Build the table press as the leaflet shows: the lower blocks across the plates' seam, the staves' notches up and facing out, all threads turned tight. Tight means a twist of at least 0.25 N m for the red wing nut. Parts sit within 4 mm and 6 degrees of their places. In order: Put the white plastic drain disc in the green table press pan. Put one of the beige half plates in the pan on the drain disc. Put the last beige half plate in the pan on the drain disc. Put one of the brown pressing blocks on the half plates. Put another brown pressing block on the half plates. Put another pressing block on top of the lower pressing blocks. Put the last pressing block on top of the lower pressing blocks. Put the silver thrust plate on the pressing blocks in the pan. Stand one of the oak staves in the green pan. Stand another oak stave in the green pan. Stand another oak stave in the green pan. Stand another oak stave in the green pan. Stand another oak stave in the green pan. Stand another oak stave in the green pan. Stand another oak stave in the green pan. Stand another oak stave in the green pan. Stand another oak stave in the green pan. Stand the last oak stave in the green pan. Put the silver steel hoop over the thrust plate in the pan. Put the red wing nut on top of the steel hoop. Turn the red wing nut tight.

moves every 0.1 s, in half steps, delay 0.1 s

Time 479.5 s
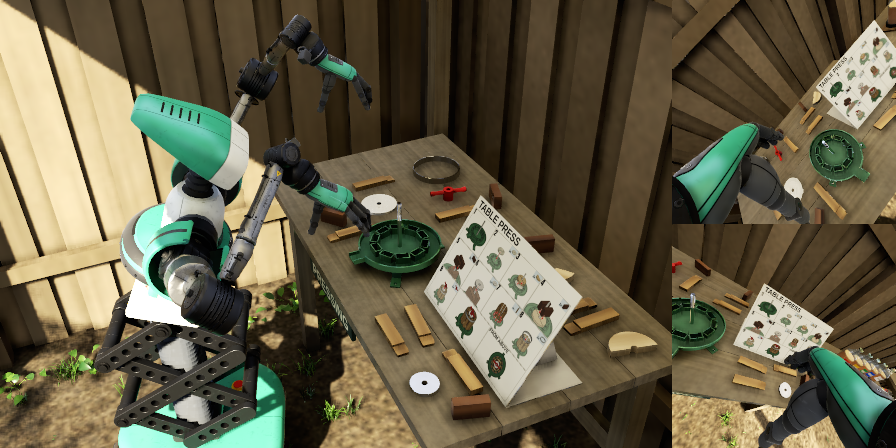C534 R487723570501600500600499504096t515488623i521606624m504606625r487607622l472604602e428719503 L493692659500600500400500496096t515512623i521394624m504394625r487393622l472396602e432695716

hold
R497494501 L498494499
R496482500e510498503 L496482500e515500497
R496466500501500498500e514488503 L493466501501500498500e523492495
R496456500e511476504 L493454501e522480494
R496448500e510466508 L494446499e516470488
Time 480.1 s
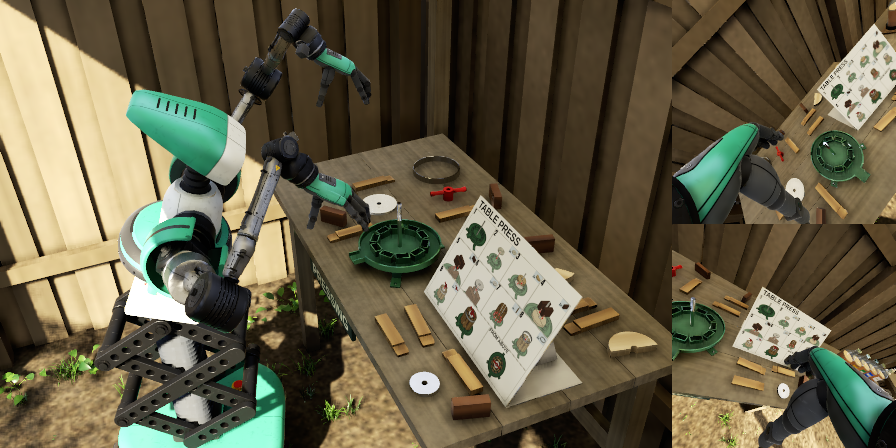C534 R486718570502600501600498504096t515488623i521606624m504606625r487607622l472604602e430718504 L492687659501600500400501496096t515512623i521394624m504394625r487393622l472396602e434694715

R496444500498500499500e510462510 L496444500500500500500e513466484
R500450500e504462509 L500450500e507466488
R502458501e501464507 L503458499e503468490
R502462501e500468504 L502464501e501470494
R500462500e500468504 L500462500e501470494
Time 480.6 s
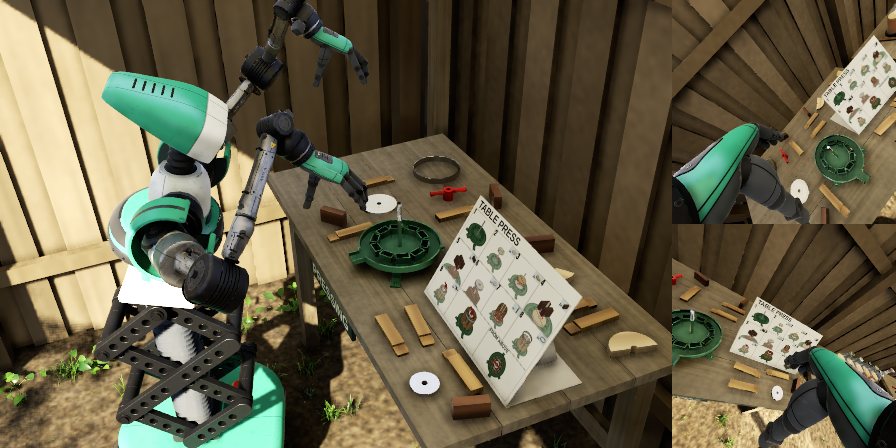C534 R486703570502600500600498504096t515488623i521606624m504606625r487607622l472604602e432707506 L491673659501600500400501496096t515512623i521394624m504394625r487393622l472396602e437684712

R500460500e499466506 L500458500e502466492
R500460500e497464505 L500458500e500466491
R500462500e497466505 L502464501e499468493
R500466500e500470504 L503466499e502472492
R502462501e502470508 L503460499e503470490
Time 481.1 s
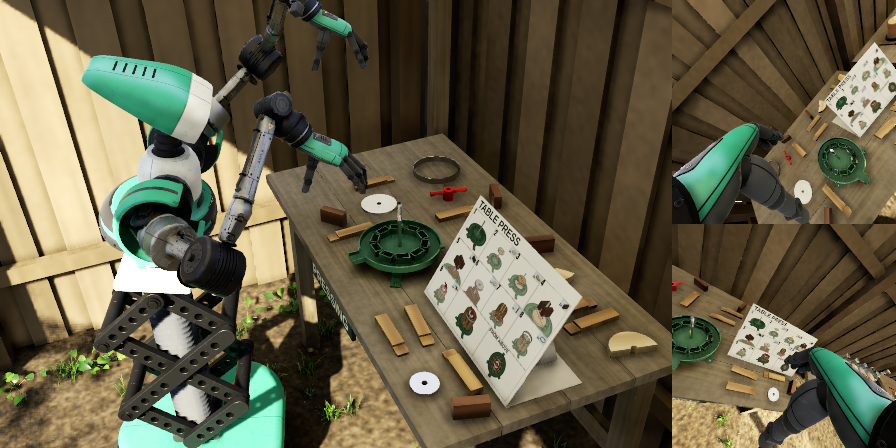C534 R486694569502600500600498504096t515488623i521606624m504606625r487607622l472604602e431699507 L491664659501600500400501496096t515512623i521394624m504394625r487393622l472396602e437677710

R503460499e502468508 L503460499e503468490
R503460499501500503500e504470509 L502462501e503468490
R502468501e504474509 L502468501e501470494
R502480501e505484507 L504478500499500502500e498476499
R503492499e506502506
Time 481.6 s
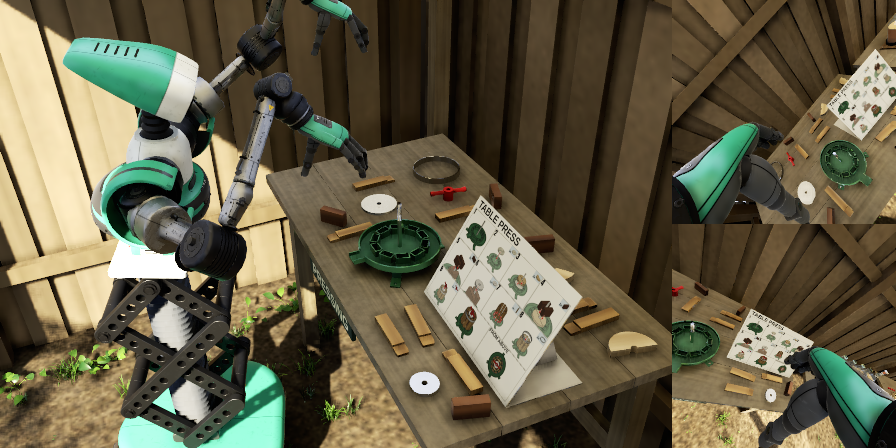C534 R486684570501600500600499504096t515488623i521606624m504606625r487607622l472604602e432691510 L492654659501600500400501496096t515512623i521394624m504394625r487393622l472396602e437667708

L504500500
R502502501
hold
hold
hold
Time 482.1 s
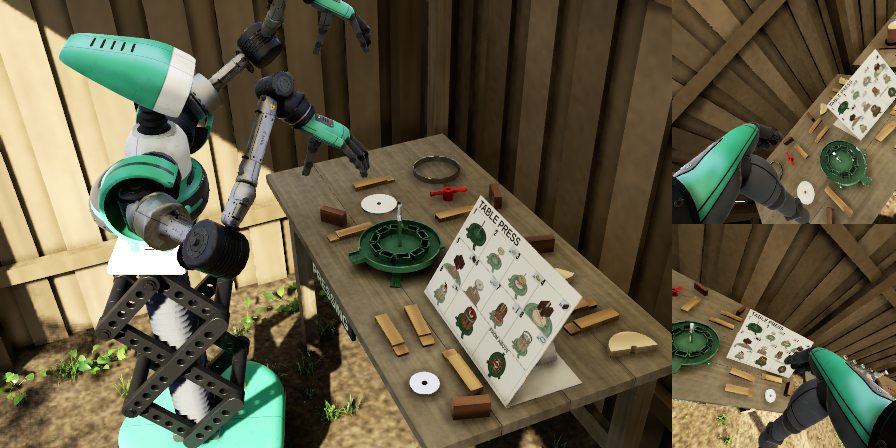C534 R487685570501600500600499504096t515488623i521606624m504606625r487607622l472604602e433692510 L493654659500600500400500496096t515512623i521394624m504394625r487393622l472396602e437667708

B504501508
B512502524
B521503542
B527504555
B532506564
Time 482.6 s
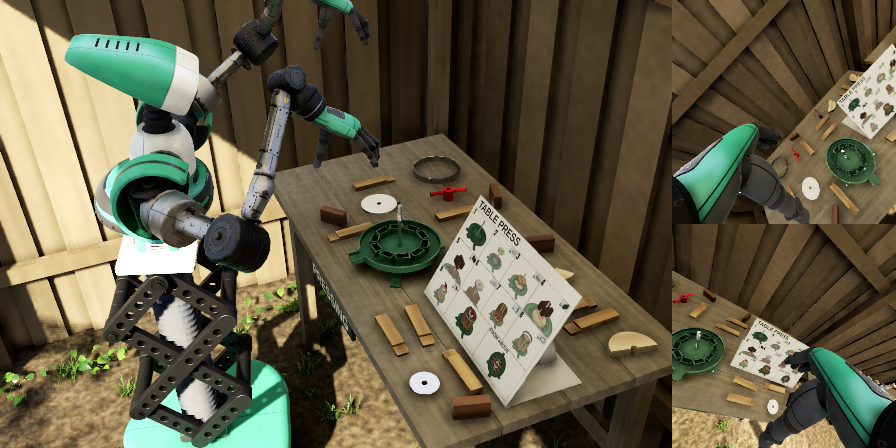C534 R495684580502600501599498512096t515488623i521606624m504606625r487607622l472604602e444692515 L494653669501600500401501488096t515512623i521394624m504394625r487393622l472396602e436667713

B534506567
B532506564
B526505555
B519504541
B511502523
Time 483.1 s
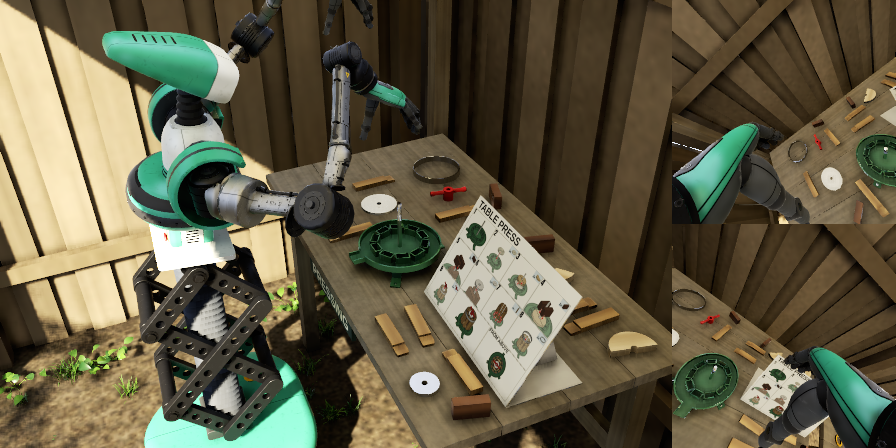C534 R518685613501600500594499534096t515488623i521606624m504606625r487607622l472604602e481692538 L497654700500600500406500467096t515512623i521394624m504394625r487393622l472396602e429667729

hold
hold
hold
hold
hold
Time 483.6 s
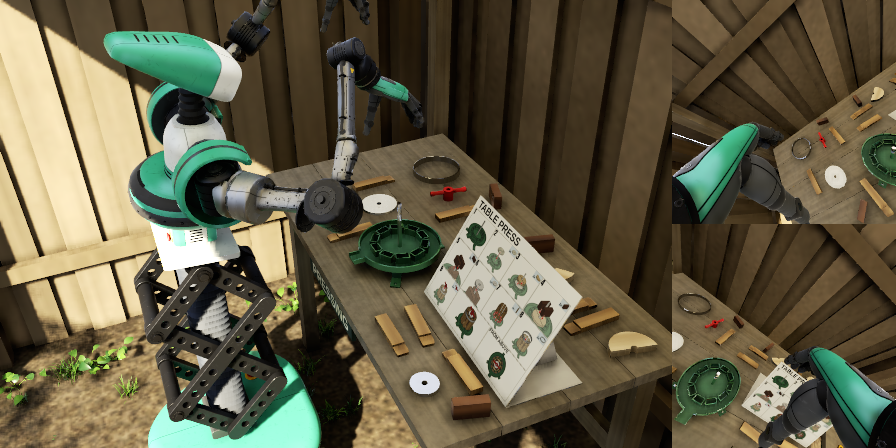C534 R519684616501600501593499536096t515488623i521606624m504606625r487607622l472604602e487692542 L496654702501600500407501464096t515512623i521394624m504394625r487393622l472396602e428667731

hold
hold
hold
hold
Lm500501500
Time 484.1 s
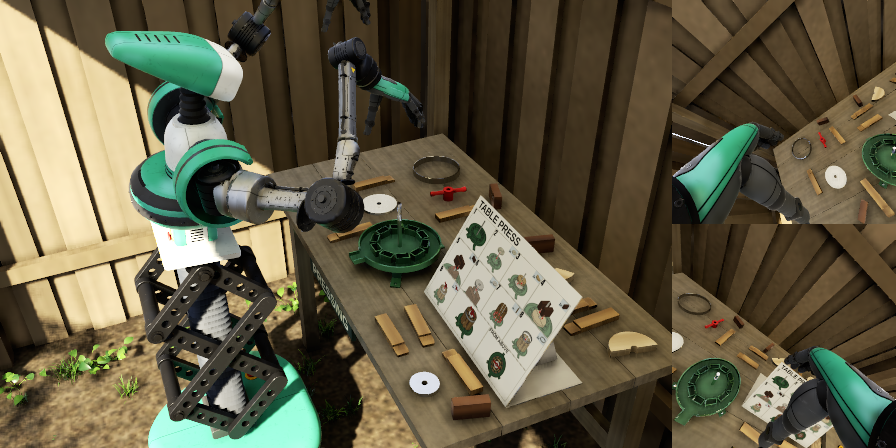C534 R519684616501600501593499536096t515488623i521606624m504606625r487607622l472604602e487692543 L496654702500600500407500464096t515512623i521394624m504394625r487393622l472396602e428667731

Li498500500m500515500r500508501l500501501
Li496500500m500547485r500538496l502520507
R500500500 Li495500500m501555465r502563471l505552498
Lm502542453r502554450l507563471
Li498500500m502518464r502527451l505542452
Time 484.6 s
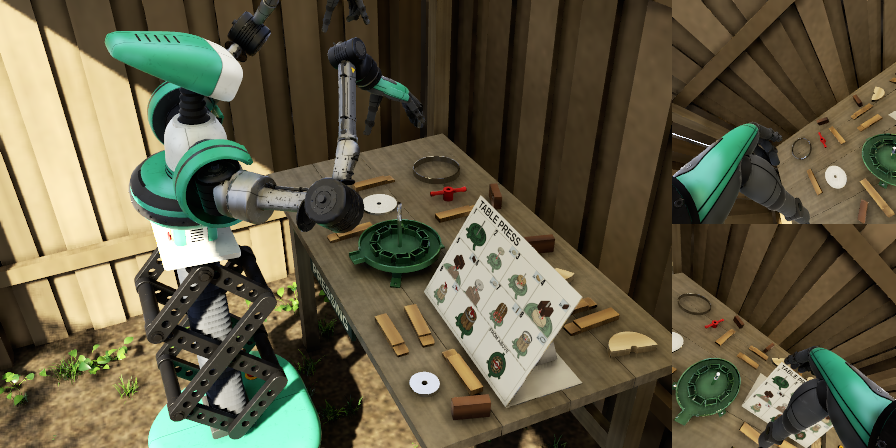C534 R519685616501600501593499536096t515488623i521606624m504606625r487607622l472604602e487692543 L496654702500600500407500464076t515512623i517395624m505446601r488447606l475434607e428667731

Lr501505473l502513461
Ll500500482
Lr501500498
L500500500m500500499r500500498l501500498
Ri501500500r500492501l500499501
Ri502500500m501500500r500462496l502480507
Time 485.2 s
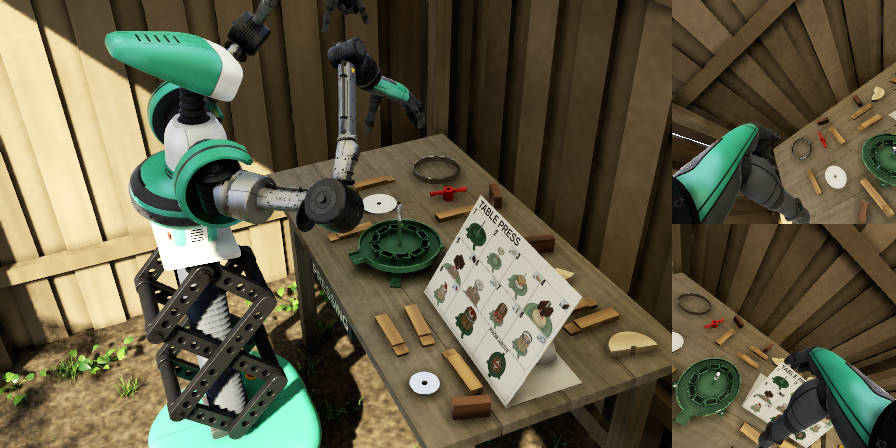C534 R519685616501600501593499536096t515488623i521606624m504606625r487607622l472604602e487692542 L496654702500600500407500464072t515512623i516395624m506456575r490460567l479462561e428667731

Ri502500500m502500500r502437471l505448498
Rm502500500r502446450l507437471
Rr502473451l505458452
Rr501495472l502487461
Rl500500482
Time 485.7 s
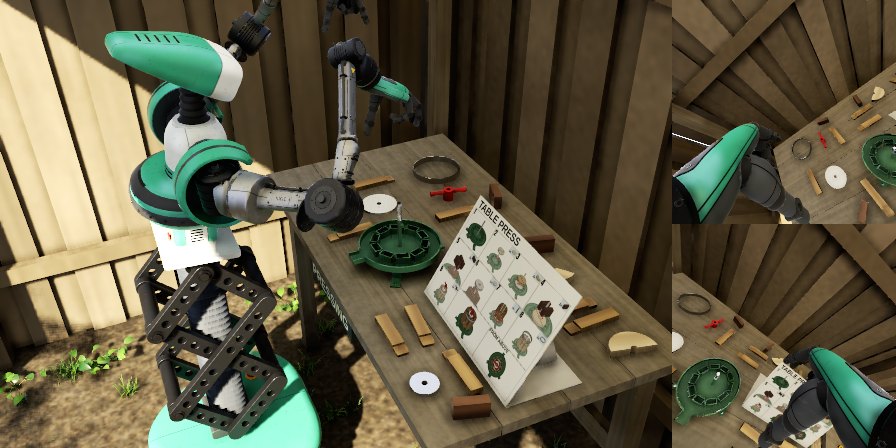C534 R519685616501600501593499536096t515488623i523606624m506606625r489540572l479537570e487692542 L496654702500600500407500464072t515512623i516395624m506456574r490460566l479461560e428667731

hold
Rr500500499l501500498 L501514503500502500500t500495501i500505501e491506511
L503544506500506500500t500489501i500510501e477516529
L508582511500512500500t500488501i500511501e461536549
L509618516500518500500t500489500i500513496e458558559
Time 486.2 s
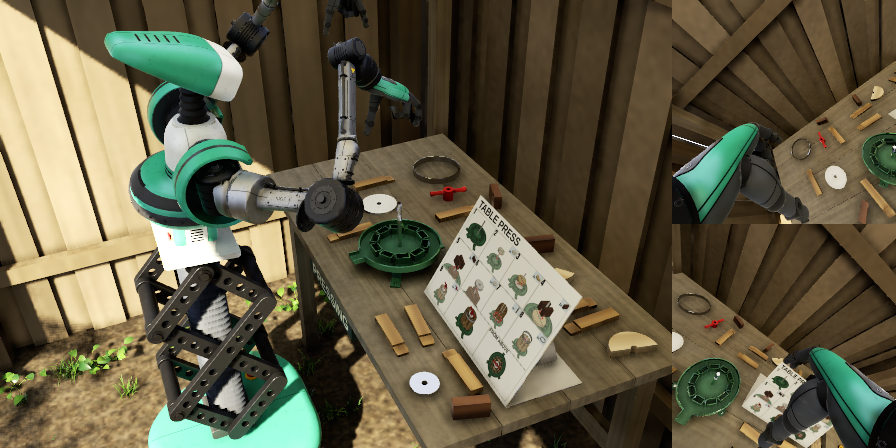C534 R519685616501600501593499536096t515488623i523606624m506606625r490540566l479539560e487692542 L497658703501600500406501466064t515507624i516400625m506456574r490460566l479461560e426668734

L510638519498520499500t500490494i500513488e457578561
L512648520499522497500t500488487i500507493e458588555
L513646518499522497500t500496493i500504492
L514644517500522500500t499498494
L512644516500520500500t500498498i500503497
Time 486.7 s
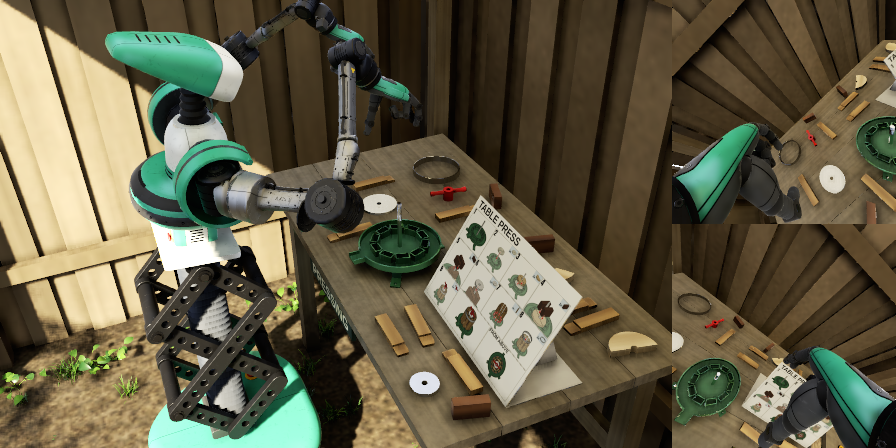C534 R519685616501600501593499536096t515488623i523606624m506606625r490540566l479539560e487692543 L500693707502600500401502483037t515489615i516417616m506456574r490460566l479461560e415687748

L511644517499520497500t498498496i500500498
L512644520499522497500t500499497i499500499
L512644520499522497500
L513646518501522498500
L511644517501520498500e476540503
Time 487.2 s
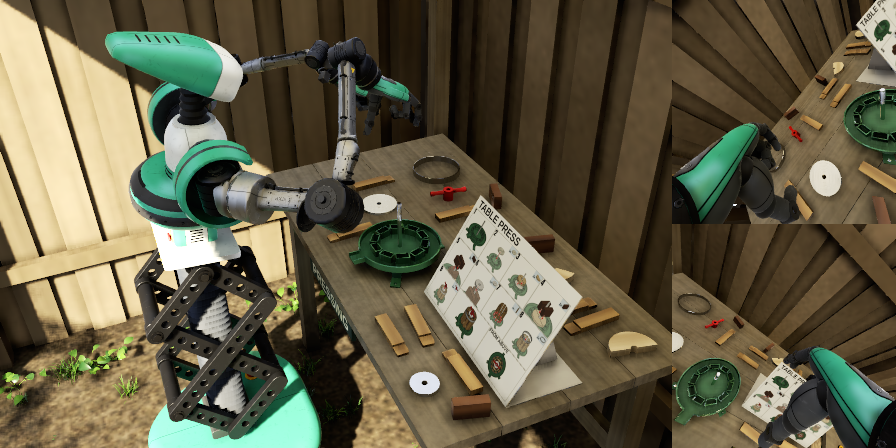C534 R519685616501600501593499536096t515488623i523606624m506606625r490540566l479539560e487692543 L503730712503600499400503503035t515488611i515419612m506456574r490460566l479461560e405704753

L513644518499520497500
L513644518499522497500
L512646520499522497500
L513646518501520498500
L511628517501518498500
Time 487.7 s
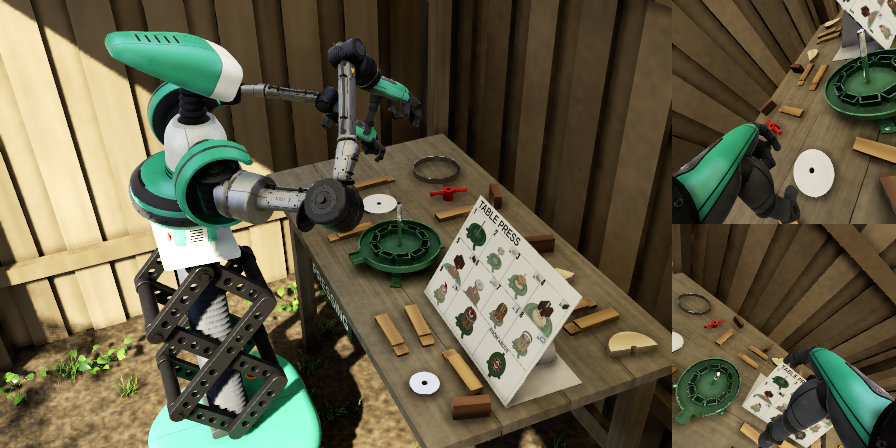C534 R519685616501600501593499536096t515488623i523606624m506606625r490540566l479539560e487692543 L506768716504600499403504522035t515488611i515419612m506456574r490460566l479461560e401716752

L508598514501514498500e517528486
L507560508499508497500
L505528503
L502510501500502500500
hold
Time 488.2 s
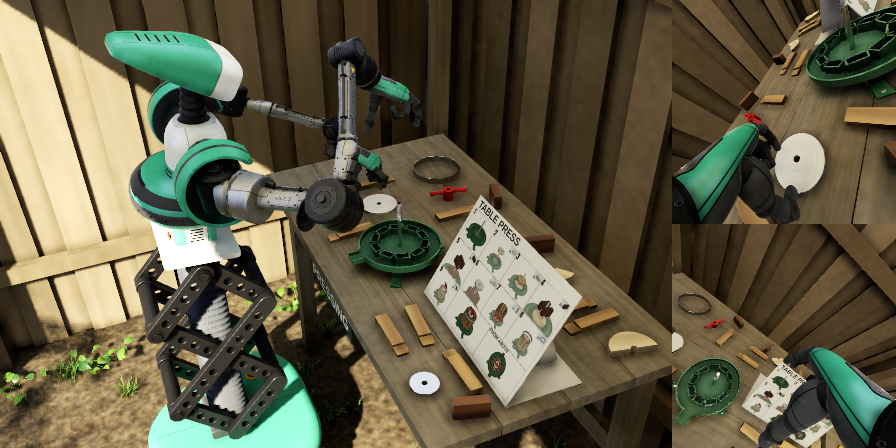C534 R519685616501600501593499536096t515488623i523606624m506606625r490540566l479539560e487692542 L508791719505600498406505532035t515488611i515419612m506456574r490460566l479461560e404723749

hold
hold
hold
L498510499
L496524498
L496542495
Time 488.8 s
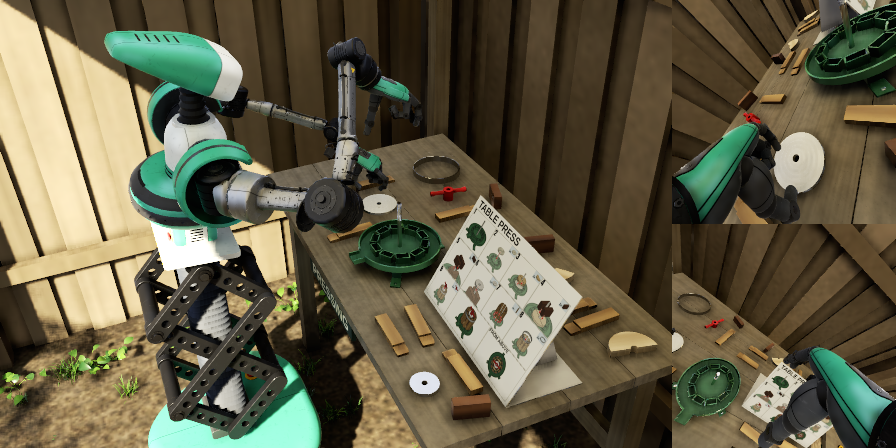C534 R519685616501600501593499536096t515488623i523606624m506606625r490540566l479539560e487692542 L508793719505600498406505533035t515488611i515419612m506456574r490460566l479461560e405724749

L497548496
L499544497
L500534500
L498522499
L497514501
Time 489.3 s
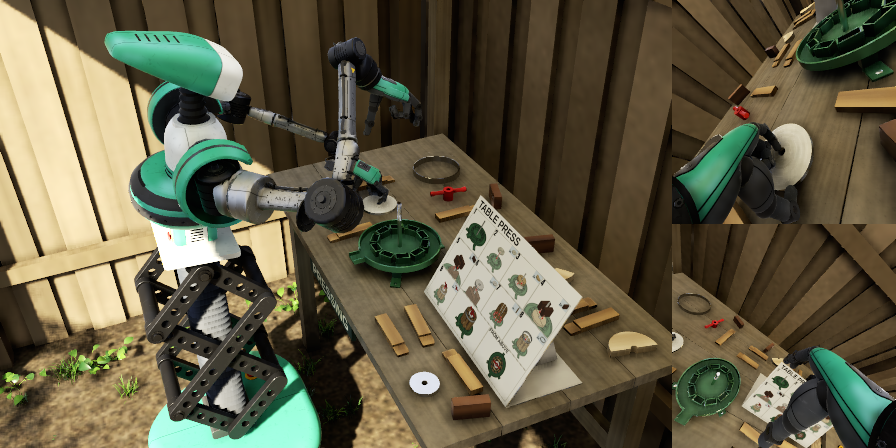C534 R519685616501600501593499536096t515488623i523606624m506606625r490540566l479539560e487692542 L508803719505600498406505533035t515488611i515419612m506456574r490460566l479461560e406728747

L500506500
Li500499501
hold
hold
L497506501t501495495i501504496
L497508501
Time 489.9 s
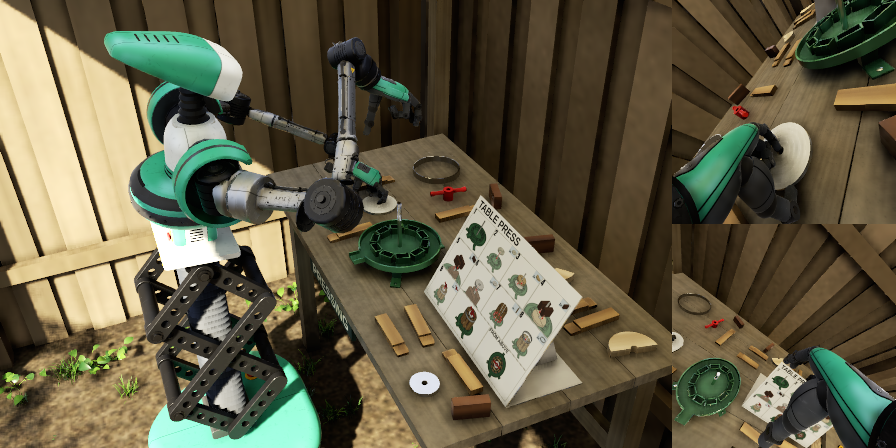C534 R519685616501600501593499536096t515488623i523606624m506606625r490540566l479539560e487692542 L508804719506600498406506533035t515488611i515420611m506456574r490460566l479461560e406728747

L500510500i501504497
L503506499t501496499i501503499
L500504500t500498500
L497504501t500495500i501505499m500500498r500499498l500499498
Lt500495499i500506498m500500497r500500497l500500497
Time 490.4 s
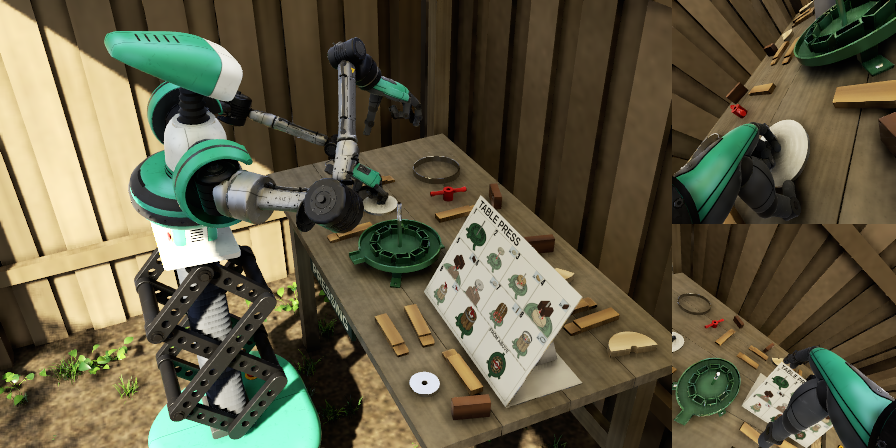C534 R519685616501600501593499536096t515488623i523606624m506606625r490540566l479539560e487692542 L508805719505600498406505533028t516483607i517424608m506456574r490460566l479461560e406729746

Lt500494499i500507498m500500497r500500497
Lt501493499i501508498m500500497r500500497l500500498
Lm500500497r500500497l501499498
Lt500492499i501509498m500500497l501499498
Lt500491498i501510497m500500497r500499498l500499498
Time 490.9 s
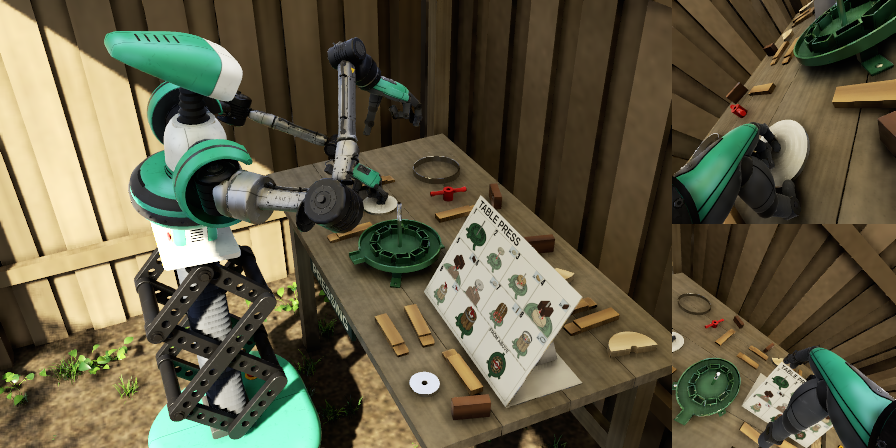C534 R519685616501600501593499536096t515488623i523606624m506606625r490540566l479539560e487692542 L508805719505600498406505533027t516482607i516424607m506456569r490460562l479460556e406729746

R500502500501502503500t500503501i501494501m500497500
R504518500508512511500t500508501i501489501m500492500e494500490 L500500500t501490498i502511497m500500497r500499498l500499498
R508538502516524525500t500512501i500486501m500488500e491506484 L500494500
R513562501528540540500t500512500i500488500m500488500e487518477 L500486500t501489497i502513496m500499498r500499498l500499498
R518582501536554554500t500511500i500489500m500488500 L500474500
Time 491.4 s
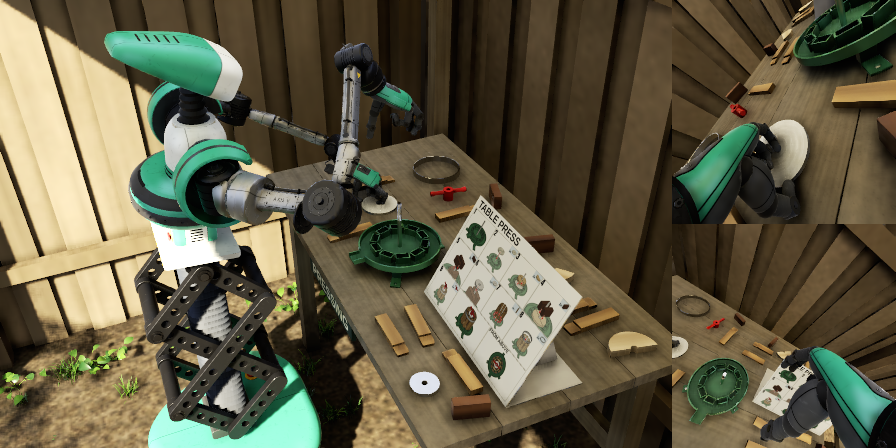C534 R520690617489599509596508525082t515498624i524592626m506597625r490540566l479539560e486692541 L508805719505600498406505533027t516482607i517424608m506456565r490459559l479459553e406729746

R519596499542562560500t500512500i500489500m500488500 L500464500
R516598500544562561500t500514500i500488500m500488500 L501454498t501488497m500500498r500499498l500500499
R513598498541562562500t500512500i500488500m500488500 L501442489500498500500e496474511
R510598499541562562500t500511500i500495500m500488500 L504430477
R510600499541562562500t500508500i500495500m500495500 L508418448500496500500
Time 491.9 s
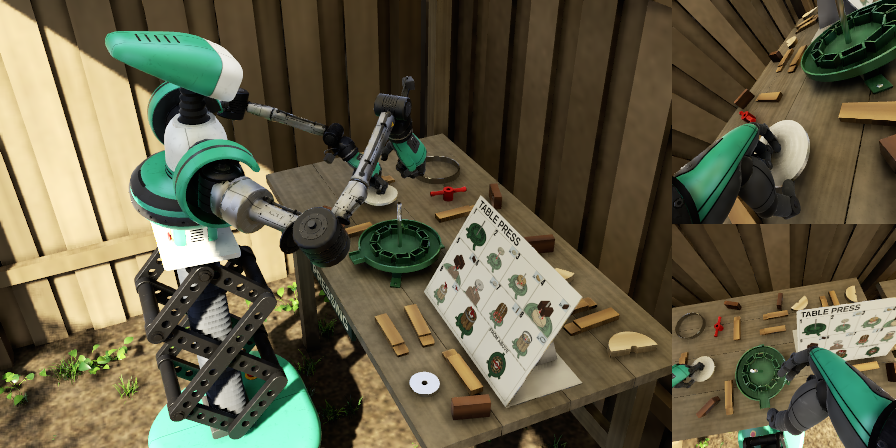C534 R523714619459571557581558487045t515516624i524575626m506578625r490540566l479539560e480703532 L508793717505600499405505532027t516482607i516423608m506455563r490458556l478458551e405725748

R509600500542562560500t500502500m500496500 L514416416500494500500
R506600501542562560500t500499500i500499500m500499500 L517412395500492500500
R504600500541560559500t500504499i500497499m500496499r500501499l500500499 L518412389500492500500
R504596502539558558500t500502500i500499500m500499500r500501500 L519410387500492500500
R502588505535552553500t500503500i500498500m500498500 L519412387500492500500e572482469
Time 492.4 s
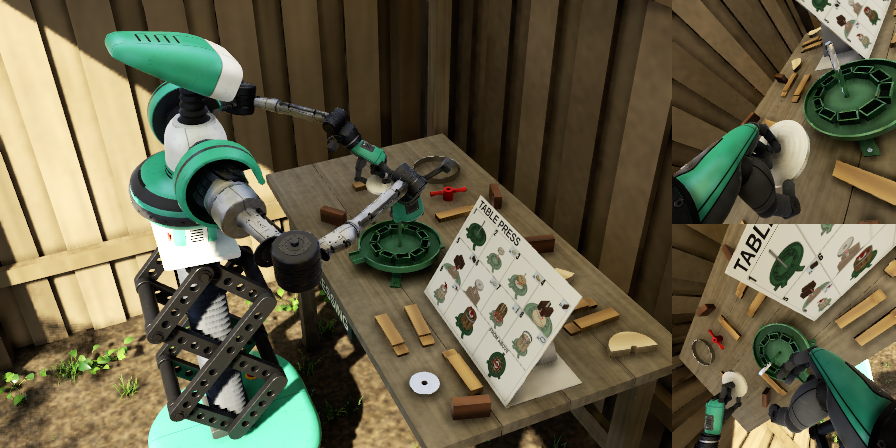C534 R526738621476521595528595486034t515522624i524571625m506571625r490540566l479539559e468709521 L512771694505600499404505527027t516482607i516423608m506456563r490458556l478458551e412721747

R500564504526540540500t500499500i500501500m500501500 L519412387500490500500e579476461
R499540502517526523500i500501500 L519418387500492500500e582476451
R499518502508512511500t500499500l500500501 L518436380498492499500e586482435
R499506502 L520458376500492500500
R500500500500500500500 L517478395500494500500
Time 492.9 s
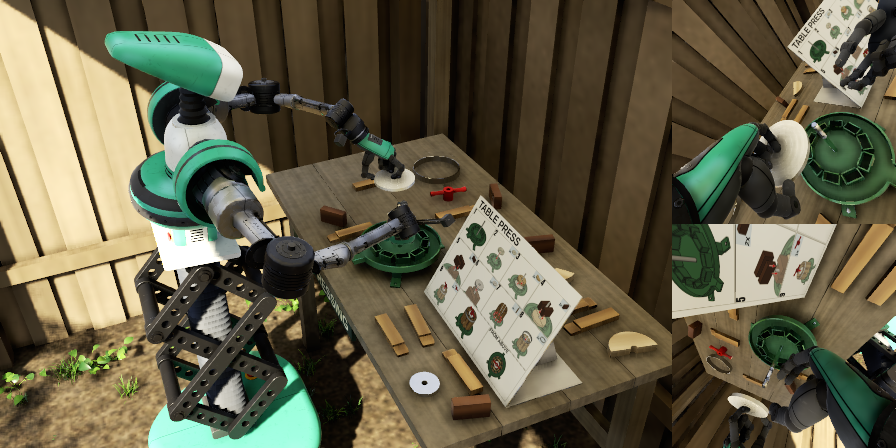C534 R527749622499500600500600500035t515522624i524571625m506572625r490541566l479539560e464710518 L517752664505600499402505519027t516482607i516423608m506456563r490458556l478458551e432717736

L512492424500496500500
L506500460
L502500483499498497500
hold
L498500499
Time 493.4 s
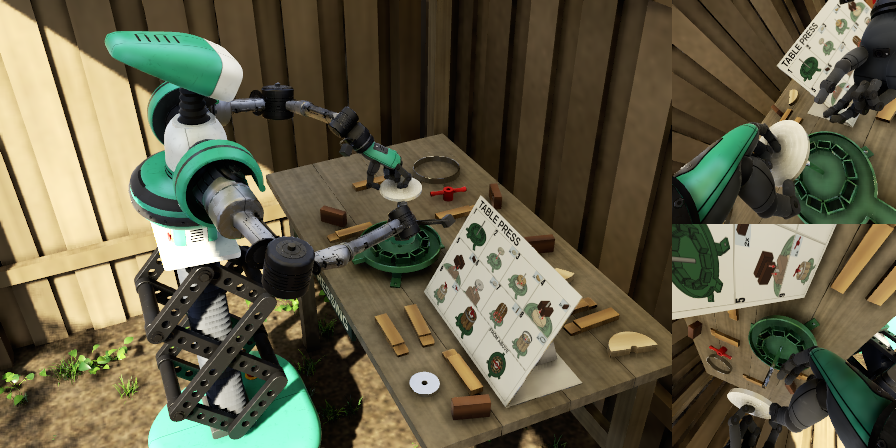C534 R527749622499500600500600500035t515522624i524571625m506572625r490541566l478539560e464710518 L519750650506600499401506516027t516482607i516423608m506456563r490458556l478458551e443716724

hold
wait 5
R499498502
hold
hold
hold
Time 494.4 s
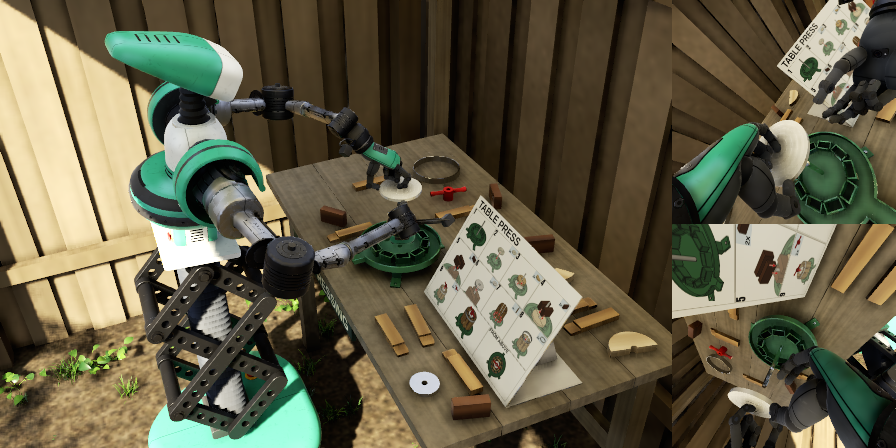C534 R527749622499500600500600500035t515522624i524571625m506572625r490541566l478539560e464710518 L519750650506600499401506516027t516482607i516423608m506456563r490458556l478458551e443716724

R500498512t500505500i500495500m500496500
R502496526503500499500
R502496542504500497500i500495500m500496500
R502496554504500497500t500504500i500495500m500496500
R502496558i500495500m500496500
R502496551503500499500t500503500i500495500m500496500
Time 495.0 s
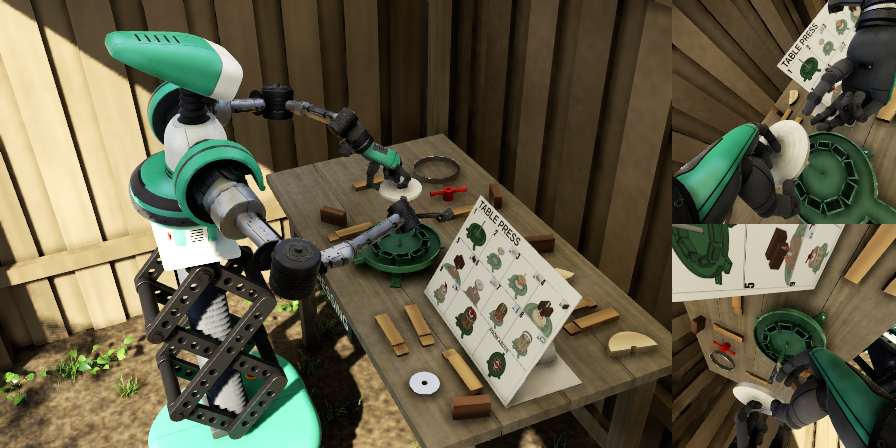C534 R527748632498498600501600502023t515528624i524564625m506566625r490541566l478539560e469715523 L519750650506600499401506516027t516482607i516423608m506456563r490458556l478458551e443716724

R501498532t500504500i500495500m500496500
R499500515i500495500m500496500
Rt500504500i500494500m500496500
Rt500504500i500494500m500496500
Rt500504500i500494500m500496500
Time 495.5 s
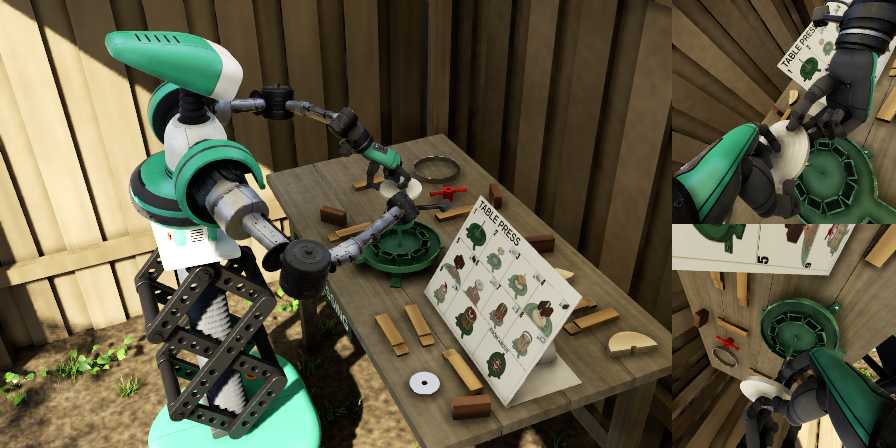C534 R527748638498497600502600503012t515532624i524558626m506561625r490541566l478539560e471717525 L519750650506600499401506516027t516482607i516423608m506456563r490458556l478458551e443716724

R499500502t499504500i500500499m500496500
Rt499499500m500496500
Ri499501499m500496500
Rt500501500i499499500m501500500
Rt501508498i499496499m500498499r500500499l500500499
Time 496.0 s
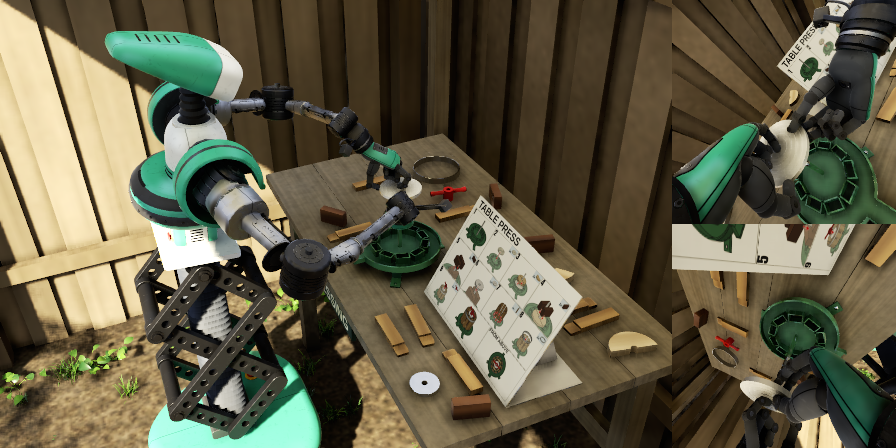C534 R527748638498497600502600503007t515533624i524556625m506555625r490541566l478539560e471717525 L519750650506600499401506516027t516482607i516423608m506456563r490458556l478458551e443716724

R500498500t501515496i499493498m500496497r500500497l501500497 Lt500491497i502510497
Rt502518494i498491497m499492496 L500498500t500497499i501504499
Rr500500497l501501497 L500496500t500501500i500499500
Rr500500497l501501497 Lt500502500
Ri498491496 L500496500t499502501i499498501
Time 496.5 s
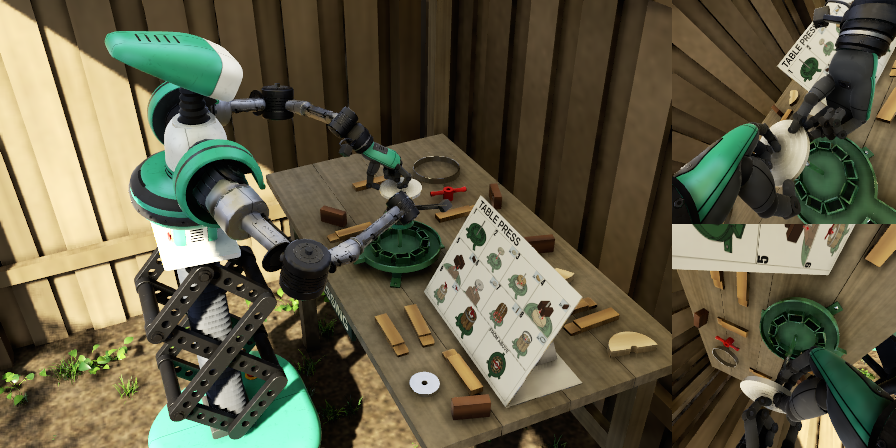C534 R527748638498497600502600503003t515537624i523555625m506555625r490541563l479539557e471717525 L519750650506600499401506516028t516482607i516423608m506456563r490458556l478458551e443716724

Rr500500497l500500498 L500490500t499503502i499497502
Rr500500497l500500498 L502482501t499504504i499496505
L502476505i499497503m500501505r500501502l500501501
Rr500501497l500501498 L501472514m500502507r500502506l501502505
L499468536t500501501m500501509r500500505l500501504
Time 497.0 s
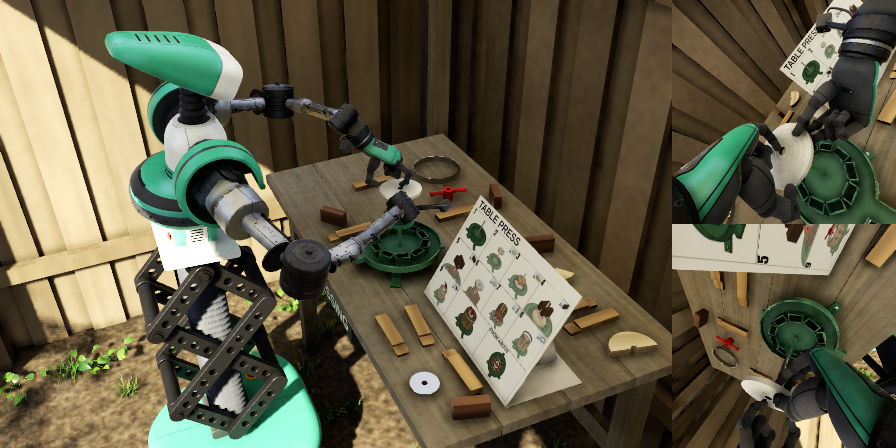C534 R527748638498497600502600503003t515537624i523555625m506555625r490540559l479540553e471717525 L520747650506600499401506516035t515487611i515419612m506456564r490458557l478459551e443715724

L497468555m500500506r500501503l500501503
Rt501517494r500501499l500501499 L497474555m500499504r500500502l500500502e476484535
L496482541m500499502
L497490521r500500502l501500502
Ri499492497r499501499 L500496509m500500501r500500502
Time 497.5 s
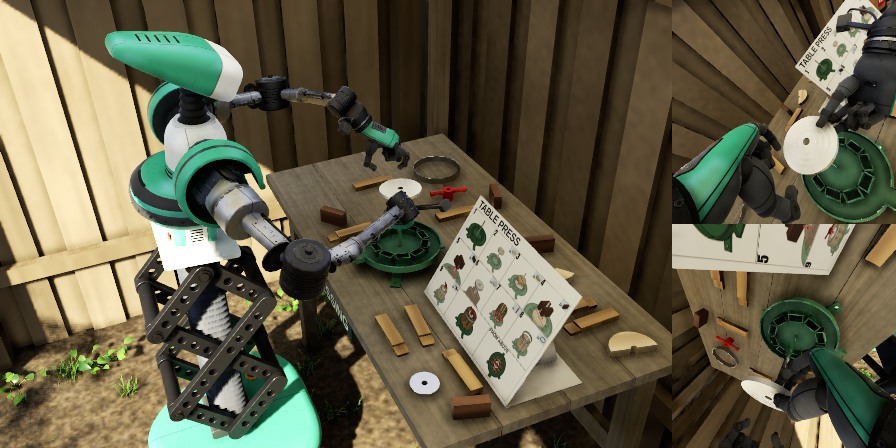C534 R527748638498497600502600503003t514537624i523555625m506555625r490542557l478541551e471717525 L519740661506600499401506516035t515488612i515418612m506456573r490459563l478460557e439712731

Ll500500502
Lr500500502
hold
Lr500501501l501501501
R498500499 L498500504
R497508496502500501500 L495500525500492500500
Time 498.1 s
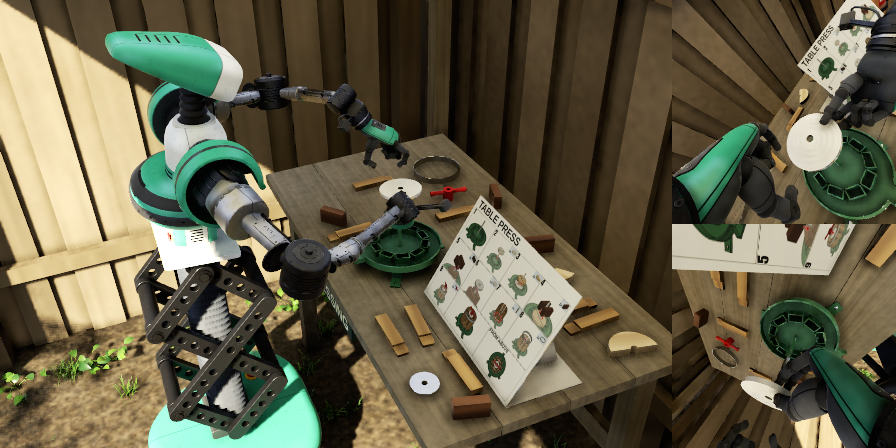C534 R527748638498497600502600503003t514537624i523555625m506555625r490543556l478542551e471717525 L519740662506600499401506516035t515488612i515418612m506456574r490459566l478461559e438711731

R496520495505500503500 L490502552500480500500
R494530494507500504500 L481504588498468499500
R494536494508500502500 L475506616498458499500
R496528495506500501500 L473506631498452499500e435496551
R497518496504500502500 L475506632498452499500
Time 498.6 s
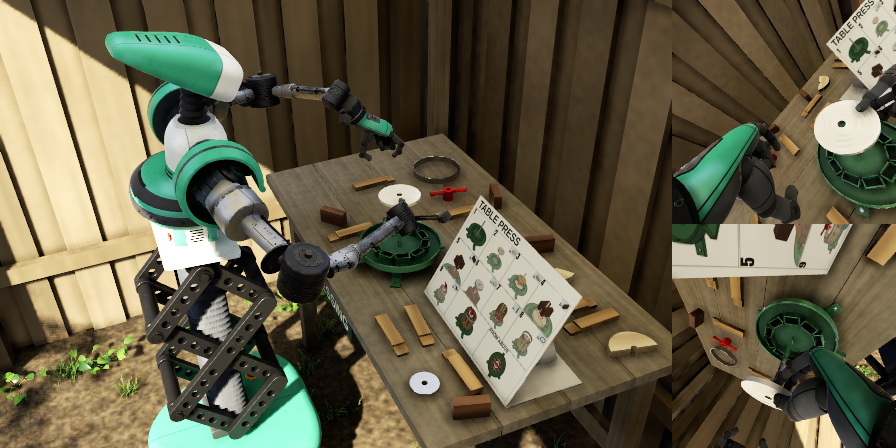C534 R527754636499492600499600508003t514537624i523555625m506555625r490543556l478542551e470720525 L515741683507600500401507490035t515488612i515418612m506456574r490460566l479461560e426712742

R498512499 L474506630498452499500
R498512499 L473508631498452499500
R500512500 L473506631498452499500
R500514500 L475506632498452499500e445490525
R500514500 L474506630498452499500e450488520
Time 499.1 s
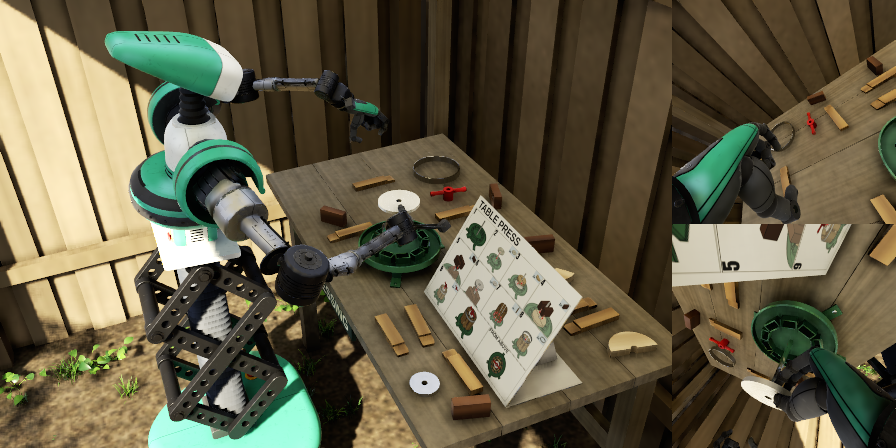C534 R526757636499491600499600509003t514537624i523555625m506555625r490543556l478542551e469721525 L509742714508600500412507453035t515488612i515418612m506456574r490460566l479461560e413712749

R500508500 L474506630499452497500e455492516
R500504500 L473506631499452497500e461496513
L475506628498454499500e470496509
L480504603498462499500e481496506
L486502572498472499500
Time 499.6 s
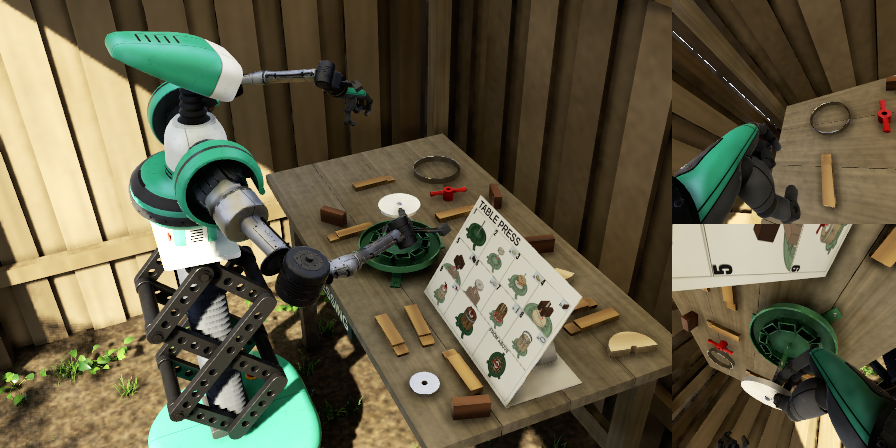C534 R526760636499491600499600509003t514537624i523555625m506555625r490543556l478542551e470722525 L502744748509600501440507420035t515488612i515418612m506456574r490460566l479461560e401710753

R498500499 L491502536500486500500
hold
hold
hold
hold
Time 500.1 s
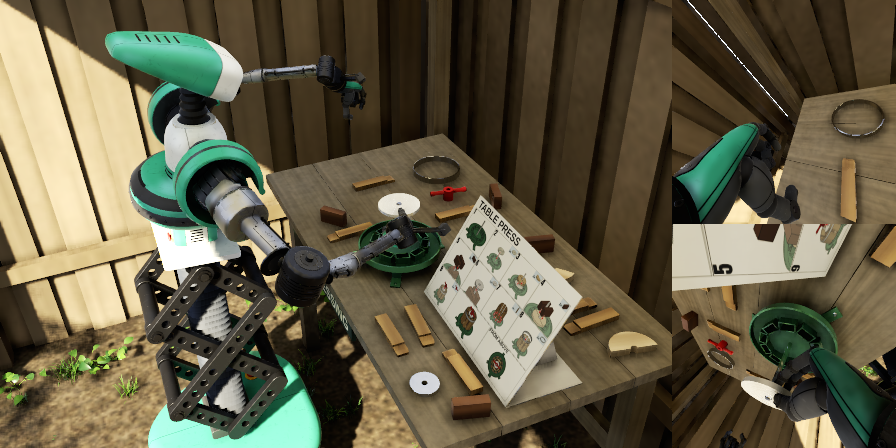C534 R526760636499491600499600509003t514537624i523555625m506555625r490543556l478542551e470722525 L500745757509600502450506413035t515488612i515418612m506456574r490460566l479461560e400710754

R499506502
R500516500
R498534499
R498548499
R498558499
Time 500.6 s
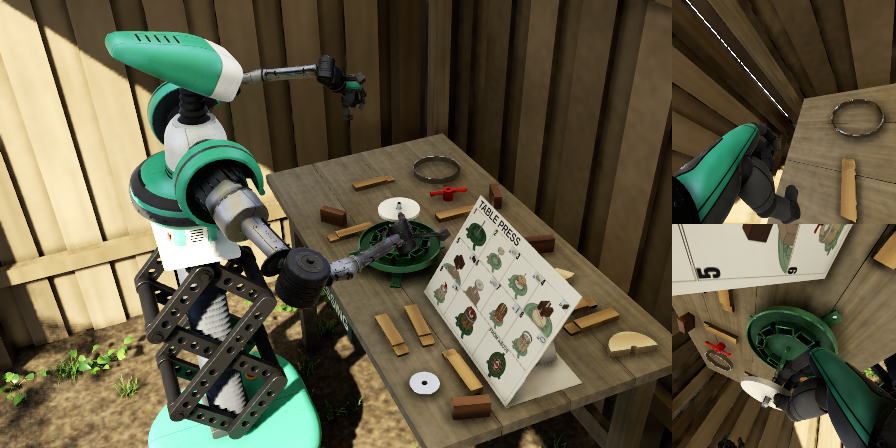C534 R526765636499491600499600509003t514537624i523555625m506555625r490543556l478542551e470723526 L500745757509600502450506413035t515488612i515418612m506456574r490460566l479461560e400710753

R498558499e502520513
R498548499
R500532500
R498518499
hold
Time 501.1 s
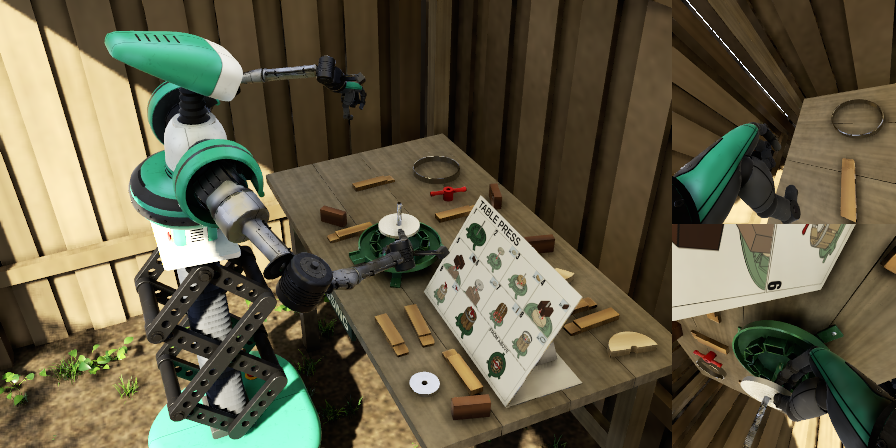C534 R526776636499491600499600509003t514536624i523554625m506554625r490543556l478542551e470728529 L500745757509600502450506414035t515488612i515418612m506456574r490460566l479461560e400710753

Rt502517494i498491497m500494498
hold
Rt501513496i499494498m500496498
R500500500493500501500t500505499i500498499m500499499
R500500500482500499500t500499500i500501500m500501500
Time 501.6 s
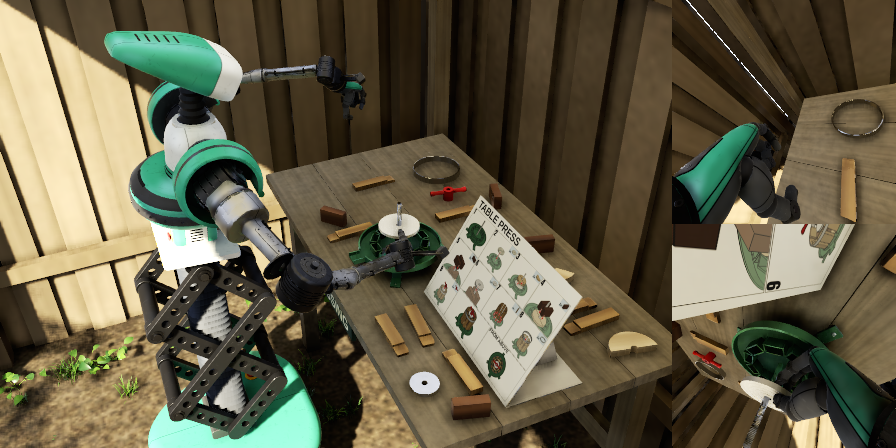C534 R526777636499491600499600509003t515536625i523554625m506554625r490543556l478542551e470728529 L500745757509600502450506414035t515488612i515418612m506456574r490460566l479461560e400710753

R500498500470500497500i500502500m500502500
R499498502462500499500t500499500i500502500m500502500
R499496502457500499500t500499499i500503499m500503499
R501496503455500498500t500495499i500506499m499507499r500499501l500499501
R501498503453500499500i500507500m500507500r500499504l500498504
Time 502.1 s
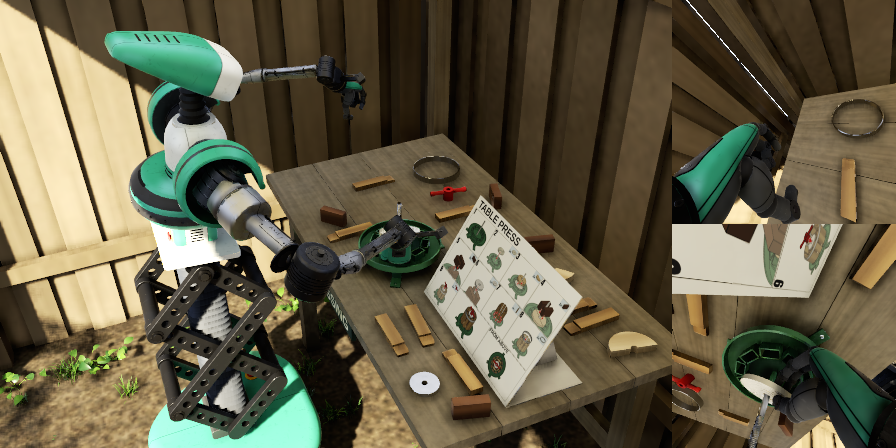C534 R526778636499526597500597474011t515533624i524559625m506559625r490542556l478541551e475722531 L500745757509600502450506413035t515488612i515418612m506456574r490460566l479461560e400710753

R501500507453500499500l500499503
R500502509450500500500r500499507l501499505
R500504509452500501500l501499504
R502504505457500499500r500499505l501499504
R499504502466500500500r500500502
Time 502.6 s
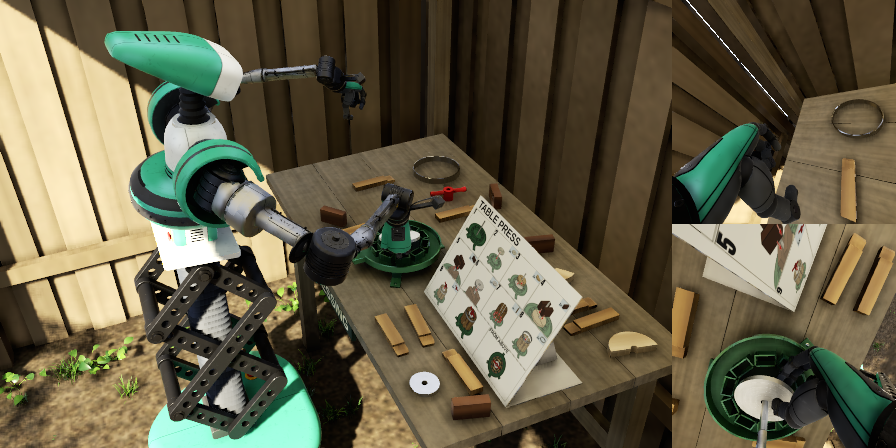C534 R526780637499561580500580439020t515529624i524564625m506564625r490541564l479539558e483721540 L500745757509600502450506413035t515488612i515418612m506456574r490460566l479461560e400710753

R499502493479500500500
R497500485r500500501l500500501e504490500
R498496478497500501500
R498492478497500501500
R501478478493500501500
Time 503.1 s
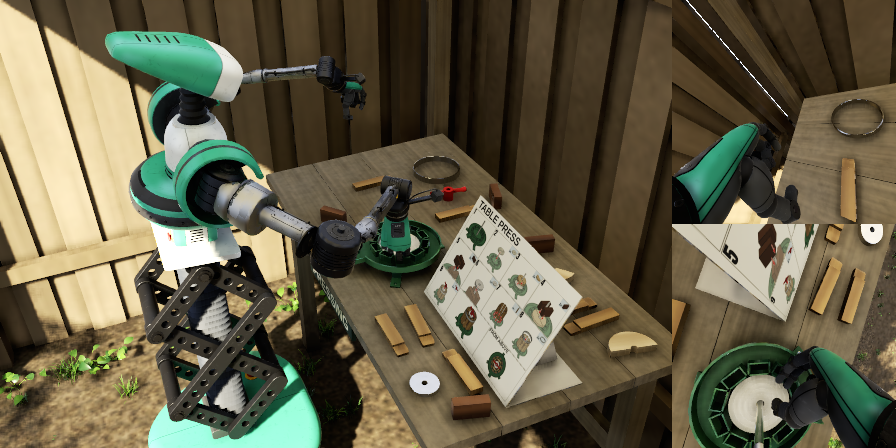C534 R526780634500571571501571429020t515529624i524564625m506564625r490540566l478539560e486720545 L500745757509600502450506414035t515488612i515418612m506456574r490460566l479461560e400710754

R501466478488500500500
R500466479489500499500
R500476484491500500500
R500486491
hold
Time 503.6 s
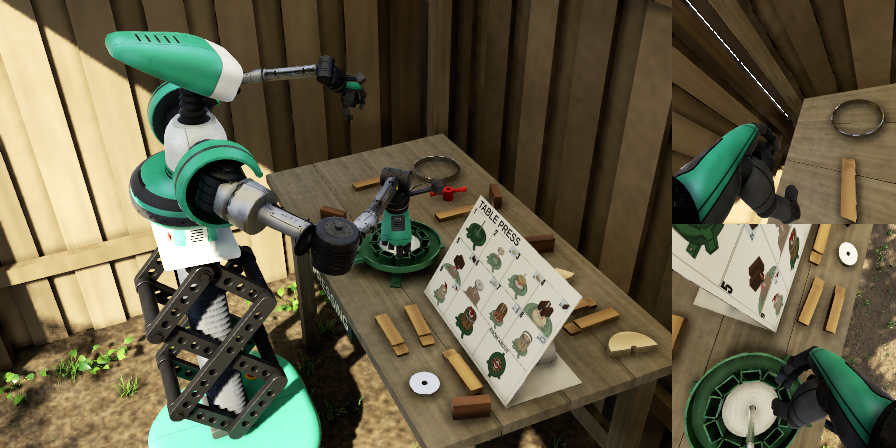C534 R526774628500576565501565424020t515529624i524564625m506564625r490540566l478539560e486717543 L500745757509600502450506413035t515488612i515418612m506456574r490460566l479461560e400710754

hold
hold
R516476488495482488500
R537448475492464473500
R560414458488442459500
R575396447485428448500
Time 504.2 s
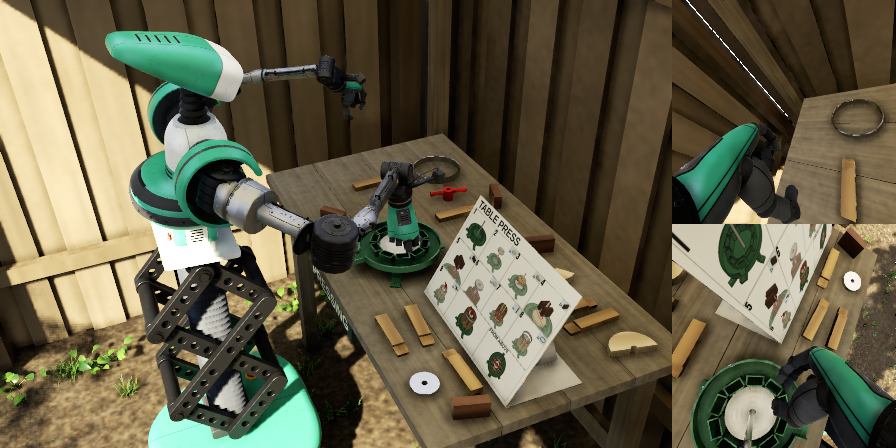C534 R531767625499579562522560423020t515529624i524564625m506564625r490540566l478539560e486714541 L501745757509600502450506414035t515488612i515418612m506456574r490460566l479461560e400710753

R581384444482420445500
R582384442482416445500e467456452
R582384442482414449500
R578388445483416452500
R564408453485428460500
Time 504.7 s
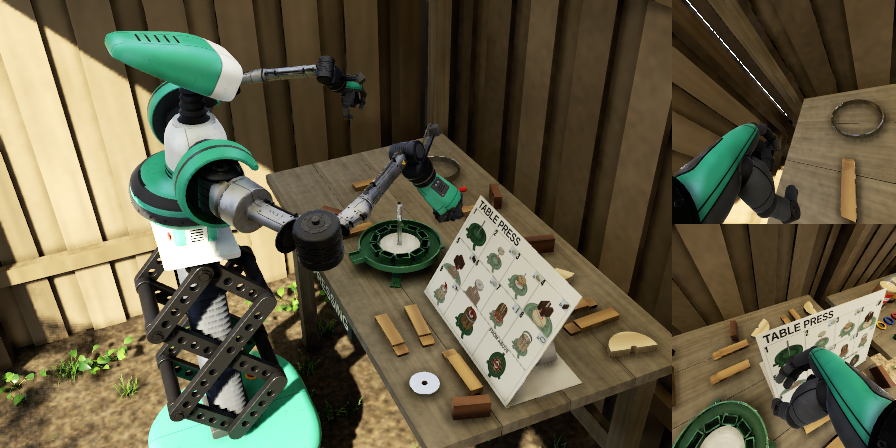C534 R554735608499589546592519467020t515529624i524564625m506564625r490540566l478539560e478703529 L500745757510600502450506413035t515488612i515418612m506456574r490460566l479461560e400710753

R549432465490446469500
R527462480494470483500
hold
hold
hold
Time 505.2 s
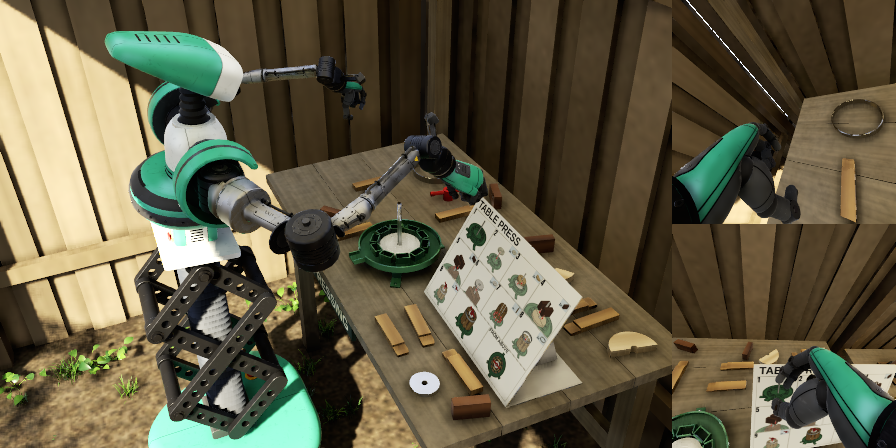C534 R561725603501591541599504491020t515529624i524564625m506564625r490540566l478539560e476701527 L500745757509600502450506413035t515488612i515418612m506456574r490460566l479461560e400710753

hold
hold
hold
R500502500
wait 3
R500494500 L500494500
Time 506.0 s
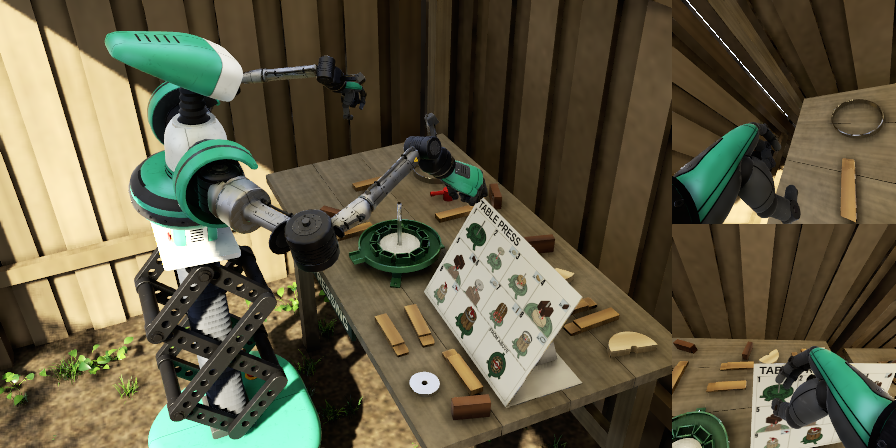C534 R561726603501591541599504490020t515529624i524564625m506564625r490540566l478539560e476701527 L500745757509600502450506414035t515488612i515418612m506456574r490460566l479461560e400710753

R498484499e499496502 L500484500501500498500e500502496
R497468501501500498500e498488504 L500468500e500498491
R497456501e497478505 L498456499e501486489
R498448499e500476509 L496448500e504480489
R498446499e501472510 L498446499e504478489
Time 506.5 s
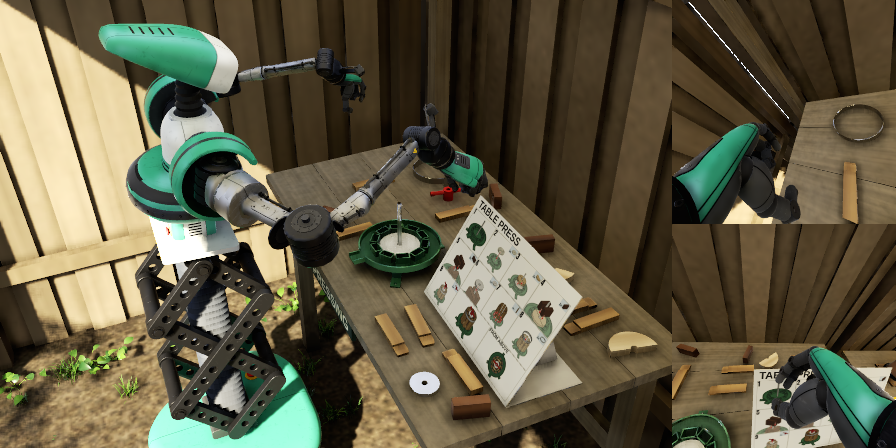C534 R560717603502591541599503490020t515529624i524564625m506564625r490540566l478539560e476698528 L500736757510599502450507414035t515488612i515418612m506456574r490460566l479461560e400708752

R500454500e501470507 L502452501e504474489
R500460500e499470506 L503460499e503472490
R500460500e499470506 L500460500e503472490
R500458500e501468507 L498460499e503472490
R500462500e501468507 L500462500e501472489
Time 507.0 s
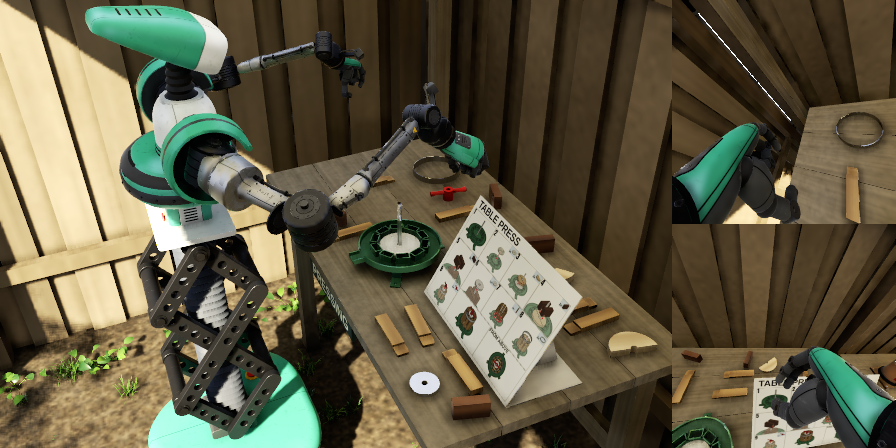C534 R560706603501591542599503490020t515529624i524564625m506564625r490540566l478539560e476692530 L500725757510599502450507414035t515488612i515418612m506456574r490460566l479461560e401702749

R500462500e499468506 L500460500e503470490
R500460500e501468507 L500460500e503472490
R502460501e501472510 L500460500e503474490
R500462500e501472510 L500462500e504476489
R500464500499500502500e500472509 L500462500e505476487
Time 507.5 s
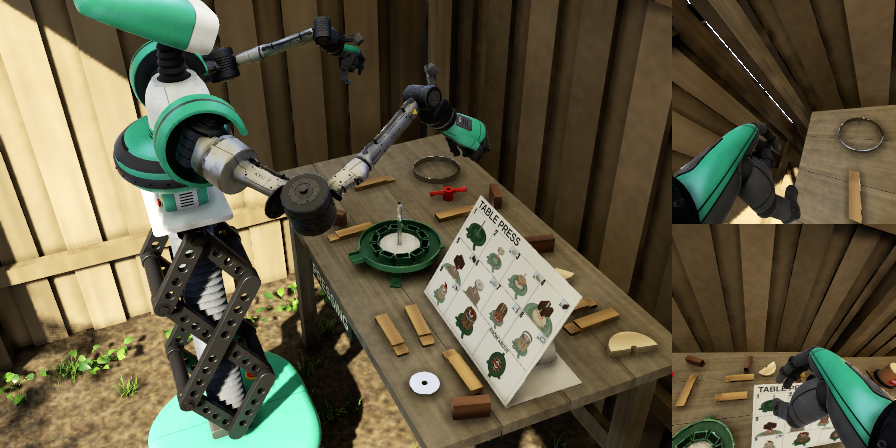C534 R561694603501591541599503490020t515529624i524564625m506564625r490540566l478539560e476682532 L500713757510599502450507413035t515488612i515418612m506456574r490460566l479461560e402693746

R500470500e498474508 L500470500e503480486
R500482500e500490509 L501482498e505494487
Re501504507 Le506506489
hold
hold
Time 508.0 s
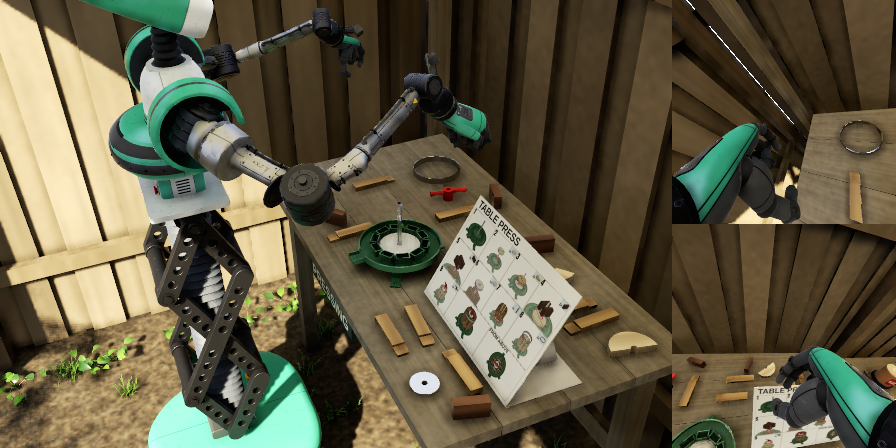C534 R561691603501591541599504490020t515529624i524564625m506564625r490540566l478539560e476679534 L500710757510599502450507413035t515488612i515418612m506456574r490460566l479461560e403692744

L500496500500500500500
hold
B500500501
B499498505
B497495512
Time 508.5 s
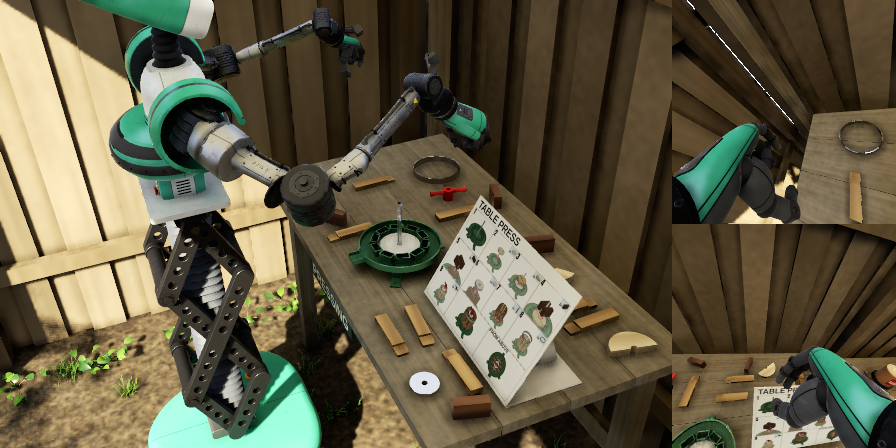C534 R561691604501591541599503491020t515529624i524564625m506564625r490540566l478539560e476680534 L500709758510599502451507413035t515488612i515418612m506456574r490460566l479461560e402692743

R500498500 L500498500 B494491519
B492487526
B491484533
B490481541
B488479547
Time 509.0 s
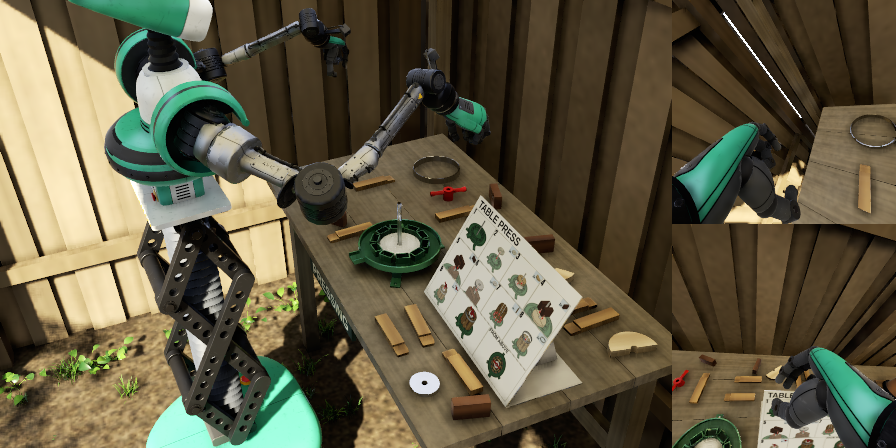C534 R561690612497591541600503499020t515529624i524564625m506564625r490540566l478539560e482680535 L487709759510599503459507409035t515488612i515418612m506456574r490460566l479461560e393692738

B486476553
B485473558
B484470564
B482468569
B481466573
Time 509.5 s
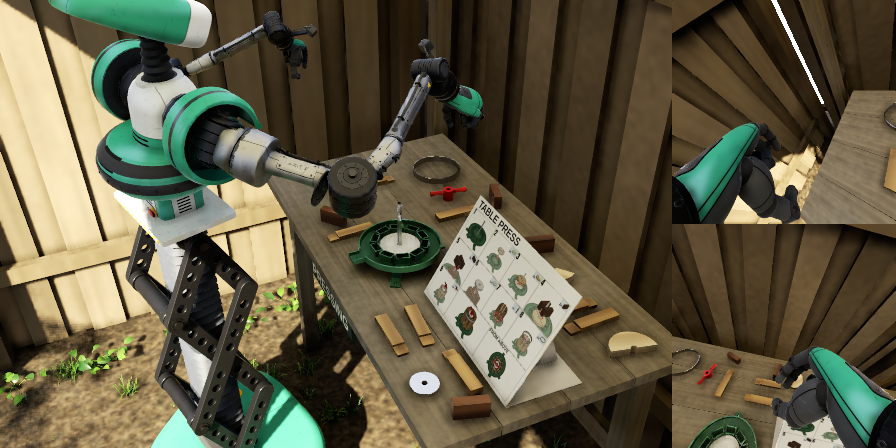C534 R559690631489591539598503520020t515529624i524564625m506564625r490540566l478539560e497680538 L457709760509599505478507403035t515488612i515418612m506456574r490460566l479461560e370692720

B481463577
B480462580
B479461583
B479460585
B479458587
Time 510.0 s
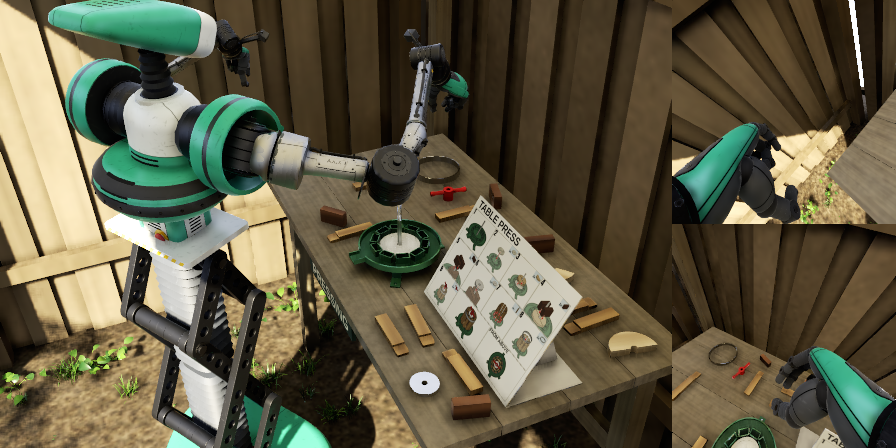C534 R551690655478591535588504547020t515529624i524564625m506564625r490540566l478539560e517680548 L415709750507599507507507400035t515488612i515418612m506456574r490460566l479461560e344692688

B479458588
B478458589
B478459589
B479459587
B479459586
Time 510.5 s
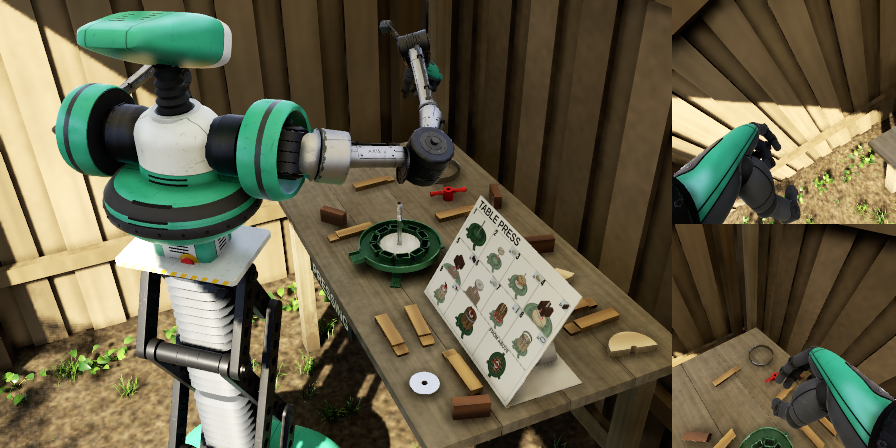C534 R533690678468591526569504572020t515529624i524564625m506564625r490540566l478539560e535680566 L375709725505599509538507408035t515488612i515418612m506456574r490460566l479461560e327692644

B479460584
B480462582
B481463578
B481465574
B482467570
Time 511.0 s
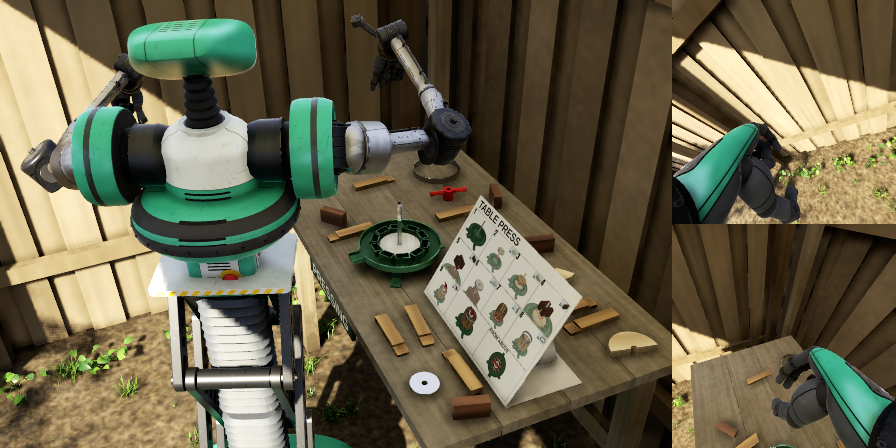C534 R510690694462591514542503590020t515529624i524564625m506564625r490540566l478539560e547680591 L345709689501599510565507424035t515488612i515418612m506456574r490460566l479461560e325692592

B484470565
B485472560
B486475554
B487477549
B489481543
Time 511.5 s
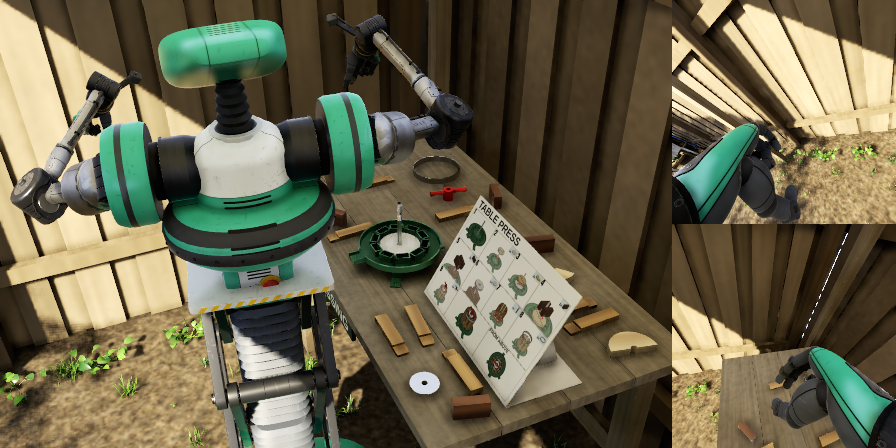C534 R494690700459591507524504597020t515529624i524564625m506564625r490540566l478539560e550680605 L333709663499599510579507439035t515488612i515418612m506456574r490460566l479461560e331692567

B490484536
B492487528
B494490521
B496493515
hold
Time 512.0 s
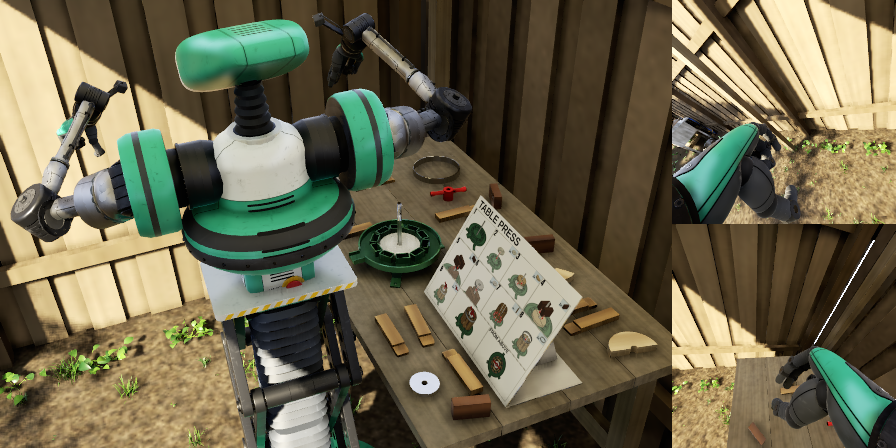C534 R484690702459591502513503599020t515529624i524564625m506564625r490540566l478539560e550680615 L328709647498599510585507448035t515488612i515418612m506456574r490460566l479461560e338692550

hold
hold
hold
hold
hold
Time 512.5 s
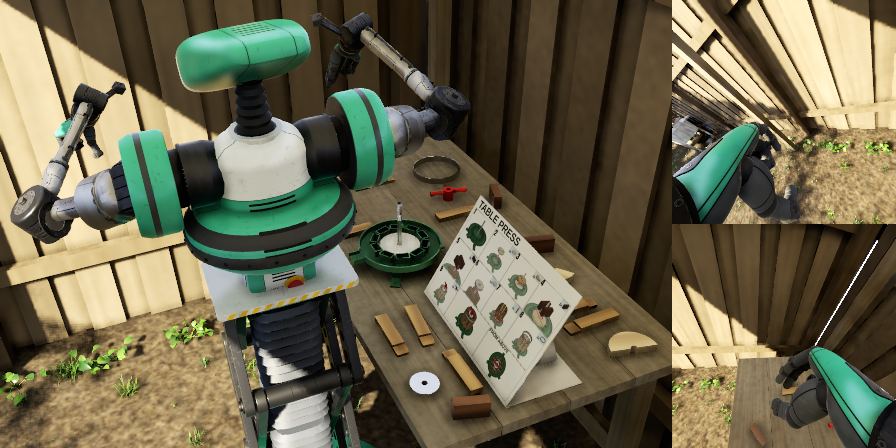C534 R483690702459591502513503599020t515529624i524564625m506564625r490540566l478539560e550680616 L327709646498599510585507448035t515488612i515418612m506456574r490460566l479461560e339692548

hold
Rt500498501i500504501m500499499
Rt500488503i499515503m499489491
Rt500474502i498527502m499481474
Rt501466499i495532499m500480462
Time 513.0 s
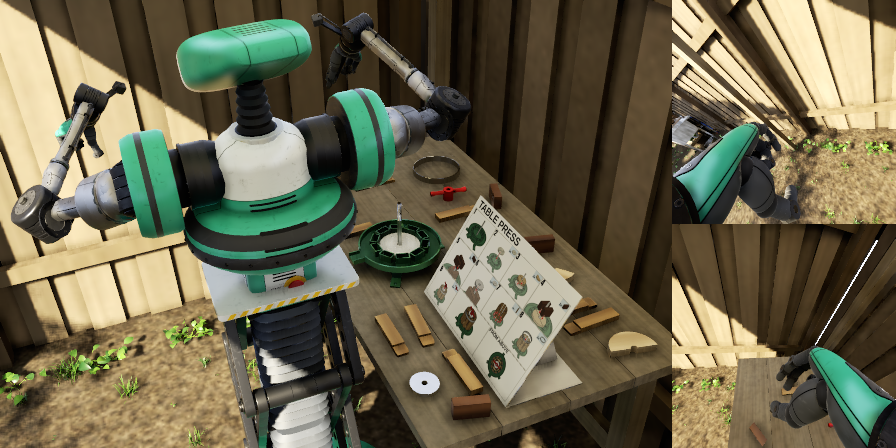C534 R483690702459591502513503599028t514522626i523574627m506557619r490540566l478539560e550680616 L328709646498599510585507448035t515488612i515418612m506456574r490460566l479461560e339692548

Rt501471496i495527496m501493464
Ri494515496m501498479
Rt500492498m500499491
Rm500500494
hold
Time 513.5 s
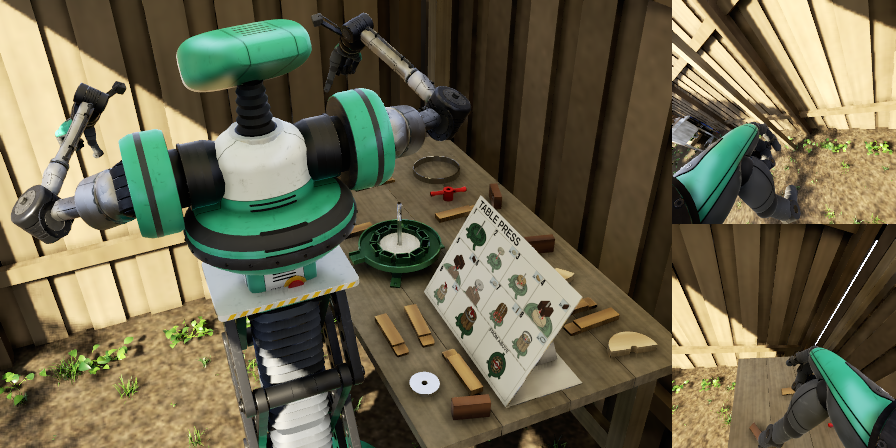C534 R483690702459591502513503599071t515488623i516605624m506542578r490540566l478539560e550680616 L328709646498599510585507448035t515488612i515418612m506456574r490460566l479461560e339692548

Rt500505501i499495501
R500478500t500512502i499490502
R500450500t500509501i500491501
R511436506498506504500t500506500
R525442513495516509500t500503501i500496501r500500499
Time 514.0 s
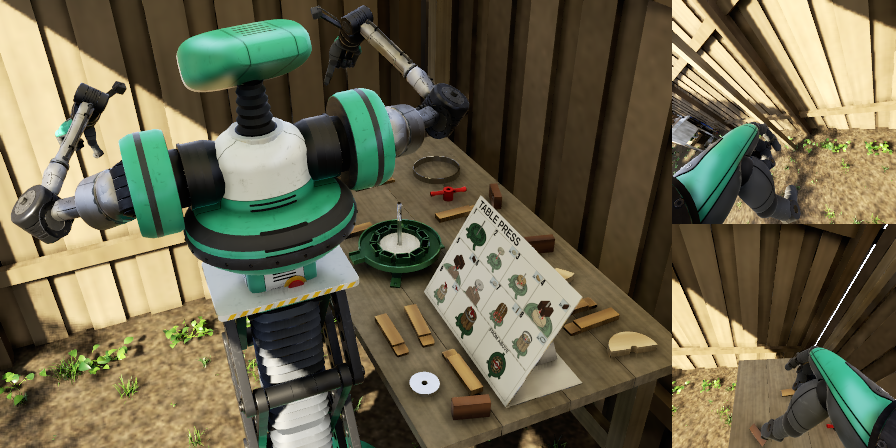C534 R483684702459591502513503599057t515498625i515595625m506544574r490540566l478539560e549679617 L328709646498599510585507448035t515488612i515418612m506456574r490460566l479461560e339692548

R550488525488532518500t500501500i500499500r501500500
R574548536483546527500r501500500
R593594535480554528500r500500501
R602606526479556525500i500501500r499500500
R602606513479554521500
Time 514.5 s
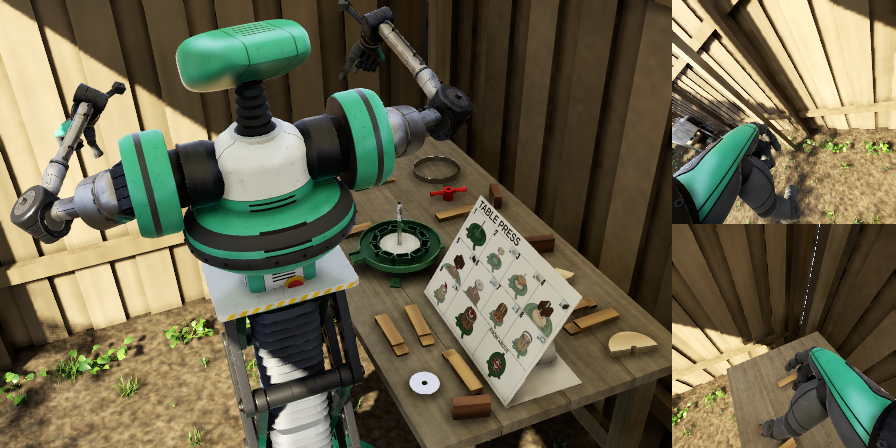C534 R499691710443582508544522587055t515499624i515594625m506544574r490540566l478539560e551679615 L327709646498599510585507448035t515488612i515418612m506456574r490460566l479461560e339692548

R601604503481550517500e537506461
R599602490482548515500e538500459
R601600482482546513500e535496462
R601600474481544510500
R602598465482542508500
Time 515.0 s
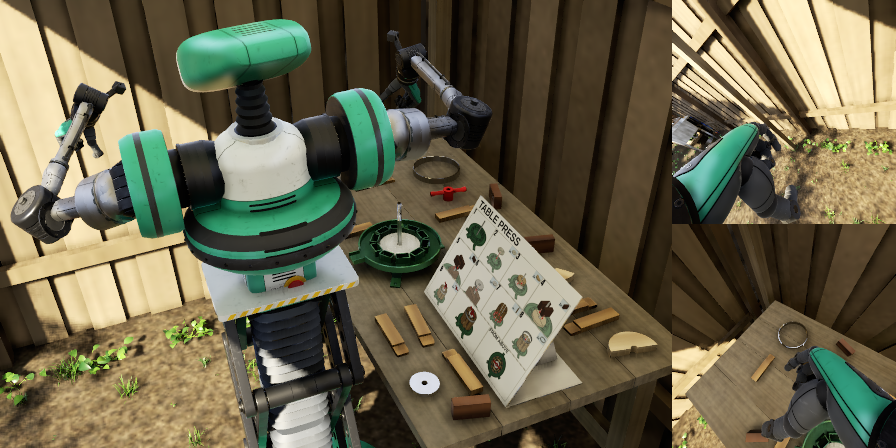C534 R525718710437575520571544556055t515499624i515595626m506544574r490540566l478539560e561681605 L327709646498599510585507448035t515488612i515418612m506456574r490460566l479461560e339692548

R601594457483542506500
R599590452482540504500
R597588444483540502500
R596584437483540502500
R595578431484538500500
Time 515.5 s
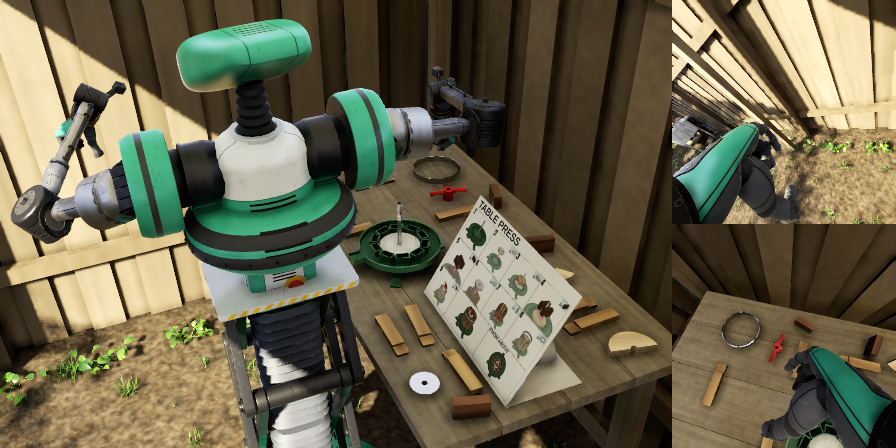C534 R554745697443576532582555515055t515499624i515595626m506544574r490540566l478539560e569676594 L328709646498599510585507448035t515488612i515418612m506456574r490460566l479461560e339692548

R593574426484538500500
R593572419483538498500
R593568414483536498500
R589564412483536498500
R587560409484536496500
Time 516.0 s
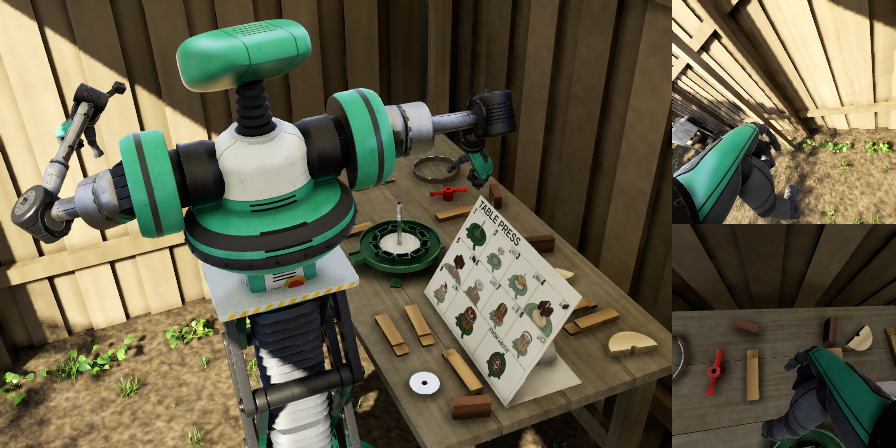C534 R578764677456581537582554479055t515499624i515595626m506544574r490540566l478539560e572669590 L328709646498599510585507448035t515488612i515418612m506456574r490460566l479461560e339692548

R584554402485534494500
R584548398485534494500
R582540392485534494500
R578534388483532493500
R575530384484532491500
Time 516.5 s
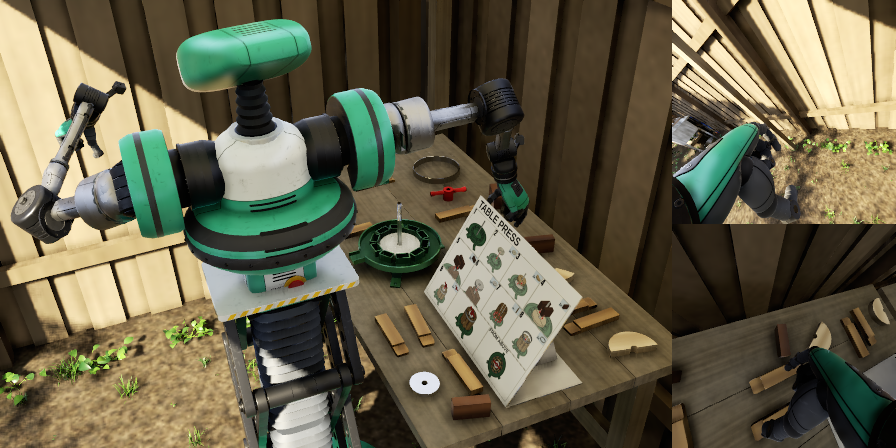C534 R598776653470588538574547451055t515499624i515595626m506544574r490540566l478539560e573665588 L328709646498599510585507448035t515488612i515418612m506456574r490460566l479461560e339692548

R574528383484532491500
R572524382485532490500
R570520381485532490500
R567514379485530490500
R563506377485530490500
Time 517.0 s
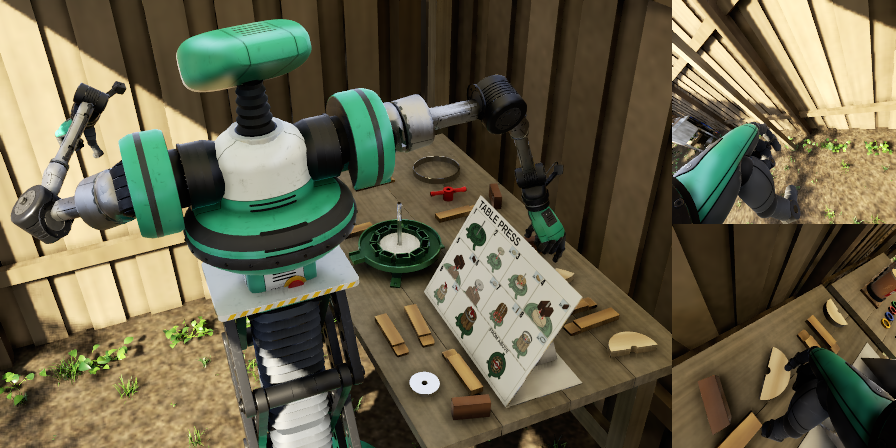C534 R618784622487594532559533426055t515499624i515595626m506544574r490540566l478539560e574663587 L328709646498599510585507448035t515488612i515418612m506456574r490460566l479461560e339692548

R560496375484530487500
R556490373484530487500
R553484371484530487500
R549480369485528485500
R549476369485528485500
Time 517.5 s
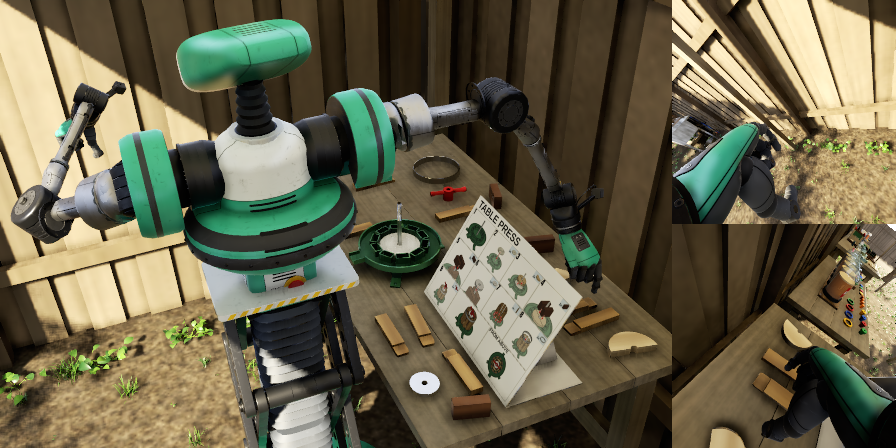C534 R635782585507598519537515408055t515499624i515595626m506544574r490540566l478539560e574663586 L328709646498599510585507448035t515488612i515418612m506456574r490460566l479461560e339692548

R549476369485528485500
R548482371485528485500
R547488377487526486500
R533514411490520490500
R516546454
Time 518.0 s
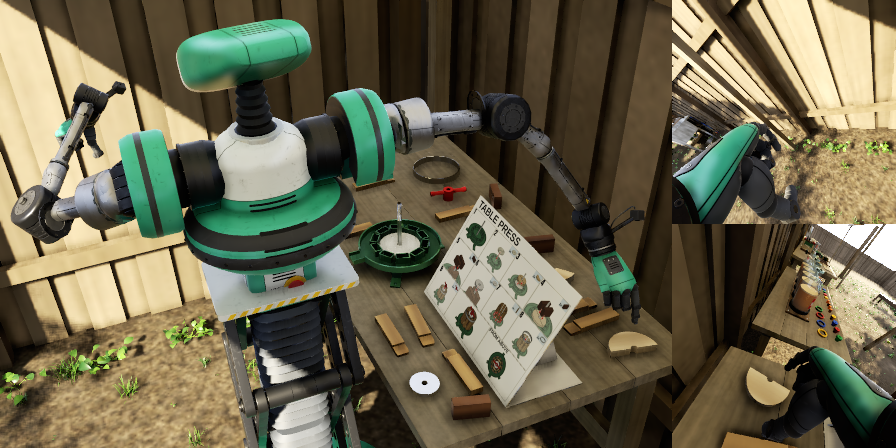C534 R647778555521598506517502402055t515499624i515595626m506544574r490540566l478539560e575668583 L328709646498599510585507448035t515488612i515418612m506456574r490460566l479461560e339692548

R504552484498504499500
R499530497
R501508503
hold
hold
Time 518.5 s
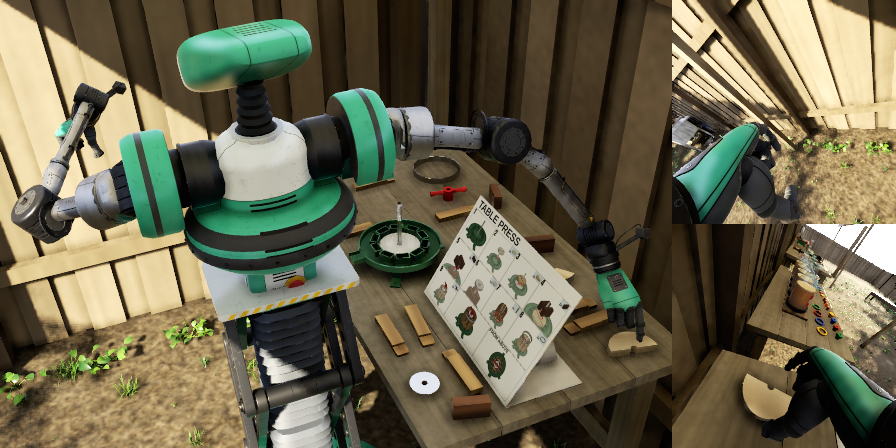C534 R649787552522597504514500401055t515499624i515595626m506544574r490540566l478539560e575679578 L328709646498599510585507448035t515488612i515418612m506456574r490460566l479461560e339692548

hold
R497520501498500499500t500501500
R495542502t500505500i500496500
R495564502
R499566502t500505500i500496500
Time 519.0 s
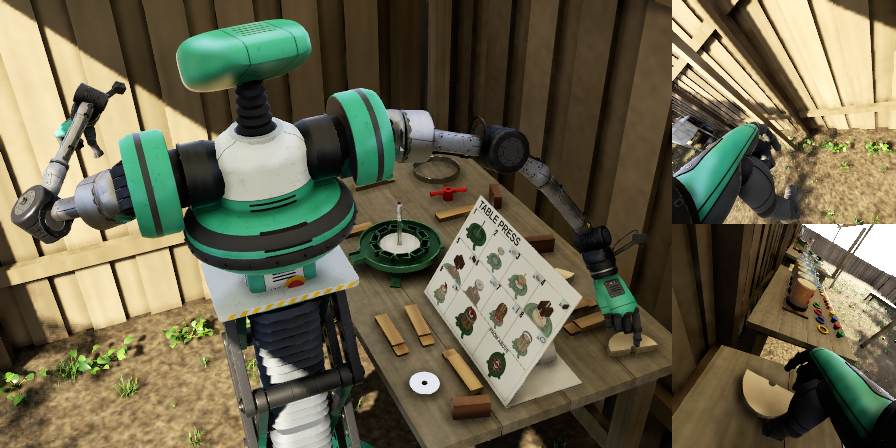C534 R648794552522597503514500401050t516503624i515592626m506544574r490540566l478539560e573688575 L328709646498599510585507448035t515488612i515418612m506456574r490460566l479461560e339692548

R497550501t500505500i500496500
R498524499i500496500
R500506500t500504500i500496500
R500502500t500504500i500496500
Rt500504500i500496500
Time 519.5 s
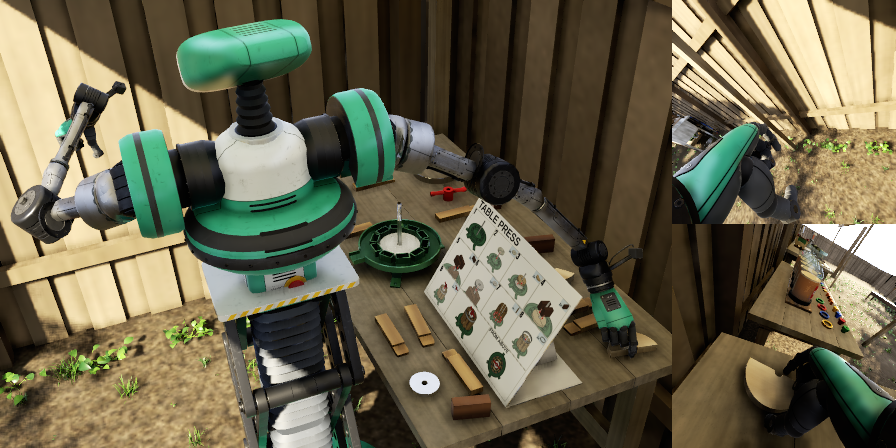C534 R647801552522597503514500401041t515509624i515586626m506544574r490540566l478539560e570698571 L328709646498599510585507448035t515488612i515418612m506456574r490460566l479461560e339692548

Rt500504500i500496500
Rt500504500i500496500
Ri500495500
Rt500503500i500495500
Rt500503500i500495500
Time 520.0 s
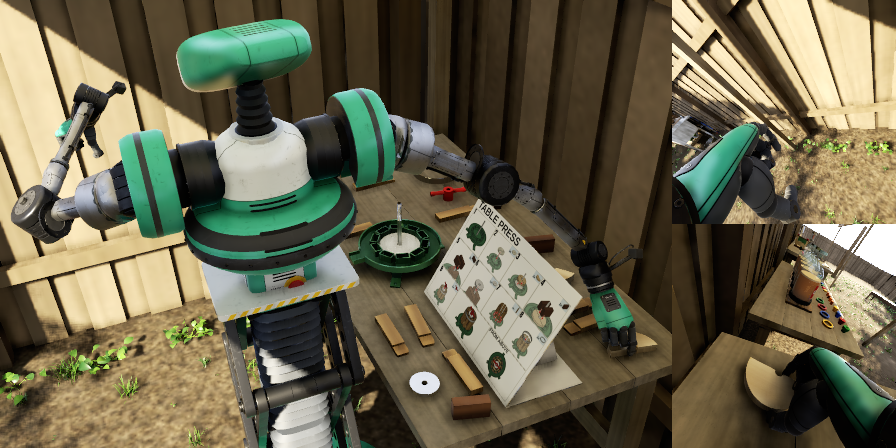C534 R647801552522597503514500401034t515513625i515580626m506544574r490540566l478539560e569698571 L328709646498599510585507448035t515488612i515418612m506456574r490460566l479461560e339692548

R500496500t500501500i500498500
R500490500t500506499i500495499m500500499r500500499l501500499
R502472501t500511499i501490499m500500497r500500497l501500497
R502452501t501512499i501489499
R500442500t500513499i501488499m500500497r500500497l501500497
R497444501i501487498m500500497r500500497l501501497
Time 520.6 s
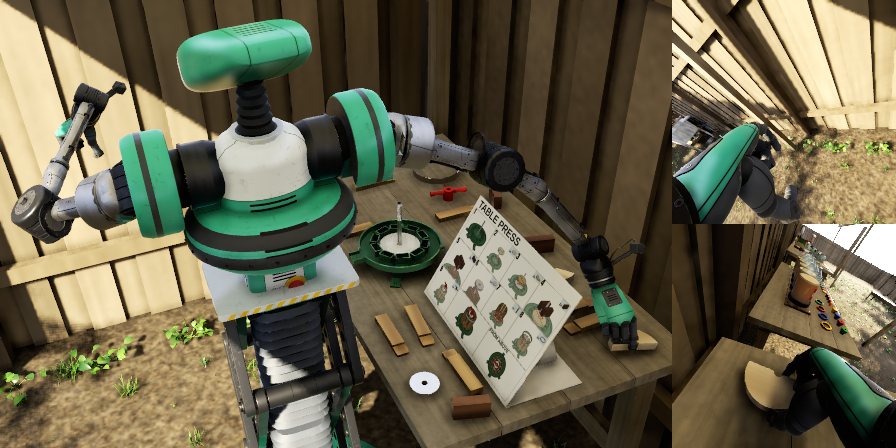C534 R648796553523597503514500401032t515514624i515578625m506544572r490540564l479539557e573690574 L328709646498599510585507448035t515488612i515418612m506456574r490460566l479461560e339692548

R498464499m500500497
Rt501512498m500500497r500500497l500500498
Rm500500497r500501497l500500498
hold
Rm500500497r500501497l500501498
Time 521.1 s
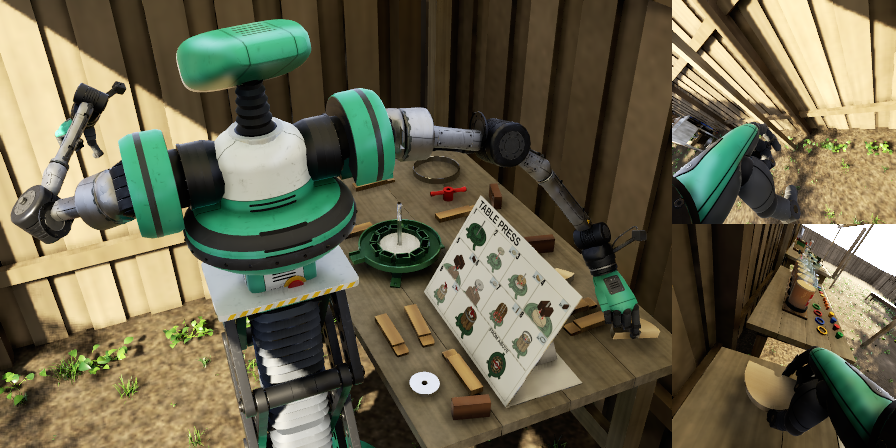C534 R647789552522597503514500401032t515514624i515578625m506544567r490541559l479540553e575680578 L328709646498599510585507448035t515488612i515418612m506456574r490460566l479461560e339692548

hold
R499498502i501488499m500500497r500501498
R502498501
R502498501m500501499r500501499l500501499
hold
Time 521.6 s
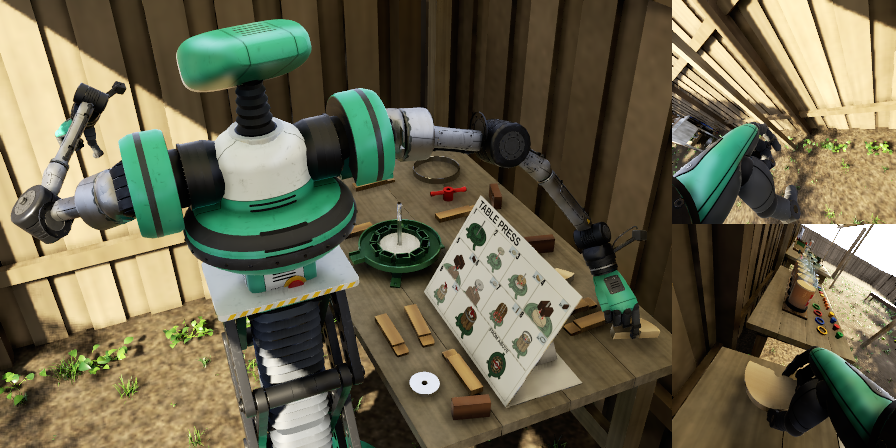C534 R648789553522597503514500401032t515514624i515578626m506544563r490542557l478541552e575680578 L328709646498599510585507448035t515488612i515418612m506456574r490460566l479461560e339692548

hold
R489494524
R477488554500496500500
R461480588499492502500
R450478612499492502500
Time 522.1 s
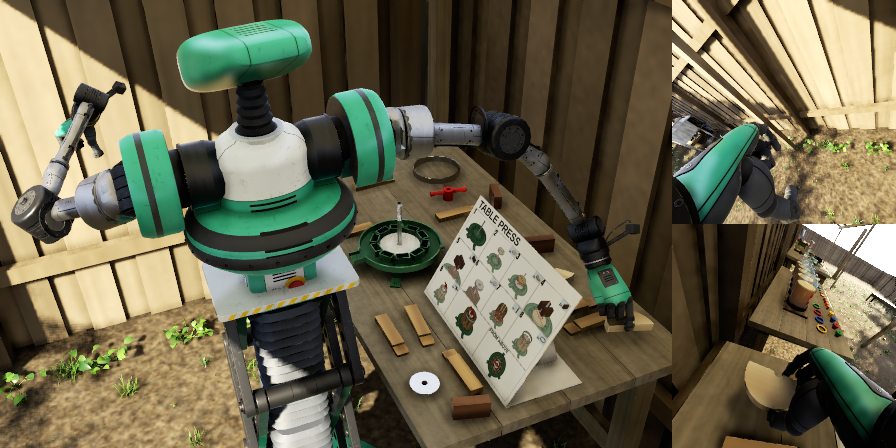C534 R643786562522598503517499401032t515514624i515578626m506545563r490542556l478542551e575674582 L328709646498599510585507448035t515488612i515418612m506456574r490460566l479461560e339692548

R445474625499492502500
R443474624499490502500
R443474624499490502500
R445476625499490502500
R445476625499490502500
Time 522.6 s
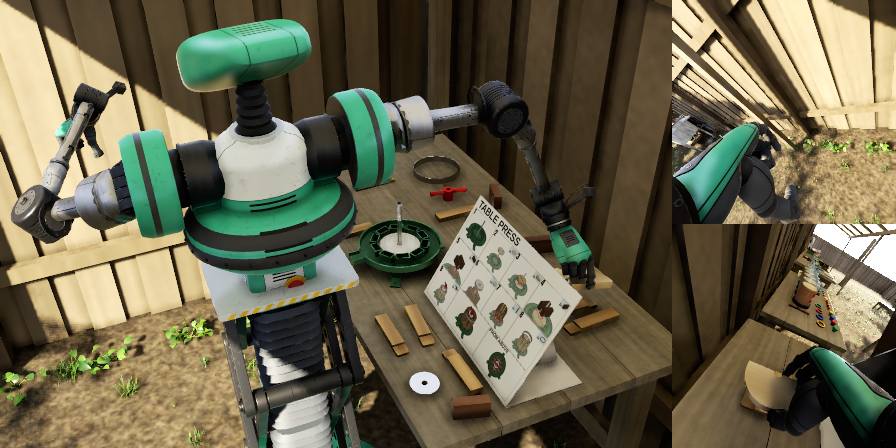C534 R628779595520598504525498403032t515514624i515578626m506545563r490542556l478542551e574665586 L328709646498599510585507448035t515488612i515418612m506456574r490460566l479461560e339692548

R446476623499490502500
R444476622499490502500
R444476622499490502500
R442478621499488502500
R437478614499484502500
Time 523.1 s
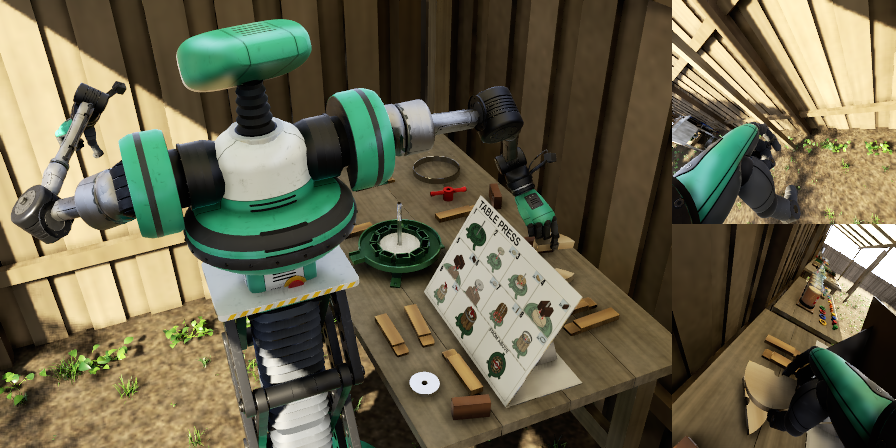C534 R615773624519598504534498406032t515514624i515578626m506545563r490542556l478542551e573669588 L328709646498599510585507448035t515488612i515418612m506456574r490460566l479461560e339692548

R421482594501470503500
R403484568500454504500
R384488541499436506500
R370490520497424505500
R365492508499416506500
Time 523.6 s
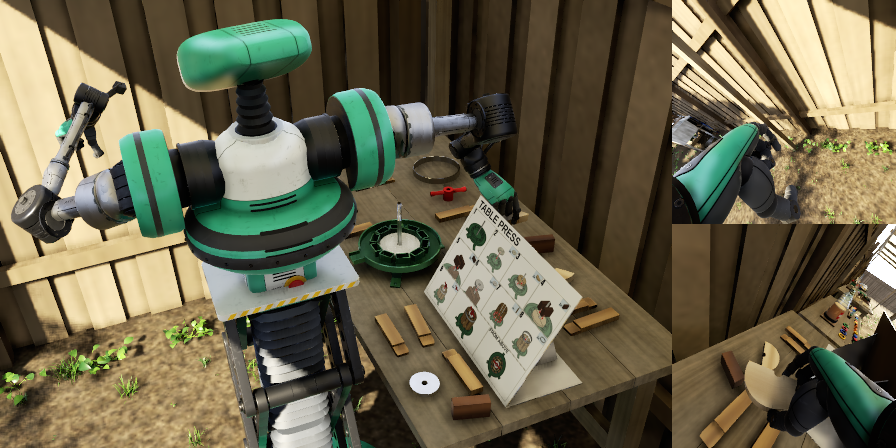C534 R591768643513599509567498426032t515514624i515578626m506545563r490542556l478542551e572673590 L328709647498599510585507448035t515488612i515418612m506456574r490460566l479461560e339692548

R364494503501416507500
R368500491502424505500
R371506473503432504500
R378510449503442504500
R383514431504448502500
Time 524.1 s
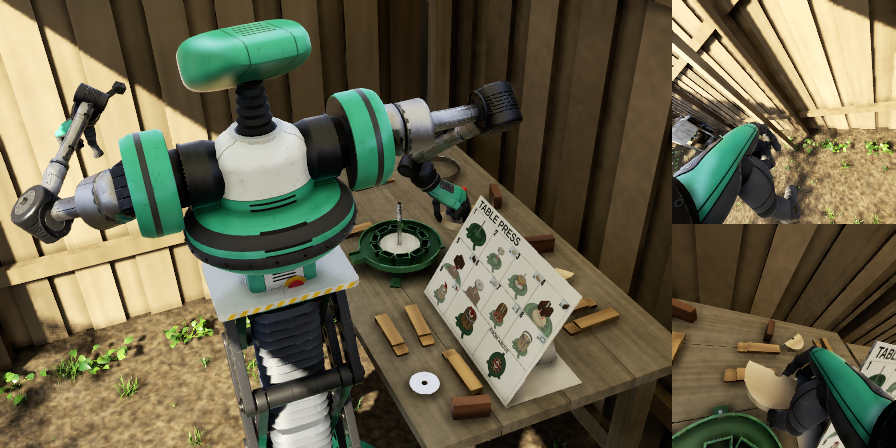C534 R556768640501599516599501486032t515514624i515578626m506545563r490542556l478542551e573666589 L328709646498599510585507448035t515488612i515418612m506456574r490460566l479461560e339692548

R388518422506452501500
R388520422506454501500
R392518438506458501500
R397518464504464500500
R409520512504474500500
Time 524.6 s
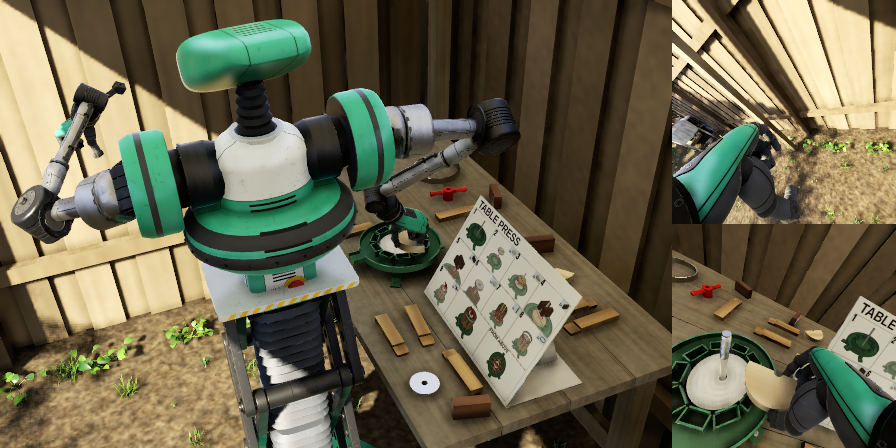C534 R527772622494598520596501526032t515514624i515578626m506545563r490542556l478542551e572676588 L328709646498599510585507448035t515488612i515418612m506456574r490460566l479461560e339692548

R422520555502486501500e464582516
R440518581502494501500e461568522
R458516580500498500500
R485512551
R504506523
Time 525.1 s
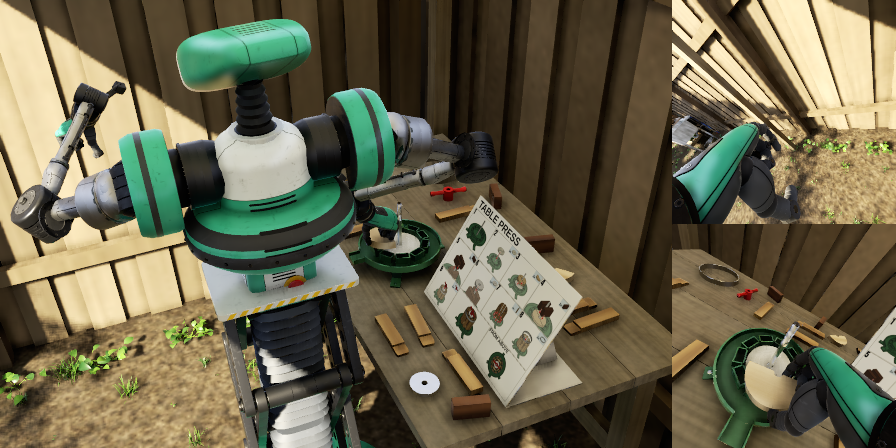C534 R511777637492598520593500536032t515514624i515578626m506545563r490542556l478542551e564696591 L327709647498599510585507448035t515488612i515418612m506456574r490460566l479461560e339692548

R509502505
hold
R503500499
hold
hold
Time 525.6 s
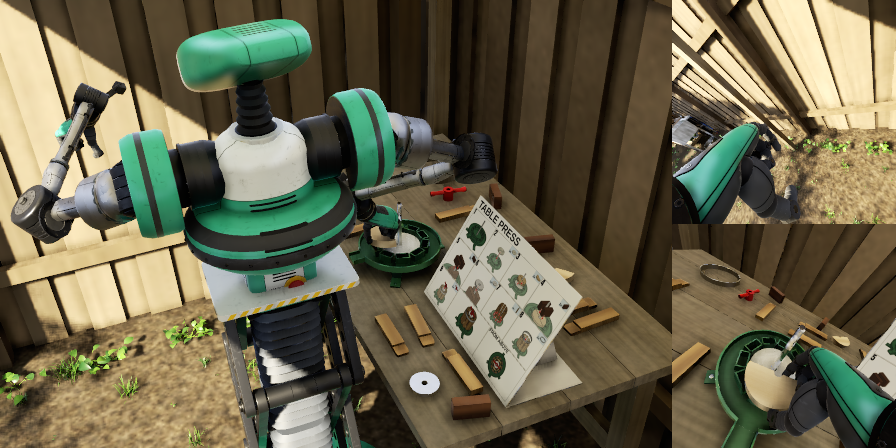C534 R512778638492598520593500536032t515514624i515578626m506545563r490542556l478542551e563696591 L328709646498599510585507448035t515488612i515418612m506456574r490460566l479461560e339692548

R511502504504500505500
R522504510507500508500
R535508515511500513500
R540512518512500516500
R535516515507500516500
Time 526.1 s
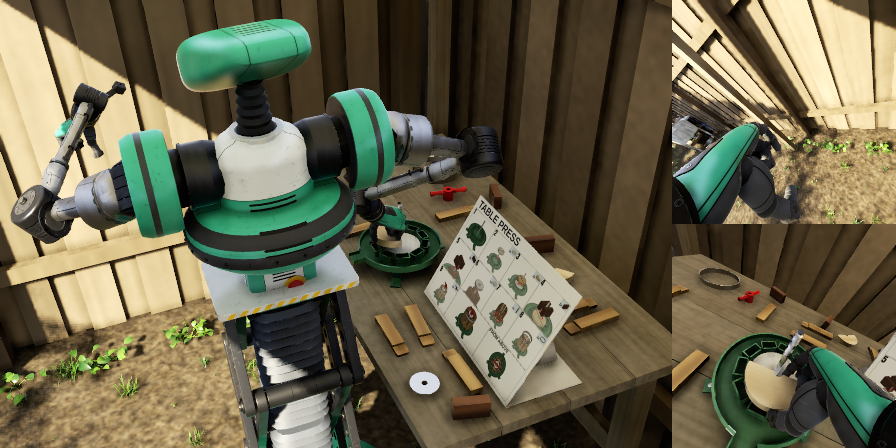C534 R517779641485595526593504536032t515514624i515578626m506545563r490542556l478542551e566692590 L328709646498599510585507448035t515488612i515418612m506456574r490460566l479461560e339692548

R525520509501500514500
R514524503
R506524501498500504500
R503518499
R500512500
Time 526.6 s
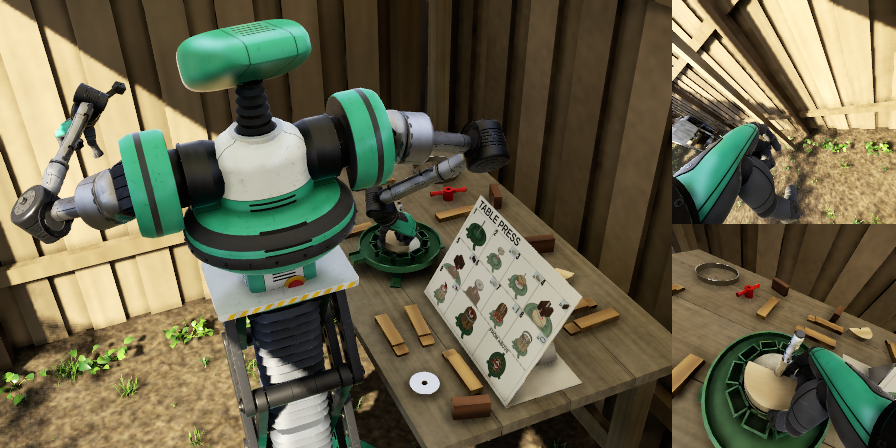C534 R521785643477594527593512536032t515514624i515578626m506545563r490542556l478542551e569688589 L327709646498599510585507448035t515488612i515418612m506456574r490460566l479461560e339692548

R500506500
hold
hold
Rt502509500i501491499r500501500
R502498501t500503500i500497500
Rt500499500i500501500r500499500
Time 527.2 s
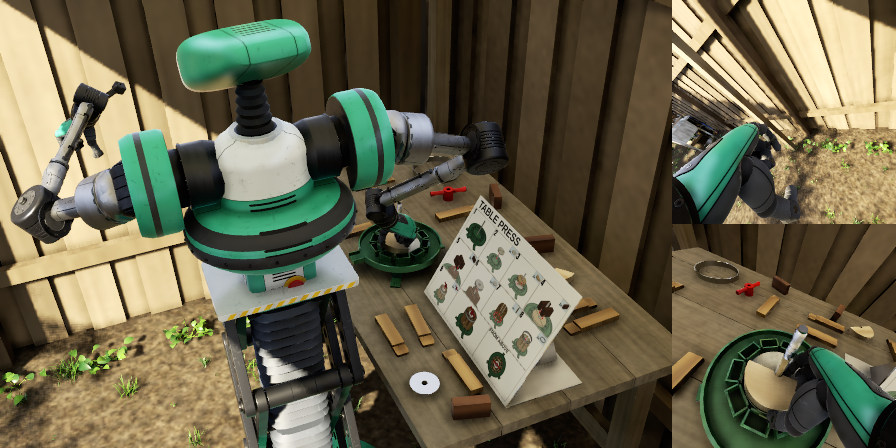C534 R521786643478594527593512536033t515513624i515578626m506545563r490542556l478542551e568689589 L327709646498599510585507448035t515488612i515418612m506456574r490460566l479461560e339692548

R500496500i500502500r500499500
R500492500t500499500i500502500
R500484500t500498500i500502500
R500464500t500495500i500506500m500499502r500500501l500499501
R500446500t500497500m500499505r500498503
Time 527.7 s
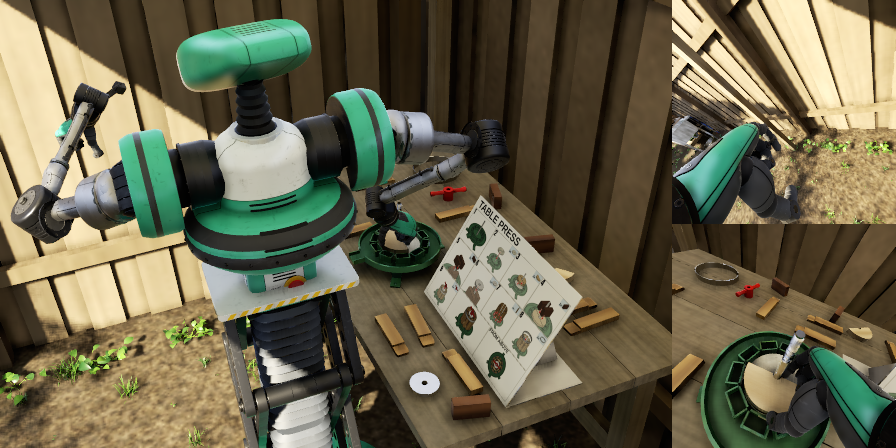C534 R521782643478594527593512536038t515510624i515582626m506545563r490542556l478541551e569686589 L328709646498599510585507448035t515488612i515418612m506456574r490460566l479461560e339692548

R500444500m500498507r500499506l501498505
R500454500m500499507r500499504l501499504
R497472501m500500506r500500503
R499486502r500500502l500500504
hold
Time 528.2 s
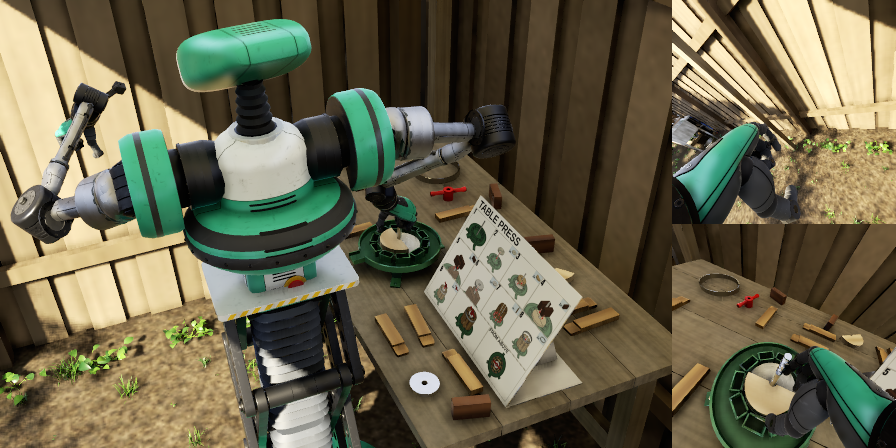C534 R521773643478594527593512536041t515508624i515585626m506543573r490540562l479540555e571679589 L328709646498599510585507448035t515488612i515418612m506456574r490460566l479461560e339692548

Rm500500501r500500502l500500503
Rr500500502
Rr500500502
Rr500500502
hold
Re500510491
Re503518481
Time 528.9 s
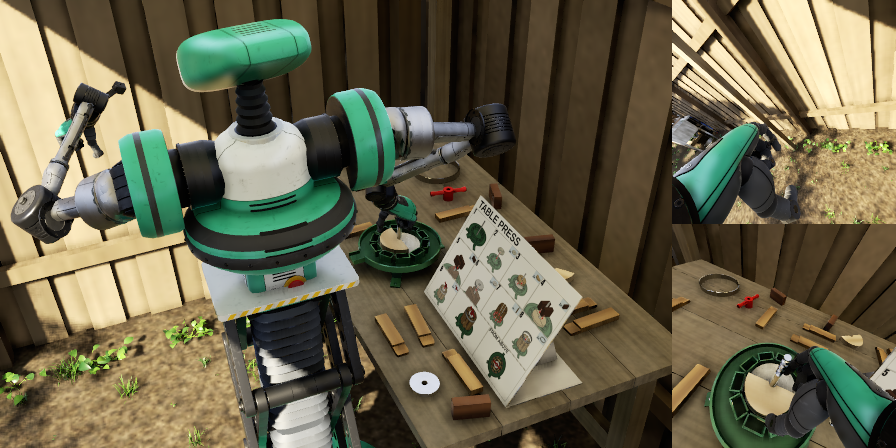C534 R521772643478594527593512536041t515508624i515585626m506543574r490540566l478540559e571679589 L328709646498599510585507448035t515488612i515418612m506456574r490460566l479461560e339692548

hold
R498500499e502522480
Re503526474
Re502530467
R500500500e500534463
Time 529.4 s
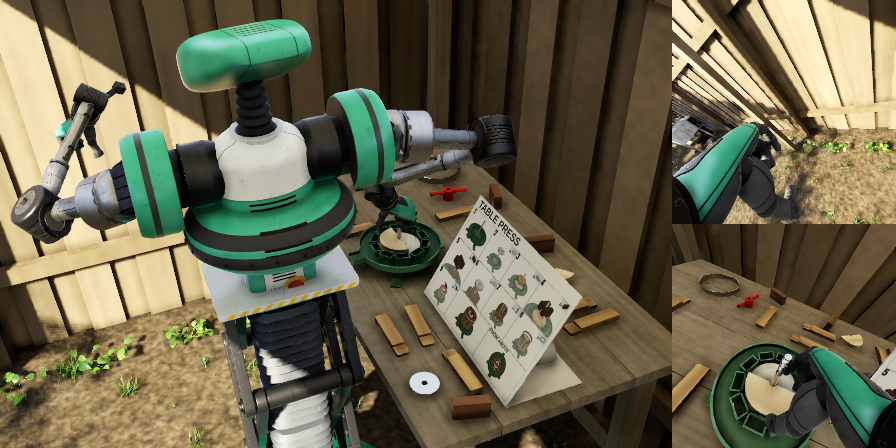C534 R521772643478594527593512536041t515508624i515585626m506543574r490540566l478540559e572685583 L328709646498599510585507448035t515488612i515418612m506456574r490460566l479461560e339692548

Re498542453
R501502498e493552446
Re488556439
Re481560435
Re473564433
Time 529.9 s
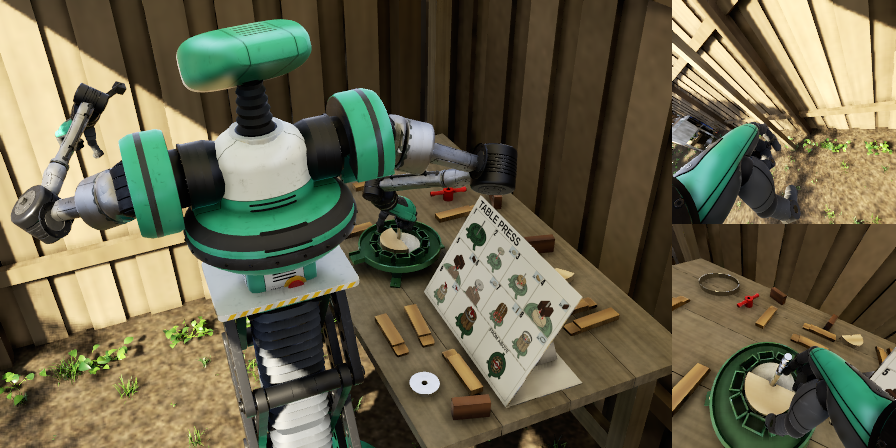C534 R521773643477594527593512536041t515508624i515585626m506543574r490540566l478540559e571695572 L328709646498599510585507448035t515488612i515418612m506456574r490460566l479461560e339692548

Re474552447
R499500497
hold
hold
R522476494482488504500t500498500i500502499
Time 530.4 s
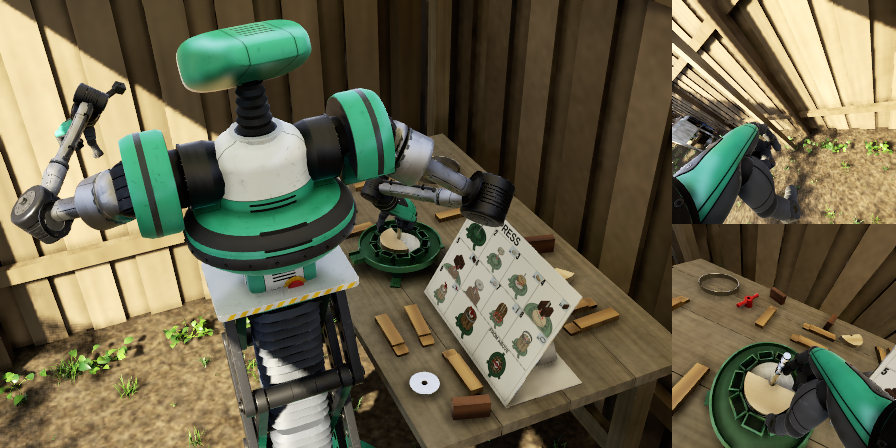C534 R521772643478594527593512536041t515508624i515585626m506543574r490540566l478540559e567705561 L328709646498599510585507448035t515488612i515418612m506456574r490460566l479461560e339692548

R545454488467474507500t500492500i500508499
R572458501469460503500t500491500i500509500e539424483
R599484520481454497500e515468456
R619504536493450492500e492510443
R627514543499448490500e486524456
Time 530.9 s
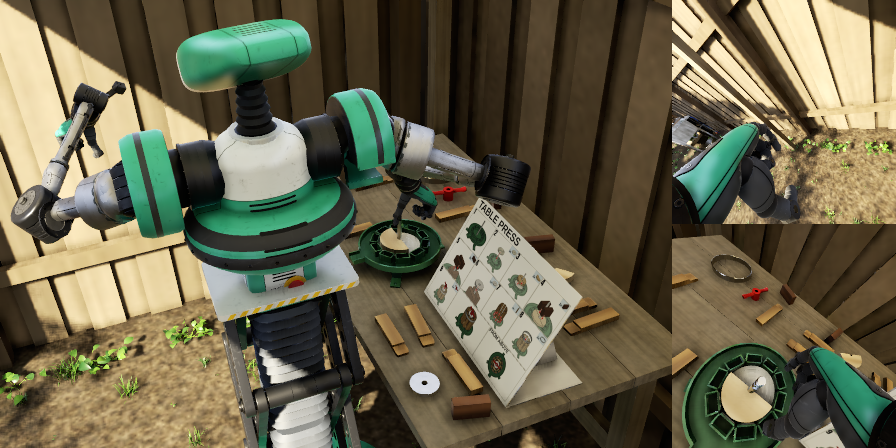C534 R538766643474597501579521558054t515500624i515595626m506543574r490540566l478540559e573694555 L328709646498599510585507448035t515488612i515418612m506456574r490460566l479461560e339692548

R630518546500448488500e489518483
R629520548499448490500e496508507
R627520547498450492500e504496530
R627520547499450493500
R628518545498452495500
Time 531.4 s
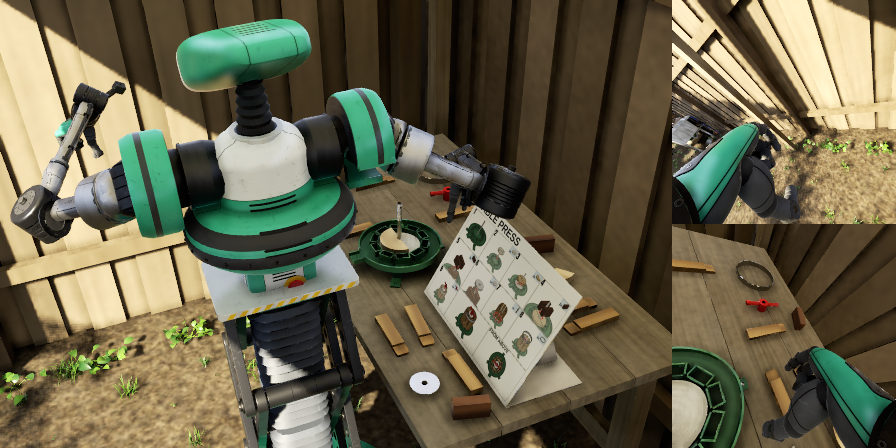C534 R571771655484598489546517587055t515499624i515595626m506543574r490540566l478540559e573694558 L328709646498599510585507448035t515488612i515418612m506456574r490460566l479461560e339692548

R629512544499460497500
R624504532503478504500
R617498519506496510500
R604496502506508515500
R587494491507516516500
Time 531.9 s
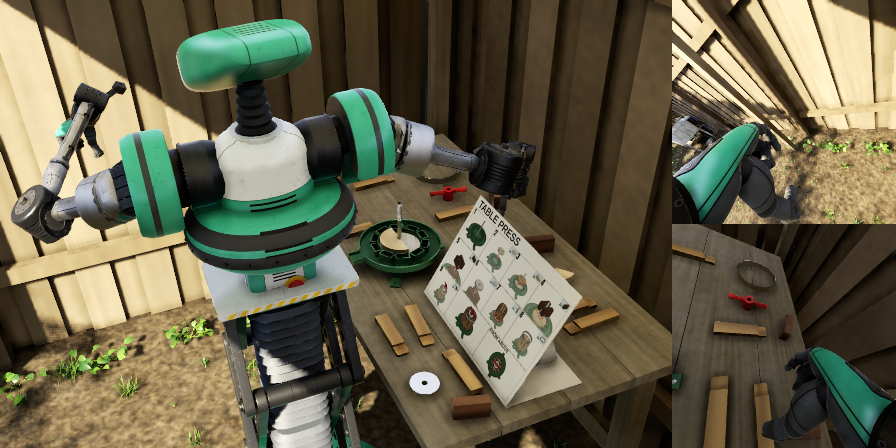C534 R600773663484598487526517595055t515499624i515595626m506543574r490540566l478540559e571693574 L328709647498599510585507448035t515488612i515418612m506456574r490460566l479461560e339692548

R577496481507522516500
R565504465507522513500
R548514442508518507500
R537522420508516502500e511522426
R530530396507516495500e507536387
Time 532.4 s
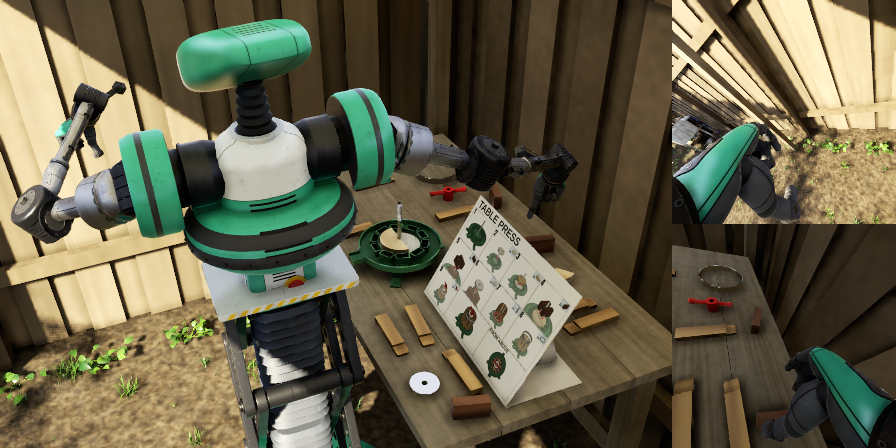C534 R618774657470595498539514591055t515499624i515595626m506543574r490540566l478540559e568696582 L328709647498599510585507448035t515488612i515418612m506456574r490460566l479461560e339692548

R525536377508514490500
R521538366509514487500
R518538368509514487500
R513532393508512490500
R509524425506506494500
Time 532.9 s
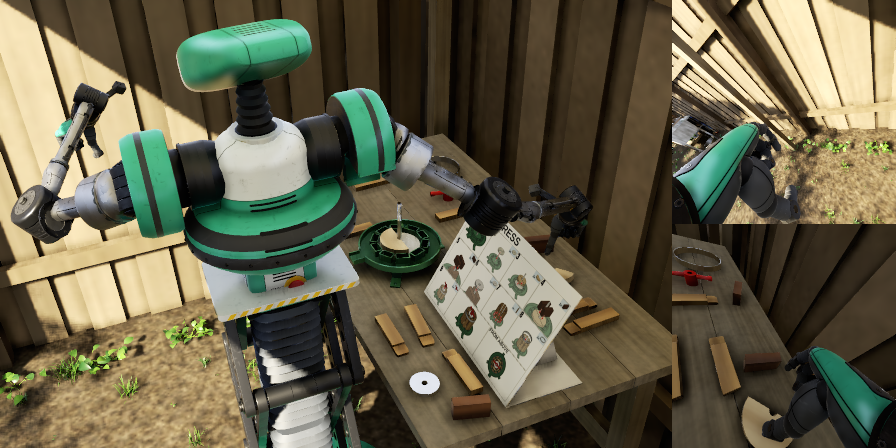C534 R626784624479597510552503585055t515499624i515595626m506543574r490540566l478540559e565705547 L328709646498599510585507448035t515488612i515418612m506456574r490460566l479461560e339692548

R505514462
R501508485500502500500
R499502497
hold
hold
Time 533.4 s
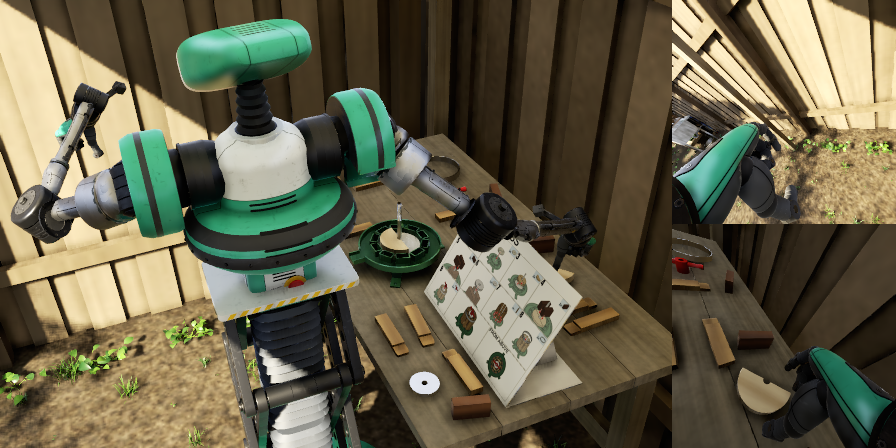C534 R627786616481597512555500584055t515499624i515595626m506543574r490540566l478540559e563707544 L328709646498599510585507448035t515488612i515418612m506456574r490460566l479461560e339692548

hold
Re506490497
Re516474495
R502498501e524464497
Re525460500
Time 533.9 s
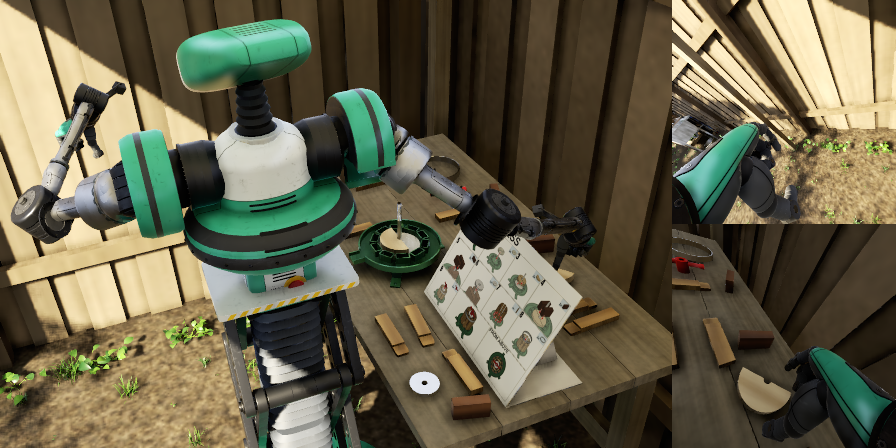C534 R627786616481597512554500584055t515499624i515595626m506543574r490540566l478540559e565704543 L328709646498599510585507448035t515488612i515418612m506456574r490460566l479461560e339692548

R501500498501500498500e524460502
R501498498e522462505
Re520464509
Re518468512
Re517470514
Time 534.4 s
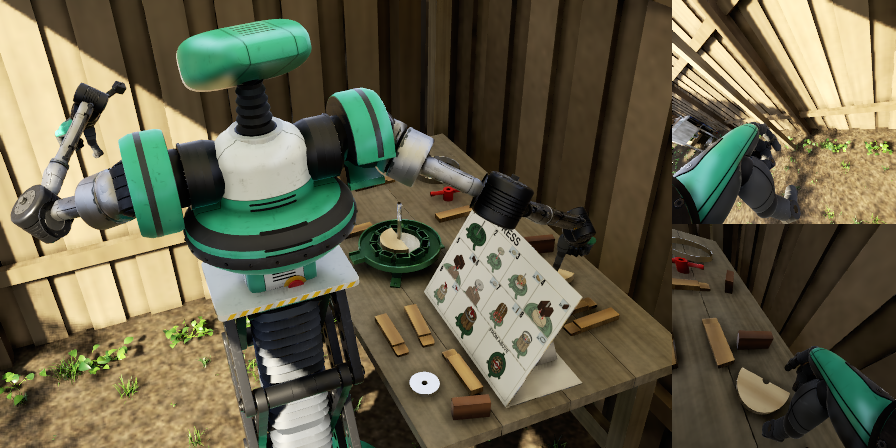C534 R627786616482598512554500584055t515499624i515595626m506543574r490540566l478540559e570694544 L328709646498599510585507448035t515488612i515418612m506456574r490460566l479461560e339692548

R502498501
Re507488508
hold
hold
hold
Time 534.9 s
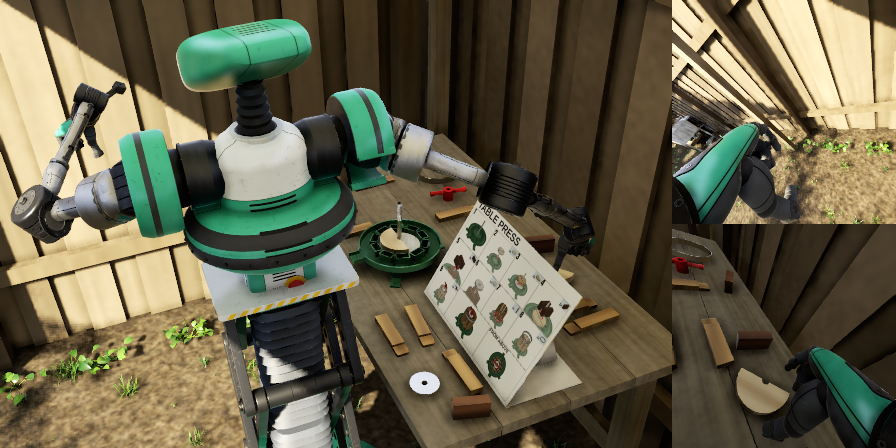C534 R627786616481598512554500584055t515499624i515595626m506543574r490540566l478540559e573690546 L328709646498599510585507448035t515488612i515418612m506456574r490460566l479461560e339692548

R493520505t500504500i500498500
R488542509500502500500t500505500i500496500e484542512
R488558509500504500500t500505500e474562518
R492560507499504502500t500505500i500496500
R494544503t500505500i500496500
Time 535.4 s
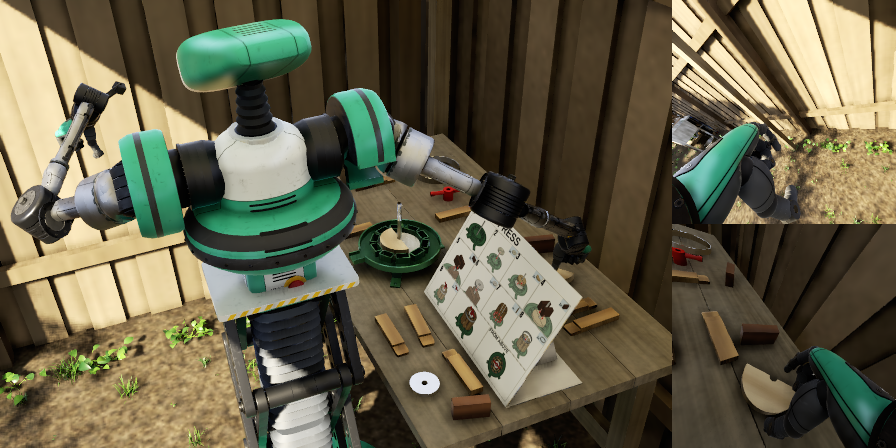C534 R625795618481597513556500583048t515504624i515591626m506543574r490540566l478540559e570697549 L328709646498599510585507448035t515488612i515418612m506456574r490460566l479461560e339692548

R497520501500500500500t500505500i500496500
Rt500504500i500496500
Rt500504500i500496500
R500500500t500504500i500496500
Rt500504500i500496500
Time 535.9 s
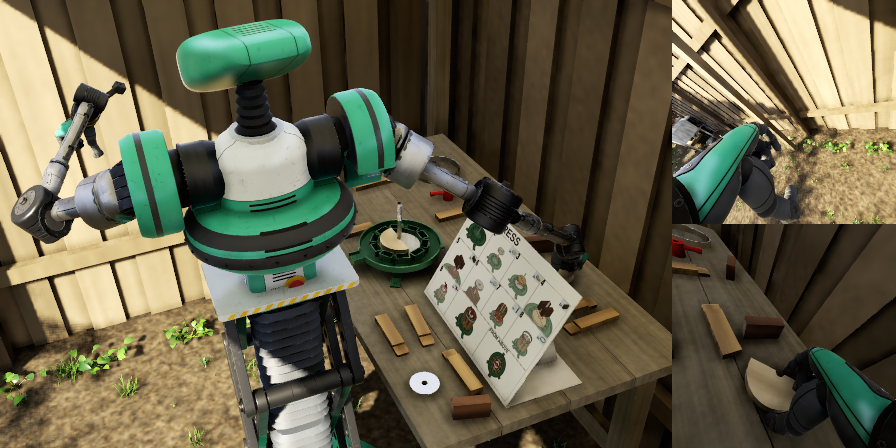C534 R625799618481597513556500583037t515511624i515584626m506543574r490540566l478540559e567703553 L328709646498599510585507448035t515488612i515418612m506456574r490460566l479461560e339692548

Rt500503500i500496500
Rt500503500i500496500
Rt500503500i500495500
R500498500t501500500i500499500
Rt501504500i501495500m500500499r500500499
R500492500t501509499i501491499m500500497r500500497l500500498
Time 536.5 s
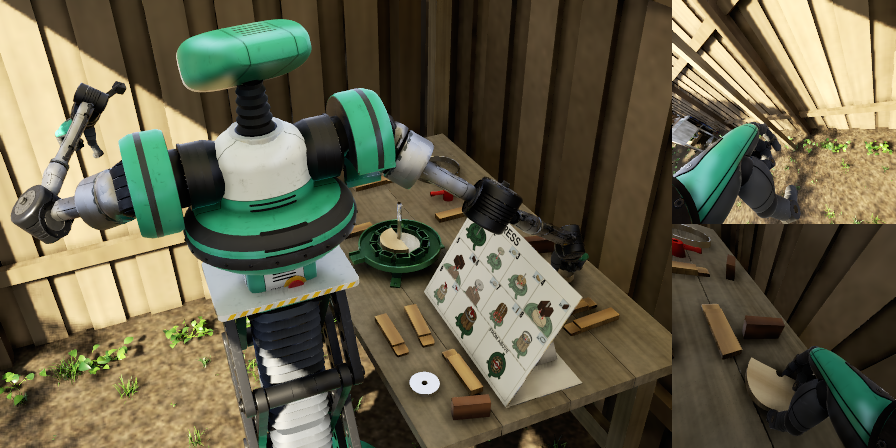C534 R625800618481597512556500583034t515513624i515580626m506543574r490540566l478540559e567703553 L328709646498599510585507448035t515488612i515418612m506456574r490460566l479461560e339692548

R502474501t500512499i501489499l501500497
R501454503501498498500m500500497r500500497
R490438515501486498500t500513498i500488498m500500497r500500497l501501498
R474432536500470496500i501488498m500500497l500500498e514462478
R451440569500442491500m500500497r500500497l500500498e510484508
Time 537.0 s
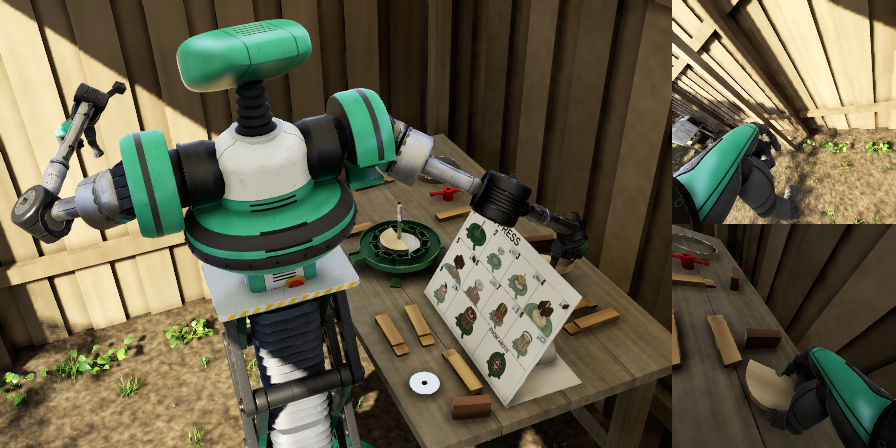C534 R624789620482598512551499586031t515515624i515579625m506544569r491540562l479540556e571696548 L328709646498599510585507448035t515488612i515418612m506456574r490460566l479461560e339692548

R429456596502416488500e505502544
R417462614503402486500m500500497r499500497l500501498
R414464615501400487500
R406466601497400489500m500500497r500501498l500501498
R395466586495400493500
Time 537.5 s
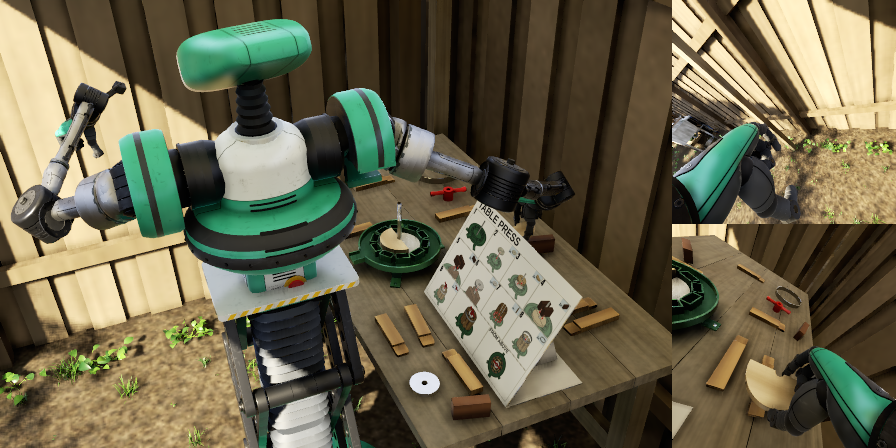C534 R602778647491600500467497594031t515515624i515579625m506544565r490540558l478541553e572695565 L328709646498599510585507448035t515488612i515418612m506456574r490460566l479461560e339692548

R383470568494400494500e490486597
R375472552492400498500t501512499m500501499r499501499l500501499
R371478536488402500500
R369488526487402502500
R363508513485402506500r500502499
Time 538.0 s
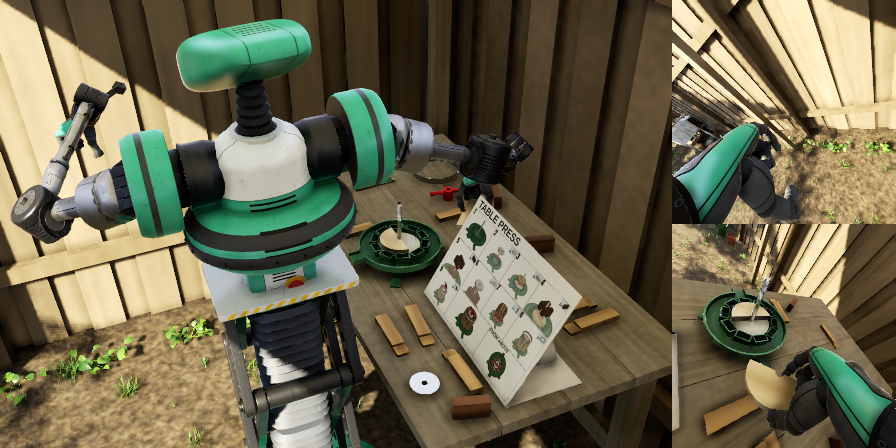C534 R574772659500599489409504541032t515515624i515579625m506544563r490541557l478542551e568693584 L328709646498599510585507448035t515488612i515418612m506456574r490460566l479461560e339692548

R359522507484404507500
R368526503484414507500
R385524501484430507500
R424518497491458504500e454514538
R462510495496484503500e487504511
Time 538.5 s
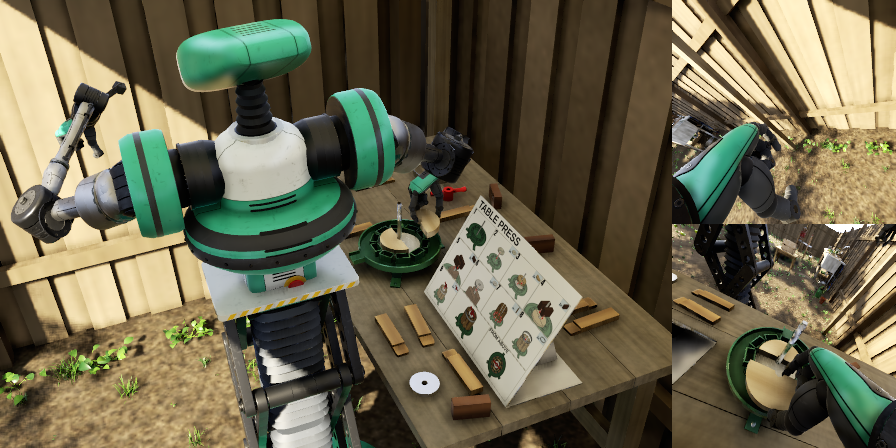C534 R541777659508598479406500465032t515515624i515579625m506545563r490543556l478542551e549702605 L327709647498599510585507448035t515488612i515418612m506456574r490460566l479461560e339692548

R488504493e501500498
Re501502498
hold
hold
hold
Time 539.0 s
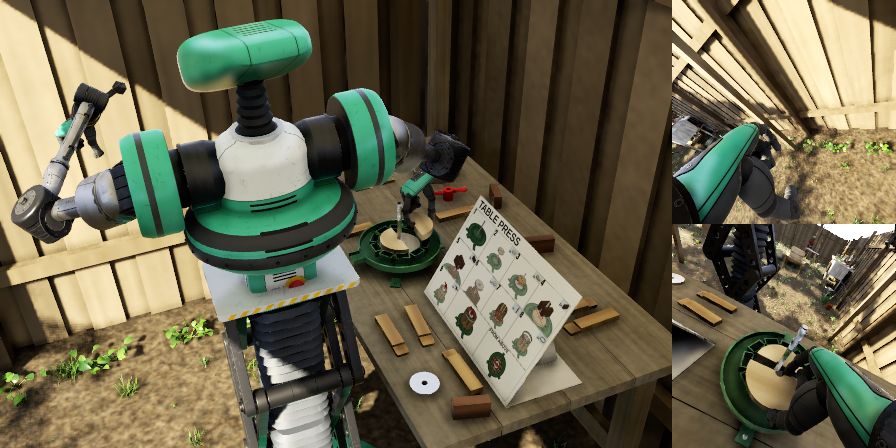C534 R539778658507597479406499465032t515515624i515579625m506545563r490543556l478542551e549702605 L328709646498599510585507448035t515488612i515418612m506456574r490460566l479461560e339692548

hold
R495502497497500501500
R485506494497498501500
R474510490494498503500
R468512487491498504500
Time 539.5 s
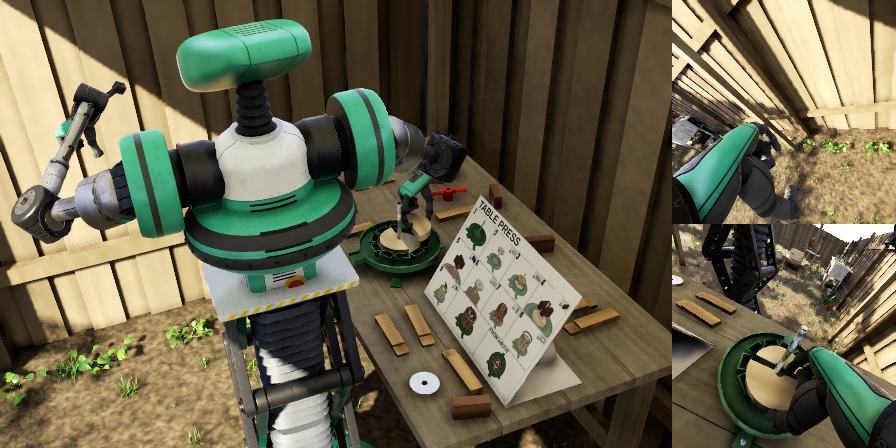C534 R536779657507597477407498464032t515515624i515579625m506545563r490543556l478542551e547703605 L328709646498599510585507448035t515488612i515418612m506456574r490460566l479461560e339692548

R469516490489498508500
R477520492490498510500
R487518495495498509500
R493514496498500504500
R498506499499500502500
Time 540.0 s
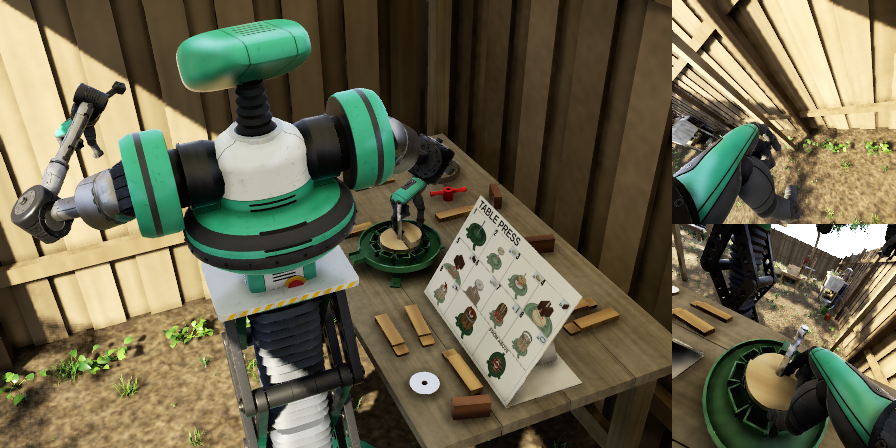C534 R531783655501596471408489463032t515515624i515579625m506545563r490543556l478542551e541705609 L327709647498599510585507448035t515488612i515418612m506456574r490460566l479461560e339692548

R500502500
hold
hold
R500498500t501510499i500491499
R500496500t500503500i500497500
Rt500499500i500501500
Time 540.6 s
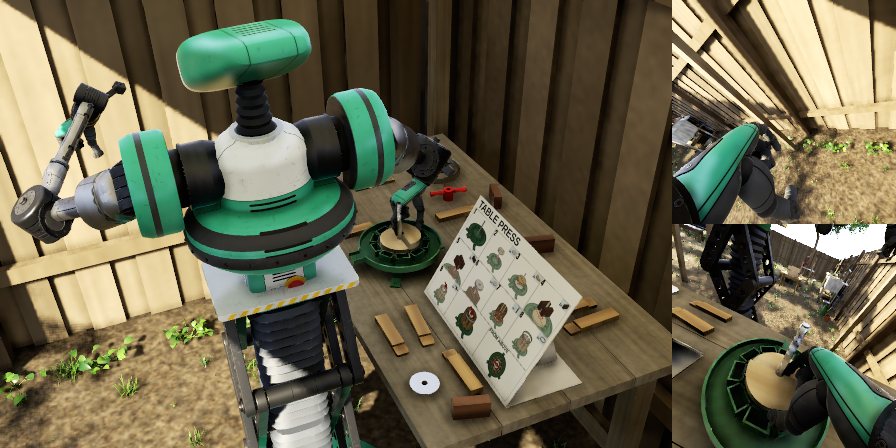C534 R531784655500595470408489463032t515515624i515579625m506545563r490543556l478542551e539706610 L328709646498599510585507448035t515488612i515418612m506456574r490460566l479461560e339692548

R501496498t500499500
R501494498t500498500i500502500
R500486500t500498500i500502500
R499464502t500495500i500505500m500500502r500499501l500499501
R500444500m500499506r500499502l500500503
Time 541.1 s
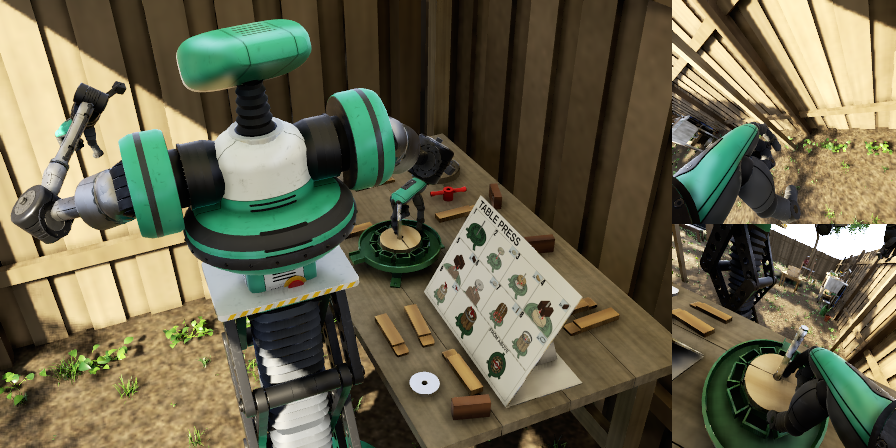C534 R531781655500595470408489463036t514512625i515582625m506545563r490543556l478542551e543705608 L328709646498599510585507448035t515488612i515418612m506456574r490460566l479461560e339692548

R501442498i500502500m500498507r500498506l500499504
R500454500m500499507r500499504l501498506
R500472500m500500505r500499507
R500488500r500499505l500500502
Rt500501500m500501502r500499503l500500502
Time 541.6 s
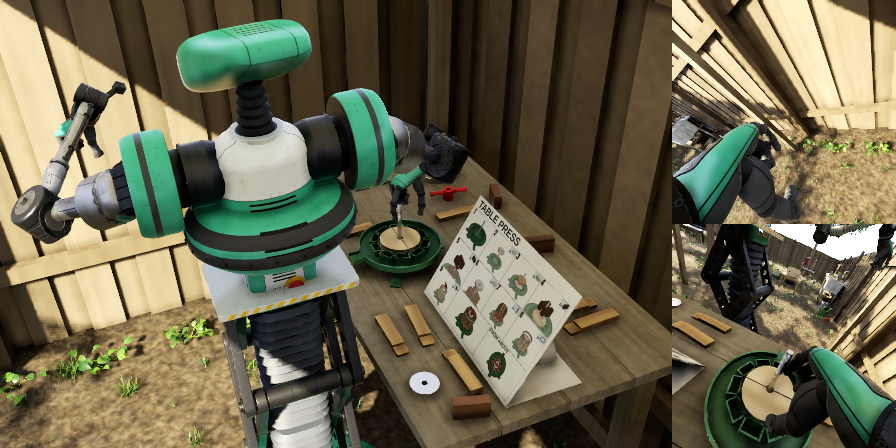C534 R531770655501596470408489463041t515508625i515585625m506543572r490541562l478540557e549703604 L328709646498599510585507448035t515488612i515418612m506456574r490460566l479461560e339692548

Rr500500502
Rm500500501
hold
R501498503503504499500t500497500i500504500
R500492516511522492500t500491500i500509500
R504484530519542486500t500486500i500514500
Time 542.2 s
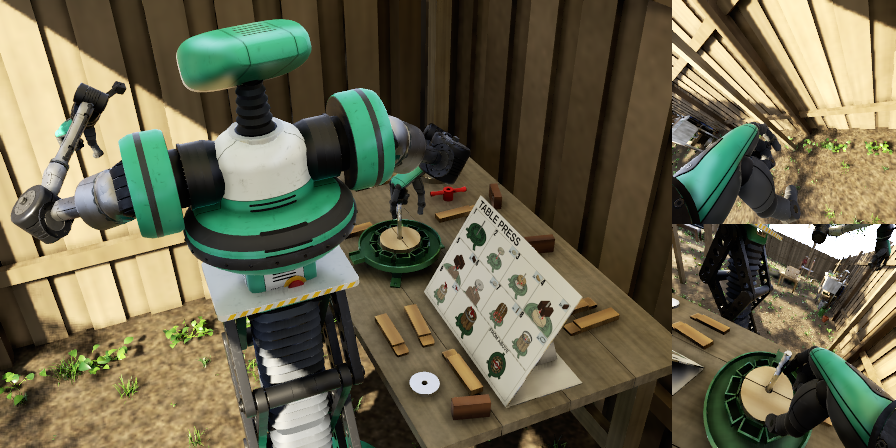C534 R531770656500596471407490465043t515507625i515587625m506543574r490540566l478540559e549703604 L328709646498599510585507448035t515488612i515418612m506456574r490460566l479461560e339692548

R514476542528564483500t500483499i500515499l501499500
R527472547530580482500i501511498e577452431
R562476541523590483500
R597482531513594484500
R619488524507596488500i500503499
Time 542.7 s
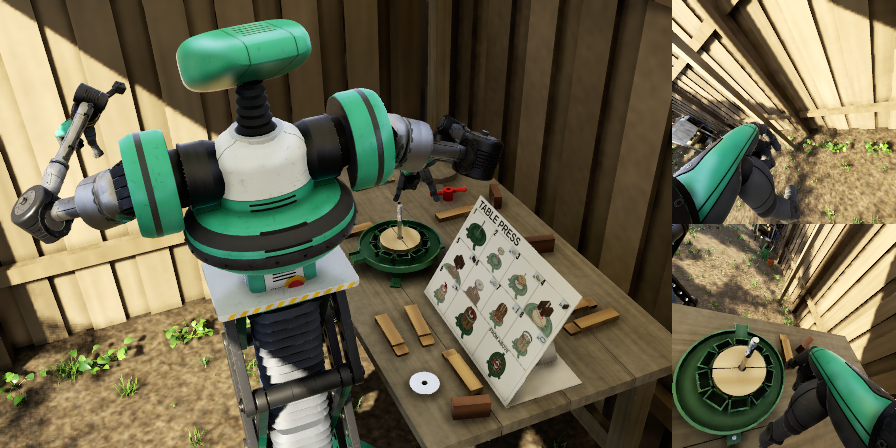C534 R543764667504599490407507537068t515489623i516601625m506543574r490540566l479539559e568691587 L328709646498599510585507448035t515488612i515418612m506456574r490460566l479461560e339692548

R623488525504598489500
R623488525504598489500
R624488523505596487500
R625490521503596486500
R624490520503598486500
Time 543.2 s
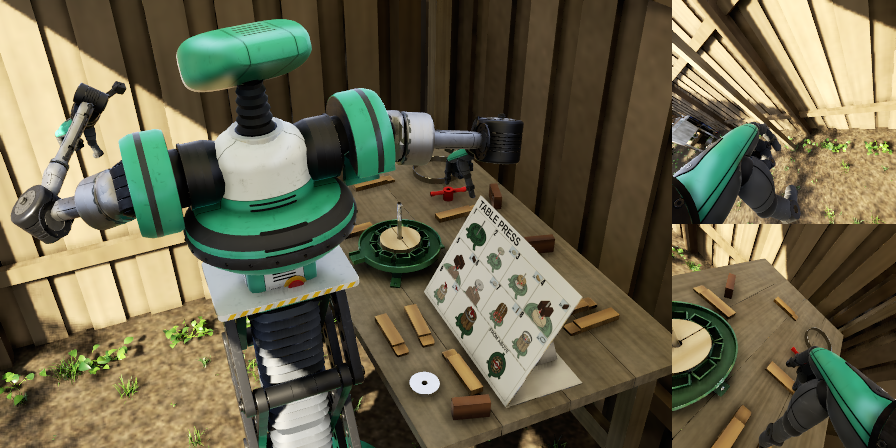C534 R571762673503599489461511591070t515489623i516603624m506543574r490540566l479539559e574680580 L328709646498599510585507448035t515488612i515418612m506456574r490460566l479461560e339692548

R620500509507598488500e504492497
R614514492509596491500e502504488
R606530469511596497500e502512483
R597544448512596502500e502520476
R592550436513598505500
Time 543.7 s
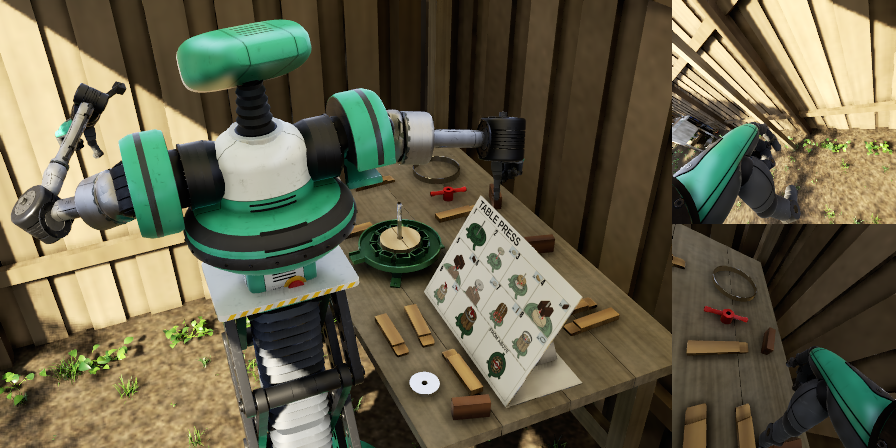C534 R601767670497600495552506585070t515489623i516604624m506543574r490540566l479539559e575679577 L328709646498599510585507448035t515488612i515418612m506456574r490460566l479461560e339692548

R590552431513598505500
R581550424515598501500
R571548416515594497500e490546469
R555538425514576496500e489538474
R537524445509552496500e491526484
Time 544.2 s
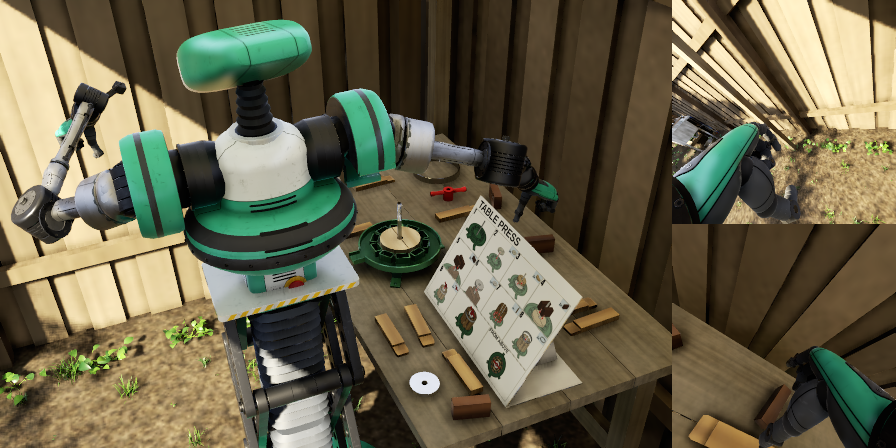C534 R621778653496599512597501522070t515489623i516604624m506543574r490540566l479539559e574690570 L328709646498599510585507448035t515488612i515418612m506456574r490460566l479461560e339692548

R519514469504530497500e494516494
R508508486
hold
hold
R500498500501500498500
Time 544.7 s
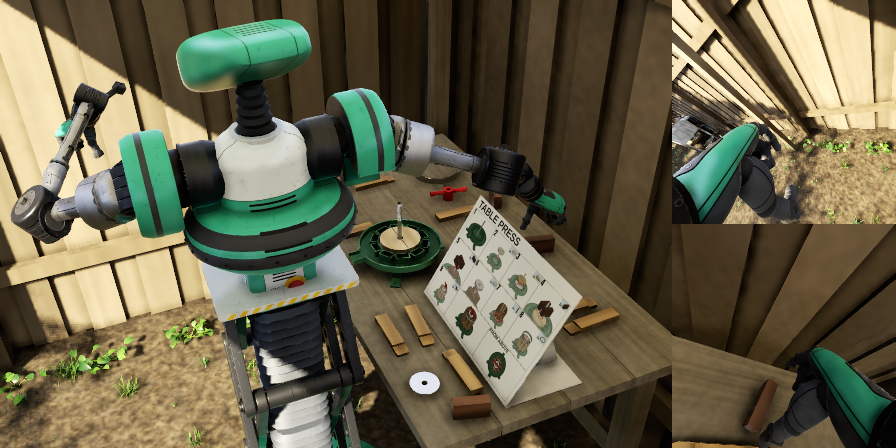C534 R623781649498599514600500509070t515489623i516604624m506543574r490540566l479539559e573692569 L328709646498599510585507448035t515488612i515418612m506456574r490460566l479461560e339692548

hold
hold
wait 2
Ri501502499m500500505
Rt501499500i504502500m499506525
Ri507503500m499531545
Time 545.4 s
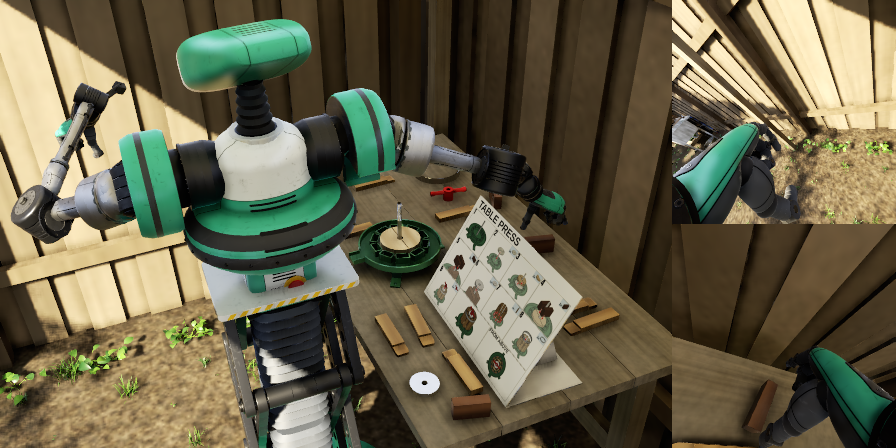C534 R624780649499599514600500509069t515489623i516603625m506543577r490540566l479539559e573692569 L328709646498599510585507448035t515488612i515418612m506456574r490460566l479461560e339692548

Ri507503499m500557543
Rm501556525
Rm501532505
Rm501513499
hold
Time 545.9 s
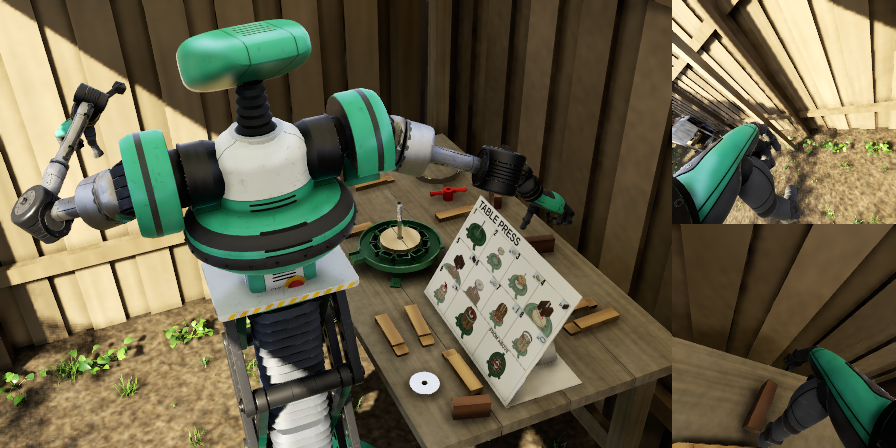C534 R624780649499599514600500509096t515488623i524605624m506602625r490540566l479539559e573692569 L328709646498599510585507448035t515488612i515418612m506456574r490460566l479461560e339692548

R498504499t500503501i500492501m500496500
R494522503499502502500t500505501i500490501
R489542508m500494500
R491556509t500505500i500493500m500494500
R493558505t499506500i500493500m500494500
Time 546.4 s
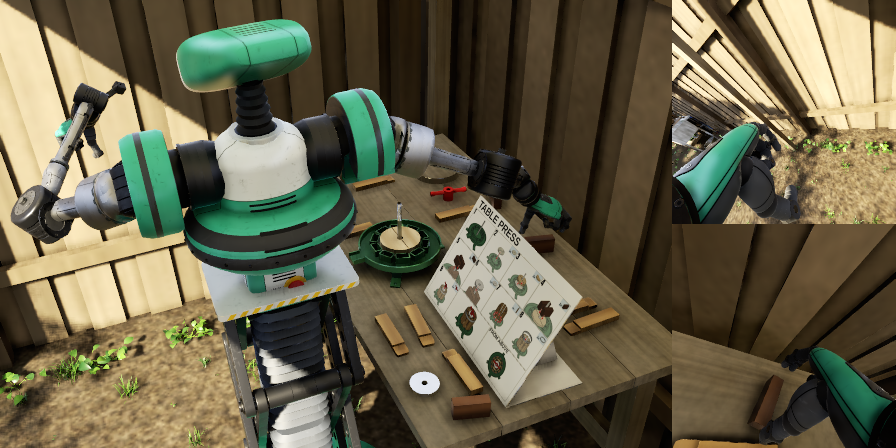C534 R622788650498599514600500508088t516493624i524595625m506598625r490540566l479539559e570697572 L328709646498599510585507448035t515488612i515418612m506456574r490460566l479461560e339692548

R495542504t499506500i500493500m500494500
R497520501t500506500i500493500m500494500
Rt500501500i500500501m500495500
Rm500495500
Rt500505500i500497500m500499500
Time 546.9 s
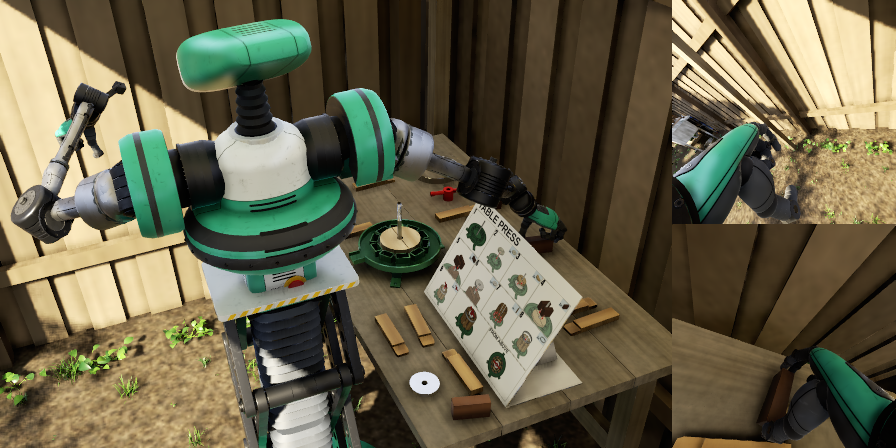C534 R621794650499599514600500508078t515497624i524591626m506590625r490540566l479539559e567702574 L328709646498599510585507448035t515488612i515418612m506456574r490460566l479461560e339692548

Rt500510501i500494500m500498500r500500499
Rt500515501i500493500m500496500r500500497l500500498
Rt500515501i499492500m500494500l501500497
Rr500500497
R502498501r500500497l501501497
R502490501t501514501r500500497
R500476500
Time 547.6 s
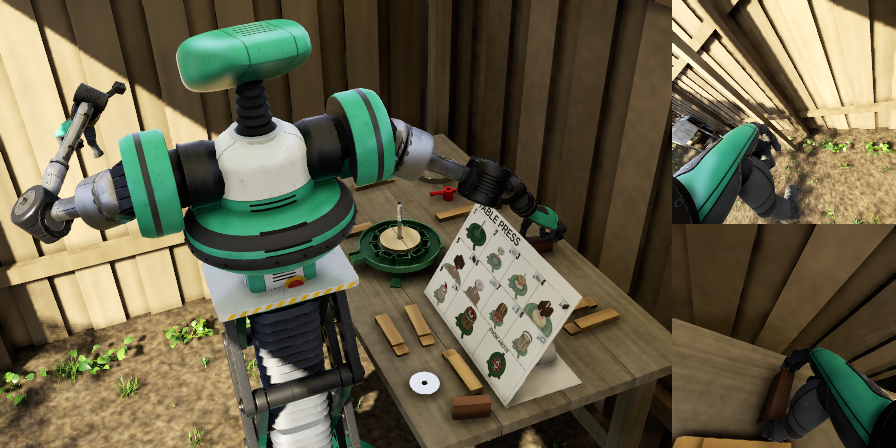C534 R621794650498599514600500508075t515499624i524589625m506590625r490540562l479539556e567702575 L328709646498599510585507448035t515488612i515418612m506456574r490460566l479461560e339692548

R500452500r500500497l500500498
R489436499496500500500
R454438497488496500500e530444482
R415452497480492503500r500501498l500501498e523450487
R385466494471490502500e514464499
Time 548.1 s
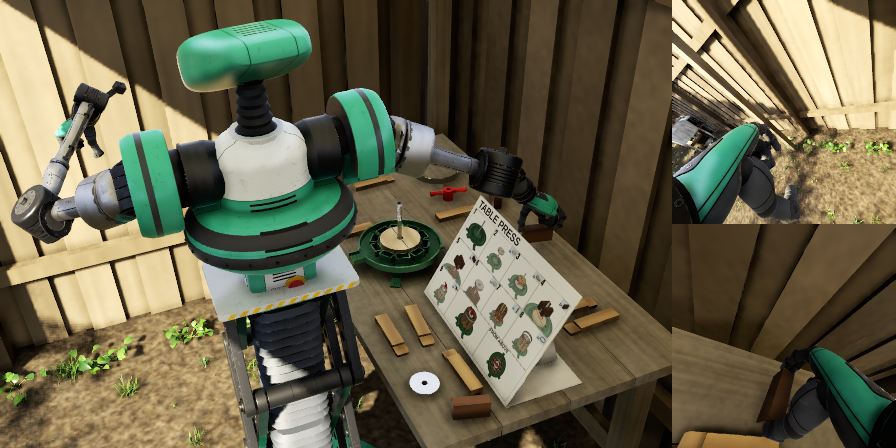C534 R618782650499599511600500509075t515499624i524589625m506590625r490540559l479540553e572693570 L328709646498599510585507448035t515488612i515418612m506456574r490460566l479461560e339692548

R368474491470490501500e508476511
R360478489471488502500r499501499l500501499e504482518
R358478488476488503500e501484523
R359478486485488503500e499492518
R360478485496488503500r500501499e500496509
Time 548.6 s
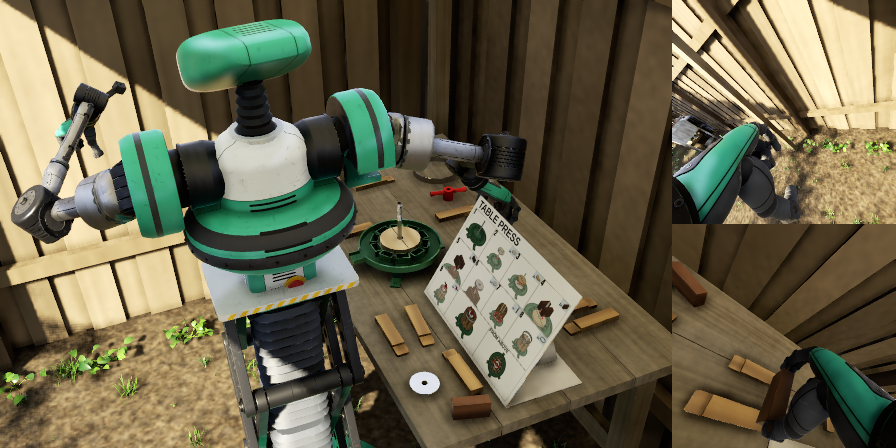C534 R585775646498599487598504518075t515499624i524589625m506590625r490541557l478541551e574686573 L328709646498599510585507448035t515488612i515418612m506456574r490460566l479461560e339692548

R359478482509488505500e498504499
R358478481518488505500e497510496
R358478479525488505500e495516497
R364480482529488505500e492524502
R378486485529490505500e486534504
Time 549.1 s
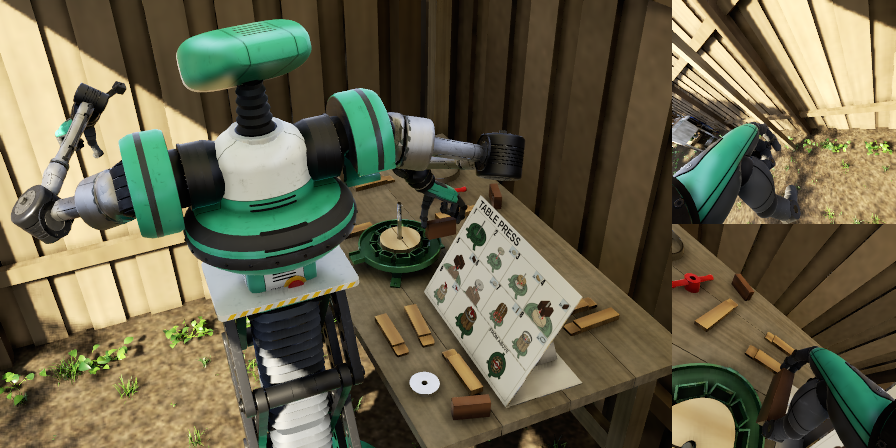C534 R549769641498600496596503529075t515499624i524589625m506590625r490542556l478541551e574687573 L328709646498599510585507448035t515488612i515418612m506456574r490460566l479461560e339692548

R403496490523492504500
R442504498514494503500
R477510504
R495510504
R501504503499500502500
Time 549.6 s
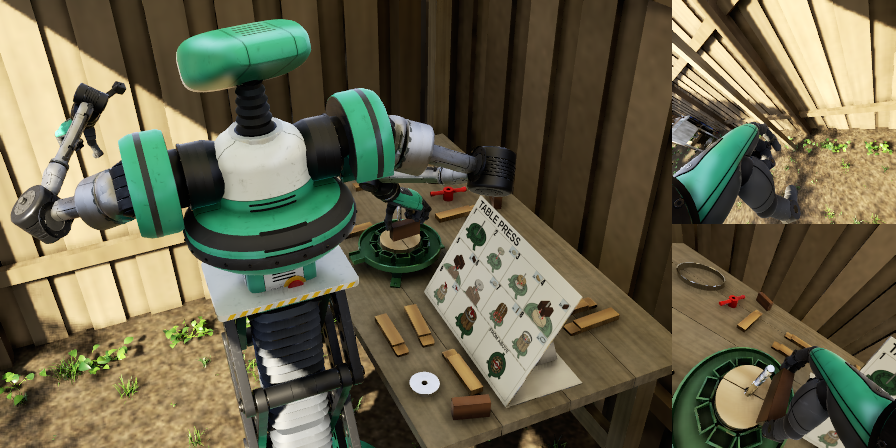C534 R528768640495599513594500535075t515499624i524589625m506590625r490542556l478541551e570696574 L328709646498599510585507448035t515488612i515418612m506456574r490460566l479461560e339692548

hold
hold
R500500500
R498506504498502499500
R498514508
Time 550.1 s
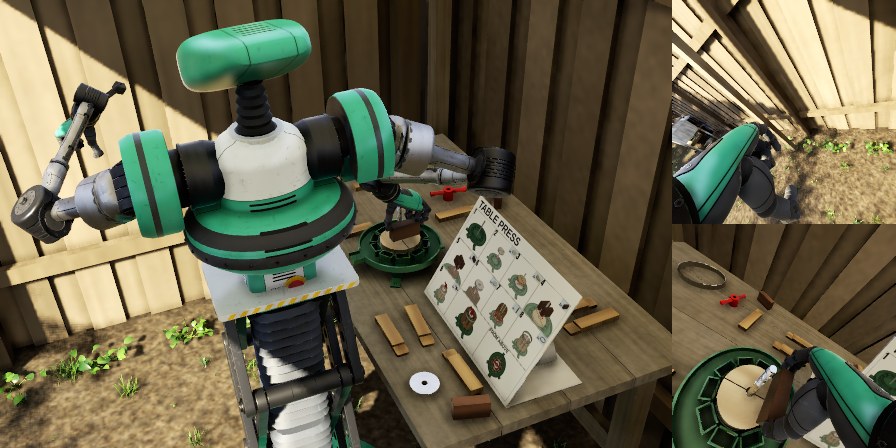C534 R528769641495599513594500535075t515499624i524589625m506590625r490542556l478541551e570696574 L328709646498599510585507448035t515488612i515418612m506456574r490460566l479461560e339692548

R496522516496504498500
R495528518496504498500
R494526515
R496522507499502497500
R499516502
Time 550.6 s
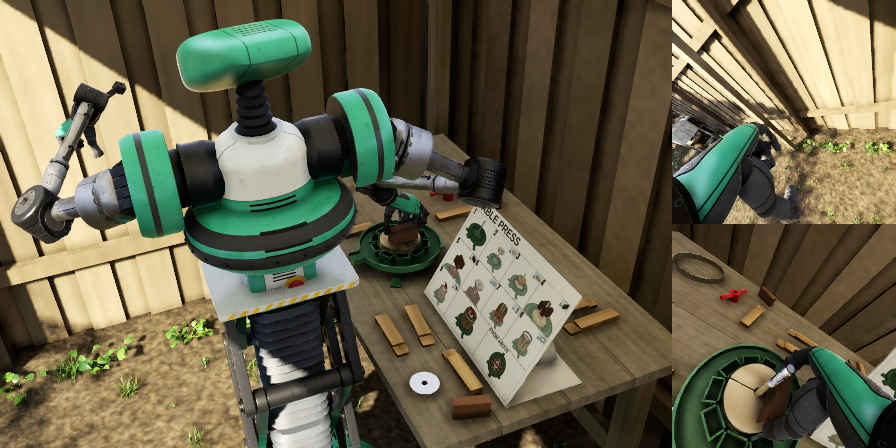C534 R527774644496599511594500533075t515499624i524589625m506590625r490542556l478541551e566703575 L328709646498599510585507448035t515488612i515418612m506456574r490460566l479461560e339692548

R500510500
hold
hold
hold
Rt501510501i500494501m500496500r500501500
R501500498t500504500i500498500m500499500r500501500
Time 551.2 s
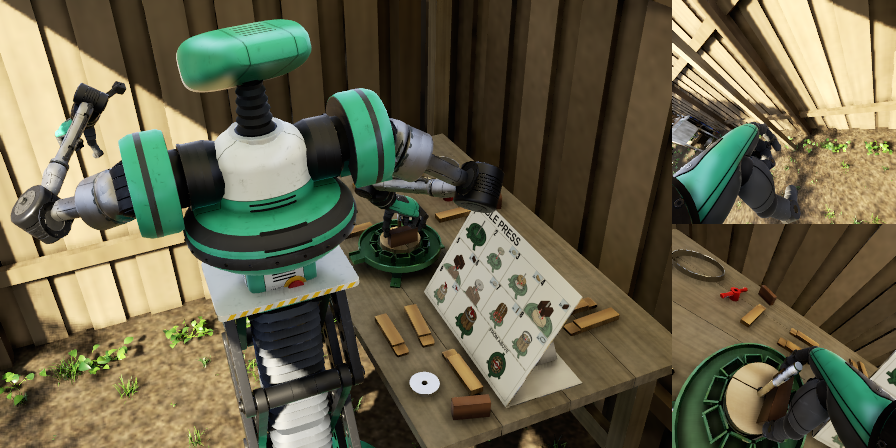C534 R527776644497599511595499532076t515499624i524589625m506590625r490542556l478541551e564705575 L328709646498599510585507448035t515488612i515418612m506456574r490460566l479461560e339692548

Rt500499500i500501500m500501500r500499500
R500500500t500499500i500501500m500501500r500499500
R500494500t500498500i500502500m500502500
R500484500t500498500i500502500m500503500
R502460496t500495500i500507500m500506500r500500501l500499501e515474506
R501438498500498500500t500493500i500511500m500510500r500498503l501497503e522460510
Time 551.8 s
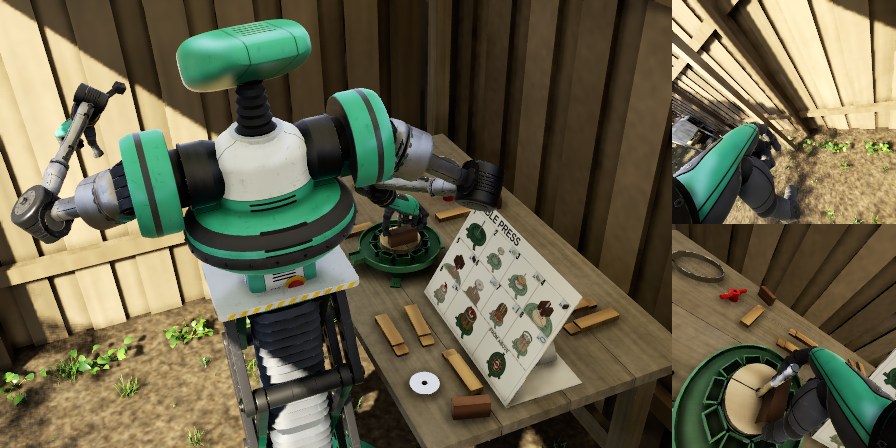C534 R527773644497599511595499532084t514495624i524594625m506595625r490542556l478541551e566703575 L328709646498599510585507448035t515488612i515418612m506456574r490460566l479461560e339692548

R498422520497484496500t501496500r500499506l500498505e522452521
R496416548495466493500
R492412580492448489500r500500503l500500502
R489412603491434488500r500500502l500501503
R487412614489426487500r500500502
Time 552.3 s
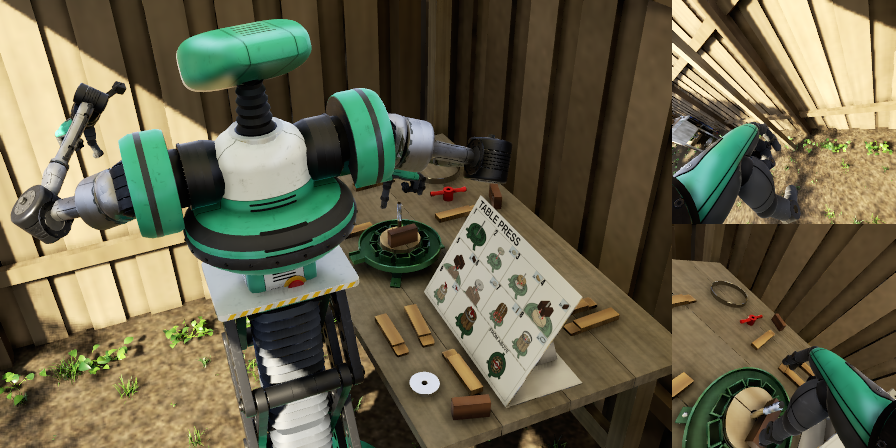C534 R526753655501600507582495557096t515491624i524603625m506603625r490540562l478539556e569693582 L328709646498599510585507448035t515488612i515418612m506456574r490460566l479461560e339692548

R486412616486424488500r500500502
R486412616486424488500r500500502l501500501
R488414612487426491500r500500502
R488430592489438491500l500499501
R491448566491456495500l500499501
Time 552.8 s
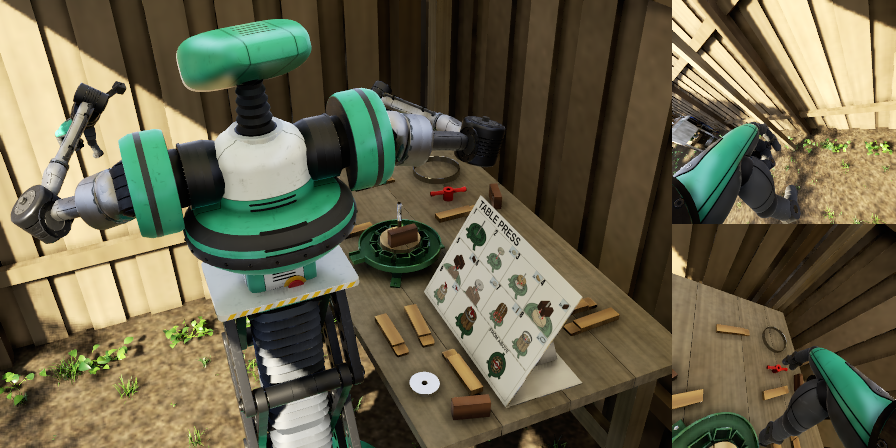C534 R523731684511599498529498596096t515491624i524603625m506603625r490540565l479540559e567687593 L328709646498599510585507448035t515488612i515418612m506456574r490460566l479461560e339692548

R494474536496476498500
R498490512
hold
hold
R500500500500500500500
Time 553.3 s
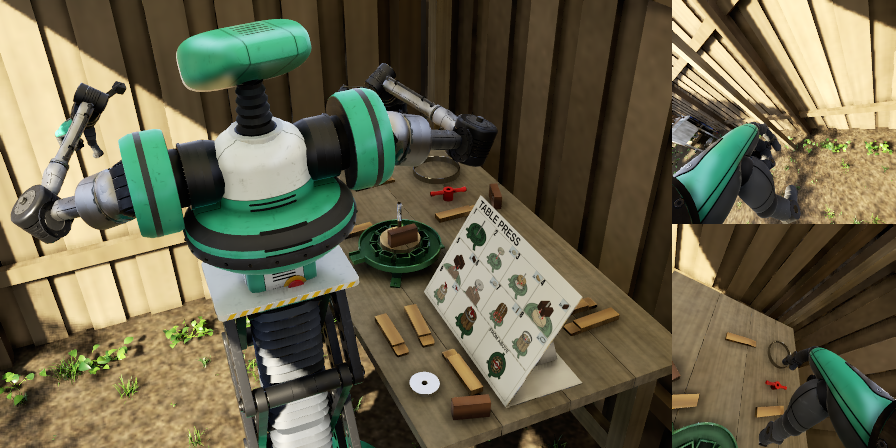C534 R523726690514599498514500599096t515491624i524603625m506603625r490540566l479539559e563689598 L328709646498599510585507448035t515488612i515418612m506456574r490460566l479461560e339692548

hold
B500500499
B501501495
B502502488
B502504481
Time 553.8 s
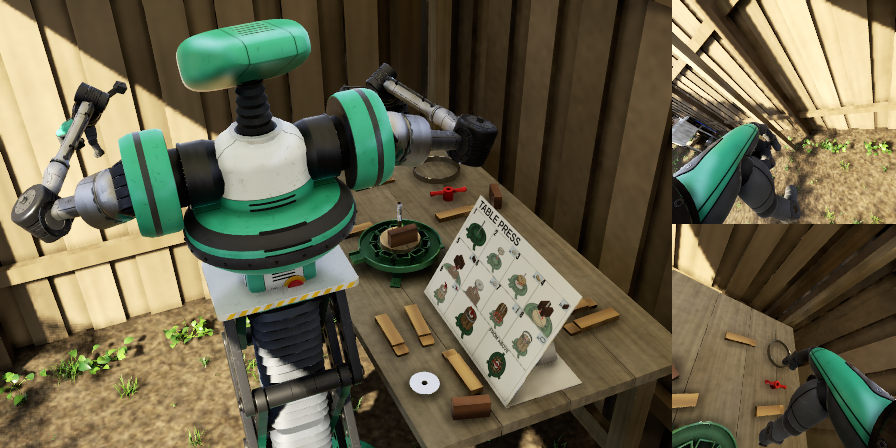C534 R524726689514599497515500599096t515491624i524603625m506603625r490540566l479539559e563689597 L329709648498599510584507447035t515488612i515418612m506456574r490460566l479461560e338692550

B503505475
B504506470
B505507463
B505508457
B506509452
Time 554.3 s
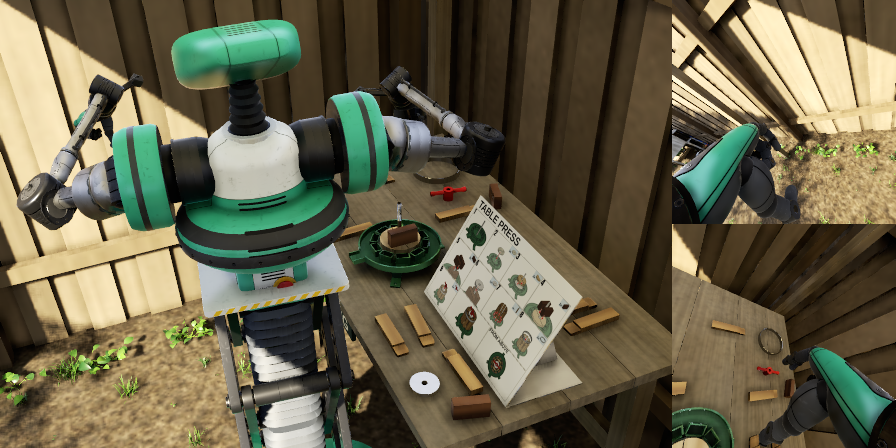C534 R538726681513599496527500596096t515491624i524603625m506603625r490540566l479539559e566689584 L339709664499599510578507437035t515488612i515418612m506456574r490460566l479461560e337692565

B507510447
B507511441
B508511436
B509512432
B510513428
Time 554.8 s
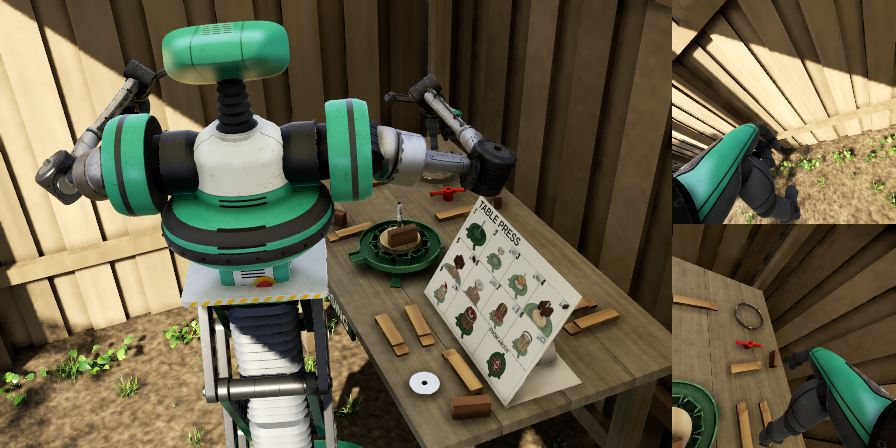C534 R560726662512599493547500588096t515491624i524603625m506603625r490540566l479539559e566689562 L362709688502599510562507422035t515488612i515418612m506456574r490460566l479461560e339692592

B510514425
B510514421
B510515418
B511515416
B511516414
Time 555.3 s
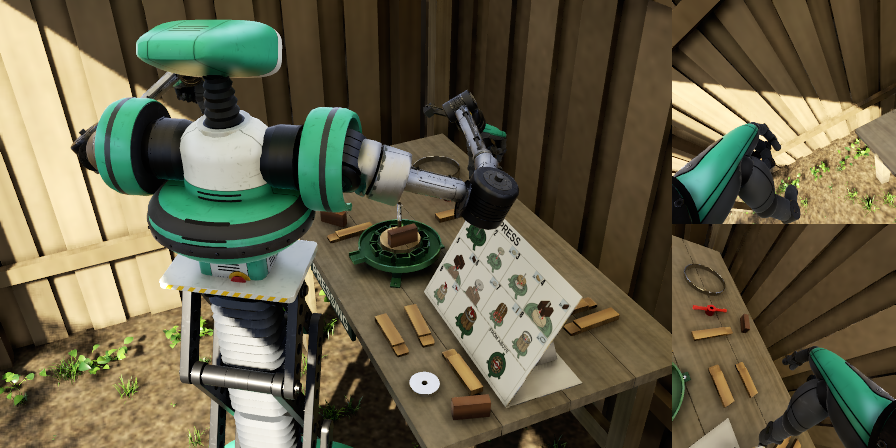C534 R580726634510599490568500573096t515491624i524603625m506603625r490540566l479539559e562689538 L395709709504599509540507409035t515488612i515418612m506456574r490460566l479461560e347692619

B512516413
B512516411
B512516411
B512516410
B512516411
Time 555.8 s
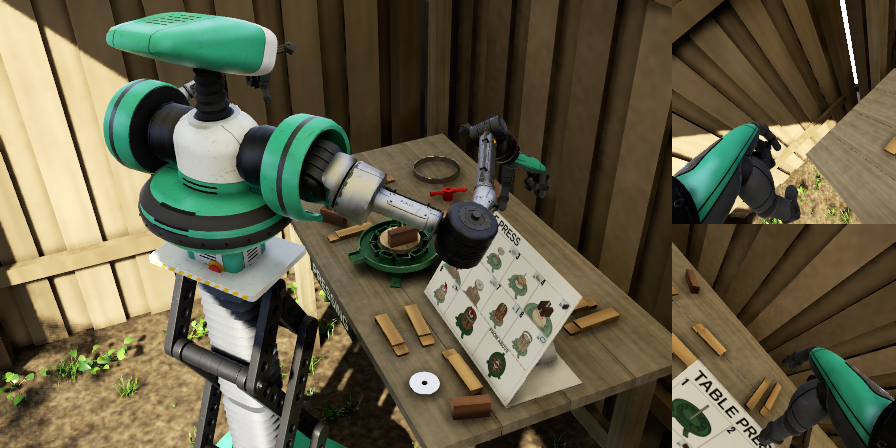C534 R595726589506599487589500545096t515491624i524603625m506603625r490540566l479539559e543689503 L448709723507599507506507400035t515488612i515418612m506456574r490460566l479461560e373692658

B512516412
B511516413
B511515415
B511515417
B511514420
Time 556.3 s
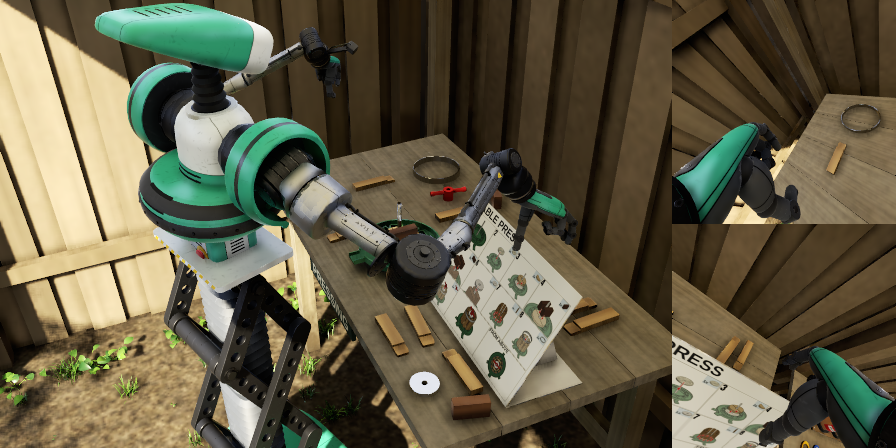C534 R595726550502599486598500519096t515491624i524603625m506603625r490540566l479539559e523689484 L491709721509599505478507403035t515488612i515418612m506456574r490460566l479461560e399692677

B510514423
B509513426
B509513430
B509512434
B508511439
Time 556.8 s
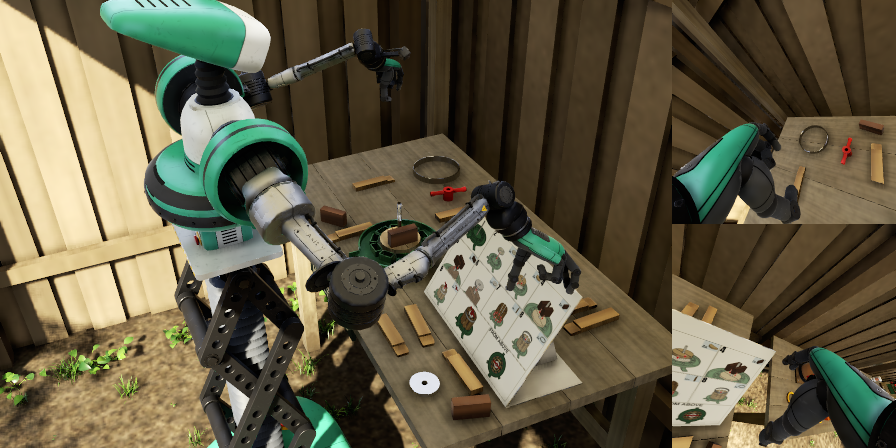C534 R585726515498599486600500492096t515491624i524603625m506603625r490540566l479539559e497689471 L531709708510599502453507412035t515488612i515418612m506456574r490460566l479461560e430692690

B507510444
B506510449
B505509454
B505507460
B504506466
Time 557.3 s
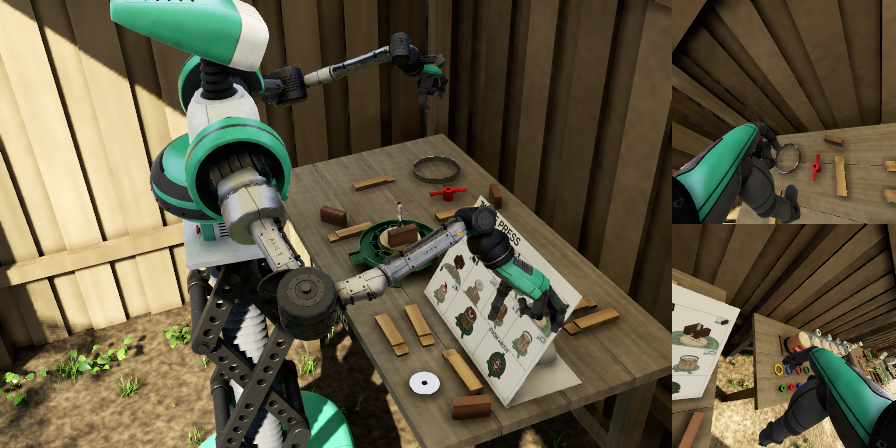C534 R572726493496599487596500473096t515491624i524603625m506603625r490540566l479539559e477689466 L555709692510599501437507423035t515488612i515418612m506456574r490460566l479461560e455692694

B504505472
B503504478
B502503485
B501502491
hold
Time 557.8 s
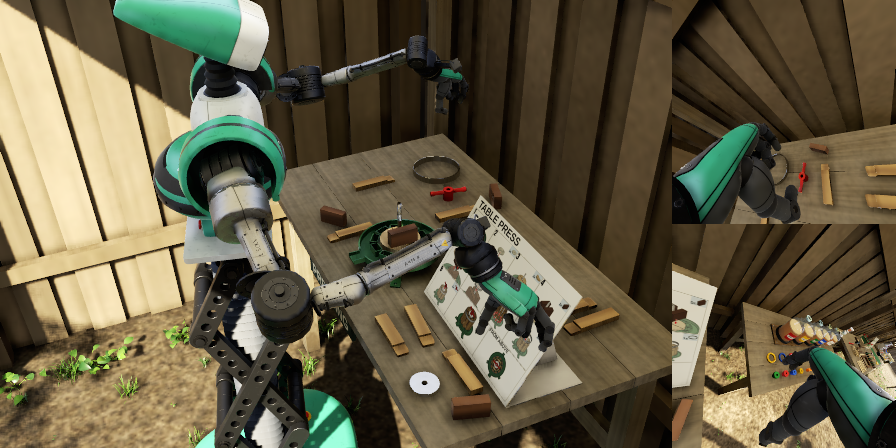C534 R566726484495599487594501465096t515491624i524603625m506603625r490540566l479539559e467689464 L566709684510599500431507428035t515488612i515418612m506456574r490460566l479461560e467692694

hold
hold
hold
hold
hold
hold
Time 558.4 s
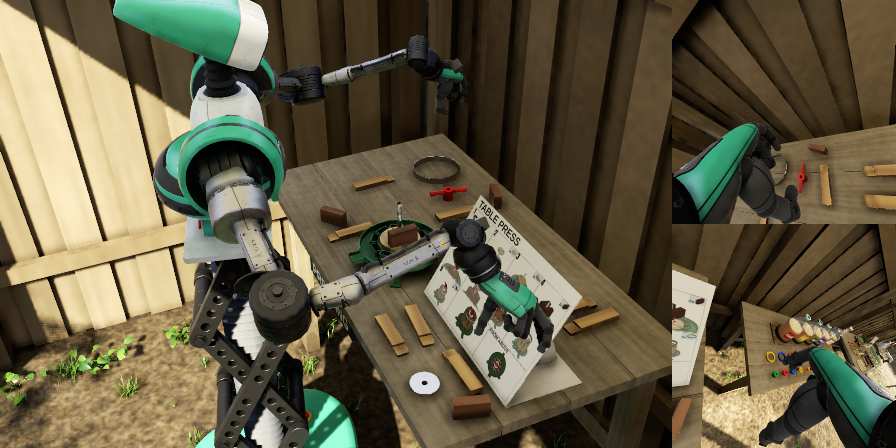C534 R565726484495599487594500465096t515491624i524603625m506603625r490540566l479539559e467689464 L566709683510599500431507428035t515488612i515418612m506456574r490460566l479461560e467692694

hold
R500498500e501504498 L500498500e503504499
Re503508499 Le504508500
Re503514499 Le504512500
Re503514499 L500496500e506514501
R500496500e504516497 Le507516499
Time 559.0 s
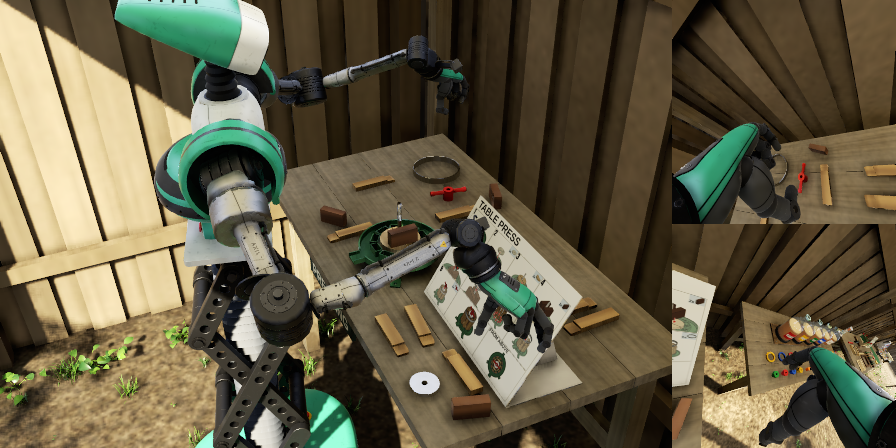C534 R565726484495599487594500465096t515491624i524603625m506603625r490540566l479539559e467691464 L566709683510599500431507428035t515488612i515418612m506456574r490460566l479461560e468694694

Re505520498 Le509518500
Re505524498 Le512520500
R500498500e507526499 Le512522500
Re508528498 Le513524501
Re510528499 L500496500e516526500
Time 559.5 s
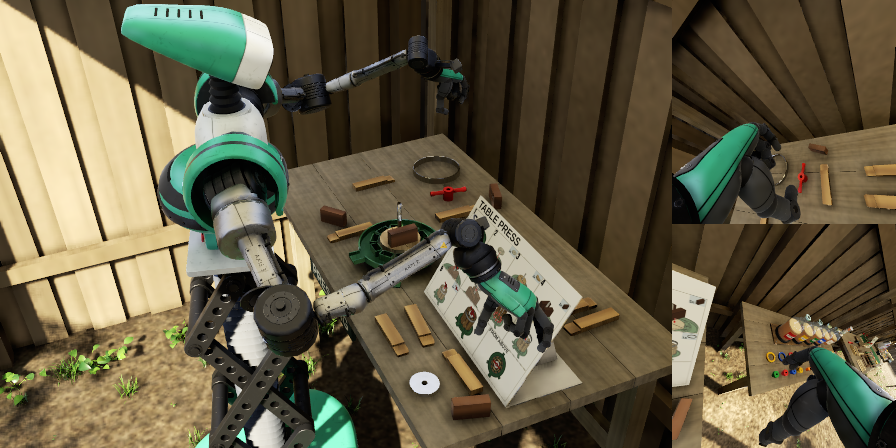C534 R565726484495599487594500465096t515491624i524603625m506603625r490540566l479539559e468696464 L566709683510599500431507428035t515488612i515418612m506456574r490460566l479461560e470698694

R500498500e512534500 Le516528500
Re512534500 Le517526498
Re513532501 Le517526498
Re513530501 L500496500e519526499
Re515534501 Le519526499
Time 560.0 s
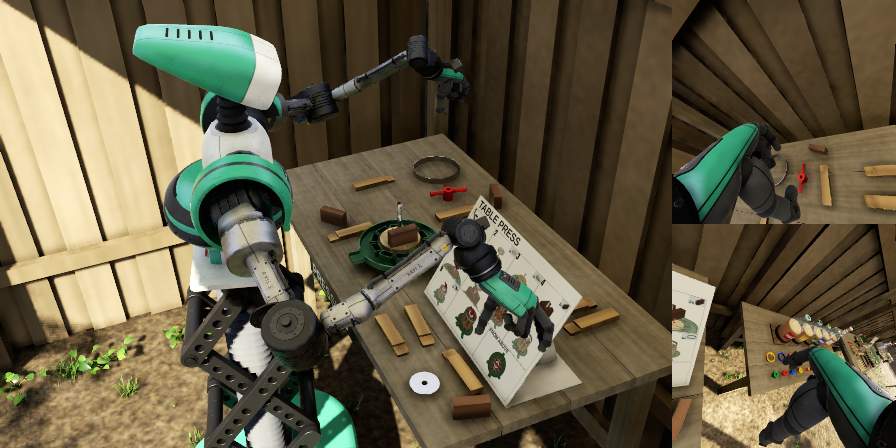C534 R565725484495599487594500465096t515491624i524603625m506603625r490540566l479539559e472705464 L566709683510599500431507428035t515488612i515418612m506456574r490460566l479461560e475707694

R502498501e515536501 Le519526499
Re517534502 Le519526499
R500498500e517534502 Le519526499
Re517534502 Le520526497
Re519534503 Le519524499
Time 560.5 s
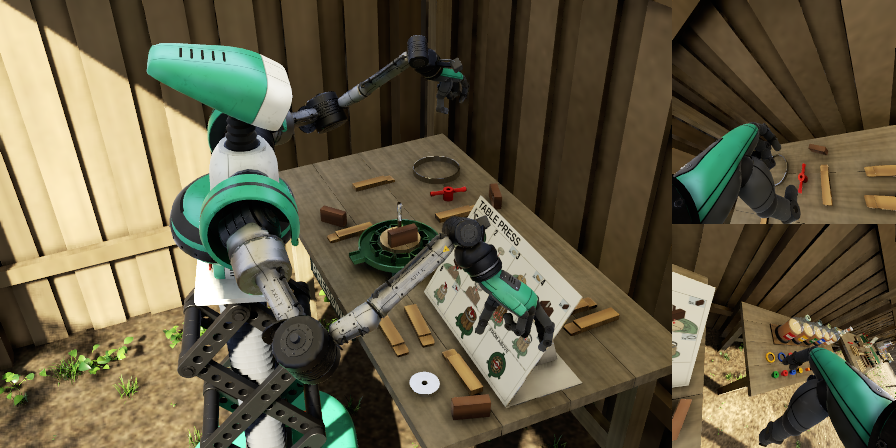C534 R565725484495599487594500465096t515491624i524603625m506603625r490540566l479539559e476714464 L566709683510599500431507428035t515488612i515418612m506456574r490460566l479461560e480713693

Re520534502 Le521522500
Re523538504 Le522526498
R502500501e525538505 L500500500e524526497
Re527538506 Le524524497
Re528538506 Le520518502
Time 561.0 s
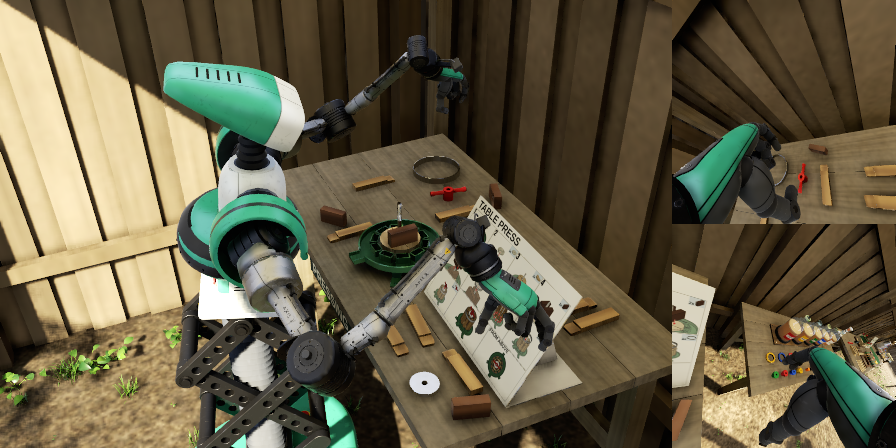C534 R565725484495599487594500465096t515491624i524603625m506603625r490540566l479539559e480722465 L566709683510599500431507428035t515488612i515418612m506456574r490460566l479461560e485718693

Re528538506 Le513508509
Re528534506 Le507500513
Re524530506 L499500502e502498513
Re520524504 L500500500e500498512
Re518520505 Le500498509
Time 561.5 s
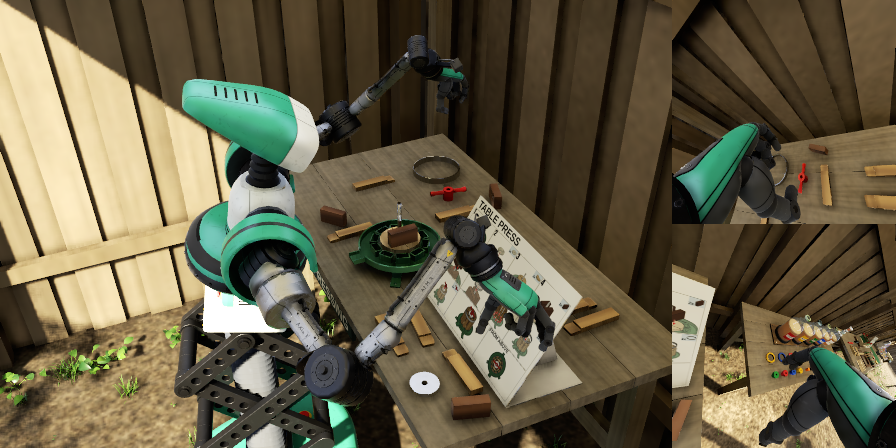C534 R565725484495599487594500465096t515491624i524603625m506603625r490540566l479539559e487731467 L566709683510599500431507428035t515488612i515418612m506456574r490460566l479461560e488721695

R500504500e516518504 Le501500507
Re511514504 L500500500
hold
Re506506501 Le499500502
hold
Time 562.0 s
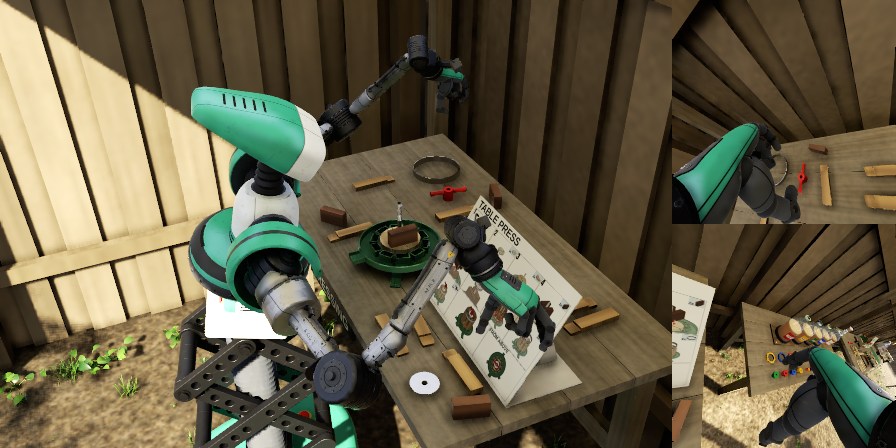C534 R565725484495599487594500465096t515491624i524603625m506603625r490540566l479539559e491735468 L566709683510599500430507428035t515488612i515418612m506456574r490460566l479461560e488720697

hold
hold
hold
hold
L500504500
R502512501e505514503 L502512501e501510503
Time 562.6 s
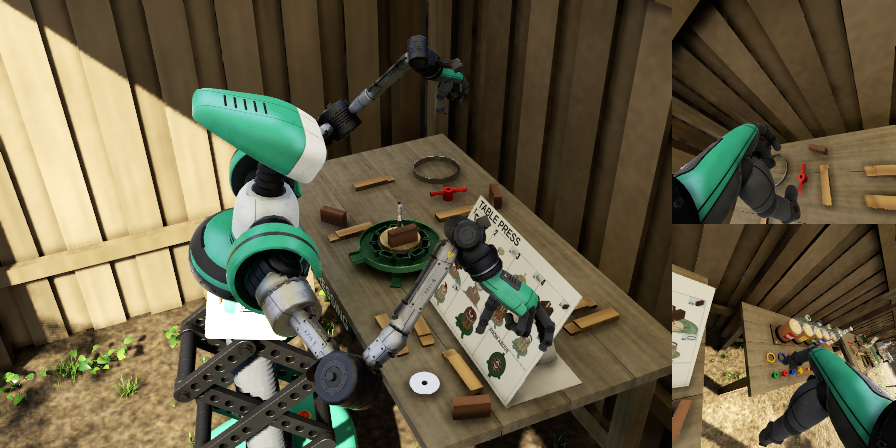C534 R565725484495599487594500465096t515491624i524603625m506603625r490540566l479539559e491736468 L566709683510599500431507428035t515488612i515418612m506456574r490460566l479461560e488720697

R504526502e511532504 L504526500499500502500e504522505
R504542500501500503500e513546501 L504542500e507536508
R504552500e507548495 L506554501e505544512
R503558499e497546489 L504562500e498546517
R500554500e493542487 L502556501500500500500e498540517
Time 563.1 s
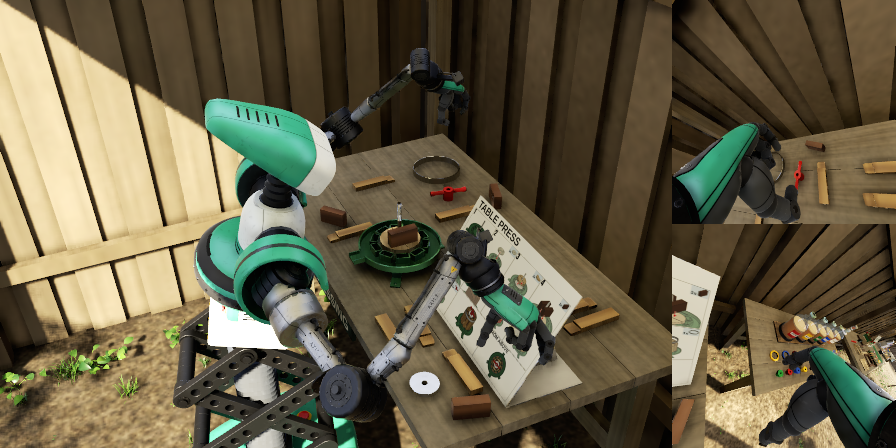C534 R566735484494599487594501465096t515491624i524603625m506603625r490540566l479539559e493744468 L567719683509600500430506428035t515488612i515418612m506456574r490460566l479461560e489727699

R498548499e499540490 L498546499e501538514
R500546500e502540492 L498546499e502538513
R502540501e506540494 L500542500e503538511
R500542500e504538493 L501542503e503536511
R498542499e502540492 L499542502e503538511
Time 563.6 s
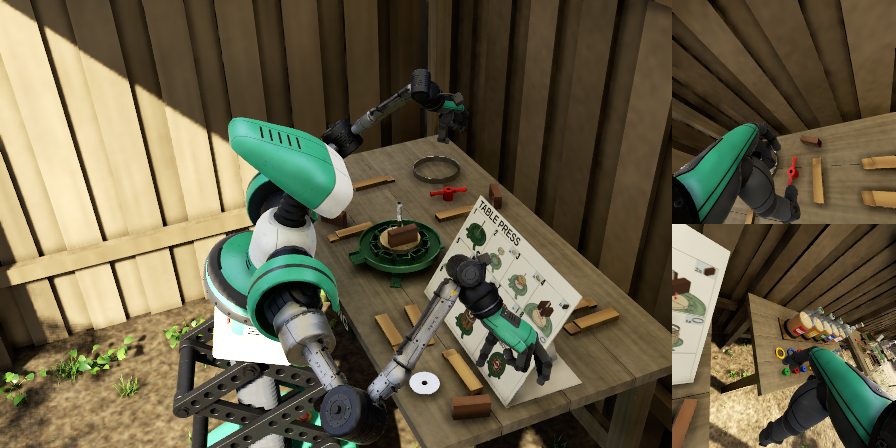C534 R567748484494599487594501465096t515491624i524603625m506603625r490540566l479539559e493755465 L567732683509600500430506428035t515488612i515418612m506456574r490460566l479461560e489738702

R498544499e502540492 L498544499e503540511
R498542499e502540492 L498540499e504538509
R497538501e506542494 L496536500e504538509
R496526500e516546500 L494524499e508536507
R494510499501500498500e513532501 L493510501e505522503
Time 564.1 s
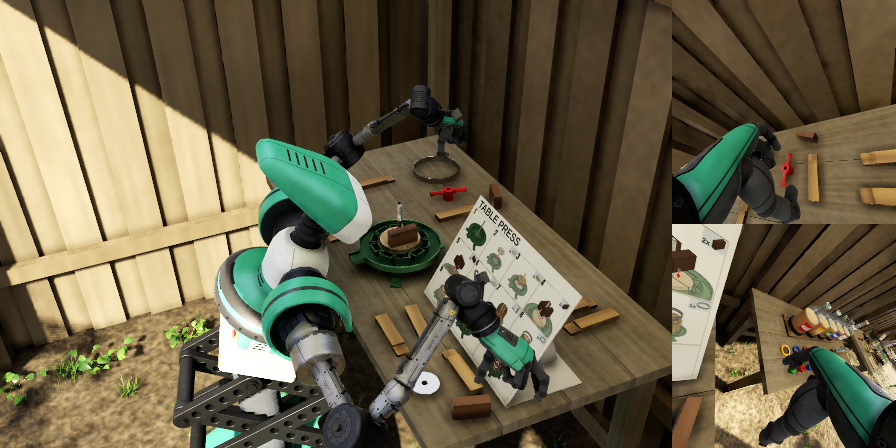C534 R566759484494599487594501465096t515491624i524603625m506603625r490540566l479539559e493766463 L567743683509600500430506428035t515488612i515418612m506456574r490460566l479461560e490748705

R496498500 L494498499499500497500
hold
R498500499 L497498501
hold
hold
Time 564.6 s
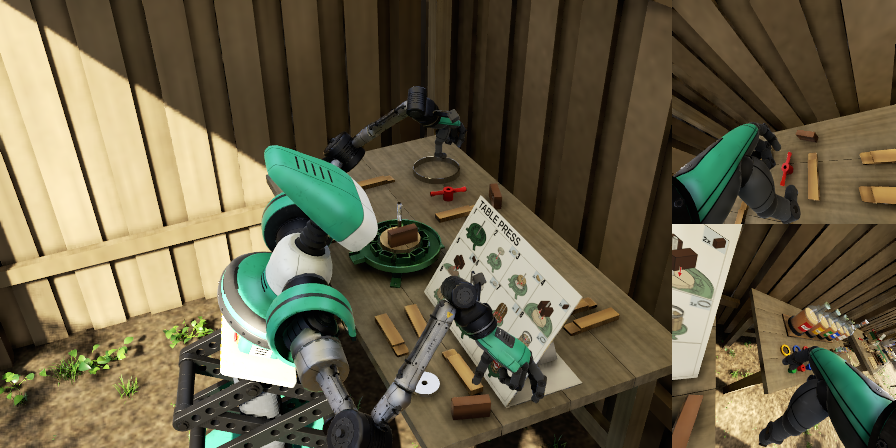C534 R565759483495599487594500465096t515491624i524603625m506603625r490540566l479539559e495769463 L565742683511599499431507428035t515488612i515418612m506456574r490460566l479461560e490750706

R502502501 Li500500501
Lt500503504i501495506m499500508
Lt501511510i503486512m499490530
Lt501518512i504480511m499462547
Lt500519507i507483505m501440540
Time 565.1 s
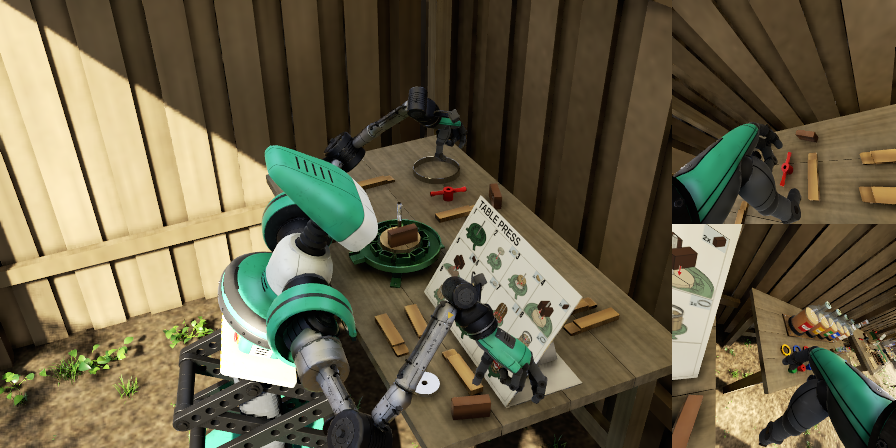C534 R565759484495599487594501465096t515491624i524603625m506603625r490540566l479539559e495770463 L566743683511599499431507428059t516499622i517403624m505447605r490460566l479461560e490750706

Lt500513501i504494501m501455521
Lt499506499i504498499m501474502
Lt499503499m500489499
Li502497499
hold
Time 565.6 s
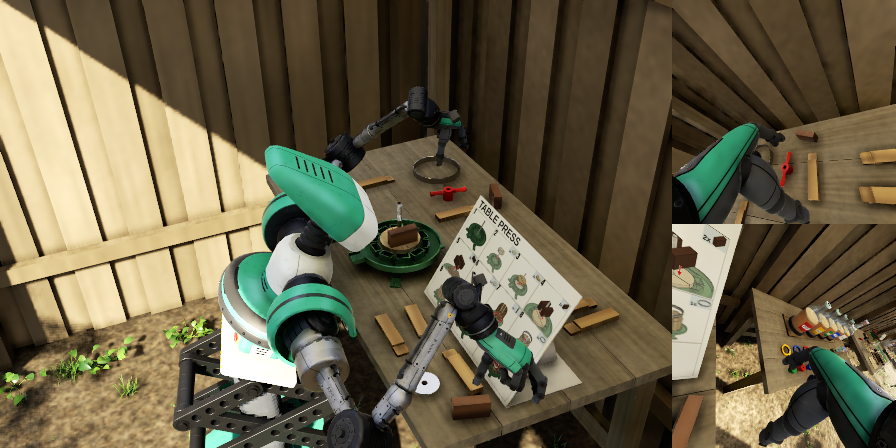C534 R565759484495599487594501465096t515491624i524603625m506603625r490540566l479539559e495770463 L566743683511599499431507428096t515512623i523398625m506395625r490460566l479461560e490750706

L508510507500494500500i501497499
L526526519500484500500e500498500
L550550537497472501500e507500499
L574572557496458500500e522508489
L589590570495450497500
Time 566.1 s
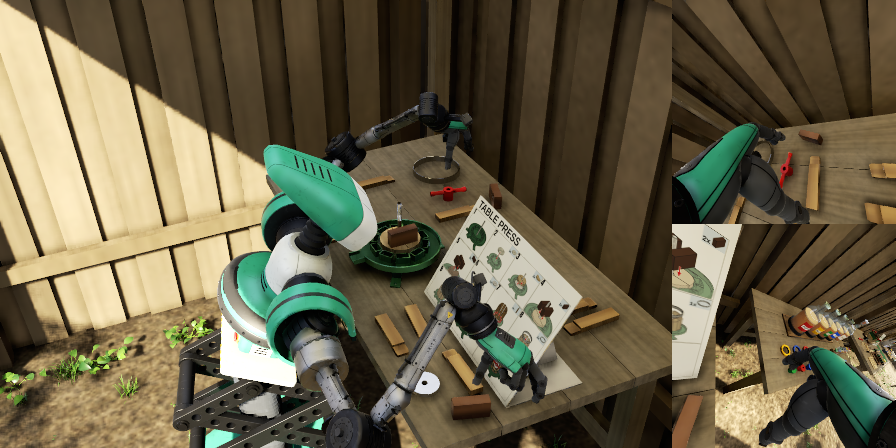C534 R565759484495599487594500465096t515491624i524603625m506603625r490540566l479539559e494769463 L573750689510599499442506419096t515512623i524397625m506394625r490460566l479461560e491750705

L595592573495446497500
L592592573495444497500
L591590571496446495500
L583582564497450496500
L565566552499460497500
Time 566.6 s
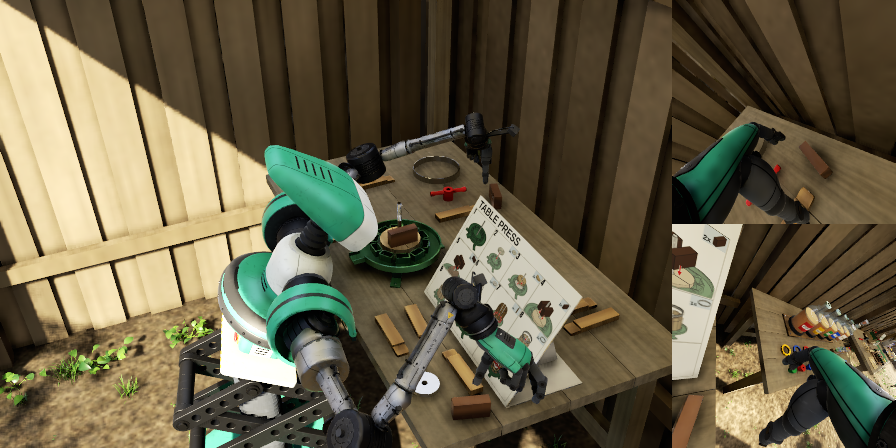C534 R565759484495599487594501465096t515491624i524603625m506603625r490540566l479539559e495769463 L597773707512599499485501401096t515512623i524397625m506394625r490460566l479461560e505755696

L543542533499474497500
L521520516499488497500
L508506507501496498500
hold
hold
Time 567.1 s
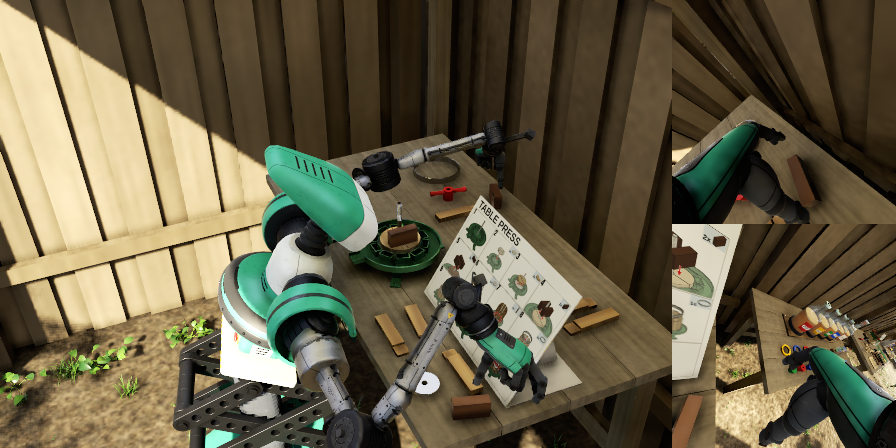C534 R565759484495599487594501465096t515491624i524603625m506603625r490540566l479539559e495769463 L605781714513599500502500400096t515512623i524397625m506394625r490460566l479461560e516756685

hold
hold
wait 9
L499520497t500489501i500504500m500506500
L500542496499500497500i500504500
L500558496t500490501i500503500m500506500e489524519
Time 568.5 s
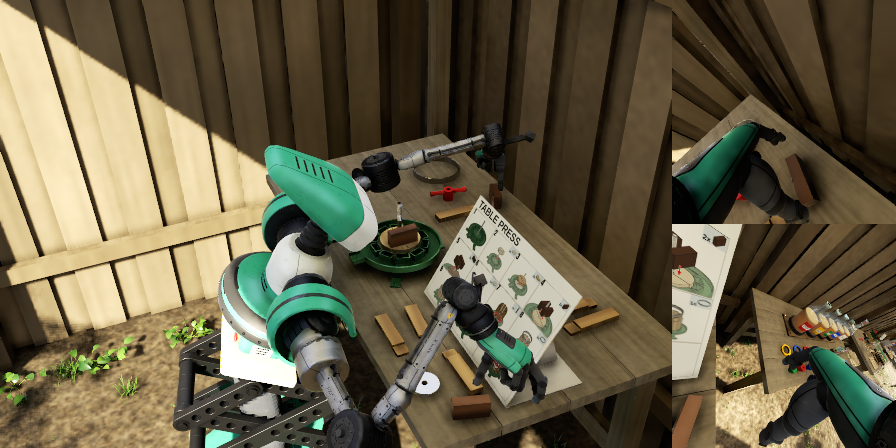C534 R565759483495599487594501465096t515491624i524603625m506603625r490540566l479539559e495769463 L605784713513599501502501400093t515507624i523400626m506397625r490460566l479461560e516757686

L500558496t500492501i500498499m500506501e491520516
L498540499t500492500m500506500
L498520499t500494500m500505500
Lt500500501i501492498m501505500
Lt500497500m500501500
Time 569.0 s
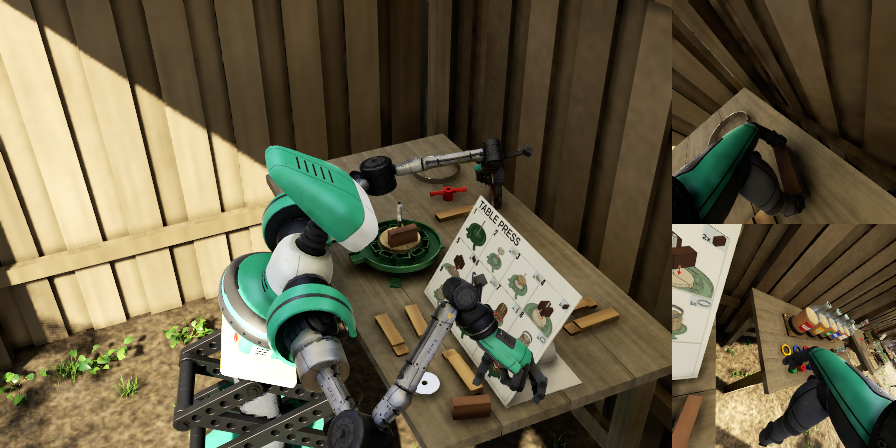C534 R565759483495599487594501465096t515491624i524603625m506603625r490540566l479539559e495770463 L605794713514599500501500400079t515498624i523403627m506405625r490460566l479461560e514762689

Lt500488500i500498499m500504500r500500499l500499499
Lt501479500i499506502m500508500r500500497l500500497
Lt501475499i499510503m500512500
Lm500514500r500500497l501500497
Lt500478498m500515499r500500497l501499497
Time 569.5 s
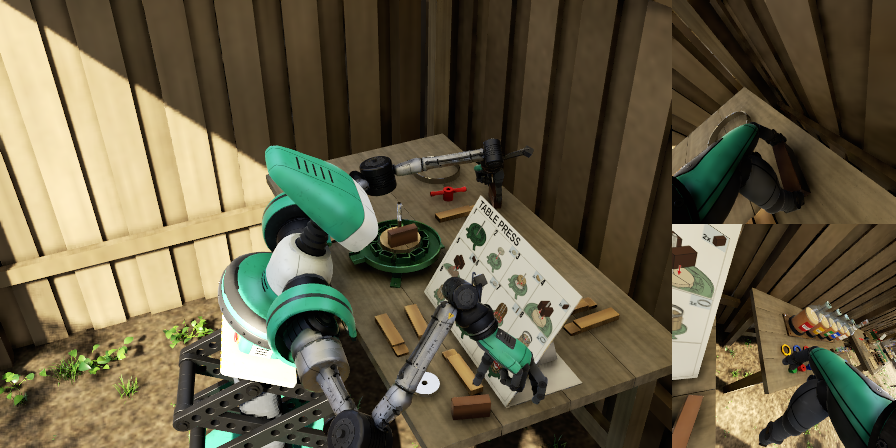C534 R565759484494599487594501465096t515491624i524603625m506603625r490540566l479539559e495770463 L605794713514599500501500400076t516494625i523402627m506404625r491460563l479461557e513762689

hold
L500494500r500500497l500500498
L500484500r499500497l500500498
L500464500
L500446500
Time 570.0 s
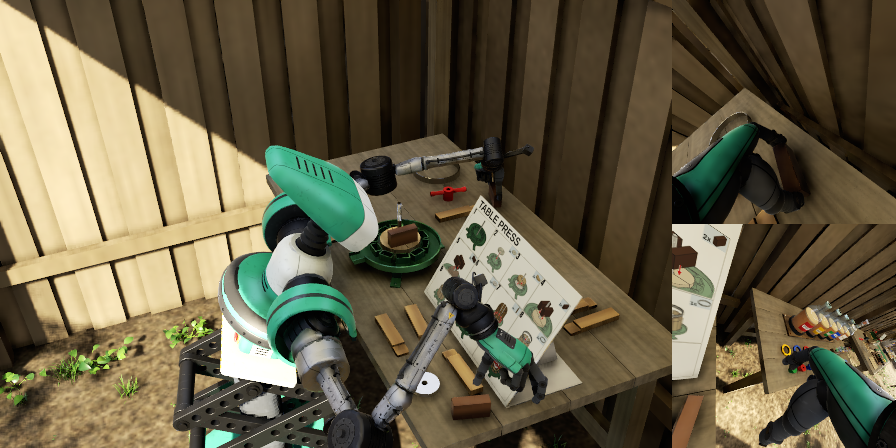C534 R565759484494599487594501465096t515491624i524603625m506603625r490540566l479539559e495770463 L605791713514599500501500400076t515495624i523402627m506405625r490460558l479460553e514761688

L498442499i500505501r500499498l500499498
L499450497
L500470500
Lr500498499l500499499
hold
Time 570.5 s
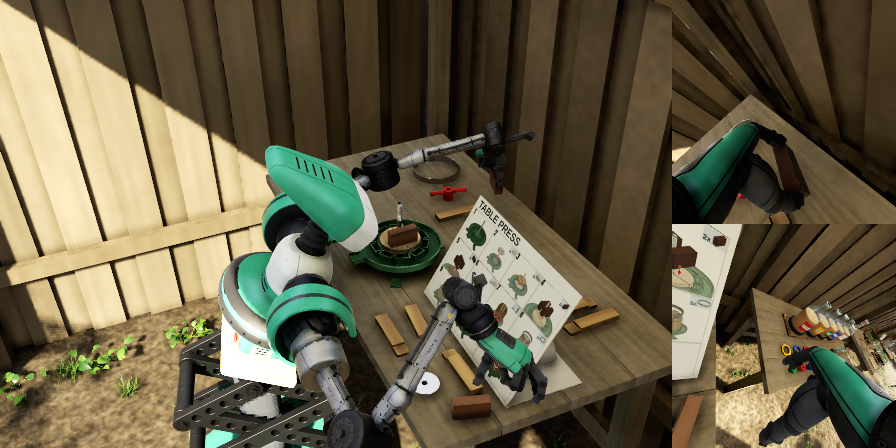C534 R565759484494599487594501465096t515491624i524603625m506603625r490540566l479539559e495770463 L605781713514599500501500400076t515495624i523402627m506405625r490459557l478459551e515756686

hold
L481482485500520500500
L461460467501542503500
L436436451501566503500e419494581
L419420435501586503500e406490579
L410412428499596502500e409492566
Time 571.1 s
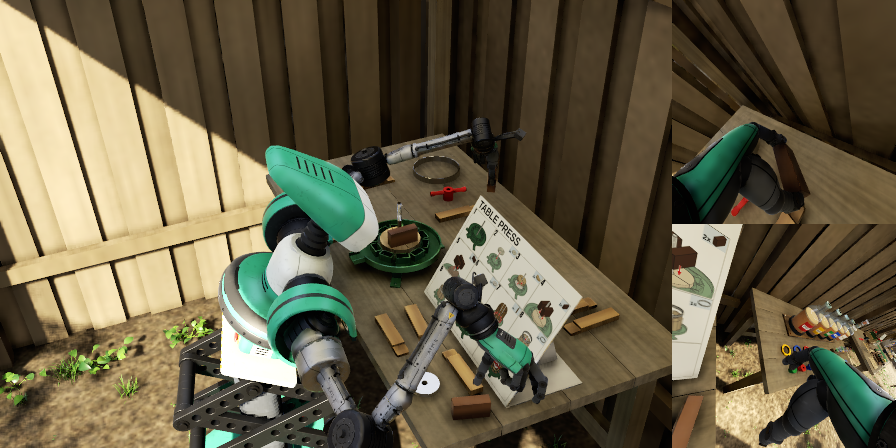C534 R565759484495599487594501465096t515491624i524603625m506603625r490540566l479539559e495770463 L596772705512599497468501405076t515495624i524402627m506405625r490458556l478458551e500756701

L408408427499598502500e417494550
Re498500499 L408410427497598501500e432492536
L414416428496596500500e448494524
L430426441496580500500
L448448458496556500500
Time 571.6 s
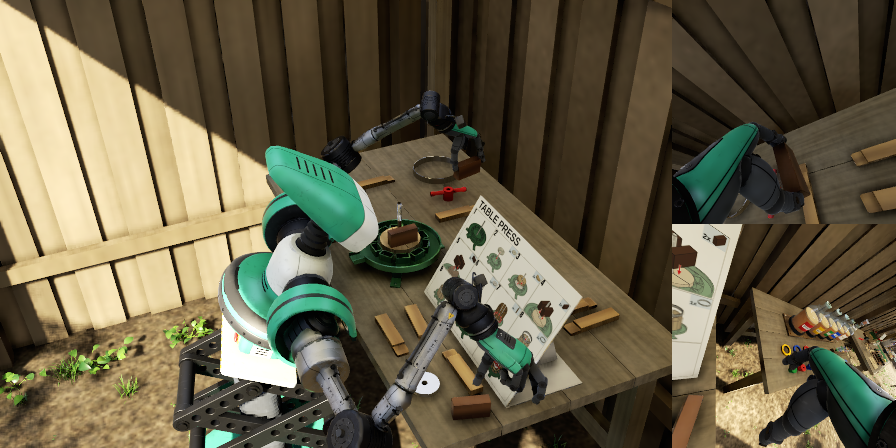C534 R565759484494599487594501465096t515491624i524603625m506603625r490540566l479539559e494769463 L575752688506599489411501455076t515495624i524402627m506405625r490458556l478458551e486754708

L472472476497532501500
L490488490497514501500
hold
L497496501500502500500
hold
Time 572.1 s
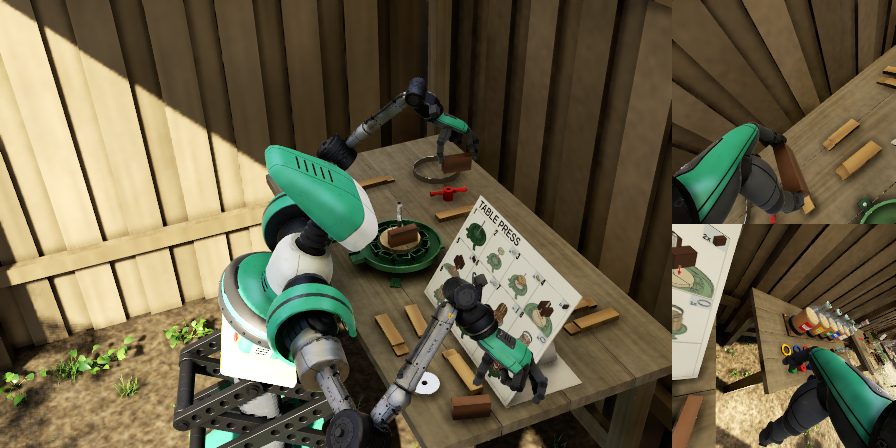C534 R565760484494599487594501465096t515491624i524603625m506603625r490540566l479539559e494769463 L568745682503599486402500481076t515495624i524402627m506405625r490458556l478458551e484754709

hold
hold
R498492499 L498492499
R496480500e499486502 L496478498e502490496
R496468500499500497500e493472501 L496466500499500497500e501478494
R494456499e488458500 L494456499e497466494
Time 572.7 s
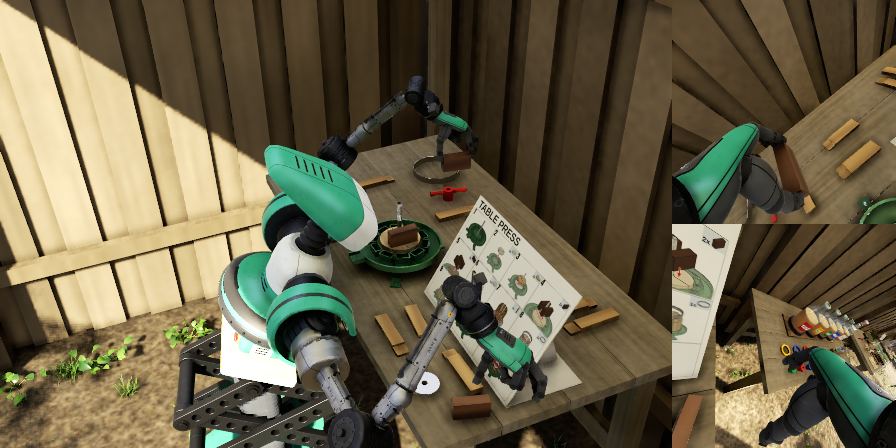C534 R565758484494599487594501465096t515491624i524603625m506603625r490540566l479539559e495769463 L568743682503599487402500481076t515495624i524402627m506405625r490458556l478458551e485753709

R496454500e497460505 L495454502e500462491
R500444500e502454508 L498444499e502452488
R500444500500500500500e502450508 L500442500e501448487
R498450499e497454505 L498450499501500498500e497452489
R499460502e493458505 L500458500e492456493
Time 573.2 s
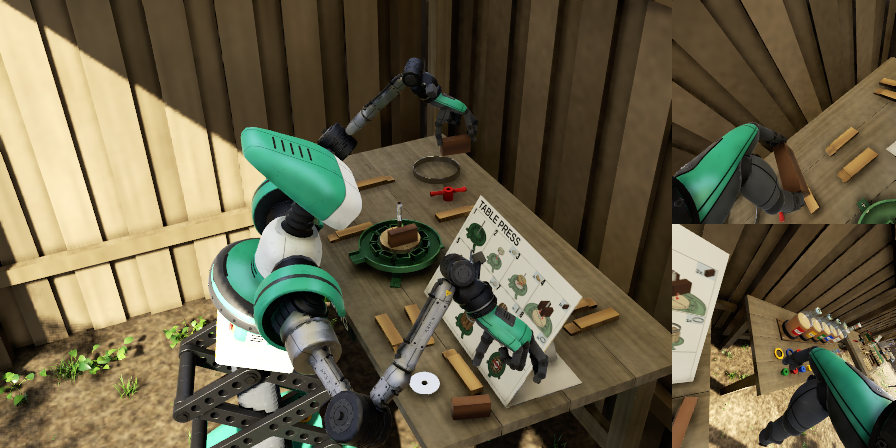C534 R564744483496599487594499465096t515491624i524603625m506603625r490540566l479539559e494757465 L567730681504599486402501481076t515495624i524403627m506405625r490458556l478458551e485742706

R501458503e493456505 L500458500e493454492
R500454500e491452504 L500454500e494450490
R498454499e491452504 L498454499e494450490
R500456500e491452504 L500456500i501504501m499514500r499499500e494450490
R500456500e493452505 L500456500e494450490
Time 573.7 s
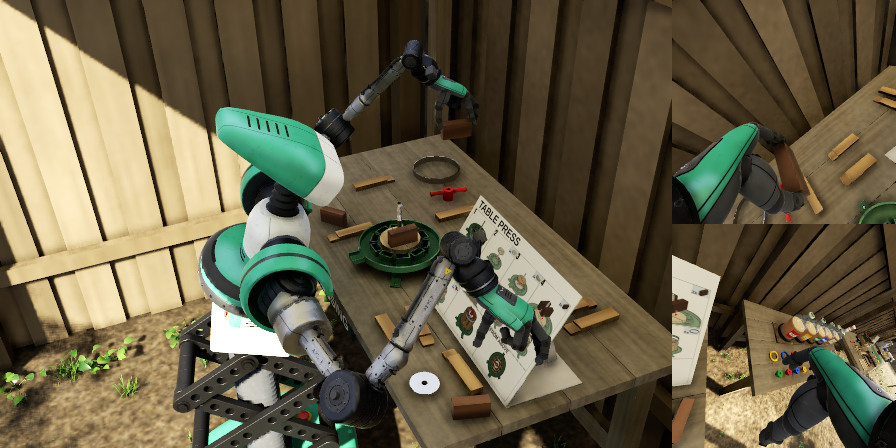C534 R564732483496599487594499465096t515491624i524603625m506603625r490540566l479539559e493745466 L567718681505599486402502481076t515495624i523403627m506405625r490458556l478458551e483729704

R502456501e493452505 L500454500e494450490
R500456500e493452505 L500454500e497452489
R500454500e496452507 L502452501e498450487
R500454500e496454507 L502456501e497452489
R500454500e496452507 L502454501e498452487
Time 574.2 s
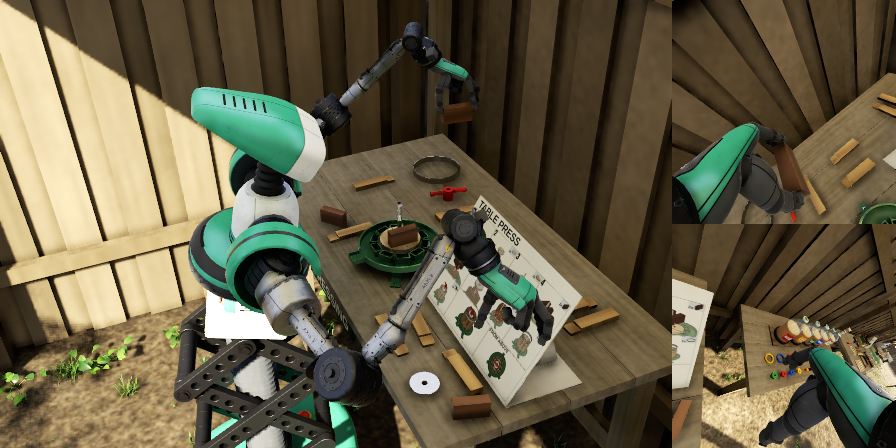C534 R564721483496599487594499465096t515491624i524603625m506603625r490540566l479539559e491732468 L567706682505599486402502481076t515494624i524402627m505405626r490457556l478458551e482717701

R502456501e496454507 L500456500e500452488
R502456501e496454507 L500458500e500452488
R502456501e498454508 L501456498501500503500e501452487
R500456500500500500500e498454508 L502456501e503454486
R501458498e498456508 L503458499e501458487
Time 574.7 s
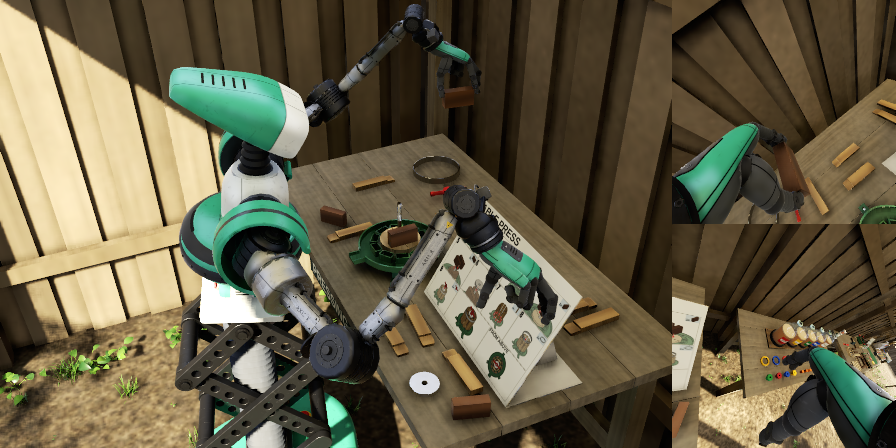C534 R565707484496599487594499465096t515491624i524603625m506603625r490540566l479539559e490718470 L567693682503599486402501481076t515494624i524402627m505405626r489457556l478458551e481702697

R503466499499500502500e494458506 L502466501e498464492
R502474501e495466504 L501474498e498472492
R500484500e498482504 L502484501e502486492
R500494500e503498504 Le507500492
L503500499
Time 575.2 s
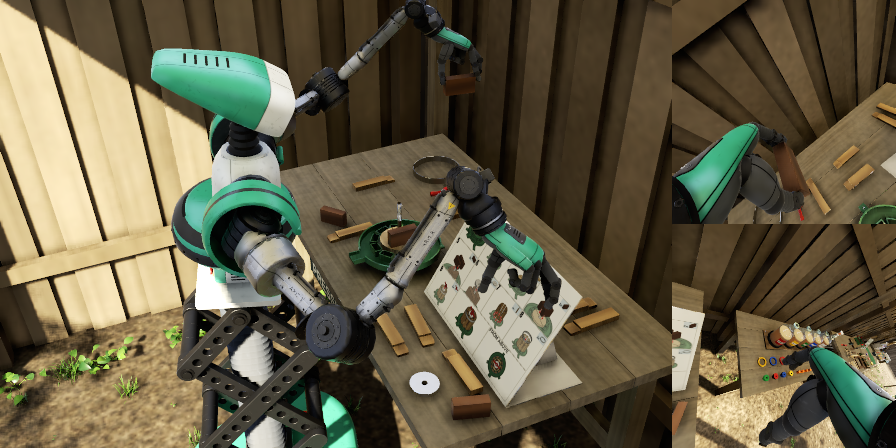C534 R565701483495599487594500465096t515491624i524603625m506603625r490540566l479539559e489711471 L568686682503599487402501481076t515494624i524402627m505405626r489457556l478458551e482697695

hold
R500496500
hold
B500500501
L497496501 B499504508
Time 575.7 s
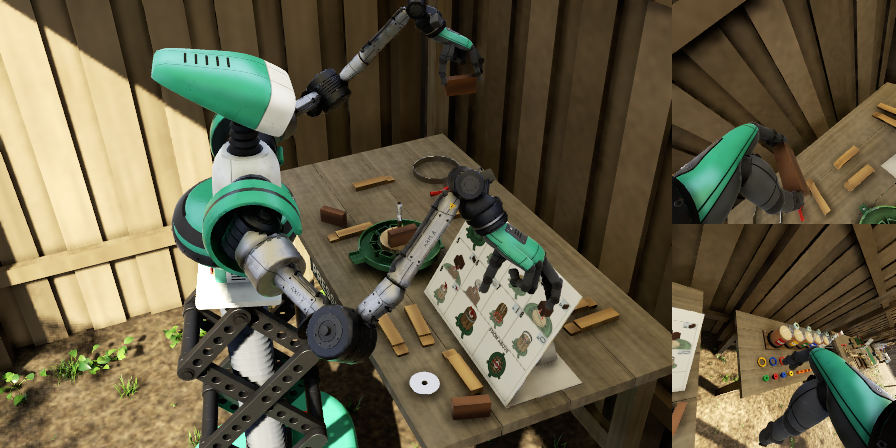C534 R566701484495599487593500465096t515491624i524603625m506603625r490540566l479539559e490711471 L568687682503599487402501481076t515494624i524402627m505405626r489457556l478458551e482697695

B499510523
B498518540
B496524554
B495529564
Lt500478498i499505501m501515499 B495531571
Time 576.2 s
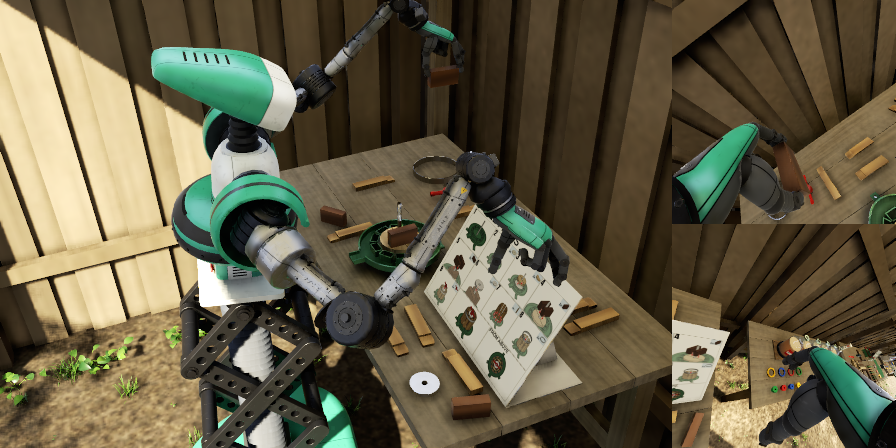C534 R575701508496599487597500477096t515491624i524603625m506603625r490540566l479539559e503711490 L553687705505599487405501469076t515494624i524402627m505405626r489457556l478458551e462697710

R496496500500500500500 B495531572
B494530569
B495527562
L498496495500500500500 B496522551
B498515536
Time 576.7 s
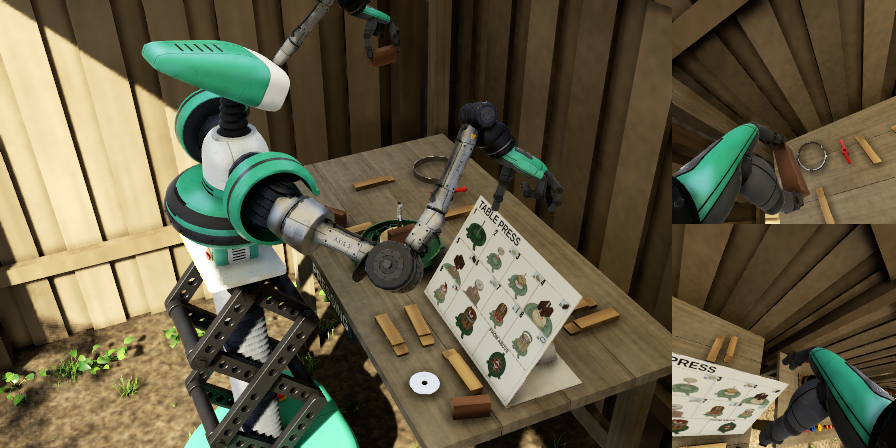C534 R583701560500599486600500501096t515491624i524603625m506603625r490540566l479539559e518711524 L514687746508599488415501447076t515495624i524402627m506405626r489457556l478458551e426697728

B499508519
hold
L507496492
hold
hold
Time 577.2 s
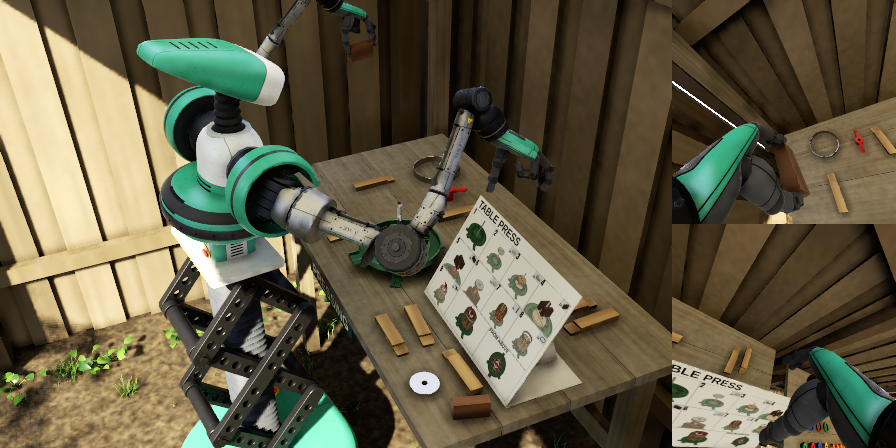C534 R584701570500599486600500506096t515491624i524603625m506603625r490540566l479539559e519711528 L505687752508599489418501443076t515495624i524402627m506405626r489457556l478458551e421697729

hold
R490520485499500506500t500498499i500502499m500503500e483500472 L502518480500502500500
R484546462499500513500t500497499i500503499e468500450 L509540450500504500500
R478574436500500521500e451502432 L515562419500506500500
R472588423501500523500e439498425 L516572404500506500500
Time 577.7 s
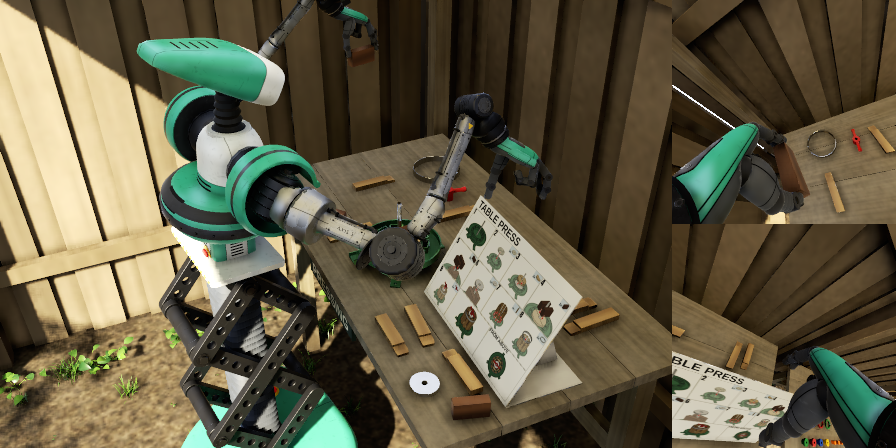C534 R581707566494599486600507506096t515489623i524605624m506605625r490540566l479539559e514711520 L507692746508599489417501444076t515494624i524402627m506405626r489457556l478458551e419702730

R470586426501500523500 L513574409500506500500
R471572441498500520500e451502452 L511564422500506500500
R473566449498500520500e468538483 L511560431499506502500
R473580442498500517500e466576495 L515568424499506502500
R468596425499500513500e448590494 L518580405497508501500
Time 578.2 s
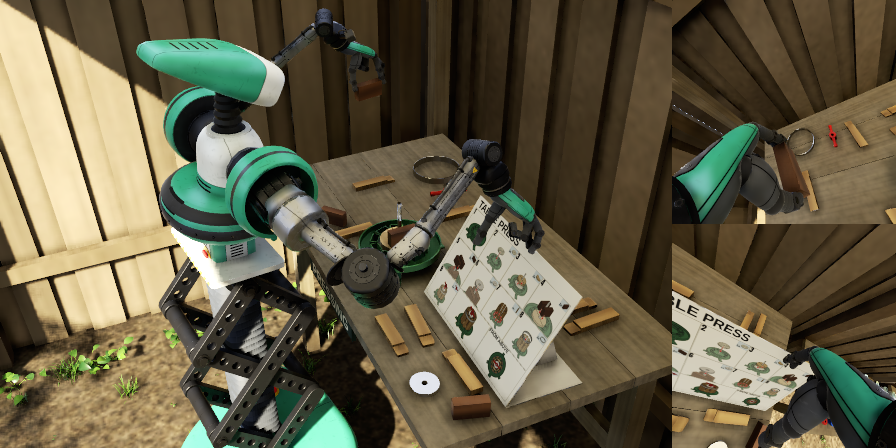C534 R574727549476596485597525506096t515488623i524606624m506605625r490540566l479539559e501718509 L510710724508599489414501449076t515494624i524402627m506405626r489457556l478458551e416712729

R460610414499500506500e424598493 L520592390497508501500
R456608410499500497500e408598497 L519588387500508500500t502477498
R454610409500500488500e391598504 L518590389500508500500
R453610410500500479500e374592513 L518594389500510500500
R452608412498500474500 L520592390500508500500
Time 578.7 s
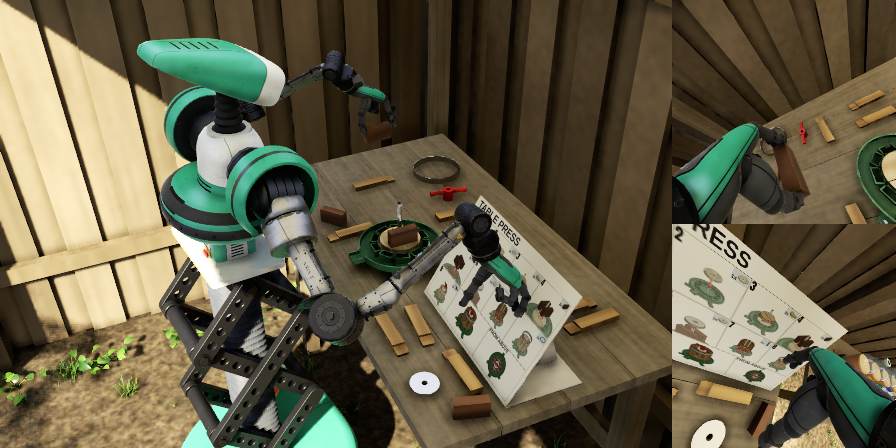C534 R565753529476596486597525506096t515488623i524606624m506605625r490540566l479539559e483739509 L515731699506599488411500454076t516494624i524402627m506405626r489457556l478458551e420722726

R451606414498500471500 L518592389500508500500
R457594424498500474500 L518592389498508499500
R468570441500500479500 L518592389498508499500
R482542467500500488500 L517588398500508500500
R492520486498500495500 L516582408500508500500
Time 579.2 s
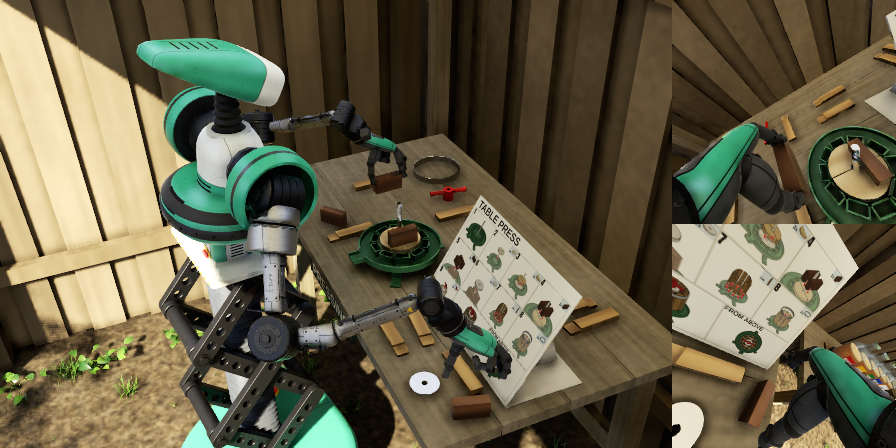C534 R556777509498599486600502506096t515488623i524606624m506605625r490540566l479539559e452753516 L520755670506599487408500461076t516494624i524402627m506405626r489457556l478458551e429735716

R497508496 L513562434e522524469
L508538465
L503516490
L499506497
hold
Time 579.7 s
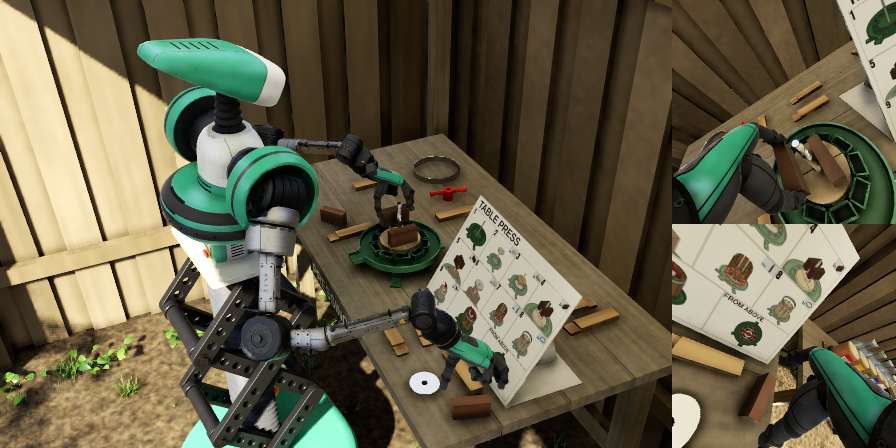C534 R555780507501599486600500506096t515488623i524606624m506605625r490540566l479539559e449754517 L523769655505599487407500464076t516494624i524402627m506405626r489457556l478458551e434741709

Lt500478498
hold
hold
R502520501t500509502i500497501m500497500 L501508494501502498500
R502540501t500510502i500496501m500495500 L501520487500502496500
R502558501503500499500t500509501i500495501m500495500 L502528483
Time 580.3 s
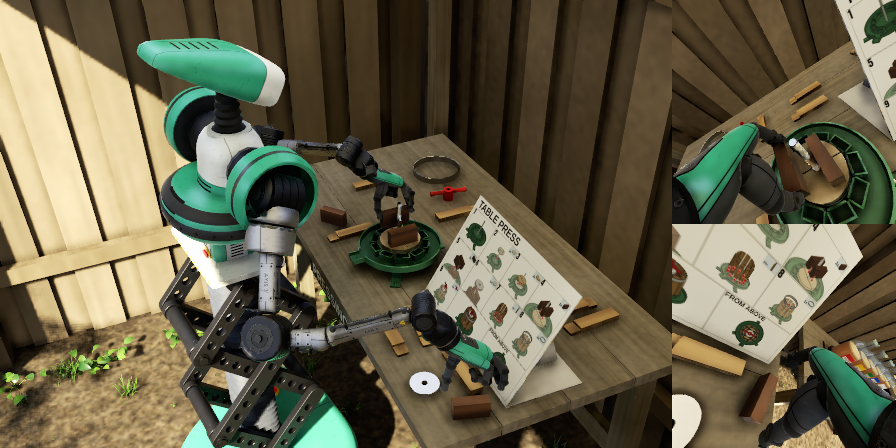C534 R555784507501599486600500506094t515494624i524603625m506603625r490540566l479539559e449755518 L523772654506599487406501465076t516494624i524402627m506405626r489457556l478458551e433742708

R502560501t500505500i500495500m500495500 L501528485499502497500
R499544502t500504500i500495500m500495500 L501524489499502497500
R499520502t499505500i500496500m500495500 L500516496
Rt499500500i500495500m500495500 L500508500
R500500500t500498500i500495500m500495500
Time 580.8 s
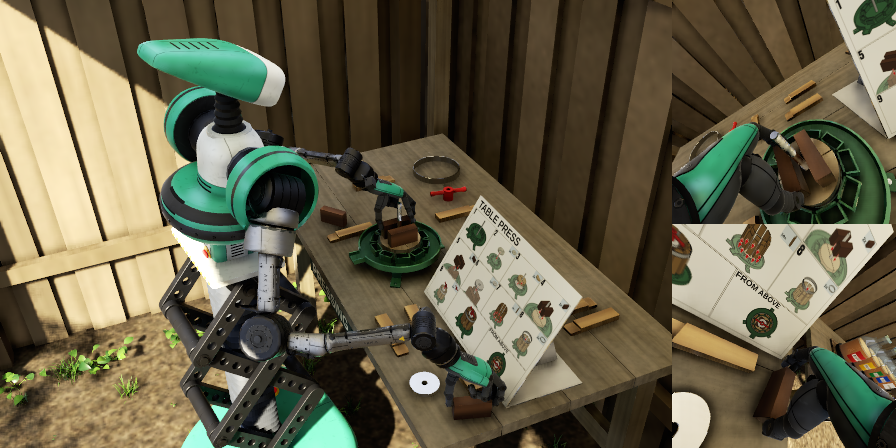C534 R555793507501599487600500506080t515501624i524596625m506596625r490540566l479539559e448757521 L523777652508599486406503466076t516494624i524402627m506405626r489457556l478458551e432744707

Ri500495500m500495500
Ri500495500m500495500
Ri500495500m500495500
Rt500502500i500499500m500499500
Rt500508501i500499500m500499500r500500499l500500499
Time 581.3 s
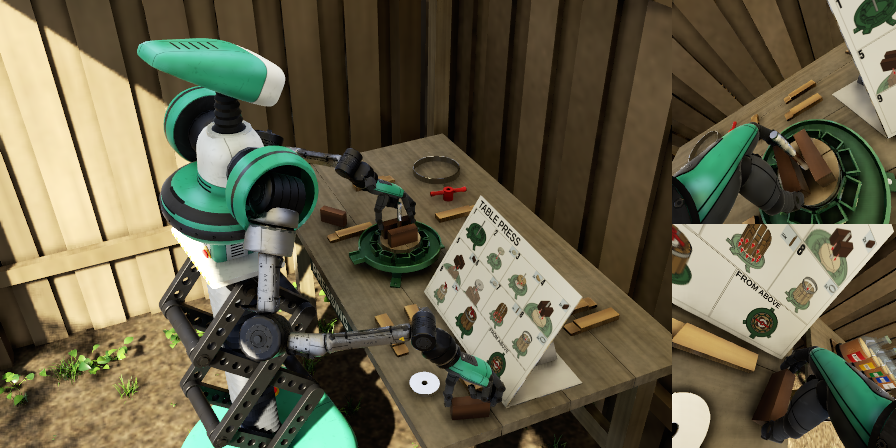C534 R555793507501599487600500506078t515497624i524590625m506590625r490540566l479539559e448757521 L523777652508599486406503466076t516494624i524402627m506405626r489457556l478458551e432744707

Rt500513501i500497500m500497500r500500497l501500497
R500494500t500514501i499495500m500495499
R500484500t500512501m500494500r500500497l501501497
R500464500t500512501i499493501m500493500r500500497l501501497
R500446500
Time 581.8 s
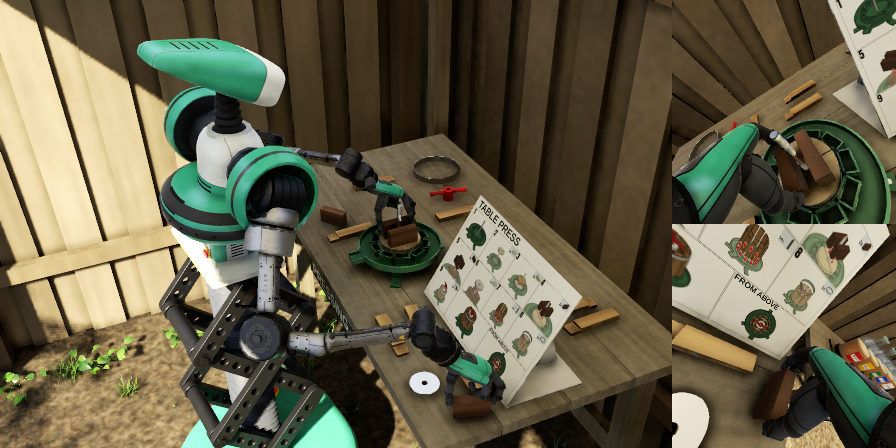C534 R555790507501599487600500506076t515500625i524591625m506591625r490540562l479540555e448756520 L523777652508599486406503466076t516494624i524402627m506405626r489457556l478458551e432744707

R502442501r500500497l500500498
R502452501
R500472500r500500497l500500498
hold
R500498500
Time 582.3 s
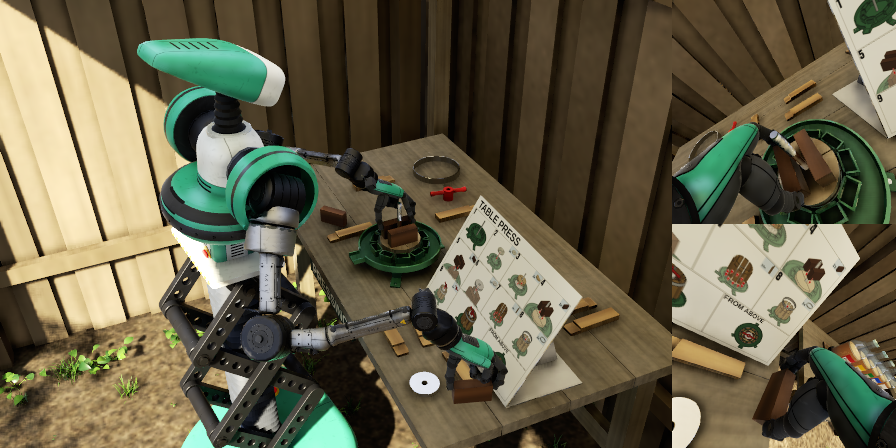C534 R555780507501599487600500506075t515500625i524590626m506590626r491540558l479540553e450754518 L523777652508599486406503466076t516494624i524402627m506405626r489457556l478458551e432744707

Rm500494499r499501499l500501499
R500498504500496500500 Lt499483500i500503501m500511500
R493494526500482500500 L500500500t500494500i500501500m500504500
R484488553502464501500i500494500r500501499l500501499 Lt500501500i500499500m500499500
R474482588505440503500 L500498500t500501500i500499500m500499500
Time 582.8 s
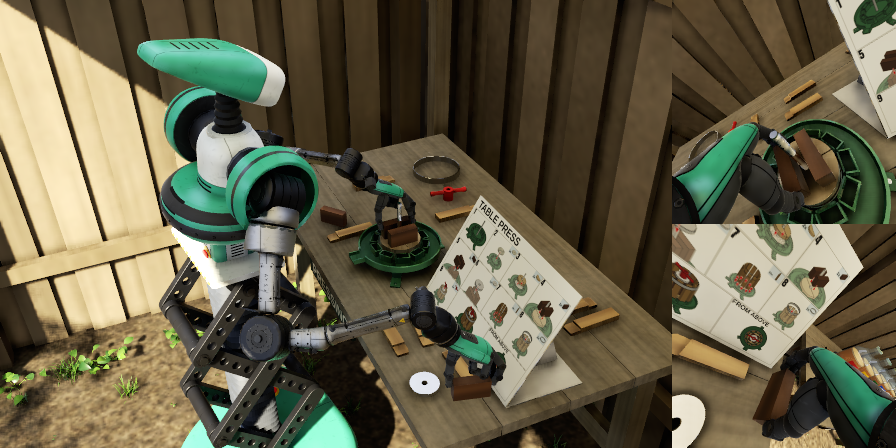C534 R554779513503599487598500519075t515500625i524590626m506590625r490541557l478541551e448754517 L523777652508599486406503466078t516495624i524402627m506404626r489457556l478458551e432744707

R466478616505422503500 L499496502t500502500i500499500m500498500
R463476630505418503500r500502499 L500490500t500502500m500498500
R462474632505422503500 L499480502t500507500i500499500m500495500r500501501l500501501
R463474630505428503500 L498458504t500515499i500496499m500492500r500500503
R463476630505436503500 L493440512500502500500i500495499r500501504l500501504
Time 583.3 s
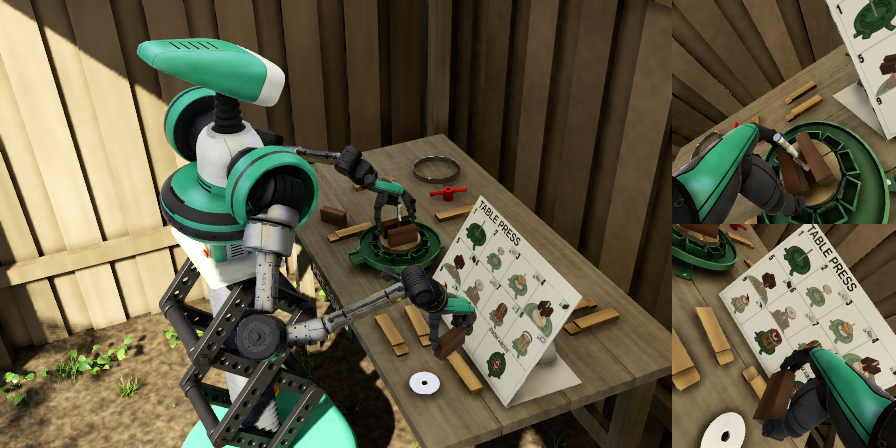C534 R545774541507599492569501572075t515500625i524590626m506590625r490543556l478542551e448750513 L523774652508599486406503466086t516501624i524400626m506399626r490458557l478459551e432744707

R463474633504444500500 L475450532502514501500i500495499r500501507
R462474635504450500500 L451478555502530501500i500496499r500502506l501501506e435468560
R462474635503454499500 L426508580502546501500l501500503
R462474635503458499500 L409528596503556504500r500500502l500500503
R462474635503460499500 L401540601503560504500r500500502l500500502
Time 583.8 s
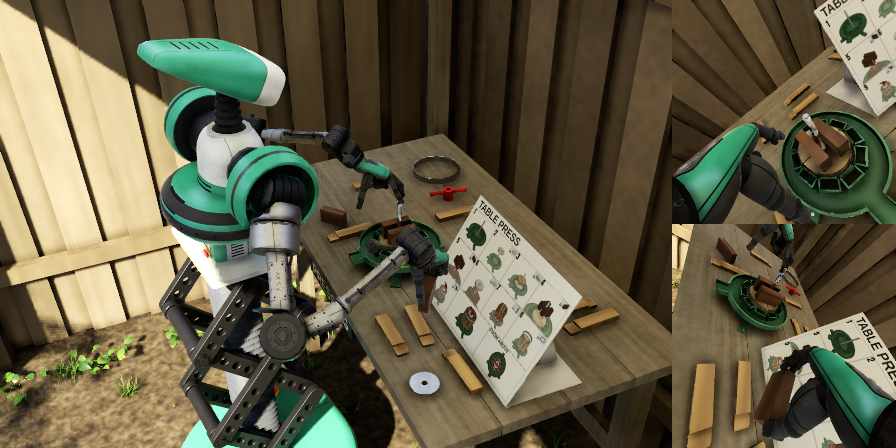C534 R535767579510600498526499597075t515500625i524590626m506590625r490543556l478542551e462748511 L509769668503599487400502495096t516512623i524395625m506394626r490460565l478460557e413734722

R463474633501462498500 L401540601500560504500l501501502
R463474633501462498500 L401540601498560504500l501500501
R463474633502464496500e612490541 L405538598498558504500l501500501
R463474633502466496500e609502567 L425530582497548501500
R463474633502466496500e598516595 L447520560497534501500
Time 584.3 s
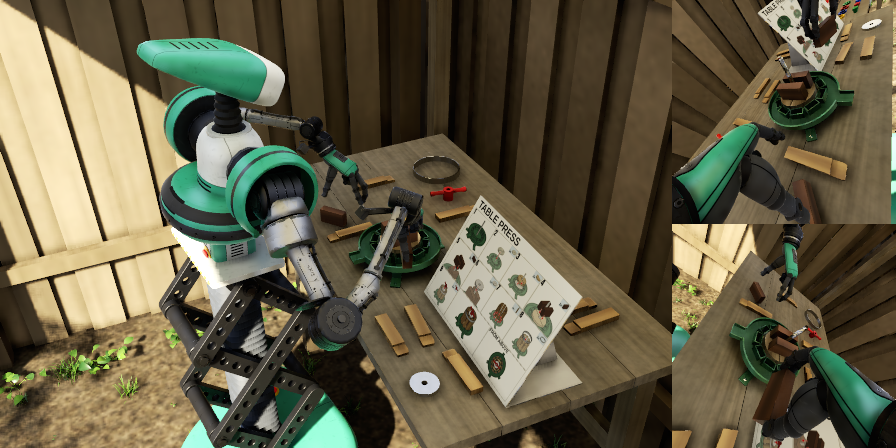C534 R525762609512599501496500600075t515500625i524590626m506590625r490543556l478542551e484745515 L486778690495599488409500541096t516512623i524396625m506394626r490460566l479460559e388720728

R465474634503466499500e586524618 L470512534499520502500
R466474632503468499500e570524630 L486506513
R469480618502472496500e550516621
R475488596502478496500
R489500558501486498500
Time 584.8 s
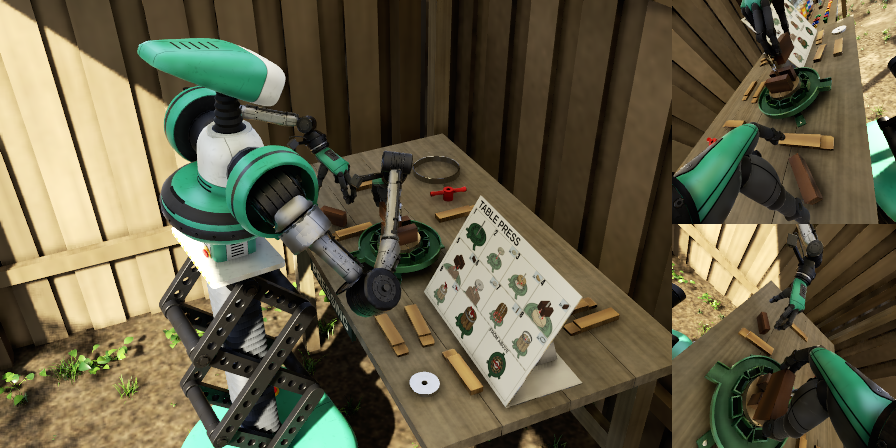C534 R516756643513599504467500594075t515500625i524590626m506590625r490543556l478542551e506750548 L481780696493599489414500552096t516512623i524396625m506394626r490460566l479461560e383716728

R499508522
R505506503 L500500500
R503504499
Rt501513501i499494500
hold
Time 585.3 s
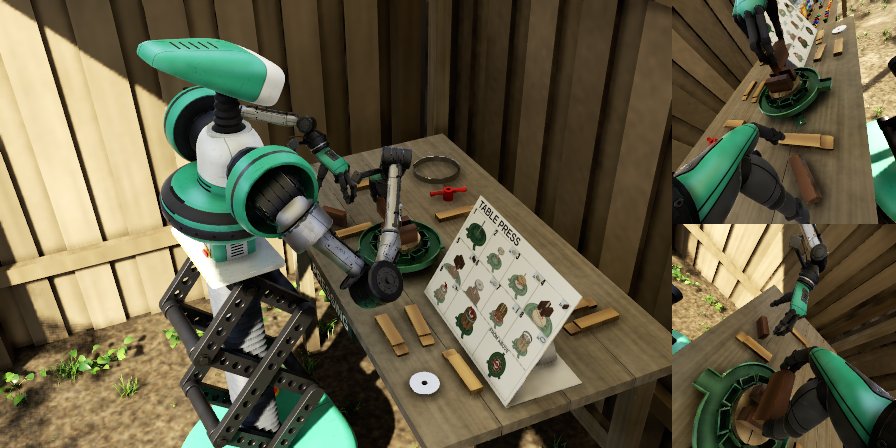C534 R516758646513599505464500593075t515500625i524590626m506590625r490543556l478542551e506750551 L480780696493599489414500552096t516512623i524396625m506394626r490460566l479461560e383716728

R500498500
hold
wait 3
L501498498
hold
hold
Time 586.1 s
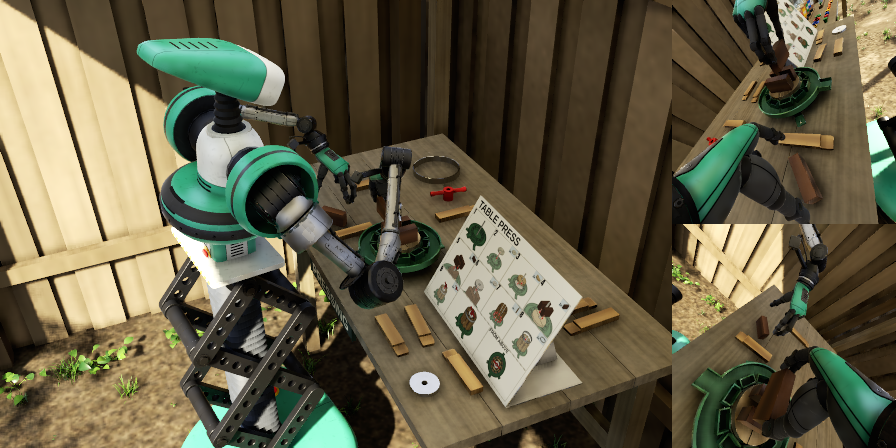C534 R516757646513599505464500593075t515500625i524590625m506590625r490543556l478542551e506750551 L481780696493599488414500552096t516512623i524396625m506394626r490460566l479461560e383716728

hold
R507510499501500498500 L496520498t499495501i500505500m500504499
R513520498 L496542495
R515530497501500498500 L496560495498498499500i500503500m500504500
R514532499 L497562496t500494500m500506500
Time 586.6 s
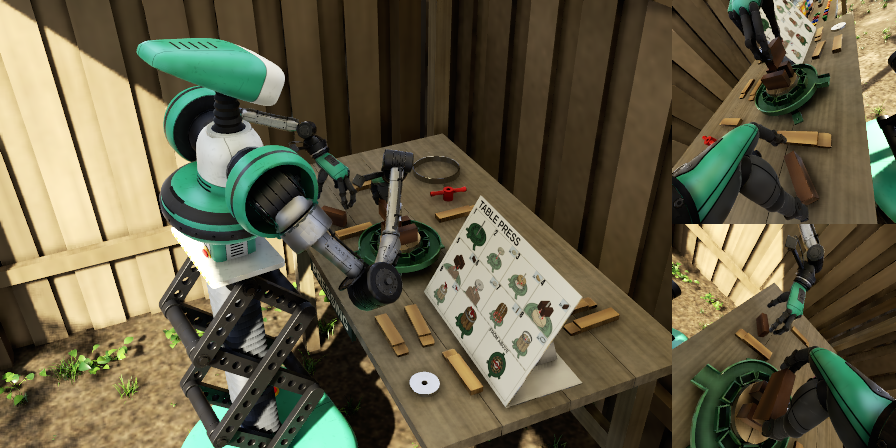C534 R518761646514599506464500593075t515500625i524590625m506590625r490543556l478542551e505751549 L480787695493599488414500551091t515507624i523404627m506398625r490460566l479461560e384719727

R509526500501500498500 L497546496t500494500i500497498m500506500
R503516499 L498524499t500494500i500495498m500505500
L500508500t500494500i500492497m500506500
Lt500494500m500505500
L500500500t500499500m500505500
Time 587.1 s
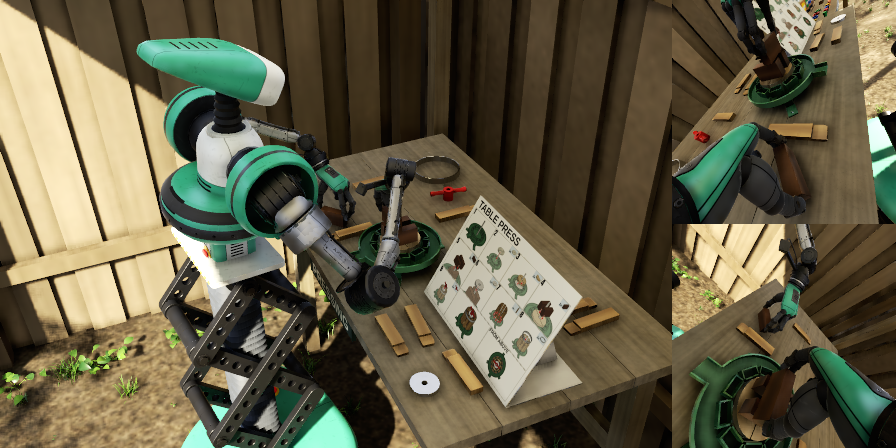C534 R520765646515599506464500593075t515500625i524590625m506590625r490543556l478542551e504751548 L480794695493599488414500551080t515499624i523402627m506406625r490460566l479461560e384722727

Lt500495501i501496499m500502500
Lt500486501i500501500m500506500r500500497l500500498
Lt501477500i500506502m500510500
Lt501477499i500508502m500512499l501500497
Lt500479499i500507501m500515499r500500497
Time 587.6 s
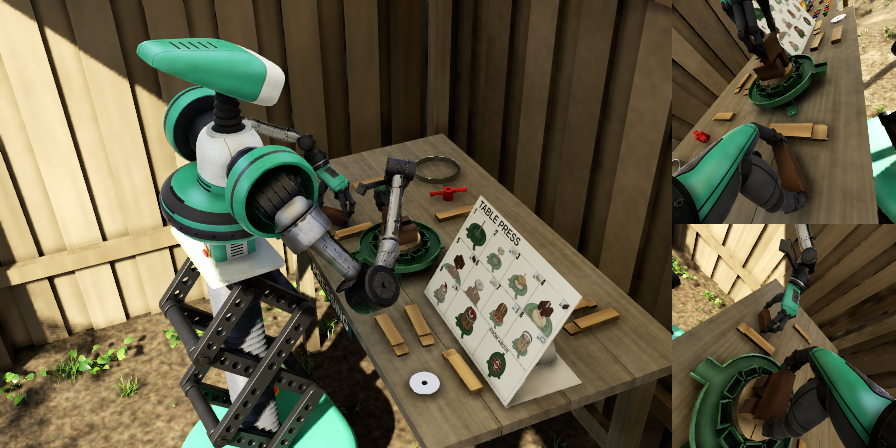C534 R520765646515599506464500593075t515500625i524590625m506590625r490543556l478542551e504751548 L480794695493599488414500551076t516495625i524403627m506405625r490460564l479460557e384721727

L500494500l501500498
L500486500r500500497l500500498
L500466500i500504501r500500497l500500498
L500448500
L501442498r500499497l500499498
L500448500
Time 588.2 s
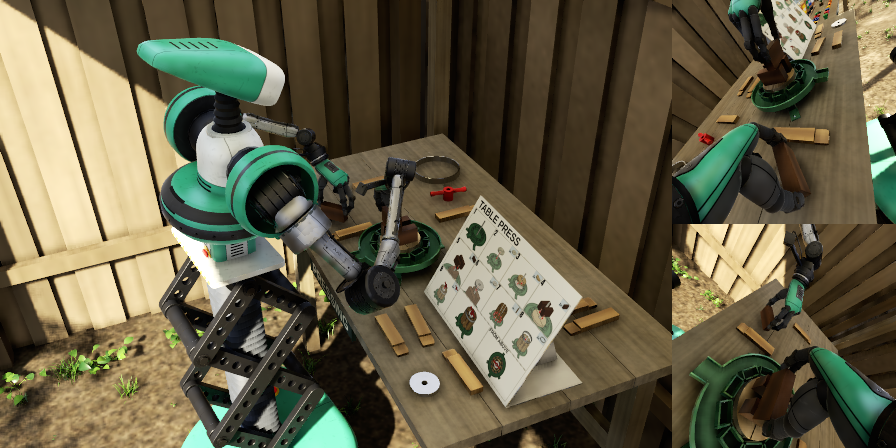C534 R520765646515599506464500593075t515500625i524590625m506590625r490543556l478542551e504751548 L480788695493599488414501551076t515495625i524403627m506406625r490460560l479460554e383719727

L500470500
L500488500i500505501r500499498l500499498
hold
hold
R500500500t500509501i500495501m500495500 Lt499480499r500499499
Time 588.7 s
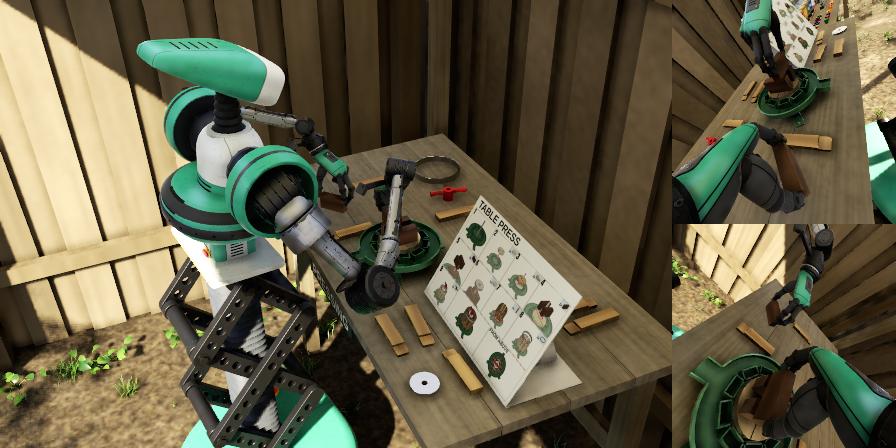C534 R520765646515599506464500593075t515500625i524590625m506590625r490543556l478542551e504751548 L480781695493599488414500551076t515495625i524403627m506406625r490458557l478459551e382716728

R500498500t500503500i500498500m500498500
Rt500499500i500501500m500501500
R500496500t500499500m500501500
R500492500t500499500i500502500m500502500
R500482500t500498500i500503500m500503500
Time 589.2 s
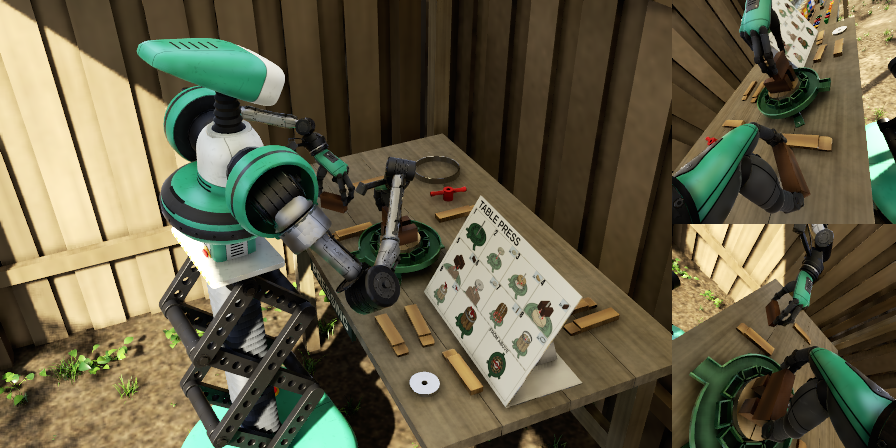C534 R520764646515599506464500593079t515497624i524592625m506592625r490543556l478542551e505751548 L480781695493599488414500551076t515495625i524403627m506406625r490458556l478459551e382716728

R496462500t500495500i500507500m500507500r500499501l500499501
R494444499t500493499i500507500m500510500r500499502
R495442497t500496500r500498506l500499504
R495454497i500504500r500499504l500499504
R498474499i500503500r500497504l501499506
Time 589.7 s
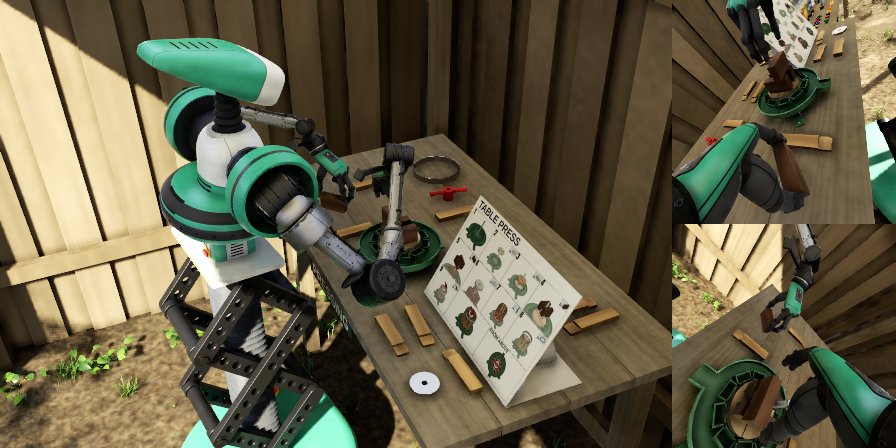C534 R518754646515599506464500593095t515491624i524600625m506602625r490541560l478540553e508749551 L480781695493599488414500551076t515495625i524403627m506406625r490458556l478459551e382716728

Rr500499505
R500498500l501499504
Rl500500502
Rl500500501
Rr500500501
R500500496t500501500 L504498500
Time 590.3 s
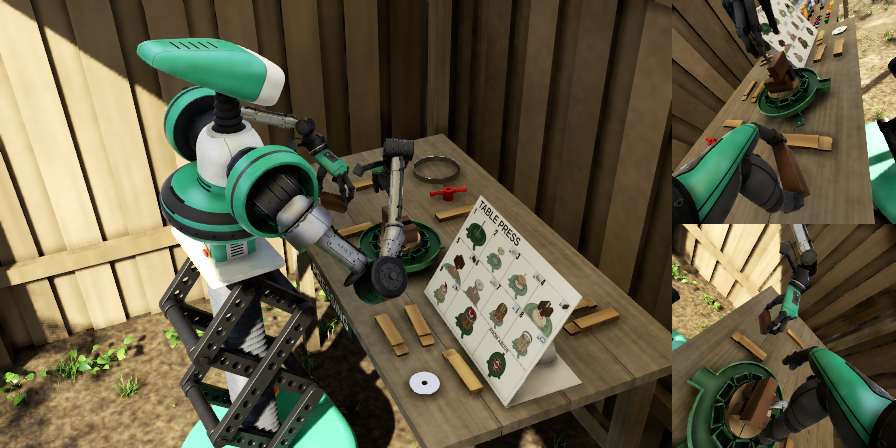C534 R518751646515599506464500593096t515491624i524603625m506603625r490540565l479539559e509748552 L480781695493599488414500551076t515495625i524403627m506406625r490458556l478459551e382716728

R503504474506506501500i500499500m500499500 L530492500500506500500
R507508447513510505500 L561482501500514500500e562530504
R510514419519516506500t500499500 L590474499500518500500e593538501
R513516402523518508500 L605470501503520499500e610536494
R512516395525520509500 L607468497503522499500
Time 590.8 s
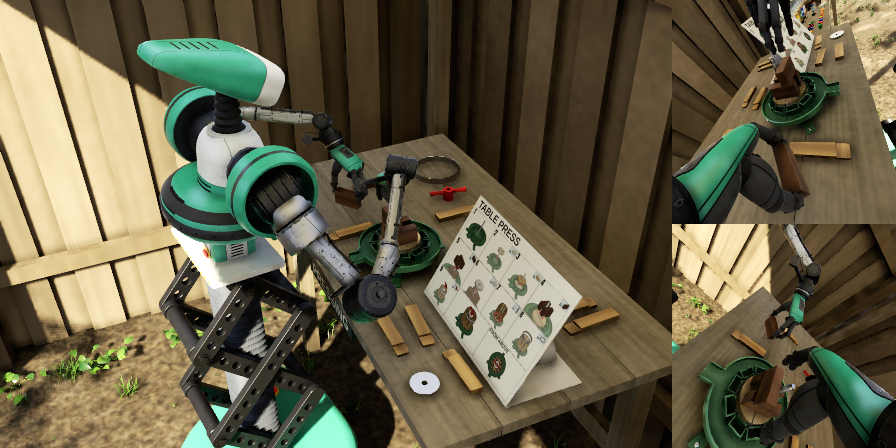C534 R520753634513598515473489595095t515492624i524601625m506602625r490540566l479539559e503749538 L493778696492599488419500559076t515495625i524403627m506406625r490458556l478459551e394722728

R511518397525518509500e379510408 L601468494501524498500
R510518398523518508500e358538456 L597470490501522498500
R512522390522522510500e350538479 L594468474500524500500
R514524375520524513500e356520487 L592462453500526500500
R515528365515524515500e378506494 L580460425501528498500
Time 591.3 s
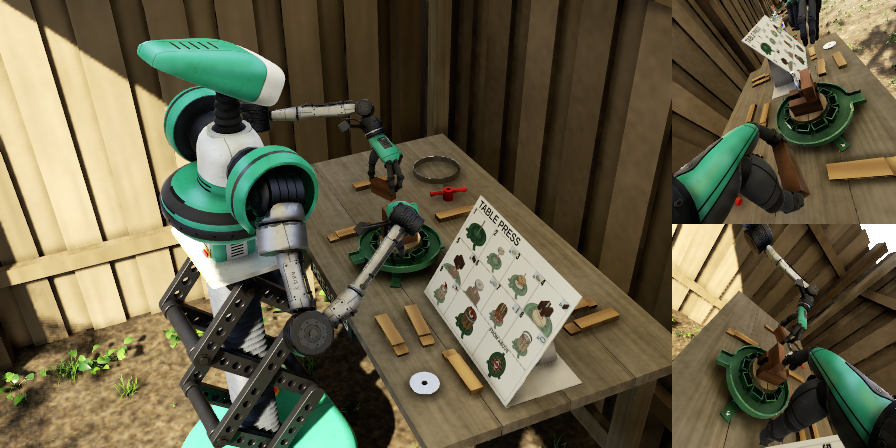C534 R523758607509593535491466594095t515491624i524601625m506602625r490540566l479539559e470753517 L519769692489599490434500575076t515495625i524403627m506406625r490458556l478459551e424726722

R515530365508524514500 L566460401501530498500
R515538369501524514500 L547460382501530498500
R512548374496524516500 L536460369500528500500
R513554377490524515500 L526466373500526500500e566482443
R514556380483524514500 L521472384500524500500e558480445
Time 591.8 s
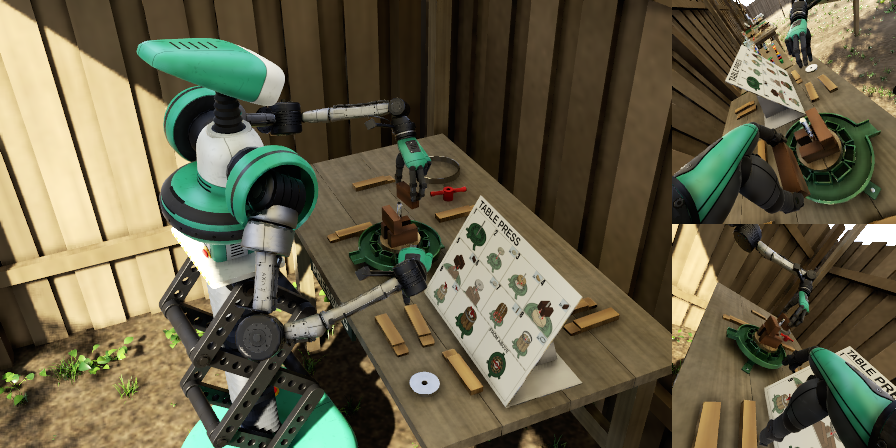C534 R527767574506593537516462591095t515491624i524601625m506602625r490540566l479539559e446752516 L534759664487599494456500590076t515495625i524403627m506406625r490458556l478459551e449722708

R513554381475524512500 L509488421500516500500t501480499i499506501r499499500
R513554381469526510500 L500504463
R512554383467526509500 L497510494
R511554385467526509500 L496506503
R510546403471522507500
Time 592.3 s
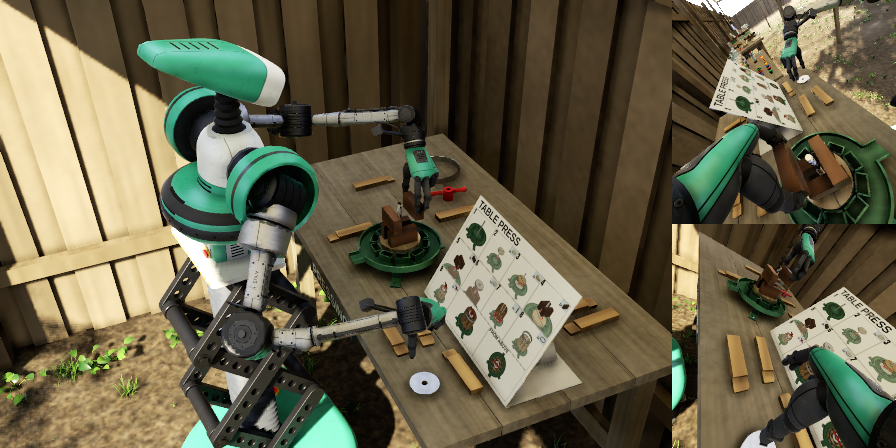C534 R531783539502599511541489590095t515491624i524601625m506602625r490540566l479539559e441747511 L535758650487599495464500593075t515495625i523404627m506406625r489457556l478459551e457720700

R508534427478516506500
R505520457486508504500
R502508483493504501500
R499502497
hold
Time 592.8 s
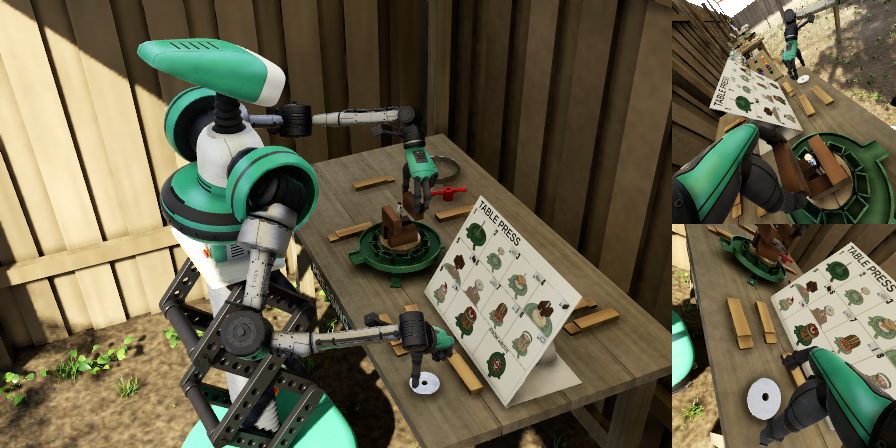C534 R533788528500600500549500587095t515491624i524601625m506602625r490540566l479539559e441745510 L535758650487599495464500593075t515495625i523404627m506406625r489457556l478459551e457721700

R500500500
hold
Rt500501500i500499500m500499500
R497516501t500505500i500495500m500495500 L496504500500502500500t499480499i500505501m501515499
R494538503499500502500 L491510500499502497500
R494552503t500505500i500496500m500495500 L484518500
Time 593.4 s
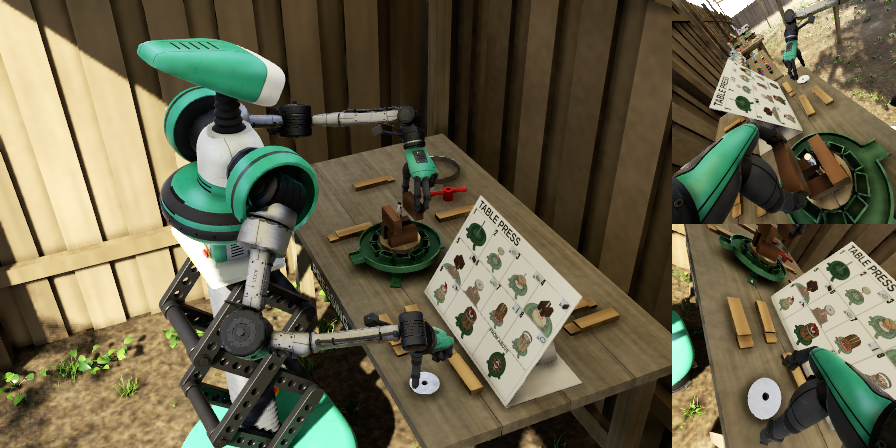C534 R532790528500600500549500587089t515495624i524598626m506599625r490540566l479539559e440746511 L535759650487599495465500594075t515495625i523404627m506406625r489457556l478459551e456721701

R497554501t500505500i500496500m500495500 L479524500499502497500
R497538501t500505500i500495500m500495500 L481526501
R498520499t500505500m500495500 L489524499498502499500
Rt500505500i500496500m500495500 L496516500
Rt500505500i500495500m500495500 L498510499
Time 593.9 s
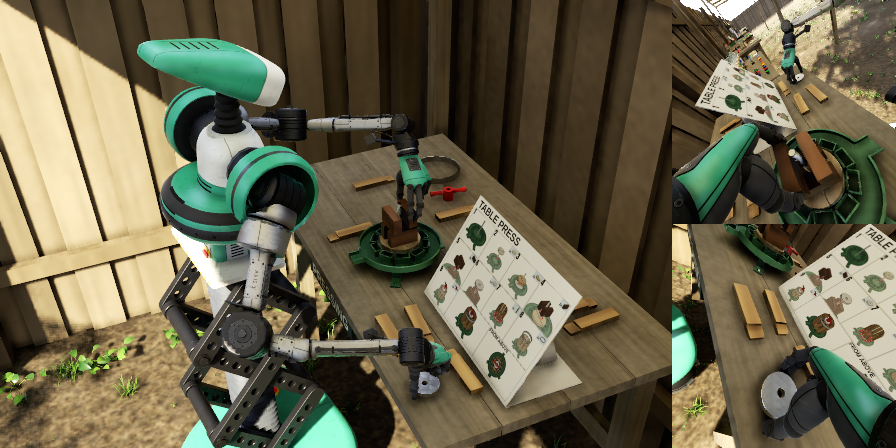C534 R532800528500600500549500587075t515502624i524592625m506592625r490540566l479539559e440748512 L531764650489599494466501594075t514495625i524404627m507406625r489457556l478459551e453725703

Rt500505500m500495500 L500504500
Rt500505500i500495500m500495500 L500502500
Rt500505500i500495500m500495500
Rt500499500i500495500m500500499
Rt500501500i499500500m500499500 Lt501480499i499505501m499516499
Rt500510500i499497500m500496500r500500499l500500499
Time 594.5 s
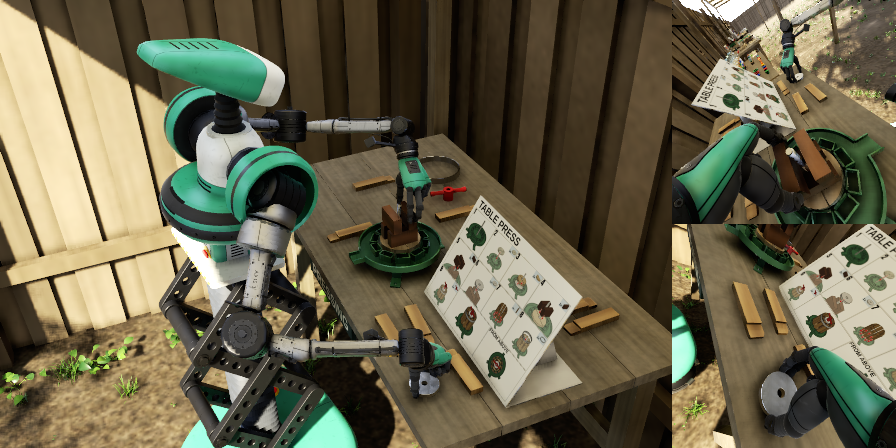C534 R532800528500600500549500587064t515506624i524584625m506586625r490540566l479539559e440748512 L531766650489599494466502594075t514495625i524404627m507406625r489457556l478459551e452726703

Rt501520499i499493500m500491499r500500497l501500497
Rt501524497i500490499m500489498
R500498500t501522498i500489499r500500497
R500494500t501522497i499488499m500487498r500500497l501500498
R500476500l500500498
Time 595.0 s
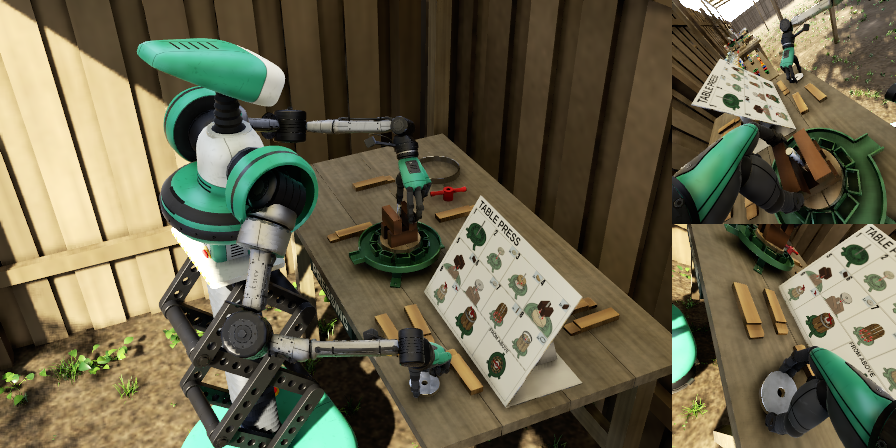C534 R532799528500600500549500587060t515510624i524583625m506585625r490540563l479539557e440747512 L531766650489599494466502594076t515495625i523404627m506406625r489457556l478459551e452726703

R500458500t501522497i499488499m500487498r500500497l500500498
R502446501t501522496i499488499m500488498r500500497l500500498
R502446501t501521496i499488499m500488498l500501498
R502462501t501512497i500490499m500491499r500501498l500501498
Rt499489503i501502501m500502502r499500505l500500504
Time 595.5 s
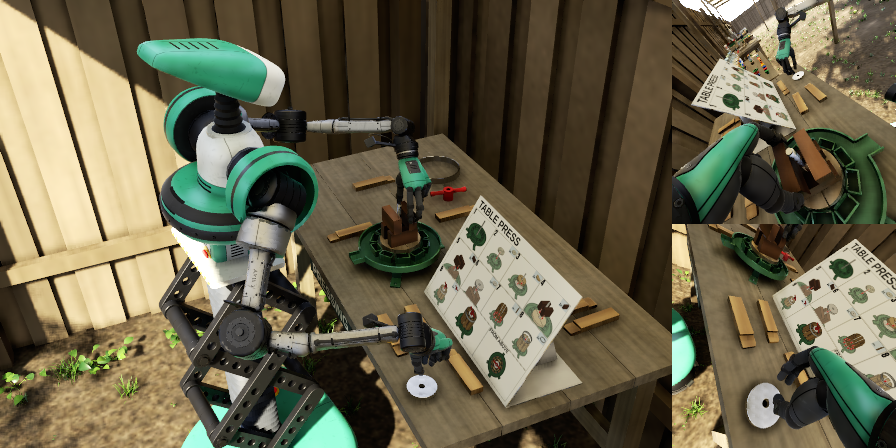C534 R532788528500600500549500587016t516536620i523567624m506568623r491540558l479540553e440745510 L531766650489599494466502594076t515495625i523404627m506406625r489457556l478459551e452726703

R500496500t499492504i501499501m500499502r499500508l500499507
Rt499493504i501499501m500499502
Rt500501501
Rt500504500i500496500m500496500 L500500500
Rt500505500i500495500m500495500
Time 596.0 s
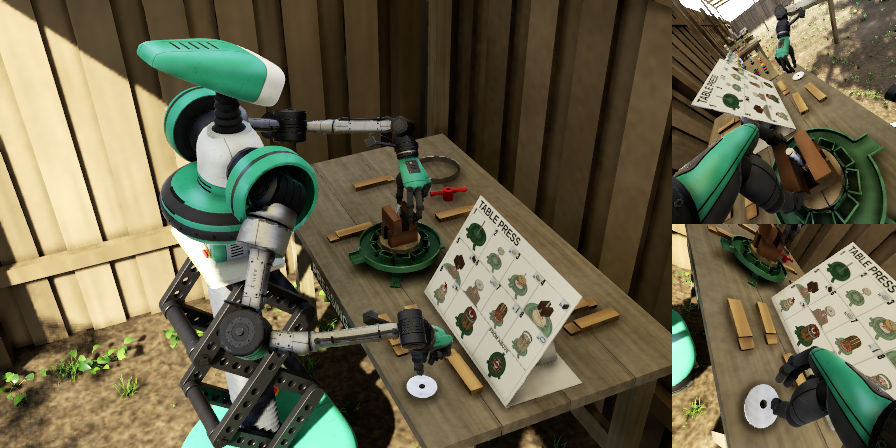C534 R532787528500600500549500587021t515529624i524565625m506566625r490540566l478539560e440745510 L531766650489599494466502594076t515495625i523404627m506406625r489457556l478459551e452726703

hold
Rt500504500i500495500m500495500
Rt500504500i500495500m500495500
Rt500504500i500495500m500495500
Rt500504500i500495500m500495500
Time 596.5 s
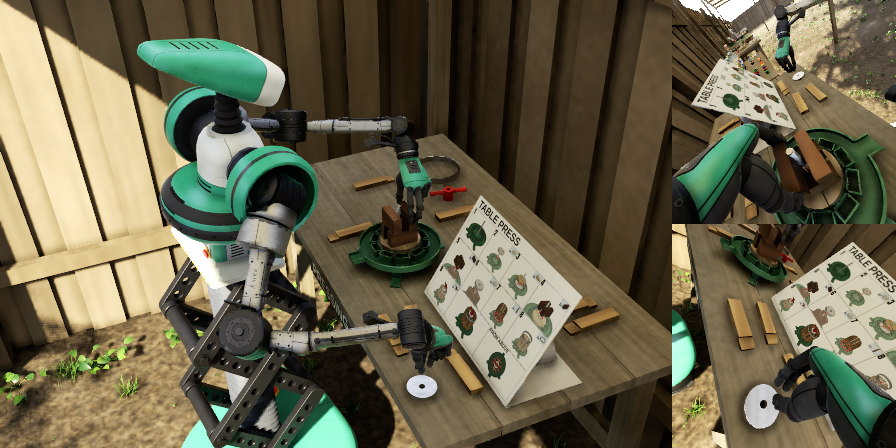C534 R532787528500600500549500587008t516536624i524558625m506559625r490540566l478539560e440745510 L531766650489599494466502594076t515495625i523404627m506406625r489457556l478459551e452726703

Rt499504500i500495500m500495500
Rt499504500i500495500m500495500
Rt500494500i500507500m500506500 Lt500489500i500503501m500508500
Rt500487500i500514500m500513500 L500498500t500499500i500501500m500501500
Rt500482500i500519500m500518500 L500496500t500501500i500499500m500499500
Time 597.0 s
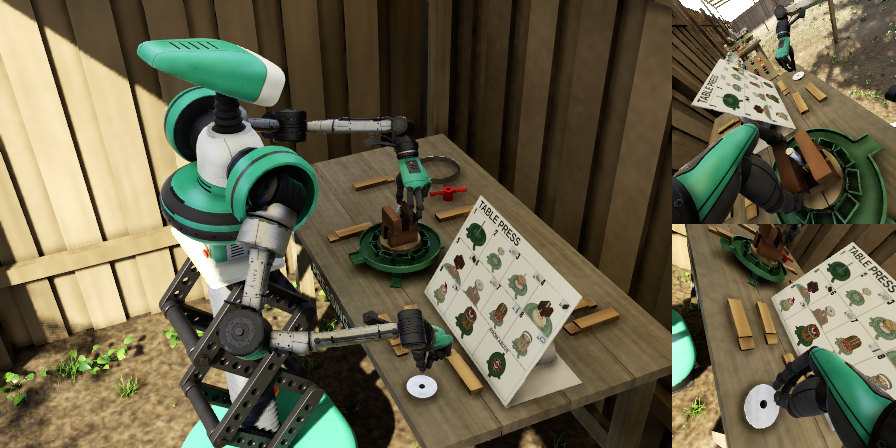C534 R532787528500600500549500587010t515534625i524559626m506560625r490540566l478539560e440745510 L531766650489599494466502594077t515496625i523403627m506405625r489457556l478459551e452726703

Rt500481500i499517500m500518500 Lt500501500i500499500m500498500
Rt500481500i500519500m500518500 L500494500t500501500i500498499m500498500
Rt500481500i500519500m500518500 L500490500t500502500i500498499m500497500
Rt500482500i500519500m500518500 L502476501t500510500i500496499m500494500r500501502l500501502
Rt500482500i500517500m500518500 L504454502t500511499i501492498r500500504l501503503
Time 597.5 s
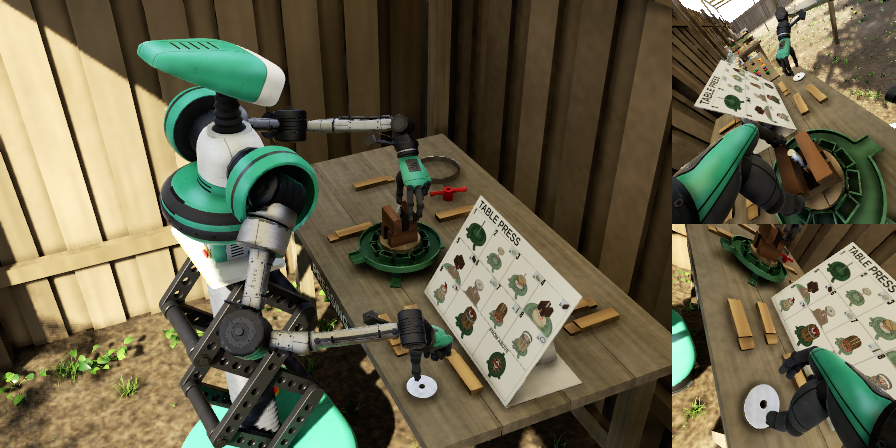C534 R532787528500600500549500587068t515506625i524589626m506588625r490540566l478539560e440745510 L531763650489599494466502594084t515501625i523403627m506401625r489457557l478459551e453725703

Rt500486500i500512500m500513500 L505442503i501492498r500501505l501502505
Ri500507499 L505446503t500503500r500501503l501501503
Rm500503500 L504462502i500497499r501503504l500500502
L502480501i500499500r501502504l500500502
Ri500501500 Li500501500
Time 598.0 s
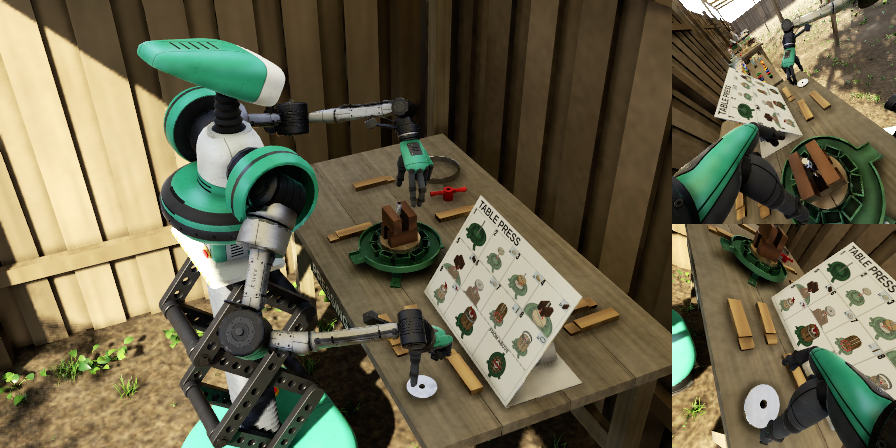C534 R532787528500600500549500587094t515492624i524601625m506601626r490540566l478539560e440745510 L532752650489599494466502594096t515509624i524395624m506398625r490460563l478461556e455720703

Li500502501r500500502l501500502
Li500502501l501500502
Lr499500501
hold
Ll500500501
hold
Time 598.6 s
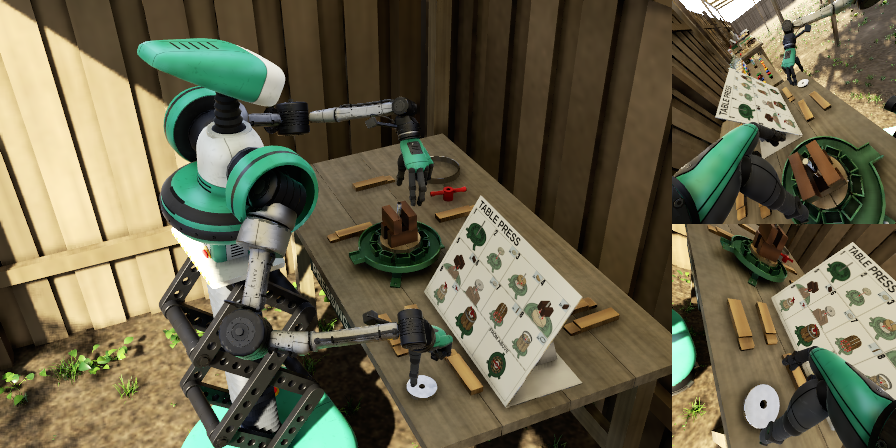C534 R532787528500600500549500587095t515492624i524602625m506602626r490540566l478539560e440745510 L532752650489599494466502594096t515509624i524398626m506398625r490460566l479461559e455720703

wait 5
R495520493t500506501i500495500m500496500 L484474512501500498500t500494501i500502500m500505500
R490542485501500498500 L467454527502498496500t500488501i500508500m500510500
R489556487t500506500i500496500m500496500 L434462553500498496500t500488500i500508499m500512500e439496565
R490554492t500504500i500496500m500496500 L409488571500498496500t500491500m500512500
R495536497t500503500i500496500m500496500 L398508578500498496500t500493499i500507499m500505500
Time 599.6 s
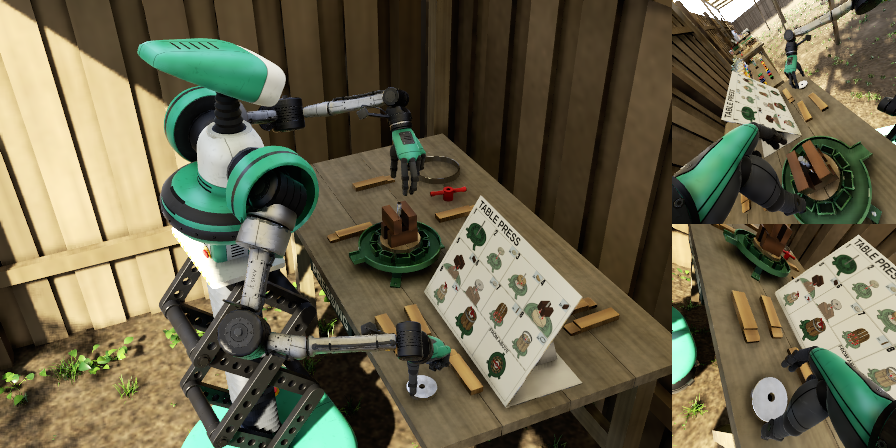C534 R531795526500600500549500587085t515498625i524597626m506598626r490540566l478539560e439746512 L525746656491599495466502594077t515499625i523407626m506407625r490460566l479461560e448719710

R498516499t500504500i500496500m500496500 L402520574500498496500t500496500i500505500m501505500
Rt500504500i500496500m500495500 L417542564502498496500t500496500i500506500
R500502500i500496500m500495500 L432564554502498496500i500501500m500502500
Rt500503500i500496500m500495500 L448588540502498496500t500491499i500504500m500504499r500499498l500500498
Rt500503500i500496500m500495500 L460608531500498496500t500499500i500502500m500501500r500499500l501500500e432524508
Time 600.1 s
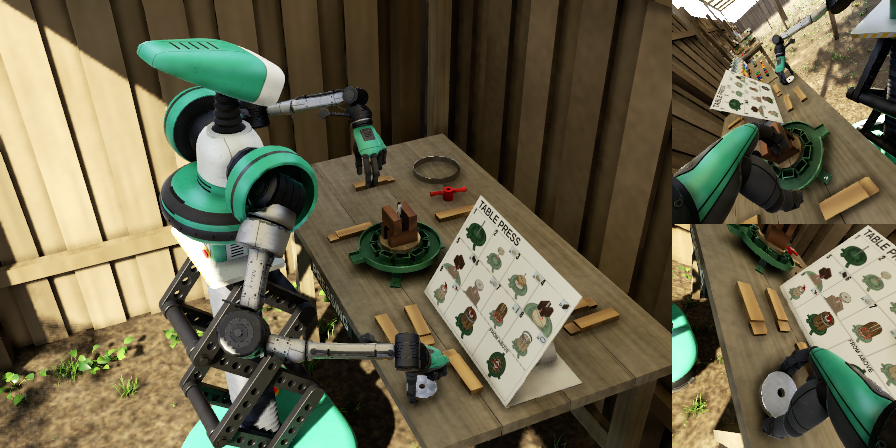C534 R530800526500600500549500587071t515503625i524590626m506590626r490540566l478539560e439747513 L501756674497600496463503593062t515491625i523414625m506415625r490460566l479461560e417726725

Rt500503500i500496500m500495500 L469622524500498496500t500502500e443526500
Rt500503500i500496500m500495500 L473624520500498496500t500504500r500500501l500500501e455528496
Rt500503500i500496500m500495500 L479602513502498496500m500499500
Rt500499500i500496500m500500499 L485570510
Ri500496500 L493534505
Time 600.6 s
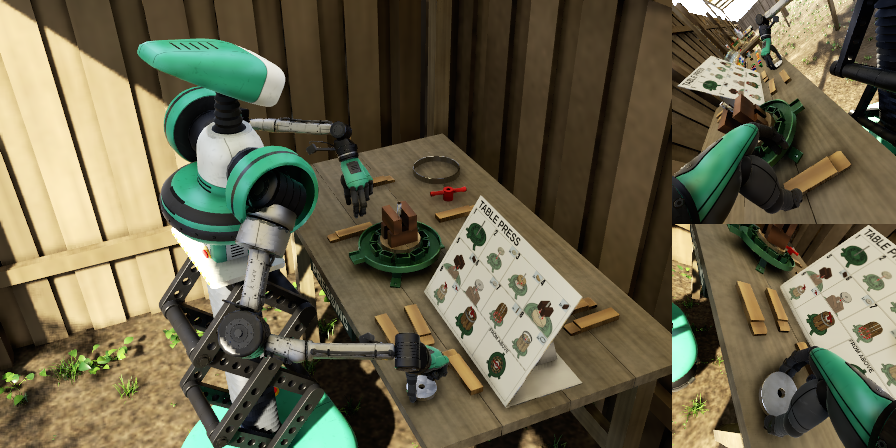C534 R530800526500600500549500587064t515506625i524585626m506585626r490540566l478539560e439748513 L495783680500600496462503592060t515491624i523416625m507416625r490460566l479461560e408731724

Rt500501500i500501500m500499500 L499514502
Rt500510500i500497500m500495500r500500498l500500499
R500498500t501519499i499493499m500491499r500500497l501500497 L500500500
R500492500t501523498i499489499m500489498
R500480500m500489498r500500497l501501497
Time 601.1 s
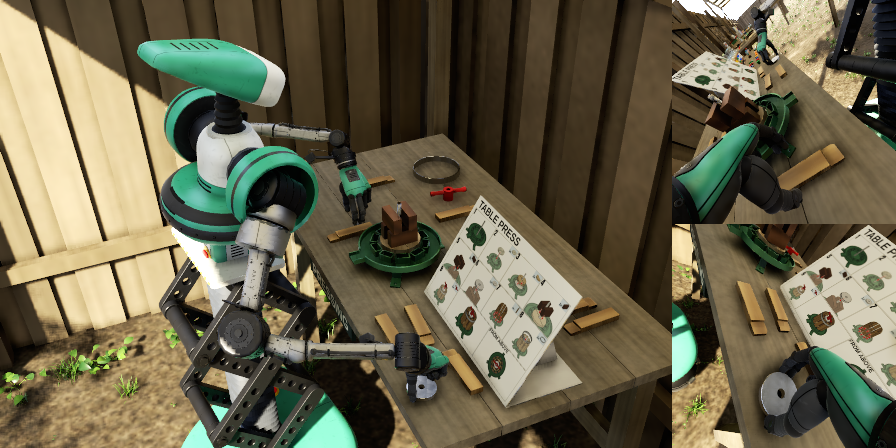C534 R530800526500600500549500587062t515507625i524583626m506585625r490540565l478539559e439747513 L494788680501600497462503592060t515491624i523416625m507415625r490460566l478461560e406732724

R502458501t501522498i499488499m500487498r500500497l501501497
R501440507503496499500t501521497i499488499m500487498
R499432536510482499500t501520496i499488498m500487498r500500497l500500498
R494434570518464496500t500513497i500490499m500489499r500501497l500500498
R491442595524450493500t499492502i501502501m500503502r500500506l500499505 L500500500
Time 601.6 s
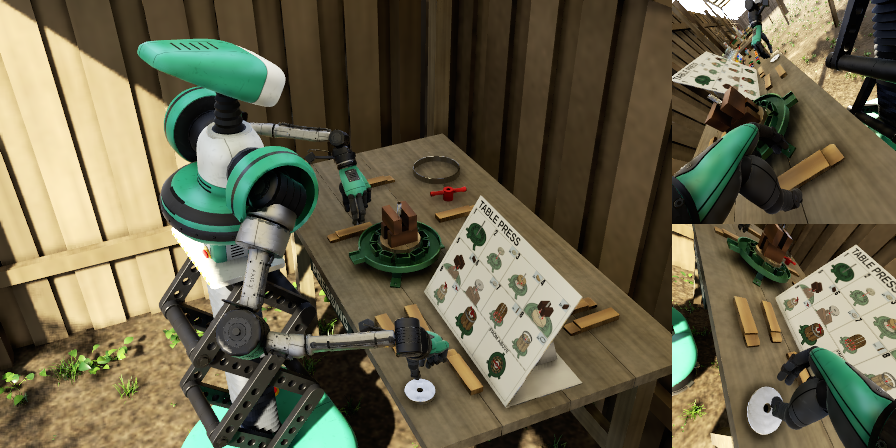C534 R530787531501600504541495591018t516534621i523567624m506568623r490540560l479540554e440746510 L494788680501600497462503592060t515491624i523416625m507415625r490460566l478461560e406732724

R493466571518464496500t499493504i501500502m500500503
R497488530t499495503i501499501m500499502r500500506
Rm500496500
R501500498503500499500t500505500i500495500m500495500
Rt500505500i500496500m500495500
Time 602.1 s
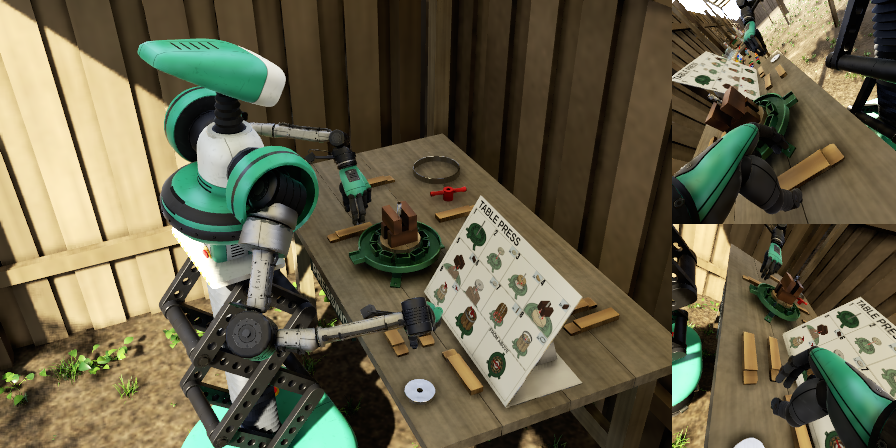C534 R528781543502599514522486597020t515530624i524564625m506565625r490540566l479539559e443746510 L494788680501600497462503592060t515491624i523416625m507415625r490460566l478461560e406732724

Ri500496500
Rt500504500i500495500m500495500
Rt500504500i500495500m500495500
Rt500504500i500495500m500495500
Rt500504500i500495500m500495500
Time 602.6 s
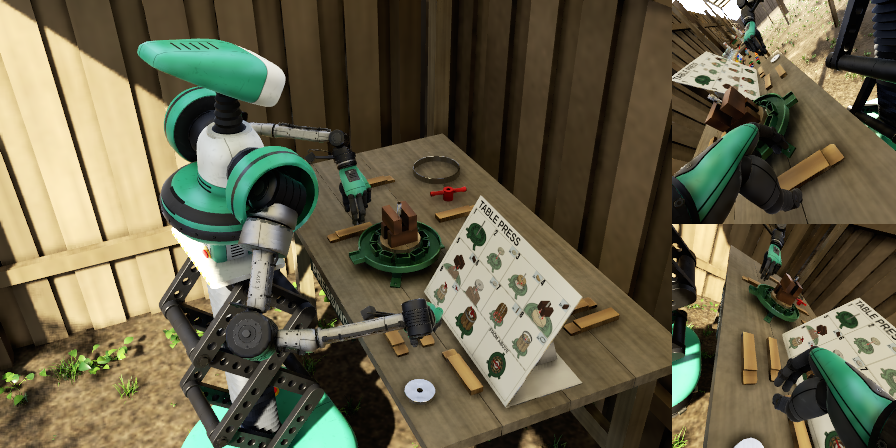C534 R529781543502599515522485596005t515537624i524557625m506557625r490540566l479539560e443746510 L494788680501600497462503592060t515491624i523416625m507415625r490460566l478461560e406732724

Rt499500500i500498500m501500500 L500500500t500498500i500501500m500501500
R501506482495508502500t499492500i500509500m500508500 L499516497t500494500i500505500m500505500
R503516458489522503500t500486500i500513500m500515500 L496536495
R506526435484534505500t500482500i500518500m500518500 L495554493t500495500i500505500m500505500
R507532421478540506500t500481500i500519500m500518500 L497562494t500496500i500505500m500505500
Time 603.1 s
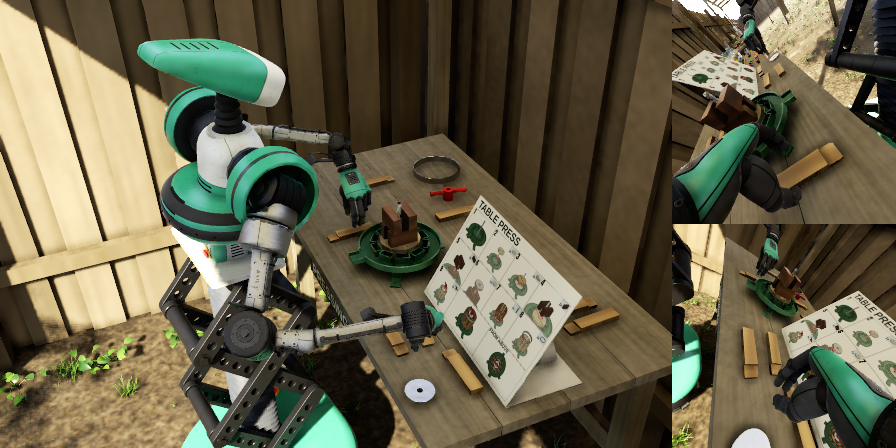C534 R529782538502599511529488595014t515532625i524561625m506562625r490540566l479539560e442746510 L494791680501600497462503592052t515486624i523420625m507419625r490460566l478461560e406734723

R505526437482532504500t500481500i500519500m500518500 L497552496t500496500i500505500m500505500
R504514468490516501500t500482500i500519500m500518500 L498528499i500505500m500505500
R501502489t500482500i500518500m500518500 Lt500496500i500505500m500505500
Rt500483500i500516500m500517500 Li500505500m500505500
R500500500500500500500 Lt500496500i500505500m500505500
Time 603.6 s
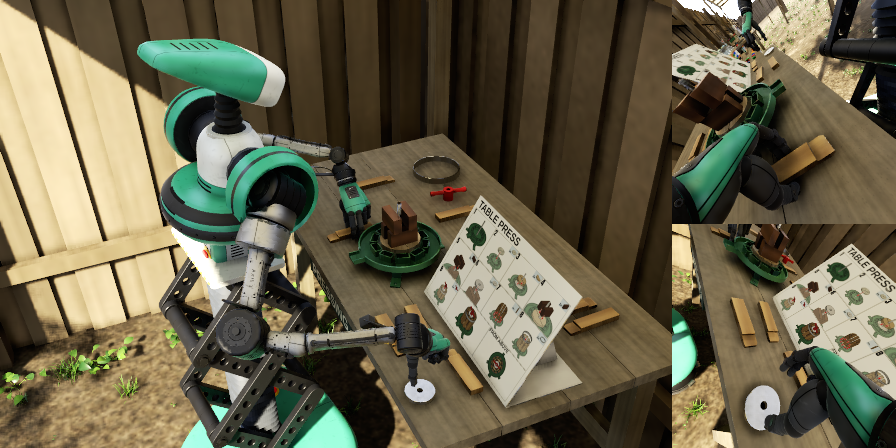C534 R530787526500600500549500587078t515501625i524594626m507594626r490540566l479539560e439745510 L493801679501600497462503592040t515482624i523428625m506427625r490460566l478461560e407737721

Ri500505500 Lt500495500i500505500m500505500
Rt500498500 Li500505500m500505500
Lt500495500i500505500m500505500
L500502500498500499500t500494500i500505500m500505500
L500498500t500497500i500505500m500505500
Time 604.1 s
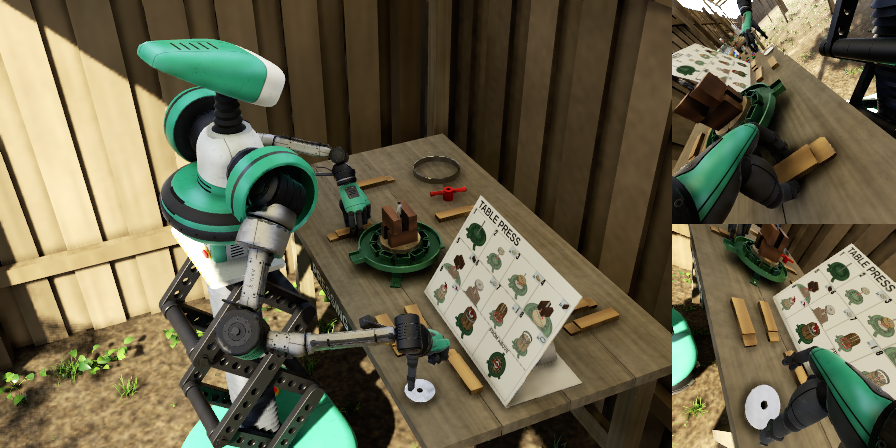C534 R530788526500600500549500587095t515492624i524602626m507602626r490540566l479539560e439745510 L493801679501600497462503592031t515480625i523434625m506434625r490460566l478461560e407737721

L500482500t500495499i500502499m500502499
L500458500t501481495i499507497m499507496r500500498l501500498
L500442500t503468490i498513495m499512494r500500497
L500442500t504463487i498517494m499516493l501499497
L500460500m499516493r500500497
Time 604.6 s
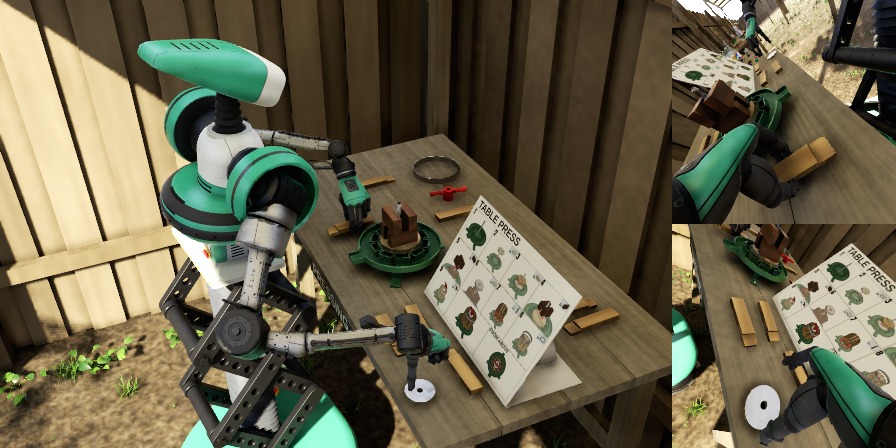C534 R530788526500600500549500587095t515492624i524602626m507602626r490540566l479539560e439745510 L493793679501600497462504592026t515477624i524436625m506436625r490460564l479461558e406734723

L500482500t503465487i497518493m499517492r500500497l501499497
hold
Lr500500497l500500498
Rt500501500i500501499 Ll500500498
R496514495t500505500i500498500m500496500
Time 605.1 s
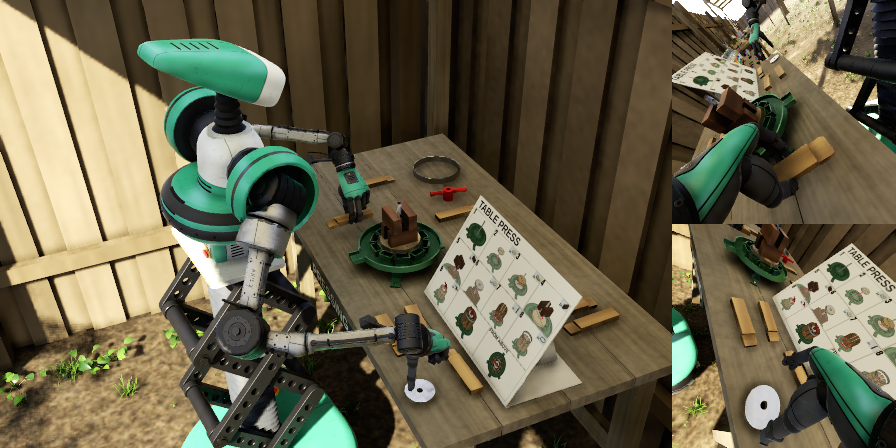C534 R530788526500600500549500587095t515492624i524602626m507602626r490540566l479539560e439745510 L493789679501600497462504592026t515477624i523436625m505436625r490460561l479460554e406733723

R493534487t500505500 Lr500499497l500499498
R493552484499502502500t500505500i500500499m500496500
R492558489t500505500i500503498m500495500
R496544495t500505500i500504498 Lr500499499l500499499
R498522499t500505500i500507498m500495500 L500498500
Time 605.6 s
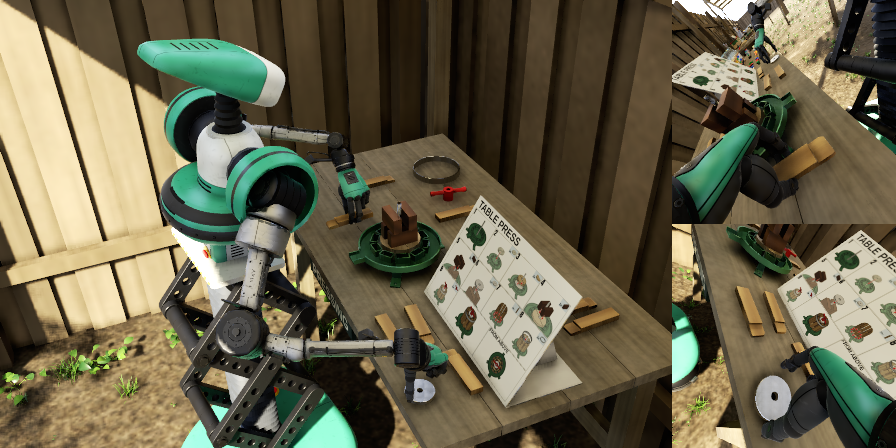C534 R529797523499600500549500587082t515499624i524595627m507597625r490540566l479539560e438747512 L493789679501600497462504592026t515477624i523436625m505436625r490459557l478459552e406733723

R500506500t500505500i500509498m500495500
Rt500505500m500495500 Lr500499499
Rt500505500m500495500
Rt500505500m500495500
Rt500504500m500495500
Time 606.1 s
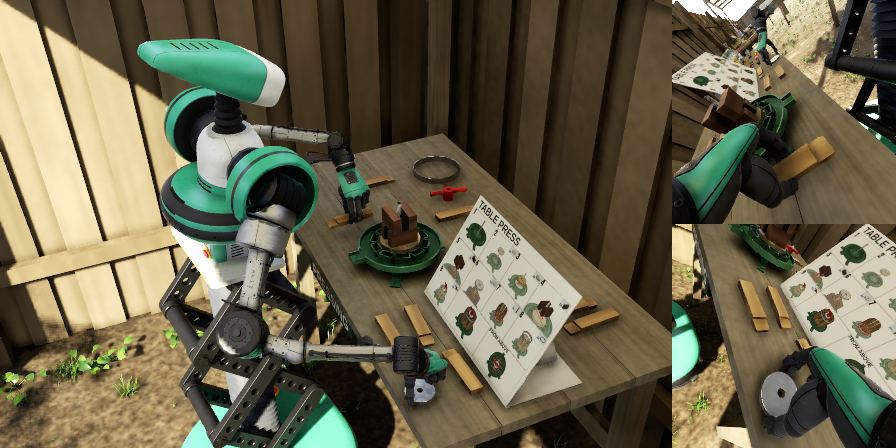C534 R529800523499600500549500587075t515506624i524603625m507589625r490540566l479539560e438747513 L493789679501600497462504592026t515477624i523436625m505436625r490458556l478458551e406733723

Rt500504500m500495500
Rt500502500i500497501m500499500
Rt501517499i500490503m500492499r500500498l500500498
Rt502530495i499483503m500486497r500500497
Rt502536493i499482503m499482496l501500497
Rt501532493i499488501m499480495r500500497
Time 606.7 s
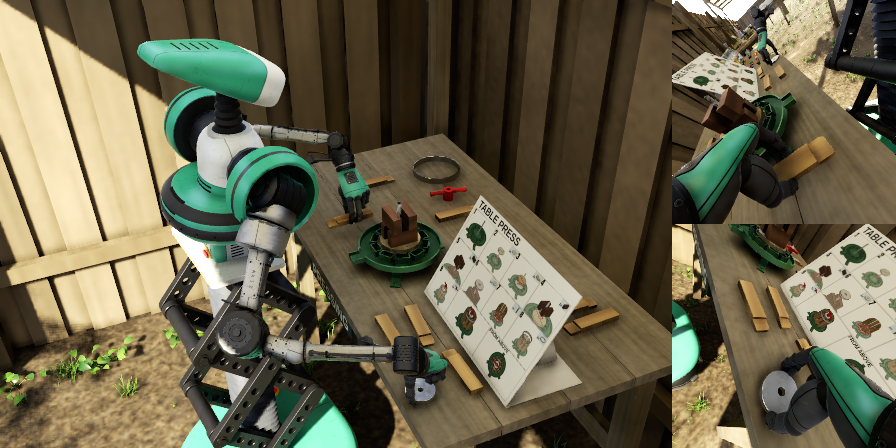C534 R529800523499600500549500587064t516512624i523594628m506587626r490540564l479539558e438747513 L493789679501600497462504592026t515477624i523436625m505436625r490458556l478458551e406733723

Rt501532492i500490499m499474494r500500497l501501497
Ri500489499m500473494 Lt502465487
Rt500532492r500500497l500500498
R499498497t502533491i499490499m500477496l500500498
R499486497t502533490i499491499r500501497l500500498
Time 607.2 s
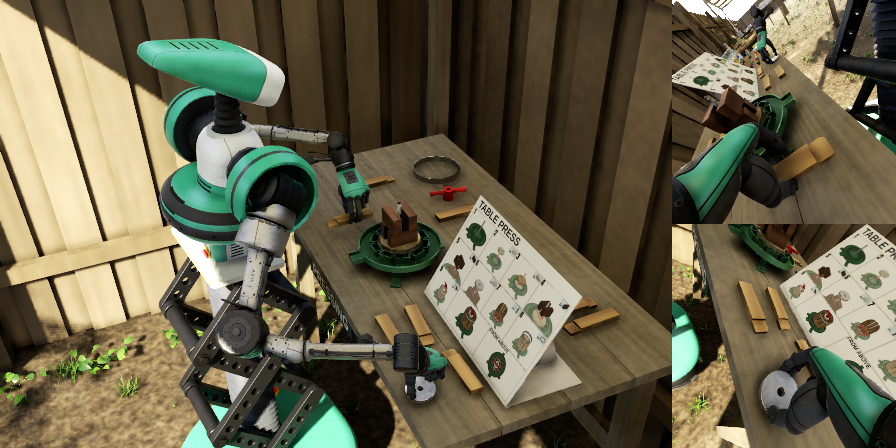C534 R529799523499600499549501587052t516518624i523585627m506585625r490540560l479540554e438747512 L493789679501600497462504592026t514477624i523436625m505436625r490458556l478458551e406733723

R502460501501496498500
R504434509501492498500i499493499r500501498l500501498
R514428542500470500500
R526438581502440501500
R537450612502418501500r500501499l500501499
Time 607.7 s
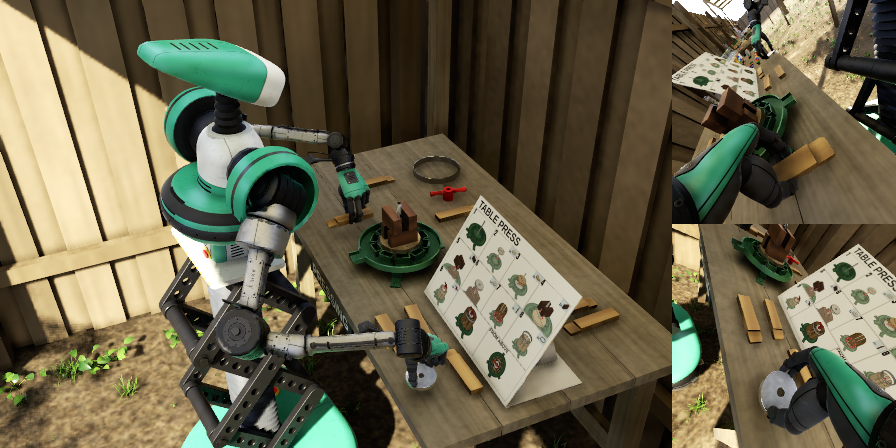C534 R530786529500600499536500593052t516518624i523585626m505585625r490541557l478541551e445744507 L493789679501600497462504592026t514477624i523436625m505436625r490458556l478458551e406733723

R541454625502408501500
R541456630502404501500
R541456630502404501500t502534490r499502499e669438495
R532460611502418501500
R522464585502438501500
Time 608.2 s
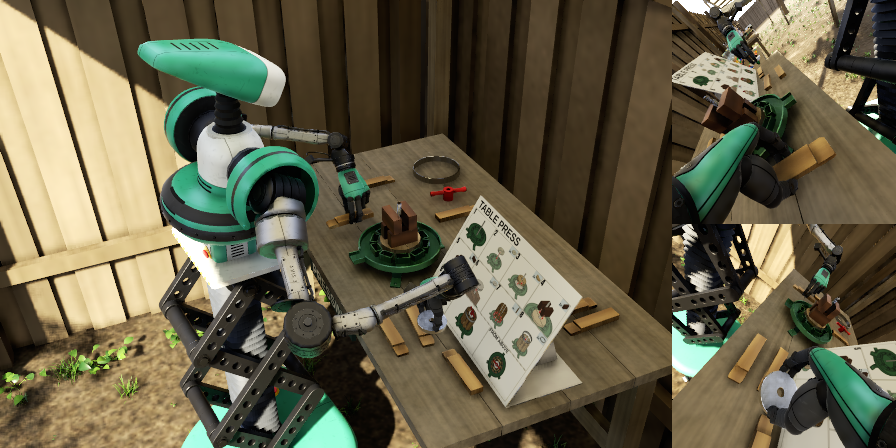C534 R539776558500600499462501593052t516518624i523585626m505585625r490542556l478542551e476735504 L493789679501600497462503592026t514477624i523436625m505436625r490458556l478458551e406733723

R515470568503452499500
R514470562504456500500
R511460572504456500500e569516561
R505446587502454501500e567540585
R501434598503452499500e571534599
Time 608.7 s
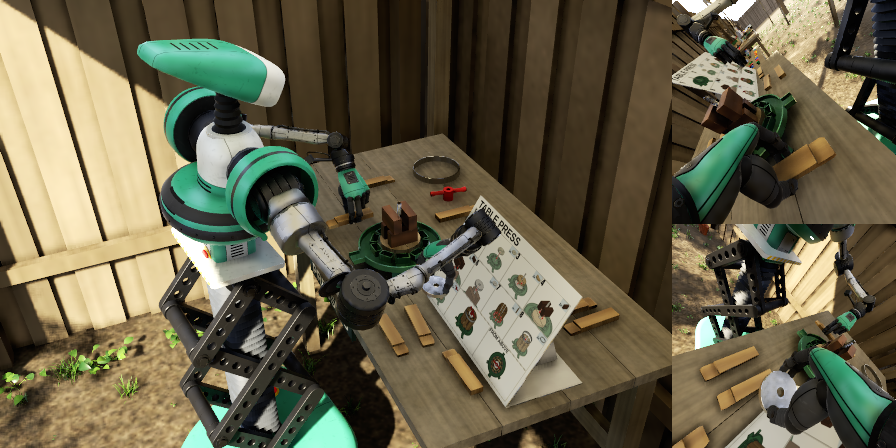C534 R543767577499600500424500565052t517518624i523585626m505585625r490543556l478542551e501727513 L493789679501600497462503592026t514477624i523436625m505436625r490458556l478458551e406733723

R500428600503452499500e575500596
R496428598501452498500e575466587
R496426598501452498500e574432582
R497428597502452501500e568412583
R491430600502452501500e558404589
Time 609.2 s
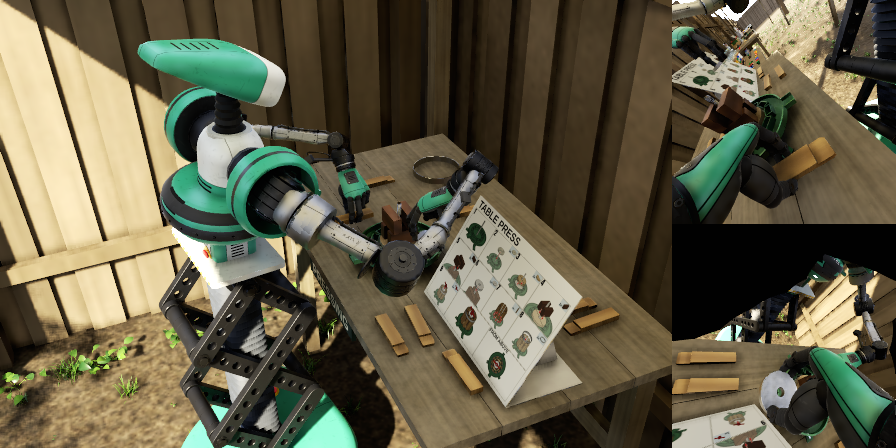C534 R542750602500600499403500526052t517518624i523585626m505585625r490543556l478542551e520725537 L493789679501600497462503592026t514477624i523436625m505436625r490458556l478458551e406733723

R480438608503450499500e546406598
R461458613503454499500e531416601
R442494614501470498500e516436591
R429526612501486498500e506468585 L500498500
R426546610e498502583
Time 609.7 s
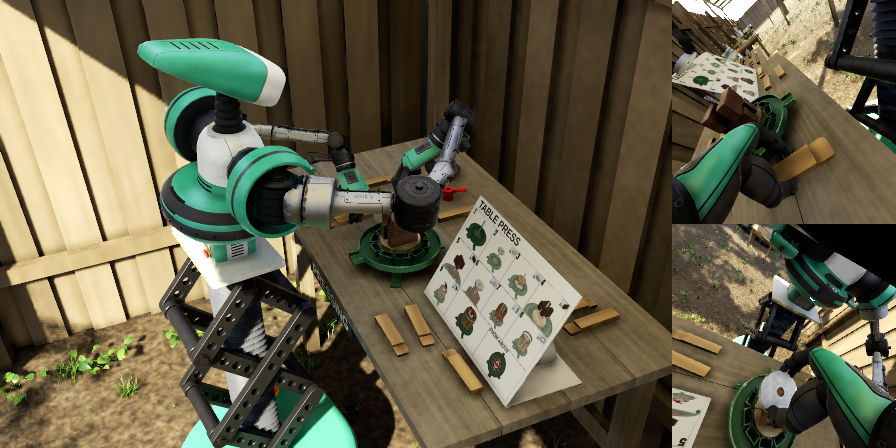C534 R534738630500600500401500487052t517518624i523585626m505585625r490543556l478542551e530703562 L493789679501600497462504592026t514477624i523436625m505436625r490458556l478458551e406733723

R432548602e491518582
R447544585e488520571
R467532555
R488520521
R503508499
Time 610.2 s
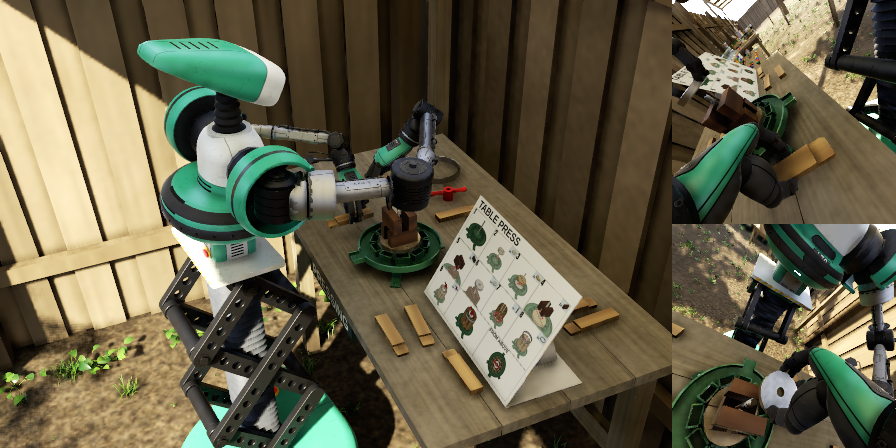C534 R519749654500600499401500485052t517518624i523585626m505585625r490543556l478542551e528705581 L493789679501600497462504592026t514477624i523436625m505436625r490458556l478458551e406733723

R506502494
hold
hold
Rt502534489i499491500m501478494
hold
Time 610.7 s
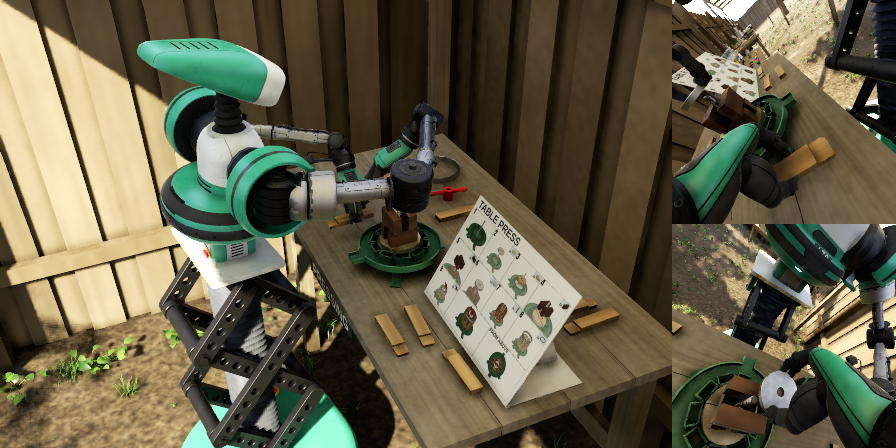C534 R520750654500600500401500485052t517518624i523585626m505585625r490543556l478542551e528705581 L493789679501600497462504592026t514477624i523436625m505436625r490458556l478458551e406733723

hold
R504500493499500497500
R509500487500500496500
R517500482502500492500
R521498478503500490500
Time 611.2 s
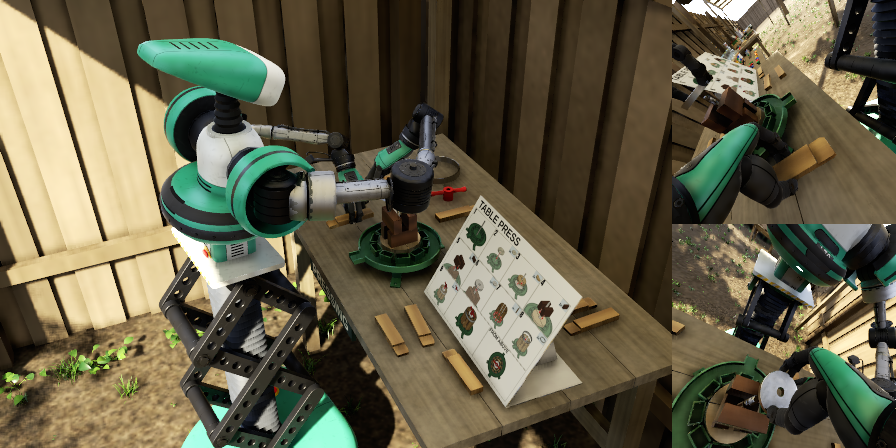C534 R521750652502600500401502485052t517518624i523585626m506585625r490543556l478542551e528705578 L493789679501600497462504592026t514477624i523436625m505436625r490458556l478458551e406733723

R522500476503500490500
R519500478502500492500
R512502486501500494500
R507504492
hold
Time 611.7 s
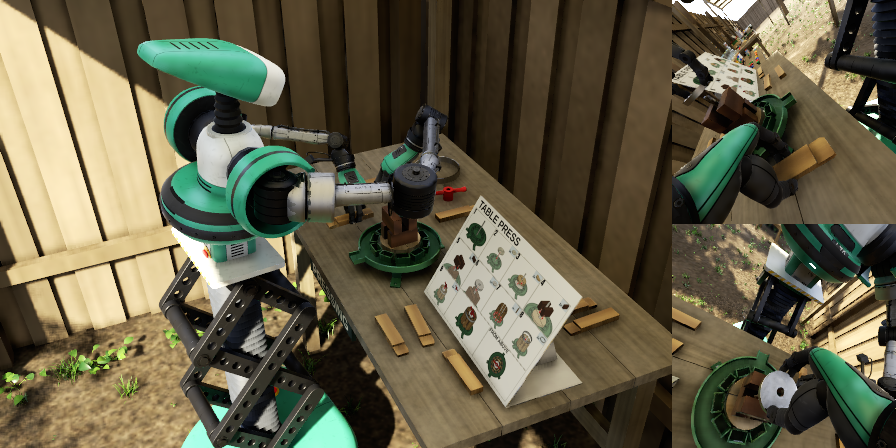C534 R526751647509600503402509486052t517518624i523585626m506585625r490543556l478542551e529705573 L493789679501600497462504592026t514477624i523436625m505436625r490458556l478458551e406733723

R498502499
hold
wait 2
R500502500
R500504500
R499508502
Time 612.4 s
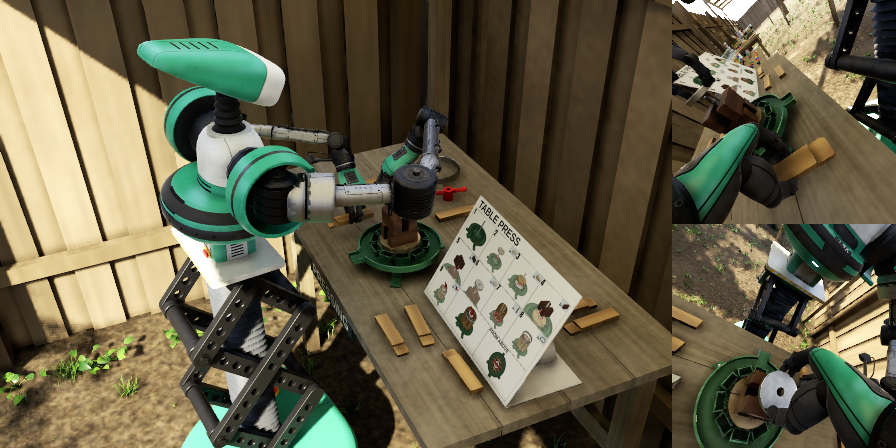C534 R526752647509600502402510485052t517518624i523585626m506585625r490543556l478542551e529705573 L493789679501600497462504592026t514477624i523436625m505436625r490458556l478458551e406733723

R499508502
R498510499
R498510499
R500510500
R500506500
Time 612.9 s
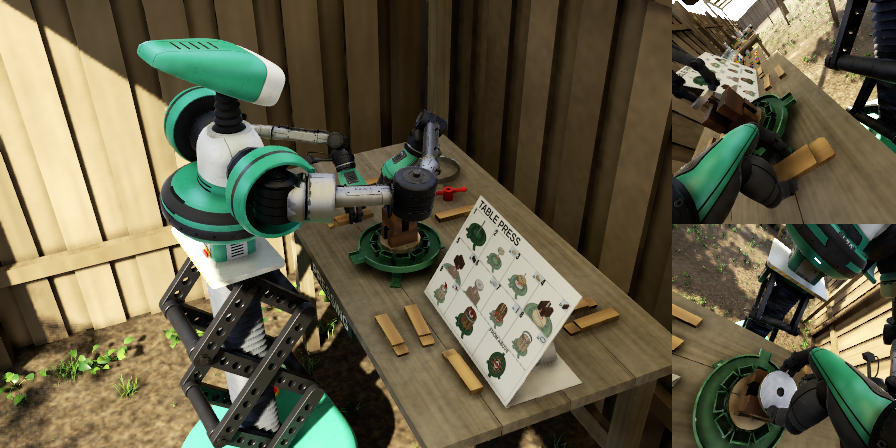C534 R526755647509600502402510485052t517518624i523585626m506585625r490543556l478542551e529706573 L493789679501600497462504592026t514477624i523436625m505436625r490458556l478458551e406733723

hold
hold
hold
R500504500
R500512500e501496498
R498518499
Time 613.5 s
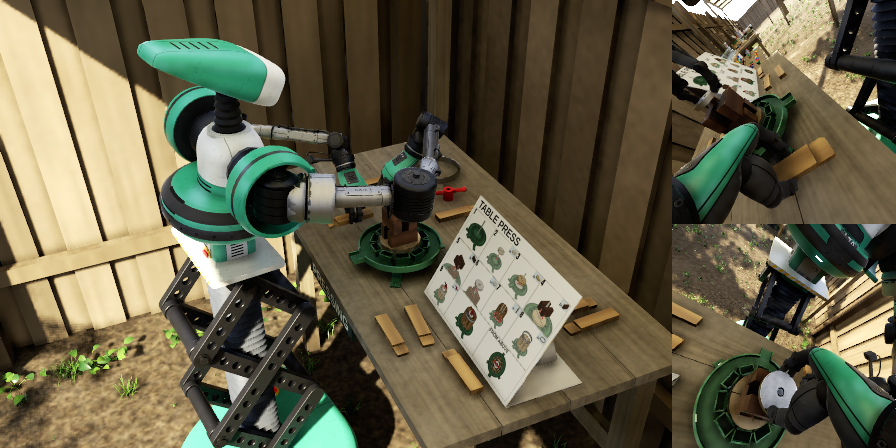C534 R526757647509600502402510486052t517518624i523585626m506585625r490543556l478542551e529707573 L493789679501600497462504592026t514477624i523436625m505436625r490458556l478458551e406733723

R498518499
R500514500
R500510500
hold
hold
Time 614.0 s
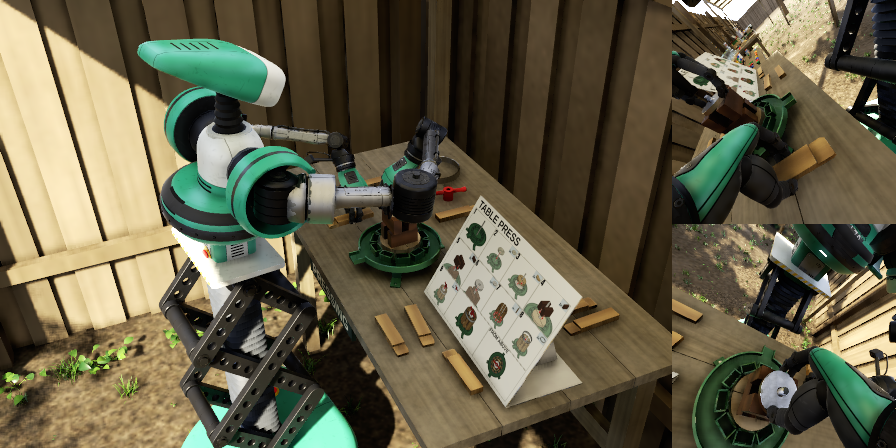C534 R526760647510600502402510486052t517518624i523585626m506585625r490543556l478542551e529707573 L493789679501600497462504592026t514477624i523436625m505436625r490458556l478458551e406733723

Rt501518496i500496500m500489498 L517484502488486493500
Rt500501500i500501500m500499500 L537468504473470487500
R500500500t500499500m500501500 L558448507455450482500
R500498500t500498500i500502500m500501500 L574436506444438478500e469512494
R500494500t500498500i500502500m500502500 L583428507434432479500
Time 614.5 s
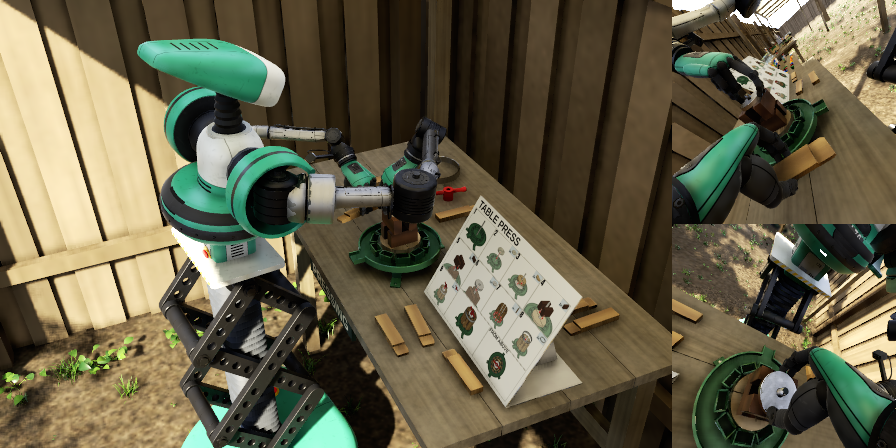C534 R526759647510599502402510485055t517516624i523586626m506586625r490543556l478542551e529707573 L502781679514596476441528576026t514477624i523436625m505436625r490458556l478458551e402735723

R500488500t500497500i500503500m500503500 L586428506426434485500
R500470500t499488500i500510500m500508500r500498504l500499503 L586430506421438491500
R500452500t499482500i500516499m500513500 L586430506418444496500
R500450500m500509500r500498507l501498506 L585430503413450500500
R500460500t499492500m500503500r500500504l501499503 L584434501413458505500
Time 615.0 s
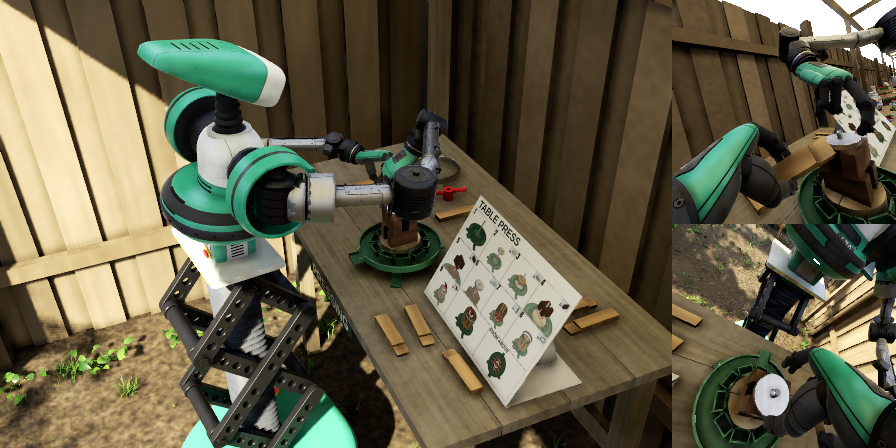C534 R526752647510600503402510485081t516502625i523600626m506597625r490541559l478541553e529705573 L526761679546562437422562503026t514477624i523436625m505436625r490458556l478458551e401744717

R501478498i500501500m500498500r500500504 L568448501426468505500
R501490498i500498500m500497500l500500502 L548462499448478503500
Ri500496500r500500502 L526478498471488502500
Ri500496500r500500502 L511488497488494500500
Ri500497500l500500502
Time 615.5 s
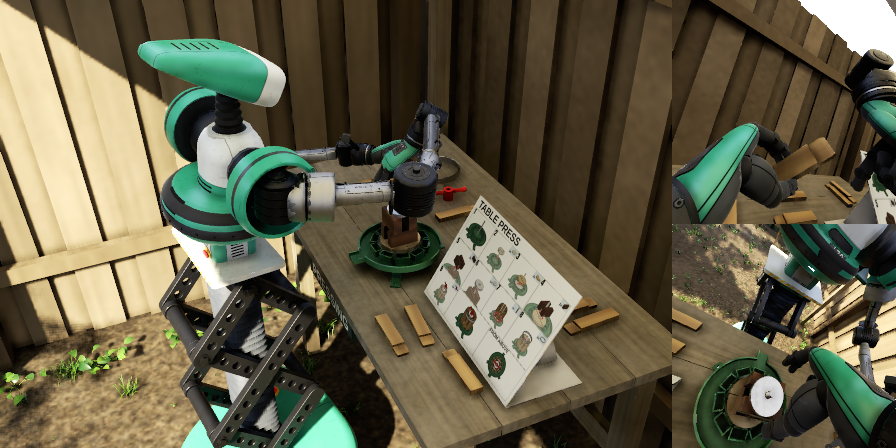C534 R526748647509600502402510485085t515497625i523600625m506596625r490541564l478539558e529703573 L539750679560530425424550459026t514477624i523436625m505436625r490458556l478458551e408752709

Ri500496500r500499501
Rr500499501l501500501
hold
R501494503503502499500t500501500i501498500m500497500
R506474510512518500500t500507500i501493500m500491500
R514448519522538501500t500511500i500488500m500488500e504484463
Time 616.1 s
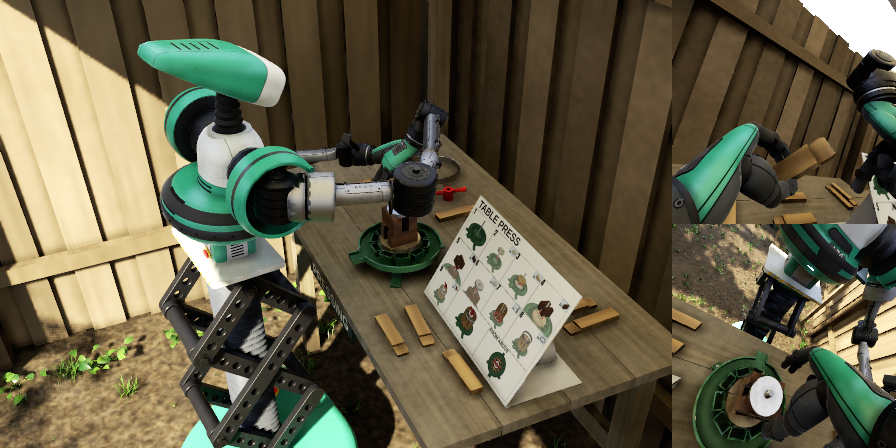C534 R526748648510599504401510487081t515498625i524594625m506594625r490540566l479539559e529703573 L539750679560529426424550458026t514477624i523436625m505436625r490458556l478458551e409752708

R527420531536560501500t500510500i500488500m500488500e503480440 Le501496503
R532406541546578503500t500509500i500488500m500488500e501484423
R534420546552586508500t500509500i500488500m500488500e496504416 L500500500
R534446546556584515500t500509500i500495500m500495500e490520415
R531474542555576516500t500509500i500495500m500495500e486526422
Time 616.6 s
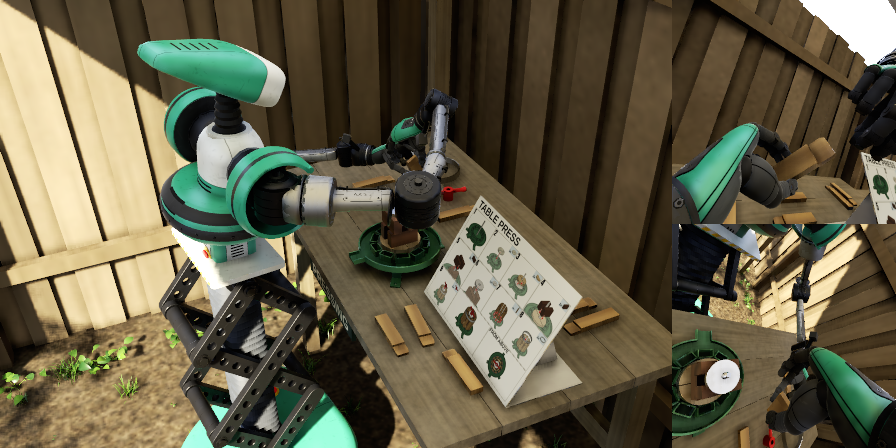C534 R533728659516593532413499549047t515513625i524575625m506575625r490540566l479539559e530701558 L539750679560529426424550458026t514477624i523436625m505436625r490458556l478458551e409752709

R525492537549566515500t500502499
R518502526534546512500t501513498i499490499m500490498r500501498l500500498
R510502515521526507500t500503500i500499500m500499500r500501500l500499500
R502502508510510503500t500509499i500497499m500497499r500500499l500499500
Rt499497500i500504500m500504501r500500501l500500501
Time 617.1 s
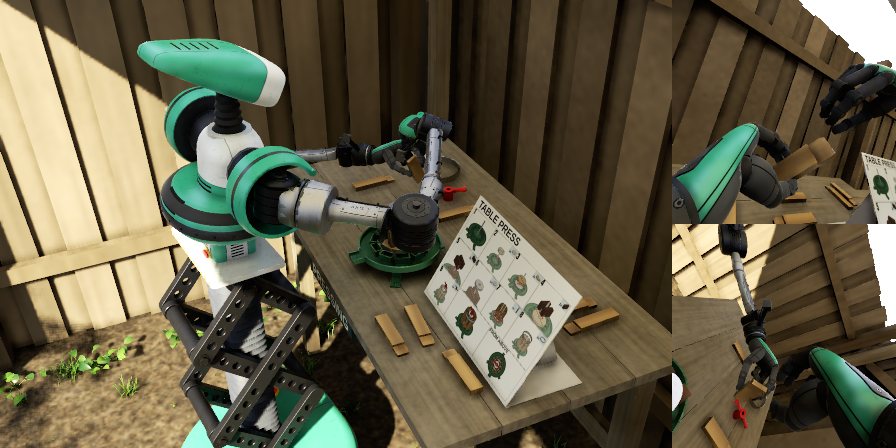C534 R539726666524582551442470576030t516524624i524569625m506569625r490541565l479539559e527706544 L539750679560529426424550458026t514477624i523436625m505436625r490458556l478458551e409752709

hold
Rt500496501r500500501
hold
hold
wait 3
R491510495503500499500t500506500i500496500m500495500
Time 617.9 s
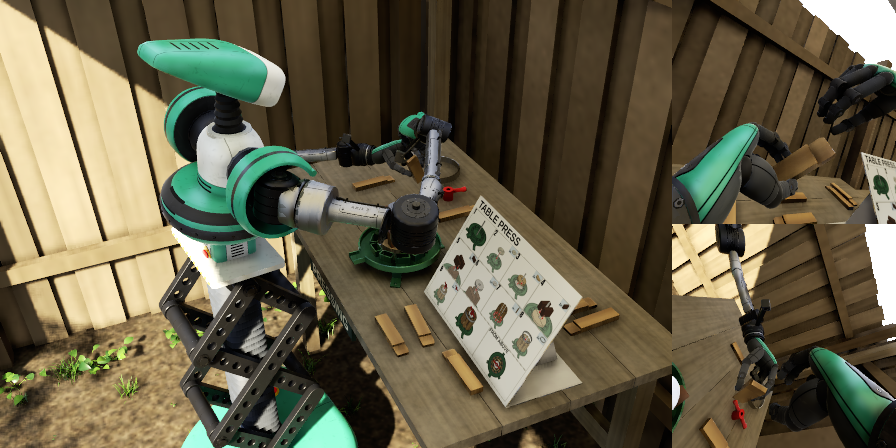C534 R539726667524582551442470576035t515522625i523572625m506572625r490540566l478539559e527706544 L539750679560529426424550458026t514477624i523436625m505436625r490458556l478458551e409752709

R483522493
R478534495504500500500t500506500m500495500
R479540500504498500500t500505500i500496500m500495500
R491540509t500505500m500495500
R501532514t500505500i500496500m500495500
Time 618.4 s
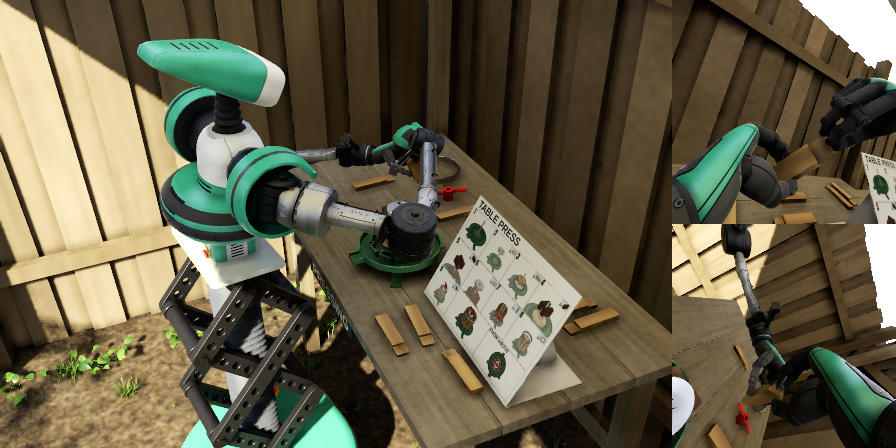C534 R535734666524581554441468574019t515530625i523566625m506564625r490540566l478539559e526710542 L539750679560529426424550458026t514477624i523436625m505436625r490458556l478458551e409752709

R505518512t500505500i500496500m500495500
Rt500505500i500496500m500495500
Rt500505500i500496500m500495500
Rt499505500i500496501m500495500
Rt500500499i500496500m500500499
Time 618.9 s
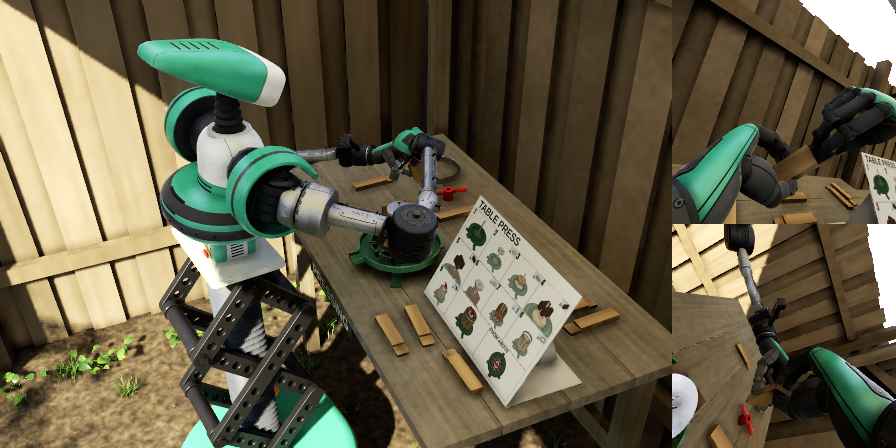C534 R535736668524581554441468574008t515536625i523560625m506558626r490540566l478539559e526711543 L539750679560529426424550458026t514477624i523436625m505436625r490458556l478458551e409752709

Ri500495500
Rt500500499i500494500m500500499
Rt500505499i500499499m500497499 Lt505465487i498519493m500517493
Rt500511498i499498499m500495499r500500498l501500499 Lt503473492i499514496m500513495
Rt501515496i499496498m500494498r500500497l501500497 L499498502t501491498i500505499m500505499
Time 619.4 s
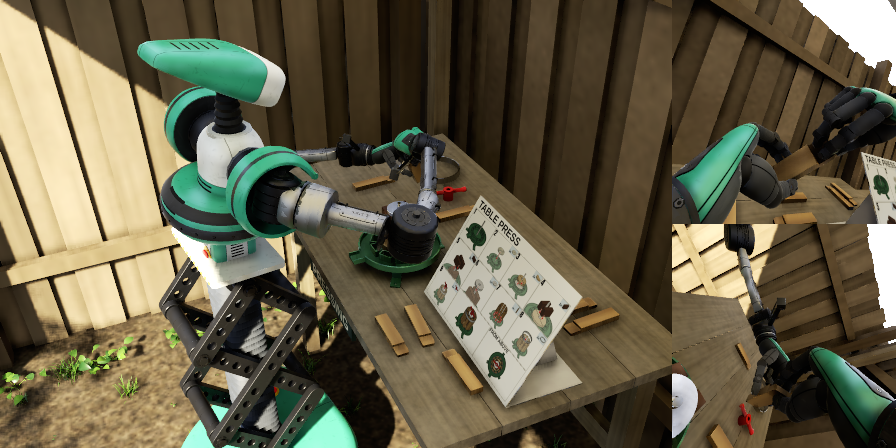C534 R535736668524581554441468574007t515535625i524557626m506558625r490540566l478539559e526711543 L539750679560529426424550458026t514477624i523436625m506436625r490458556l478458551e409752709

Ri499494498 Lt500501500i500499500m499500500
Rt501512496i499493497m500493497r500500497l501500497 L499498502t500501500m500499500
Rr500500497l501500498 L497498501t500501500i499498500m500498500
Rm499493497l500500498 L496498503t500501500i499497500m500497500
Ri499494498r500500497l500500498 L493496508t500504500i500494500m500494500r500501501l500501501
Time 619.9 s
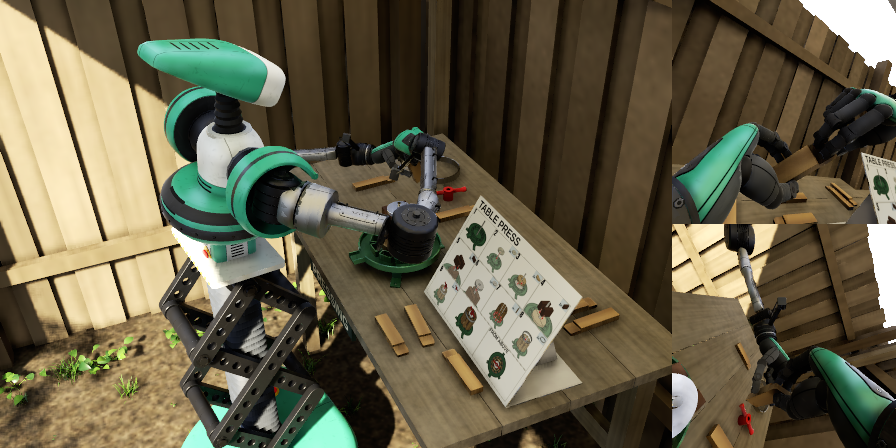C534 R535736668524581554441468574005t515537625i524558625m507558625r490540561l479539555e526711543 L539750680560529426424550458032t514480624i522433625m506433626r490458556l478458551e408752709

R496500500 L479490525t501508500i501489500m500489500r500503503l500500503
R487502499494496499500r500501497l500501498 L466480545t501513499i501485500m500485500r500502506l500501504
R457508499472484494500e513470530 L458468568499498506500t501509500i501487500m501487500l501503504
R424514497447470489500e522454564 L457460586498496512500t500504500l501502505
R399520497428460486500r500501498l500501499e523444595 L457462607499494522500r500500502
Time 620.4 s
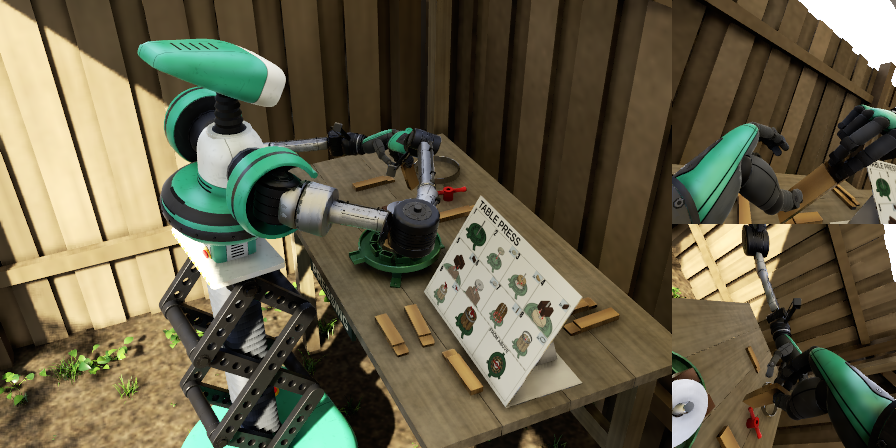C534 R527739667522589541432484572005t515537625i524558625m506558625r490541558l479540552e528706549 L531744693560532427423546456061t515492624i524416625m506416626r490460562l479461556e400744716

R388528496420456488500e516446628 L459470621500490534500r500500502
R384530495417452493500e502454650 L458482630501484544500r500500502l500500502
R387530493419452499500r499501499l500501499e485468656 L457490632500478550500r500500502
R414526494436462501500 L455492628501472556500r500500502
R447524493454474500500 L457496625501466560500
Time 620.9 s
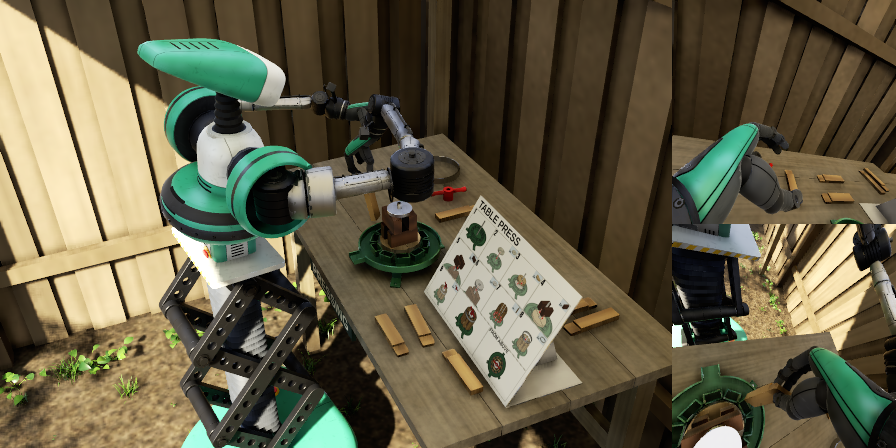C534 R500747663524596484410528534005t515537625i524558625m506558625r490542556l478542551e527697584 L520741725554554435418514444061t515492624i524415625m506415626r490460565l478461560e390714730

R479518493477486501500 L462506611505458562500
R499512493 L469524595508450564500
R507508495499500502500 L481554563513440564500
L493582533516432562500e563494505
R500500500500500500500 L502604508521426557500e589508501
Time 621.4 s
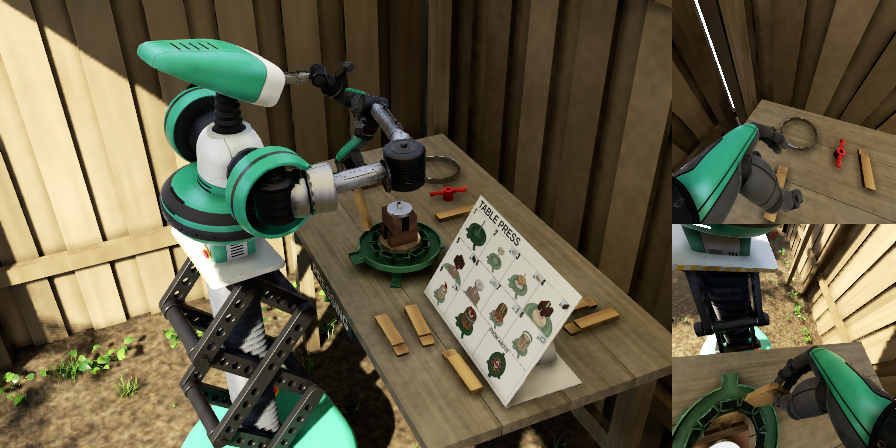C534 R498750662525594475408531525005t515537625i524558625m506558625r490542556l478542551e525698590 L511752748539584463455482412061t515492624i524415625m506415626r490460566l478461560e396705732

L506616497525422555500e621524491
L510626490526422556500e651538474
L512624486525424555500e667548450
L511602483521438546500e648546438
L507576483513454535500
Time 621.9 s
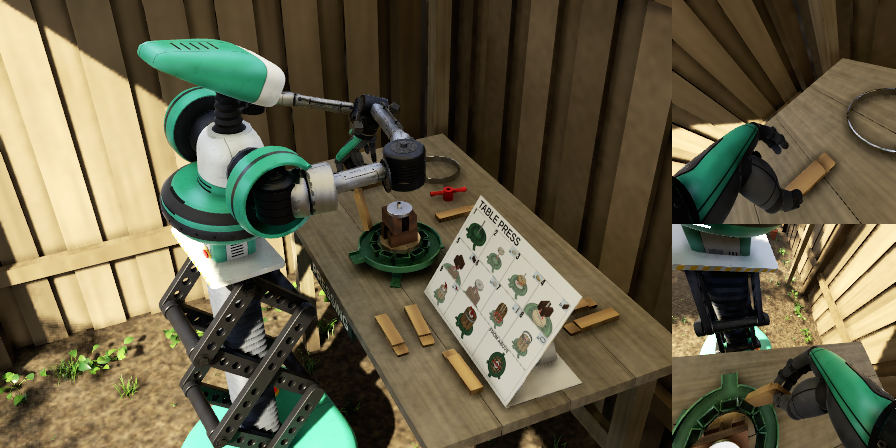C534 R498750662525594475408531525005t515537625i524558625m506558625r490542556l478542551e525698590 L512782750508600499526497403061t515492624i524415625m506415626r490460566l478461560e430714724

L505544487507474520500
L501522489502490508500
L500506496501498503500
L499502497
hold
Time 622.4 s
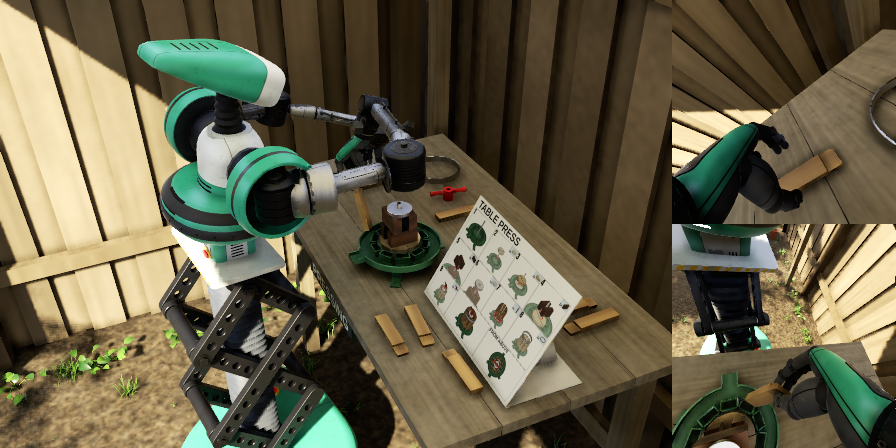C534 R498750662525594475408531525005t515537625i524558625m506558625r490542556l478542551e525698590 L512788749499600503537503407061t515492624i524415625m506415626r490460566l478461560e439717718

hold
hold
R505504496 L497520496t500498500i500502500m500502500
R511508492501498498500t501511496m500492496r500501500 L496542495t500495500i500505500m500505500
R517514489501496498500 L496560495m500505500
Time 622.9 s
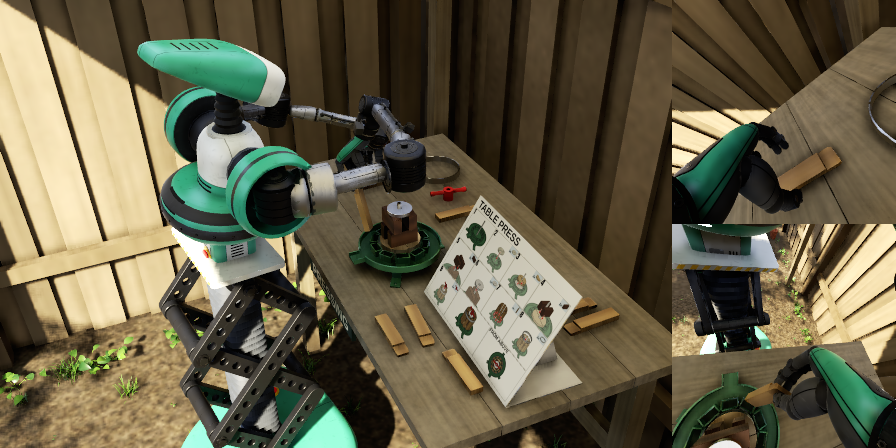C534 R499751661525594476408531525005t515537625i524558625m506557625r490543556l478542551e526698589 L511792748498600503537503407058t515490624i524417625m506417626r490460566l478461560e440719717

R517518489501496498500 L499562497t500495500i500505500m500505500
R513520493499496497500 L499546497t500496500i500505500m500506500
R503518499 L499520497t500496500i500505500m500506500
R495516504 L500504500t500496500i500505500m500506500
R494514506 Lt501496500i500505500m500506500
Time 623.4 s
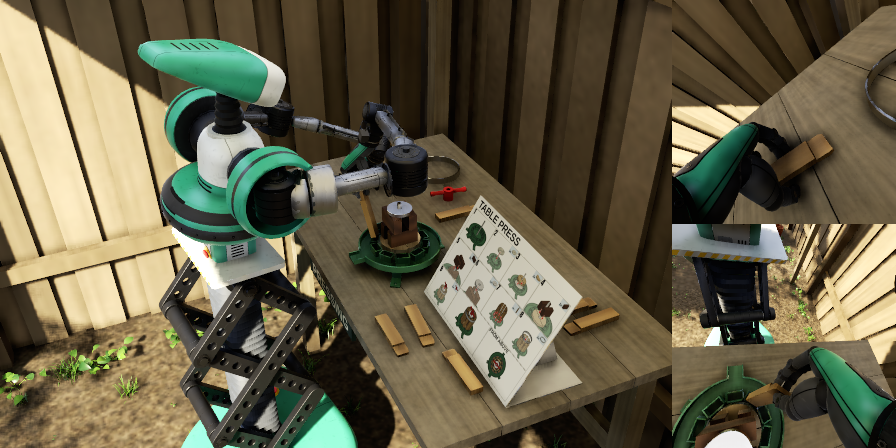C534 R502756660527593476408533523005t516537624i524558625m507557625r490543556l478542551e526700588 L511801747499600503537503407045t515484624i524424625m506425626r490460566l478461560e441724714

R497512505 Lt501496500i500505500m500506500
R500508504 Lt501495500i500505500m500506500
L497504501502500501500t501495500i500505500m500506500
Lt501494500i500505500m500506500
L497504501t501494500i500505500m500506500
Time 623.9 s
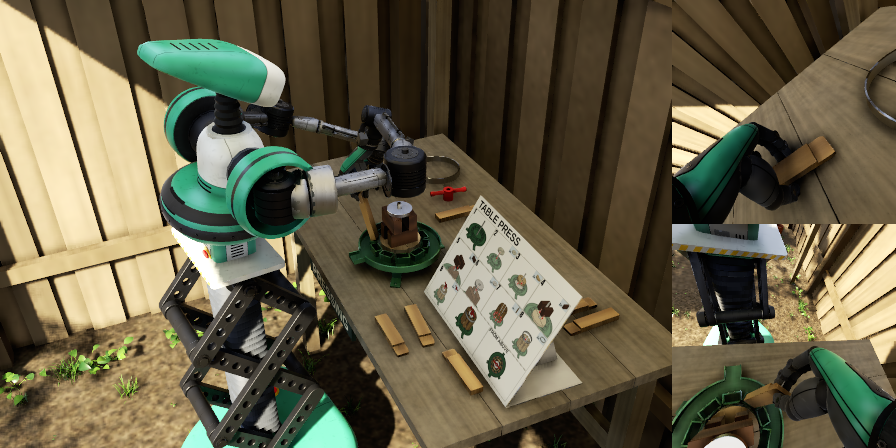C534 R501758661527593476408533523005t516537624i524557625m507557625r490543556l478542551e526701589 L512801747499600503537503407035t515483625i524432625m506434626r490460566l478461560e441724714

Lt500493500i500505500m500506500
Lt500493500i500505500m500502499
L499504502t500498500i500505500
R503500499502500501500 L499500502t501490498i499503499m500505498
R505500496504500505500 L497492501t502476495i498509497m499512496r500499498l500500498
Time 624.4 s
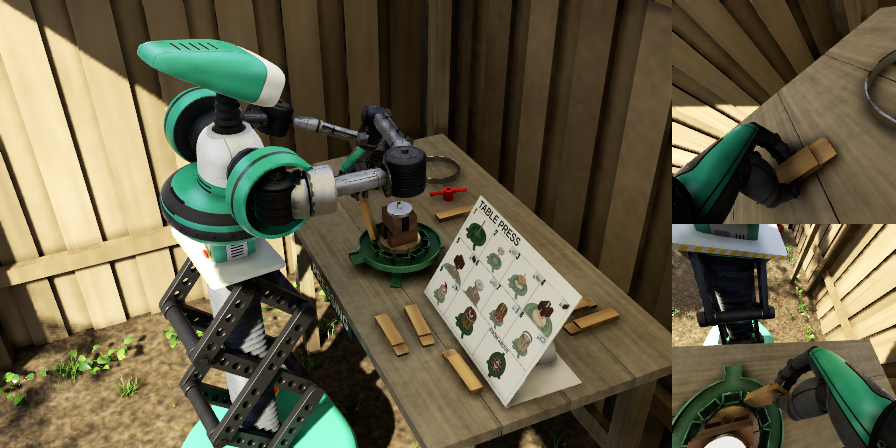C534 R501758661527593477408532523005t516537624i524557625m507557625r490543556l478542551e526701589 L511801747499600503537503407029t515482625i524438626m507438626r490460566l478461560e441724714

R511500488509500509500 L497476501t504464488i498514494m499517492r500500497l501500497
R517498482513498514500 L500454500t504461486i498517493m499519491e491474516
R520498477516498516500 L501444498i497518493m499520490r500500497l501499497e490470518
R521500475516498516500e510512448 L501448498r500500497e492474514
R521504478516498516500e508512452 L500466500l500500498
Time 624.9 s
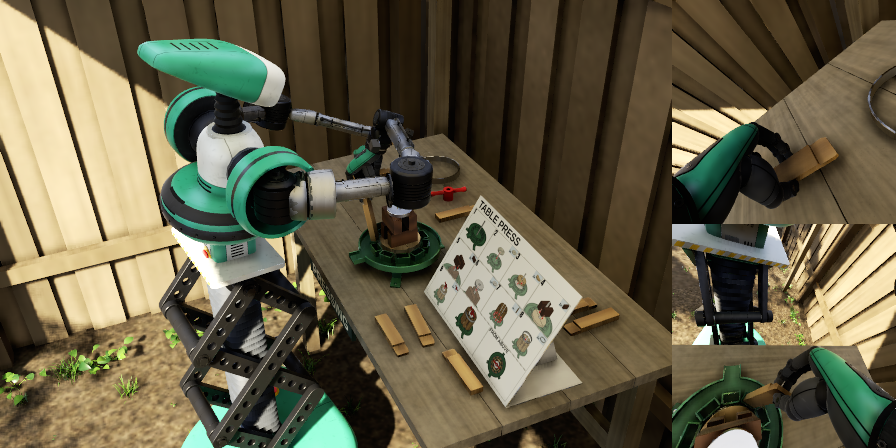C534 R505758657516598488405519524005t516537624i524557625m507557625r490543556l478542551e528704578 L511791747499600503537504407026t515480625i524439625m511439626r490460561l479460556e439719718

R520506481515498515500 Lr500500497l500500498
R519508483513500514500 L498498499
R516512484511500513500 Lt504461486i498516494m494520490r500499497l500499498
R515512485510500510500
R509510489508500507500 L500498500
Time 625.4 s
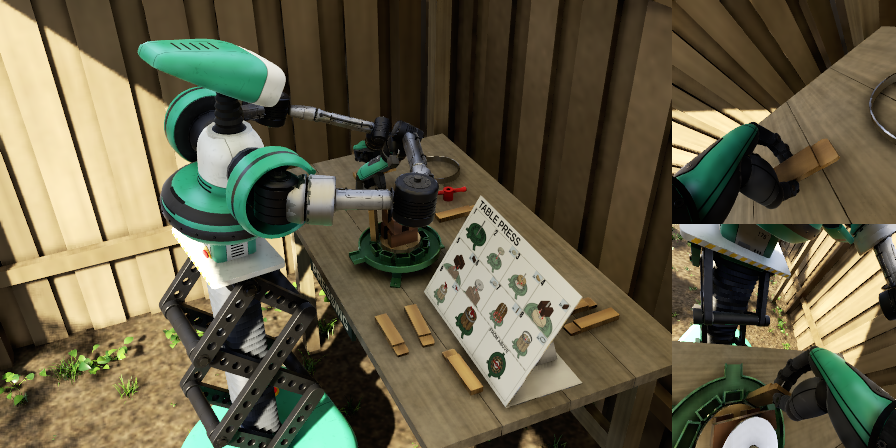C534 R509760653505600498403506525005t516537624i524557625m507557625r490543556l478542551e529708570 L511789748499600503537504407026t515480625i524439625m511439626r491459558l479460553e439718718

R506506494504500505500 Lt505461486m494521490r499499499l500499498
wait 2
Lm494521489r500499499
hold
Rt500506498i499497499m499496498
R500500500t501500500i500499500m500499500
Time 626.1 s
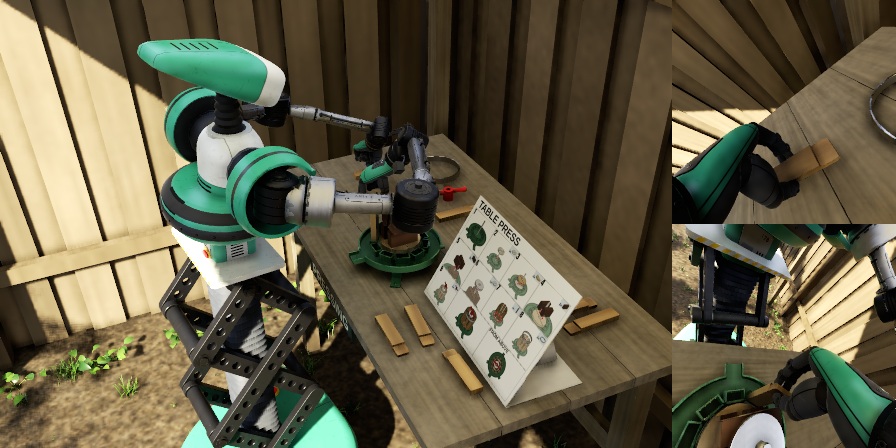C534 R510761652502600501403502525006t516536624i524557625m507557625r490543556l478542551e529710567 L511789748499600503537504407026t515480625i525439625m511439626r490458556l478459551e439718718

Rt500499500i500501500m500501500 Lt506461486i496515494m494522489r500499500
Rt500499500i500502500m500502500
R498496499t500499500i500503500m500503500 L501494489496506495500
R498492499t500498500i500503500m500503500 L500484470487518486500i498516494m497519490
R500478500t500492500i500508500m500508500r500498503l500499503 L501472444476532473500
R499460502t499488500i500512500m500512500r500499503 L502460417464548462500
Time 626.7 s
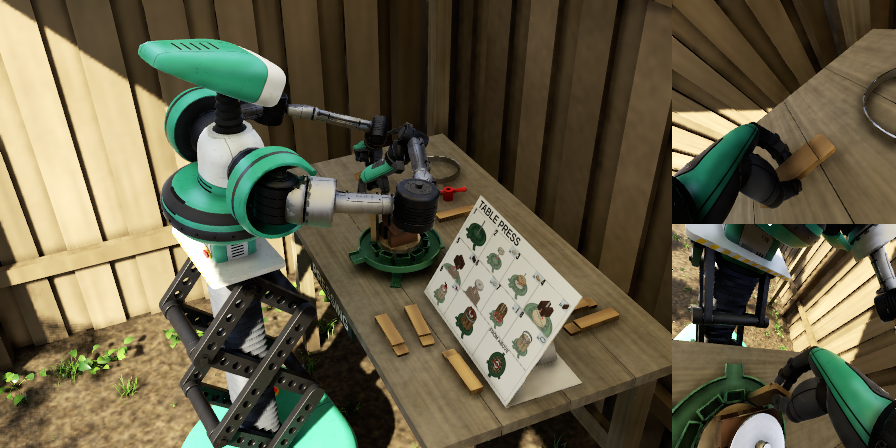C534 R510760652502600501403502525012t516533625i524561625m507560625r490543556l478542551e529709566 L512787743505600497529496404025t519480625i523438625m505440626r490457556l478459551e431716723

R508446511502508505500i500510500r500498507l501498506 L504452397460558453500t501461486m501516492
R524444531504520514500l500499503 L503448390459560446500e388486534
R550452559506536526500r500500504l500500503e499496527 L506448389461558442500t499461486e394488522
R571466582508552539500r500500502l500500502e496508541 L509450388464554437500m499517492e405494511
R583474598507562545500r500500502e491518554 L509452388467550432500
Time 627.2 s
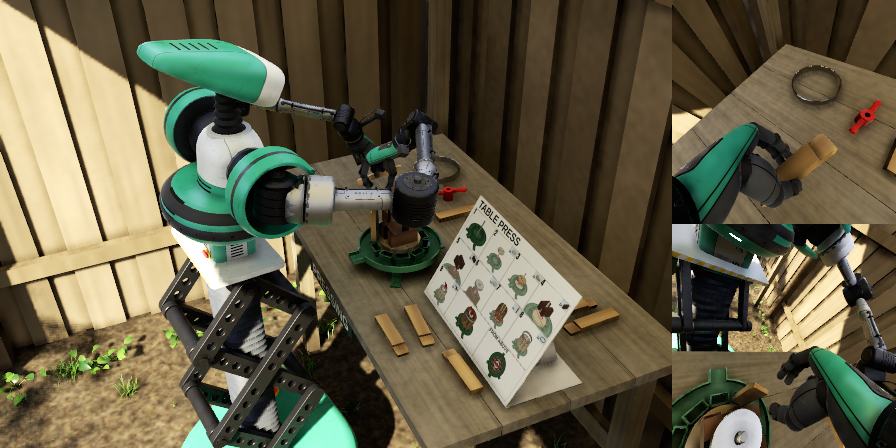C534 R514748659493600504408492538035t515522625i524572625m507572625r490541563l478540556e529707569 L514776718533586460477466409026t519480625i524439625m507440626r490457556l478459551e409714730

R587478603503566549500e486520570 L509452388468548425500t500461486m498519491
R576480590501558544500l501500501e484514571 L507456401473540433500
R556486568500544534500r500499501 L504468427481528448500m496520489
R534492542500526521500 L502480455488518468500
R514498519500514509500l500499501 L501492478493508484500
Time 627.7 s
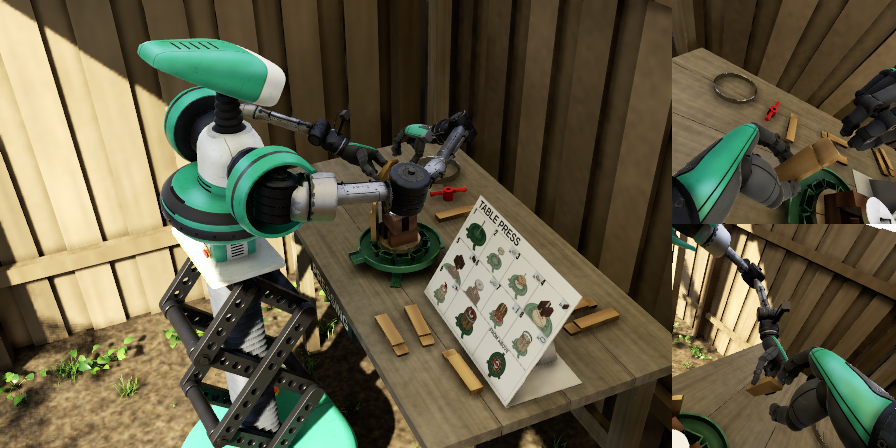C534 R533741683459589519449460576035t515522625i524572625m507572625r490540566l479540559e525710588 L517763690550546427427476436026t516480625i524439625m510439626r490457556l478459551e394717730

R505500507
hold
L500500500498502499500
Rl501500500
L500500500500500500500i497514495m495521489
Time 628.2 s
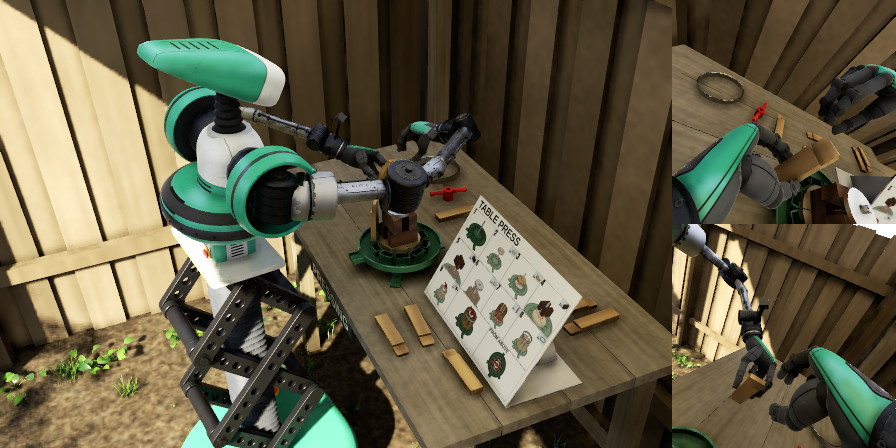C534 R534741685458588520452459578035t515522625i524572625m507572625r490540566l478539560e525711588 L517762688550542424425478438026t516480625i524439625m510439626r490457556l478459551e394717730

hold
hold
L500498500
R493496496t500506500i500495500m500496500
R478494490500500496500
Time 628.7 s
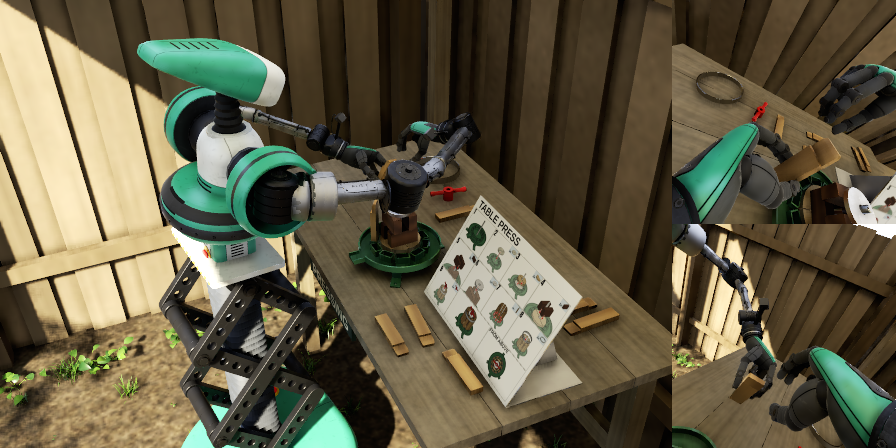C534 R534741685458588520452460578035t515522625i524572625m507572625r490540566l479539560e525711588 L517762688550542424425478438026t516480625i524439625m511439626r490457556l478459551e394717730

R464492482499500493500t500506500i500495500m500496501 Lt503461486m494522488
R453494478500498491500t500506500i500495500m500496501
R454506484499498493500t500505500i500495500m500495500e510500457
R465524497t500505500i500495500m500494500e503506479
R482528504t500505500i500495500m500494500
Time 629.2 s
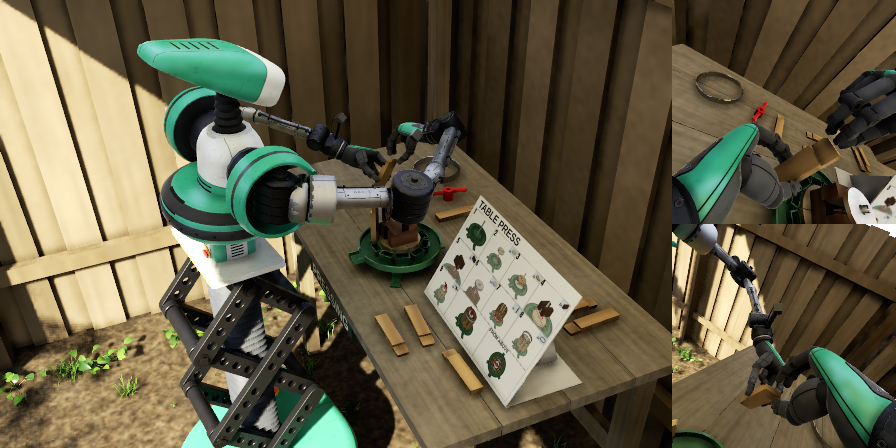C534 R525741681463591520449463578017t515531625i524563625m507564626r490540566l479539560e528711577 L517762688550542424425478438026t516480625i524439625m510439626r490457556l478459551e394717730

R493518505500500500500t500505500i500495500m500494500
Rt500506500i500494500m500494500
Rt500506500i500494500m500494500
Rt500503499i500499499m500498499
Rt501508497i499498499m499497498r500500499l500500499
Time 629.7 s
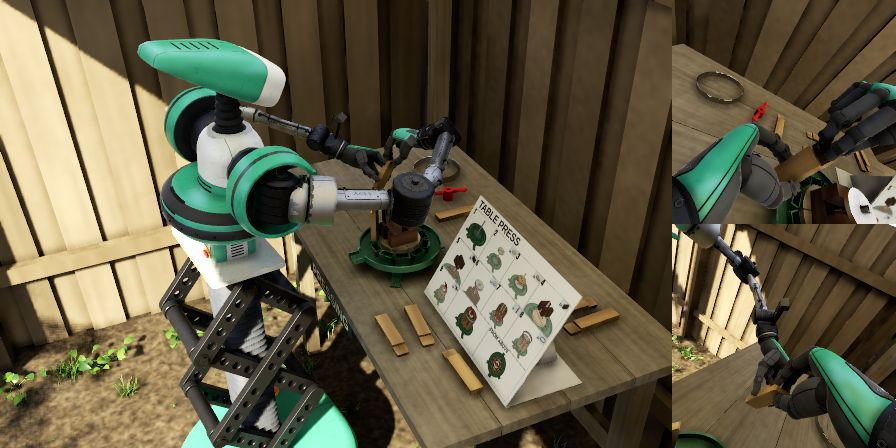C534 R523744682463591520450463578007t515536626i524557626m507557627r490540566l479539560e527713577 L517762688550542424425478438026t516480625i524439625m510439626r490457556l478459551e394717730

Rt501512495i498496498m499496497r500500497l500500497
Rt501513495i498494498m499494497l501500497
Ri499493498m500493497r500500497
Rr500500497l501501497 Lt501479496i499507498m496513495
L499498502t499500500i500501500m500501500
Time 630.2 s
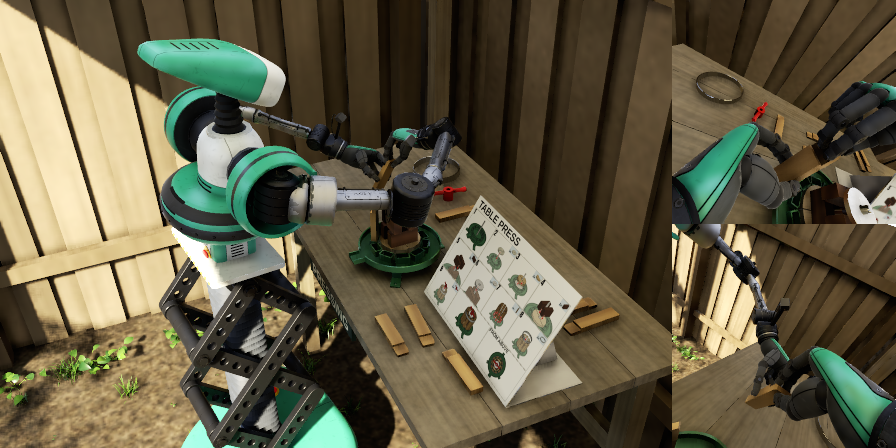C534 R523744682463591520450463578005t515537624i523558626m506558626r490540563l479539557e527713577 L517762688550542424425478438026t516480625i524439625m510439626r490457556l478459551e394717730

Rr500500497 Lt500501500i500499500m501499500
Rr500501497l500500498 Lt500501500i500498500m501498500
L497498501t500501499i500497499m501498499
Rr500501497l500500498 L496498503t500502499m500498499
L491492513t500504499i500491500m500488499r500502503l500500502
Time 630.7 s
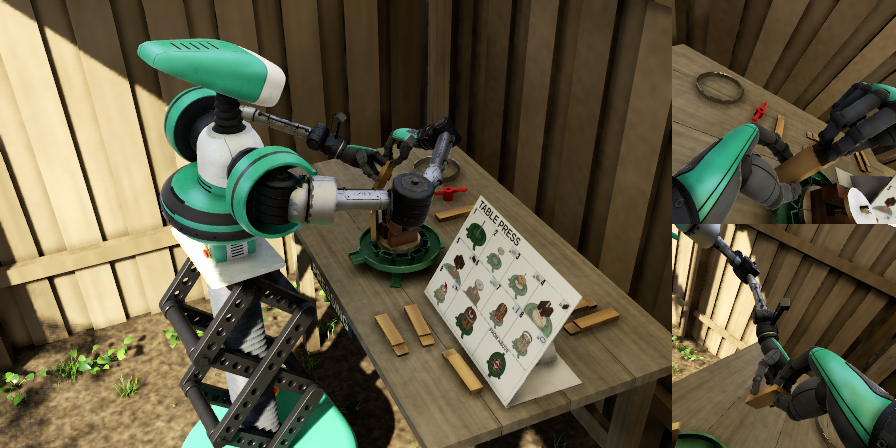C534 R523744682463591520450463578005t515537624i524557626m507557626r490540559l479540553e527713577 L517762689550542424425478438031t516483625i524437625m510436627r490457556l478459551e394717730

L478482531t500505500i500487501m498486499r500501503l500501503
R488500498489498491500r500501499l500501499 L473476540t499501500m498489499r500502506l501502506
R469502494470494476500 L477480533t499498500m497496500r500500504
R448506492451490461500 L485488519t499496500r500501503l500500503
R435512489437488452500r499502499l500501500e490410563 L491494509t500497500m498501500r500500502l500500502
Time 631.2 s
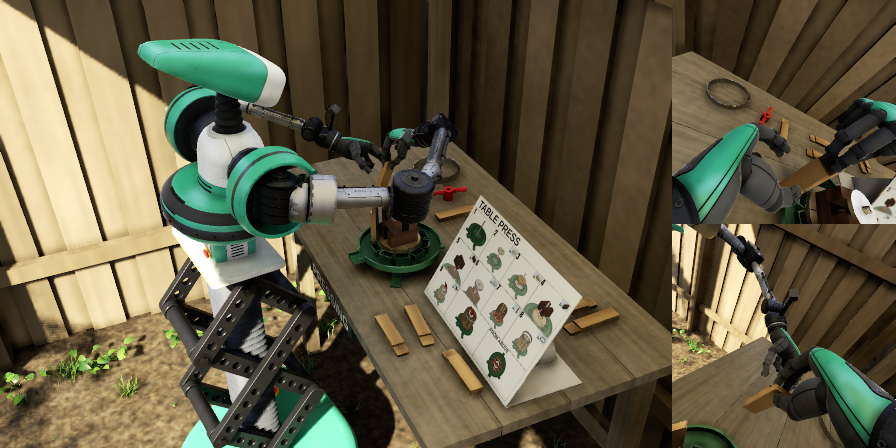C534 R521745681470595510446474580005t515537624i524557626m507558626r490541557l478541551e528709579 L513758696550542424425478438048t515486624i524424626m508423625r490459562l479461556e389710731

R441514488439488453500 Lr500500502l500500502
R460516485454492463500 L499500502r500500502l501501502
R481516485473496478500 Lr500500502
R499512486489498491500
R504506489 Lr500501501
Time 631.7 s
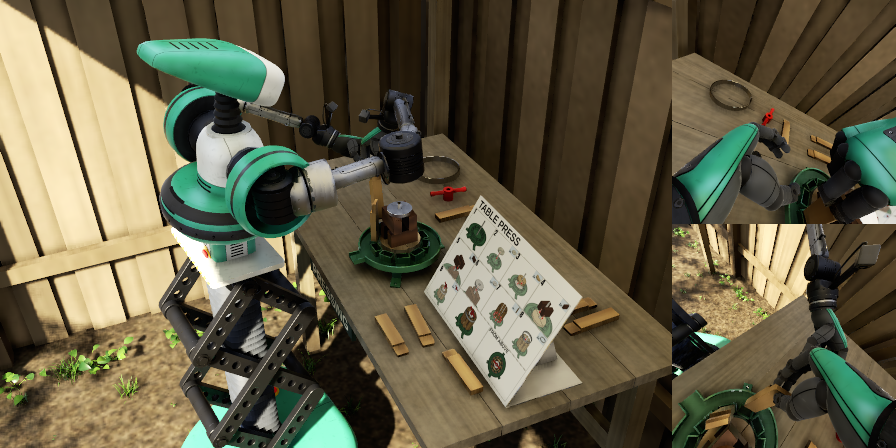C534 R510750676504594467441529575005t515537624i524557626m507558626r490543556l478542551e524694592 L511757697550542424425478438045t515483624i524424626m506424625r490459565l479461559e388709731

hold
R500500500
hold
hold
hold
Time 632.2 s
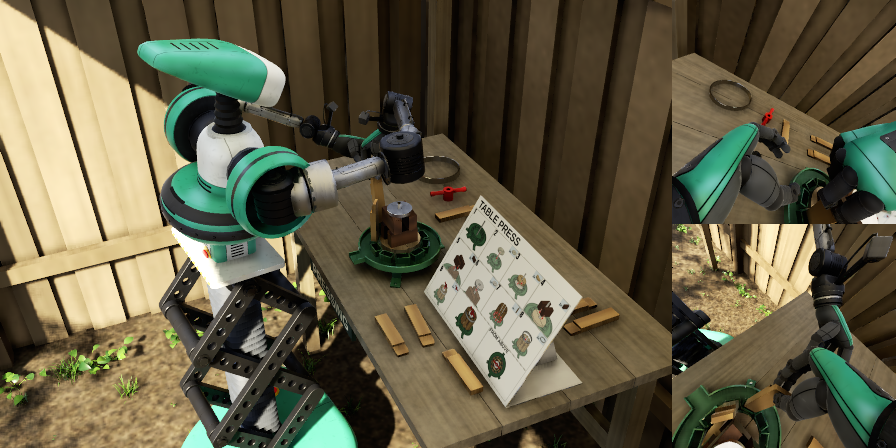C534 R511751675505594466440530574005t515537624i524557626m507558626r490543556l478542551e524694592 L511757697550542424425478438045t515483624i524424626m506424625r490460566l479461559e388709731

hold
R508504490504500502500
R511508483504502505500
R511514483504502505500
R507518492503500504500
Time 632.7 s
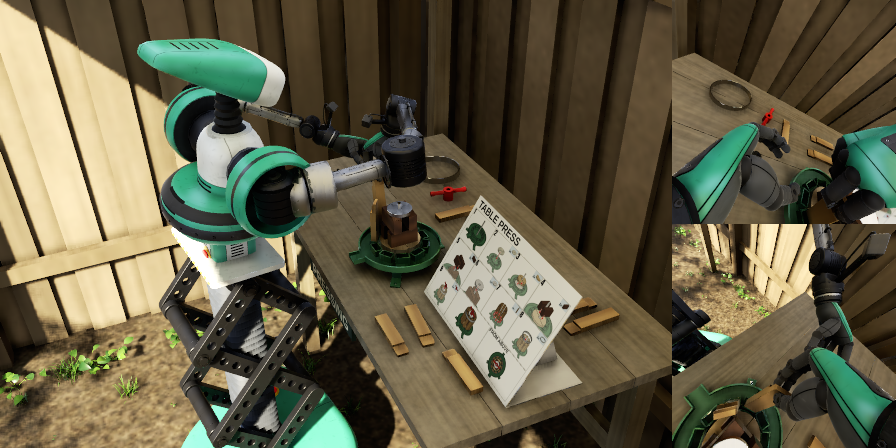C534 R512752673503595468440528575005t515537624i524557626m507558626r490543556l478542551e525695589 L511757697550542424425478438045t515483624i524424626m506424625r490460566l479461559e388709731

R504520502
R501516507
R501512507
R500510504
hold
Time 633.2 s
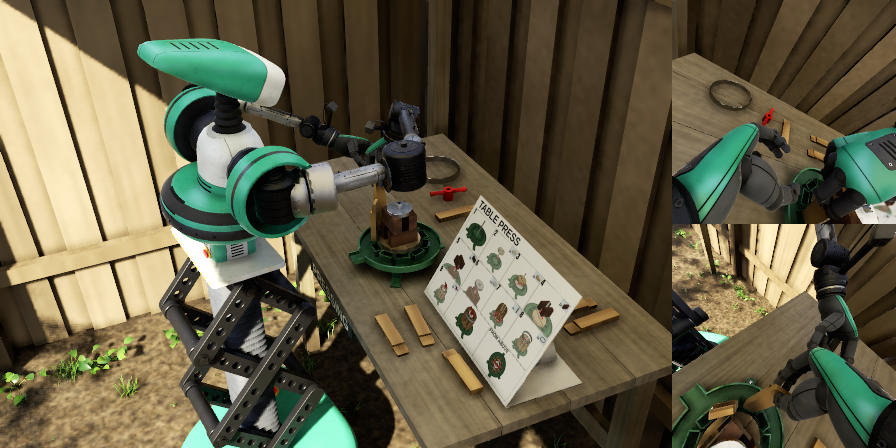C534 R513756673502595468440526575005t515537624i524557626m507558626r490543556l478542551e526698589 L511757697550542424425478438045t515483624i524424626m506424625r490460566l479461559e388709731

hold
hold
R500498496504500500500
R501498487511500501500t502511497e510496469
R504498477516500504500
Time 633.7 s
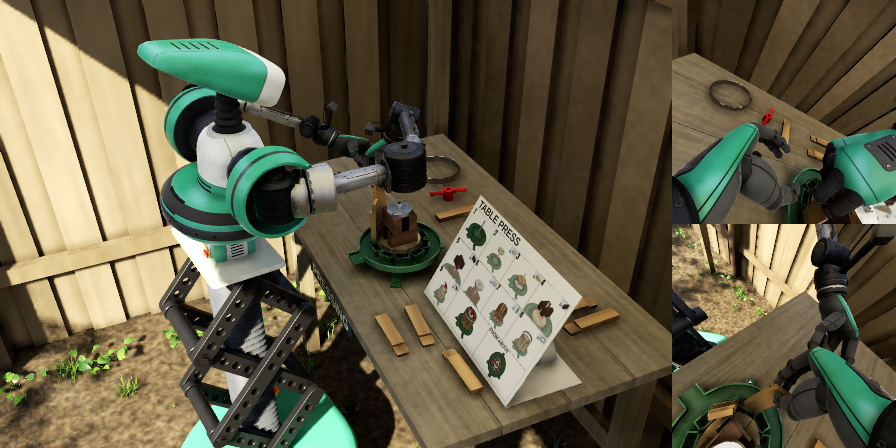C534 R513757673501596471440524576005t515537624i524557626m507558626r490543556l478542551e526698587 L511757697550542424425478438045t515483624i524424626m506424625r490460566l479461559e388709731

R505498471519498503500
R504500468521498503500
R503500470523498504500
R505504471520498504500
R504506472519498503500
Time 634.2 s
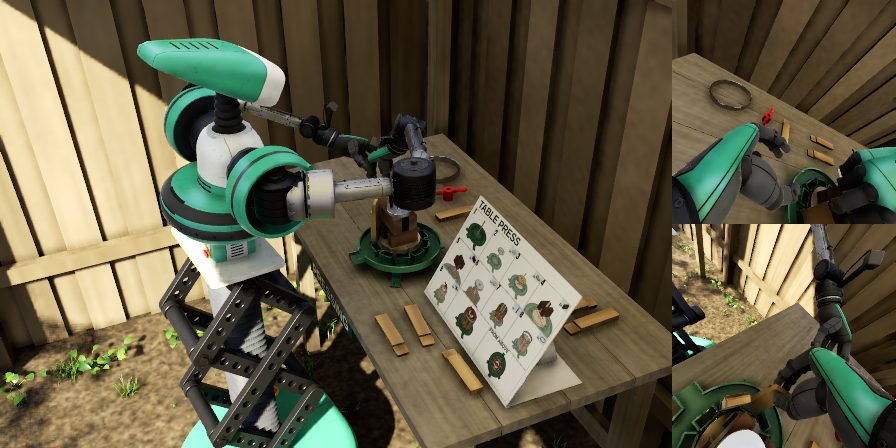C534 R514757666499599490438507578005t515537625i524557626m507557626r490543556l478542551e530701571 L511757697550542424425478438045t515483624i524424626m506424625r490460566l479461559e388709731

R505510475519498503500
R503514479517500502500
R502512483512500502500
R502508488508500502500
R501504494
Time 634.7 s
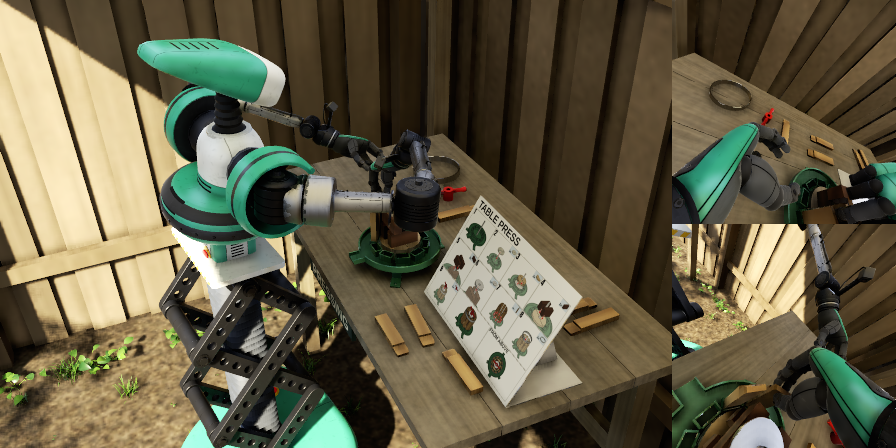C534 R515759661496600503437496578005t515537625i524557626m507557626r490543556l478542551e530706560 L511757697550542424425478438045t515483624i524424626m506424625r490460566l479461559e388709731

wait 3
R500500500t501506499i499497499m499497499
Rt499500500i500499500m500499500
R500498500t500499500i500501500m500501500
Rt500499500i500502500m500502500
R500494500t500498500i500503500m500503500
R500486500t500498500i500503500m500503500
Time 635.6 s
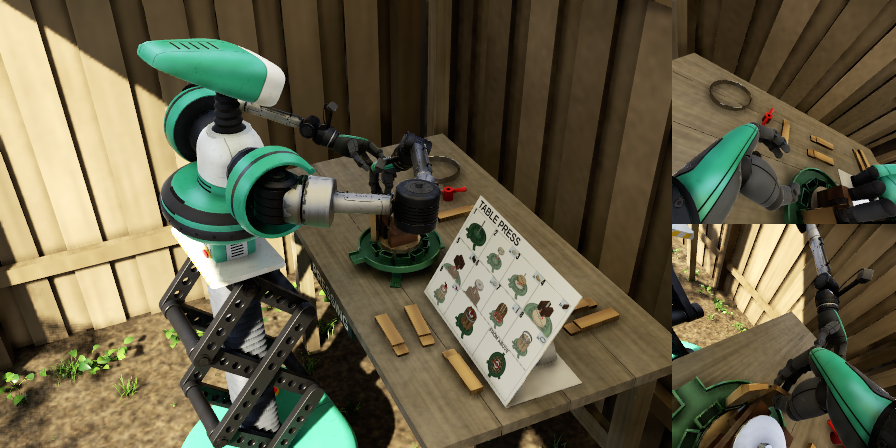C534 R515759661496600503437495578009t515535625i524559626m507559626r490543556l478542551e529706560 L511757697550542424425478438045t515483624i524424626m506424625r490460566l479461559e388709731

R500468500t500492500i500507500m500507500r500499504l501498502
R504452500501502498500t500488499i500512499m500512499r500499503l500499503e502474496
R527450497501516489500t500484499i500516499m500516499r500498507l501498506e501462482
R557460492501534478500t500483500i500517500m500517500r500500504
R590482486500554466500t500486500i500513500m500513500r500501504l500500503
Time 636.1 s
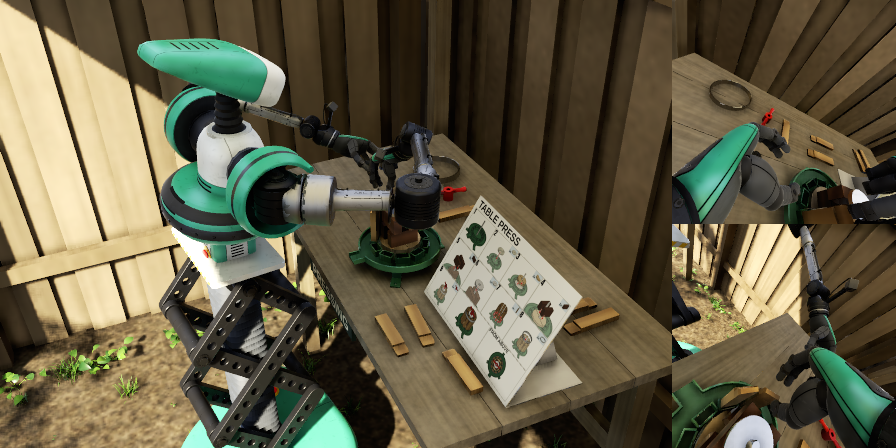C534 R517751661499600504441497580033t515523624i524571625m507572625r490542560l478540554e530701558 L511757697550542424425478438045t515483624i524424626m506424625r490460566l479461559e388709731

R613504482503566458500r500500502l500500502
R620528481506572460500l500500502
R616548484511574467500r500499501
R615562486514574474500r500499501
R615568486515572476500
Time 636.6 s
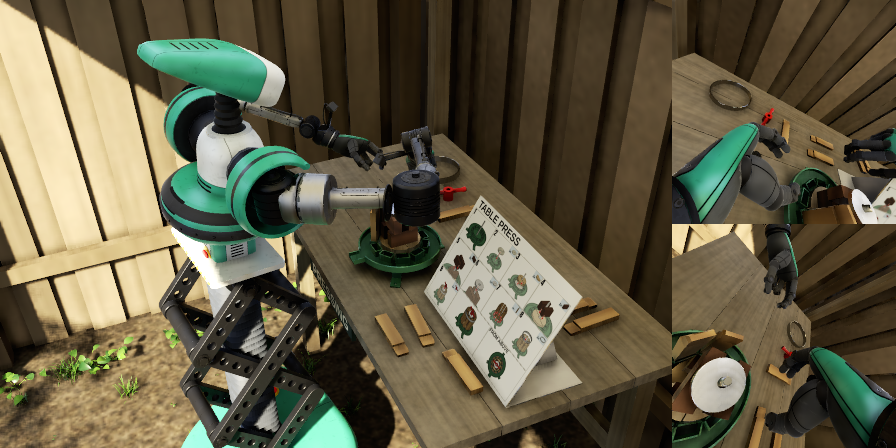C534 R545754657530595498495503600060t515509624i524584625m507584625r490541564l478539559e529695551 L511757697550542424425478438045t515483624i524424626m506424625r490460566l479461559e388709731

R615572486516572484500r500499501e504544523
R615572486516572491500e503548536
R618572485516572500500r500500501e503550549
R618572485513572505500e499548564
R613568485509570512500e495544579
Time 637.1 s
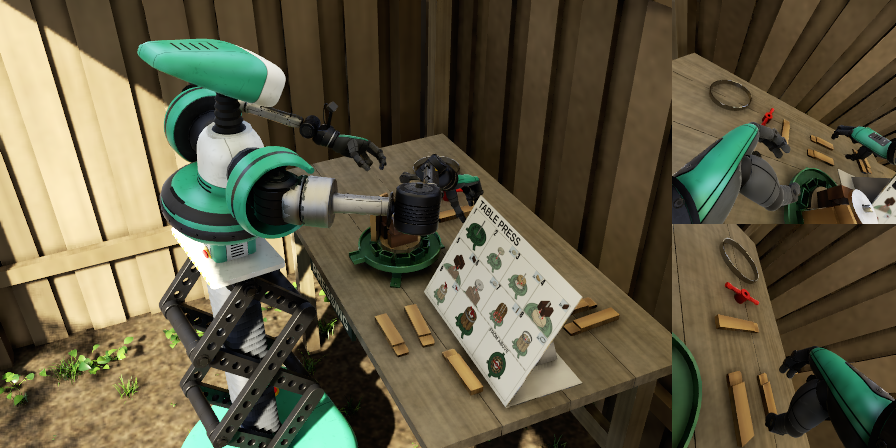C534 R579773653534593488561488578060t515509624i524584625m507584625r490540566l478539559e529708561 L511757697550542424425478438045t515483624i524424626m506424625r490460566l479461559e388709731

R608562486509566516500e489540594
R592554487506556517500
R568542489504542514500
R538526493502526508500
R516514495501512503500
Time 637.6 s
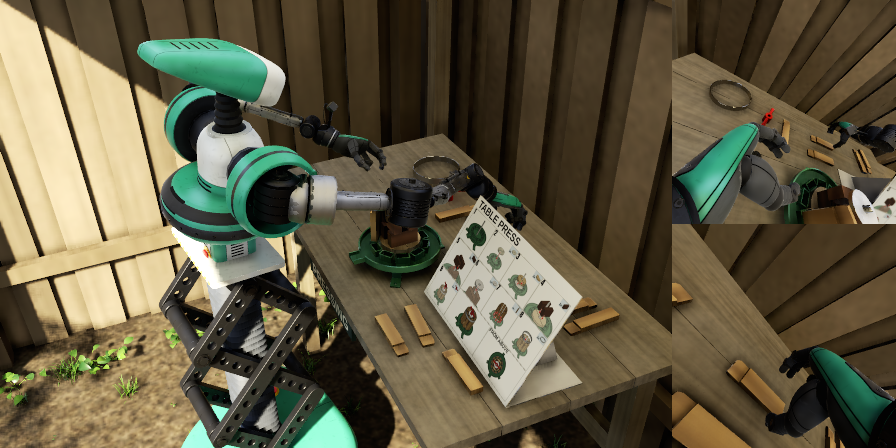C534 R602786650513598482591495540060t515509624i524584625m507584625r490540566l478539559e525716583 L512757697550542424425478438045t515483624i524424626m506424625r490460566l479461559e388709731

R504506497500504500500
R500502500
hold
hold
R498522504499502502500t500501500i500498500m500499500 Lt500499500i500502500m500501500
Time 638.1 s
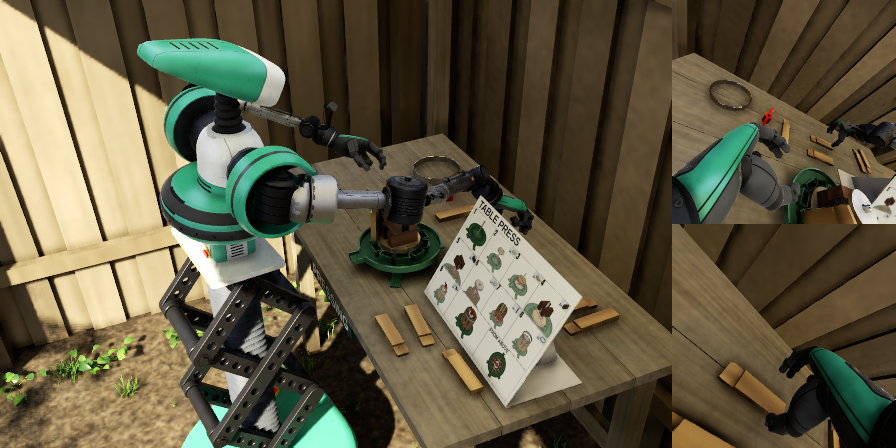C534 R603787650512598482593496537060t515509624i524584625m507584625r490540566l478539559e525717584 L511757697550542424425478438045t515483624i524424626m506424625r490460566l479461559e388709731

R497544505t500505500i500495500m500495500 Lm499500500
R495560504499502502500i500495500 Lt500491499i499506499m500504499r500500499
R498558504t500505500i500495500m500495500 Lt500498500i500503500m500502500r500500501
R496542503t500504500i500495500m500495500 Lt500495500i499504500m500502500r499500500
R499520502t500504500i500495500m500495500 Lt501486498i499508499m500507499r500499498l500499498
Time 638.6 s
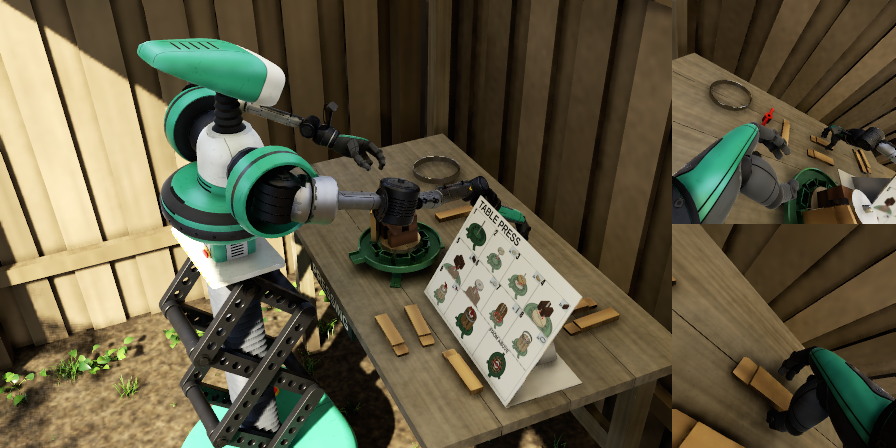C534 R602799651510598481593498536050t515514624i524578625m507579625r490540566l478539559e519724594 L511757697550542424425478438036t515478624i524428625m506426625r490460566l479461559e388709731

Rt500504500i500496500m500495500 Lt500499500i500501500m500501500r500499500l500500501
Rt500504500i500496500m500495500 Lt500503501i501497500m500500501r500500501l500500501
Rt500505500i500495500m500495500 Lt499508501m500498501
Rm500495500
R497508496t501505500m500495500
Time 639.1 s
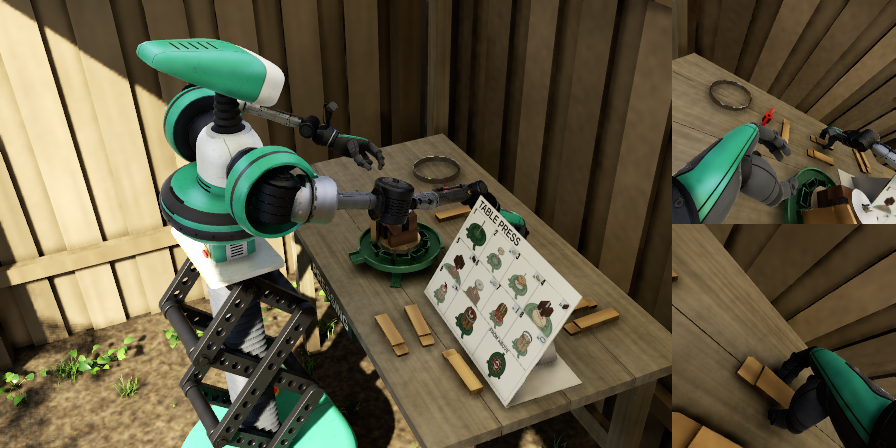C534 R603799651511598482593496536040t514518625i523576625m507571625r490540566l478539559e518724595 L511757697550542424425478438035t515478624i524428625m506428625r490460566l479461560e388709731

Rt501505500i500495500m500495500 L505496498503502499500
Rt501505500m500495500 L526484489514512492500
R497506496t501506500i500495500m500495500 L554468477528526486500
R499496497t501501500i500494500m500500499 L586448463547542478500e586498506
R499480497i500494500 L610432453559554471500e613506498
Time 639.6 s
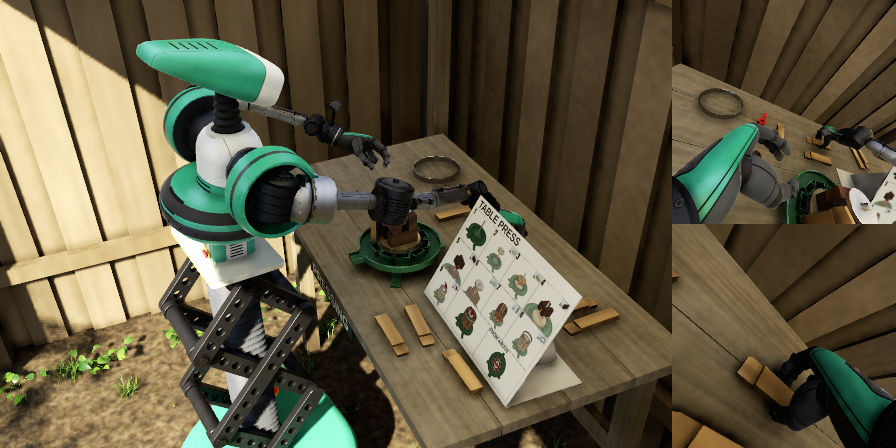C534 R603799651511598482593496536033t515522625i523574626m507566626r490540566l478539559e518724594 L516754695546547424418488443036t515478624i524428625m506428625r490460566l479461560e393710731

R498450499503500504500i500494499m500500499 L622424448563564468500e630528483
R491424500506498510500i500494500 L620424447560568469500
R467414502516494529500i500495500m500501501 L613428448553570474500
R445412504527488547500i500496500m500501500e532458426 L609430451547568478500
R430408507537484561500i500495500 L592440457537560482500
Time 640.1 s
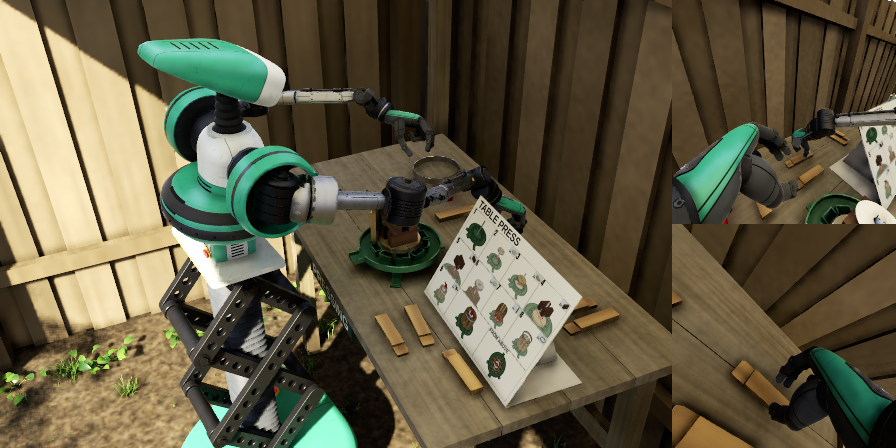C534 R599787652502599487593503538028t515522625i523564626m507567625r490540566l478539559e525717583 L545737683521575437404527500036t515479624i524428625m506428625r490460566l479461560e428714725

R417406509544482570500i500495500 L571456466529546484500
R409402512551480574500i500495500 L543474480519528490500
R406402512555482574500i500494500 L518488492510514494500
R408404513554484571500i500495500 L504494500
R413410514554484568500i500494500
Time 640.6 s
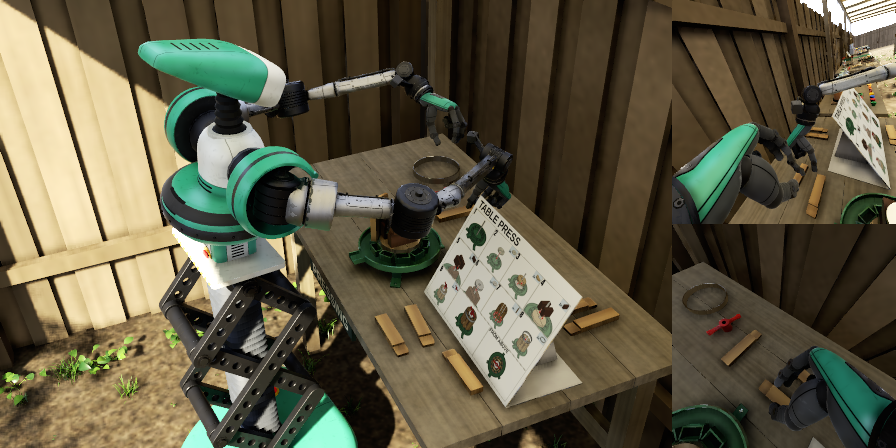C534 R574760655441578522570535562024t516522625i524556626m507567625r490540566l478539559e528716565 L560728675509586450415532541036t515479624i524428625m506428625r490460566l479461560e454707708

R435434510541488550500t500505499i500498499m500499500
R467468502521494528500t501519496i498493497m499493498r500500498l501500499
R488488500508498511500t499505500i500498500m500497501r501500500l501500500
Rt499503501m500496501r500500501
Rt499499501m500497501r500500501
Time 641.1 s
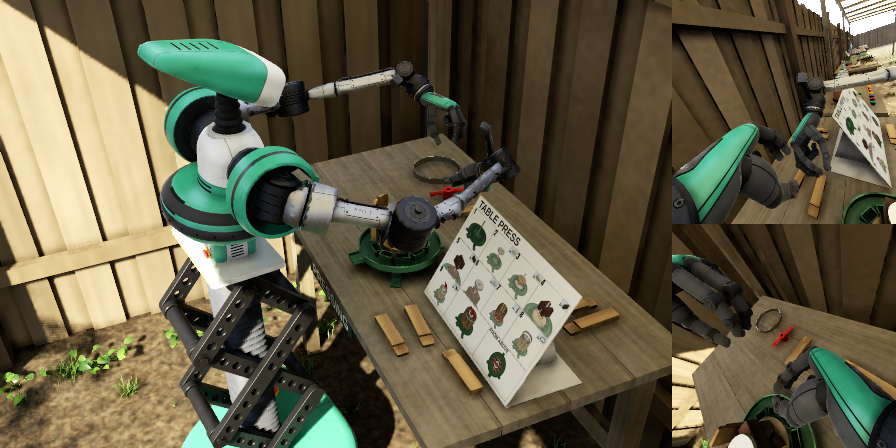C534 R562747657420551533555538575009t515533623i523550625m506563625r490540565l479539559e527719563 L561728675509586450415533541036t515479624i524428625m506428625r490460566l479461560e454707708

Rt500504500m500495500
Rt500506500m500495500
Rm500495500
R501500498t500500501i500504500m500501500
R511504483495502493500t500493500i500514500m500507500e503488486
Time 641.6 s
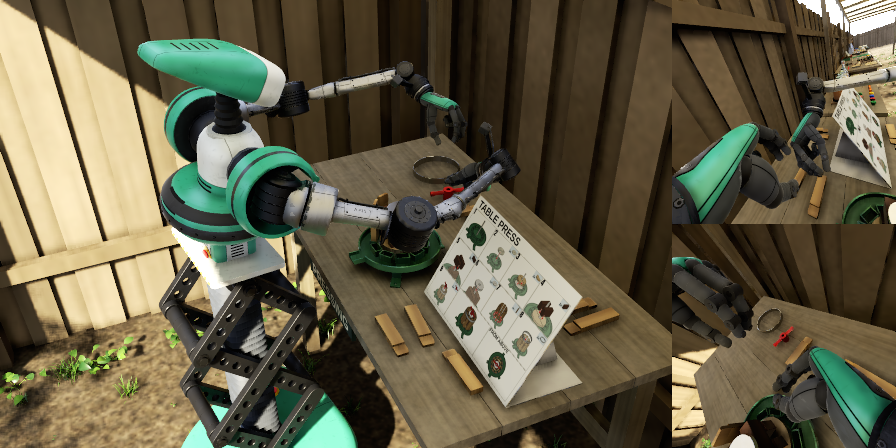C534 R562747657420551532554538575003t515536624i524551626m506557626r490540566l479539559e527719563 L561728676509586450415533541036t515479624i524428625m506428625r490460566l479461560e454707708

R526510462485504482500t500487500i501518500m500513500
R547518435473510469500t500483500i500519500m500516500
R561528417464512457500t500482500i500519500m500518500
R570542427460514448500t500484500i500517500m500516500
R568556455459516446500
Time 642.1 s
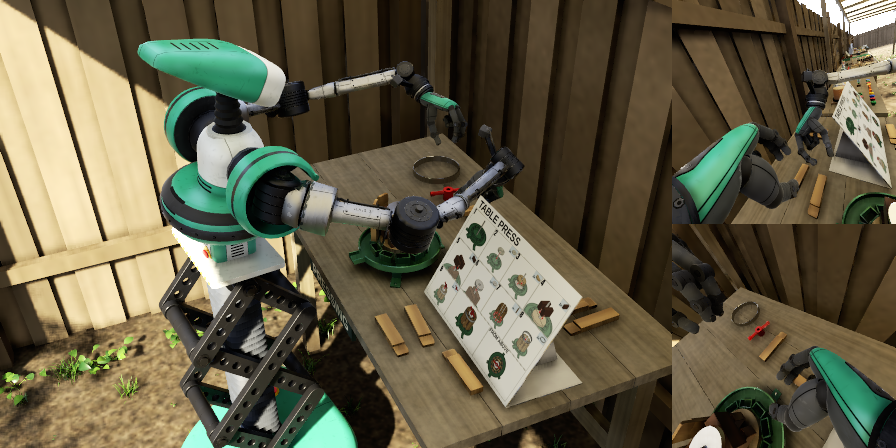C534 R571752645434570527566537565040t515519625i524573626m506575626r490540566l479539559e528715556 L561728676509586450415533541036t515479624i524428625m506428625r490460566l479461560e454707708

R565574497462518445500
R563590530465520444500
R561600552466522445500e503510582
R561602559467522443500
R551584553472516451500
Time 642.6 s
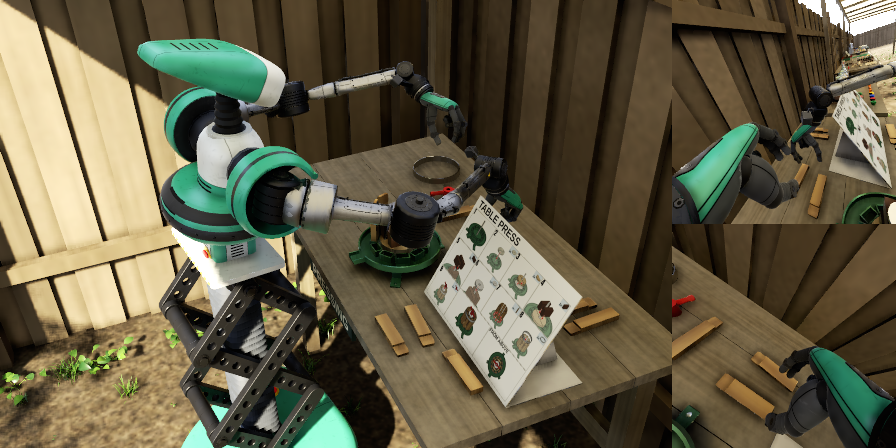C534 R592776645483598504591514539061t515509625i524584626m506585625r490540566l479539559e528715568 L561728676509586450415533541036t515479624i524428625m506428625r490460566l479461560e454707708

R534564542479512463500
R520536522489508478500
R508516511495504488500
hold
R498502504
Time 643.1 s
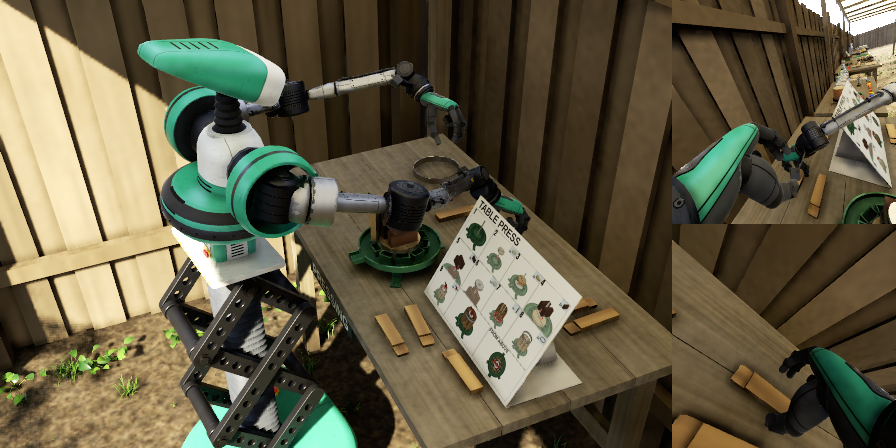C534 R600788652505599491595497530061t515509625i524584626m506585625r490540566l479539559e525719581 L561728676509586450415533541036t515479624i524428625m506428625r490460566l479461560e454707708

hold
hold
R503514499t500501500i500499500m500498500
R506528494500502500500t500503500
R508546493500504500500t501513499i499494500m500494499r500500498l500500499
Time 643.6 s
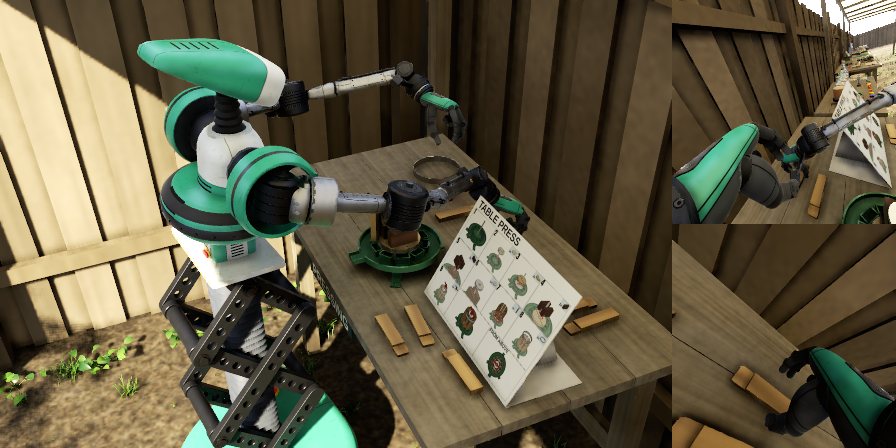C534 R600789652506599491595497530060t515509625i524584626m506584625r490540566l479539559e524719583 L561728676509586450415533541036t515479624i524428625m506428625r490460566l479461560e454707708

R507552495t500503500i500497500m500497500r499500500l500499500
R505546496t500510499i499494500m500494499r500500499l500500499
R502528496t499496500i500501500m500501500r500500501l500500501
R500514500501502498500i500501500m500501500
R498510499
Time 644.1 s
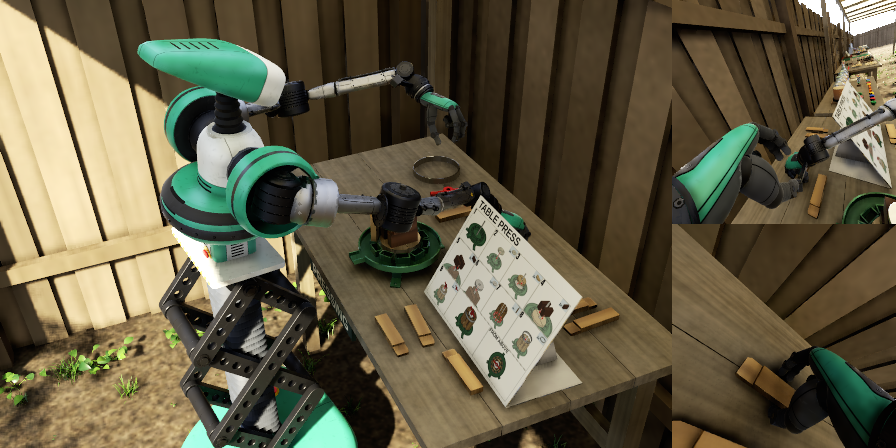C534 R602799651506599491596497529045t515518624i523579626m506578625r490540565l479539559e520725589 L561728676509586450415533541036t515479624i524428625m506428625r490460566l479461560e454707708

Rt500494501
Rt501493501
Rt501492501
Rt502491500
Rt501498501i500497500m500498501
R497510496498500499500t501502500i500495500m500495500
R498510495t501503500i500495500
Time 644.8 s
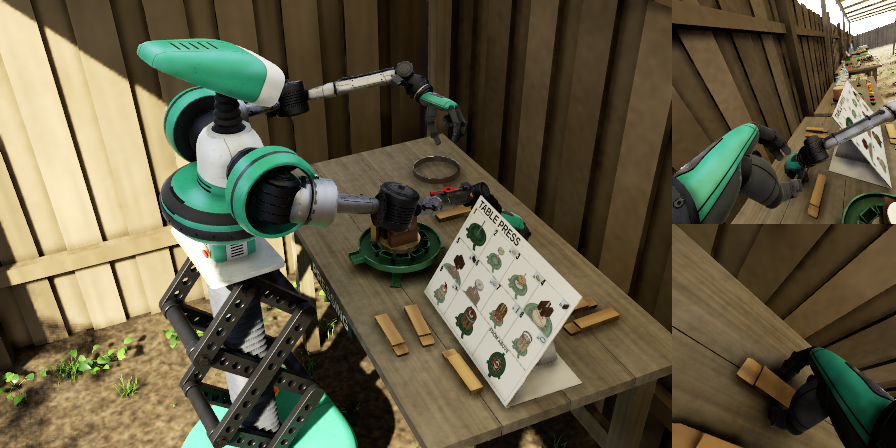C534 R602799651506599492596497528047t514517624i524579626m506579626r490540566l479539560e520725590 L560728676509586450415533541036t515479624i524428625m506428625r490460566l479461560e454707708

Rt501503500i500495500m500494500
Rt501503500i500495500m500495500
Ri500494500m500495500
Rt500504500i500494500m500495500
Ri500494500m500495500
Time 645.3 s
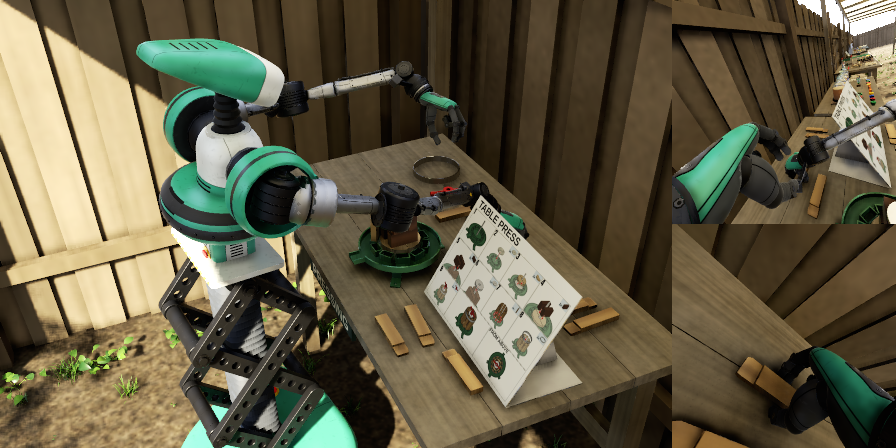C534 R602799651506599491596497528039t515518624i524574626m506572625r490540566l479539560e520725590 L560727676509586450415533541036t515479624i524428625m506428625r490460566l479461560e454707708

Ri500493500m500495500
Rt500505500i500493499m500495500
Rt500505500i500492499m500495500
R497512496497500501500t500505500i500492499m500497500
R499510497t501500500i500498500m500500499
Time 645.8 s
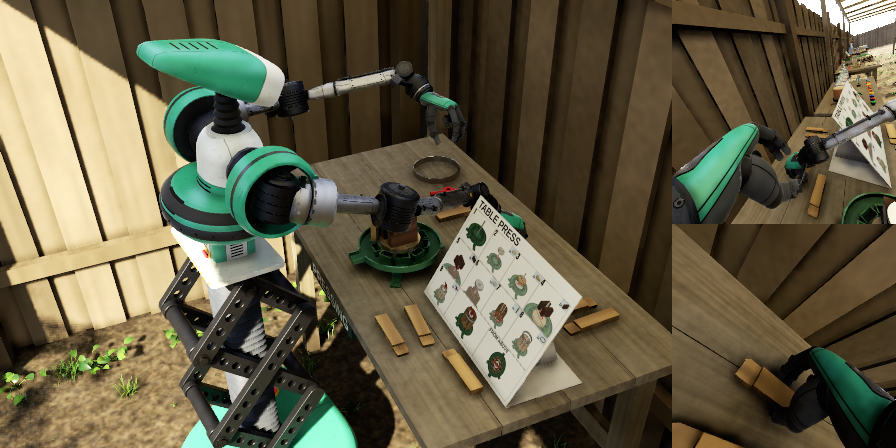C534 R602799651506599491596496528029t514521624i524566625m506565626r490540566l479539560e520725590 L560727676509586450415533541036t515479624i524428625m506428625r490460566l479461560e454707708

R499504497t501513497i499495498m500493497r500500499l500500499
R499494497t503526493i498489496m499487494r500500497l500500497
R499466497t504536487i497483494m499482492l501500497
R500434500501498503500r500500497
R500404500512494520500i498483494m499482492r500500497l501501498e530452462
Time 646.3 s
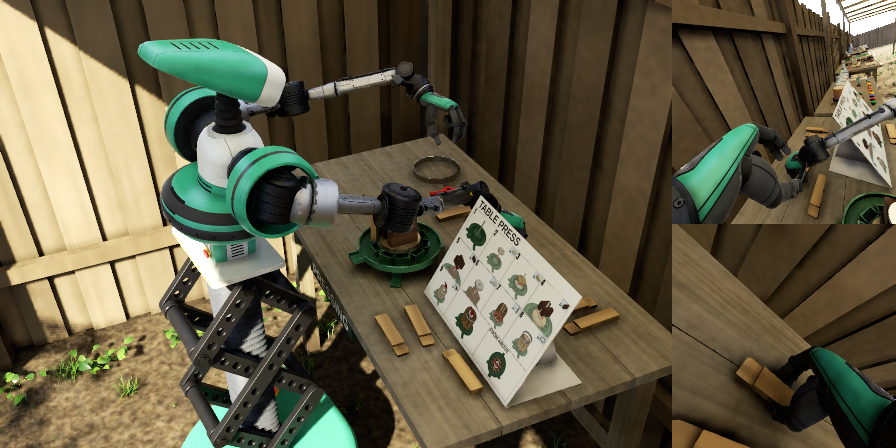C534 R602795651506599490596497528026t515523624i523565625m506564625r490540563l479539557e523722585 L561728676509586450415533541036t515479624i524428625m506428625r490460566l479461560e454707708

R494390503523488540500l501501498
R467390507534482558500r500500497l500500498
R431404513543476567500r500500497l500500498
R408414513549476568500
R396420511554478568500t503534487r500501497l500501498 L498500499
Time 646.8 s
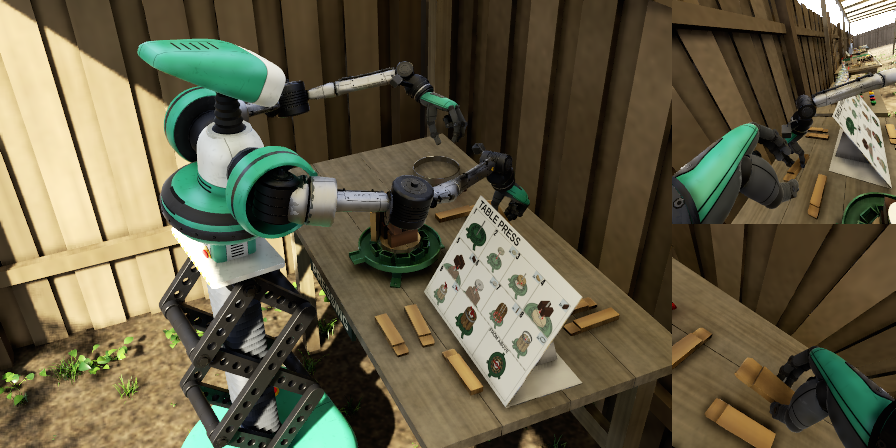C534 R591770653465593513585526545026t515524624i524565625m506564625r490540559l479540554e528715574 L561728676509586450415533541036t515479624i524428625m506428625r490460566l479461560e454707708

R391426511556480568500
R393430512556482565500
R413442509546486553500r500501499l500501499e491534467
R439458507533490539500e491524479
R466478504520494522500
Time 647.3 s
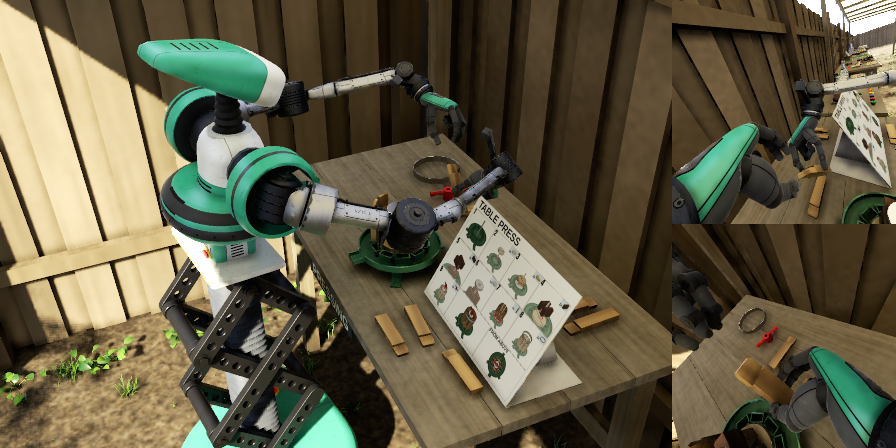C534 R565751656422551537559538571026t515524624i524565625m506564625r490541557l478541552e526722563 L560728676509586450415533541036t515479624i524428625m506428625r490460566l479461560e454707708

R483492502509498512500r499501499l500500499
hold
hold
hold
L495506488497502501500t500495500i500505500m500505500
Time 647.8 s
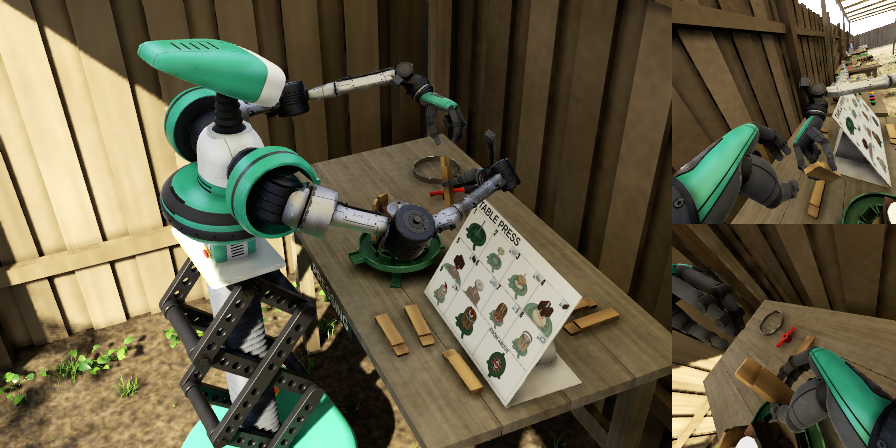C534 R561749657418543538555538575026t515524624i524565625m506564625r490542556l478542551e525724562 L560728676509586450415533541036t515479624i524428625m506428625r490460566l479461560e454707708

L490516476496502500500
L486528463494504499500t500495500i500505500m500505500
L486534458494504499500t500496500i500505500m500505500
L493536462t500496500i500505500m500505500
L499532472t500496500i500505500m500505500
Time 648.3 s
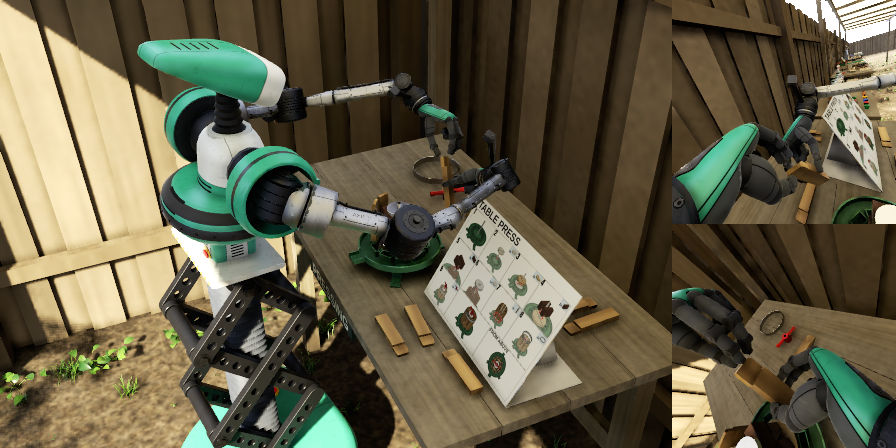C534 R561749657418543538555538575026t515524624i524565625m506564625r490542556l478542551e525724562 L558734668508584446416535542023t515472624i524435625m506435625r490460566l479461560e452712709

L501520485t500496500i499505500m500505500
Lt500496500i500505500m500505500
Lt500496500i500505500m500505500
Rt502534487r500501500 Lt500496500i500505500m500505500
Lt500496500i500506500m500505500
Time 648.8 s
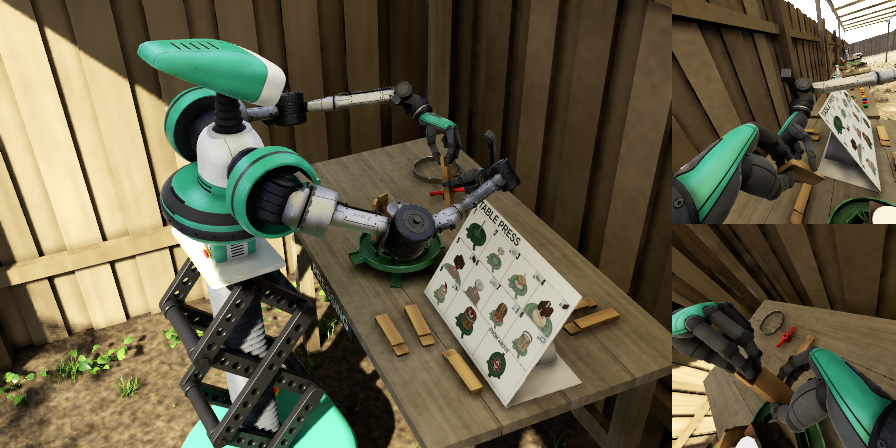C534 R561749657418543538555538575026t515524624i524565625m506564625r490542556l478542551e525724562 L558737665508584446416535542009t515467624i524442626m506442626r490460566l479461560e452715708

Lt500501500i500506500m500501500
Lt500496499i499502499m500502499r500500499
Lt501490497i498503498m500503498r500500497l500500498
R499498502 Lt501486495i498504497m500505497l501500497
R501494503503496499500 Lt501488496r500500497
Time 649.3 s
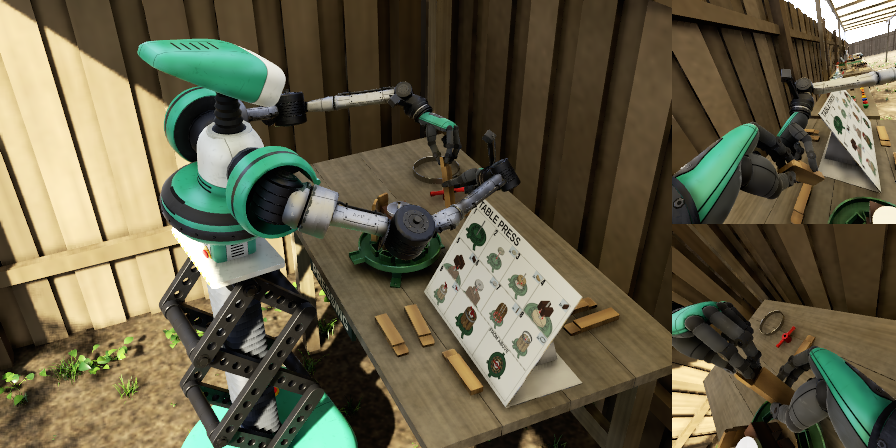C534 R561749657418543538555538575026t514524624i524565625m506564625r490543556l478542551e525724562 L558737665508584446416535542006t515465624i524444626m507444625r490460564l479461558e452715708

R503492506504494497500 Lt501488496i499507497m499507497r500500497l501499497
R503492506504494497500 Li499507498r500500497
Lm499506498r500500497l500500498
Lr500500497l500500498
L497502496500502500500
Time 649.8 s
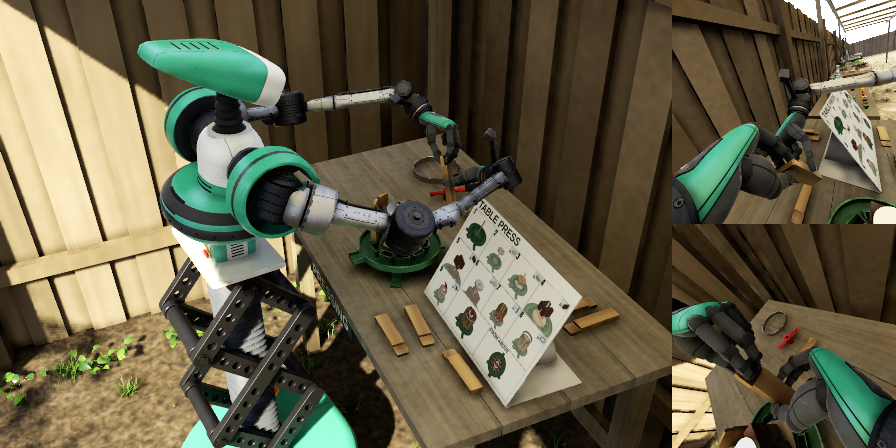C534 R562748658417543536552536577026t513524624i524565625m505564625r490543556l478542551e526723565 L558737665508584446416535542005t515465624i524444626m506445625r490460560l479460555e452715708

L490498492501506498500t500488497r500499497l500499498
R500496500 L478492486507514492500e491492511
L446470466521538479500
L412446445532562467500r500499499l500499498
Rt510536488i498488496m500482493 L389430432539578462500
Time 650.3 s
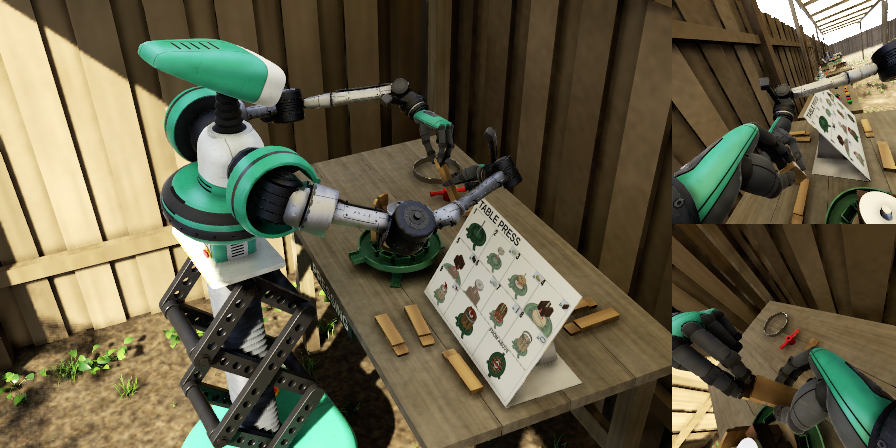C534 R562747658417543536552535578025t507523623i524561624m506564625r490543556l478542551e526723565 L551733661508588453429538560005t514465625i524445625m506445625r490459557l478459552e451713710

Rt512536487 L384428429542582461500m500505498r500499499e491462516
L384428429544586465500t501494498i499503499r499499499e504450505
Ri497486495m498481492 L385434430546588470500t500503501i501499501m501499501r500502510l501502509e519444490
L392458434546588479500t500500502i501501501m501501501r500502510e532448474
L403492440546588487500m500501501e538456464
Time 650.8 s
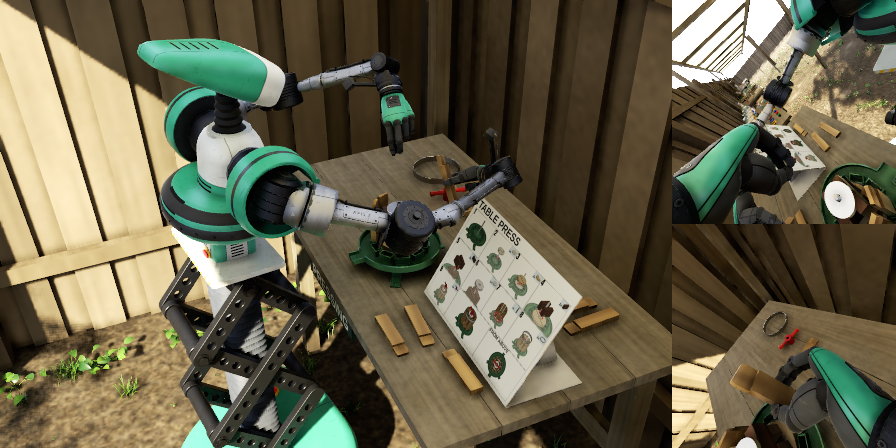C534 R562748658417543536552536577026t513523624i524563625m508564626r490543556l478542551e526723565 L522716644514598484502516599000t515459623i524448625m506449625r490460561l479460555e450704713

L419544448547590494500t500497500e545476452
L433588456550590500500t500496498i499503499m499503499e547494444
L449602465545580504500t500496498m500503499r500499498l500500498e542500445
L472564480526546503500r500500497e526498466
Lm500502499r500500497l500500497
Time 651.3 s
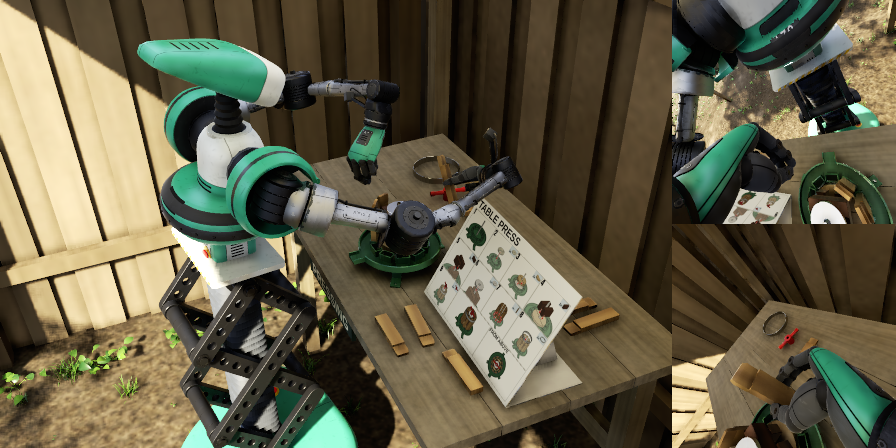C534 R562748658417543536552536577026t514523624i523563625m508564626r490543556l478542551e526723565 L504733634516598513569479569000t515458624i524450625m506450625r490459565l479461559e460698702

Lr500500497
Ll500499498
R500500500 L508496507496492500500t500498500i499500500m500500499l500500499
L525490521488476498500t500507500i501491501m500491500r500500501l500500501
Rt507536487m497482491 L549478540477452496500t500516501i501482501m500485501r500500502
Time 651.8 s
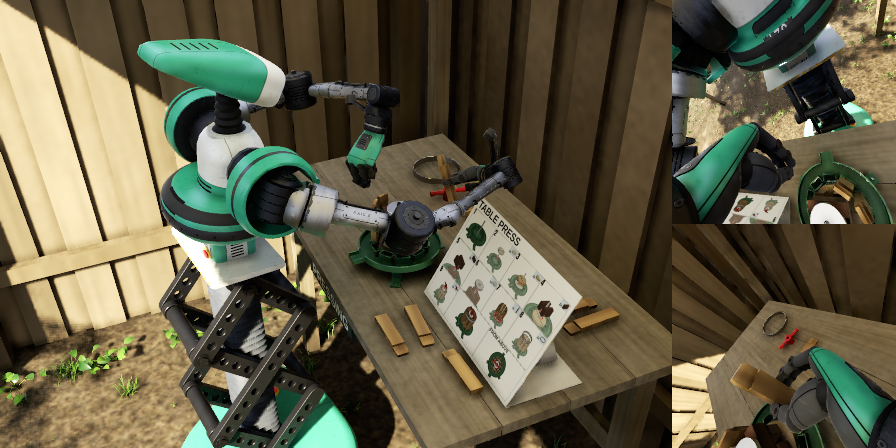C534 R562748658417543536552536577026t514523624i523563625m508564626r490543556l478542551e526723565 L506732635516598511565481574000t515459624i524448626m506448625r490460562l478460556e460698702

L572468560465430497500t500519500i500483500m500483500r500501503l500500502
L584462571460418498500i499486499m500486500r500500502l500500502e457516549
L588460576458414502500r500500502e457514545
L589458574457412504500e461512538
L590460572457412508500r500500501l501500501
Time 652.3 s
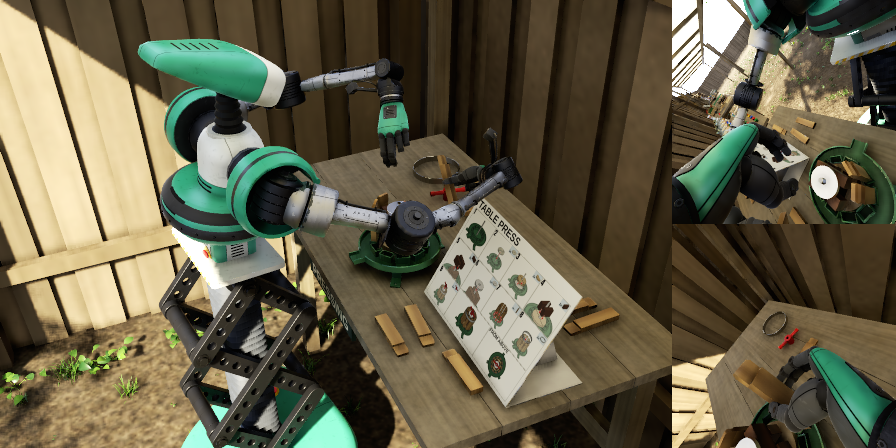C534 R562748658417543536552536577026t517523624i523564625m505563625r490543556l478542551e526723565 L527723652515598488500512599034t515478624i523428625m506429625r490460565l478460559e450702713

Rt503535487i498483494 L588466572457414513500
L587482571456414517500
L585508570456414522500e481516514
L580536567456416526500e483520511
Rt502535487 L567548557460428526500e488522505
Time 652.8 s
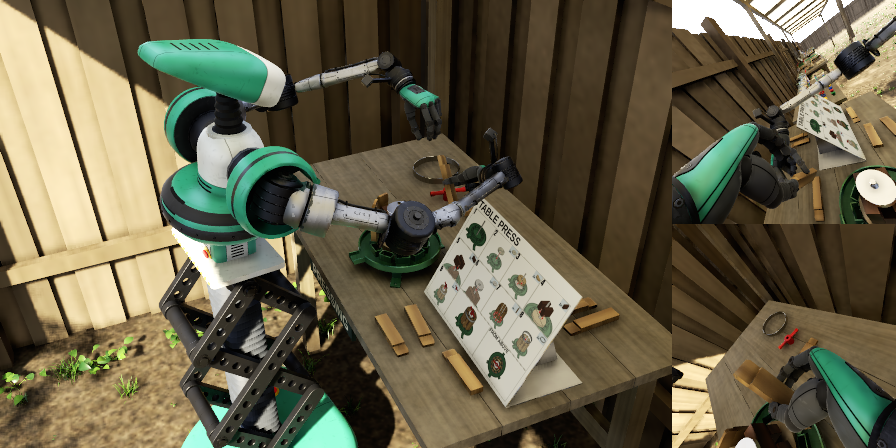C534 R562748658417543536552536577026t517523624i523564625m505563625r490543556l478542551e526723565 L547720668517592465436537567035t515478624i523428625m506428625r490460566l479460559e446705716

L550544541469446519500e495518502
L533530523482466513500
L516516509491482504500
L504504500497494501500
R498498499t502535487 L500502500500498500500
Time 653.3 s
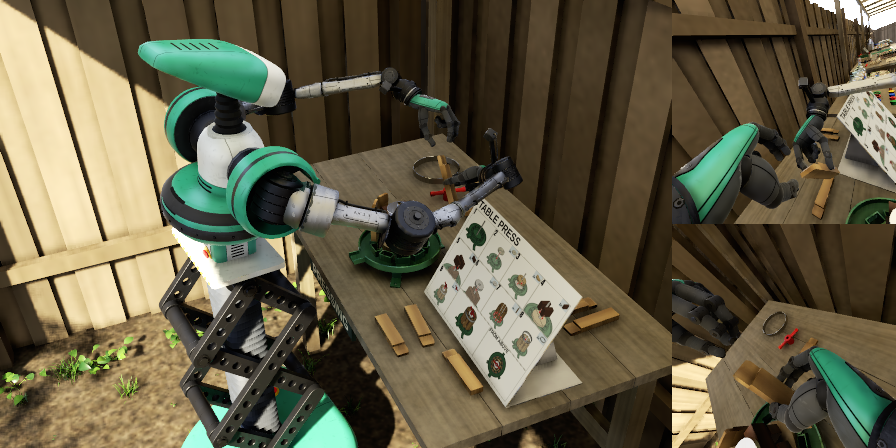C534 R562748658417543536552536577026t516523624i523564625m505563626r490543556l478542551e526723565 L557728675520586453413538532035t515478624i523428625m506428625r490460566l479460559e444709717

hold
hold
L498498499
hold
Rt501535487i499484494
hold
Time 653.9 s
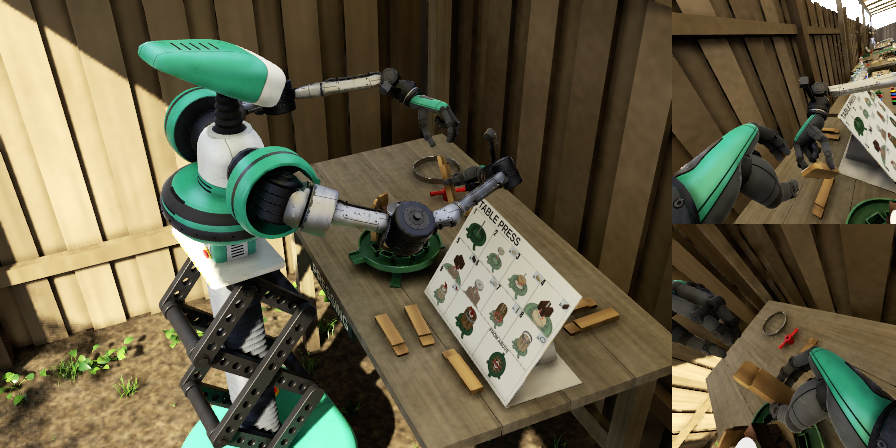C534 R562748658417543536552536577026t515523624i523564625m505563626r490543556l478542551e526723565 L557728675520586453413537531035t515478624i523428625m506428625r490460566l479460559e444709717

L499500497t500497500i500502500m500503500
L494506490494502499500t500495500i500504500m500505500
L491516479486504497500m500505500
L490528469484504496500t500496500i500504500m500505500
L492534466486504497500t500496500i500504500m500505500
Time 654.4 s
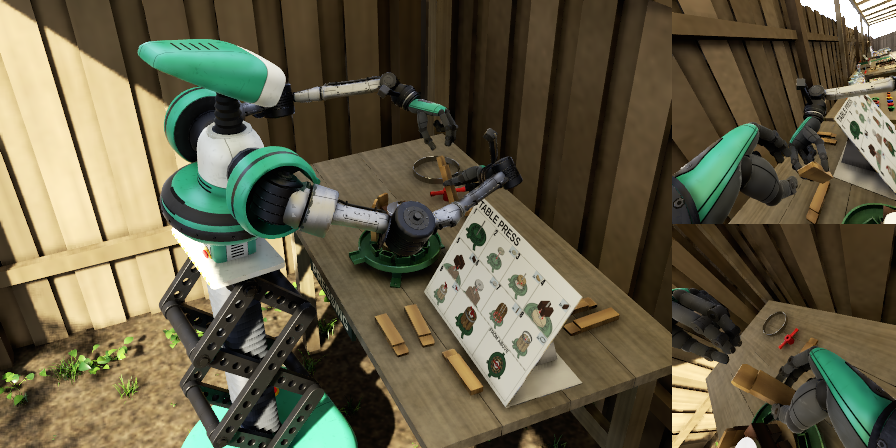C534 R562748658417543536552536577026t512523624i524563625m505564626r490543556l478542551e526723565 L555731671521582447414541530026t515473624i523432625m506434625r490460566l479460559e443714717

L499532470489504499500i500504500m500505500
L504526477496502500500t500496500i500504500m500505500
Rt506535487 L504514489t500496500i500504500m500505500
Li500504500m500505500
Lt500496500i500504500m500505500
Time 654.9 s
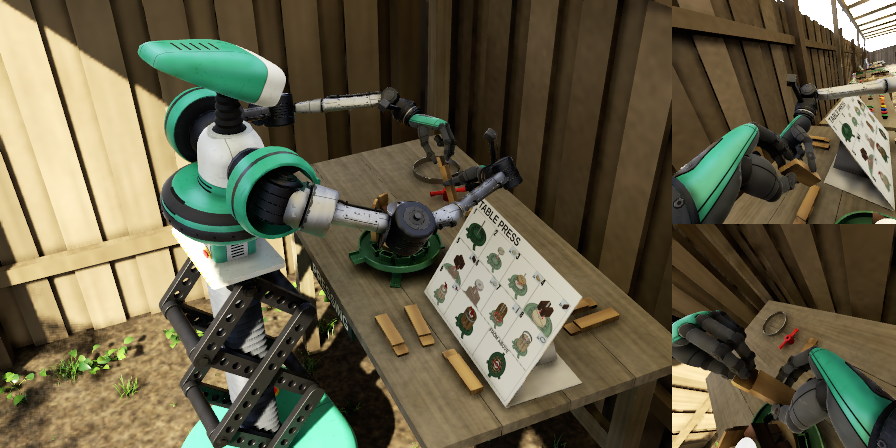C534 R562748658417543536552536577026t513523624i524564625m505564626r490543556l478542551e526723565 L556736666520579443415543530013t515468624i523438625m506441626r490460566l479460559e443718715

Lt500496500i500504500m500505500
L498500499t500496500i500504500m500500499
Lt500501500i500504500m500500499
Li500505500
Lt500497499i500500499m500502499
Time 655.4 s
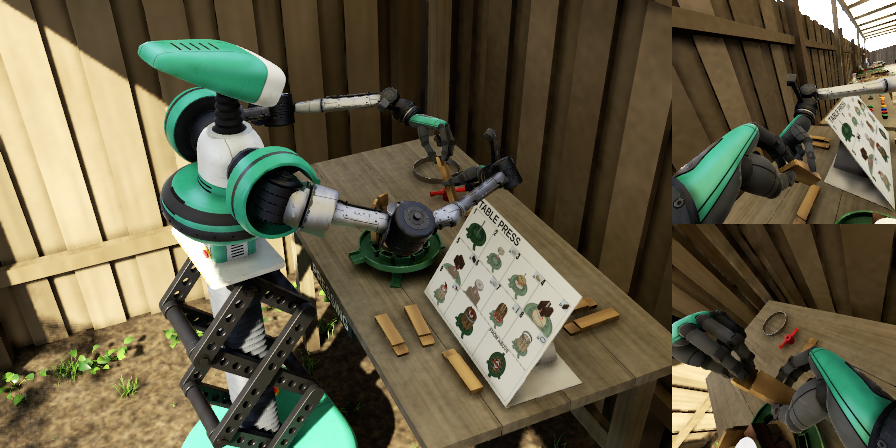C534 R562748658417543536552536577026t513523624i524564625m505564626r490543556l478542551e526723565 L555736666520579443415543530009t515467625i524443626m506443625r490460566l479460559e443718715

Rt504526492i498488496m500486494 Lt500492498i500502499m500504499r500500499l500500499
R501498498t501509498i499496499m500495498 Lt501487497i499503498m500505498r500500497l500500497
R503498499t500499500i500501500m500501500 Lt501488497i499506498m499506498
Rt500499500 Lm499507497r500500497
Rt500499500i500502500m500502500 Lt501490497r500500497l501500498
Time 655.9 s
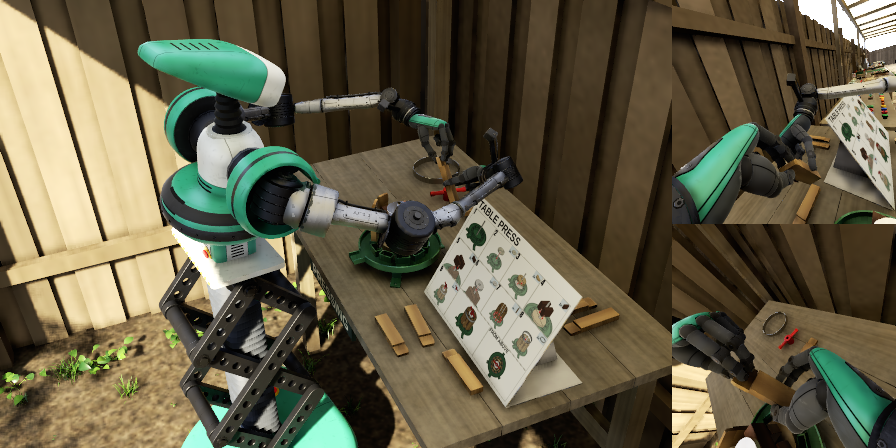C534 R562748658417543536552536577029t513521624i524565625m505565626r490543556l478542551e526723565 L555736666520580443415543530006t515464624i524443625m506443625r490460563l479460557e443718715

R501498498t500499500i500502500m500502500 Ll501499498
R505496496t501496500i500506500m500507500r500499501l500499501 Lm500506497r500500497l500499498
R522488489t502494500i500510500m500510499r500500503 L498498499501502498500r500500497l500500498
R538476480t502496500m501508499r500499504l501498505 L492494493505506496500
R539460462507494492500t501499500r500497504l501499504 L467482477517526486500r500499498l500500498
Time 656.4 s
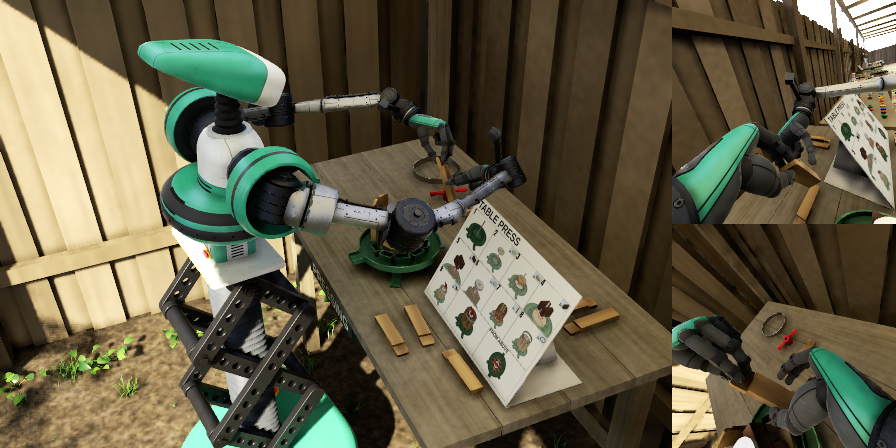C534 R567745656417543536552536577044t514516624i524575625m505575625r490542559l478540552e527720568 L555736666520580444416544532006t515464624i524443625m506444625r491460559l479460553e443718715

R525450443516488484500t501501500r500498506l501498504 L440468460531546476500e489486512
R501436419529480472500l501499503 L416456445543562467500e490476515
R485426398536472463500r500500504 L405450436548572463500r499499499l500499499e495470513
R478432387541468459500l501500502 L400450433549576465500e506466506
R475446384540466460500 L400454433550578471500e518460496
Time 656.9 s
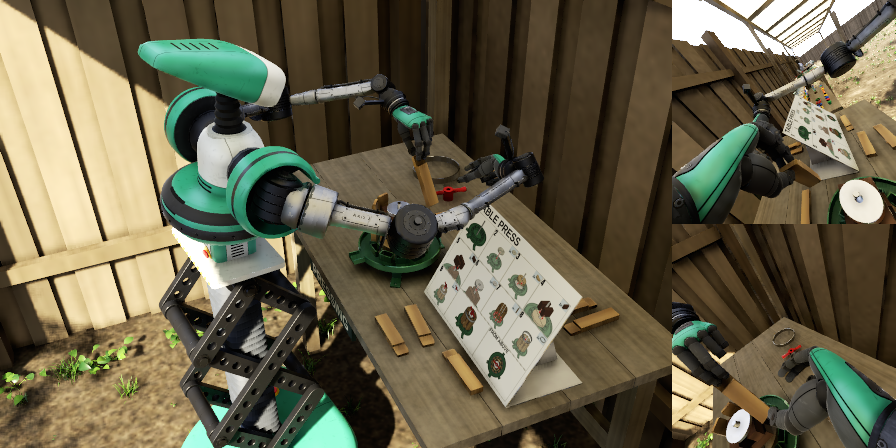C534 R568732637423554533543507590045t515516624i524576625m506577625r490540565l479538558e527719556 L537728655520591462453542578006t515464624i524443625m506444625r490459557l478459552e441714718

R473464378538464459500r500500501l500500501 L403456435550582475500i499505498r500499499l500499499e530450487
R472480377537462461500l500500501 L407462437551584482500e540444477
R476492398530468471500 L414488441550584489500e550452463
R484496425521476479500l500501501 L422518446551584494500e553460454
R492500461510486490500 L434556454550584500500e556476444
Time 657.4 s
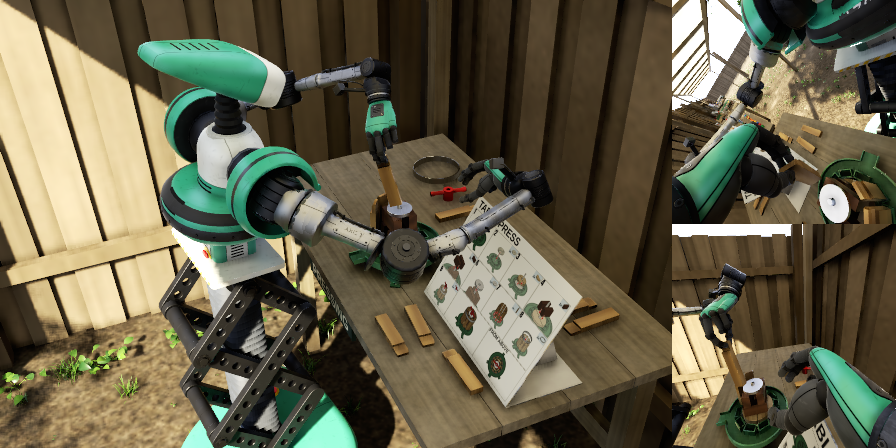C534 R562726607434568531510467594045t515516624i524576625m506577625r490540566l479539559e520720535 L511722639520598495532499595006t515464624i524444625m506444625r490458556l478458551e451701712

R496500486 L443584462552584506500e559488434
L449600465552584510500e556498428
L453602465550580509500e554490422
R500498500500500500500 L467584473540564506500e541480434
L483564486528542504500e526488453
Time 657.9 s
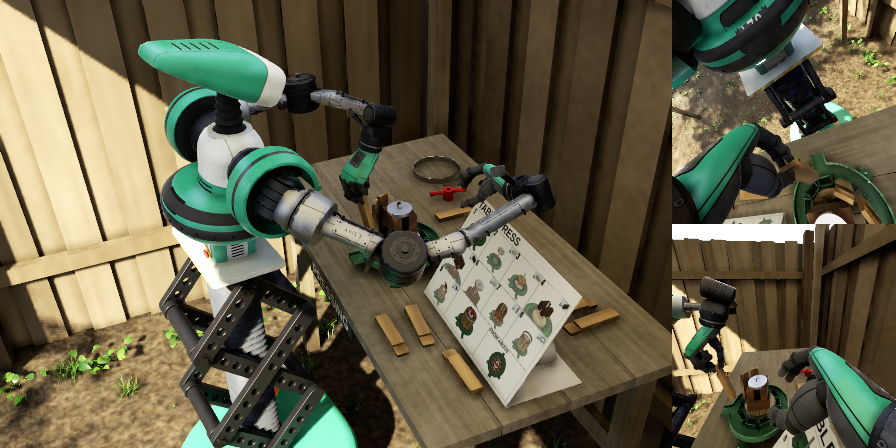C534 R562726605434569530507466594045t515516624i524576625m506577625r490540566l479539560e520720535 L500744631520595522583471548006t515464624i524444625m506444625r490458556l478458551e463699698

L497536496512522502500e513498473
L505520503
hold
hold
hold
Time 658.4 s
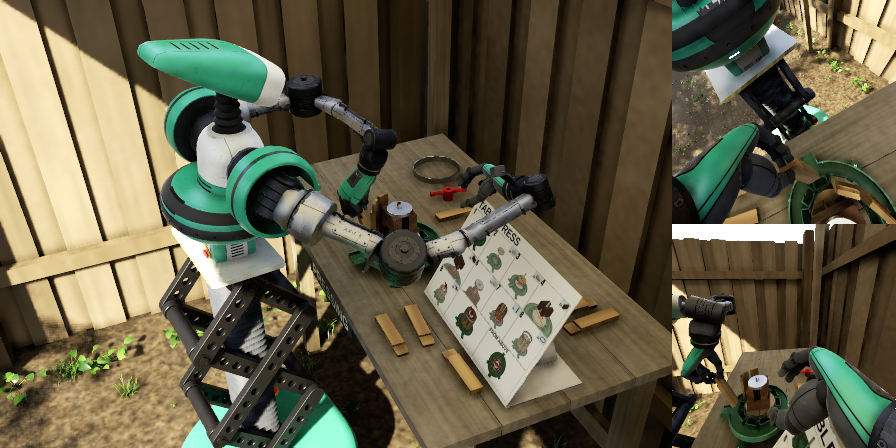C534 R562726605434569530507466594045t515516624i524576625m506577625r490540566l479539560e520720535 L499751631522594527589469533006t515464624i524444625m506444625r490458556l478458551e466698691

hold
hold
L509506500510500499500
L517516502517500498500
R500500500 L516522500517500498500
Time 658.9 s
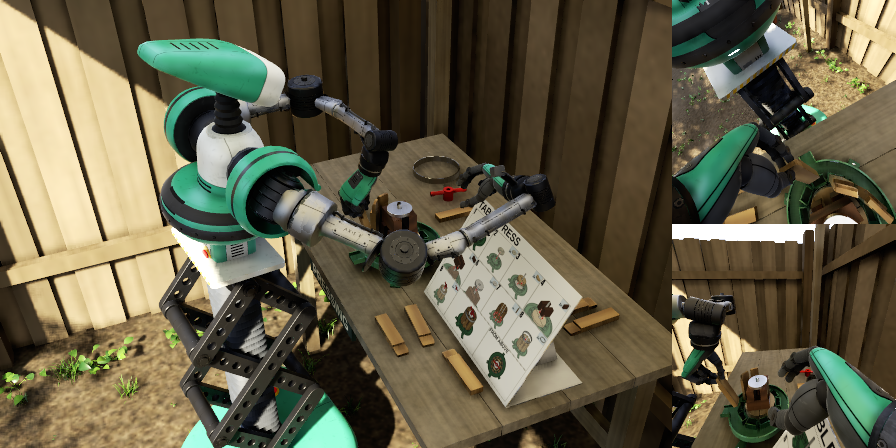C534 R562725605434569530507466594045t515516624i524576625m506577625r490540566l479539560e520720535 L501753631523592532589467532006t515464624i524444625m506444625r490458556l478458551e468698688

L511522497513502498500
L503520495
L498518495t500489496i499504499r500499500
L496514495
L497510496
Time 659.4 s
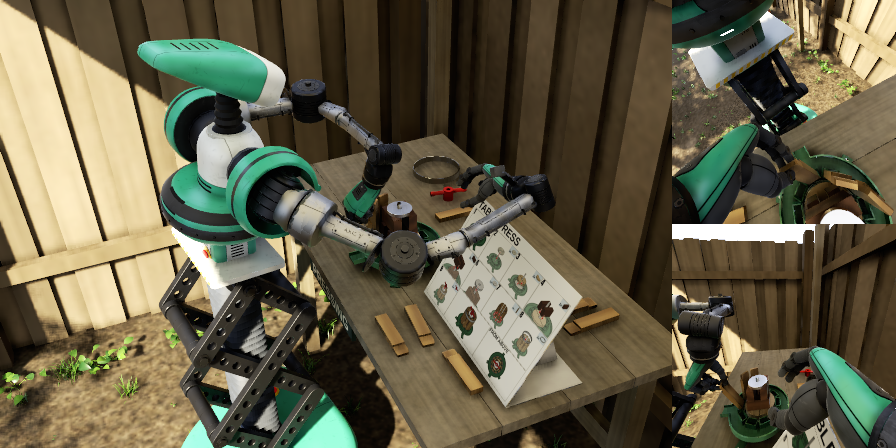C534 R562726605434569530507466594045t515516624i524576625m506577625r490540566l479539560e520720535 L502758630524590537589464529006t515464624i524443625m506444625r490457556l478458551e469699685

L499506497
hold
hold
hold
L504500505496500503500
L508500511493500505500
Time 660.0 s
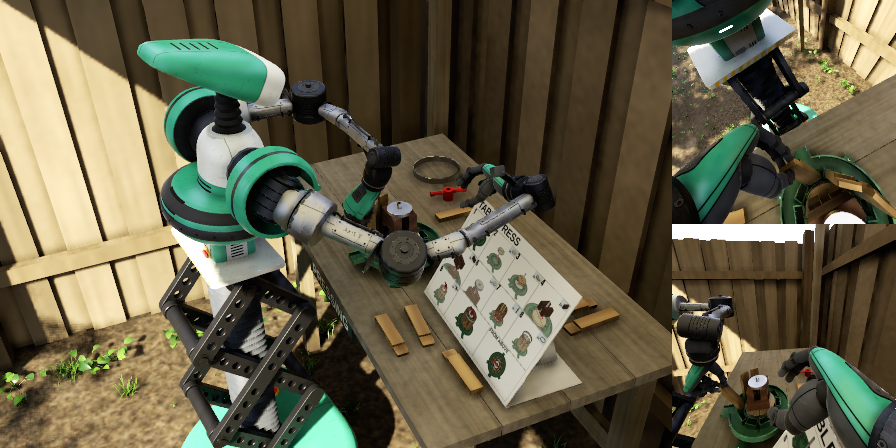C534 R562726605434569530507466594045t515516624i524576625m506577625r490540566l479539560e520720535 L502759630524590537589465529006t515464624i524443625m506444625r490457556l478458551e469700684

L514500517488500509500
L517500523483502514500
L520502527482502515500
L520502527482502515500
L520502525483502514500
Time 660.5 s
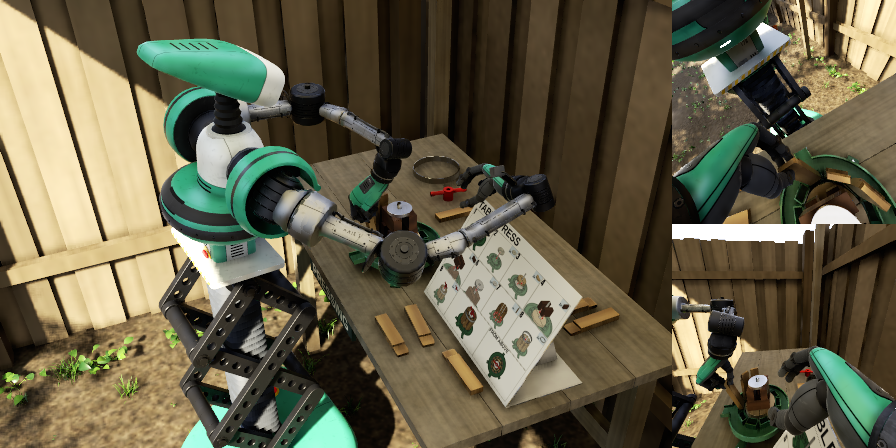C534 R561726605434569530507466594045t515516624i524576625m506577625r490540566l479539560e520720535 L505758634515596525592478532006t515464624i524443625m506444625r490457556l478458551e468702687

L518506521486502513500
L517512519487502511500
L514516517487502511500e501508498
L512518516491500509500
L511518513494500506500
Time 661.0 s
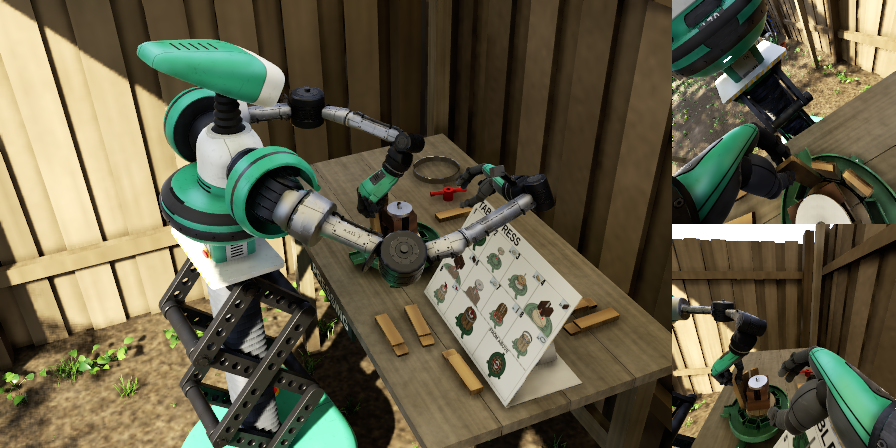C534 R561726605434569530507466594045t515516624i524576625m506577625r490540566l479539560e520721535 L509759639504599512594492532006t515465624i523443625m506446622r490457556l478458551e468705688

hold
L505518503499500502500
hold
hold
L504510502
L504498502
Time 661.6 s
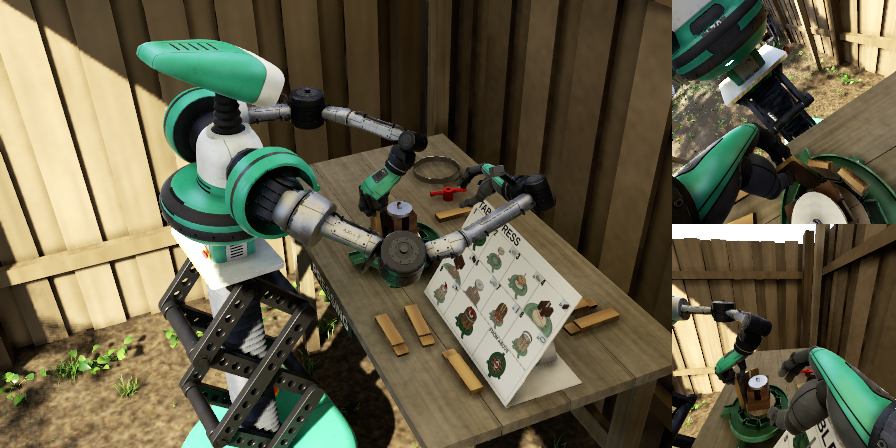C534 R561725605434569530507466594045t515516624i524576625m506577625r490540566l479539560e520721535 L510759639502599510594495532006t515466624i523443625m506446622r490457556l478458551e468705687

L504480502
L496462495504500497500e500468504
L465452469517498486500e497442510
L434456445530496475500e495434509
L432476445535496469500e501454494
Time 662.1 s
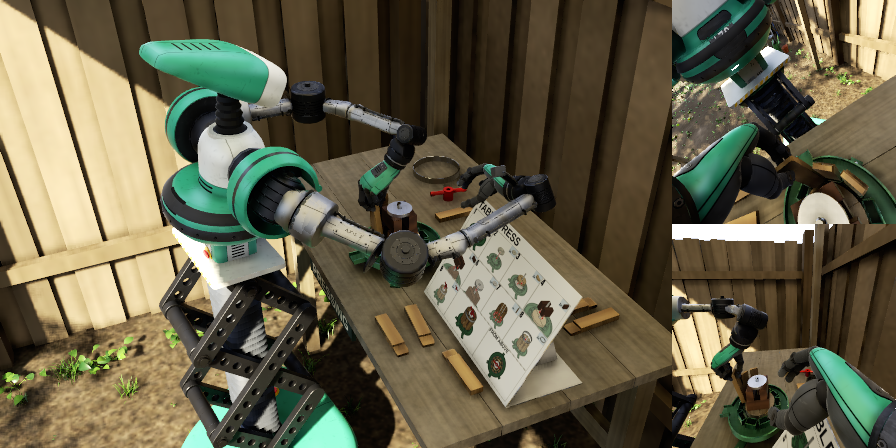C534 R562726605434569530507466594045t515516624i524576625m506577625r490540566l479539560e520721535 L508753638506599515594489533006t515465624i523443625m506445624r490457556l478458551e468699689

L452496458534498471500e506476481
L482508479521498482500
L501508494
L508506502t501489496m500506497
L504502502
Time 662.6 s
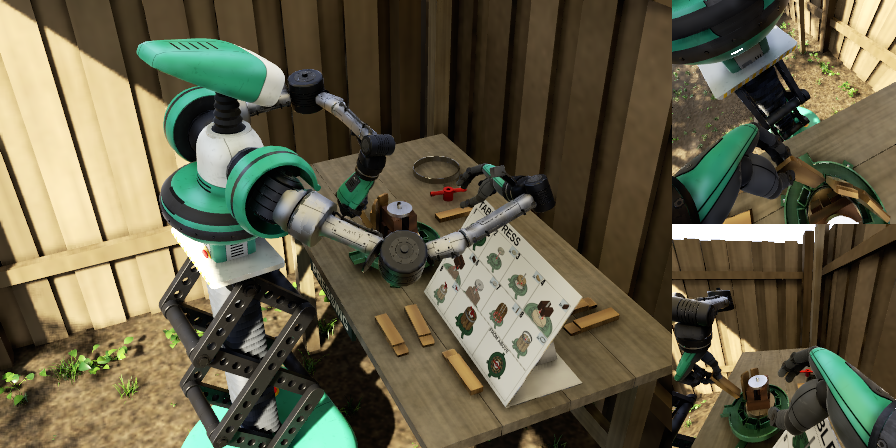C534 R562726605434569530507466594045t515516624i524576625m506577625r490540566l479539560e520720535 L499751629524590537589465529006t515465624i523443625m506445624r490457556l478458551e468693686

hold
hold
hold
hold
L504506505498502504500
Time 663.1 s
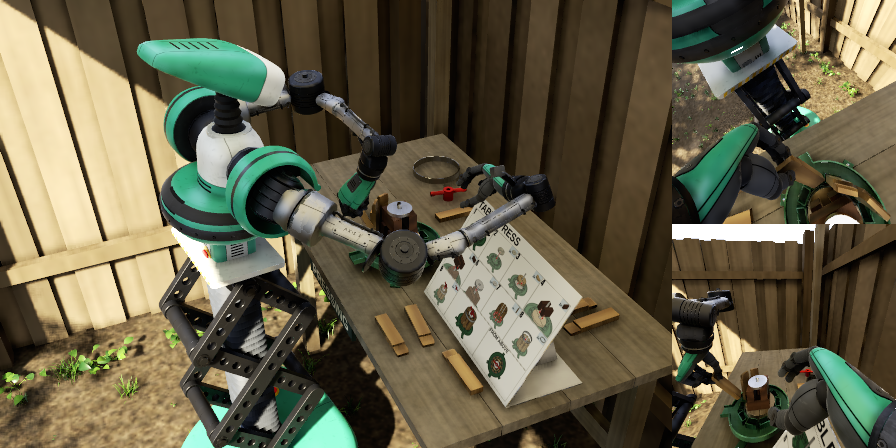C534 R562726605434569530507466594045t515516624i524576625m506577625r490540566l479539560e520720535 L499751630523590536589465530006t516465624i523443625m507445624r490457556l478458551e468693686

L511514509495506509500
L518522512491508511500
L521526512489510512500
L514526508492508510500
L504522500497504505500
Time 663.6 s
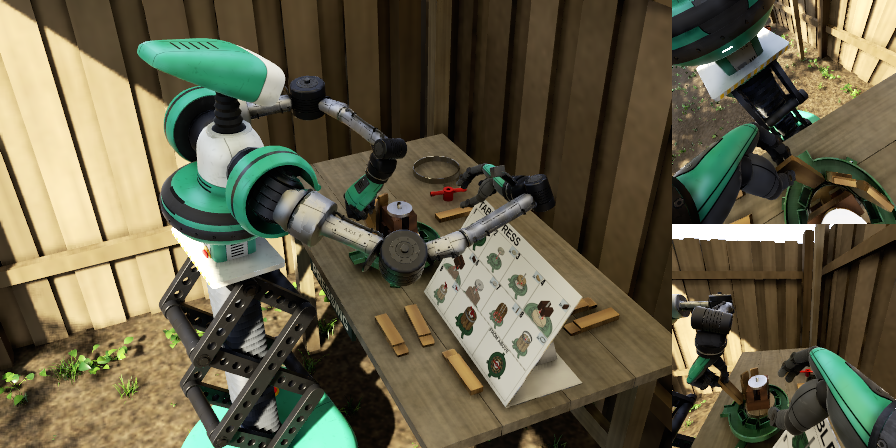C534 R562726605434569530507466594045t515516624i524576625m506577625r490540566l479539560e520720535 L503756632518594529593474526006t516465624i523443625m507445624r490457556l478458551e469697686

L497518496t501489497m499507497
L497516494
L497512494
L499510497
hold
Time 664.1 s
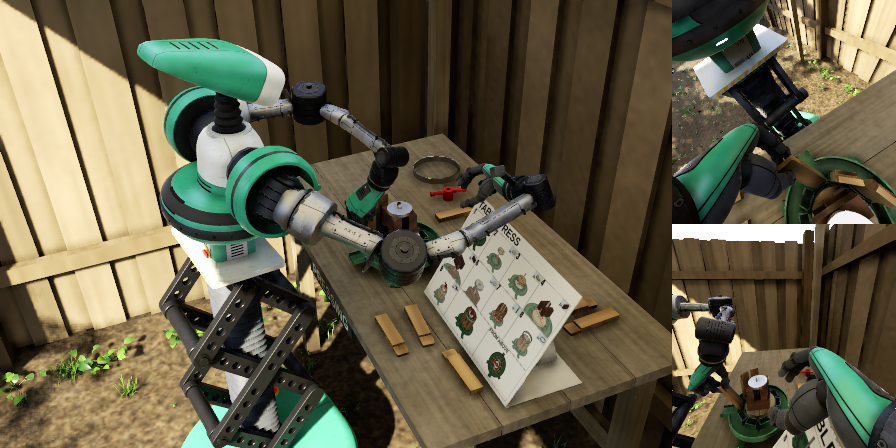C534 R562726605434569530507466594045t515516624i524576625m506577625r490540566l479539560e520720535 L503761631517594529594476525006t516465624i523443625m507446624r490457556l478458551e469700684

L498500499
L498498499
hold
L500498500499500502500
L503498504496500503500
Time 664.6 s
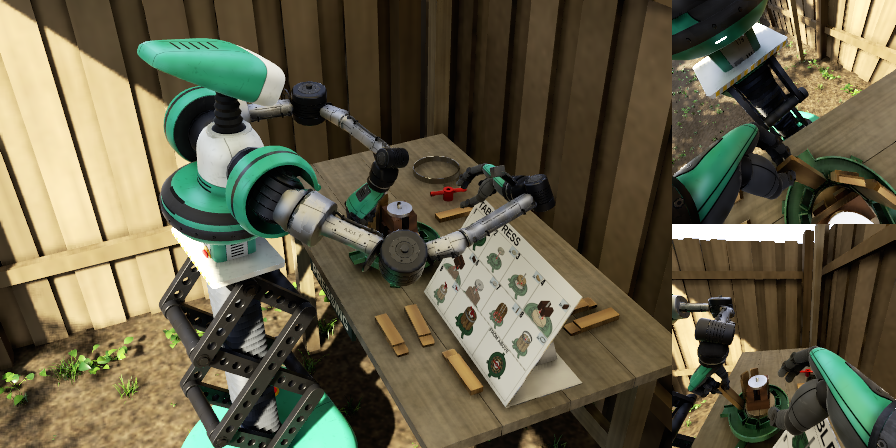C534 R562726605434569530507466594045t515516624i524576625m506577625r490540566l479539560e520720535 L503761631517594529594476525006t516465624i523443625m507446624r490457556l478458551e469700684

L507500508493500505500
L512500516488502509500
L516498520485502515500
L517498523482502515500
L517500523482502515500t500489497i500503499
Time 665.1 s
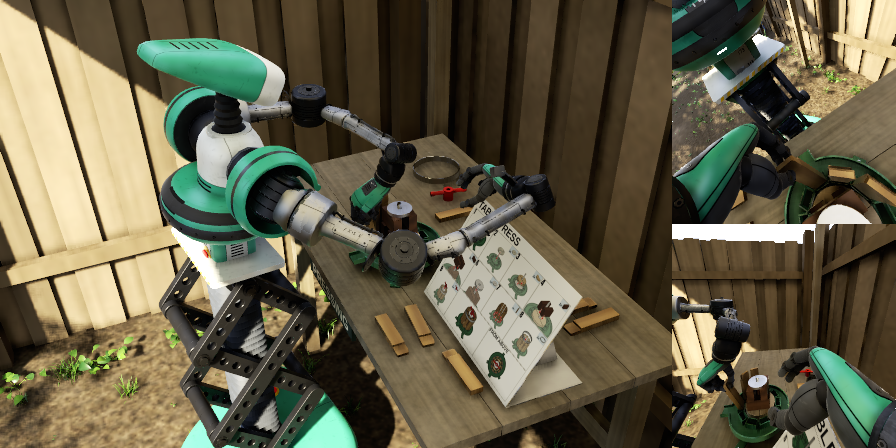C534 R562726605434569530507466594045t515516624i524576625m506577625r490540566l479539560e520720535 L505761634509598519596486526006t516465624i523444625m507446624r490457556l478458551e469702685

L518502521483502514500
L516506520484502512500
L514510517487500511500
L512512516490500510500
L509512512491500509500
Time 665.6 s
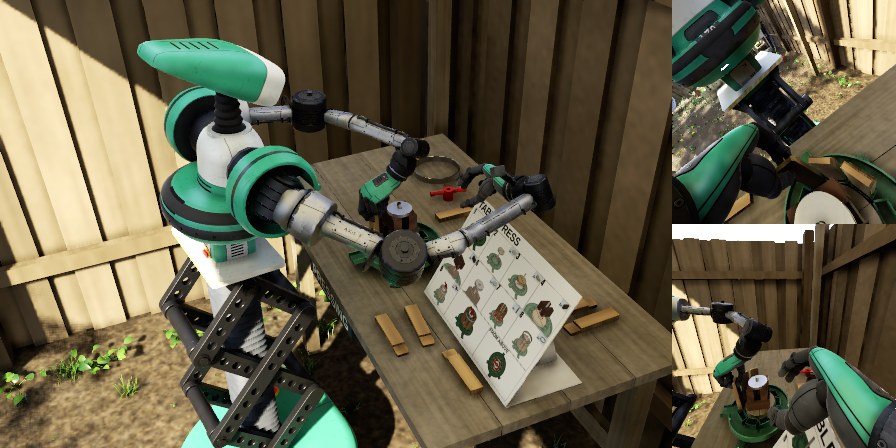C534 R562726605434569530507466594045t515516624i524576625m506577625r490540566l479539560e520720535 L509762638497600505597501526006t516465624i524444625m507446624r490457556l478458551e468707685

L507508508493500505500
hold
hold
hold
R526498503484518500500 Lt500494498i499501499m499503498
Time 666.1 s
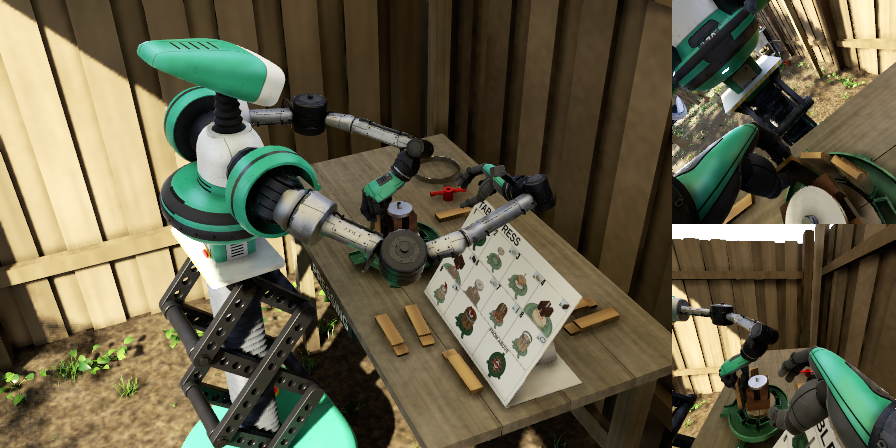C534 R562726605434569530507466594045t515516624i524576625m506577625r490540566l479539560e520720535 L510764640494600501596505526006t516465624i524443625m507446624r490457556l478458551e468708684

R555498508466536500500 Lt500501500i500501500m500501500
R586496513446556498500 L500500500i500499500m500499500e502492501
R602498517436568499500 L500496500t500502500i500498500m500498500
R594496515442564498500 L500492500t500501500i500497500m500497500
R571496512455548498500 L499484502t500502500i500497500m500497500
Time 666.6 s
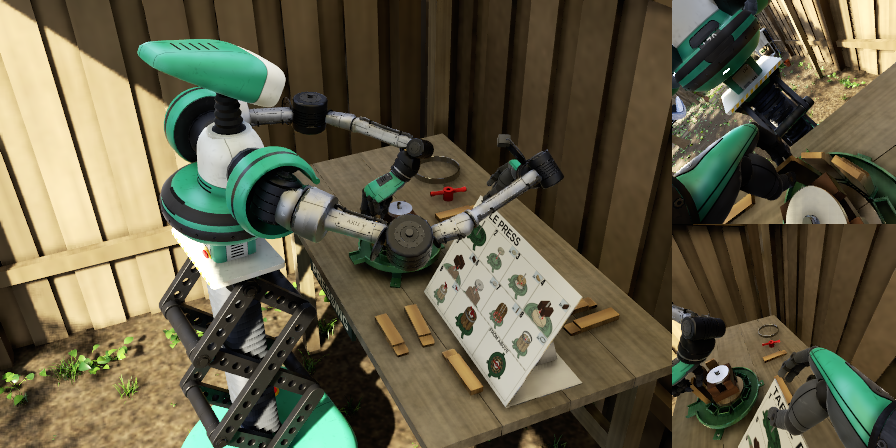C534 R582726608447581526551506586045t515516624i524576625m506577625r490540566l479539560e525711540 L510763640494600501596505526010t516468625i524441625m506444624r490457556l478458551e469707684

R541498509474528497500 L499464502t500506500i500493500m500491501r500502503l501502502
R518498505488512498500 L499444506500494500500t500505500r500503504l500501503
R504498500496504498500 L493436533501474498500i500495500m500493501r500500505l501502506e481454551
L488438567503448499500r500501503l500501504e462452586
L484448603501424498500e433466618
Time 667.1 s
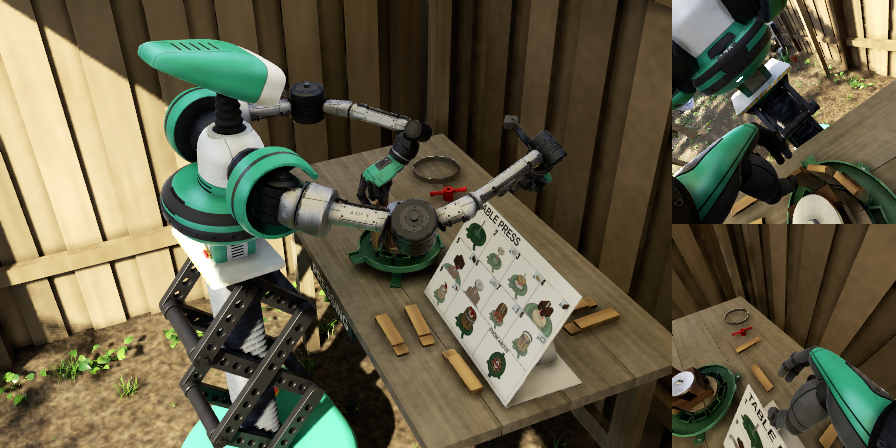C534 R588725609451584523561515577045t515516624i524576625m506577625r490540566l479539560e527708543 L509750646495600502590504543024t516473625i524434625m506434625r490459561l479460556e465699694

L481462622501408498500r500500502l500500502e403484631
L479478634501400498500r500500502
L479492634501400498500
L479498634502402496500r500500502l500500501
L477500633504402497500r500500502
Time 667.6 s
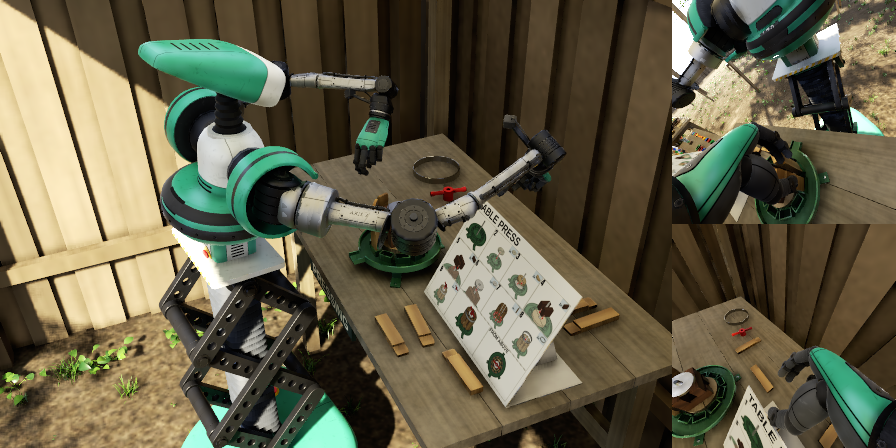C534 R588725609451584523561515577045t515516624i524576625m506577625r490540566l479539560e527708543 L504745680498600499526501597025t515473625i524434625m506434625r490459564l478460558e436698723

L479498634504402497500r500500502l500500501
L479500630502404496500e377494537
L482500607501422498500
L487498577501444498500l501501501
L494500540503470499500
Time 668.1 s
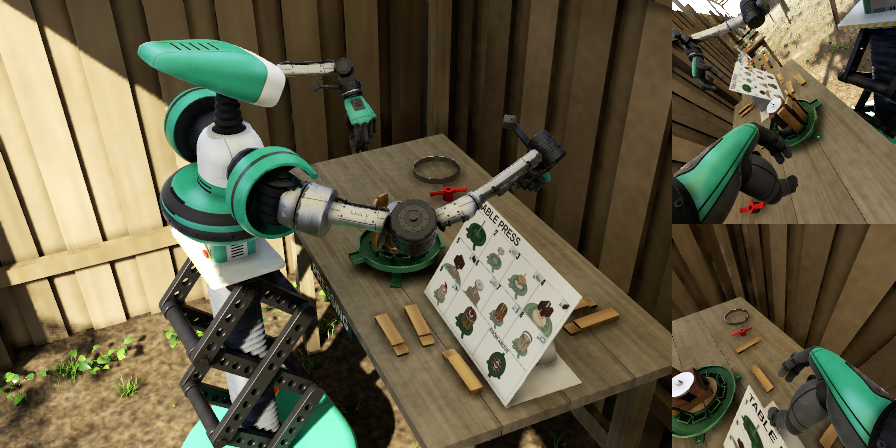C534 R588725609451584523561515577045t515516624i524576625m506577625r490540566l479539560e527708543 L499745709500600499454501589025t515473625i524434625m506434625r490459566l478460559e408698732

hold
hold
hold
L498498499
R498490499e499494502 L498490499e501506498
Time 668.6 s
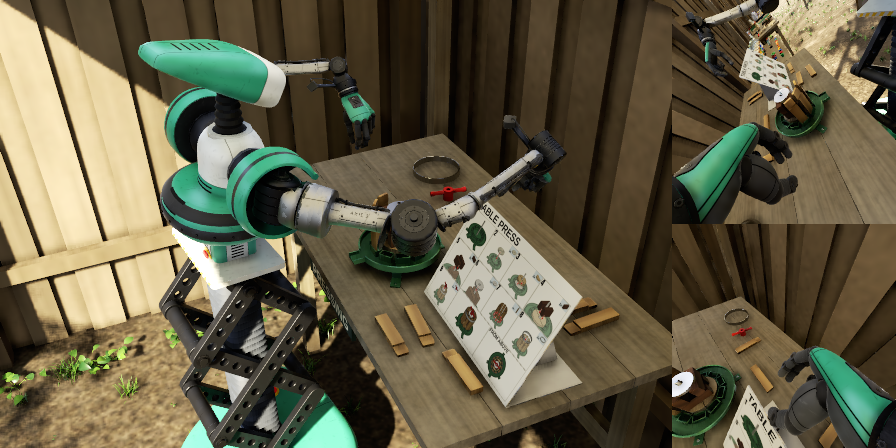C534 R588725609451584523561515577045t515516624i524576625m506577625r490540566l479539560e527708543 L499745711500600501449500586025t515473625i524434625m506434625r490460566l479461560e407698732

R498476499e498486508 L500476500e502508496
R498460499e496478516 L500462500e501502494
R497452501e496470520 L498452499e502496492
R497450501e497464519 L498448499e505488491
R498458499e497464514 L500456500e505484491
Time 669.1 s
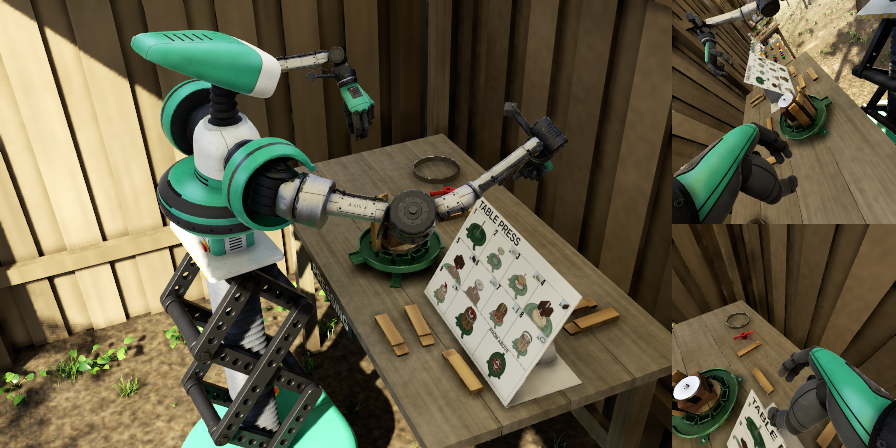C534 R588715609451584523562514577045t515516624i524576625m506577625r490540566l479539560e526701547 L499735711501600500449500586025t515473625i524434625m506434625r490460566l479461560e407697731

R500464500e495466513 L500462500e504480493
R502464501e496464511 L500466500e502480492
R500466500e496464511 L500466500e502478492
R498460499e496462511 L500460500e505476491
R500460500e496460511 L500460500e505474491
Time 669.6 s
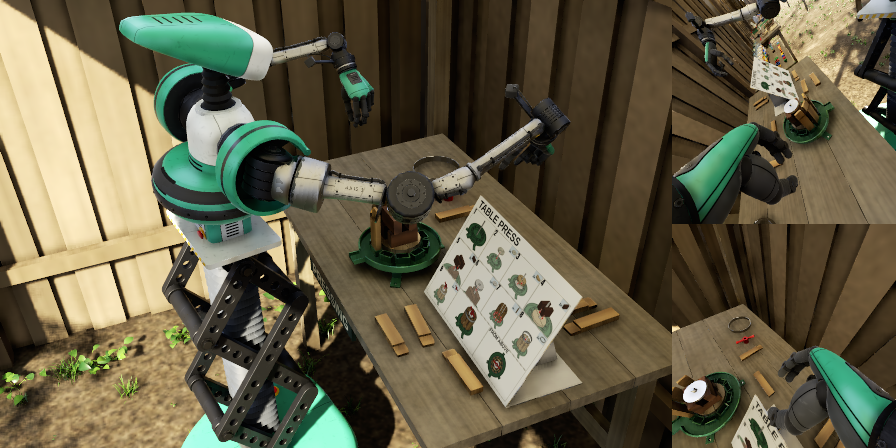C534 R588706609451584523562515577045t515516624i524576625m506577625r490540566l479539560e525694550 L499726711500600500450500586025t515473625i524434625m506434625r490460566l479461560e408693729

R499460502e496460511 L500460500e505476491
R500462500e496460511 L501462498e505476491
R500460500e496458511 L500460500e505476491
R500462500e496458511 L500460500e506478489
R499466502e496462511 L500464500e506480489
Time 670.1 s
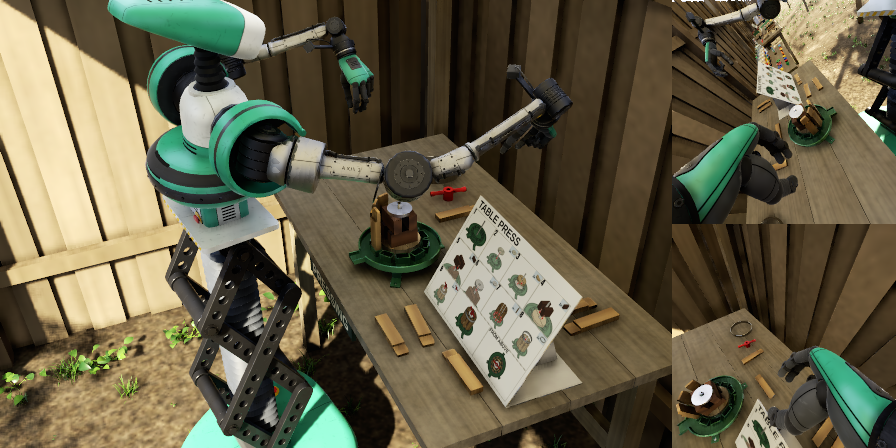C534 R588695609451584523562515577045t515516624i524576625m506577625r490540566l479539560e524681553 L499714711500600500450500586025t515473625i524434625m506434625r490460566l479461560e410686726

R499478502e496474511 L500478500e506492489
Re500492509 Le505506491
hold
hold
hold
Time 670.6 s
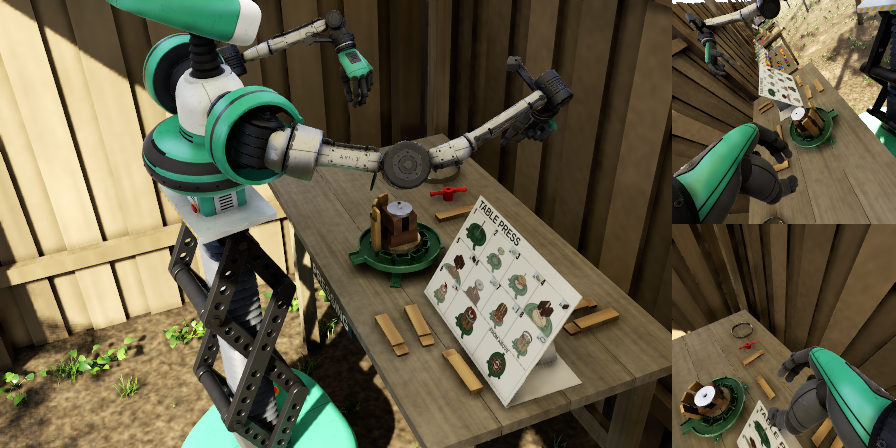C534 R588692609451584523562515577045t515516624i524576625m506577625r490540566l479539560e523678555 L499712711500600500449500586025t515473625i524434625m506434625r490460566l479461560e410685725

R501496498500500500500
hold
R498496499 B499499504
B497496511
B494493520
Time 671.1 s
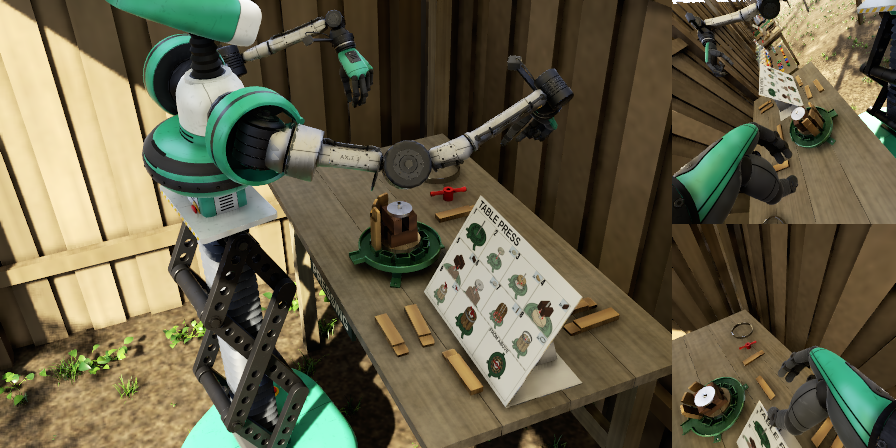C534 R588692610451584522561515578045t515516624i524576625m506577625r490540566l479539560e524678555 L499711711500600500449500586025t515473625i524434625m506434625r490460566l479461560e410685724

R499498497 B492491527
B489489535
B488486542
B486484549
B484482555
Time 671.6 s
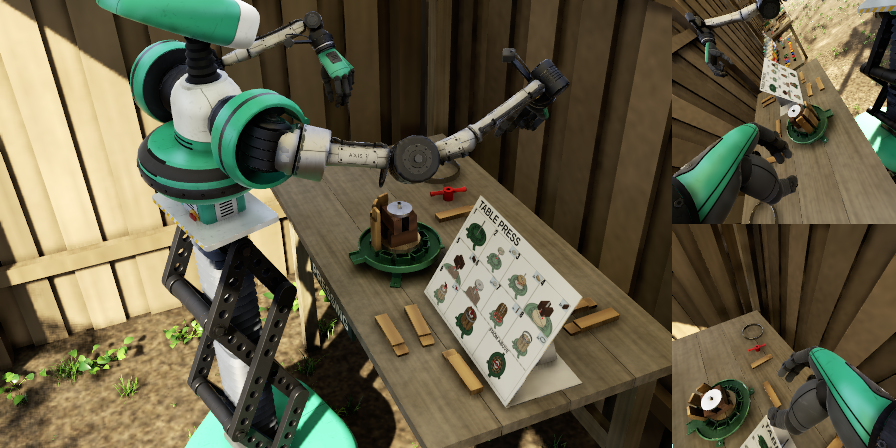C534 R585692624448584515550515586045t515516624i524576625m506577625r490540566l479539560e529678561 L482711712500600500437500578025t515473625i524434625m506434625r490460566l479461560e392685713

B482479561
B481477566
B480476571
B479474576
B478472580
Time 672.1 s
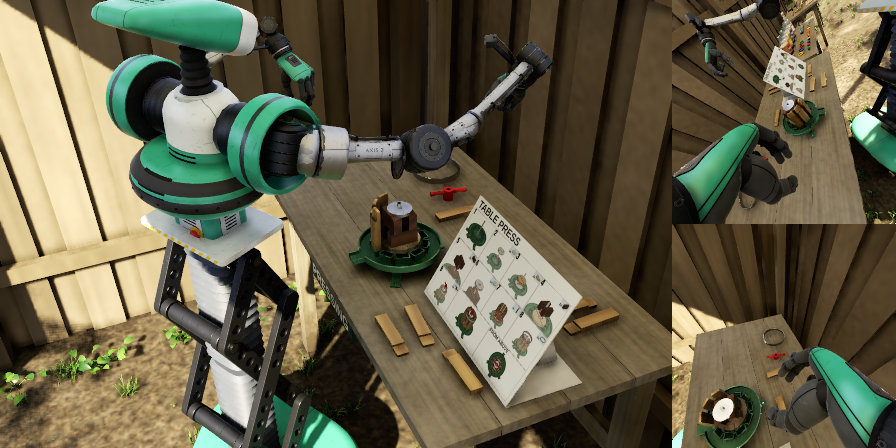C534 R575692645446584504530515594045t515516624i524576625m506577625r490540566l479539560e534678570 L456711709500600500422500563025t515473625i524434625m506434625r490460566l479461560e371685694

B477472582
B476471584
B476470586
B476470588
B476470588
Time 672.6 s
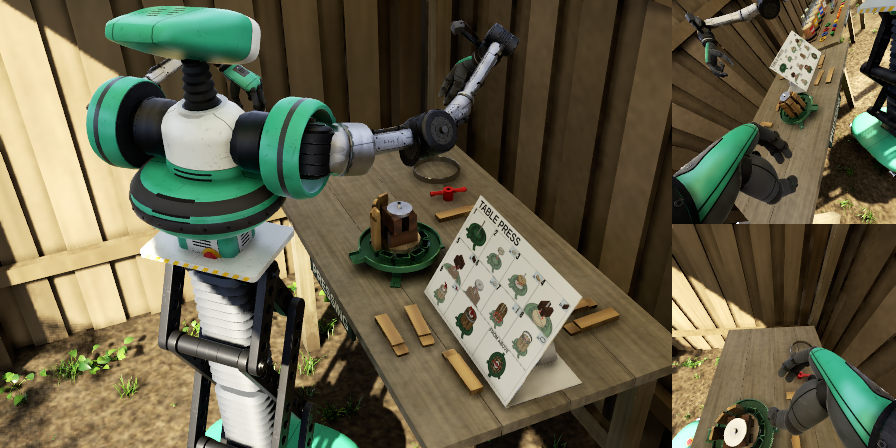C534 R553692673448584486497515599045t515516624i524576625m506577625r490540566l479539560e539678590 L420711693500600501406500533025t515473625i524434625m506434625r490460566l479461560e343685647

B476470587
B476470586
B477471584
B477472582
B478474578
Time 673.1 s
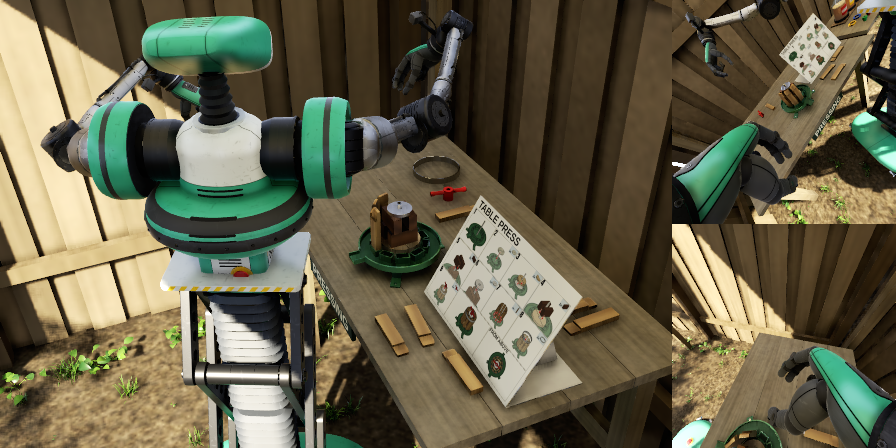C534 R526692690455584471467515593045t515516624i524576625m506577625r490540566l479539560e537678607 L392711669500600501400500503025t515473625i524434625m506434625r490460566l479461560e333685602

B479475574
B481476569
B482478565
B483480559
B485482553
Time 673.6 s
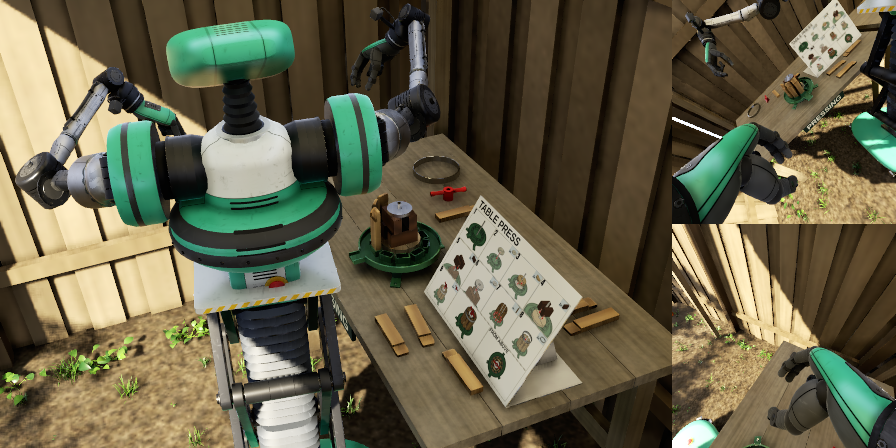C534 R503692698463584461447515583045t515516624i524576625m506577625r490540566l479539560e533678618 L378711647500600501402500480025t515473625i524434625m506434625r490460566l479461560e335685571

B487485546
B489488539
B490490531
B493492524
B495494517
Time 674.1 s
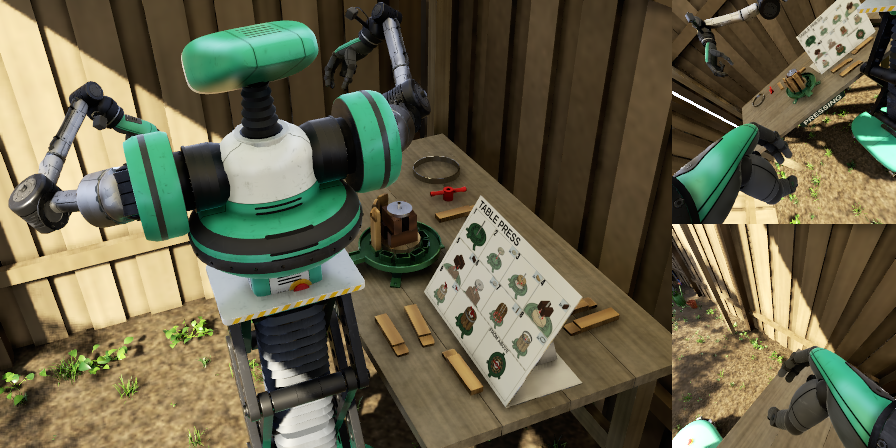C534 R486692699469584456435515574045t515516624i524576625m506577625r490540566l479539560e528678626 L370711630500600501406500466025t515473625i524434625m506434625r490460566l479461560e341685545

B498497509
hold
hold
hold
hold
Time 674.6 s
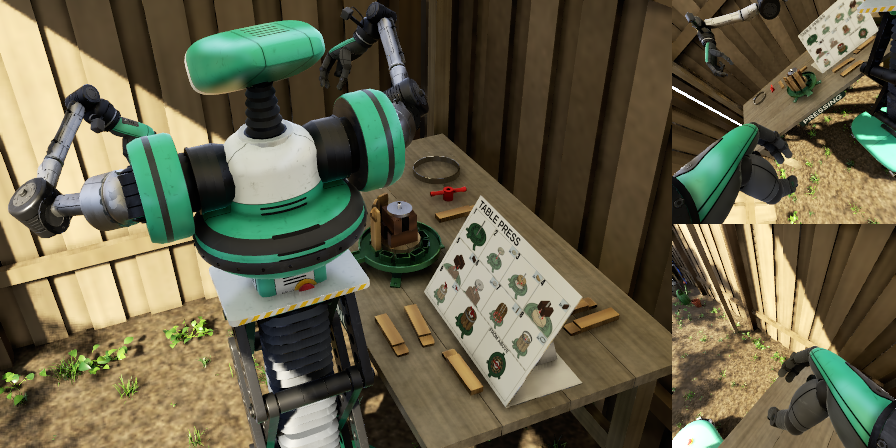C534 R484692700470584455434515573045t515516624i524576625m506577625r490540566l479539560e527678627 L370711629500600500407500464025t515473625i524434625m506434625r490460566l479461560e342685543

hold
R506502497500502500500i500501500m500501500
R525516491498516492500t500499500i500502500m500502500
R549532481494532481500
R579554468489552471500
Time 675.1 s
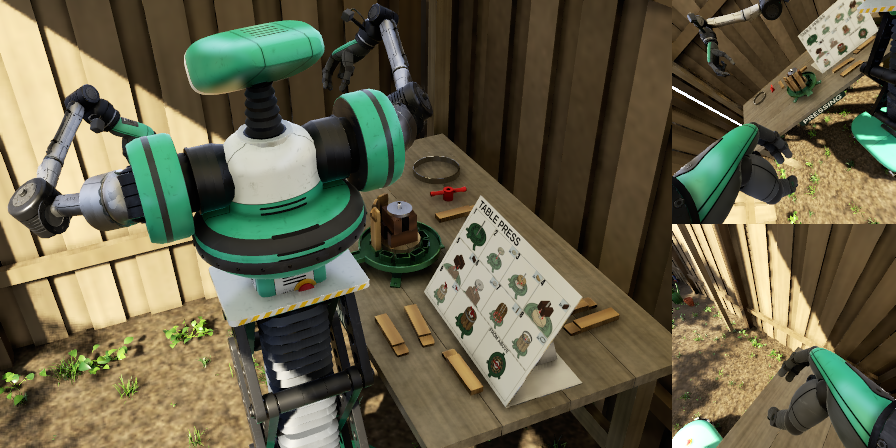C534 R488694699470585457440518578046t515516624i524577625m506578625r490540566l479539560e530680626 L370711629500600500407500464025t515473625i524434625m506434625r490460566l479461560e342685543

R603568458486568463500t500499500
R616574452485576460500
R614574451487578461500
R613576453486578463500
R612576454485580465500
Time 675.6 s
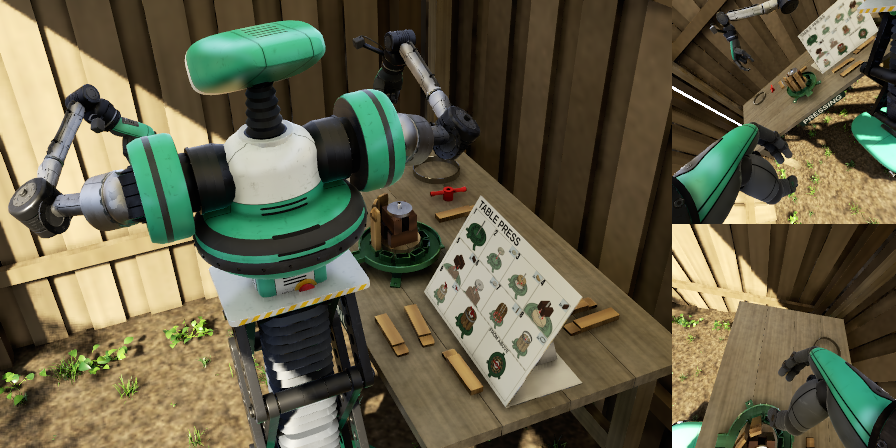C534 R518715687473590466513538591048t515515624i524578625m506578625r490540566l479539560e558689606 L370711629500600500407500464025t515473625i524434625m506434625r490460566l479461560e342685543

R613576453487582465500
R610578449488584468500
R606580440487586470500
R600580430486590472500
R597580423485594473500e523484471
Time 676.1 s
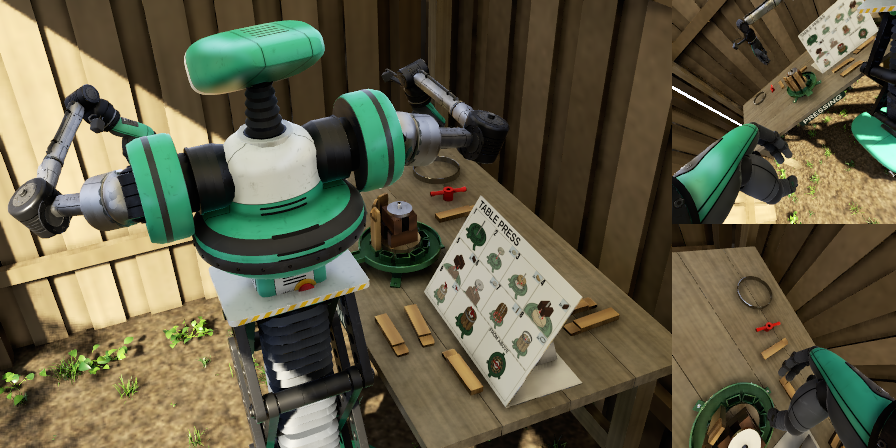C534 R543733675475593474575535556048t515515624i524578625m506578625r490540566l479539560e569685595 L370711629500600500407500464025t515473625i524434625m506434625r490460566l479461560e342685543

R596582421484596475500
R596582421485596478500
R594582420487596479500
R594582417486594481500
R593580414485586482500
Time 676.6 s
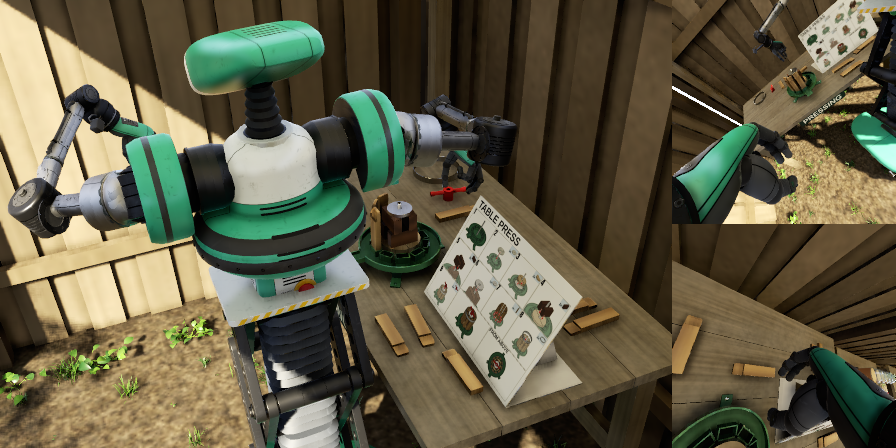C534 R567755656476596484595520475048t515515624i524578625m506578625r490540566l479539560e573685589 L370711629500600500407500464025t515473625i524434625m506434625r490460566l479461560e342685543

R591570409484560487500
R590558403485534490500
R588548398484510491500
R587544395483496493500
R587544395485490494500
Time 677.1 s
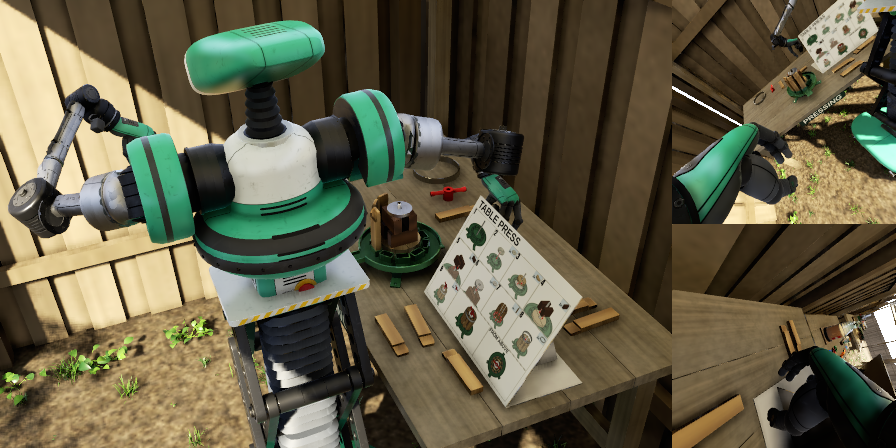C534 R591772632479596480580505440048t515515624i524578625m506578625r490540566l479539560e575688581 L370711629500600500407500464025t515473625i524434625m506434625r490460566l479461560e342685543

R587544395485492494500
R585542391490506490500e510498462
R582538388499524486500
R580534380513550480500
R574528378524570477500
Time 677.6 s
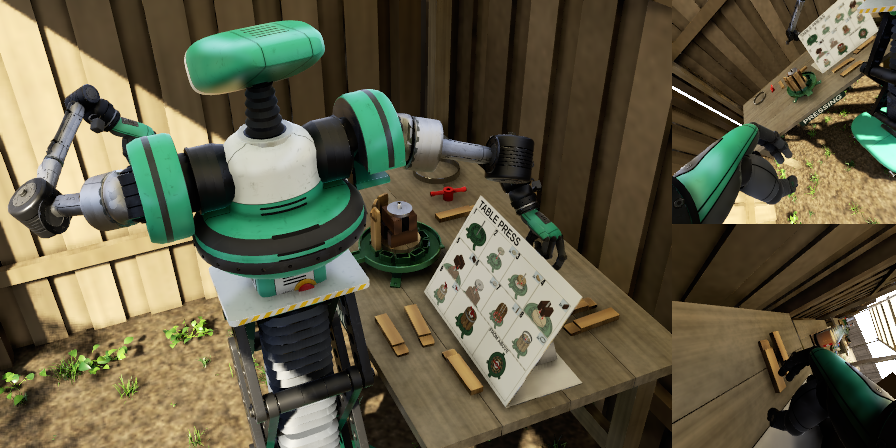C534 R614783604485595475575494434048t515515624i524578625m506578625r490540566l479539560e578686570 L370711629500600500407500464025t515473625i524434625m506434625r490460566l479461560e342685543

R558520395523568479500
R541514425517552486500
R521508461510528494500e492516473
R508504486504512497500e493514484
hold
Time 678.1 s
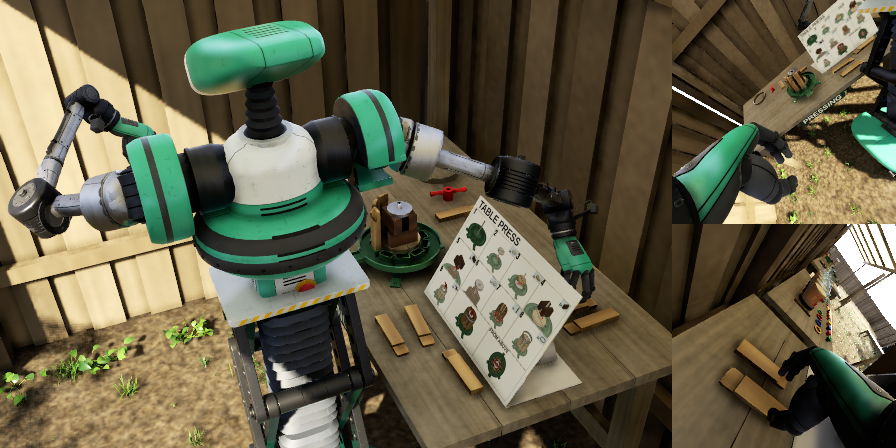C534 R626788585490599496537500407048t515515624i524578625m506579625r490540566l479539560e577691555 L370711629500600500407500464025t515473625i524434625m506434625r490460566l479461560e342685543

hold
hold
R500500500
R500502500
R499514506501502498500
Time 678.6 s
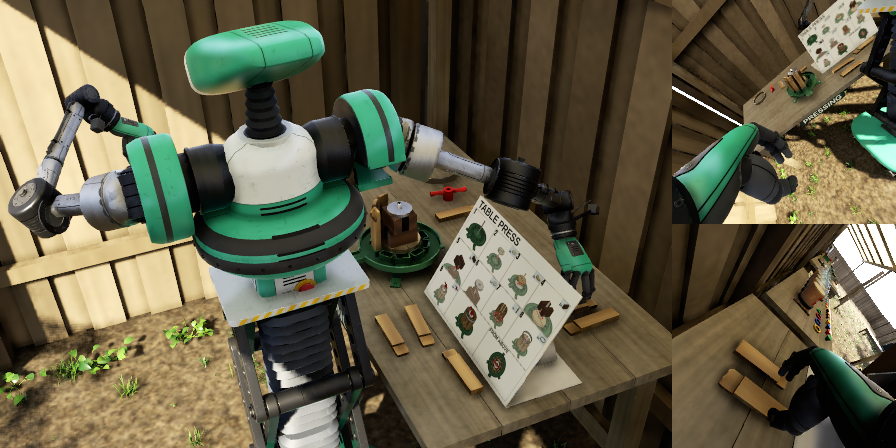C534 R626788585490599496537500407048t515515624i524578625m506579625r490540566l479539560e577692555 L370711629500600500407500464025t515473625i524434625m506434625r490460566l479461560e342685543

R499530511501504498500
R499546515500506500500
R499556515500506500500
R499548511
R500534504
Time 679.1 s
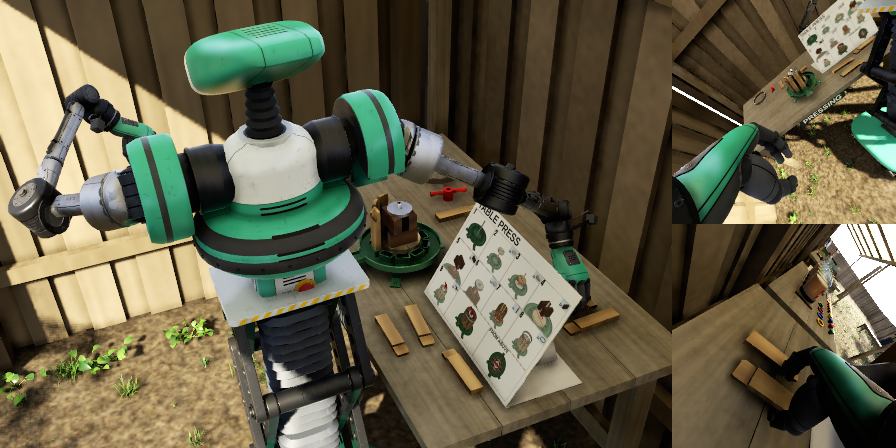C534 R625799588490599497533500405048t515515624i524578625m506579625r490540566l479539560e572701565 L370711629500600500407500464025t515473625i524434625m506434625r490460566l479461560e342685543

R500516500
R500506500
hold
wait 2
Rt500505500i500495500m500495500
R498498499
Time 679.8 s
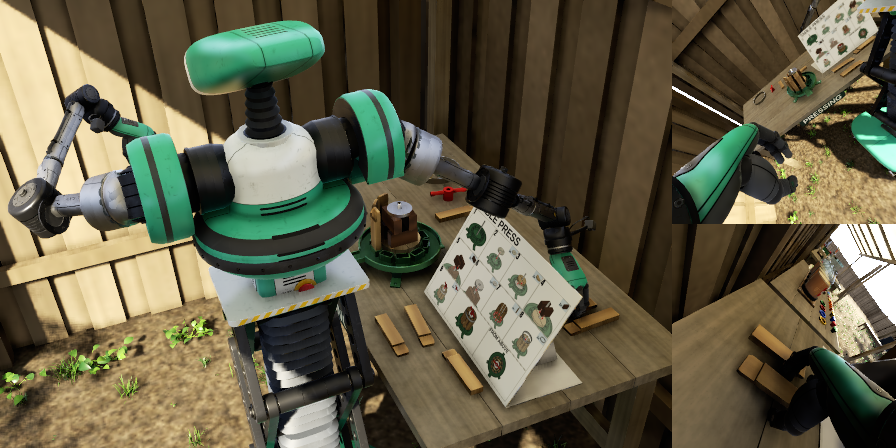C534 R626801588490599497533500406048t515515624i524578625m506579625r490540566l479539560e571703567 L370711629500600500407500464025t515473625i524434625m506434625r490460566l479461560e342685543

Rt500505500m500495500
Rt500504500i500496500m500495500
R500498500t500504500i500496500m500495500
Ri500496500m500495500
Rt500504500i500496500m500495500
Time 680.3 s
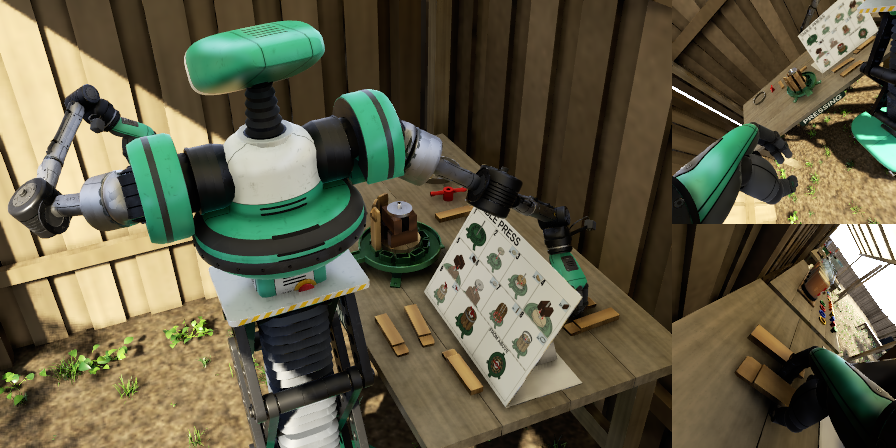C534 R625801588490599497533500406033t515522624i524571625m506570625r490540566l479539560e571703566 L370711629500600500407500464025t515473625i524434625m506434625r490460566l479461560e342685543

Rt500504500i500496500m500495500
Rt500499500i500496500m500501500
Rt500506499i500498500m500497499
Rt502520495i499493498m500491497r500501498l500500498
Rt503533489i498487496m499485494r500500497l501500497
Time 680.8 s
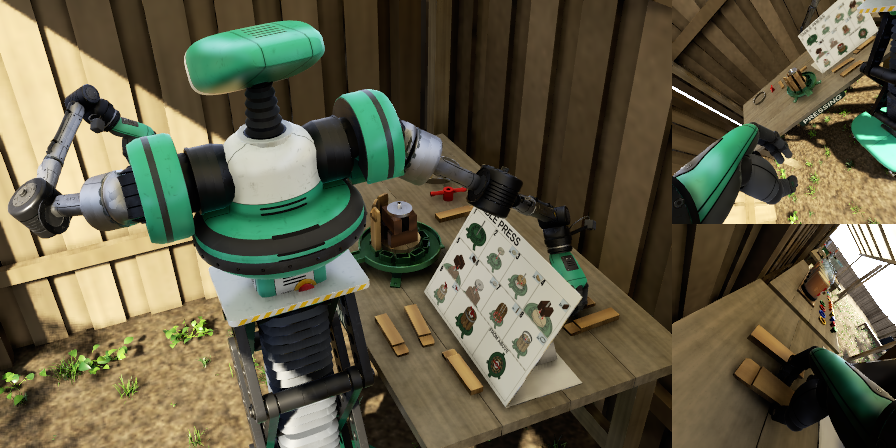C534 R625801588490599497533500406030t515523624i524567625m506568625r490540566l479539560e571703566 L370711629500600500407500464025t515473625i524434625m506434625r490460566l479461560e342685543

R500498500t504535487i498484495m499483493
R500494500i498482494m499482492r500500497l501501497
R500474500r500500497
R502452501l500500498
R500442500t503534486r500500497l500500498
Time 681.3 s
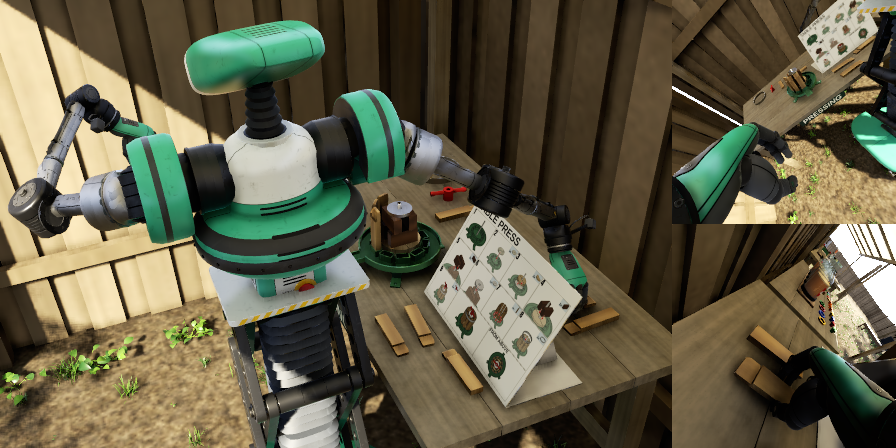C534 R625799588490599497533500405026t515526624i524567625m506567625r490540562l479540556e572701565 L370711629500600500407500464025t515473625i524434625m506434625r490460566l479461560e342685543

R500448500
R498468499r500501497l500501498
R500486500
Rr500501498l500501498
hold
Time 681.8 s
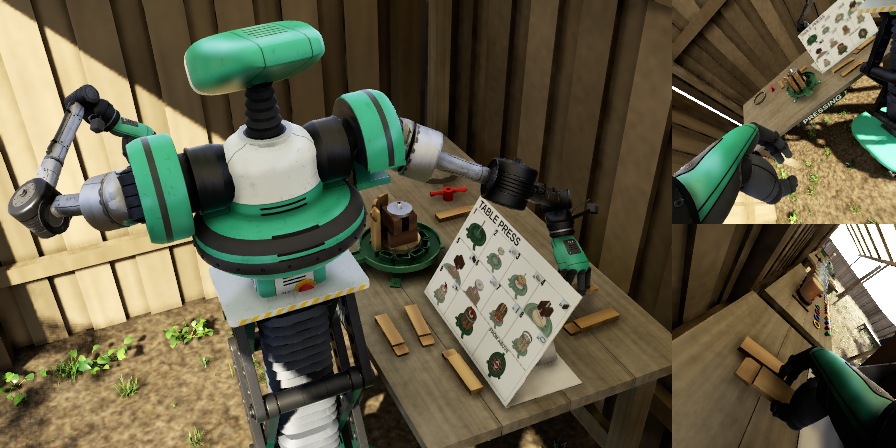C534 R625789588491599497533500406026t515526624i524567625m506567625r490541558l478541553e576694558 L370711629500600500407500464025t515473625i524434625m506434625r490460566l479461560e342685543

R498498504500498500500
R487486523496484503500r499501499
R474472547493464505500
R457454579487440507500
R442442601484424509500e510472519
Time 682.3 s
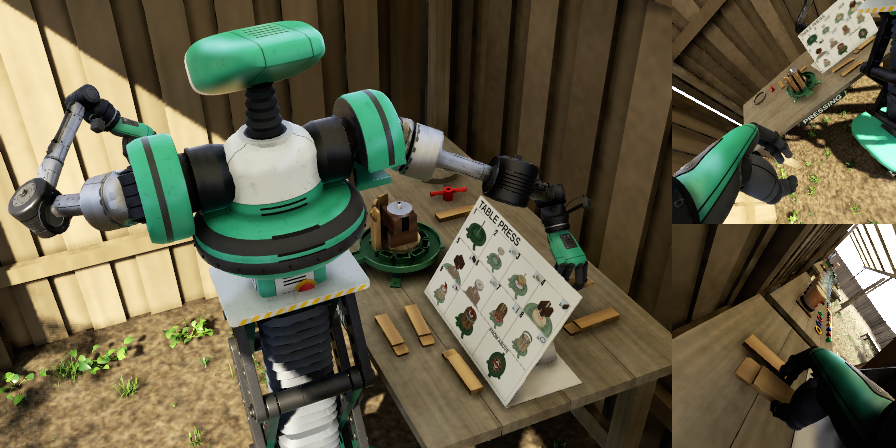C534 R622785594489599492549498413026t515526624i524567625m506567625r490542556l478541551e578690560 L370711629500600500407500464025t515473625i524434625m506434625r490460566l479461560e342685543

R436436613484416512500e506482522
R436434613485416515500e503488520
R437434611488416518500e503490524
R437434611489416524500e501494523
R435434610491416525500e502486526
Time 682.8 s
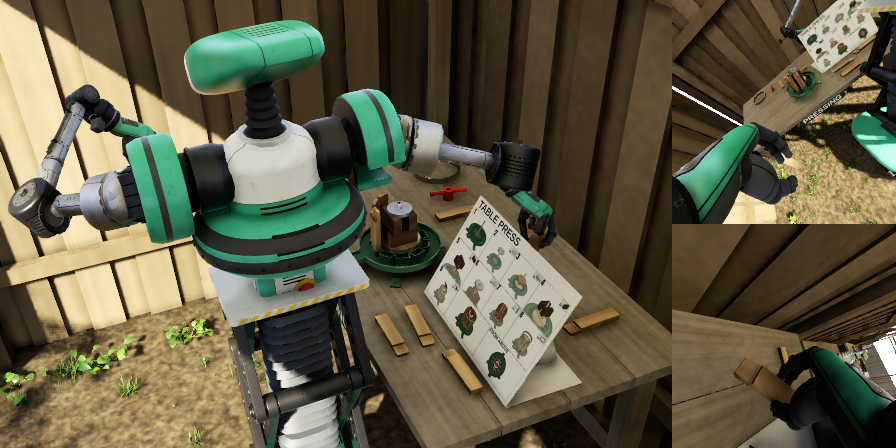C534 R607769619492596473593497463026t515526624i524567625m506567625r490542556l478541551e579686564 L370711629500600500407500464025t515473625i524434625m506434625r490460566l479461560e342685543

R435434610493418526500e501482530
R436434608496418528500e498490529
R435436606497418530500e496494528
R427438592501416532500e498492520
R414444574502416533500e501492507
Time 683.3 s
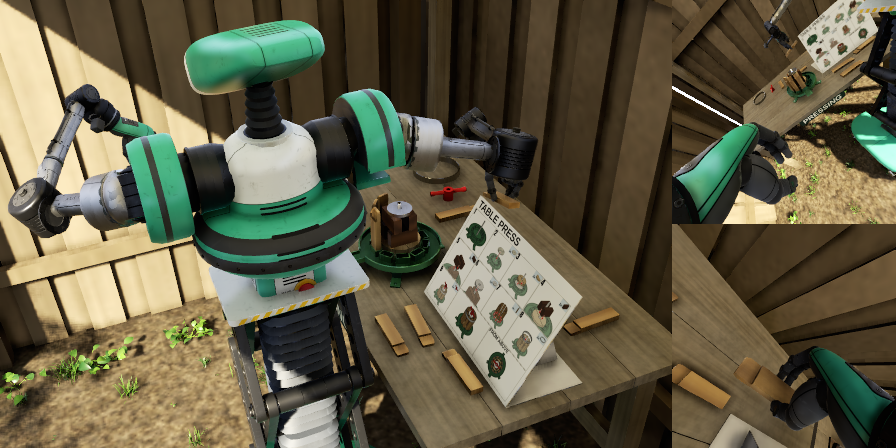C534 R588750649496592462588521543026t515526624i524567625m506567625r490542556l478541551e579682573 L370711629500600500407500464025t515473625i524434625m506434625r490460566l479461560e342685543

R395452545505414532500e500506491
R379460520508412534500e499520477
R368466500510410535500e498528467
R362468493511410534500e498524471
R360468489515408531500e497518480
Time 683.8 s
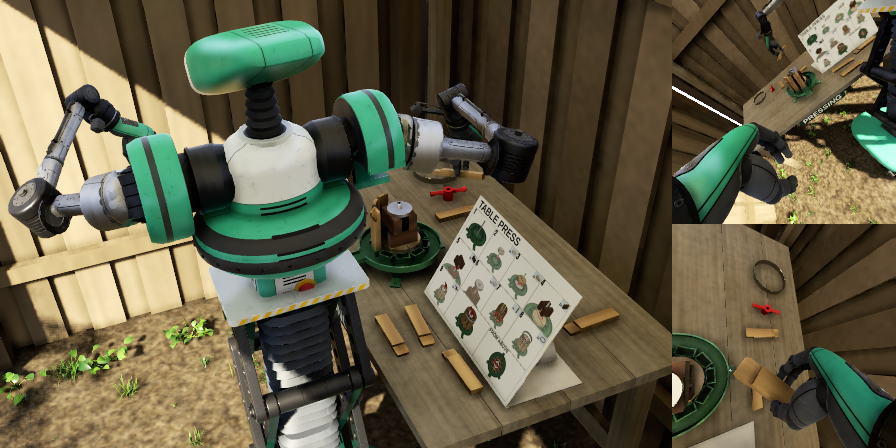C534 R558739657500594466522533592026t515526624i524567625m506567625r490542556l478541551e579686569 L370711629500600500407500464025t515473625i524434625m506434625r490460566l479461560e342685543

R360468489518408530500
R360468489520406527500
R360468489521406523500
R361468487524406518500e500484534
R367470488526408514500
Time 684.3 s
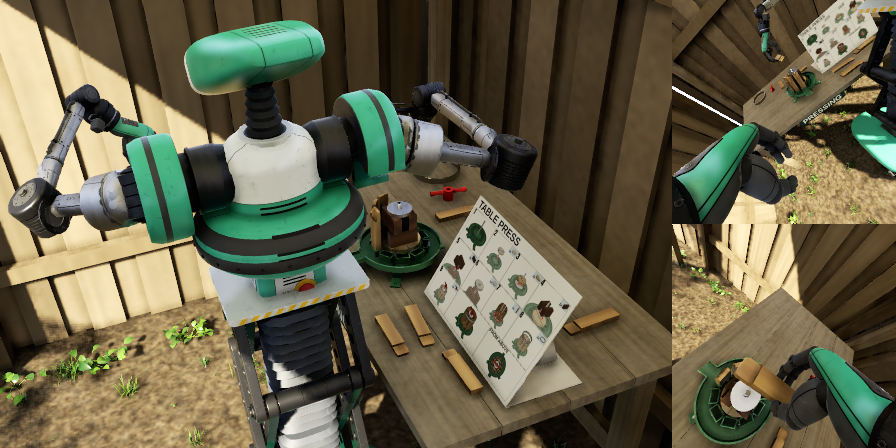C534 R523730655503599484440514579026t515526624i524567625m506567625r490542556l478541551e578686572 L370711629500600500407500464025t515473625i524434625m506434625r490460566l479461560e342685543

R392476489521426512500
R424482493516448509500
R459492496508472507500
R483496498504488505500
hold
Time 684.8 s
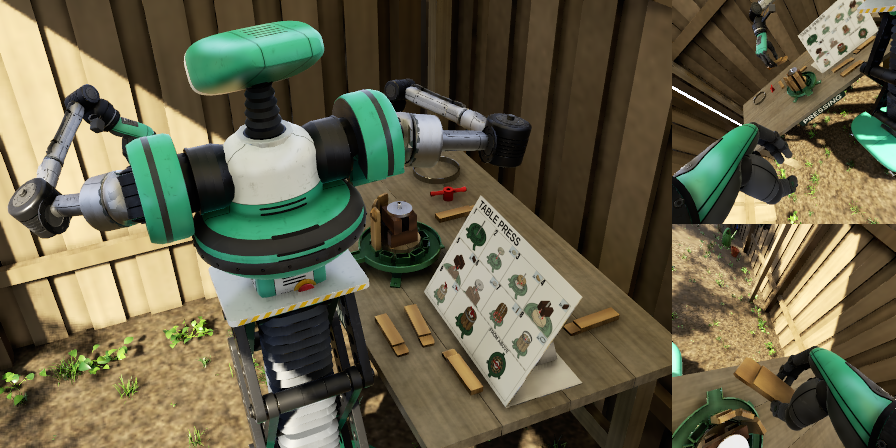C534 R502725653501600500409501541026t515526624i524567625m506567625r490542556l478541551e577680580 L370711629500600500407500464025t515473625i524434625m506434625r490460566l479461560e342685544

hold
R500500500
hold
hold
Rt504534487i497482494m499482493r500501499
B500501497
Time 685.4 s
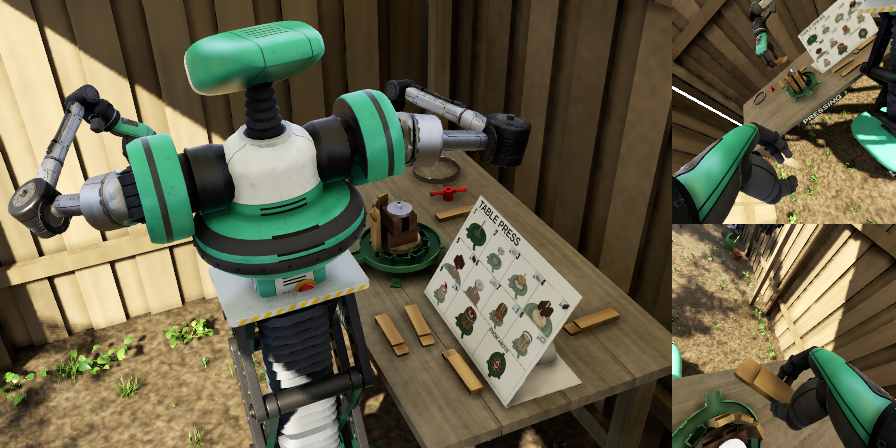C534 R501725653500600501408500540026t515526624i524567625m506567625r490542556l478541551e577680580 L370711629500600500407500464025t515473625i524434625m506434625r490460566l479461560e342685543

B500502489
B499504477
B499506464
B499508452
B499509442
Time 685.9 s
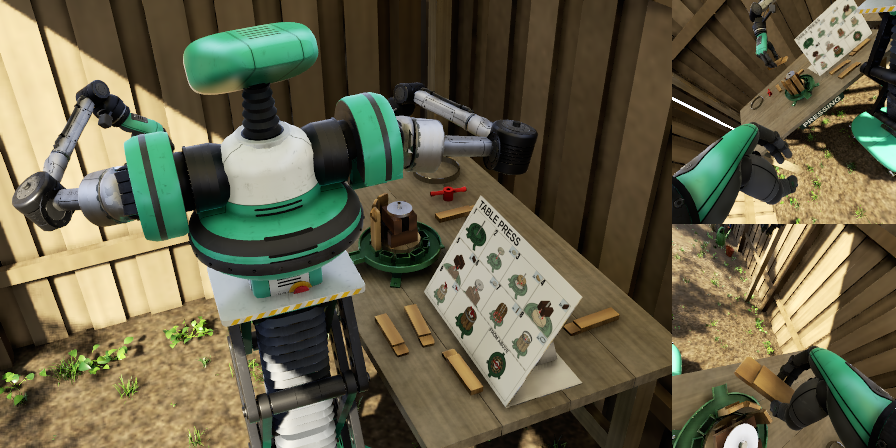C534 R509725648500600501412500547026t515526624i523567625m506567625r490543556l478541551e579680572 L376711635500600500404500472025t515473625i524434625m506434625r490460566l479461560e341685550

B498510434
B498512428
B498513423
B499513420
B499513419
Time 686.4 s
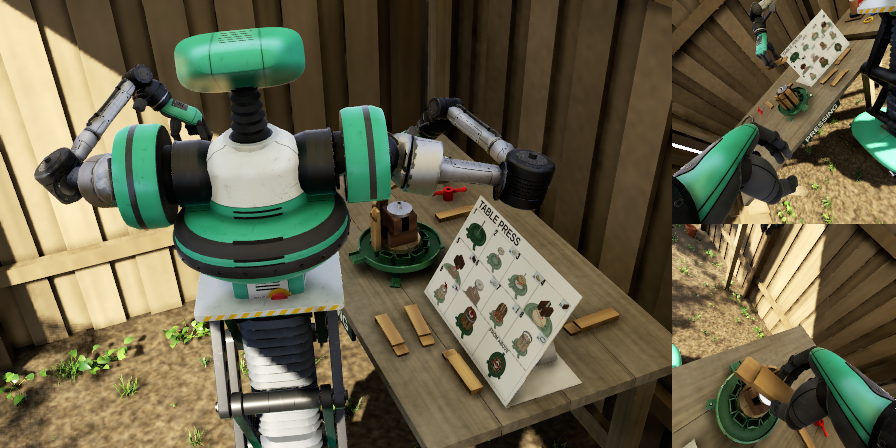C534 R531725630500600501427500568026t515526624i523567625m506567625r490543556l478541551e579680540 L398711649500600500400500497025t515473625i524434625m506434625r490460566l479461560e343685575

B499513420
B498512424
B498511430
B498510438
B499509447
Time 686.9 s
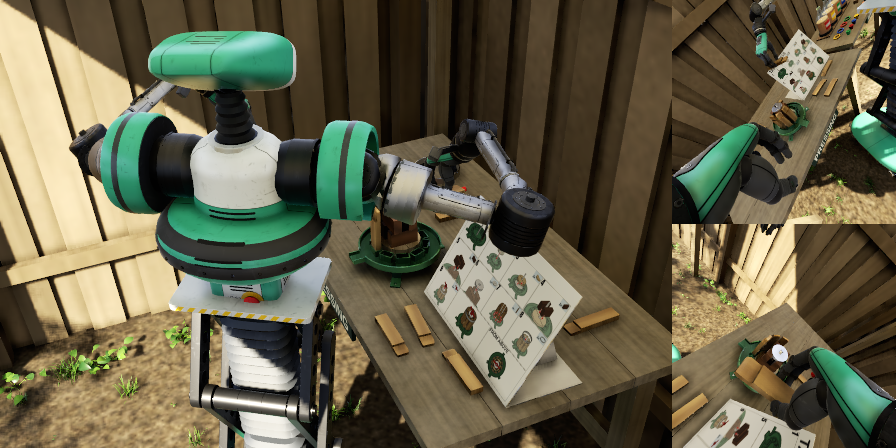C534 R549725602500600501449500586026t515526624i523567625m506567625r490543556l478541551e568680499 L428711659500600500403500526025t515473625i524434625m506434625r490460566l479461560e355685607

B499507458
B499505470
B499503482
B500501491
B501500490
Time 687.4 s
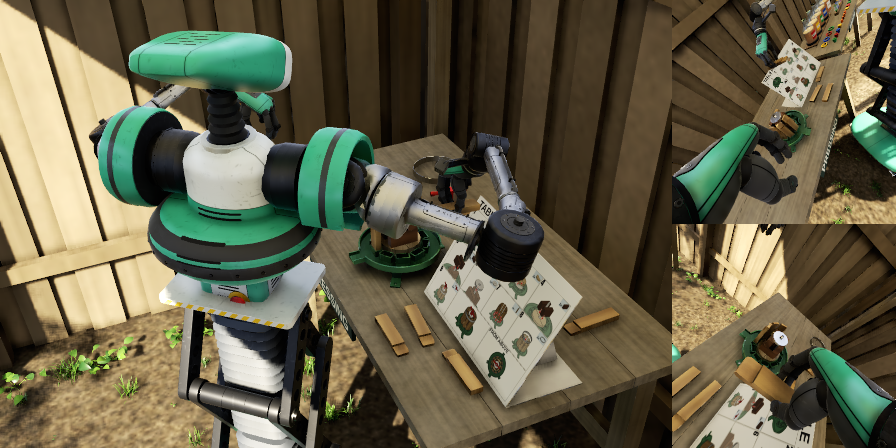C534 R553725592500600501458500591026t515526624i523567625m506567625r490543556l478541551e561680487 L438711661500600500406500535025t515473625i524434625m506434625r490460566l479461560e360685616

B502499480
B503499466
B504499454
B505499443
B506498434
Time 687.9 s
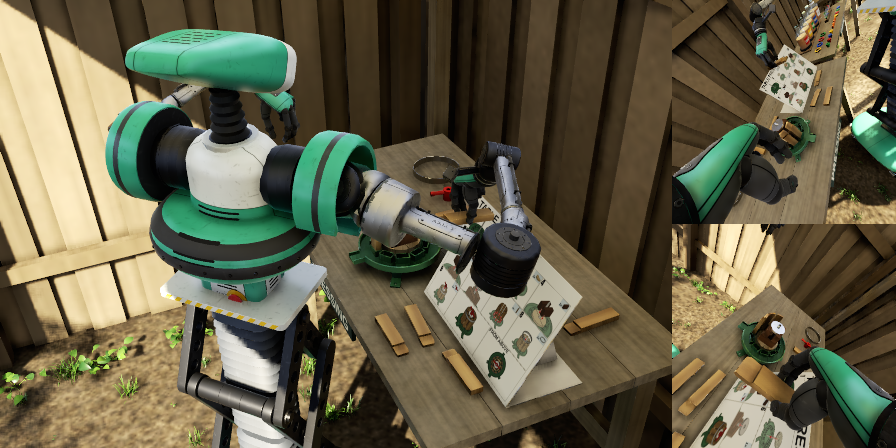C534 R560725580500600500468500595026t515526624i523567625m506567625r490543556l478541551e558680478 L453711662500600501411500545025t515473625i524434625m506434625r490460566l479461560e369685624

B506498428
B506498423
B507498420
B507497420
B507497422
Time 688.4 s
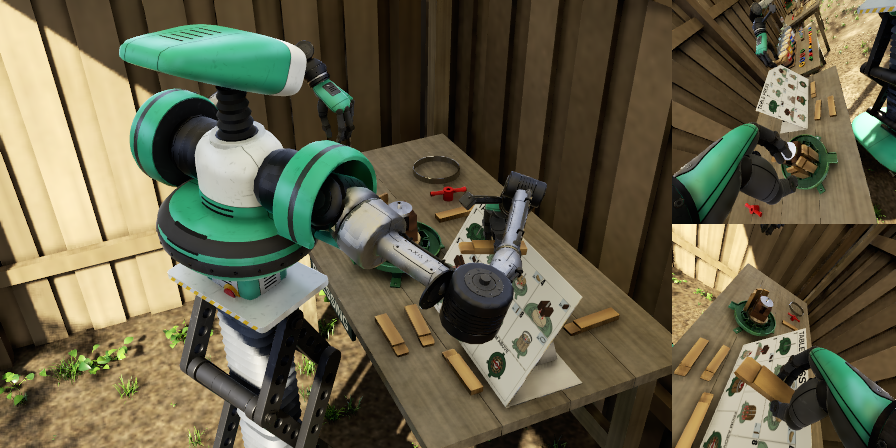C534 R571725550501600500495500600026t515526624i523567625m506567625r490543556l478541551e542680452 L490711657500600500426500568025t515473625i524434625m506434625r490460566l479461560e398685642

B506498426
B505499433
B505499442
B504498451
Rt502534487 B503499462
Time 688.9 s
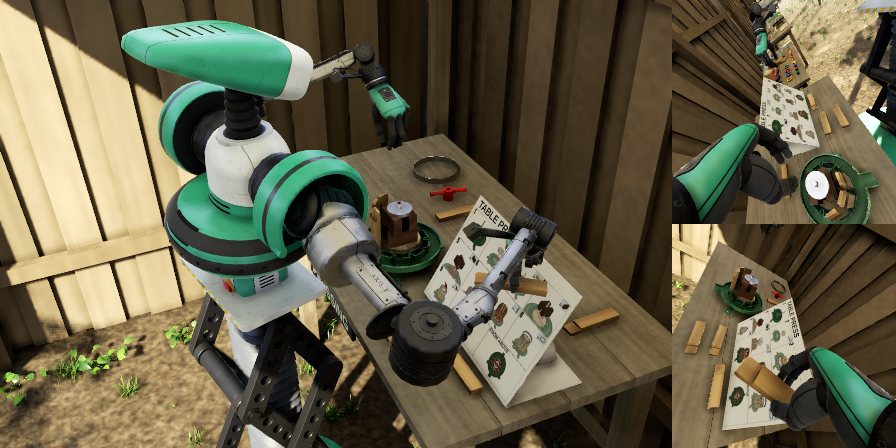C534 R574725521501600500519500598026t515526624i523567625m506567625r490543556l478541551e521680432 L521711644500600500445500583025t515473625i524434625m506434625r490460566l479461560e430685652

B502499475
B501500488
hold
hold
hold
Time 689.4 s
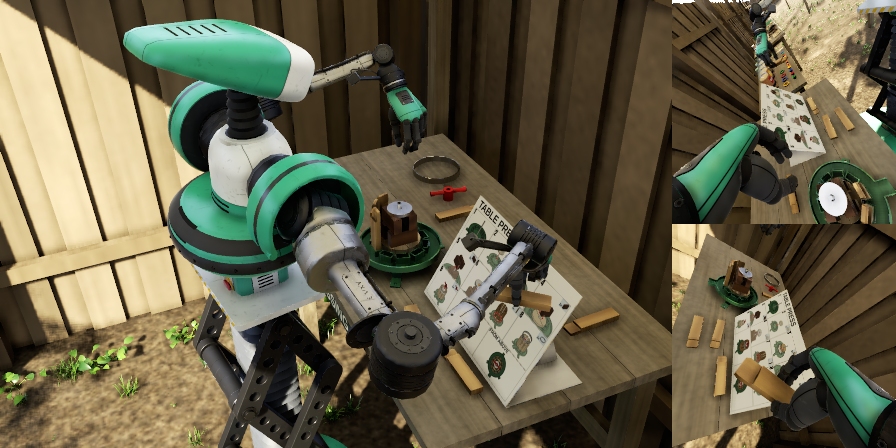C534 R573725513501600500526500597026t514526624i523567625m506567625r490543556l478541551e513680427 L529711639500600500450500587025t515473625i524434625m506434625r490460566l479461560e440685654

hold
hold
hold
R500498500 L500498500
Re500506500 Le502504501
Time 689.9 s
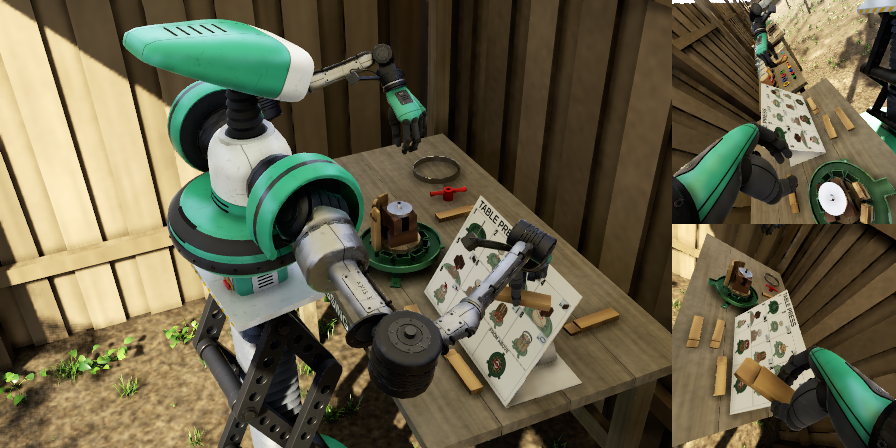C534 R573725513501600500525500597026t514526624i523567625m506567625r490543556l478541551e513680427 L529711639500600500450500587025t515473625i524434625m506434625r490460566l479461560e440685654

Re500514500 Le504508502
Re502522501 Le504514502
R500496500e502526501 L500496500e505516503
Re504530502 Le507520504
R500496500e504534502 Le509524505
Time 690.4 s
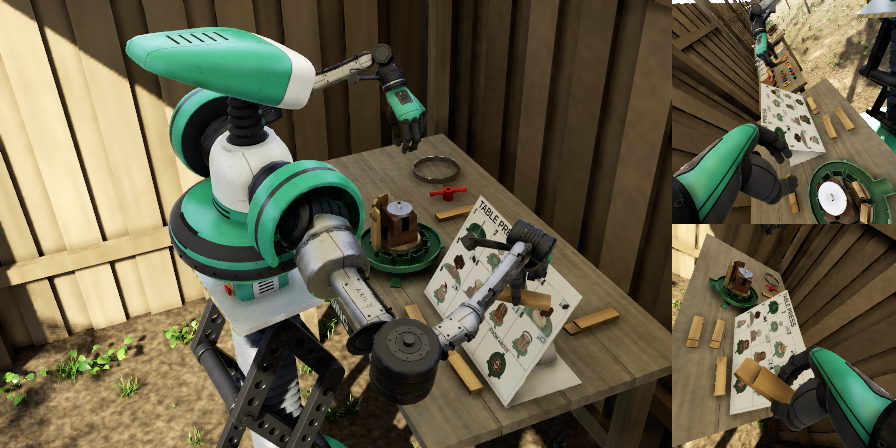C534 R573725513501600500526500597026t514526624i523567625m506567625r490543556l478541551e513684427 L529711639500600500450500587025t515473625i524434625m506434625r490460566l479461560e441688654

Re505536503 Le510526503
Re507534504 Le511526504
Re508536502 L500496500e511526504
Re510538503 Le513528505
R502496501e511538504 Le513528505
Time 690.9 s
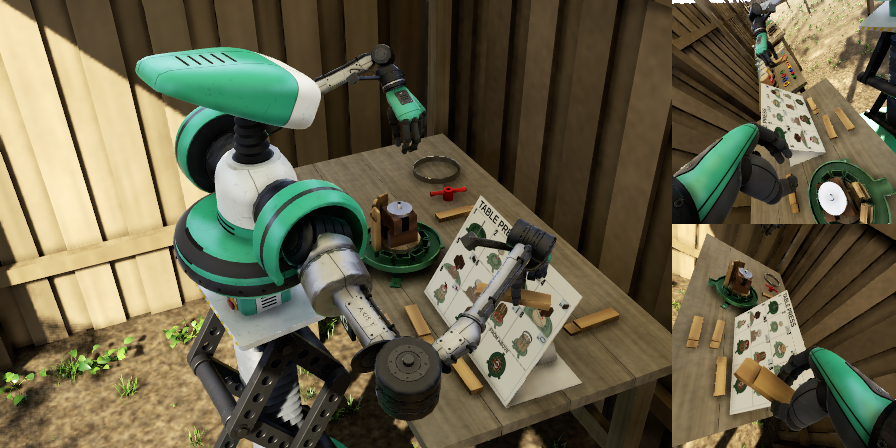C534 R573725513501600500525500597026t514526624i523567625m506567625r490543556l478541551e515695428 L529711639500600500450500587025t515473625i524434625m506434625r490460566l479461560e444696656

Re511536504 Le513528505
Re511534504 Le513528505
Re511534504 Le515528506
Re513536505 Le516530504
R500500500t504534487m499482492e513536505 L500500500e516528504
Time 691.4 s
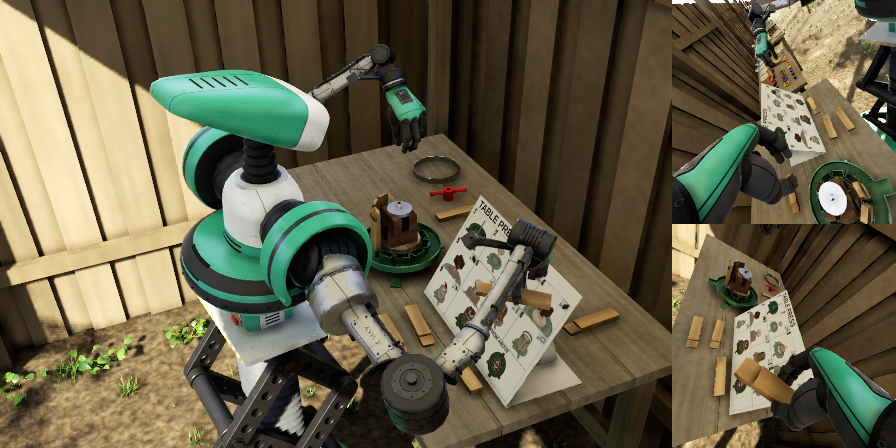C534 R573725513501600500526500597026t514526624i523567625m506567625r490543556l478541551e517703429 L528711639500600501450500587025t515473625i524434625m506434625r490460566l479461560e447702657

Re513532505 Le516526504
Re513530505 Le515524506
Re511524504 L500500500e513520505
R499500502 Le510516503
hold
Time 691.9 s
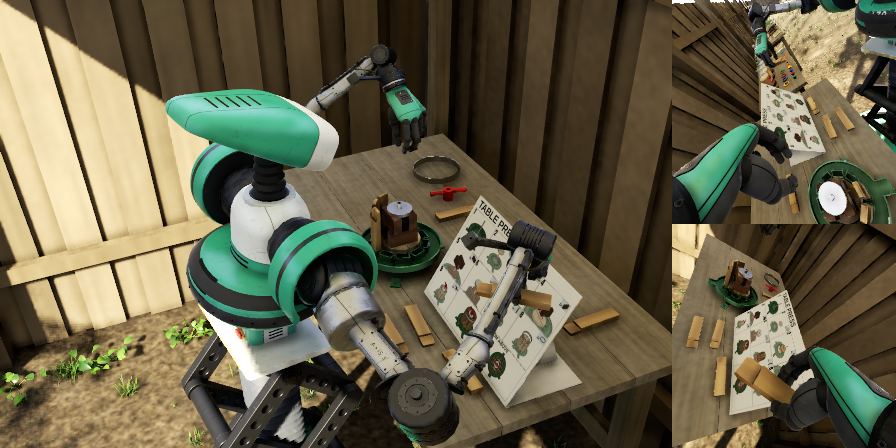C534 R573725513501600500525500597026t515526624i523567625m505567625r490543556l478541551e521711430 L529711639500600500450500587025t515473625i524434625m506434625r490460566l479461560e450709658

R500502500e504506502 L498502499e504506500
hold
hold
hold
hold
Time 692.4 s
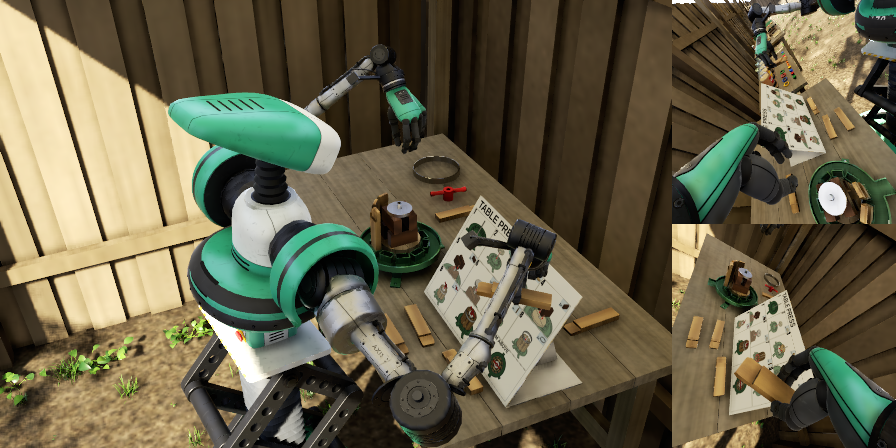C534 R573725513501600500525500597026t515526624i523567625m505567625r490543556l478541551e522713430 L529711639500600500450500587025t515473625i524434625m506434625r490460566l479461560e451710658

hold
R498512520517506511500 L507504474498498495500t500502500i500497500m500497500
R495524543533514523500 L517506443497496489500t500505500i500494500m500494500
R492540569552522538500 L529510406494496481500
R489552587566528550500 L535514382493494476500
R488562596573532558500e476550503 L538516368489494474500
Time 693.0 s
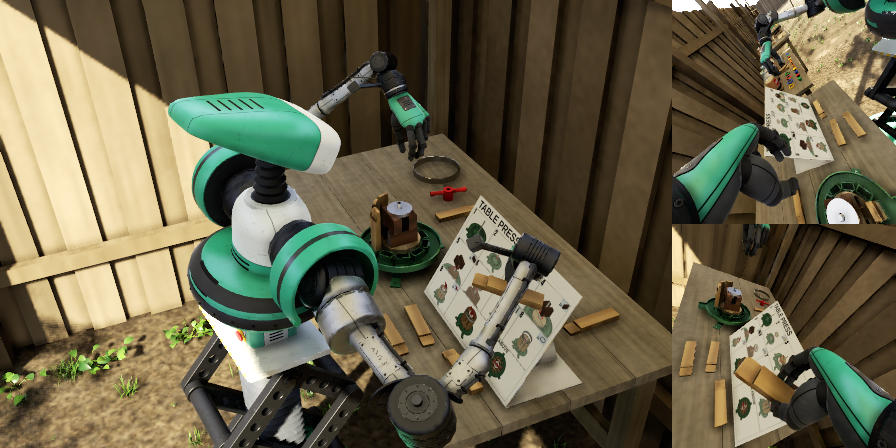C534 R571729522486597521534485593026t515526624i523567625m505567625r490543556l478541551e520717430 L532712629508600499449505586033t515477625i524429625m506429625r490460566l479461560e452713658

R487562598572530560500e482552508 L539516366490494472500
R488552580557524550500e490552515 L539516366490494472500
R491536557542516537500e492554518 L539516366490494472500
R496520532523510520500e493536512 L540514365490492472500
R497508514511504509500 L538516364490492472500
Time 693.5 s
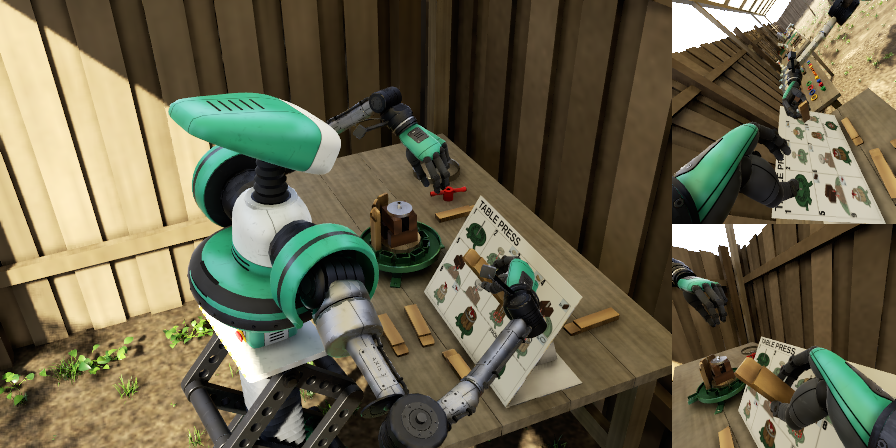C534 R567741545458558570565465568026t515526624i523567625m505567625r490543556l478541551e516729433 L543716594531595492447524582035t515478625i524428625m506428625r490460566l479461560e457722654

R498502504 L538516364489494471500
L537516370490494472500
L531512394492494477500
L521508425494496483500
L513504459497498489500
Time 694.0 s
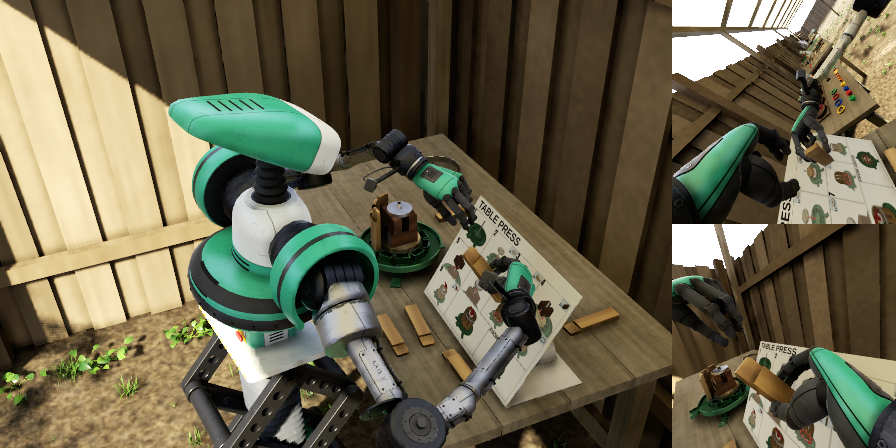C534 R567742547457553573567464565026t515526624i523567625m505567625r490543556l478541551e516732434 L554719561552585488450542576035t515478625i524428625m506428625r490460566l479461560e471729643

L504504484
hold
hold
hold
hold
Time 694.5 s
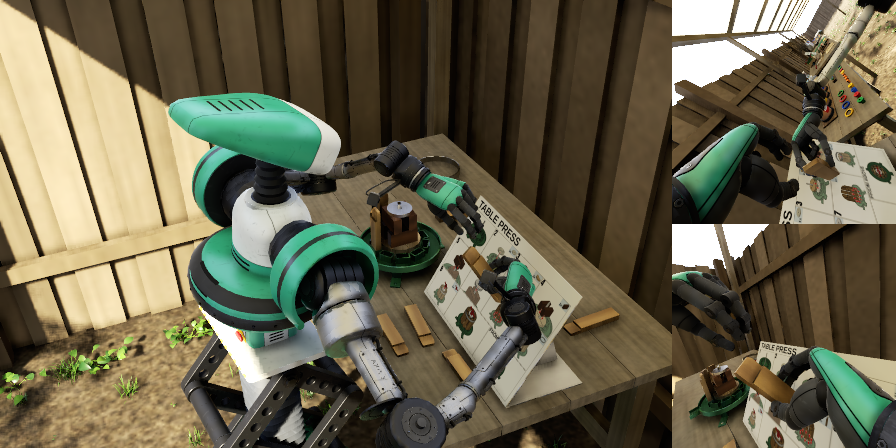C534 R567742547457553573567464565026t515526624i523567625m505567625r490543556l478541551e516732434 L555719556556582487451545575035t515478625i524428625m506428625r490460566l479461560e473731640

L496510491497500501500t500494500i500504500m500505500
L493522484495500502500
L492536477495500502500t500494500i500504500m500505500
L496542477495500502500t500495500i500504500m500505500
L506542481t499495500i500504500m500505500
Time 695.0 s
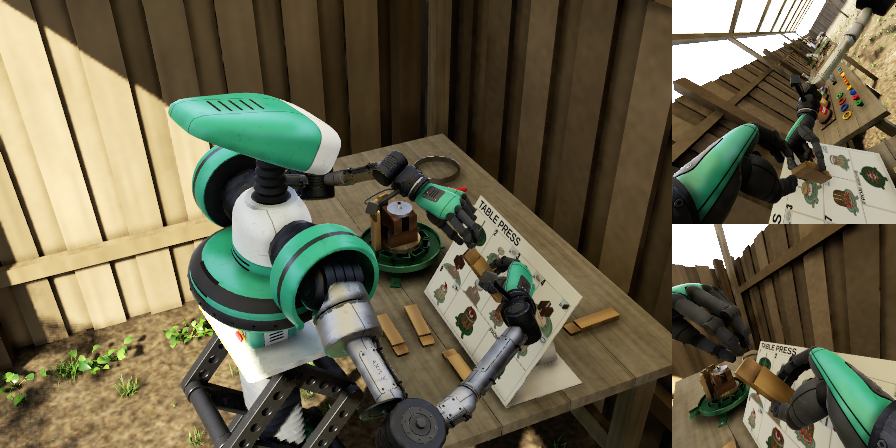C534 R567742547457553573567464565026t515526624i523567625m505567625r490543556l478541551e516732434 L554726552555582484451547573023t516471625i524433625m506434625r490460566l479461560e472736638

L515534490i500504500m500505500
L512520495t500495500i500505500m500505500
Lt500495500i500505500m500505500
Lt500495500i500505500m500505500
Lt500495500i500505500m500505500
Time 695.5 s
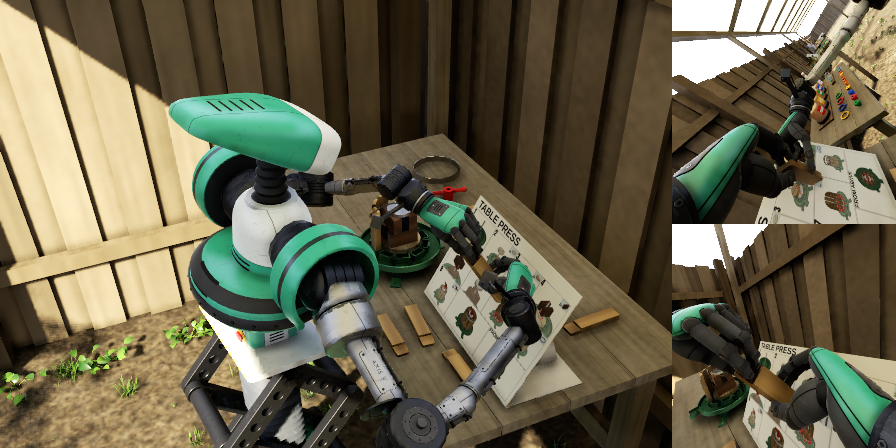C534 R567742547457553573567464565026t515526624i523567625m505567625r490543556l478541551e516732434 L556731550555582484451548573010t515465625i524439625m506441625r490460566l479461560e471738637

Lt500500499i500505500m500501500
Lt500500499i500505500m500500499
Lt500494499i499501500m500503499
Lt501489497i499502498m500505498r500500499l500500498
Rt502526492i499486496m500486495 Lt501485496i499503498m499506498r500500497
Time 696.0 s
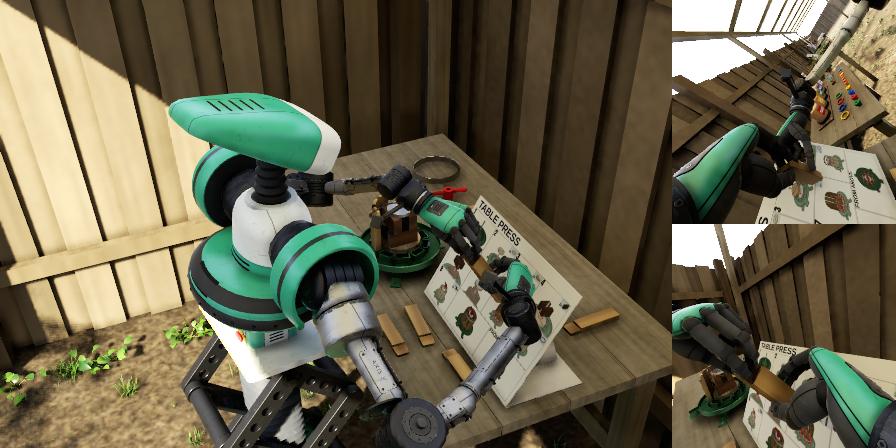C534 R567742547458553573567464565026t515526624i523567625m505567625r490543556l478541551e516732434 L556731550555582484451548573007t515465625i524443626m507443625r490460566l479461560e471738637

Rt500509498i500495499m500495498 Li499505498m499507497l501500497
R501498498t500499500i500501500m500501500 Li499506498r500500497
Rt500499500i500501500 Lr500500497l501499497
R499498497t500499500i500502500m500502500
R501494494t500499500i500502500m500502500 Lr500500497l500500498
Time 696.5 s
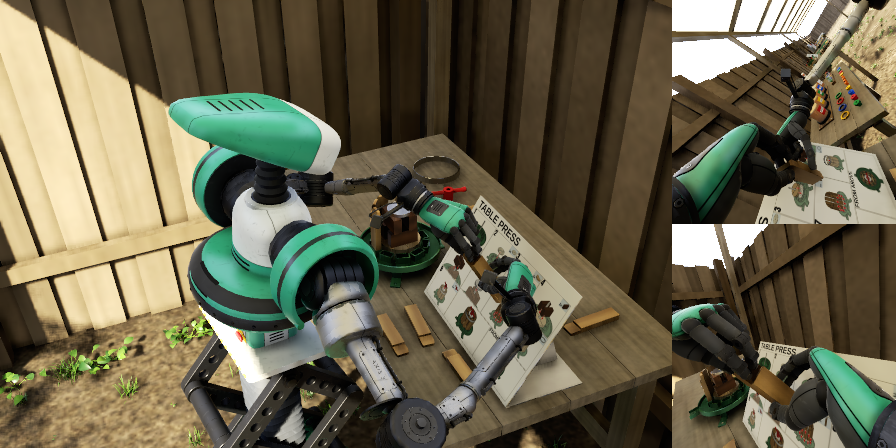C534 R567742547457553573567464565030t515523625i523569625m505568626r490543556l478541551e516732434 L556731550555582484451548573006t515463625i524443625m506443626r490460561l479461556e471738637

R507490488t500495500i500506500m500506500r500499501l500499501 L499498502r500500497l500500498
R515480472498500499500t500490500i500511500m500510500r500497503l500499504 L499496506499498502500
R518476464497494494500t500486500i500515500m500514500r500498506l500499503 L498492520495494504500r499499498l500499498
R496494482487476474500t500490500i500510500m501511500r500499504l501499506 L493480558484482512500
R467518509477458455500r500500503e540466506 L488472596476470519500e453492540
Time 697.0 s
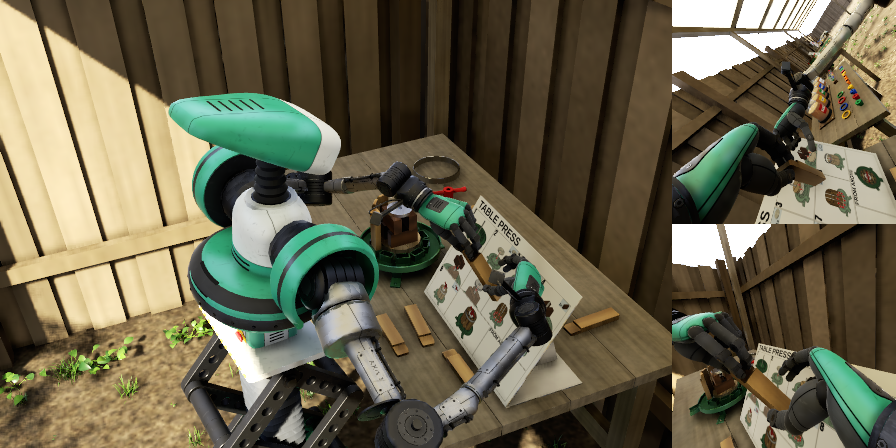C534 R570738541457556571564463567055t515512625i523582626m506581626r490540560l478540555e515731433 L556730553554583483448548570005t515463625i524443625m506443626r490459558l479460553e471738637

R448536533473446446500r500500502l501499504 L486476620473462524500r500499498l500499499
R439546540473438446500r500500502e561472527 L483484626475460525500
R437552540475432450500r500500502e554532555 L485492627475460525500
R434554541478424453500r500500502e552568579 L485496627477458526500r500498499l500499499
R431556547481416460500r500500502 L485500631477456529500
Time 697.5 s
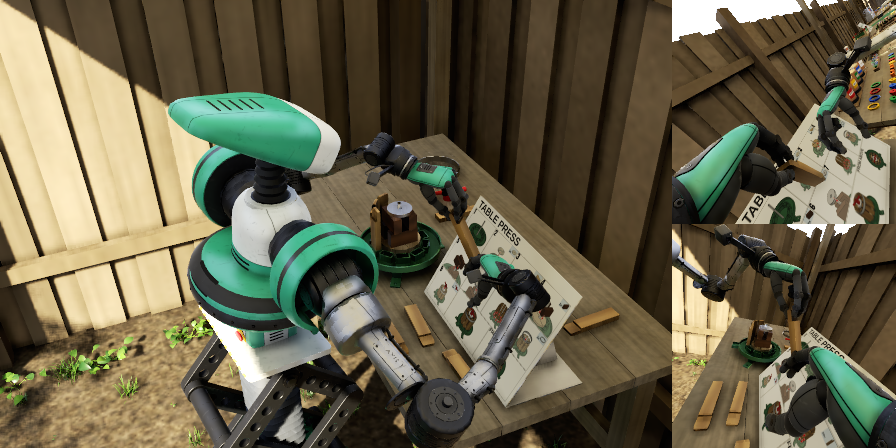C534 R556751548464587533501465594061t515509625i523585626m506585626r490540564l479539559e528728439 L552725584542588479419547536005t515463625i524443625m506443626r490458556l478459551e456736648

R428560547485410465500r500500502 L485500640476454530500
R423564549490404472500 L484498644476452530500
R421566548495400477500 L483498643479452530500
R420566545499398481500 L484498642483452532500
R420566542504398484500 L484498642483450532500
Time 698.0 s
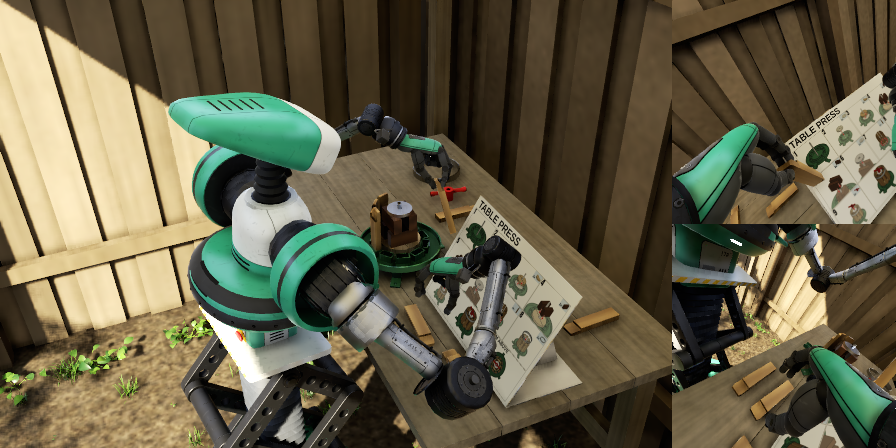C534 R538768558479598499423485562061t515509625i523585626m506585626r490540566l479539559e540744468 L547726620527593475404525490005t515463625i524443625m506443626r490457555l478458551e442731655

R420566542509398487500e515512609 L484496642483450532500
R422566542514398487500e520492600 L483498643484452533500
R432560536515412490500e520478584 L484508637486452533500
R447546526513432493500e511484563 L485530627490450535500m500508496
R466528516509456496500e503492540 L489560608492450535500
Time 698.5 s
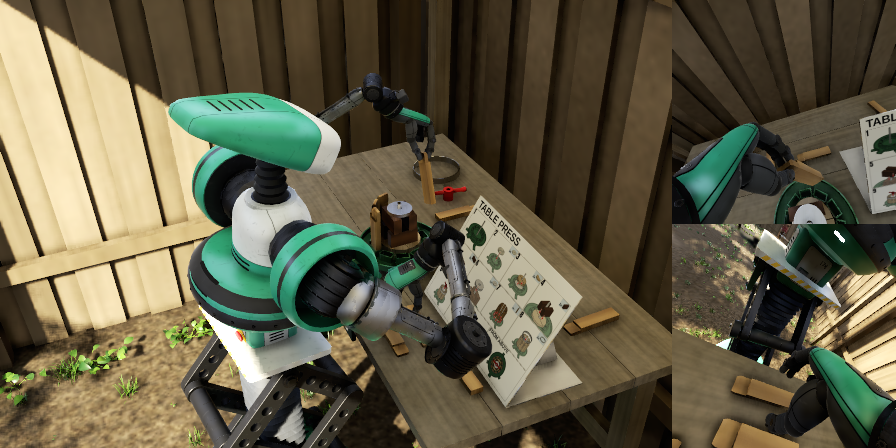C534 R519785569495600496402494480061t515509625i523585626m506585626r490540566l479539559e544745495 L542727657512594468415493447005t515463625i524443625m506443626r490457555l478458551e441723658

R483514506505478498500e502496517 L491592591494450536500
R495504502e504492505 L494600570496456532500
L493590546499466527500
L491564520500480516500
L492536502501492507500
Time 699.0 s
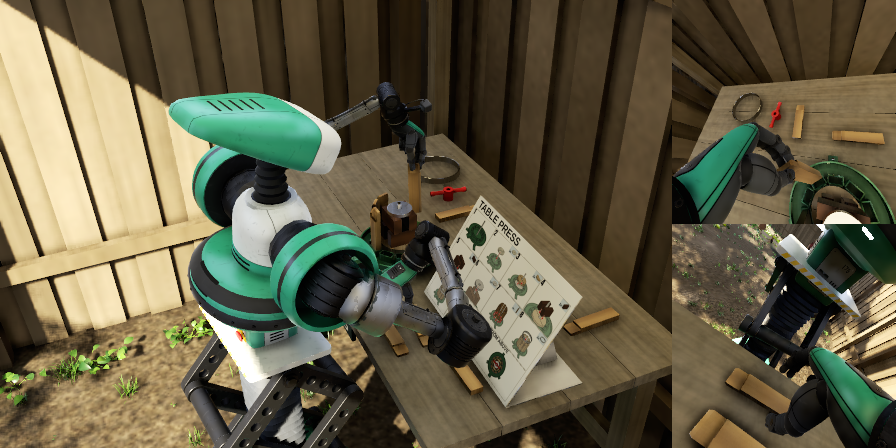C534 R516788570497600498406496466061t515509625i523585626m506585626r490540566l479539559e545743501 L538750676498593464447469421005t515463625i524443625m507443625r490457555l478458551e446724657

L494514494
hold
hold
hold
R499514497 L500504491
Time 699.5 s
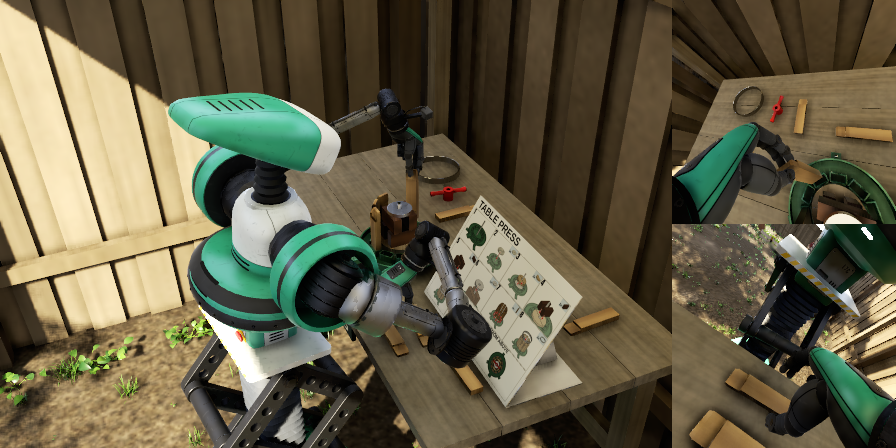C534 R516788570497600499406496466061t515509625i523585626m506585626r490540566l479539559e545743501 L538752676498594465448469421005t515463625i524443625m507443625r490457555l478458551e445724657

R497532496 L499508486500502500500
R496546495 L499514481499504502500
R497550496 L499516481499506502500
R499542497 L500518488
R498528499 L498518499
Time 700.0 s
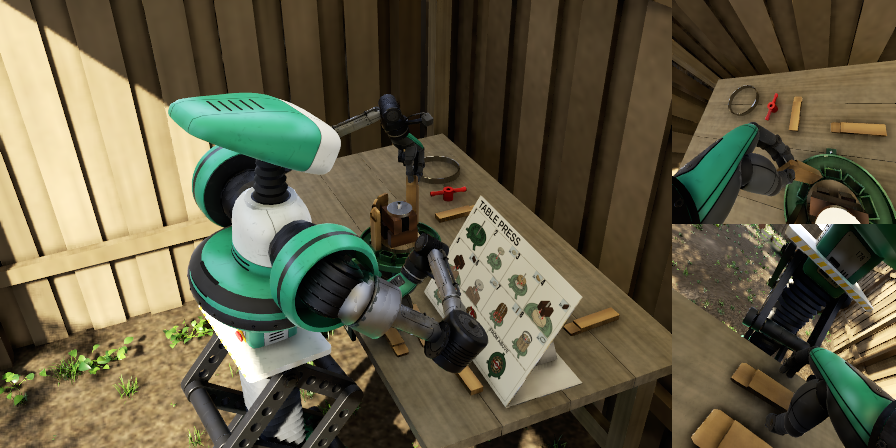C534 R516797569497600498406496466061t515509625i523585626m506585626r490540566l479539559e543746500 L538755672496593465445468422005t515463625i524443625m507443625r490457555l478458551e445726656

R500512500 L497516505
R500504500 L498514508
L499510506
R500502500502500501500 L499506502
L499502502
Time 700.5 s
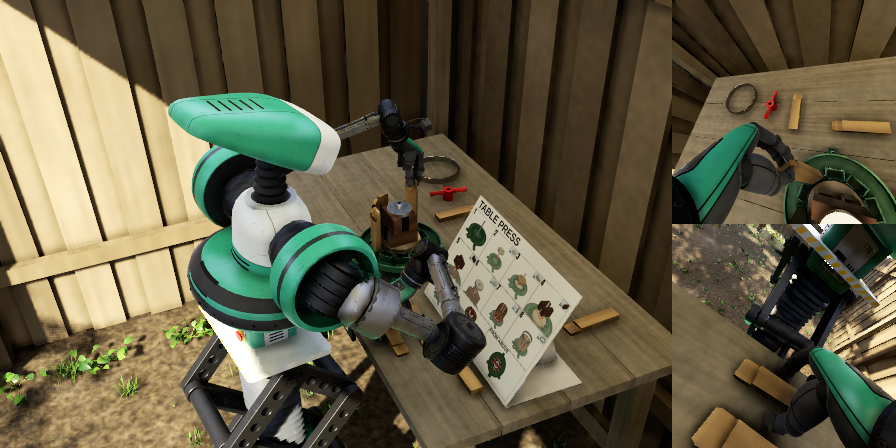C534 R516800569497600499406497466061t515509625i523585626m506585626r490540566l479539559e543747500 L537759673496593464445468422005t515463625i524443625m507443625r490457555l478458551e444727656

hold
L500500500
hold
Rt500502500i500498500m500497500
Rt500504500i500496500m500495500 L499500493504502500500
Ri500496500m500495500 L500500488510502499500
Rt500504500i500495500m500495500 L498500478515502497500
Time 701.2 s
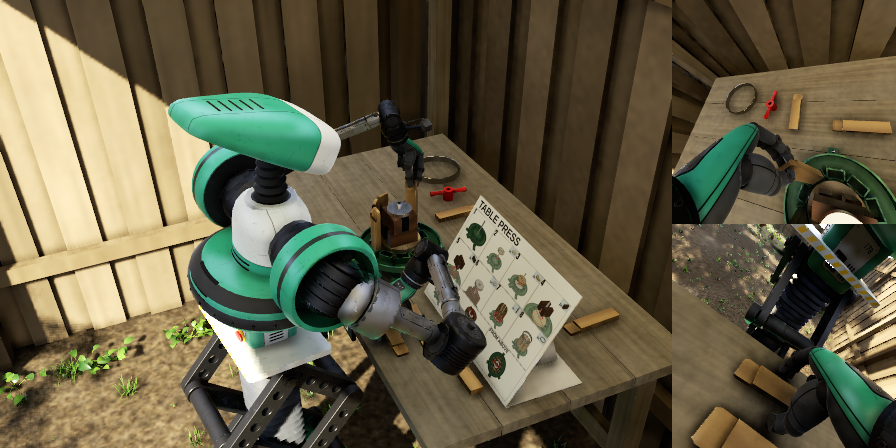C534 R516800570497600499406497466057t515509625i523582626m506581626r490540566l479539559e543747500 L537759672496594466445470422005t515463625i524443625m507443625r490457555l478458551e443727656

Rt500504500i500495500m500494500 L498500471519502499500
Ri500495500m500494500 L499500470522502498500
Rt500505500i500495500m500494500 L499502470523502499500
Ri500495500m500494500 L498506471522502498500
Rt500505500i500494500m500494500 L498508471519502499500
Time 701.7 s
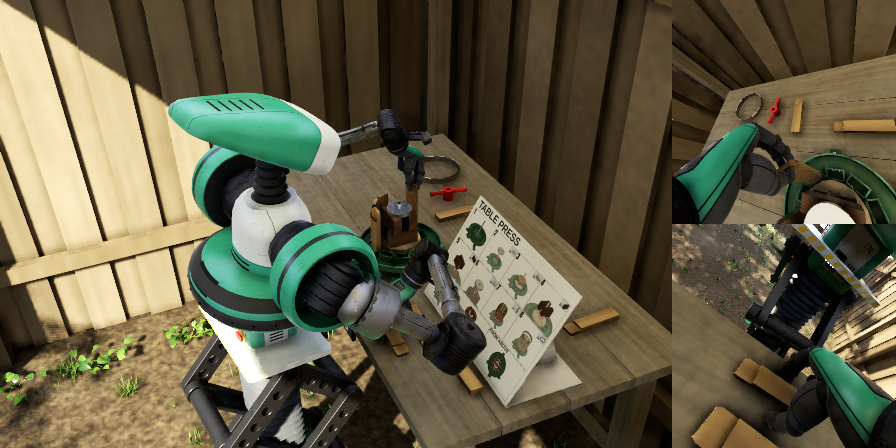C534 R516800570497600499406497466049t515510625i523575626m506574626r490540566l479539559e543747500 L537759667497598482443484419005t515463625i524443625m507443625r490457555l478458551e441728656

Rt500506500i500494500m500494500 L499510477519502499500
Ri500494500m500494500 L500512479516500500500e497500501
Rt500506500i500494500m500494500 L500512484512500500500
Rt500506500i500494500m500494500 L500508488507500499500
Rt500507500i500494500m500494500 L499504493504500500500
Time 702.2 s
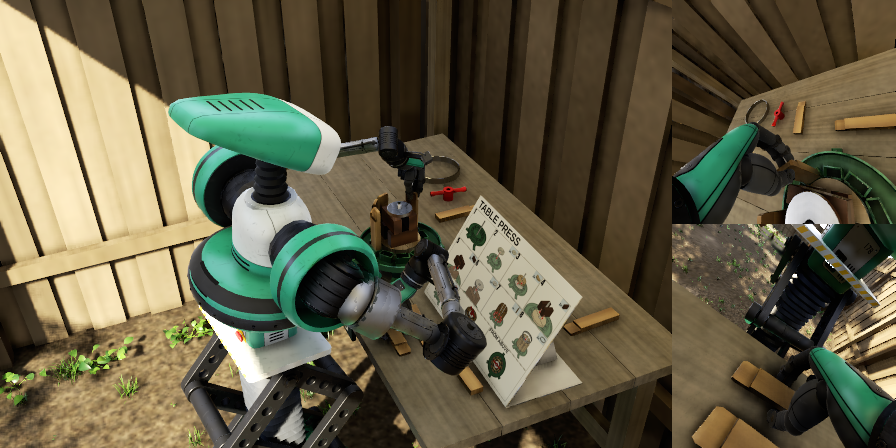C534 R516800570497600499406497466037t515514625i523566626m506565626r490540566l479539559e543747500 L537761662498600497443497418005t515463625i524443625m507443625r490457555l478458551e440729656

Rt500507500i500494500m500494500
Rt500503500i500494500m500498500
Rt500505500i500498500m500497499 L500504500
R498500499t501518497i499493497m499492496r500500499l500500499
R500494500t502531492i498487495m499486493r500500497l501500497
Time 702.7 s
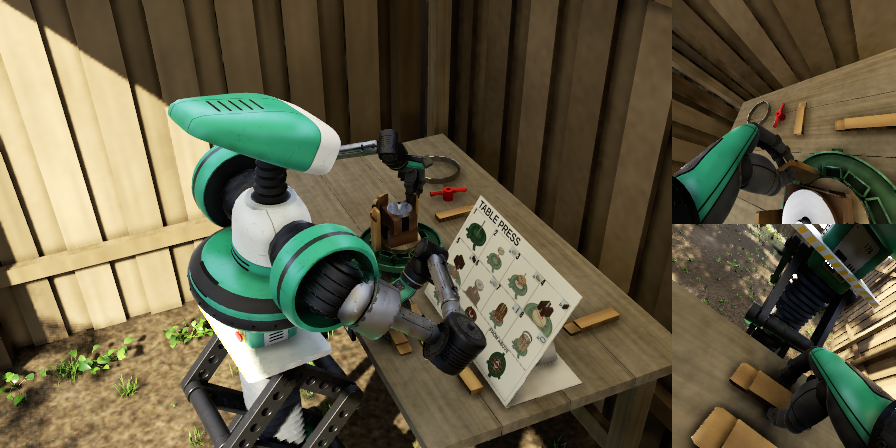C534 R516800569497600499406497466029t515516625i524560626m507560626r490540566l479539559e543747500 L536761661498600500443499418005t515463625i524443625m507443625r490457555l478458551e440729656

R500474500t504540486i497483492m499482490
R502452501t504539487r500500497
R502442501t504539486i496481492m498480490r500500497l501500497
R500446500
R500466500i497482493r500500497
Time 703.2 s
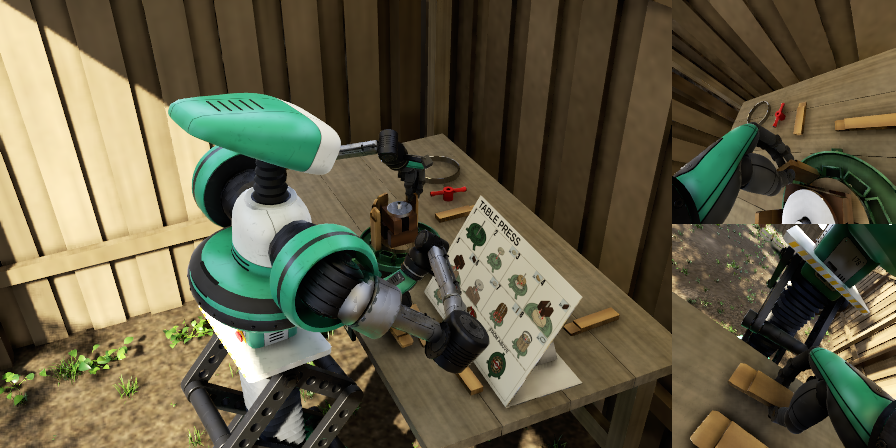C534 R516792569497600499406497466026t515519625i523559625m507560626r490540562l479539556e544745500 L536761661498600500443499418005t515463625i524443625m507443625r490457555l478458551e440729656

Ri499481492m505482491r500501497l500500498
Rt500539486i499480492m505483491
hold
R501496503499504502500t499539486r500501498l500501499 Lt500491497i499503499m499506497
R512480516498518508500 Lt500497499i500501500m500502499
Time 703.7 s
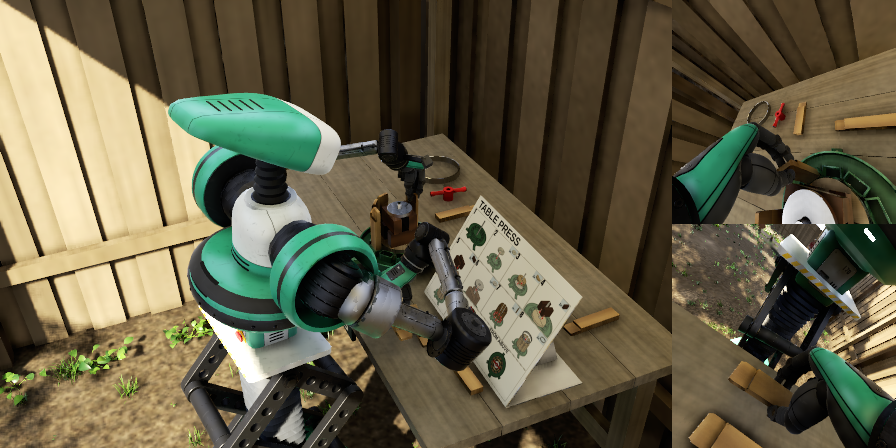C534 R516788569496600499406496466025t515518625i526558625m507559626r490540558l479539553e545744500 L536761661498600500443499418005t515463625i524443625m507443625r490457555l478458551e440729656

R523460533499534515500t502540487i495483493l500501499 Lt500501500i500499500m500499500
R538434555499558527500t504540487r499501499l500501499 L500502500t500501500m500498500
R550414571499576536500e508488498 L500498500t500501500i500498500m500498500
R557404579494586540500 L500492500t500502500i500497500m500498500
R559402580489586540500t506540487r500502499l500501499 L500482500t500506500i500494500m500495500r500501501l500501501
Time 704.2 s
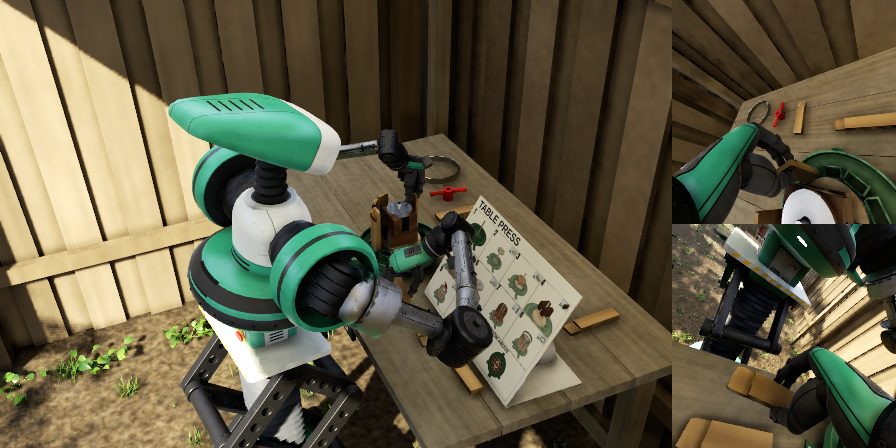C534 R522775580479598503402478504025t513519624i526558625m507560626r490542556l478541551e546743500 L536762661498600499443498418009t515466625i524441625m507441625r490457555l478458551e440729656

R556404581485584544500 L501460498501502498500t500511499i500489500m500489500r500501502
R556404581481580547500 L500434496500508496500t500511499i500489500m500488500r500502506l501502505
R554406580476578548500 L501414485501530487500i500493500r500501504l501501503
R554406580473578549500e513476509 L504402472502556476500t500504500r500502507l501501506
R554408580467574552500 L505396462504576468500r500501505
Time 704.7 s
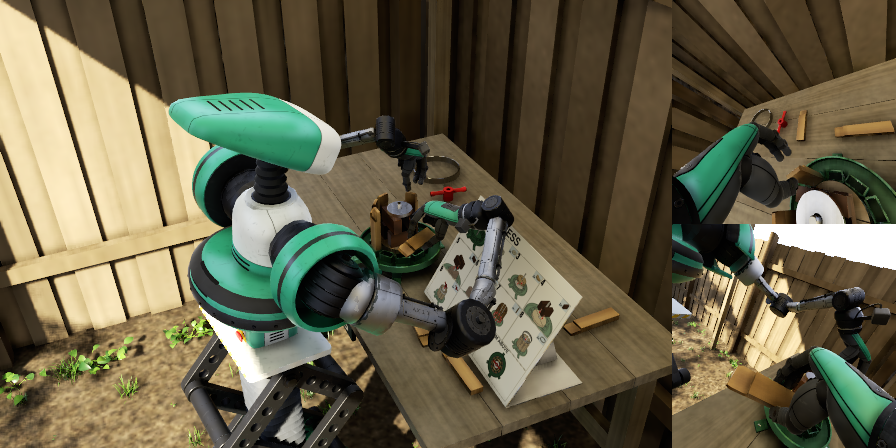C534 R536747603445582517452453574025t514518625i526558625m507560626r490543556l478542550e548738504 L537747659504600500431503427034t515478624i524428625m507428625r490459561l478460555e436724658

R555412583463570555500t506540486i495482492m498480489 L505392457507588463500l500501504
R561440593457564558500 L506392455511592458500r500500502
R564468599455558557500 L507392454515590456500
R555492587461544547500 L510396457521586454500
R540500565473530533500 L509406464521578457500
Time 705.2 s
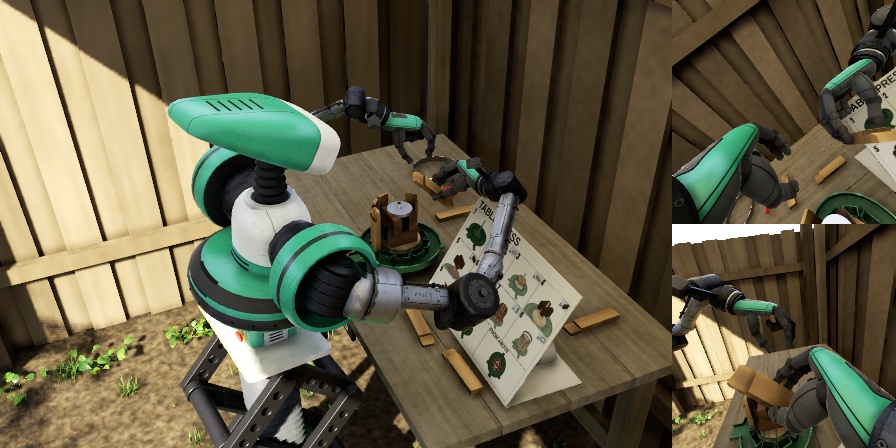C534 R549730624424559528516475596025t515518625i527558625m504559626r490543556l478542550e550730513 L540722648533594496406532489036t515479624i524428625m507428625r490460566l478461559e424719660

R522504535484518516500 L505436475514552471500
R508502514493508505500 L502470488506524485500
R501500503497504501500 L503492495500508496500
hold
Rt506540487i493481492m501480490 L500498500500500500500
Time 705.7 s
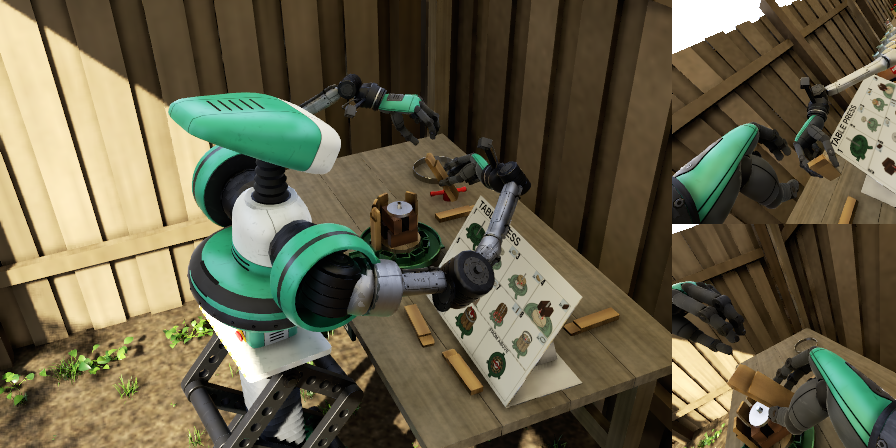C534 R555729634420550532533493594025t515518625i527558625m504559626r490543556l478542550e549725521 L542708642550586490419551529036t515479624i524428625m507428625r490460566l478461559e426720660

hold
hold
Rt502540486i500481492
hold
R499500497t497539486m502484491
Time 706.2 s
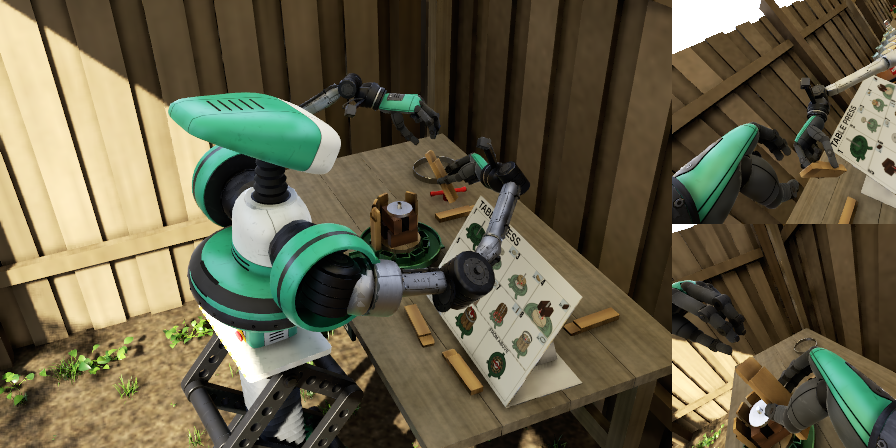C534 R555729634420551532533492594024t521519625i519560626m503556625r490543556l478542550e549725521 L542707643550586490419551529036t515479624i524428625m507428625r490460566l478461559e426720660

hold
Rt496540486i498480491
hold
Rt497540486m503482490
L498506495495504502500t500495500i500505500m500505500
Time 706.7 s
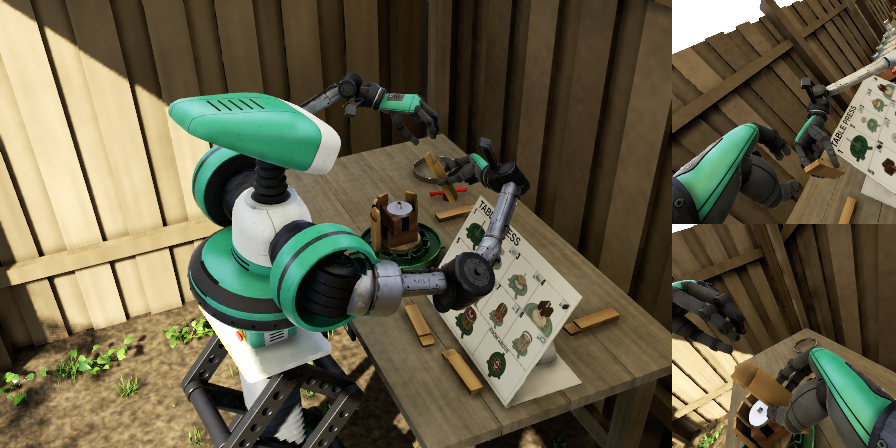C534 R554730633420551532533492594025t515518625i523559625m502558626r490543556l478542550e549725521 L542707643550586490419551529036t515479624i524428625m507428625r490460566l478461559e426720660

L498514487485512503500
L499526481477516504500t500495500i500505500
L505536478479516505500t500496500i500505500m500505500
Rt505540487i496483493m500480490 L512538479486512504500t500496500i500505500
L513530484t500496500i500505500m500505500
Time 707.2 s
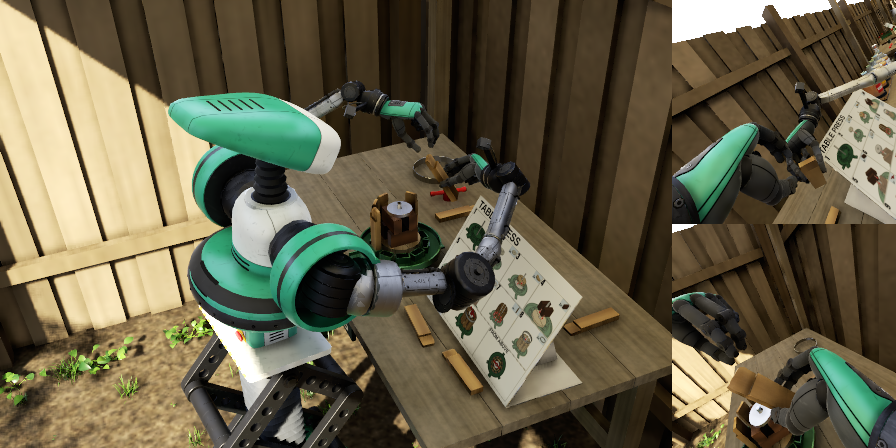C534 R554730633420551532533492594025t511518624i524558625m505560626r490543556l478542550e549725521 L542712639546585475420552530024t515473624i524434625m507433625r490460566l478461559e427724659

L509520491t500496500i500505500m500505500e501504498
Lt500496500i500505500m500505500e497498501
L500500500t500496500i500505500m500505500
Lt500496500i500506500m500505500
Lt500496500i499500500m500505500
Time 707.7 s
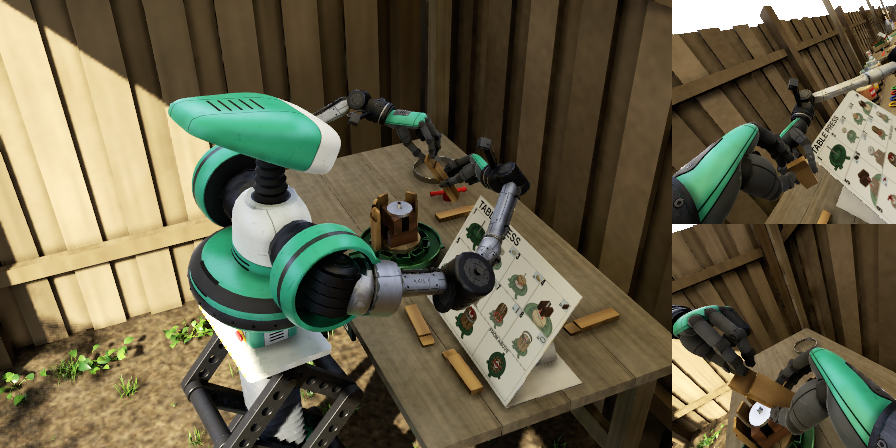C534 R554730633420551532533492594026t512518624i522559625m504560626r490543556l478542550e549725521 L544717636545585471420552530010t515467624i524442626m507442625r490460566l478461559e428725658

R500498500t506540487m501479489 Lt500496500m500505500
Lt500501500m500505500
Lt500497499i499506499m499501499
Lt500493498i499509498m499501499r500500498l501500499
Rt502521496i499491497m500489496 Lt500493498i500507498r500500497l501500497
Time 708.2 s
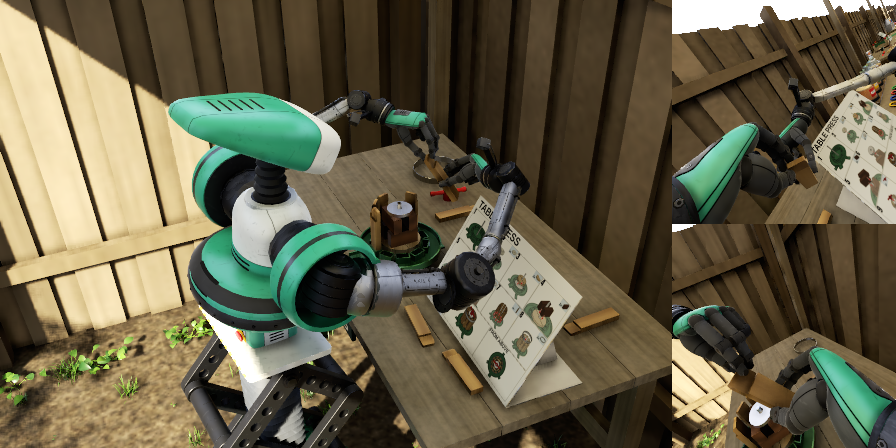C534 R554730633420551532533492594026t512518624i522558625m505560626r490543556l478542550e549725521 L544717637545585471420552530005t515465624i523442626m507448625r490460566l478461559e428725658

R501498498t499500500i499500500m499500500 Lt501495499i500504499
Rt500499500i500501500m500501500 Lt501495498i499504498r500500497
R503498499t500499500i500502500m500502500 Lt501493498i499505498m500500499r500500497l500500498
R505498498t501499500i500502500m500502500 Lt500495499m500499500
R509494496i500503500m500503500 Lr500499498l500499498
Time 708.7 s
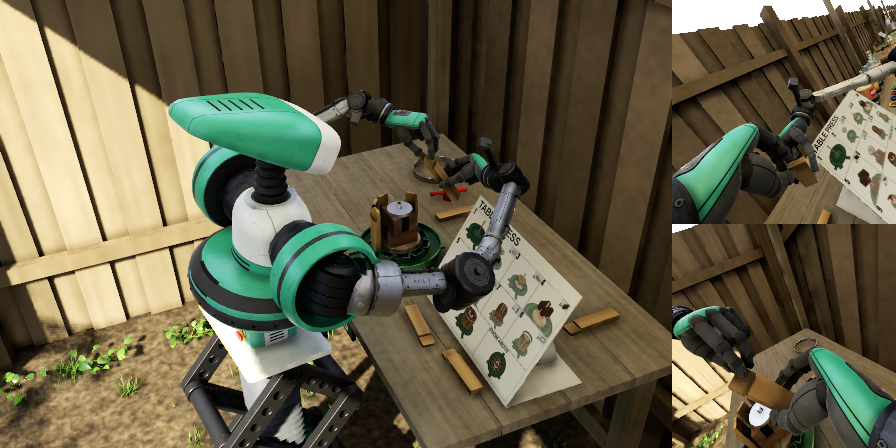C534 R555729633420551532533492594030t512515625i522560626m505561627r490543556l478542550e549725521 L544717636545585471420552530003t515464624i524443626m506448624r490460562l479461556e428725658

R520486488t502497499i500511500m500511499r500498504l500499503 L500502500499500502500t502496499
R537474479503498499500t502495499i501516500m501515499r500499503 L504506500500500504500i499504499m500501500l500499499
R528480458510486485500t502491500i501519500m501518499r500498507l501498506e511486483 L519530506505498523500t500498499r499499499
R495500431524470465500i501514499m501514499r500500504l501499503e513512455 L544568515513494555500t500497499i500502500m500502499
R467520411536456451500t501497500r500500504l501498503e509538434 L565598520519492577500t499499501i500502501m501502501r500501507l500501506
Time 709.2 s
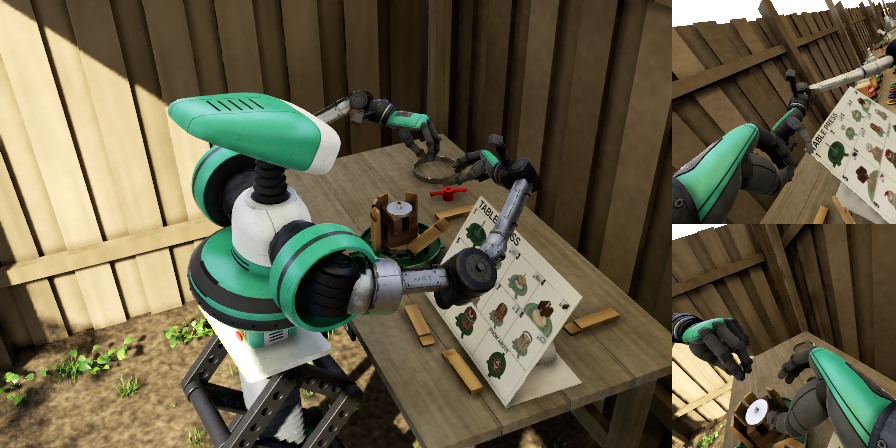C534 R560726627422555530526485595056t514508624i523579626m506580626r490541561l478540555e551724516 L546722638535590473415542531000t516459623i523448624m506448624r490459559l479460554e437724658

R449536401543446443500t501502500i501503500m500503500r500500502l501499503e502548430 L574610520522492585500r500501507
R442550402542438441500r500500502 L565608520522492581500m500501501
R441564408538432439500r500500502 L544590520521494566500
R443580421535428441500r500499501l500500501 L522566514514496544500t500494498i499504498m499503498r500500499l501500499
R463558452521450461500r500499501 L507534508509498521500t501490497i499506498m500505498r500500497l501500497
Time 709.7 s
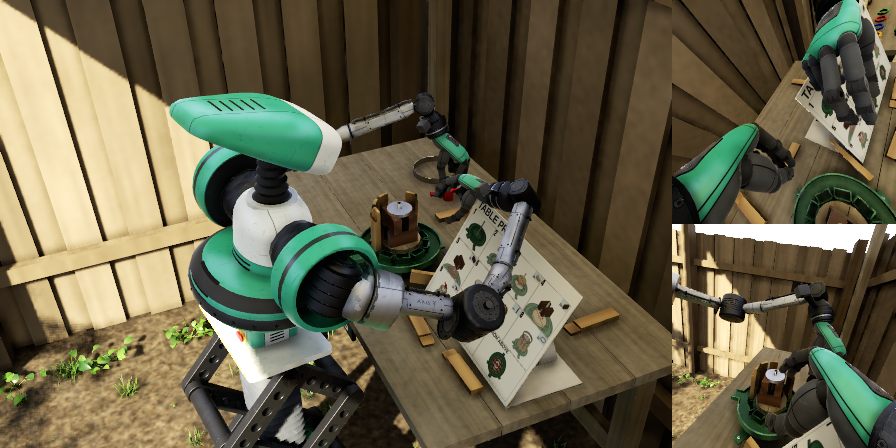C534 R548740602446582520462455581061t515509624i524584626m506585625r490541565l479539559e550735502 L558748644471595489407475526000t515460624i524449626m506449625r490460566l478461560e471716648

R485524482r500499501 L500510504t501490496m500505497
Lt500497499i500502499m500502499r500500497l501500497
Lr500500497l500500498
R500500500500500500500t500499500i500501500m500501500 Lt500497499l500500498
R495528502493514480500t500493500i500507500m500507500 Lr500499498l500499499
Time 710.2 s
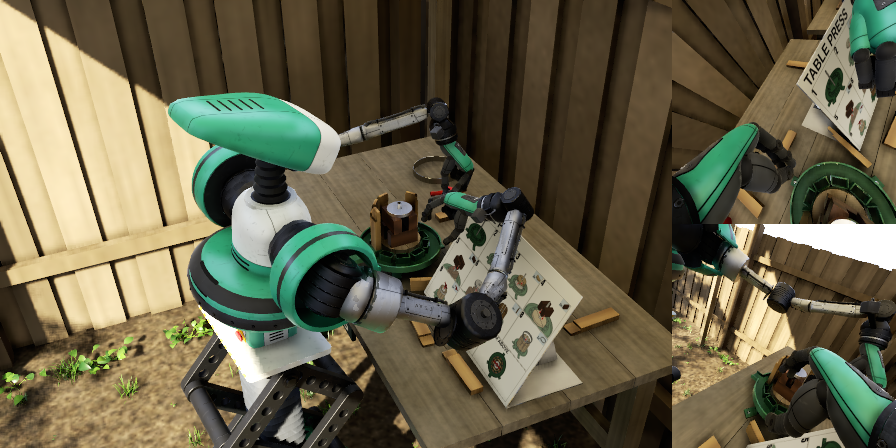C534 R546745598453586517445456571061t515509624i524584626m506585625r490540566l479539559e550735502 L559751644466594492408469525000t515459624i524450625m506450625r490460562l479461556e472715647

R488570509483534452500t500488500i500513500m500512500 Li499502500l500499499
R482598513478546433500t500484500i500516500m500516500
R479604513480548428500t500485499m500515500
R479600513488546430500i500507499e502496476
R482594513495544434500i500504499
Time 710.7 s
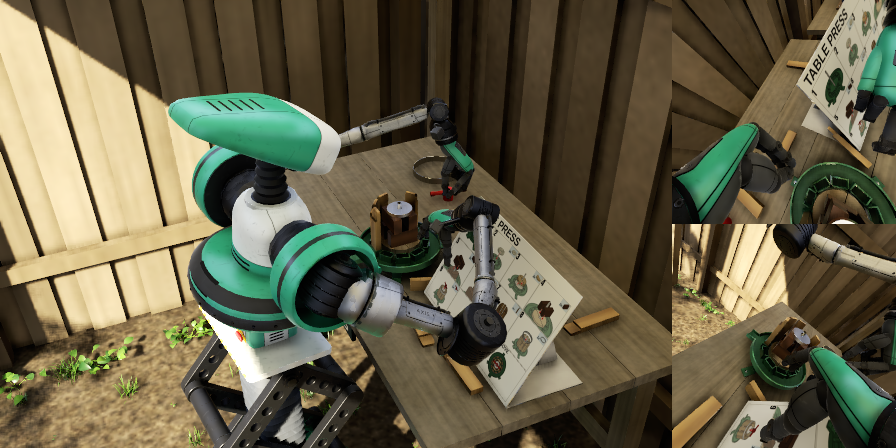C534 R544766601502599511460491591096t515491624i524602625m506604626r490540566l479539559e550735492 L559751644466594492408469525000t515459624i524450626m506450625r490459560l478460555e472716647

R483582514499538440500
R484564512501530453500
R491544509502520467500
R495522504501510482500
R497510501499504493500
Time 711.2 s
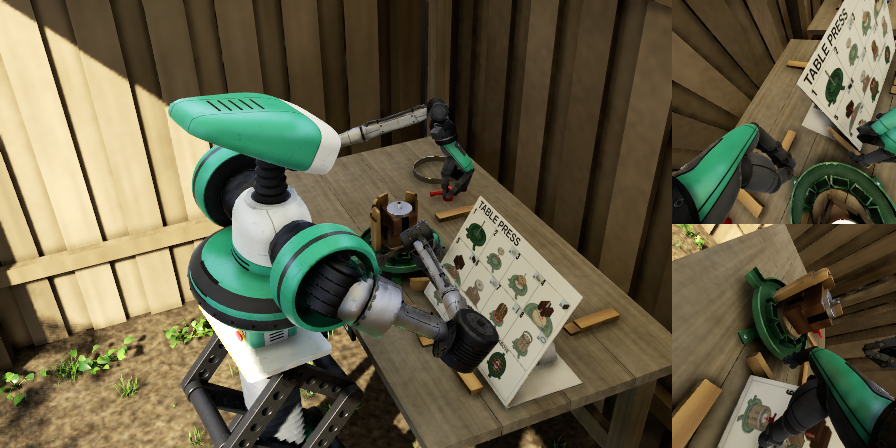C534 R543782603542590504484503599096t515488623i524604625m506606626r490540566l479539559e547742495 L559751644466594491408469525000t515459624i524450626m506450625r490459560l478460555e472716647

hold
hold
hold
R499502502503500499500
R500508504504500497500
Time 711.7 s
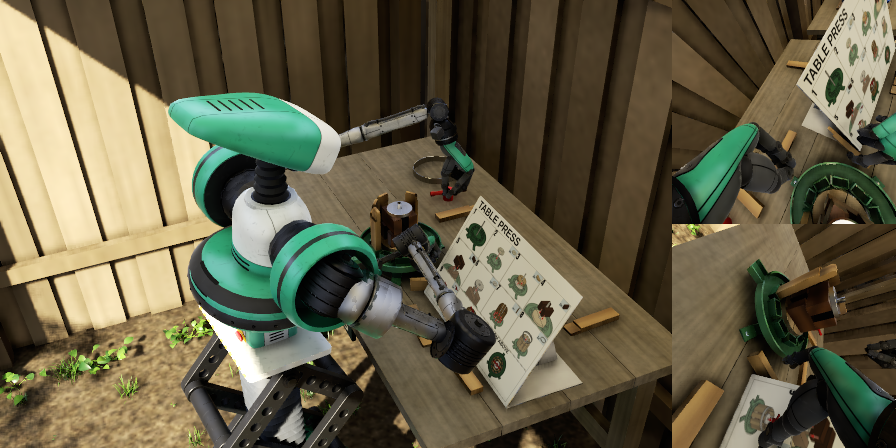C534 R543784603545589504486503599096t515488623i524604625m506606626r490540566l479539559e546743496 L559751644466594492408469525000t515459624i524450626m506450625r490459560l478460555e472716647

R497516505504500497500
R497522505
R498526504501498498500
R500526500
R498526499
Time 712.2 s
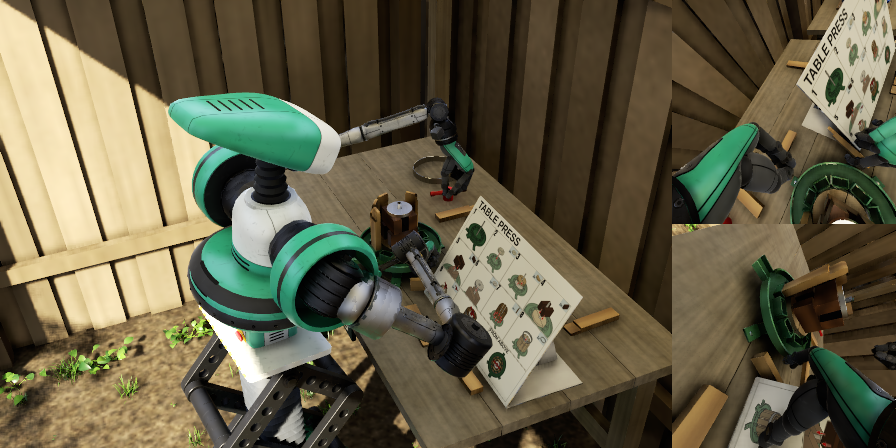C534 R542789605547588506485502599096t515488623i524604625m506606626r490540566l479539559e544745496 L559751644466594491408469525000t515459624i524450626m506450625r490459560l478460555e472716647

R498526499
R498526499
R498526499
R492520498501498503500
R489510496502498505500
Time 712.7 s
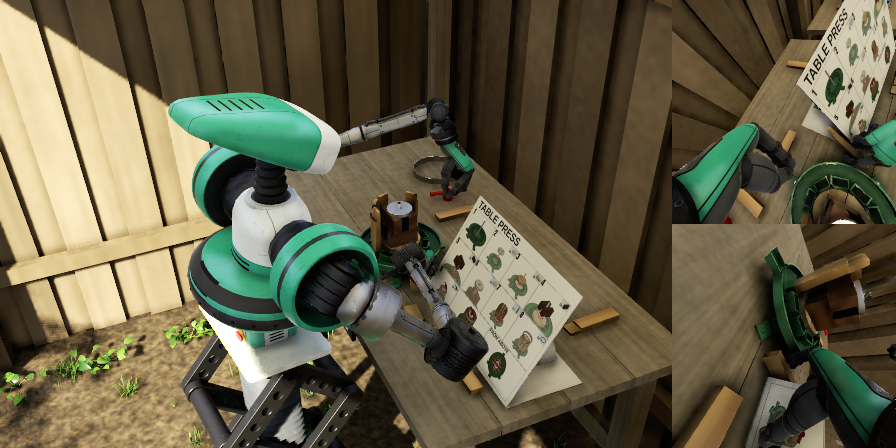C534 R542796604546588506485501599096t515488623i524604625m506606626r490540566l479539559e543747495 L559751644466594492408469525000t515459624i524450626m506450625r490459560l478460555e472716647

R485502494502496505500
R483500493501492507500
R487500491501488507500
R494500490501484507500
R500500488499482506500
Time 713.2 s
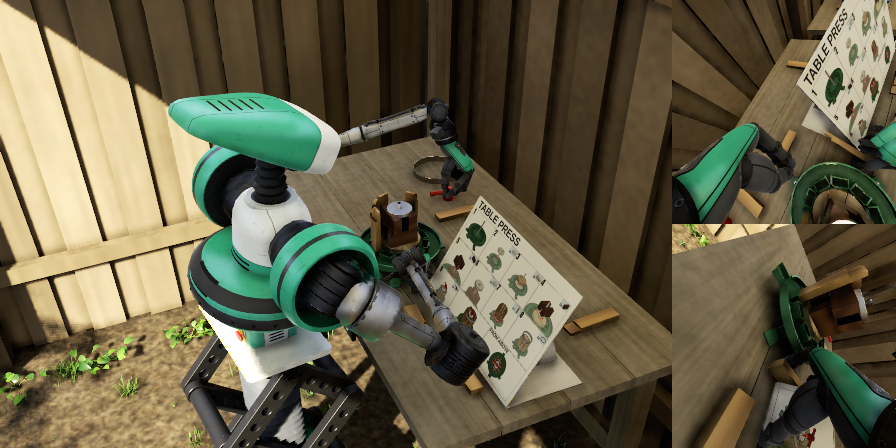C534 R538797603541591509478500598096t515488623i524604625m506606626r490540566l479539559e543747493 L559751644466594491408469525000t515459624i524450626m506450625r490459560l478460555e472716647

R502500488498484504500
R503500490499486502500
R504498493499490502500
R502498496
hold
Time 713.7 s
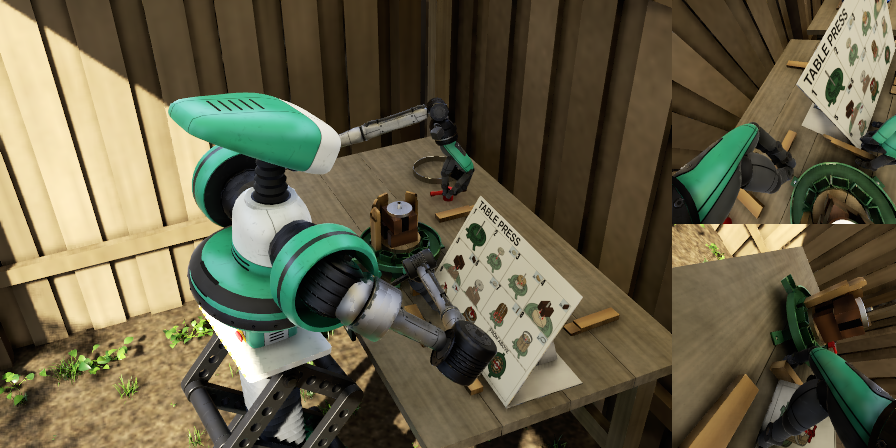C534 R539797601537592513466500594096t515488623i524605625m506606626r490540566l479539559e546743490 L559751644466594492408469525000t515459624i524450626m506450625r490459560l478460555e472716647

hold
R499500502502500501500t500507502i500497501m500498500
R497500505503498504500t500512502i500491501m500492500
R497500505503498504500t500515501i500488501m500489500
R499500506503498504500i500490500m500489500
R498500508t500508499i500491499m500489500
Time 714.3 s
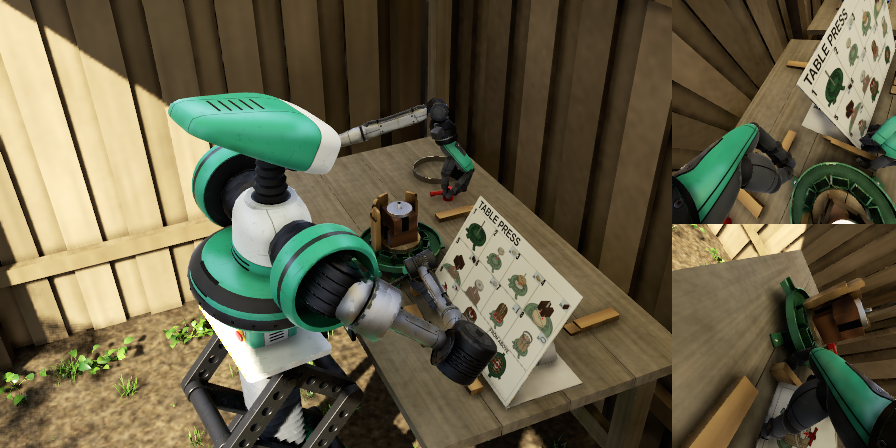C534 R538797601535592515466498594082t515500625i524595626m506599626r490540566l479539559e546743490 L559751644466594492408469525000t515459624i524450626m506450625r490459560l478460555e472716647

R498500508504500502500t500510500i500491500m500488500
R496498507505500503500t500513500i500490500m500488500
R497500505504498505500t500512500m500488500
R500500504t500500499i500501500m500500499
R499500506501498503500t500503500i499501500m500500499r500500498l500501499
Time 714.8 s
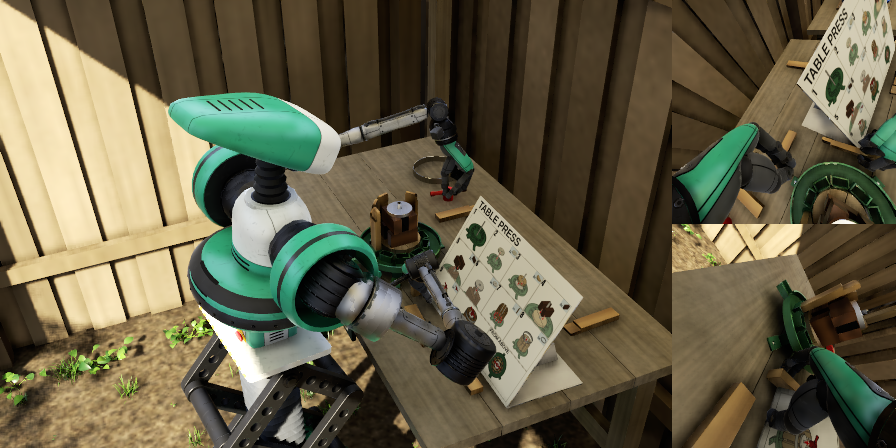C534 R538797604532593518465494593049t515517625i524581626m506581626r490540566l479539559e546743490 L559751644466594492408469525000t515459624i524450626m506450625r490459560l478460555e472716647

R499500506503498504500t501509499i499497500m500498499r500500497l501500497
R497500505t501521496i499487498m500488498r500500497l501501497
R497500505504500502500t500499500i500499499m500499500r500500502l500500502
R496500507503500504500t499494501i501498500m500497501l500500503
R499500506503498504500i501500501m500499501r500500502l500500502e504494505
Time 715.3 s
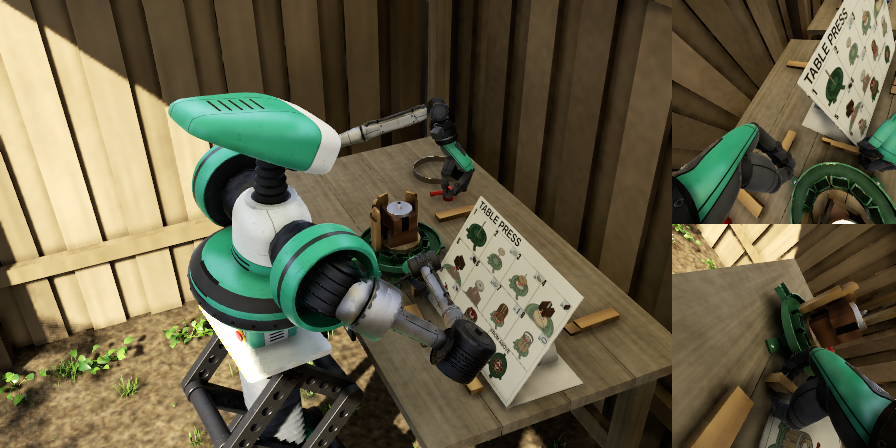C534 R537797605530593520464491593036t516526623i523577625m506577624r490540564l479539558e545744491 L559751644466594492408469525000t515459624i524450626m506450625r490459560l478460555e472716647

R499500506503498504500r500500501l500500501e505494503
R499500506504500502500e502498501
R496500507503500504500
R496500507503498504500
R499500506503498504500
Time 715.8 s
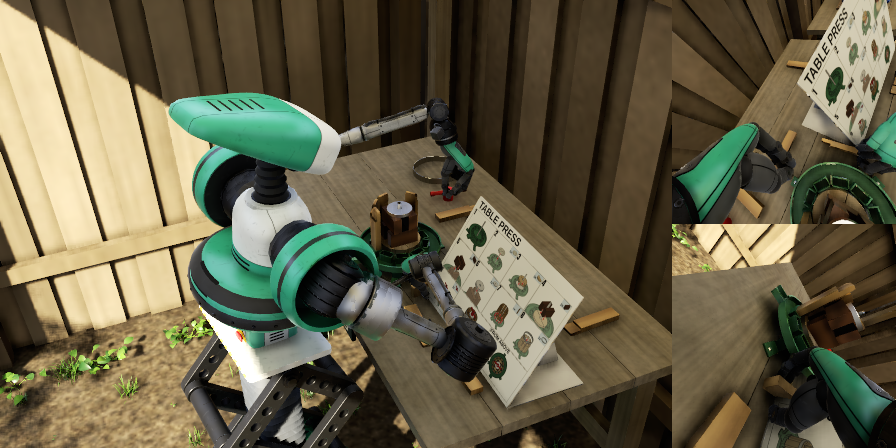C534 R536797607527594522463488592040t515519624i524575626m506575625r490540566l479539560e546743492 L559751644466594492408469525000t515459624i524450626m506450625r490459560l478460555e472716647

hold
R499498502502500501500
hold
hold
R499500502t500503500i500496500m500498500
Rt500505500i500494500m500496500
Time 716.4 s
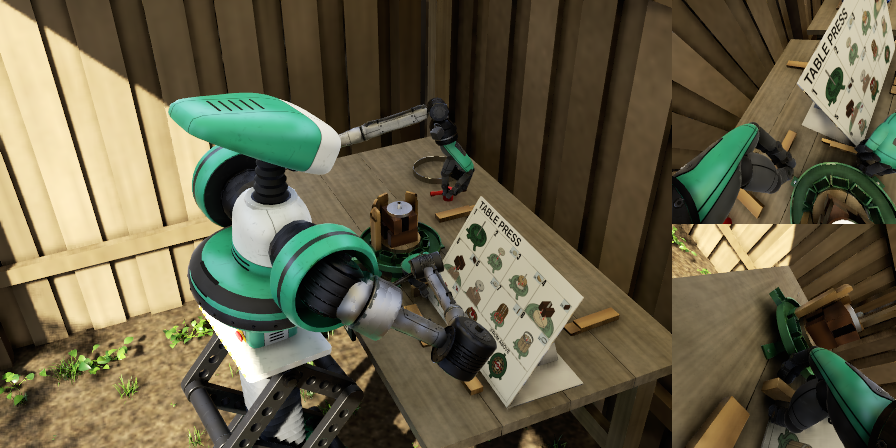C534 R536797608525594524463486592040t515519624i524575626m506574625r490540566l479539560e546743492 L559751644466594492408469525000t515459624i524450626m506450625r490459560l478460555e472716647

R498500504499500502500i500494500m500496500
R498500508t500504500i500494500m500496500
R498500508499500502500t500504500i500494500m500496500
R498502508499500502500t500504500i500494500m500496501
R498502508t500505500i500494500m500496501
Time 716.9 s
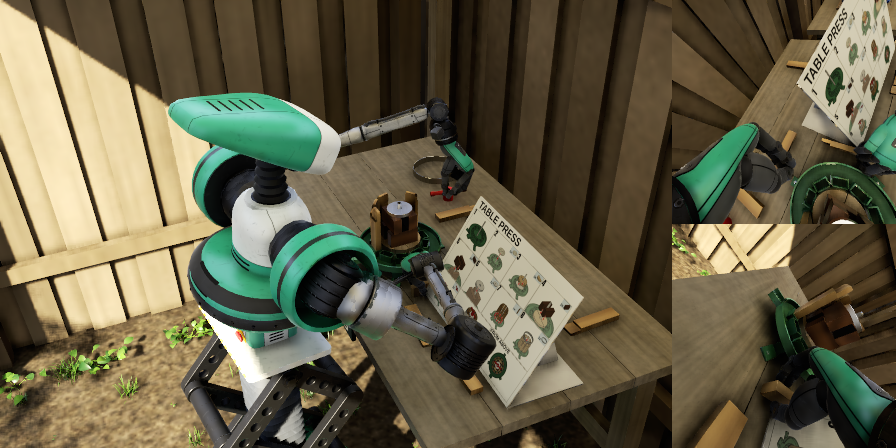C534 R536797609524594524463486592026t515525624i524566626m506567625r490540566l479539560e546743493 L559751644466594492408469525000t515459624i524450626m506450625r490459560l478460555e472716647

R498502508496500503500t500505500i500494500m500496501
Rt500505500i500494500m500495500
Rt500505500i500493500m500495500
Rt500500499i500493500m500500499
Rt500507498i499496498m500497498
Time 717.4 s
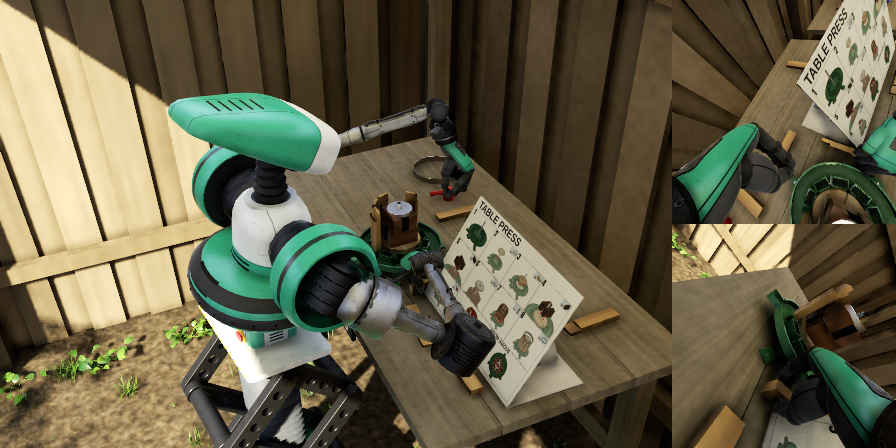C534 R535797610523595523463486592013t515530625i524557626m506559626r490540566l479539560e546743495 L559751644466594492408469525000t515459624i524450626m506450625r490459560l478460555e472716647

Rt501519494i498492496m500493496r500500497l500500498
Rt503530489i497489494m499489495l501500497
R499498502500498500500t504530488i497487494m499488495r500500497
R499492502500496500500i497486494r500500497l501501497
R501486503498492499500m500487494r500500497
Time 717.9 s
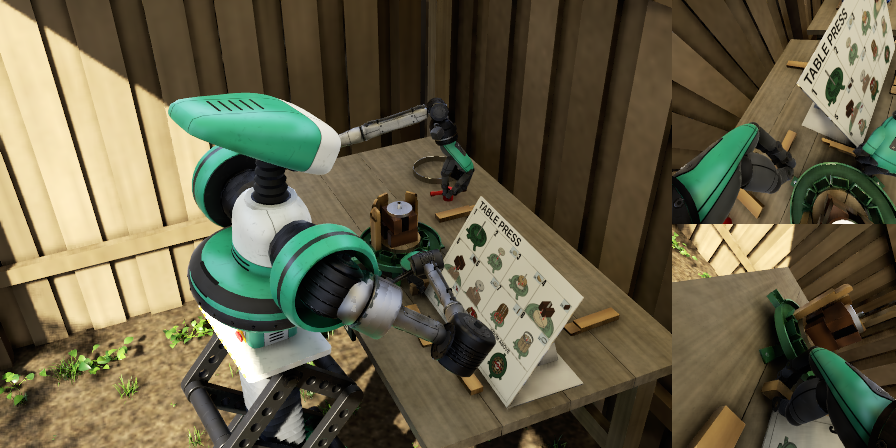C534 R535797610522594524462486591010t515532624i524557626m505558625r490540563l479539557e546742495 L559751644466594492408469525000t515459624i524450626m506450625r490459560l478460555e472716647

R501480503498490499500r500500497l501500498
R499470502500490500500r500500497l500500498
R499460502500490500500
R499452502500490500500r500501497l500500498
R500448504500492500500
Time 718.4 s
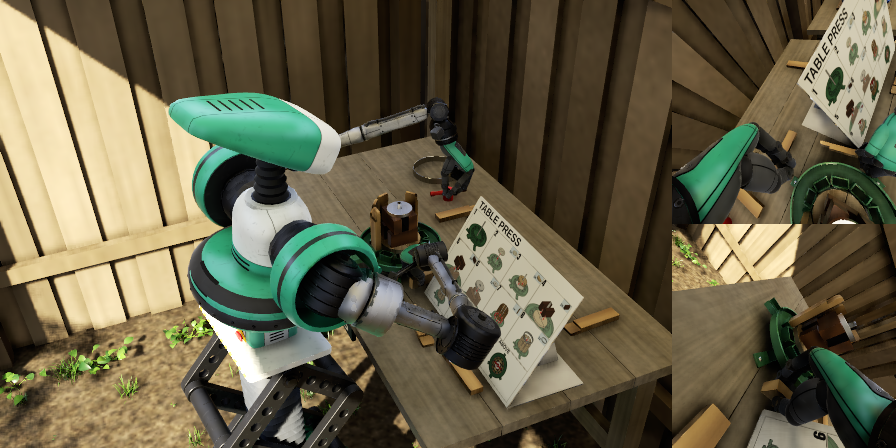C534 R535791611521595525455487588010t515532624i525556625m507558625r490540559l479540554e549739496 L559751644466594492408469525000t515459624i524450626m506450625r490459560l478460555e472716647

R500452504500492500500l500501498
R500458504500492500500
R499474502r499501499
hold
Ri496485494r499501499l500501499
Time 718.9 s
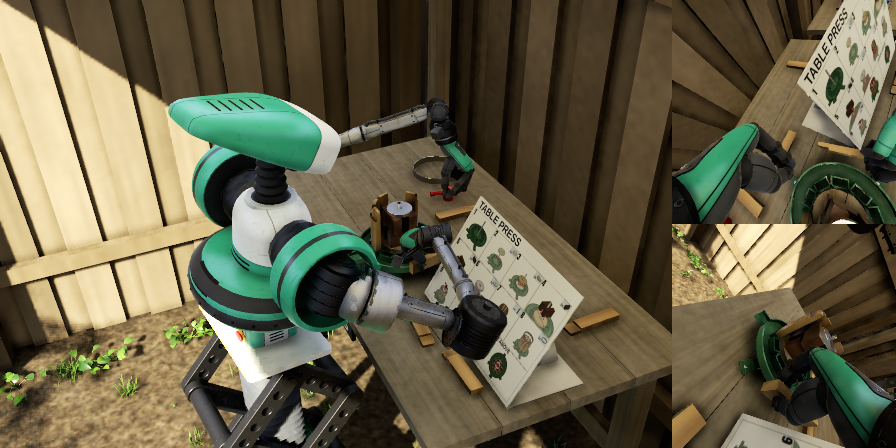C534 R535780612519595526449487585010t515532624i525556626m507558625r490541557l478541552e551734497 L559751644466594491408469525000t515459624i524450626m506450625r490459560l478460555e472716647

hold
hold
R510484510501502482500t505533485i495483492m498485492r500501500 L501482507490482501500t500498499i500499500m500499500r500500501l500500501
R525464525503504458500t505534485i495482492m498484492 L503462515479462500500t500507501i501491501m500491501r500500502l500500502
R540442543504506431500 L506438526470436501500t500516500i500482500m500485500r500502503
R552430556504510413500t505534484 L506424531465418506500t500519500i500485499m500483500r500502503l500500502
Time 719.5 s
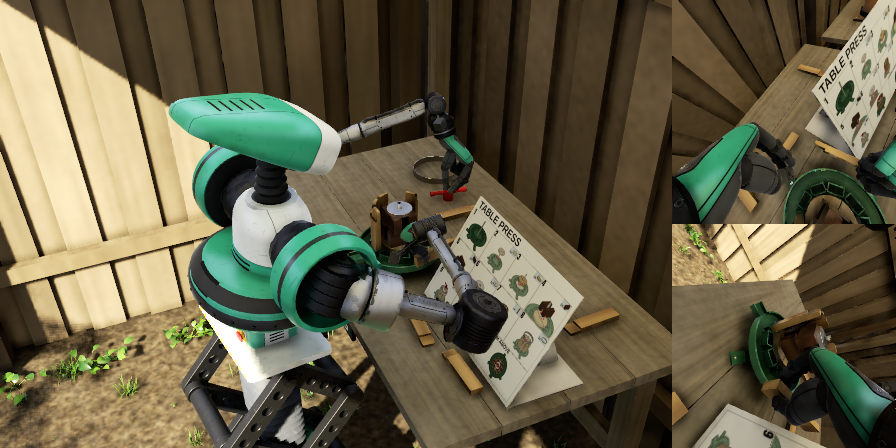C534 R539776615538589527449496586010t516532624i523557626m506557625r490543556l478542551e552732499 L559746646469592477405471511001t515462624i524446626m506445625r490459562l478460556e472715648

R558420564506510403500 L507412533468408512500t500514500i499486499m500485500r500501503l500500502
R563422564508510399500t504534484e490470584 L508408532477406521500t500507500
R566422563508510399500 L510404528489406528500r500499502l501501502
R568424563506512398500 L510402524503406531500i500498500m500499500
R571426562506512398500 L511402522517406532500e534412471
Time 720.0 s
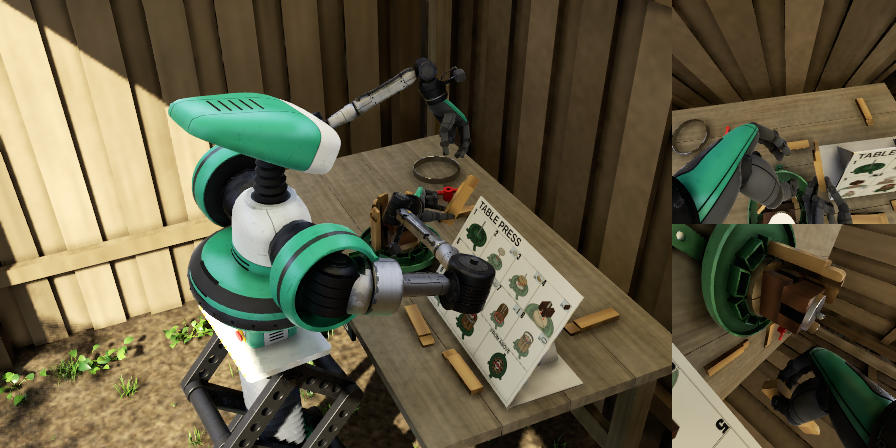C534 R557754631593528523469527591010t516532624i523557626m505557625r490543556l478542551e550725518 L562722653492581442430454446035t515478624i523429625m506428625r490460566l479460559e471706649

R569430561506510403500 L510406519528410529500
R555442549505506421500 L507424513529428523500
R539460533501504444500 L505446507524450518500
R524478518499502468500 L503472504515472510500
R512490507501500487500t502534484i497481491 L502488501507488504500
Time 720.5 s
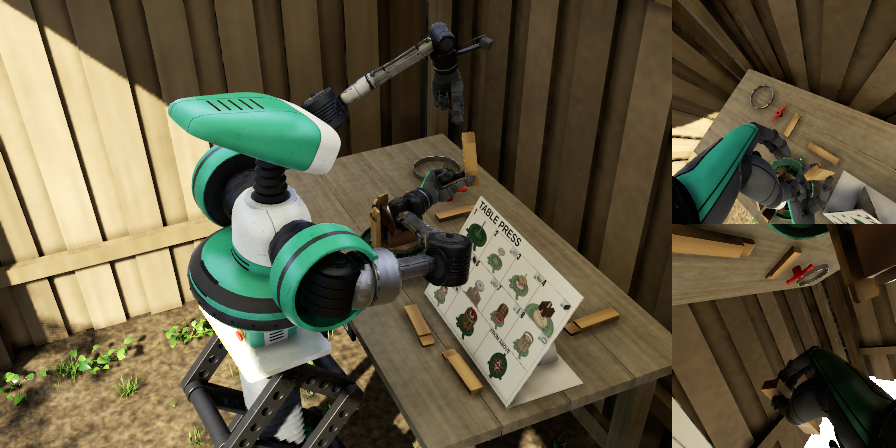C534 R571737643591462515499535594010t516532624i523557626m505557625r490543556l478542551e543722534 L565703657507591459487460409036t515479624i523428625m506428625r490460566l479461559e481687639

R504498502500500496500
hold
L500498500
hold
hold
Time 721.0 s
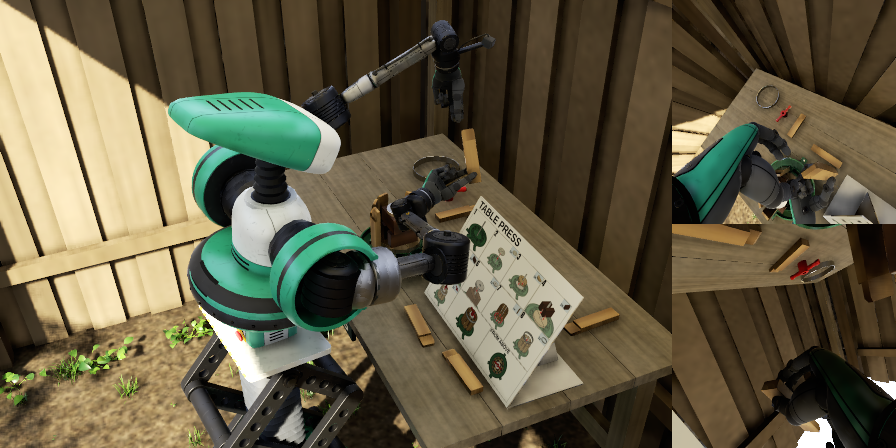C534 R572736644590458515500535594010t515532624i523557626m505557625r490543556l478542551e542721536 L565703658508591460490461408036t515479624i523428625m506428625r490460566l479461559e482685637

L510502490504498497500t500497500i500502500m500503500
L520508481507494495500t500495500i500504500m500505500
L526518473509492496500t500495500i500504500
L524526472509492496500t500496500i500504500m500505500
R500498500 L517530477t500496500i500504500m500505500
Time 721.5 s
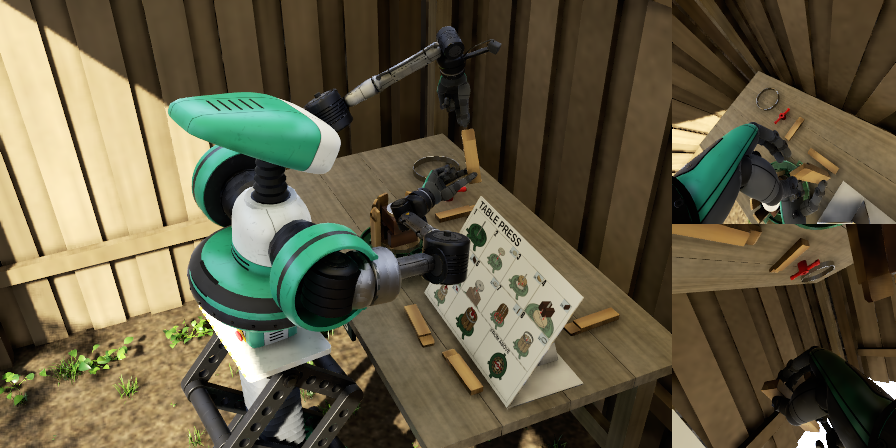C534 R572736644590458515500535594010t515532624i523557626m505557625r490543556l478542551e542722535 L570706653513593466493467406026t515474624i523432625m506433625r490460566l479461559e484687636

L508528486t500496500i500504500m500505500
L501518494t500496500i500504500m500505500
Lt500496500i500504500m500505500
Lt500496500i500504500m500505500
Lt500496500i500504500m500505500
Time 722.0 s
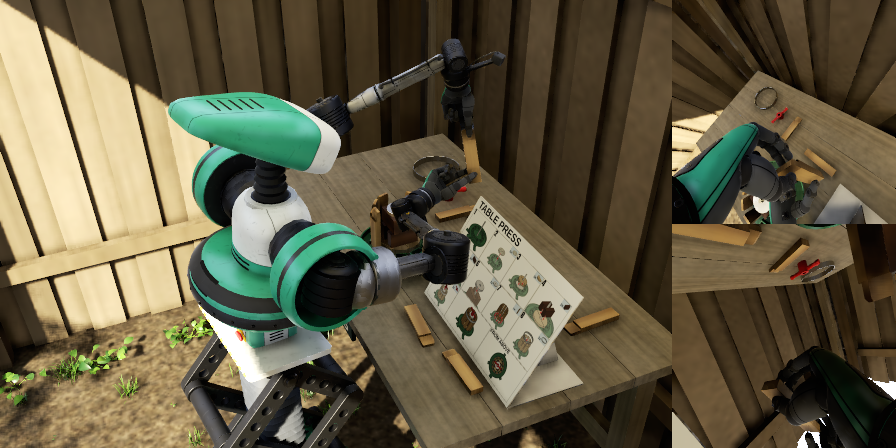C534 R572736644590458515500535594010t515532624i523557626m505557625r490543556l478542551e542721536 L571710651513593467494467406014t515468624i523438625m506440625r490460566l479461559e484690637

Lt500496500i500504500m500505500
Lt500496500i500505500m500503500
Lt500501500i500505500m500500499
Li500505500
Rt501526490i498486494m500489495 Lt500495499i500501500m500503499
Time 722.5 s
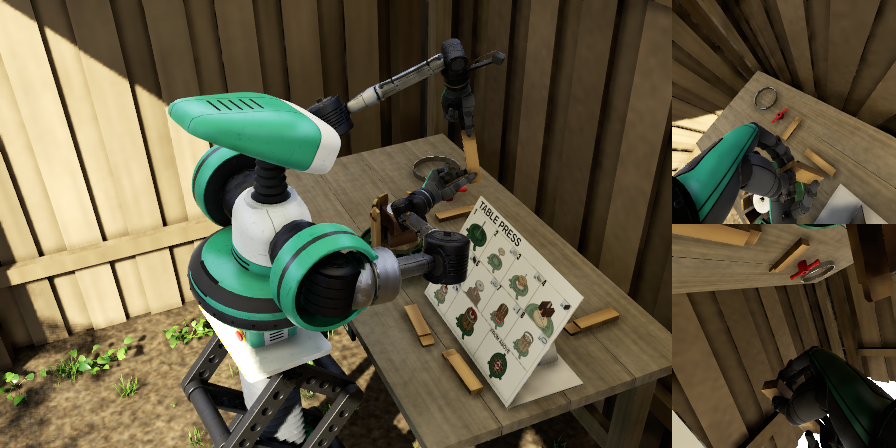C534 R572736644590458515500535594010t515532624i523557626m505557625r490543556l478542551e542721536 L571710652513593467493467406008t515467625i524444626m506443626r490460566l479461559e484690637

R498500499t500509497i499495498m500496498 Lt500489497i499501499m500505499r500500498l500500499
R496500500t500499500i500501500m500501500 Lt501485496i499503498m500507498r500500497l500500497
Rt500499500 Li499505498m499507497
Rt500499500i500502500m500502500 Li499506498r500500497
R494502499t500499500i500502500m500502500 Lm499507497r500500497l501499498
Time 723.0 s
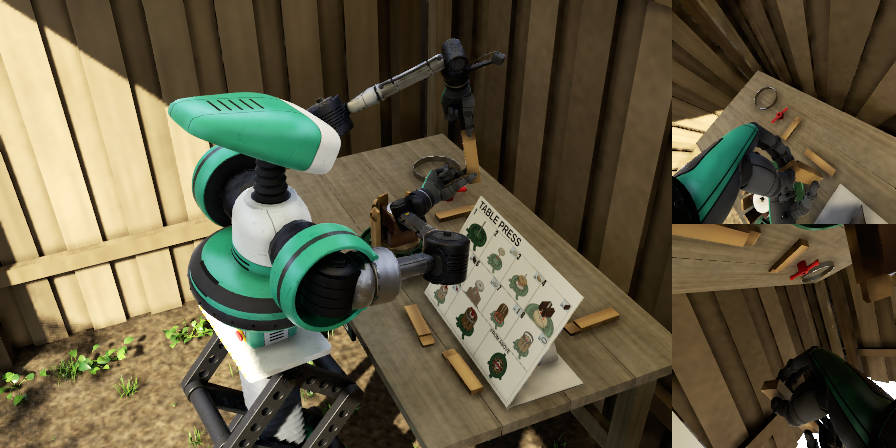C534 R571736644590458515500535594014t516530625i523559626m506559625r490543556l478542551e542722536 L571710651513593467493467406006t515464624i524443626m506444626r490460563l479461556e484690637

R486506497t500496500i500507500m500506500r500499501l500499501 Ll501499498
R465516492499500502500t499491500i500512500m500511500r500498504e498504504 Lr500500497l501499498
R448526483494500506500t499487500i500515500m500515500r500499504l501498505e500504500 L498502499501508498500l500500498
R442538461479502522500t500484500i500517500m500517500r500499507l501499504 L496512498505530498500r500500497l500500498
R446546436460504544500t500487500i500514500m501515500l501498504 L495522497510554499500e473516533
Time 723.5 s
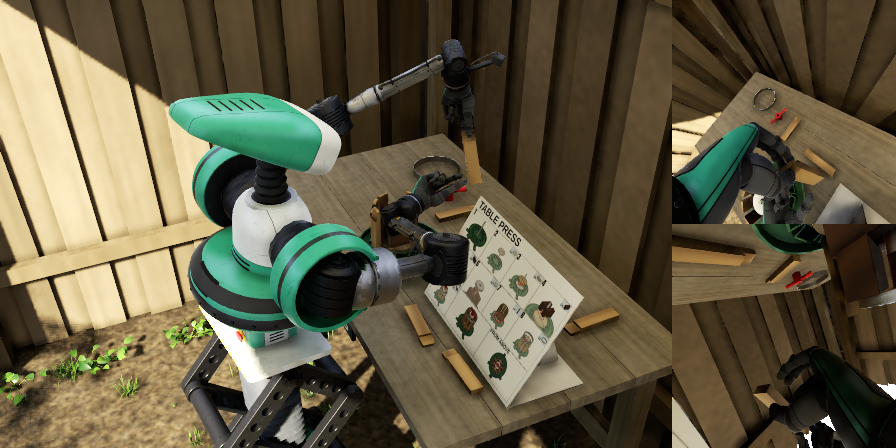C534 R563741641591462517499538593038t515519625i523573626m506573625r490541560l478540554e542722536 L571711651512594467489468406005t516464625i524443626m506444625r491460559l479460554e483691638

R451552416444504560500r500499505l501498503 L493534492512576500500r499499498l500499498
R453554403436502570500r500500502l501499503 L492538489513590498500
R455556400432496574500m500501500r500500502e531488444 L489548487512594500500
R457560399431488576500e528488445 L486560488509594500500r500498499l500499499
R461560401433480575500l500501501 L481572485503596504500
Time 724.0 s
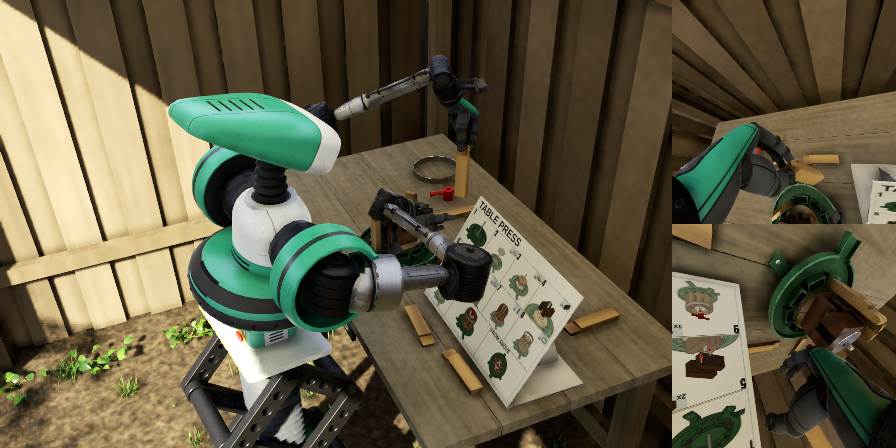C534 R551758618594526521466571561061t515509625i523585626m506585625r490540566l479538558e550721523 L568721649491597476428477434005t516464625i524443626m506444626r490459557l479459551e475698646

R461560401437474577500 L480584482497596505500
R464560400443466578500 L478594479492596510500
R465564401448460581500 L475600479490590510500
R467566402455454582500 L475586484491572509500
R470564406463452580500 L474566493492548507500
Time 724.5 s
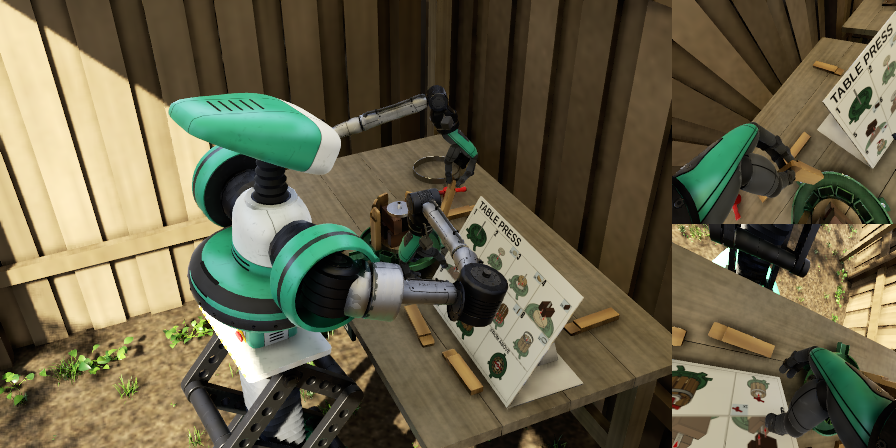C534 R539778590542590512409542501061t515509625i523585626m506585625r490540566l479539559e554726506 L561746645469594490406470514005t516464625i524444626m506444626r490458556l478458551e472712648

R473552424472460567500 L479538497495524504500e495510502
R482538446480472548500 L486516501
R489522471487484527500 L492502502500502500500
R493512487 L495502502
hold
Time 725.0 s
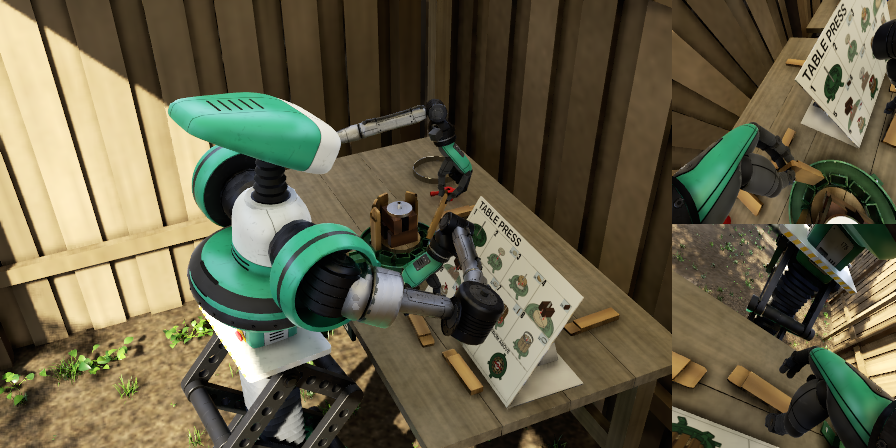C534 R533787577505600502403505475061t515509625i523585626m506585625r490540566l479539559e551732504 L557752645466594492408469525005t516464625i524444626m506444626r490458556l478458551e470714648

R501500498
hold
hold
R498514499 L489504499500502500500t500488496m500508496r500499500
R498532499 L480510498501506498500
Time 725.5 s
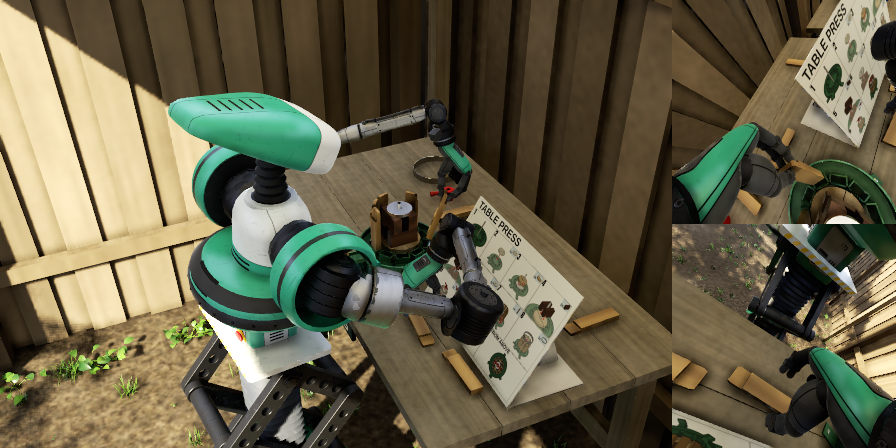C534 R533788577505600502403505475061t515509625i523585626m506585625r490540566l479539559e551732504 L557752645466594492408469525005t516464625i524444626m506444625r490458556l478458551e470714649

R497548496499502502500 L480516498499506497500
R497550496 L491516500
R496542498 L499520502
R498528499 L505518503
R500514500 L505514503
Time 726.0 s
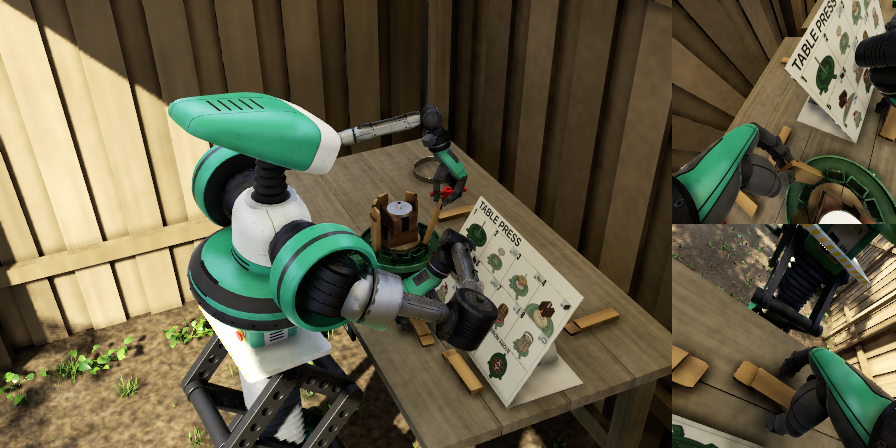C534 R533799577504600501403504476061t515509625i523585626m506585625r490540566l479539559e549736505 L554756645467594492409470528005t515465625i524444625m507445625r490457556l478458551e467717650

R500504500 L504508502
L502504501
hold
Ri500500499
hold
Rt500502500i500498500m500497500
Rt500505500i500495500m500495500 L494498499502502496500
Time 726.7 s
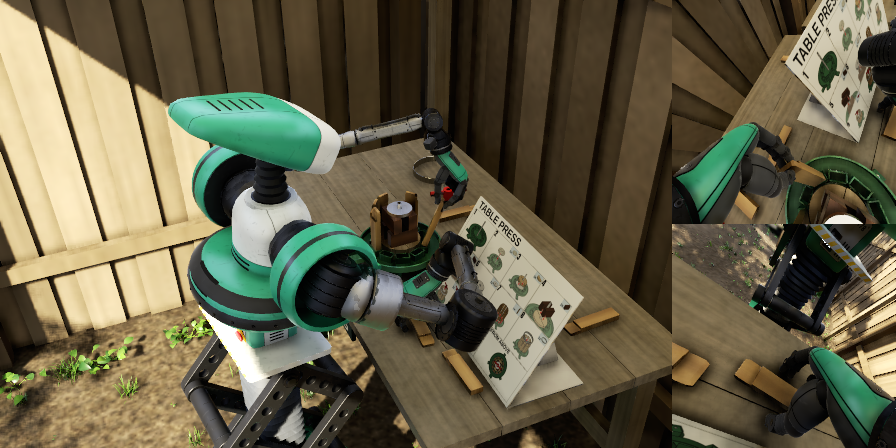C534 R533800577504600501403504476061t515509625i524584625m506585625r490540566l479539559e549737505 L555758645467594492409470528005t515464625i524444625m507445625r490457556l478458551e468717649

Ri500495500 L488498498502502492500
Rt500504500i500495500m500495500 L480500496503502486500
Rt500504500i500495500m500495500 L473500494504502480500
Rt500504500i500495500m500495500 L468500492505502478500
R500500500t500504500i500495500m500495500 L468502492504502480500
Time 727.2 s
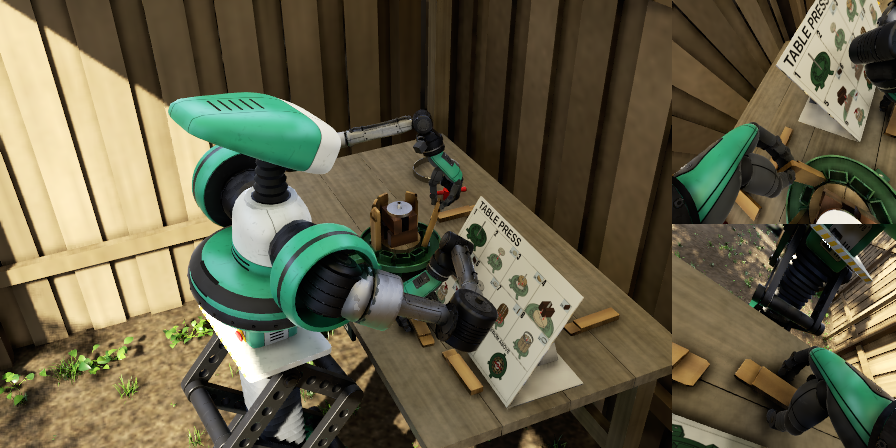C534 R533800577504600501403504476049t515514625i524578625m506578625r490540566l479539559e549737505 L552758644476597495407478529005t516464625i524444625m507445625r490457556l478458551e459720653

Rt500504500i500495500m500495500 L470504493504502480500t501489496i499505498
Rt500504500i500496500m500495500 L473506494504502480500
Rt500504500i500496500m500495500 L476512494503500481500
Rt500505500i500496500m500495500 L479514493503500486500
Rt500505500i500496500m500495500 L484512496501500489500
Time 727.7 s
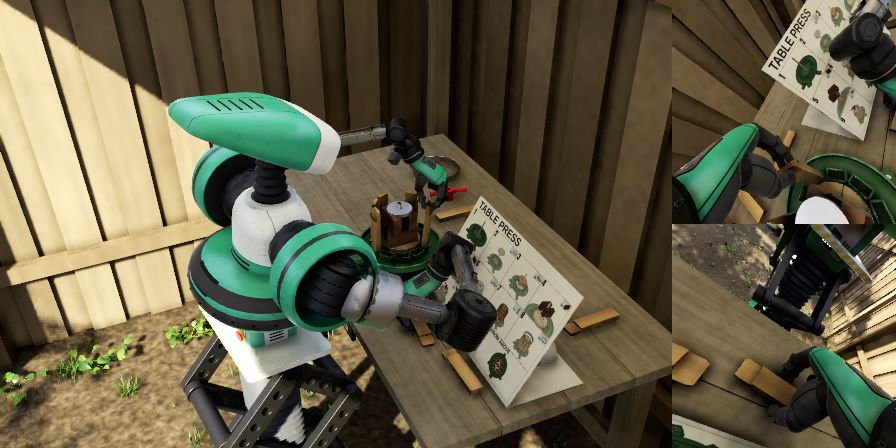C534 R533800577504600501403504476035t515520625i524571625m506570625r490540566l479539559e549737505 L545759643494600500405494530006t516465624i523444625m507445625r490457556l478458551e443722658

Rt500505500i500496500m500495500 L489508496502500492500
Rt500500499i500496500m500501500
Rt500507499i500498500m500497499
Rt501521495i499492498m500491497r500500497l500500498
Rt503533489i498487495m499485494 L500502500
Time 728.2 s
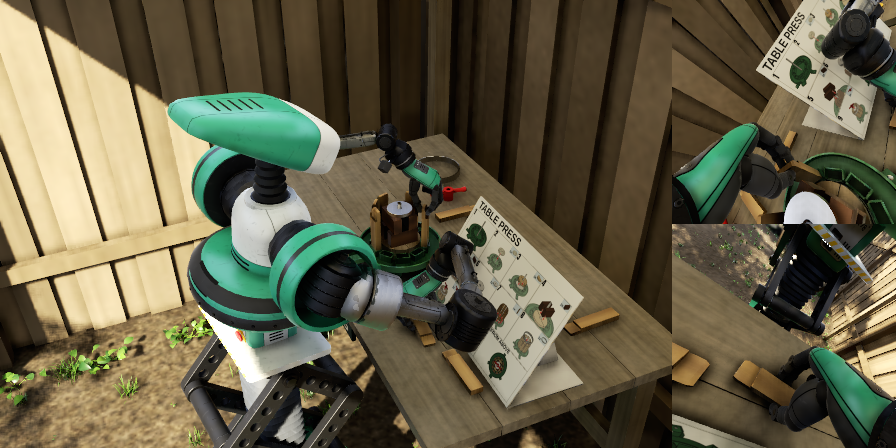C534 R533800577504600501403505476030t515522624i524567626m506567625r490540566l479539559e549737505 L543761642500600502404500529005t516465624i523444625m507445625r490457556l478458551e438723658

R500498500t504535486i498483494m499483493r500500497l501500497
R500492500t504535486i498482494m499482492r500500497
R500472500r500500497l501501498
R500452500r500500497l500500498
R500442500r500500497l500500498
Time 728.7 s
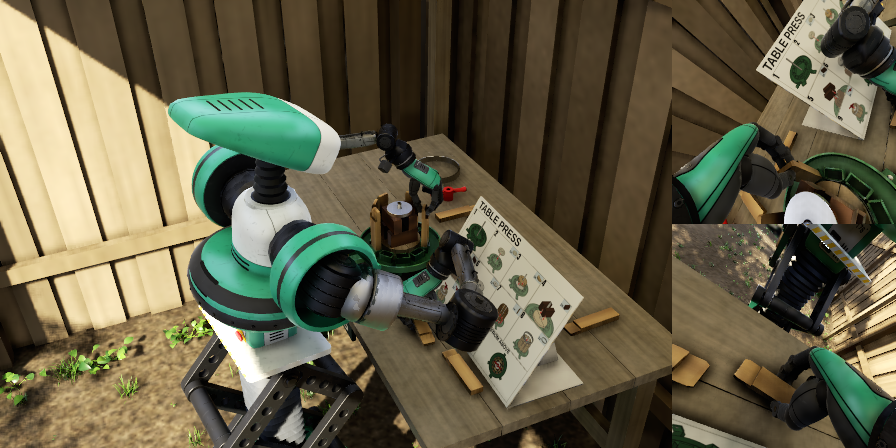C534 R533796577504600501403505476026t515526624i524567625m507567625r490540561l479540555e550735504 L543761642500600502404500530005t516465624i523444625m507445625r490457556l478458551e438723658

R500446500
R502466501r500501497l500501498
Re505490503
hold
R500500500r500501498l500501499
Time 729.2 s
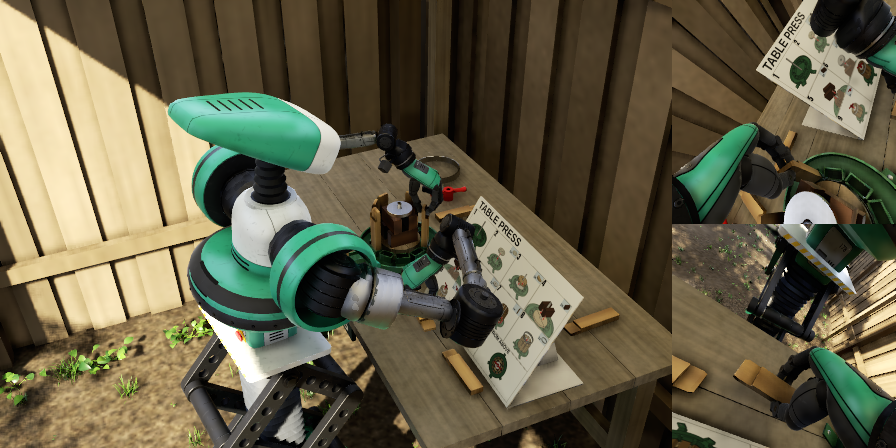C534 R533787577505600501403505476026t515526624i524567625m507567625r490541558l479540553e551732504 L543761642500600502404500530005t516465624i523444625m507445625r490457556l478458551e438723658

R499494502499502502500 Lt501491498i500503499m499506497
R503474511497518510500 Lt500497499i500501499m500502499
R508448523493536521500r499501499l500501499 Lt500501500i500499500m500499500
R512418536489558537500 L500500500t500501500m500498500
R513396546486576550500 L500498500t500501500i500498500m500498500
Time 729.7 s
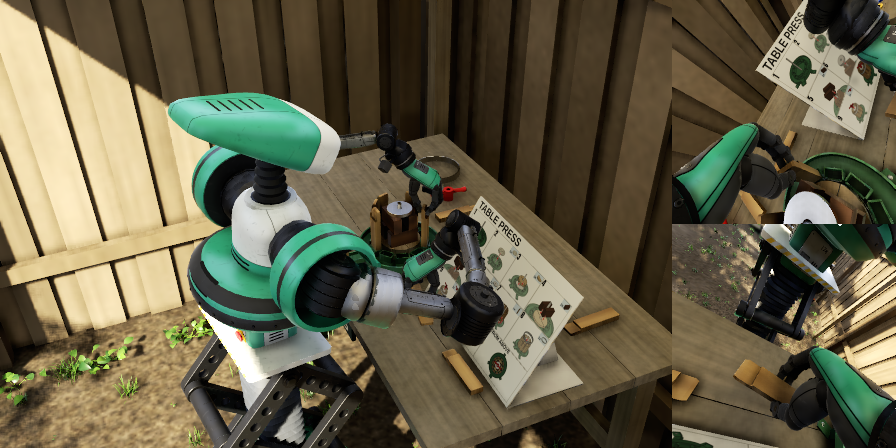C534 R534780580494600498400494493026t515526624i524567625m507567625r490542556l478542551e551732505 L543761642500600502404499530008t516467625i524443625m507444625r490457556l478458551e438723658

R516384550482584554500e505492487 L500490500t500502500i500497500m500497500
R516384550477584554500e509488480 L500480500t500506500i500494500m500493500r500501501l500501501
R516386550468582553500 L500458500498500499500t500510499i500488500m500487500r500500503e502482505
R514398549459578553500 L496434495496500498500t500510499i500488500m500487500r500501504l501502505
R513422551451570555500 L485406485488494493500t500506500m499492500l500501503
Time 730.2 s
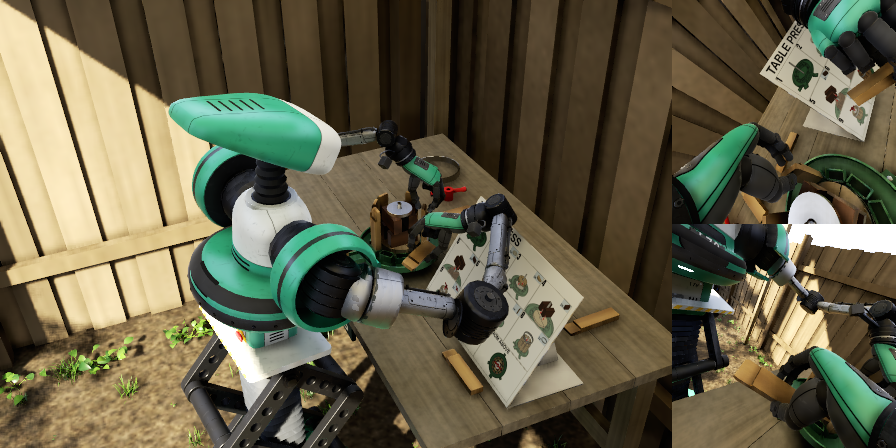C534 R535750592447585499434460564026t515526624i524567625m507567625r489542556l478542551e553729501 L543755642500600501404500529025t516474624i524434625m507434625r490458558l478459552e438720659

R511450551444564556500 L473388474478488490500r500503504l501502506
R511470551435556556500 L464376466468484487500r500502504
R511478551429548554500e506476519 L460372460462482486500l501501504
R511482551424542554500 L460376457462482486500r500500502
R510482549425538553500 L462388461466484488500r500500502
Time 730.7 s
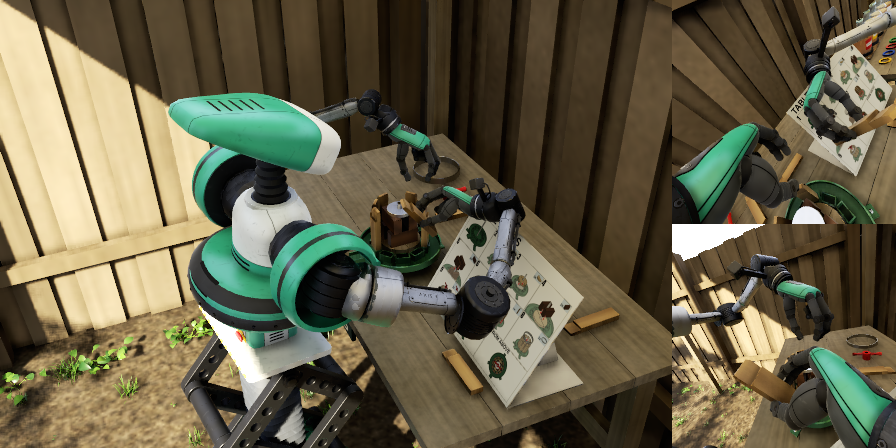C534 R537738605413548497492491599026t515526624i524567625m507567625r489542556l478542551e554725505 L536725633512597478402516516035t515478624i524428625m506429625r490460564l479461559e428713661

R506484540438530541500 L475426475477490492500
R503488527456522530500 L489466487489496496500
R502494513475512516500
R502498505489506508500 L501498498
hold
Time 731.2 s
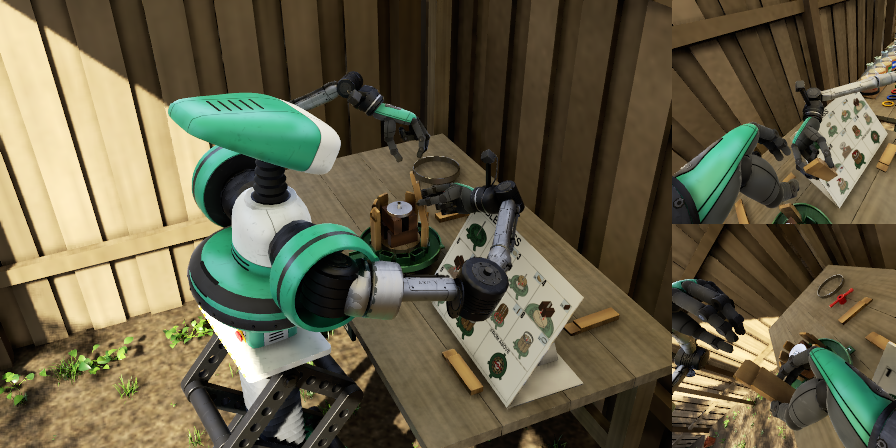C534 R538734613402521502509533594026t515526624i524567625m507567625r489542556l478542551e554721510 L531712628519592466403523507035t516478624i524428625m506429625r490460565l479461559e425711661

hold
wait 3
L500500500
hold
L499500497t499496500i500502500m500503500
L499504486497498501500t499495500i500504500m500504500
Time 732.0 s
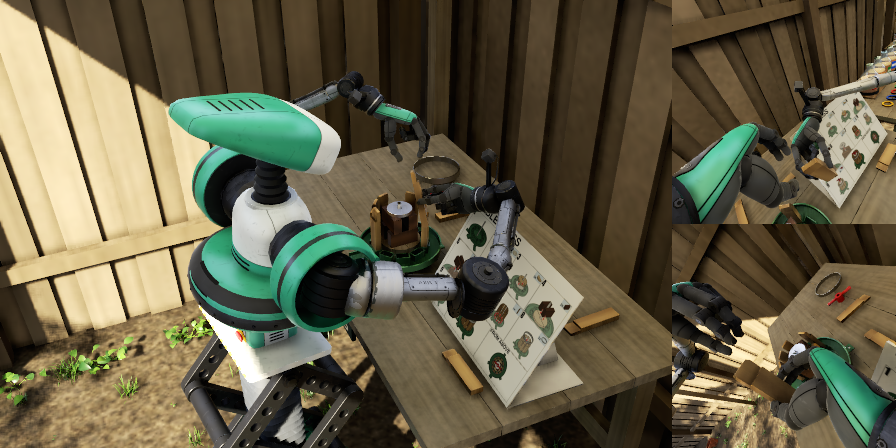C534 R538734613402520502509533594026t515526624i524567625m507567625r489542556l478542551e554721510 L532712628519592466403522507035t515478624i524428625m506429625r490460565l479461559e425711661

L499510472497496501500t500495500m500504500
L502520462497494501500t500495500i500504500m500504500e496498500
L504528459497496501500t500496500i500504500m500504500
Rt505534487m499481492r500501500 L506532469t500496500i500504500m500504500
L505530482t500496500i500504500m500504500
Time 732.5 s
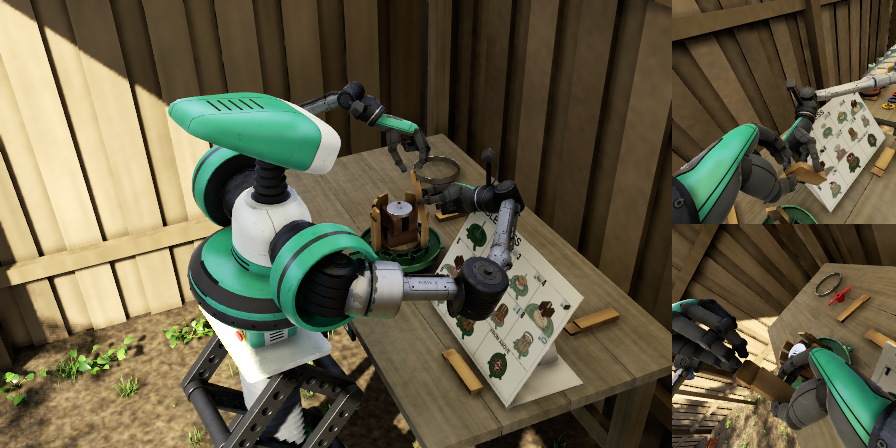C534 R538734613402520502509533594026t515526624i524567625m507567625r490543556l478542551e554721510 L532717619519591464402522503020t515470624i524435625m506436625r490460565l479461559e425712661

L504516493t500496500i500504500m500504500
Lt500496500i500504500m500504500
L498500499t500496500i500504500m500504500
Lt500496500i500504500m500504500
Lt500495500i500504500m500504500
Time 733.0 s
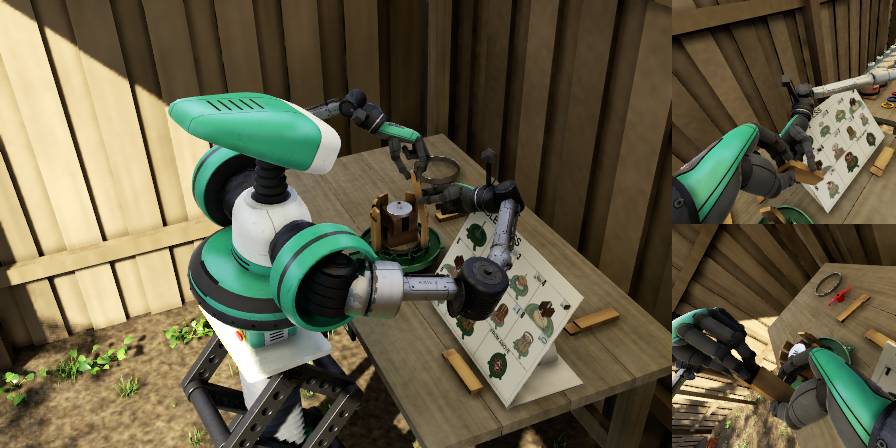C534 R538734613402520502509533594026t517526624i524567625m507566625r490543556l478542551e554721510 L533720619519591464402522503009t515465625i524440625m506441625r490460565l479461559e425713661

Lt499500500i500504500m500499500
Lt500498499i499500500m500501500
Lt500493498i499502499m500503499
Rt502525492i498487496m498487495 Lt501488496i499503498m500505498r500500497l500500498
Rt500507499i499496499m499496499 Lt501487496i499505498m500506497l501500497
R503498499t500499500i500501500m500501500 Lr500500497
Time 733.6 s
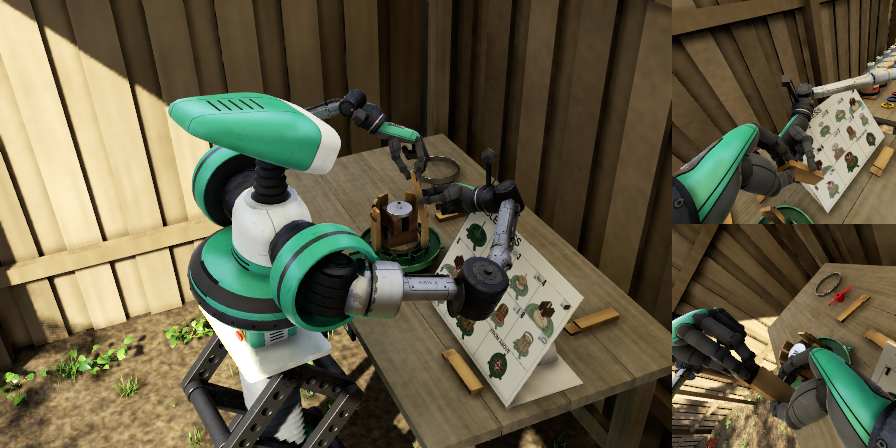C534 R538734613402520502509533594026t517525624i524567625m507566625r490543556l478542551e554721510 L533720619519591464402522503006t515463624i523442625m506442626r490460565l479461559e424713661

Rt500499500i500502500 Li499506498r500500497l501499497
Rt500499500i500502500m501502500 Lr500500497
R503500499t500498500i500502500m501502500 Lr500500497l500500498
R512498500t500494500i500505500m500506500r500499502l500499501 L500498500500498500500r500500497l500500498
R535492499t499493500i500508500m499508500r500498504l500498504 L499498502
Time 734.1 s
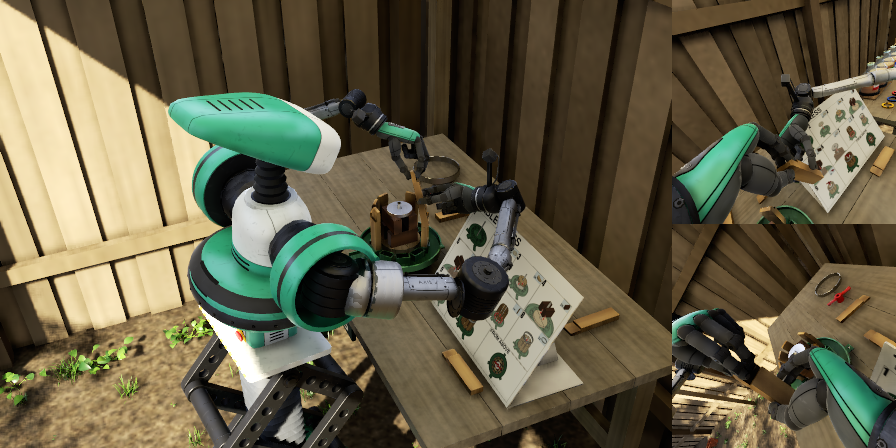C534 R539734613402520502509533594033t516522625i524570625m508569626r490543556l478542551e554721510 L533720619519591464402522503006t515463624i523442625m507442625r491460560l479461554e424713661

R555484491501500494500t499495500i500506500r501497505l501497504 L497498514498490504500
R564470467500498475500r500499506l501499505e512456486 L491496545495468513500i499505499r499499499l500499498
R561458435501498453500t499500500e525438446 L483490580490442522500
R557456404503496429500r500500504l500500503e526430403 L474486605487424527500
R552464385503494412500e516432379 L472486617486414529500r500499499l500499499
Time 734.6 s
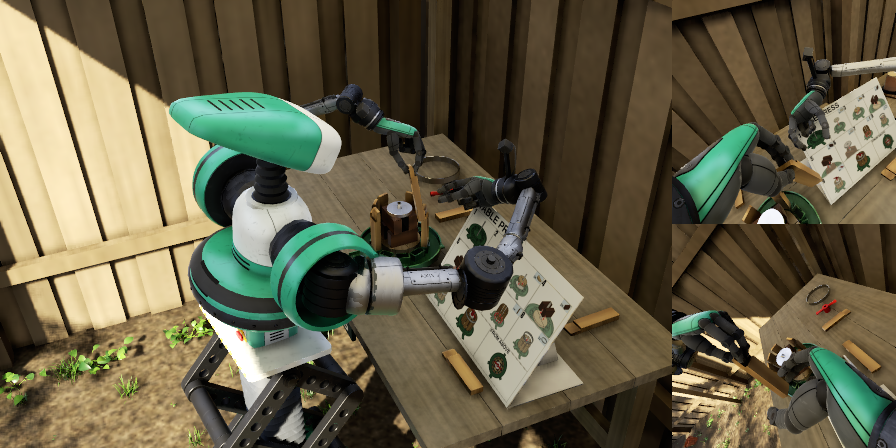C534 R552729607407537502514531594045t515516625i524577625m507577626r490541563l478540557e557713507 L531719628519592465403513481006t515463624i523442625m507442625r490460558l479460552e421710661

R551474375502494405500r500500502l500500502e503438369 L472486622485410531500
R551484375500492404500r500500501e488450368 L473486624486408533500
R550492377499490406500r500500501l501500501e474462369 L474486625485408535500r500498499l500499500
R548494376497490405500 L475490623486410533500
R546496375497490405500 L478502611488418530500
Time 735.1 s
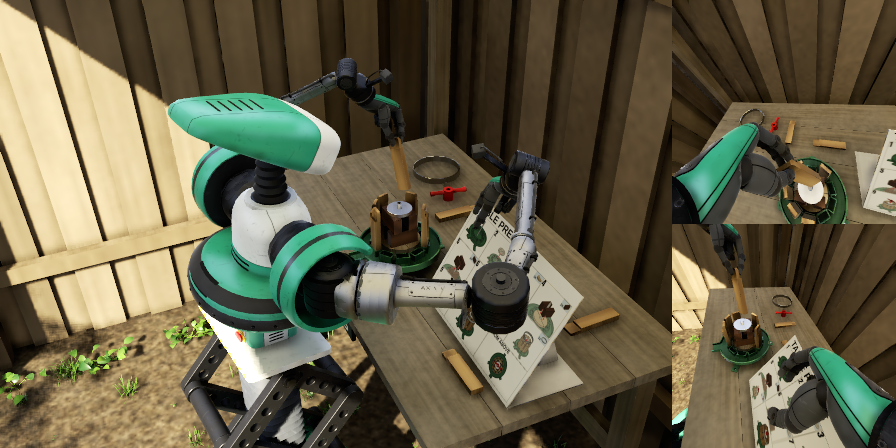C534 R567726576464593500527510596045t515517625i524577625m507577626r490540566l478539559e556699474 L524715659521592468446483418006t515463624i523442626m507442625r490458556l478459551e424706662

R540498385497490414500 L479524591490430526500
R524498431498494446500 L486564559492452518500
R508500477497498480500 L493602530496472511500
L499628513499484506500e476528498
L503630504500492504500e474526497
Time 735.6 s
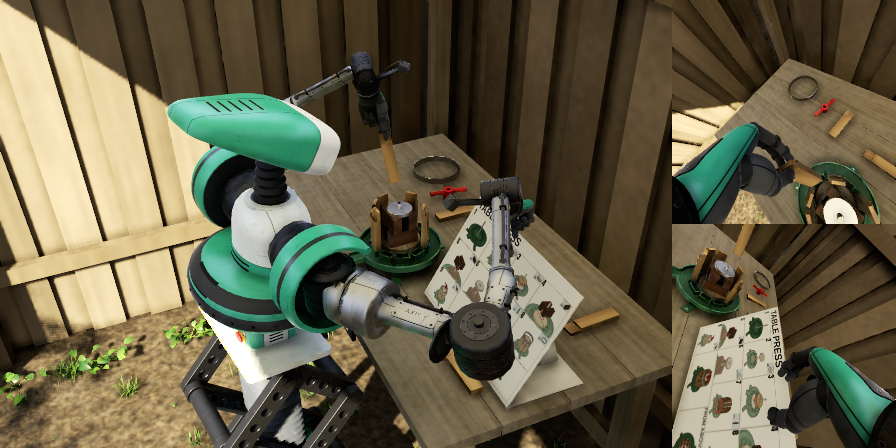C534 R578725554522598499524495597045t515516625i524577625m507577626r490540566l479539559e545698451 L519727679519593470499469405006t515463624i523442626m507442625r490457556l478458551e431708662

R500500500 L499606493499496502500
L499576486499496502500
L500540484
L501518487
hold
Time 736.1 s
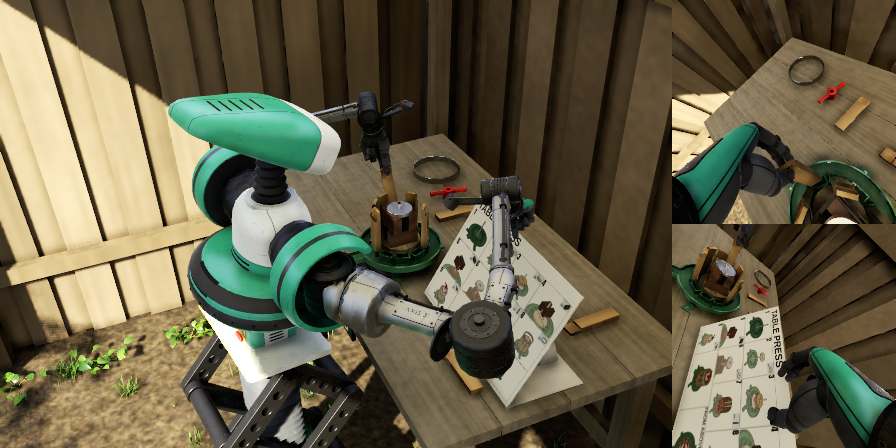C534 R578725554522598499524496597045t515517625i524577625m507577626r490540566l479539559e545698451 L520751677519593470505468405006t515463624i523442626m507442625r490457556l478458551e427713661

L498502499
hold
hold
L501498498
L504504489504500497500
L506510481505500496500
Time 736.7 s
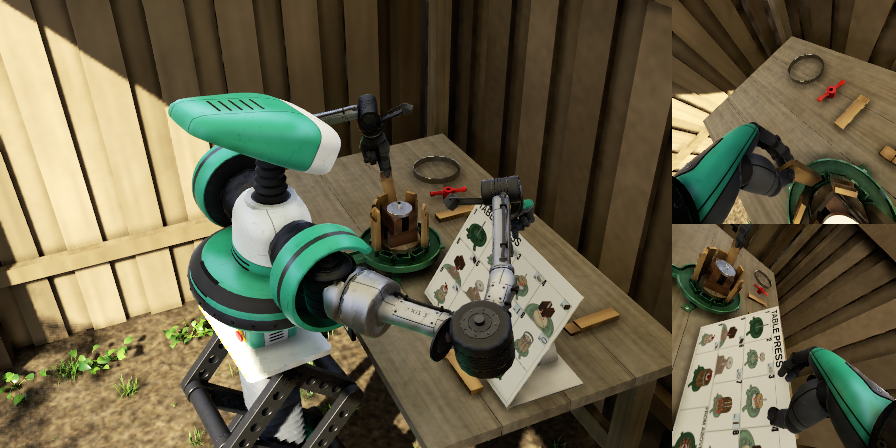C534 R578725554521598498524496597045t515517625i524577625m507577626r490540566l479539559e545698451 L520752676519593470505469405006t515463624i523442626m507442625r490457556l478458551e427713661

L502516483504502497500
L499518493
L497520501
L495518504
L495512504
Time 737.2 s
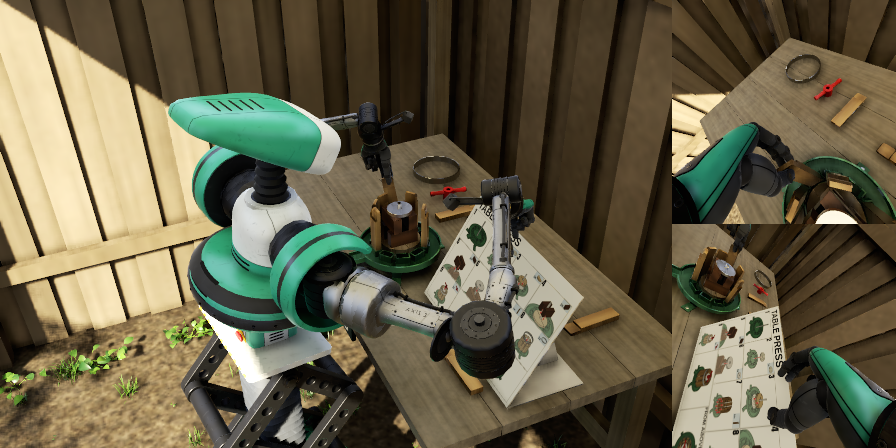C534 R578725554521598498524496597045t515517625i524577625m507577626r490540566l479539559e545698451 L520757674520594472504471404006t515463624i523442626m507442625r490457556l478458551e426714661

L496508503
L497504501501500498500
hold
hold
hold
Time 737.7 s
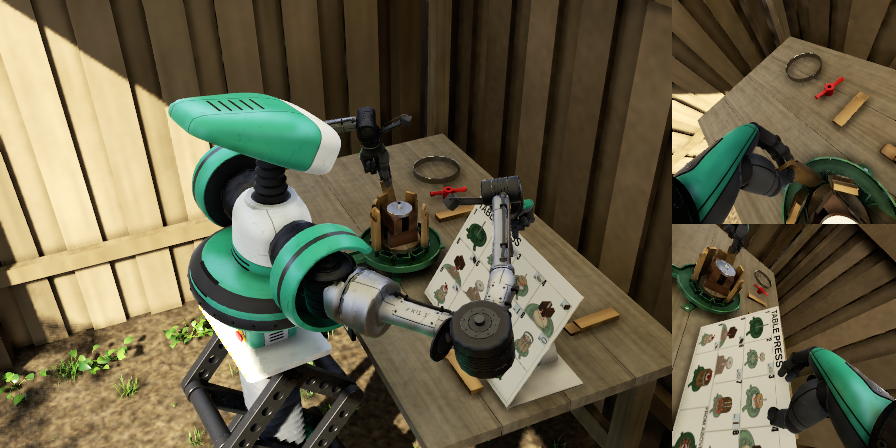C534 R578725554521598498524496597045t515517625i524577625m507577626r490540566l479539559e545698451 L520758675521594472503471404006t515463624i523442626m507442625r490457556l478458551e425715661

L503498495504500502500
L508498490509500505500
L512498482513502509500
L515500476517502511500
L517500473518502512500
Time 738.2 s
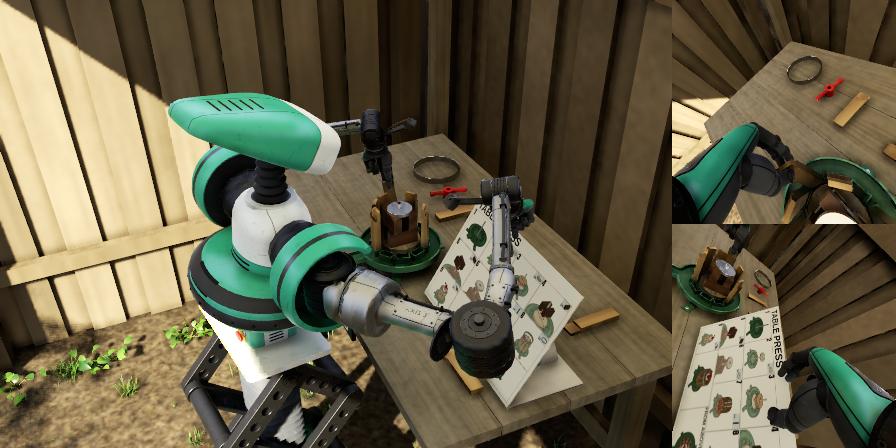C534 R578725554521598498524496597045t515517625i524577625m507577626r490540566l479539559e545698451 L521758672516596479504478403006t515463624i523442626m507442625r490457556l478458551e428715661

L516500475519502511500t502490497i500506498m499506498
L513504475519502511500
L513506477519502511500
L514510478515500510500
L512512482513500509500
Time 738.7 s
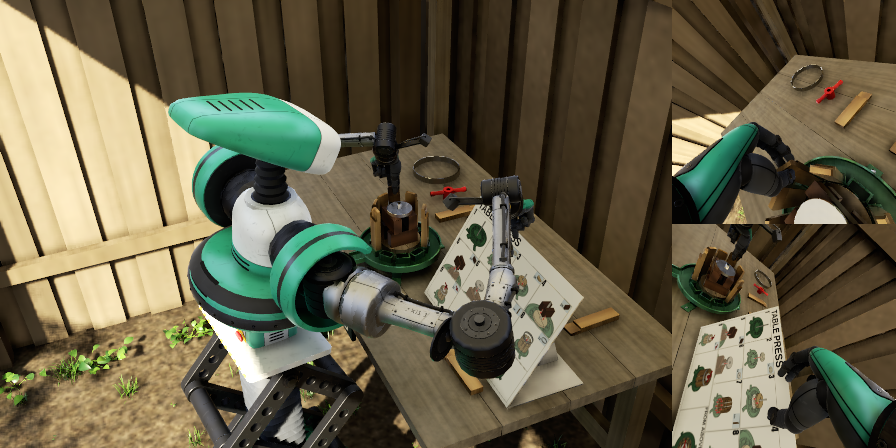C534 R578725554521598498524496597045t515517625i524577625m507577626r490540566l479539559e545698451 L525759666506600496504496400006t516463624i524443625m506443625r490457556l478458551e439718659

L510512485511500506500
L506510489507500504500
L503504495504500502500
hold
hold
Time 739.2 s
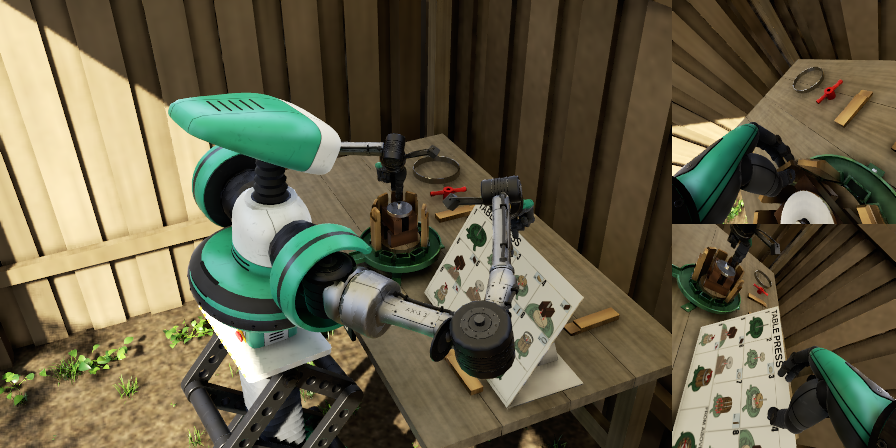C534 R578725554521598498524496597045t515517625i524577625m507577626r490540566l479539559e545698451 L527761664502600502504502400006t516463624i524443625m506443625r490457556l478458551e443720658

hold
Lt500494498i499502499m500502499
L500500500t501500500i500500501m500501500
L500498500t500501500i500499500m500499500
Lt500502500i500498500m500498500
L500494500t500502500i500498499m500497500
L498484499t500502500i500497500m500497500e501488503
L498464499t500507500i500493500m500493500r500501504l501502502
L502448505500504500500l500501503
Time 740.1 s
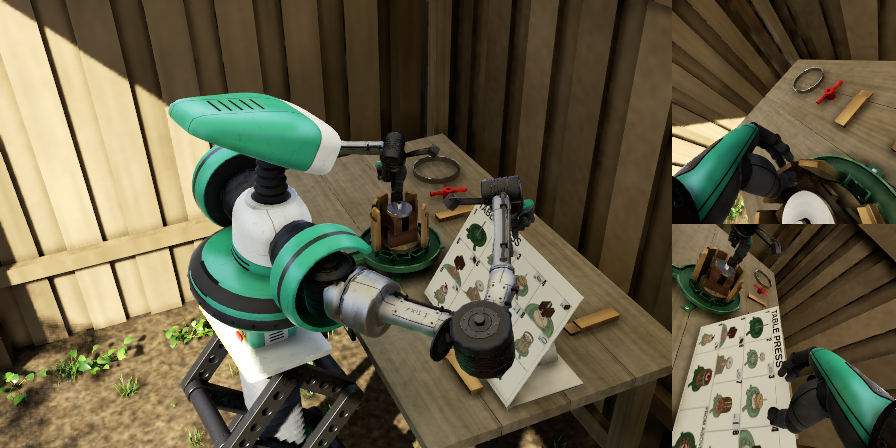C534 R578726554521598498524496597045t515517625i524577625m507577626r490540566l479539559e545698451 L526760664502600502504502400012t515467625i524440625m506440626r490457556l478458551e443719659

L512440532499520502500r500502507l501502505
L524444561498536504500l500501504
L532456579498540504500r500499503
L532470579499536502500r500500502l500500502
L520484550500522500500r500500502
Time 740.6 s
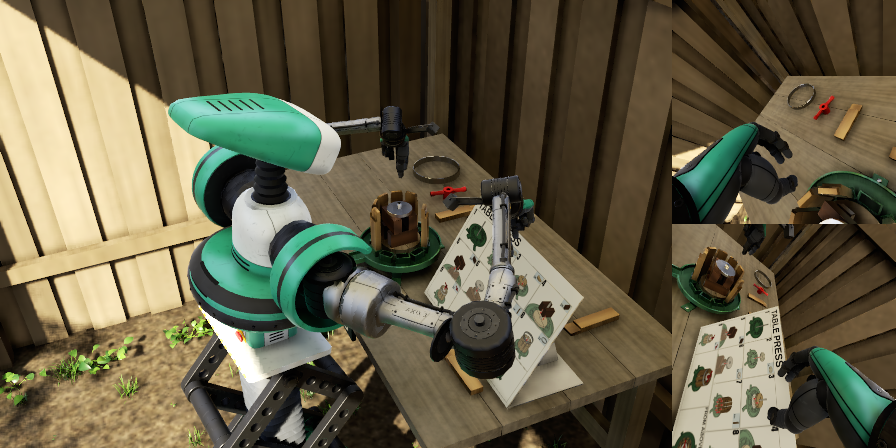C534 R578725554521598499524496597045t515517625i524577625m507577626r490540566l479539559e545698451 L531747674500600501484501401024t515473625i524434626m506434625r490459563l478460557e442713660

L507494520r500501502l500500502
hold
hold
B500500501
L500500500 B497497507
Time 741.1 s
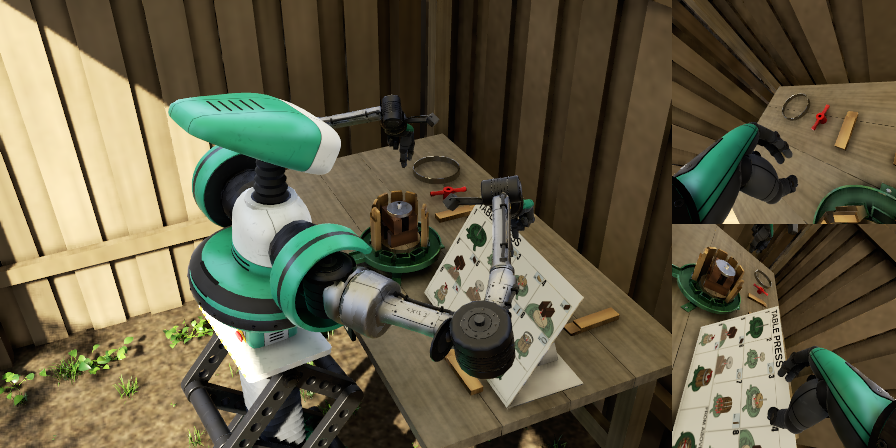C534 R578725554521598498524496597045t515517625i524577625m507577626r490540566l479539559e546698451 L533745681500600501474501403024t515473625i524434626m506434625r490459565l478460559e442712660

Ll501501501 B492490518
B486482532
B481476544
B477470555
B473465564
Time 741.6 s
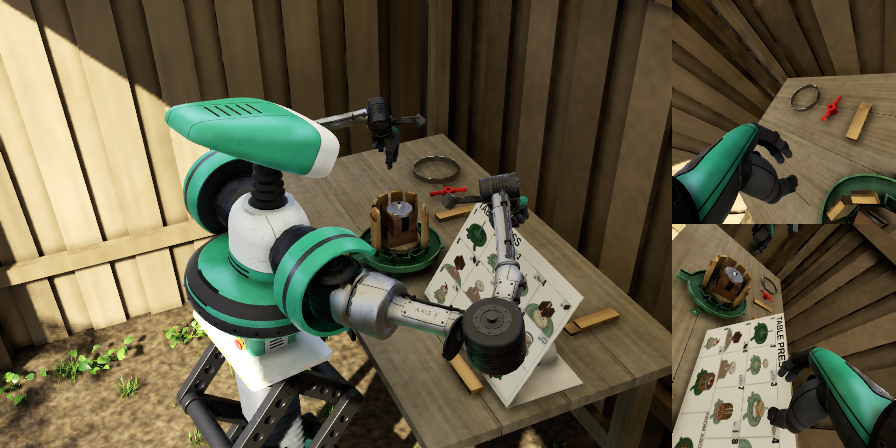C534 R575726557521598500515497599045t515517625i524577625m507577626r490540566l479539559e551698451 L520745680500600500482500402024t515473625i524434626m506434625r490459566l479461560e430712651

B471461571
B470458576
B469457578
B469457577
B470460573
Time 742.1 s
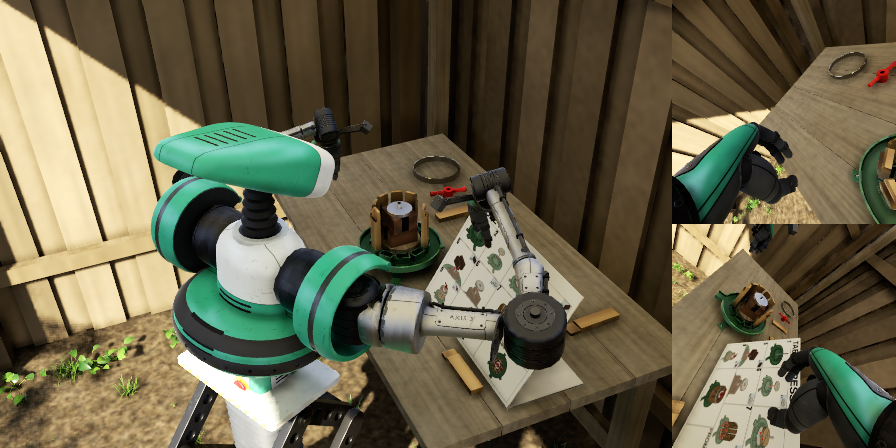C534 R564725563521598506490496599045t515517625i524577625m507577626r490540566l479539559e568698455 L480745667500600501508501400024t515473625i524434626m506434625r490459566l479461560e401712617

B473463568
R501500503 B476467561
B479472551
B484479539
B489487526
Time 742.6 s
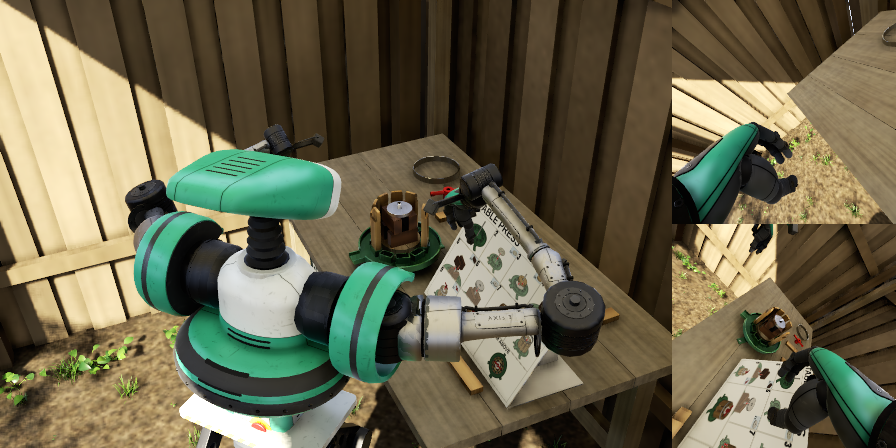C534 R554725565519598510467496594045t515517625i524577625m507577626r490540566l479539559e583698462 L447745648500600501531501405024t515473625i524434626m506434625r490459566l479461560e382712581

B495494512
hold
hold
hold
hold
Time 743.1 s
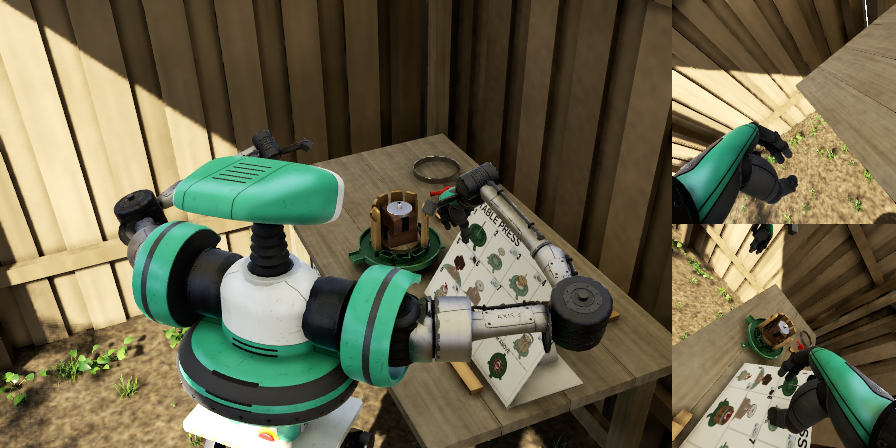C534 R552726567518598511463497593045t515517625i524577625m507577626r490540566l479539559e585698464 L441745644500600500535500406024t515473625i524434626m506434625r490459566l479461560e379712573

hold
hold
L500504500e502510501
R499498502 L499510502e504520502
L500516500e504530502
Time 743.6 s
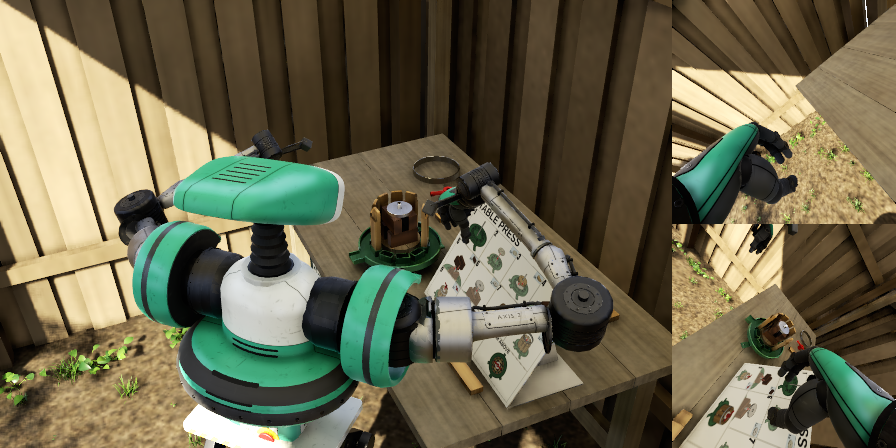C534 R552725566518598511463496593045t515517625i524577625m507577626r490540566l479539559e586698464 L442745643500600501535501406024t515473625i524434626m506434625r490459566l479461560e379713573

R500496500e502512505 L500516500e504534502
Re502516505 L500520500e505538503
Re502520508 L500526500e504542505
R500496500e504524509 L500530500e504546505
Re505528512 L500534500e503550506
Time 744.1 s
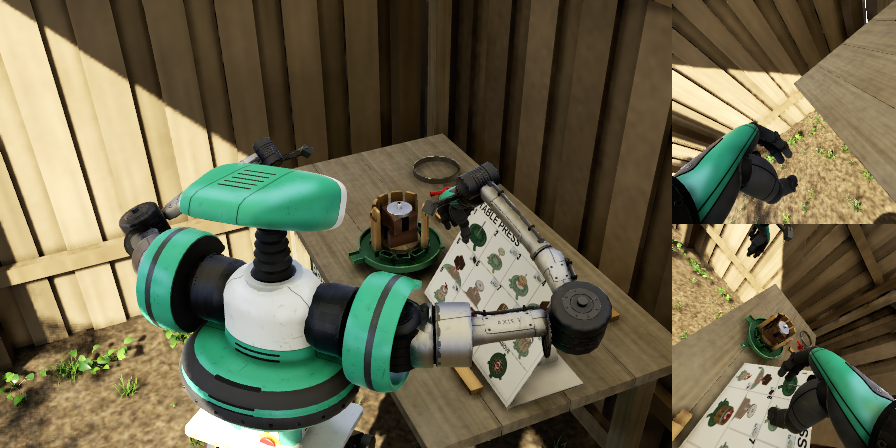C534 R552725566518598511463496593045t515517625i524577625m507577626r490540566l479539559e586704465 L442751643500600500535501406024t515473625i524434626m506434625r490459566l479461560e380724574

Re504530514 L500534500e503550506
Re505534516 L500540500e503556506
Re504532518 L500538500e503556506
Re506532519 L501544498499500502500e502558508
R500496500e505534521 L500544500e504560509
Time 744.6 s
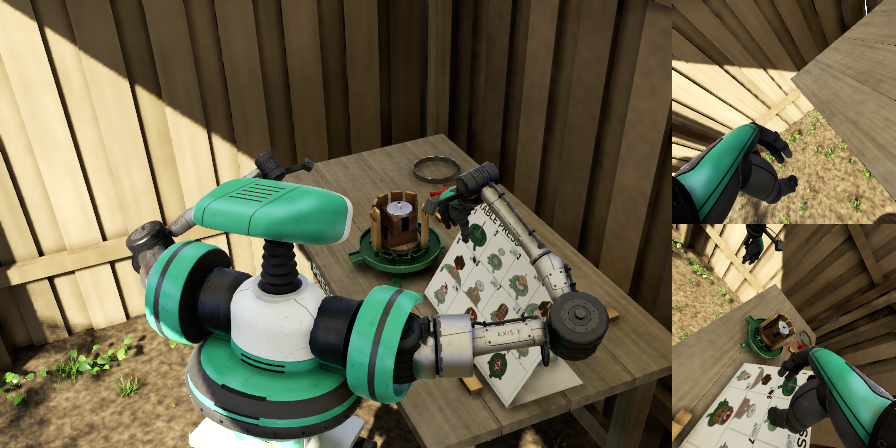C534 R552725566518598511463496593045t515517625i524577625m507577626r490540566l479539559e587710469 L442760643500600501535501407024t515473625i524434626m506434625r490459566l479461560e381736575

Re505536523 L500544500e502562508
Re505536523 L500546500e502562508
Re506536526 L500548500e502564508
Re505536528 L500546500e502564508
Re504536530 L500544500e502564508
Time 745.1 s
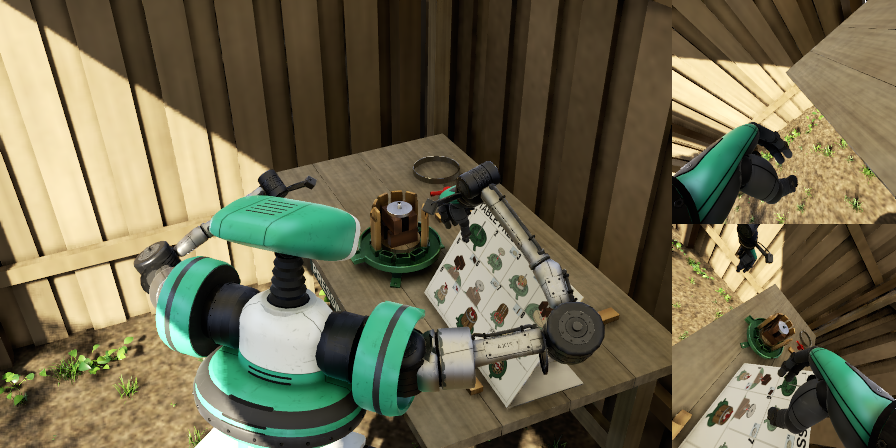C534 R552725566518598511463496593045t515517625i524577625m507577626r490540566l479539559e588719474 L442773643499600500536500407024t515473625i524434626m506434625r490459566l479461560e381752577

R499498502e504534530 L500542500e503562511
Re505536532 L500540500e505564512
Re504536534 L500538500e505564512
Re504536534 L501538498e505562512
Re502534533 L501534498e507560513
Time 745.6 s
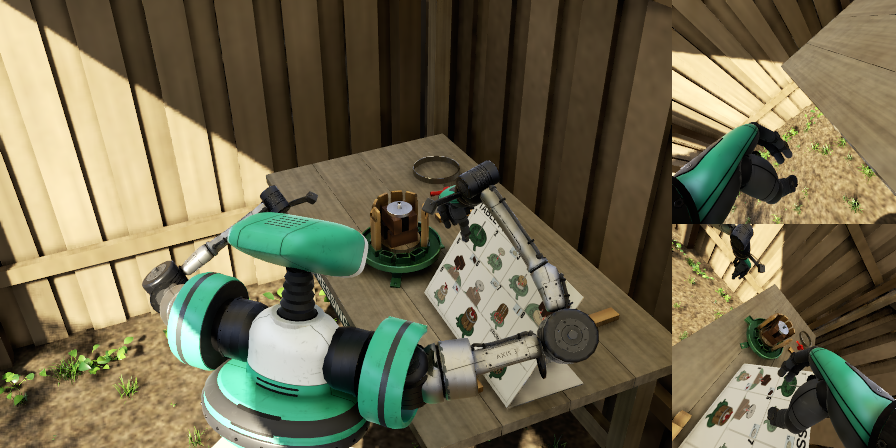C534 R552725566519598511463496593045t515517625i524577625m507577626r490540566l479539559e590731484 L442785643499600500536500407024t515473625i524434626m506434625r490459566l479461560e382772580

R500500500e502532533 L500530500e507560513
Re500528530 L500528500e507554513
Re500522525 L498524499e506546510
Re499516518 L500518500e506538506
R498500499e499512513 L499514497e507532504
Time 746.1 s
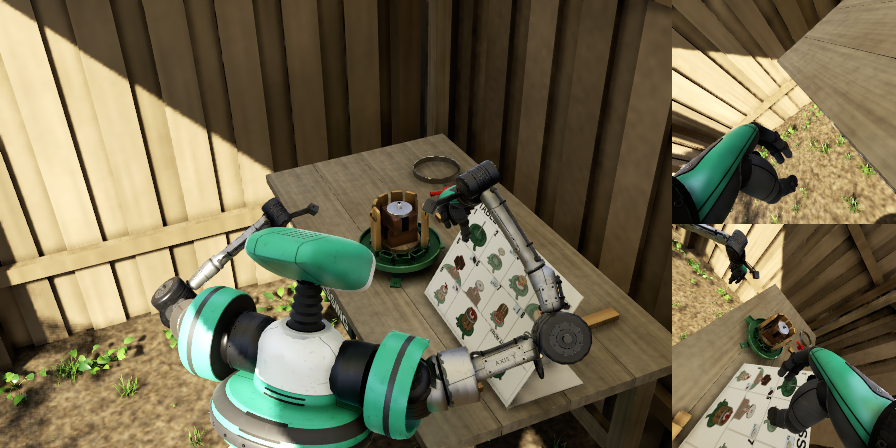C534 R552725566518598511463496593045t515517625i524577625m507577626r490540566l479539559e590736490 L442792643499600500536501407024t515473625i524434626m506434625r490459566l479461560e384783583

R500502500e500510512 L501512498e507528504
Re501510507 L500508500500500500500e506524501
L500502500e507516499
hold
hold
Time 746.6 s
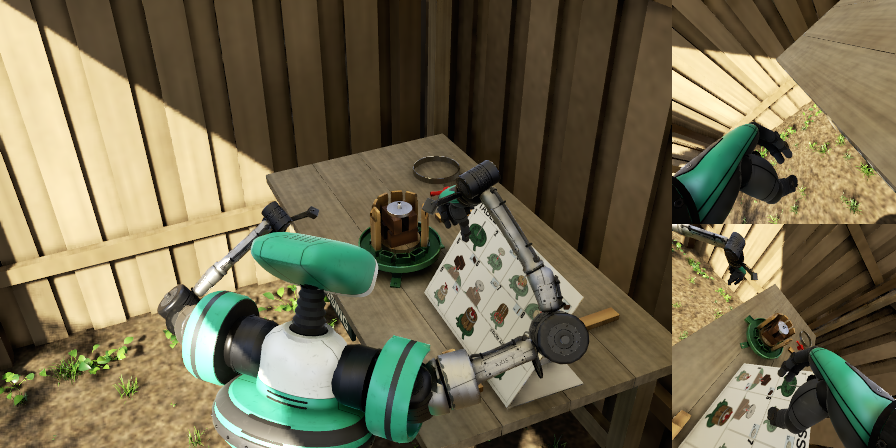C534 R552725566519598511463496593045t515517625i524577625m507577626r490540566l479539559e590738493 L441794643500600501536501407024t515473625i524434626m506434625r490459566l479461560e386789584

hold
hold
R525500496t500496500i500504500m500504500
R553498490t500492500i500508500m500508500
R589498483499500502500
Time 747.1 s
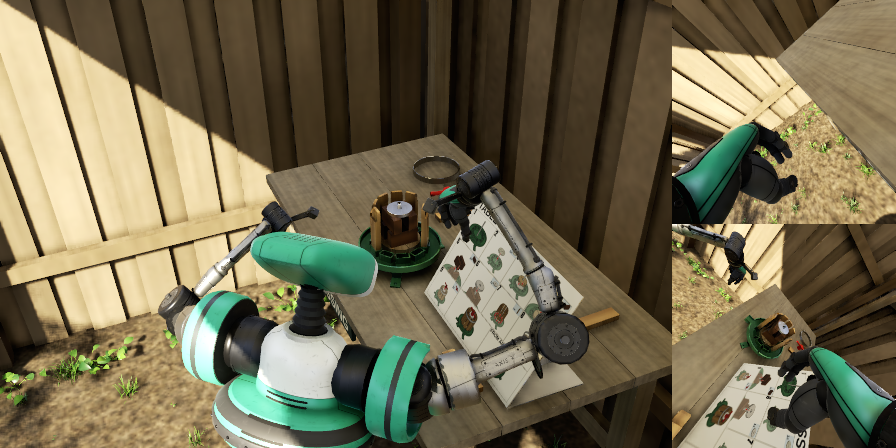C534 R555725566519598511463497593049t515515625i524579625m507579626r490540566l479539559e590740491 L441794643500600500536501407024t515473625i524434626m506434625r490459566l479461560e386789584

R612496479
R622496478
R622498478
R622504482e502508476
R620514486500502500500e502504483
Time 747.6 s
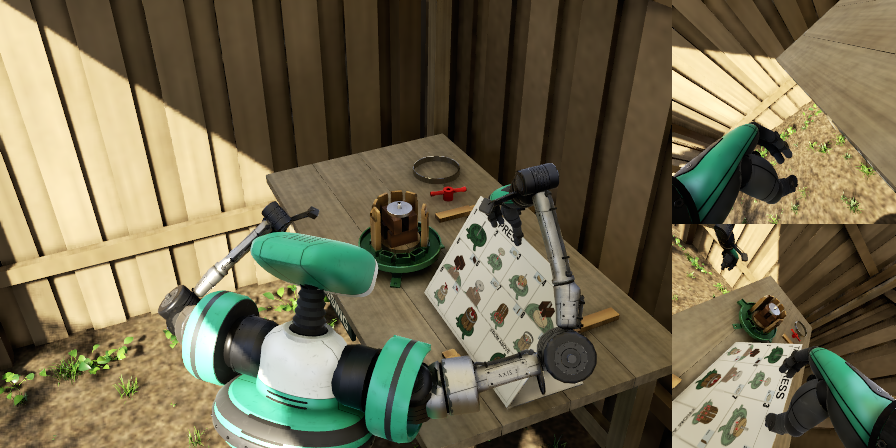C534 R581724561518598511462496593061t515509625i524584625m507585626r490540566l479539559e592743485 L442794643499600500536501407024t515473625i524434626m506434625r490459566l479461560e386789584

R618524492e502508492
R617534498e502508496
R614544504
R613548505
R606554506
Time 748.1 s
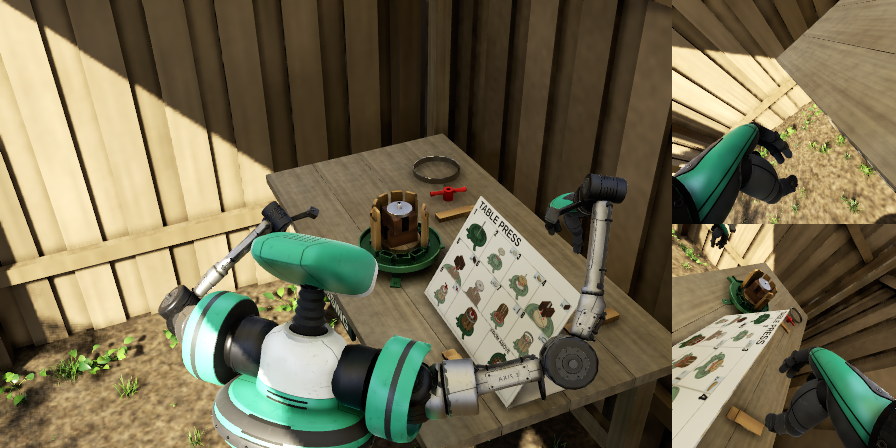C534 R615732560517598511463496593061t515509625i524585625m507585626r490540566l479539559e592745484 L441794643499600501536501407024t515473625i524434626m506434625r490459566l479461560e386789584

R598558508
R581566510
R563576510
R543588510
R528596511
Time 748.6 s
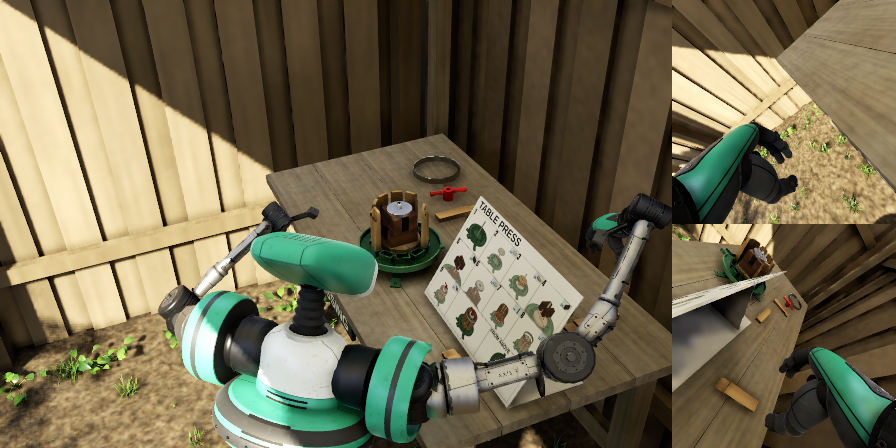C534 R635747562517598511463496593061t515509625i524585625m507585626r490540566l479539559e592748488 L442794643499600500536501407024t515473625i524434626m506434625r490459566l479461560e386789584

R516598513e507532474
R510598515
R504592518
R498586524
R491576529
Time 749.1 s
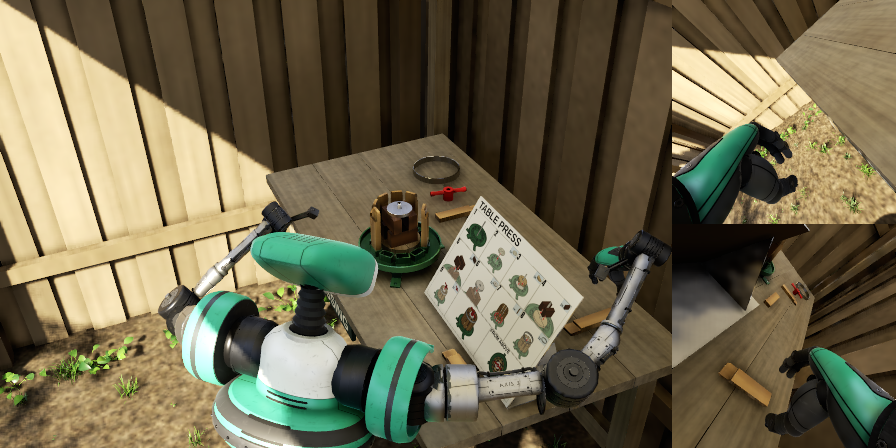C534 R640772566517598511463496593061t515509625i524585625m507585626r490540566l479539559e594757482 L441794643499600500536501407024t515473625i524434626m506434625r490459566l479461560e386790584

R487568532
R487552527
R491536520
R494518511
hold
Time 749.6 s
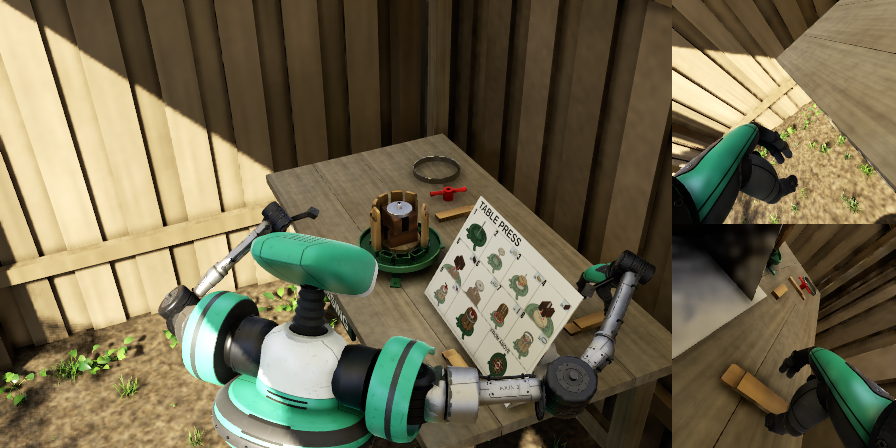C534 R638788574517598511463496593061t515509625i524585625m507585626r490540566l479539559e594762482 L442794643499600500536501407024t515473625i524434626m506434625r490459566l479461560e386790584

R500500500
hold
R500502500
R499514497498498499500
R498528495
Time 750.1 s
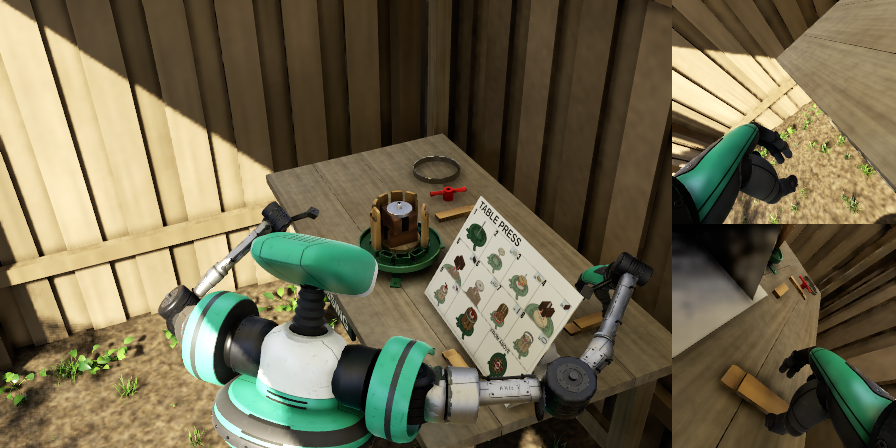C534 R638789574517598511463496593061t515509625i524585625m507585626r490540566l479539559e594762482 L442794643499600500536501407024t515473625i524434626m506434625r490459566l479461560e386790584

R498544495499498497500
R498550495
R499540497
R501524498
R500510500
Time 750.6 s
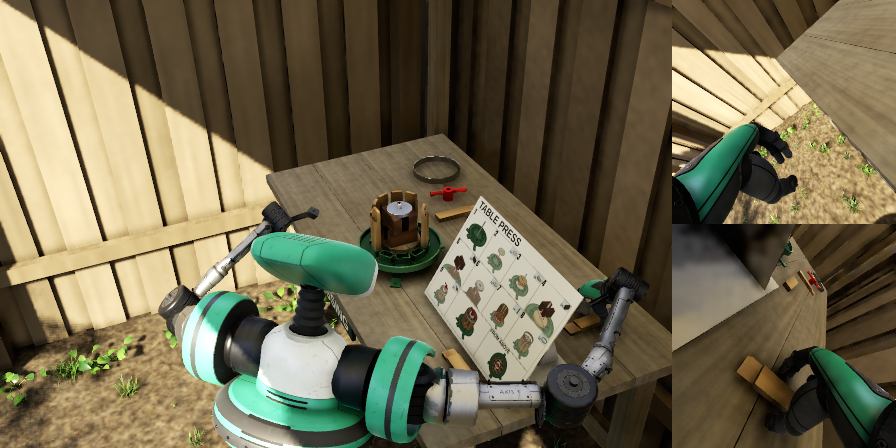C534 R637799573518598511462497592061t515509625i524584625m507585626r490540566l479539559e593765480 L442794643499600500536501407024t515473625i524434626m506434625r490459566l479461560e386790584

R498508499
hold
Rt501501499i500501500
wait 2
R500506500t501503500i500497500m500497500
R500504500t500506500i500495500m500495499
hold
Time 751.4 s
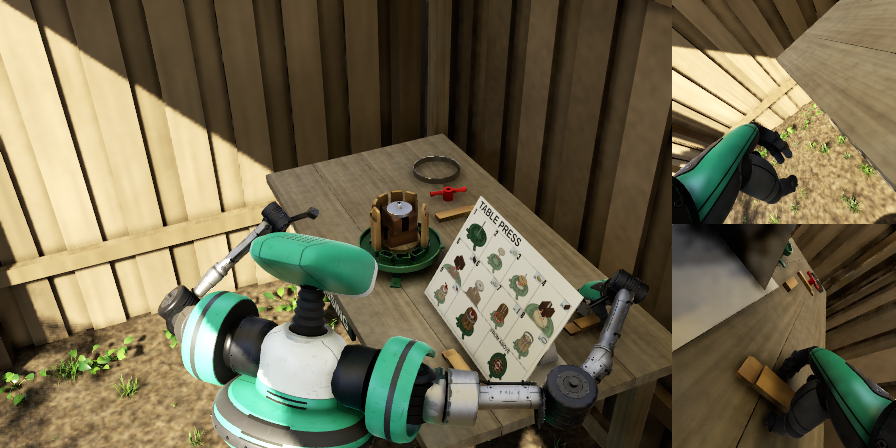C534 R637800573518598511462496592057t515511624i523584625m507582625r490540566l479539559e593765479 L441795643499600500536501407024t515473625i524434626m506434625r490459566l479461560e386790584

Rt500506500i500495500m500495500
Rt500504500i500495500m500496500
Rt500504500m500496500
Ri500495500m500495500
Rt500504500
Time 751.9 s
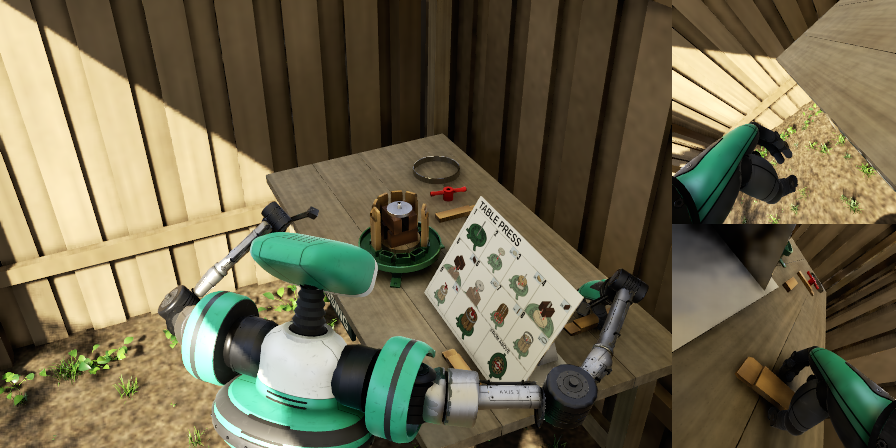C534 R637800574518598511462496592046t515518624i523581625m507576625r490540566l479539559e593765480 L441794643499600500536501407024t515473625i524434626m506434625r490459566l479461560e386790584

Rm500496500
Rt500503500i501495500m500495500
Rt500503500
R501504498m500495500
Rt500503500i500495500m500495500
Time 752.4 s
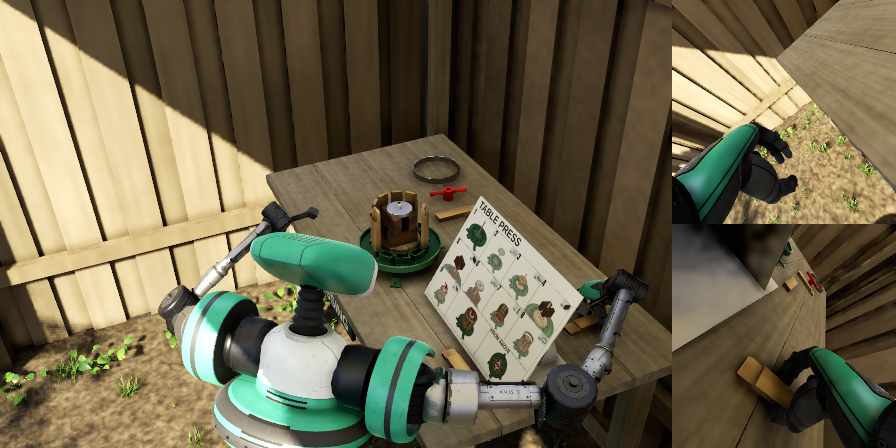C534 R637799574518598512462496592037t515522624i524579625m506569625r490540566l479539559e593765480 L441794643499600500536501407024t515473625i524434626m506434625r490459566l479461560e386790584

R501502498t500503500i500495500m500495500
Rt500498500i500495500m500501500e502490501
Ri500495500m500501500
R502500496i500495500
R501494498i500495500
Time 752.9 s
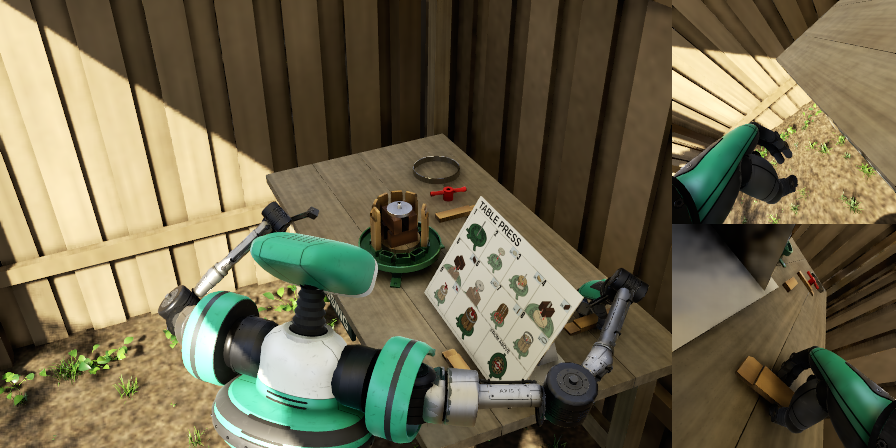C534 R637799574518598511462497592036t515520624i524575626m507568625r490540566l479539559e594763479 L441795643499600500536501407024t515473625i524434626m506434625r490459566l479461560e386790584

R501474498i500494500
R500450500i500495500
R499440502i500495500
R499446502i500494500
R500468500i500494500
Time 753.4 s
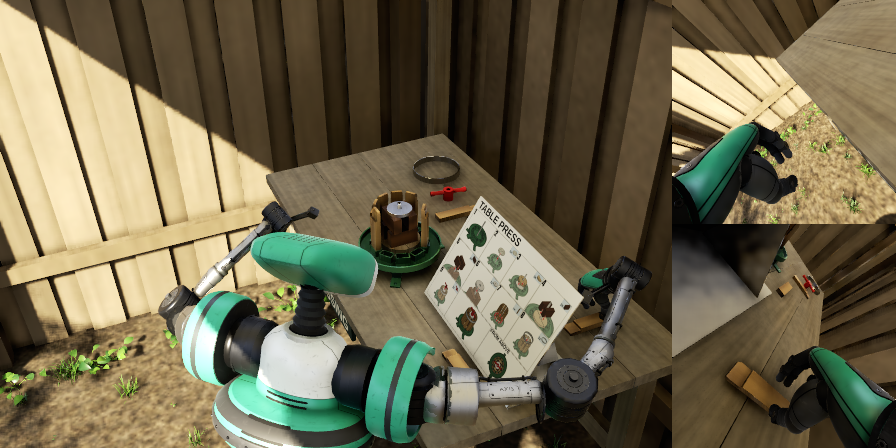C534 R637790573519598511462497592032t515520624i524566626m507568625r490540566l479539559e594762481 L441794643499600500536501407024t515473625i524434626m506434625r490459566l479461560e386790584

Ri500494500
R500498500i500494500
Ri500494500
Ri500494500
Ri500494500
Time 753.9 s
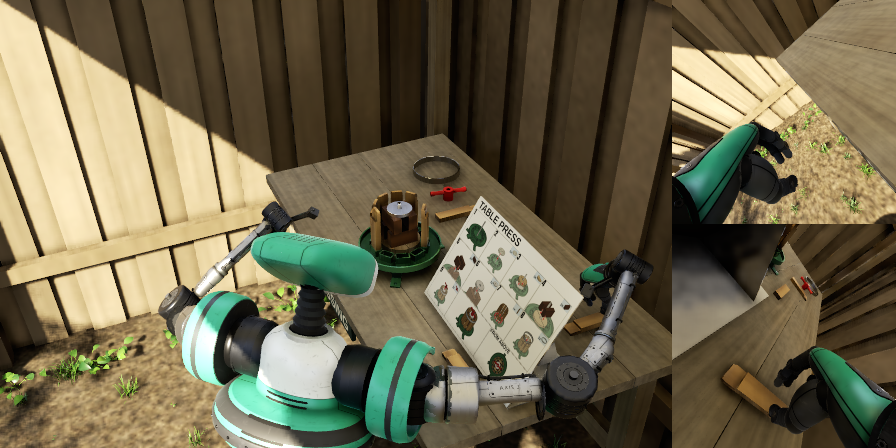C534 R637787573519598511462497592027t515520624i524557626m507568625r490540566l479539559e594761482 L442794643499600500536501407024t515473625i524434626m506434625r490459566l479461560e386790584

Rt500502500m500499499
R499500502t501515498i498494497m499492498r500500499l500500499
Rt500503500i500497499m500498500r499500500l500500501
Rt500505500m500496500r499500500
Rt500502501m500497501r500500501l500500501
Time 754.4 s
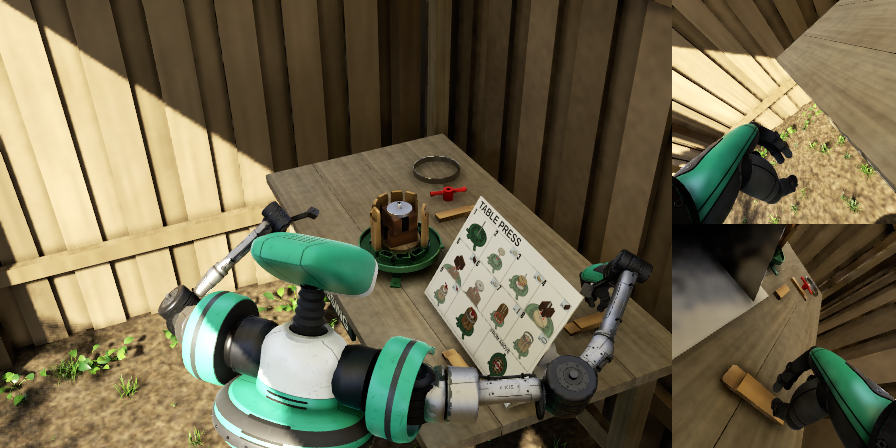C534 R637787574519598511462497592014t515527623i523550624m506563625r490540566l479539559e594761482 L442794643499600500536501407024t515473625i524434626m506434625r490459566l479461560e386790584

hold
Rt500505500m500496500
Rt500505500m500495500
Rt500505500m500495500
Rt500504500m500495500
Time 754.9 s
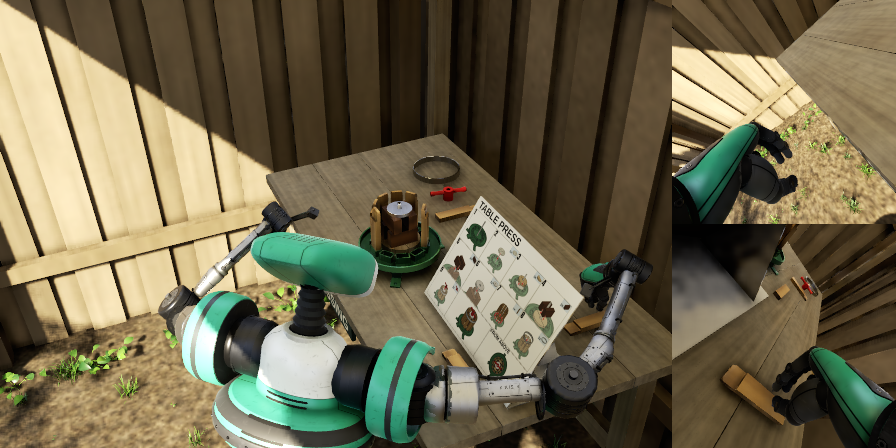C534 R637787574519598511462497592006t515533624i524550625m506557625r490540567l479539560e594761482 L442794643499600500536501407024t515473625i524434626m506434625r490459566l479461560e386790584

Rt500505500m500495500
R500500500499500502500t500496500i500512500m500508500
R500502500500500504500t500489500i500515501m500515500
R501504498498500508500t500483500i501520501m500517500
R502506496497502510500t500482500i500521500m500519500
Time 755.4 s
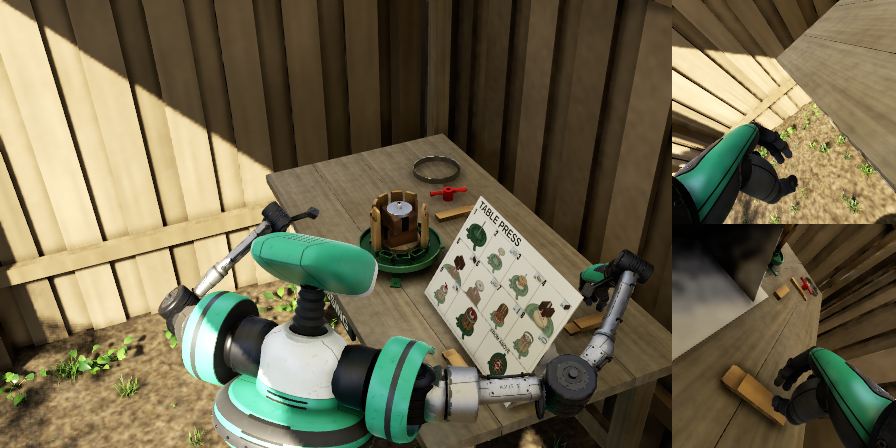C534 R637788574517598510462497592018t515530624i524562625m506564625r490540567l479539560e594761483 L441795643499600500536501407024t515473625i524434626m506434625r490459566l479461560e386790584

R502506496496502511500t500484500i499518500m500516500
R501508498495502513500
R501512498496502511500
R502518496498502508500
R501526498
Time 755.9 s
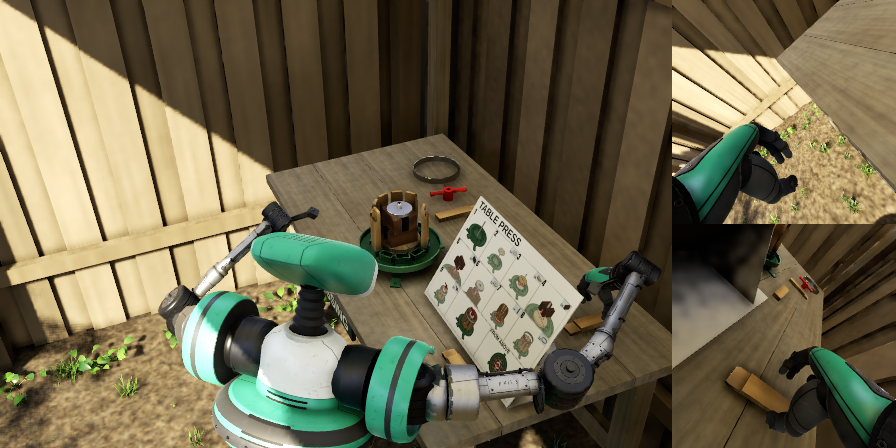C534 R638791573506600506464496593056t515511624i523582626m506583625r490540567l479539560e593762487 L442795643499600500536501407024t515473625i524434626m506434625r490459566l479461560e386790584

R501534498499500502500
R501536498
R501532498
R498522499
R498514499
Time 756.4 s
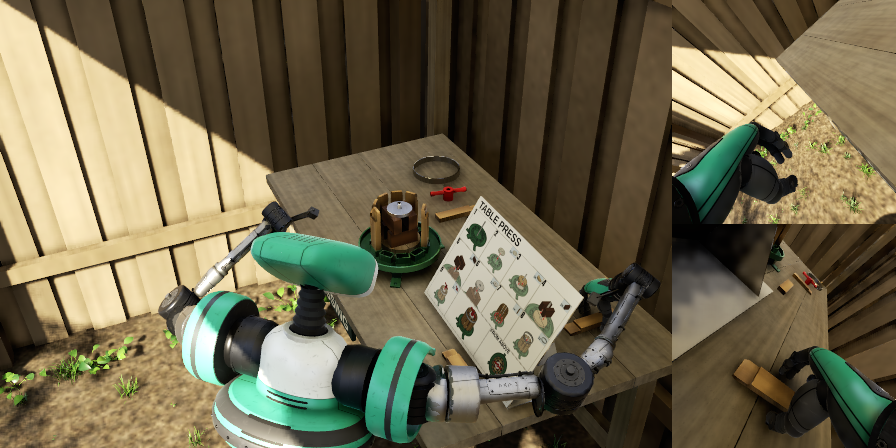C534 R638799573505600506464496593057t515511624i523582626m506583625r490540567l479539560e593764487 L442795643499600500536501407024t515473625i524434626m506434625r490459566l479461560e386790584

hold
hold
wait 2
Rt500507500i500496500m500495500
hold
Ri500495500m500495500
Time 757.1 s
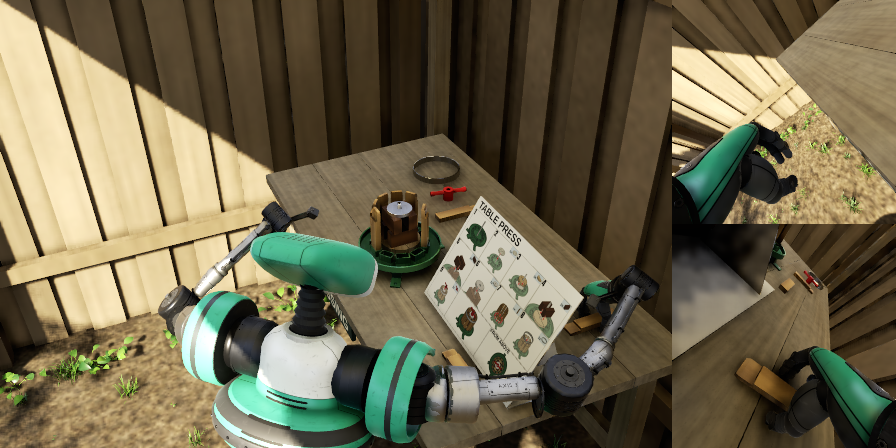C534 R638800573505600506464497593053t515512624i523580626m506580625r490540567l479539560e593764486 L441795643499600500536501407024t515473625i524434626m506434625r490459566l479461560e386790584

Rt500505500i500495500m500495500
Ri500494500m500495500
Rt500504500i500494500m500495500
Rt500505500i500494500m500495500
Ri500494500m500495500
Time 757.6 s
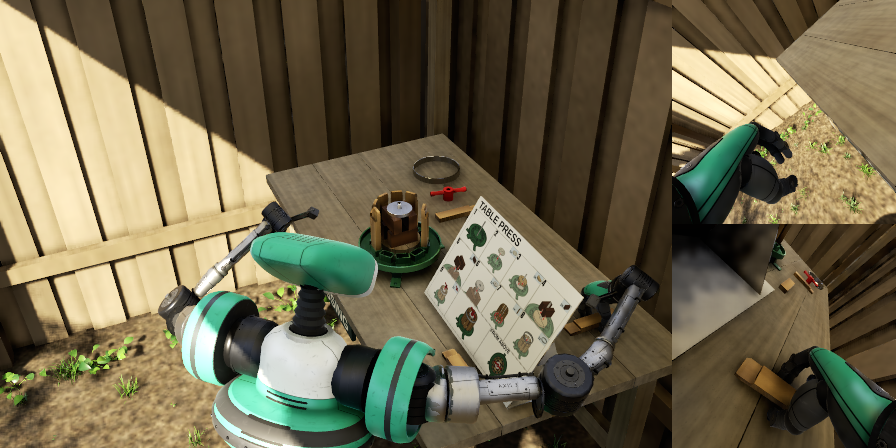C534 R638800573505600506464497593041t515516624i523572626m506573625r490540567l479539560e593764486 L441794643499600500536501407024t515473625i524434626m506434625r490459566l479461560e386790584

Rt500505500i500493500m500495500
Rt500506500i500493500m500495500
Rt500506500i500493500m500495500
Rt500507500i500493500m500495500
Rt500502500i500498499m500495500
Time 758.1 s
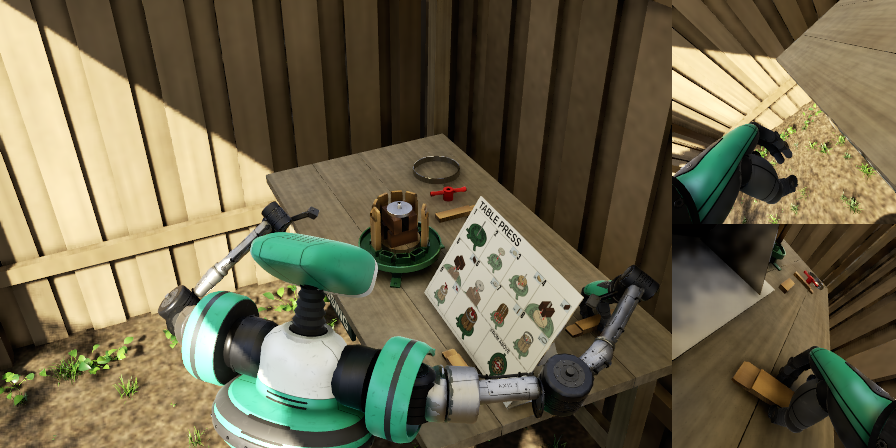C534 R638799573505600506464497593029t515519625i524563627m506564626r490540567l479539560e593764486 L441794643499600500536501407024t515473625i524434626m506434625r490459566l479461560e386790584

Rt500504500i500496499m500499500
R500502500t501517496i499490497m500495497r500500498l500500499
Rt503530491i498484495m499489494r500500497l501500497
Rt504540485i497480492m499484492
Rt505538486r500500497l501501497
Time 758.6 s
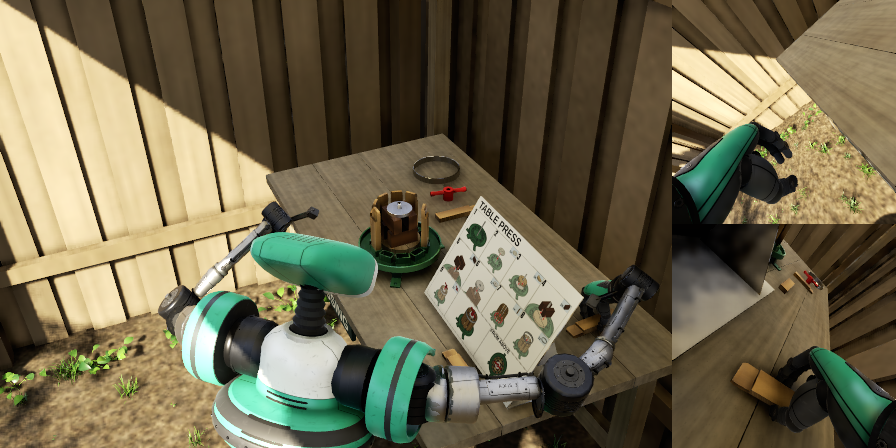C534 R638799573505600506464496593026t514521625i524562626m506563625r490540564l479539558e593764486 L441795643499600500536501407024t515473625i524434626m506434625r490459566l479461560e386790584

R500500500i496479492m500483493r500500497l501500497
R500494500r500500497
R500484500m499483492r500500497l500500498
R500464500
R500448500t506537486r500501497l500500498
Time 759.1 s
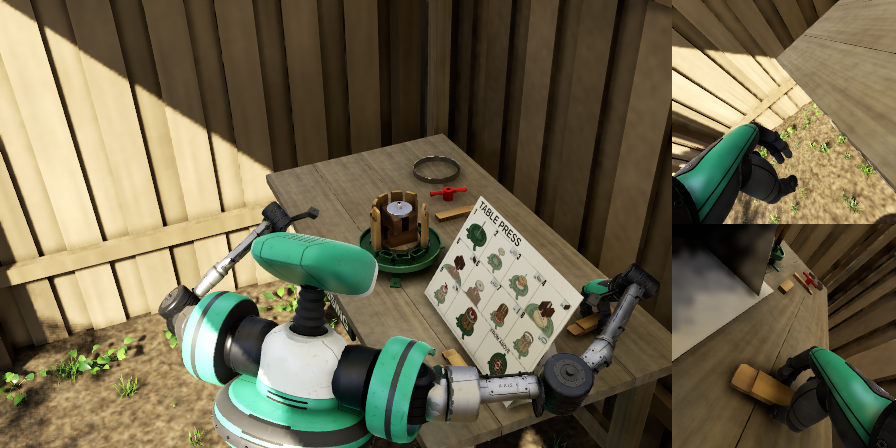C534 R638798573505600506464496593025t514522624i526561626m508563625r490540560l479540554e593764487 L442795643499600500536501407024t515473625i524434626m506434625r490459566l479461560e386790584

R500446500
R500454500i494479491r500501498l500501498
R500472500
Rt507537486r499501498
hold
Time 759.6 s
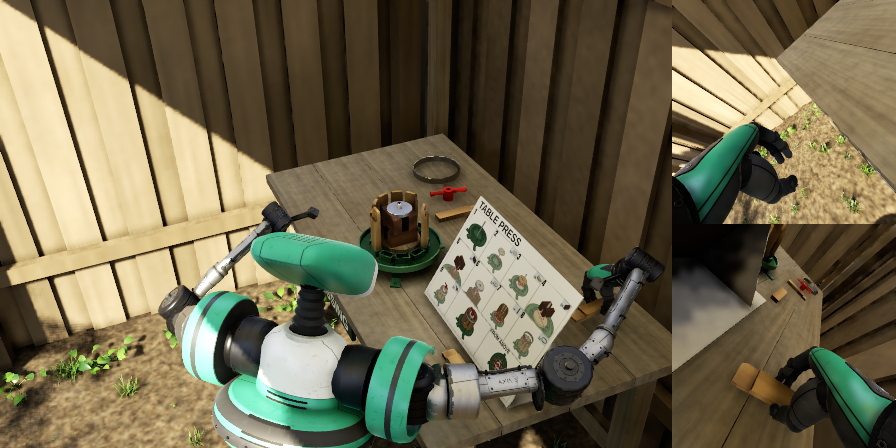C534 R638787573505600506464496593026t514522624i524562626m507563625r490541557l478541552e593761489 L442794643499600500536501407024t515473625i524434626m506434625r490459566l479461560e386790584

Rr500501499l500501499
R499496497
R503484490501500498500
R509466480502500496500
R515444469502500492500
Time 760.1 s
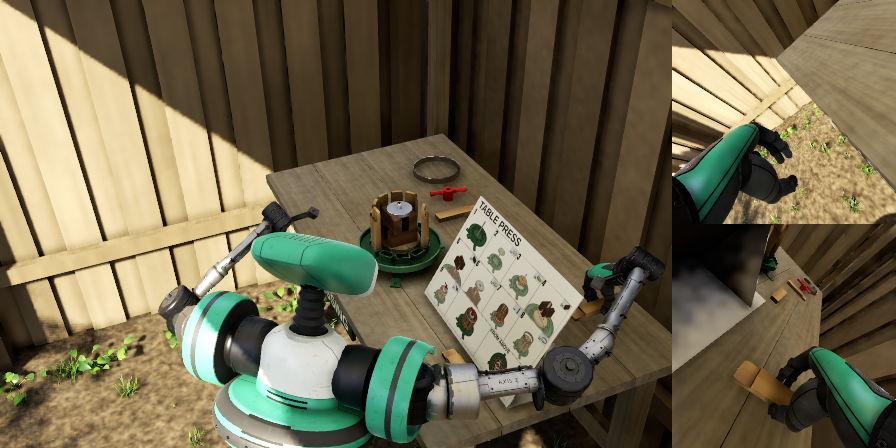C534 R639784571506600507464496593026t517521625i523562626m507562625r490542556l478542551e593760488 L442795643499600500536501407024t515473625i524434626m506434625r490459566l479461560e386790584

R518426462503500490500t503538486m499485493r499501500e501472482
R513410464503498490500e498466487
R504402472502498492500
R494394483503500495500
R485390490503500495500
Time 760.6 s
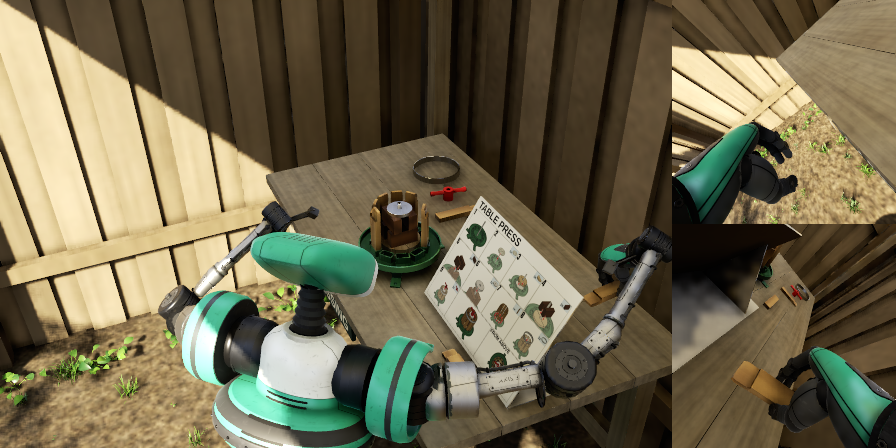C534 R641764563513599509463496593026t516521625i523562626m507562625r490543556l478542551e593754486 L442794643499600500536501407024t515473625i524434626m506434625r490459566l479461560e386789584

R475388495
R469392499500500496500
R454402504
R438414509499500497500
R421426516501500498500e495476497
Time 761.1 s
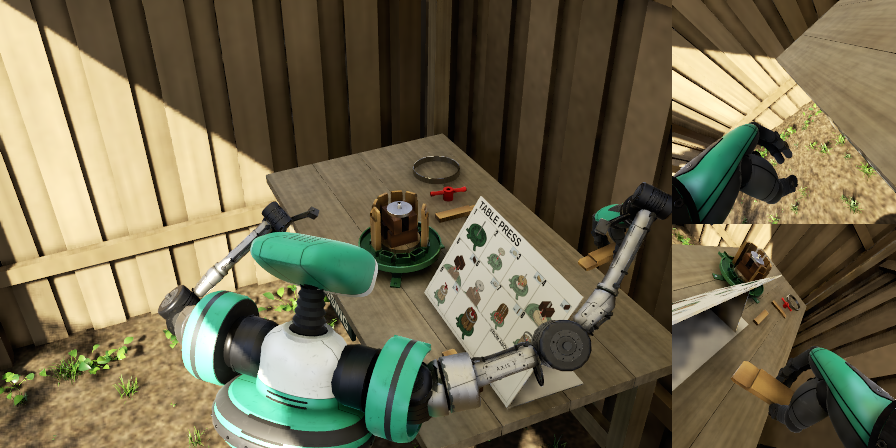C534 R631735563517598510463497593026t516522625i523562626m507562625r490543556l478542551e591742492 L442795643499600500536501407024t515473625i524434626m506434625r490459566l479461560e386790584

R406438521
R396446523
R390454522
R388466516
R386478508
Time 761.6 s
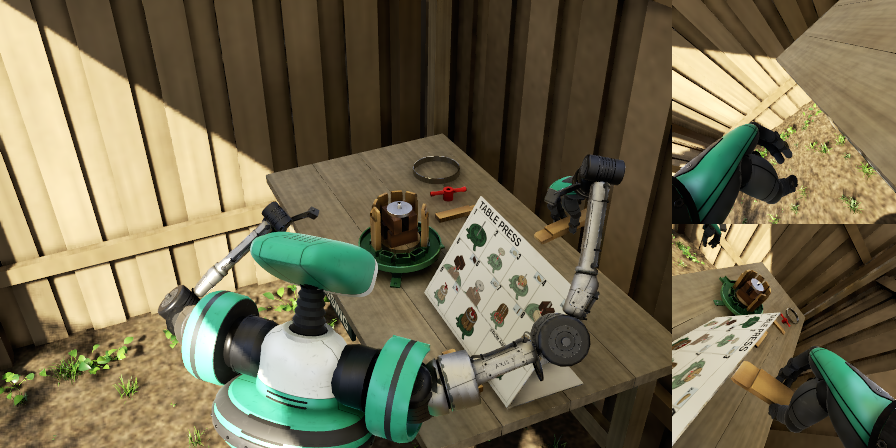C534 R607723568518598511463497593026t516522625i523562626m507562625r490543556l478542551e590739492 L442795643499600500536501407024t515473625i524434626m506434625r490459566l479461560e386789584

R385492498e503504486
R383502493e503504481
R384512491
R387522490
R396534491t503538486
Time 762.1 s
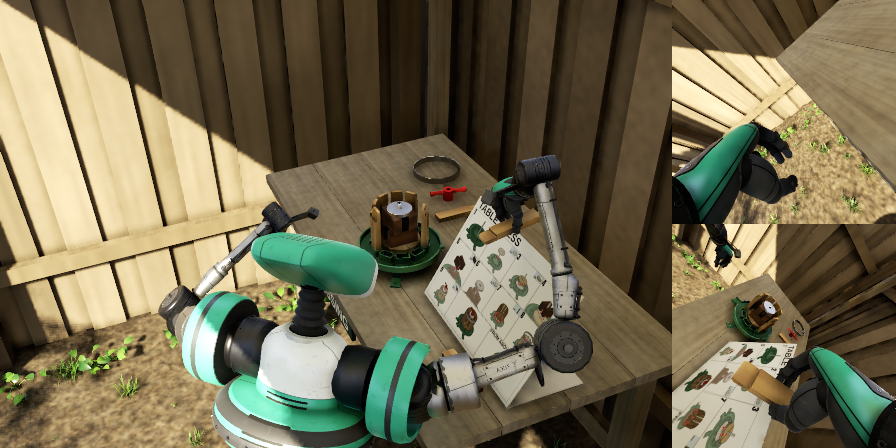C534 R577723567518598511463497593026t516522625i523562626m507562625r490543556l478542551e591741489 L442795643499600500536501407024t515473625i524434626m506434625r490459566l479461560e386790584

R408548493
R422564496
R435574498
R451564498e504518480
R466546500e502510483
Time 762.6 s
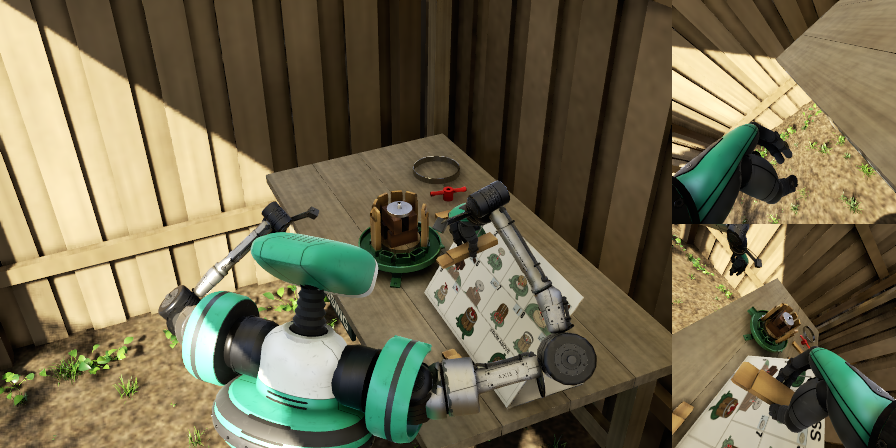C534 R556738565518598511463497593025t515522625i523562626m507562625r490543556l478542551e592745486 L442795643499600500536501407024t515473625i524434626m506434625r490459566l479461560e386790584

R482524499
hold
hold
hold
hold
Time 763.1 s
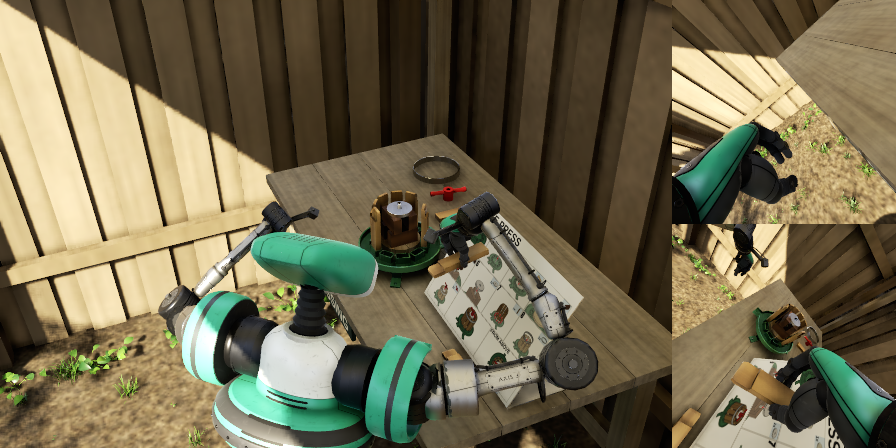C534 R553743565518598511463497593025t515522625i523562626m507562625r490543556l478542551e593747484 L442795643499600500536501407024t515473625i524434626m506434625r490459566l479461560e386790584

hold
R499488497e499498506 L498488499501500498500e500492496
R497472496501500498500e497490510 L499470497e505480491
R496454495e495474509 L499452497503500499500e509466487
R497446494503500499500e492466510 L497444496e515462485
R497442496e491464513 L499442497e519460486
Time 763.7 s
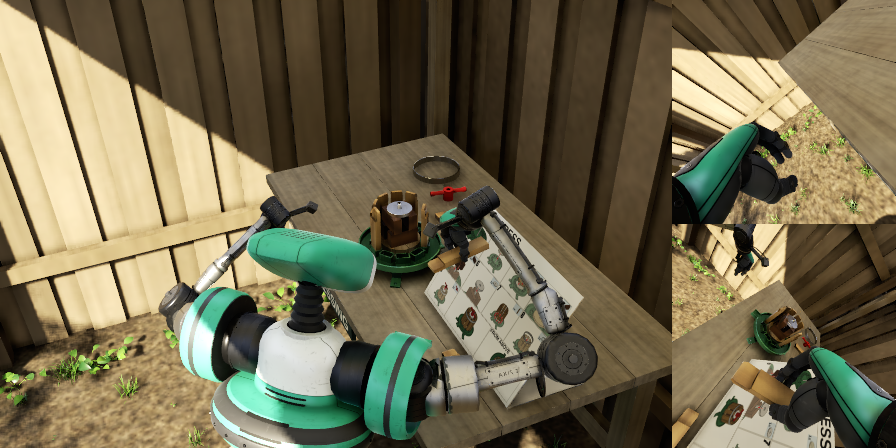C534 R552737565518598511463496593025t515522625i523562626m507562625r490543556l478542551e592744485 L441789643500600501536501407024t515473625i524434626m506434625r490459566l479461560e387786583

R500448500e491462509 L501448498500500500500e518458485
R500454500e490460501 L500456500e511458483
R500460500e490462497 L500460500e509458484
R500460500e492462498 L500460500e509460484
R500462500e489464499 L500462500e509460484
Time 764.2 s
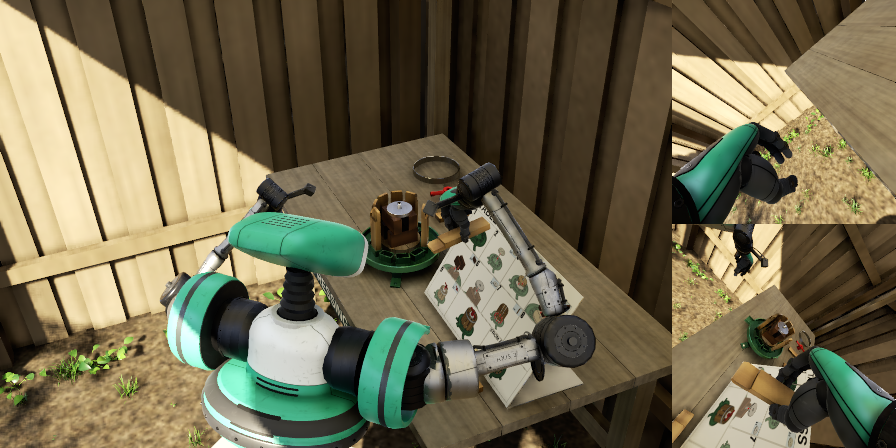C534 R552724564518598512463495593025t515522625i523562626m507562625r490543556l478542551e589734487 L441775643500600502536501407024t515473625i524434626m506434625r490459566l479461560e391775579

R500460500e491464500 L500462500e511462483
R499462502e490464501 L500462500e513462484
R501462503498500499500e489466503 L500462500e515462485
R501466503e488470505 L502466501e516466484
R503474504e489474499 L502476501497500501500e515470481
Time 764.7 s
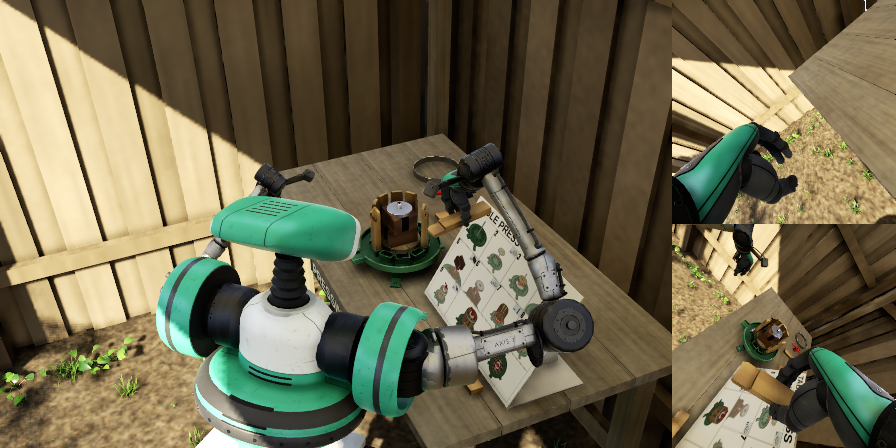C534 R552713565518598511463496593025t515522625i523562626m507562625r490543556l478542551e586724487 L441764643500600502536502407024t515473625i524434626m506434625r490459566l479461560e395763574

Re493490501 Le516484484
R501500503 L500500500
hold
R501498503500500500500
hold
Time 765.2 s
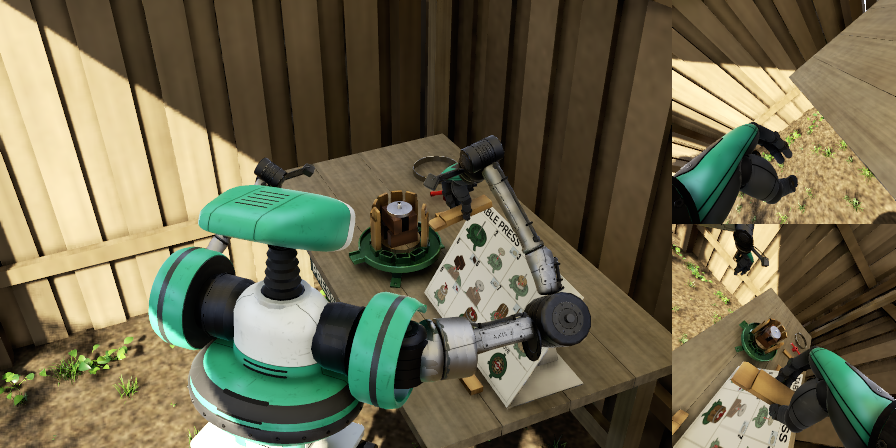C534 R553711566518598511463496593025t515522625i523562626m507562625r490543556l478542551e585723487 L441763643500600500536500407024t515473625i524434626m506434625r490459566l479461560e397761572

hold
B501502498
R499498497 B503507493
B507515485
B510522477
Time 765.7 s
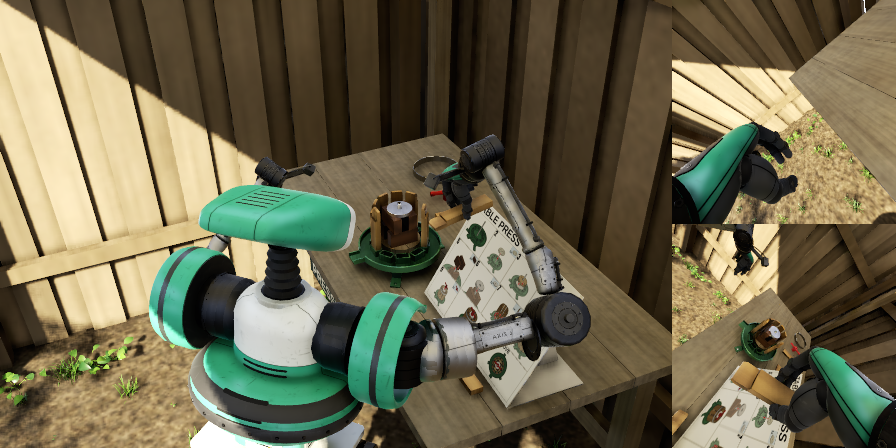C534 R553711565518598511464496593025t515522625i523562626m507562625r490543556l478542551e585723487 L442762644500600501535501406024t515473625i524434626m506434625r490459566l479461560e397761573

B513529470
B516536463
B520542456
B523547450
B526552446
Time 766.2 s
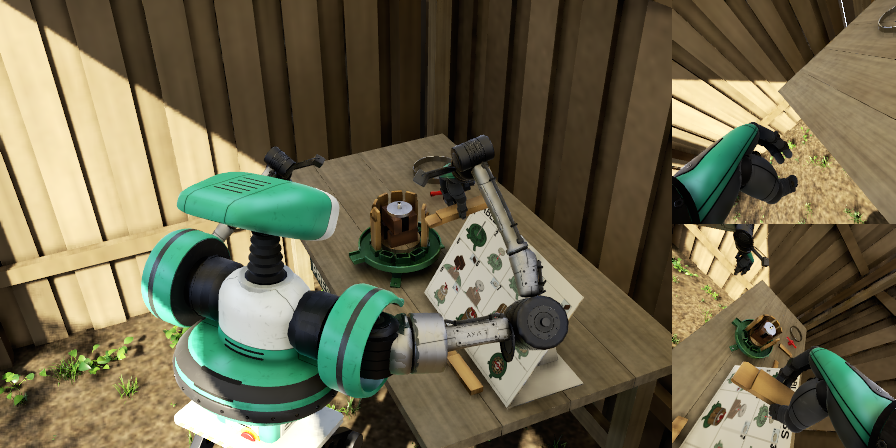C534 R551710567519598509477496597025t515522625i523562626m507562625r490543556l478542551e570723486 L452762660500600501522501402024t515473625i524434626m506434625r490459566l479461560e398761600

B528557441
B530560437
B531563433
R500498500499500502500 B533565431
B533566430
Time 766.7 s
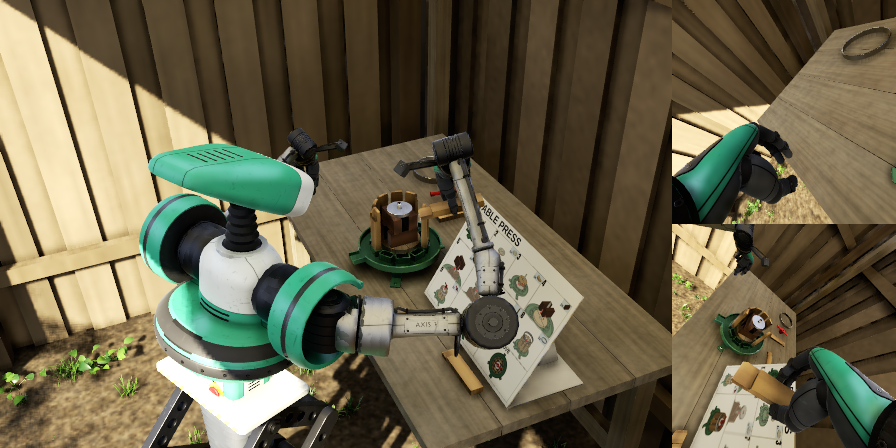C534 R548710572521598505496496600025t515522625i523562626m507562625r490543556l478542551e553723487 L470762682500600500502500400024t515473625i524434626m506434625r490459566l479461560e404761630

Ri497479492m498484493 B534566430
B534566430
B533565430
B531563432
B530561436
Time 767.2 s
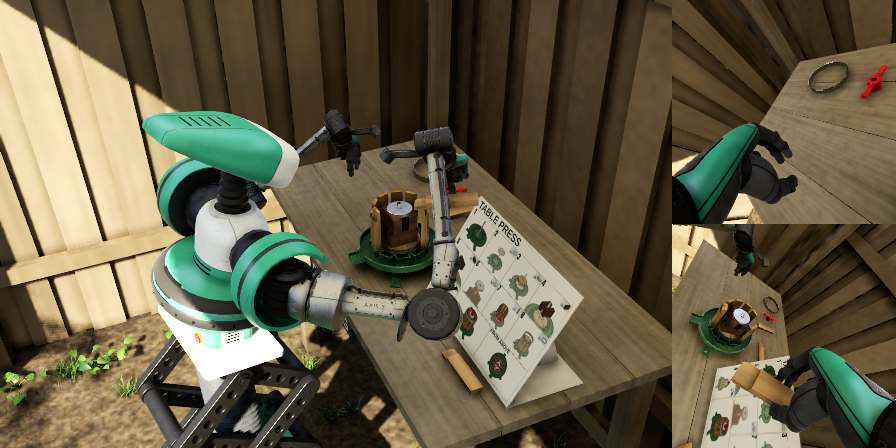C534 R547710578520598498524497597026t515522625i524562626m506563625r490543556l478542551e526722496 L502762706500600500475500403024t515473625i524434626m506434625r490459566l479461560e427761677

B529558440
B526553444
R503500499 B523548449
B520543455
B517537462
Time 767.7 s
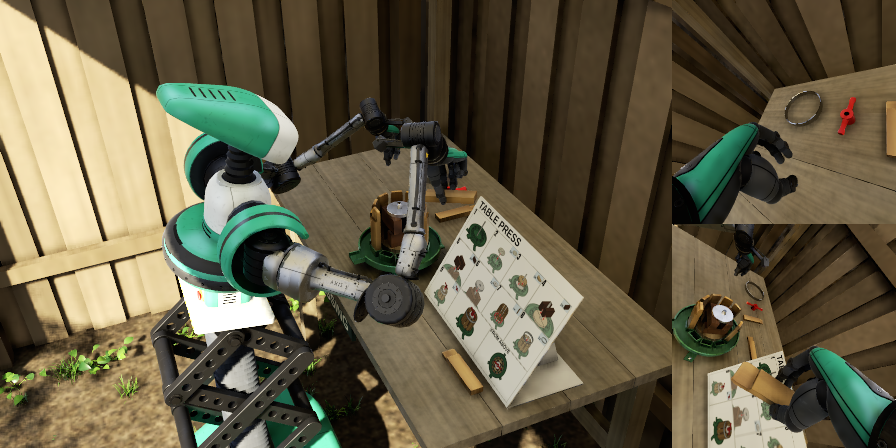C534 R547711583520598494543497590026t515522625i524562626m506563625r490543556l478542551e511722506 L529763717500600500455500411024t515473625i524434626m506434625r490459566l479461560e449761703

B514530469
B511523476
B508516483
B504509490
hold
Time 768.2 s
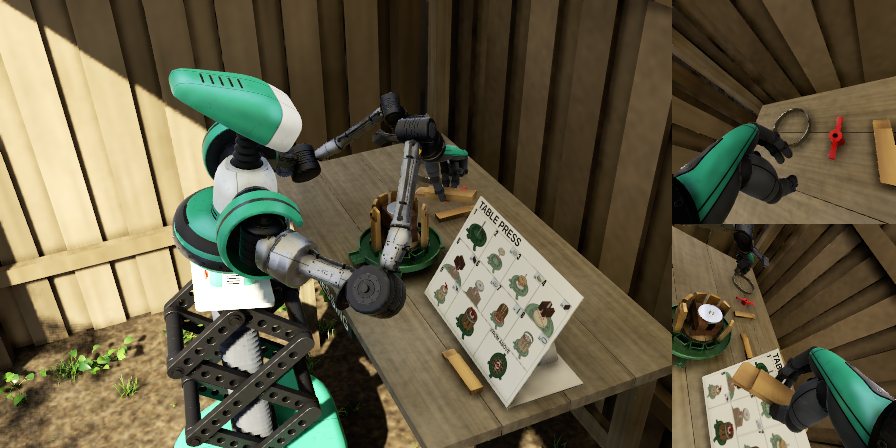C534 R548711585519598492552497586026t515522625i524562626m506563625r490543556l478542551e505722511 L542763721500600500447500415024t515473625i524434626m506434625r490459566l479461560e459761713

hold
hold
hold
R501500503
hold
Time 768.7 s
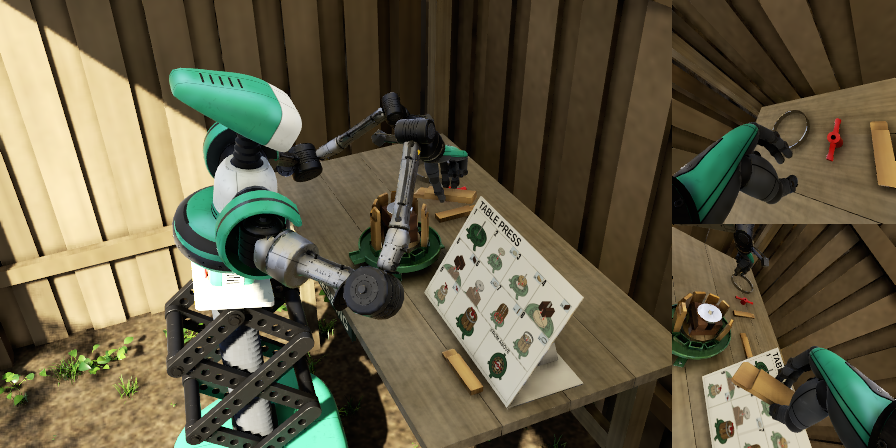C534 R548710584519598493552496585026t515522625i524562626m506563625r490543556l478542551e505722511 L543762720500600500447501415024t515473625i524434626m506434625r490459566l479461560e459761713

hold
hold
R507522545536506513500
R518546592574510527500
R522560613591512534500
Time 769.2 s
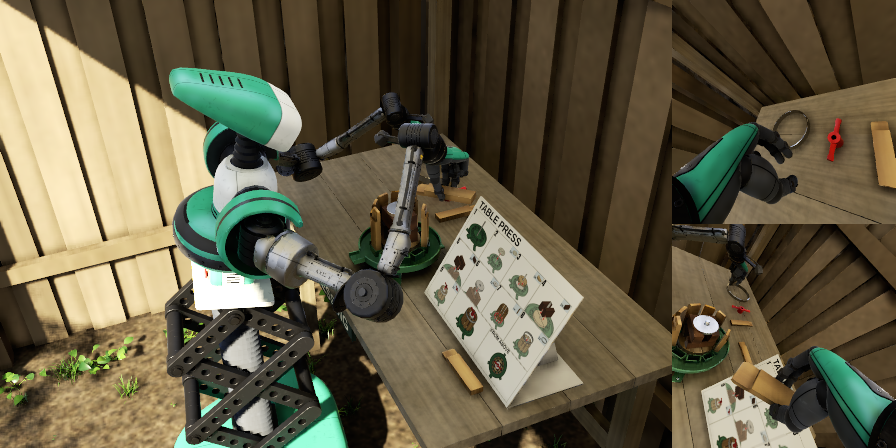C534 R548713591513599508554486583026t515522625i524562626m506563625r490543556l478542551e505725511 L542762720500600500447500415024t515473625i524434626m506434625r490459566l479461560e459761713

R522562613592512537500
R519564615592512539500
R517564614591510538500
R512552594574508532500
R510538565551506523500
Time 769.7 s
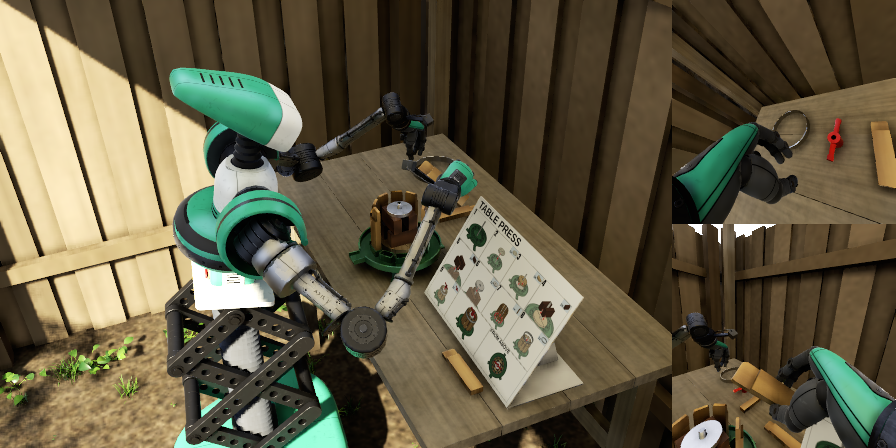C534 R553728623487564576571453552026t515522625i524562626m506563625r490543556l478542551e499751515 L543762720500600500447500415024t515473625i524434626m506434625r490459566l479461560e459761713

R505520537529504514500
R500508516513502505500
hold
hold
R500500500
hold
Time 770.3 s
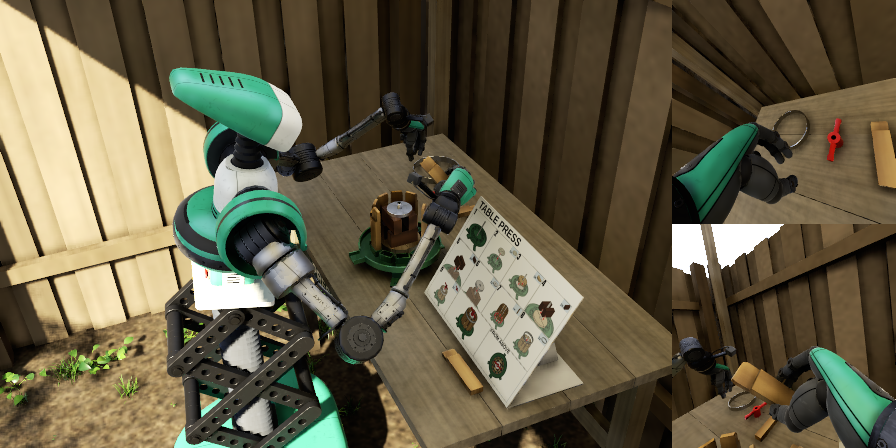C534 R554731630484547587576450541026t515522625i524562626m506563625r490543556l478542551e496762520 L543762720500600500447500415024t515473625i524434626m506434625r490459566l479461560e459761713

L499496497501502498500t500502500i500498500m500498500
L497482480501516485500t500506500i500494500m500494500
L493462459503534470500
L490436435507556454500
L486418417510572444500t500501500
L487408404517580441500
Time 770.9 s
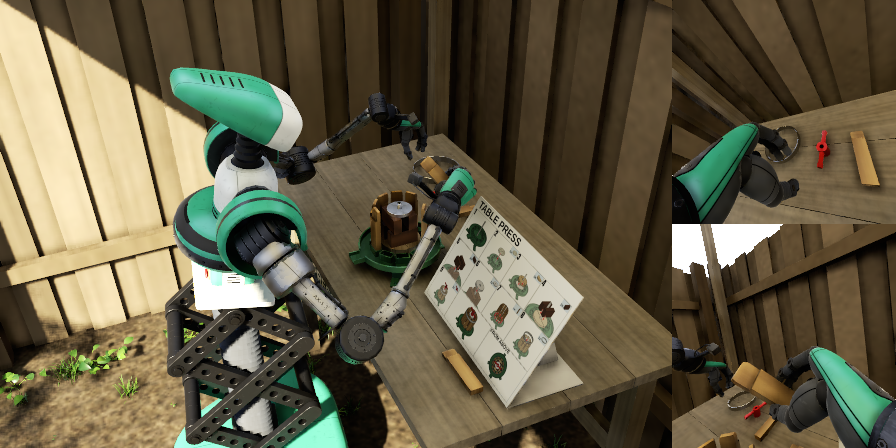C534 R554731630484547587576450541026t515522625i524562626m506563625r490543556l478542551e496762520 L543755712520598501431515429035t515478625i524428626m506428626r490459566l479461560e452765714

L487406399526582441500
L491402397534580446500
L492400395538578452500
L493398396543576460500
L495398397546574466500
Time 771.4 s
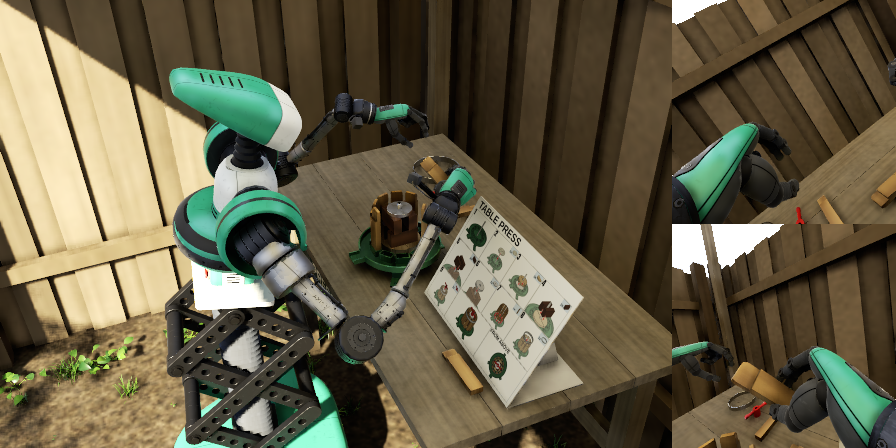C534 R554731630484547587576450541026t515522625i524562626m506563625r490543556l478542551e496762520 L541727683564577492424564504036t515478625i524428626m506428626r490459566l479461560e440765719

L496402395548572474500
L497414393549570481500
L498446383548570488500
L499482378547566494500
L499506394539554499500
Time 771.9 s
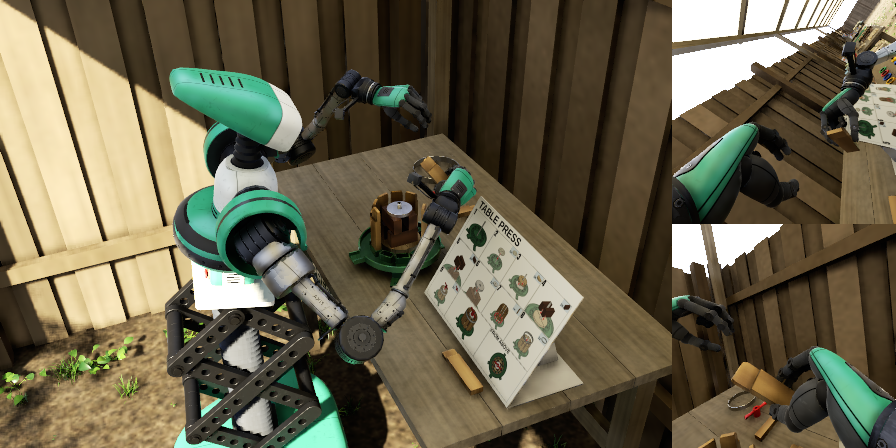C534 R554731630484547587576450541026t515522625i524562626m506563625r490543556l478542551e496762520 L540708658569570483456561566036t515478625i524428626m506428626r490459566l479461560e456750722

L499514422527540501500
Ri496478491 L499512456515524501500
L499506481
hold
hold
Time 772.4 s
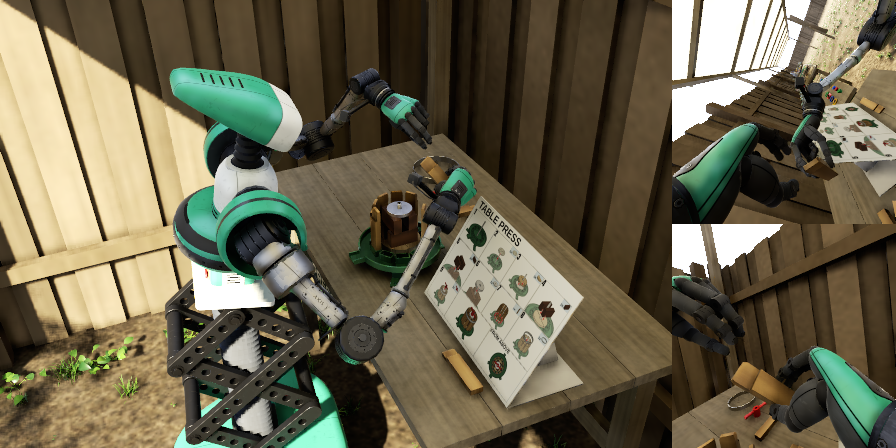C534 R554731630484547587576450541026t514522625i525562626m506563625r490543556l478542551e496762520 L540710640563574478479543588036t515478625i524428626m506428626r490459566l479461560e468745715

hold
L495510493t500494500i500506500m500505500
L492524486498500499500
L493540480497500501500t500494500i500506500m500505500
L496546477496500500500t500495500i500506500m500506500
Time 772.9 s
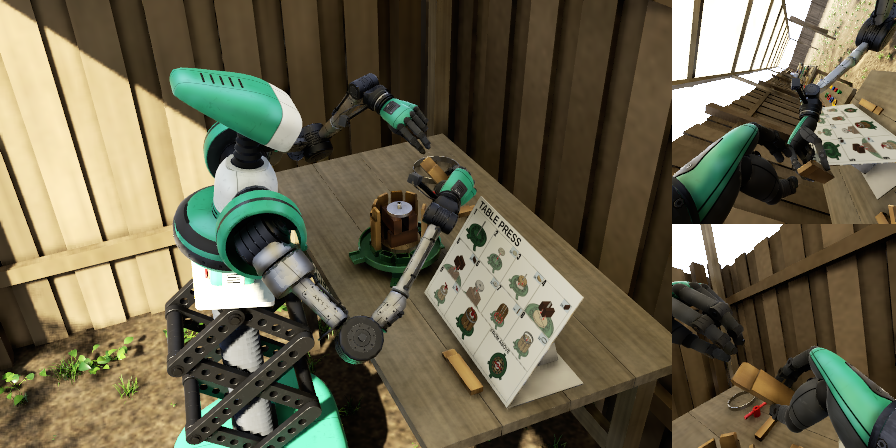C534 R554731630484547587576450541026t514522625i525562626m506563625r490543556l478542551e496762520 L539713638564574477480544587026t515474625i524433626m506432626r490459566l479461560e468746715

L507542479t500495500i500506500m500506500
Rt506537487 L517534486t500495500i500506500m500506500
L516518493t500495500i499506500m500506500
Lt499495500i500506500m500506500
L500500500t499495500i500506500m500506500
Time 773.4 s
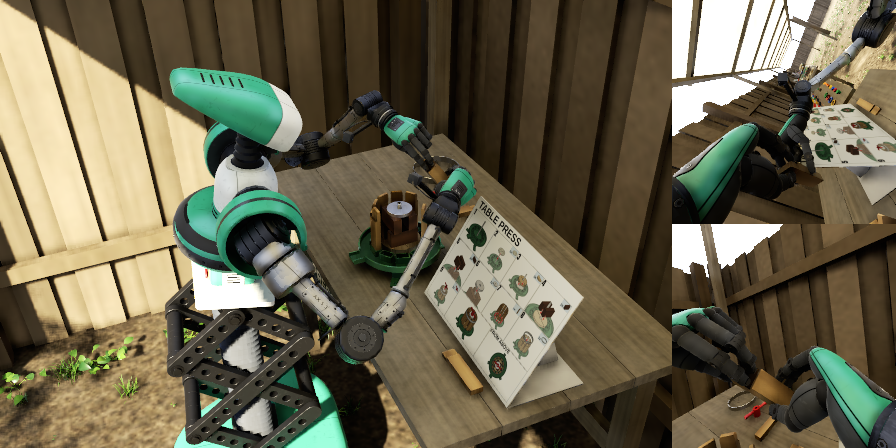C534 R554731630484547587576450541026t515522625i525562626m506563625r490543556l478542551e496762520 L541722634564573476479546586009t515466625i524442626m506442626r490459566l479461560e466752714

Lt500499500i500507500m500506500
Lt500496499i499503499m500502499
Lt501491497i499504498m500502498l500500499
Lt501485495i498504497m500503497r500500497l500500497
Lt501485495i498506497m499505497l501500497
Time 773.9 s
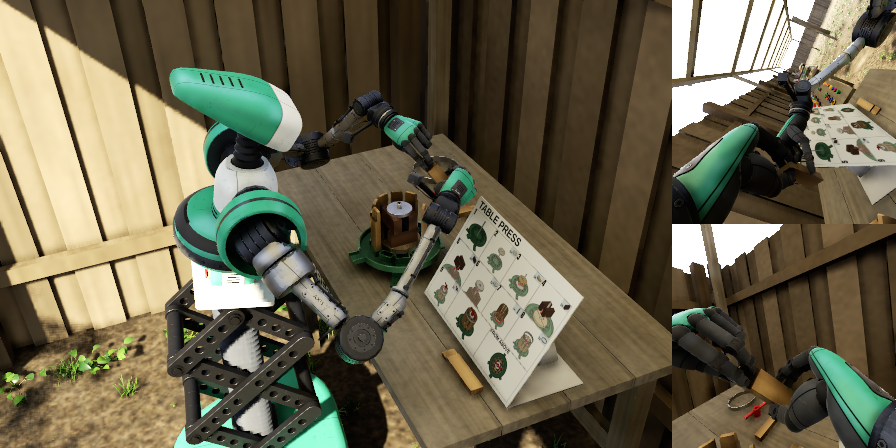C534 R554731630484547587576450541026t516522625i525562626m506563625r490543556l478542551e496762520 L541722634564573476479546586006t515465625i524444626m507444626r490459566l479461559e466752714

Rt503529492i496483494m500488495 Lt501487496i498507497r500500497
Rt501510498i499494498m500496498 Lr500500497l501499497
R499498497t500499500i500501500m500501500
Rt500499500i501501500
R499498497t500499500i500502500m500502500 Lr500500497l500500498
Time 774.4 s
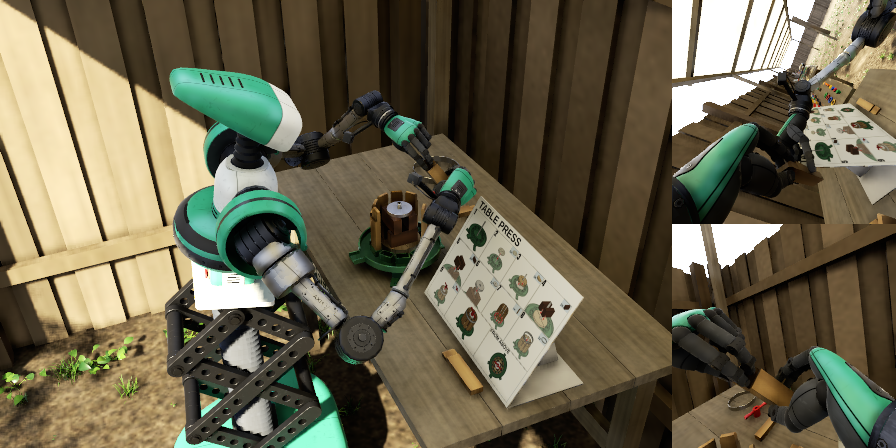C534 R554731630484547587576450541030t516519625i525564627m506564626r490543556l478542551e496762520 L541722634564573476479546586005t515464625i524444626m506444625r491460561l479460555e466752714

R500496496t500499500i500502500m500502500
R502492488t500497499i500507499m500506500r500499501l500499501
R507484467t500494499i499513499m500510500r500500503e494486478 L498500499501500503500r499499498l500499498
R509478443496502498500t500491499i499516499m500515500r500499504l501498505 L498504495505502507500
R504492418484508487500t500490500i499515500m500515500l501499503 L494522478520506525500
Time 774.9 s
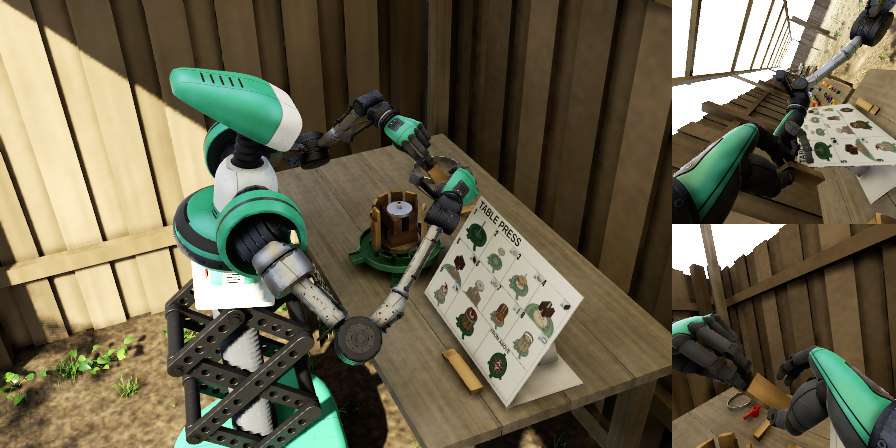C534 R555728625484548587576450541043t515515624i524573626m506572626r490542558l478541552e495760518 L541722634563574477479545587005t515464625i524444626m506444625r490459558l479460552e466752714

R498518401468512475500t500495501r501497504l501498504 L490544460536510543500r500499499l500499499
R493538384455518470500i500504500r500498504l500499504 L489560446549514561500
R489548382450522470500t500501500 L489568441552516567500
R490544406459520480500r500500502l500501503 L489556450543514558500r500498499
R493532434471514491500r500500502l501500502 L490540465530510541500
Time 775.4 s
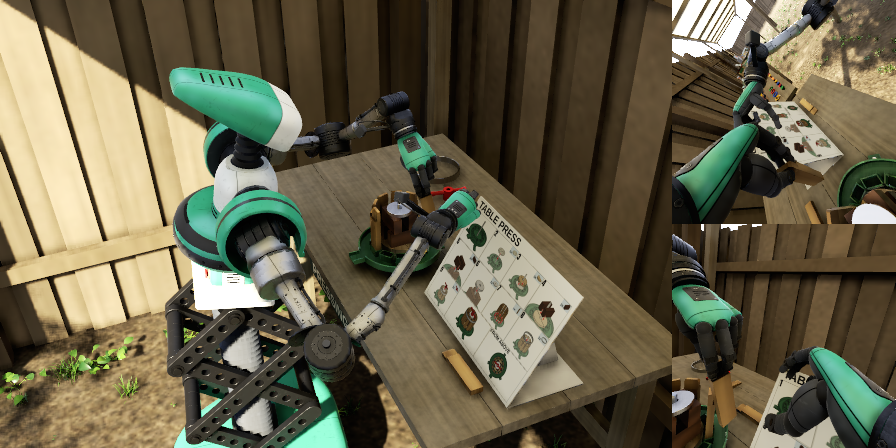C534 R555738596512575565572449547061t515508624i524585626m506585625r490540564l478539559e478744494 L537738623517598506480497598005t515464625i524444626m506444625r490458556l478459551e485736699

R496524450477514496500l501500501 L493532476523508533500
R497524452476514498500 L495532477521508532500e527472451
R496528445474516502500e466458479 L496534475520508534500e524464456
R494542419463522509500e468512492 L495538479518508533500e520456463
R496556391453528520500e472528496 L495538488517508528500e514462471
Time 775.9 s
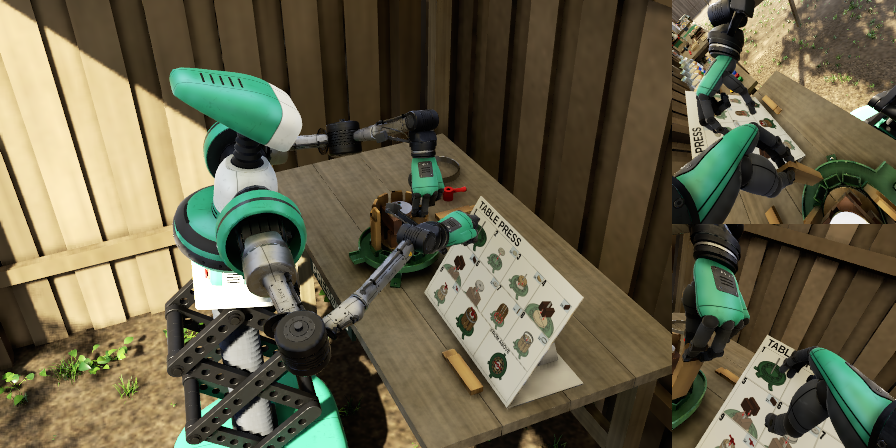C534 R554746580519589542579461547061t515509624i524585626m506585625r490540566l479539560e469733488 L534748617487596525492474596005t515464625i524444626m506444625r490457556l478459551e492728686

R499560378446532532500 L497526501510504515500e506476489
R499556385447530539500 L499514506e500490504
R500544409456524535500
R499532436467518527500 L500500504
R499516465
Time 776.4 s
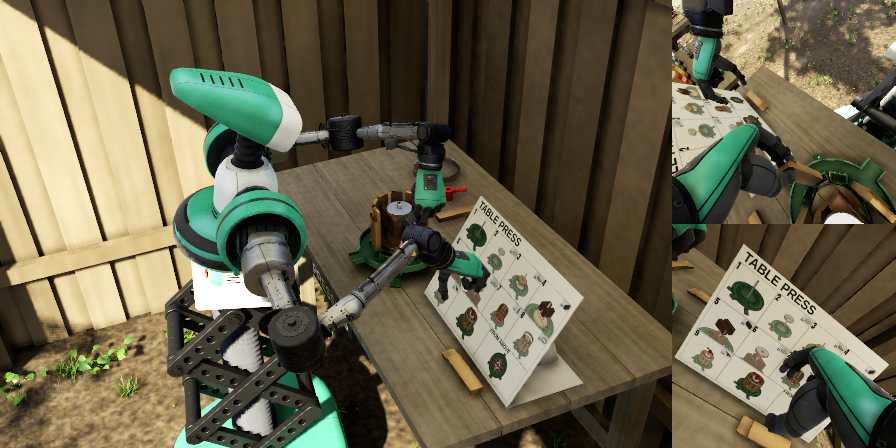C534 R554760553498600502594501534061t515508624i524585626m506585625r490540566l479539560e470724486 L534751618481594530496469595005t515464625i524444626m506444625r490457556l478459551e492725686

R501504487493504505500
hold
hold
L495504504
L491510509500502500500
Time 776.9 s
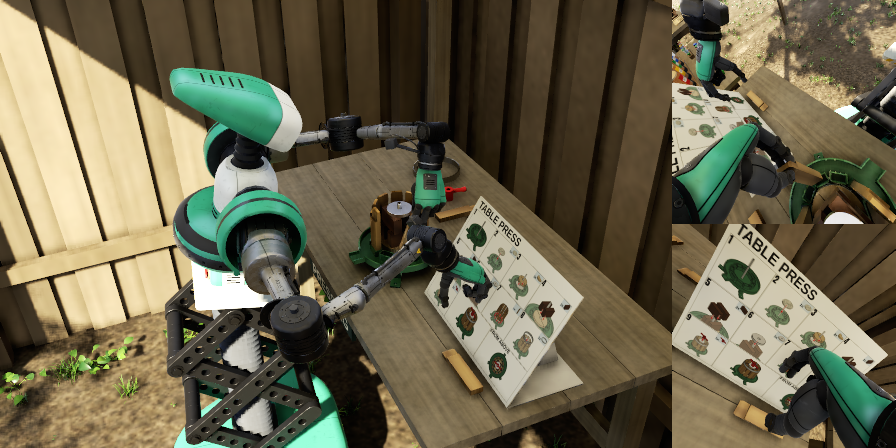C534 R554761551496600499595505532061t515508624i524585626m506585625r490540566l479539560e470721487 L534752618482594530496469595005t515464625i524444626m506444625r490457556l478459551e492725686

L486516513
L486518513498502499500
L492518507
L500516500
L505516496
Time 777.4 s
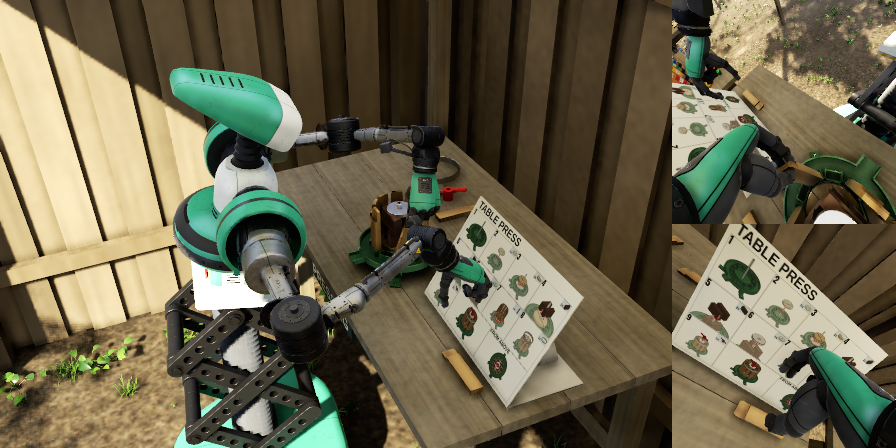C534 R554761551496600498594504532061t515508624i524585626m506585625r490540566l479539560e470721487 L531756620482594529497470595005t515464625i524444626m506444625r490457556l478459551e490728690

L505514496
L502510496
L502506496
hold
hold
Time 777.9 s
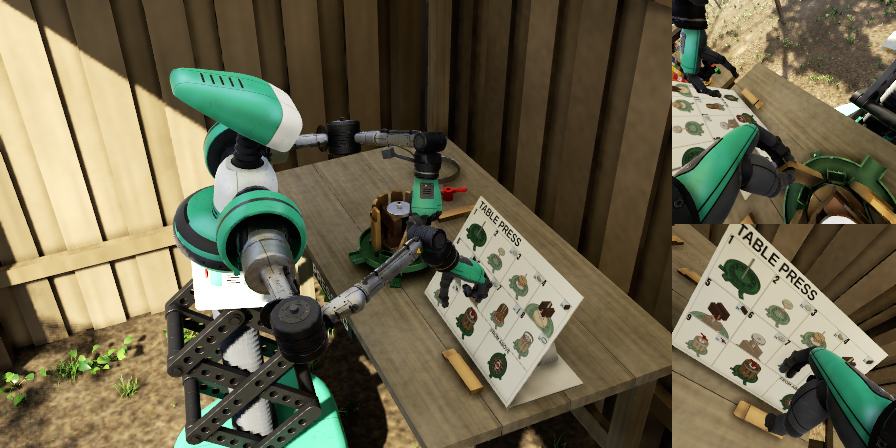C534 R554761551496600498594504532061t515508624i524585626m506585625r490540566l479539560e470721487 L532759619482594529497470595005t515464625i524444626m506444625r490457556l478459551e491729689

hold
L495500504496500498500
L491500511491502495500
L488498518486502492500
L485498524482502490500
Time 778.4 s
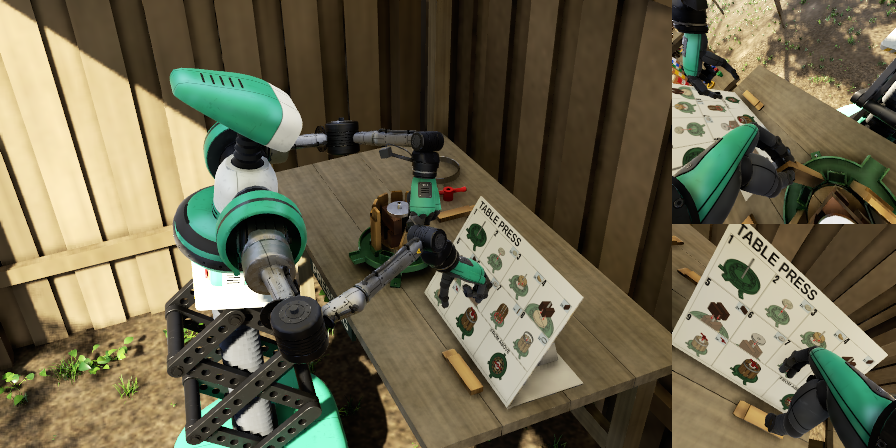C534 R554761551496600499594504532061t515508624i524585626m506585625r490540566l479539560e470721487 L531759621486596524497475597005t515464625i524444626m506444625r490457556l478459551e488731693

L484500525481502489500
L483500527481502489500t500488496
L484504525482502490500
L485508524482502490500
L488512521484500491500
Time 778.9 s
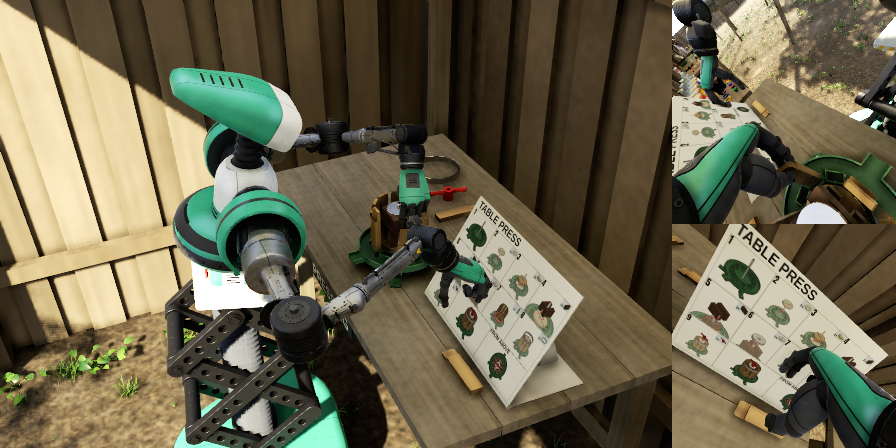C534 R554761551496600499594504532061t515508624i524585626m506585625r490540566l479539560e470721487 L527759627496600508497492600005t514464624i524444626m506444625r490457556l478459551e480738705

L489514519486500492500
L492512514489500494500
L492508510493500496500
L495504504496500498500
Le494496506
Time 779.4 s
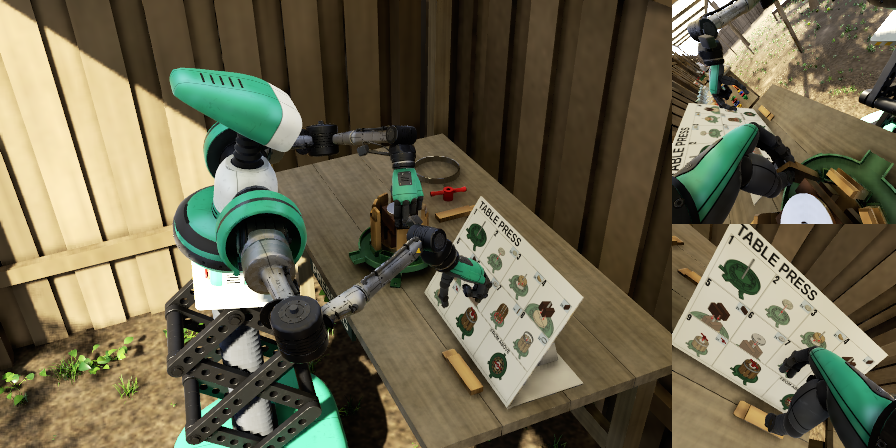C534 R554761551496600499594504532061t515508624i524585626m506585625r490540566l479539560e470721487 L526762630501600500496500600005t514464624i524444626m506444625r490457556l478459551e474742711

hold
R500500500 L502502501500500500500
R499506497t500503500i500498500m500497500 Lt501491497i499505498m500504498
R499526486501498498500t500505500i500496500m500495500 Lt500497499i500502499m500501499
R500556470502498496500t500505500i500496500m500495500 Lt500501500i500499500m500499500
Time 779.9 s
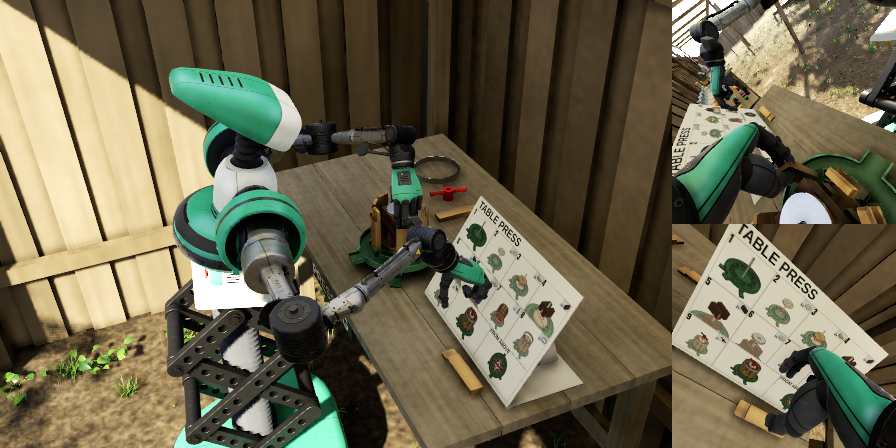C534 R554763550496600499594504533057t515511624i524583626m506582626r490540566l479539560e469725486 L526762630501600499497501600006t514465624i524444625m506444625r490457556l478459551e473741712

R502590451503496495500t500504500i500495500m500496500 L501500498t500501500i500498500m500499500
R500612438502496492500t500507499m500497499l500500499e437614515 L501498498t500501500i500498500m500498500
R499602444502498492500t500501500i500498500m500499500l500501500 L500492500t500502500i500497500m500497500
R498574458t500505500i500497500m500497500 L500484500t500505500i500493500m500494500r500501501l500501501
R499538477499500497500t500498501i500500499m500500501l500500501 L500468500t501506500i500492500m500492500r500501502l501502503
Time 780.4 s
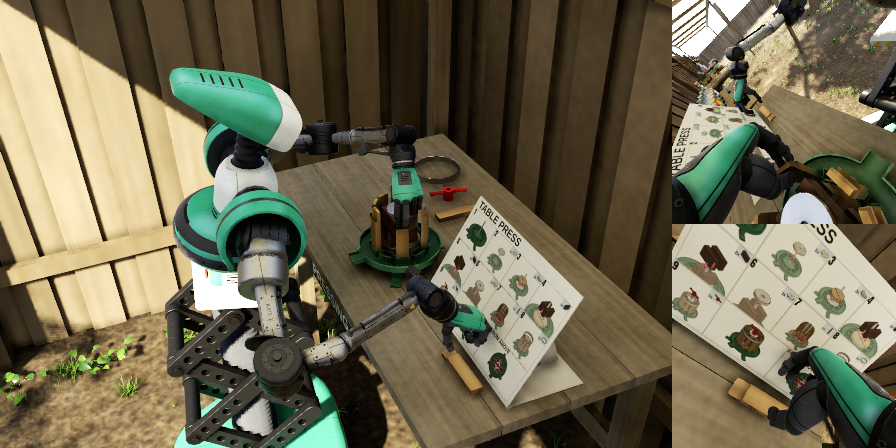C534 R554784538502600501594498535047t515516624i524579626m506578625r490540566l479539559e458747489 L526761630501600500497500600012t514468625i524441625m506441625r490457556l478459551e474741712

R500516491m500501500 L500454500r500502506l500502505
R501502498i500501500 L500452500r500501504
L500460500r500502506
L500476500r500501505l501500502
L500488500
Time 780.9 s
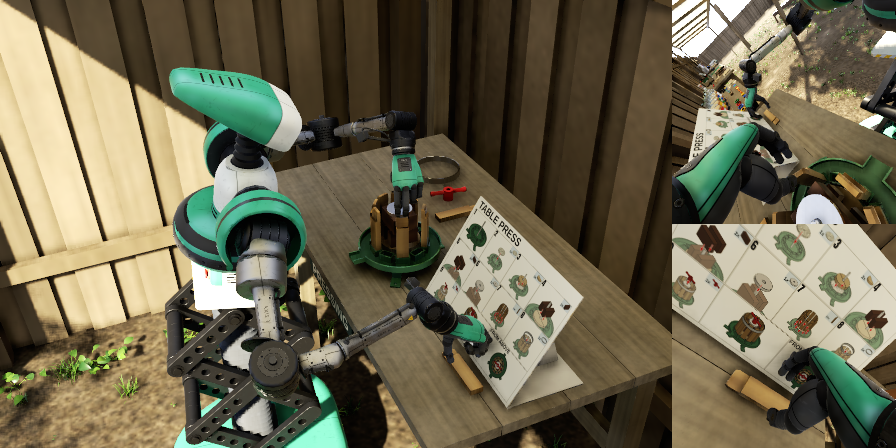C534 R554788536502600501594498535048t515515625i524578625m506579625r490540566l478539560e455750490 L526751630501600499497501600024t515473625i524434625m506434625r490460564l478461556e476737710

Ll501500502
Lr500500501l500500502
hold
Ll500500502
Ll500500501
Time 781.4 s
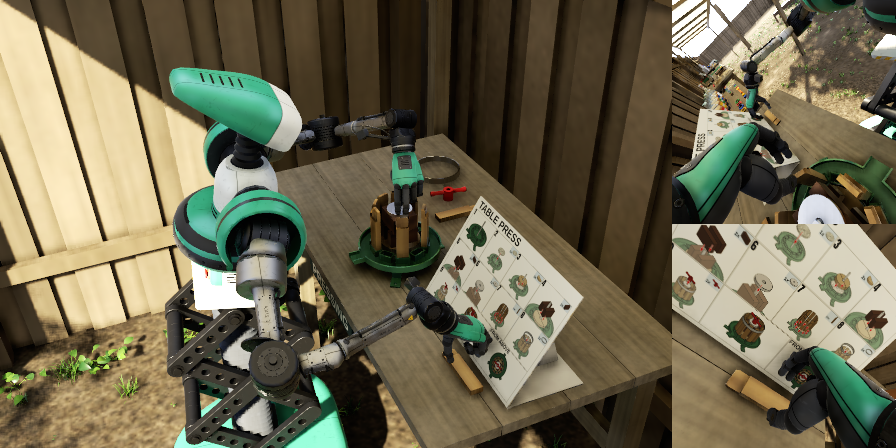C534 R554788536502600501594498535048t515515625i524578625m506579625r490540566l478539560e455750490 L526750630501600499497501600024t515473625i524434625m506434625r490460566l479461559e477737710

hold
hold
R496514500
R494532499
R494546499
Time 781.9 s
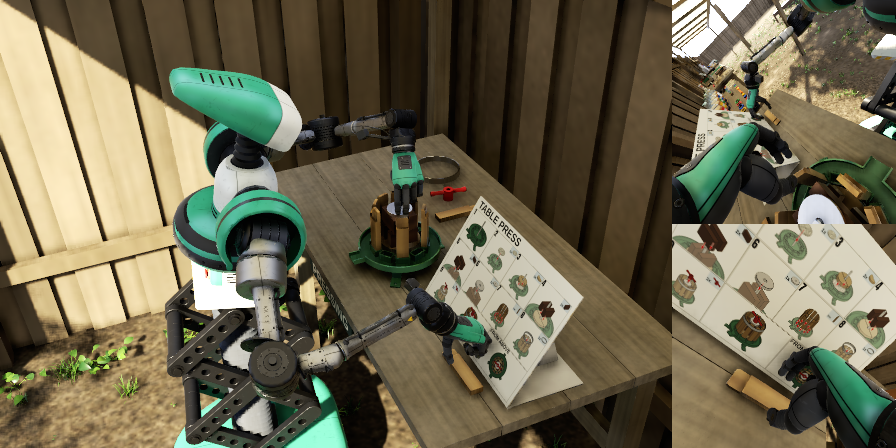C534 R554790536502600501594498535048t515515625i524578625m506579625r490540566l478539560e455750490 L526750630501600499497501600024t515473625i524434625m506434625r490460566l479461560e477737710

R495550497501500498500
R496540498
R498524499
R500510500
R500506500
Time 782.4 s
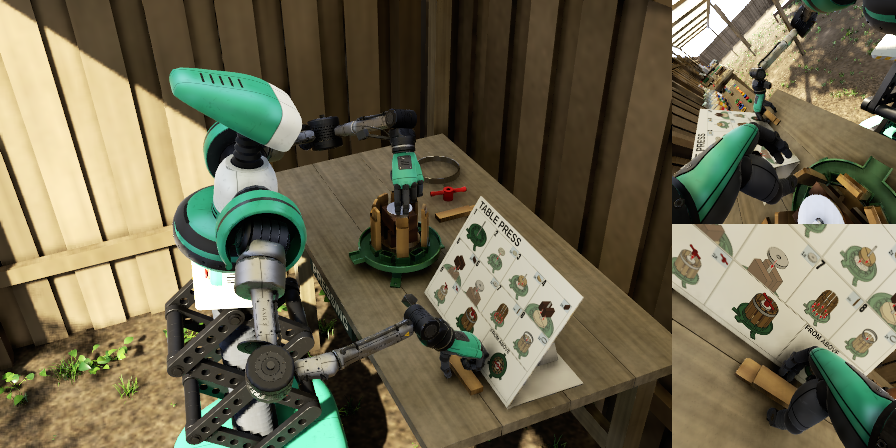C534 R553799536503600501594497535048t515515625i524578625m506578625r490540566l478539560e452754491 L526750630501600499497501600024t515473625i524434625m506434625r490460566l479461560e477737710

hold
L500500500
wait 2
Rt500506499i500495500m500496500 L509492480493496496500t500505500i500494500m500495500
L521482454482490490500m500494500
Ri500495500m500495500 L533472424473484483500
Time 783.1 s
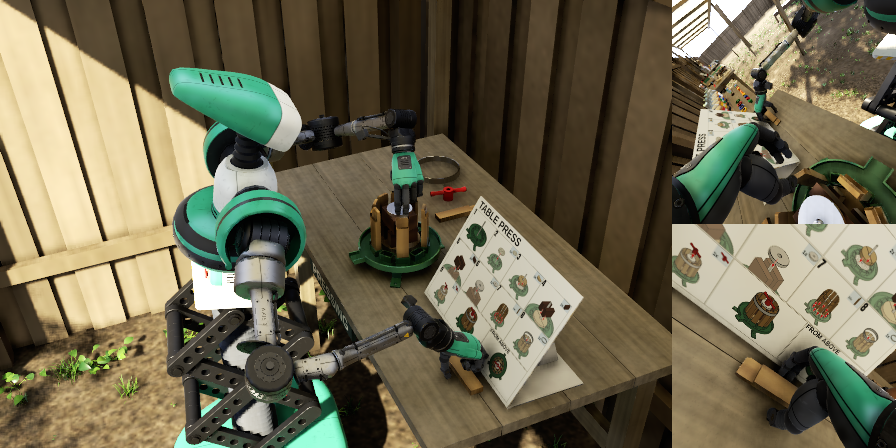C534 R553800536503600501594496535046t515516625i524577625m506577625r490540566l478539560e452754491 L526750628502600498496502600026t515474625i524433625m506433625r490460566l479461560e477737710

Rt500504500i500495500m500495500 L541466401464480478500t500502500e518516471
Ri500495500m500495500 L547468389458478477500e518522464
Rt499503500i500495500m500495500 L549476386455478478500
Rt500504500i500495500m500495500 L550486384455478478500
Rt500504500i500495500m500495500 L549496386456480480500
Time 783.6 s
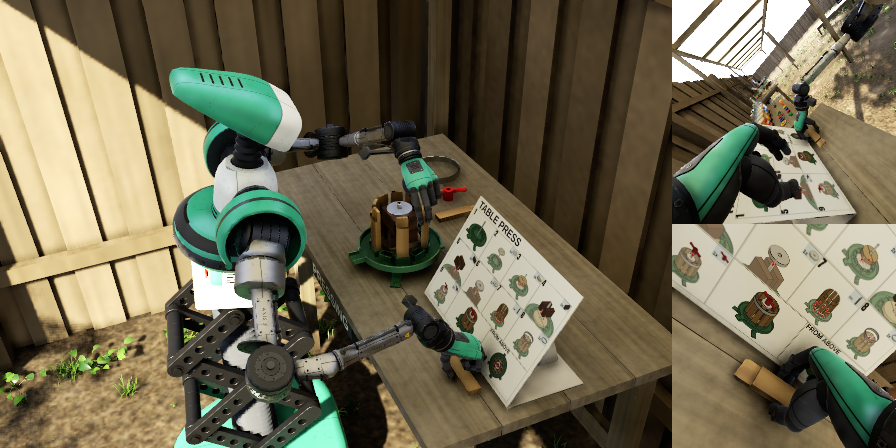C534 R554800536503600501594497535032t515522624i524569625m506569625r490540566l478539560e452754491 L538742603521593469482535592035t515478625i524428625m506428625r490460566l479461560e481742701

Rt500499500i500497500m501500500 L538500407463484484500
Rt501512497i499494498m500495498r500501499l501500498 L527504435475488488500
Rt502526492i498489496m499489495r500500497l501500497 L515502465486494492500
Rt503536487i498484494m499484493 L506500485493496496500
R500494500t503534488r500500497l501500497 L501500498496498498500
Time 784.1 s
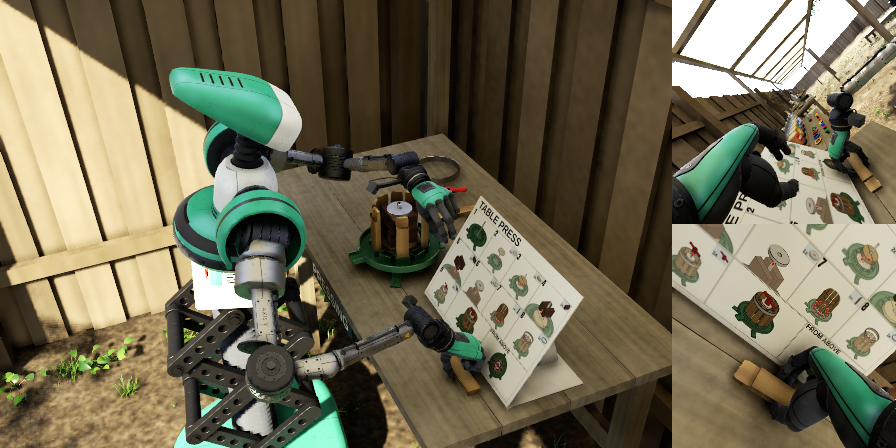C534 R554800536503600501594497535027t515524624i524566625m506566625r490540564l479539558e452754491 L547741581536578449477560577035t515478625i524428625m506428625r490460566l479461560e484751689

R500484500i498483494m499484493r500500497
R500464500l501500498
R500442504504500502500t504534487r500500497l500500498
R501420523522496505500
R501408544544492511500r500501497l500500498 L500500500
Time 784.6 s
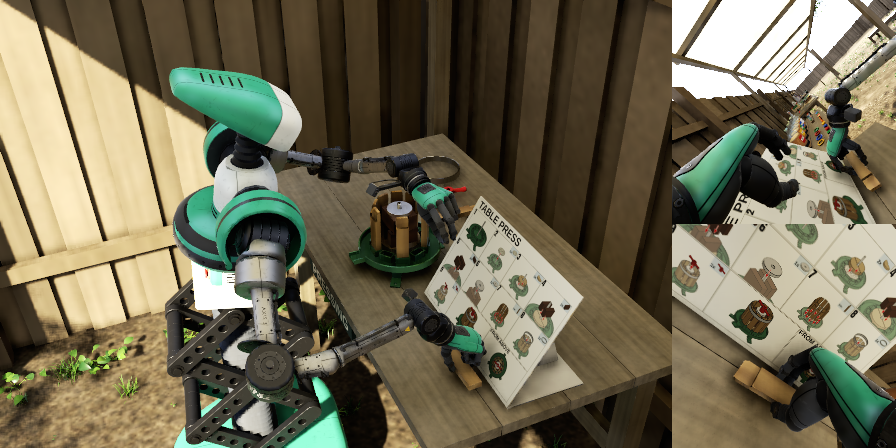C534 R553793536502600502594497535026t515525624i524565625m506566625r490540560l479539555e453752491 L547741581537577449477561576035t515478625i524428625m506428625r490460566l479461560e483752689

R503406565571490516500
R503408582587488520500l500501498
R502412588594486520500
R502420583589488517500r500501499
R500448557560492510500
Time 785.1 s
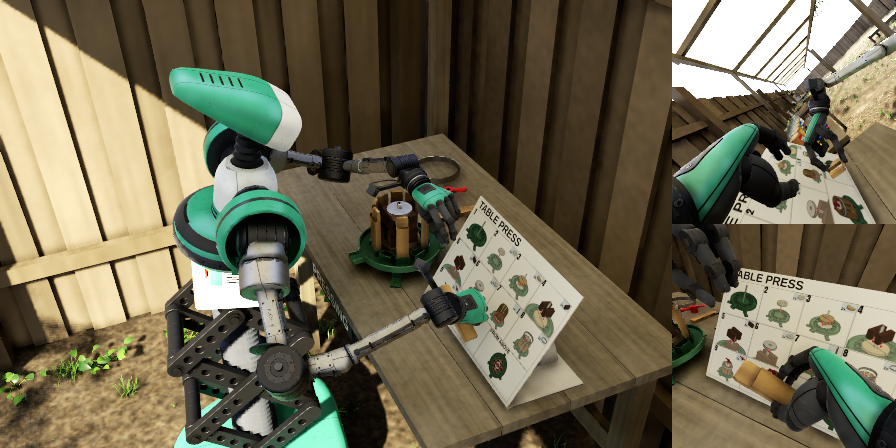C534 R553769555486580558591487540026t515525624i524566625m506566625r490541558l479540552e460757494 L548741581537577449477561576035t515478625i524428625m506428625r490460566l479461560e483752689

R501476528529498505500r499501499l500501499
hold
R499498502
Rt505534487r500502499l500501499
hold
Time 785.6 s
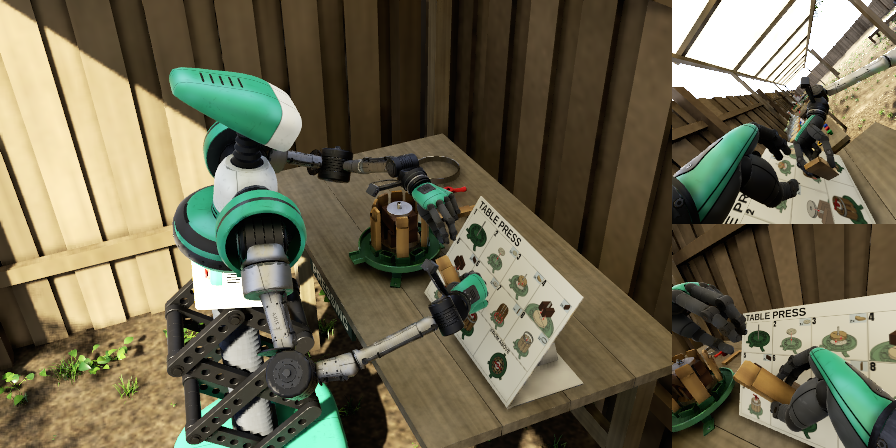C534 R553761563480560577590481538026t515525624i524566625m506566625r490542556l478541551e462763499 L548741581537577449477561576035t515478625i524428625m506428625r490460566l479461560e483752689

L498500499t500496500i500503500m500502500
L490506492t500494500i500505500m500504500
L480516482499502497500t500494500i500505500
L477528471t500495500i500505500m500504500
L478536465499502497500t500495500i500505500m501504500
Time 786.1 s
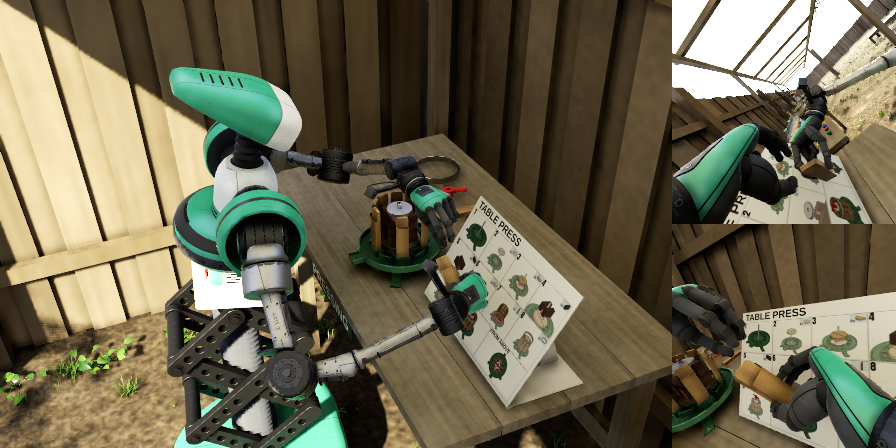C534 R553761563480560577590481538026t515525624i524566625m506566625r490543556l478542550e462763499 L546743579538577449478561576027t515473625i524432625m506431625r490460566l479461560e483753689

L492536468t500495500i500505500m501504500
L505532475t500496500i500505500m500504500
L509518487t500495500i500506500m500504500
Lt500495500i500506500m500504500
Lt500495500i500506500m500504501
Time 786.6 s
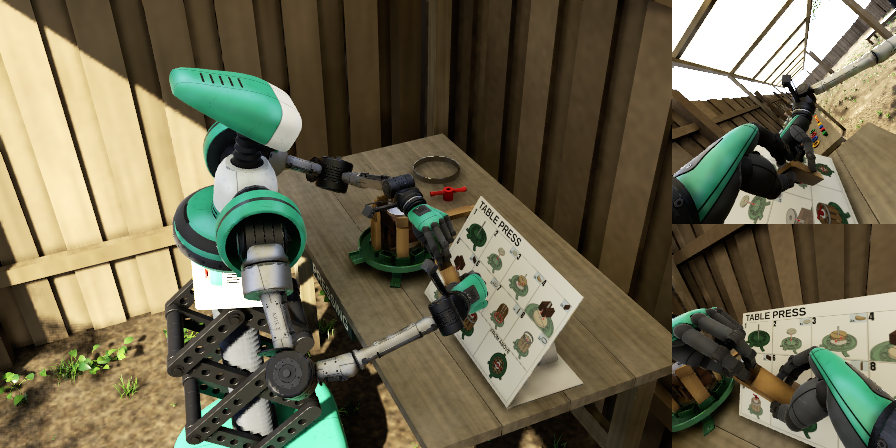C534 R553761563480560577590481538026t515525624i524566625m506566625r490543556l478542550e462763499 L545751572538577448479562576013t515466625i524440626m506437625r490460566l479461560e482757684

Lt500499500m500504501
Li500501499m500505500
Lt500500499m500506499
Lm500506499
Lt500494498i499503499m500501499
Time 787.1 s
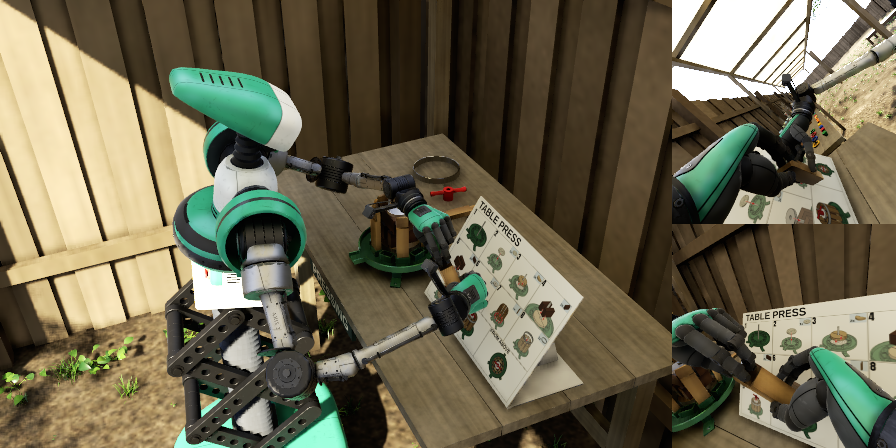C534 R553761563480560577590481538026t515525624i524566625m506566625r490543556l478542550e462763499 L545751572538576448479562576008t515466625i524443625m507444626r490460566l479461560e482757684

Rt503526491i498487496m500488495 Lt501489497i499505499m499502498r500500499l500500499
Rt501509498i499495499m500496499 Lt501485496i499506499m499504498r500500497l501500497
R499498497t500499500i500501500m500501500 Li499506498m499506497
Rt500499500i500501500 Li498507497r500500497l501499497
Rt500499500i500502500m500502500 Lr500500497l501500497
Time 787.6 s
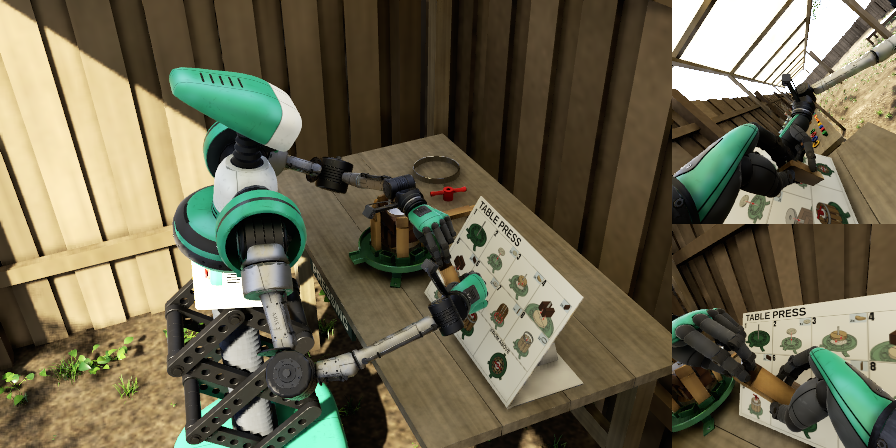C534 R553761563480560577590481538029t515523624i524567625m506567625r490543556l478542550e462763499 L545751572538576448479562576006t515464625i524444626m506443625r490460563l479461557e482757684

Rt500499500i500502500m500502500 Ll500500498
R502496496t500495500i500506500m500506500r500499501l500499501 Lr500500497l500500498
R504482480t500491500i500511500m500511500r500499502l501497503 L497500501
R510466465498500499500t500487500i500515500m500515500r500498506l500499504 L494498506504504500500r500500497l500499498
R514448474487500499500i500511500m500511500r500499504l501498504 L477496529522514501500
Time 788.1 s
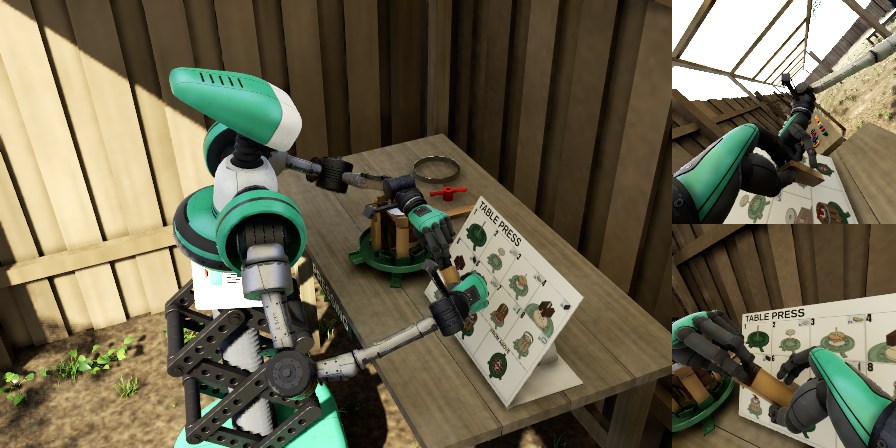C534 R553759560480560577590481538045t515516624i524576625m506576625r490542557l478540552e463762498 L544751573538577448479562576005t515464625i523444625m506443625r491460559l479460554e482756685

R516436493474502497500t500495500r500499506l501499505e533432465 L463492550540526502500
R513438514468502496500r500499505 L462492552541526504500r499499499l500499499
R509452525471502495500l500500503 L470494543534522505500
R507458529473504494500r500500502l500500502 L474494534528518504500
R507460529472504496500r500500501 L475496529528518504500i499507498r500499499l500499499e509460509
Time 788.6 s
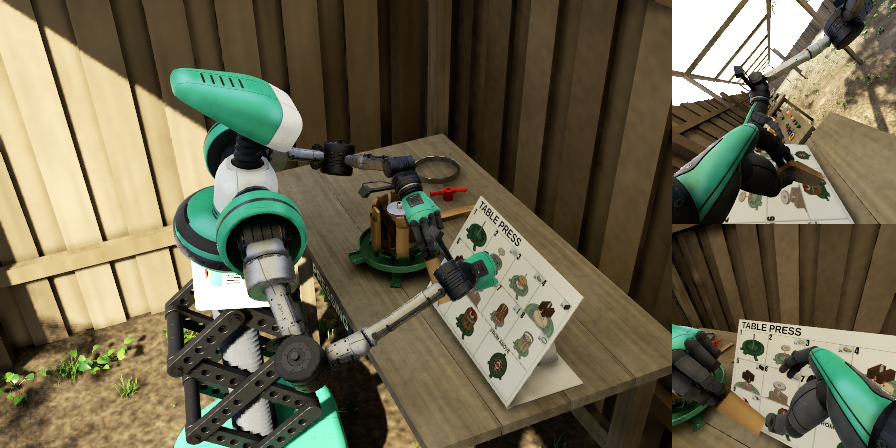C534 R556747560483575564590486541060t515509624i524584625m506584625r490540565l479539558e470747492 L537750583529589465493539592005t515464625i523444625m506443625r490459557l478459552e485746691

R507460529472502496500 L474496531528518504500
R508460527474502497500e538454505 L475494532528518504500
R507460529472504496500 L474498534527520506500r500498499
R509456533469504494500 L474496536527520508500
R510452535467504493500 L473496537529522509500
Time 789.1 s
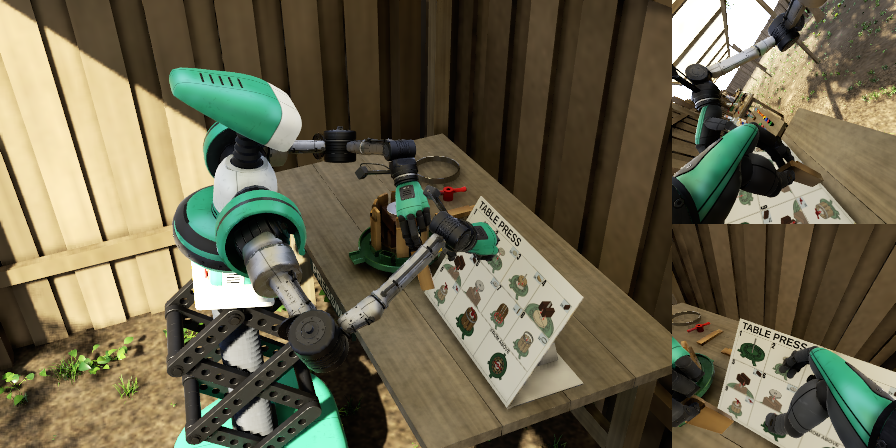C534 R558738567487589544591494540060t515509624i524584625m506584625r490540566l478539559e480734492 L530750592522596483508515599005t515464625i524444626m506443625r490458556l478458551e488737692

R510452540466502495500e589512567 L472494539529522509500
R509452542466502495500e590502577 L468496542533524511500
R513452555460504494500e591474584 L454498559545534518500
R515452563454504493500e585450590 L442498576556544526500e515444481
R511464550464504494500e557452566 L451500573550540525500e509440489
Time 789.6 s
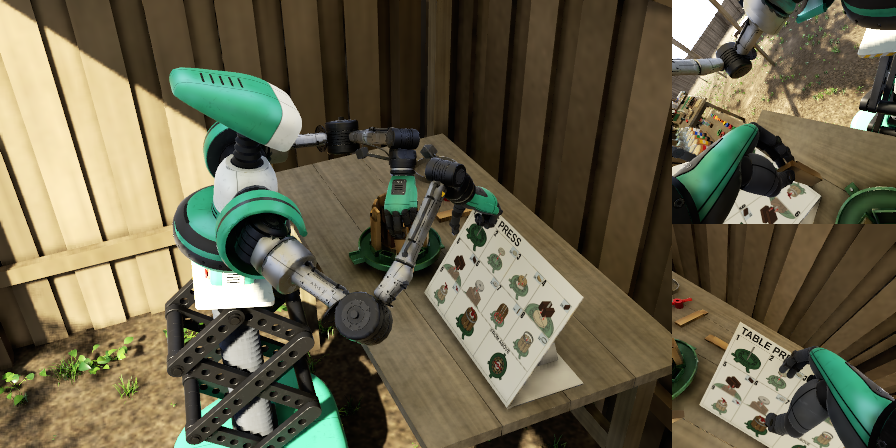C534 R561727576492599514593502538060t515509624i524584625m506584625r490540566l478539559e502734509 L521750604511599509530488595005t515464625i524444626m506443625r490457556l478458551e490729690

R504482525483502498500e523470529 L468506558536528518500e504450497
L486508533519514511500e498468504
L499508513e498482504
L504504505502500501500e498490504
L503504504
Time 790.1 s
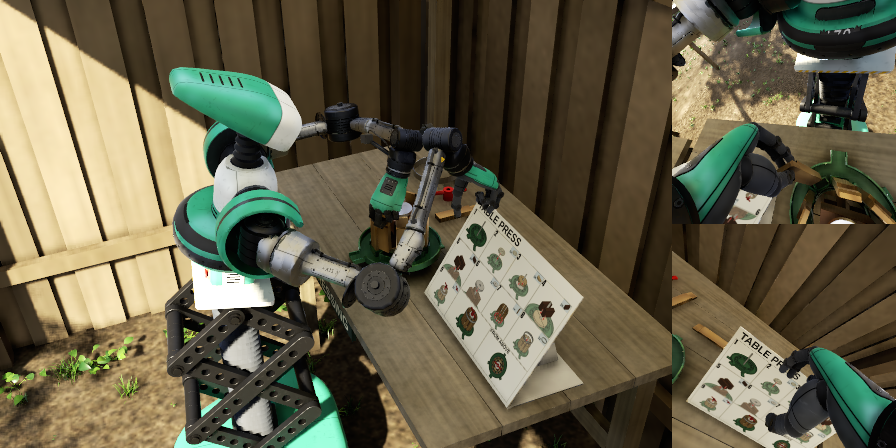C534 R563722582495600498593506535060t515509624i524584625m506584625r490540566l478539559e509726518 L514751618502594535552469580005t515464625i524444626m506444625r490457556l478458551e491718690

Lm500505498
hold
hold
hold
hold
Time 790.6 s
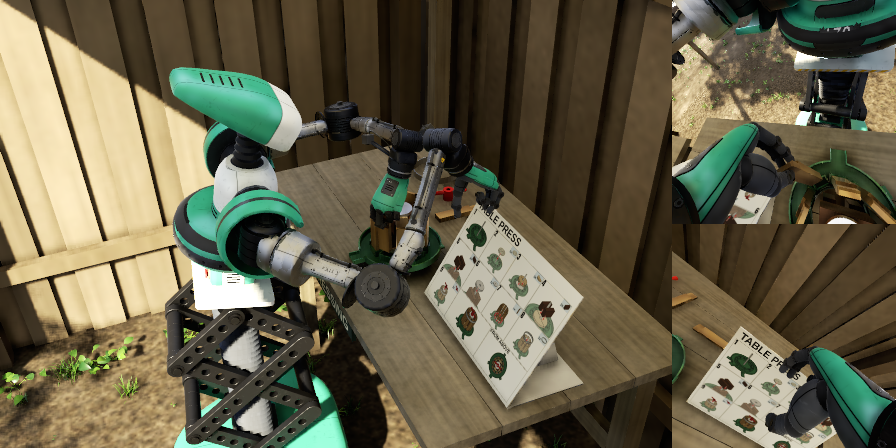C534 R563722582495600498593506535060t515509624i524584625m506584625r490540566l478539559e509727518 L514752618502594535552469580005t515464625i524444626m506443625r490457556l478458551e490718690

hold
R498500499
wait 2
R500498500
hold
L502502505
L503506515502496501500i498508497
L506514519
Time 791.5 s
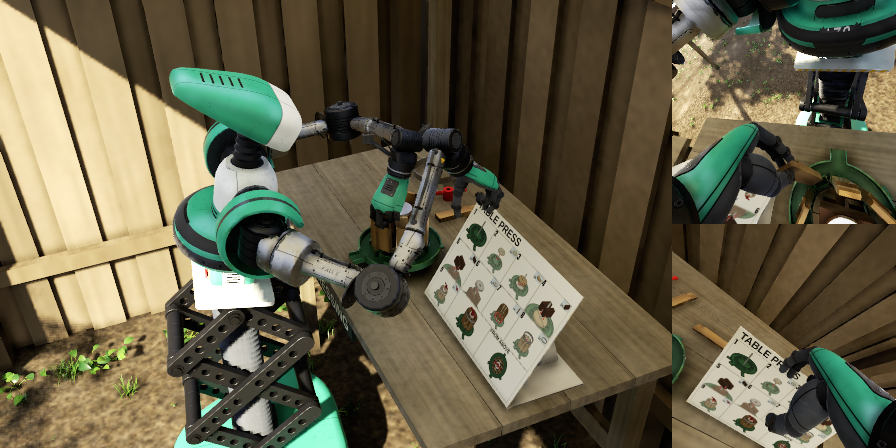C534 R563722581495600498593506535060t515509624i524584625m506584625r490540566l478539559e509727518 L514752619502594535552469580005t515464625i524444626m506443625r490457556l478458551e490718691

L505518516500496500500
L503520506
L503520499500498500500
L501516494
L501512494
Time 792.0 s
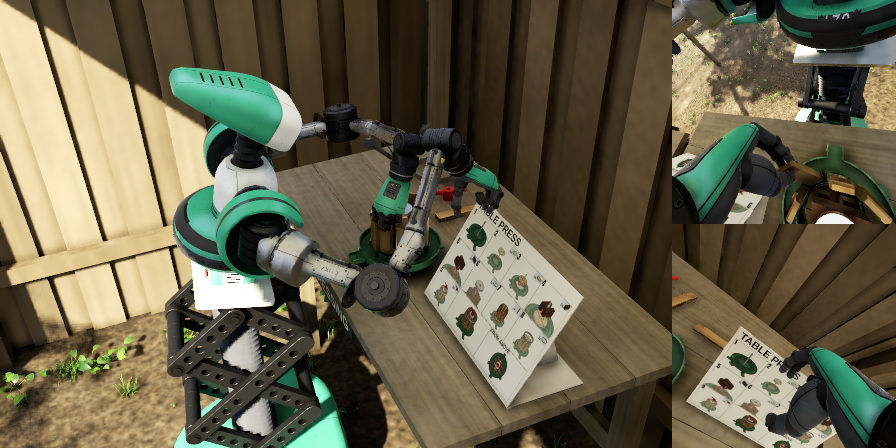C534 R563722582495600498593506535060t515509624i524584625m506584625r490540566l478539559e509727518 L515756621501594535550469581005t514464625i523444625m506443625r490457556l478458551e489720693

L500508496
hold
hold
hold
L499498506496500500500
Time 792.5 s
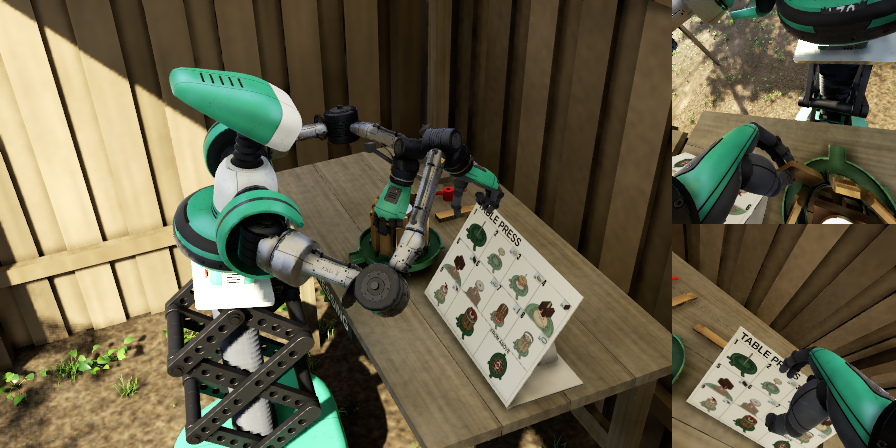C534 R563722582495600498593506535060t515509624i524584625m506584625r490540566l478539559e509727518 L515758620501594535550469581005t514464625i523444625m506443625r490457556l478458551e490721692

L499498513491500500500
L500498521486502501500
L501498528480502503500
L501498530477502504500
L501500530478502502500
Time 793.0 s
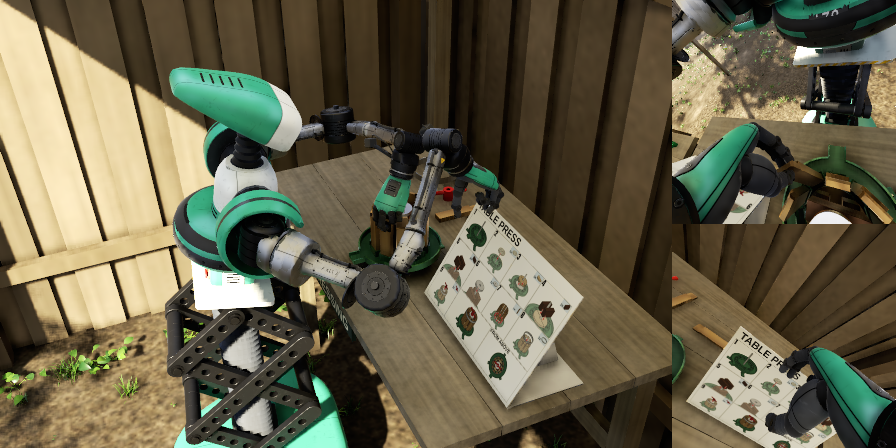C534 R563722582495600498593506535060t515509624i524584625m506584625r490540566l478539559e509727518 L516758626500598522551481584005t514464625i523444625m506443625r490457556l478458551e486725700

L501502528478502502500
L501506528480502503500
L500510525481502501500
L500512521484500500500
L502512517488500500500e481510522
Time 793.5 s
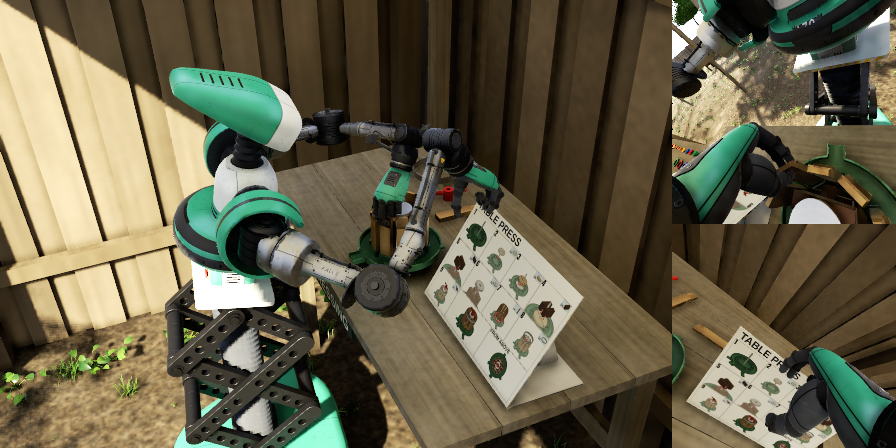C534 R563722582495600498593506535060t515509624i524584625m506584625r490540566l478539559e509727518 L516760631499600504552497585005t514464625i523444625m506443625r490457556l478458551e479731709

L500508512492500502500
L500502504
hold
L500500500
hold
R503500504498500499500 Lt501491498i499506498m500504499
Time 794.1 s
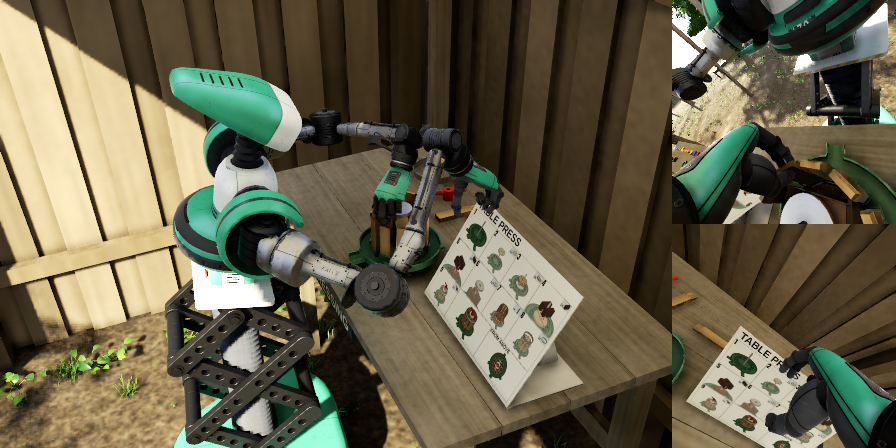C534 R563722582495600498593506535060t515509624i524584625m506584625r490540566l478539559e509727518 L516761633498600501552500585005t514464625i523444625m506443625r490457556l478458551e478732710

R521500516491500500500 Lt500497499i500502499m500501499
R543500533485500499500 Lt500501500i500499500m500499500
R572500560476500498500 L501498503i500498500m500498500
R587502582469500499500 L501496503t500502500i500498500m500498500
R583502603469498499500 L501492503t500502500i500498500m500497500
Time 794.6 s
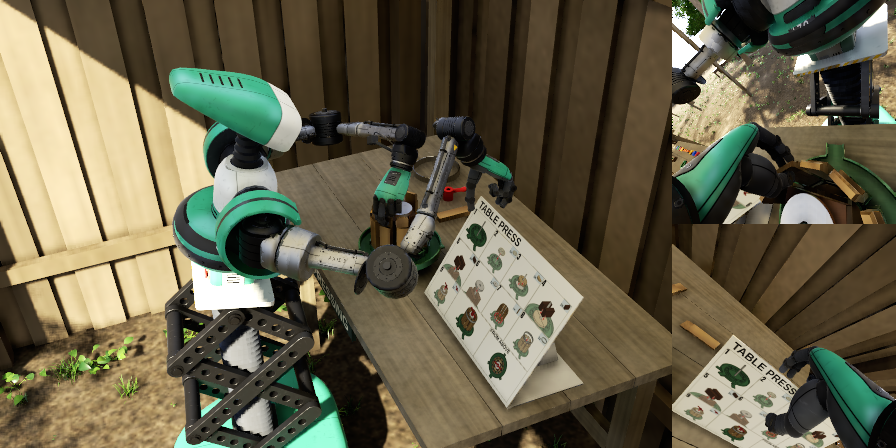C534 R574722590495599486593510534060t515509624i524584625m506584625r490540566l478539559e514723528 L516761633498600501552500585009t514466625i524442626m506442626r490457556l478458551e478732710

R564502615472498496500 L500486500498500499500t500505500i500494500m500495500r500501501l500501501
R546504624480500496500 L498468499t501506500i500492500m500493500r500501502l500500503
R533510623484500496500 L498452499r500502506l500501504
R521530612 L498452499r500501504l501503504
R511552595 L498462499r500501507l501502505
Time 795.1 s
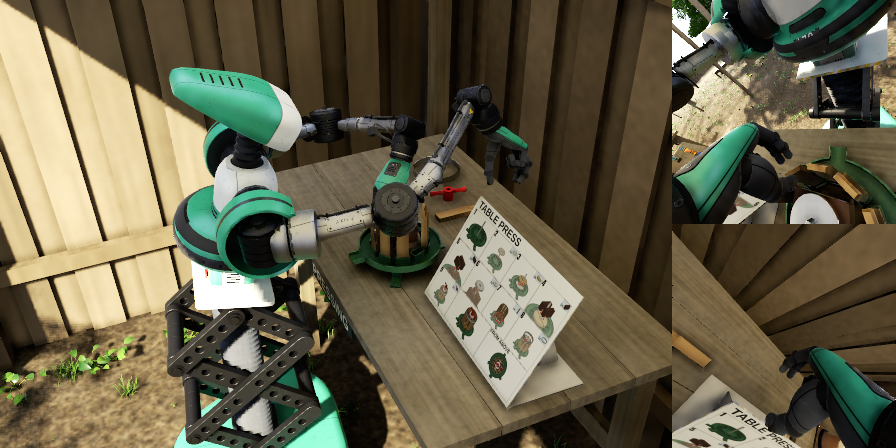C534 R587724619495594466593516532060t515509624i524585625m506584625r490540566l478539559e519710565 L516754633499600500552500585023t515472625i524434625m506434626r490459560l478459554e478730710

R501580573506500497500 L501476498l500500503
R491602557514500499500e505558498 L501488498l500500503
R485620544519500499500e511576472 Lr500500502
R482626538522500501500e508582465
R480628537522500501500
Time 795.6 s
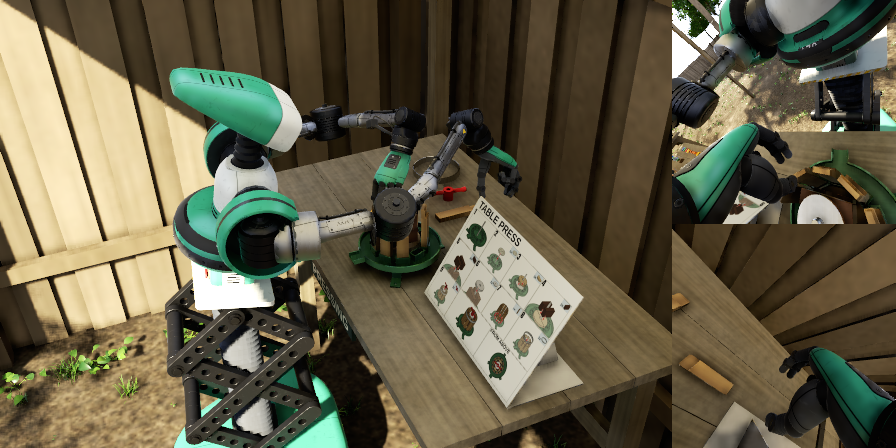C534 R586752637496597477593512534060t515509624i524585625m506584625r490540566l478539559e518724572 L516750633499600500552501585024t515473625i524434625m506434626r490459566l478461559e479728709

R480626537522500501500
R478628536522500501500
R479624534522500501500
R483600527518500501500
R488568518512500500500
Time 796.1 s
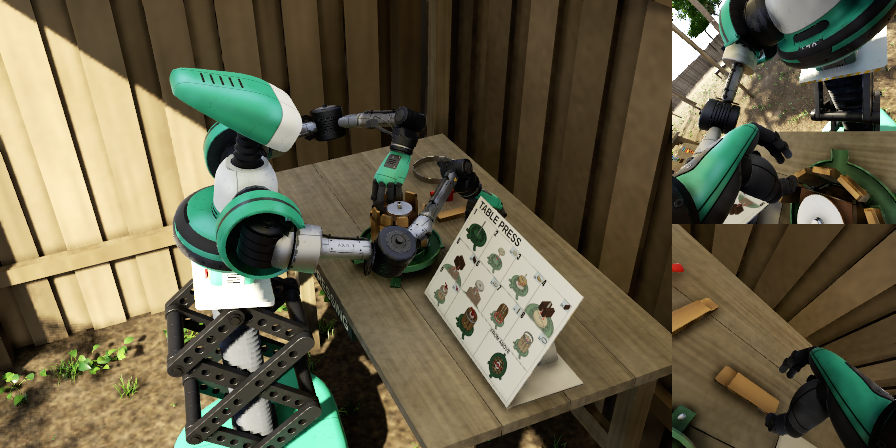C534 R581783647495600495593507536060t515509624i524585625m506584625r490540566l478539559e515744568 L516750633499600500552500585024t515473625i524434625m506434626r490459566l478461559e479728709

R492534510507500499500
R495514504
hold
hold
hold
R499514502500502500500
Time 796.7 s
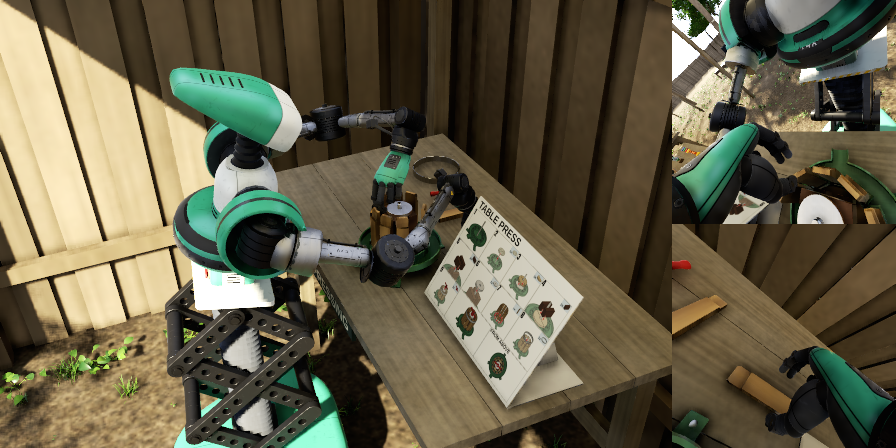C534 R580788648495600498593506536060t515509624i524585625m506584625r490540566l478539559e514747568 L516750633499600500552500585024t515473625i524434625m506434626r490459566l478461559e479728709

R498530504e496506503
R496546503501504498500e497512505
R497548501
R497538501
R499522502500500500500
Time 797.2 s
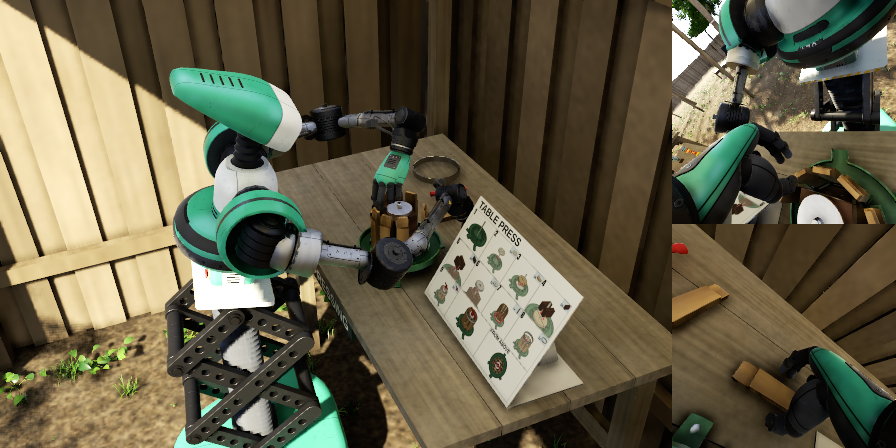C534 R580798649495600499594505534060t515509624i524585625m506584625r490540566l478539559e513750568 L516750633499600500552500585024t515473625i524434625m506434626r490459566l478461559e479728709

R499510502
hold
hold
R498504499499500497500t500505500i500495500m500495500
R498502499501500494500
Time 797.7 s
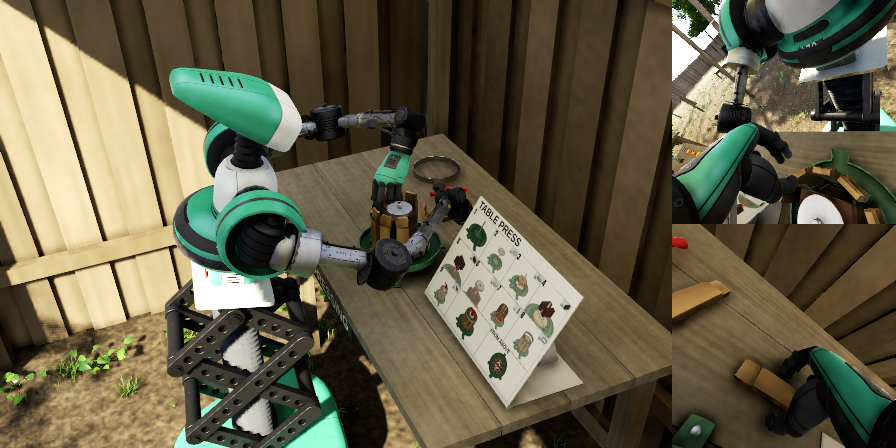C534 R580799649496600499594504534059t515510624i524584625m506584625r490540566l478539559e513750569 L516750633499600500552500585024t515473625i524434625m506434626r490459566l478461559e479728709

R498502499t500505500m500495500
R498502499502500496500t500504500i500495500m500495500
Rt500504500i500495500m500495500
Rt500504500i500495500m500495500
R500500500t500504500i500495500m500495500
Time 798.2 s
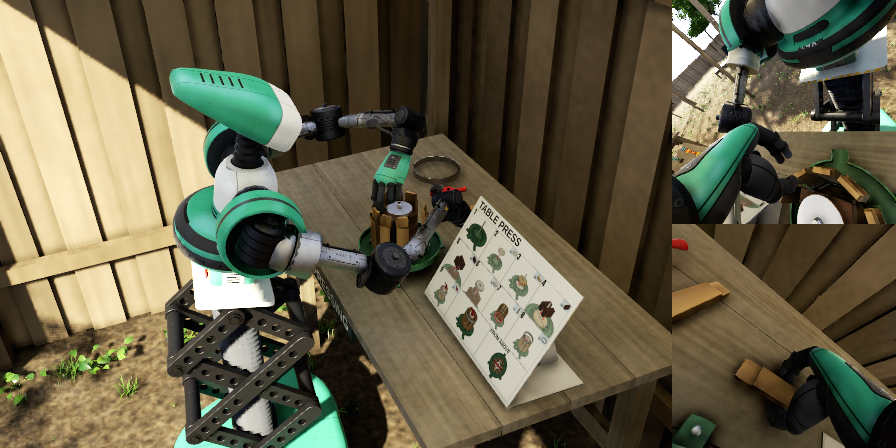C534 R579799649500600500594500534045t515517624i524578625m506575625r490540566l478539559e513751567 L516750633499600500552500585024t515473625i524434625m506434626r490459566l478461559e479728709

Rt500504500i500495500m500495500
Rt500504500i500495500m500496500
Rt500504500i499495500m500495500
Rt500504500i499494500m500496500
Rt500504500i500494500m500495500
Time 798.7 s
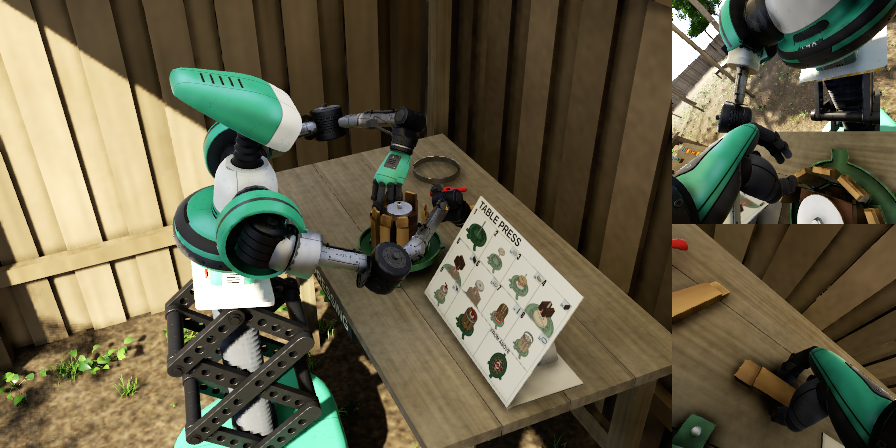C534 R580799649499600500594500534034t515522624i524573626m506569625r490540566l478539559e513751567 L516750633499600500552500585024t515473625i524434625m506434626r490459566l478461559e479728709

Rt500504500i500494500m500498500
Rt500499500i500494500m500501500
Ri500494500
Rt500508499i499496499m500496499
Rt502523494i499491497m500489496r500500498l500501498
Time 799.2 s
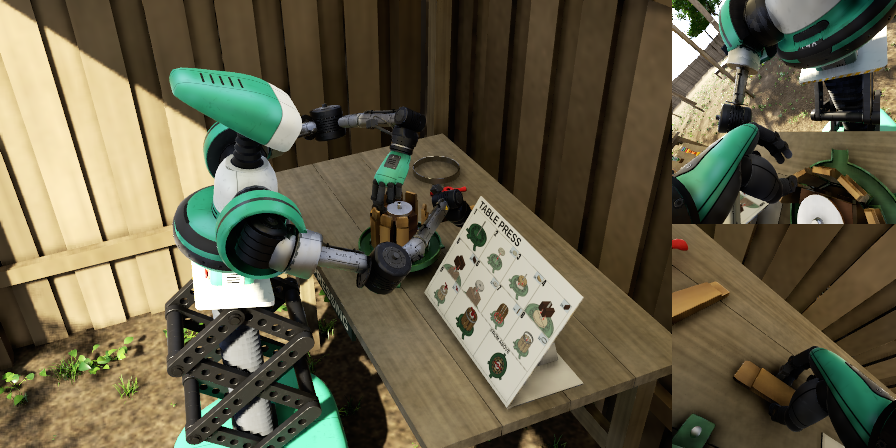C534 R580799649499600500594501534030t515522625i524566626m506568625r490540566l478539559e513751567 L516750633499600500552500585024t515473625i524434625m506434626r490459566l478461559e479728709

R498498499t503535488i498486495m500484494r500500497l501500497
R500486500t504536486i498483494m499484493l501501497
R500466500i497482494m499483493r500500497l501501497
R502436501502500501500m499482493r500500497
R501412498508500502500l500500498
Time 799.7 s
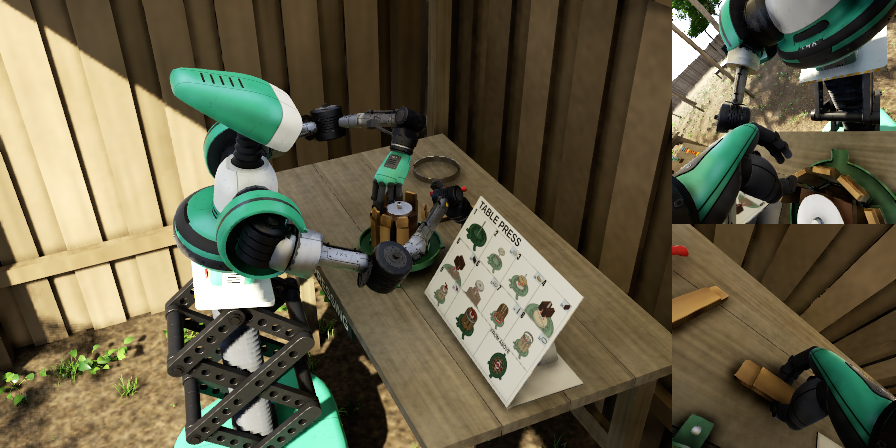C534 R579795649499600500594501534026t515526624i523566626m506566625r490540562l479540555e513750567 L516750633499600500552500585024t515473625i524434625m506434626r490459566l478461559e479728709

R502386496521502507500r500500497l500500498e515468472
R504370493534504512500e516470463
R504360493542504514500r500501497l500501498e512472466
R504360493544504515500e509478471
R503360495546506516500e508476477
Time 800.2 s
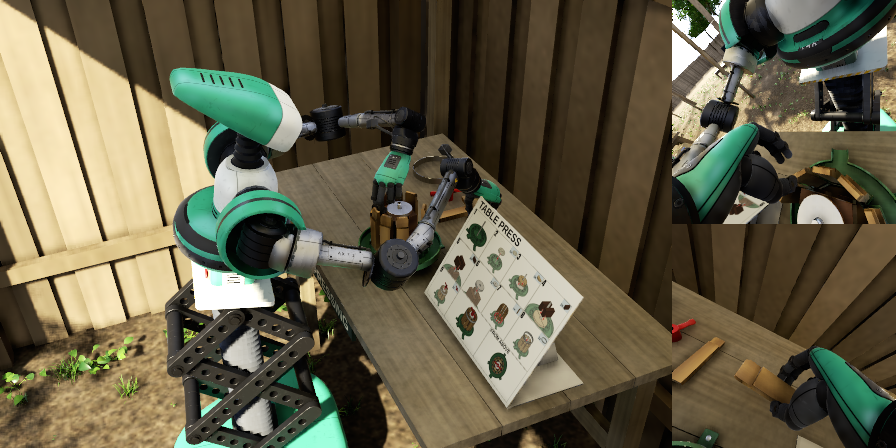C534 R580764649491596525595500532026t515526624i523566626m506566625r490541558l479540552e516744560 L516750633499600500552501585024t515473625i524434625m506434626r490459566l478461559e479728709

R499366493546506516500r500501499l500501499
R490376485546504516500
R476396473546504516500
R455424457546504516500r499501499 L498500499
R436448442546504516500
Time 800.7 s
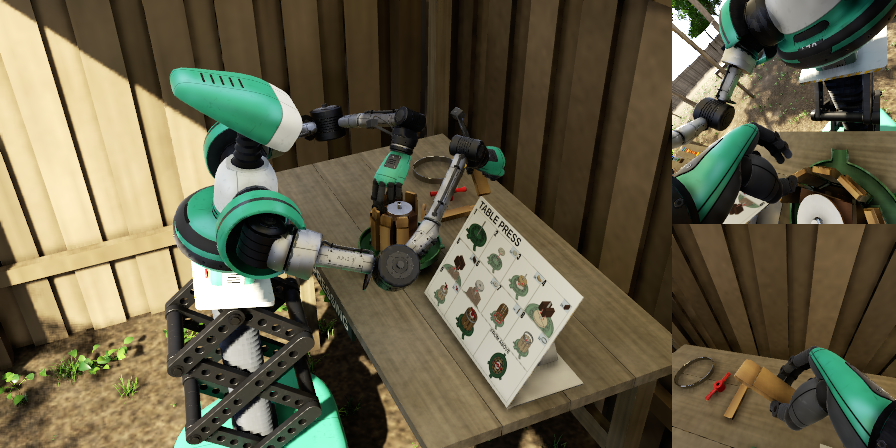C534 R574730645480573565596502528026t515526624i523566626m506566625r490542557l478542551e516743550 L516750633499600500552501585024t515473625i524434625m506434626r490459566l478461559e479728709

R414474428545502518500
R401496418545502518500
R400524420545502518500
R410550428545500518500
R426586443547500519500
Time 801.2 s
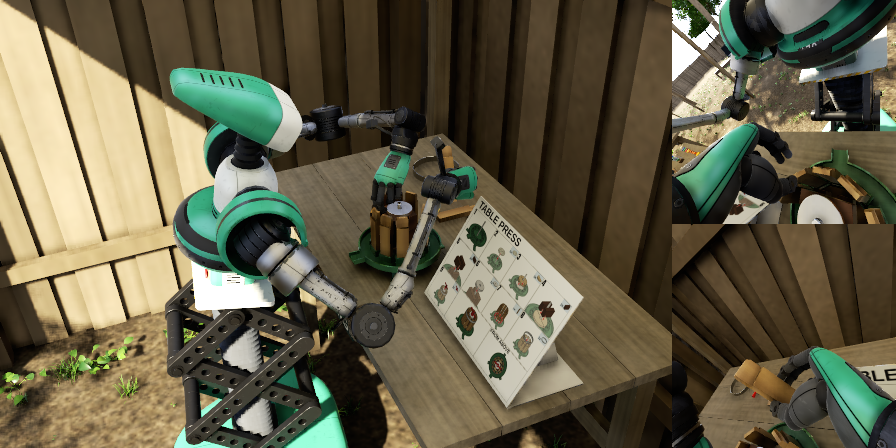C534 R553728627474542587596505527026t515526624i523566626m506566625r490543556l478542551e503760530 L516750633499600500552501585024t515473625i524434625m506434626r490459566l478461559e479728709

R442610457544500520500
R459604471535500515500
R474580481525500509500
R487546491513500505500
R495520497505498503500
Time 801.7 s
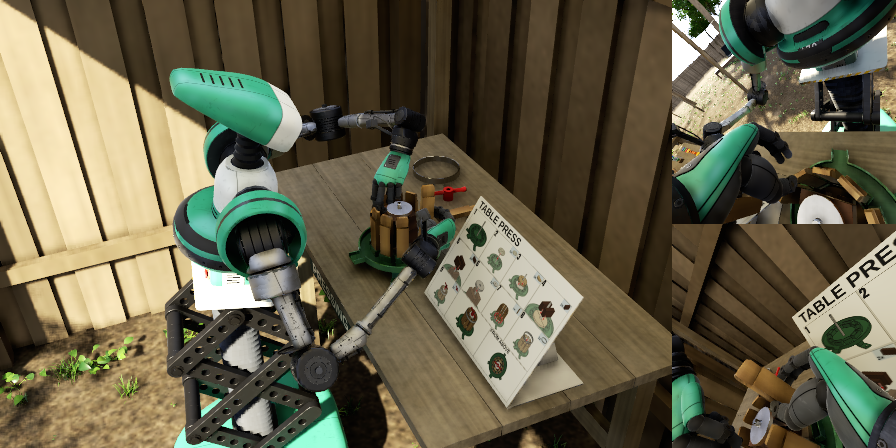C534 R541750618471509595596508528026t515526624i523566626m506566625r490543556l478542551e469780519 L516750633499600500552501585024t515473625i524434625m506434626r490459566l478461559e479728709

hold
R500502500
hold
hold
L511472497499488502500t500502500i500498500m500498500e503480499
L526440494499474502500t500505500i500494500m500494500
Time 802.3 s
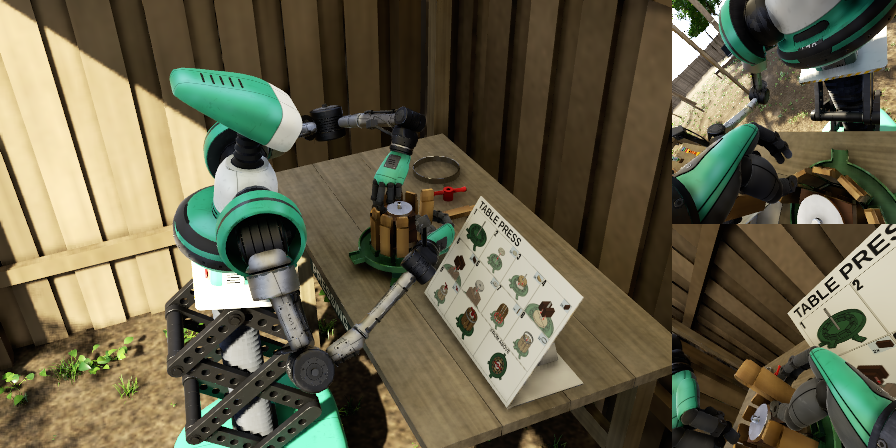C534 R541751618470509595595508529026t515526624i523566626m506566625r490543556l478542551e469780519 L516749633498600500552501585024t515473625i524434625m506434626r490459566l478461559e479727709

L542402491496460503500
L551380487495448504500
L559374484494442503500e511434481
L564392483495442504500e507434479
L577444481494442506500
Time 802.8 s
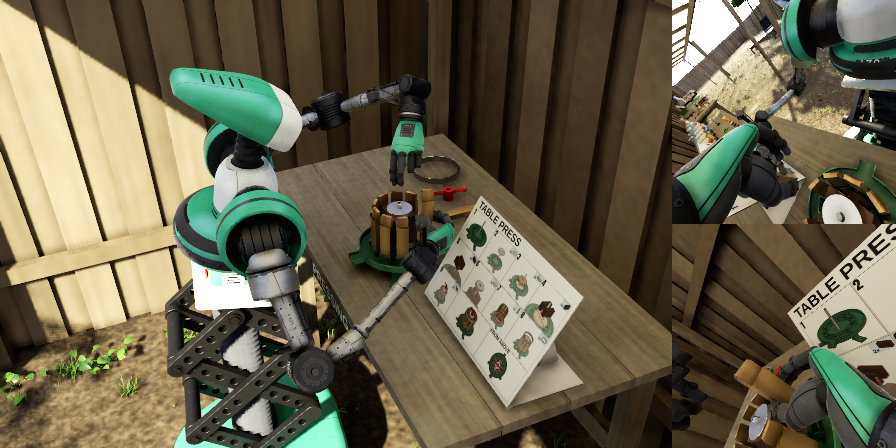C534 R541750618470509595595508529026t515526624i523566626m506566625r490543556l478542551e469780519 L529722630496600495513505599035t515478625i524428625m506428626r490459566l478461559e482712705

L588500477494444506500
L581534481495454504500
L562540486498466504500
L536530492500482500500
R497498501 L514516496501492498500
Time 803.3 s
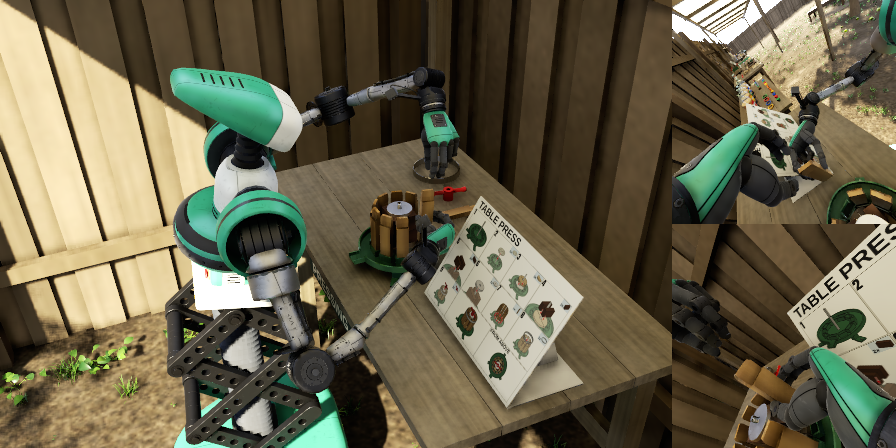C534 R542751618470509595595508529026t515526624i523566626m506566625r490543556l478542551e469780519 L546723625493599490474508596035t515478625i524428625m506428626r490459566l478461559e485711700

hold
hold
hold
L490510497499500502500t500494500i500503500m500504500
L480518491t500492500i500505500m500506500
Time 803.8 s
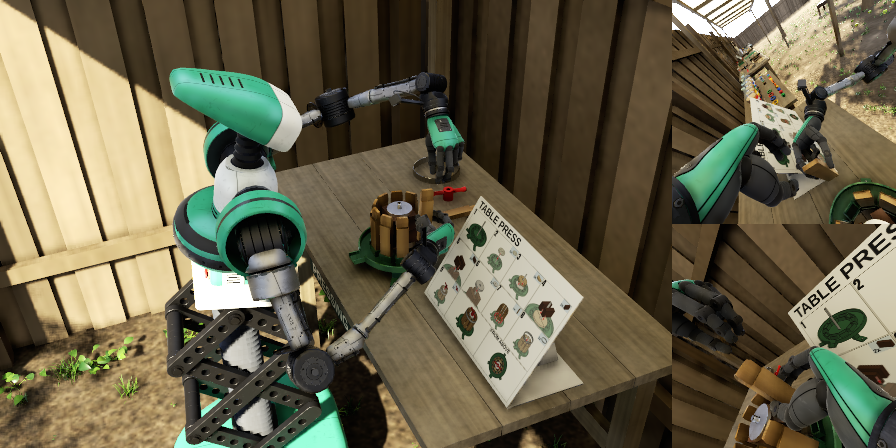C534 R541750618470509595595508529026t515526624i523566626m506566625r490543556l478542551e469780519 L548725625494599490471508595035t515478625i524428625m506428626r490459566l478461559e485712700

L470532488499498502500t500492500i500505500
Rt503534487i499483494m499482492 L468540487t500494500i500506500m500506500e487516525
L478544490499498502500t500494500i500506500m500506500
L490536492t500494500i500506500m500506500
L497522496t500494500i500506500m500506500
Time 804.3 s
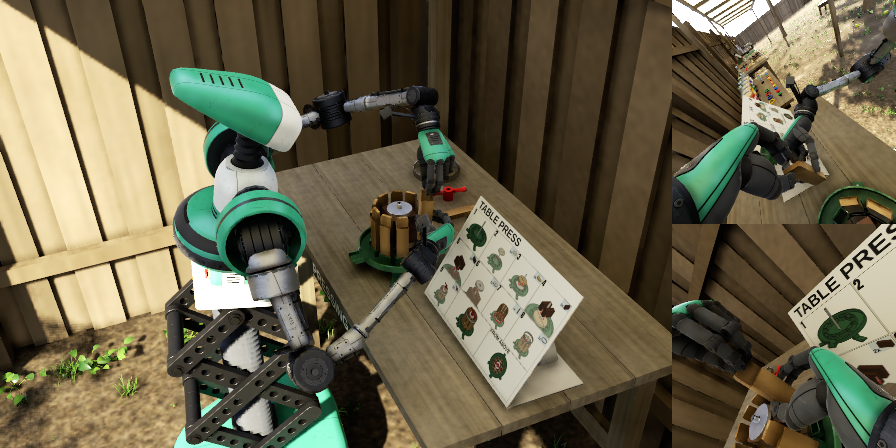C534 R541750618470509595595508529026t515525624i525566625m507566625r490543556l478542551e469780519 L542734622493599489469508595015t515467625i524437626m506437626r490459566l478461559e483717705

Lt500494500i500506500m500506500
Lt500494500i500506500m500506500
Lt500499499i500506500m500501499
Lt500491497i499502499m500503498
Lt501486495i499503498m500505497r500500498l501500498
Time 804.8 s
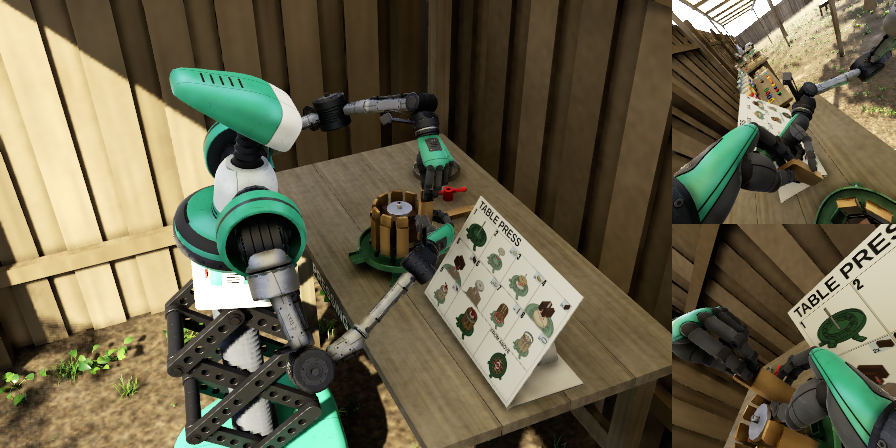C534 R541751618470509595595508529026t515525624i525566625m507566625r490543556l478542551e469780519 L542736622493599489469508595007t515464626i524443626m506442627r490459566l478461559e483717705

Lt501482494i499505497m499506497r500500497
Lt502484495l501499497
Rt503527491i498488496m499486494 Lm499507497r500500497
R499500497t501509498i499496499m500495498 Lt502486495r500500497l500500498
Rt500499500i500501500m500501500 Ll500500498
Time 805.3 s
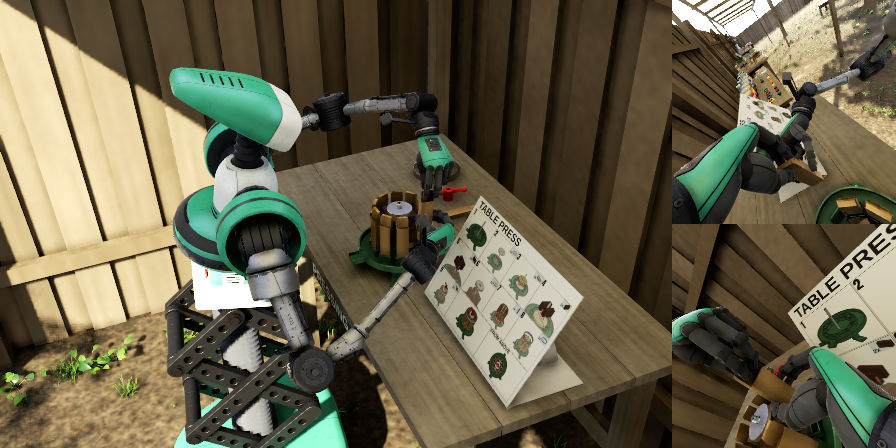C534 R541750618470509595595508529026t515525624i525566625m507566625r490543556l478542551e469780519 L542736622493599489469508595005t515462625i524442626m506442626r490459562l479460556e483717705

Rt500499500i500501500m500501500 Li498507498r500500497l500500498
Rt500499500i500502500m500502500
R501498498t500498500i500502500m500502500 Lr500499497l500499498
R502498492t500495500i500505500m500505500r500499501l500499501
R509496471t500493500i500508500m500508500r500499504l500500503
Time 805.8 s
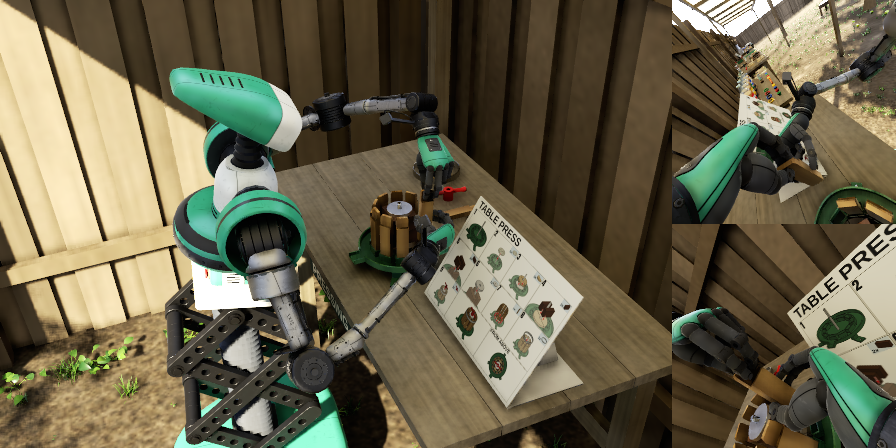C534 R541750618470509595595508529032t516522625i525569626m507570626r490543556l478542551e469780519 L542736622493599489469508595005t515462625i524442626m506442626r490459558l479459553e483717705

R514496450t500495500i499506500m500506500l500499504 Lr499499498l500499498
R514496450502500501500r500499507
R510496465l501498504
R506496481r500499505
Rt500501500r500500502l501499503
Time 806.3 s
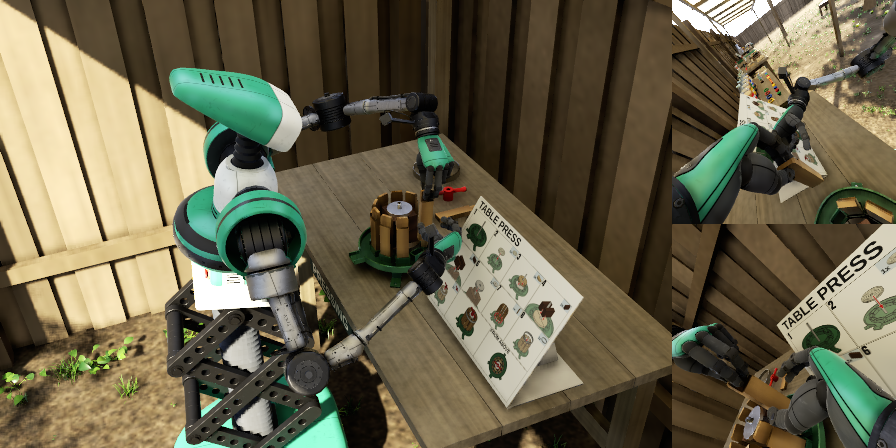C534 R545749608470508595595509529045t515516625i524576626m507576626r490540564l478540557e467778516 L542736621493599489469508595005t515462625i524442626m506442626r490458556l478458551e483717705

Rr500500501
R500500500l500500502
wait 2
R504500472481500494500 L512516502511488509500
R508504440457500488500 L525536505524472518500
R514508405430498478500 L538554505535458528500
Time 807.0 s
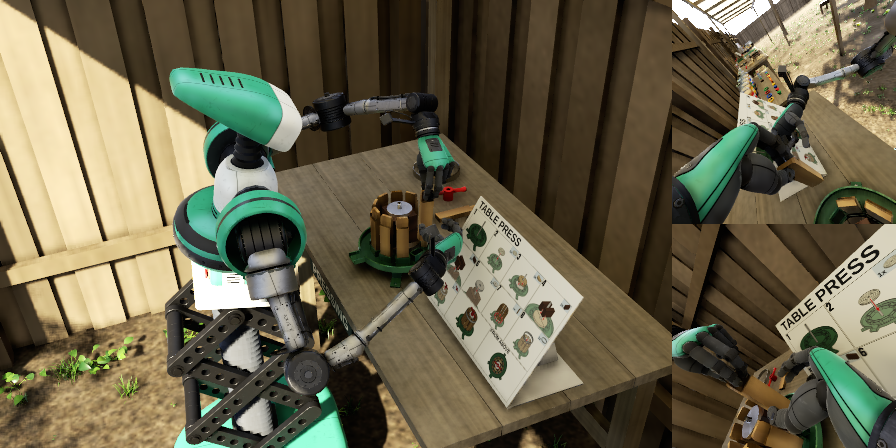C534 R545750604471517594596508528044t515517625i524576626m507576626r490540566l478539560e469773510 L543738622489599493464502593005t515462625i524442626m506442626r490458556l478458551e484716702

R517510382412498472500 L545562506542452532500
R519510371404498470500 L533554511534462526500
R516514372402498471500 L513538514520478513500
R514516375400498470500 L499522515509490505500
R513516381402498471500 L494510511
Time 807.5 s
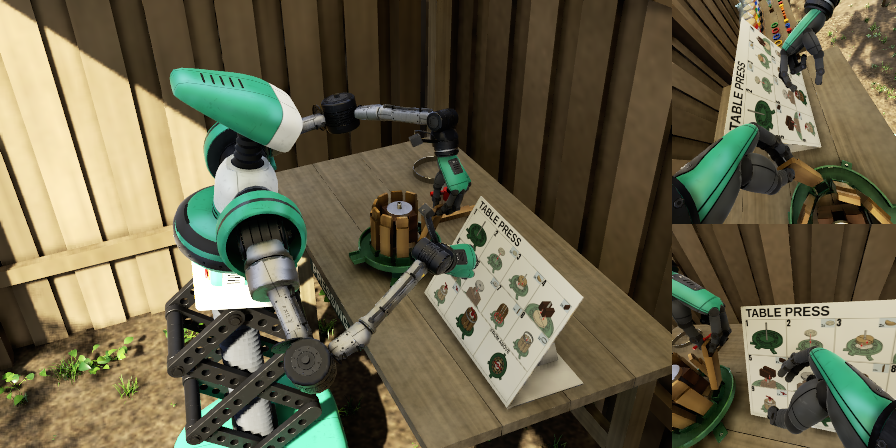C534 R550757572484584551597505523044t515517625i524576626m507576626r490540566l478539560e472745492 L550751625468594512441470575005t515462625i524442626m506442626r490458556l478458551e489713693

R511516401419498476500 L497504505t501486496m500506498r500499499
R507514429441498483500 L499502502
R503510461466498491500
hold
hold
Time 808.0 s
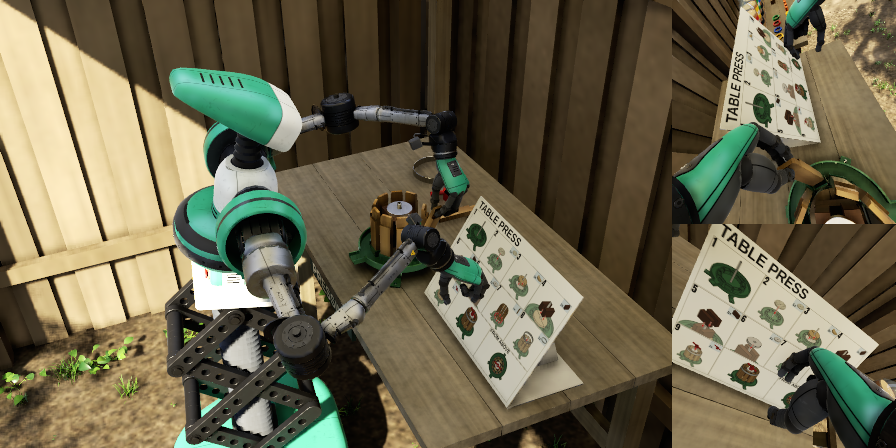C534 R553760551499600501598501522044t515517625i524576626m507576626r490540566l478539560e470734488 L549752627468594513440470574005t515462625i524442626m506442626r490457556l478458551e489713694

hold
hold
R500500500 L495502504
L491506511497500501500e489498519
L488512518496498500500
L488514518496498500500
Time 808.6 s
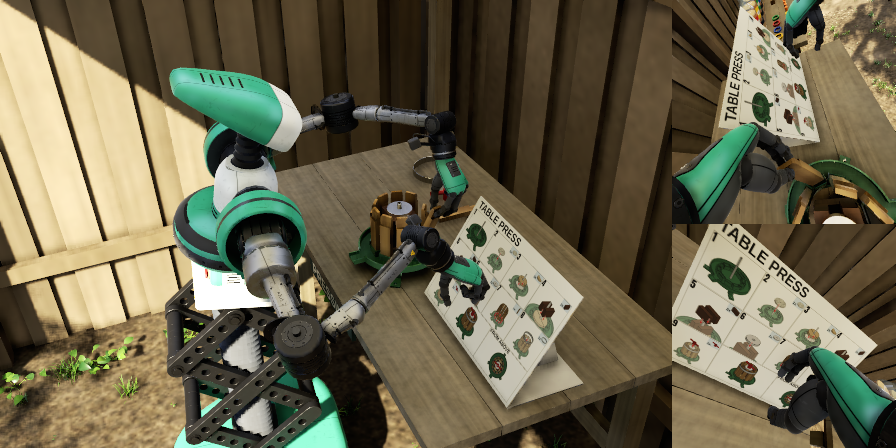C534 R553761551499600500597501522044t515517625i524576626m507576626r490540566l478539560e470734488 L548753627468594512440470574005t515462625i524442626m506442626r490457556l478458551e488713695

L493518512
L501516503
L505514498
L505514498
L504510500
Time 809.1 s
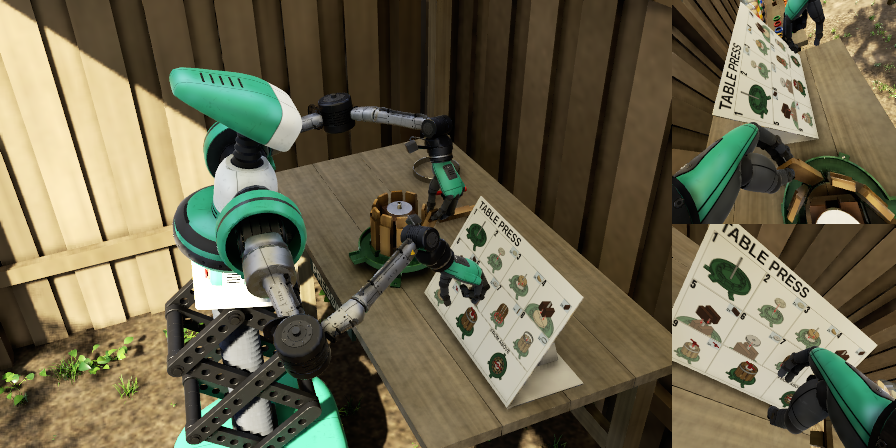C534 R553761551499600500597501522044t515517625i524576626m507576626r490540566l478539560e470734488 L547757630468594510440471575005t515462625i524442626m506442626r490457556l478458551e487715699

L503508499
hold
L500500500
hold
hold
hold
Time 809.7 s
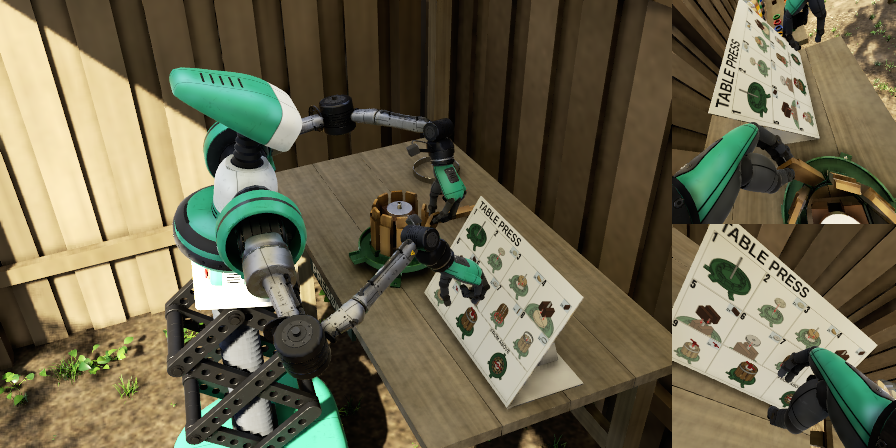C534 R553761551499600500597501522044t515517625i524576626m507576626r490540566l478539560e470734488 L548759630467594510440471575005t515462625i524442626m506442626r490457556l478458551e487716698

L495500502497500496500
L488500505495500493500
L482498508494502485500
L474498511492502482500
L471498511491502479500
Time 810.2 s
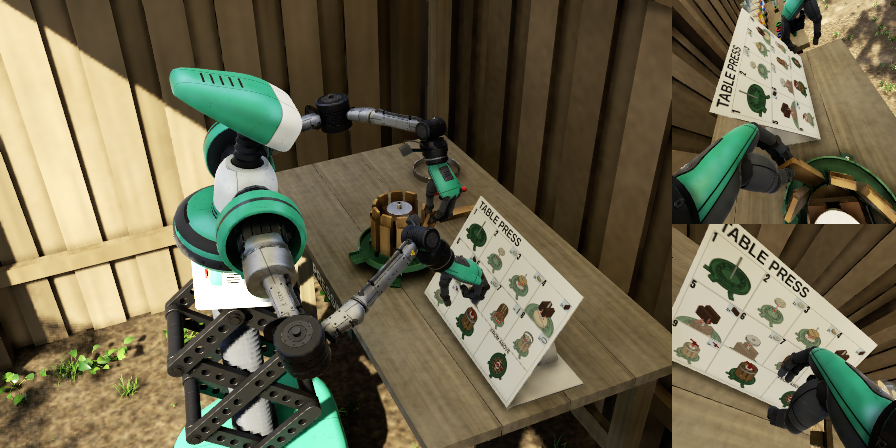C534 R553761551499600500597501522044t515517625i524576626m507576626r490540566l478539560e470734488 L545758631477597506438480576005t515462625i524442626m506442626r490457556l478458551e483718705

L471500511491502479500
L472504510492502482500
L474506511492502482500
L476510510493502484500
L480514507494500485500
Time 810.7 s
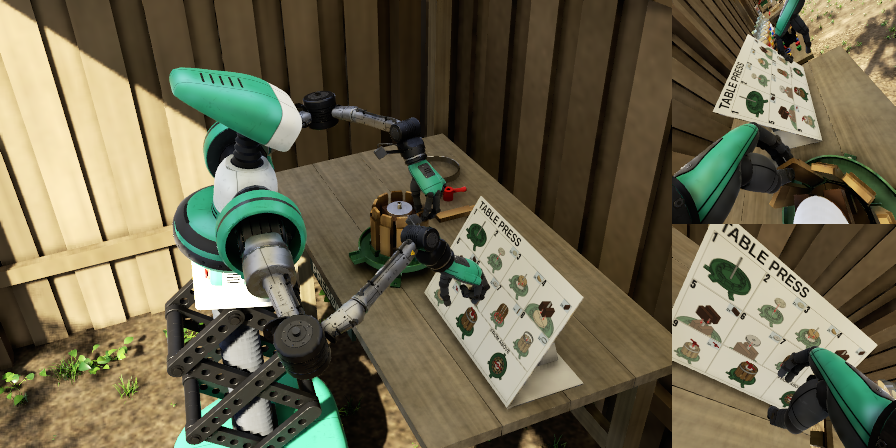C534 R553761551499600500597501522044t515517625i524576626m507576626r490540566l478539560e470734488 L539759633493600500437496578005t515462625i524442626m506442626r490457556l478458551e475720715

L485512506495500488500
L489508503
L495502502497500496500
hold
L499502502500500500500
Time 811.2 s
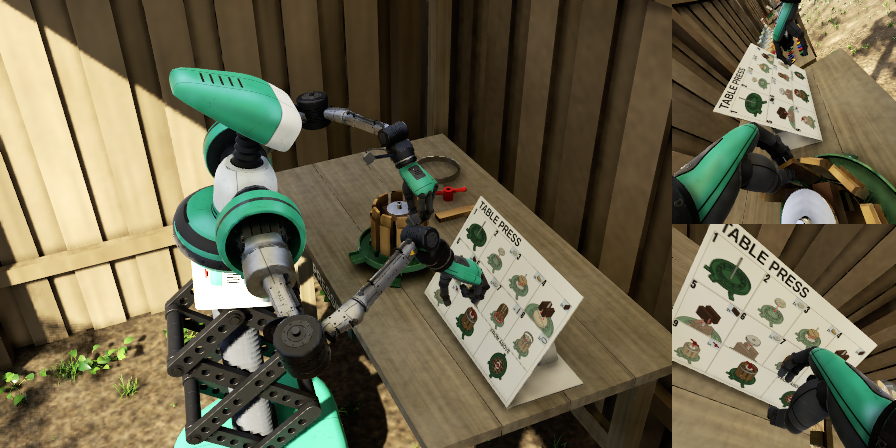C534 R553761551499600500597501522044t515517625i524576626m507576626r490540566l478539560e470734488 L537761634500600496437503578005t515462625i524442626m506442626r490457556l478458551e469723720

hold
Lt501490497i499506498m500505498
L500500500t500497499i500502499m500502499
Lt500501500i500499500m500499500
L500498500t500501500i500498500m500498500
Lt500501500i500498500m500498500
L500492500t500502500i500497500m500497500
L500484500t500506500i500495500m500495500r500501501l500501501
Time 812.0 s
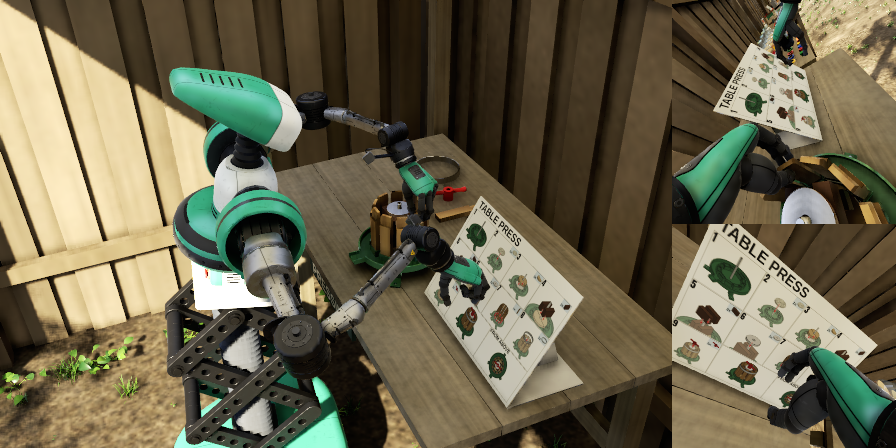C534 R553761551499600500597501522044t515517625i524576626m507576626r490540566l478539560e470734488 L536761634500600497437503578009t515464625i524440626m507440626r490457556l478458551e469723720

L500466500t500511499i500491500m500491500r500501502e504480497
L503452504500496500500t500514499i500487500m500487499r500500505l501502505e500472500
L511448517498478499500t500516499i500484499m500484499r500501504l501501504
L519452536496454498500t500517500i500483500m500483500r500501507l501502504
L528468557495430497500i500489500m500489500l500501505
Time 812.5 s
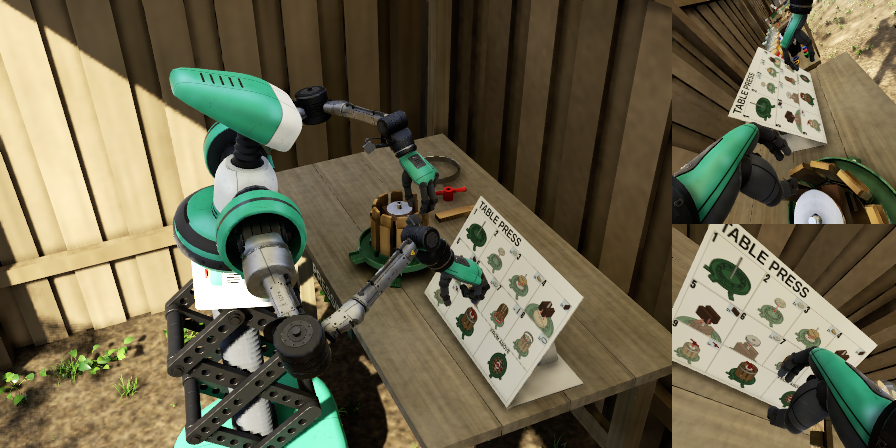C534 R553760551499600500597501522044t515517625i524576626m507576626r490540566l478539560e470733488 L538752636500600496433503574038t515479625i524426626m507425625r490458560l478460555e469718721

L537478570494414494500i500495500m500495500r500501505
L541486575494404494500r500500502
L543486576494402494500r500500501e498480499
L544490574494402494500e509480491
L542498573494404494500e521484482
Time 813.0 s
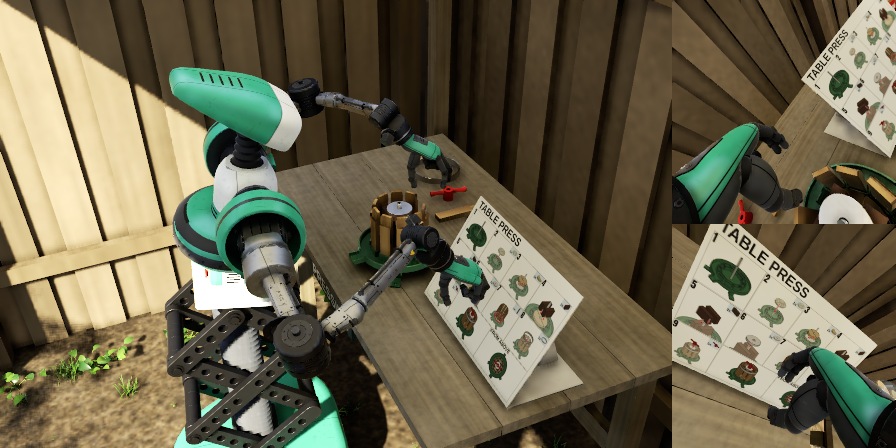C534 R553761551499600500597501522044t515517625i524576626m507576626r490540566l478539560e470733488 L548746655509599493400509499061t515491625i524415625m507415625r490460566l478461559e465712723

L542520573494402494500
L541540575494402494500
L541566575493402496500
L542586573493402496500e550530455
L542602573495402497500e553538445
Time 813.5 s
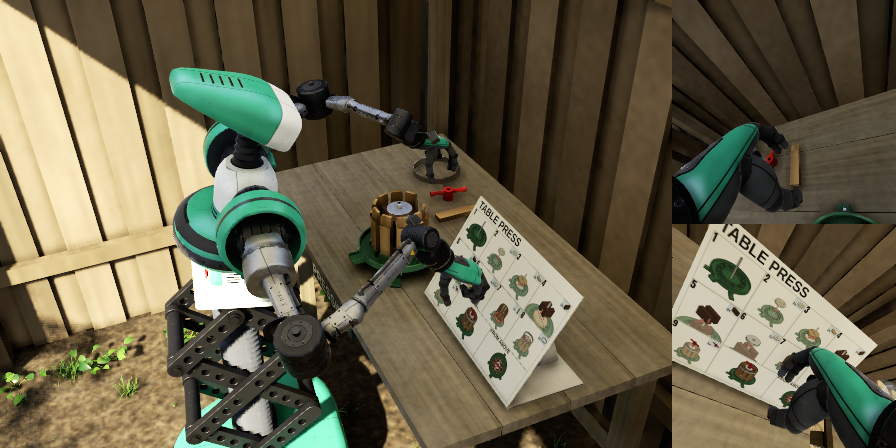C534 R553761551499600500597501522044t515517625i524576626m507576626r490540566l478539560e470734488 L559755674518598498437509423061t515491625i524415625m507415625r490460566l478461560e475716715

L542604573496404495500e556546435
L539602570496408495500e554552427
L538598564496414495500e550552418
L530580553495426497500
L523562540496444498500
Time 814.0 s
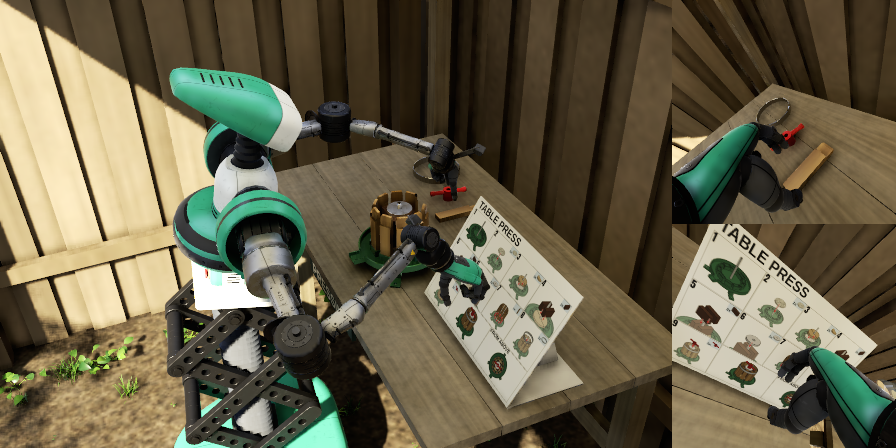C534 R553761551499600500597501522044t515517625i524576626m507576626r490540566l478539560e470734488 L569778691519598507507506400061t515491625i524415625m507415625r490460566l478461560e485725701

L512538525498466499500
L503520511500484500500
L501506503
hold
hold
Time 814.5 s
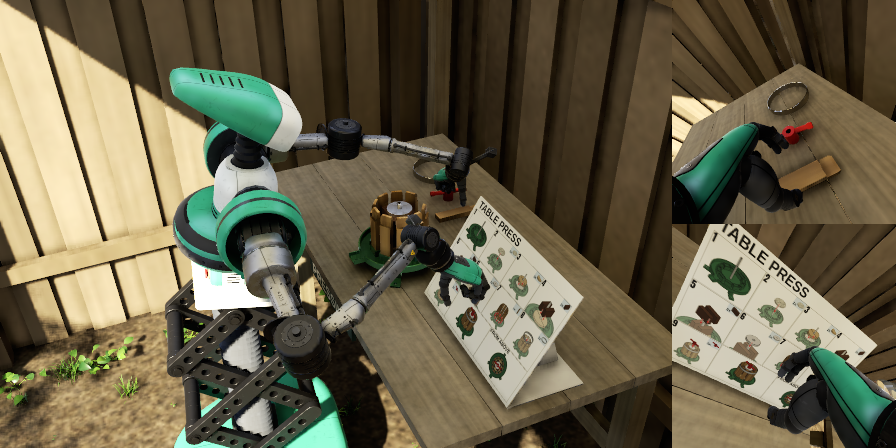C534 R553761551499600500597501522044t515517625i524576626m507576626r490540566l478539560e470734488 L572787698518598511535504406061t515491625i524415625m507415625r490460566l478461560e491730688

L501516498
L500532496499498497500
L500550496
L500558496
L500550496
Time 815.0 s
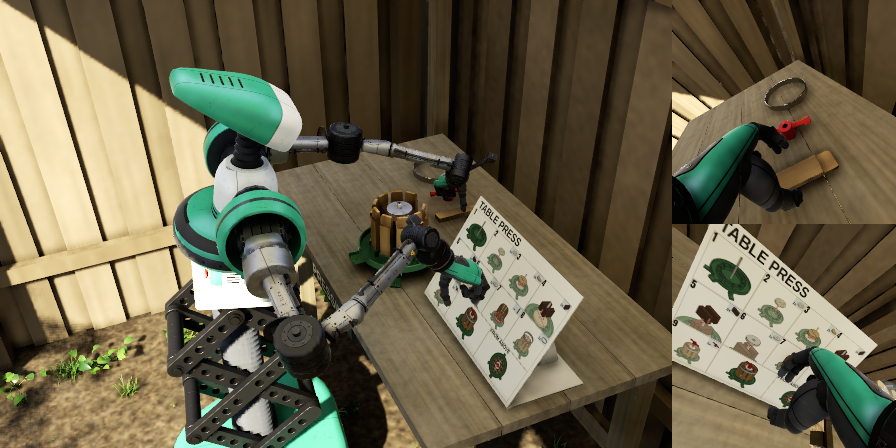C534 R553761551499600500597501522044t515517625i524576626m507576626r490540566l478539560e470734488 L573793697519598510536503407061t515491625i524415625m507415625r490460566l478461560e491733686

L499532497
L500516500
hold
hold
L500504500
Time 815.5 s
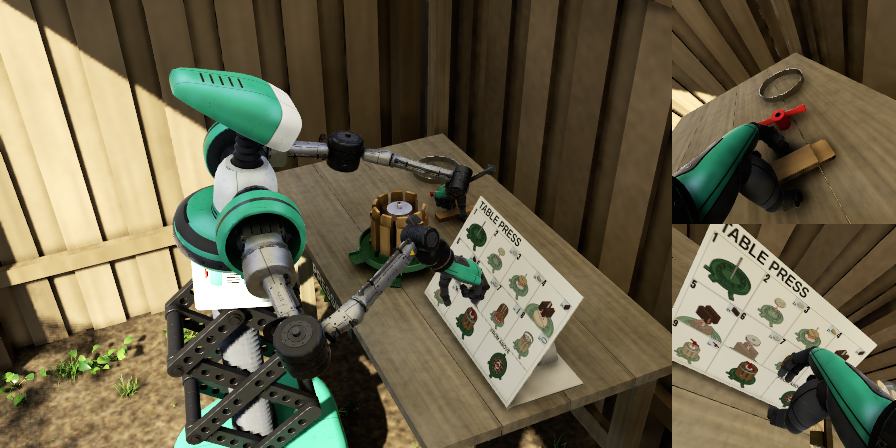C534 R553760551499600500597500522044t515517625i524576626m507576626r490540566l478539560e470734488 L573801696519598510535503407061t515491625i524415625m507415625r490460566l478461560e491737683

Lt501500499
hold
Lt501499500i500503500m500503500
Lt500494500i500505500m500505500
hold
Li500505500m500505500
L499504502499500502500t500495500i500505500m499505500
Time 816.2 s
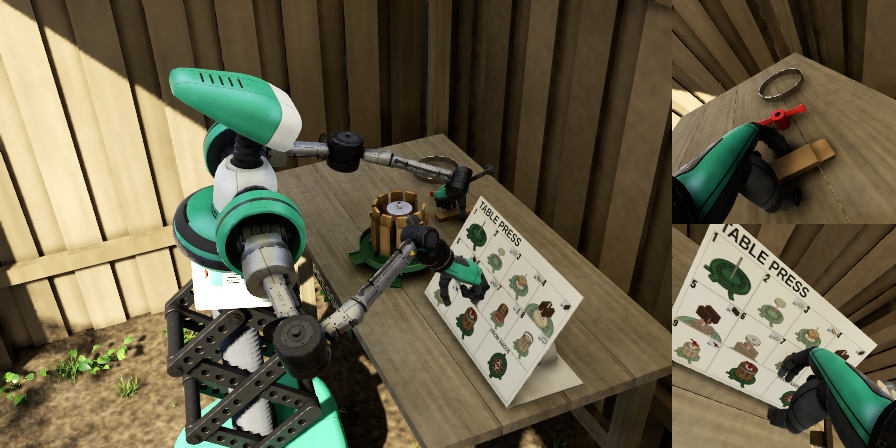C534 R553761551499600500597501522044t515517625i524576626m507576626r490540566l478539560e470734488 L573801696519598510535503407055t515489624i524419625m507418625r490460566l478461560e491737683

Li500505500m499505500
Lt500496500i500505500m500505500
L498502499499500502500t500496500i500505500m500505500
R500500500 Lt500496500i500505500m500505500
L500502500499500502500t500496500i500505500m500505500
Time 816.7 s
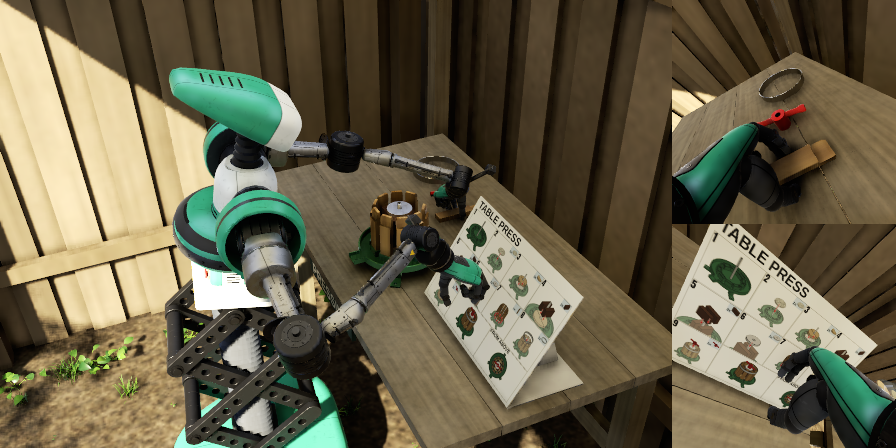C534 R553761551499600500597501522044t515517625i524576626m507576626r490540566l478539560e470734488 L573801697518598510535503407043t515483624i524428625m507424625r490460566l478461560e491737682

Lt500496500i500505500m500505500
L501502498499500502500t500496500i500506500m500505500
Lt500496500i500506500m500505500
L500502500499500502500t500495500i500506500m500505500
Lt499500500i500501500m500505500
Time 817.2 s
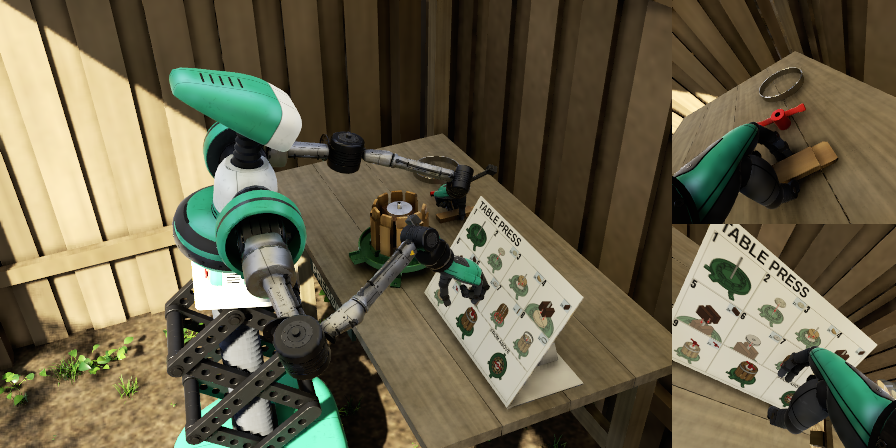C534 R553761551499600500597501522044t515517625i524576626m507576626r490540566l478539560e470734488 L573801696517598509535503407032t515480624i524435626m507431625r490460566l478461560e491737681

L500502500501500503500m500505500
Lm500505500
L500500500499500502500t500498500i499503499m499500500
L500496500499500502500t501485497i499509498m499505498r500500499l501500499
L498474499t502471492i498514495m499511495r500500497l501500497
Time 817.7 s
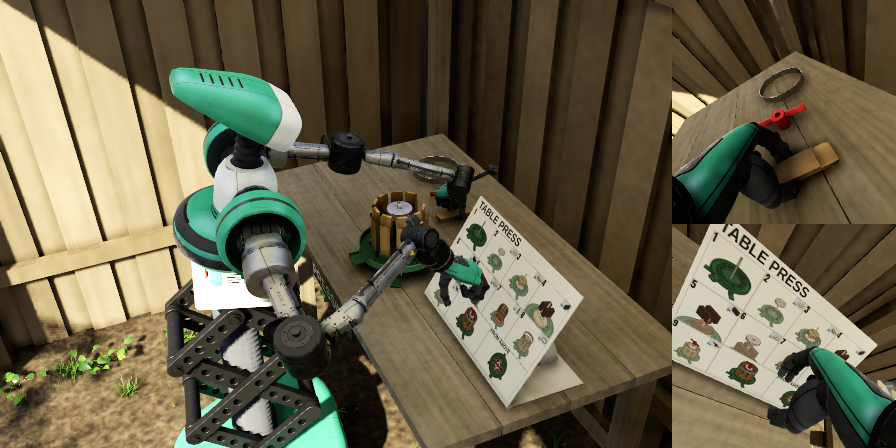C534 R553761551499600500597501522044t515517625i524576626m507576626r490540566l478539560e470734488 L573801697515598509535503407030t515480625i524436626m506435625r490460566l478461560e492737679

L498452499t504463487i497518494m499516493
L499440502t503468489i497516494m499514493r500500497
L499446502t503475493i498513496m500511496r500500497l501499497
L500466500t503474492i498514495m500511495
Lt503470490i498516494m500513494r500500497
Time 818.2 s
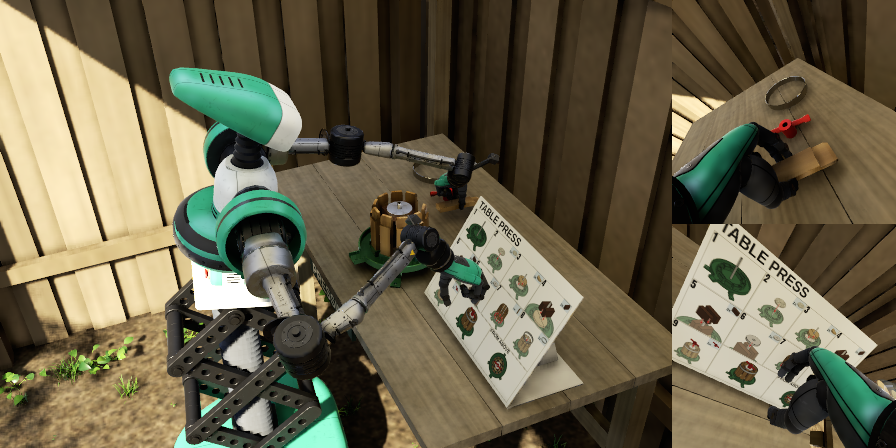C534 R553761551499600500597501522044t515517625i524576626m507576626r490540566l478539560e470734488 L573790697515598509535503407026t515478624i523437626m506436625r490460561l479461555e492732684

Lt503467488i498518493m499515493r500500497l500500498
Lt504465487l500500498
R500496504501498498500t500503500i500497500m500496500 L497496496497504501500r500499497
R502482522508486486500t500504499m499497499 L494480478491518504500l500499499e491482536
R503464545517472473500t500514498i499493499m499493498r500500498l501500498 L488462455482538508500e481472560
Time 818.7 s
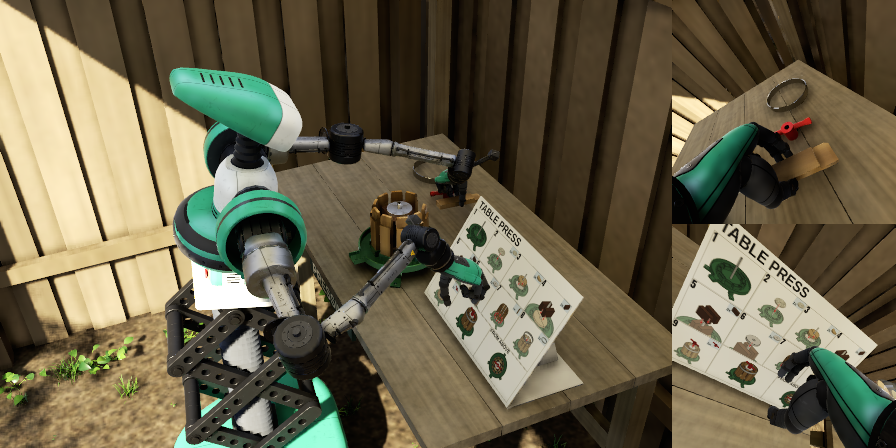C534 R554760552501600501597499524041t516518625i524575626m507575626r490540566l478539560e470736488 L573789696514599507533502406026t515477624i525437625m506436625r490459558l479460552e491731687

R504442571528454458500t500501500i500498500m500499500r500500501l501500500 L481438426469564510500e471466578
R509422592534442450500t500508499i500495499m500495499r500500499l501500499 L477420405459582512500r499499499l500499499e468466574
R514416603536436456500t499495501i500501500m500501501r500500501l500500501 L475412392454590509500e468472562
R518416604536436467500e553510524 L477414392452588503500e471482548
R523420595535442483500e577518542 L480422400452580496500e476492539
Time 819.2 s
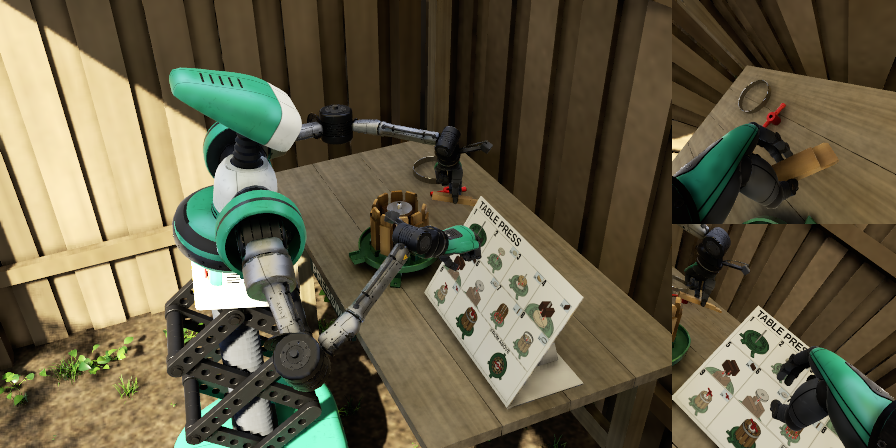C534 R556742574527590533570458558030t515525624i523570625m506570625r490540565l479539559e473747493 L567771672500596472472473408026t515477624i525437625m506436625r490458556l478459551e484723704

R524426589534448496500t500498500e599546577 L480428407450572491500e478502531
R522428592533450507500e611546602 L480428407447570484500
R523426599536448518500 L478422399441572479500
R518438583529458518500 L477418392434572471500
R508464548517476511500 L477418389428568465500
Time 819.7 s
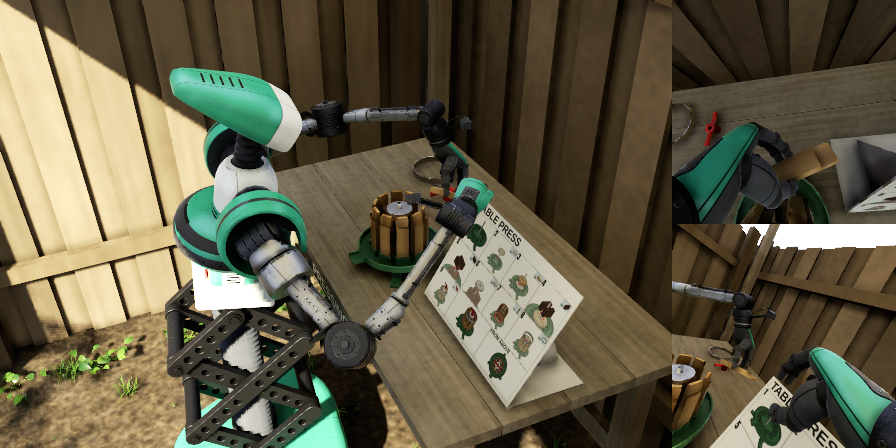C534 R561722599500575566541440568035t515522624i523571625m506572625r490540566l479539560e499754517 L561751645481576438421450463026t515477624i525437625m506436625r490458556l478459551e479727709

R501486514 L479426402434556466500
L482440421446542473500
R499498497 L489462449464526482500
L496484475482512492500
L499494493492504498500
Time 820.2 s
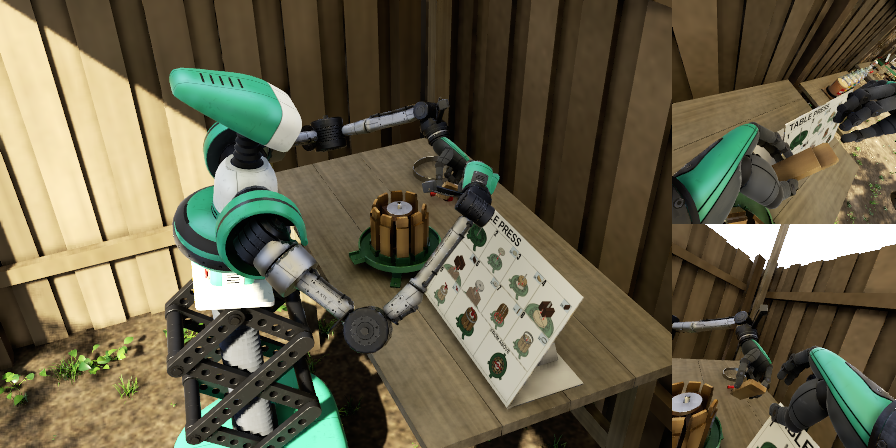C534 R561719603494572569539438568035t515522624i523571625m506572625r490540566l479539560e501753520 L556736625467551420407466516026t515477624i525437625m506436625r490458556l478459551e480736707

hold
hold
hold
Li496519493r500499499
R497500501t500503500i500498500m500497500
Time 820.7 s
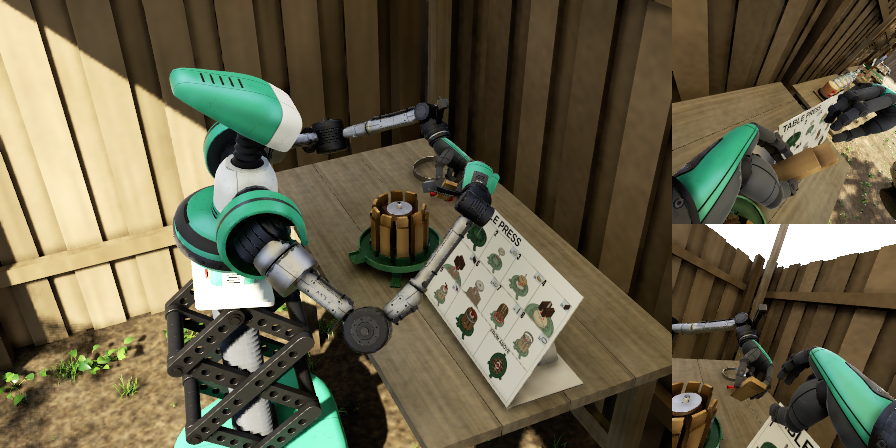C534 R561719603494572569539438568035t515522624i523571625m506572625r490540566l479539560e501754519 L556735624466548419407467519026t515477624i524437625m506436625r490458556l478459551e480737706

R487496507503500499500t500505500i500496500m500495500
R475494512m500495500
R465496522504498497500t500504500i500496500m500495500
R462502527t500504500i500496500m500495500
R474514531i500496500m500495500
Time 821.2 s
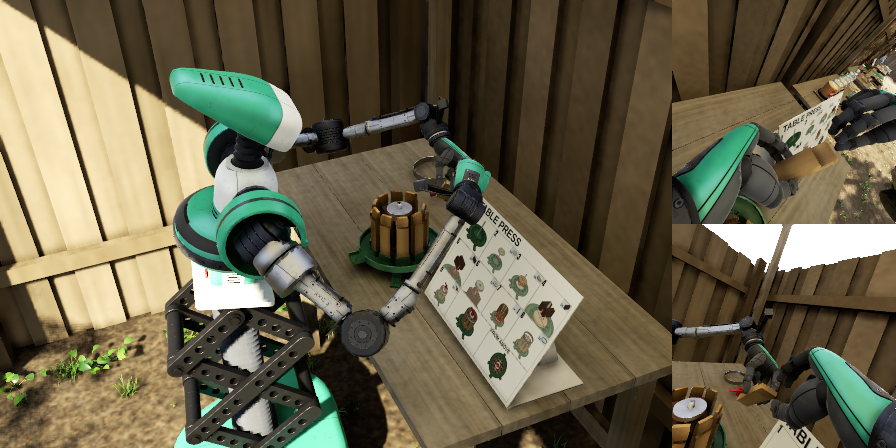C534 R555719607495571571538436567023t515527624i523566625m506565625r490540566l479539560e499756519 L556735624466548419407467519026t515477624i523437626m505436625r490457556l478459551e480737706

R489520528t500504500i500496500m500495500
R498516517t500504500i500496500m500495500
R499506506501500498500t500504500i500496500m500495500
Rt500504500i500496500m500495500
Rt500504500i500496500m500495500 Lt503466488
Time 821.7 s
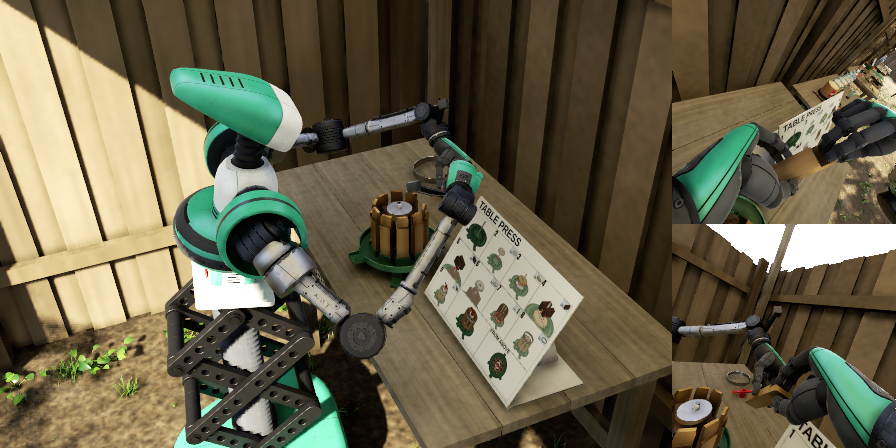C534 R554722611495570571537436567010t515533624i523560625m506557626r490540566l479539560e498758520 L556735624466548419407467519026t515477624i523437626m505436625r490457556l478459551e480737706

Rt500504500i500496500m500499499
Rt500499500i500496500m500500499
Ri500495500
Rt500504499i500499499m500497499
Rt501510498i500499499m500495499r500500498l500500498 Lt502474493i498515495m500511496
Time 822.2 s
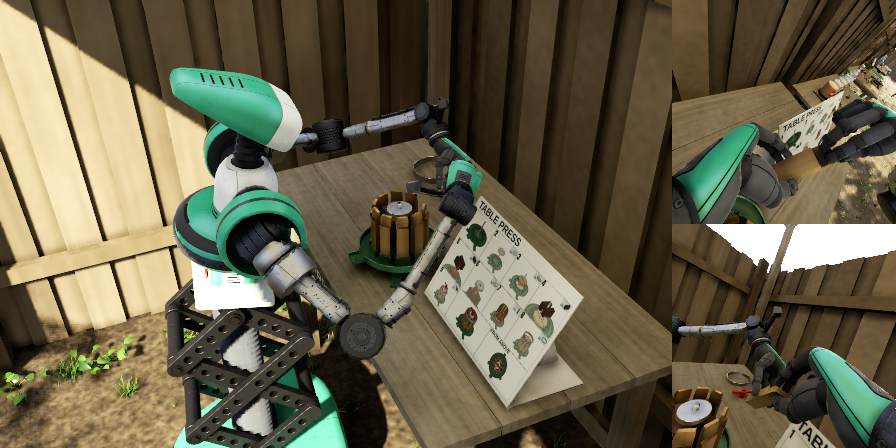C534 R554722611495570571537436567008t515533625i524556626m506556625r490540566l479539560e498758520 L556735624466548419407467519026t515477624i523437626m505436625r490457556l478459551e480737706

Rt501515496i499497498m500494498r500500497l501500497 Lt501491499i499505499m500504499
Rt501513496 L501498503t500501500i500499500m500499500
Ri499494498m499493497r500500497l501501497 Li500499500m500499500
Rr500500497 Lt500501500i500498500m500498500
Rl500500498 L501496503t500501500i500498500m500498500
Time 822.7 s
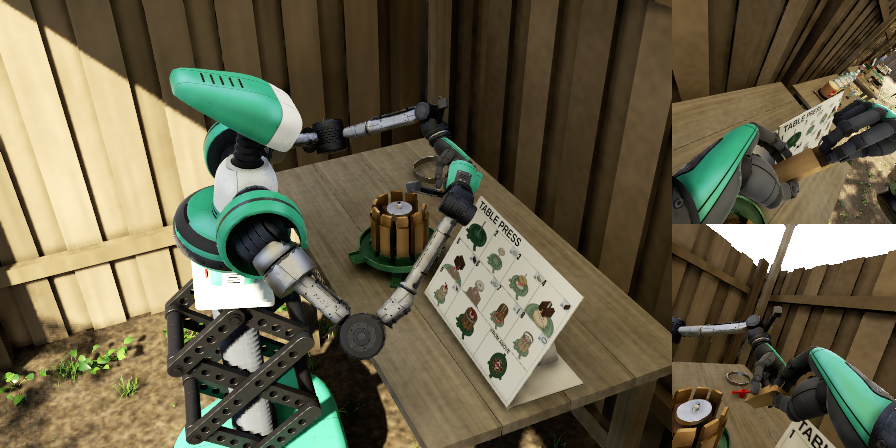C534 R554722611495570571537436567005t516536624i524557625m506556626r490540562l479540556e498758520 L556735625466548419407467519030t515480624i523435626m505434625r490457556l478459551e480737706

Rr500500497l500500498 L503492511t500504500i500493500m500494500r500501501l500501501
R499498502499500502500 L511482529t500506500i500489500m500491500r500501502l501502503
R501498510495504504500r500501497l500501498 L518476551502500496500t500503500m501492500r500500505l501502505
R505502544482512515500 L511492575509498491500r500501504e483482527
R508504582468522528500 L498518595518496485500t501499500r500501507
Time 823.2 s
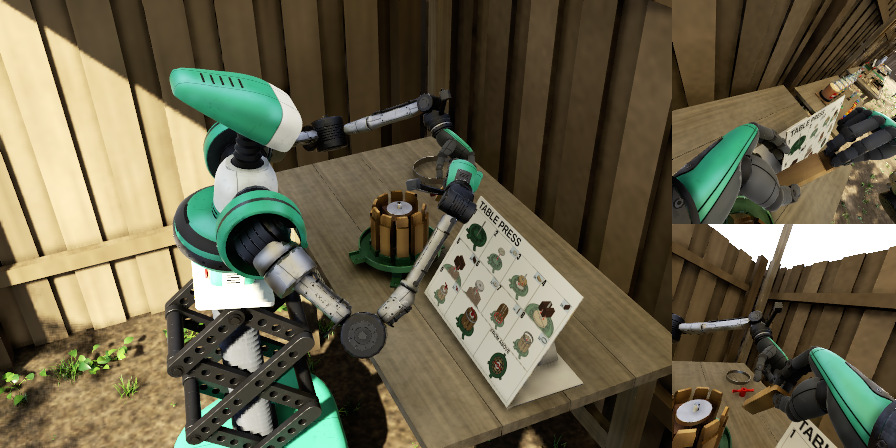C534 R554723614494574567543441569005t516536624i524557625m506556626r490541558l478541553e501755521 L559732634468551420406469518045t514484625i523423626m506424625r490458560l479461555e479734708

R510506615455532539500r500501499l500501498 L487540611527494480500m500499500l500500502
R512514632447538546500 L480556619531492476500r500501504
R514530629444542544500 L478562623533492473500t500499500i501500499r500500502l500500502
R512552616441544541500t500511497r500501499 L476562622533494473500
R507578595439546537500 L477560620532494474500l500500502e416502552
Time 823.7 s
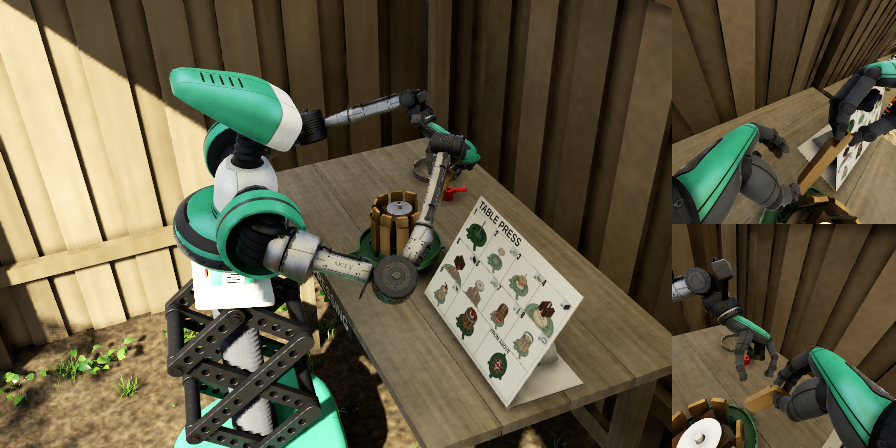C534 R557730643478592533577496563005t516536624i524557625m506556626r490542557l478542551e518735547 L555746666487576436401487505045t515483625i524423625m506423625r490460566l478461558e461737724

R504596575439546532500 L479560614532492474500
R498590549451536523500 L481550592527494480500l501500501
R493570530465524513500 L488534564519496486500
R490542510483512506500 L493518533511498492500
R489518499 L498506512
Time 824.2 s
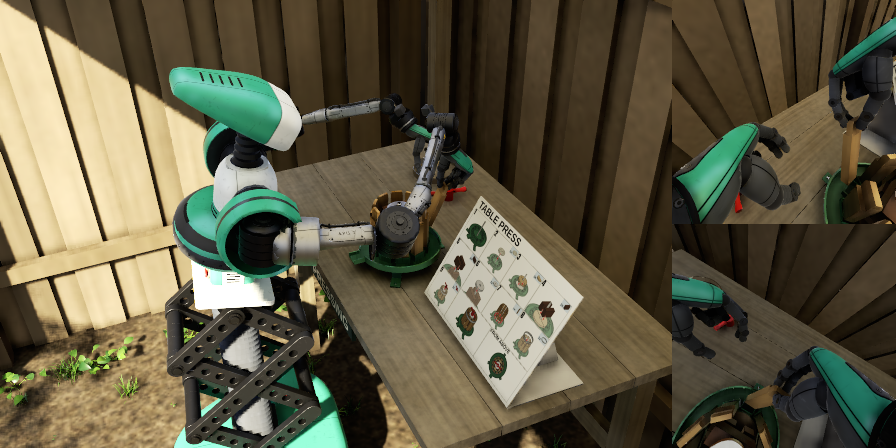C534 R556750655465593506589531535005t515535625i524556625m506556626r490542556l478542551e519728570 L552758687503588453400503499045t515483625i524423625m506423625r490460566l479461559e446737731

R493506496
hold
L498500499
hold
hold
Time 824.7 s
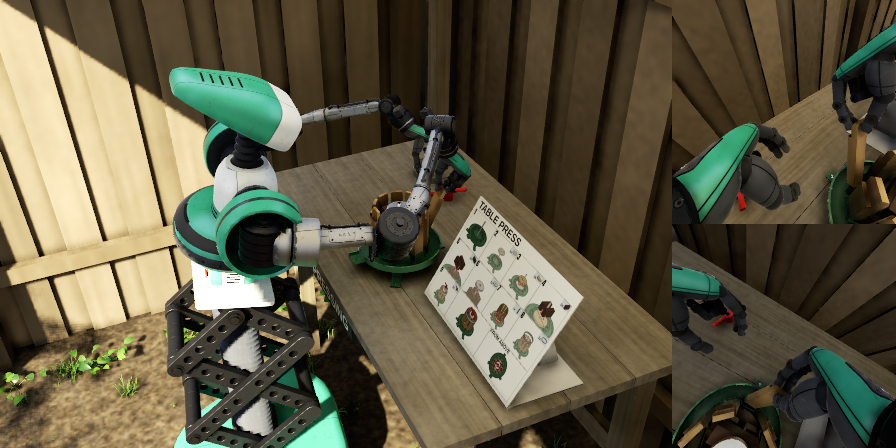C534 R555751654465594506589531535005t515535625i524556625m506556626r490542556l478542551e519729569 L552758688503588453400503499045t515483625i524423625m506423625r490460566l479461559e446737731

hold
Rm500493496r499501500 Lt500501500i500499501
Lt500507501i499492502m500495501r500500503l500501501
Lt500517501i498485502m499486502r499499525l501503514
Lt500524499i497477499m498477501r497474550l499491538
Lt500522497i498479497m498477499r497447551l494460547
Lm499484498r498437529l492433527
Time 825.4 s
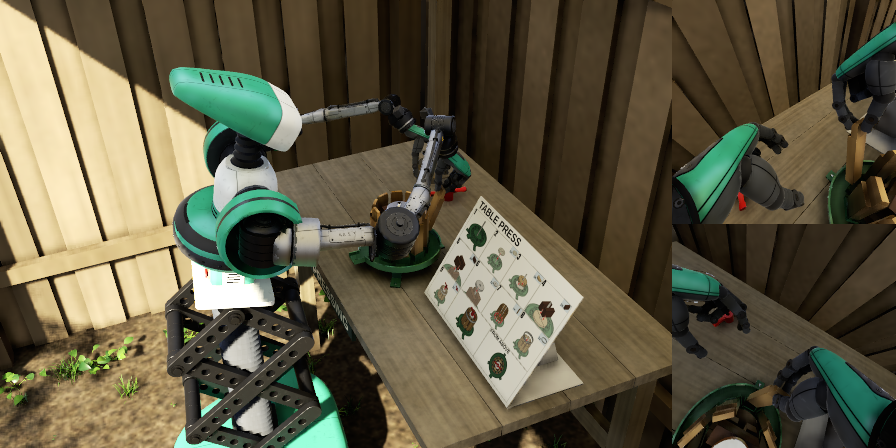C534 R555751654465594506589531535005t515535625i524556625m506555625r490543556l478542551e519729569 L552758688503588453400503499075t515498626i522407627m505410627r489458593l480464576e446737731

Lr500463507l491445505
Lr501483498l498471493
Lt500501500r500492499l501492496
Lt500497501i500504501m500501500r500498499l502501500
R492502502498496499500 L498506520505498496500t500487502i500510501m500507500r500507500l501509504
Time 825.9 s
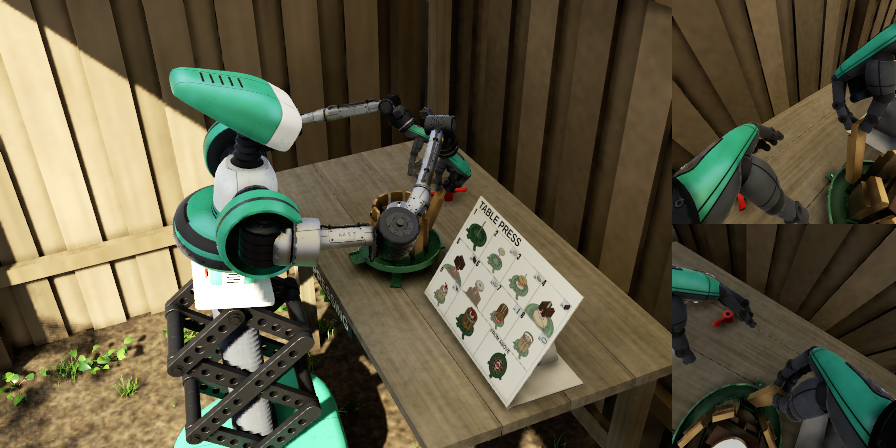C534 R555751654465594506589531535005t515535625i524556625m506555625r489543556l478542551e519729569 L552758688503588453400503499096t515512623i521394624m504394625r488397622l472398603e446737731

R482504504496490500500 L496516545509498491500t500483502i500514501m500512500r500511500l500508504
R484510505496488500500 L492530580514496487500t500486501i500512500m500512500r500511500
R492514502 L489540611519494483500t500489500i500511500m500512500r500511500l500506502
R501518498 L487546627523494479500t500490500i500512500m500512500r500511500l500510502
R506516497 L488548630526494478500t500488500i500512500m500512500r500511500l500510502
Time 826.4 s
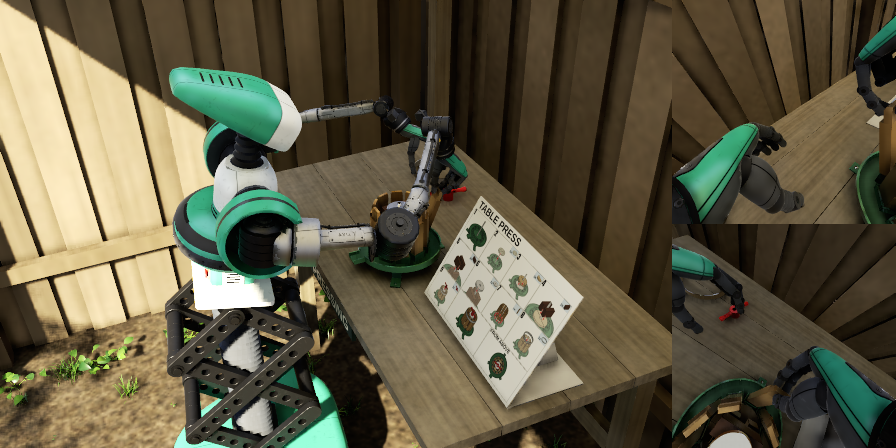C534 R553753655465594502586531539005t515535625i524556625m506555625r489543556l478542551e518730569 L550765707514592464401514497066t515493625i521413625m504410625r488411622l472409608e435736734

R506512497 L489548628523494479500t500489500i500512500m500512500r500511500l500512500
R505510496 L488550630523494479500t500491500i500512500m500512500r500512500l500512500e464490508
L488550630523494479500t500491500i500507500m500512500r500512500l500511500
L490548627525492480500t500496500i500506500m500505500r500506500l500505500
L490544613522494480500t500496500m500505500r500505500l500504500
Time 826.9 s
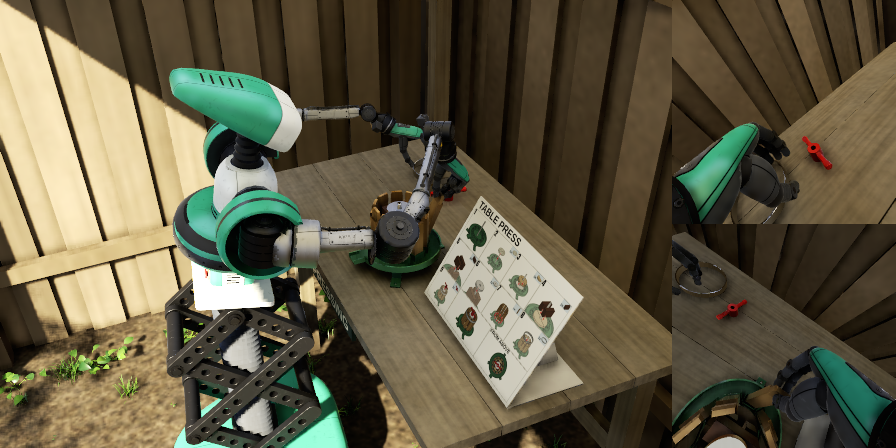C534 R554755654465594502586531539005t515535625i524556625m506555624r489543556l478542551e518731569 L548777738532593483405531497035t515479625i521430626m504427625r488428622l472426609e427735736

Rm500495498 L491538600520496484500t500498499m500501500
L493532579516496488500t501492498i500504499m500503499
L496524557512496491500t500499500i500501500m500501500
R500506500 L497514535508498493500t500495499i500503499m500501499
L499506518t500502501i500498501m500500501r500499500
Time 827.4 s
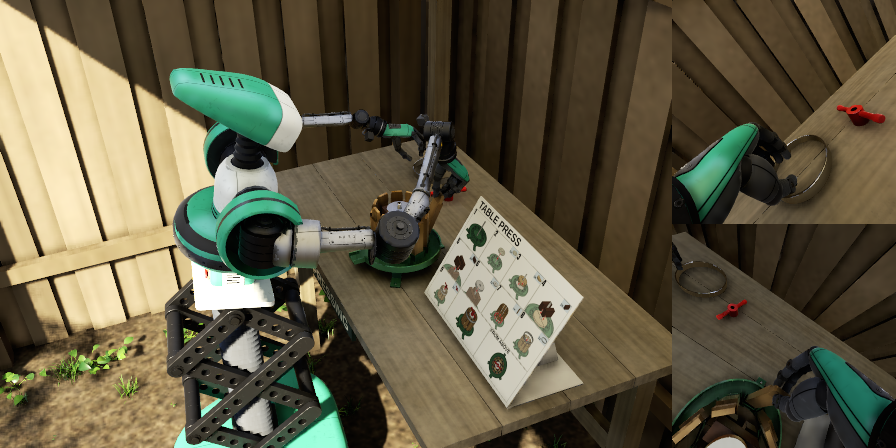C534 R554755654465594502586531539005t515535625i524556625m506555624r489543556l478542551e518731569 L547786762544590498410544498024t515472624i521434625m504432625r488432622l472430609e427740734

Li500498500m500501500
L502500501
L500498500t500501500
Lr500501500
hold
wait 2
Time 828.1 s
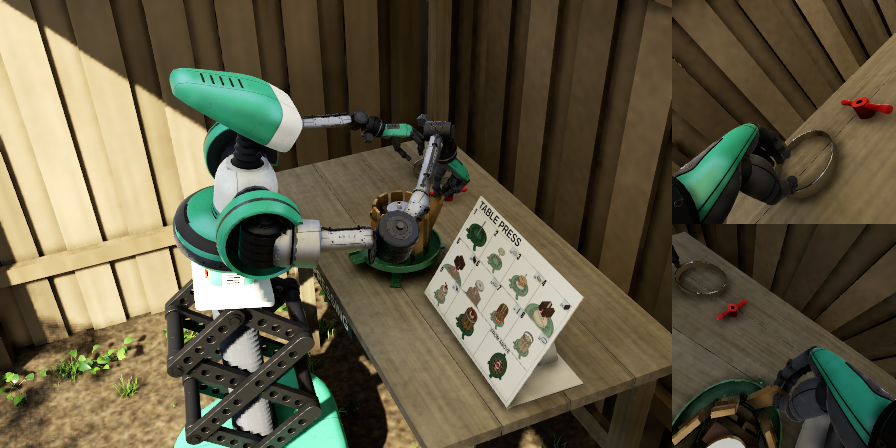C534 R554755654465594502586531539005t516535625i524556625m506555624r489543556l478542551e518731569 L546787765545589500411545499026t515474624i521432625m504433625r488433622l472430609e427742734

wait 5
Rt501513496
hold
hold
R498498499 L499512497
R496492498 L497528496
R493488501 L496544495501500498500
R489488503 L494552494
R488494505 L494548494
R491500504 L496534498
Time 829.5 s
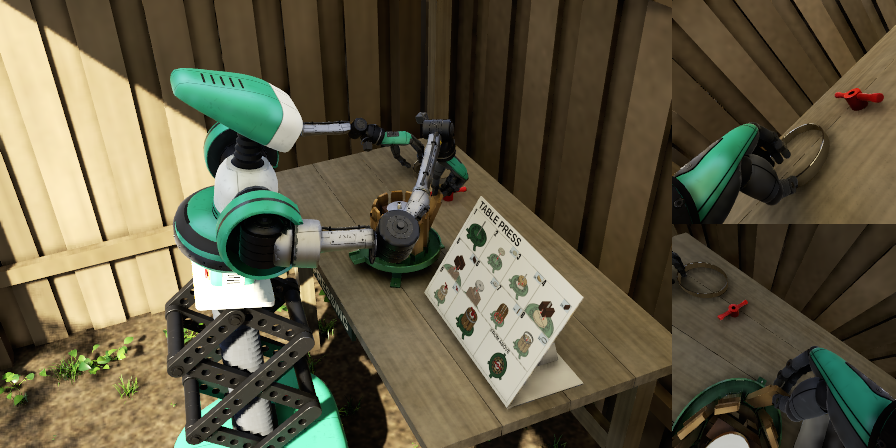C534 R553754654465594502586531539005t516535625i524556625m506555625r489543556l478542551e519731569 L546797764546589501411546499026t515474624i521432625m504433625r488433622l472430609e427747732

R497508501 L500518500
R502512496
R505512496
R505508498
Lt499503501
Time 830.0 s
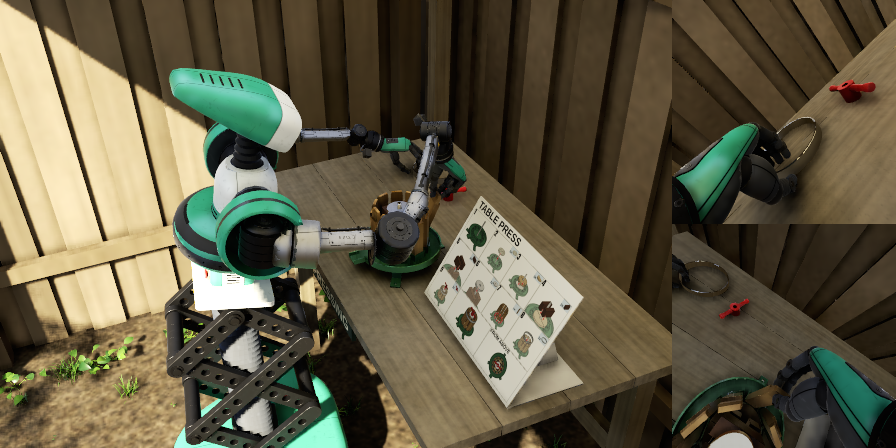C534 R552755654465594502586531539005t516535625i524556625m506555625r489543556l478542551e518732569 L545799764546589501411546499024t516472624i521432625m504433625r488433622l472430609e428749731

hold
R499500502 Lt499504501
hold
Lt498504501
Lt498505501
R497500501500500496500 Lt499497500i500504500m500504500r500506500l500505500
R490500501500498491500e501496489 Lt500496500
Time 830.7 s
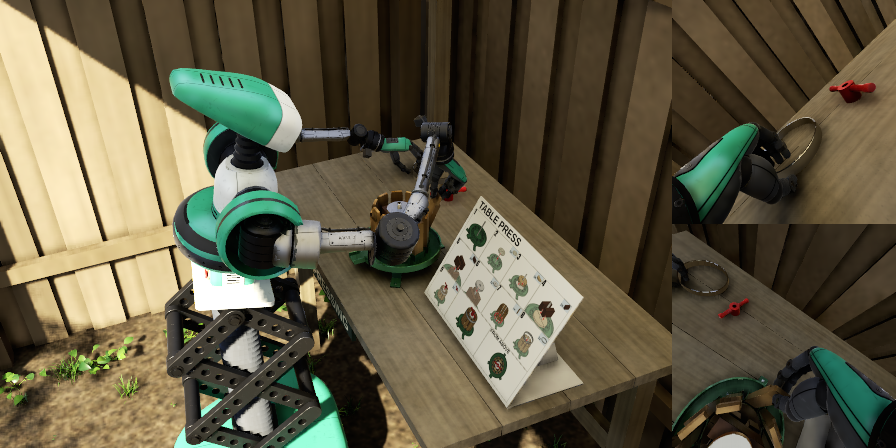C534 R552756654465594502587531539005t516535625i524556625m506555625r489543556l478542551e518732568 L545799764546589501411546499024t515472624i521432625m504433625r488433622l472430609e428749732

R480500503498498483500 L501508498i500504500m500504500r500506500l500505500
R472498505496498477500 L501506498t500497500i500504500m500505500r500506499l501506500
R468502505497498473500 Lt500497500i500504500r500506500l501506500
R467504507497496473500 Li500504500m500505500r500503500l500506500
R468512505495496477500 Lt500497500i500505500m500505500r500500499l500505500
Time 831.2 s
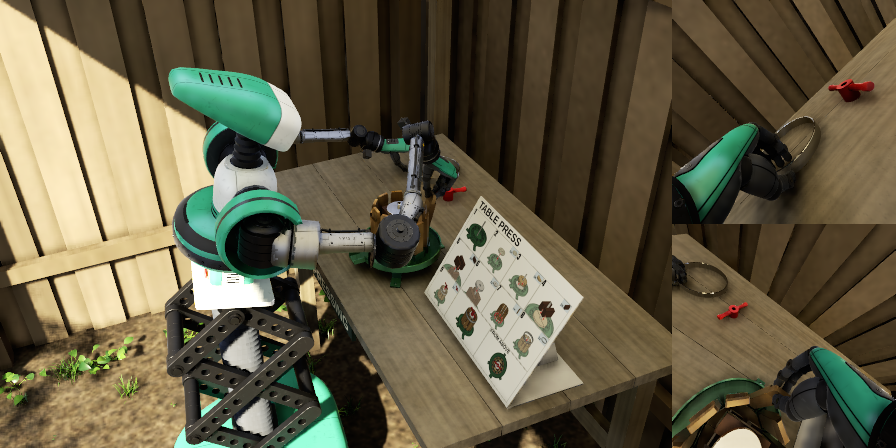C534 R548755655481598500590517540005t516535625i524556625m506555625r489543556l478542551e519732565 L545800763546589501411546499012t515466624i521439625m504440625r487441622l473438609e428749731

R473516503495498479500 Lt500502500i500505500m500505500r500499499l500505500
R477518504496500482500 Li500505500m500505500l500506500
R483516502498500487500 Li500505500m500505500
R488516500498500495500t501513495m500496498 Li500505500
R496516500498500499500 Lt500496499i500503499m500501499l500502500
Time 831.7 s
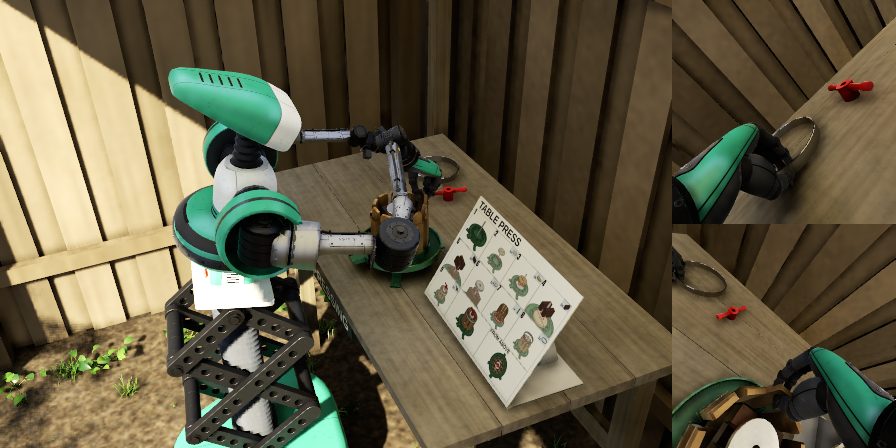C534 R542757656499600498591501541005t515535625i524556625m506555625r489543556l478542551e519733564 L545800763546589501411546499004t515465623i521446626m504447626r487440622l472447609e428749731

Lt502483494i499508496m500504497r500502499
Lt503471487i499514492m500507495r500504499
L502498501t504470486i499515492m500508495
L502494501i498516492m501509495r501504499l501501500
L502480501r501504498
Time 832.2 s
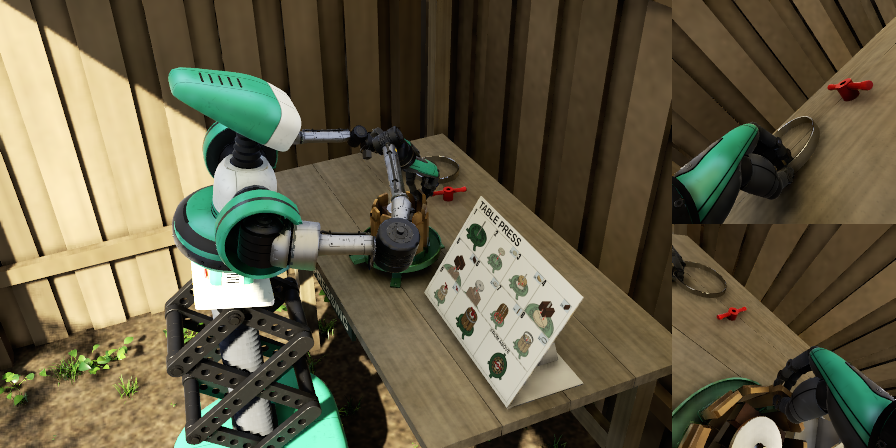C534 R541757656501600498591500541006t515534624i524556625m507555624r489543556l478542551e519733564 L545801763546589501411546499000t516461623i525449624m504448624r487441621l472449609e428749731

L502460501r501505498
L502448501t504474487i500518491m500510495
L500444500r500502500
L501456498e491468511
L500478500
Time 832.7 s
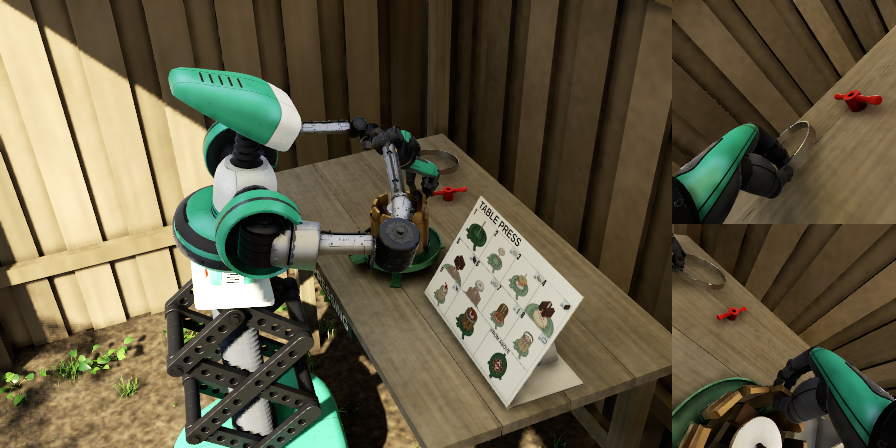C534 R541757656501600498591500541006t515534624i524556625m507555624r489543556l478542551e519733564 L545790763546589501411546499000t516460622i521446625m505448625r488443621l473449609e426742734

Rt503514496m499496500 L502492501
Li499520491r500504498
hold
R500510500
R500502500
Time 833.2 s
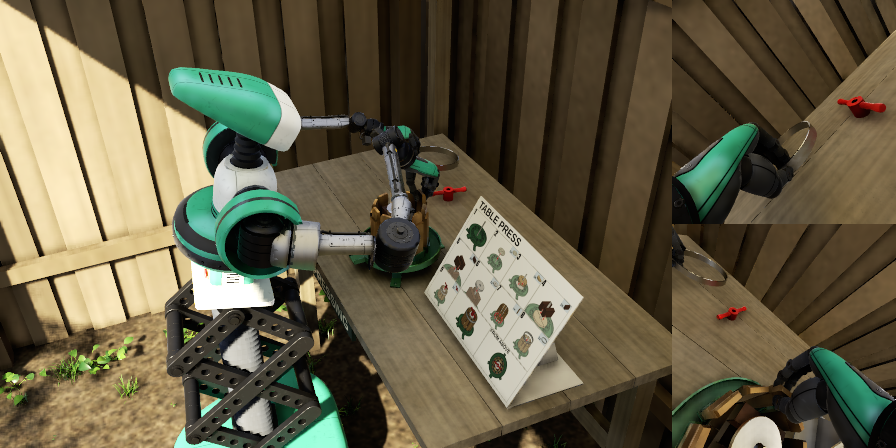C534 R541757656501600498591500541006t515534624i524556625m506554625r489543556l478542551e519733564 L545788763545589501411545499000t515460622i519446625m505448625r488444621l473449609e426741734

R504490500 Li501521490r500501500
R507474499499502502500
R524460497501502510500
R551458494503502520500
R581464494504504530500i498494498m500495497 Lt503475488i499520490r500503499
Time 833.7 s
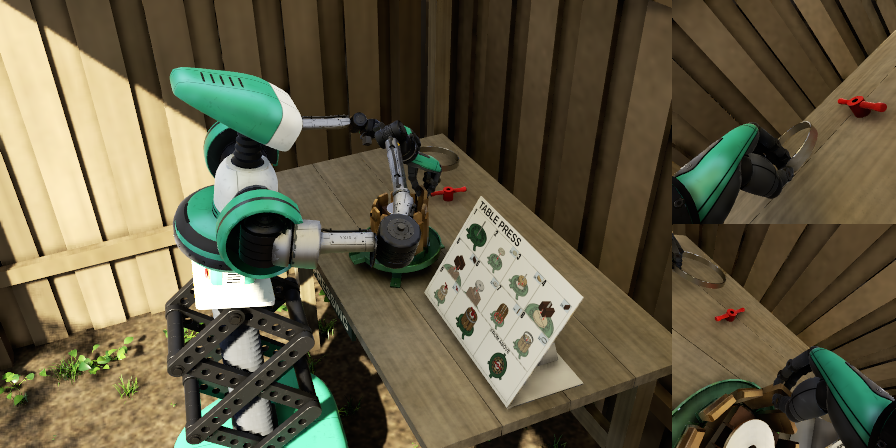C534 R543753656497600497591503541005t516535624i524557625m506555626r489543556l478542551e519731565 L545789764545589501411545499000t516460622i521446625m505448625r488443621l473449609e426741734

R600470493504506539500
R588480494506506540500 L500500500
R533498498506504531500
R486512504504502518500e500502504
R474514502
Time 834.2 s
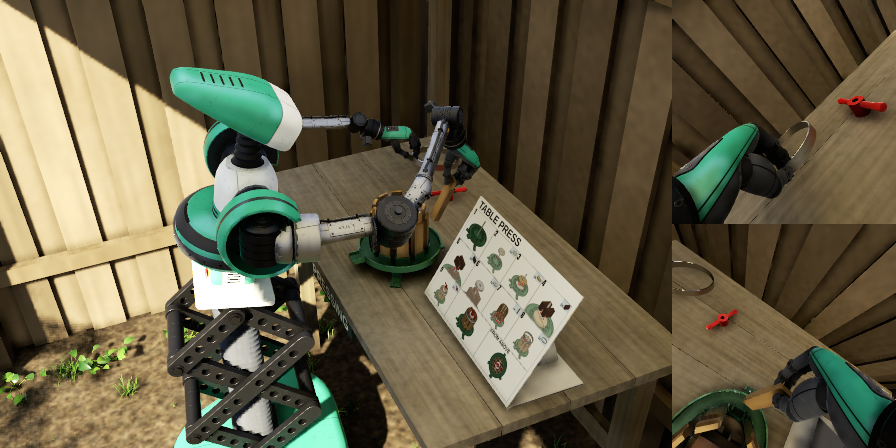C534 R561746655467595501588530538005t516536624i523557625m507555625r489543556l478542551e518724574 L545789764545589501411545499000t516460622i519446625m505448625r487444621l473449609e426741734

R483508498
R493504496500502500500
hold
hold
R492506498501496498500t500512496i499494498
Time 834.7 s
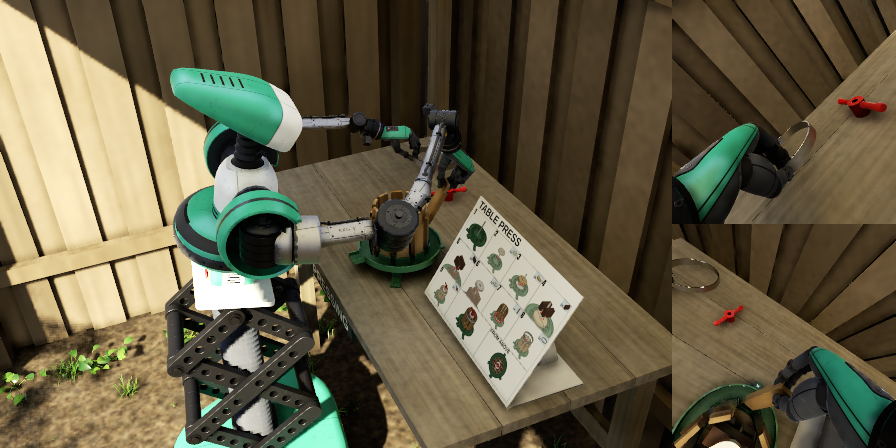C534 R557749655464593502587532537005t516536624i523557625m507555625r489543556l478542551e518726572 L545789764545589501411545499000t516460622i519446625m505448625r487444621l473449609e426741734

R485514499500494496500 Lt502475488r501503499
R477524496500490491500
R472530496500488491500
R480530496499492493500
R492524498499496497500
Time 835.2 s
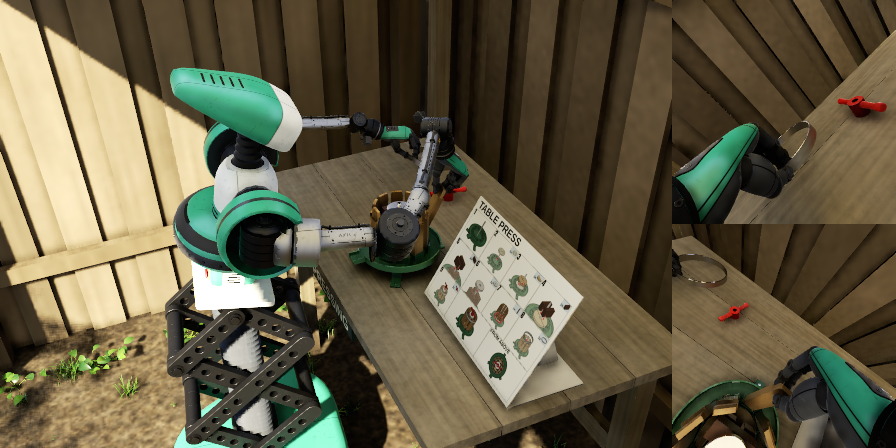C534 R553755655470595500586527544005t516536624i523557625m507555625r489543556l478542551e519731567 L545789764545589501411545499000t515460622i519446625m505448625r488444621l473449609e426741734

R501518498
R505518496
R505514496
R504510497
hold
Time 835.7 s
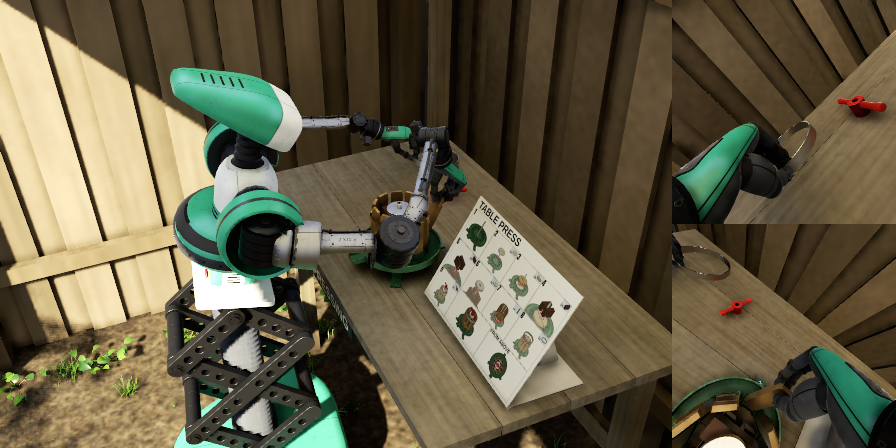C534 R553759654470595499585527545005t516536624i523557625m507555625r489543556l478542551e518733567 L545789764545589501411545499000t515460622i519446625m505448625r488444621l473449609e426741734

hold
hold
R494502499500500496500 Lt501476489
R487502499499498490500
R478502502497498485500
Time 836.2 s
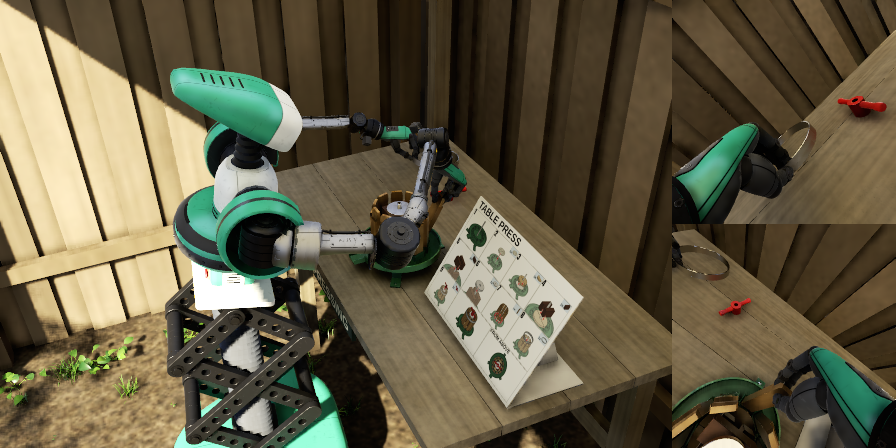C534 R553759654472596500586525545005t516536624i523557625m507555625r489543556l478542551e518734566 L545789764545589501411545499000t515460622i519446625m505448625r488444621l473449609e426741734

R470502504497498480500
R468504505496498477500
R469504503496498477500
R471508502495498479500
R471510502496498482500
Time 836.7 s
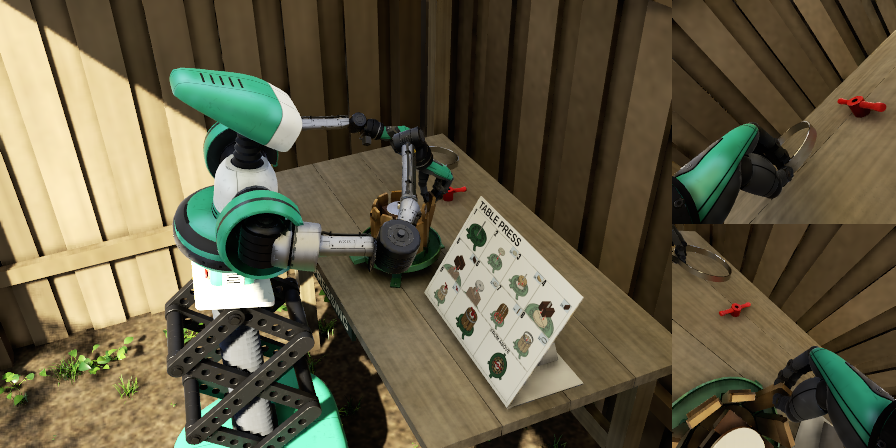C534 R547759655491600497588510546005t516536624i523557625m507555625r489543556l478542551e519734564 L545789764545589501411545499000t515460622i519447625m505448625r488444621l473449609e426741734

R476514503496498482500
R478514502497498485500
R483512502498500487500
R487510502499500493500
Rm499494497e500494500
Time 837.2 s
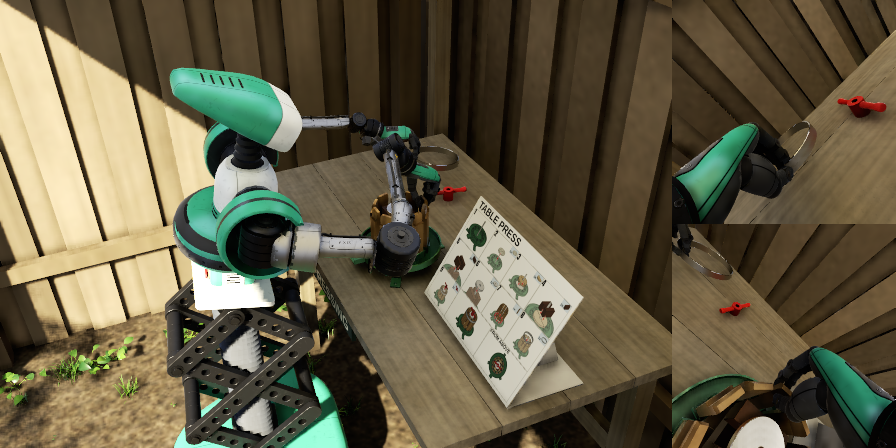C534 R542762656505600495589498546005t516536624i523557625m507555625r489543556l478542551e518736563 L545789763545589501411545499000t515460622i519447625m505448625r488444621l473449609e426741734

R497506501498500499500
hold
hold
R501506498t500509497i500496498m500496498 L497482480501508498500
Rt500503499i500499499m500498499 L492462457502518501500
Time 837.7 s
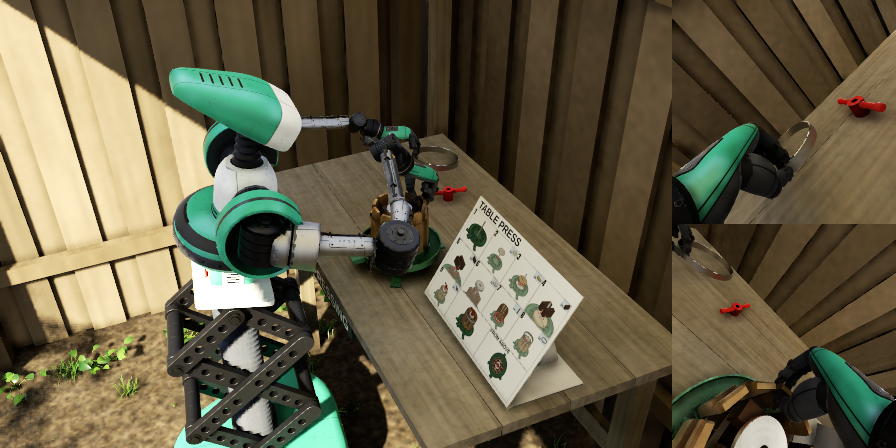C534 R542762656506600494589497546005t515535624i523557625m506555625r489543556l478542551e518734563 L545789763545589501411545499000t515460622i519446625m505448625r488444621l473449609e426741734

R499508497t500499500i500501500m500501500 L485438428503530504500
Rt500499500i500502500m500502500 L481424410504540505500
R499502497t500499500i500503501m500503501 L478416399504544505500
R501494498499500502500t500499500i500504501m500504501 L477416396503546506500
R501474498t500495500i500507501m500509501r500499501l500499501 L478414394503546506500
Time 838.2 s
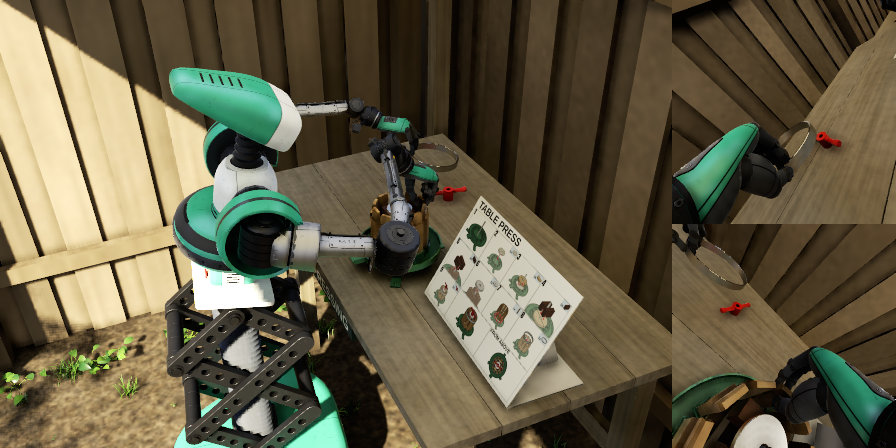C534 R542762656505600494589498546010t515533625i523559625m506557625r489543556l478542551e518734563 L540769739539591489414541532000t515460622i519447625m505448625r488444621l473449609e420731736

R500452496500498500500t500490500i500512500m500514501r500500503 L480412395504546505500
R502438471502494501500t500485500i500515500m500516500r500498506l500499504 L477412396503546504500
R505438441501486503500t500483500i500517500m500517500r500499503 L478414394503546504500e532504499
R511448406502478505500t500485500i500515500m500515500r501497504l501499506 L479414393501546503500e545510497
R514460380502474505500r500499505l501500503 L479414393499546502500e553514495
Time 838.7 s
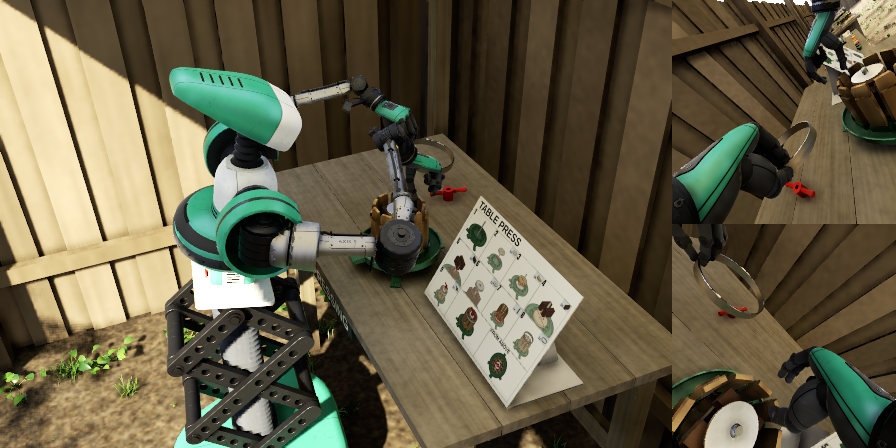C534 R543749645504600495584499554051t515514625i523580626m506580625r490541561l478540555e519731553 L534748712529593479432535565000t515460622i519447625m505448625r488444621l473449609e425731736

R512478365503472504500l500500503 L478416394497548501500e564512492
R512490363503470504500r500500502l500500502 L478422394496548498500i500520490m500509495r500504498
R513496361503470506500r500500501l501499502 L477444392495546497500
R513500361503470506500l501500501 L477472389495546497500
R513500361502470505500l501500501e424494381 L478506387493546496500
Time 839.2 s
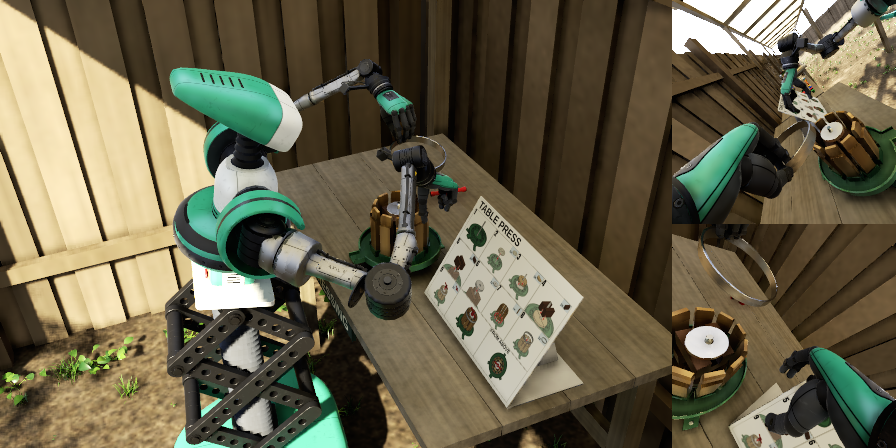C534 R546746613502600498569500572061t515509625i523585626m506585625r490540566l479539559e512733525 L529733687519593469461537584000t515460622i520447625m504448625r488445621l473449609e438734734

R512500367503472504500 L478530387491544495500
R510500391503478504500 L478544403493538496500
R506500423503484504500 L481544426493530496500
R503498461501490503500 L490534460495518497500
R501498487 L497520489e498504499
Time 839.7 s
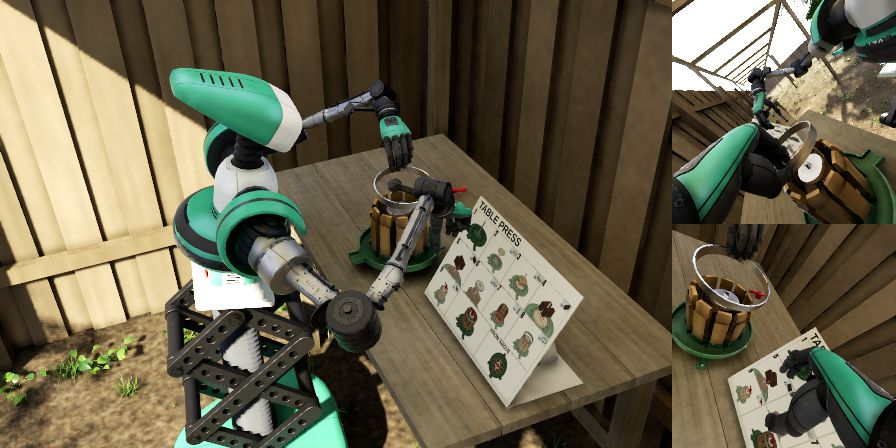C534 R548746586500600501553500585061t515509625i523585626m506585625r490540566l479539560e495731501 L523741662510591459492541591000t515460622i520447625m504448625r488444621l473449609e448742729

L500508504
hold
hold
R500500500
hold
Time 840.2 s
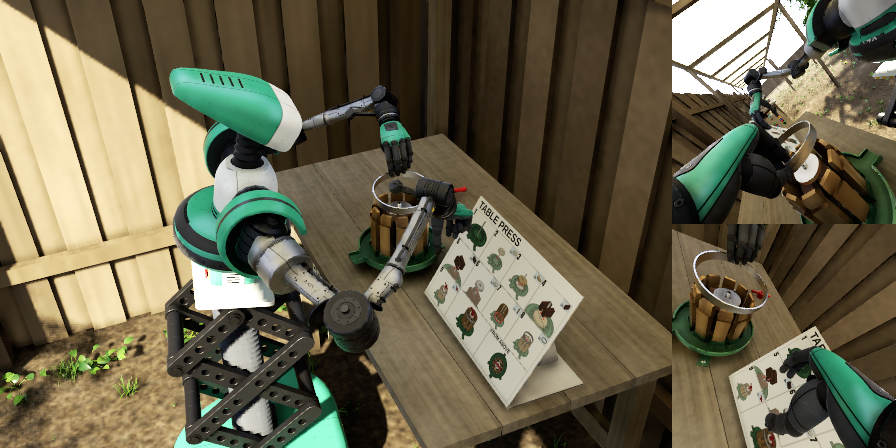C534 R548746585499600500552500585061t515509625i523585626m506585625r490540566l479539560e494731501 L523743662510591459493542591000t515460622i520447625m504448625r488444621l473449609e448743729

hold
hold
L497506501500502500500
L496516503504504502500
L496528503506506501500
L495532504506506501500
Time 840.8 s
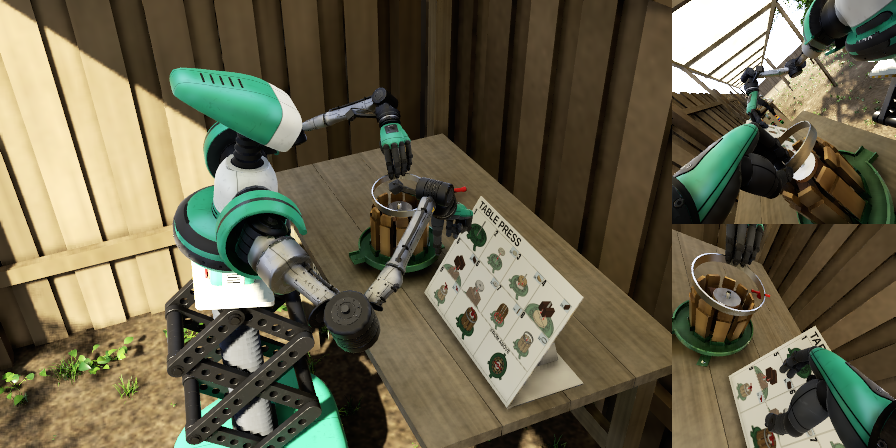C534 R548746586499600500552500585061t515509625i523585626m506585625r490540566l479539560e494731501 L523747663508592461495539592000t515460622i520447625m504448625r488444621l473449609e448743729

L495528509
L496522511500502500500
L496514511
L498508508
L500502504498500499500
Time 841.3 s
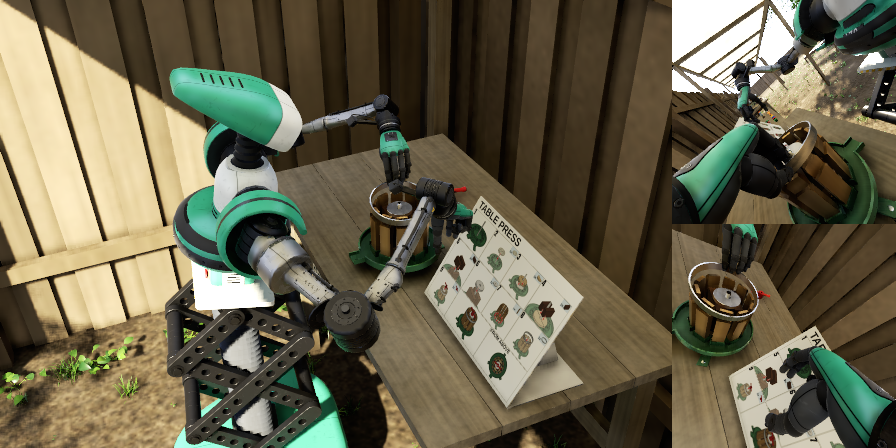C534 R548746586499600500552500585061t515509625i523585626m506585625r490540566l479539560e494731501 L522752665507592463497538593000t515460622i520447625m504448625r488444621l473449609e446745729

Lt501476489i499519490m501508495r500503499
hold
hold
L498504504494500499500
L497512505490500497500i498518491
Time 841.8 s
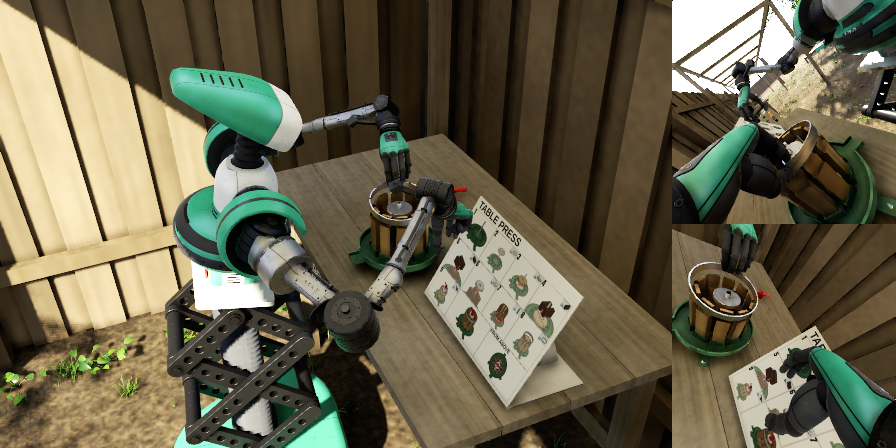C534 R548746586499600500552500585061t515509625i523585626m506585625r490540566l479539560e494731501 L522753665508592462497538592000t515460622i521447625m504448625r487444621l473449609e446745729

L498518508488500498500
L499518506488500498500
L500514504489500499500t500476489i496514493r500504498
L498508504492500498500
Li497516493m500509495
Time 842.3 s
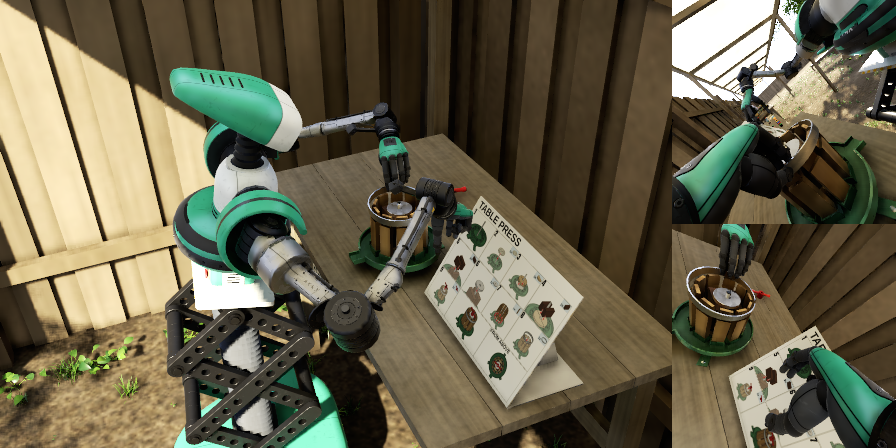C534 R548746586499600500552500585061t515509625i523585626m506585625r490540566l479539560e494731501 L522757666509588453498547588000t514460622i519446625m504448625r487444621l473449609e442748729

L497500501i500522489
hold
L500500500i499521489
Lt502477489i498518491r501503499
hold
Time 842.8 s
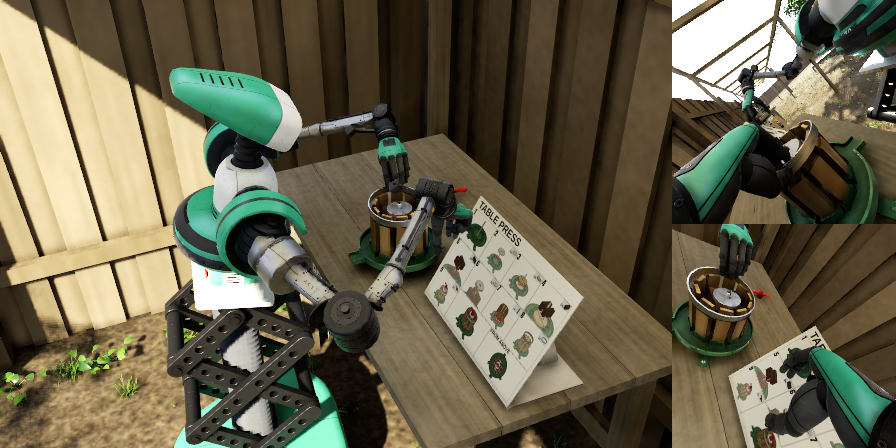C534 R548746586499600500552500585061t515509625i523585626m506585625r490540566l479539560e494731501 L522757667510588453498547588000t514460622i522447625m503448625r487444621l473449609e442748729

hold
Li497517492
L500502500t501483493i498512495m501506497r500503499
Lt500495498i498503498m500502499r500501500
L503502499t499500500i497499500m500499500r500499500l500499500
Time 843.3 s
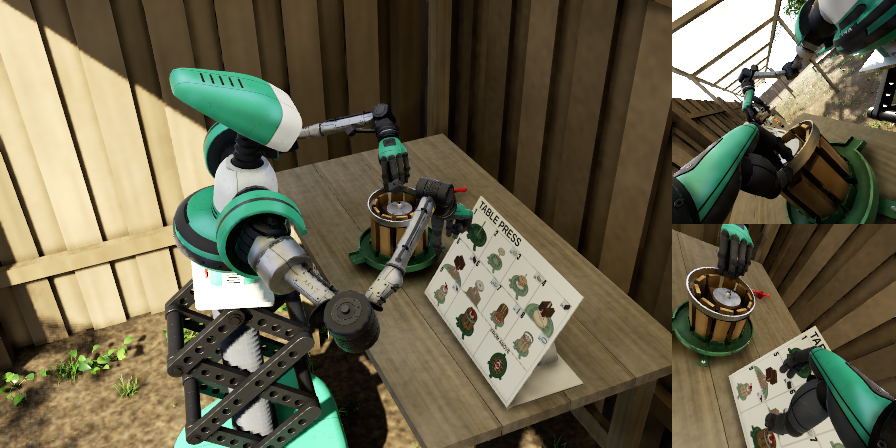C534 R548746585499600500552500585061t515509625i523585626m506585625r490540566l479539560e494731501 L522757667510588453498547588000t514461623i524447625m503448625r487443621l473449609e442748729

L506502501t500501500i499499500m500499500r500498500l500498500
L506500501t500502500i500499500m500498500r500498500l500497500
L504500500t500502500i500498500m500498500r500497500l500497500
L503498499t500505500i500494500m500492500r500495500l500494500
L500494500t501505501i499494500r500496500l500489500
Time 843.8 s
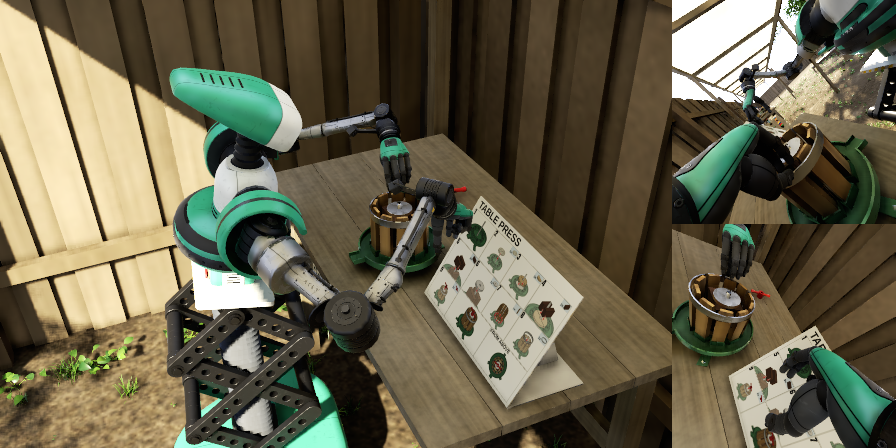C534 R548746586499600500552500585061t515509625i523585626m506585625r490540566l479539560e494731501 L523757667510588453498548588007t514465623i523443625m503443625r487439621l473445609e443748728

L499488502m501495500l500491500
L500472500i499498500l500493500
L500460500
L500462500t500500501
L500472500
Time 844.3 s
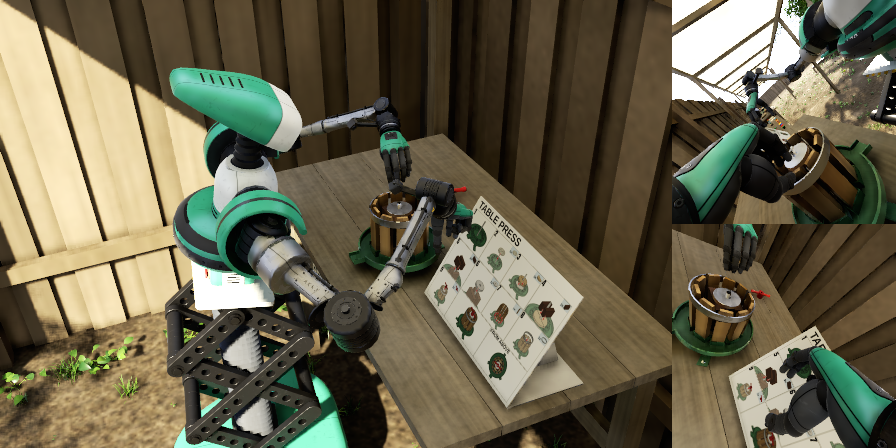C534 R548746586499600500552500585061t515509625i523585626m506585625r490540566l479539560e494731501 L523751667510588453498548588015t515468624i522438625m504438625r487437621l473435609e444747729

L498486499
L500494500
L500498500
hold
hold
hold
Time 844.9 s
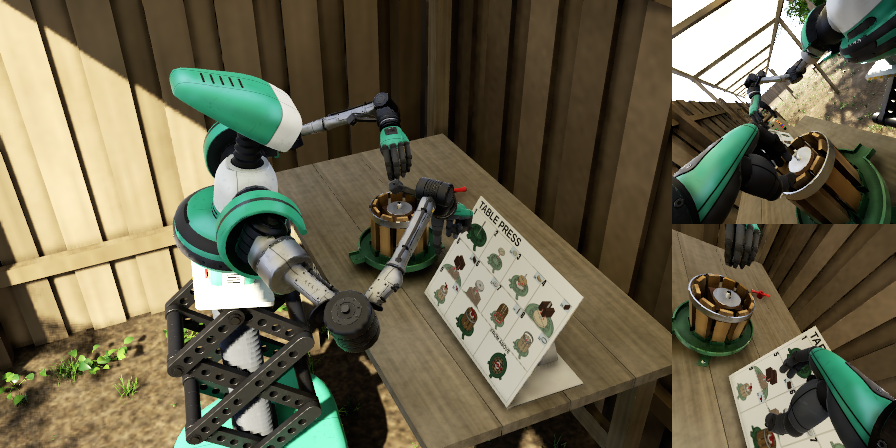C534 R548746586499600500552500585061t515509625i523585626m506585625r490540566l479539560e494731501 L523749667510588453498548588015t515468625i521438625m504438625r487437621l473435609e445746729

Lt500502500i500497501m500499500
Lt500512502i500485503m500491502r501506497l500502499
Lt500527502i501470502m501477503r502520482l504514493
Lt500537499i502466499m502465501r503524463l506524477
Lt500532496i502472496m503466498r502517456l506523460
Li501484496m502478497r501504468l502511460
Ll500502477
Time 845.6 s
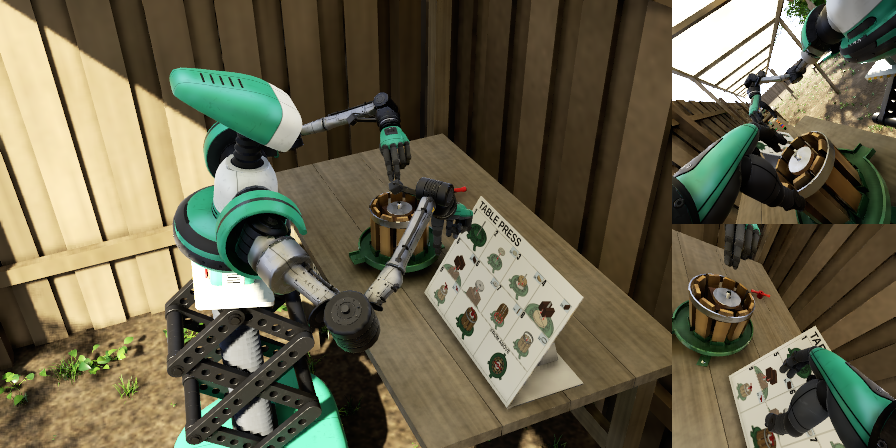C534 R548746586499600500552500585061t515509625i523585626m506585625r490540566l479539560e494731501 L523749667510588453498548588086t515504625i523401626m505404628r490462585l479460586e445746729

Lr500499495l500499493
Li500499500r500499496l500499496
Lm500499500r500499496
Ll500500498
hold
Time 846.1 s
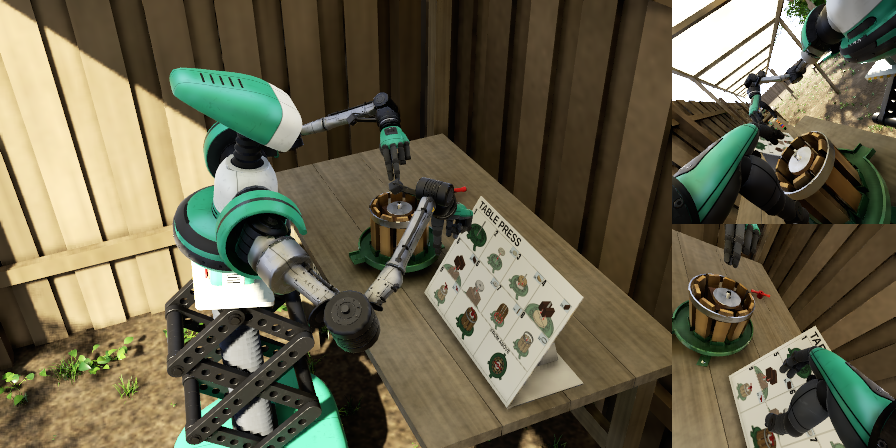C534 R548746586499600500552500585061t515509625i523585626m506585625r490540566l479539560e494731501 L523749667510588453498548588096t515512623i524394624m506394626r490460567l479461560e445746729

hold
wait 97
L494500494500496500500t500490502i500504501m500504500
L486498488499492502500t500485502i500509501m500509500e478490511
L477496480498486504500t500483501i500512501m500511500
L471496475498482504500t500488500i500512500m500511500
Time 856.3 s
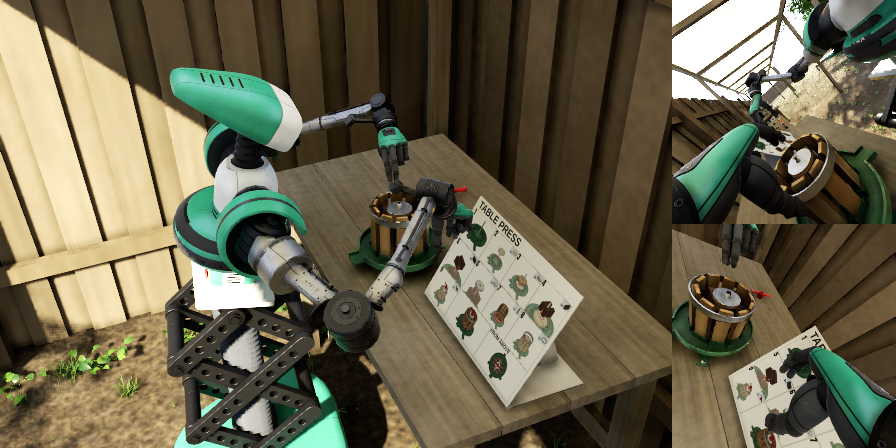C534 R548746586499600500552500585061t515509625i523585626m506585625r490540566l479539560e494731501 L521748665511588453494548588086t515501625i523401626m506400626r490460566l479461560e443745730

L467498473498480504500t500496500i500511500m500511500
L467498473498480504500t500495500i500501500m500501500
L468498471498480504500t501491500i500503500m500503500r500500499l500500499
L468496471496480503500t500498500m500502500r500500499
L468496471496480503500i500504500m500505500r500499500
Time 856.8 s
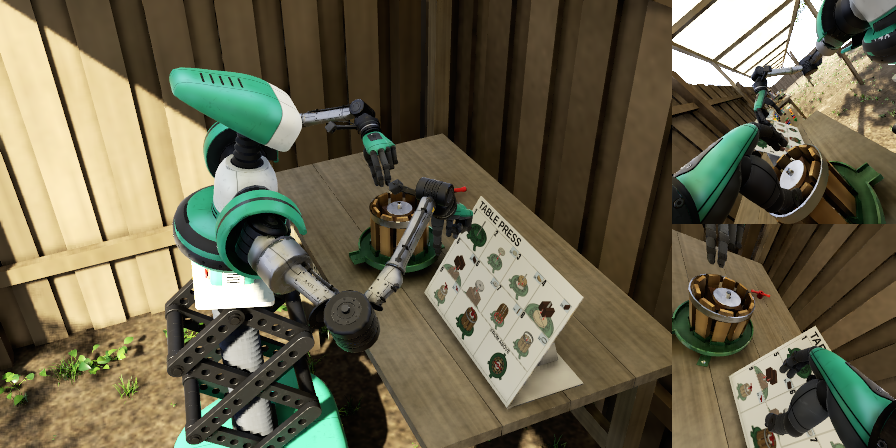C534 R548746586499600500552500585061t515509625i523585626m506585625r490540566l479539560e494731501 L513748658516587454477549584063t515488624i523411626m506409626r490460566l478461560e431741734

L467496473498480504500i500503500m500505500r500500501
L474498477498484504500t500495500m500502500r500500499
L482498483498488504500t500501500m500502500r499500500
L490502490r499500500
L495508497r500500501
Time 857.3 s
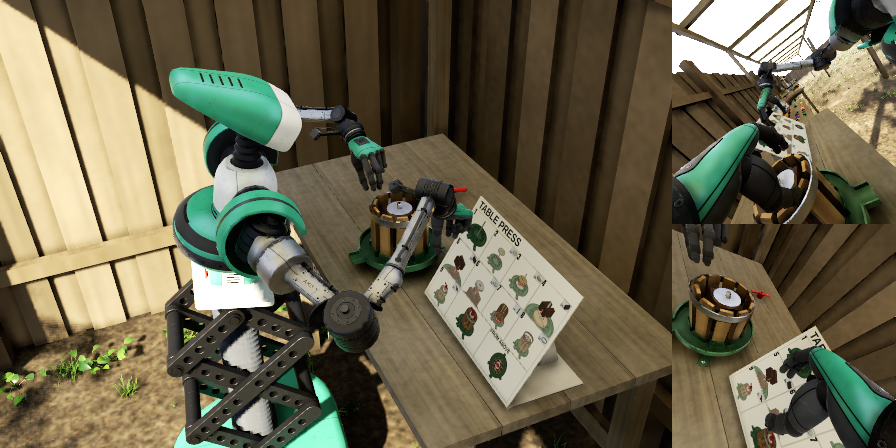C534 R548746586499600500552500585061t515509625i523585626m506585625r490540566l479539560e494731501 L507747652521587455464549579059t515489625i523415625m506415626r490460566l478461559e421732736

L500520500
L502532501
L501538498
L503536499
L504528497
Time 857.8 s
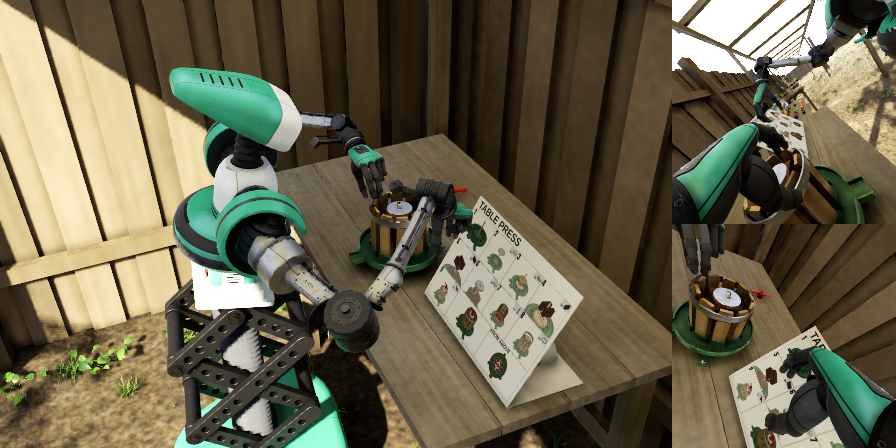C534 R548746586499600500552500585061t515509625i523585626m506585625r490540566l479539560e494731501 L507754652520587455464550579061t515491625i523415625m506415626r490460566l478461559e419732736

L509516496
L510506494
L511502492
L509500496
L506498497
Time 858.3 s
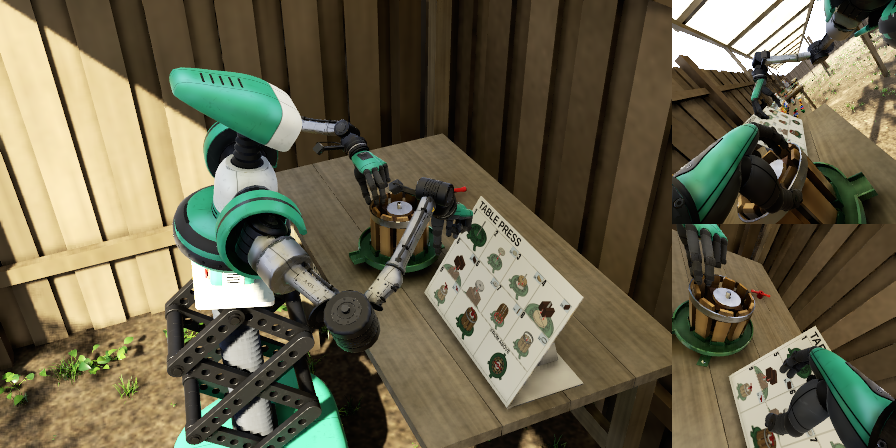C534 R548746586499600500552500585061t515509625i523585626m506585625r490540566l479539560e494731501 L509758650520587455464550579061t515491625i523415625m506415626r490460566l478461559e422736735

L503498499
hold
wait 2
L503500499
L504500497
L504498497
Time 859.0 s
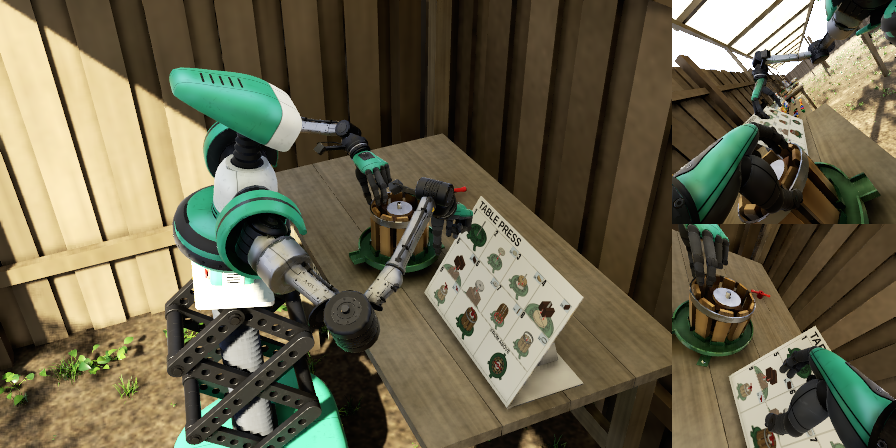C534 R548746586499600500552500585061t515509625i523585626m506585625r490540566l479539560e494731501 L510757650520587455464550579061t515491625i523415625m506415626r490460566l478461559e423738735

hold
L501500498
hold
Lt500499500
hold
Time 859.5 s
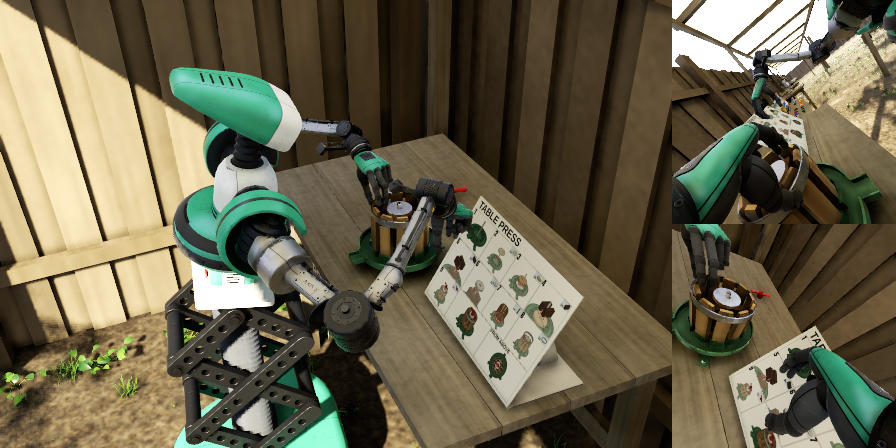C534 R548746586499600500552500585061t515509625i523585626m506585625r490540566l479539560e494731501 L511757650520587455464550579061t515491625i523415625m506415626r490460566l478461559e424738735

hold
L494496503
L488490505t500492500i500504500m500504499r500500499
L487470507t501482498i500509499m500509498r500500497l501499498
L493448508499496502500t502473495i499514498m500514497
L508442518498484508500t500504500i500499500m500499501r500500501l500500501
L526452535499468518500
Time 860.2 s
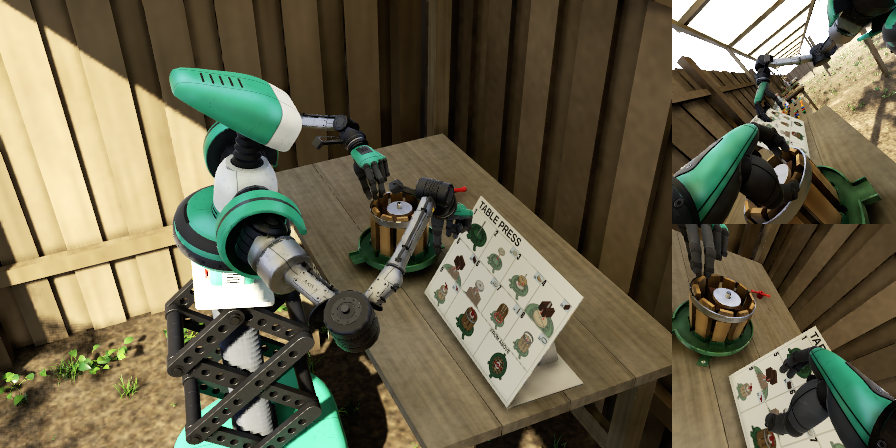C534 R548746586499600500552500585061t515509625i523585626m506585625r490540566l479539560e494731501 L509752651521587455463550578036t516475623i523424625m506424624r490460564l479460558e422734736

L552472558500444530500
L569492577499424538500
L578512586497412542500
L580528587500406541500
L579544585501402539500
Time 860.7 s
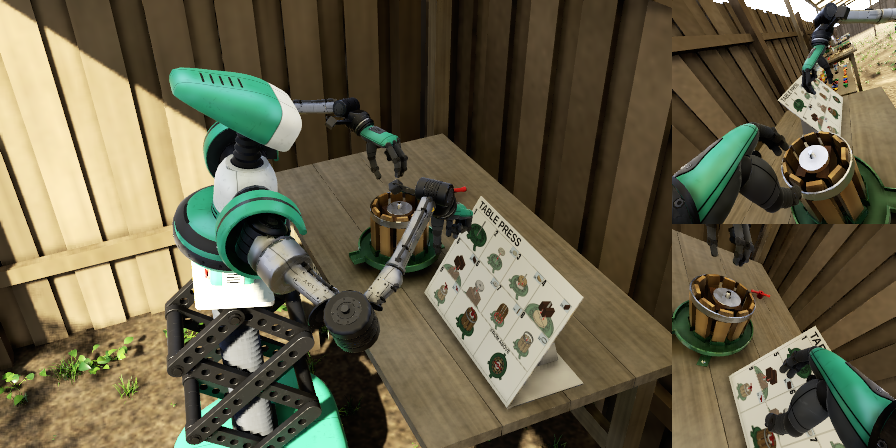C534 R548746586500600500552500585061t515509625i523585626m506585625r490540566l479539560e494731501 L524747669517592465413531539054t515487624i523418625m506418626r490460566l478461560e425731736

L577554584503402536500
L576560583504402534500e585536478
L576562583508400532500
L576562581509400530500
L575564580511400526500
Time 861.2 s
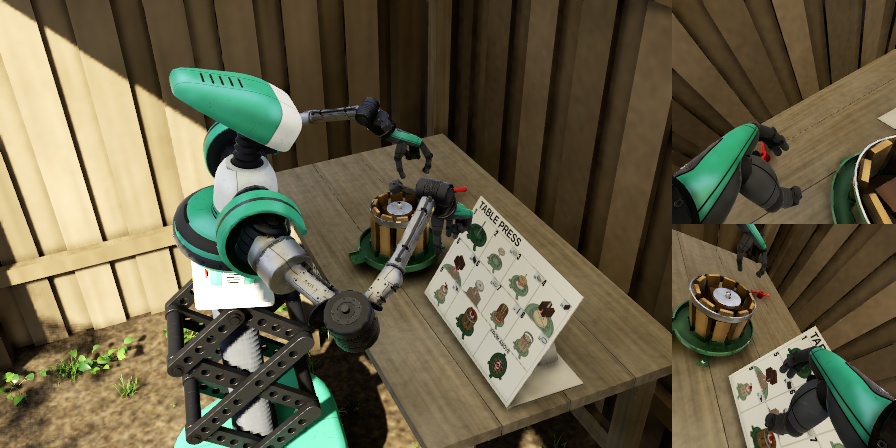C534 R548746586500600500552500585061t515509625i523585626m506585625r490540566l479539560e494731501 L542760690511597477407502464054t515488624i523418625m506418626r490460566l478461560e441738732

L573564579513398523500
L572564576512400520500e611508427
L564556567512412516500
L553546557512426511500
L545542550511434509500
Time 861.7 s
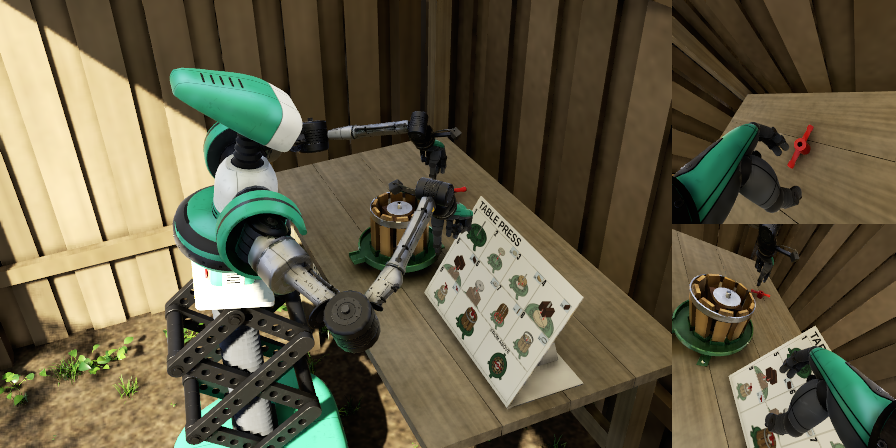C534 R548746586499600500552500585061t515509625i523585626m506585625r490540566l479539560e494731501 L561777712504600493474494404054t515488624i523418625m506418626r490460566l478461560e473742712

L539536542510444508500
L532530533508456507500
L523522524506468506500
L511514513505482503500
hold
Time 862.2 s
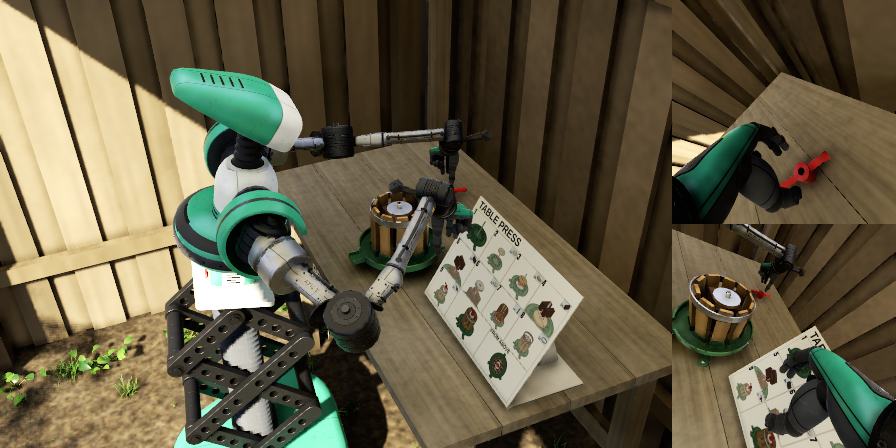C534 R548746586500600500552500585061t515509625i523585626m506585625r490540566l479539560e494731501 L570784721501600499514499401054t515488624i523418625m506418626r490460566l478461560e487736695

L500504500502498501500
hold
hold
hold
hold
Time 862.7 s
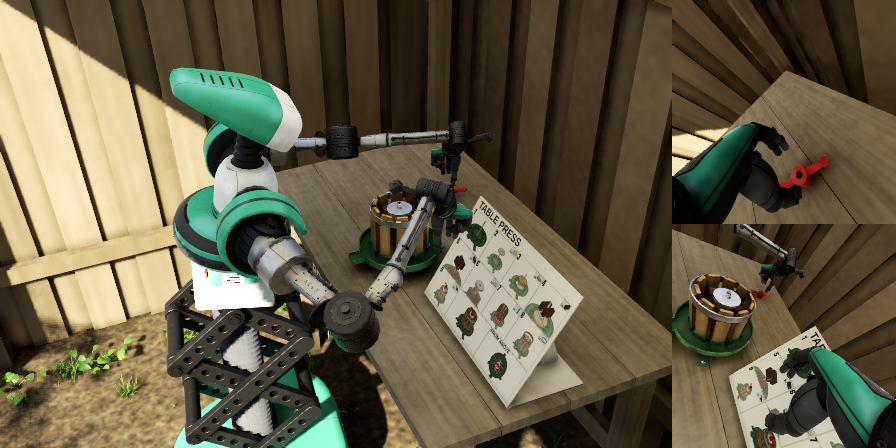C534 R548746586499600500552500585061t515509625i523585626m506585625r490540566l479539560e494731501 L570785722500600501517501402054t515488624i523418625m506418626r490460566l478461560e489735691

L499520497498500499500t500497500i500502500m500503500
L497542496t500494500i500505500m500505500
L497560496m500505500
L499562497500498500500t500495500i500505500m500506500
L499544497t500496500i500505500m500506500
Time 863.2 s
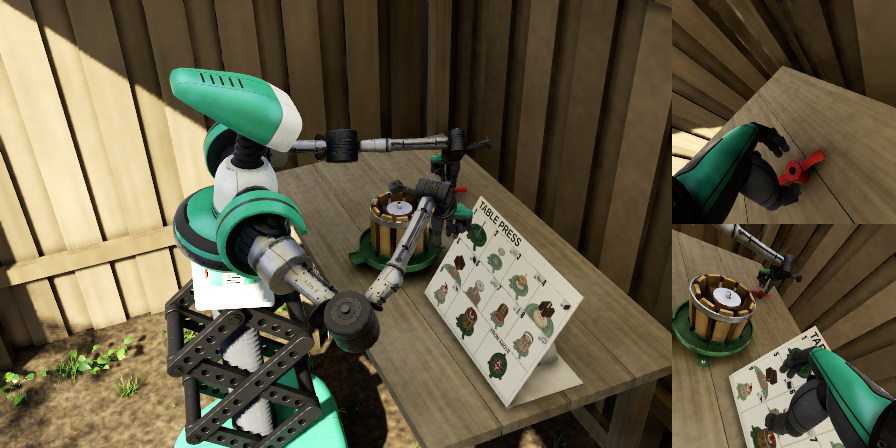C534 R548746586499600500552500585061t515509625i523585626m506585625r490540566l479539560e494731501 L570794721500600500517500402045t515483624i523423625m506423626r490460566l478461560e489738688

L501520498i500505500m500506500
L500506500t500496500i500505500m500506500
Lt500496500i500505500m500506500
Lt500496500i500505500m500506500
Lt500496500i500505500m500506500
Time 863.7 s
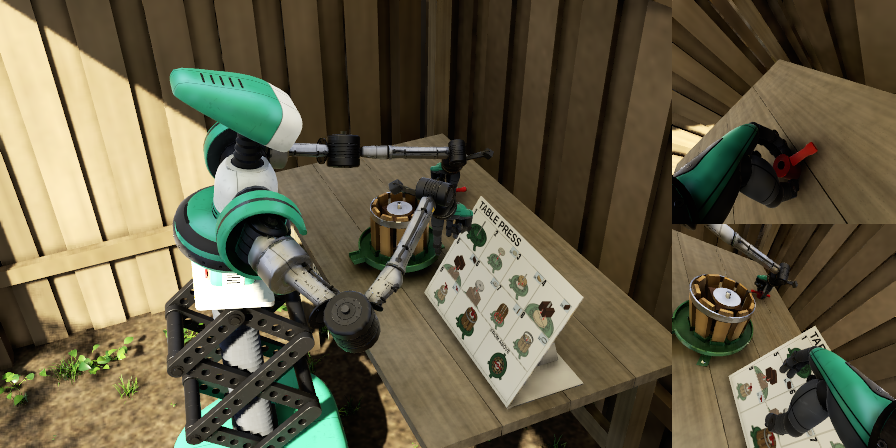C534 R548746586499600500552500585061t515509625i523585626m506585625r490540566l479539560e494731501 L570799721500600500518500402032t515478624i523430625m506432626r490460566l478461560e490739686

Lt500496500i500505500m500500499
Lt499498500i500505500
Lt499500500i500505500
Lt501487497i499506498m500509498r500500499l501500499
Lt502476493i499510496m500513496r500500497l501500497
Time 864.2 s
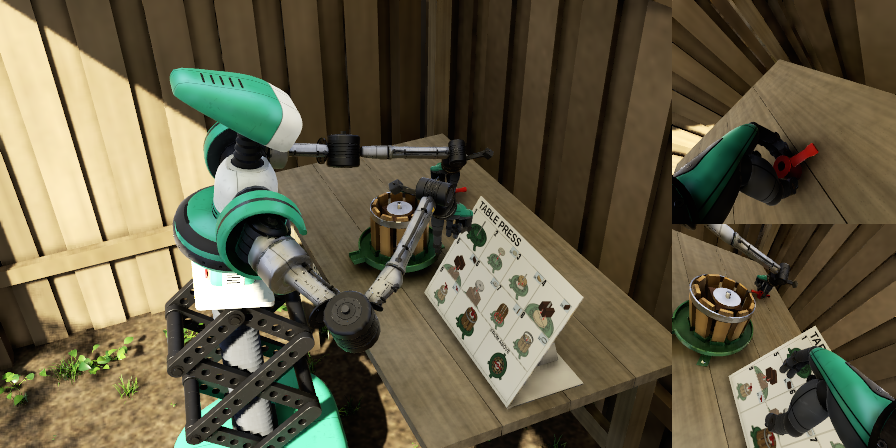C534 R548746586499600500552500585061t515509625i523585626m506585625r490540566l479539560e494731501 L570798721500600500518500402027t515476625i524436626m506433625r490460566l478461560e490739686

Lt502482495i499506498m500509498
Lt502479494i499507498m499509497r500500497
L500496500t502476493i498509497m499511496r500500497l501499497
L499488502t502475492i498511496m499512495
L499476502t502475492i498512496m500514495r500500497
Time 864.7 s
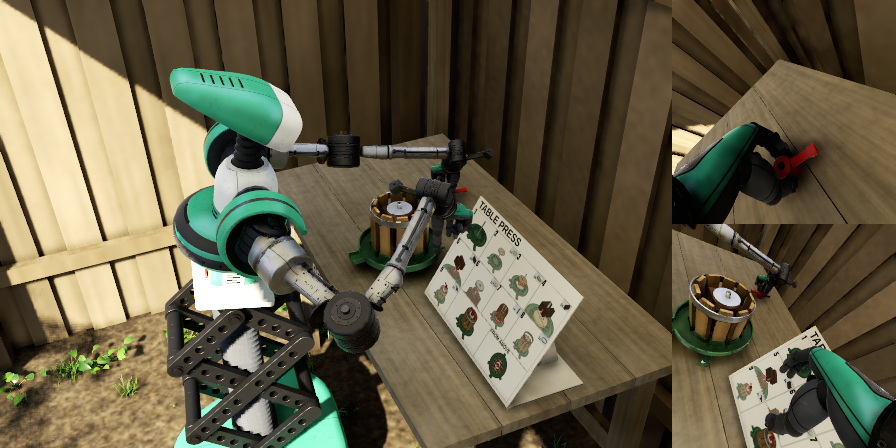C534 R548746586499600500552500585061t515509625i523585626m506585625r490540566l479539560e494731501 L570798721500600500518500402023t515473624i523436625m506435625r490460562l479460555e490739687

L500454500t503473491i499513496m500515494r500500497l500500498
L498434492499504502500t503471490l500500498
L484418471495518513500t503468488i498515495m499517493r500499497l500500498
L468412446493536526500t504465485i497516494m499518491l500499498e479488550
L455410425491550534500e480486548
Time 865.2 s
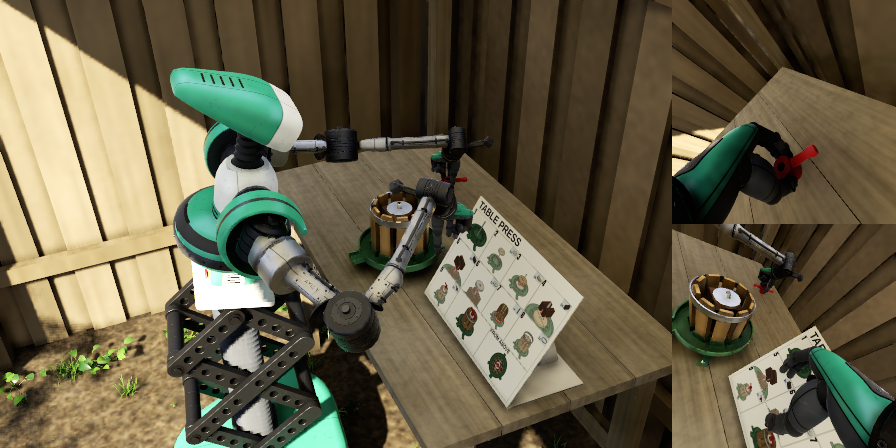C534 R548746586499600500552500585061t515509625i523585626m506585625r490540566l479539560e494731501 L569786719497600499513499401022t515473625i524437625m506435626r490460558l479460553e488737693

L450408413490556535500r499499499e481470542
L448408408487558527500l500499499e481438551
L446412407487558520500e475418554
L438416409484558512500r500498499e468424553
L437412406483560502500e464426549
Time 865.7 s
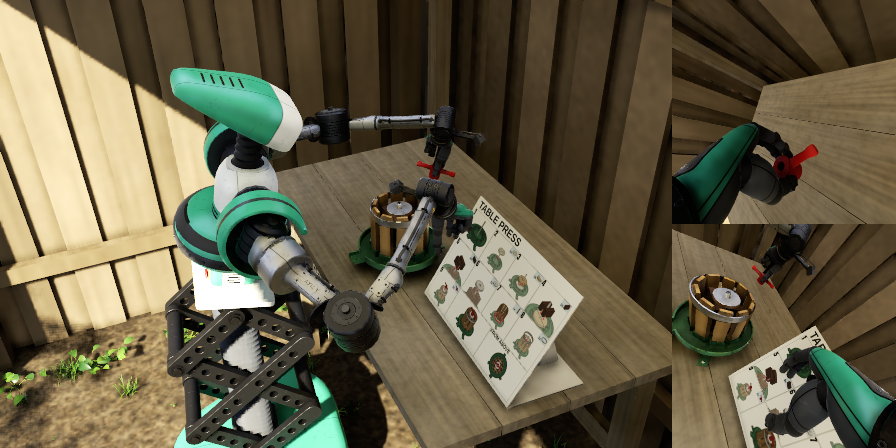C534 R549746586499600500552500585061t515509625i523585626m506585625r490540566l479539560e494731501 L556763697472596499467490406021t516473624i524437625m507435625r490459556l478458551e482726706

L436412405482560495500e456420547
L437418404482558490500e457420536
L433446397483558481500e456448535
L428480394487560470500e453486540
L433508402491552467500e463510534
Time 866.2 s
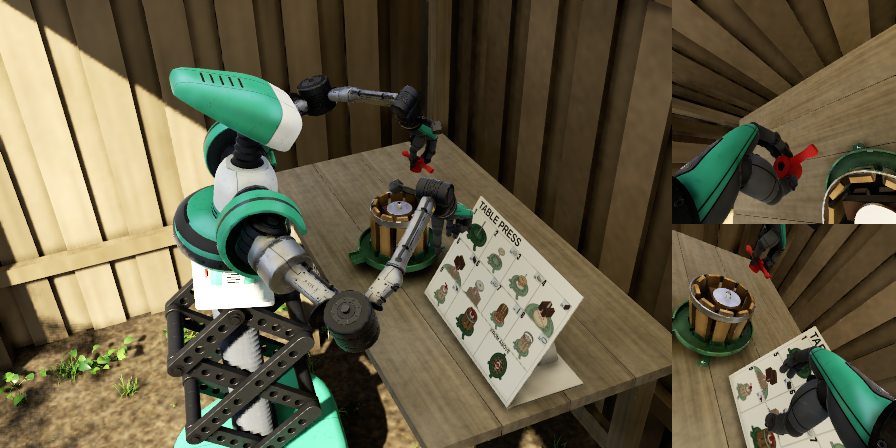C534 R548746586499600500552500585061t515509625i523585626m506585625r490540566l479539560e494731501 L539744672479598501423484438021t516473624i524437625m507435625r490457556l478458550e471708717

L444520415494542469500
L464520441494524481500
L483510468
L495502488498502499500
hold
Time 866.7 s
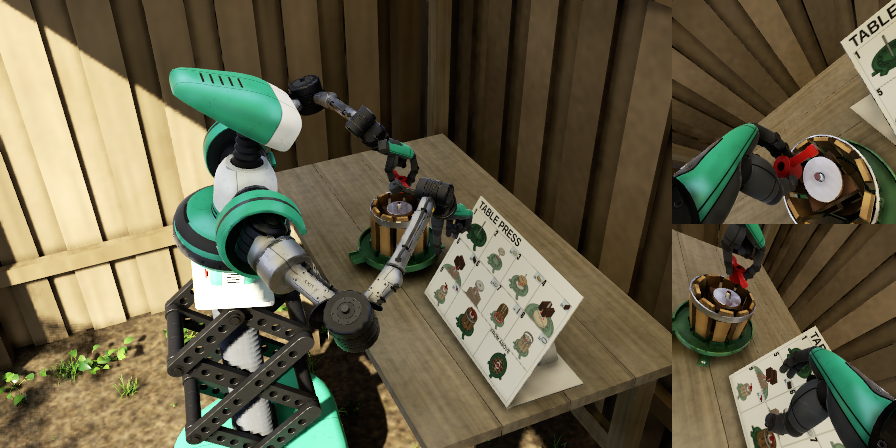C534 R548746586499600500552500585061t515509625i523585626m506585625r490540566l479539560e494731501 L528748654500600500407500465021t516473624i524437625m507435625r490457556l478458550e466711722

L500498500
hold
hold
L497502489
L495504479502500501500
L491508470504500500500t504466486m499519491
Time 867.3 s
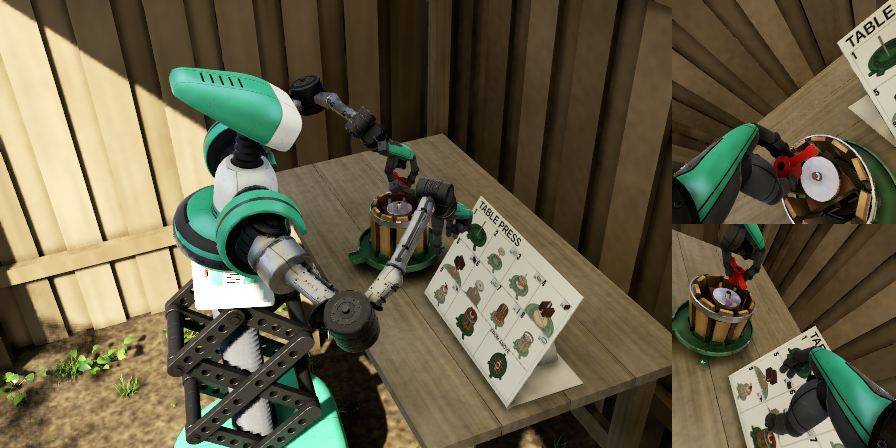C534 R548746586499600500552500585061t515509625i523585626m506585625r490540566l479539560e494731501 L528748653500600500406500465021t516473624i524437625m507435625r490457556l478458550e468711721

L492508466506500501500
L493508471
L495506484
L498508495
L498508499500502500500
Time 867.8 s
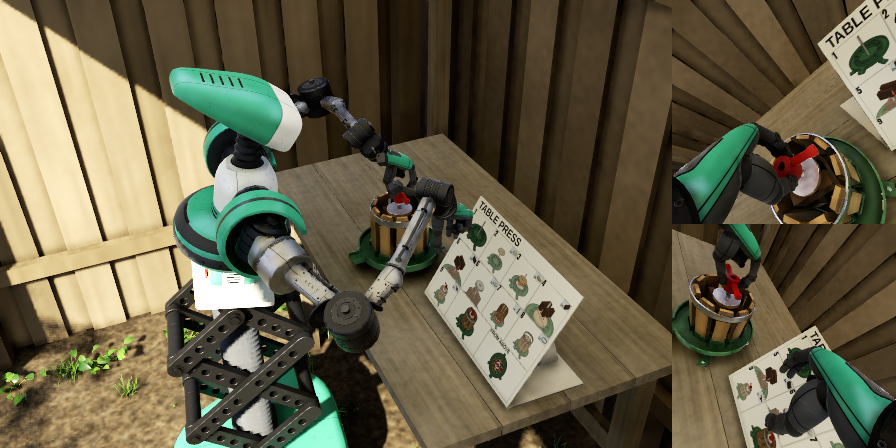C534 R548746585499600500552500585061t515509625i523585626m506585625r490540566l479539560e494731501 L526751646499600503406500465022t516473624i524437625m508435625r490457556l478458550e472711716

L500508500500514500500
L498510499500526500500
L497508501500534500500e474502522
L497508501500536500500
L499510502500536500500
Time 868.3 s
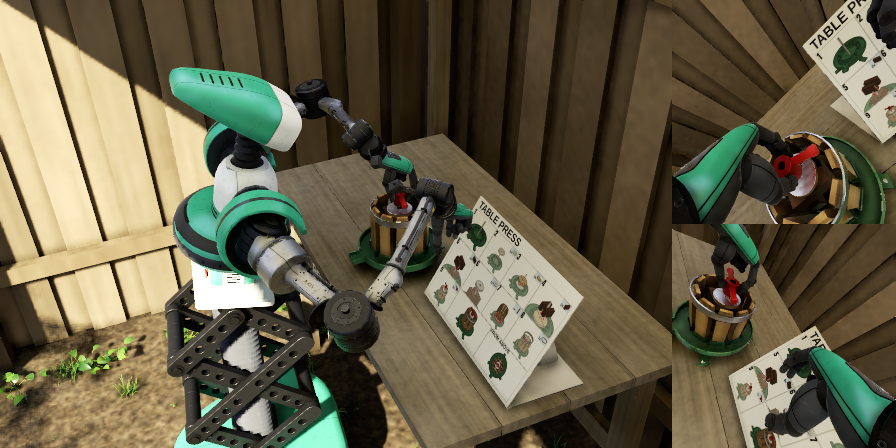C534 R548746585499600500552500585061t515509625i523585626m506585625r490540566l479539560e494731501 L526753646500600503402501480022t516473624i524437625m508435625r490457556l478458550e469712719

L497512501500536500500
L498512504500530500500
L498512504499522502500
L499512502499512502500
hold
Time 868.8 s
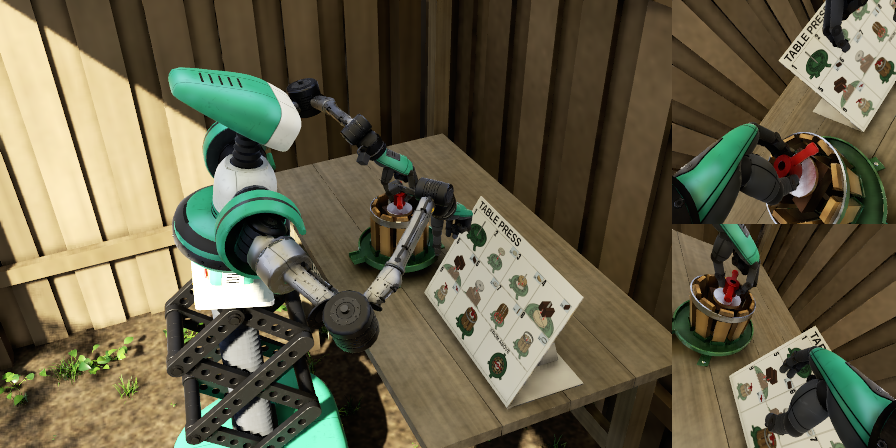C534 R548746585500600500552500585061t515509625i523585626m506585625r490540566l479539560e493731501 L526753646502600503400502507022t518473624i524437625m508436625r490457556l478458550e464714724

hold
hold
L501508503501500503500
L503506504
L503504504
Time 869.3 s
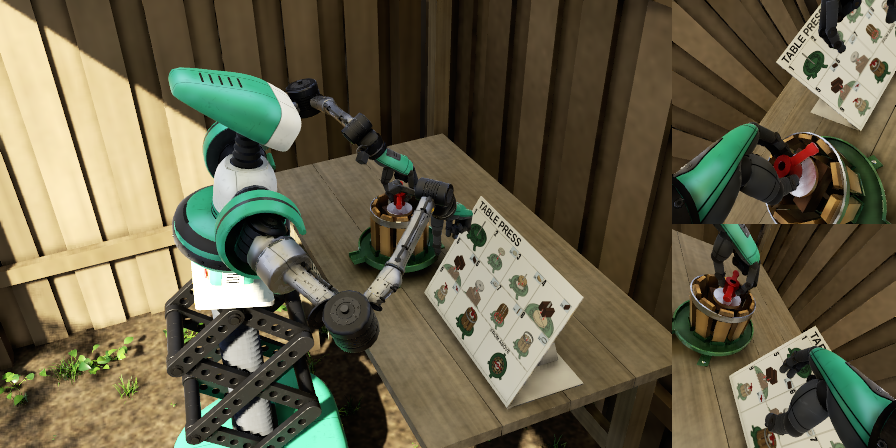C534 R548746585500600500552500585061t515509625i523585626m506585625r490540566l479539560e494731501 L526753646501600503400501509022t518473624i524437625m508436625r490457556l478458550e463714724

L500504504
L497504505
hold
L496506503
L496502498
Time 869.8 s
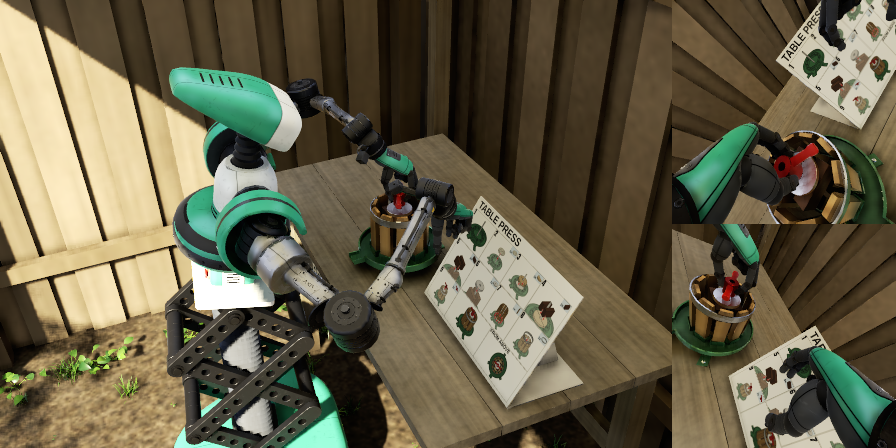C534 R548746586499600500552500585061t515509625i523585626m506585625r490540566l479539560e494731501 L526753647501600503400501509022t517473624i524437625m508436625r490457556l478458550e463715725

L496498495
L498496495
L500496496
L502496496
L504496497
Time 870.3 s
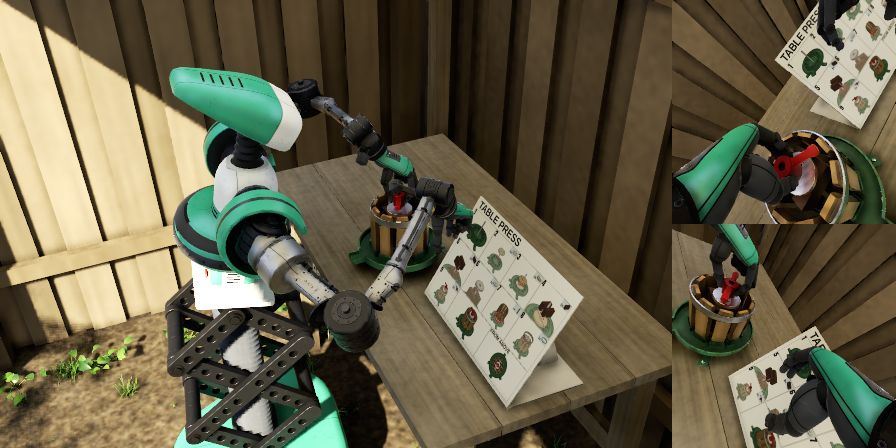C534 R548746586499600500552500585061t515509625i523585626m506585625r490540566l479539560e494731501 L526754646501600503400501509022t517473624i524437625m508436625r490457556l478458550e463715724

L503498499
L502498501
hold
L500498500
L498500499
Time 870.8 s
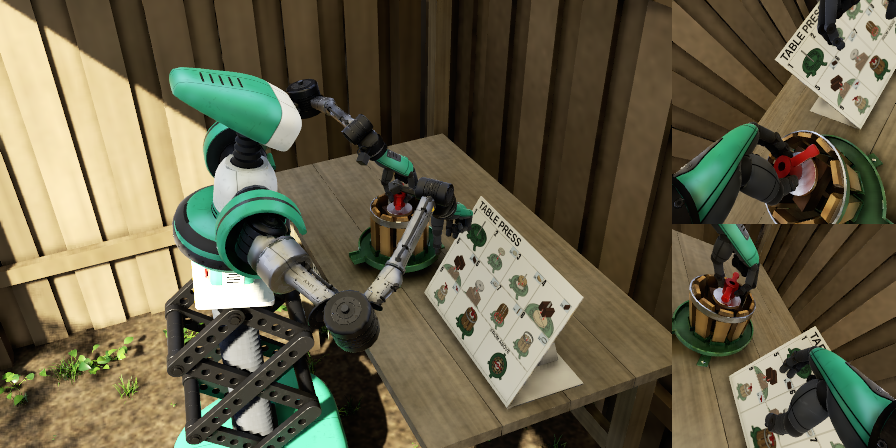C534 R548746586499600500552500585061t515509625i523585626m506585625r490540566l479539560e494731501 L526754647501600503400500509022t517473624i524437625m508436625r490457556l478458550e463715724

L498504499t502466486i497515495m498520491
hold
hold
L501498498
hold
L501498498500504500500
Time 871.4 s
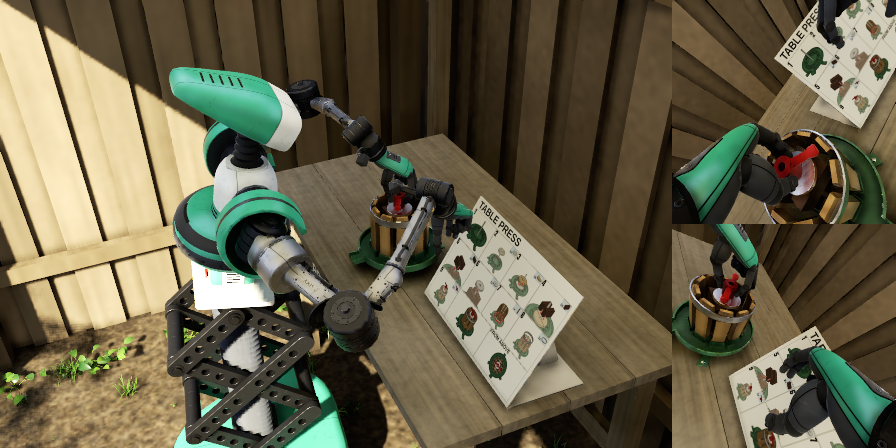C534 R548746586499600500552500585061t515509625i523585626m506585625r490540566l479539560e494731501 L526755647501600503400501509022t516473624i524437625m508436625r490457556l478458550e463715724

L501498498500518500500
L501498498500538500500
L498500499500564500500
L498500499500586500500e465512522
L500500500500596500500
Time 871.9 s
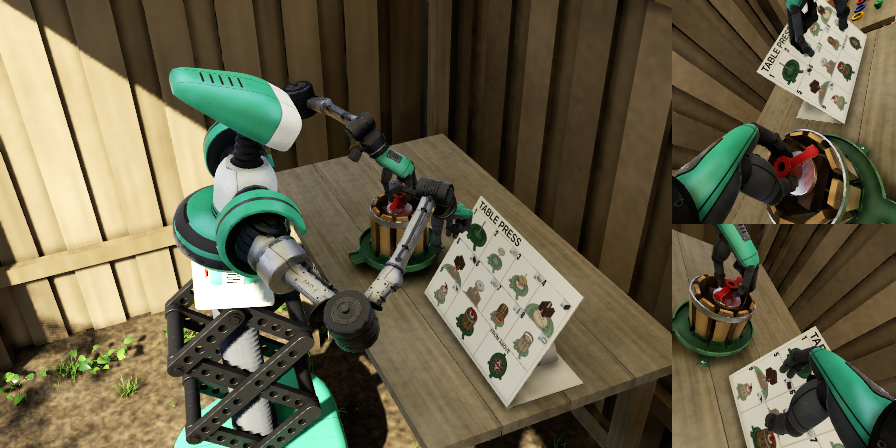C534 R548746586499600500552500585061t515509625i523585626m506585625r490540566l479539560e494731501 L526755647502600503409500542022t516473624i524437625m508436625r490457556l478458550e459717727

L500500500497598501500
L500500500497600501500
L500498500498596499500
L500498500498578499500e531512481
L501498498500556500500
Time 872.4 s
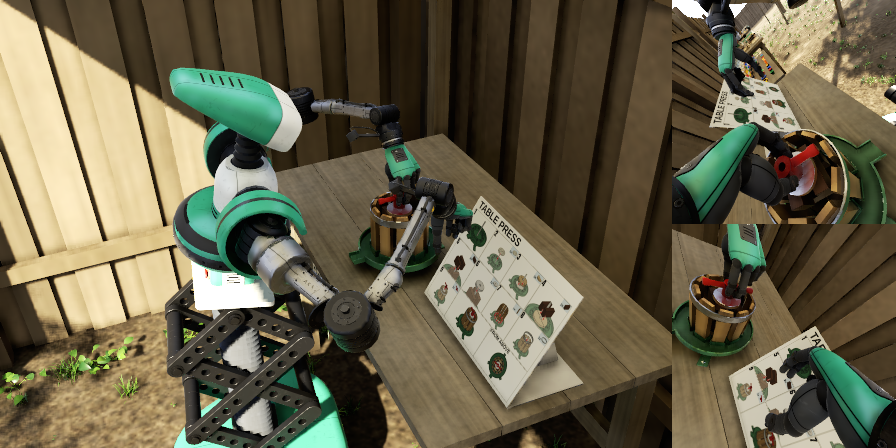C534 R548746586500600500552500585061t515509625i523585626m506585625r490540566l479539560e494731501 L526755647504600499477501597022t517474624i524437625m508436625r490457556l478458550e461722726

L501498498500530500500
L501498498500512500500
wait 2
L501500498t500473491i498511496m498515493
Lt500490498i499504499m499505498
Lt500501500i500499500m500499500
Lt500501500i500499500
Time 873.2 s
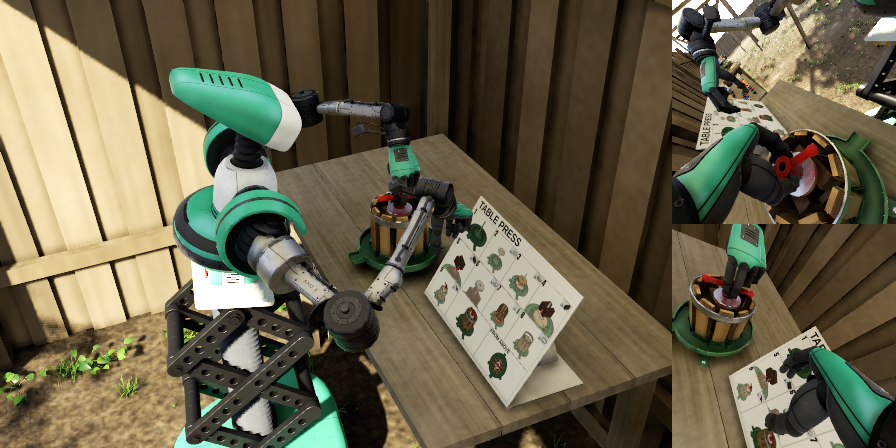C534 R548746586500600500552500585061t515509625i523585626m506585625r490540566l479539560e494731501 L526755647504600499490502600023t518475625i524437625m508436625r490457556l478458550e463723725

Lt500501500i500498500m501498500
Lt500501500i500498500m500497500
Lt499503499i500494500m500494500r500501501l500501501
Lt497508499i500489500m499489500r500501502l501503503
Lt497513499i500485500m499486500r500502506l500501504
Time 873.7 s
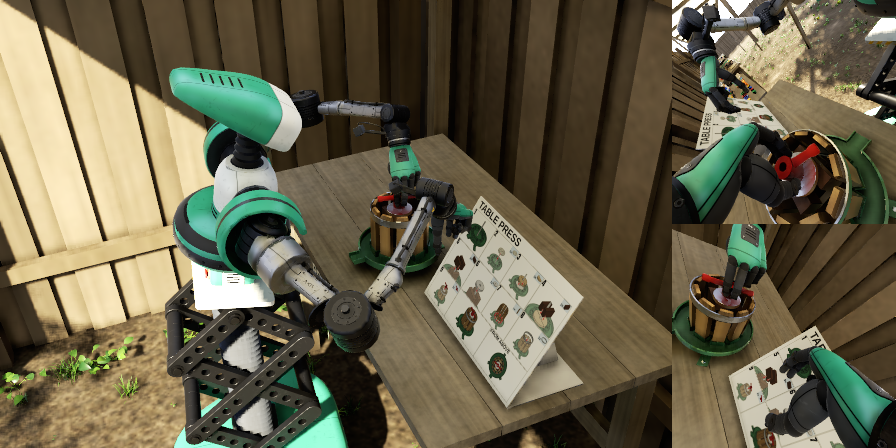C534 R548746586499600500552500585061t515509625i523585626m506585625r490540566l479539560e494731501 L526755647504600499490501600033t518479625i524432625m508431625r490458556l478459551e463723725

Lt498515500i500483500m499484500r500501504l500501503
Lt499516500i500482500m499483500l500500506
Lt499512500i500486500m499486500r500502503
Lr500502503
Lr500501503
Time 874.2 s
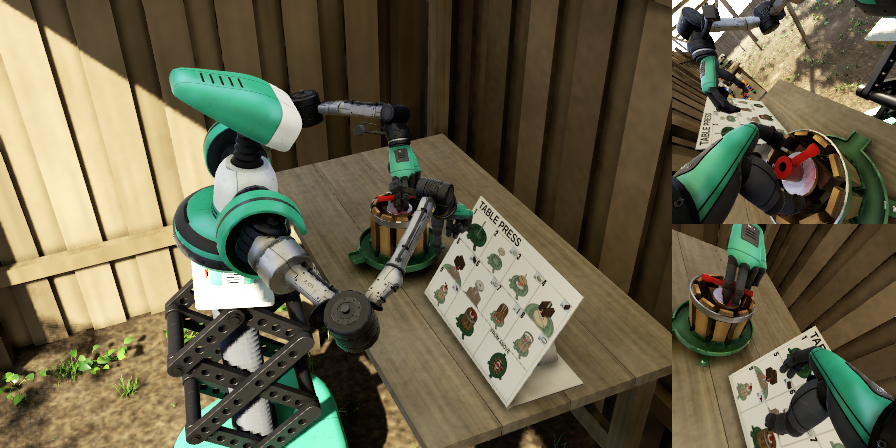C534 R548746586499600500552500585061t515509625i523585626m506585625r490540566l479539560e494731501 L526755647504600499490501600078t515500624i524407626m506407626r490460562l478461558e463723725

Lr500500502
hold
Lr500499501
Lr500499501
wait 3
L499496502
L499492502494500499500
L499486506470500500500
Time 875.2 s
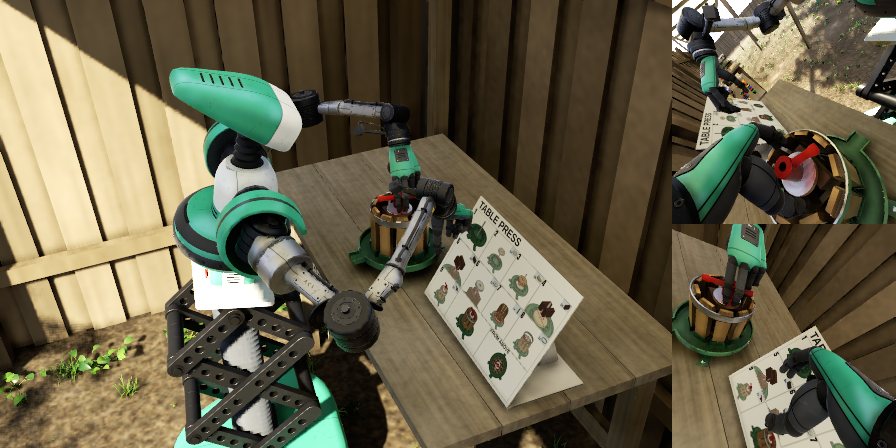C534 R548746586499600500552500585061t515509625i523585626m506585625r490540566l479539560e494731501 L526754647504600499490502600081t515502624i524405626m506405626r490460566l478460559e463723725

L501482510452500501500
L514484508450500500500l501501501
L530488496459500500500
L545494472475500500500e532514479
L550498450
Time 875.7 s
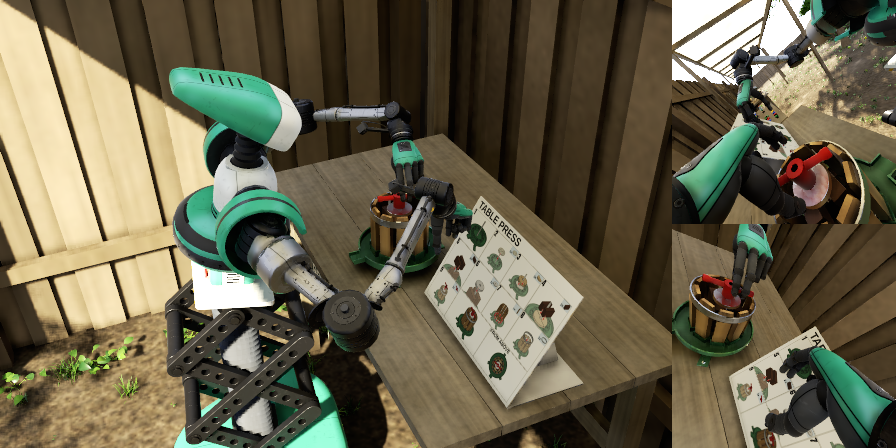C534 R548746586500600500552500585061t515509625i523585626m506585625r490540566l479539560e494731501 L531750645504593463491537592081t515502624i524405626m506405626r490460566l479461560e460731726

L536498435
L510498428
L478498433t500497501
L450498445t500496501
L433498472e472494521
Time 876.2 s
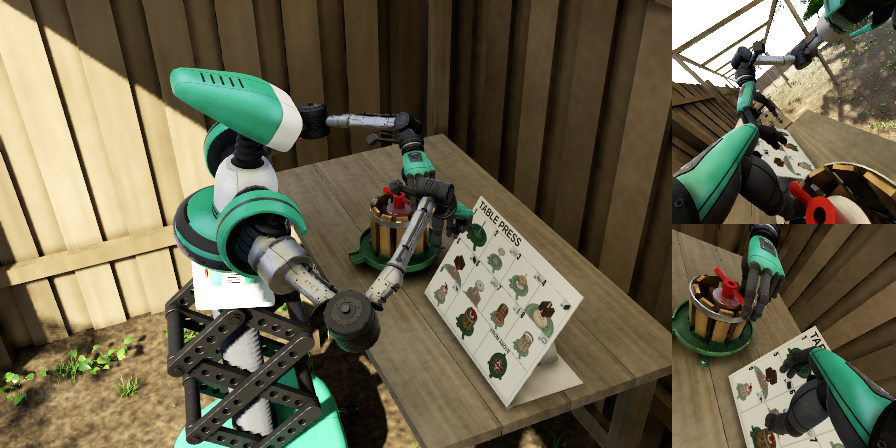C534 R549746586499600500552500585061t515509625i523585626m506585625r490540566l479539560e494731501 L533750629504593462491538592084t514504624i524405626m506405626r490460566l479461560e468731720

L426500498t502496501e457492533
L435500531
L450500554t503499500
L480498569
L509500571t503502500
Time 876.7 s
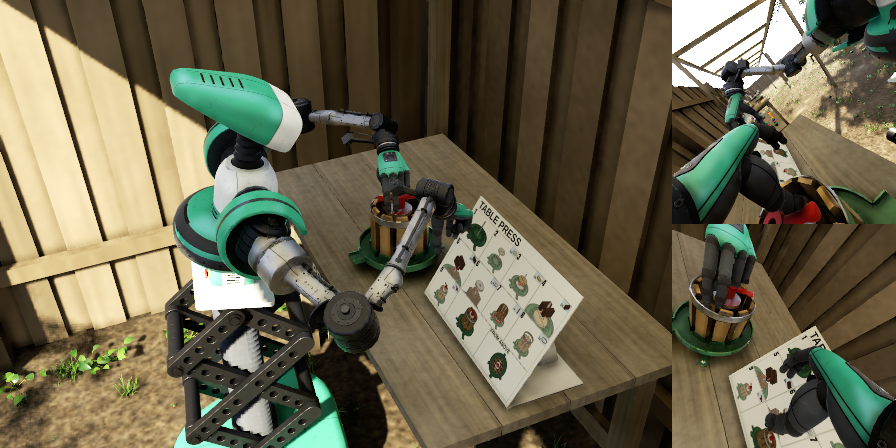C534 R548746586499600500552500585061t515509625i523585626m506585625r490540566l479539560e494731501 L518750636504593462491538592077t515497625i524405626m506405626r490460566l479461560e454730729

L538502560t501504500
L559500542t500505499e526498487
L571500512t499505499e548498474
L571500482t498504499e560498465
L555500455t497502499
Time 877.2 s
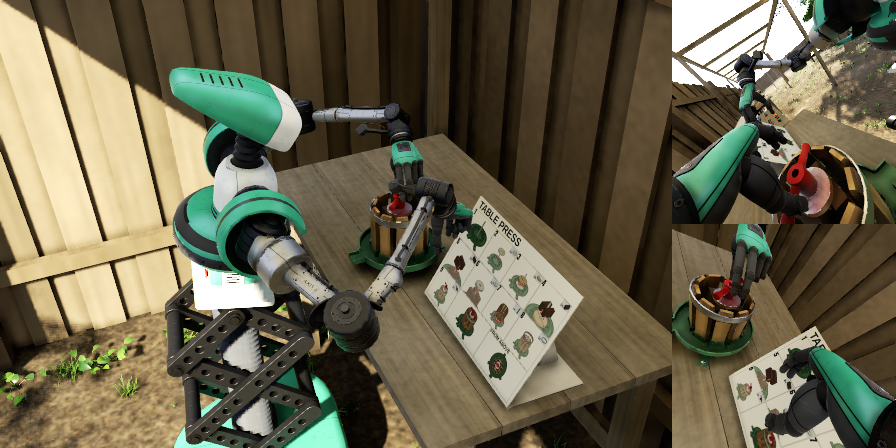C534 R548746586500600500552500585061t515509625i523585626m506585625r490540566l479539560e494731501 L532750644503592462490538592083t518503624i524405626m506405626r490460566l479461560e461731726

L533498436t496500500
L501498428t496498500
L473498433
L446498452t499495501
L431498476t500495501e471492523
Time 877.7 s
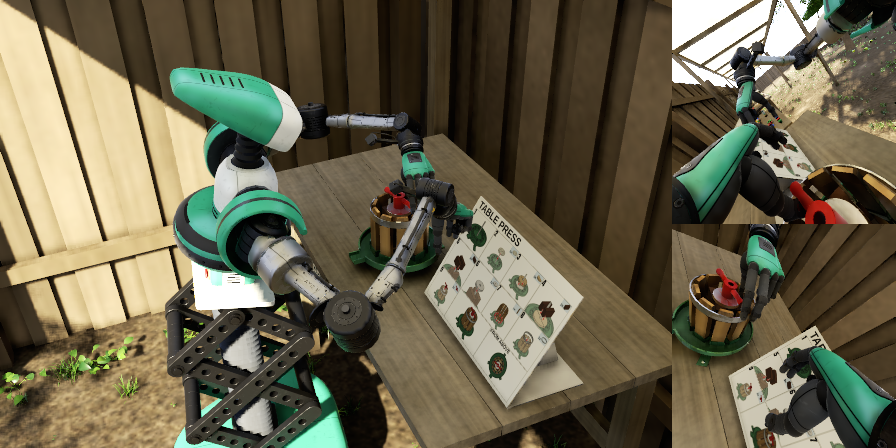C534 R548746586499600500552500585061t515509625i523585626m506585625r490540566l479539560e494731501 L533750629504593463491538592084t513505624i524405626m506405626r490460566l479461560e468731720

L426500505
L434500532t503497501
L457500557
L484500571t504500500
L516500570t503502500
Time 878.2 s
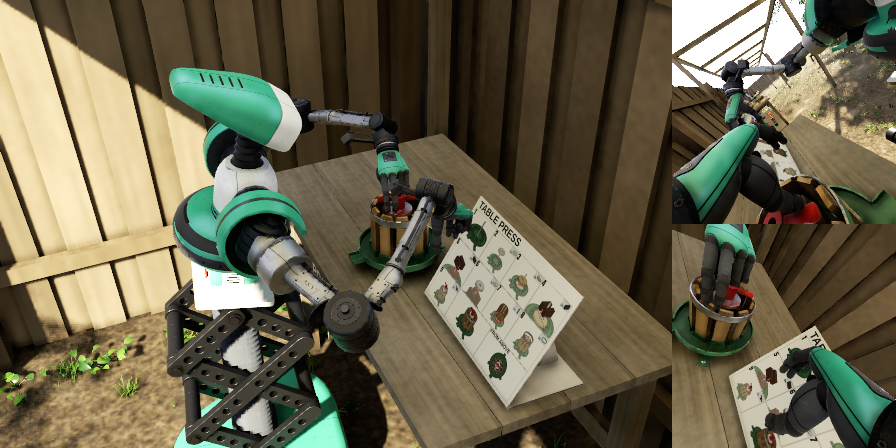C534 R548746585499600500552500585061t515509625i523585626m506585625r490540566l479539560e494731501 L518750637504593462491538592077t514497625i524405626m506405626r490460566l479461560e453730730

L542500560t502504499
L563500535t501505499e531498485
L571500507t499505499e551496473
L566500475e560498465
L554500452t496502500e561500460
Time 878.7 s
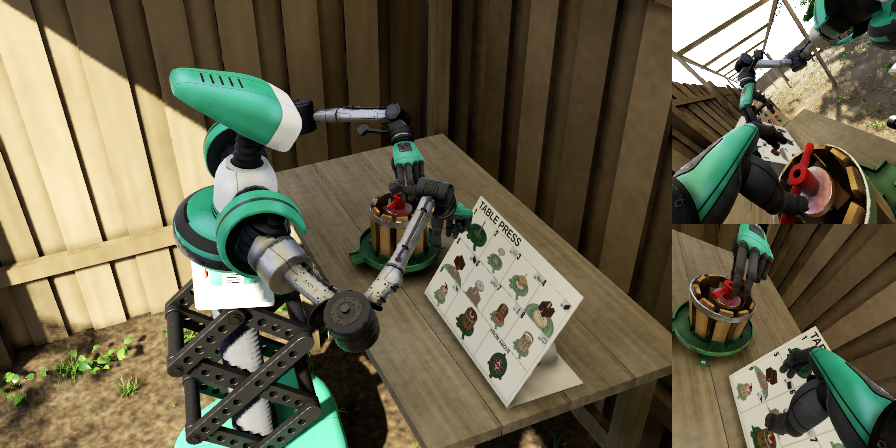C534 R548746586500600500552500585061t515509625i523585626m506585625r490540566l479539560e494731501 L531750644504592462490538592082t519502624i524405626m506405626r490460566l479461560e458730727

L525498434t496500500e548498467
L498498428t496498500
L467498436
L444496453t499496501
L430498482t501495501
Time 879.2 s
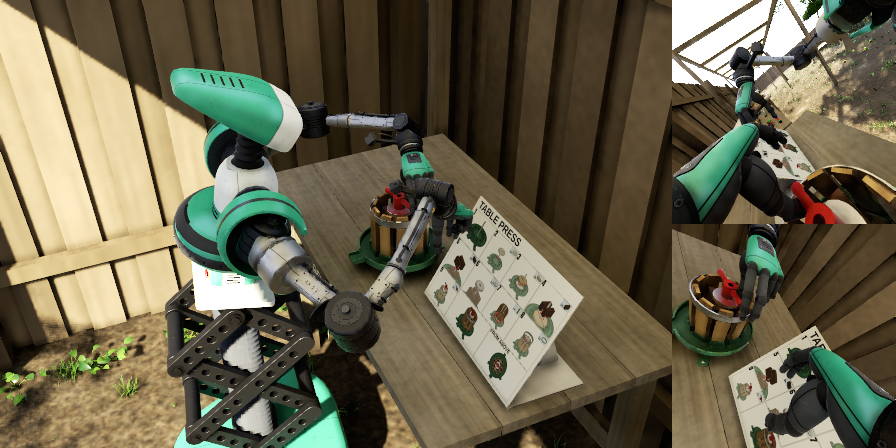C534 R549746586499600500552500585061t515509625i523585626m506585625r490540566l479539560e494731501 L532750629504593463491538592084t512504624i524405626m506405626r490460566l479461560e468730721

L428500511500500500500
L439500540t503497500e440494538
L460500560t503499500e440492535
L491500570t504501500e454496525
L519500570t503503500e478500511
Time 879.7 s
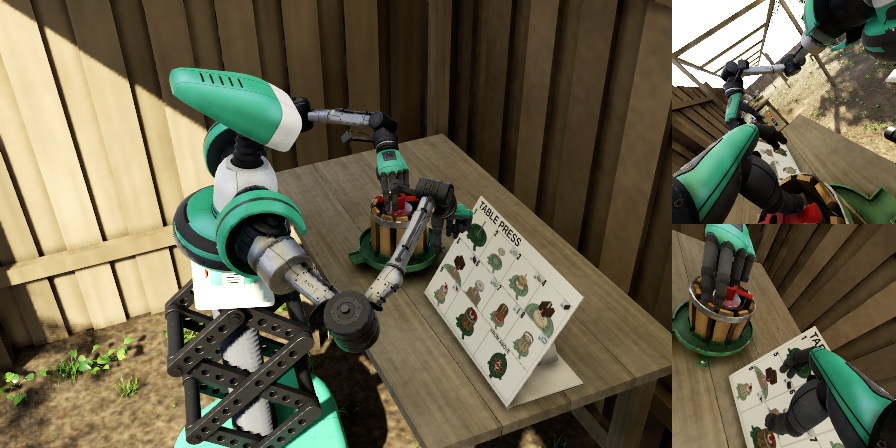C534 R548746585499600500552500585061t515509625i523585626m506585625r490540566l479539560e494731501 L518750636504593463491538592077t514497625i524405626m506405626r490460566l479461560e455729729

L546500553t502504500e509502496
L565500531t500505500e535502483
L571502500
L567500473t497504499
L548498446t496502499
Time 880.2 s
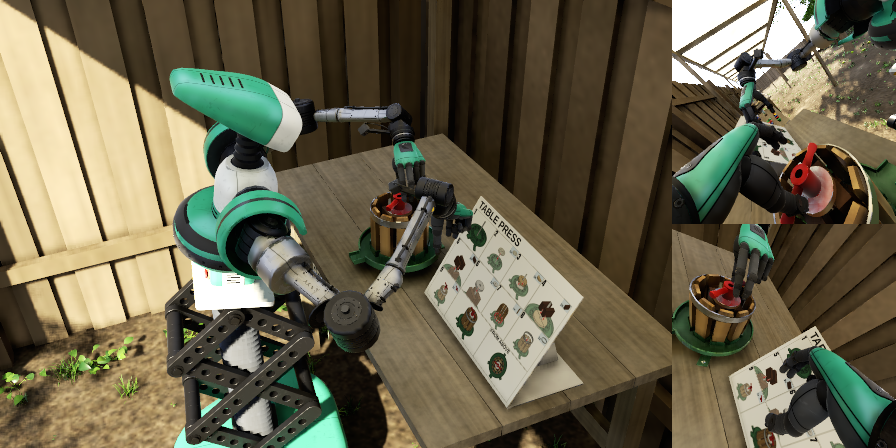C534 R548746586500600500552500585061t515509625i523585626m506585625r490540566l479539560e494731501 L531750644503593462491538592082t518502625i524405626m506405626r490460566l479461560e458730727

L524498431
L491498429t496497500
L462498436t498496501e504494497
L440498460t499495501e480492516
L429498484e465494526
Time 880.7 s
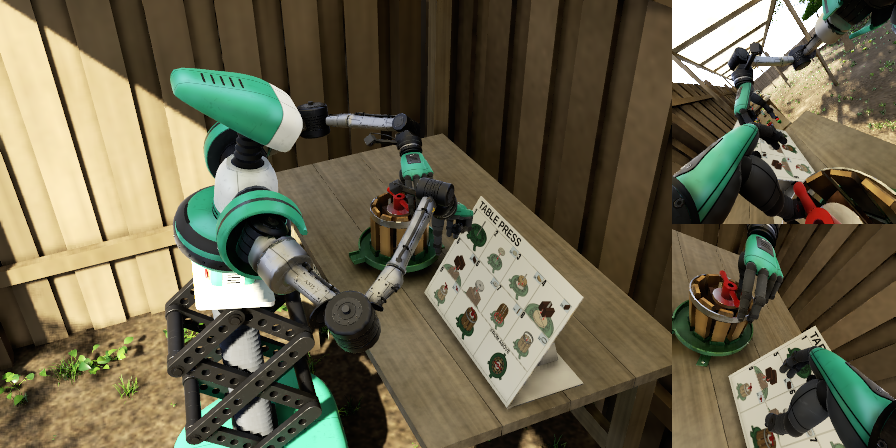C534 R549746586499600500552500585061t515509625i523585626m506585625r490540566l479539560e494731501 L531750628503593463491537592084t512504624i524405626m506405626r490460566l479461560e468730721

L436500501t502496501e461498529
L451500510t504497501e467496523
L475500509t504499500e479500513
hold
Lt503502500
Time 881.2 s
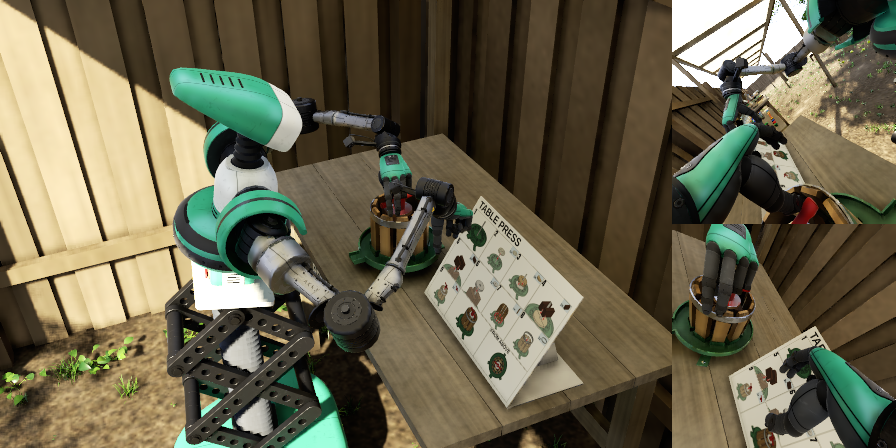C534 R548746586500600500552500585061t515509625i523585626m506585625r490540566l479539560e494731501 L520750628504593463491538592078t514498625i524405626m506405626r490460566l479461560e460729726

Lt503502500
L499500502t503502500
L493500508t502502500
L489500517
L485500528t502503500
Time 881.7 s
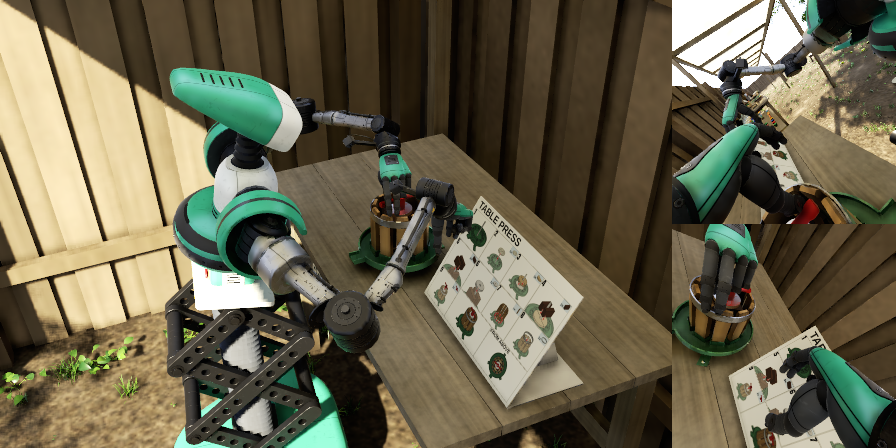C534 R548746585499600500552500585061t515509625i523585626m506585625r490540566l479539560e494731501 L519750629504593463491537592079t515500625i524405626m506405626r490460566l479461560e459729727

L485500535t502503499
L490500535
L494500527
L497500514
hold
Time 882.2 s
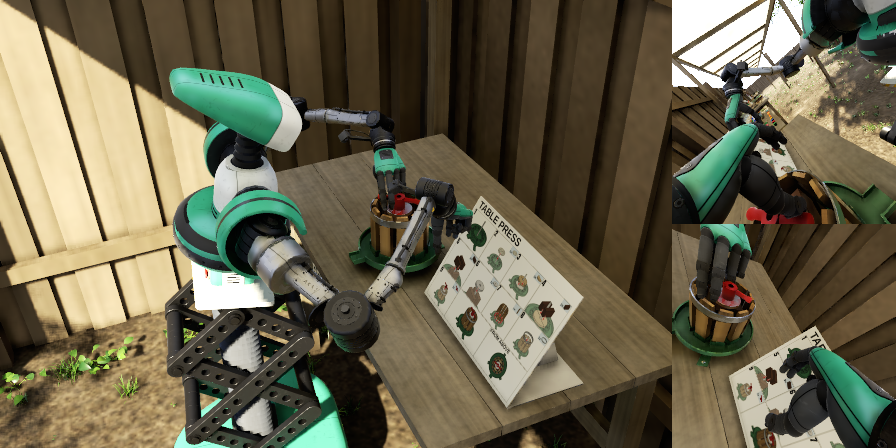C534 R548746586499600500552500585061t515509625i523585626m506585625r490540566l479539560e494731501 L516750637504593463491538592081t516501624i524405626m506405626r490460566l479461560e452730730

Lt500502500
hold
L502498501
L502498508
L506498519t499502500
L511500529
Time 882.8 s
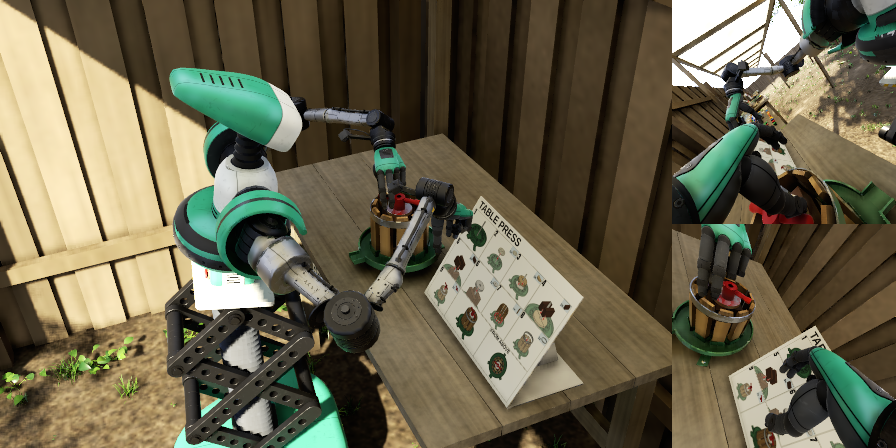C534 R548746585499600500552500585061t515509625i523585626m506585625r490540566l479539560e494731501 L517750638504593463491538592081t516501624i524405626m506405626r490460566l479461560e452730730

L517500535t499502500
L519500531
L516500520t498501500
L509500509
Lt498501499
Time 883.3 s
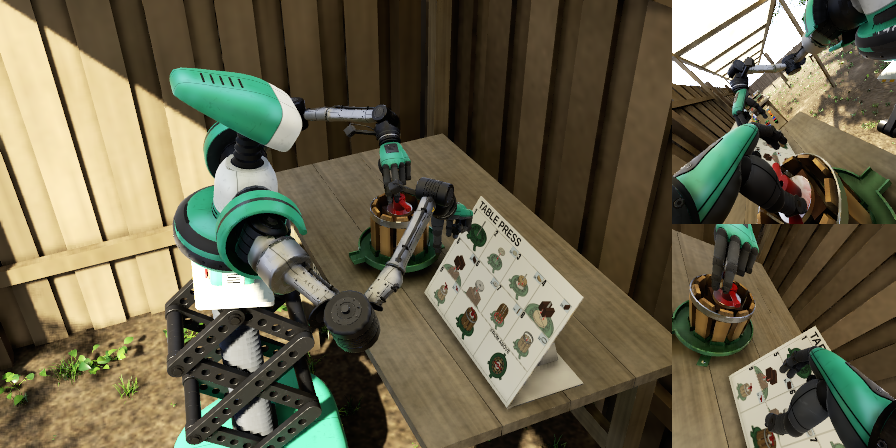C534 R548746586499600500552500585061t515509625i523585626m506585625r490540566l479539560e494731501 L521750645504593462491538592081t516502625i524405626m506405626r490460566l479461560e451730731

hold
hold
L507498504
L518498508e512494495
L532498508e521494491
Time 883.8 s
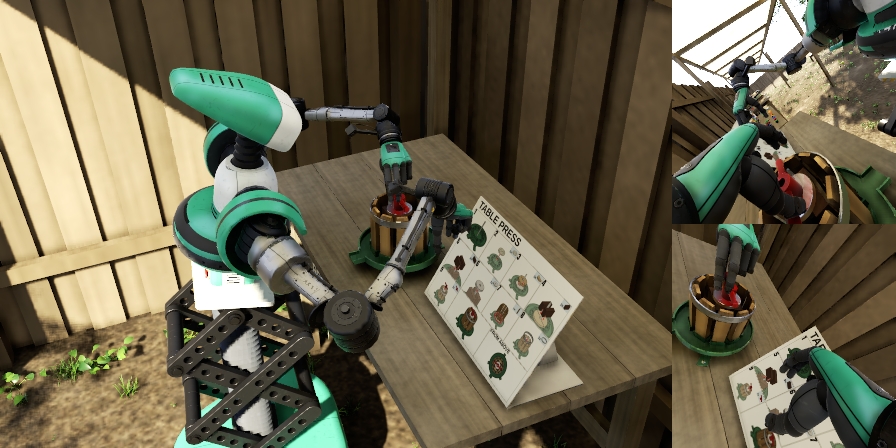C534 R548746586499600500552500585061t515509625i523585626m506585625r490540566l479539560e494731501 L522750645504593463491538592081t515501624i524405626m506405626r490460566l479461560e452730730

L537500507
L534500505
L526500503
L514500499t497500500
hold
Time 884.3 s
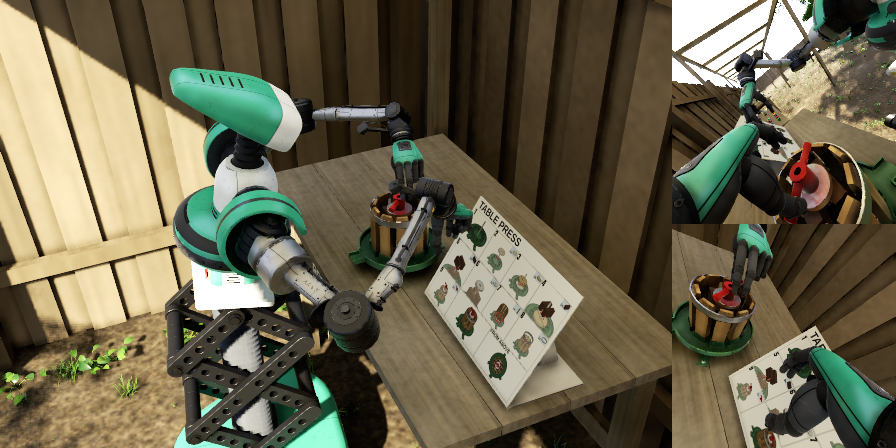C534 R548746586500600500552500585061t515509625i523585626m506585625r490540566l479539560e494731501 L529750646503593463491537592082t517502624i524405626m506405626r490460566l479461560e457730727

hold
L502500501t496499501
Lt495499501
L509500496t495498500
L517500489
L527500480
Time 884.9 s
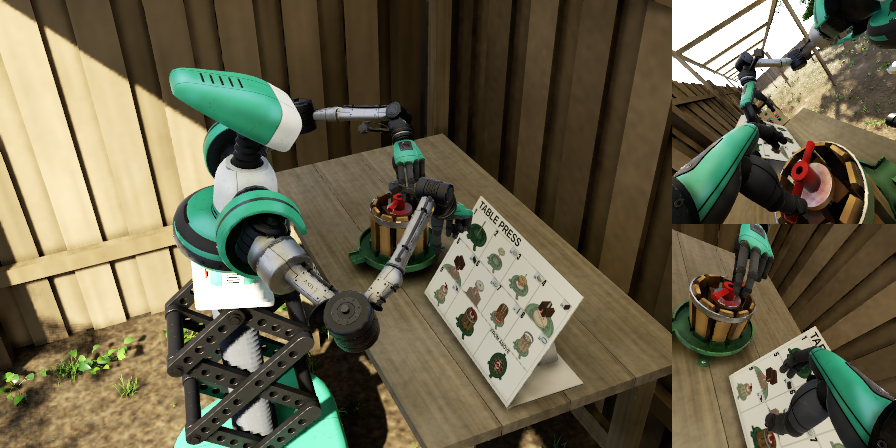C534 R548746586500600500552500585061t515509625i523585626m506585625r490540566l479539560e494731501 L530750646504593463490537592082t516502625i524405626m506405626r490460566l479461560e458730727

L531500476t495497500
L528500474t494496500
L521500478
Lt492492501
Lt491490501
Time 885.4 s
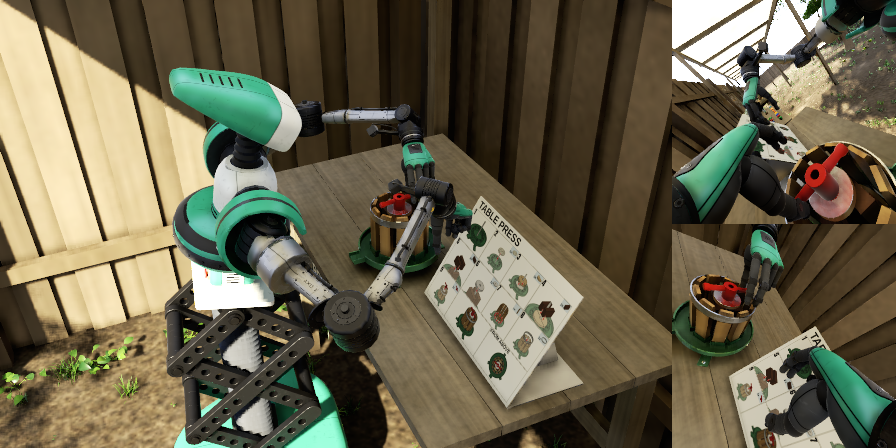C534 R548745586500600500552500585061t515509625i523585626m506585625r490540566l479539560e494731501 L536750642503593463490537592087t518507623i524405626m506405626r490460566l479461560e464730723

L506500494t490488501
Lt490487501
Lt489485501
L507500488t489484501
L508498482t488483501
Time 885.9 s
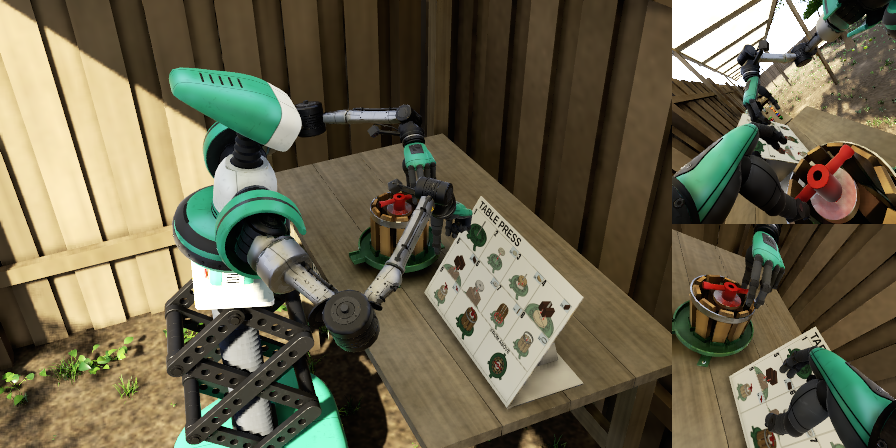C534 R548745586500600500552500585061t515509625i523585626m506585625r490540566l479539560e494731501 L536750641503593463490537592087t518507623i524405626m506405626r490460566l479461560e465730723

L509498475t488482501
L509498475t489481501
L507500479t489480501
Lt489478501
Lt489476501
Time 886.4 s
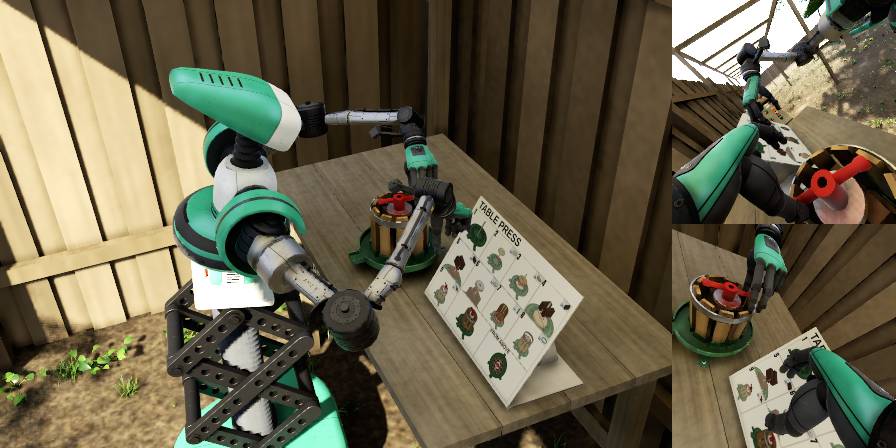C534 R548745586500600500552500585061t515509625i523585626m506585625r490540566l479539560e494731501 L537750639503593464489537592088t516508623i524405626m506405626r490460566l479461560e467730721

Lt489475501
L504498489t488478502i500496500m500496500
L502498496i500495500m500495500
L496498507t488478502e492496507
L492494518t489478502
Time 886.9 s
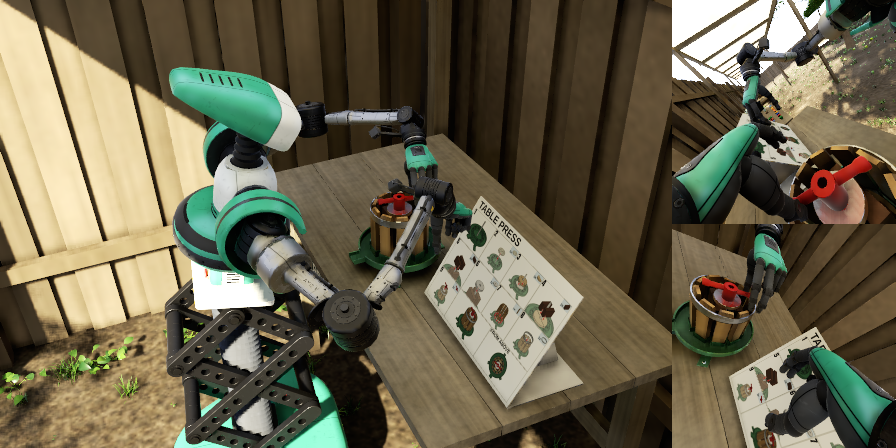C534 R548745586500600500552500585061t515509625i523585626m506585625r490540566l479539560e494731501 L537750639503593464490536593090t514507624i524402626m506402626r490460566l479461560e466730722

L490484526
L492456523t495487501
L495434518500500500500t499495500
L500434534504490505500t507512500
L504454564507480508500t509517499e476468519
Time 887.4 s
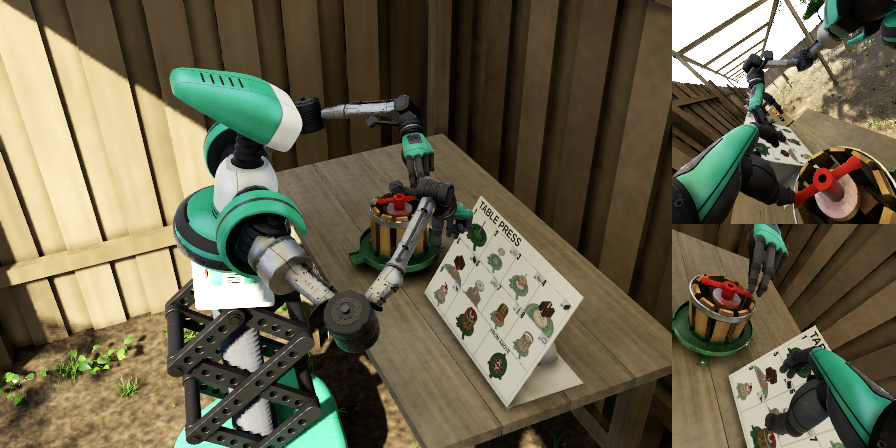C534 R548746585499600500553500585061t515509625i523585626m506585625r490540566l479539560e494731500 L535742644504593463490537592072t505487626i524400626m506400626r490460566l479461560e463727724

L509482601512466511500t509516499e457470529
L512504628517458514500t505509498e446478532
L514516640519452515500e445484529
L513518642520452513500e448486524
L513518642521450512500e455486519
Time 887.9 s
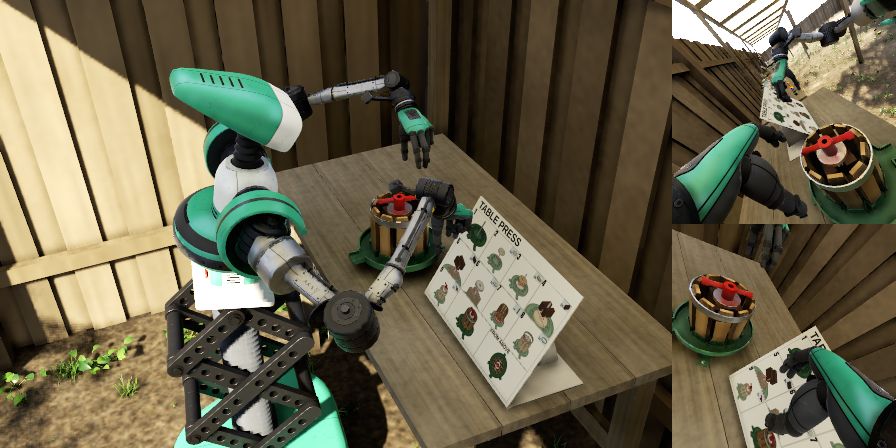C534 R548746586499600500552500585061t515509625i523585626m506585625r490540566l479539560e494731501 L538739675503597477455522586090t515505624i524400626m506400626r490460566l479461560e450720732

L514516640521450512500e458488514
L514520640520450509500e469492510
L514516636519452506500e473492508
L511516613518460505500
L509510583514472503500
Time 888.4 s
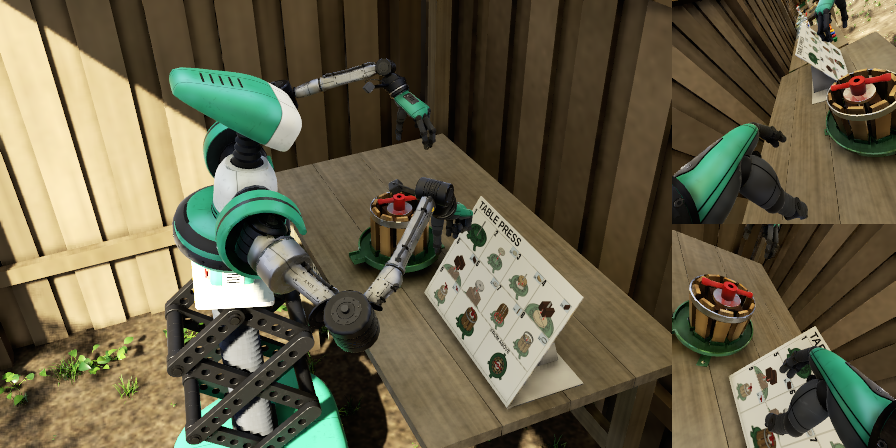C534 R548746586499600500552500585061t515509625i523585626m506585625r490540566l479539560e494731501 L541743709501600493423506563091t515506624i524400626m506400626r490460566l479461560e443718734

L505504544508486502500
L501502514504494500500
hold
hold
hold
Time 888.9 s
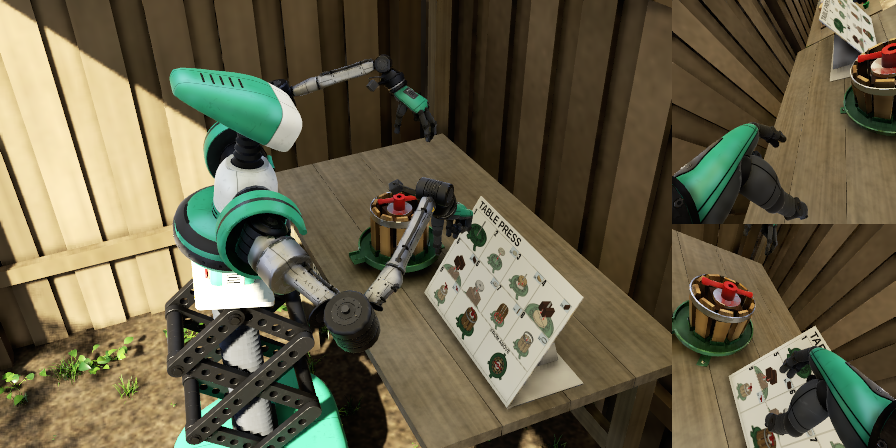C534 R548746586499600500552500585061t515509625i523585626m506585625r490540566l479539560e494731501 L542745720500600500415500552091t515506624i524400626m506400626r490460566l479461560e442718735

hold
hold
hold
hold
hold
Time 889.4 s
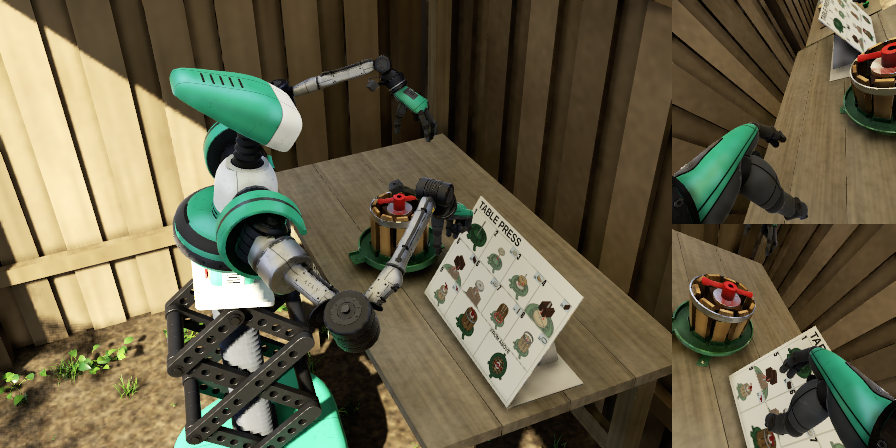C534 R548746586499600500552500585061t515509625i523585626m506585625r490540566l479539560e494731501 L542745720500600500415500552091t515506624i524400626m506400626r490460566l479461560e442718735

hold
hold
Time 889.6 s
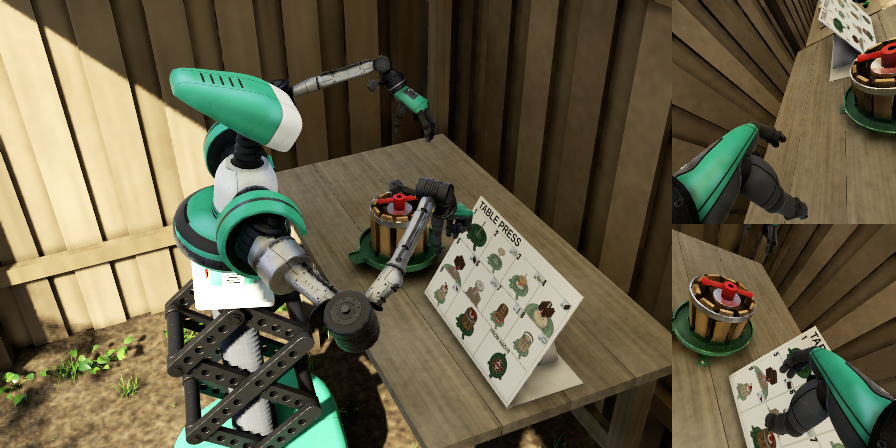C534 R548746586499600500552500585061t515509625i523585626m506585625r490540566l479539560e494731501 L542745720500600500415500552091t515506624i524400626m506400626r490460566l479461560e442718735

hold
hold
hold
hold
hold
L500498500
hold
hold
hold
hold
L500500500
done
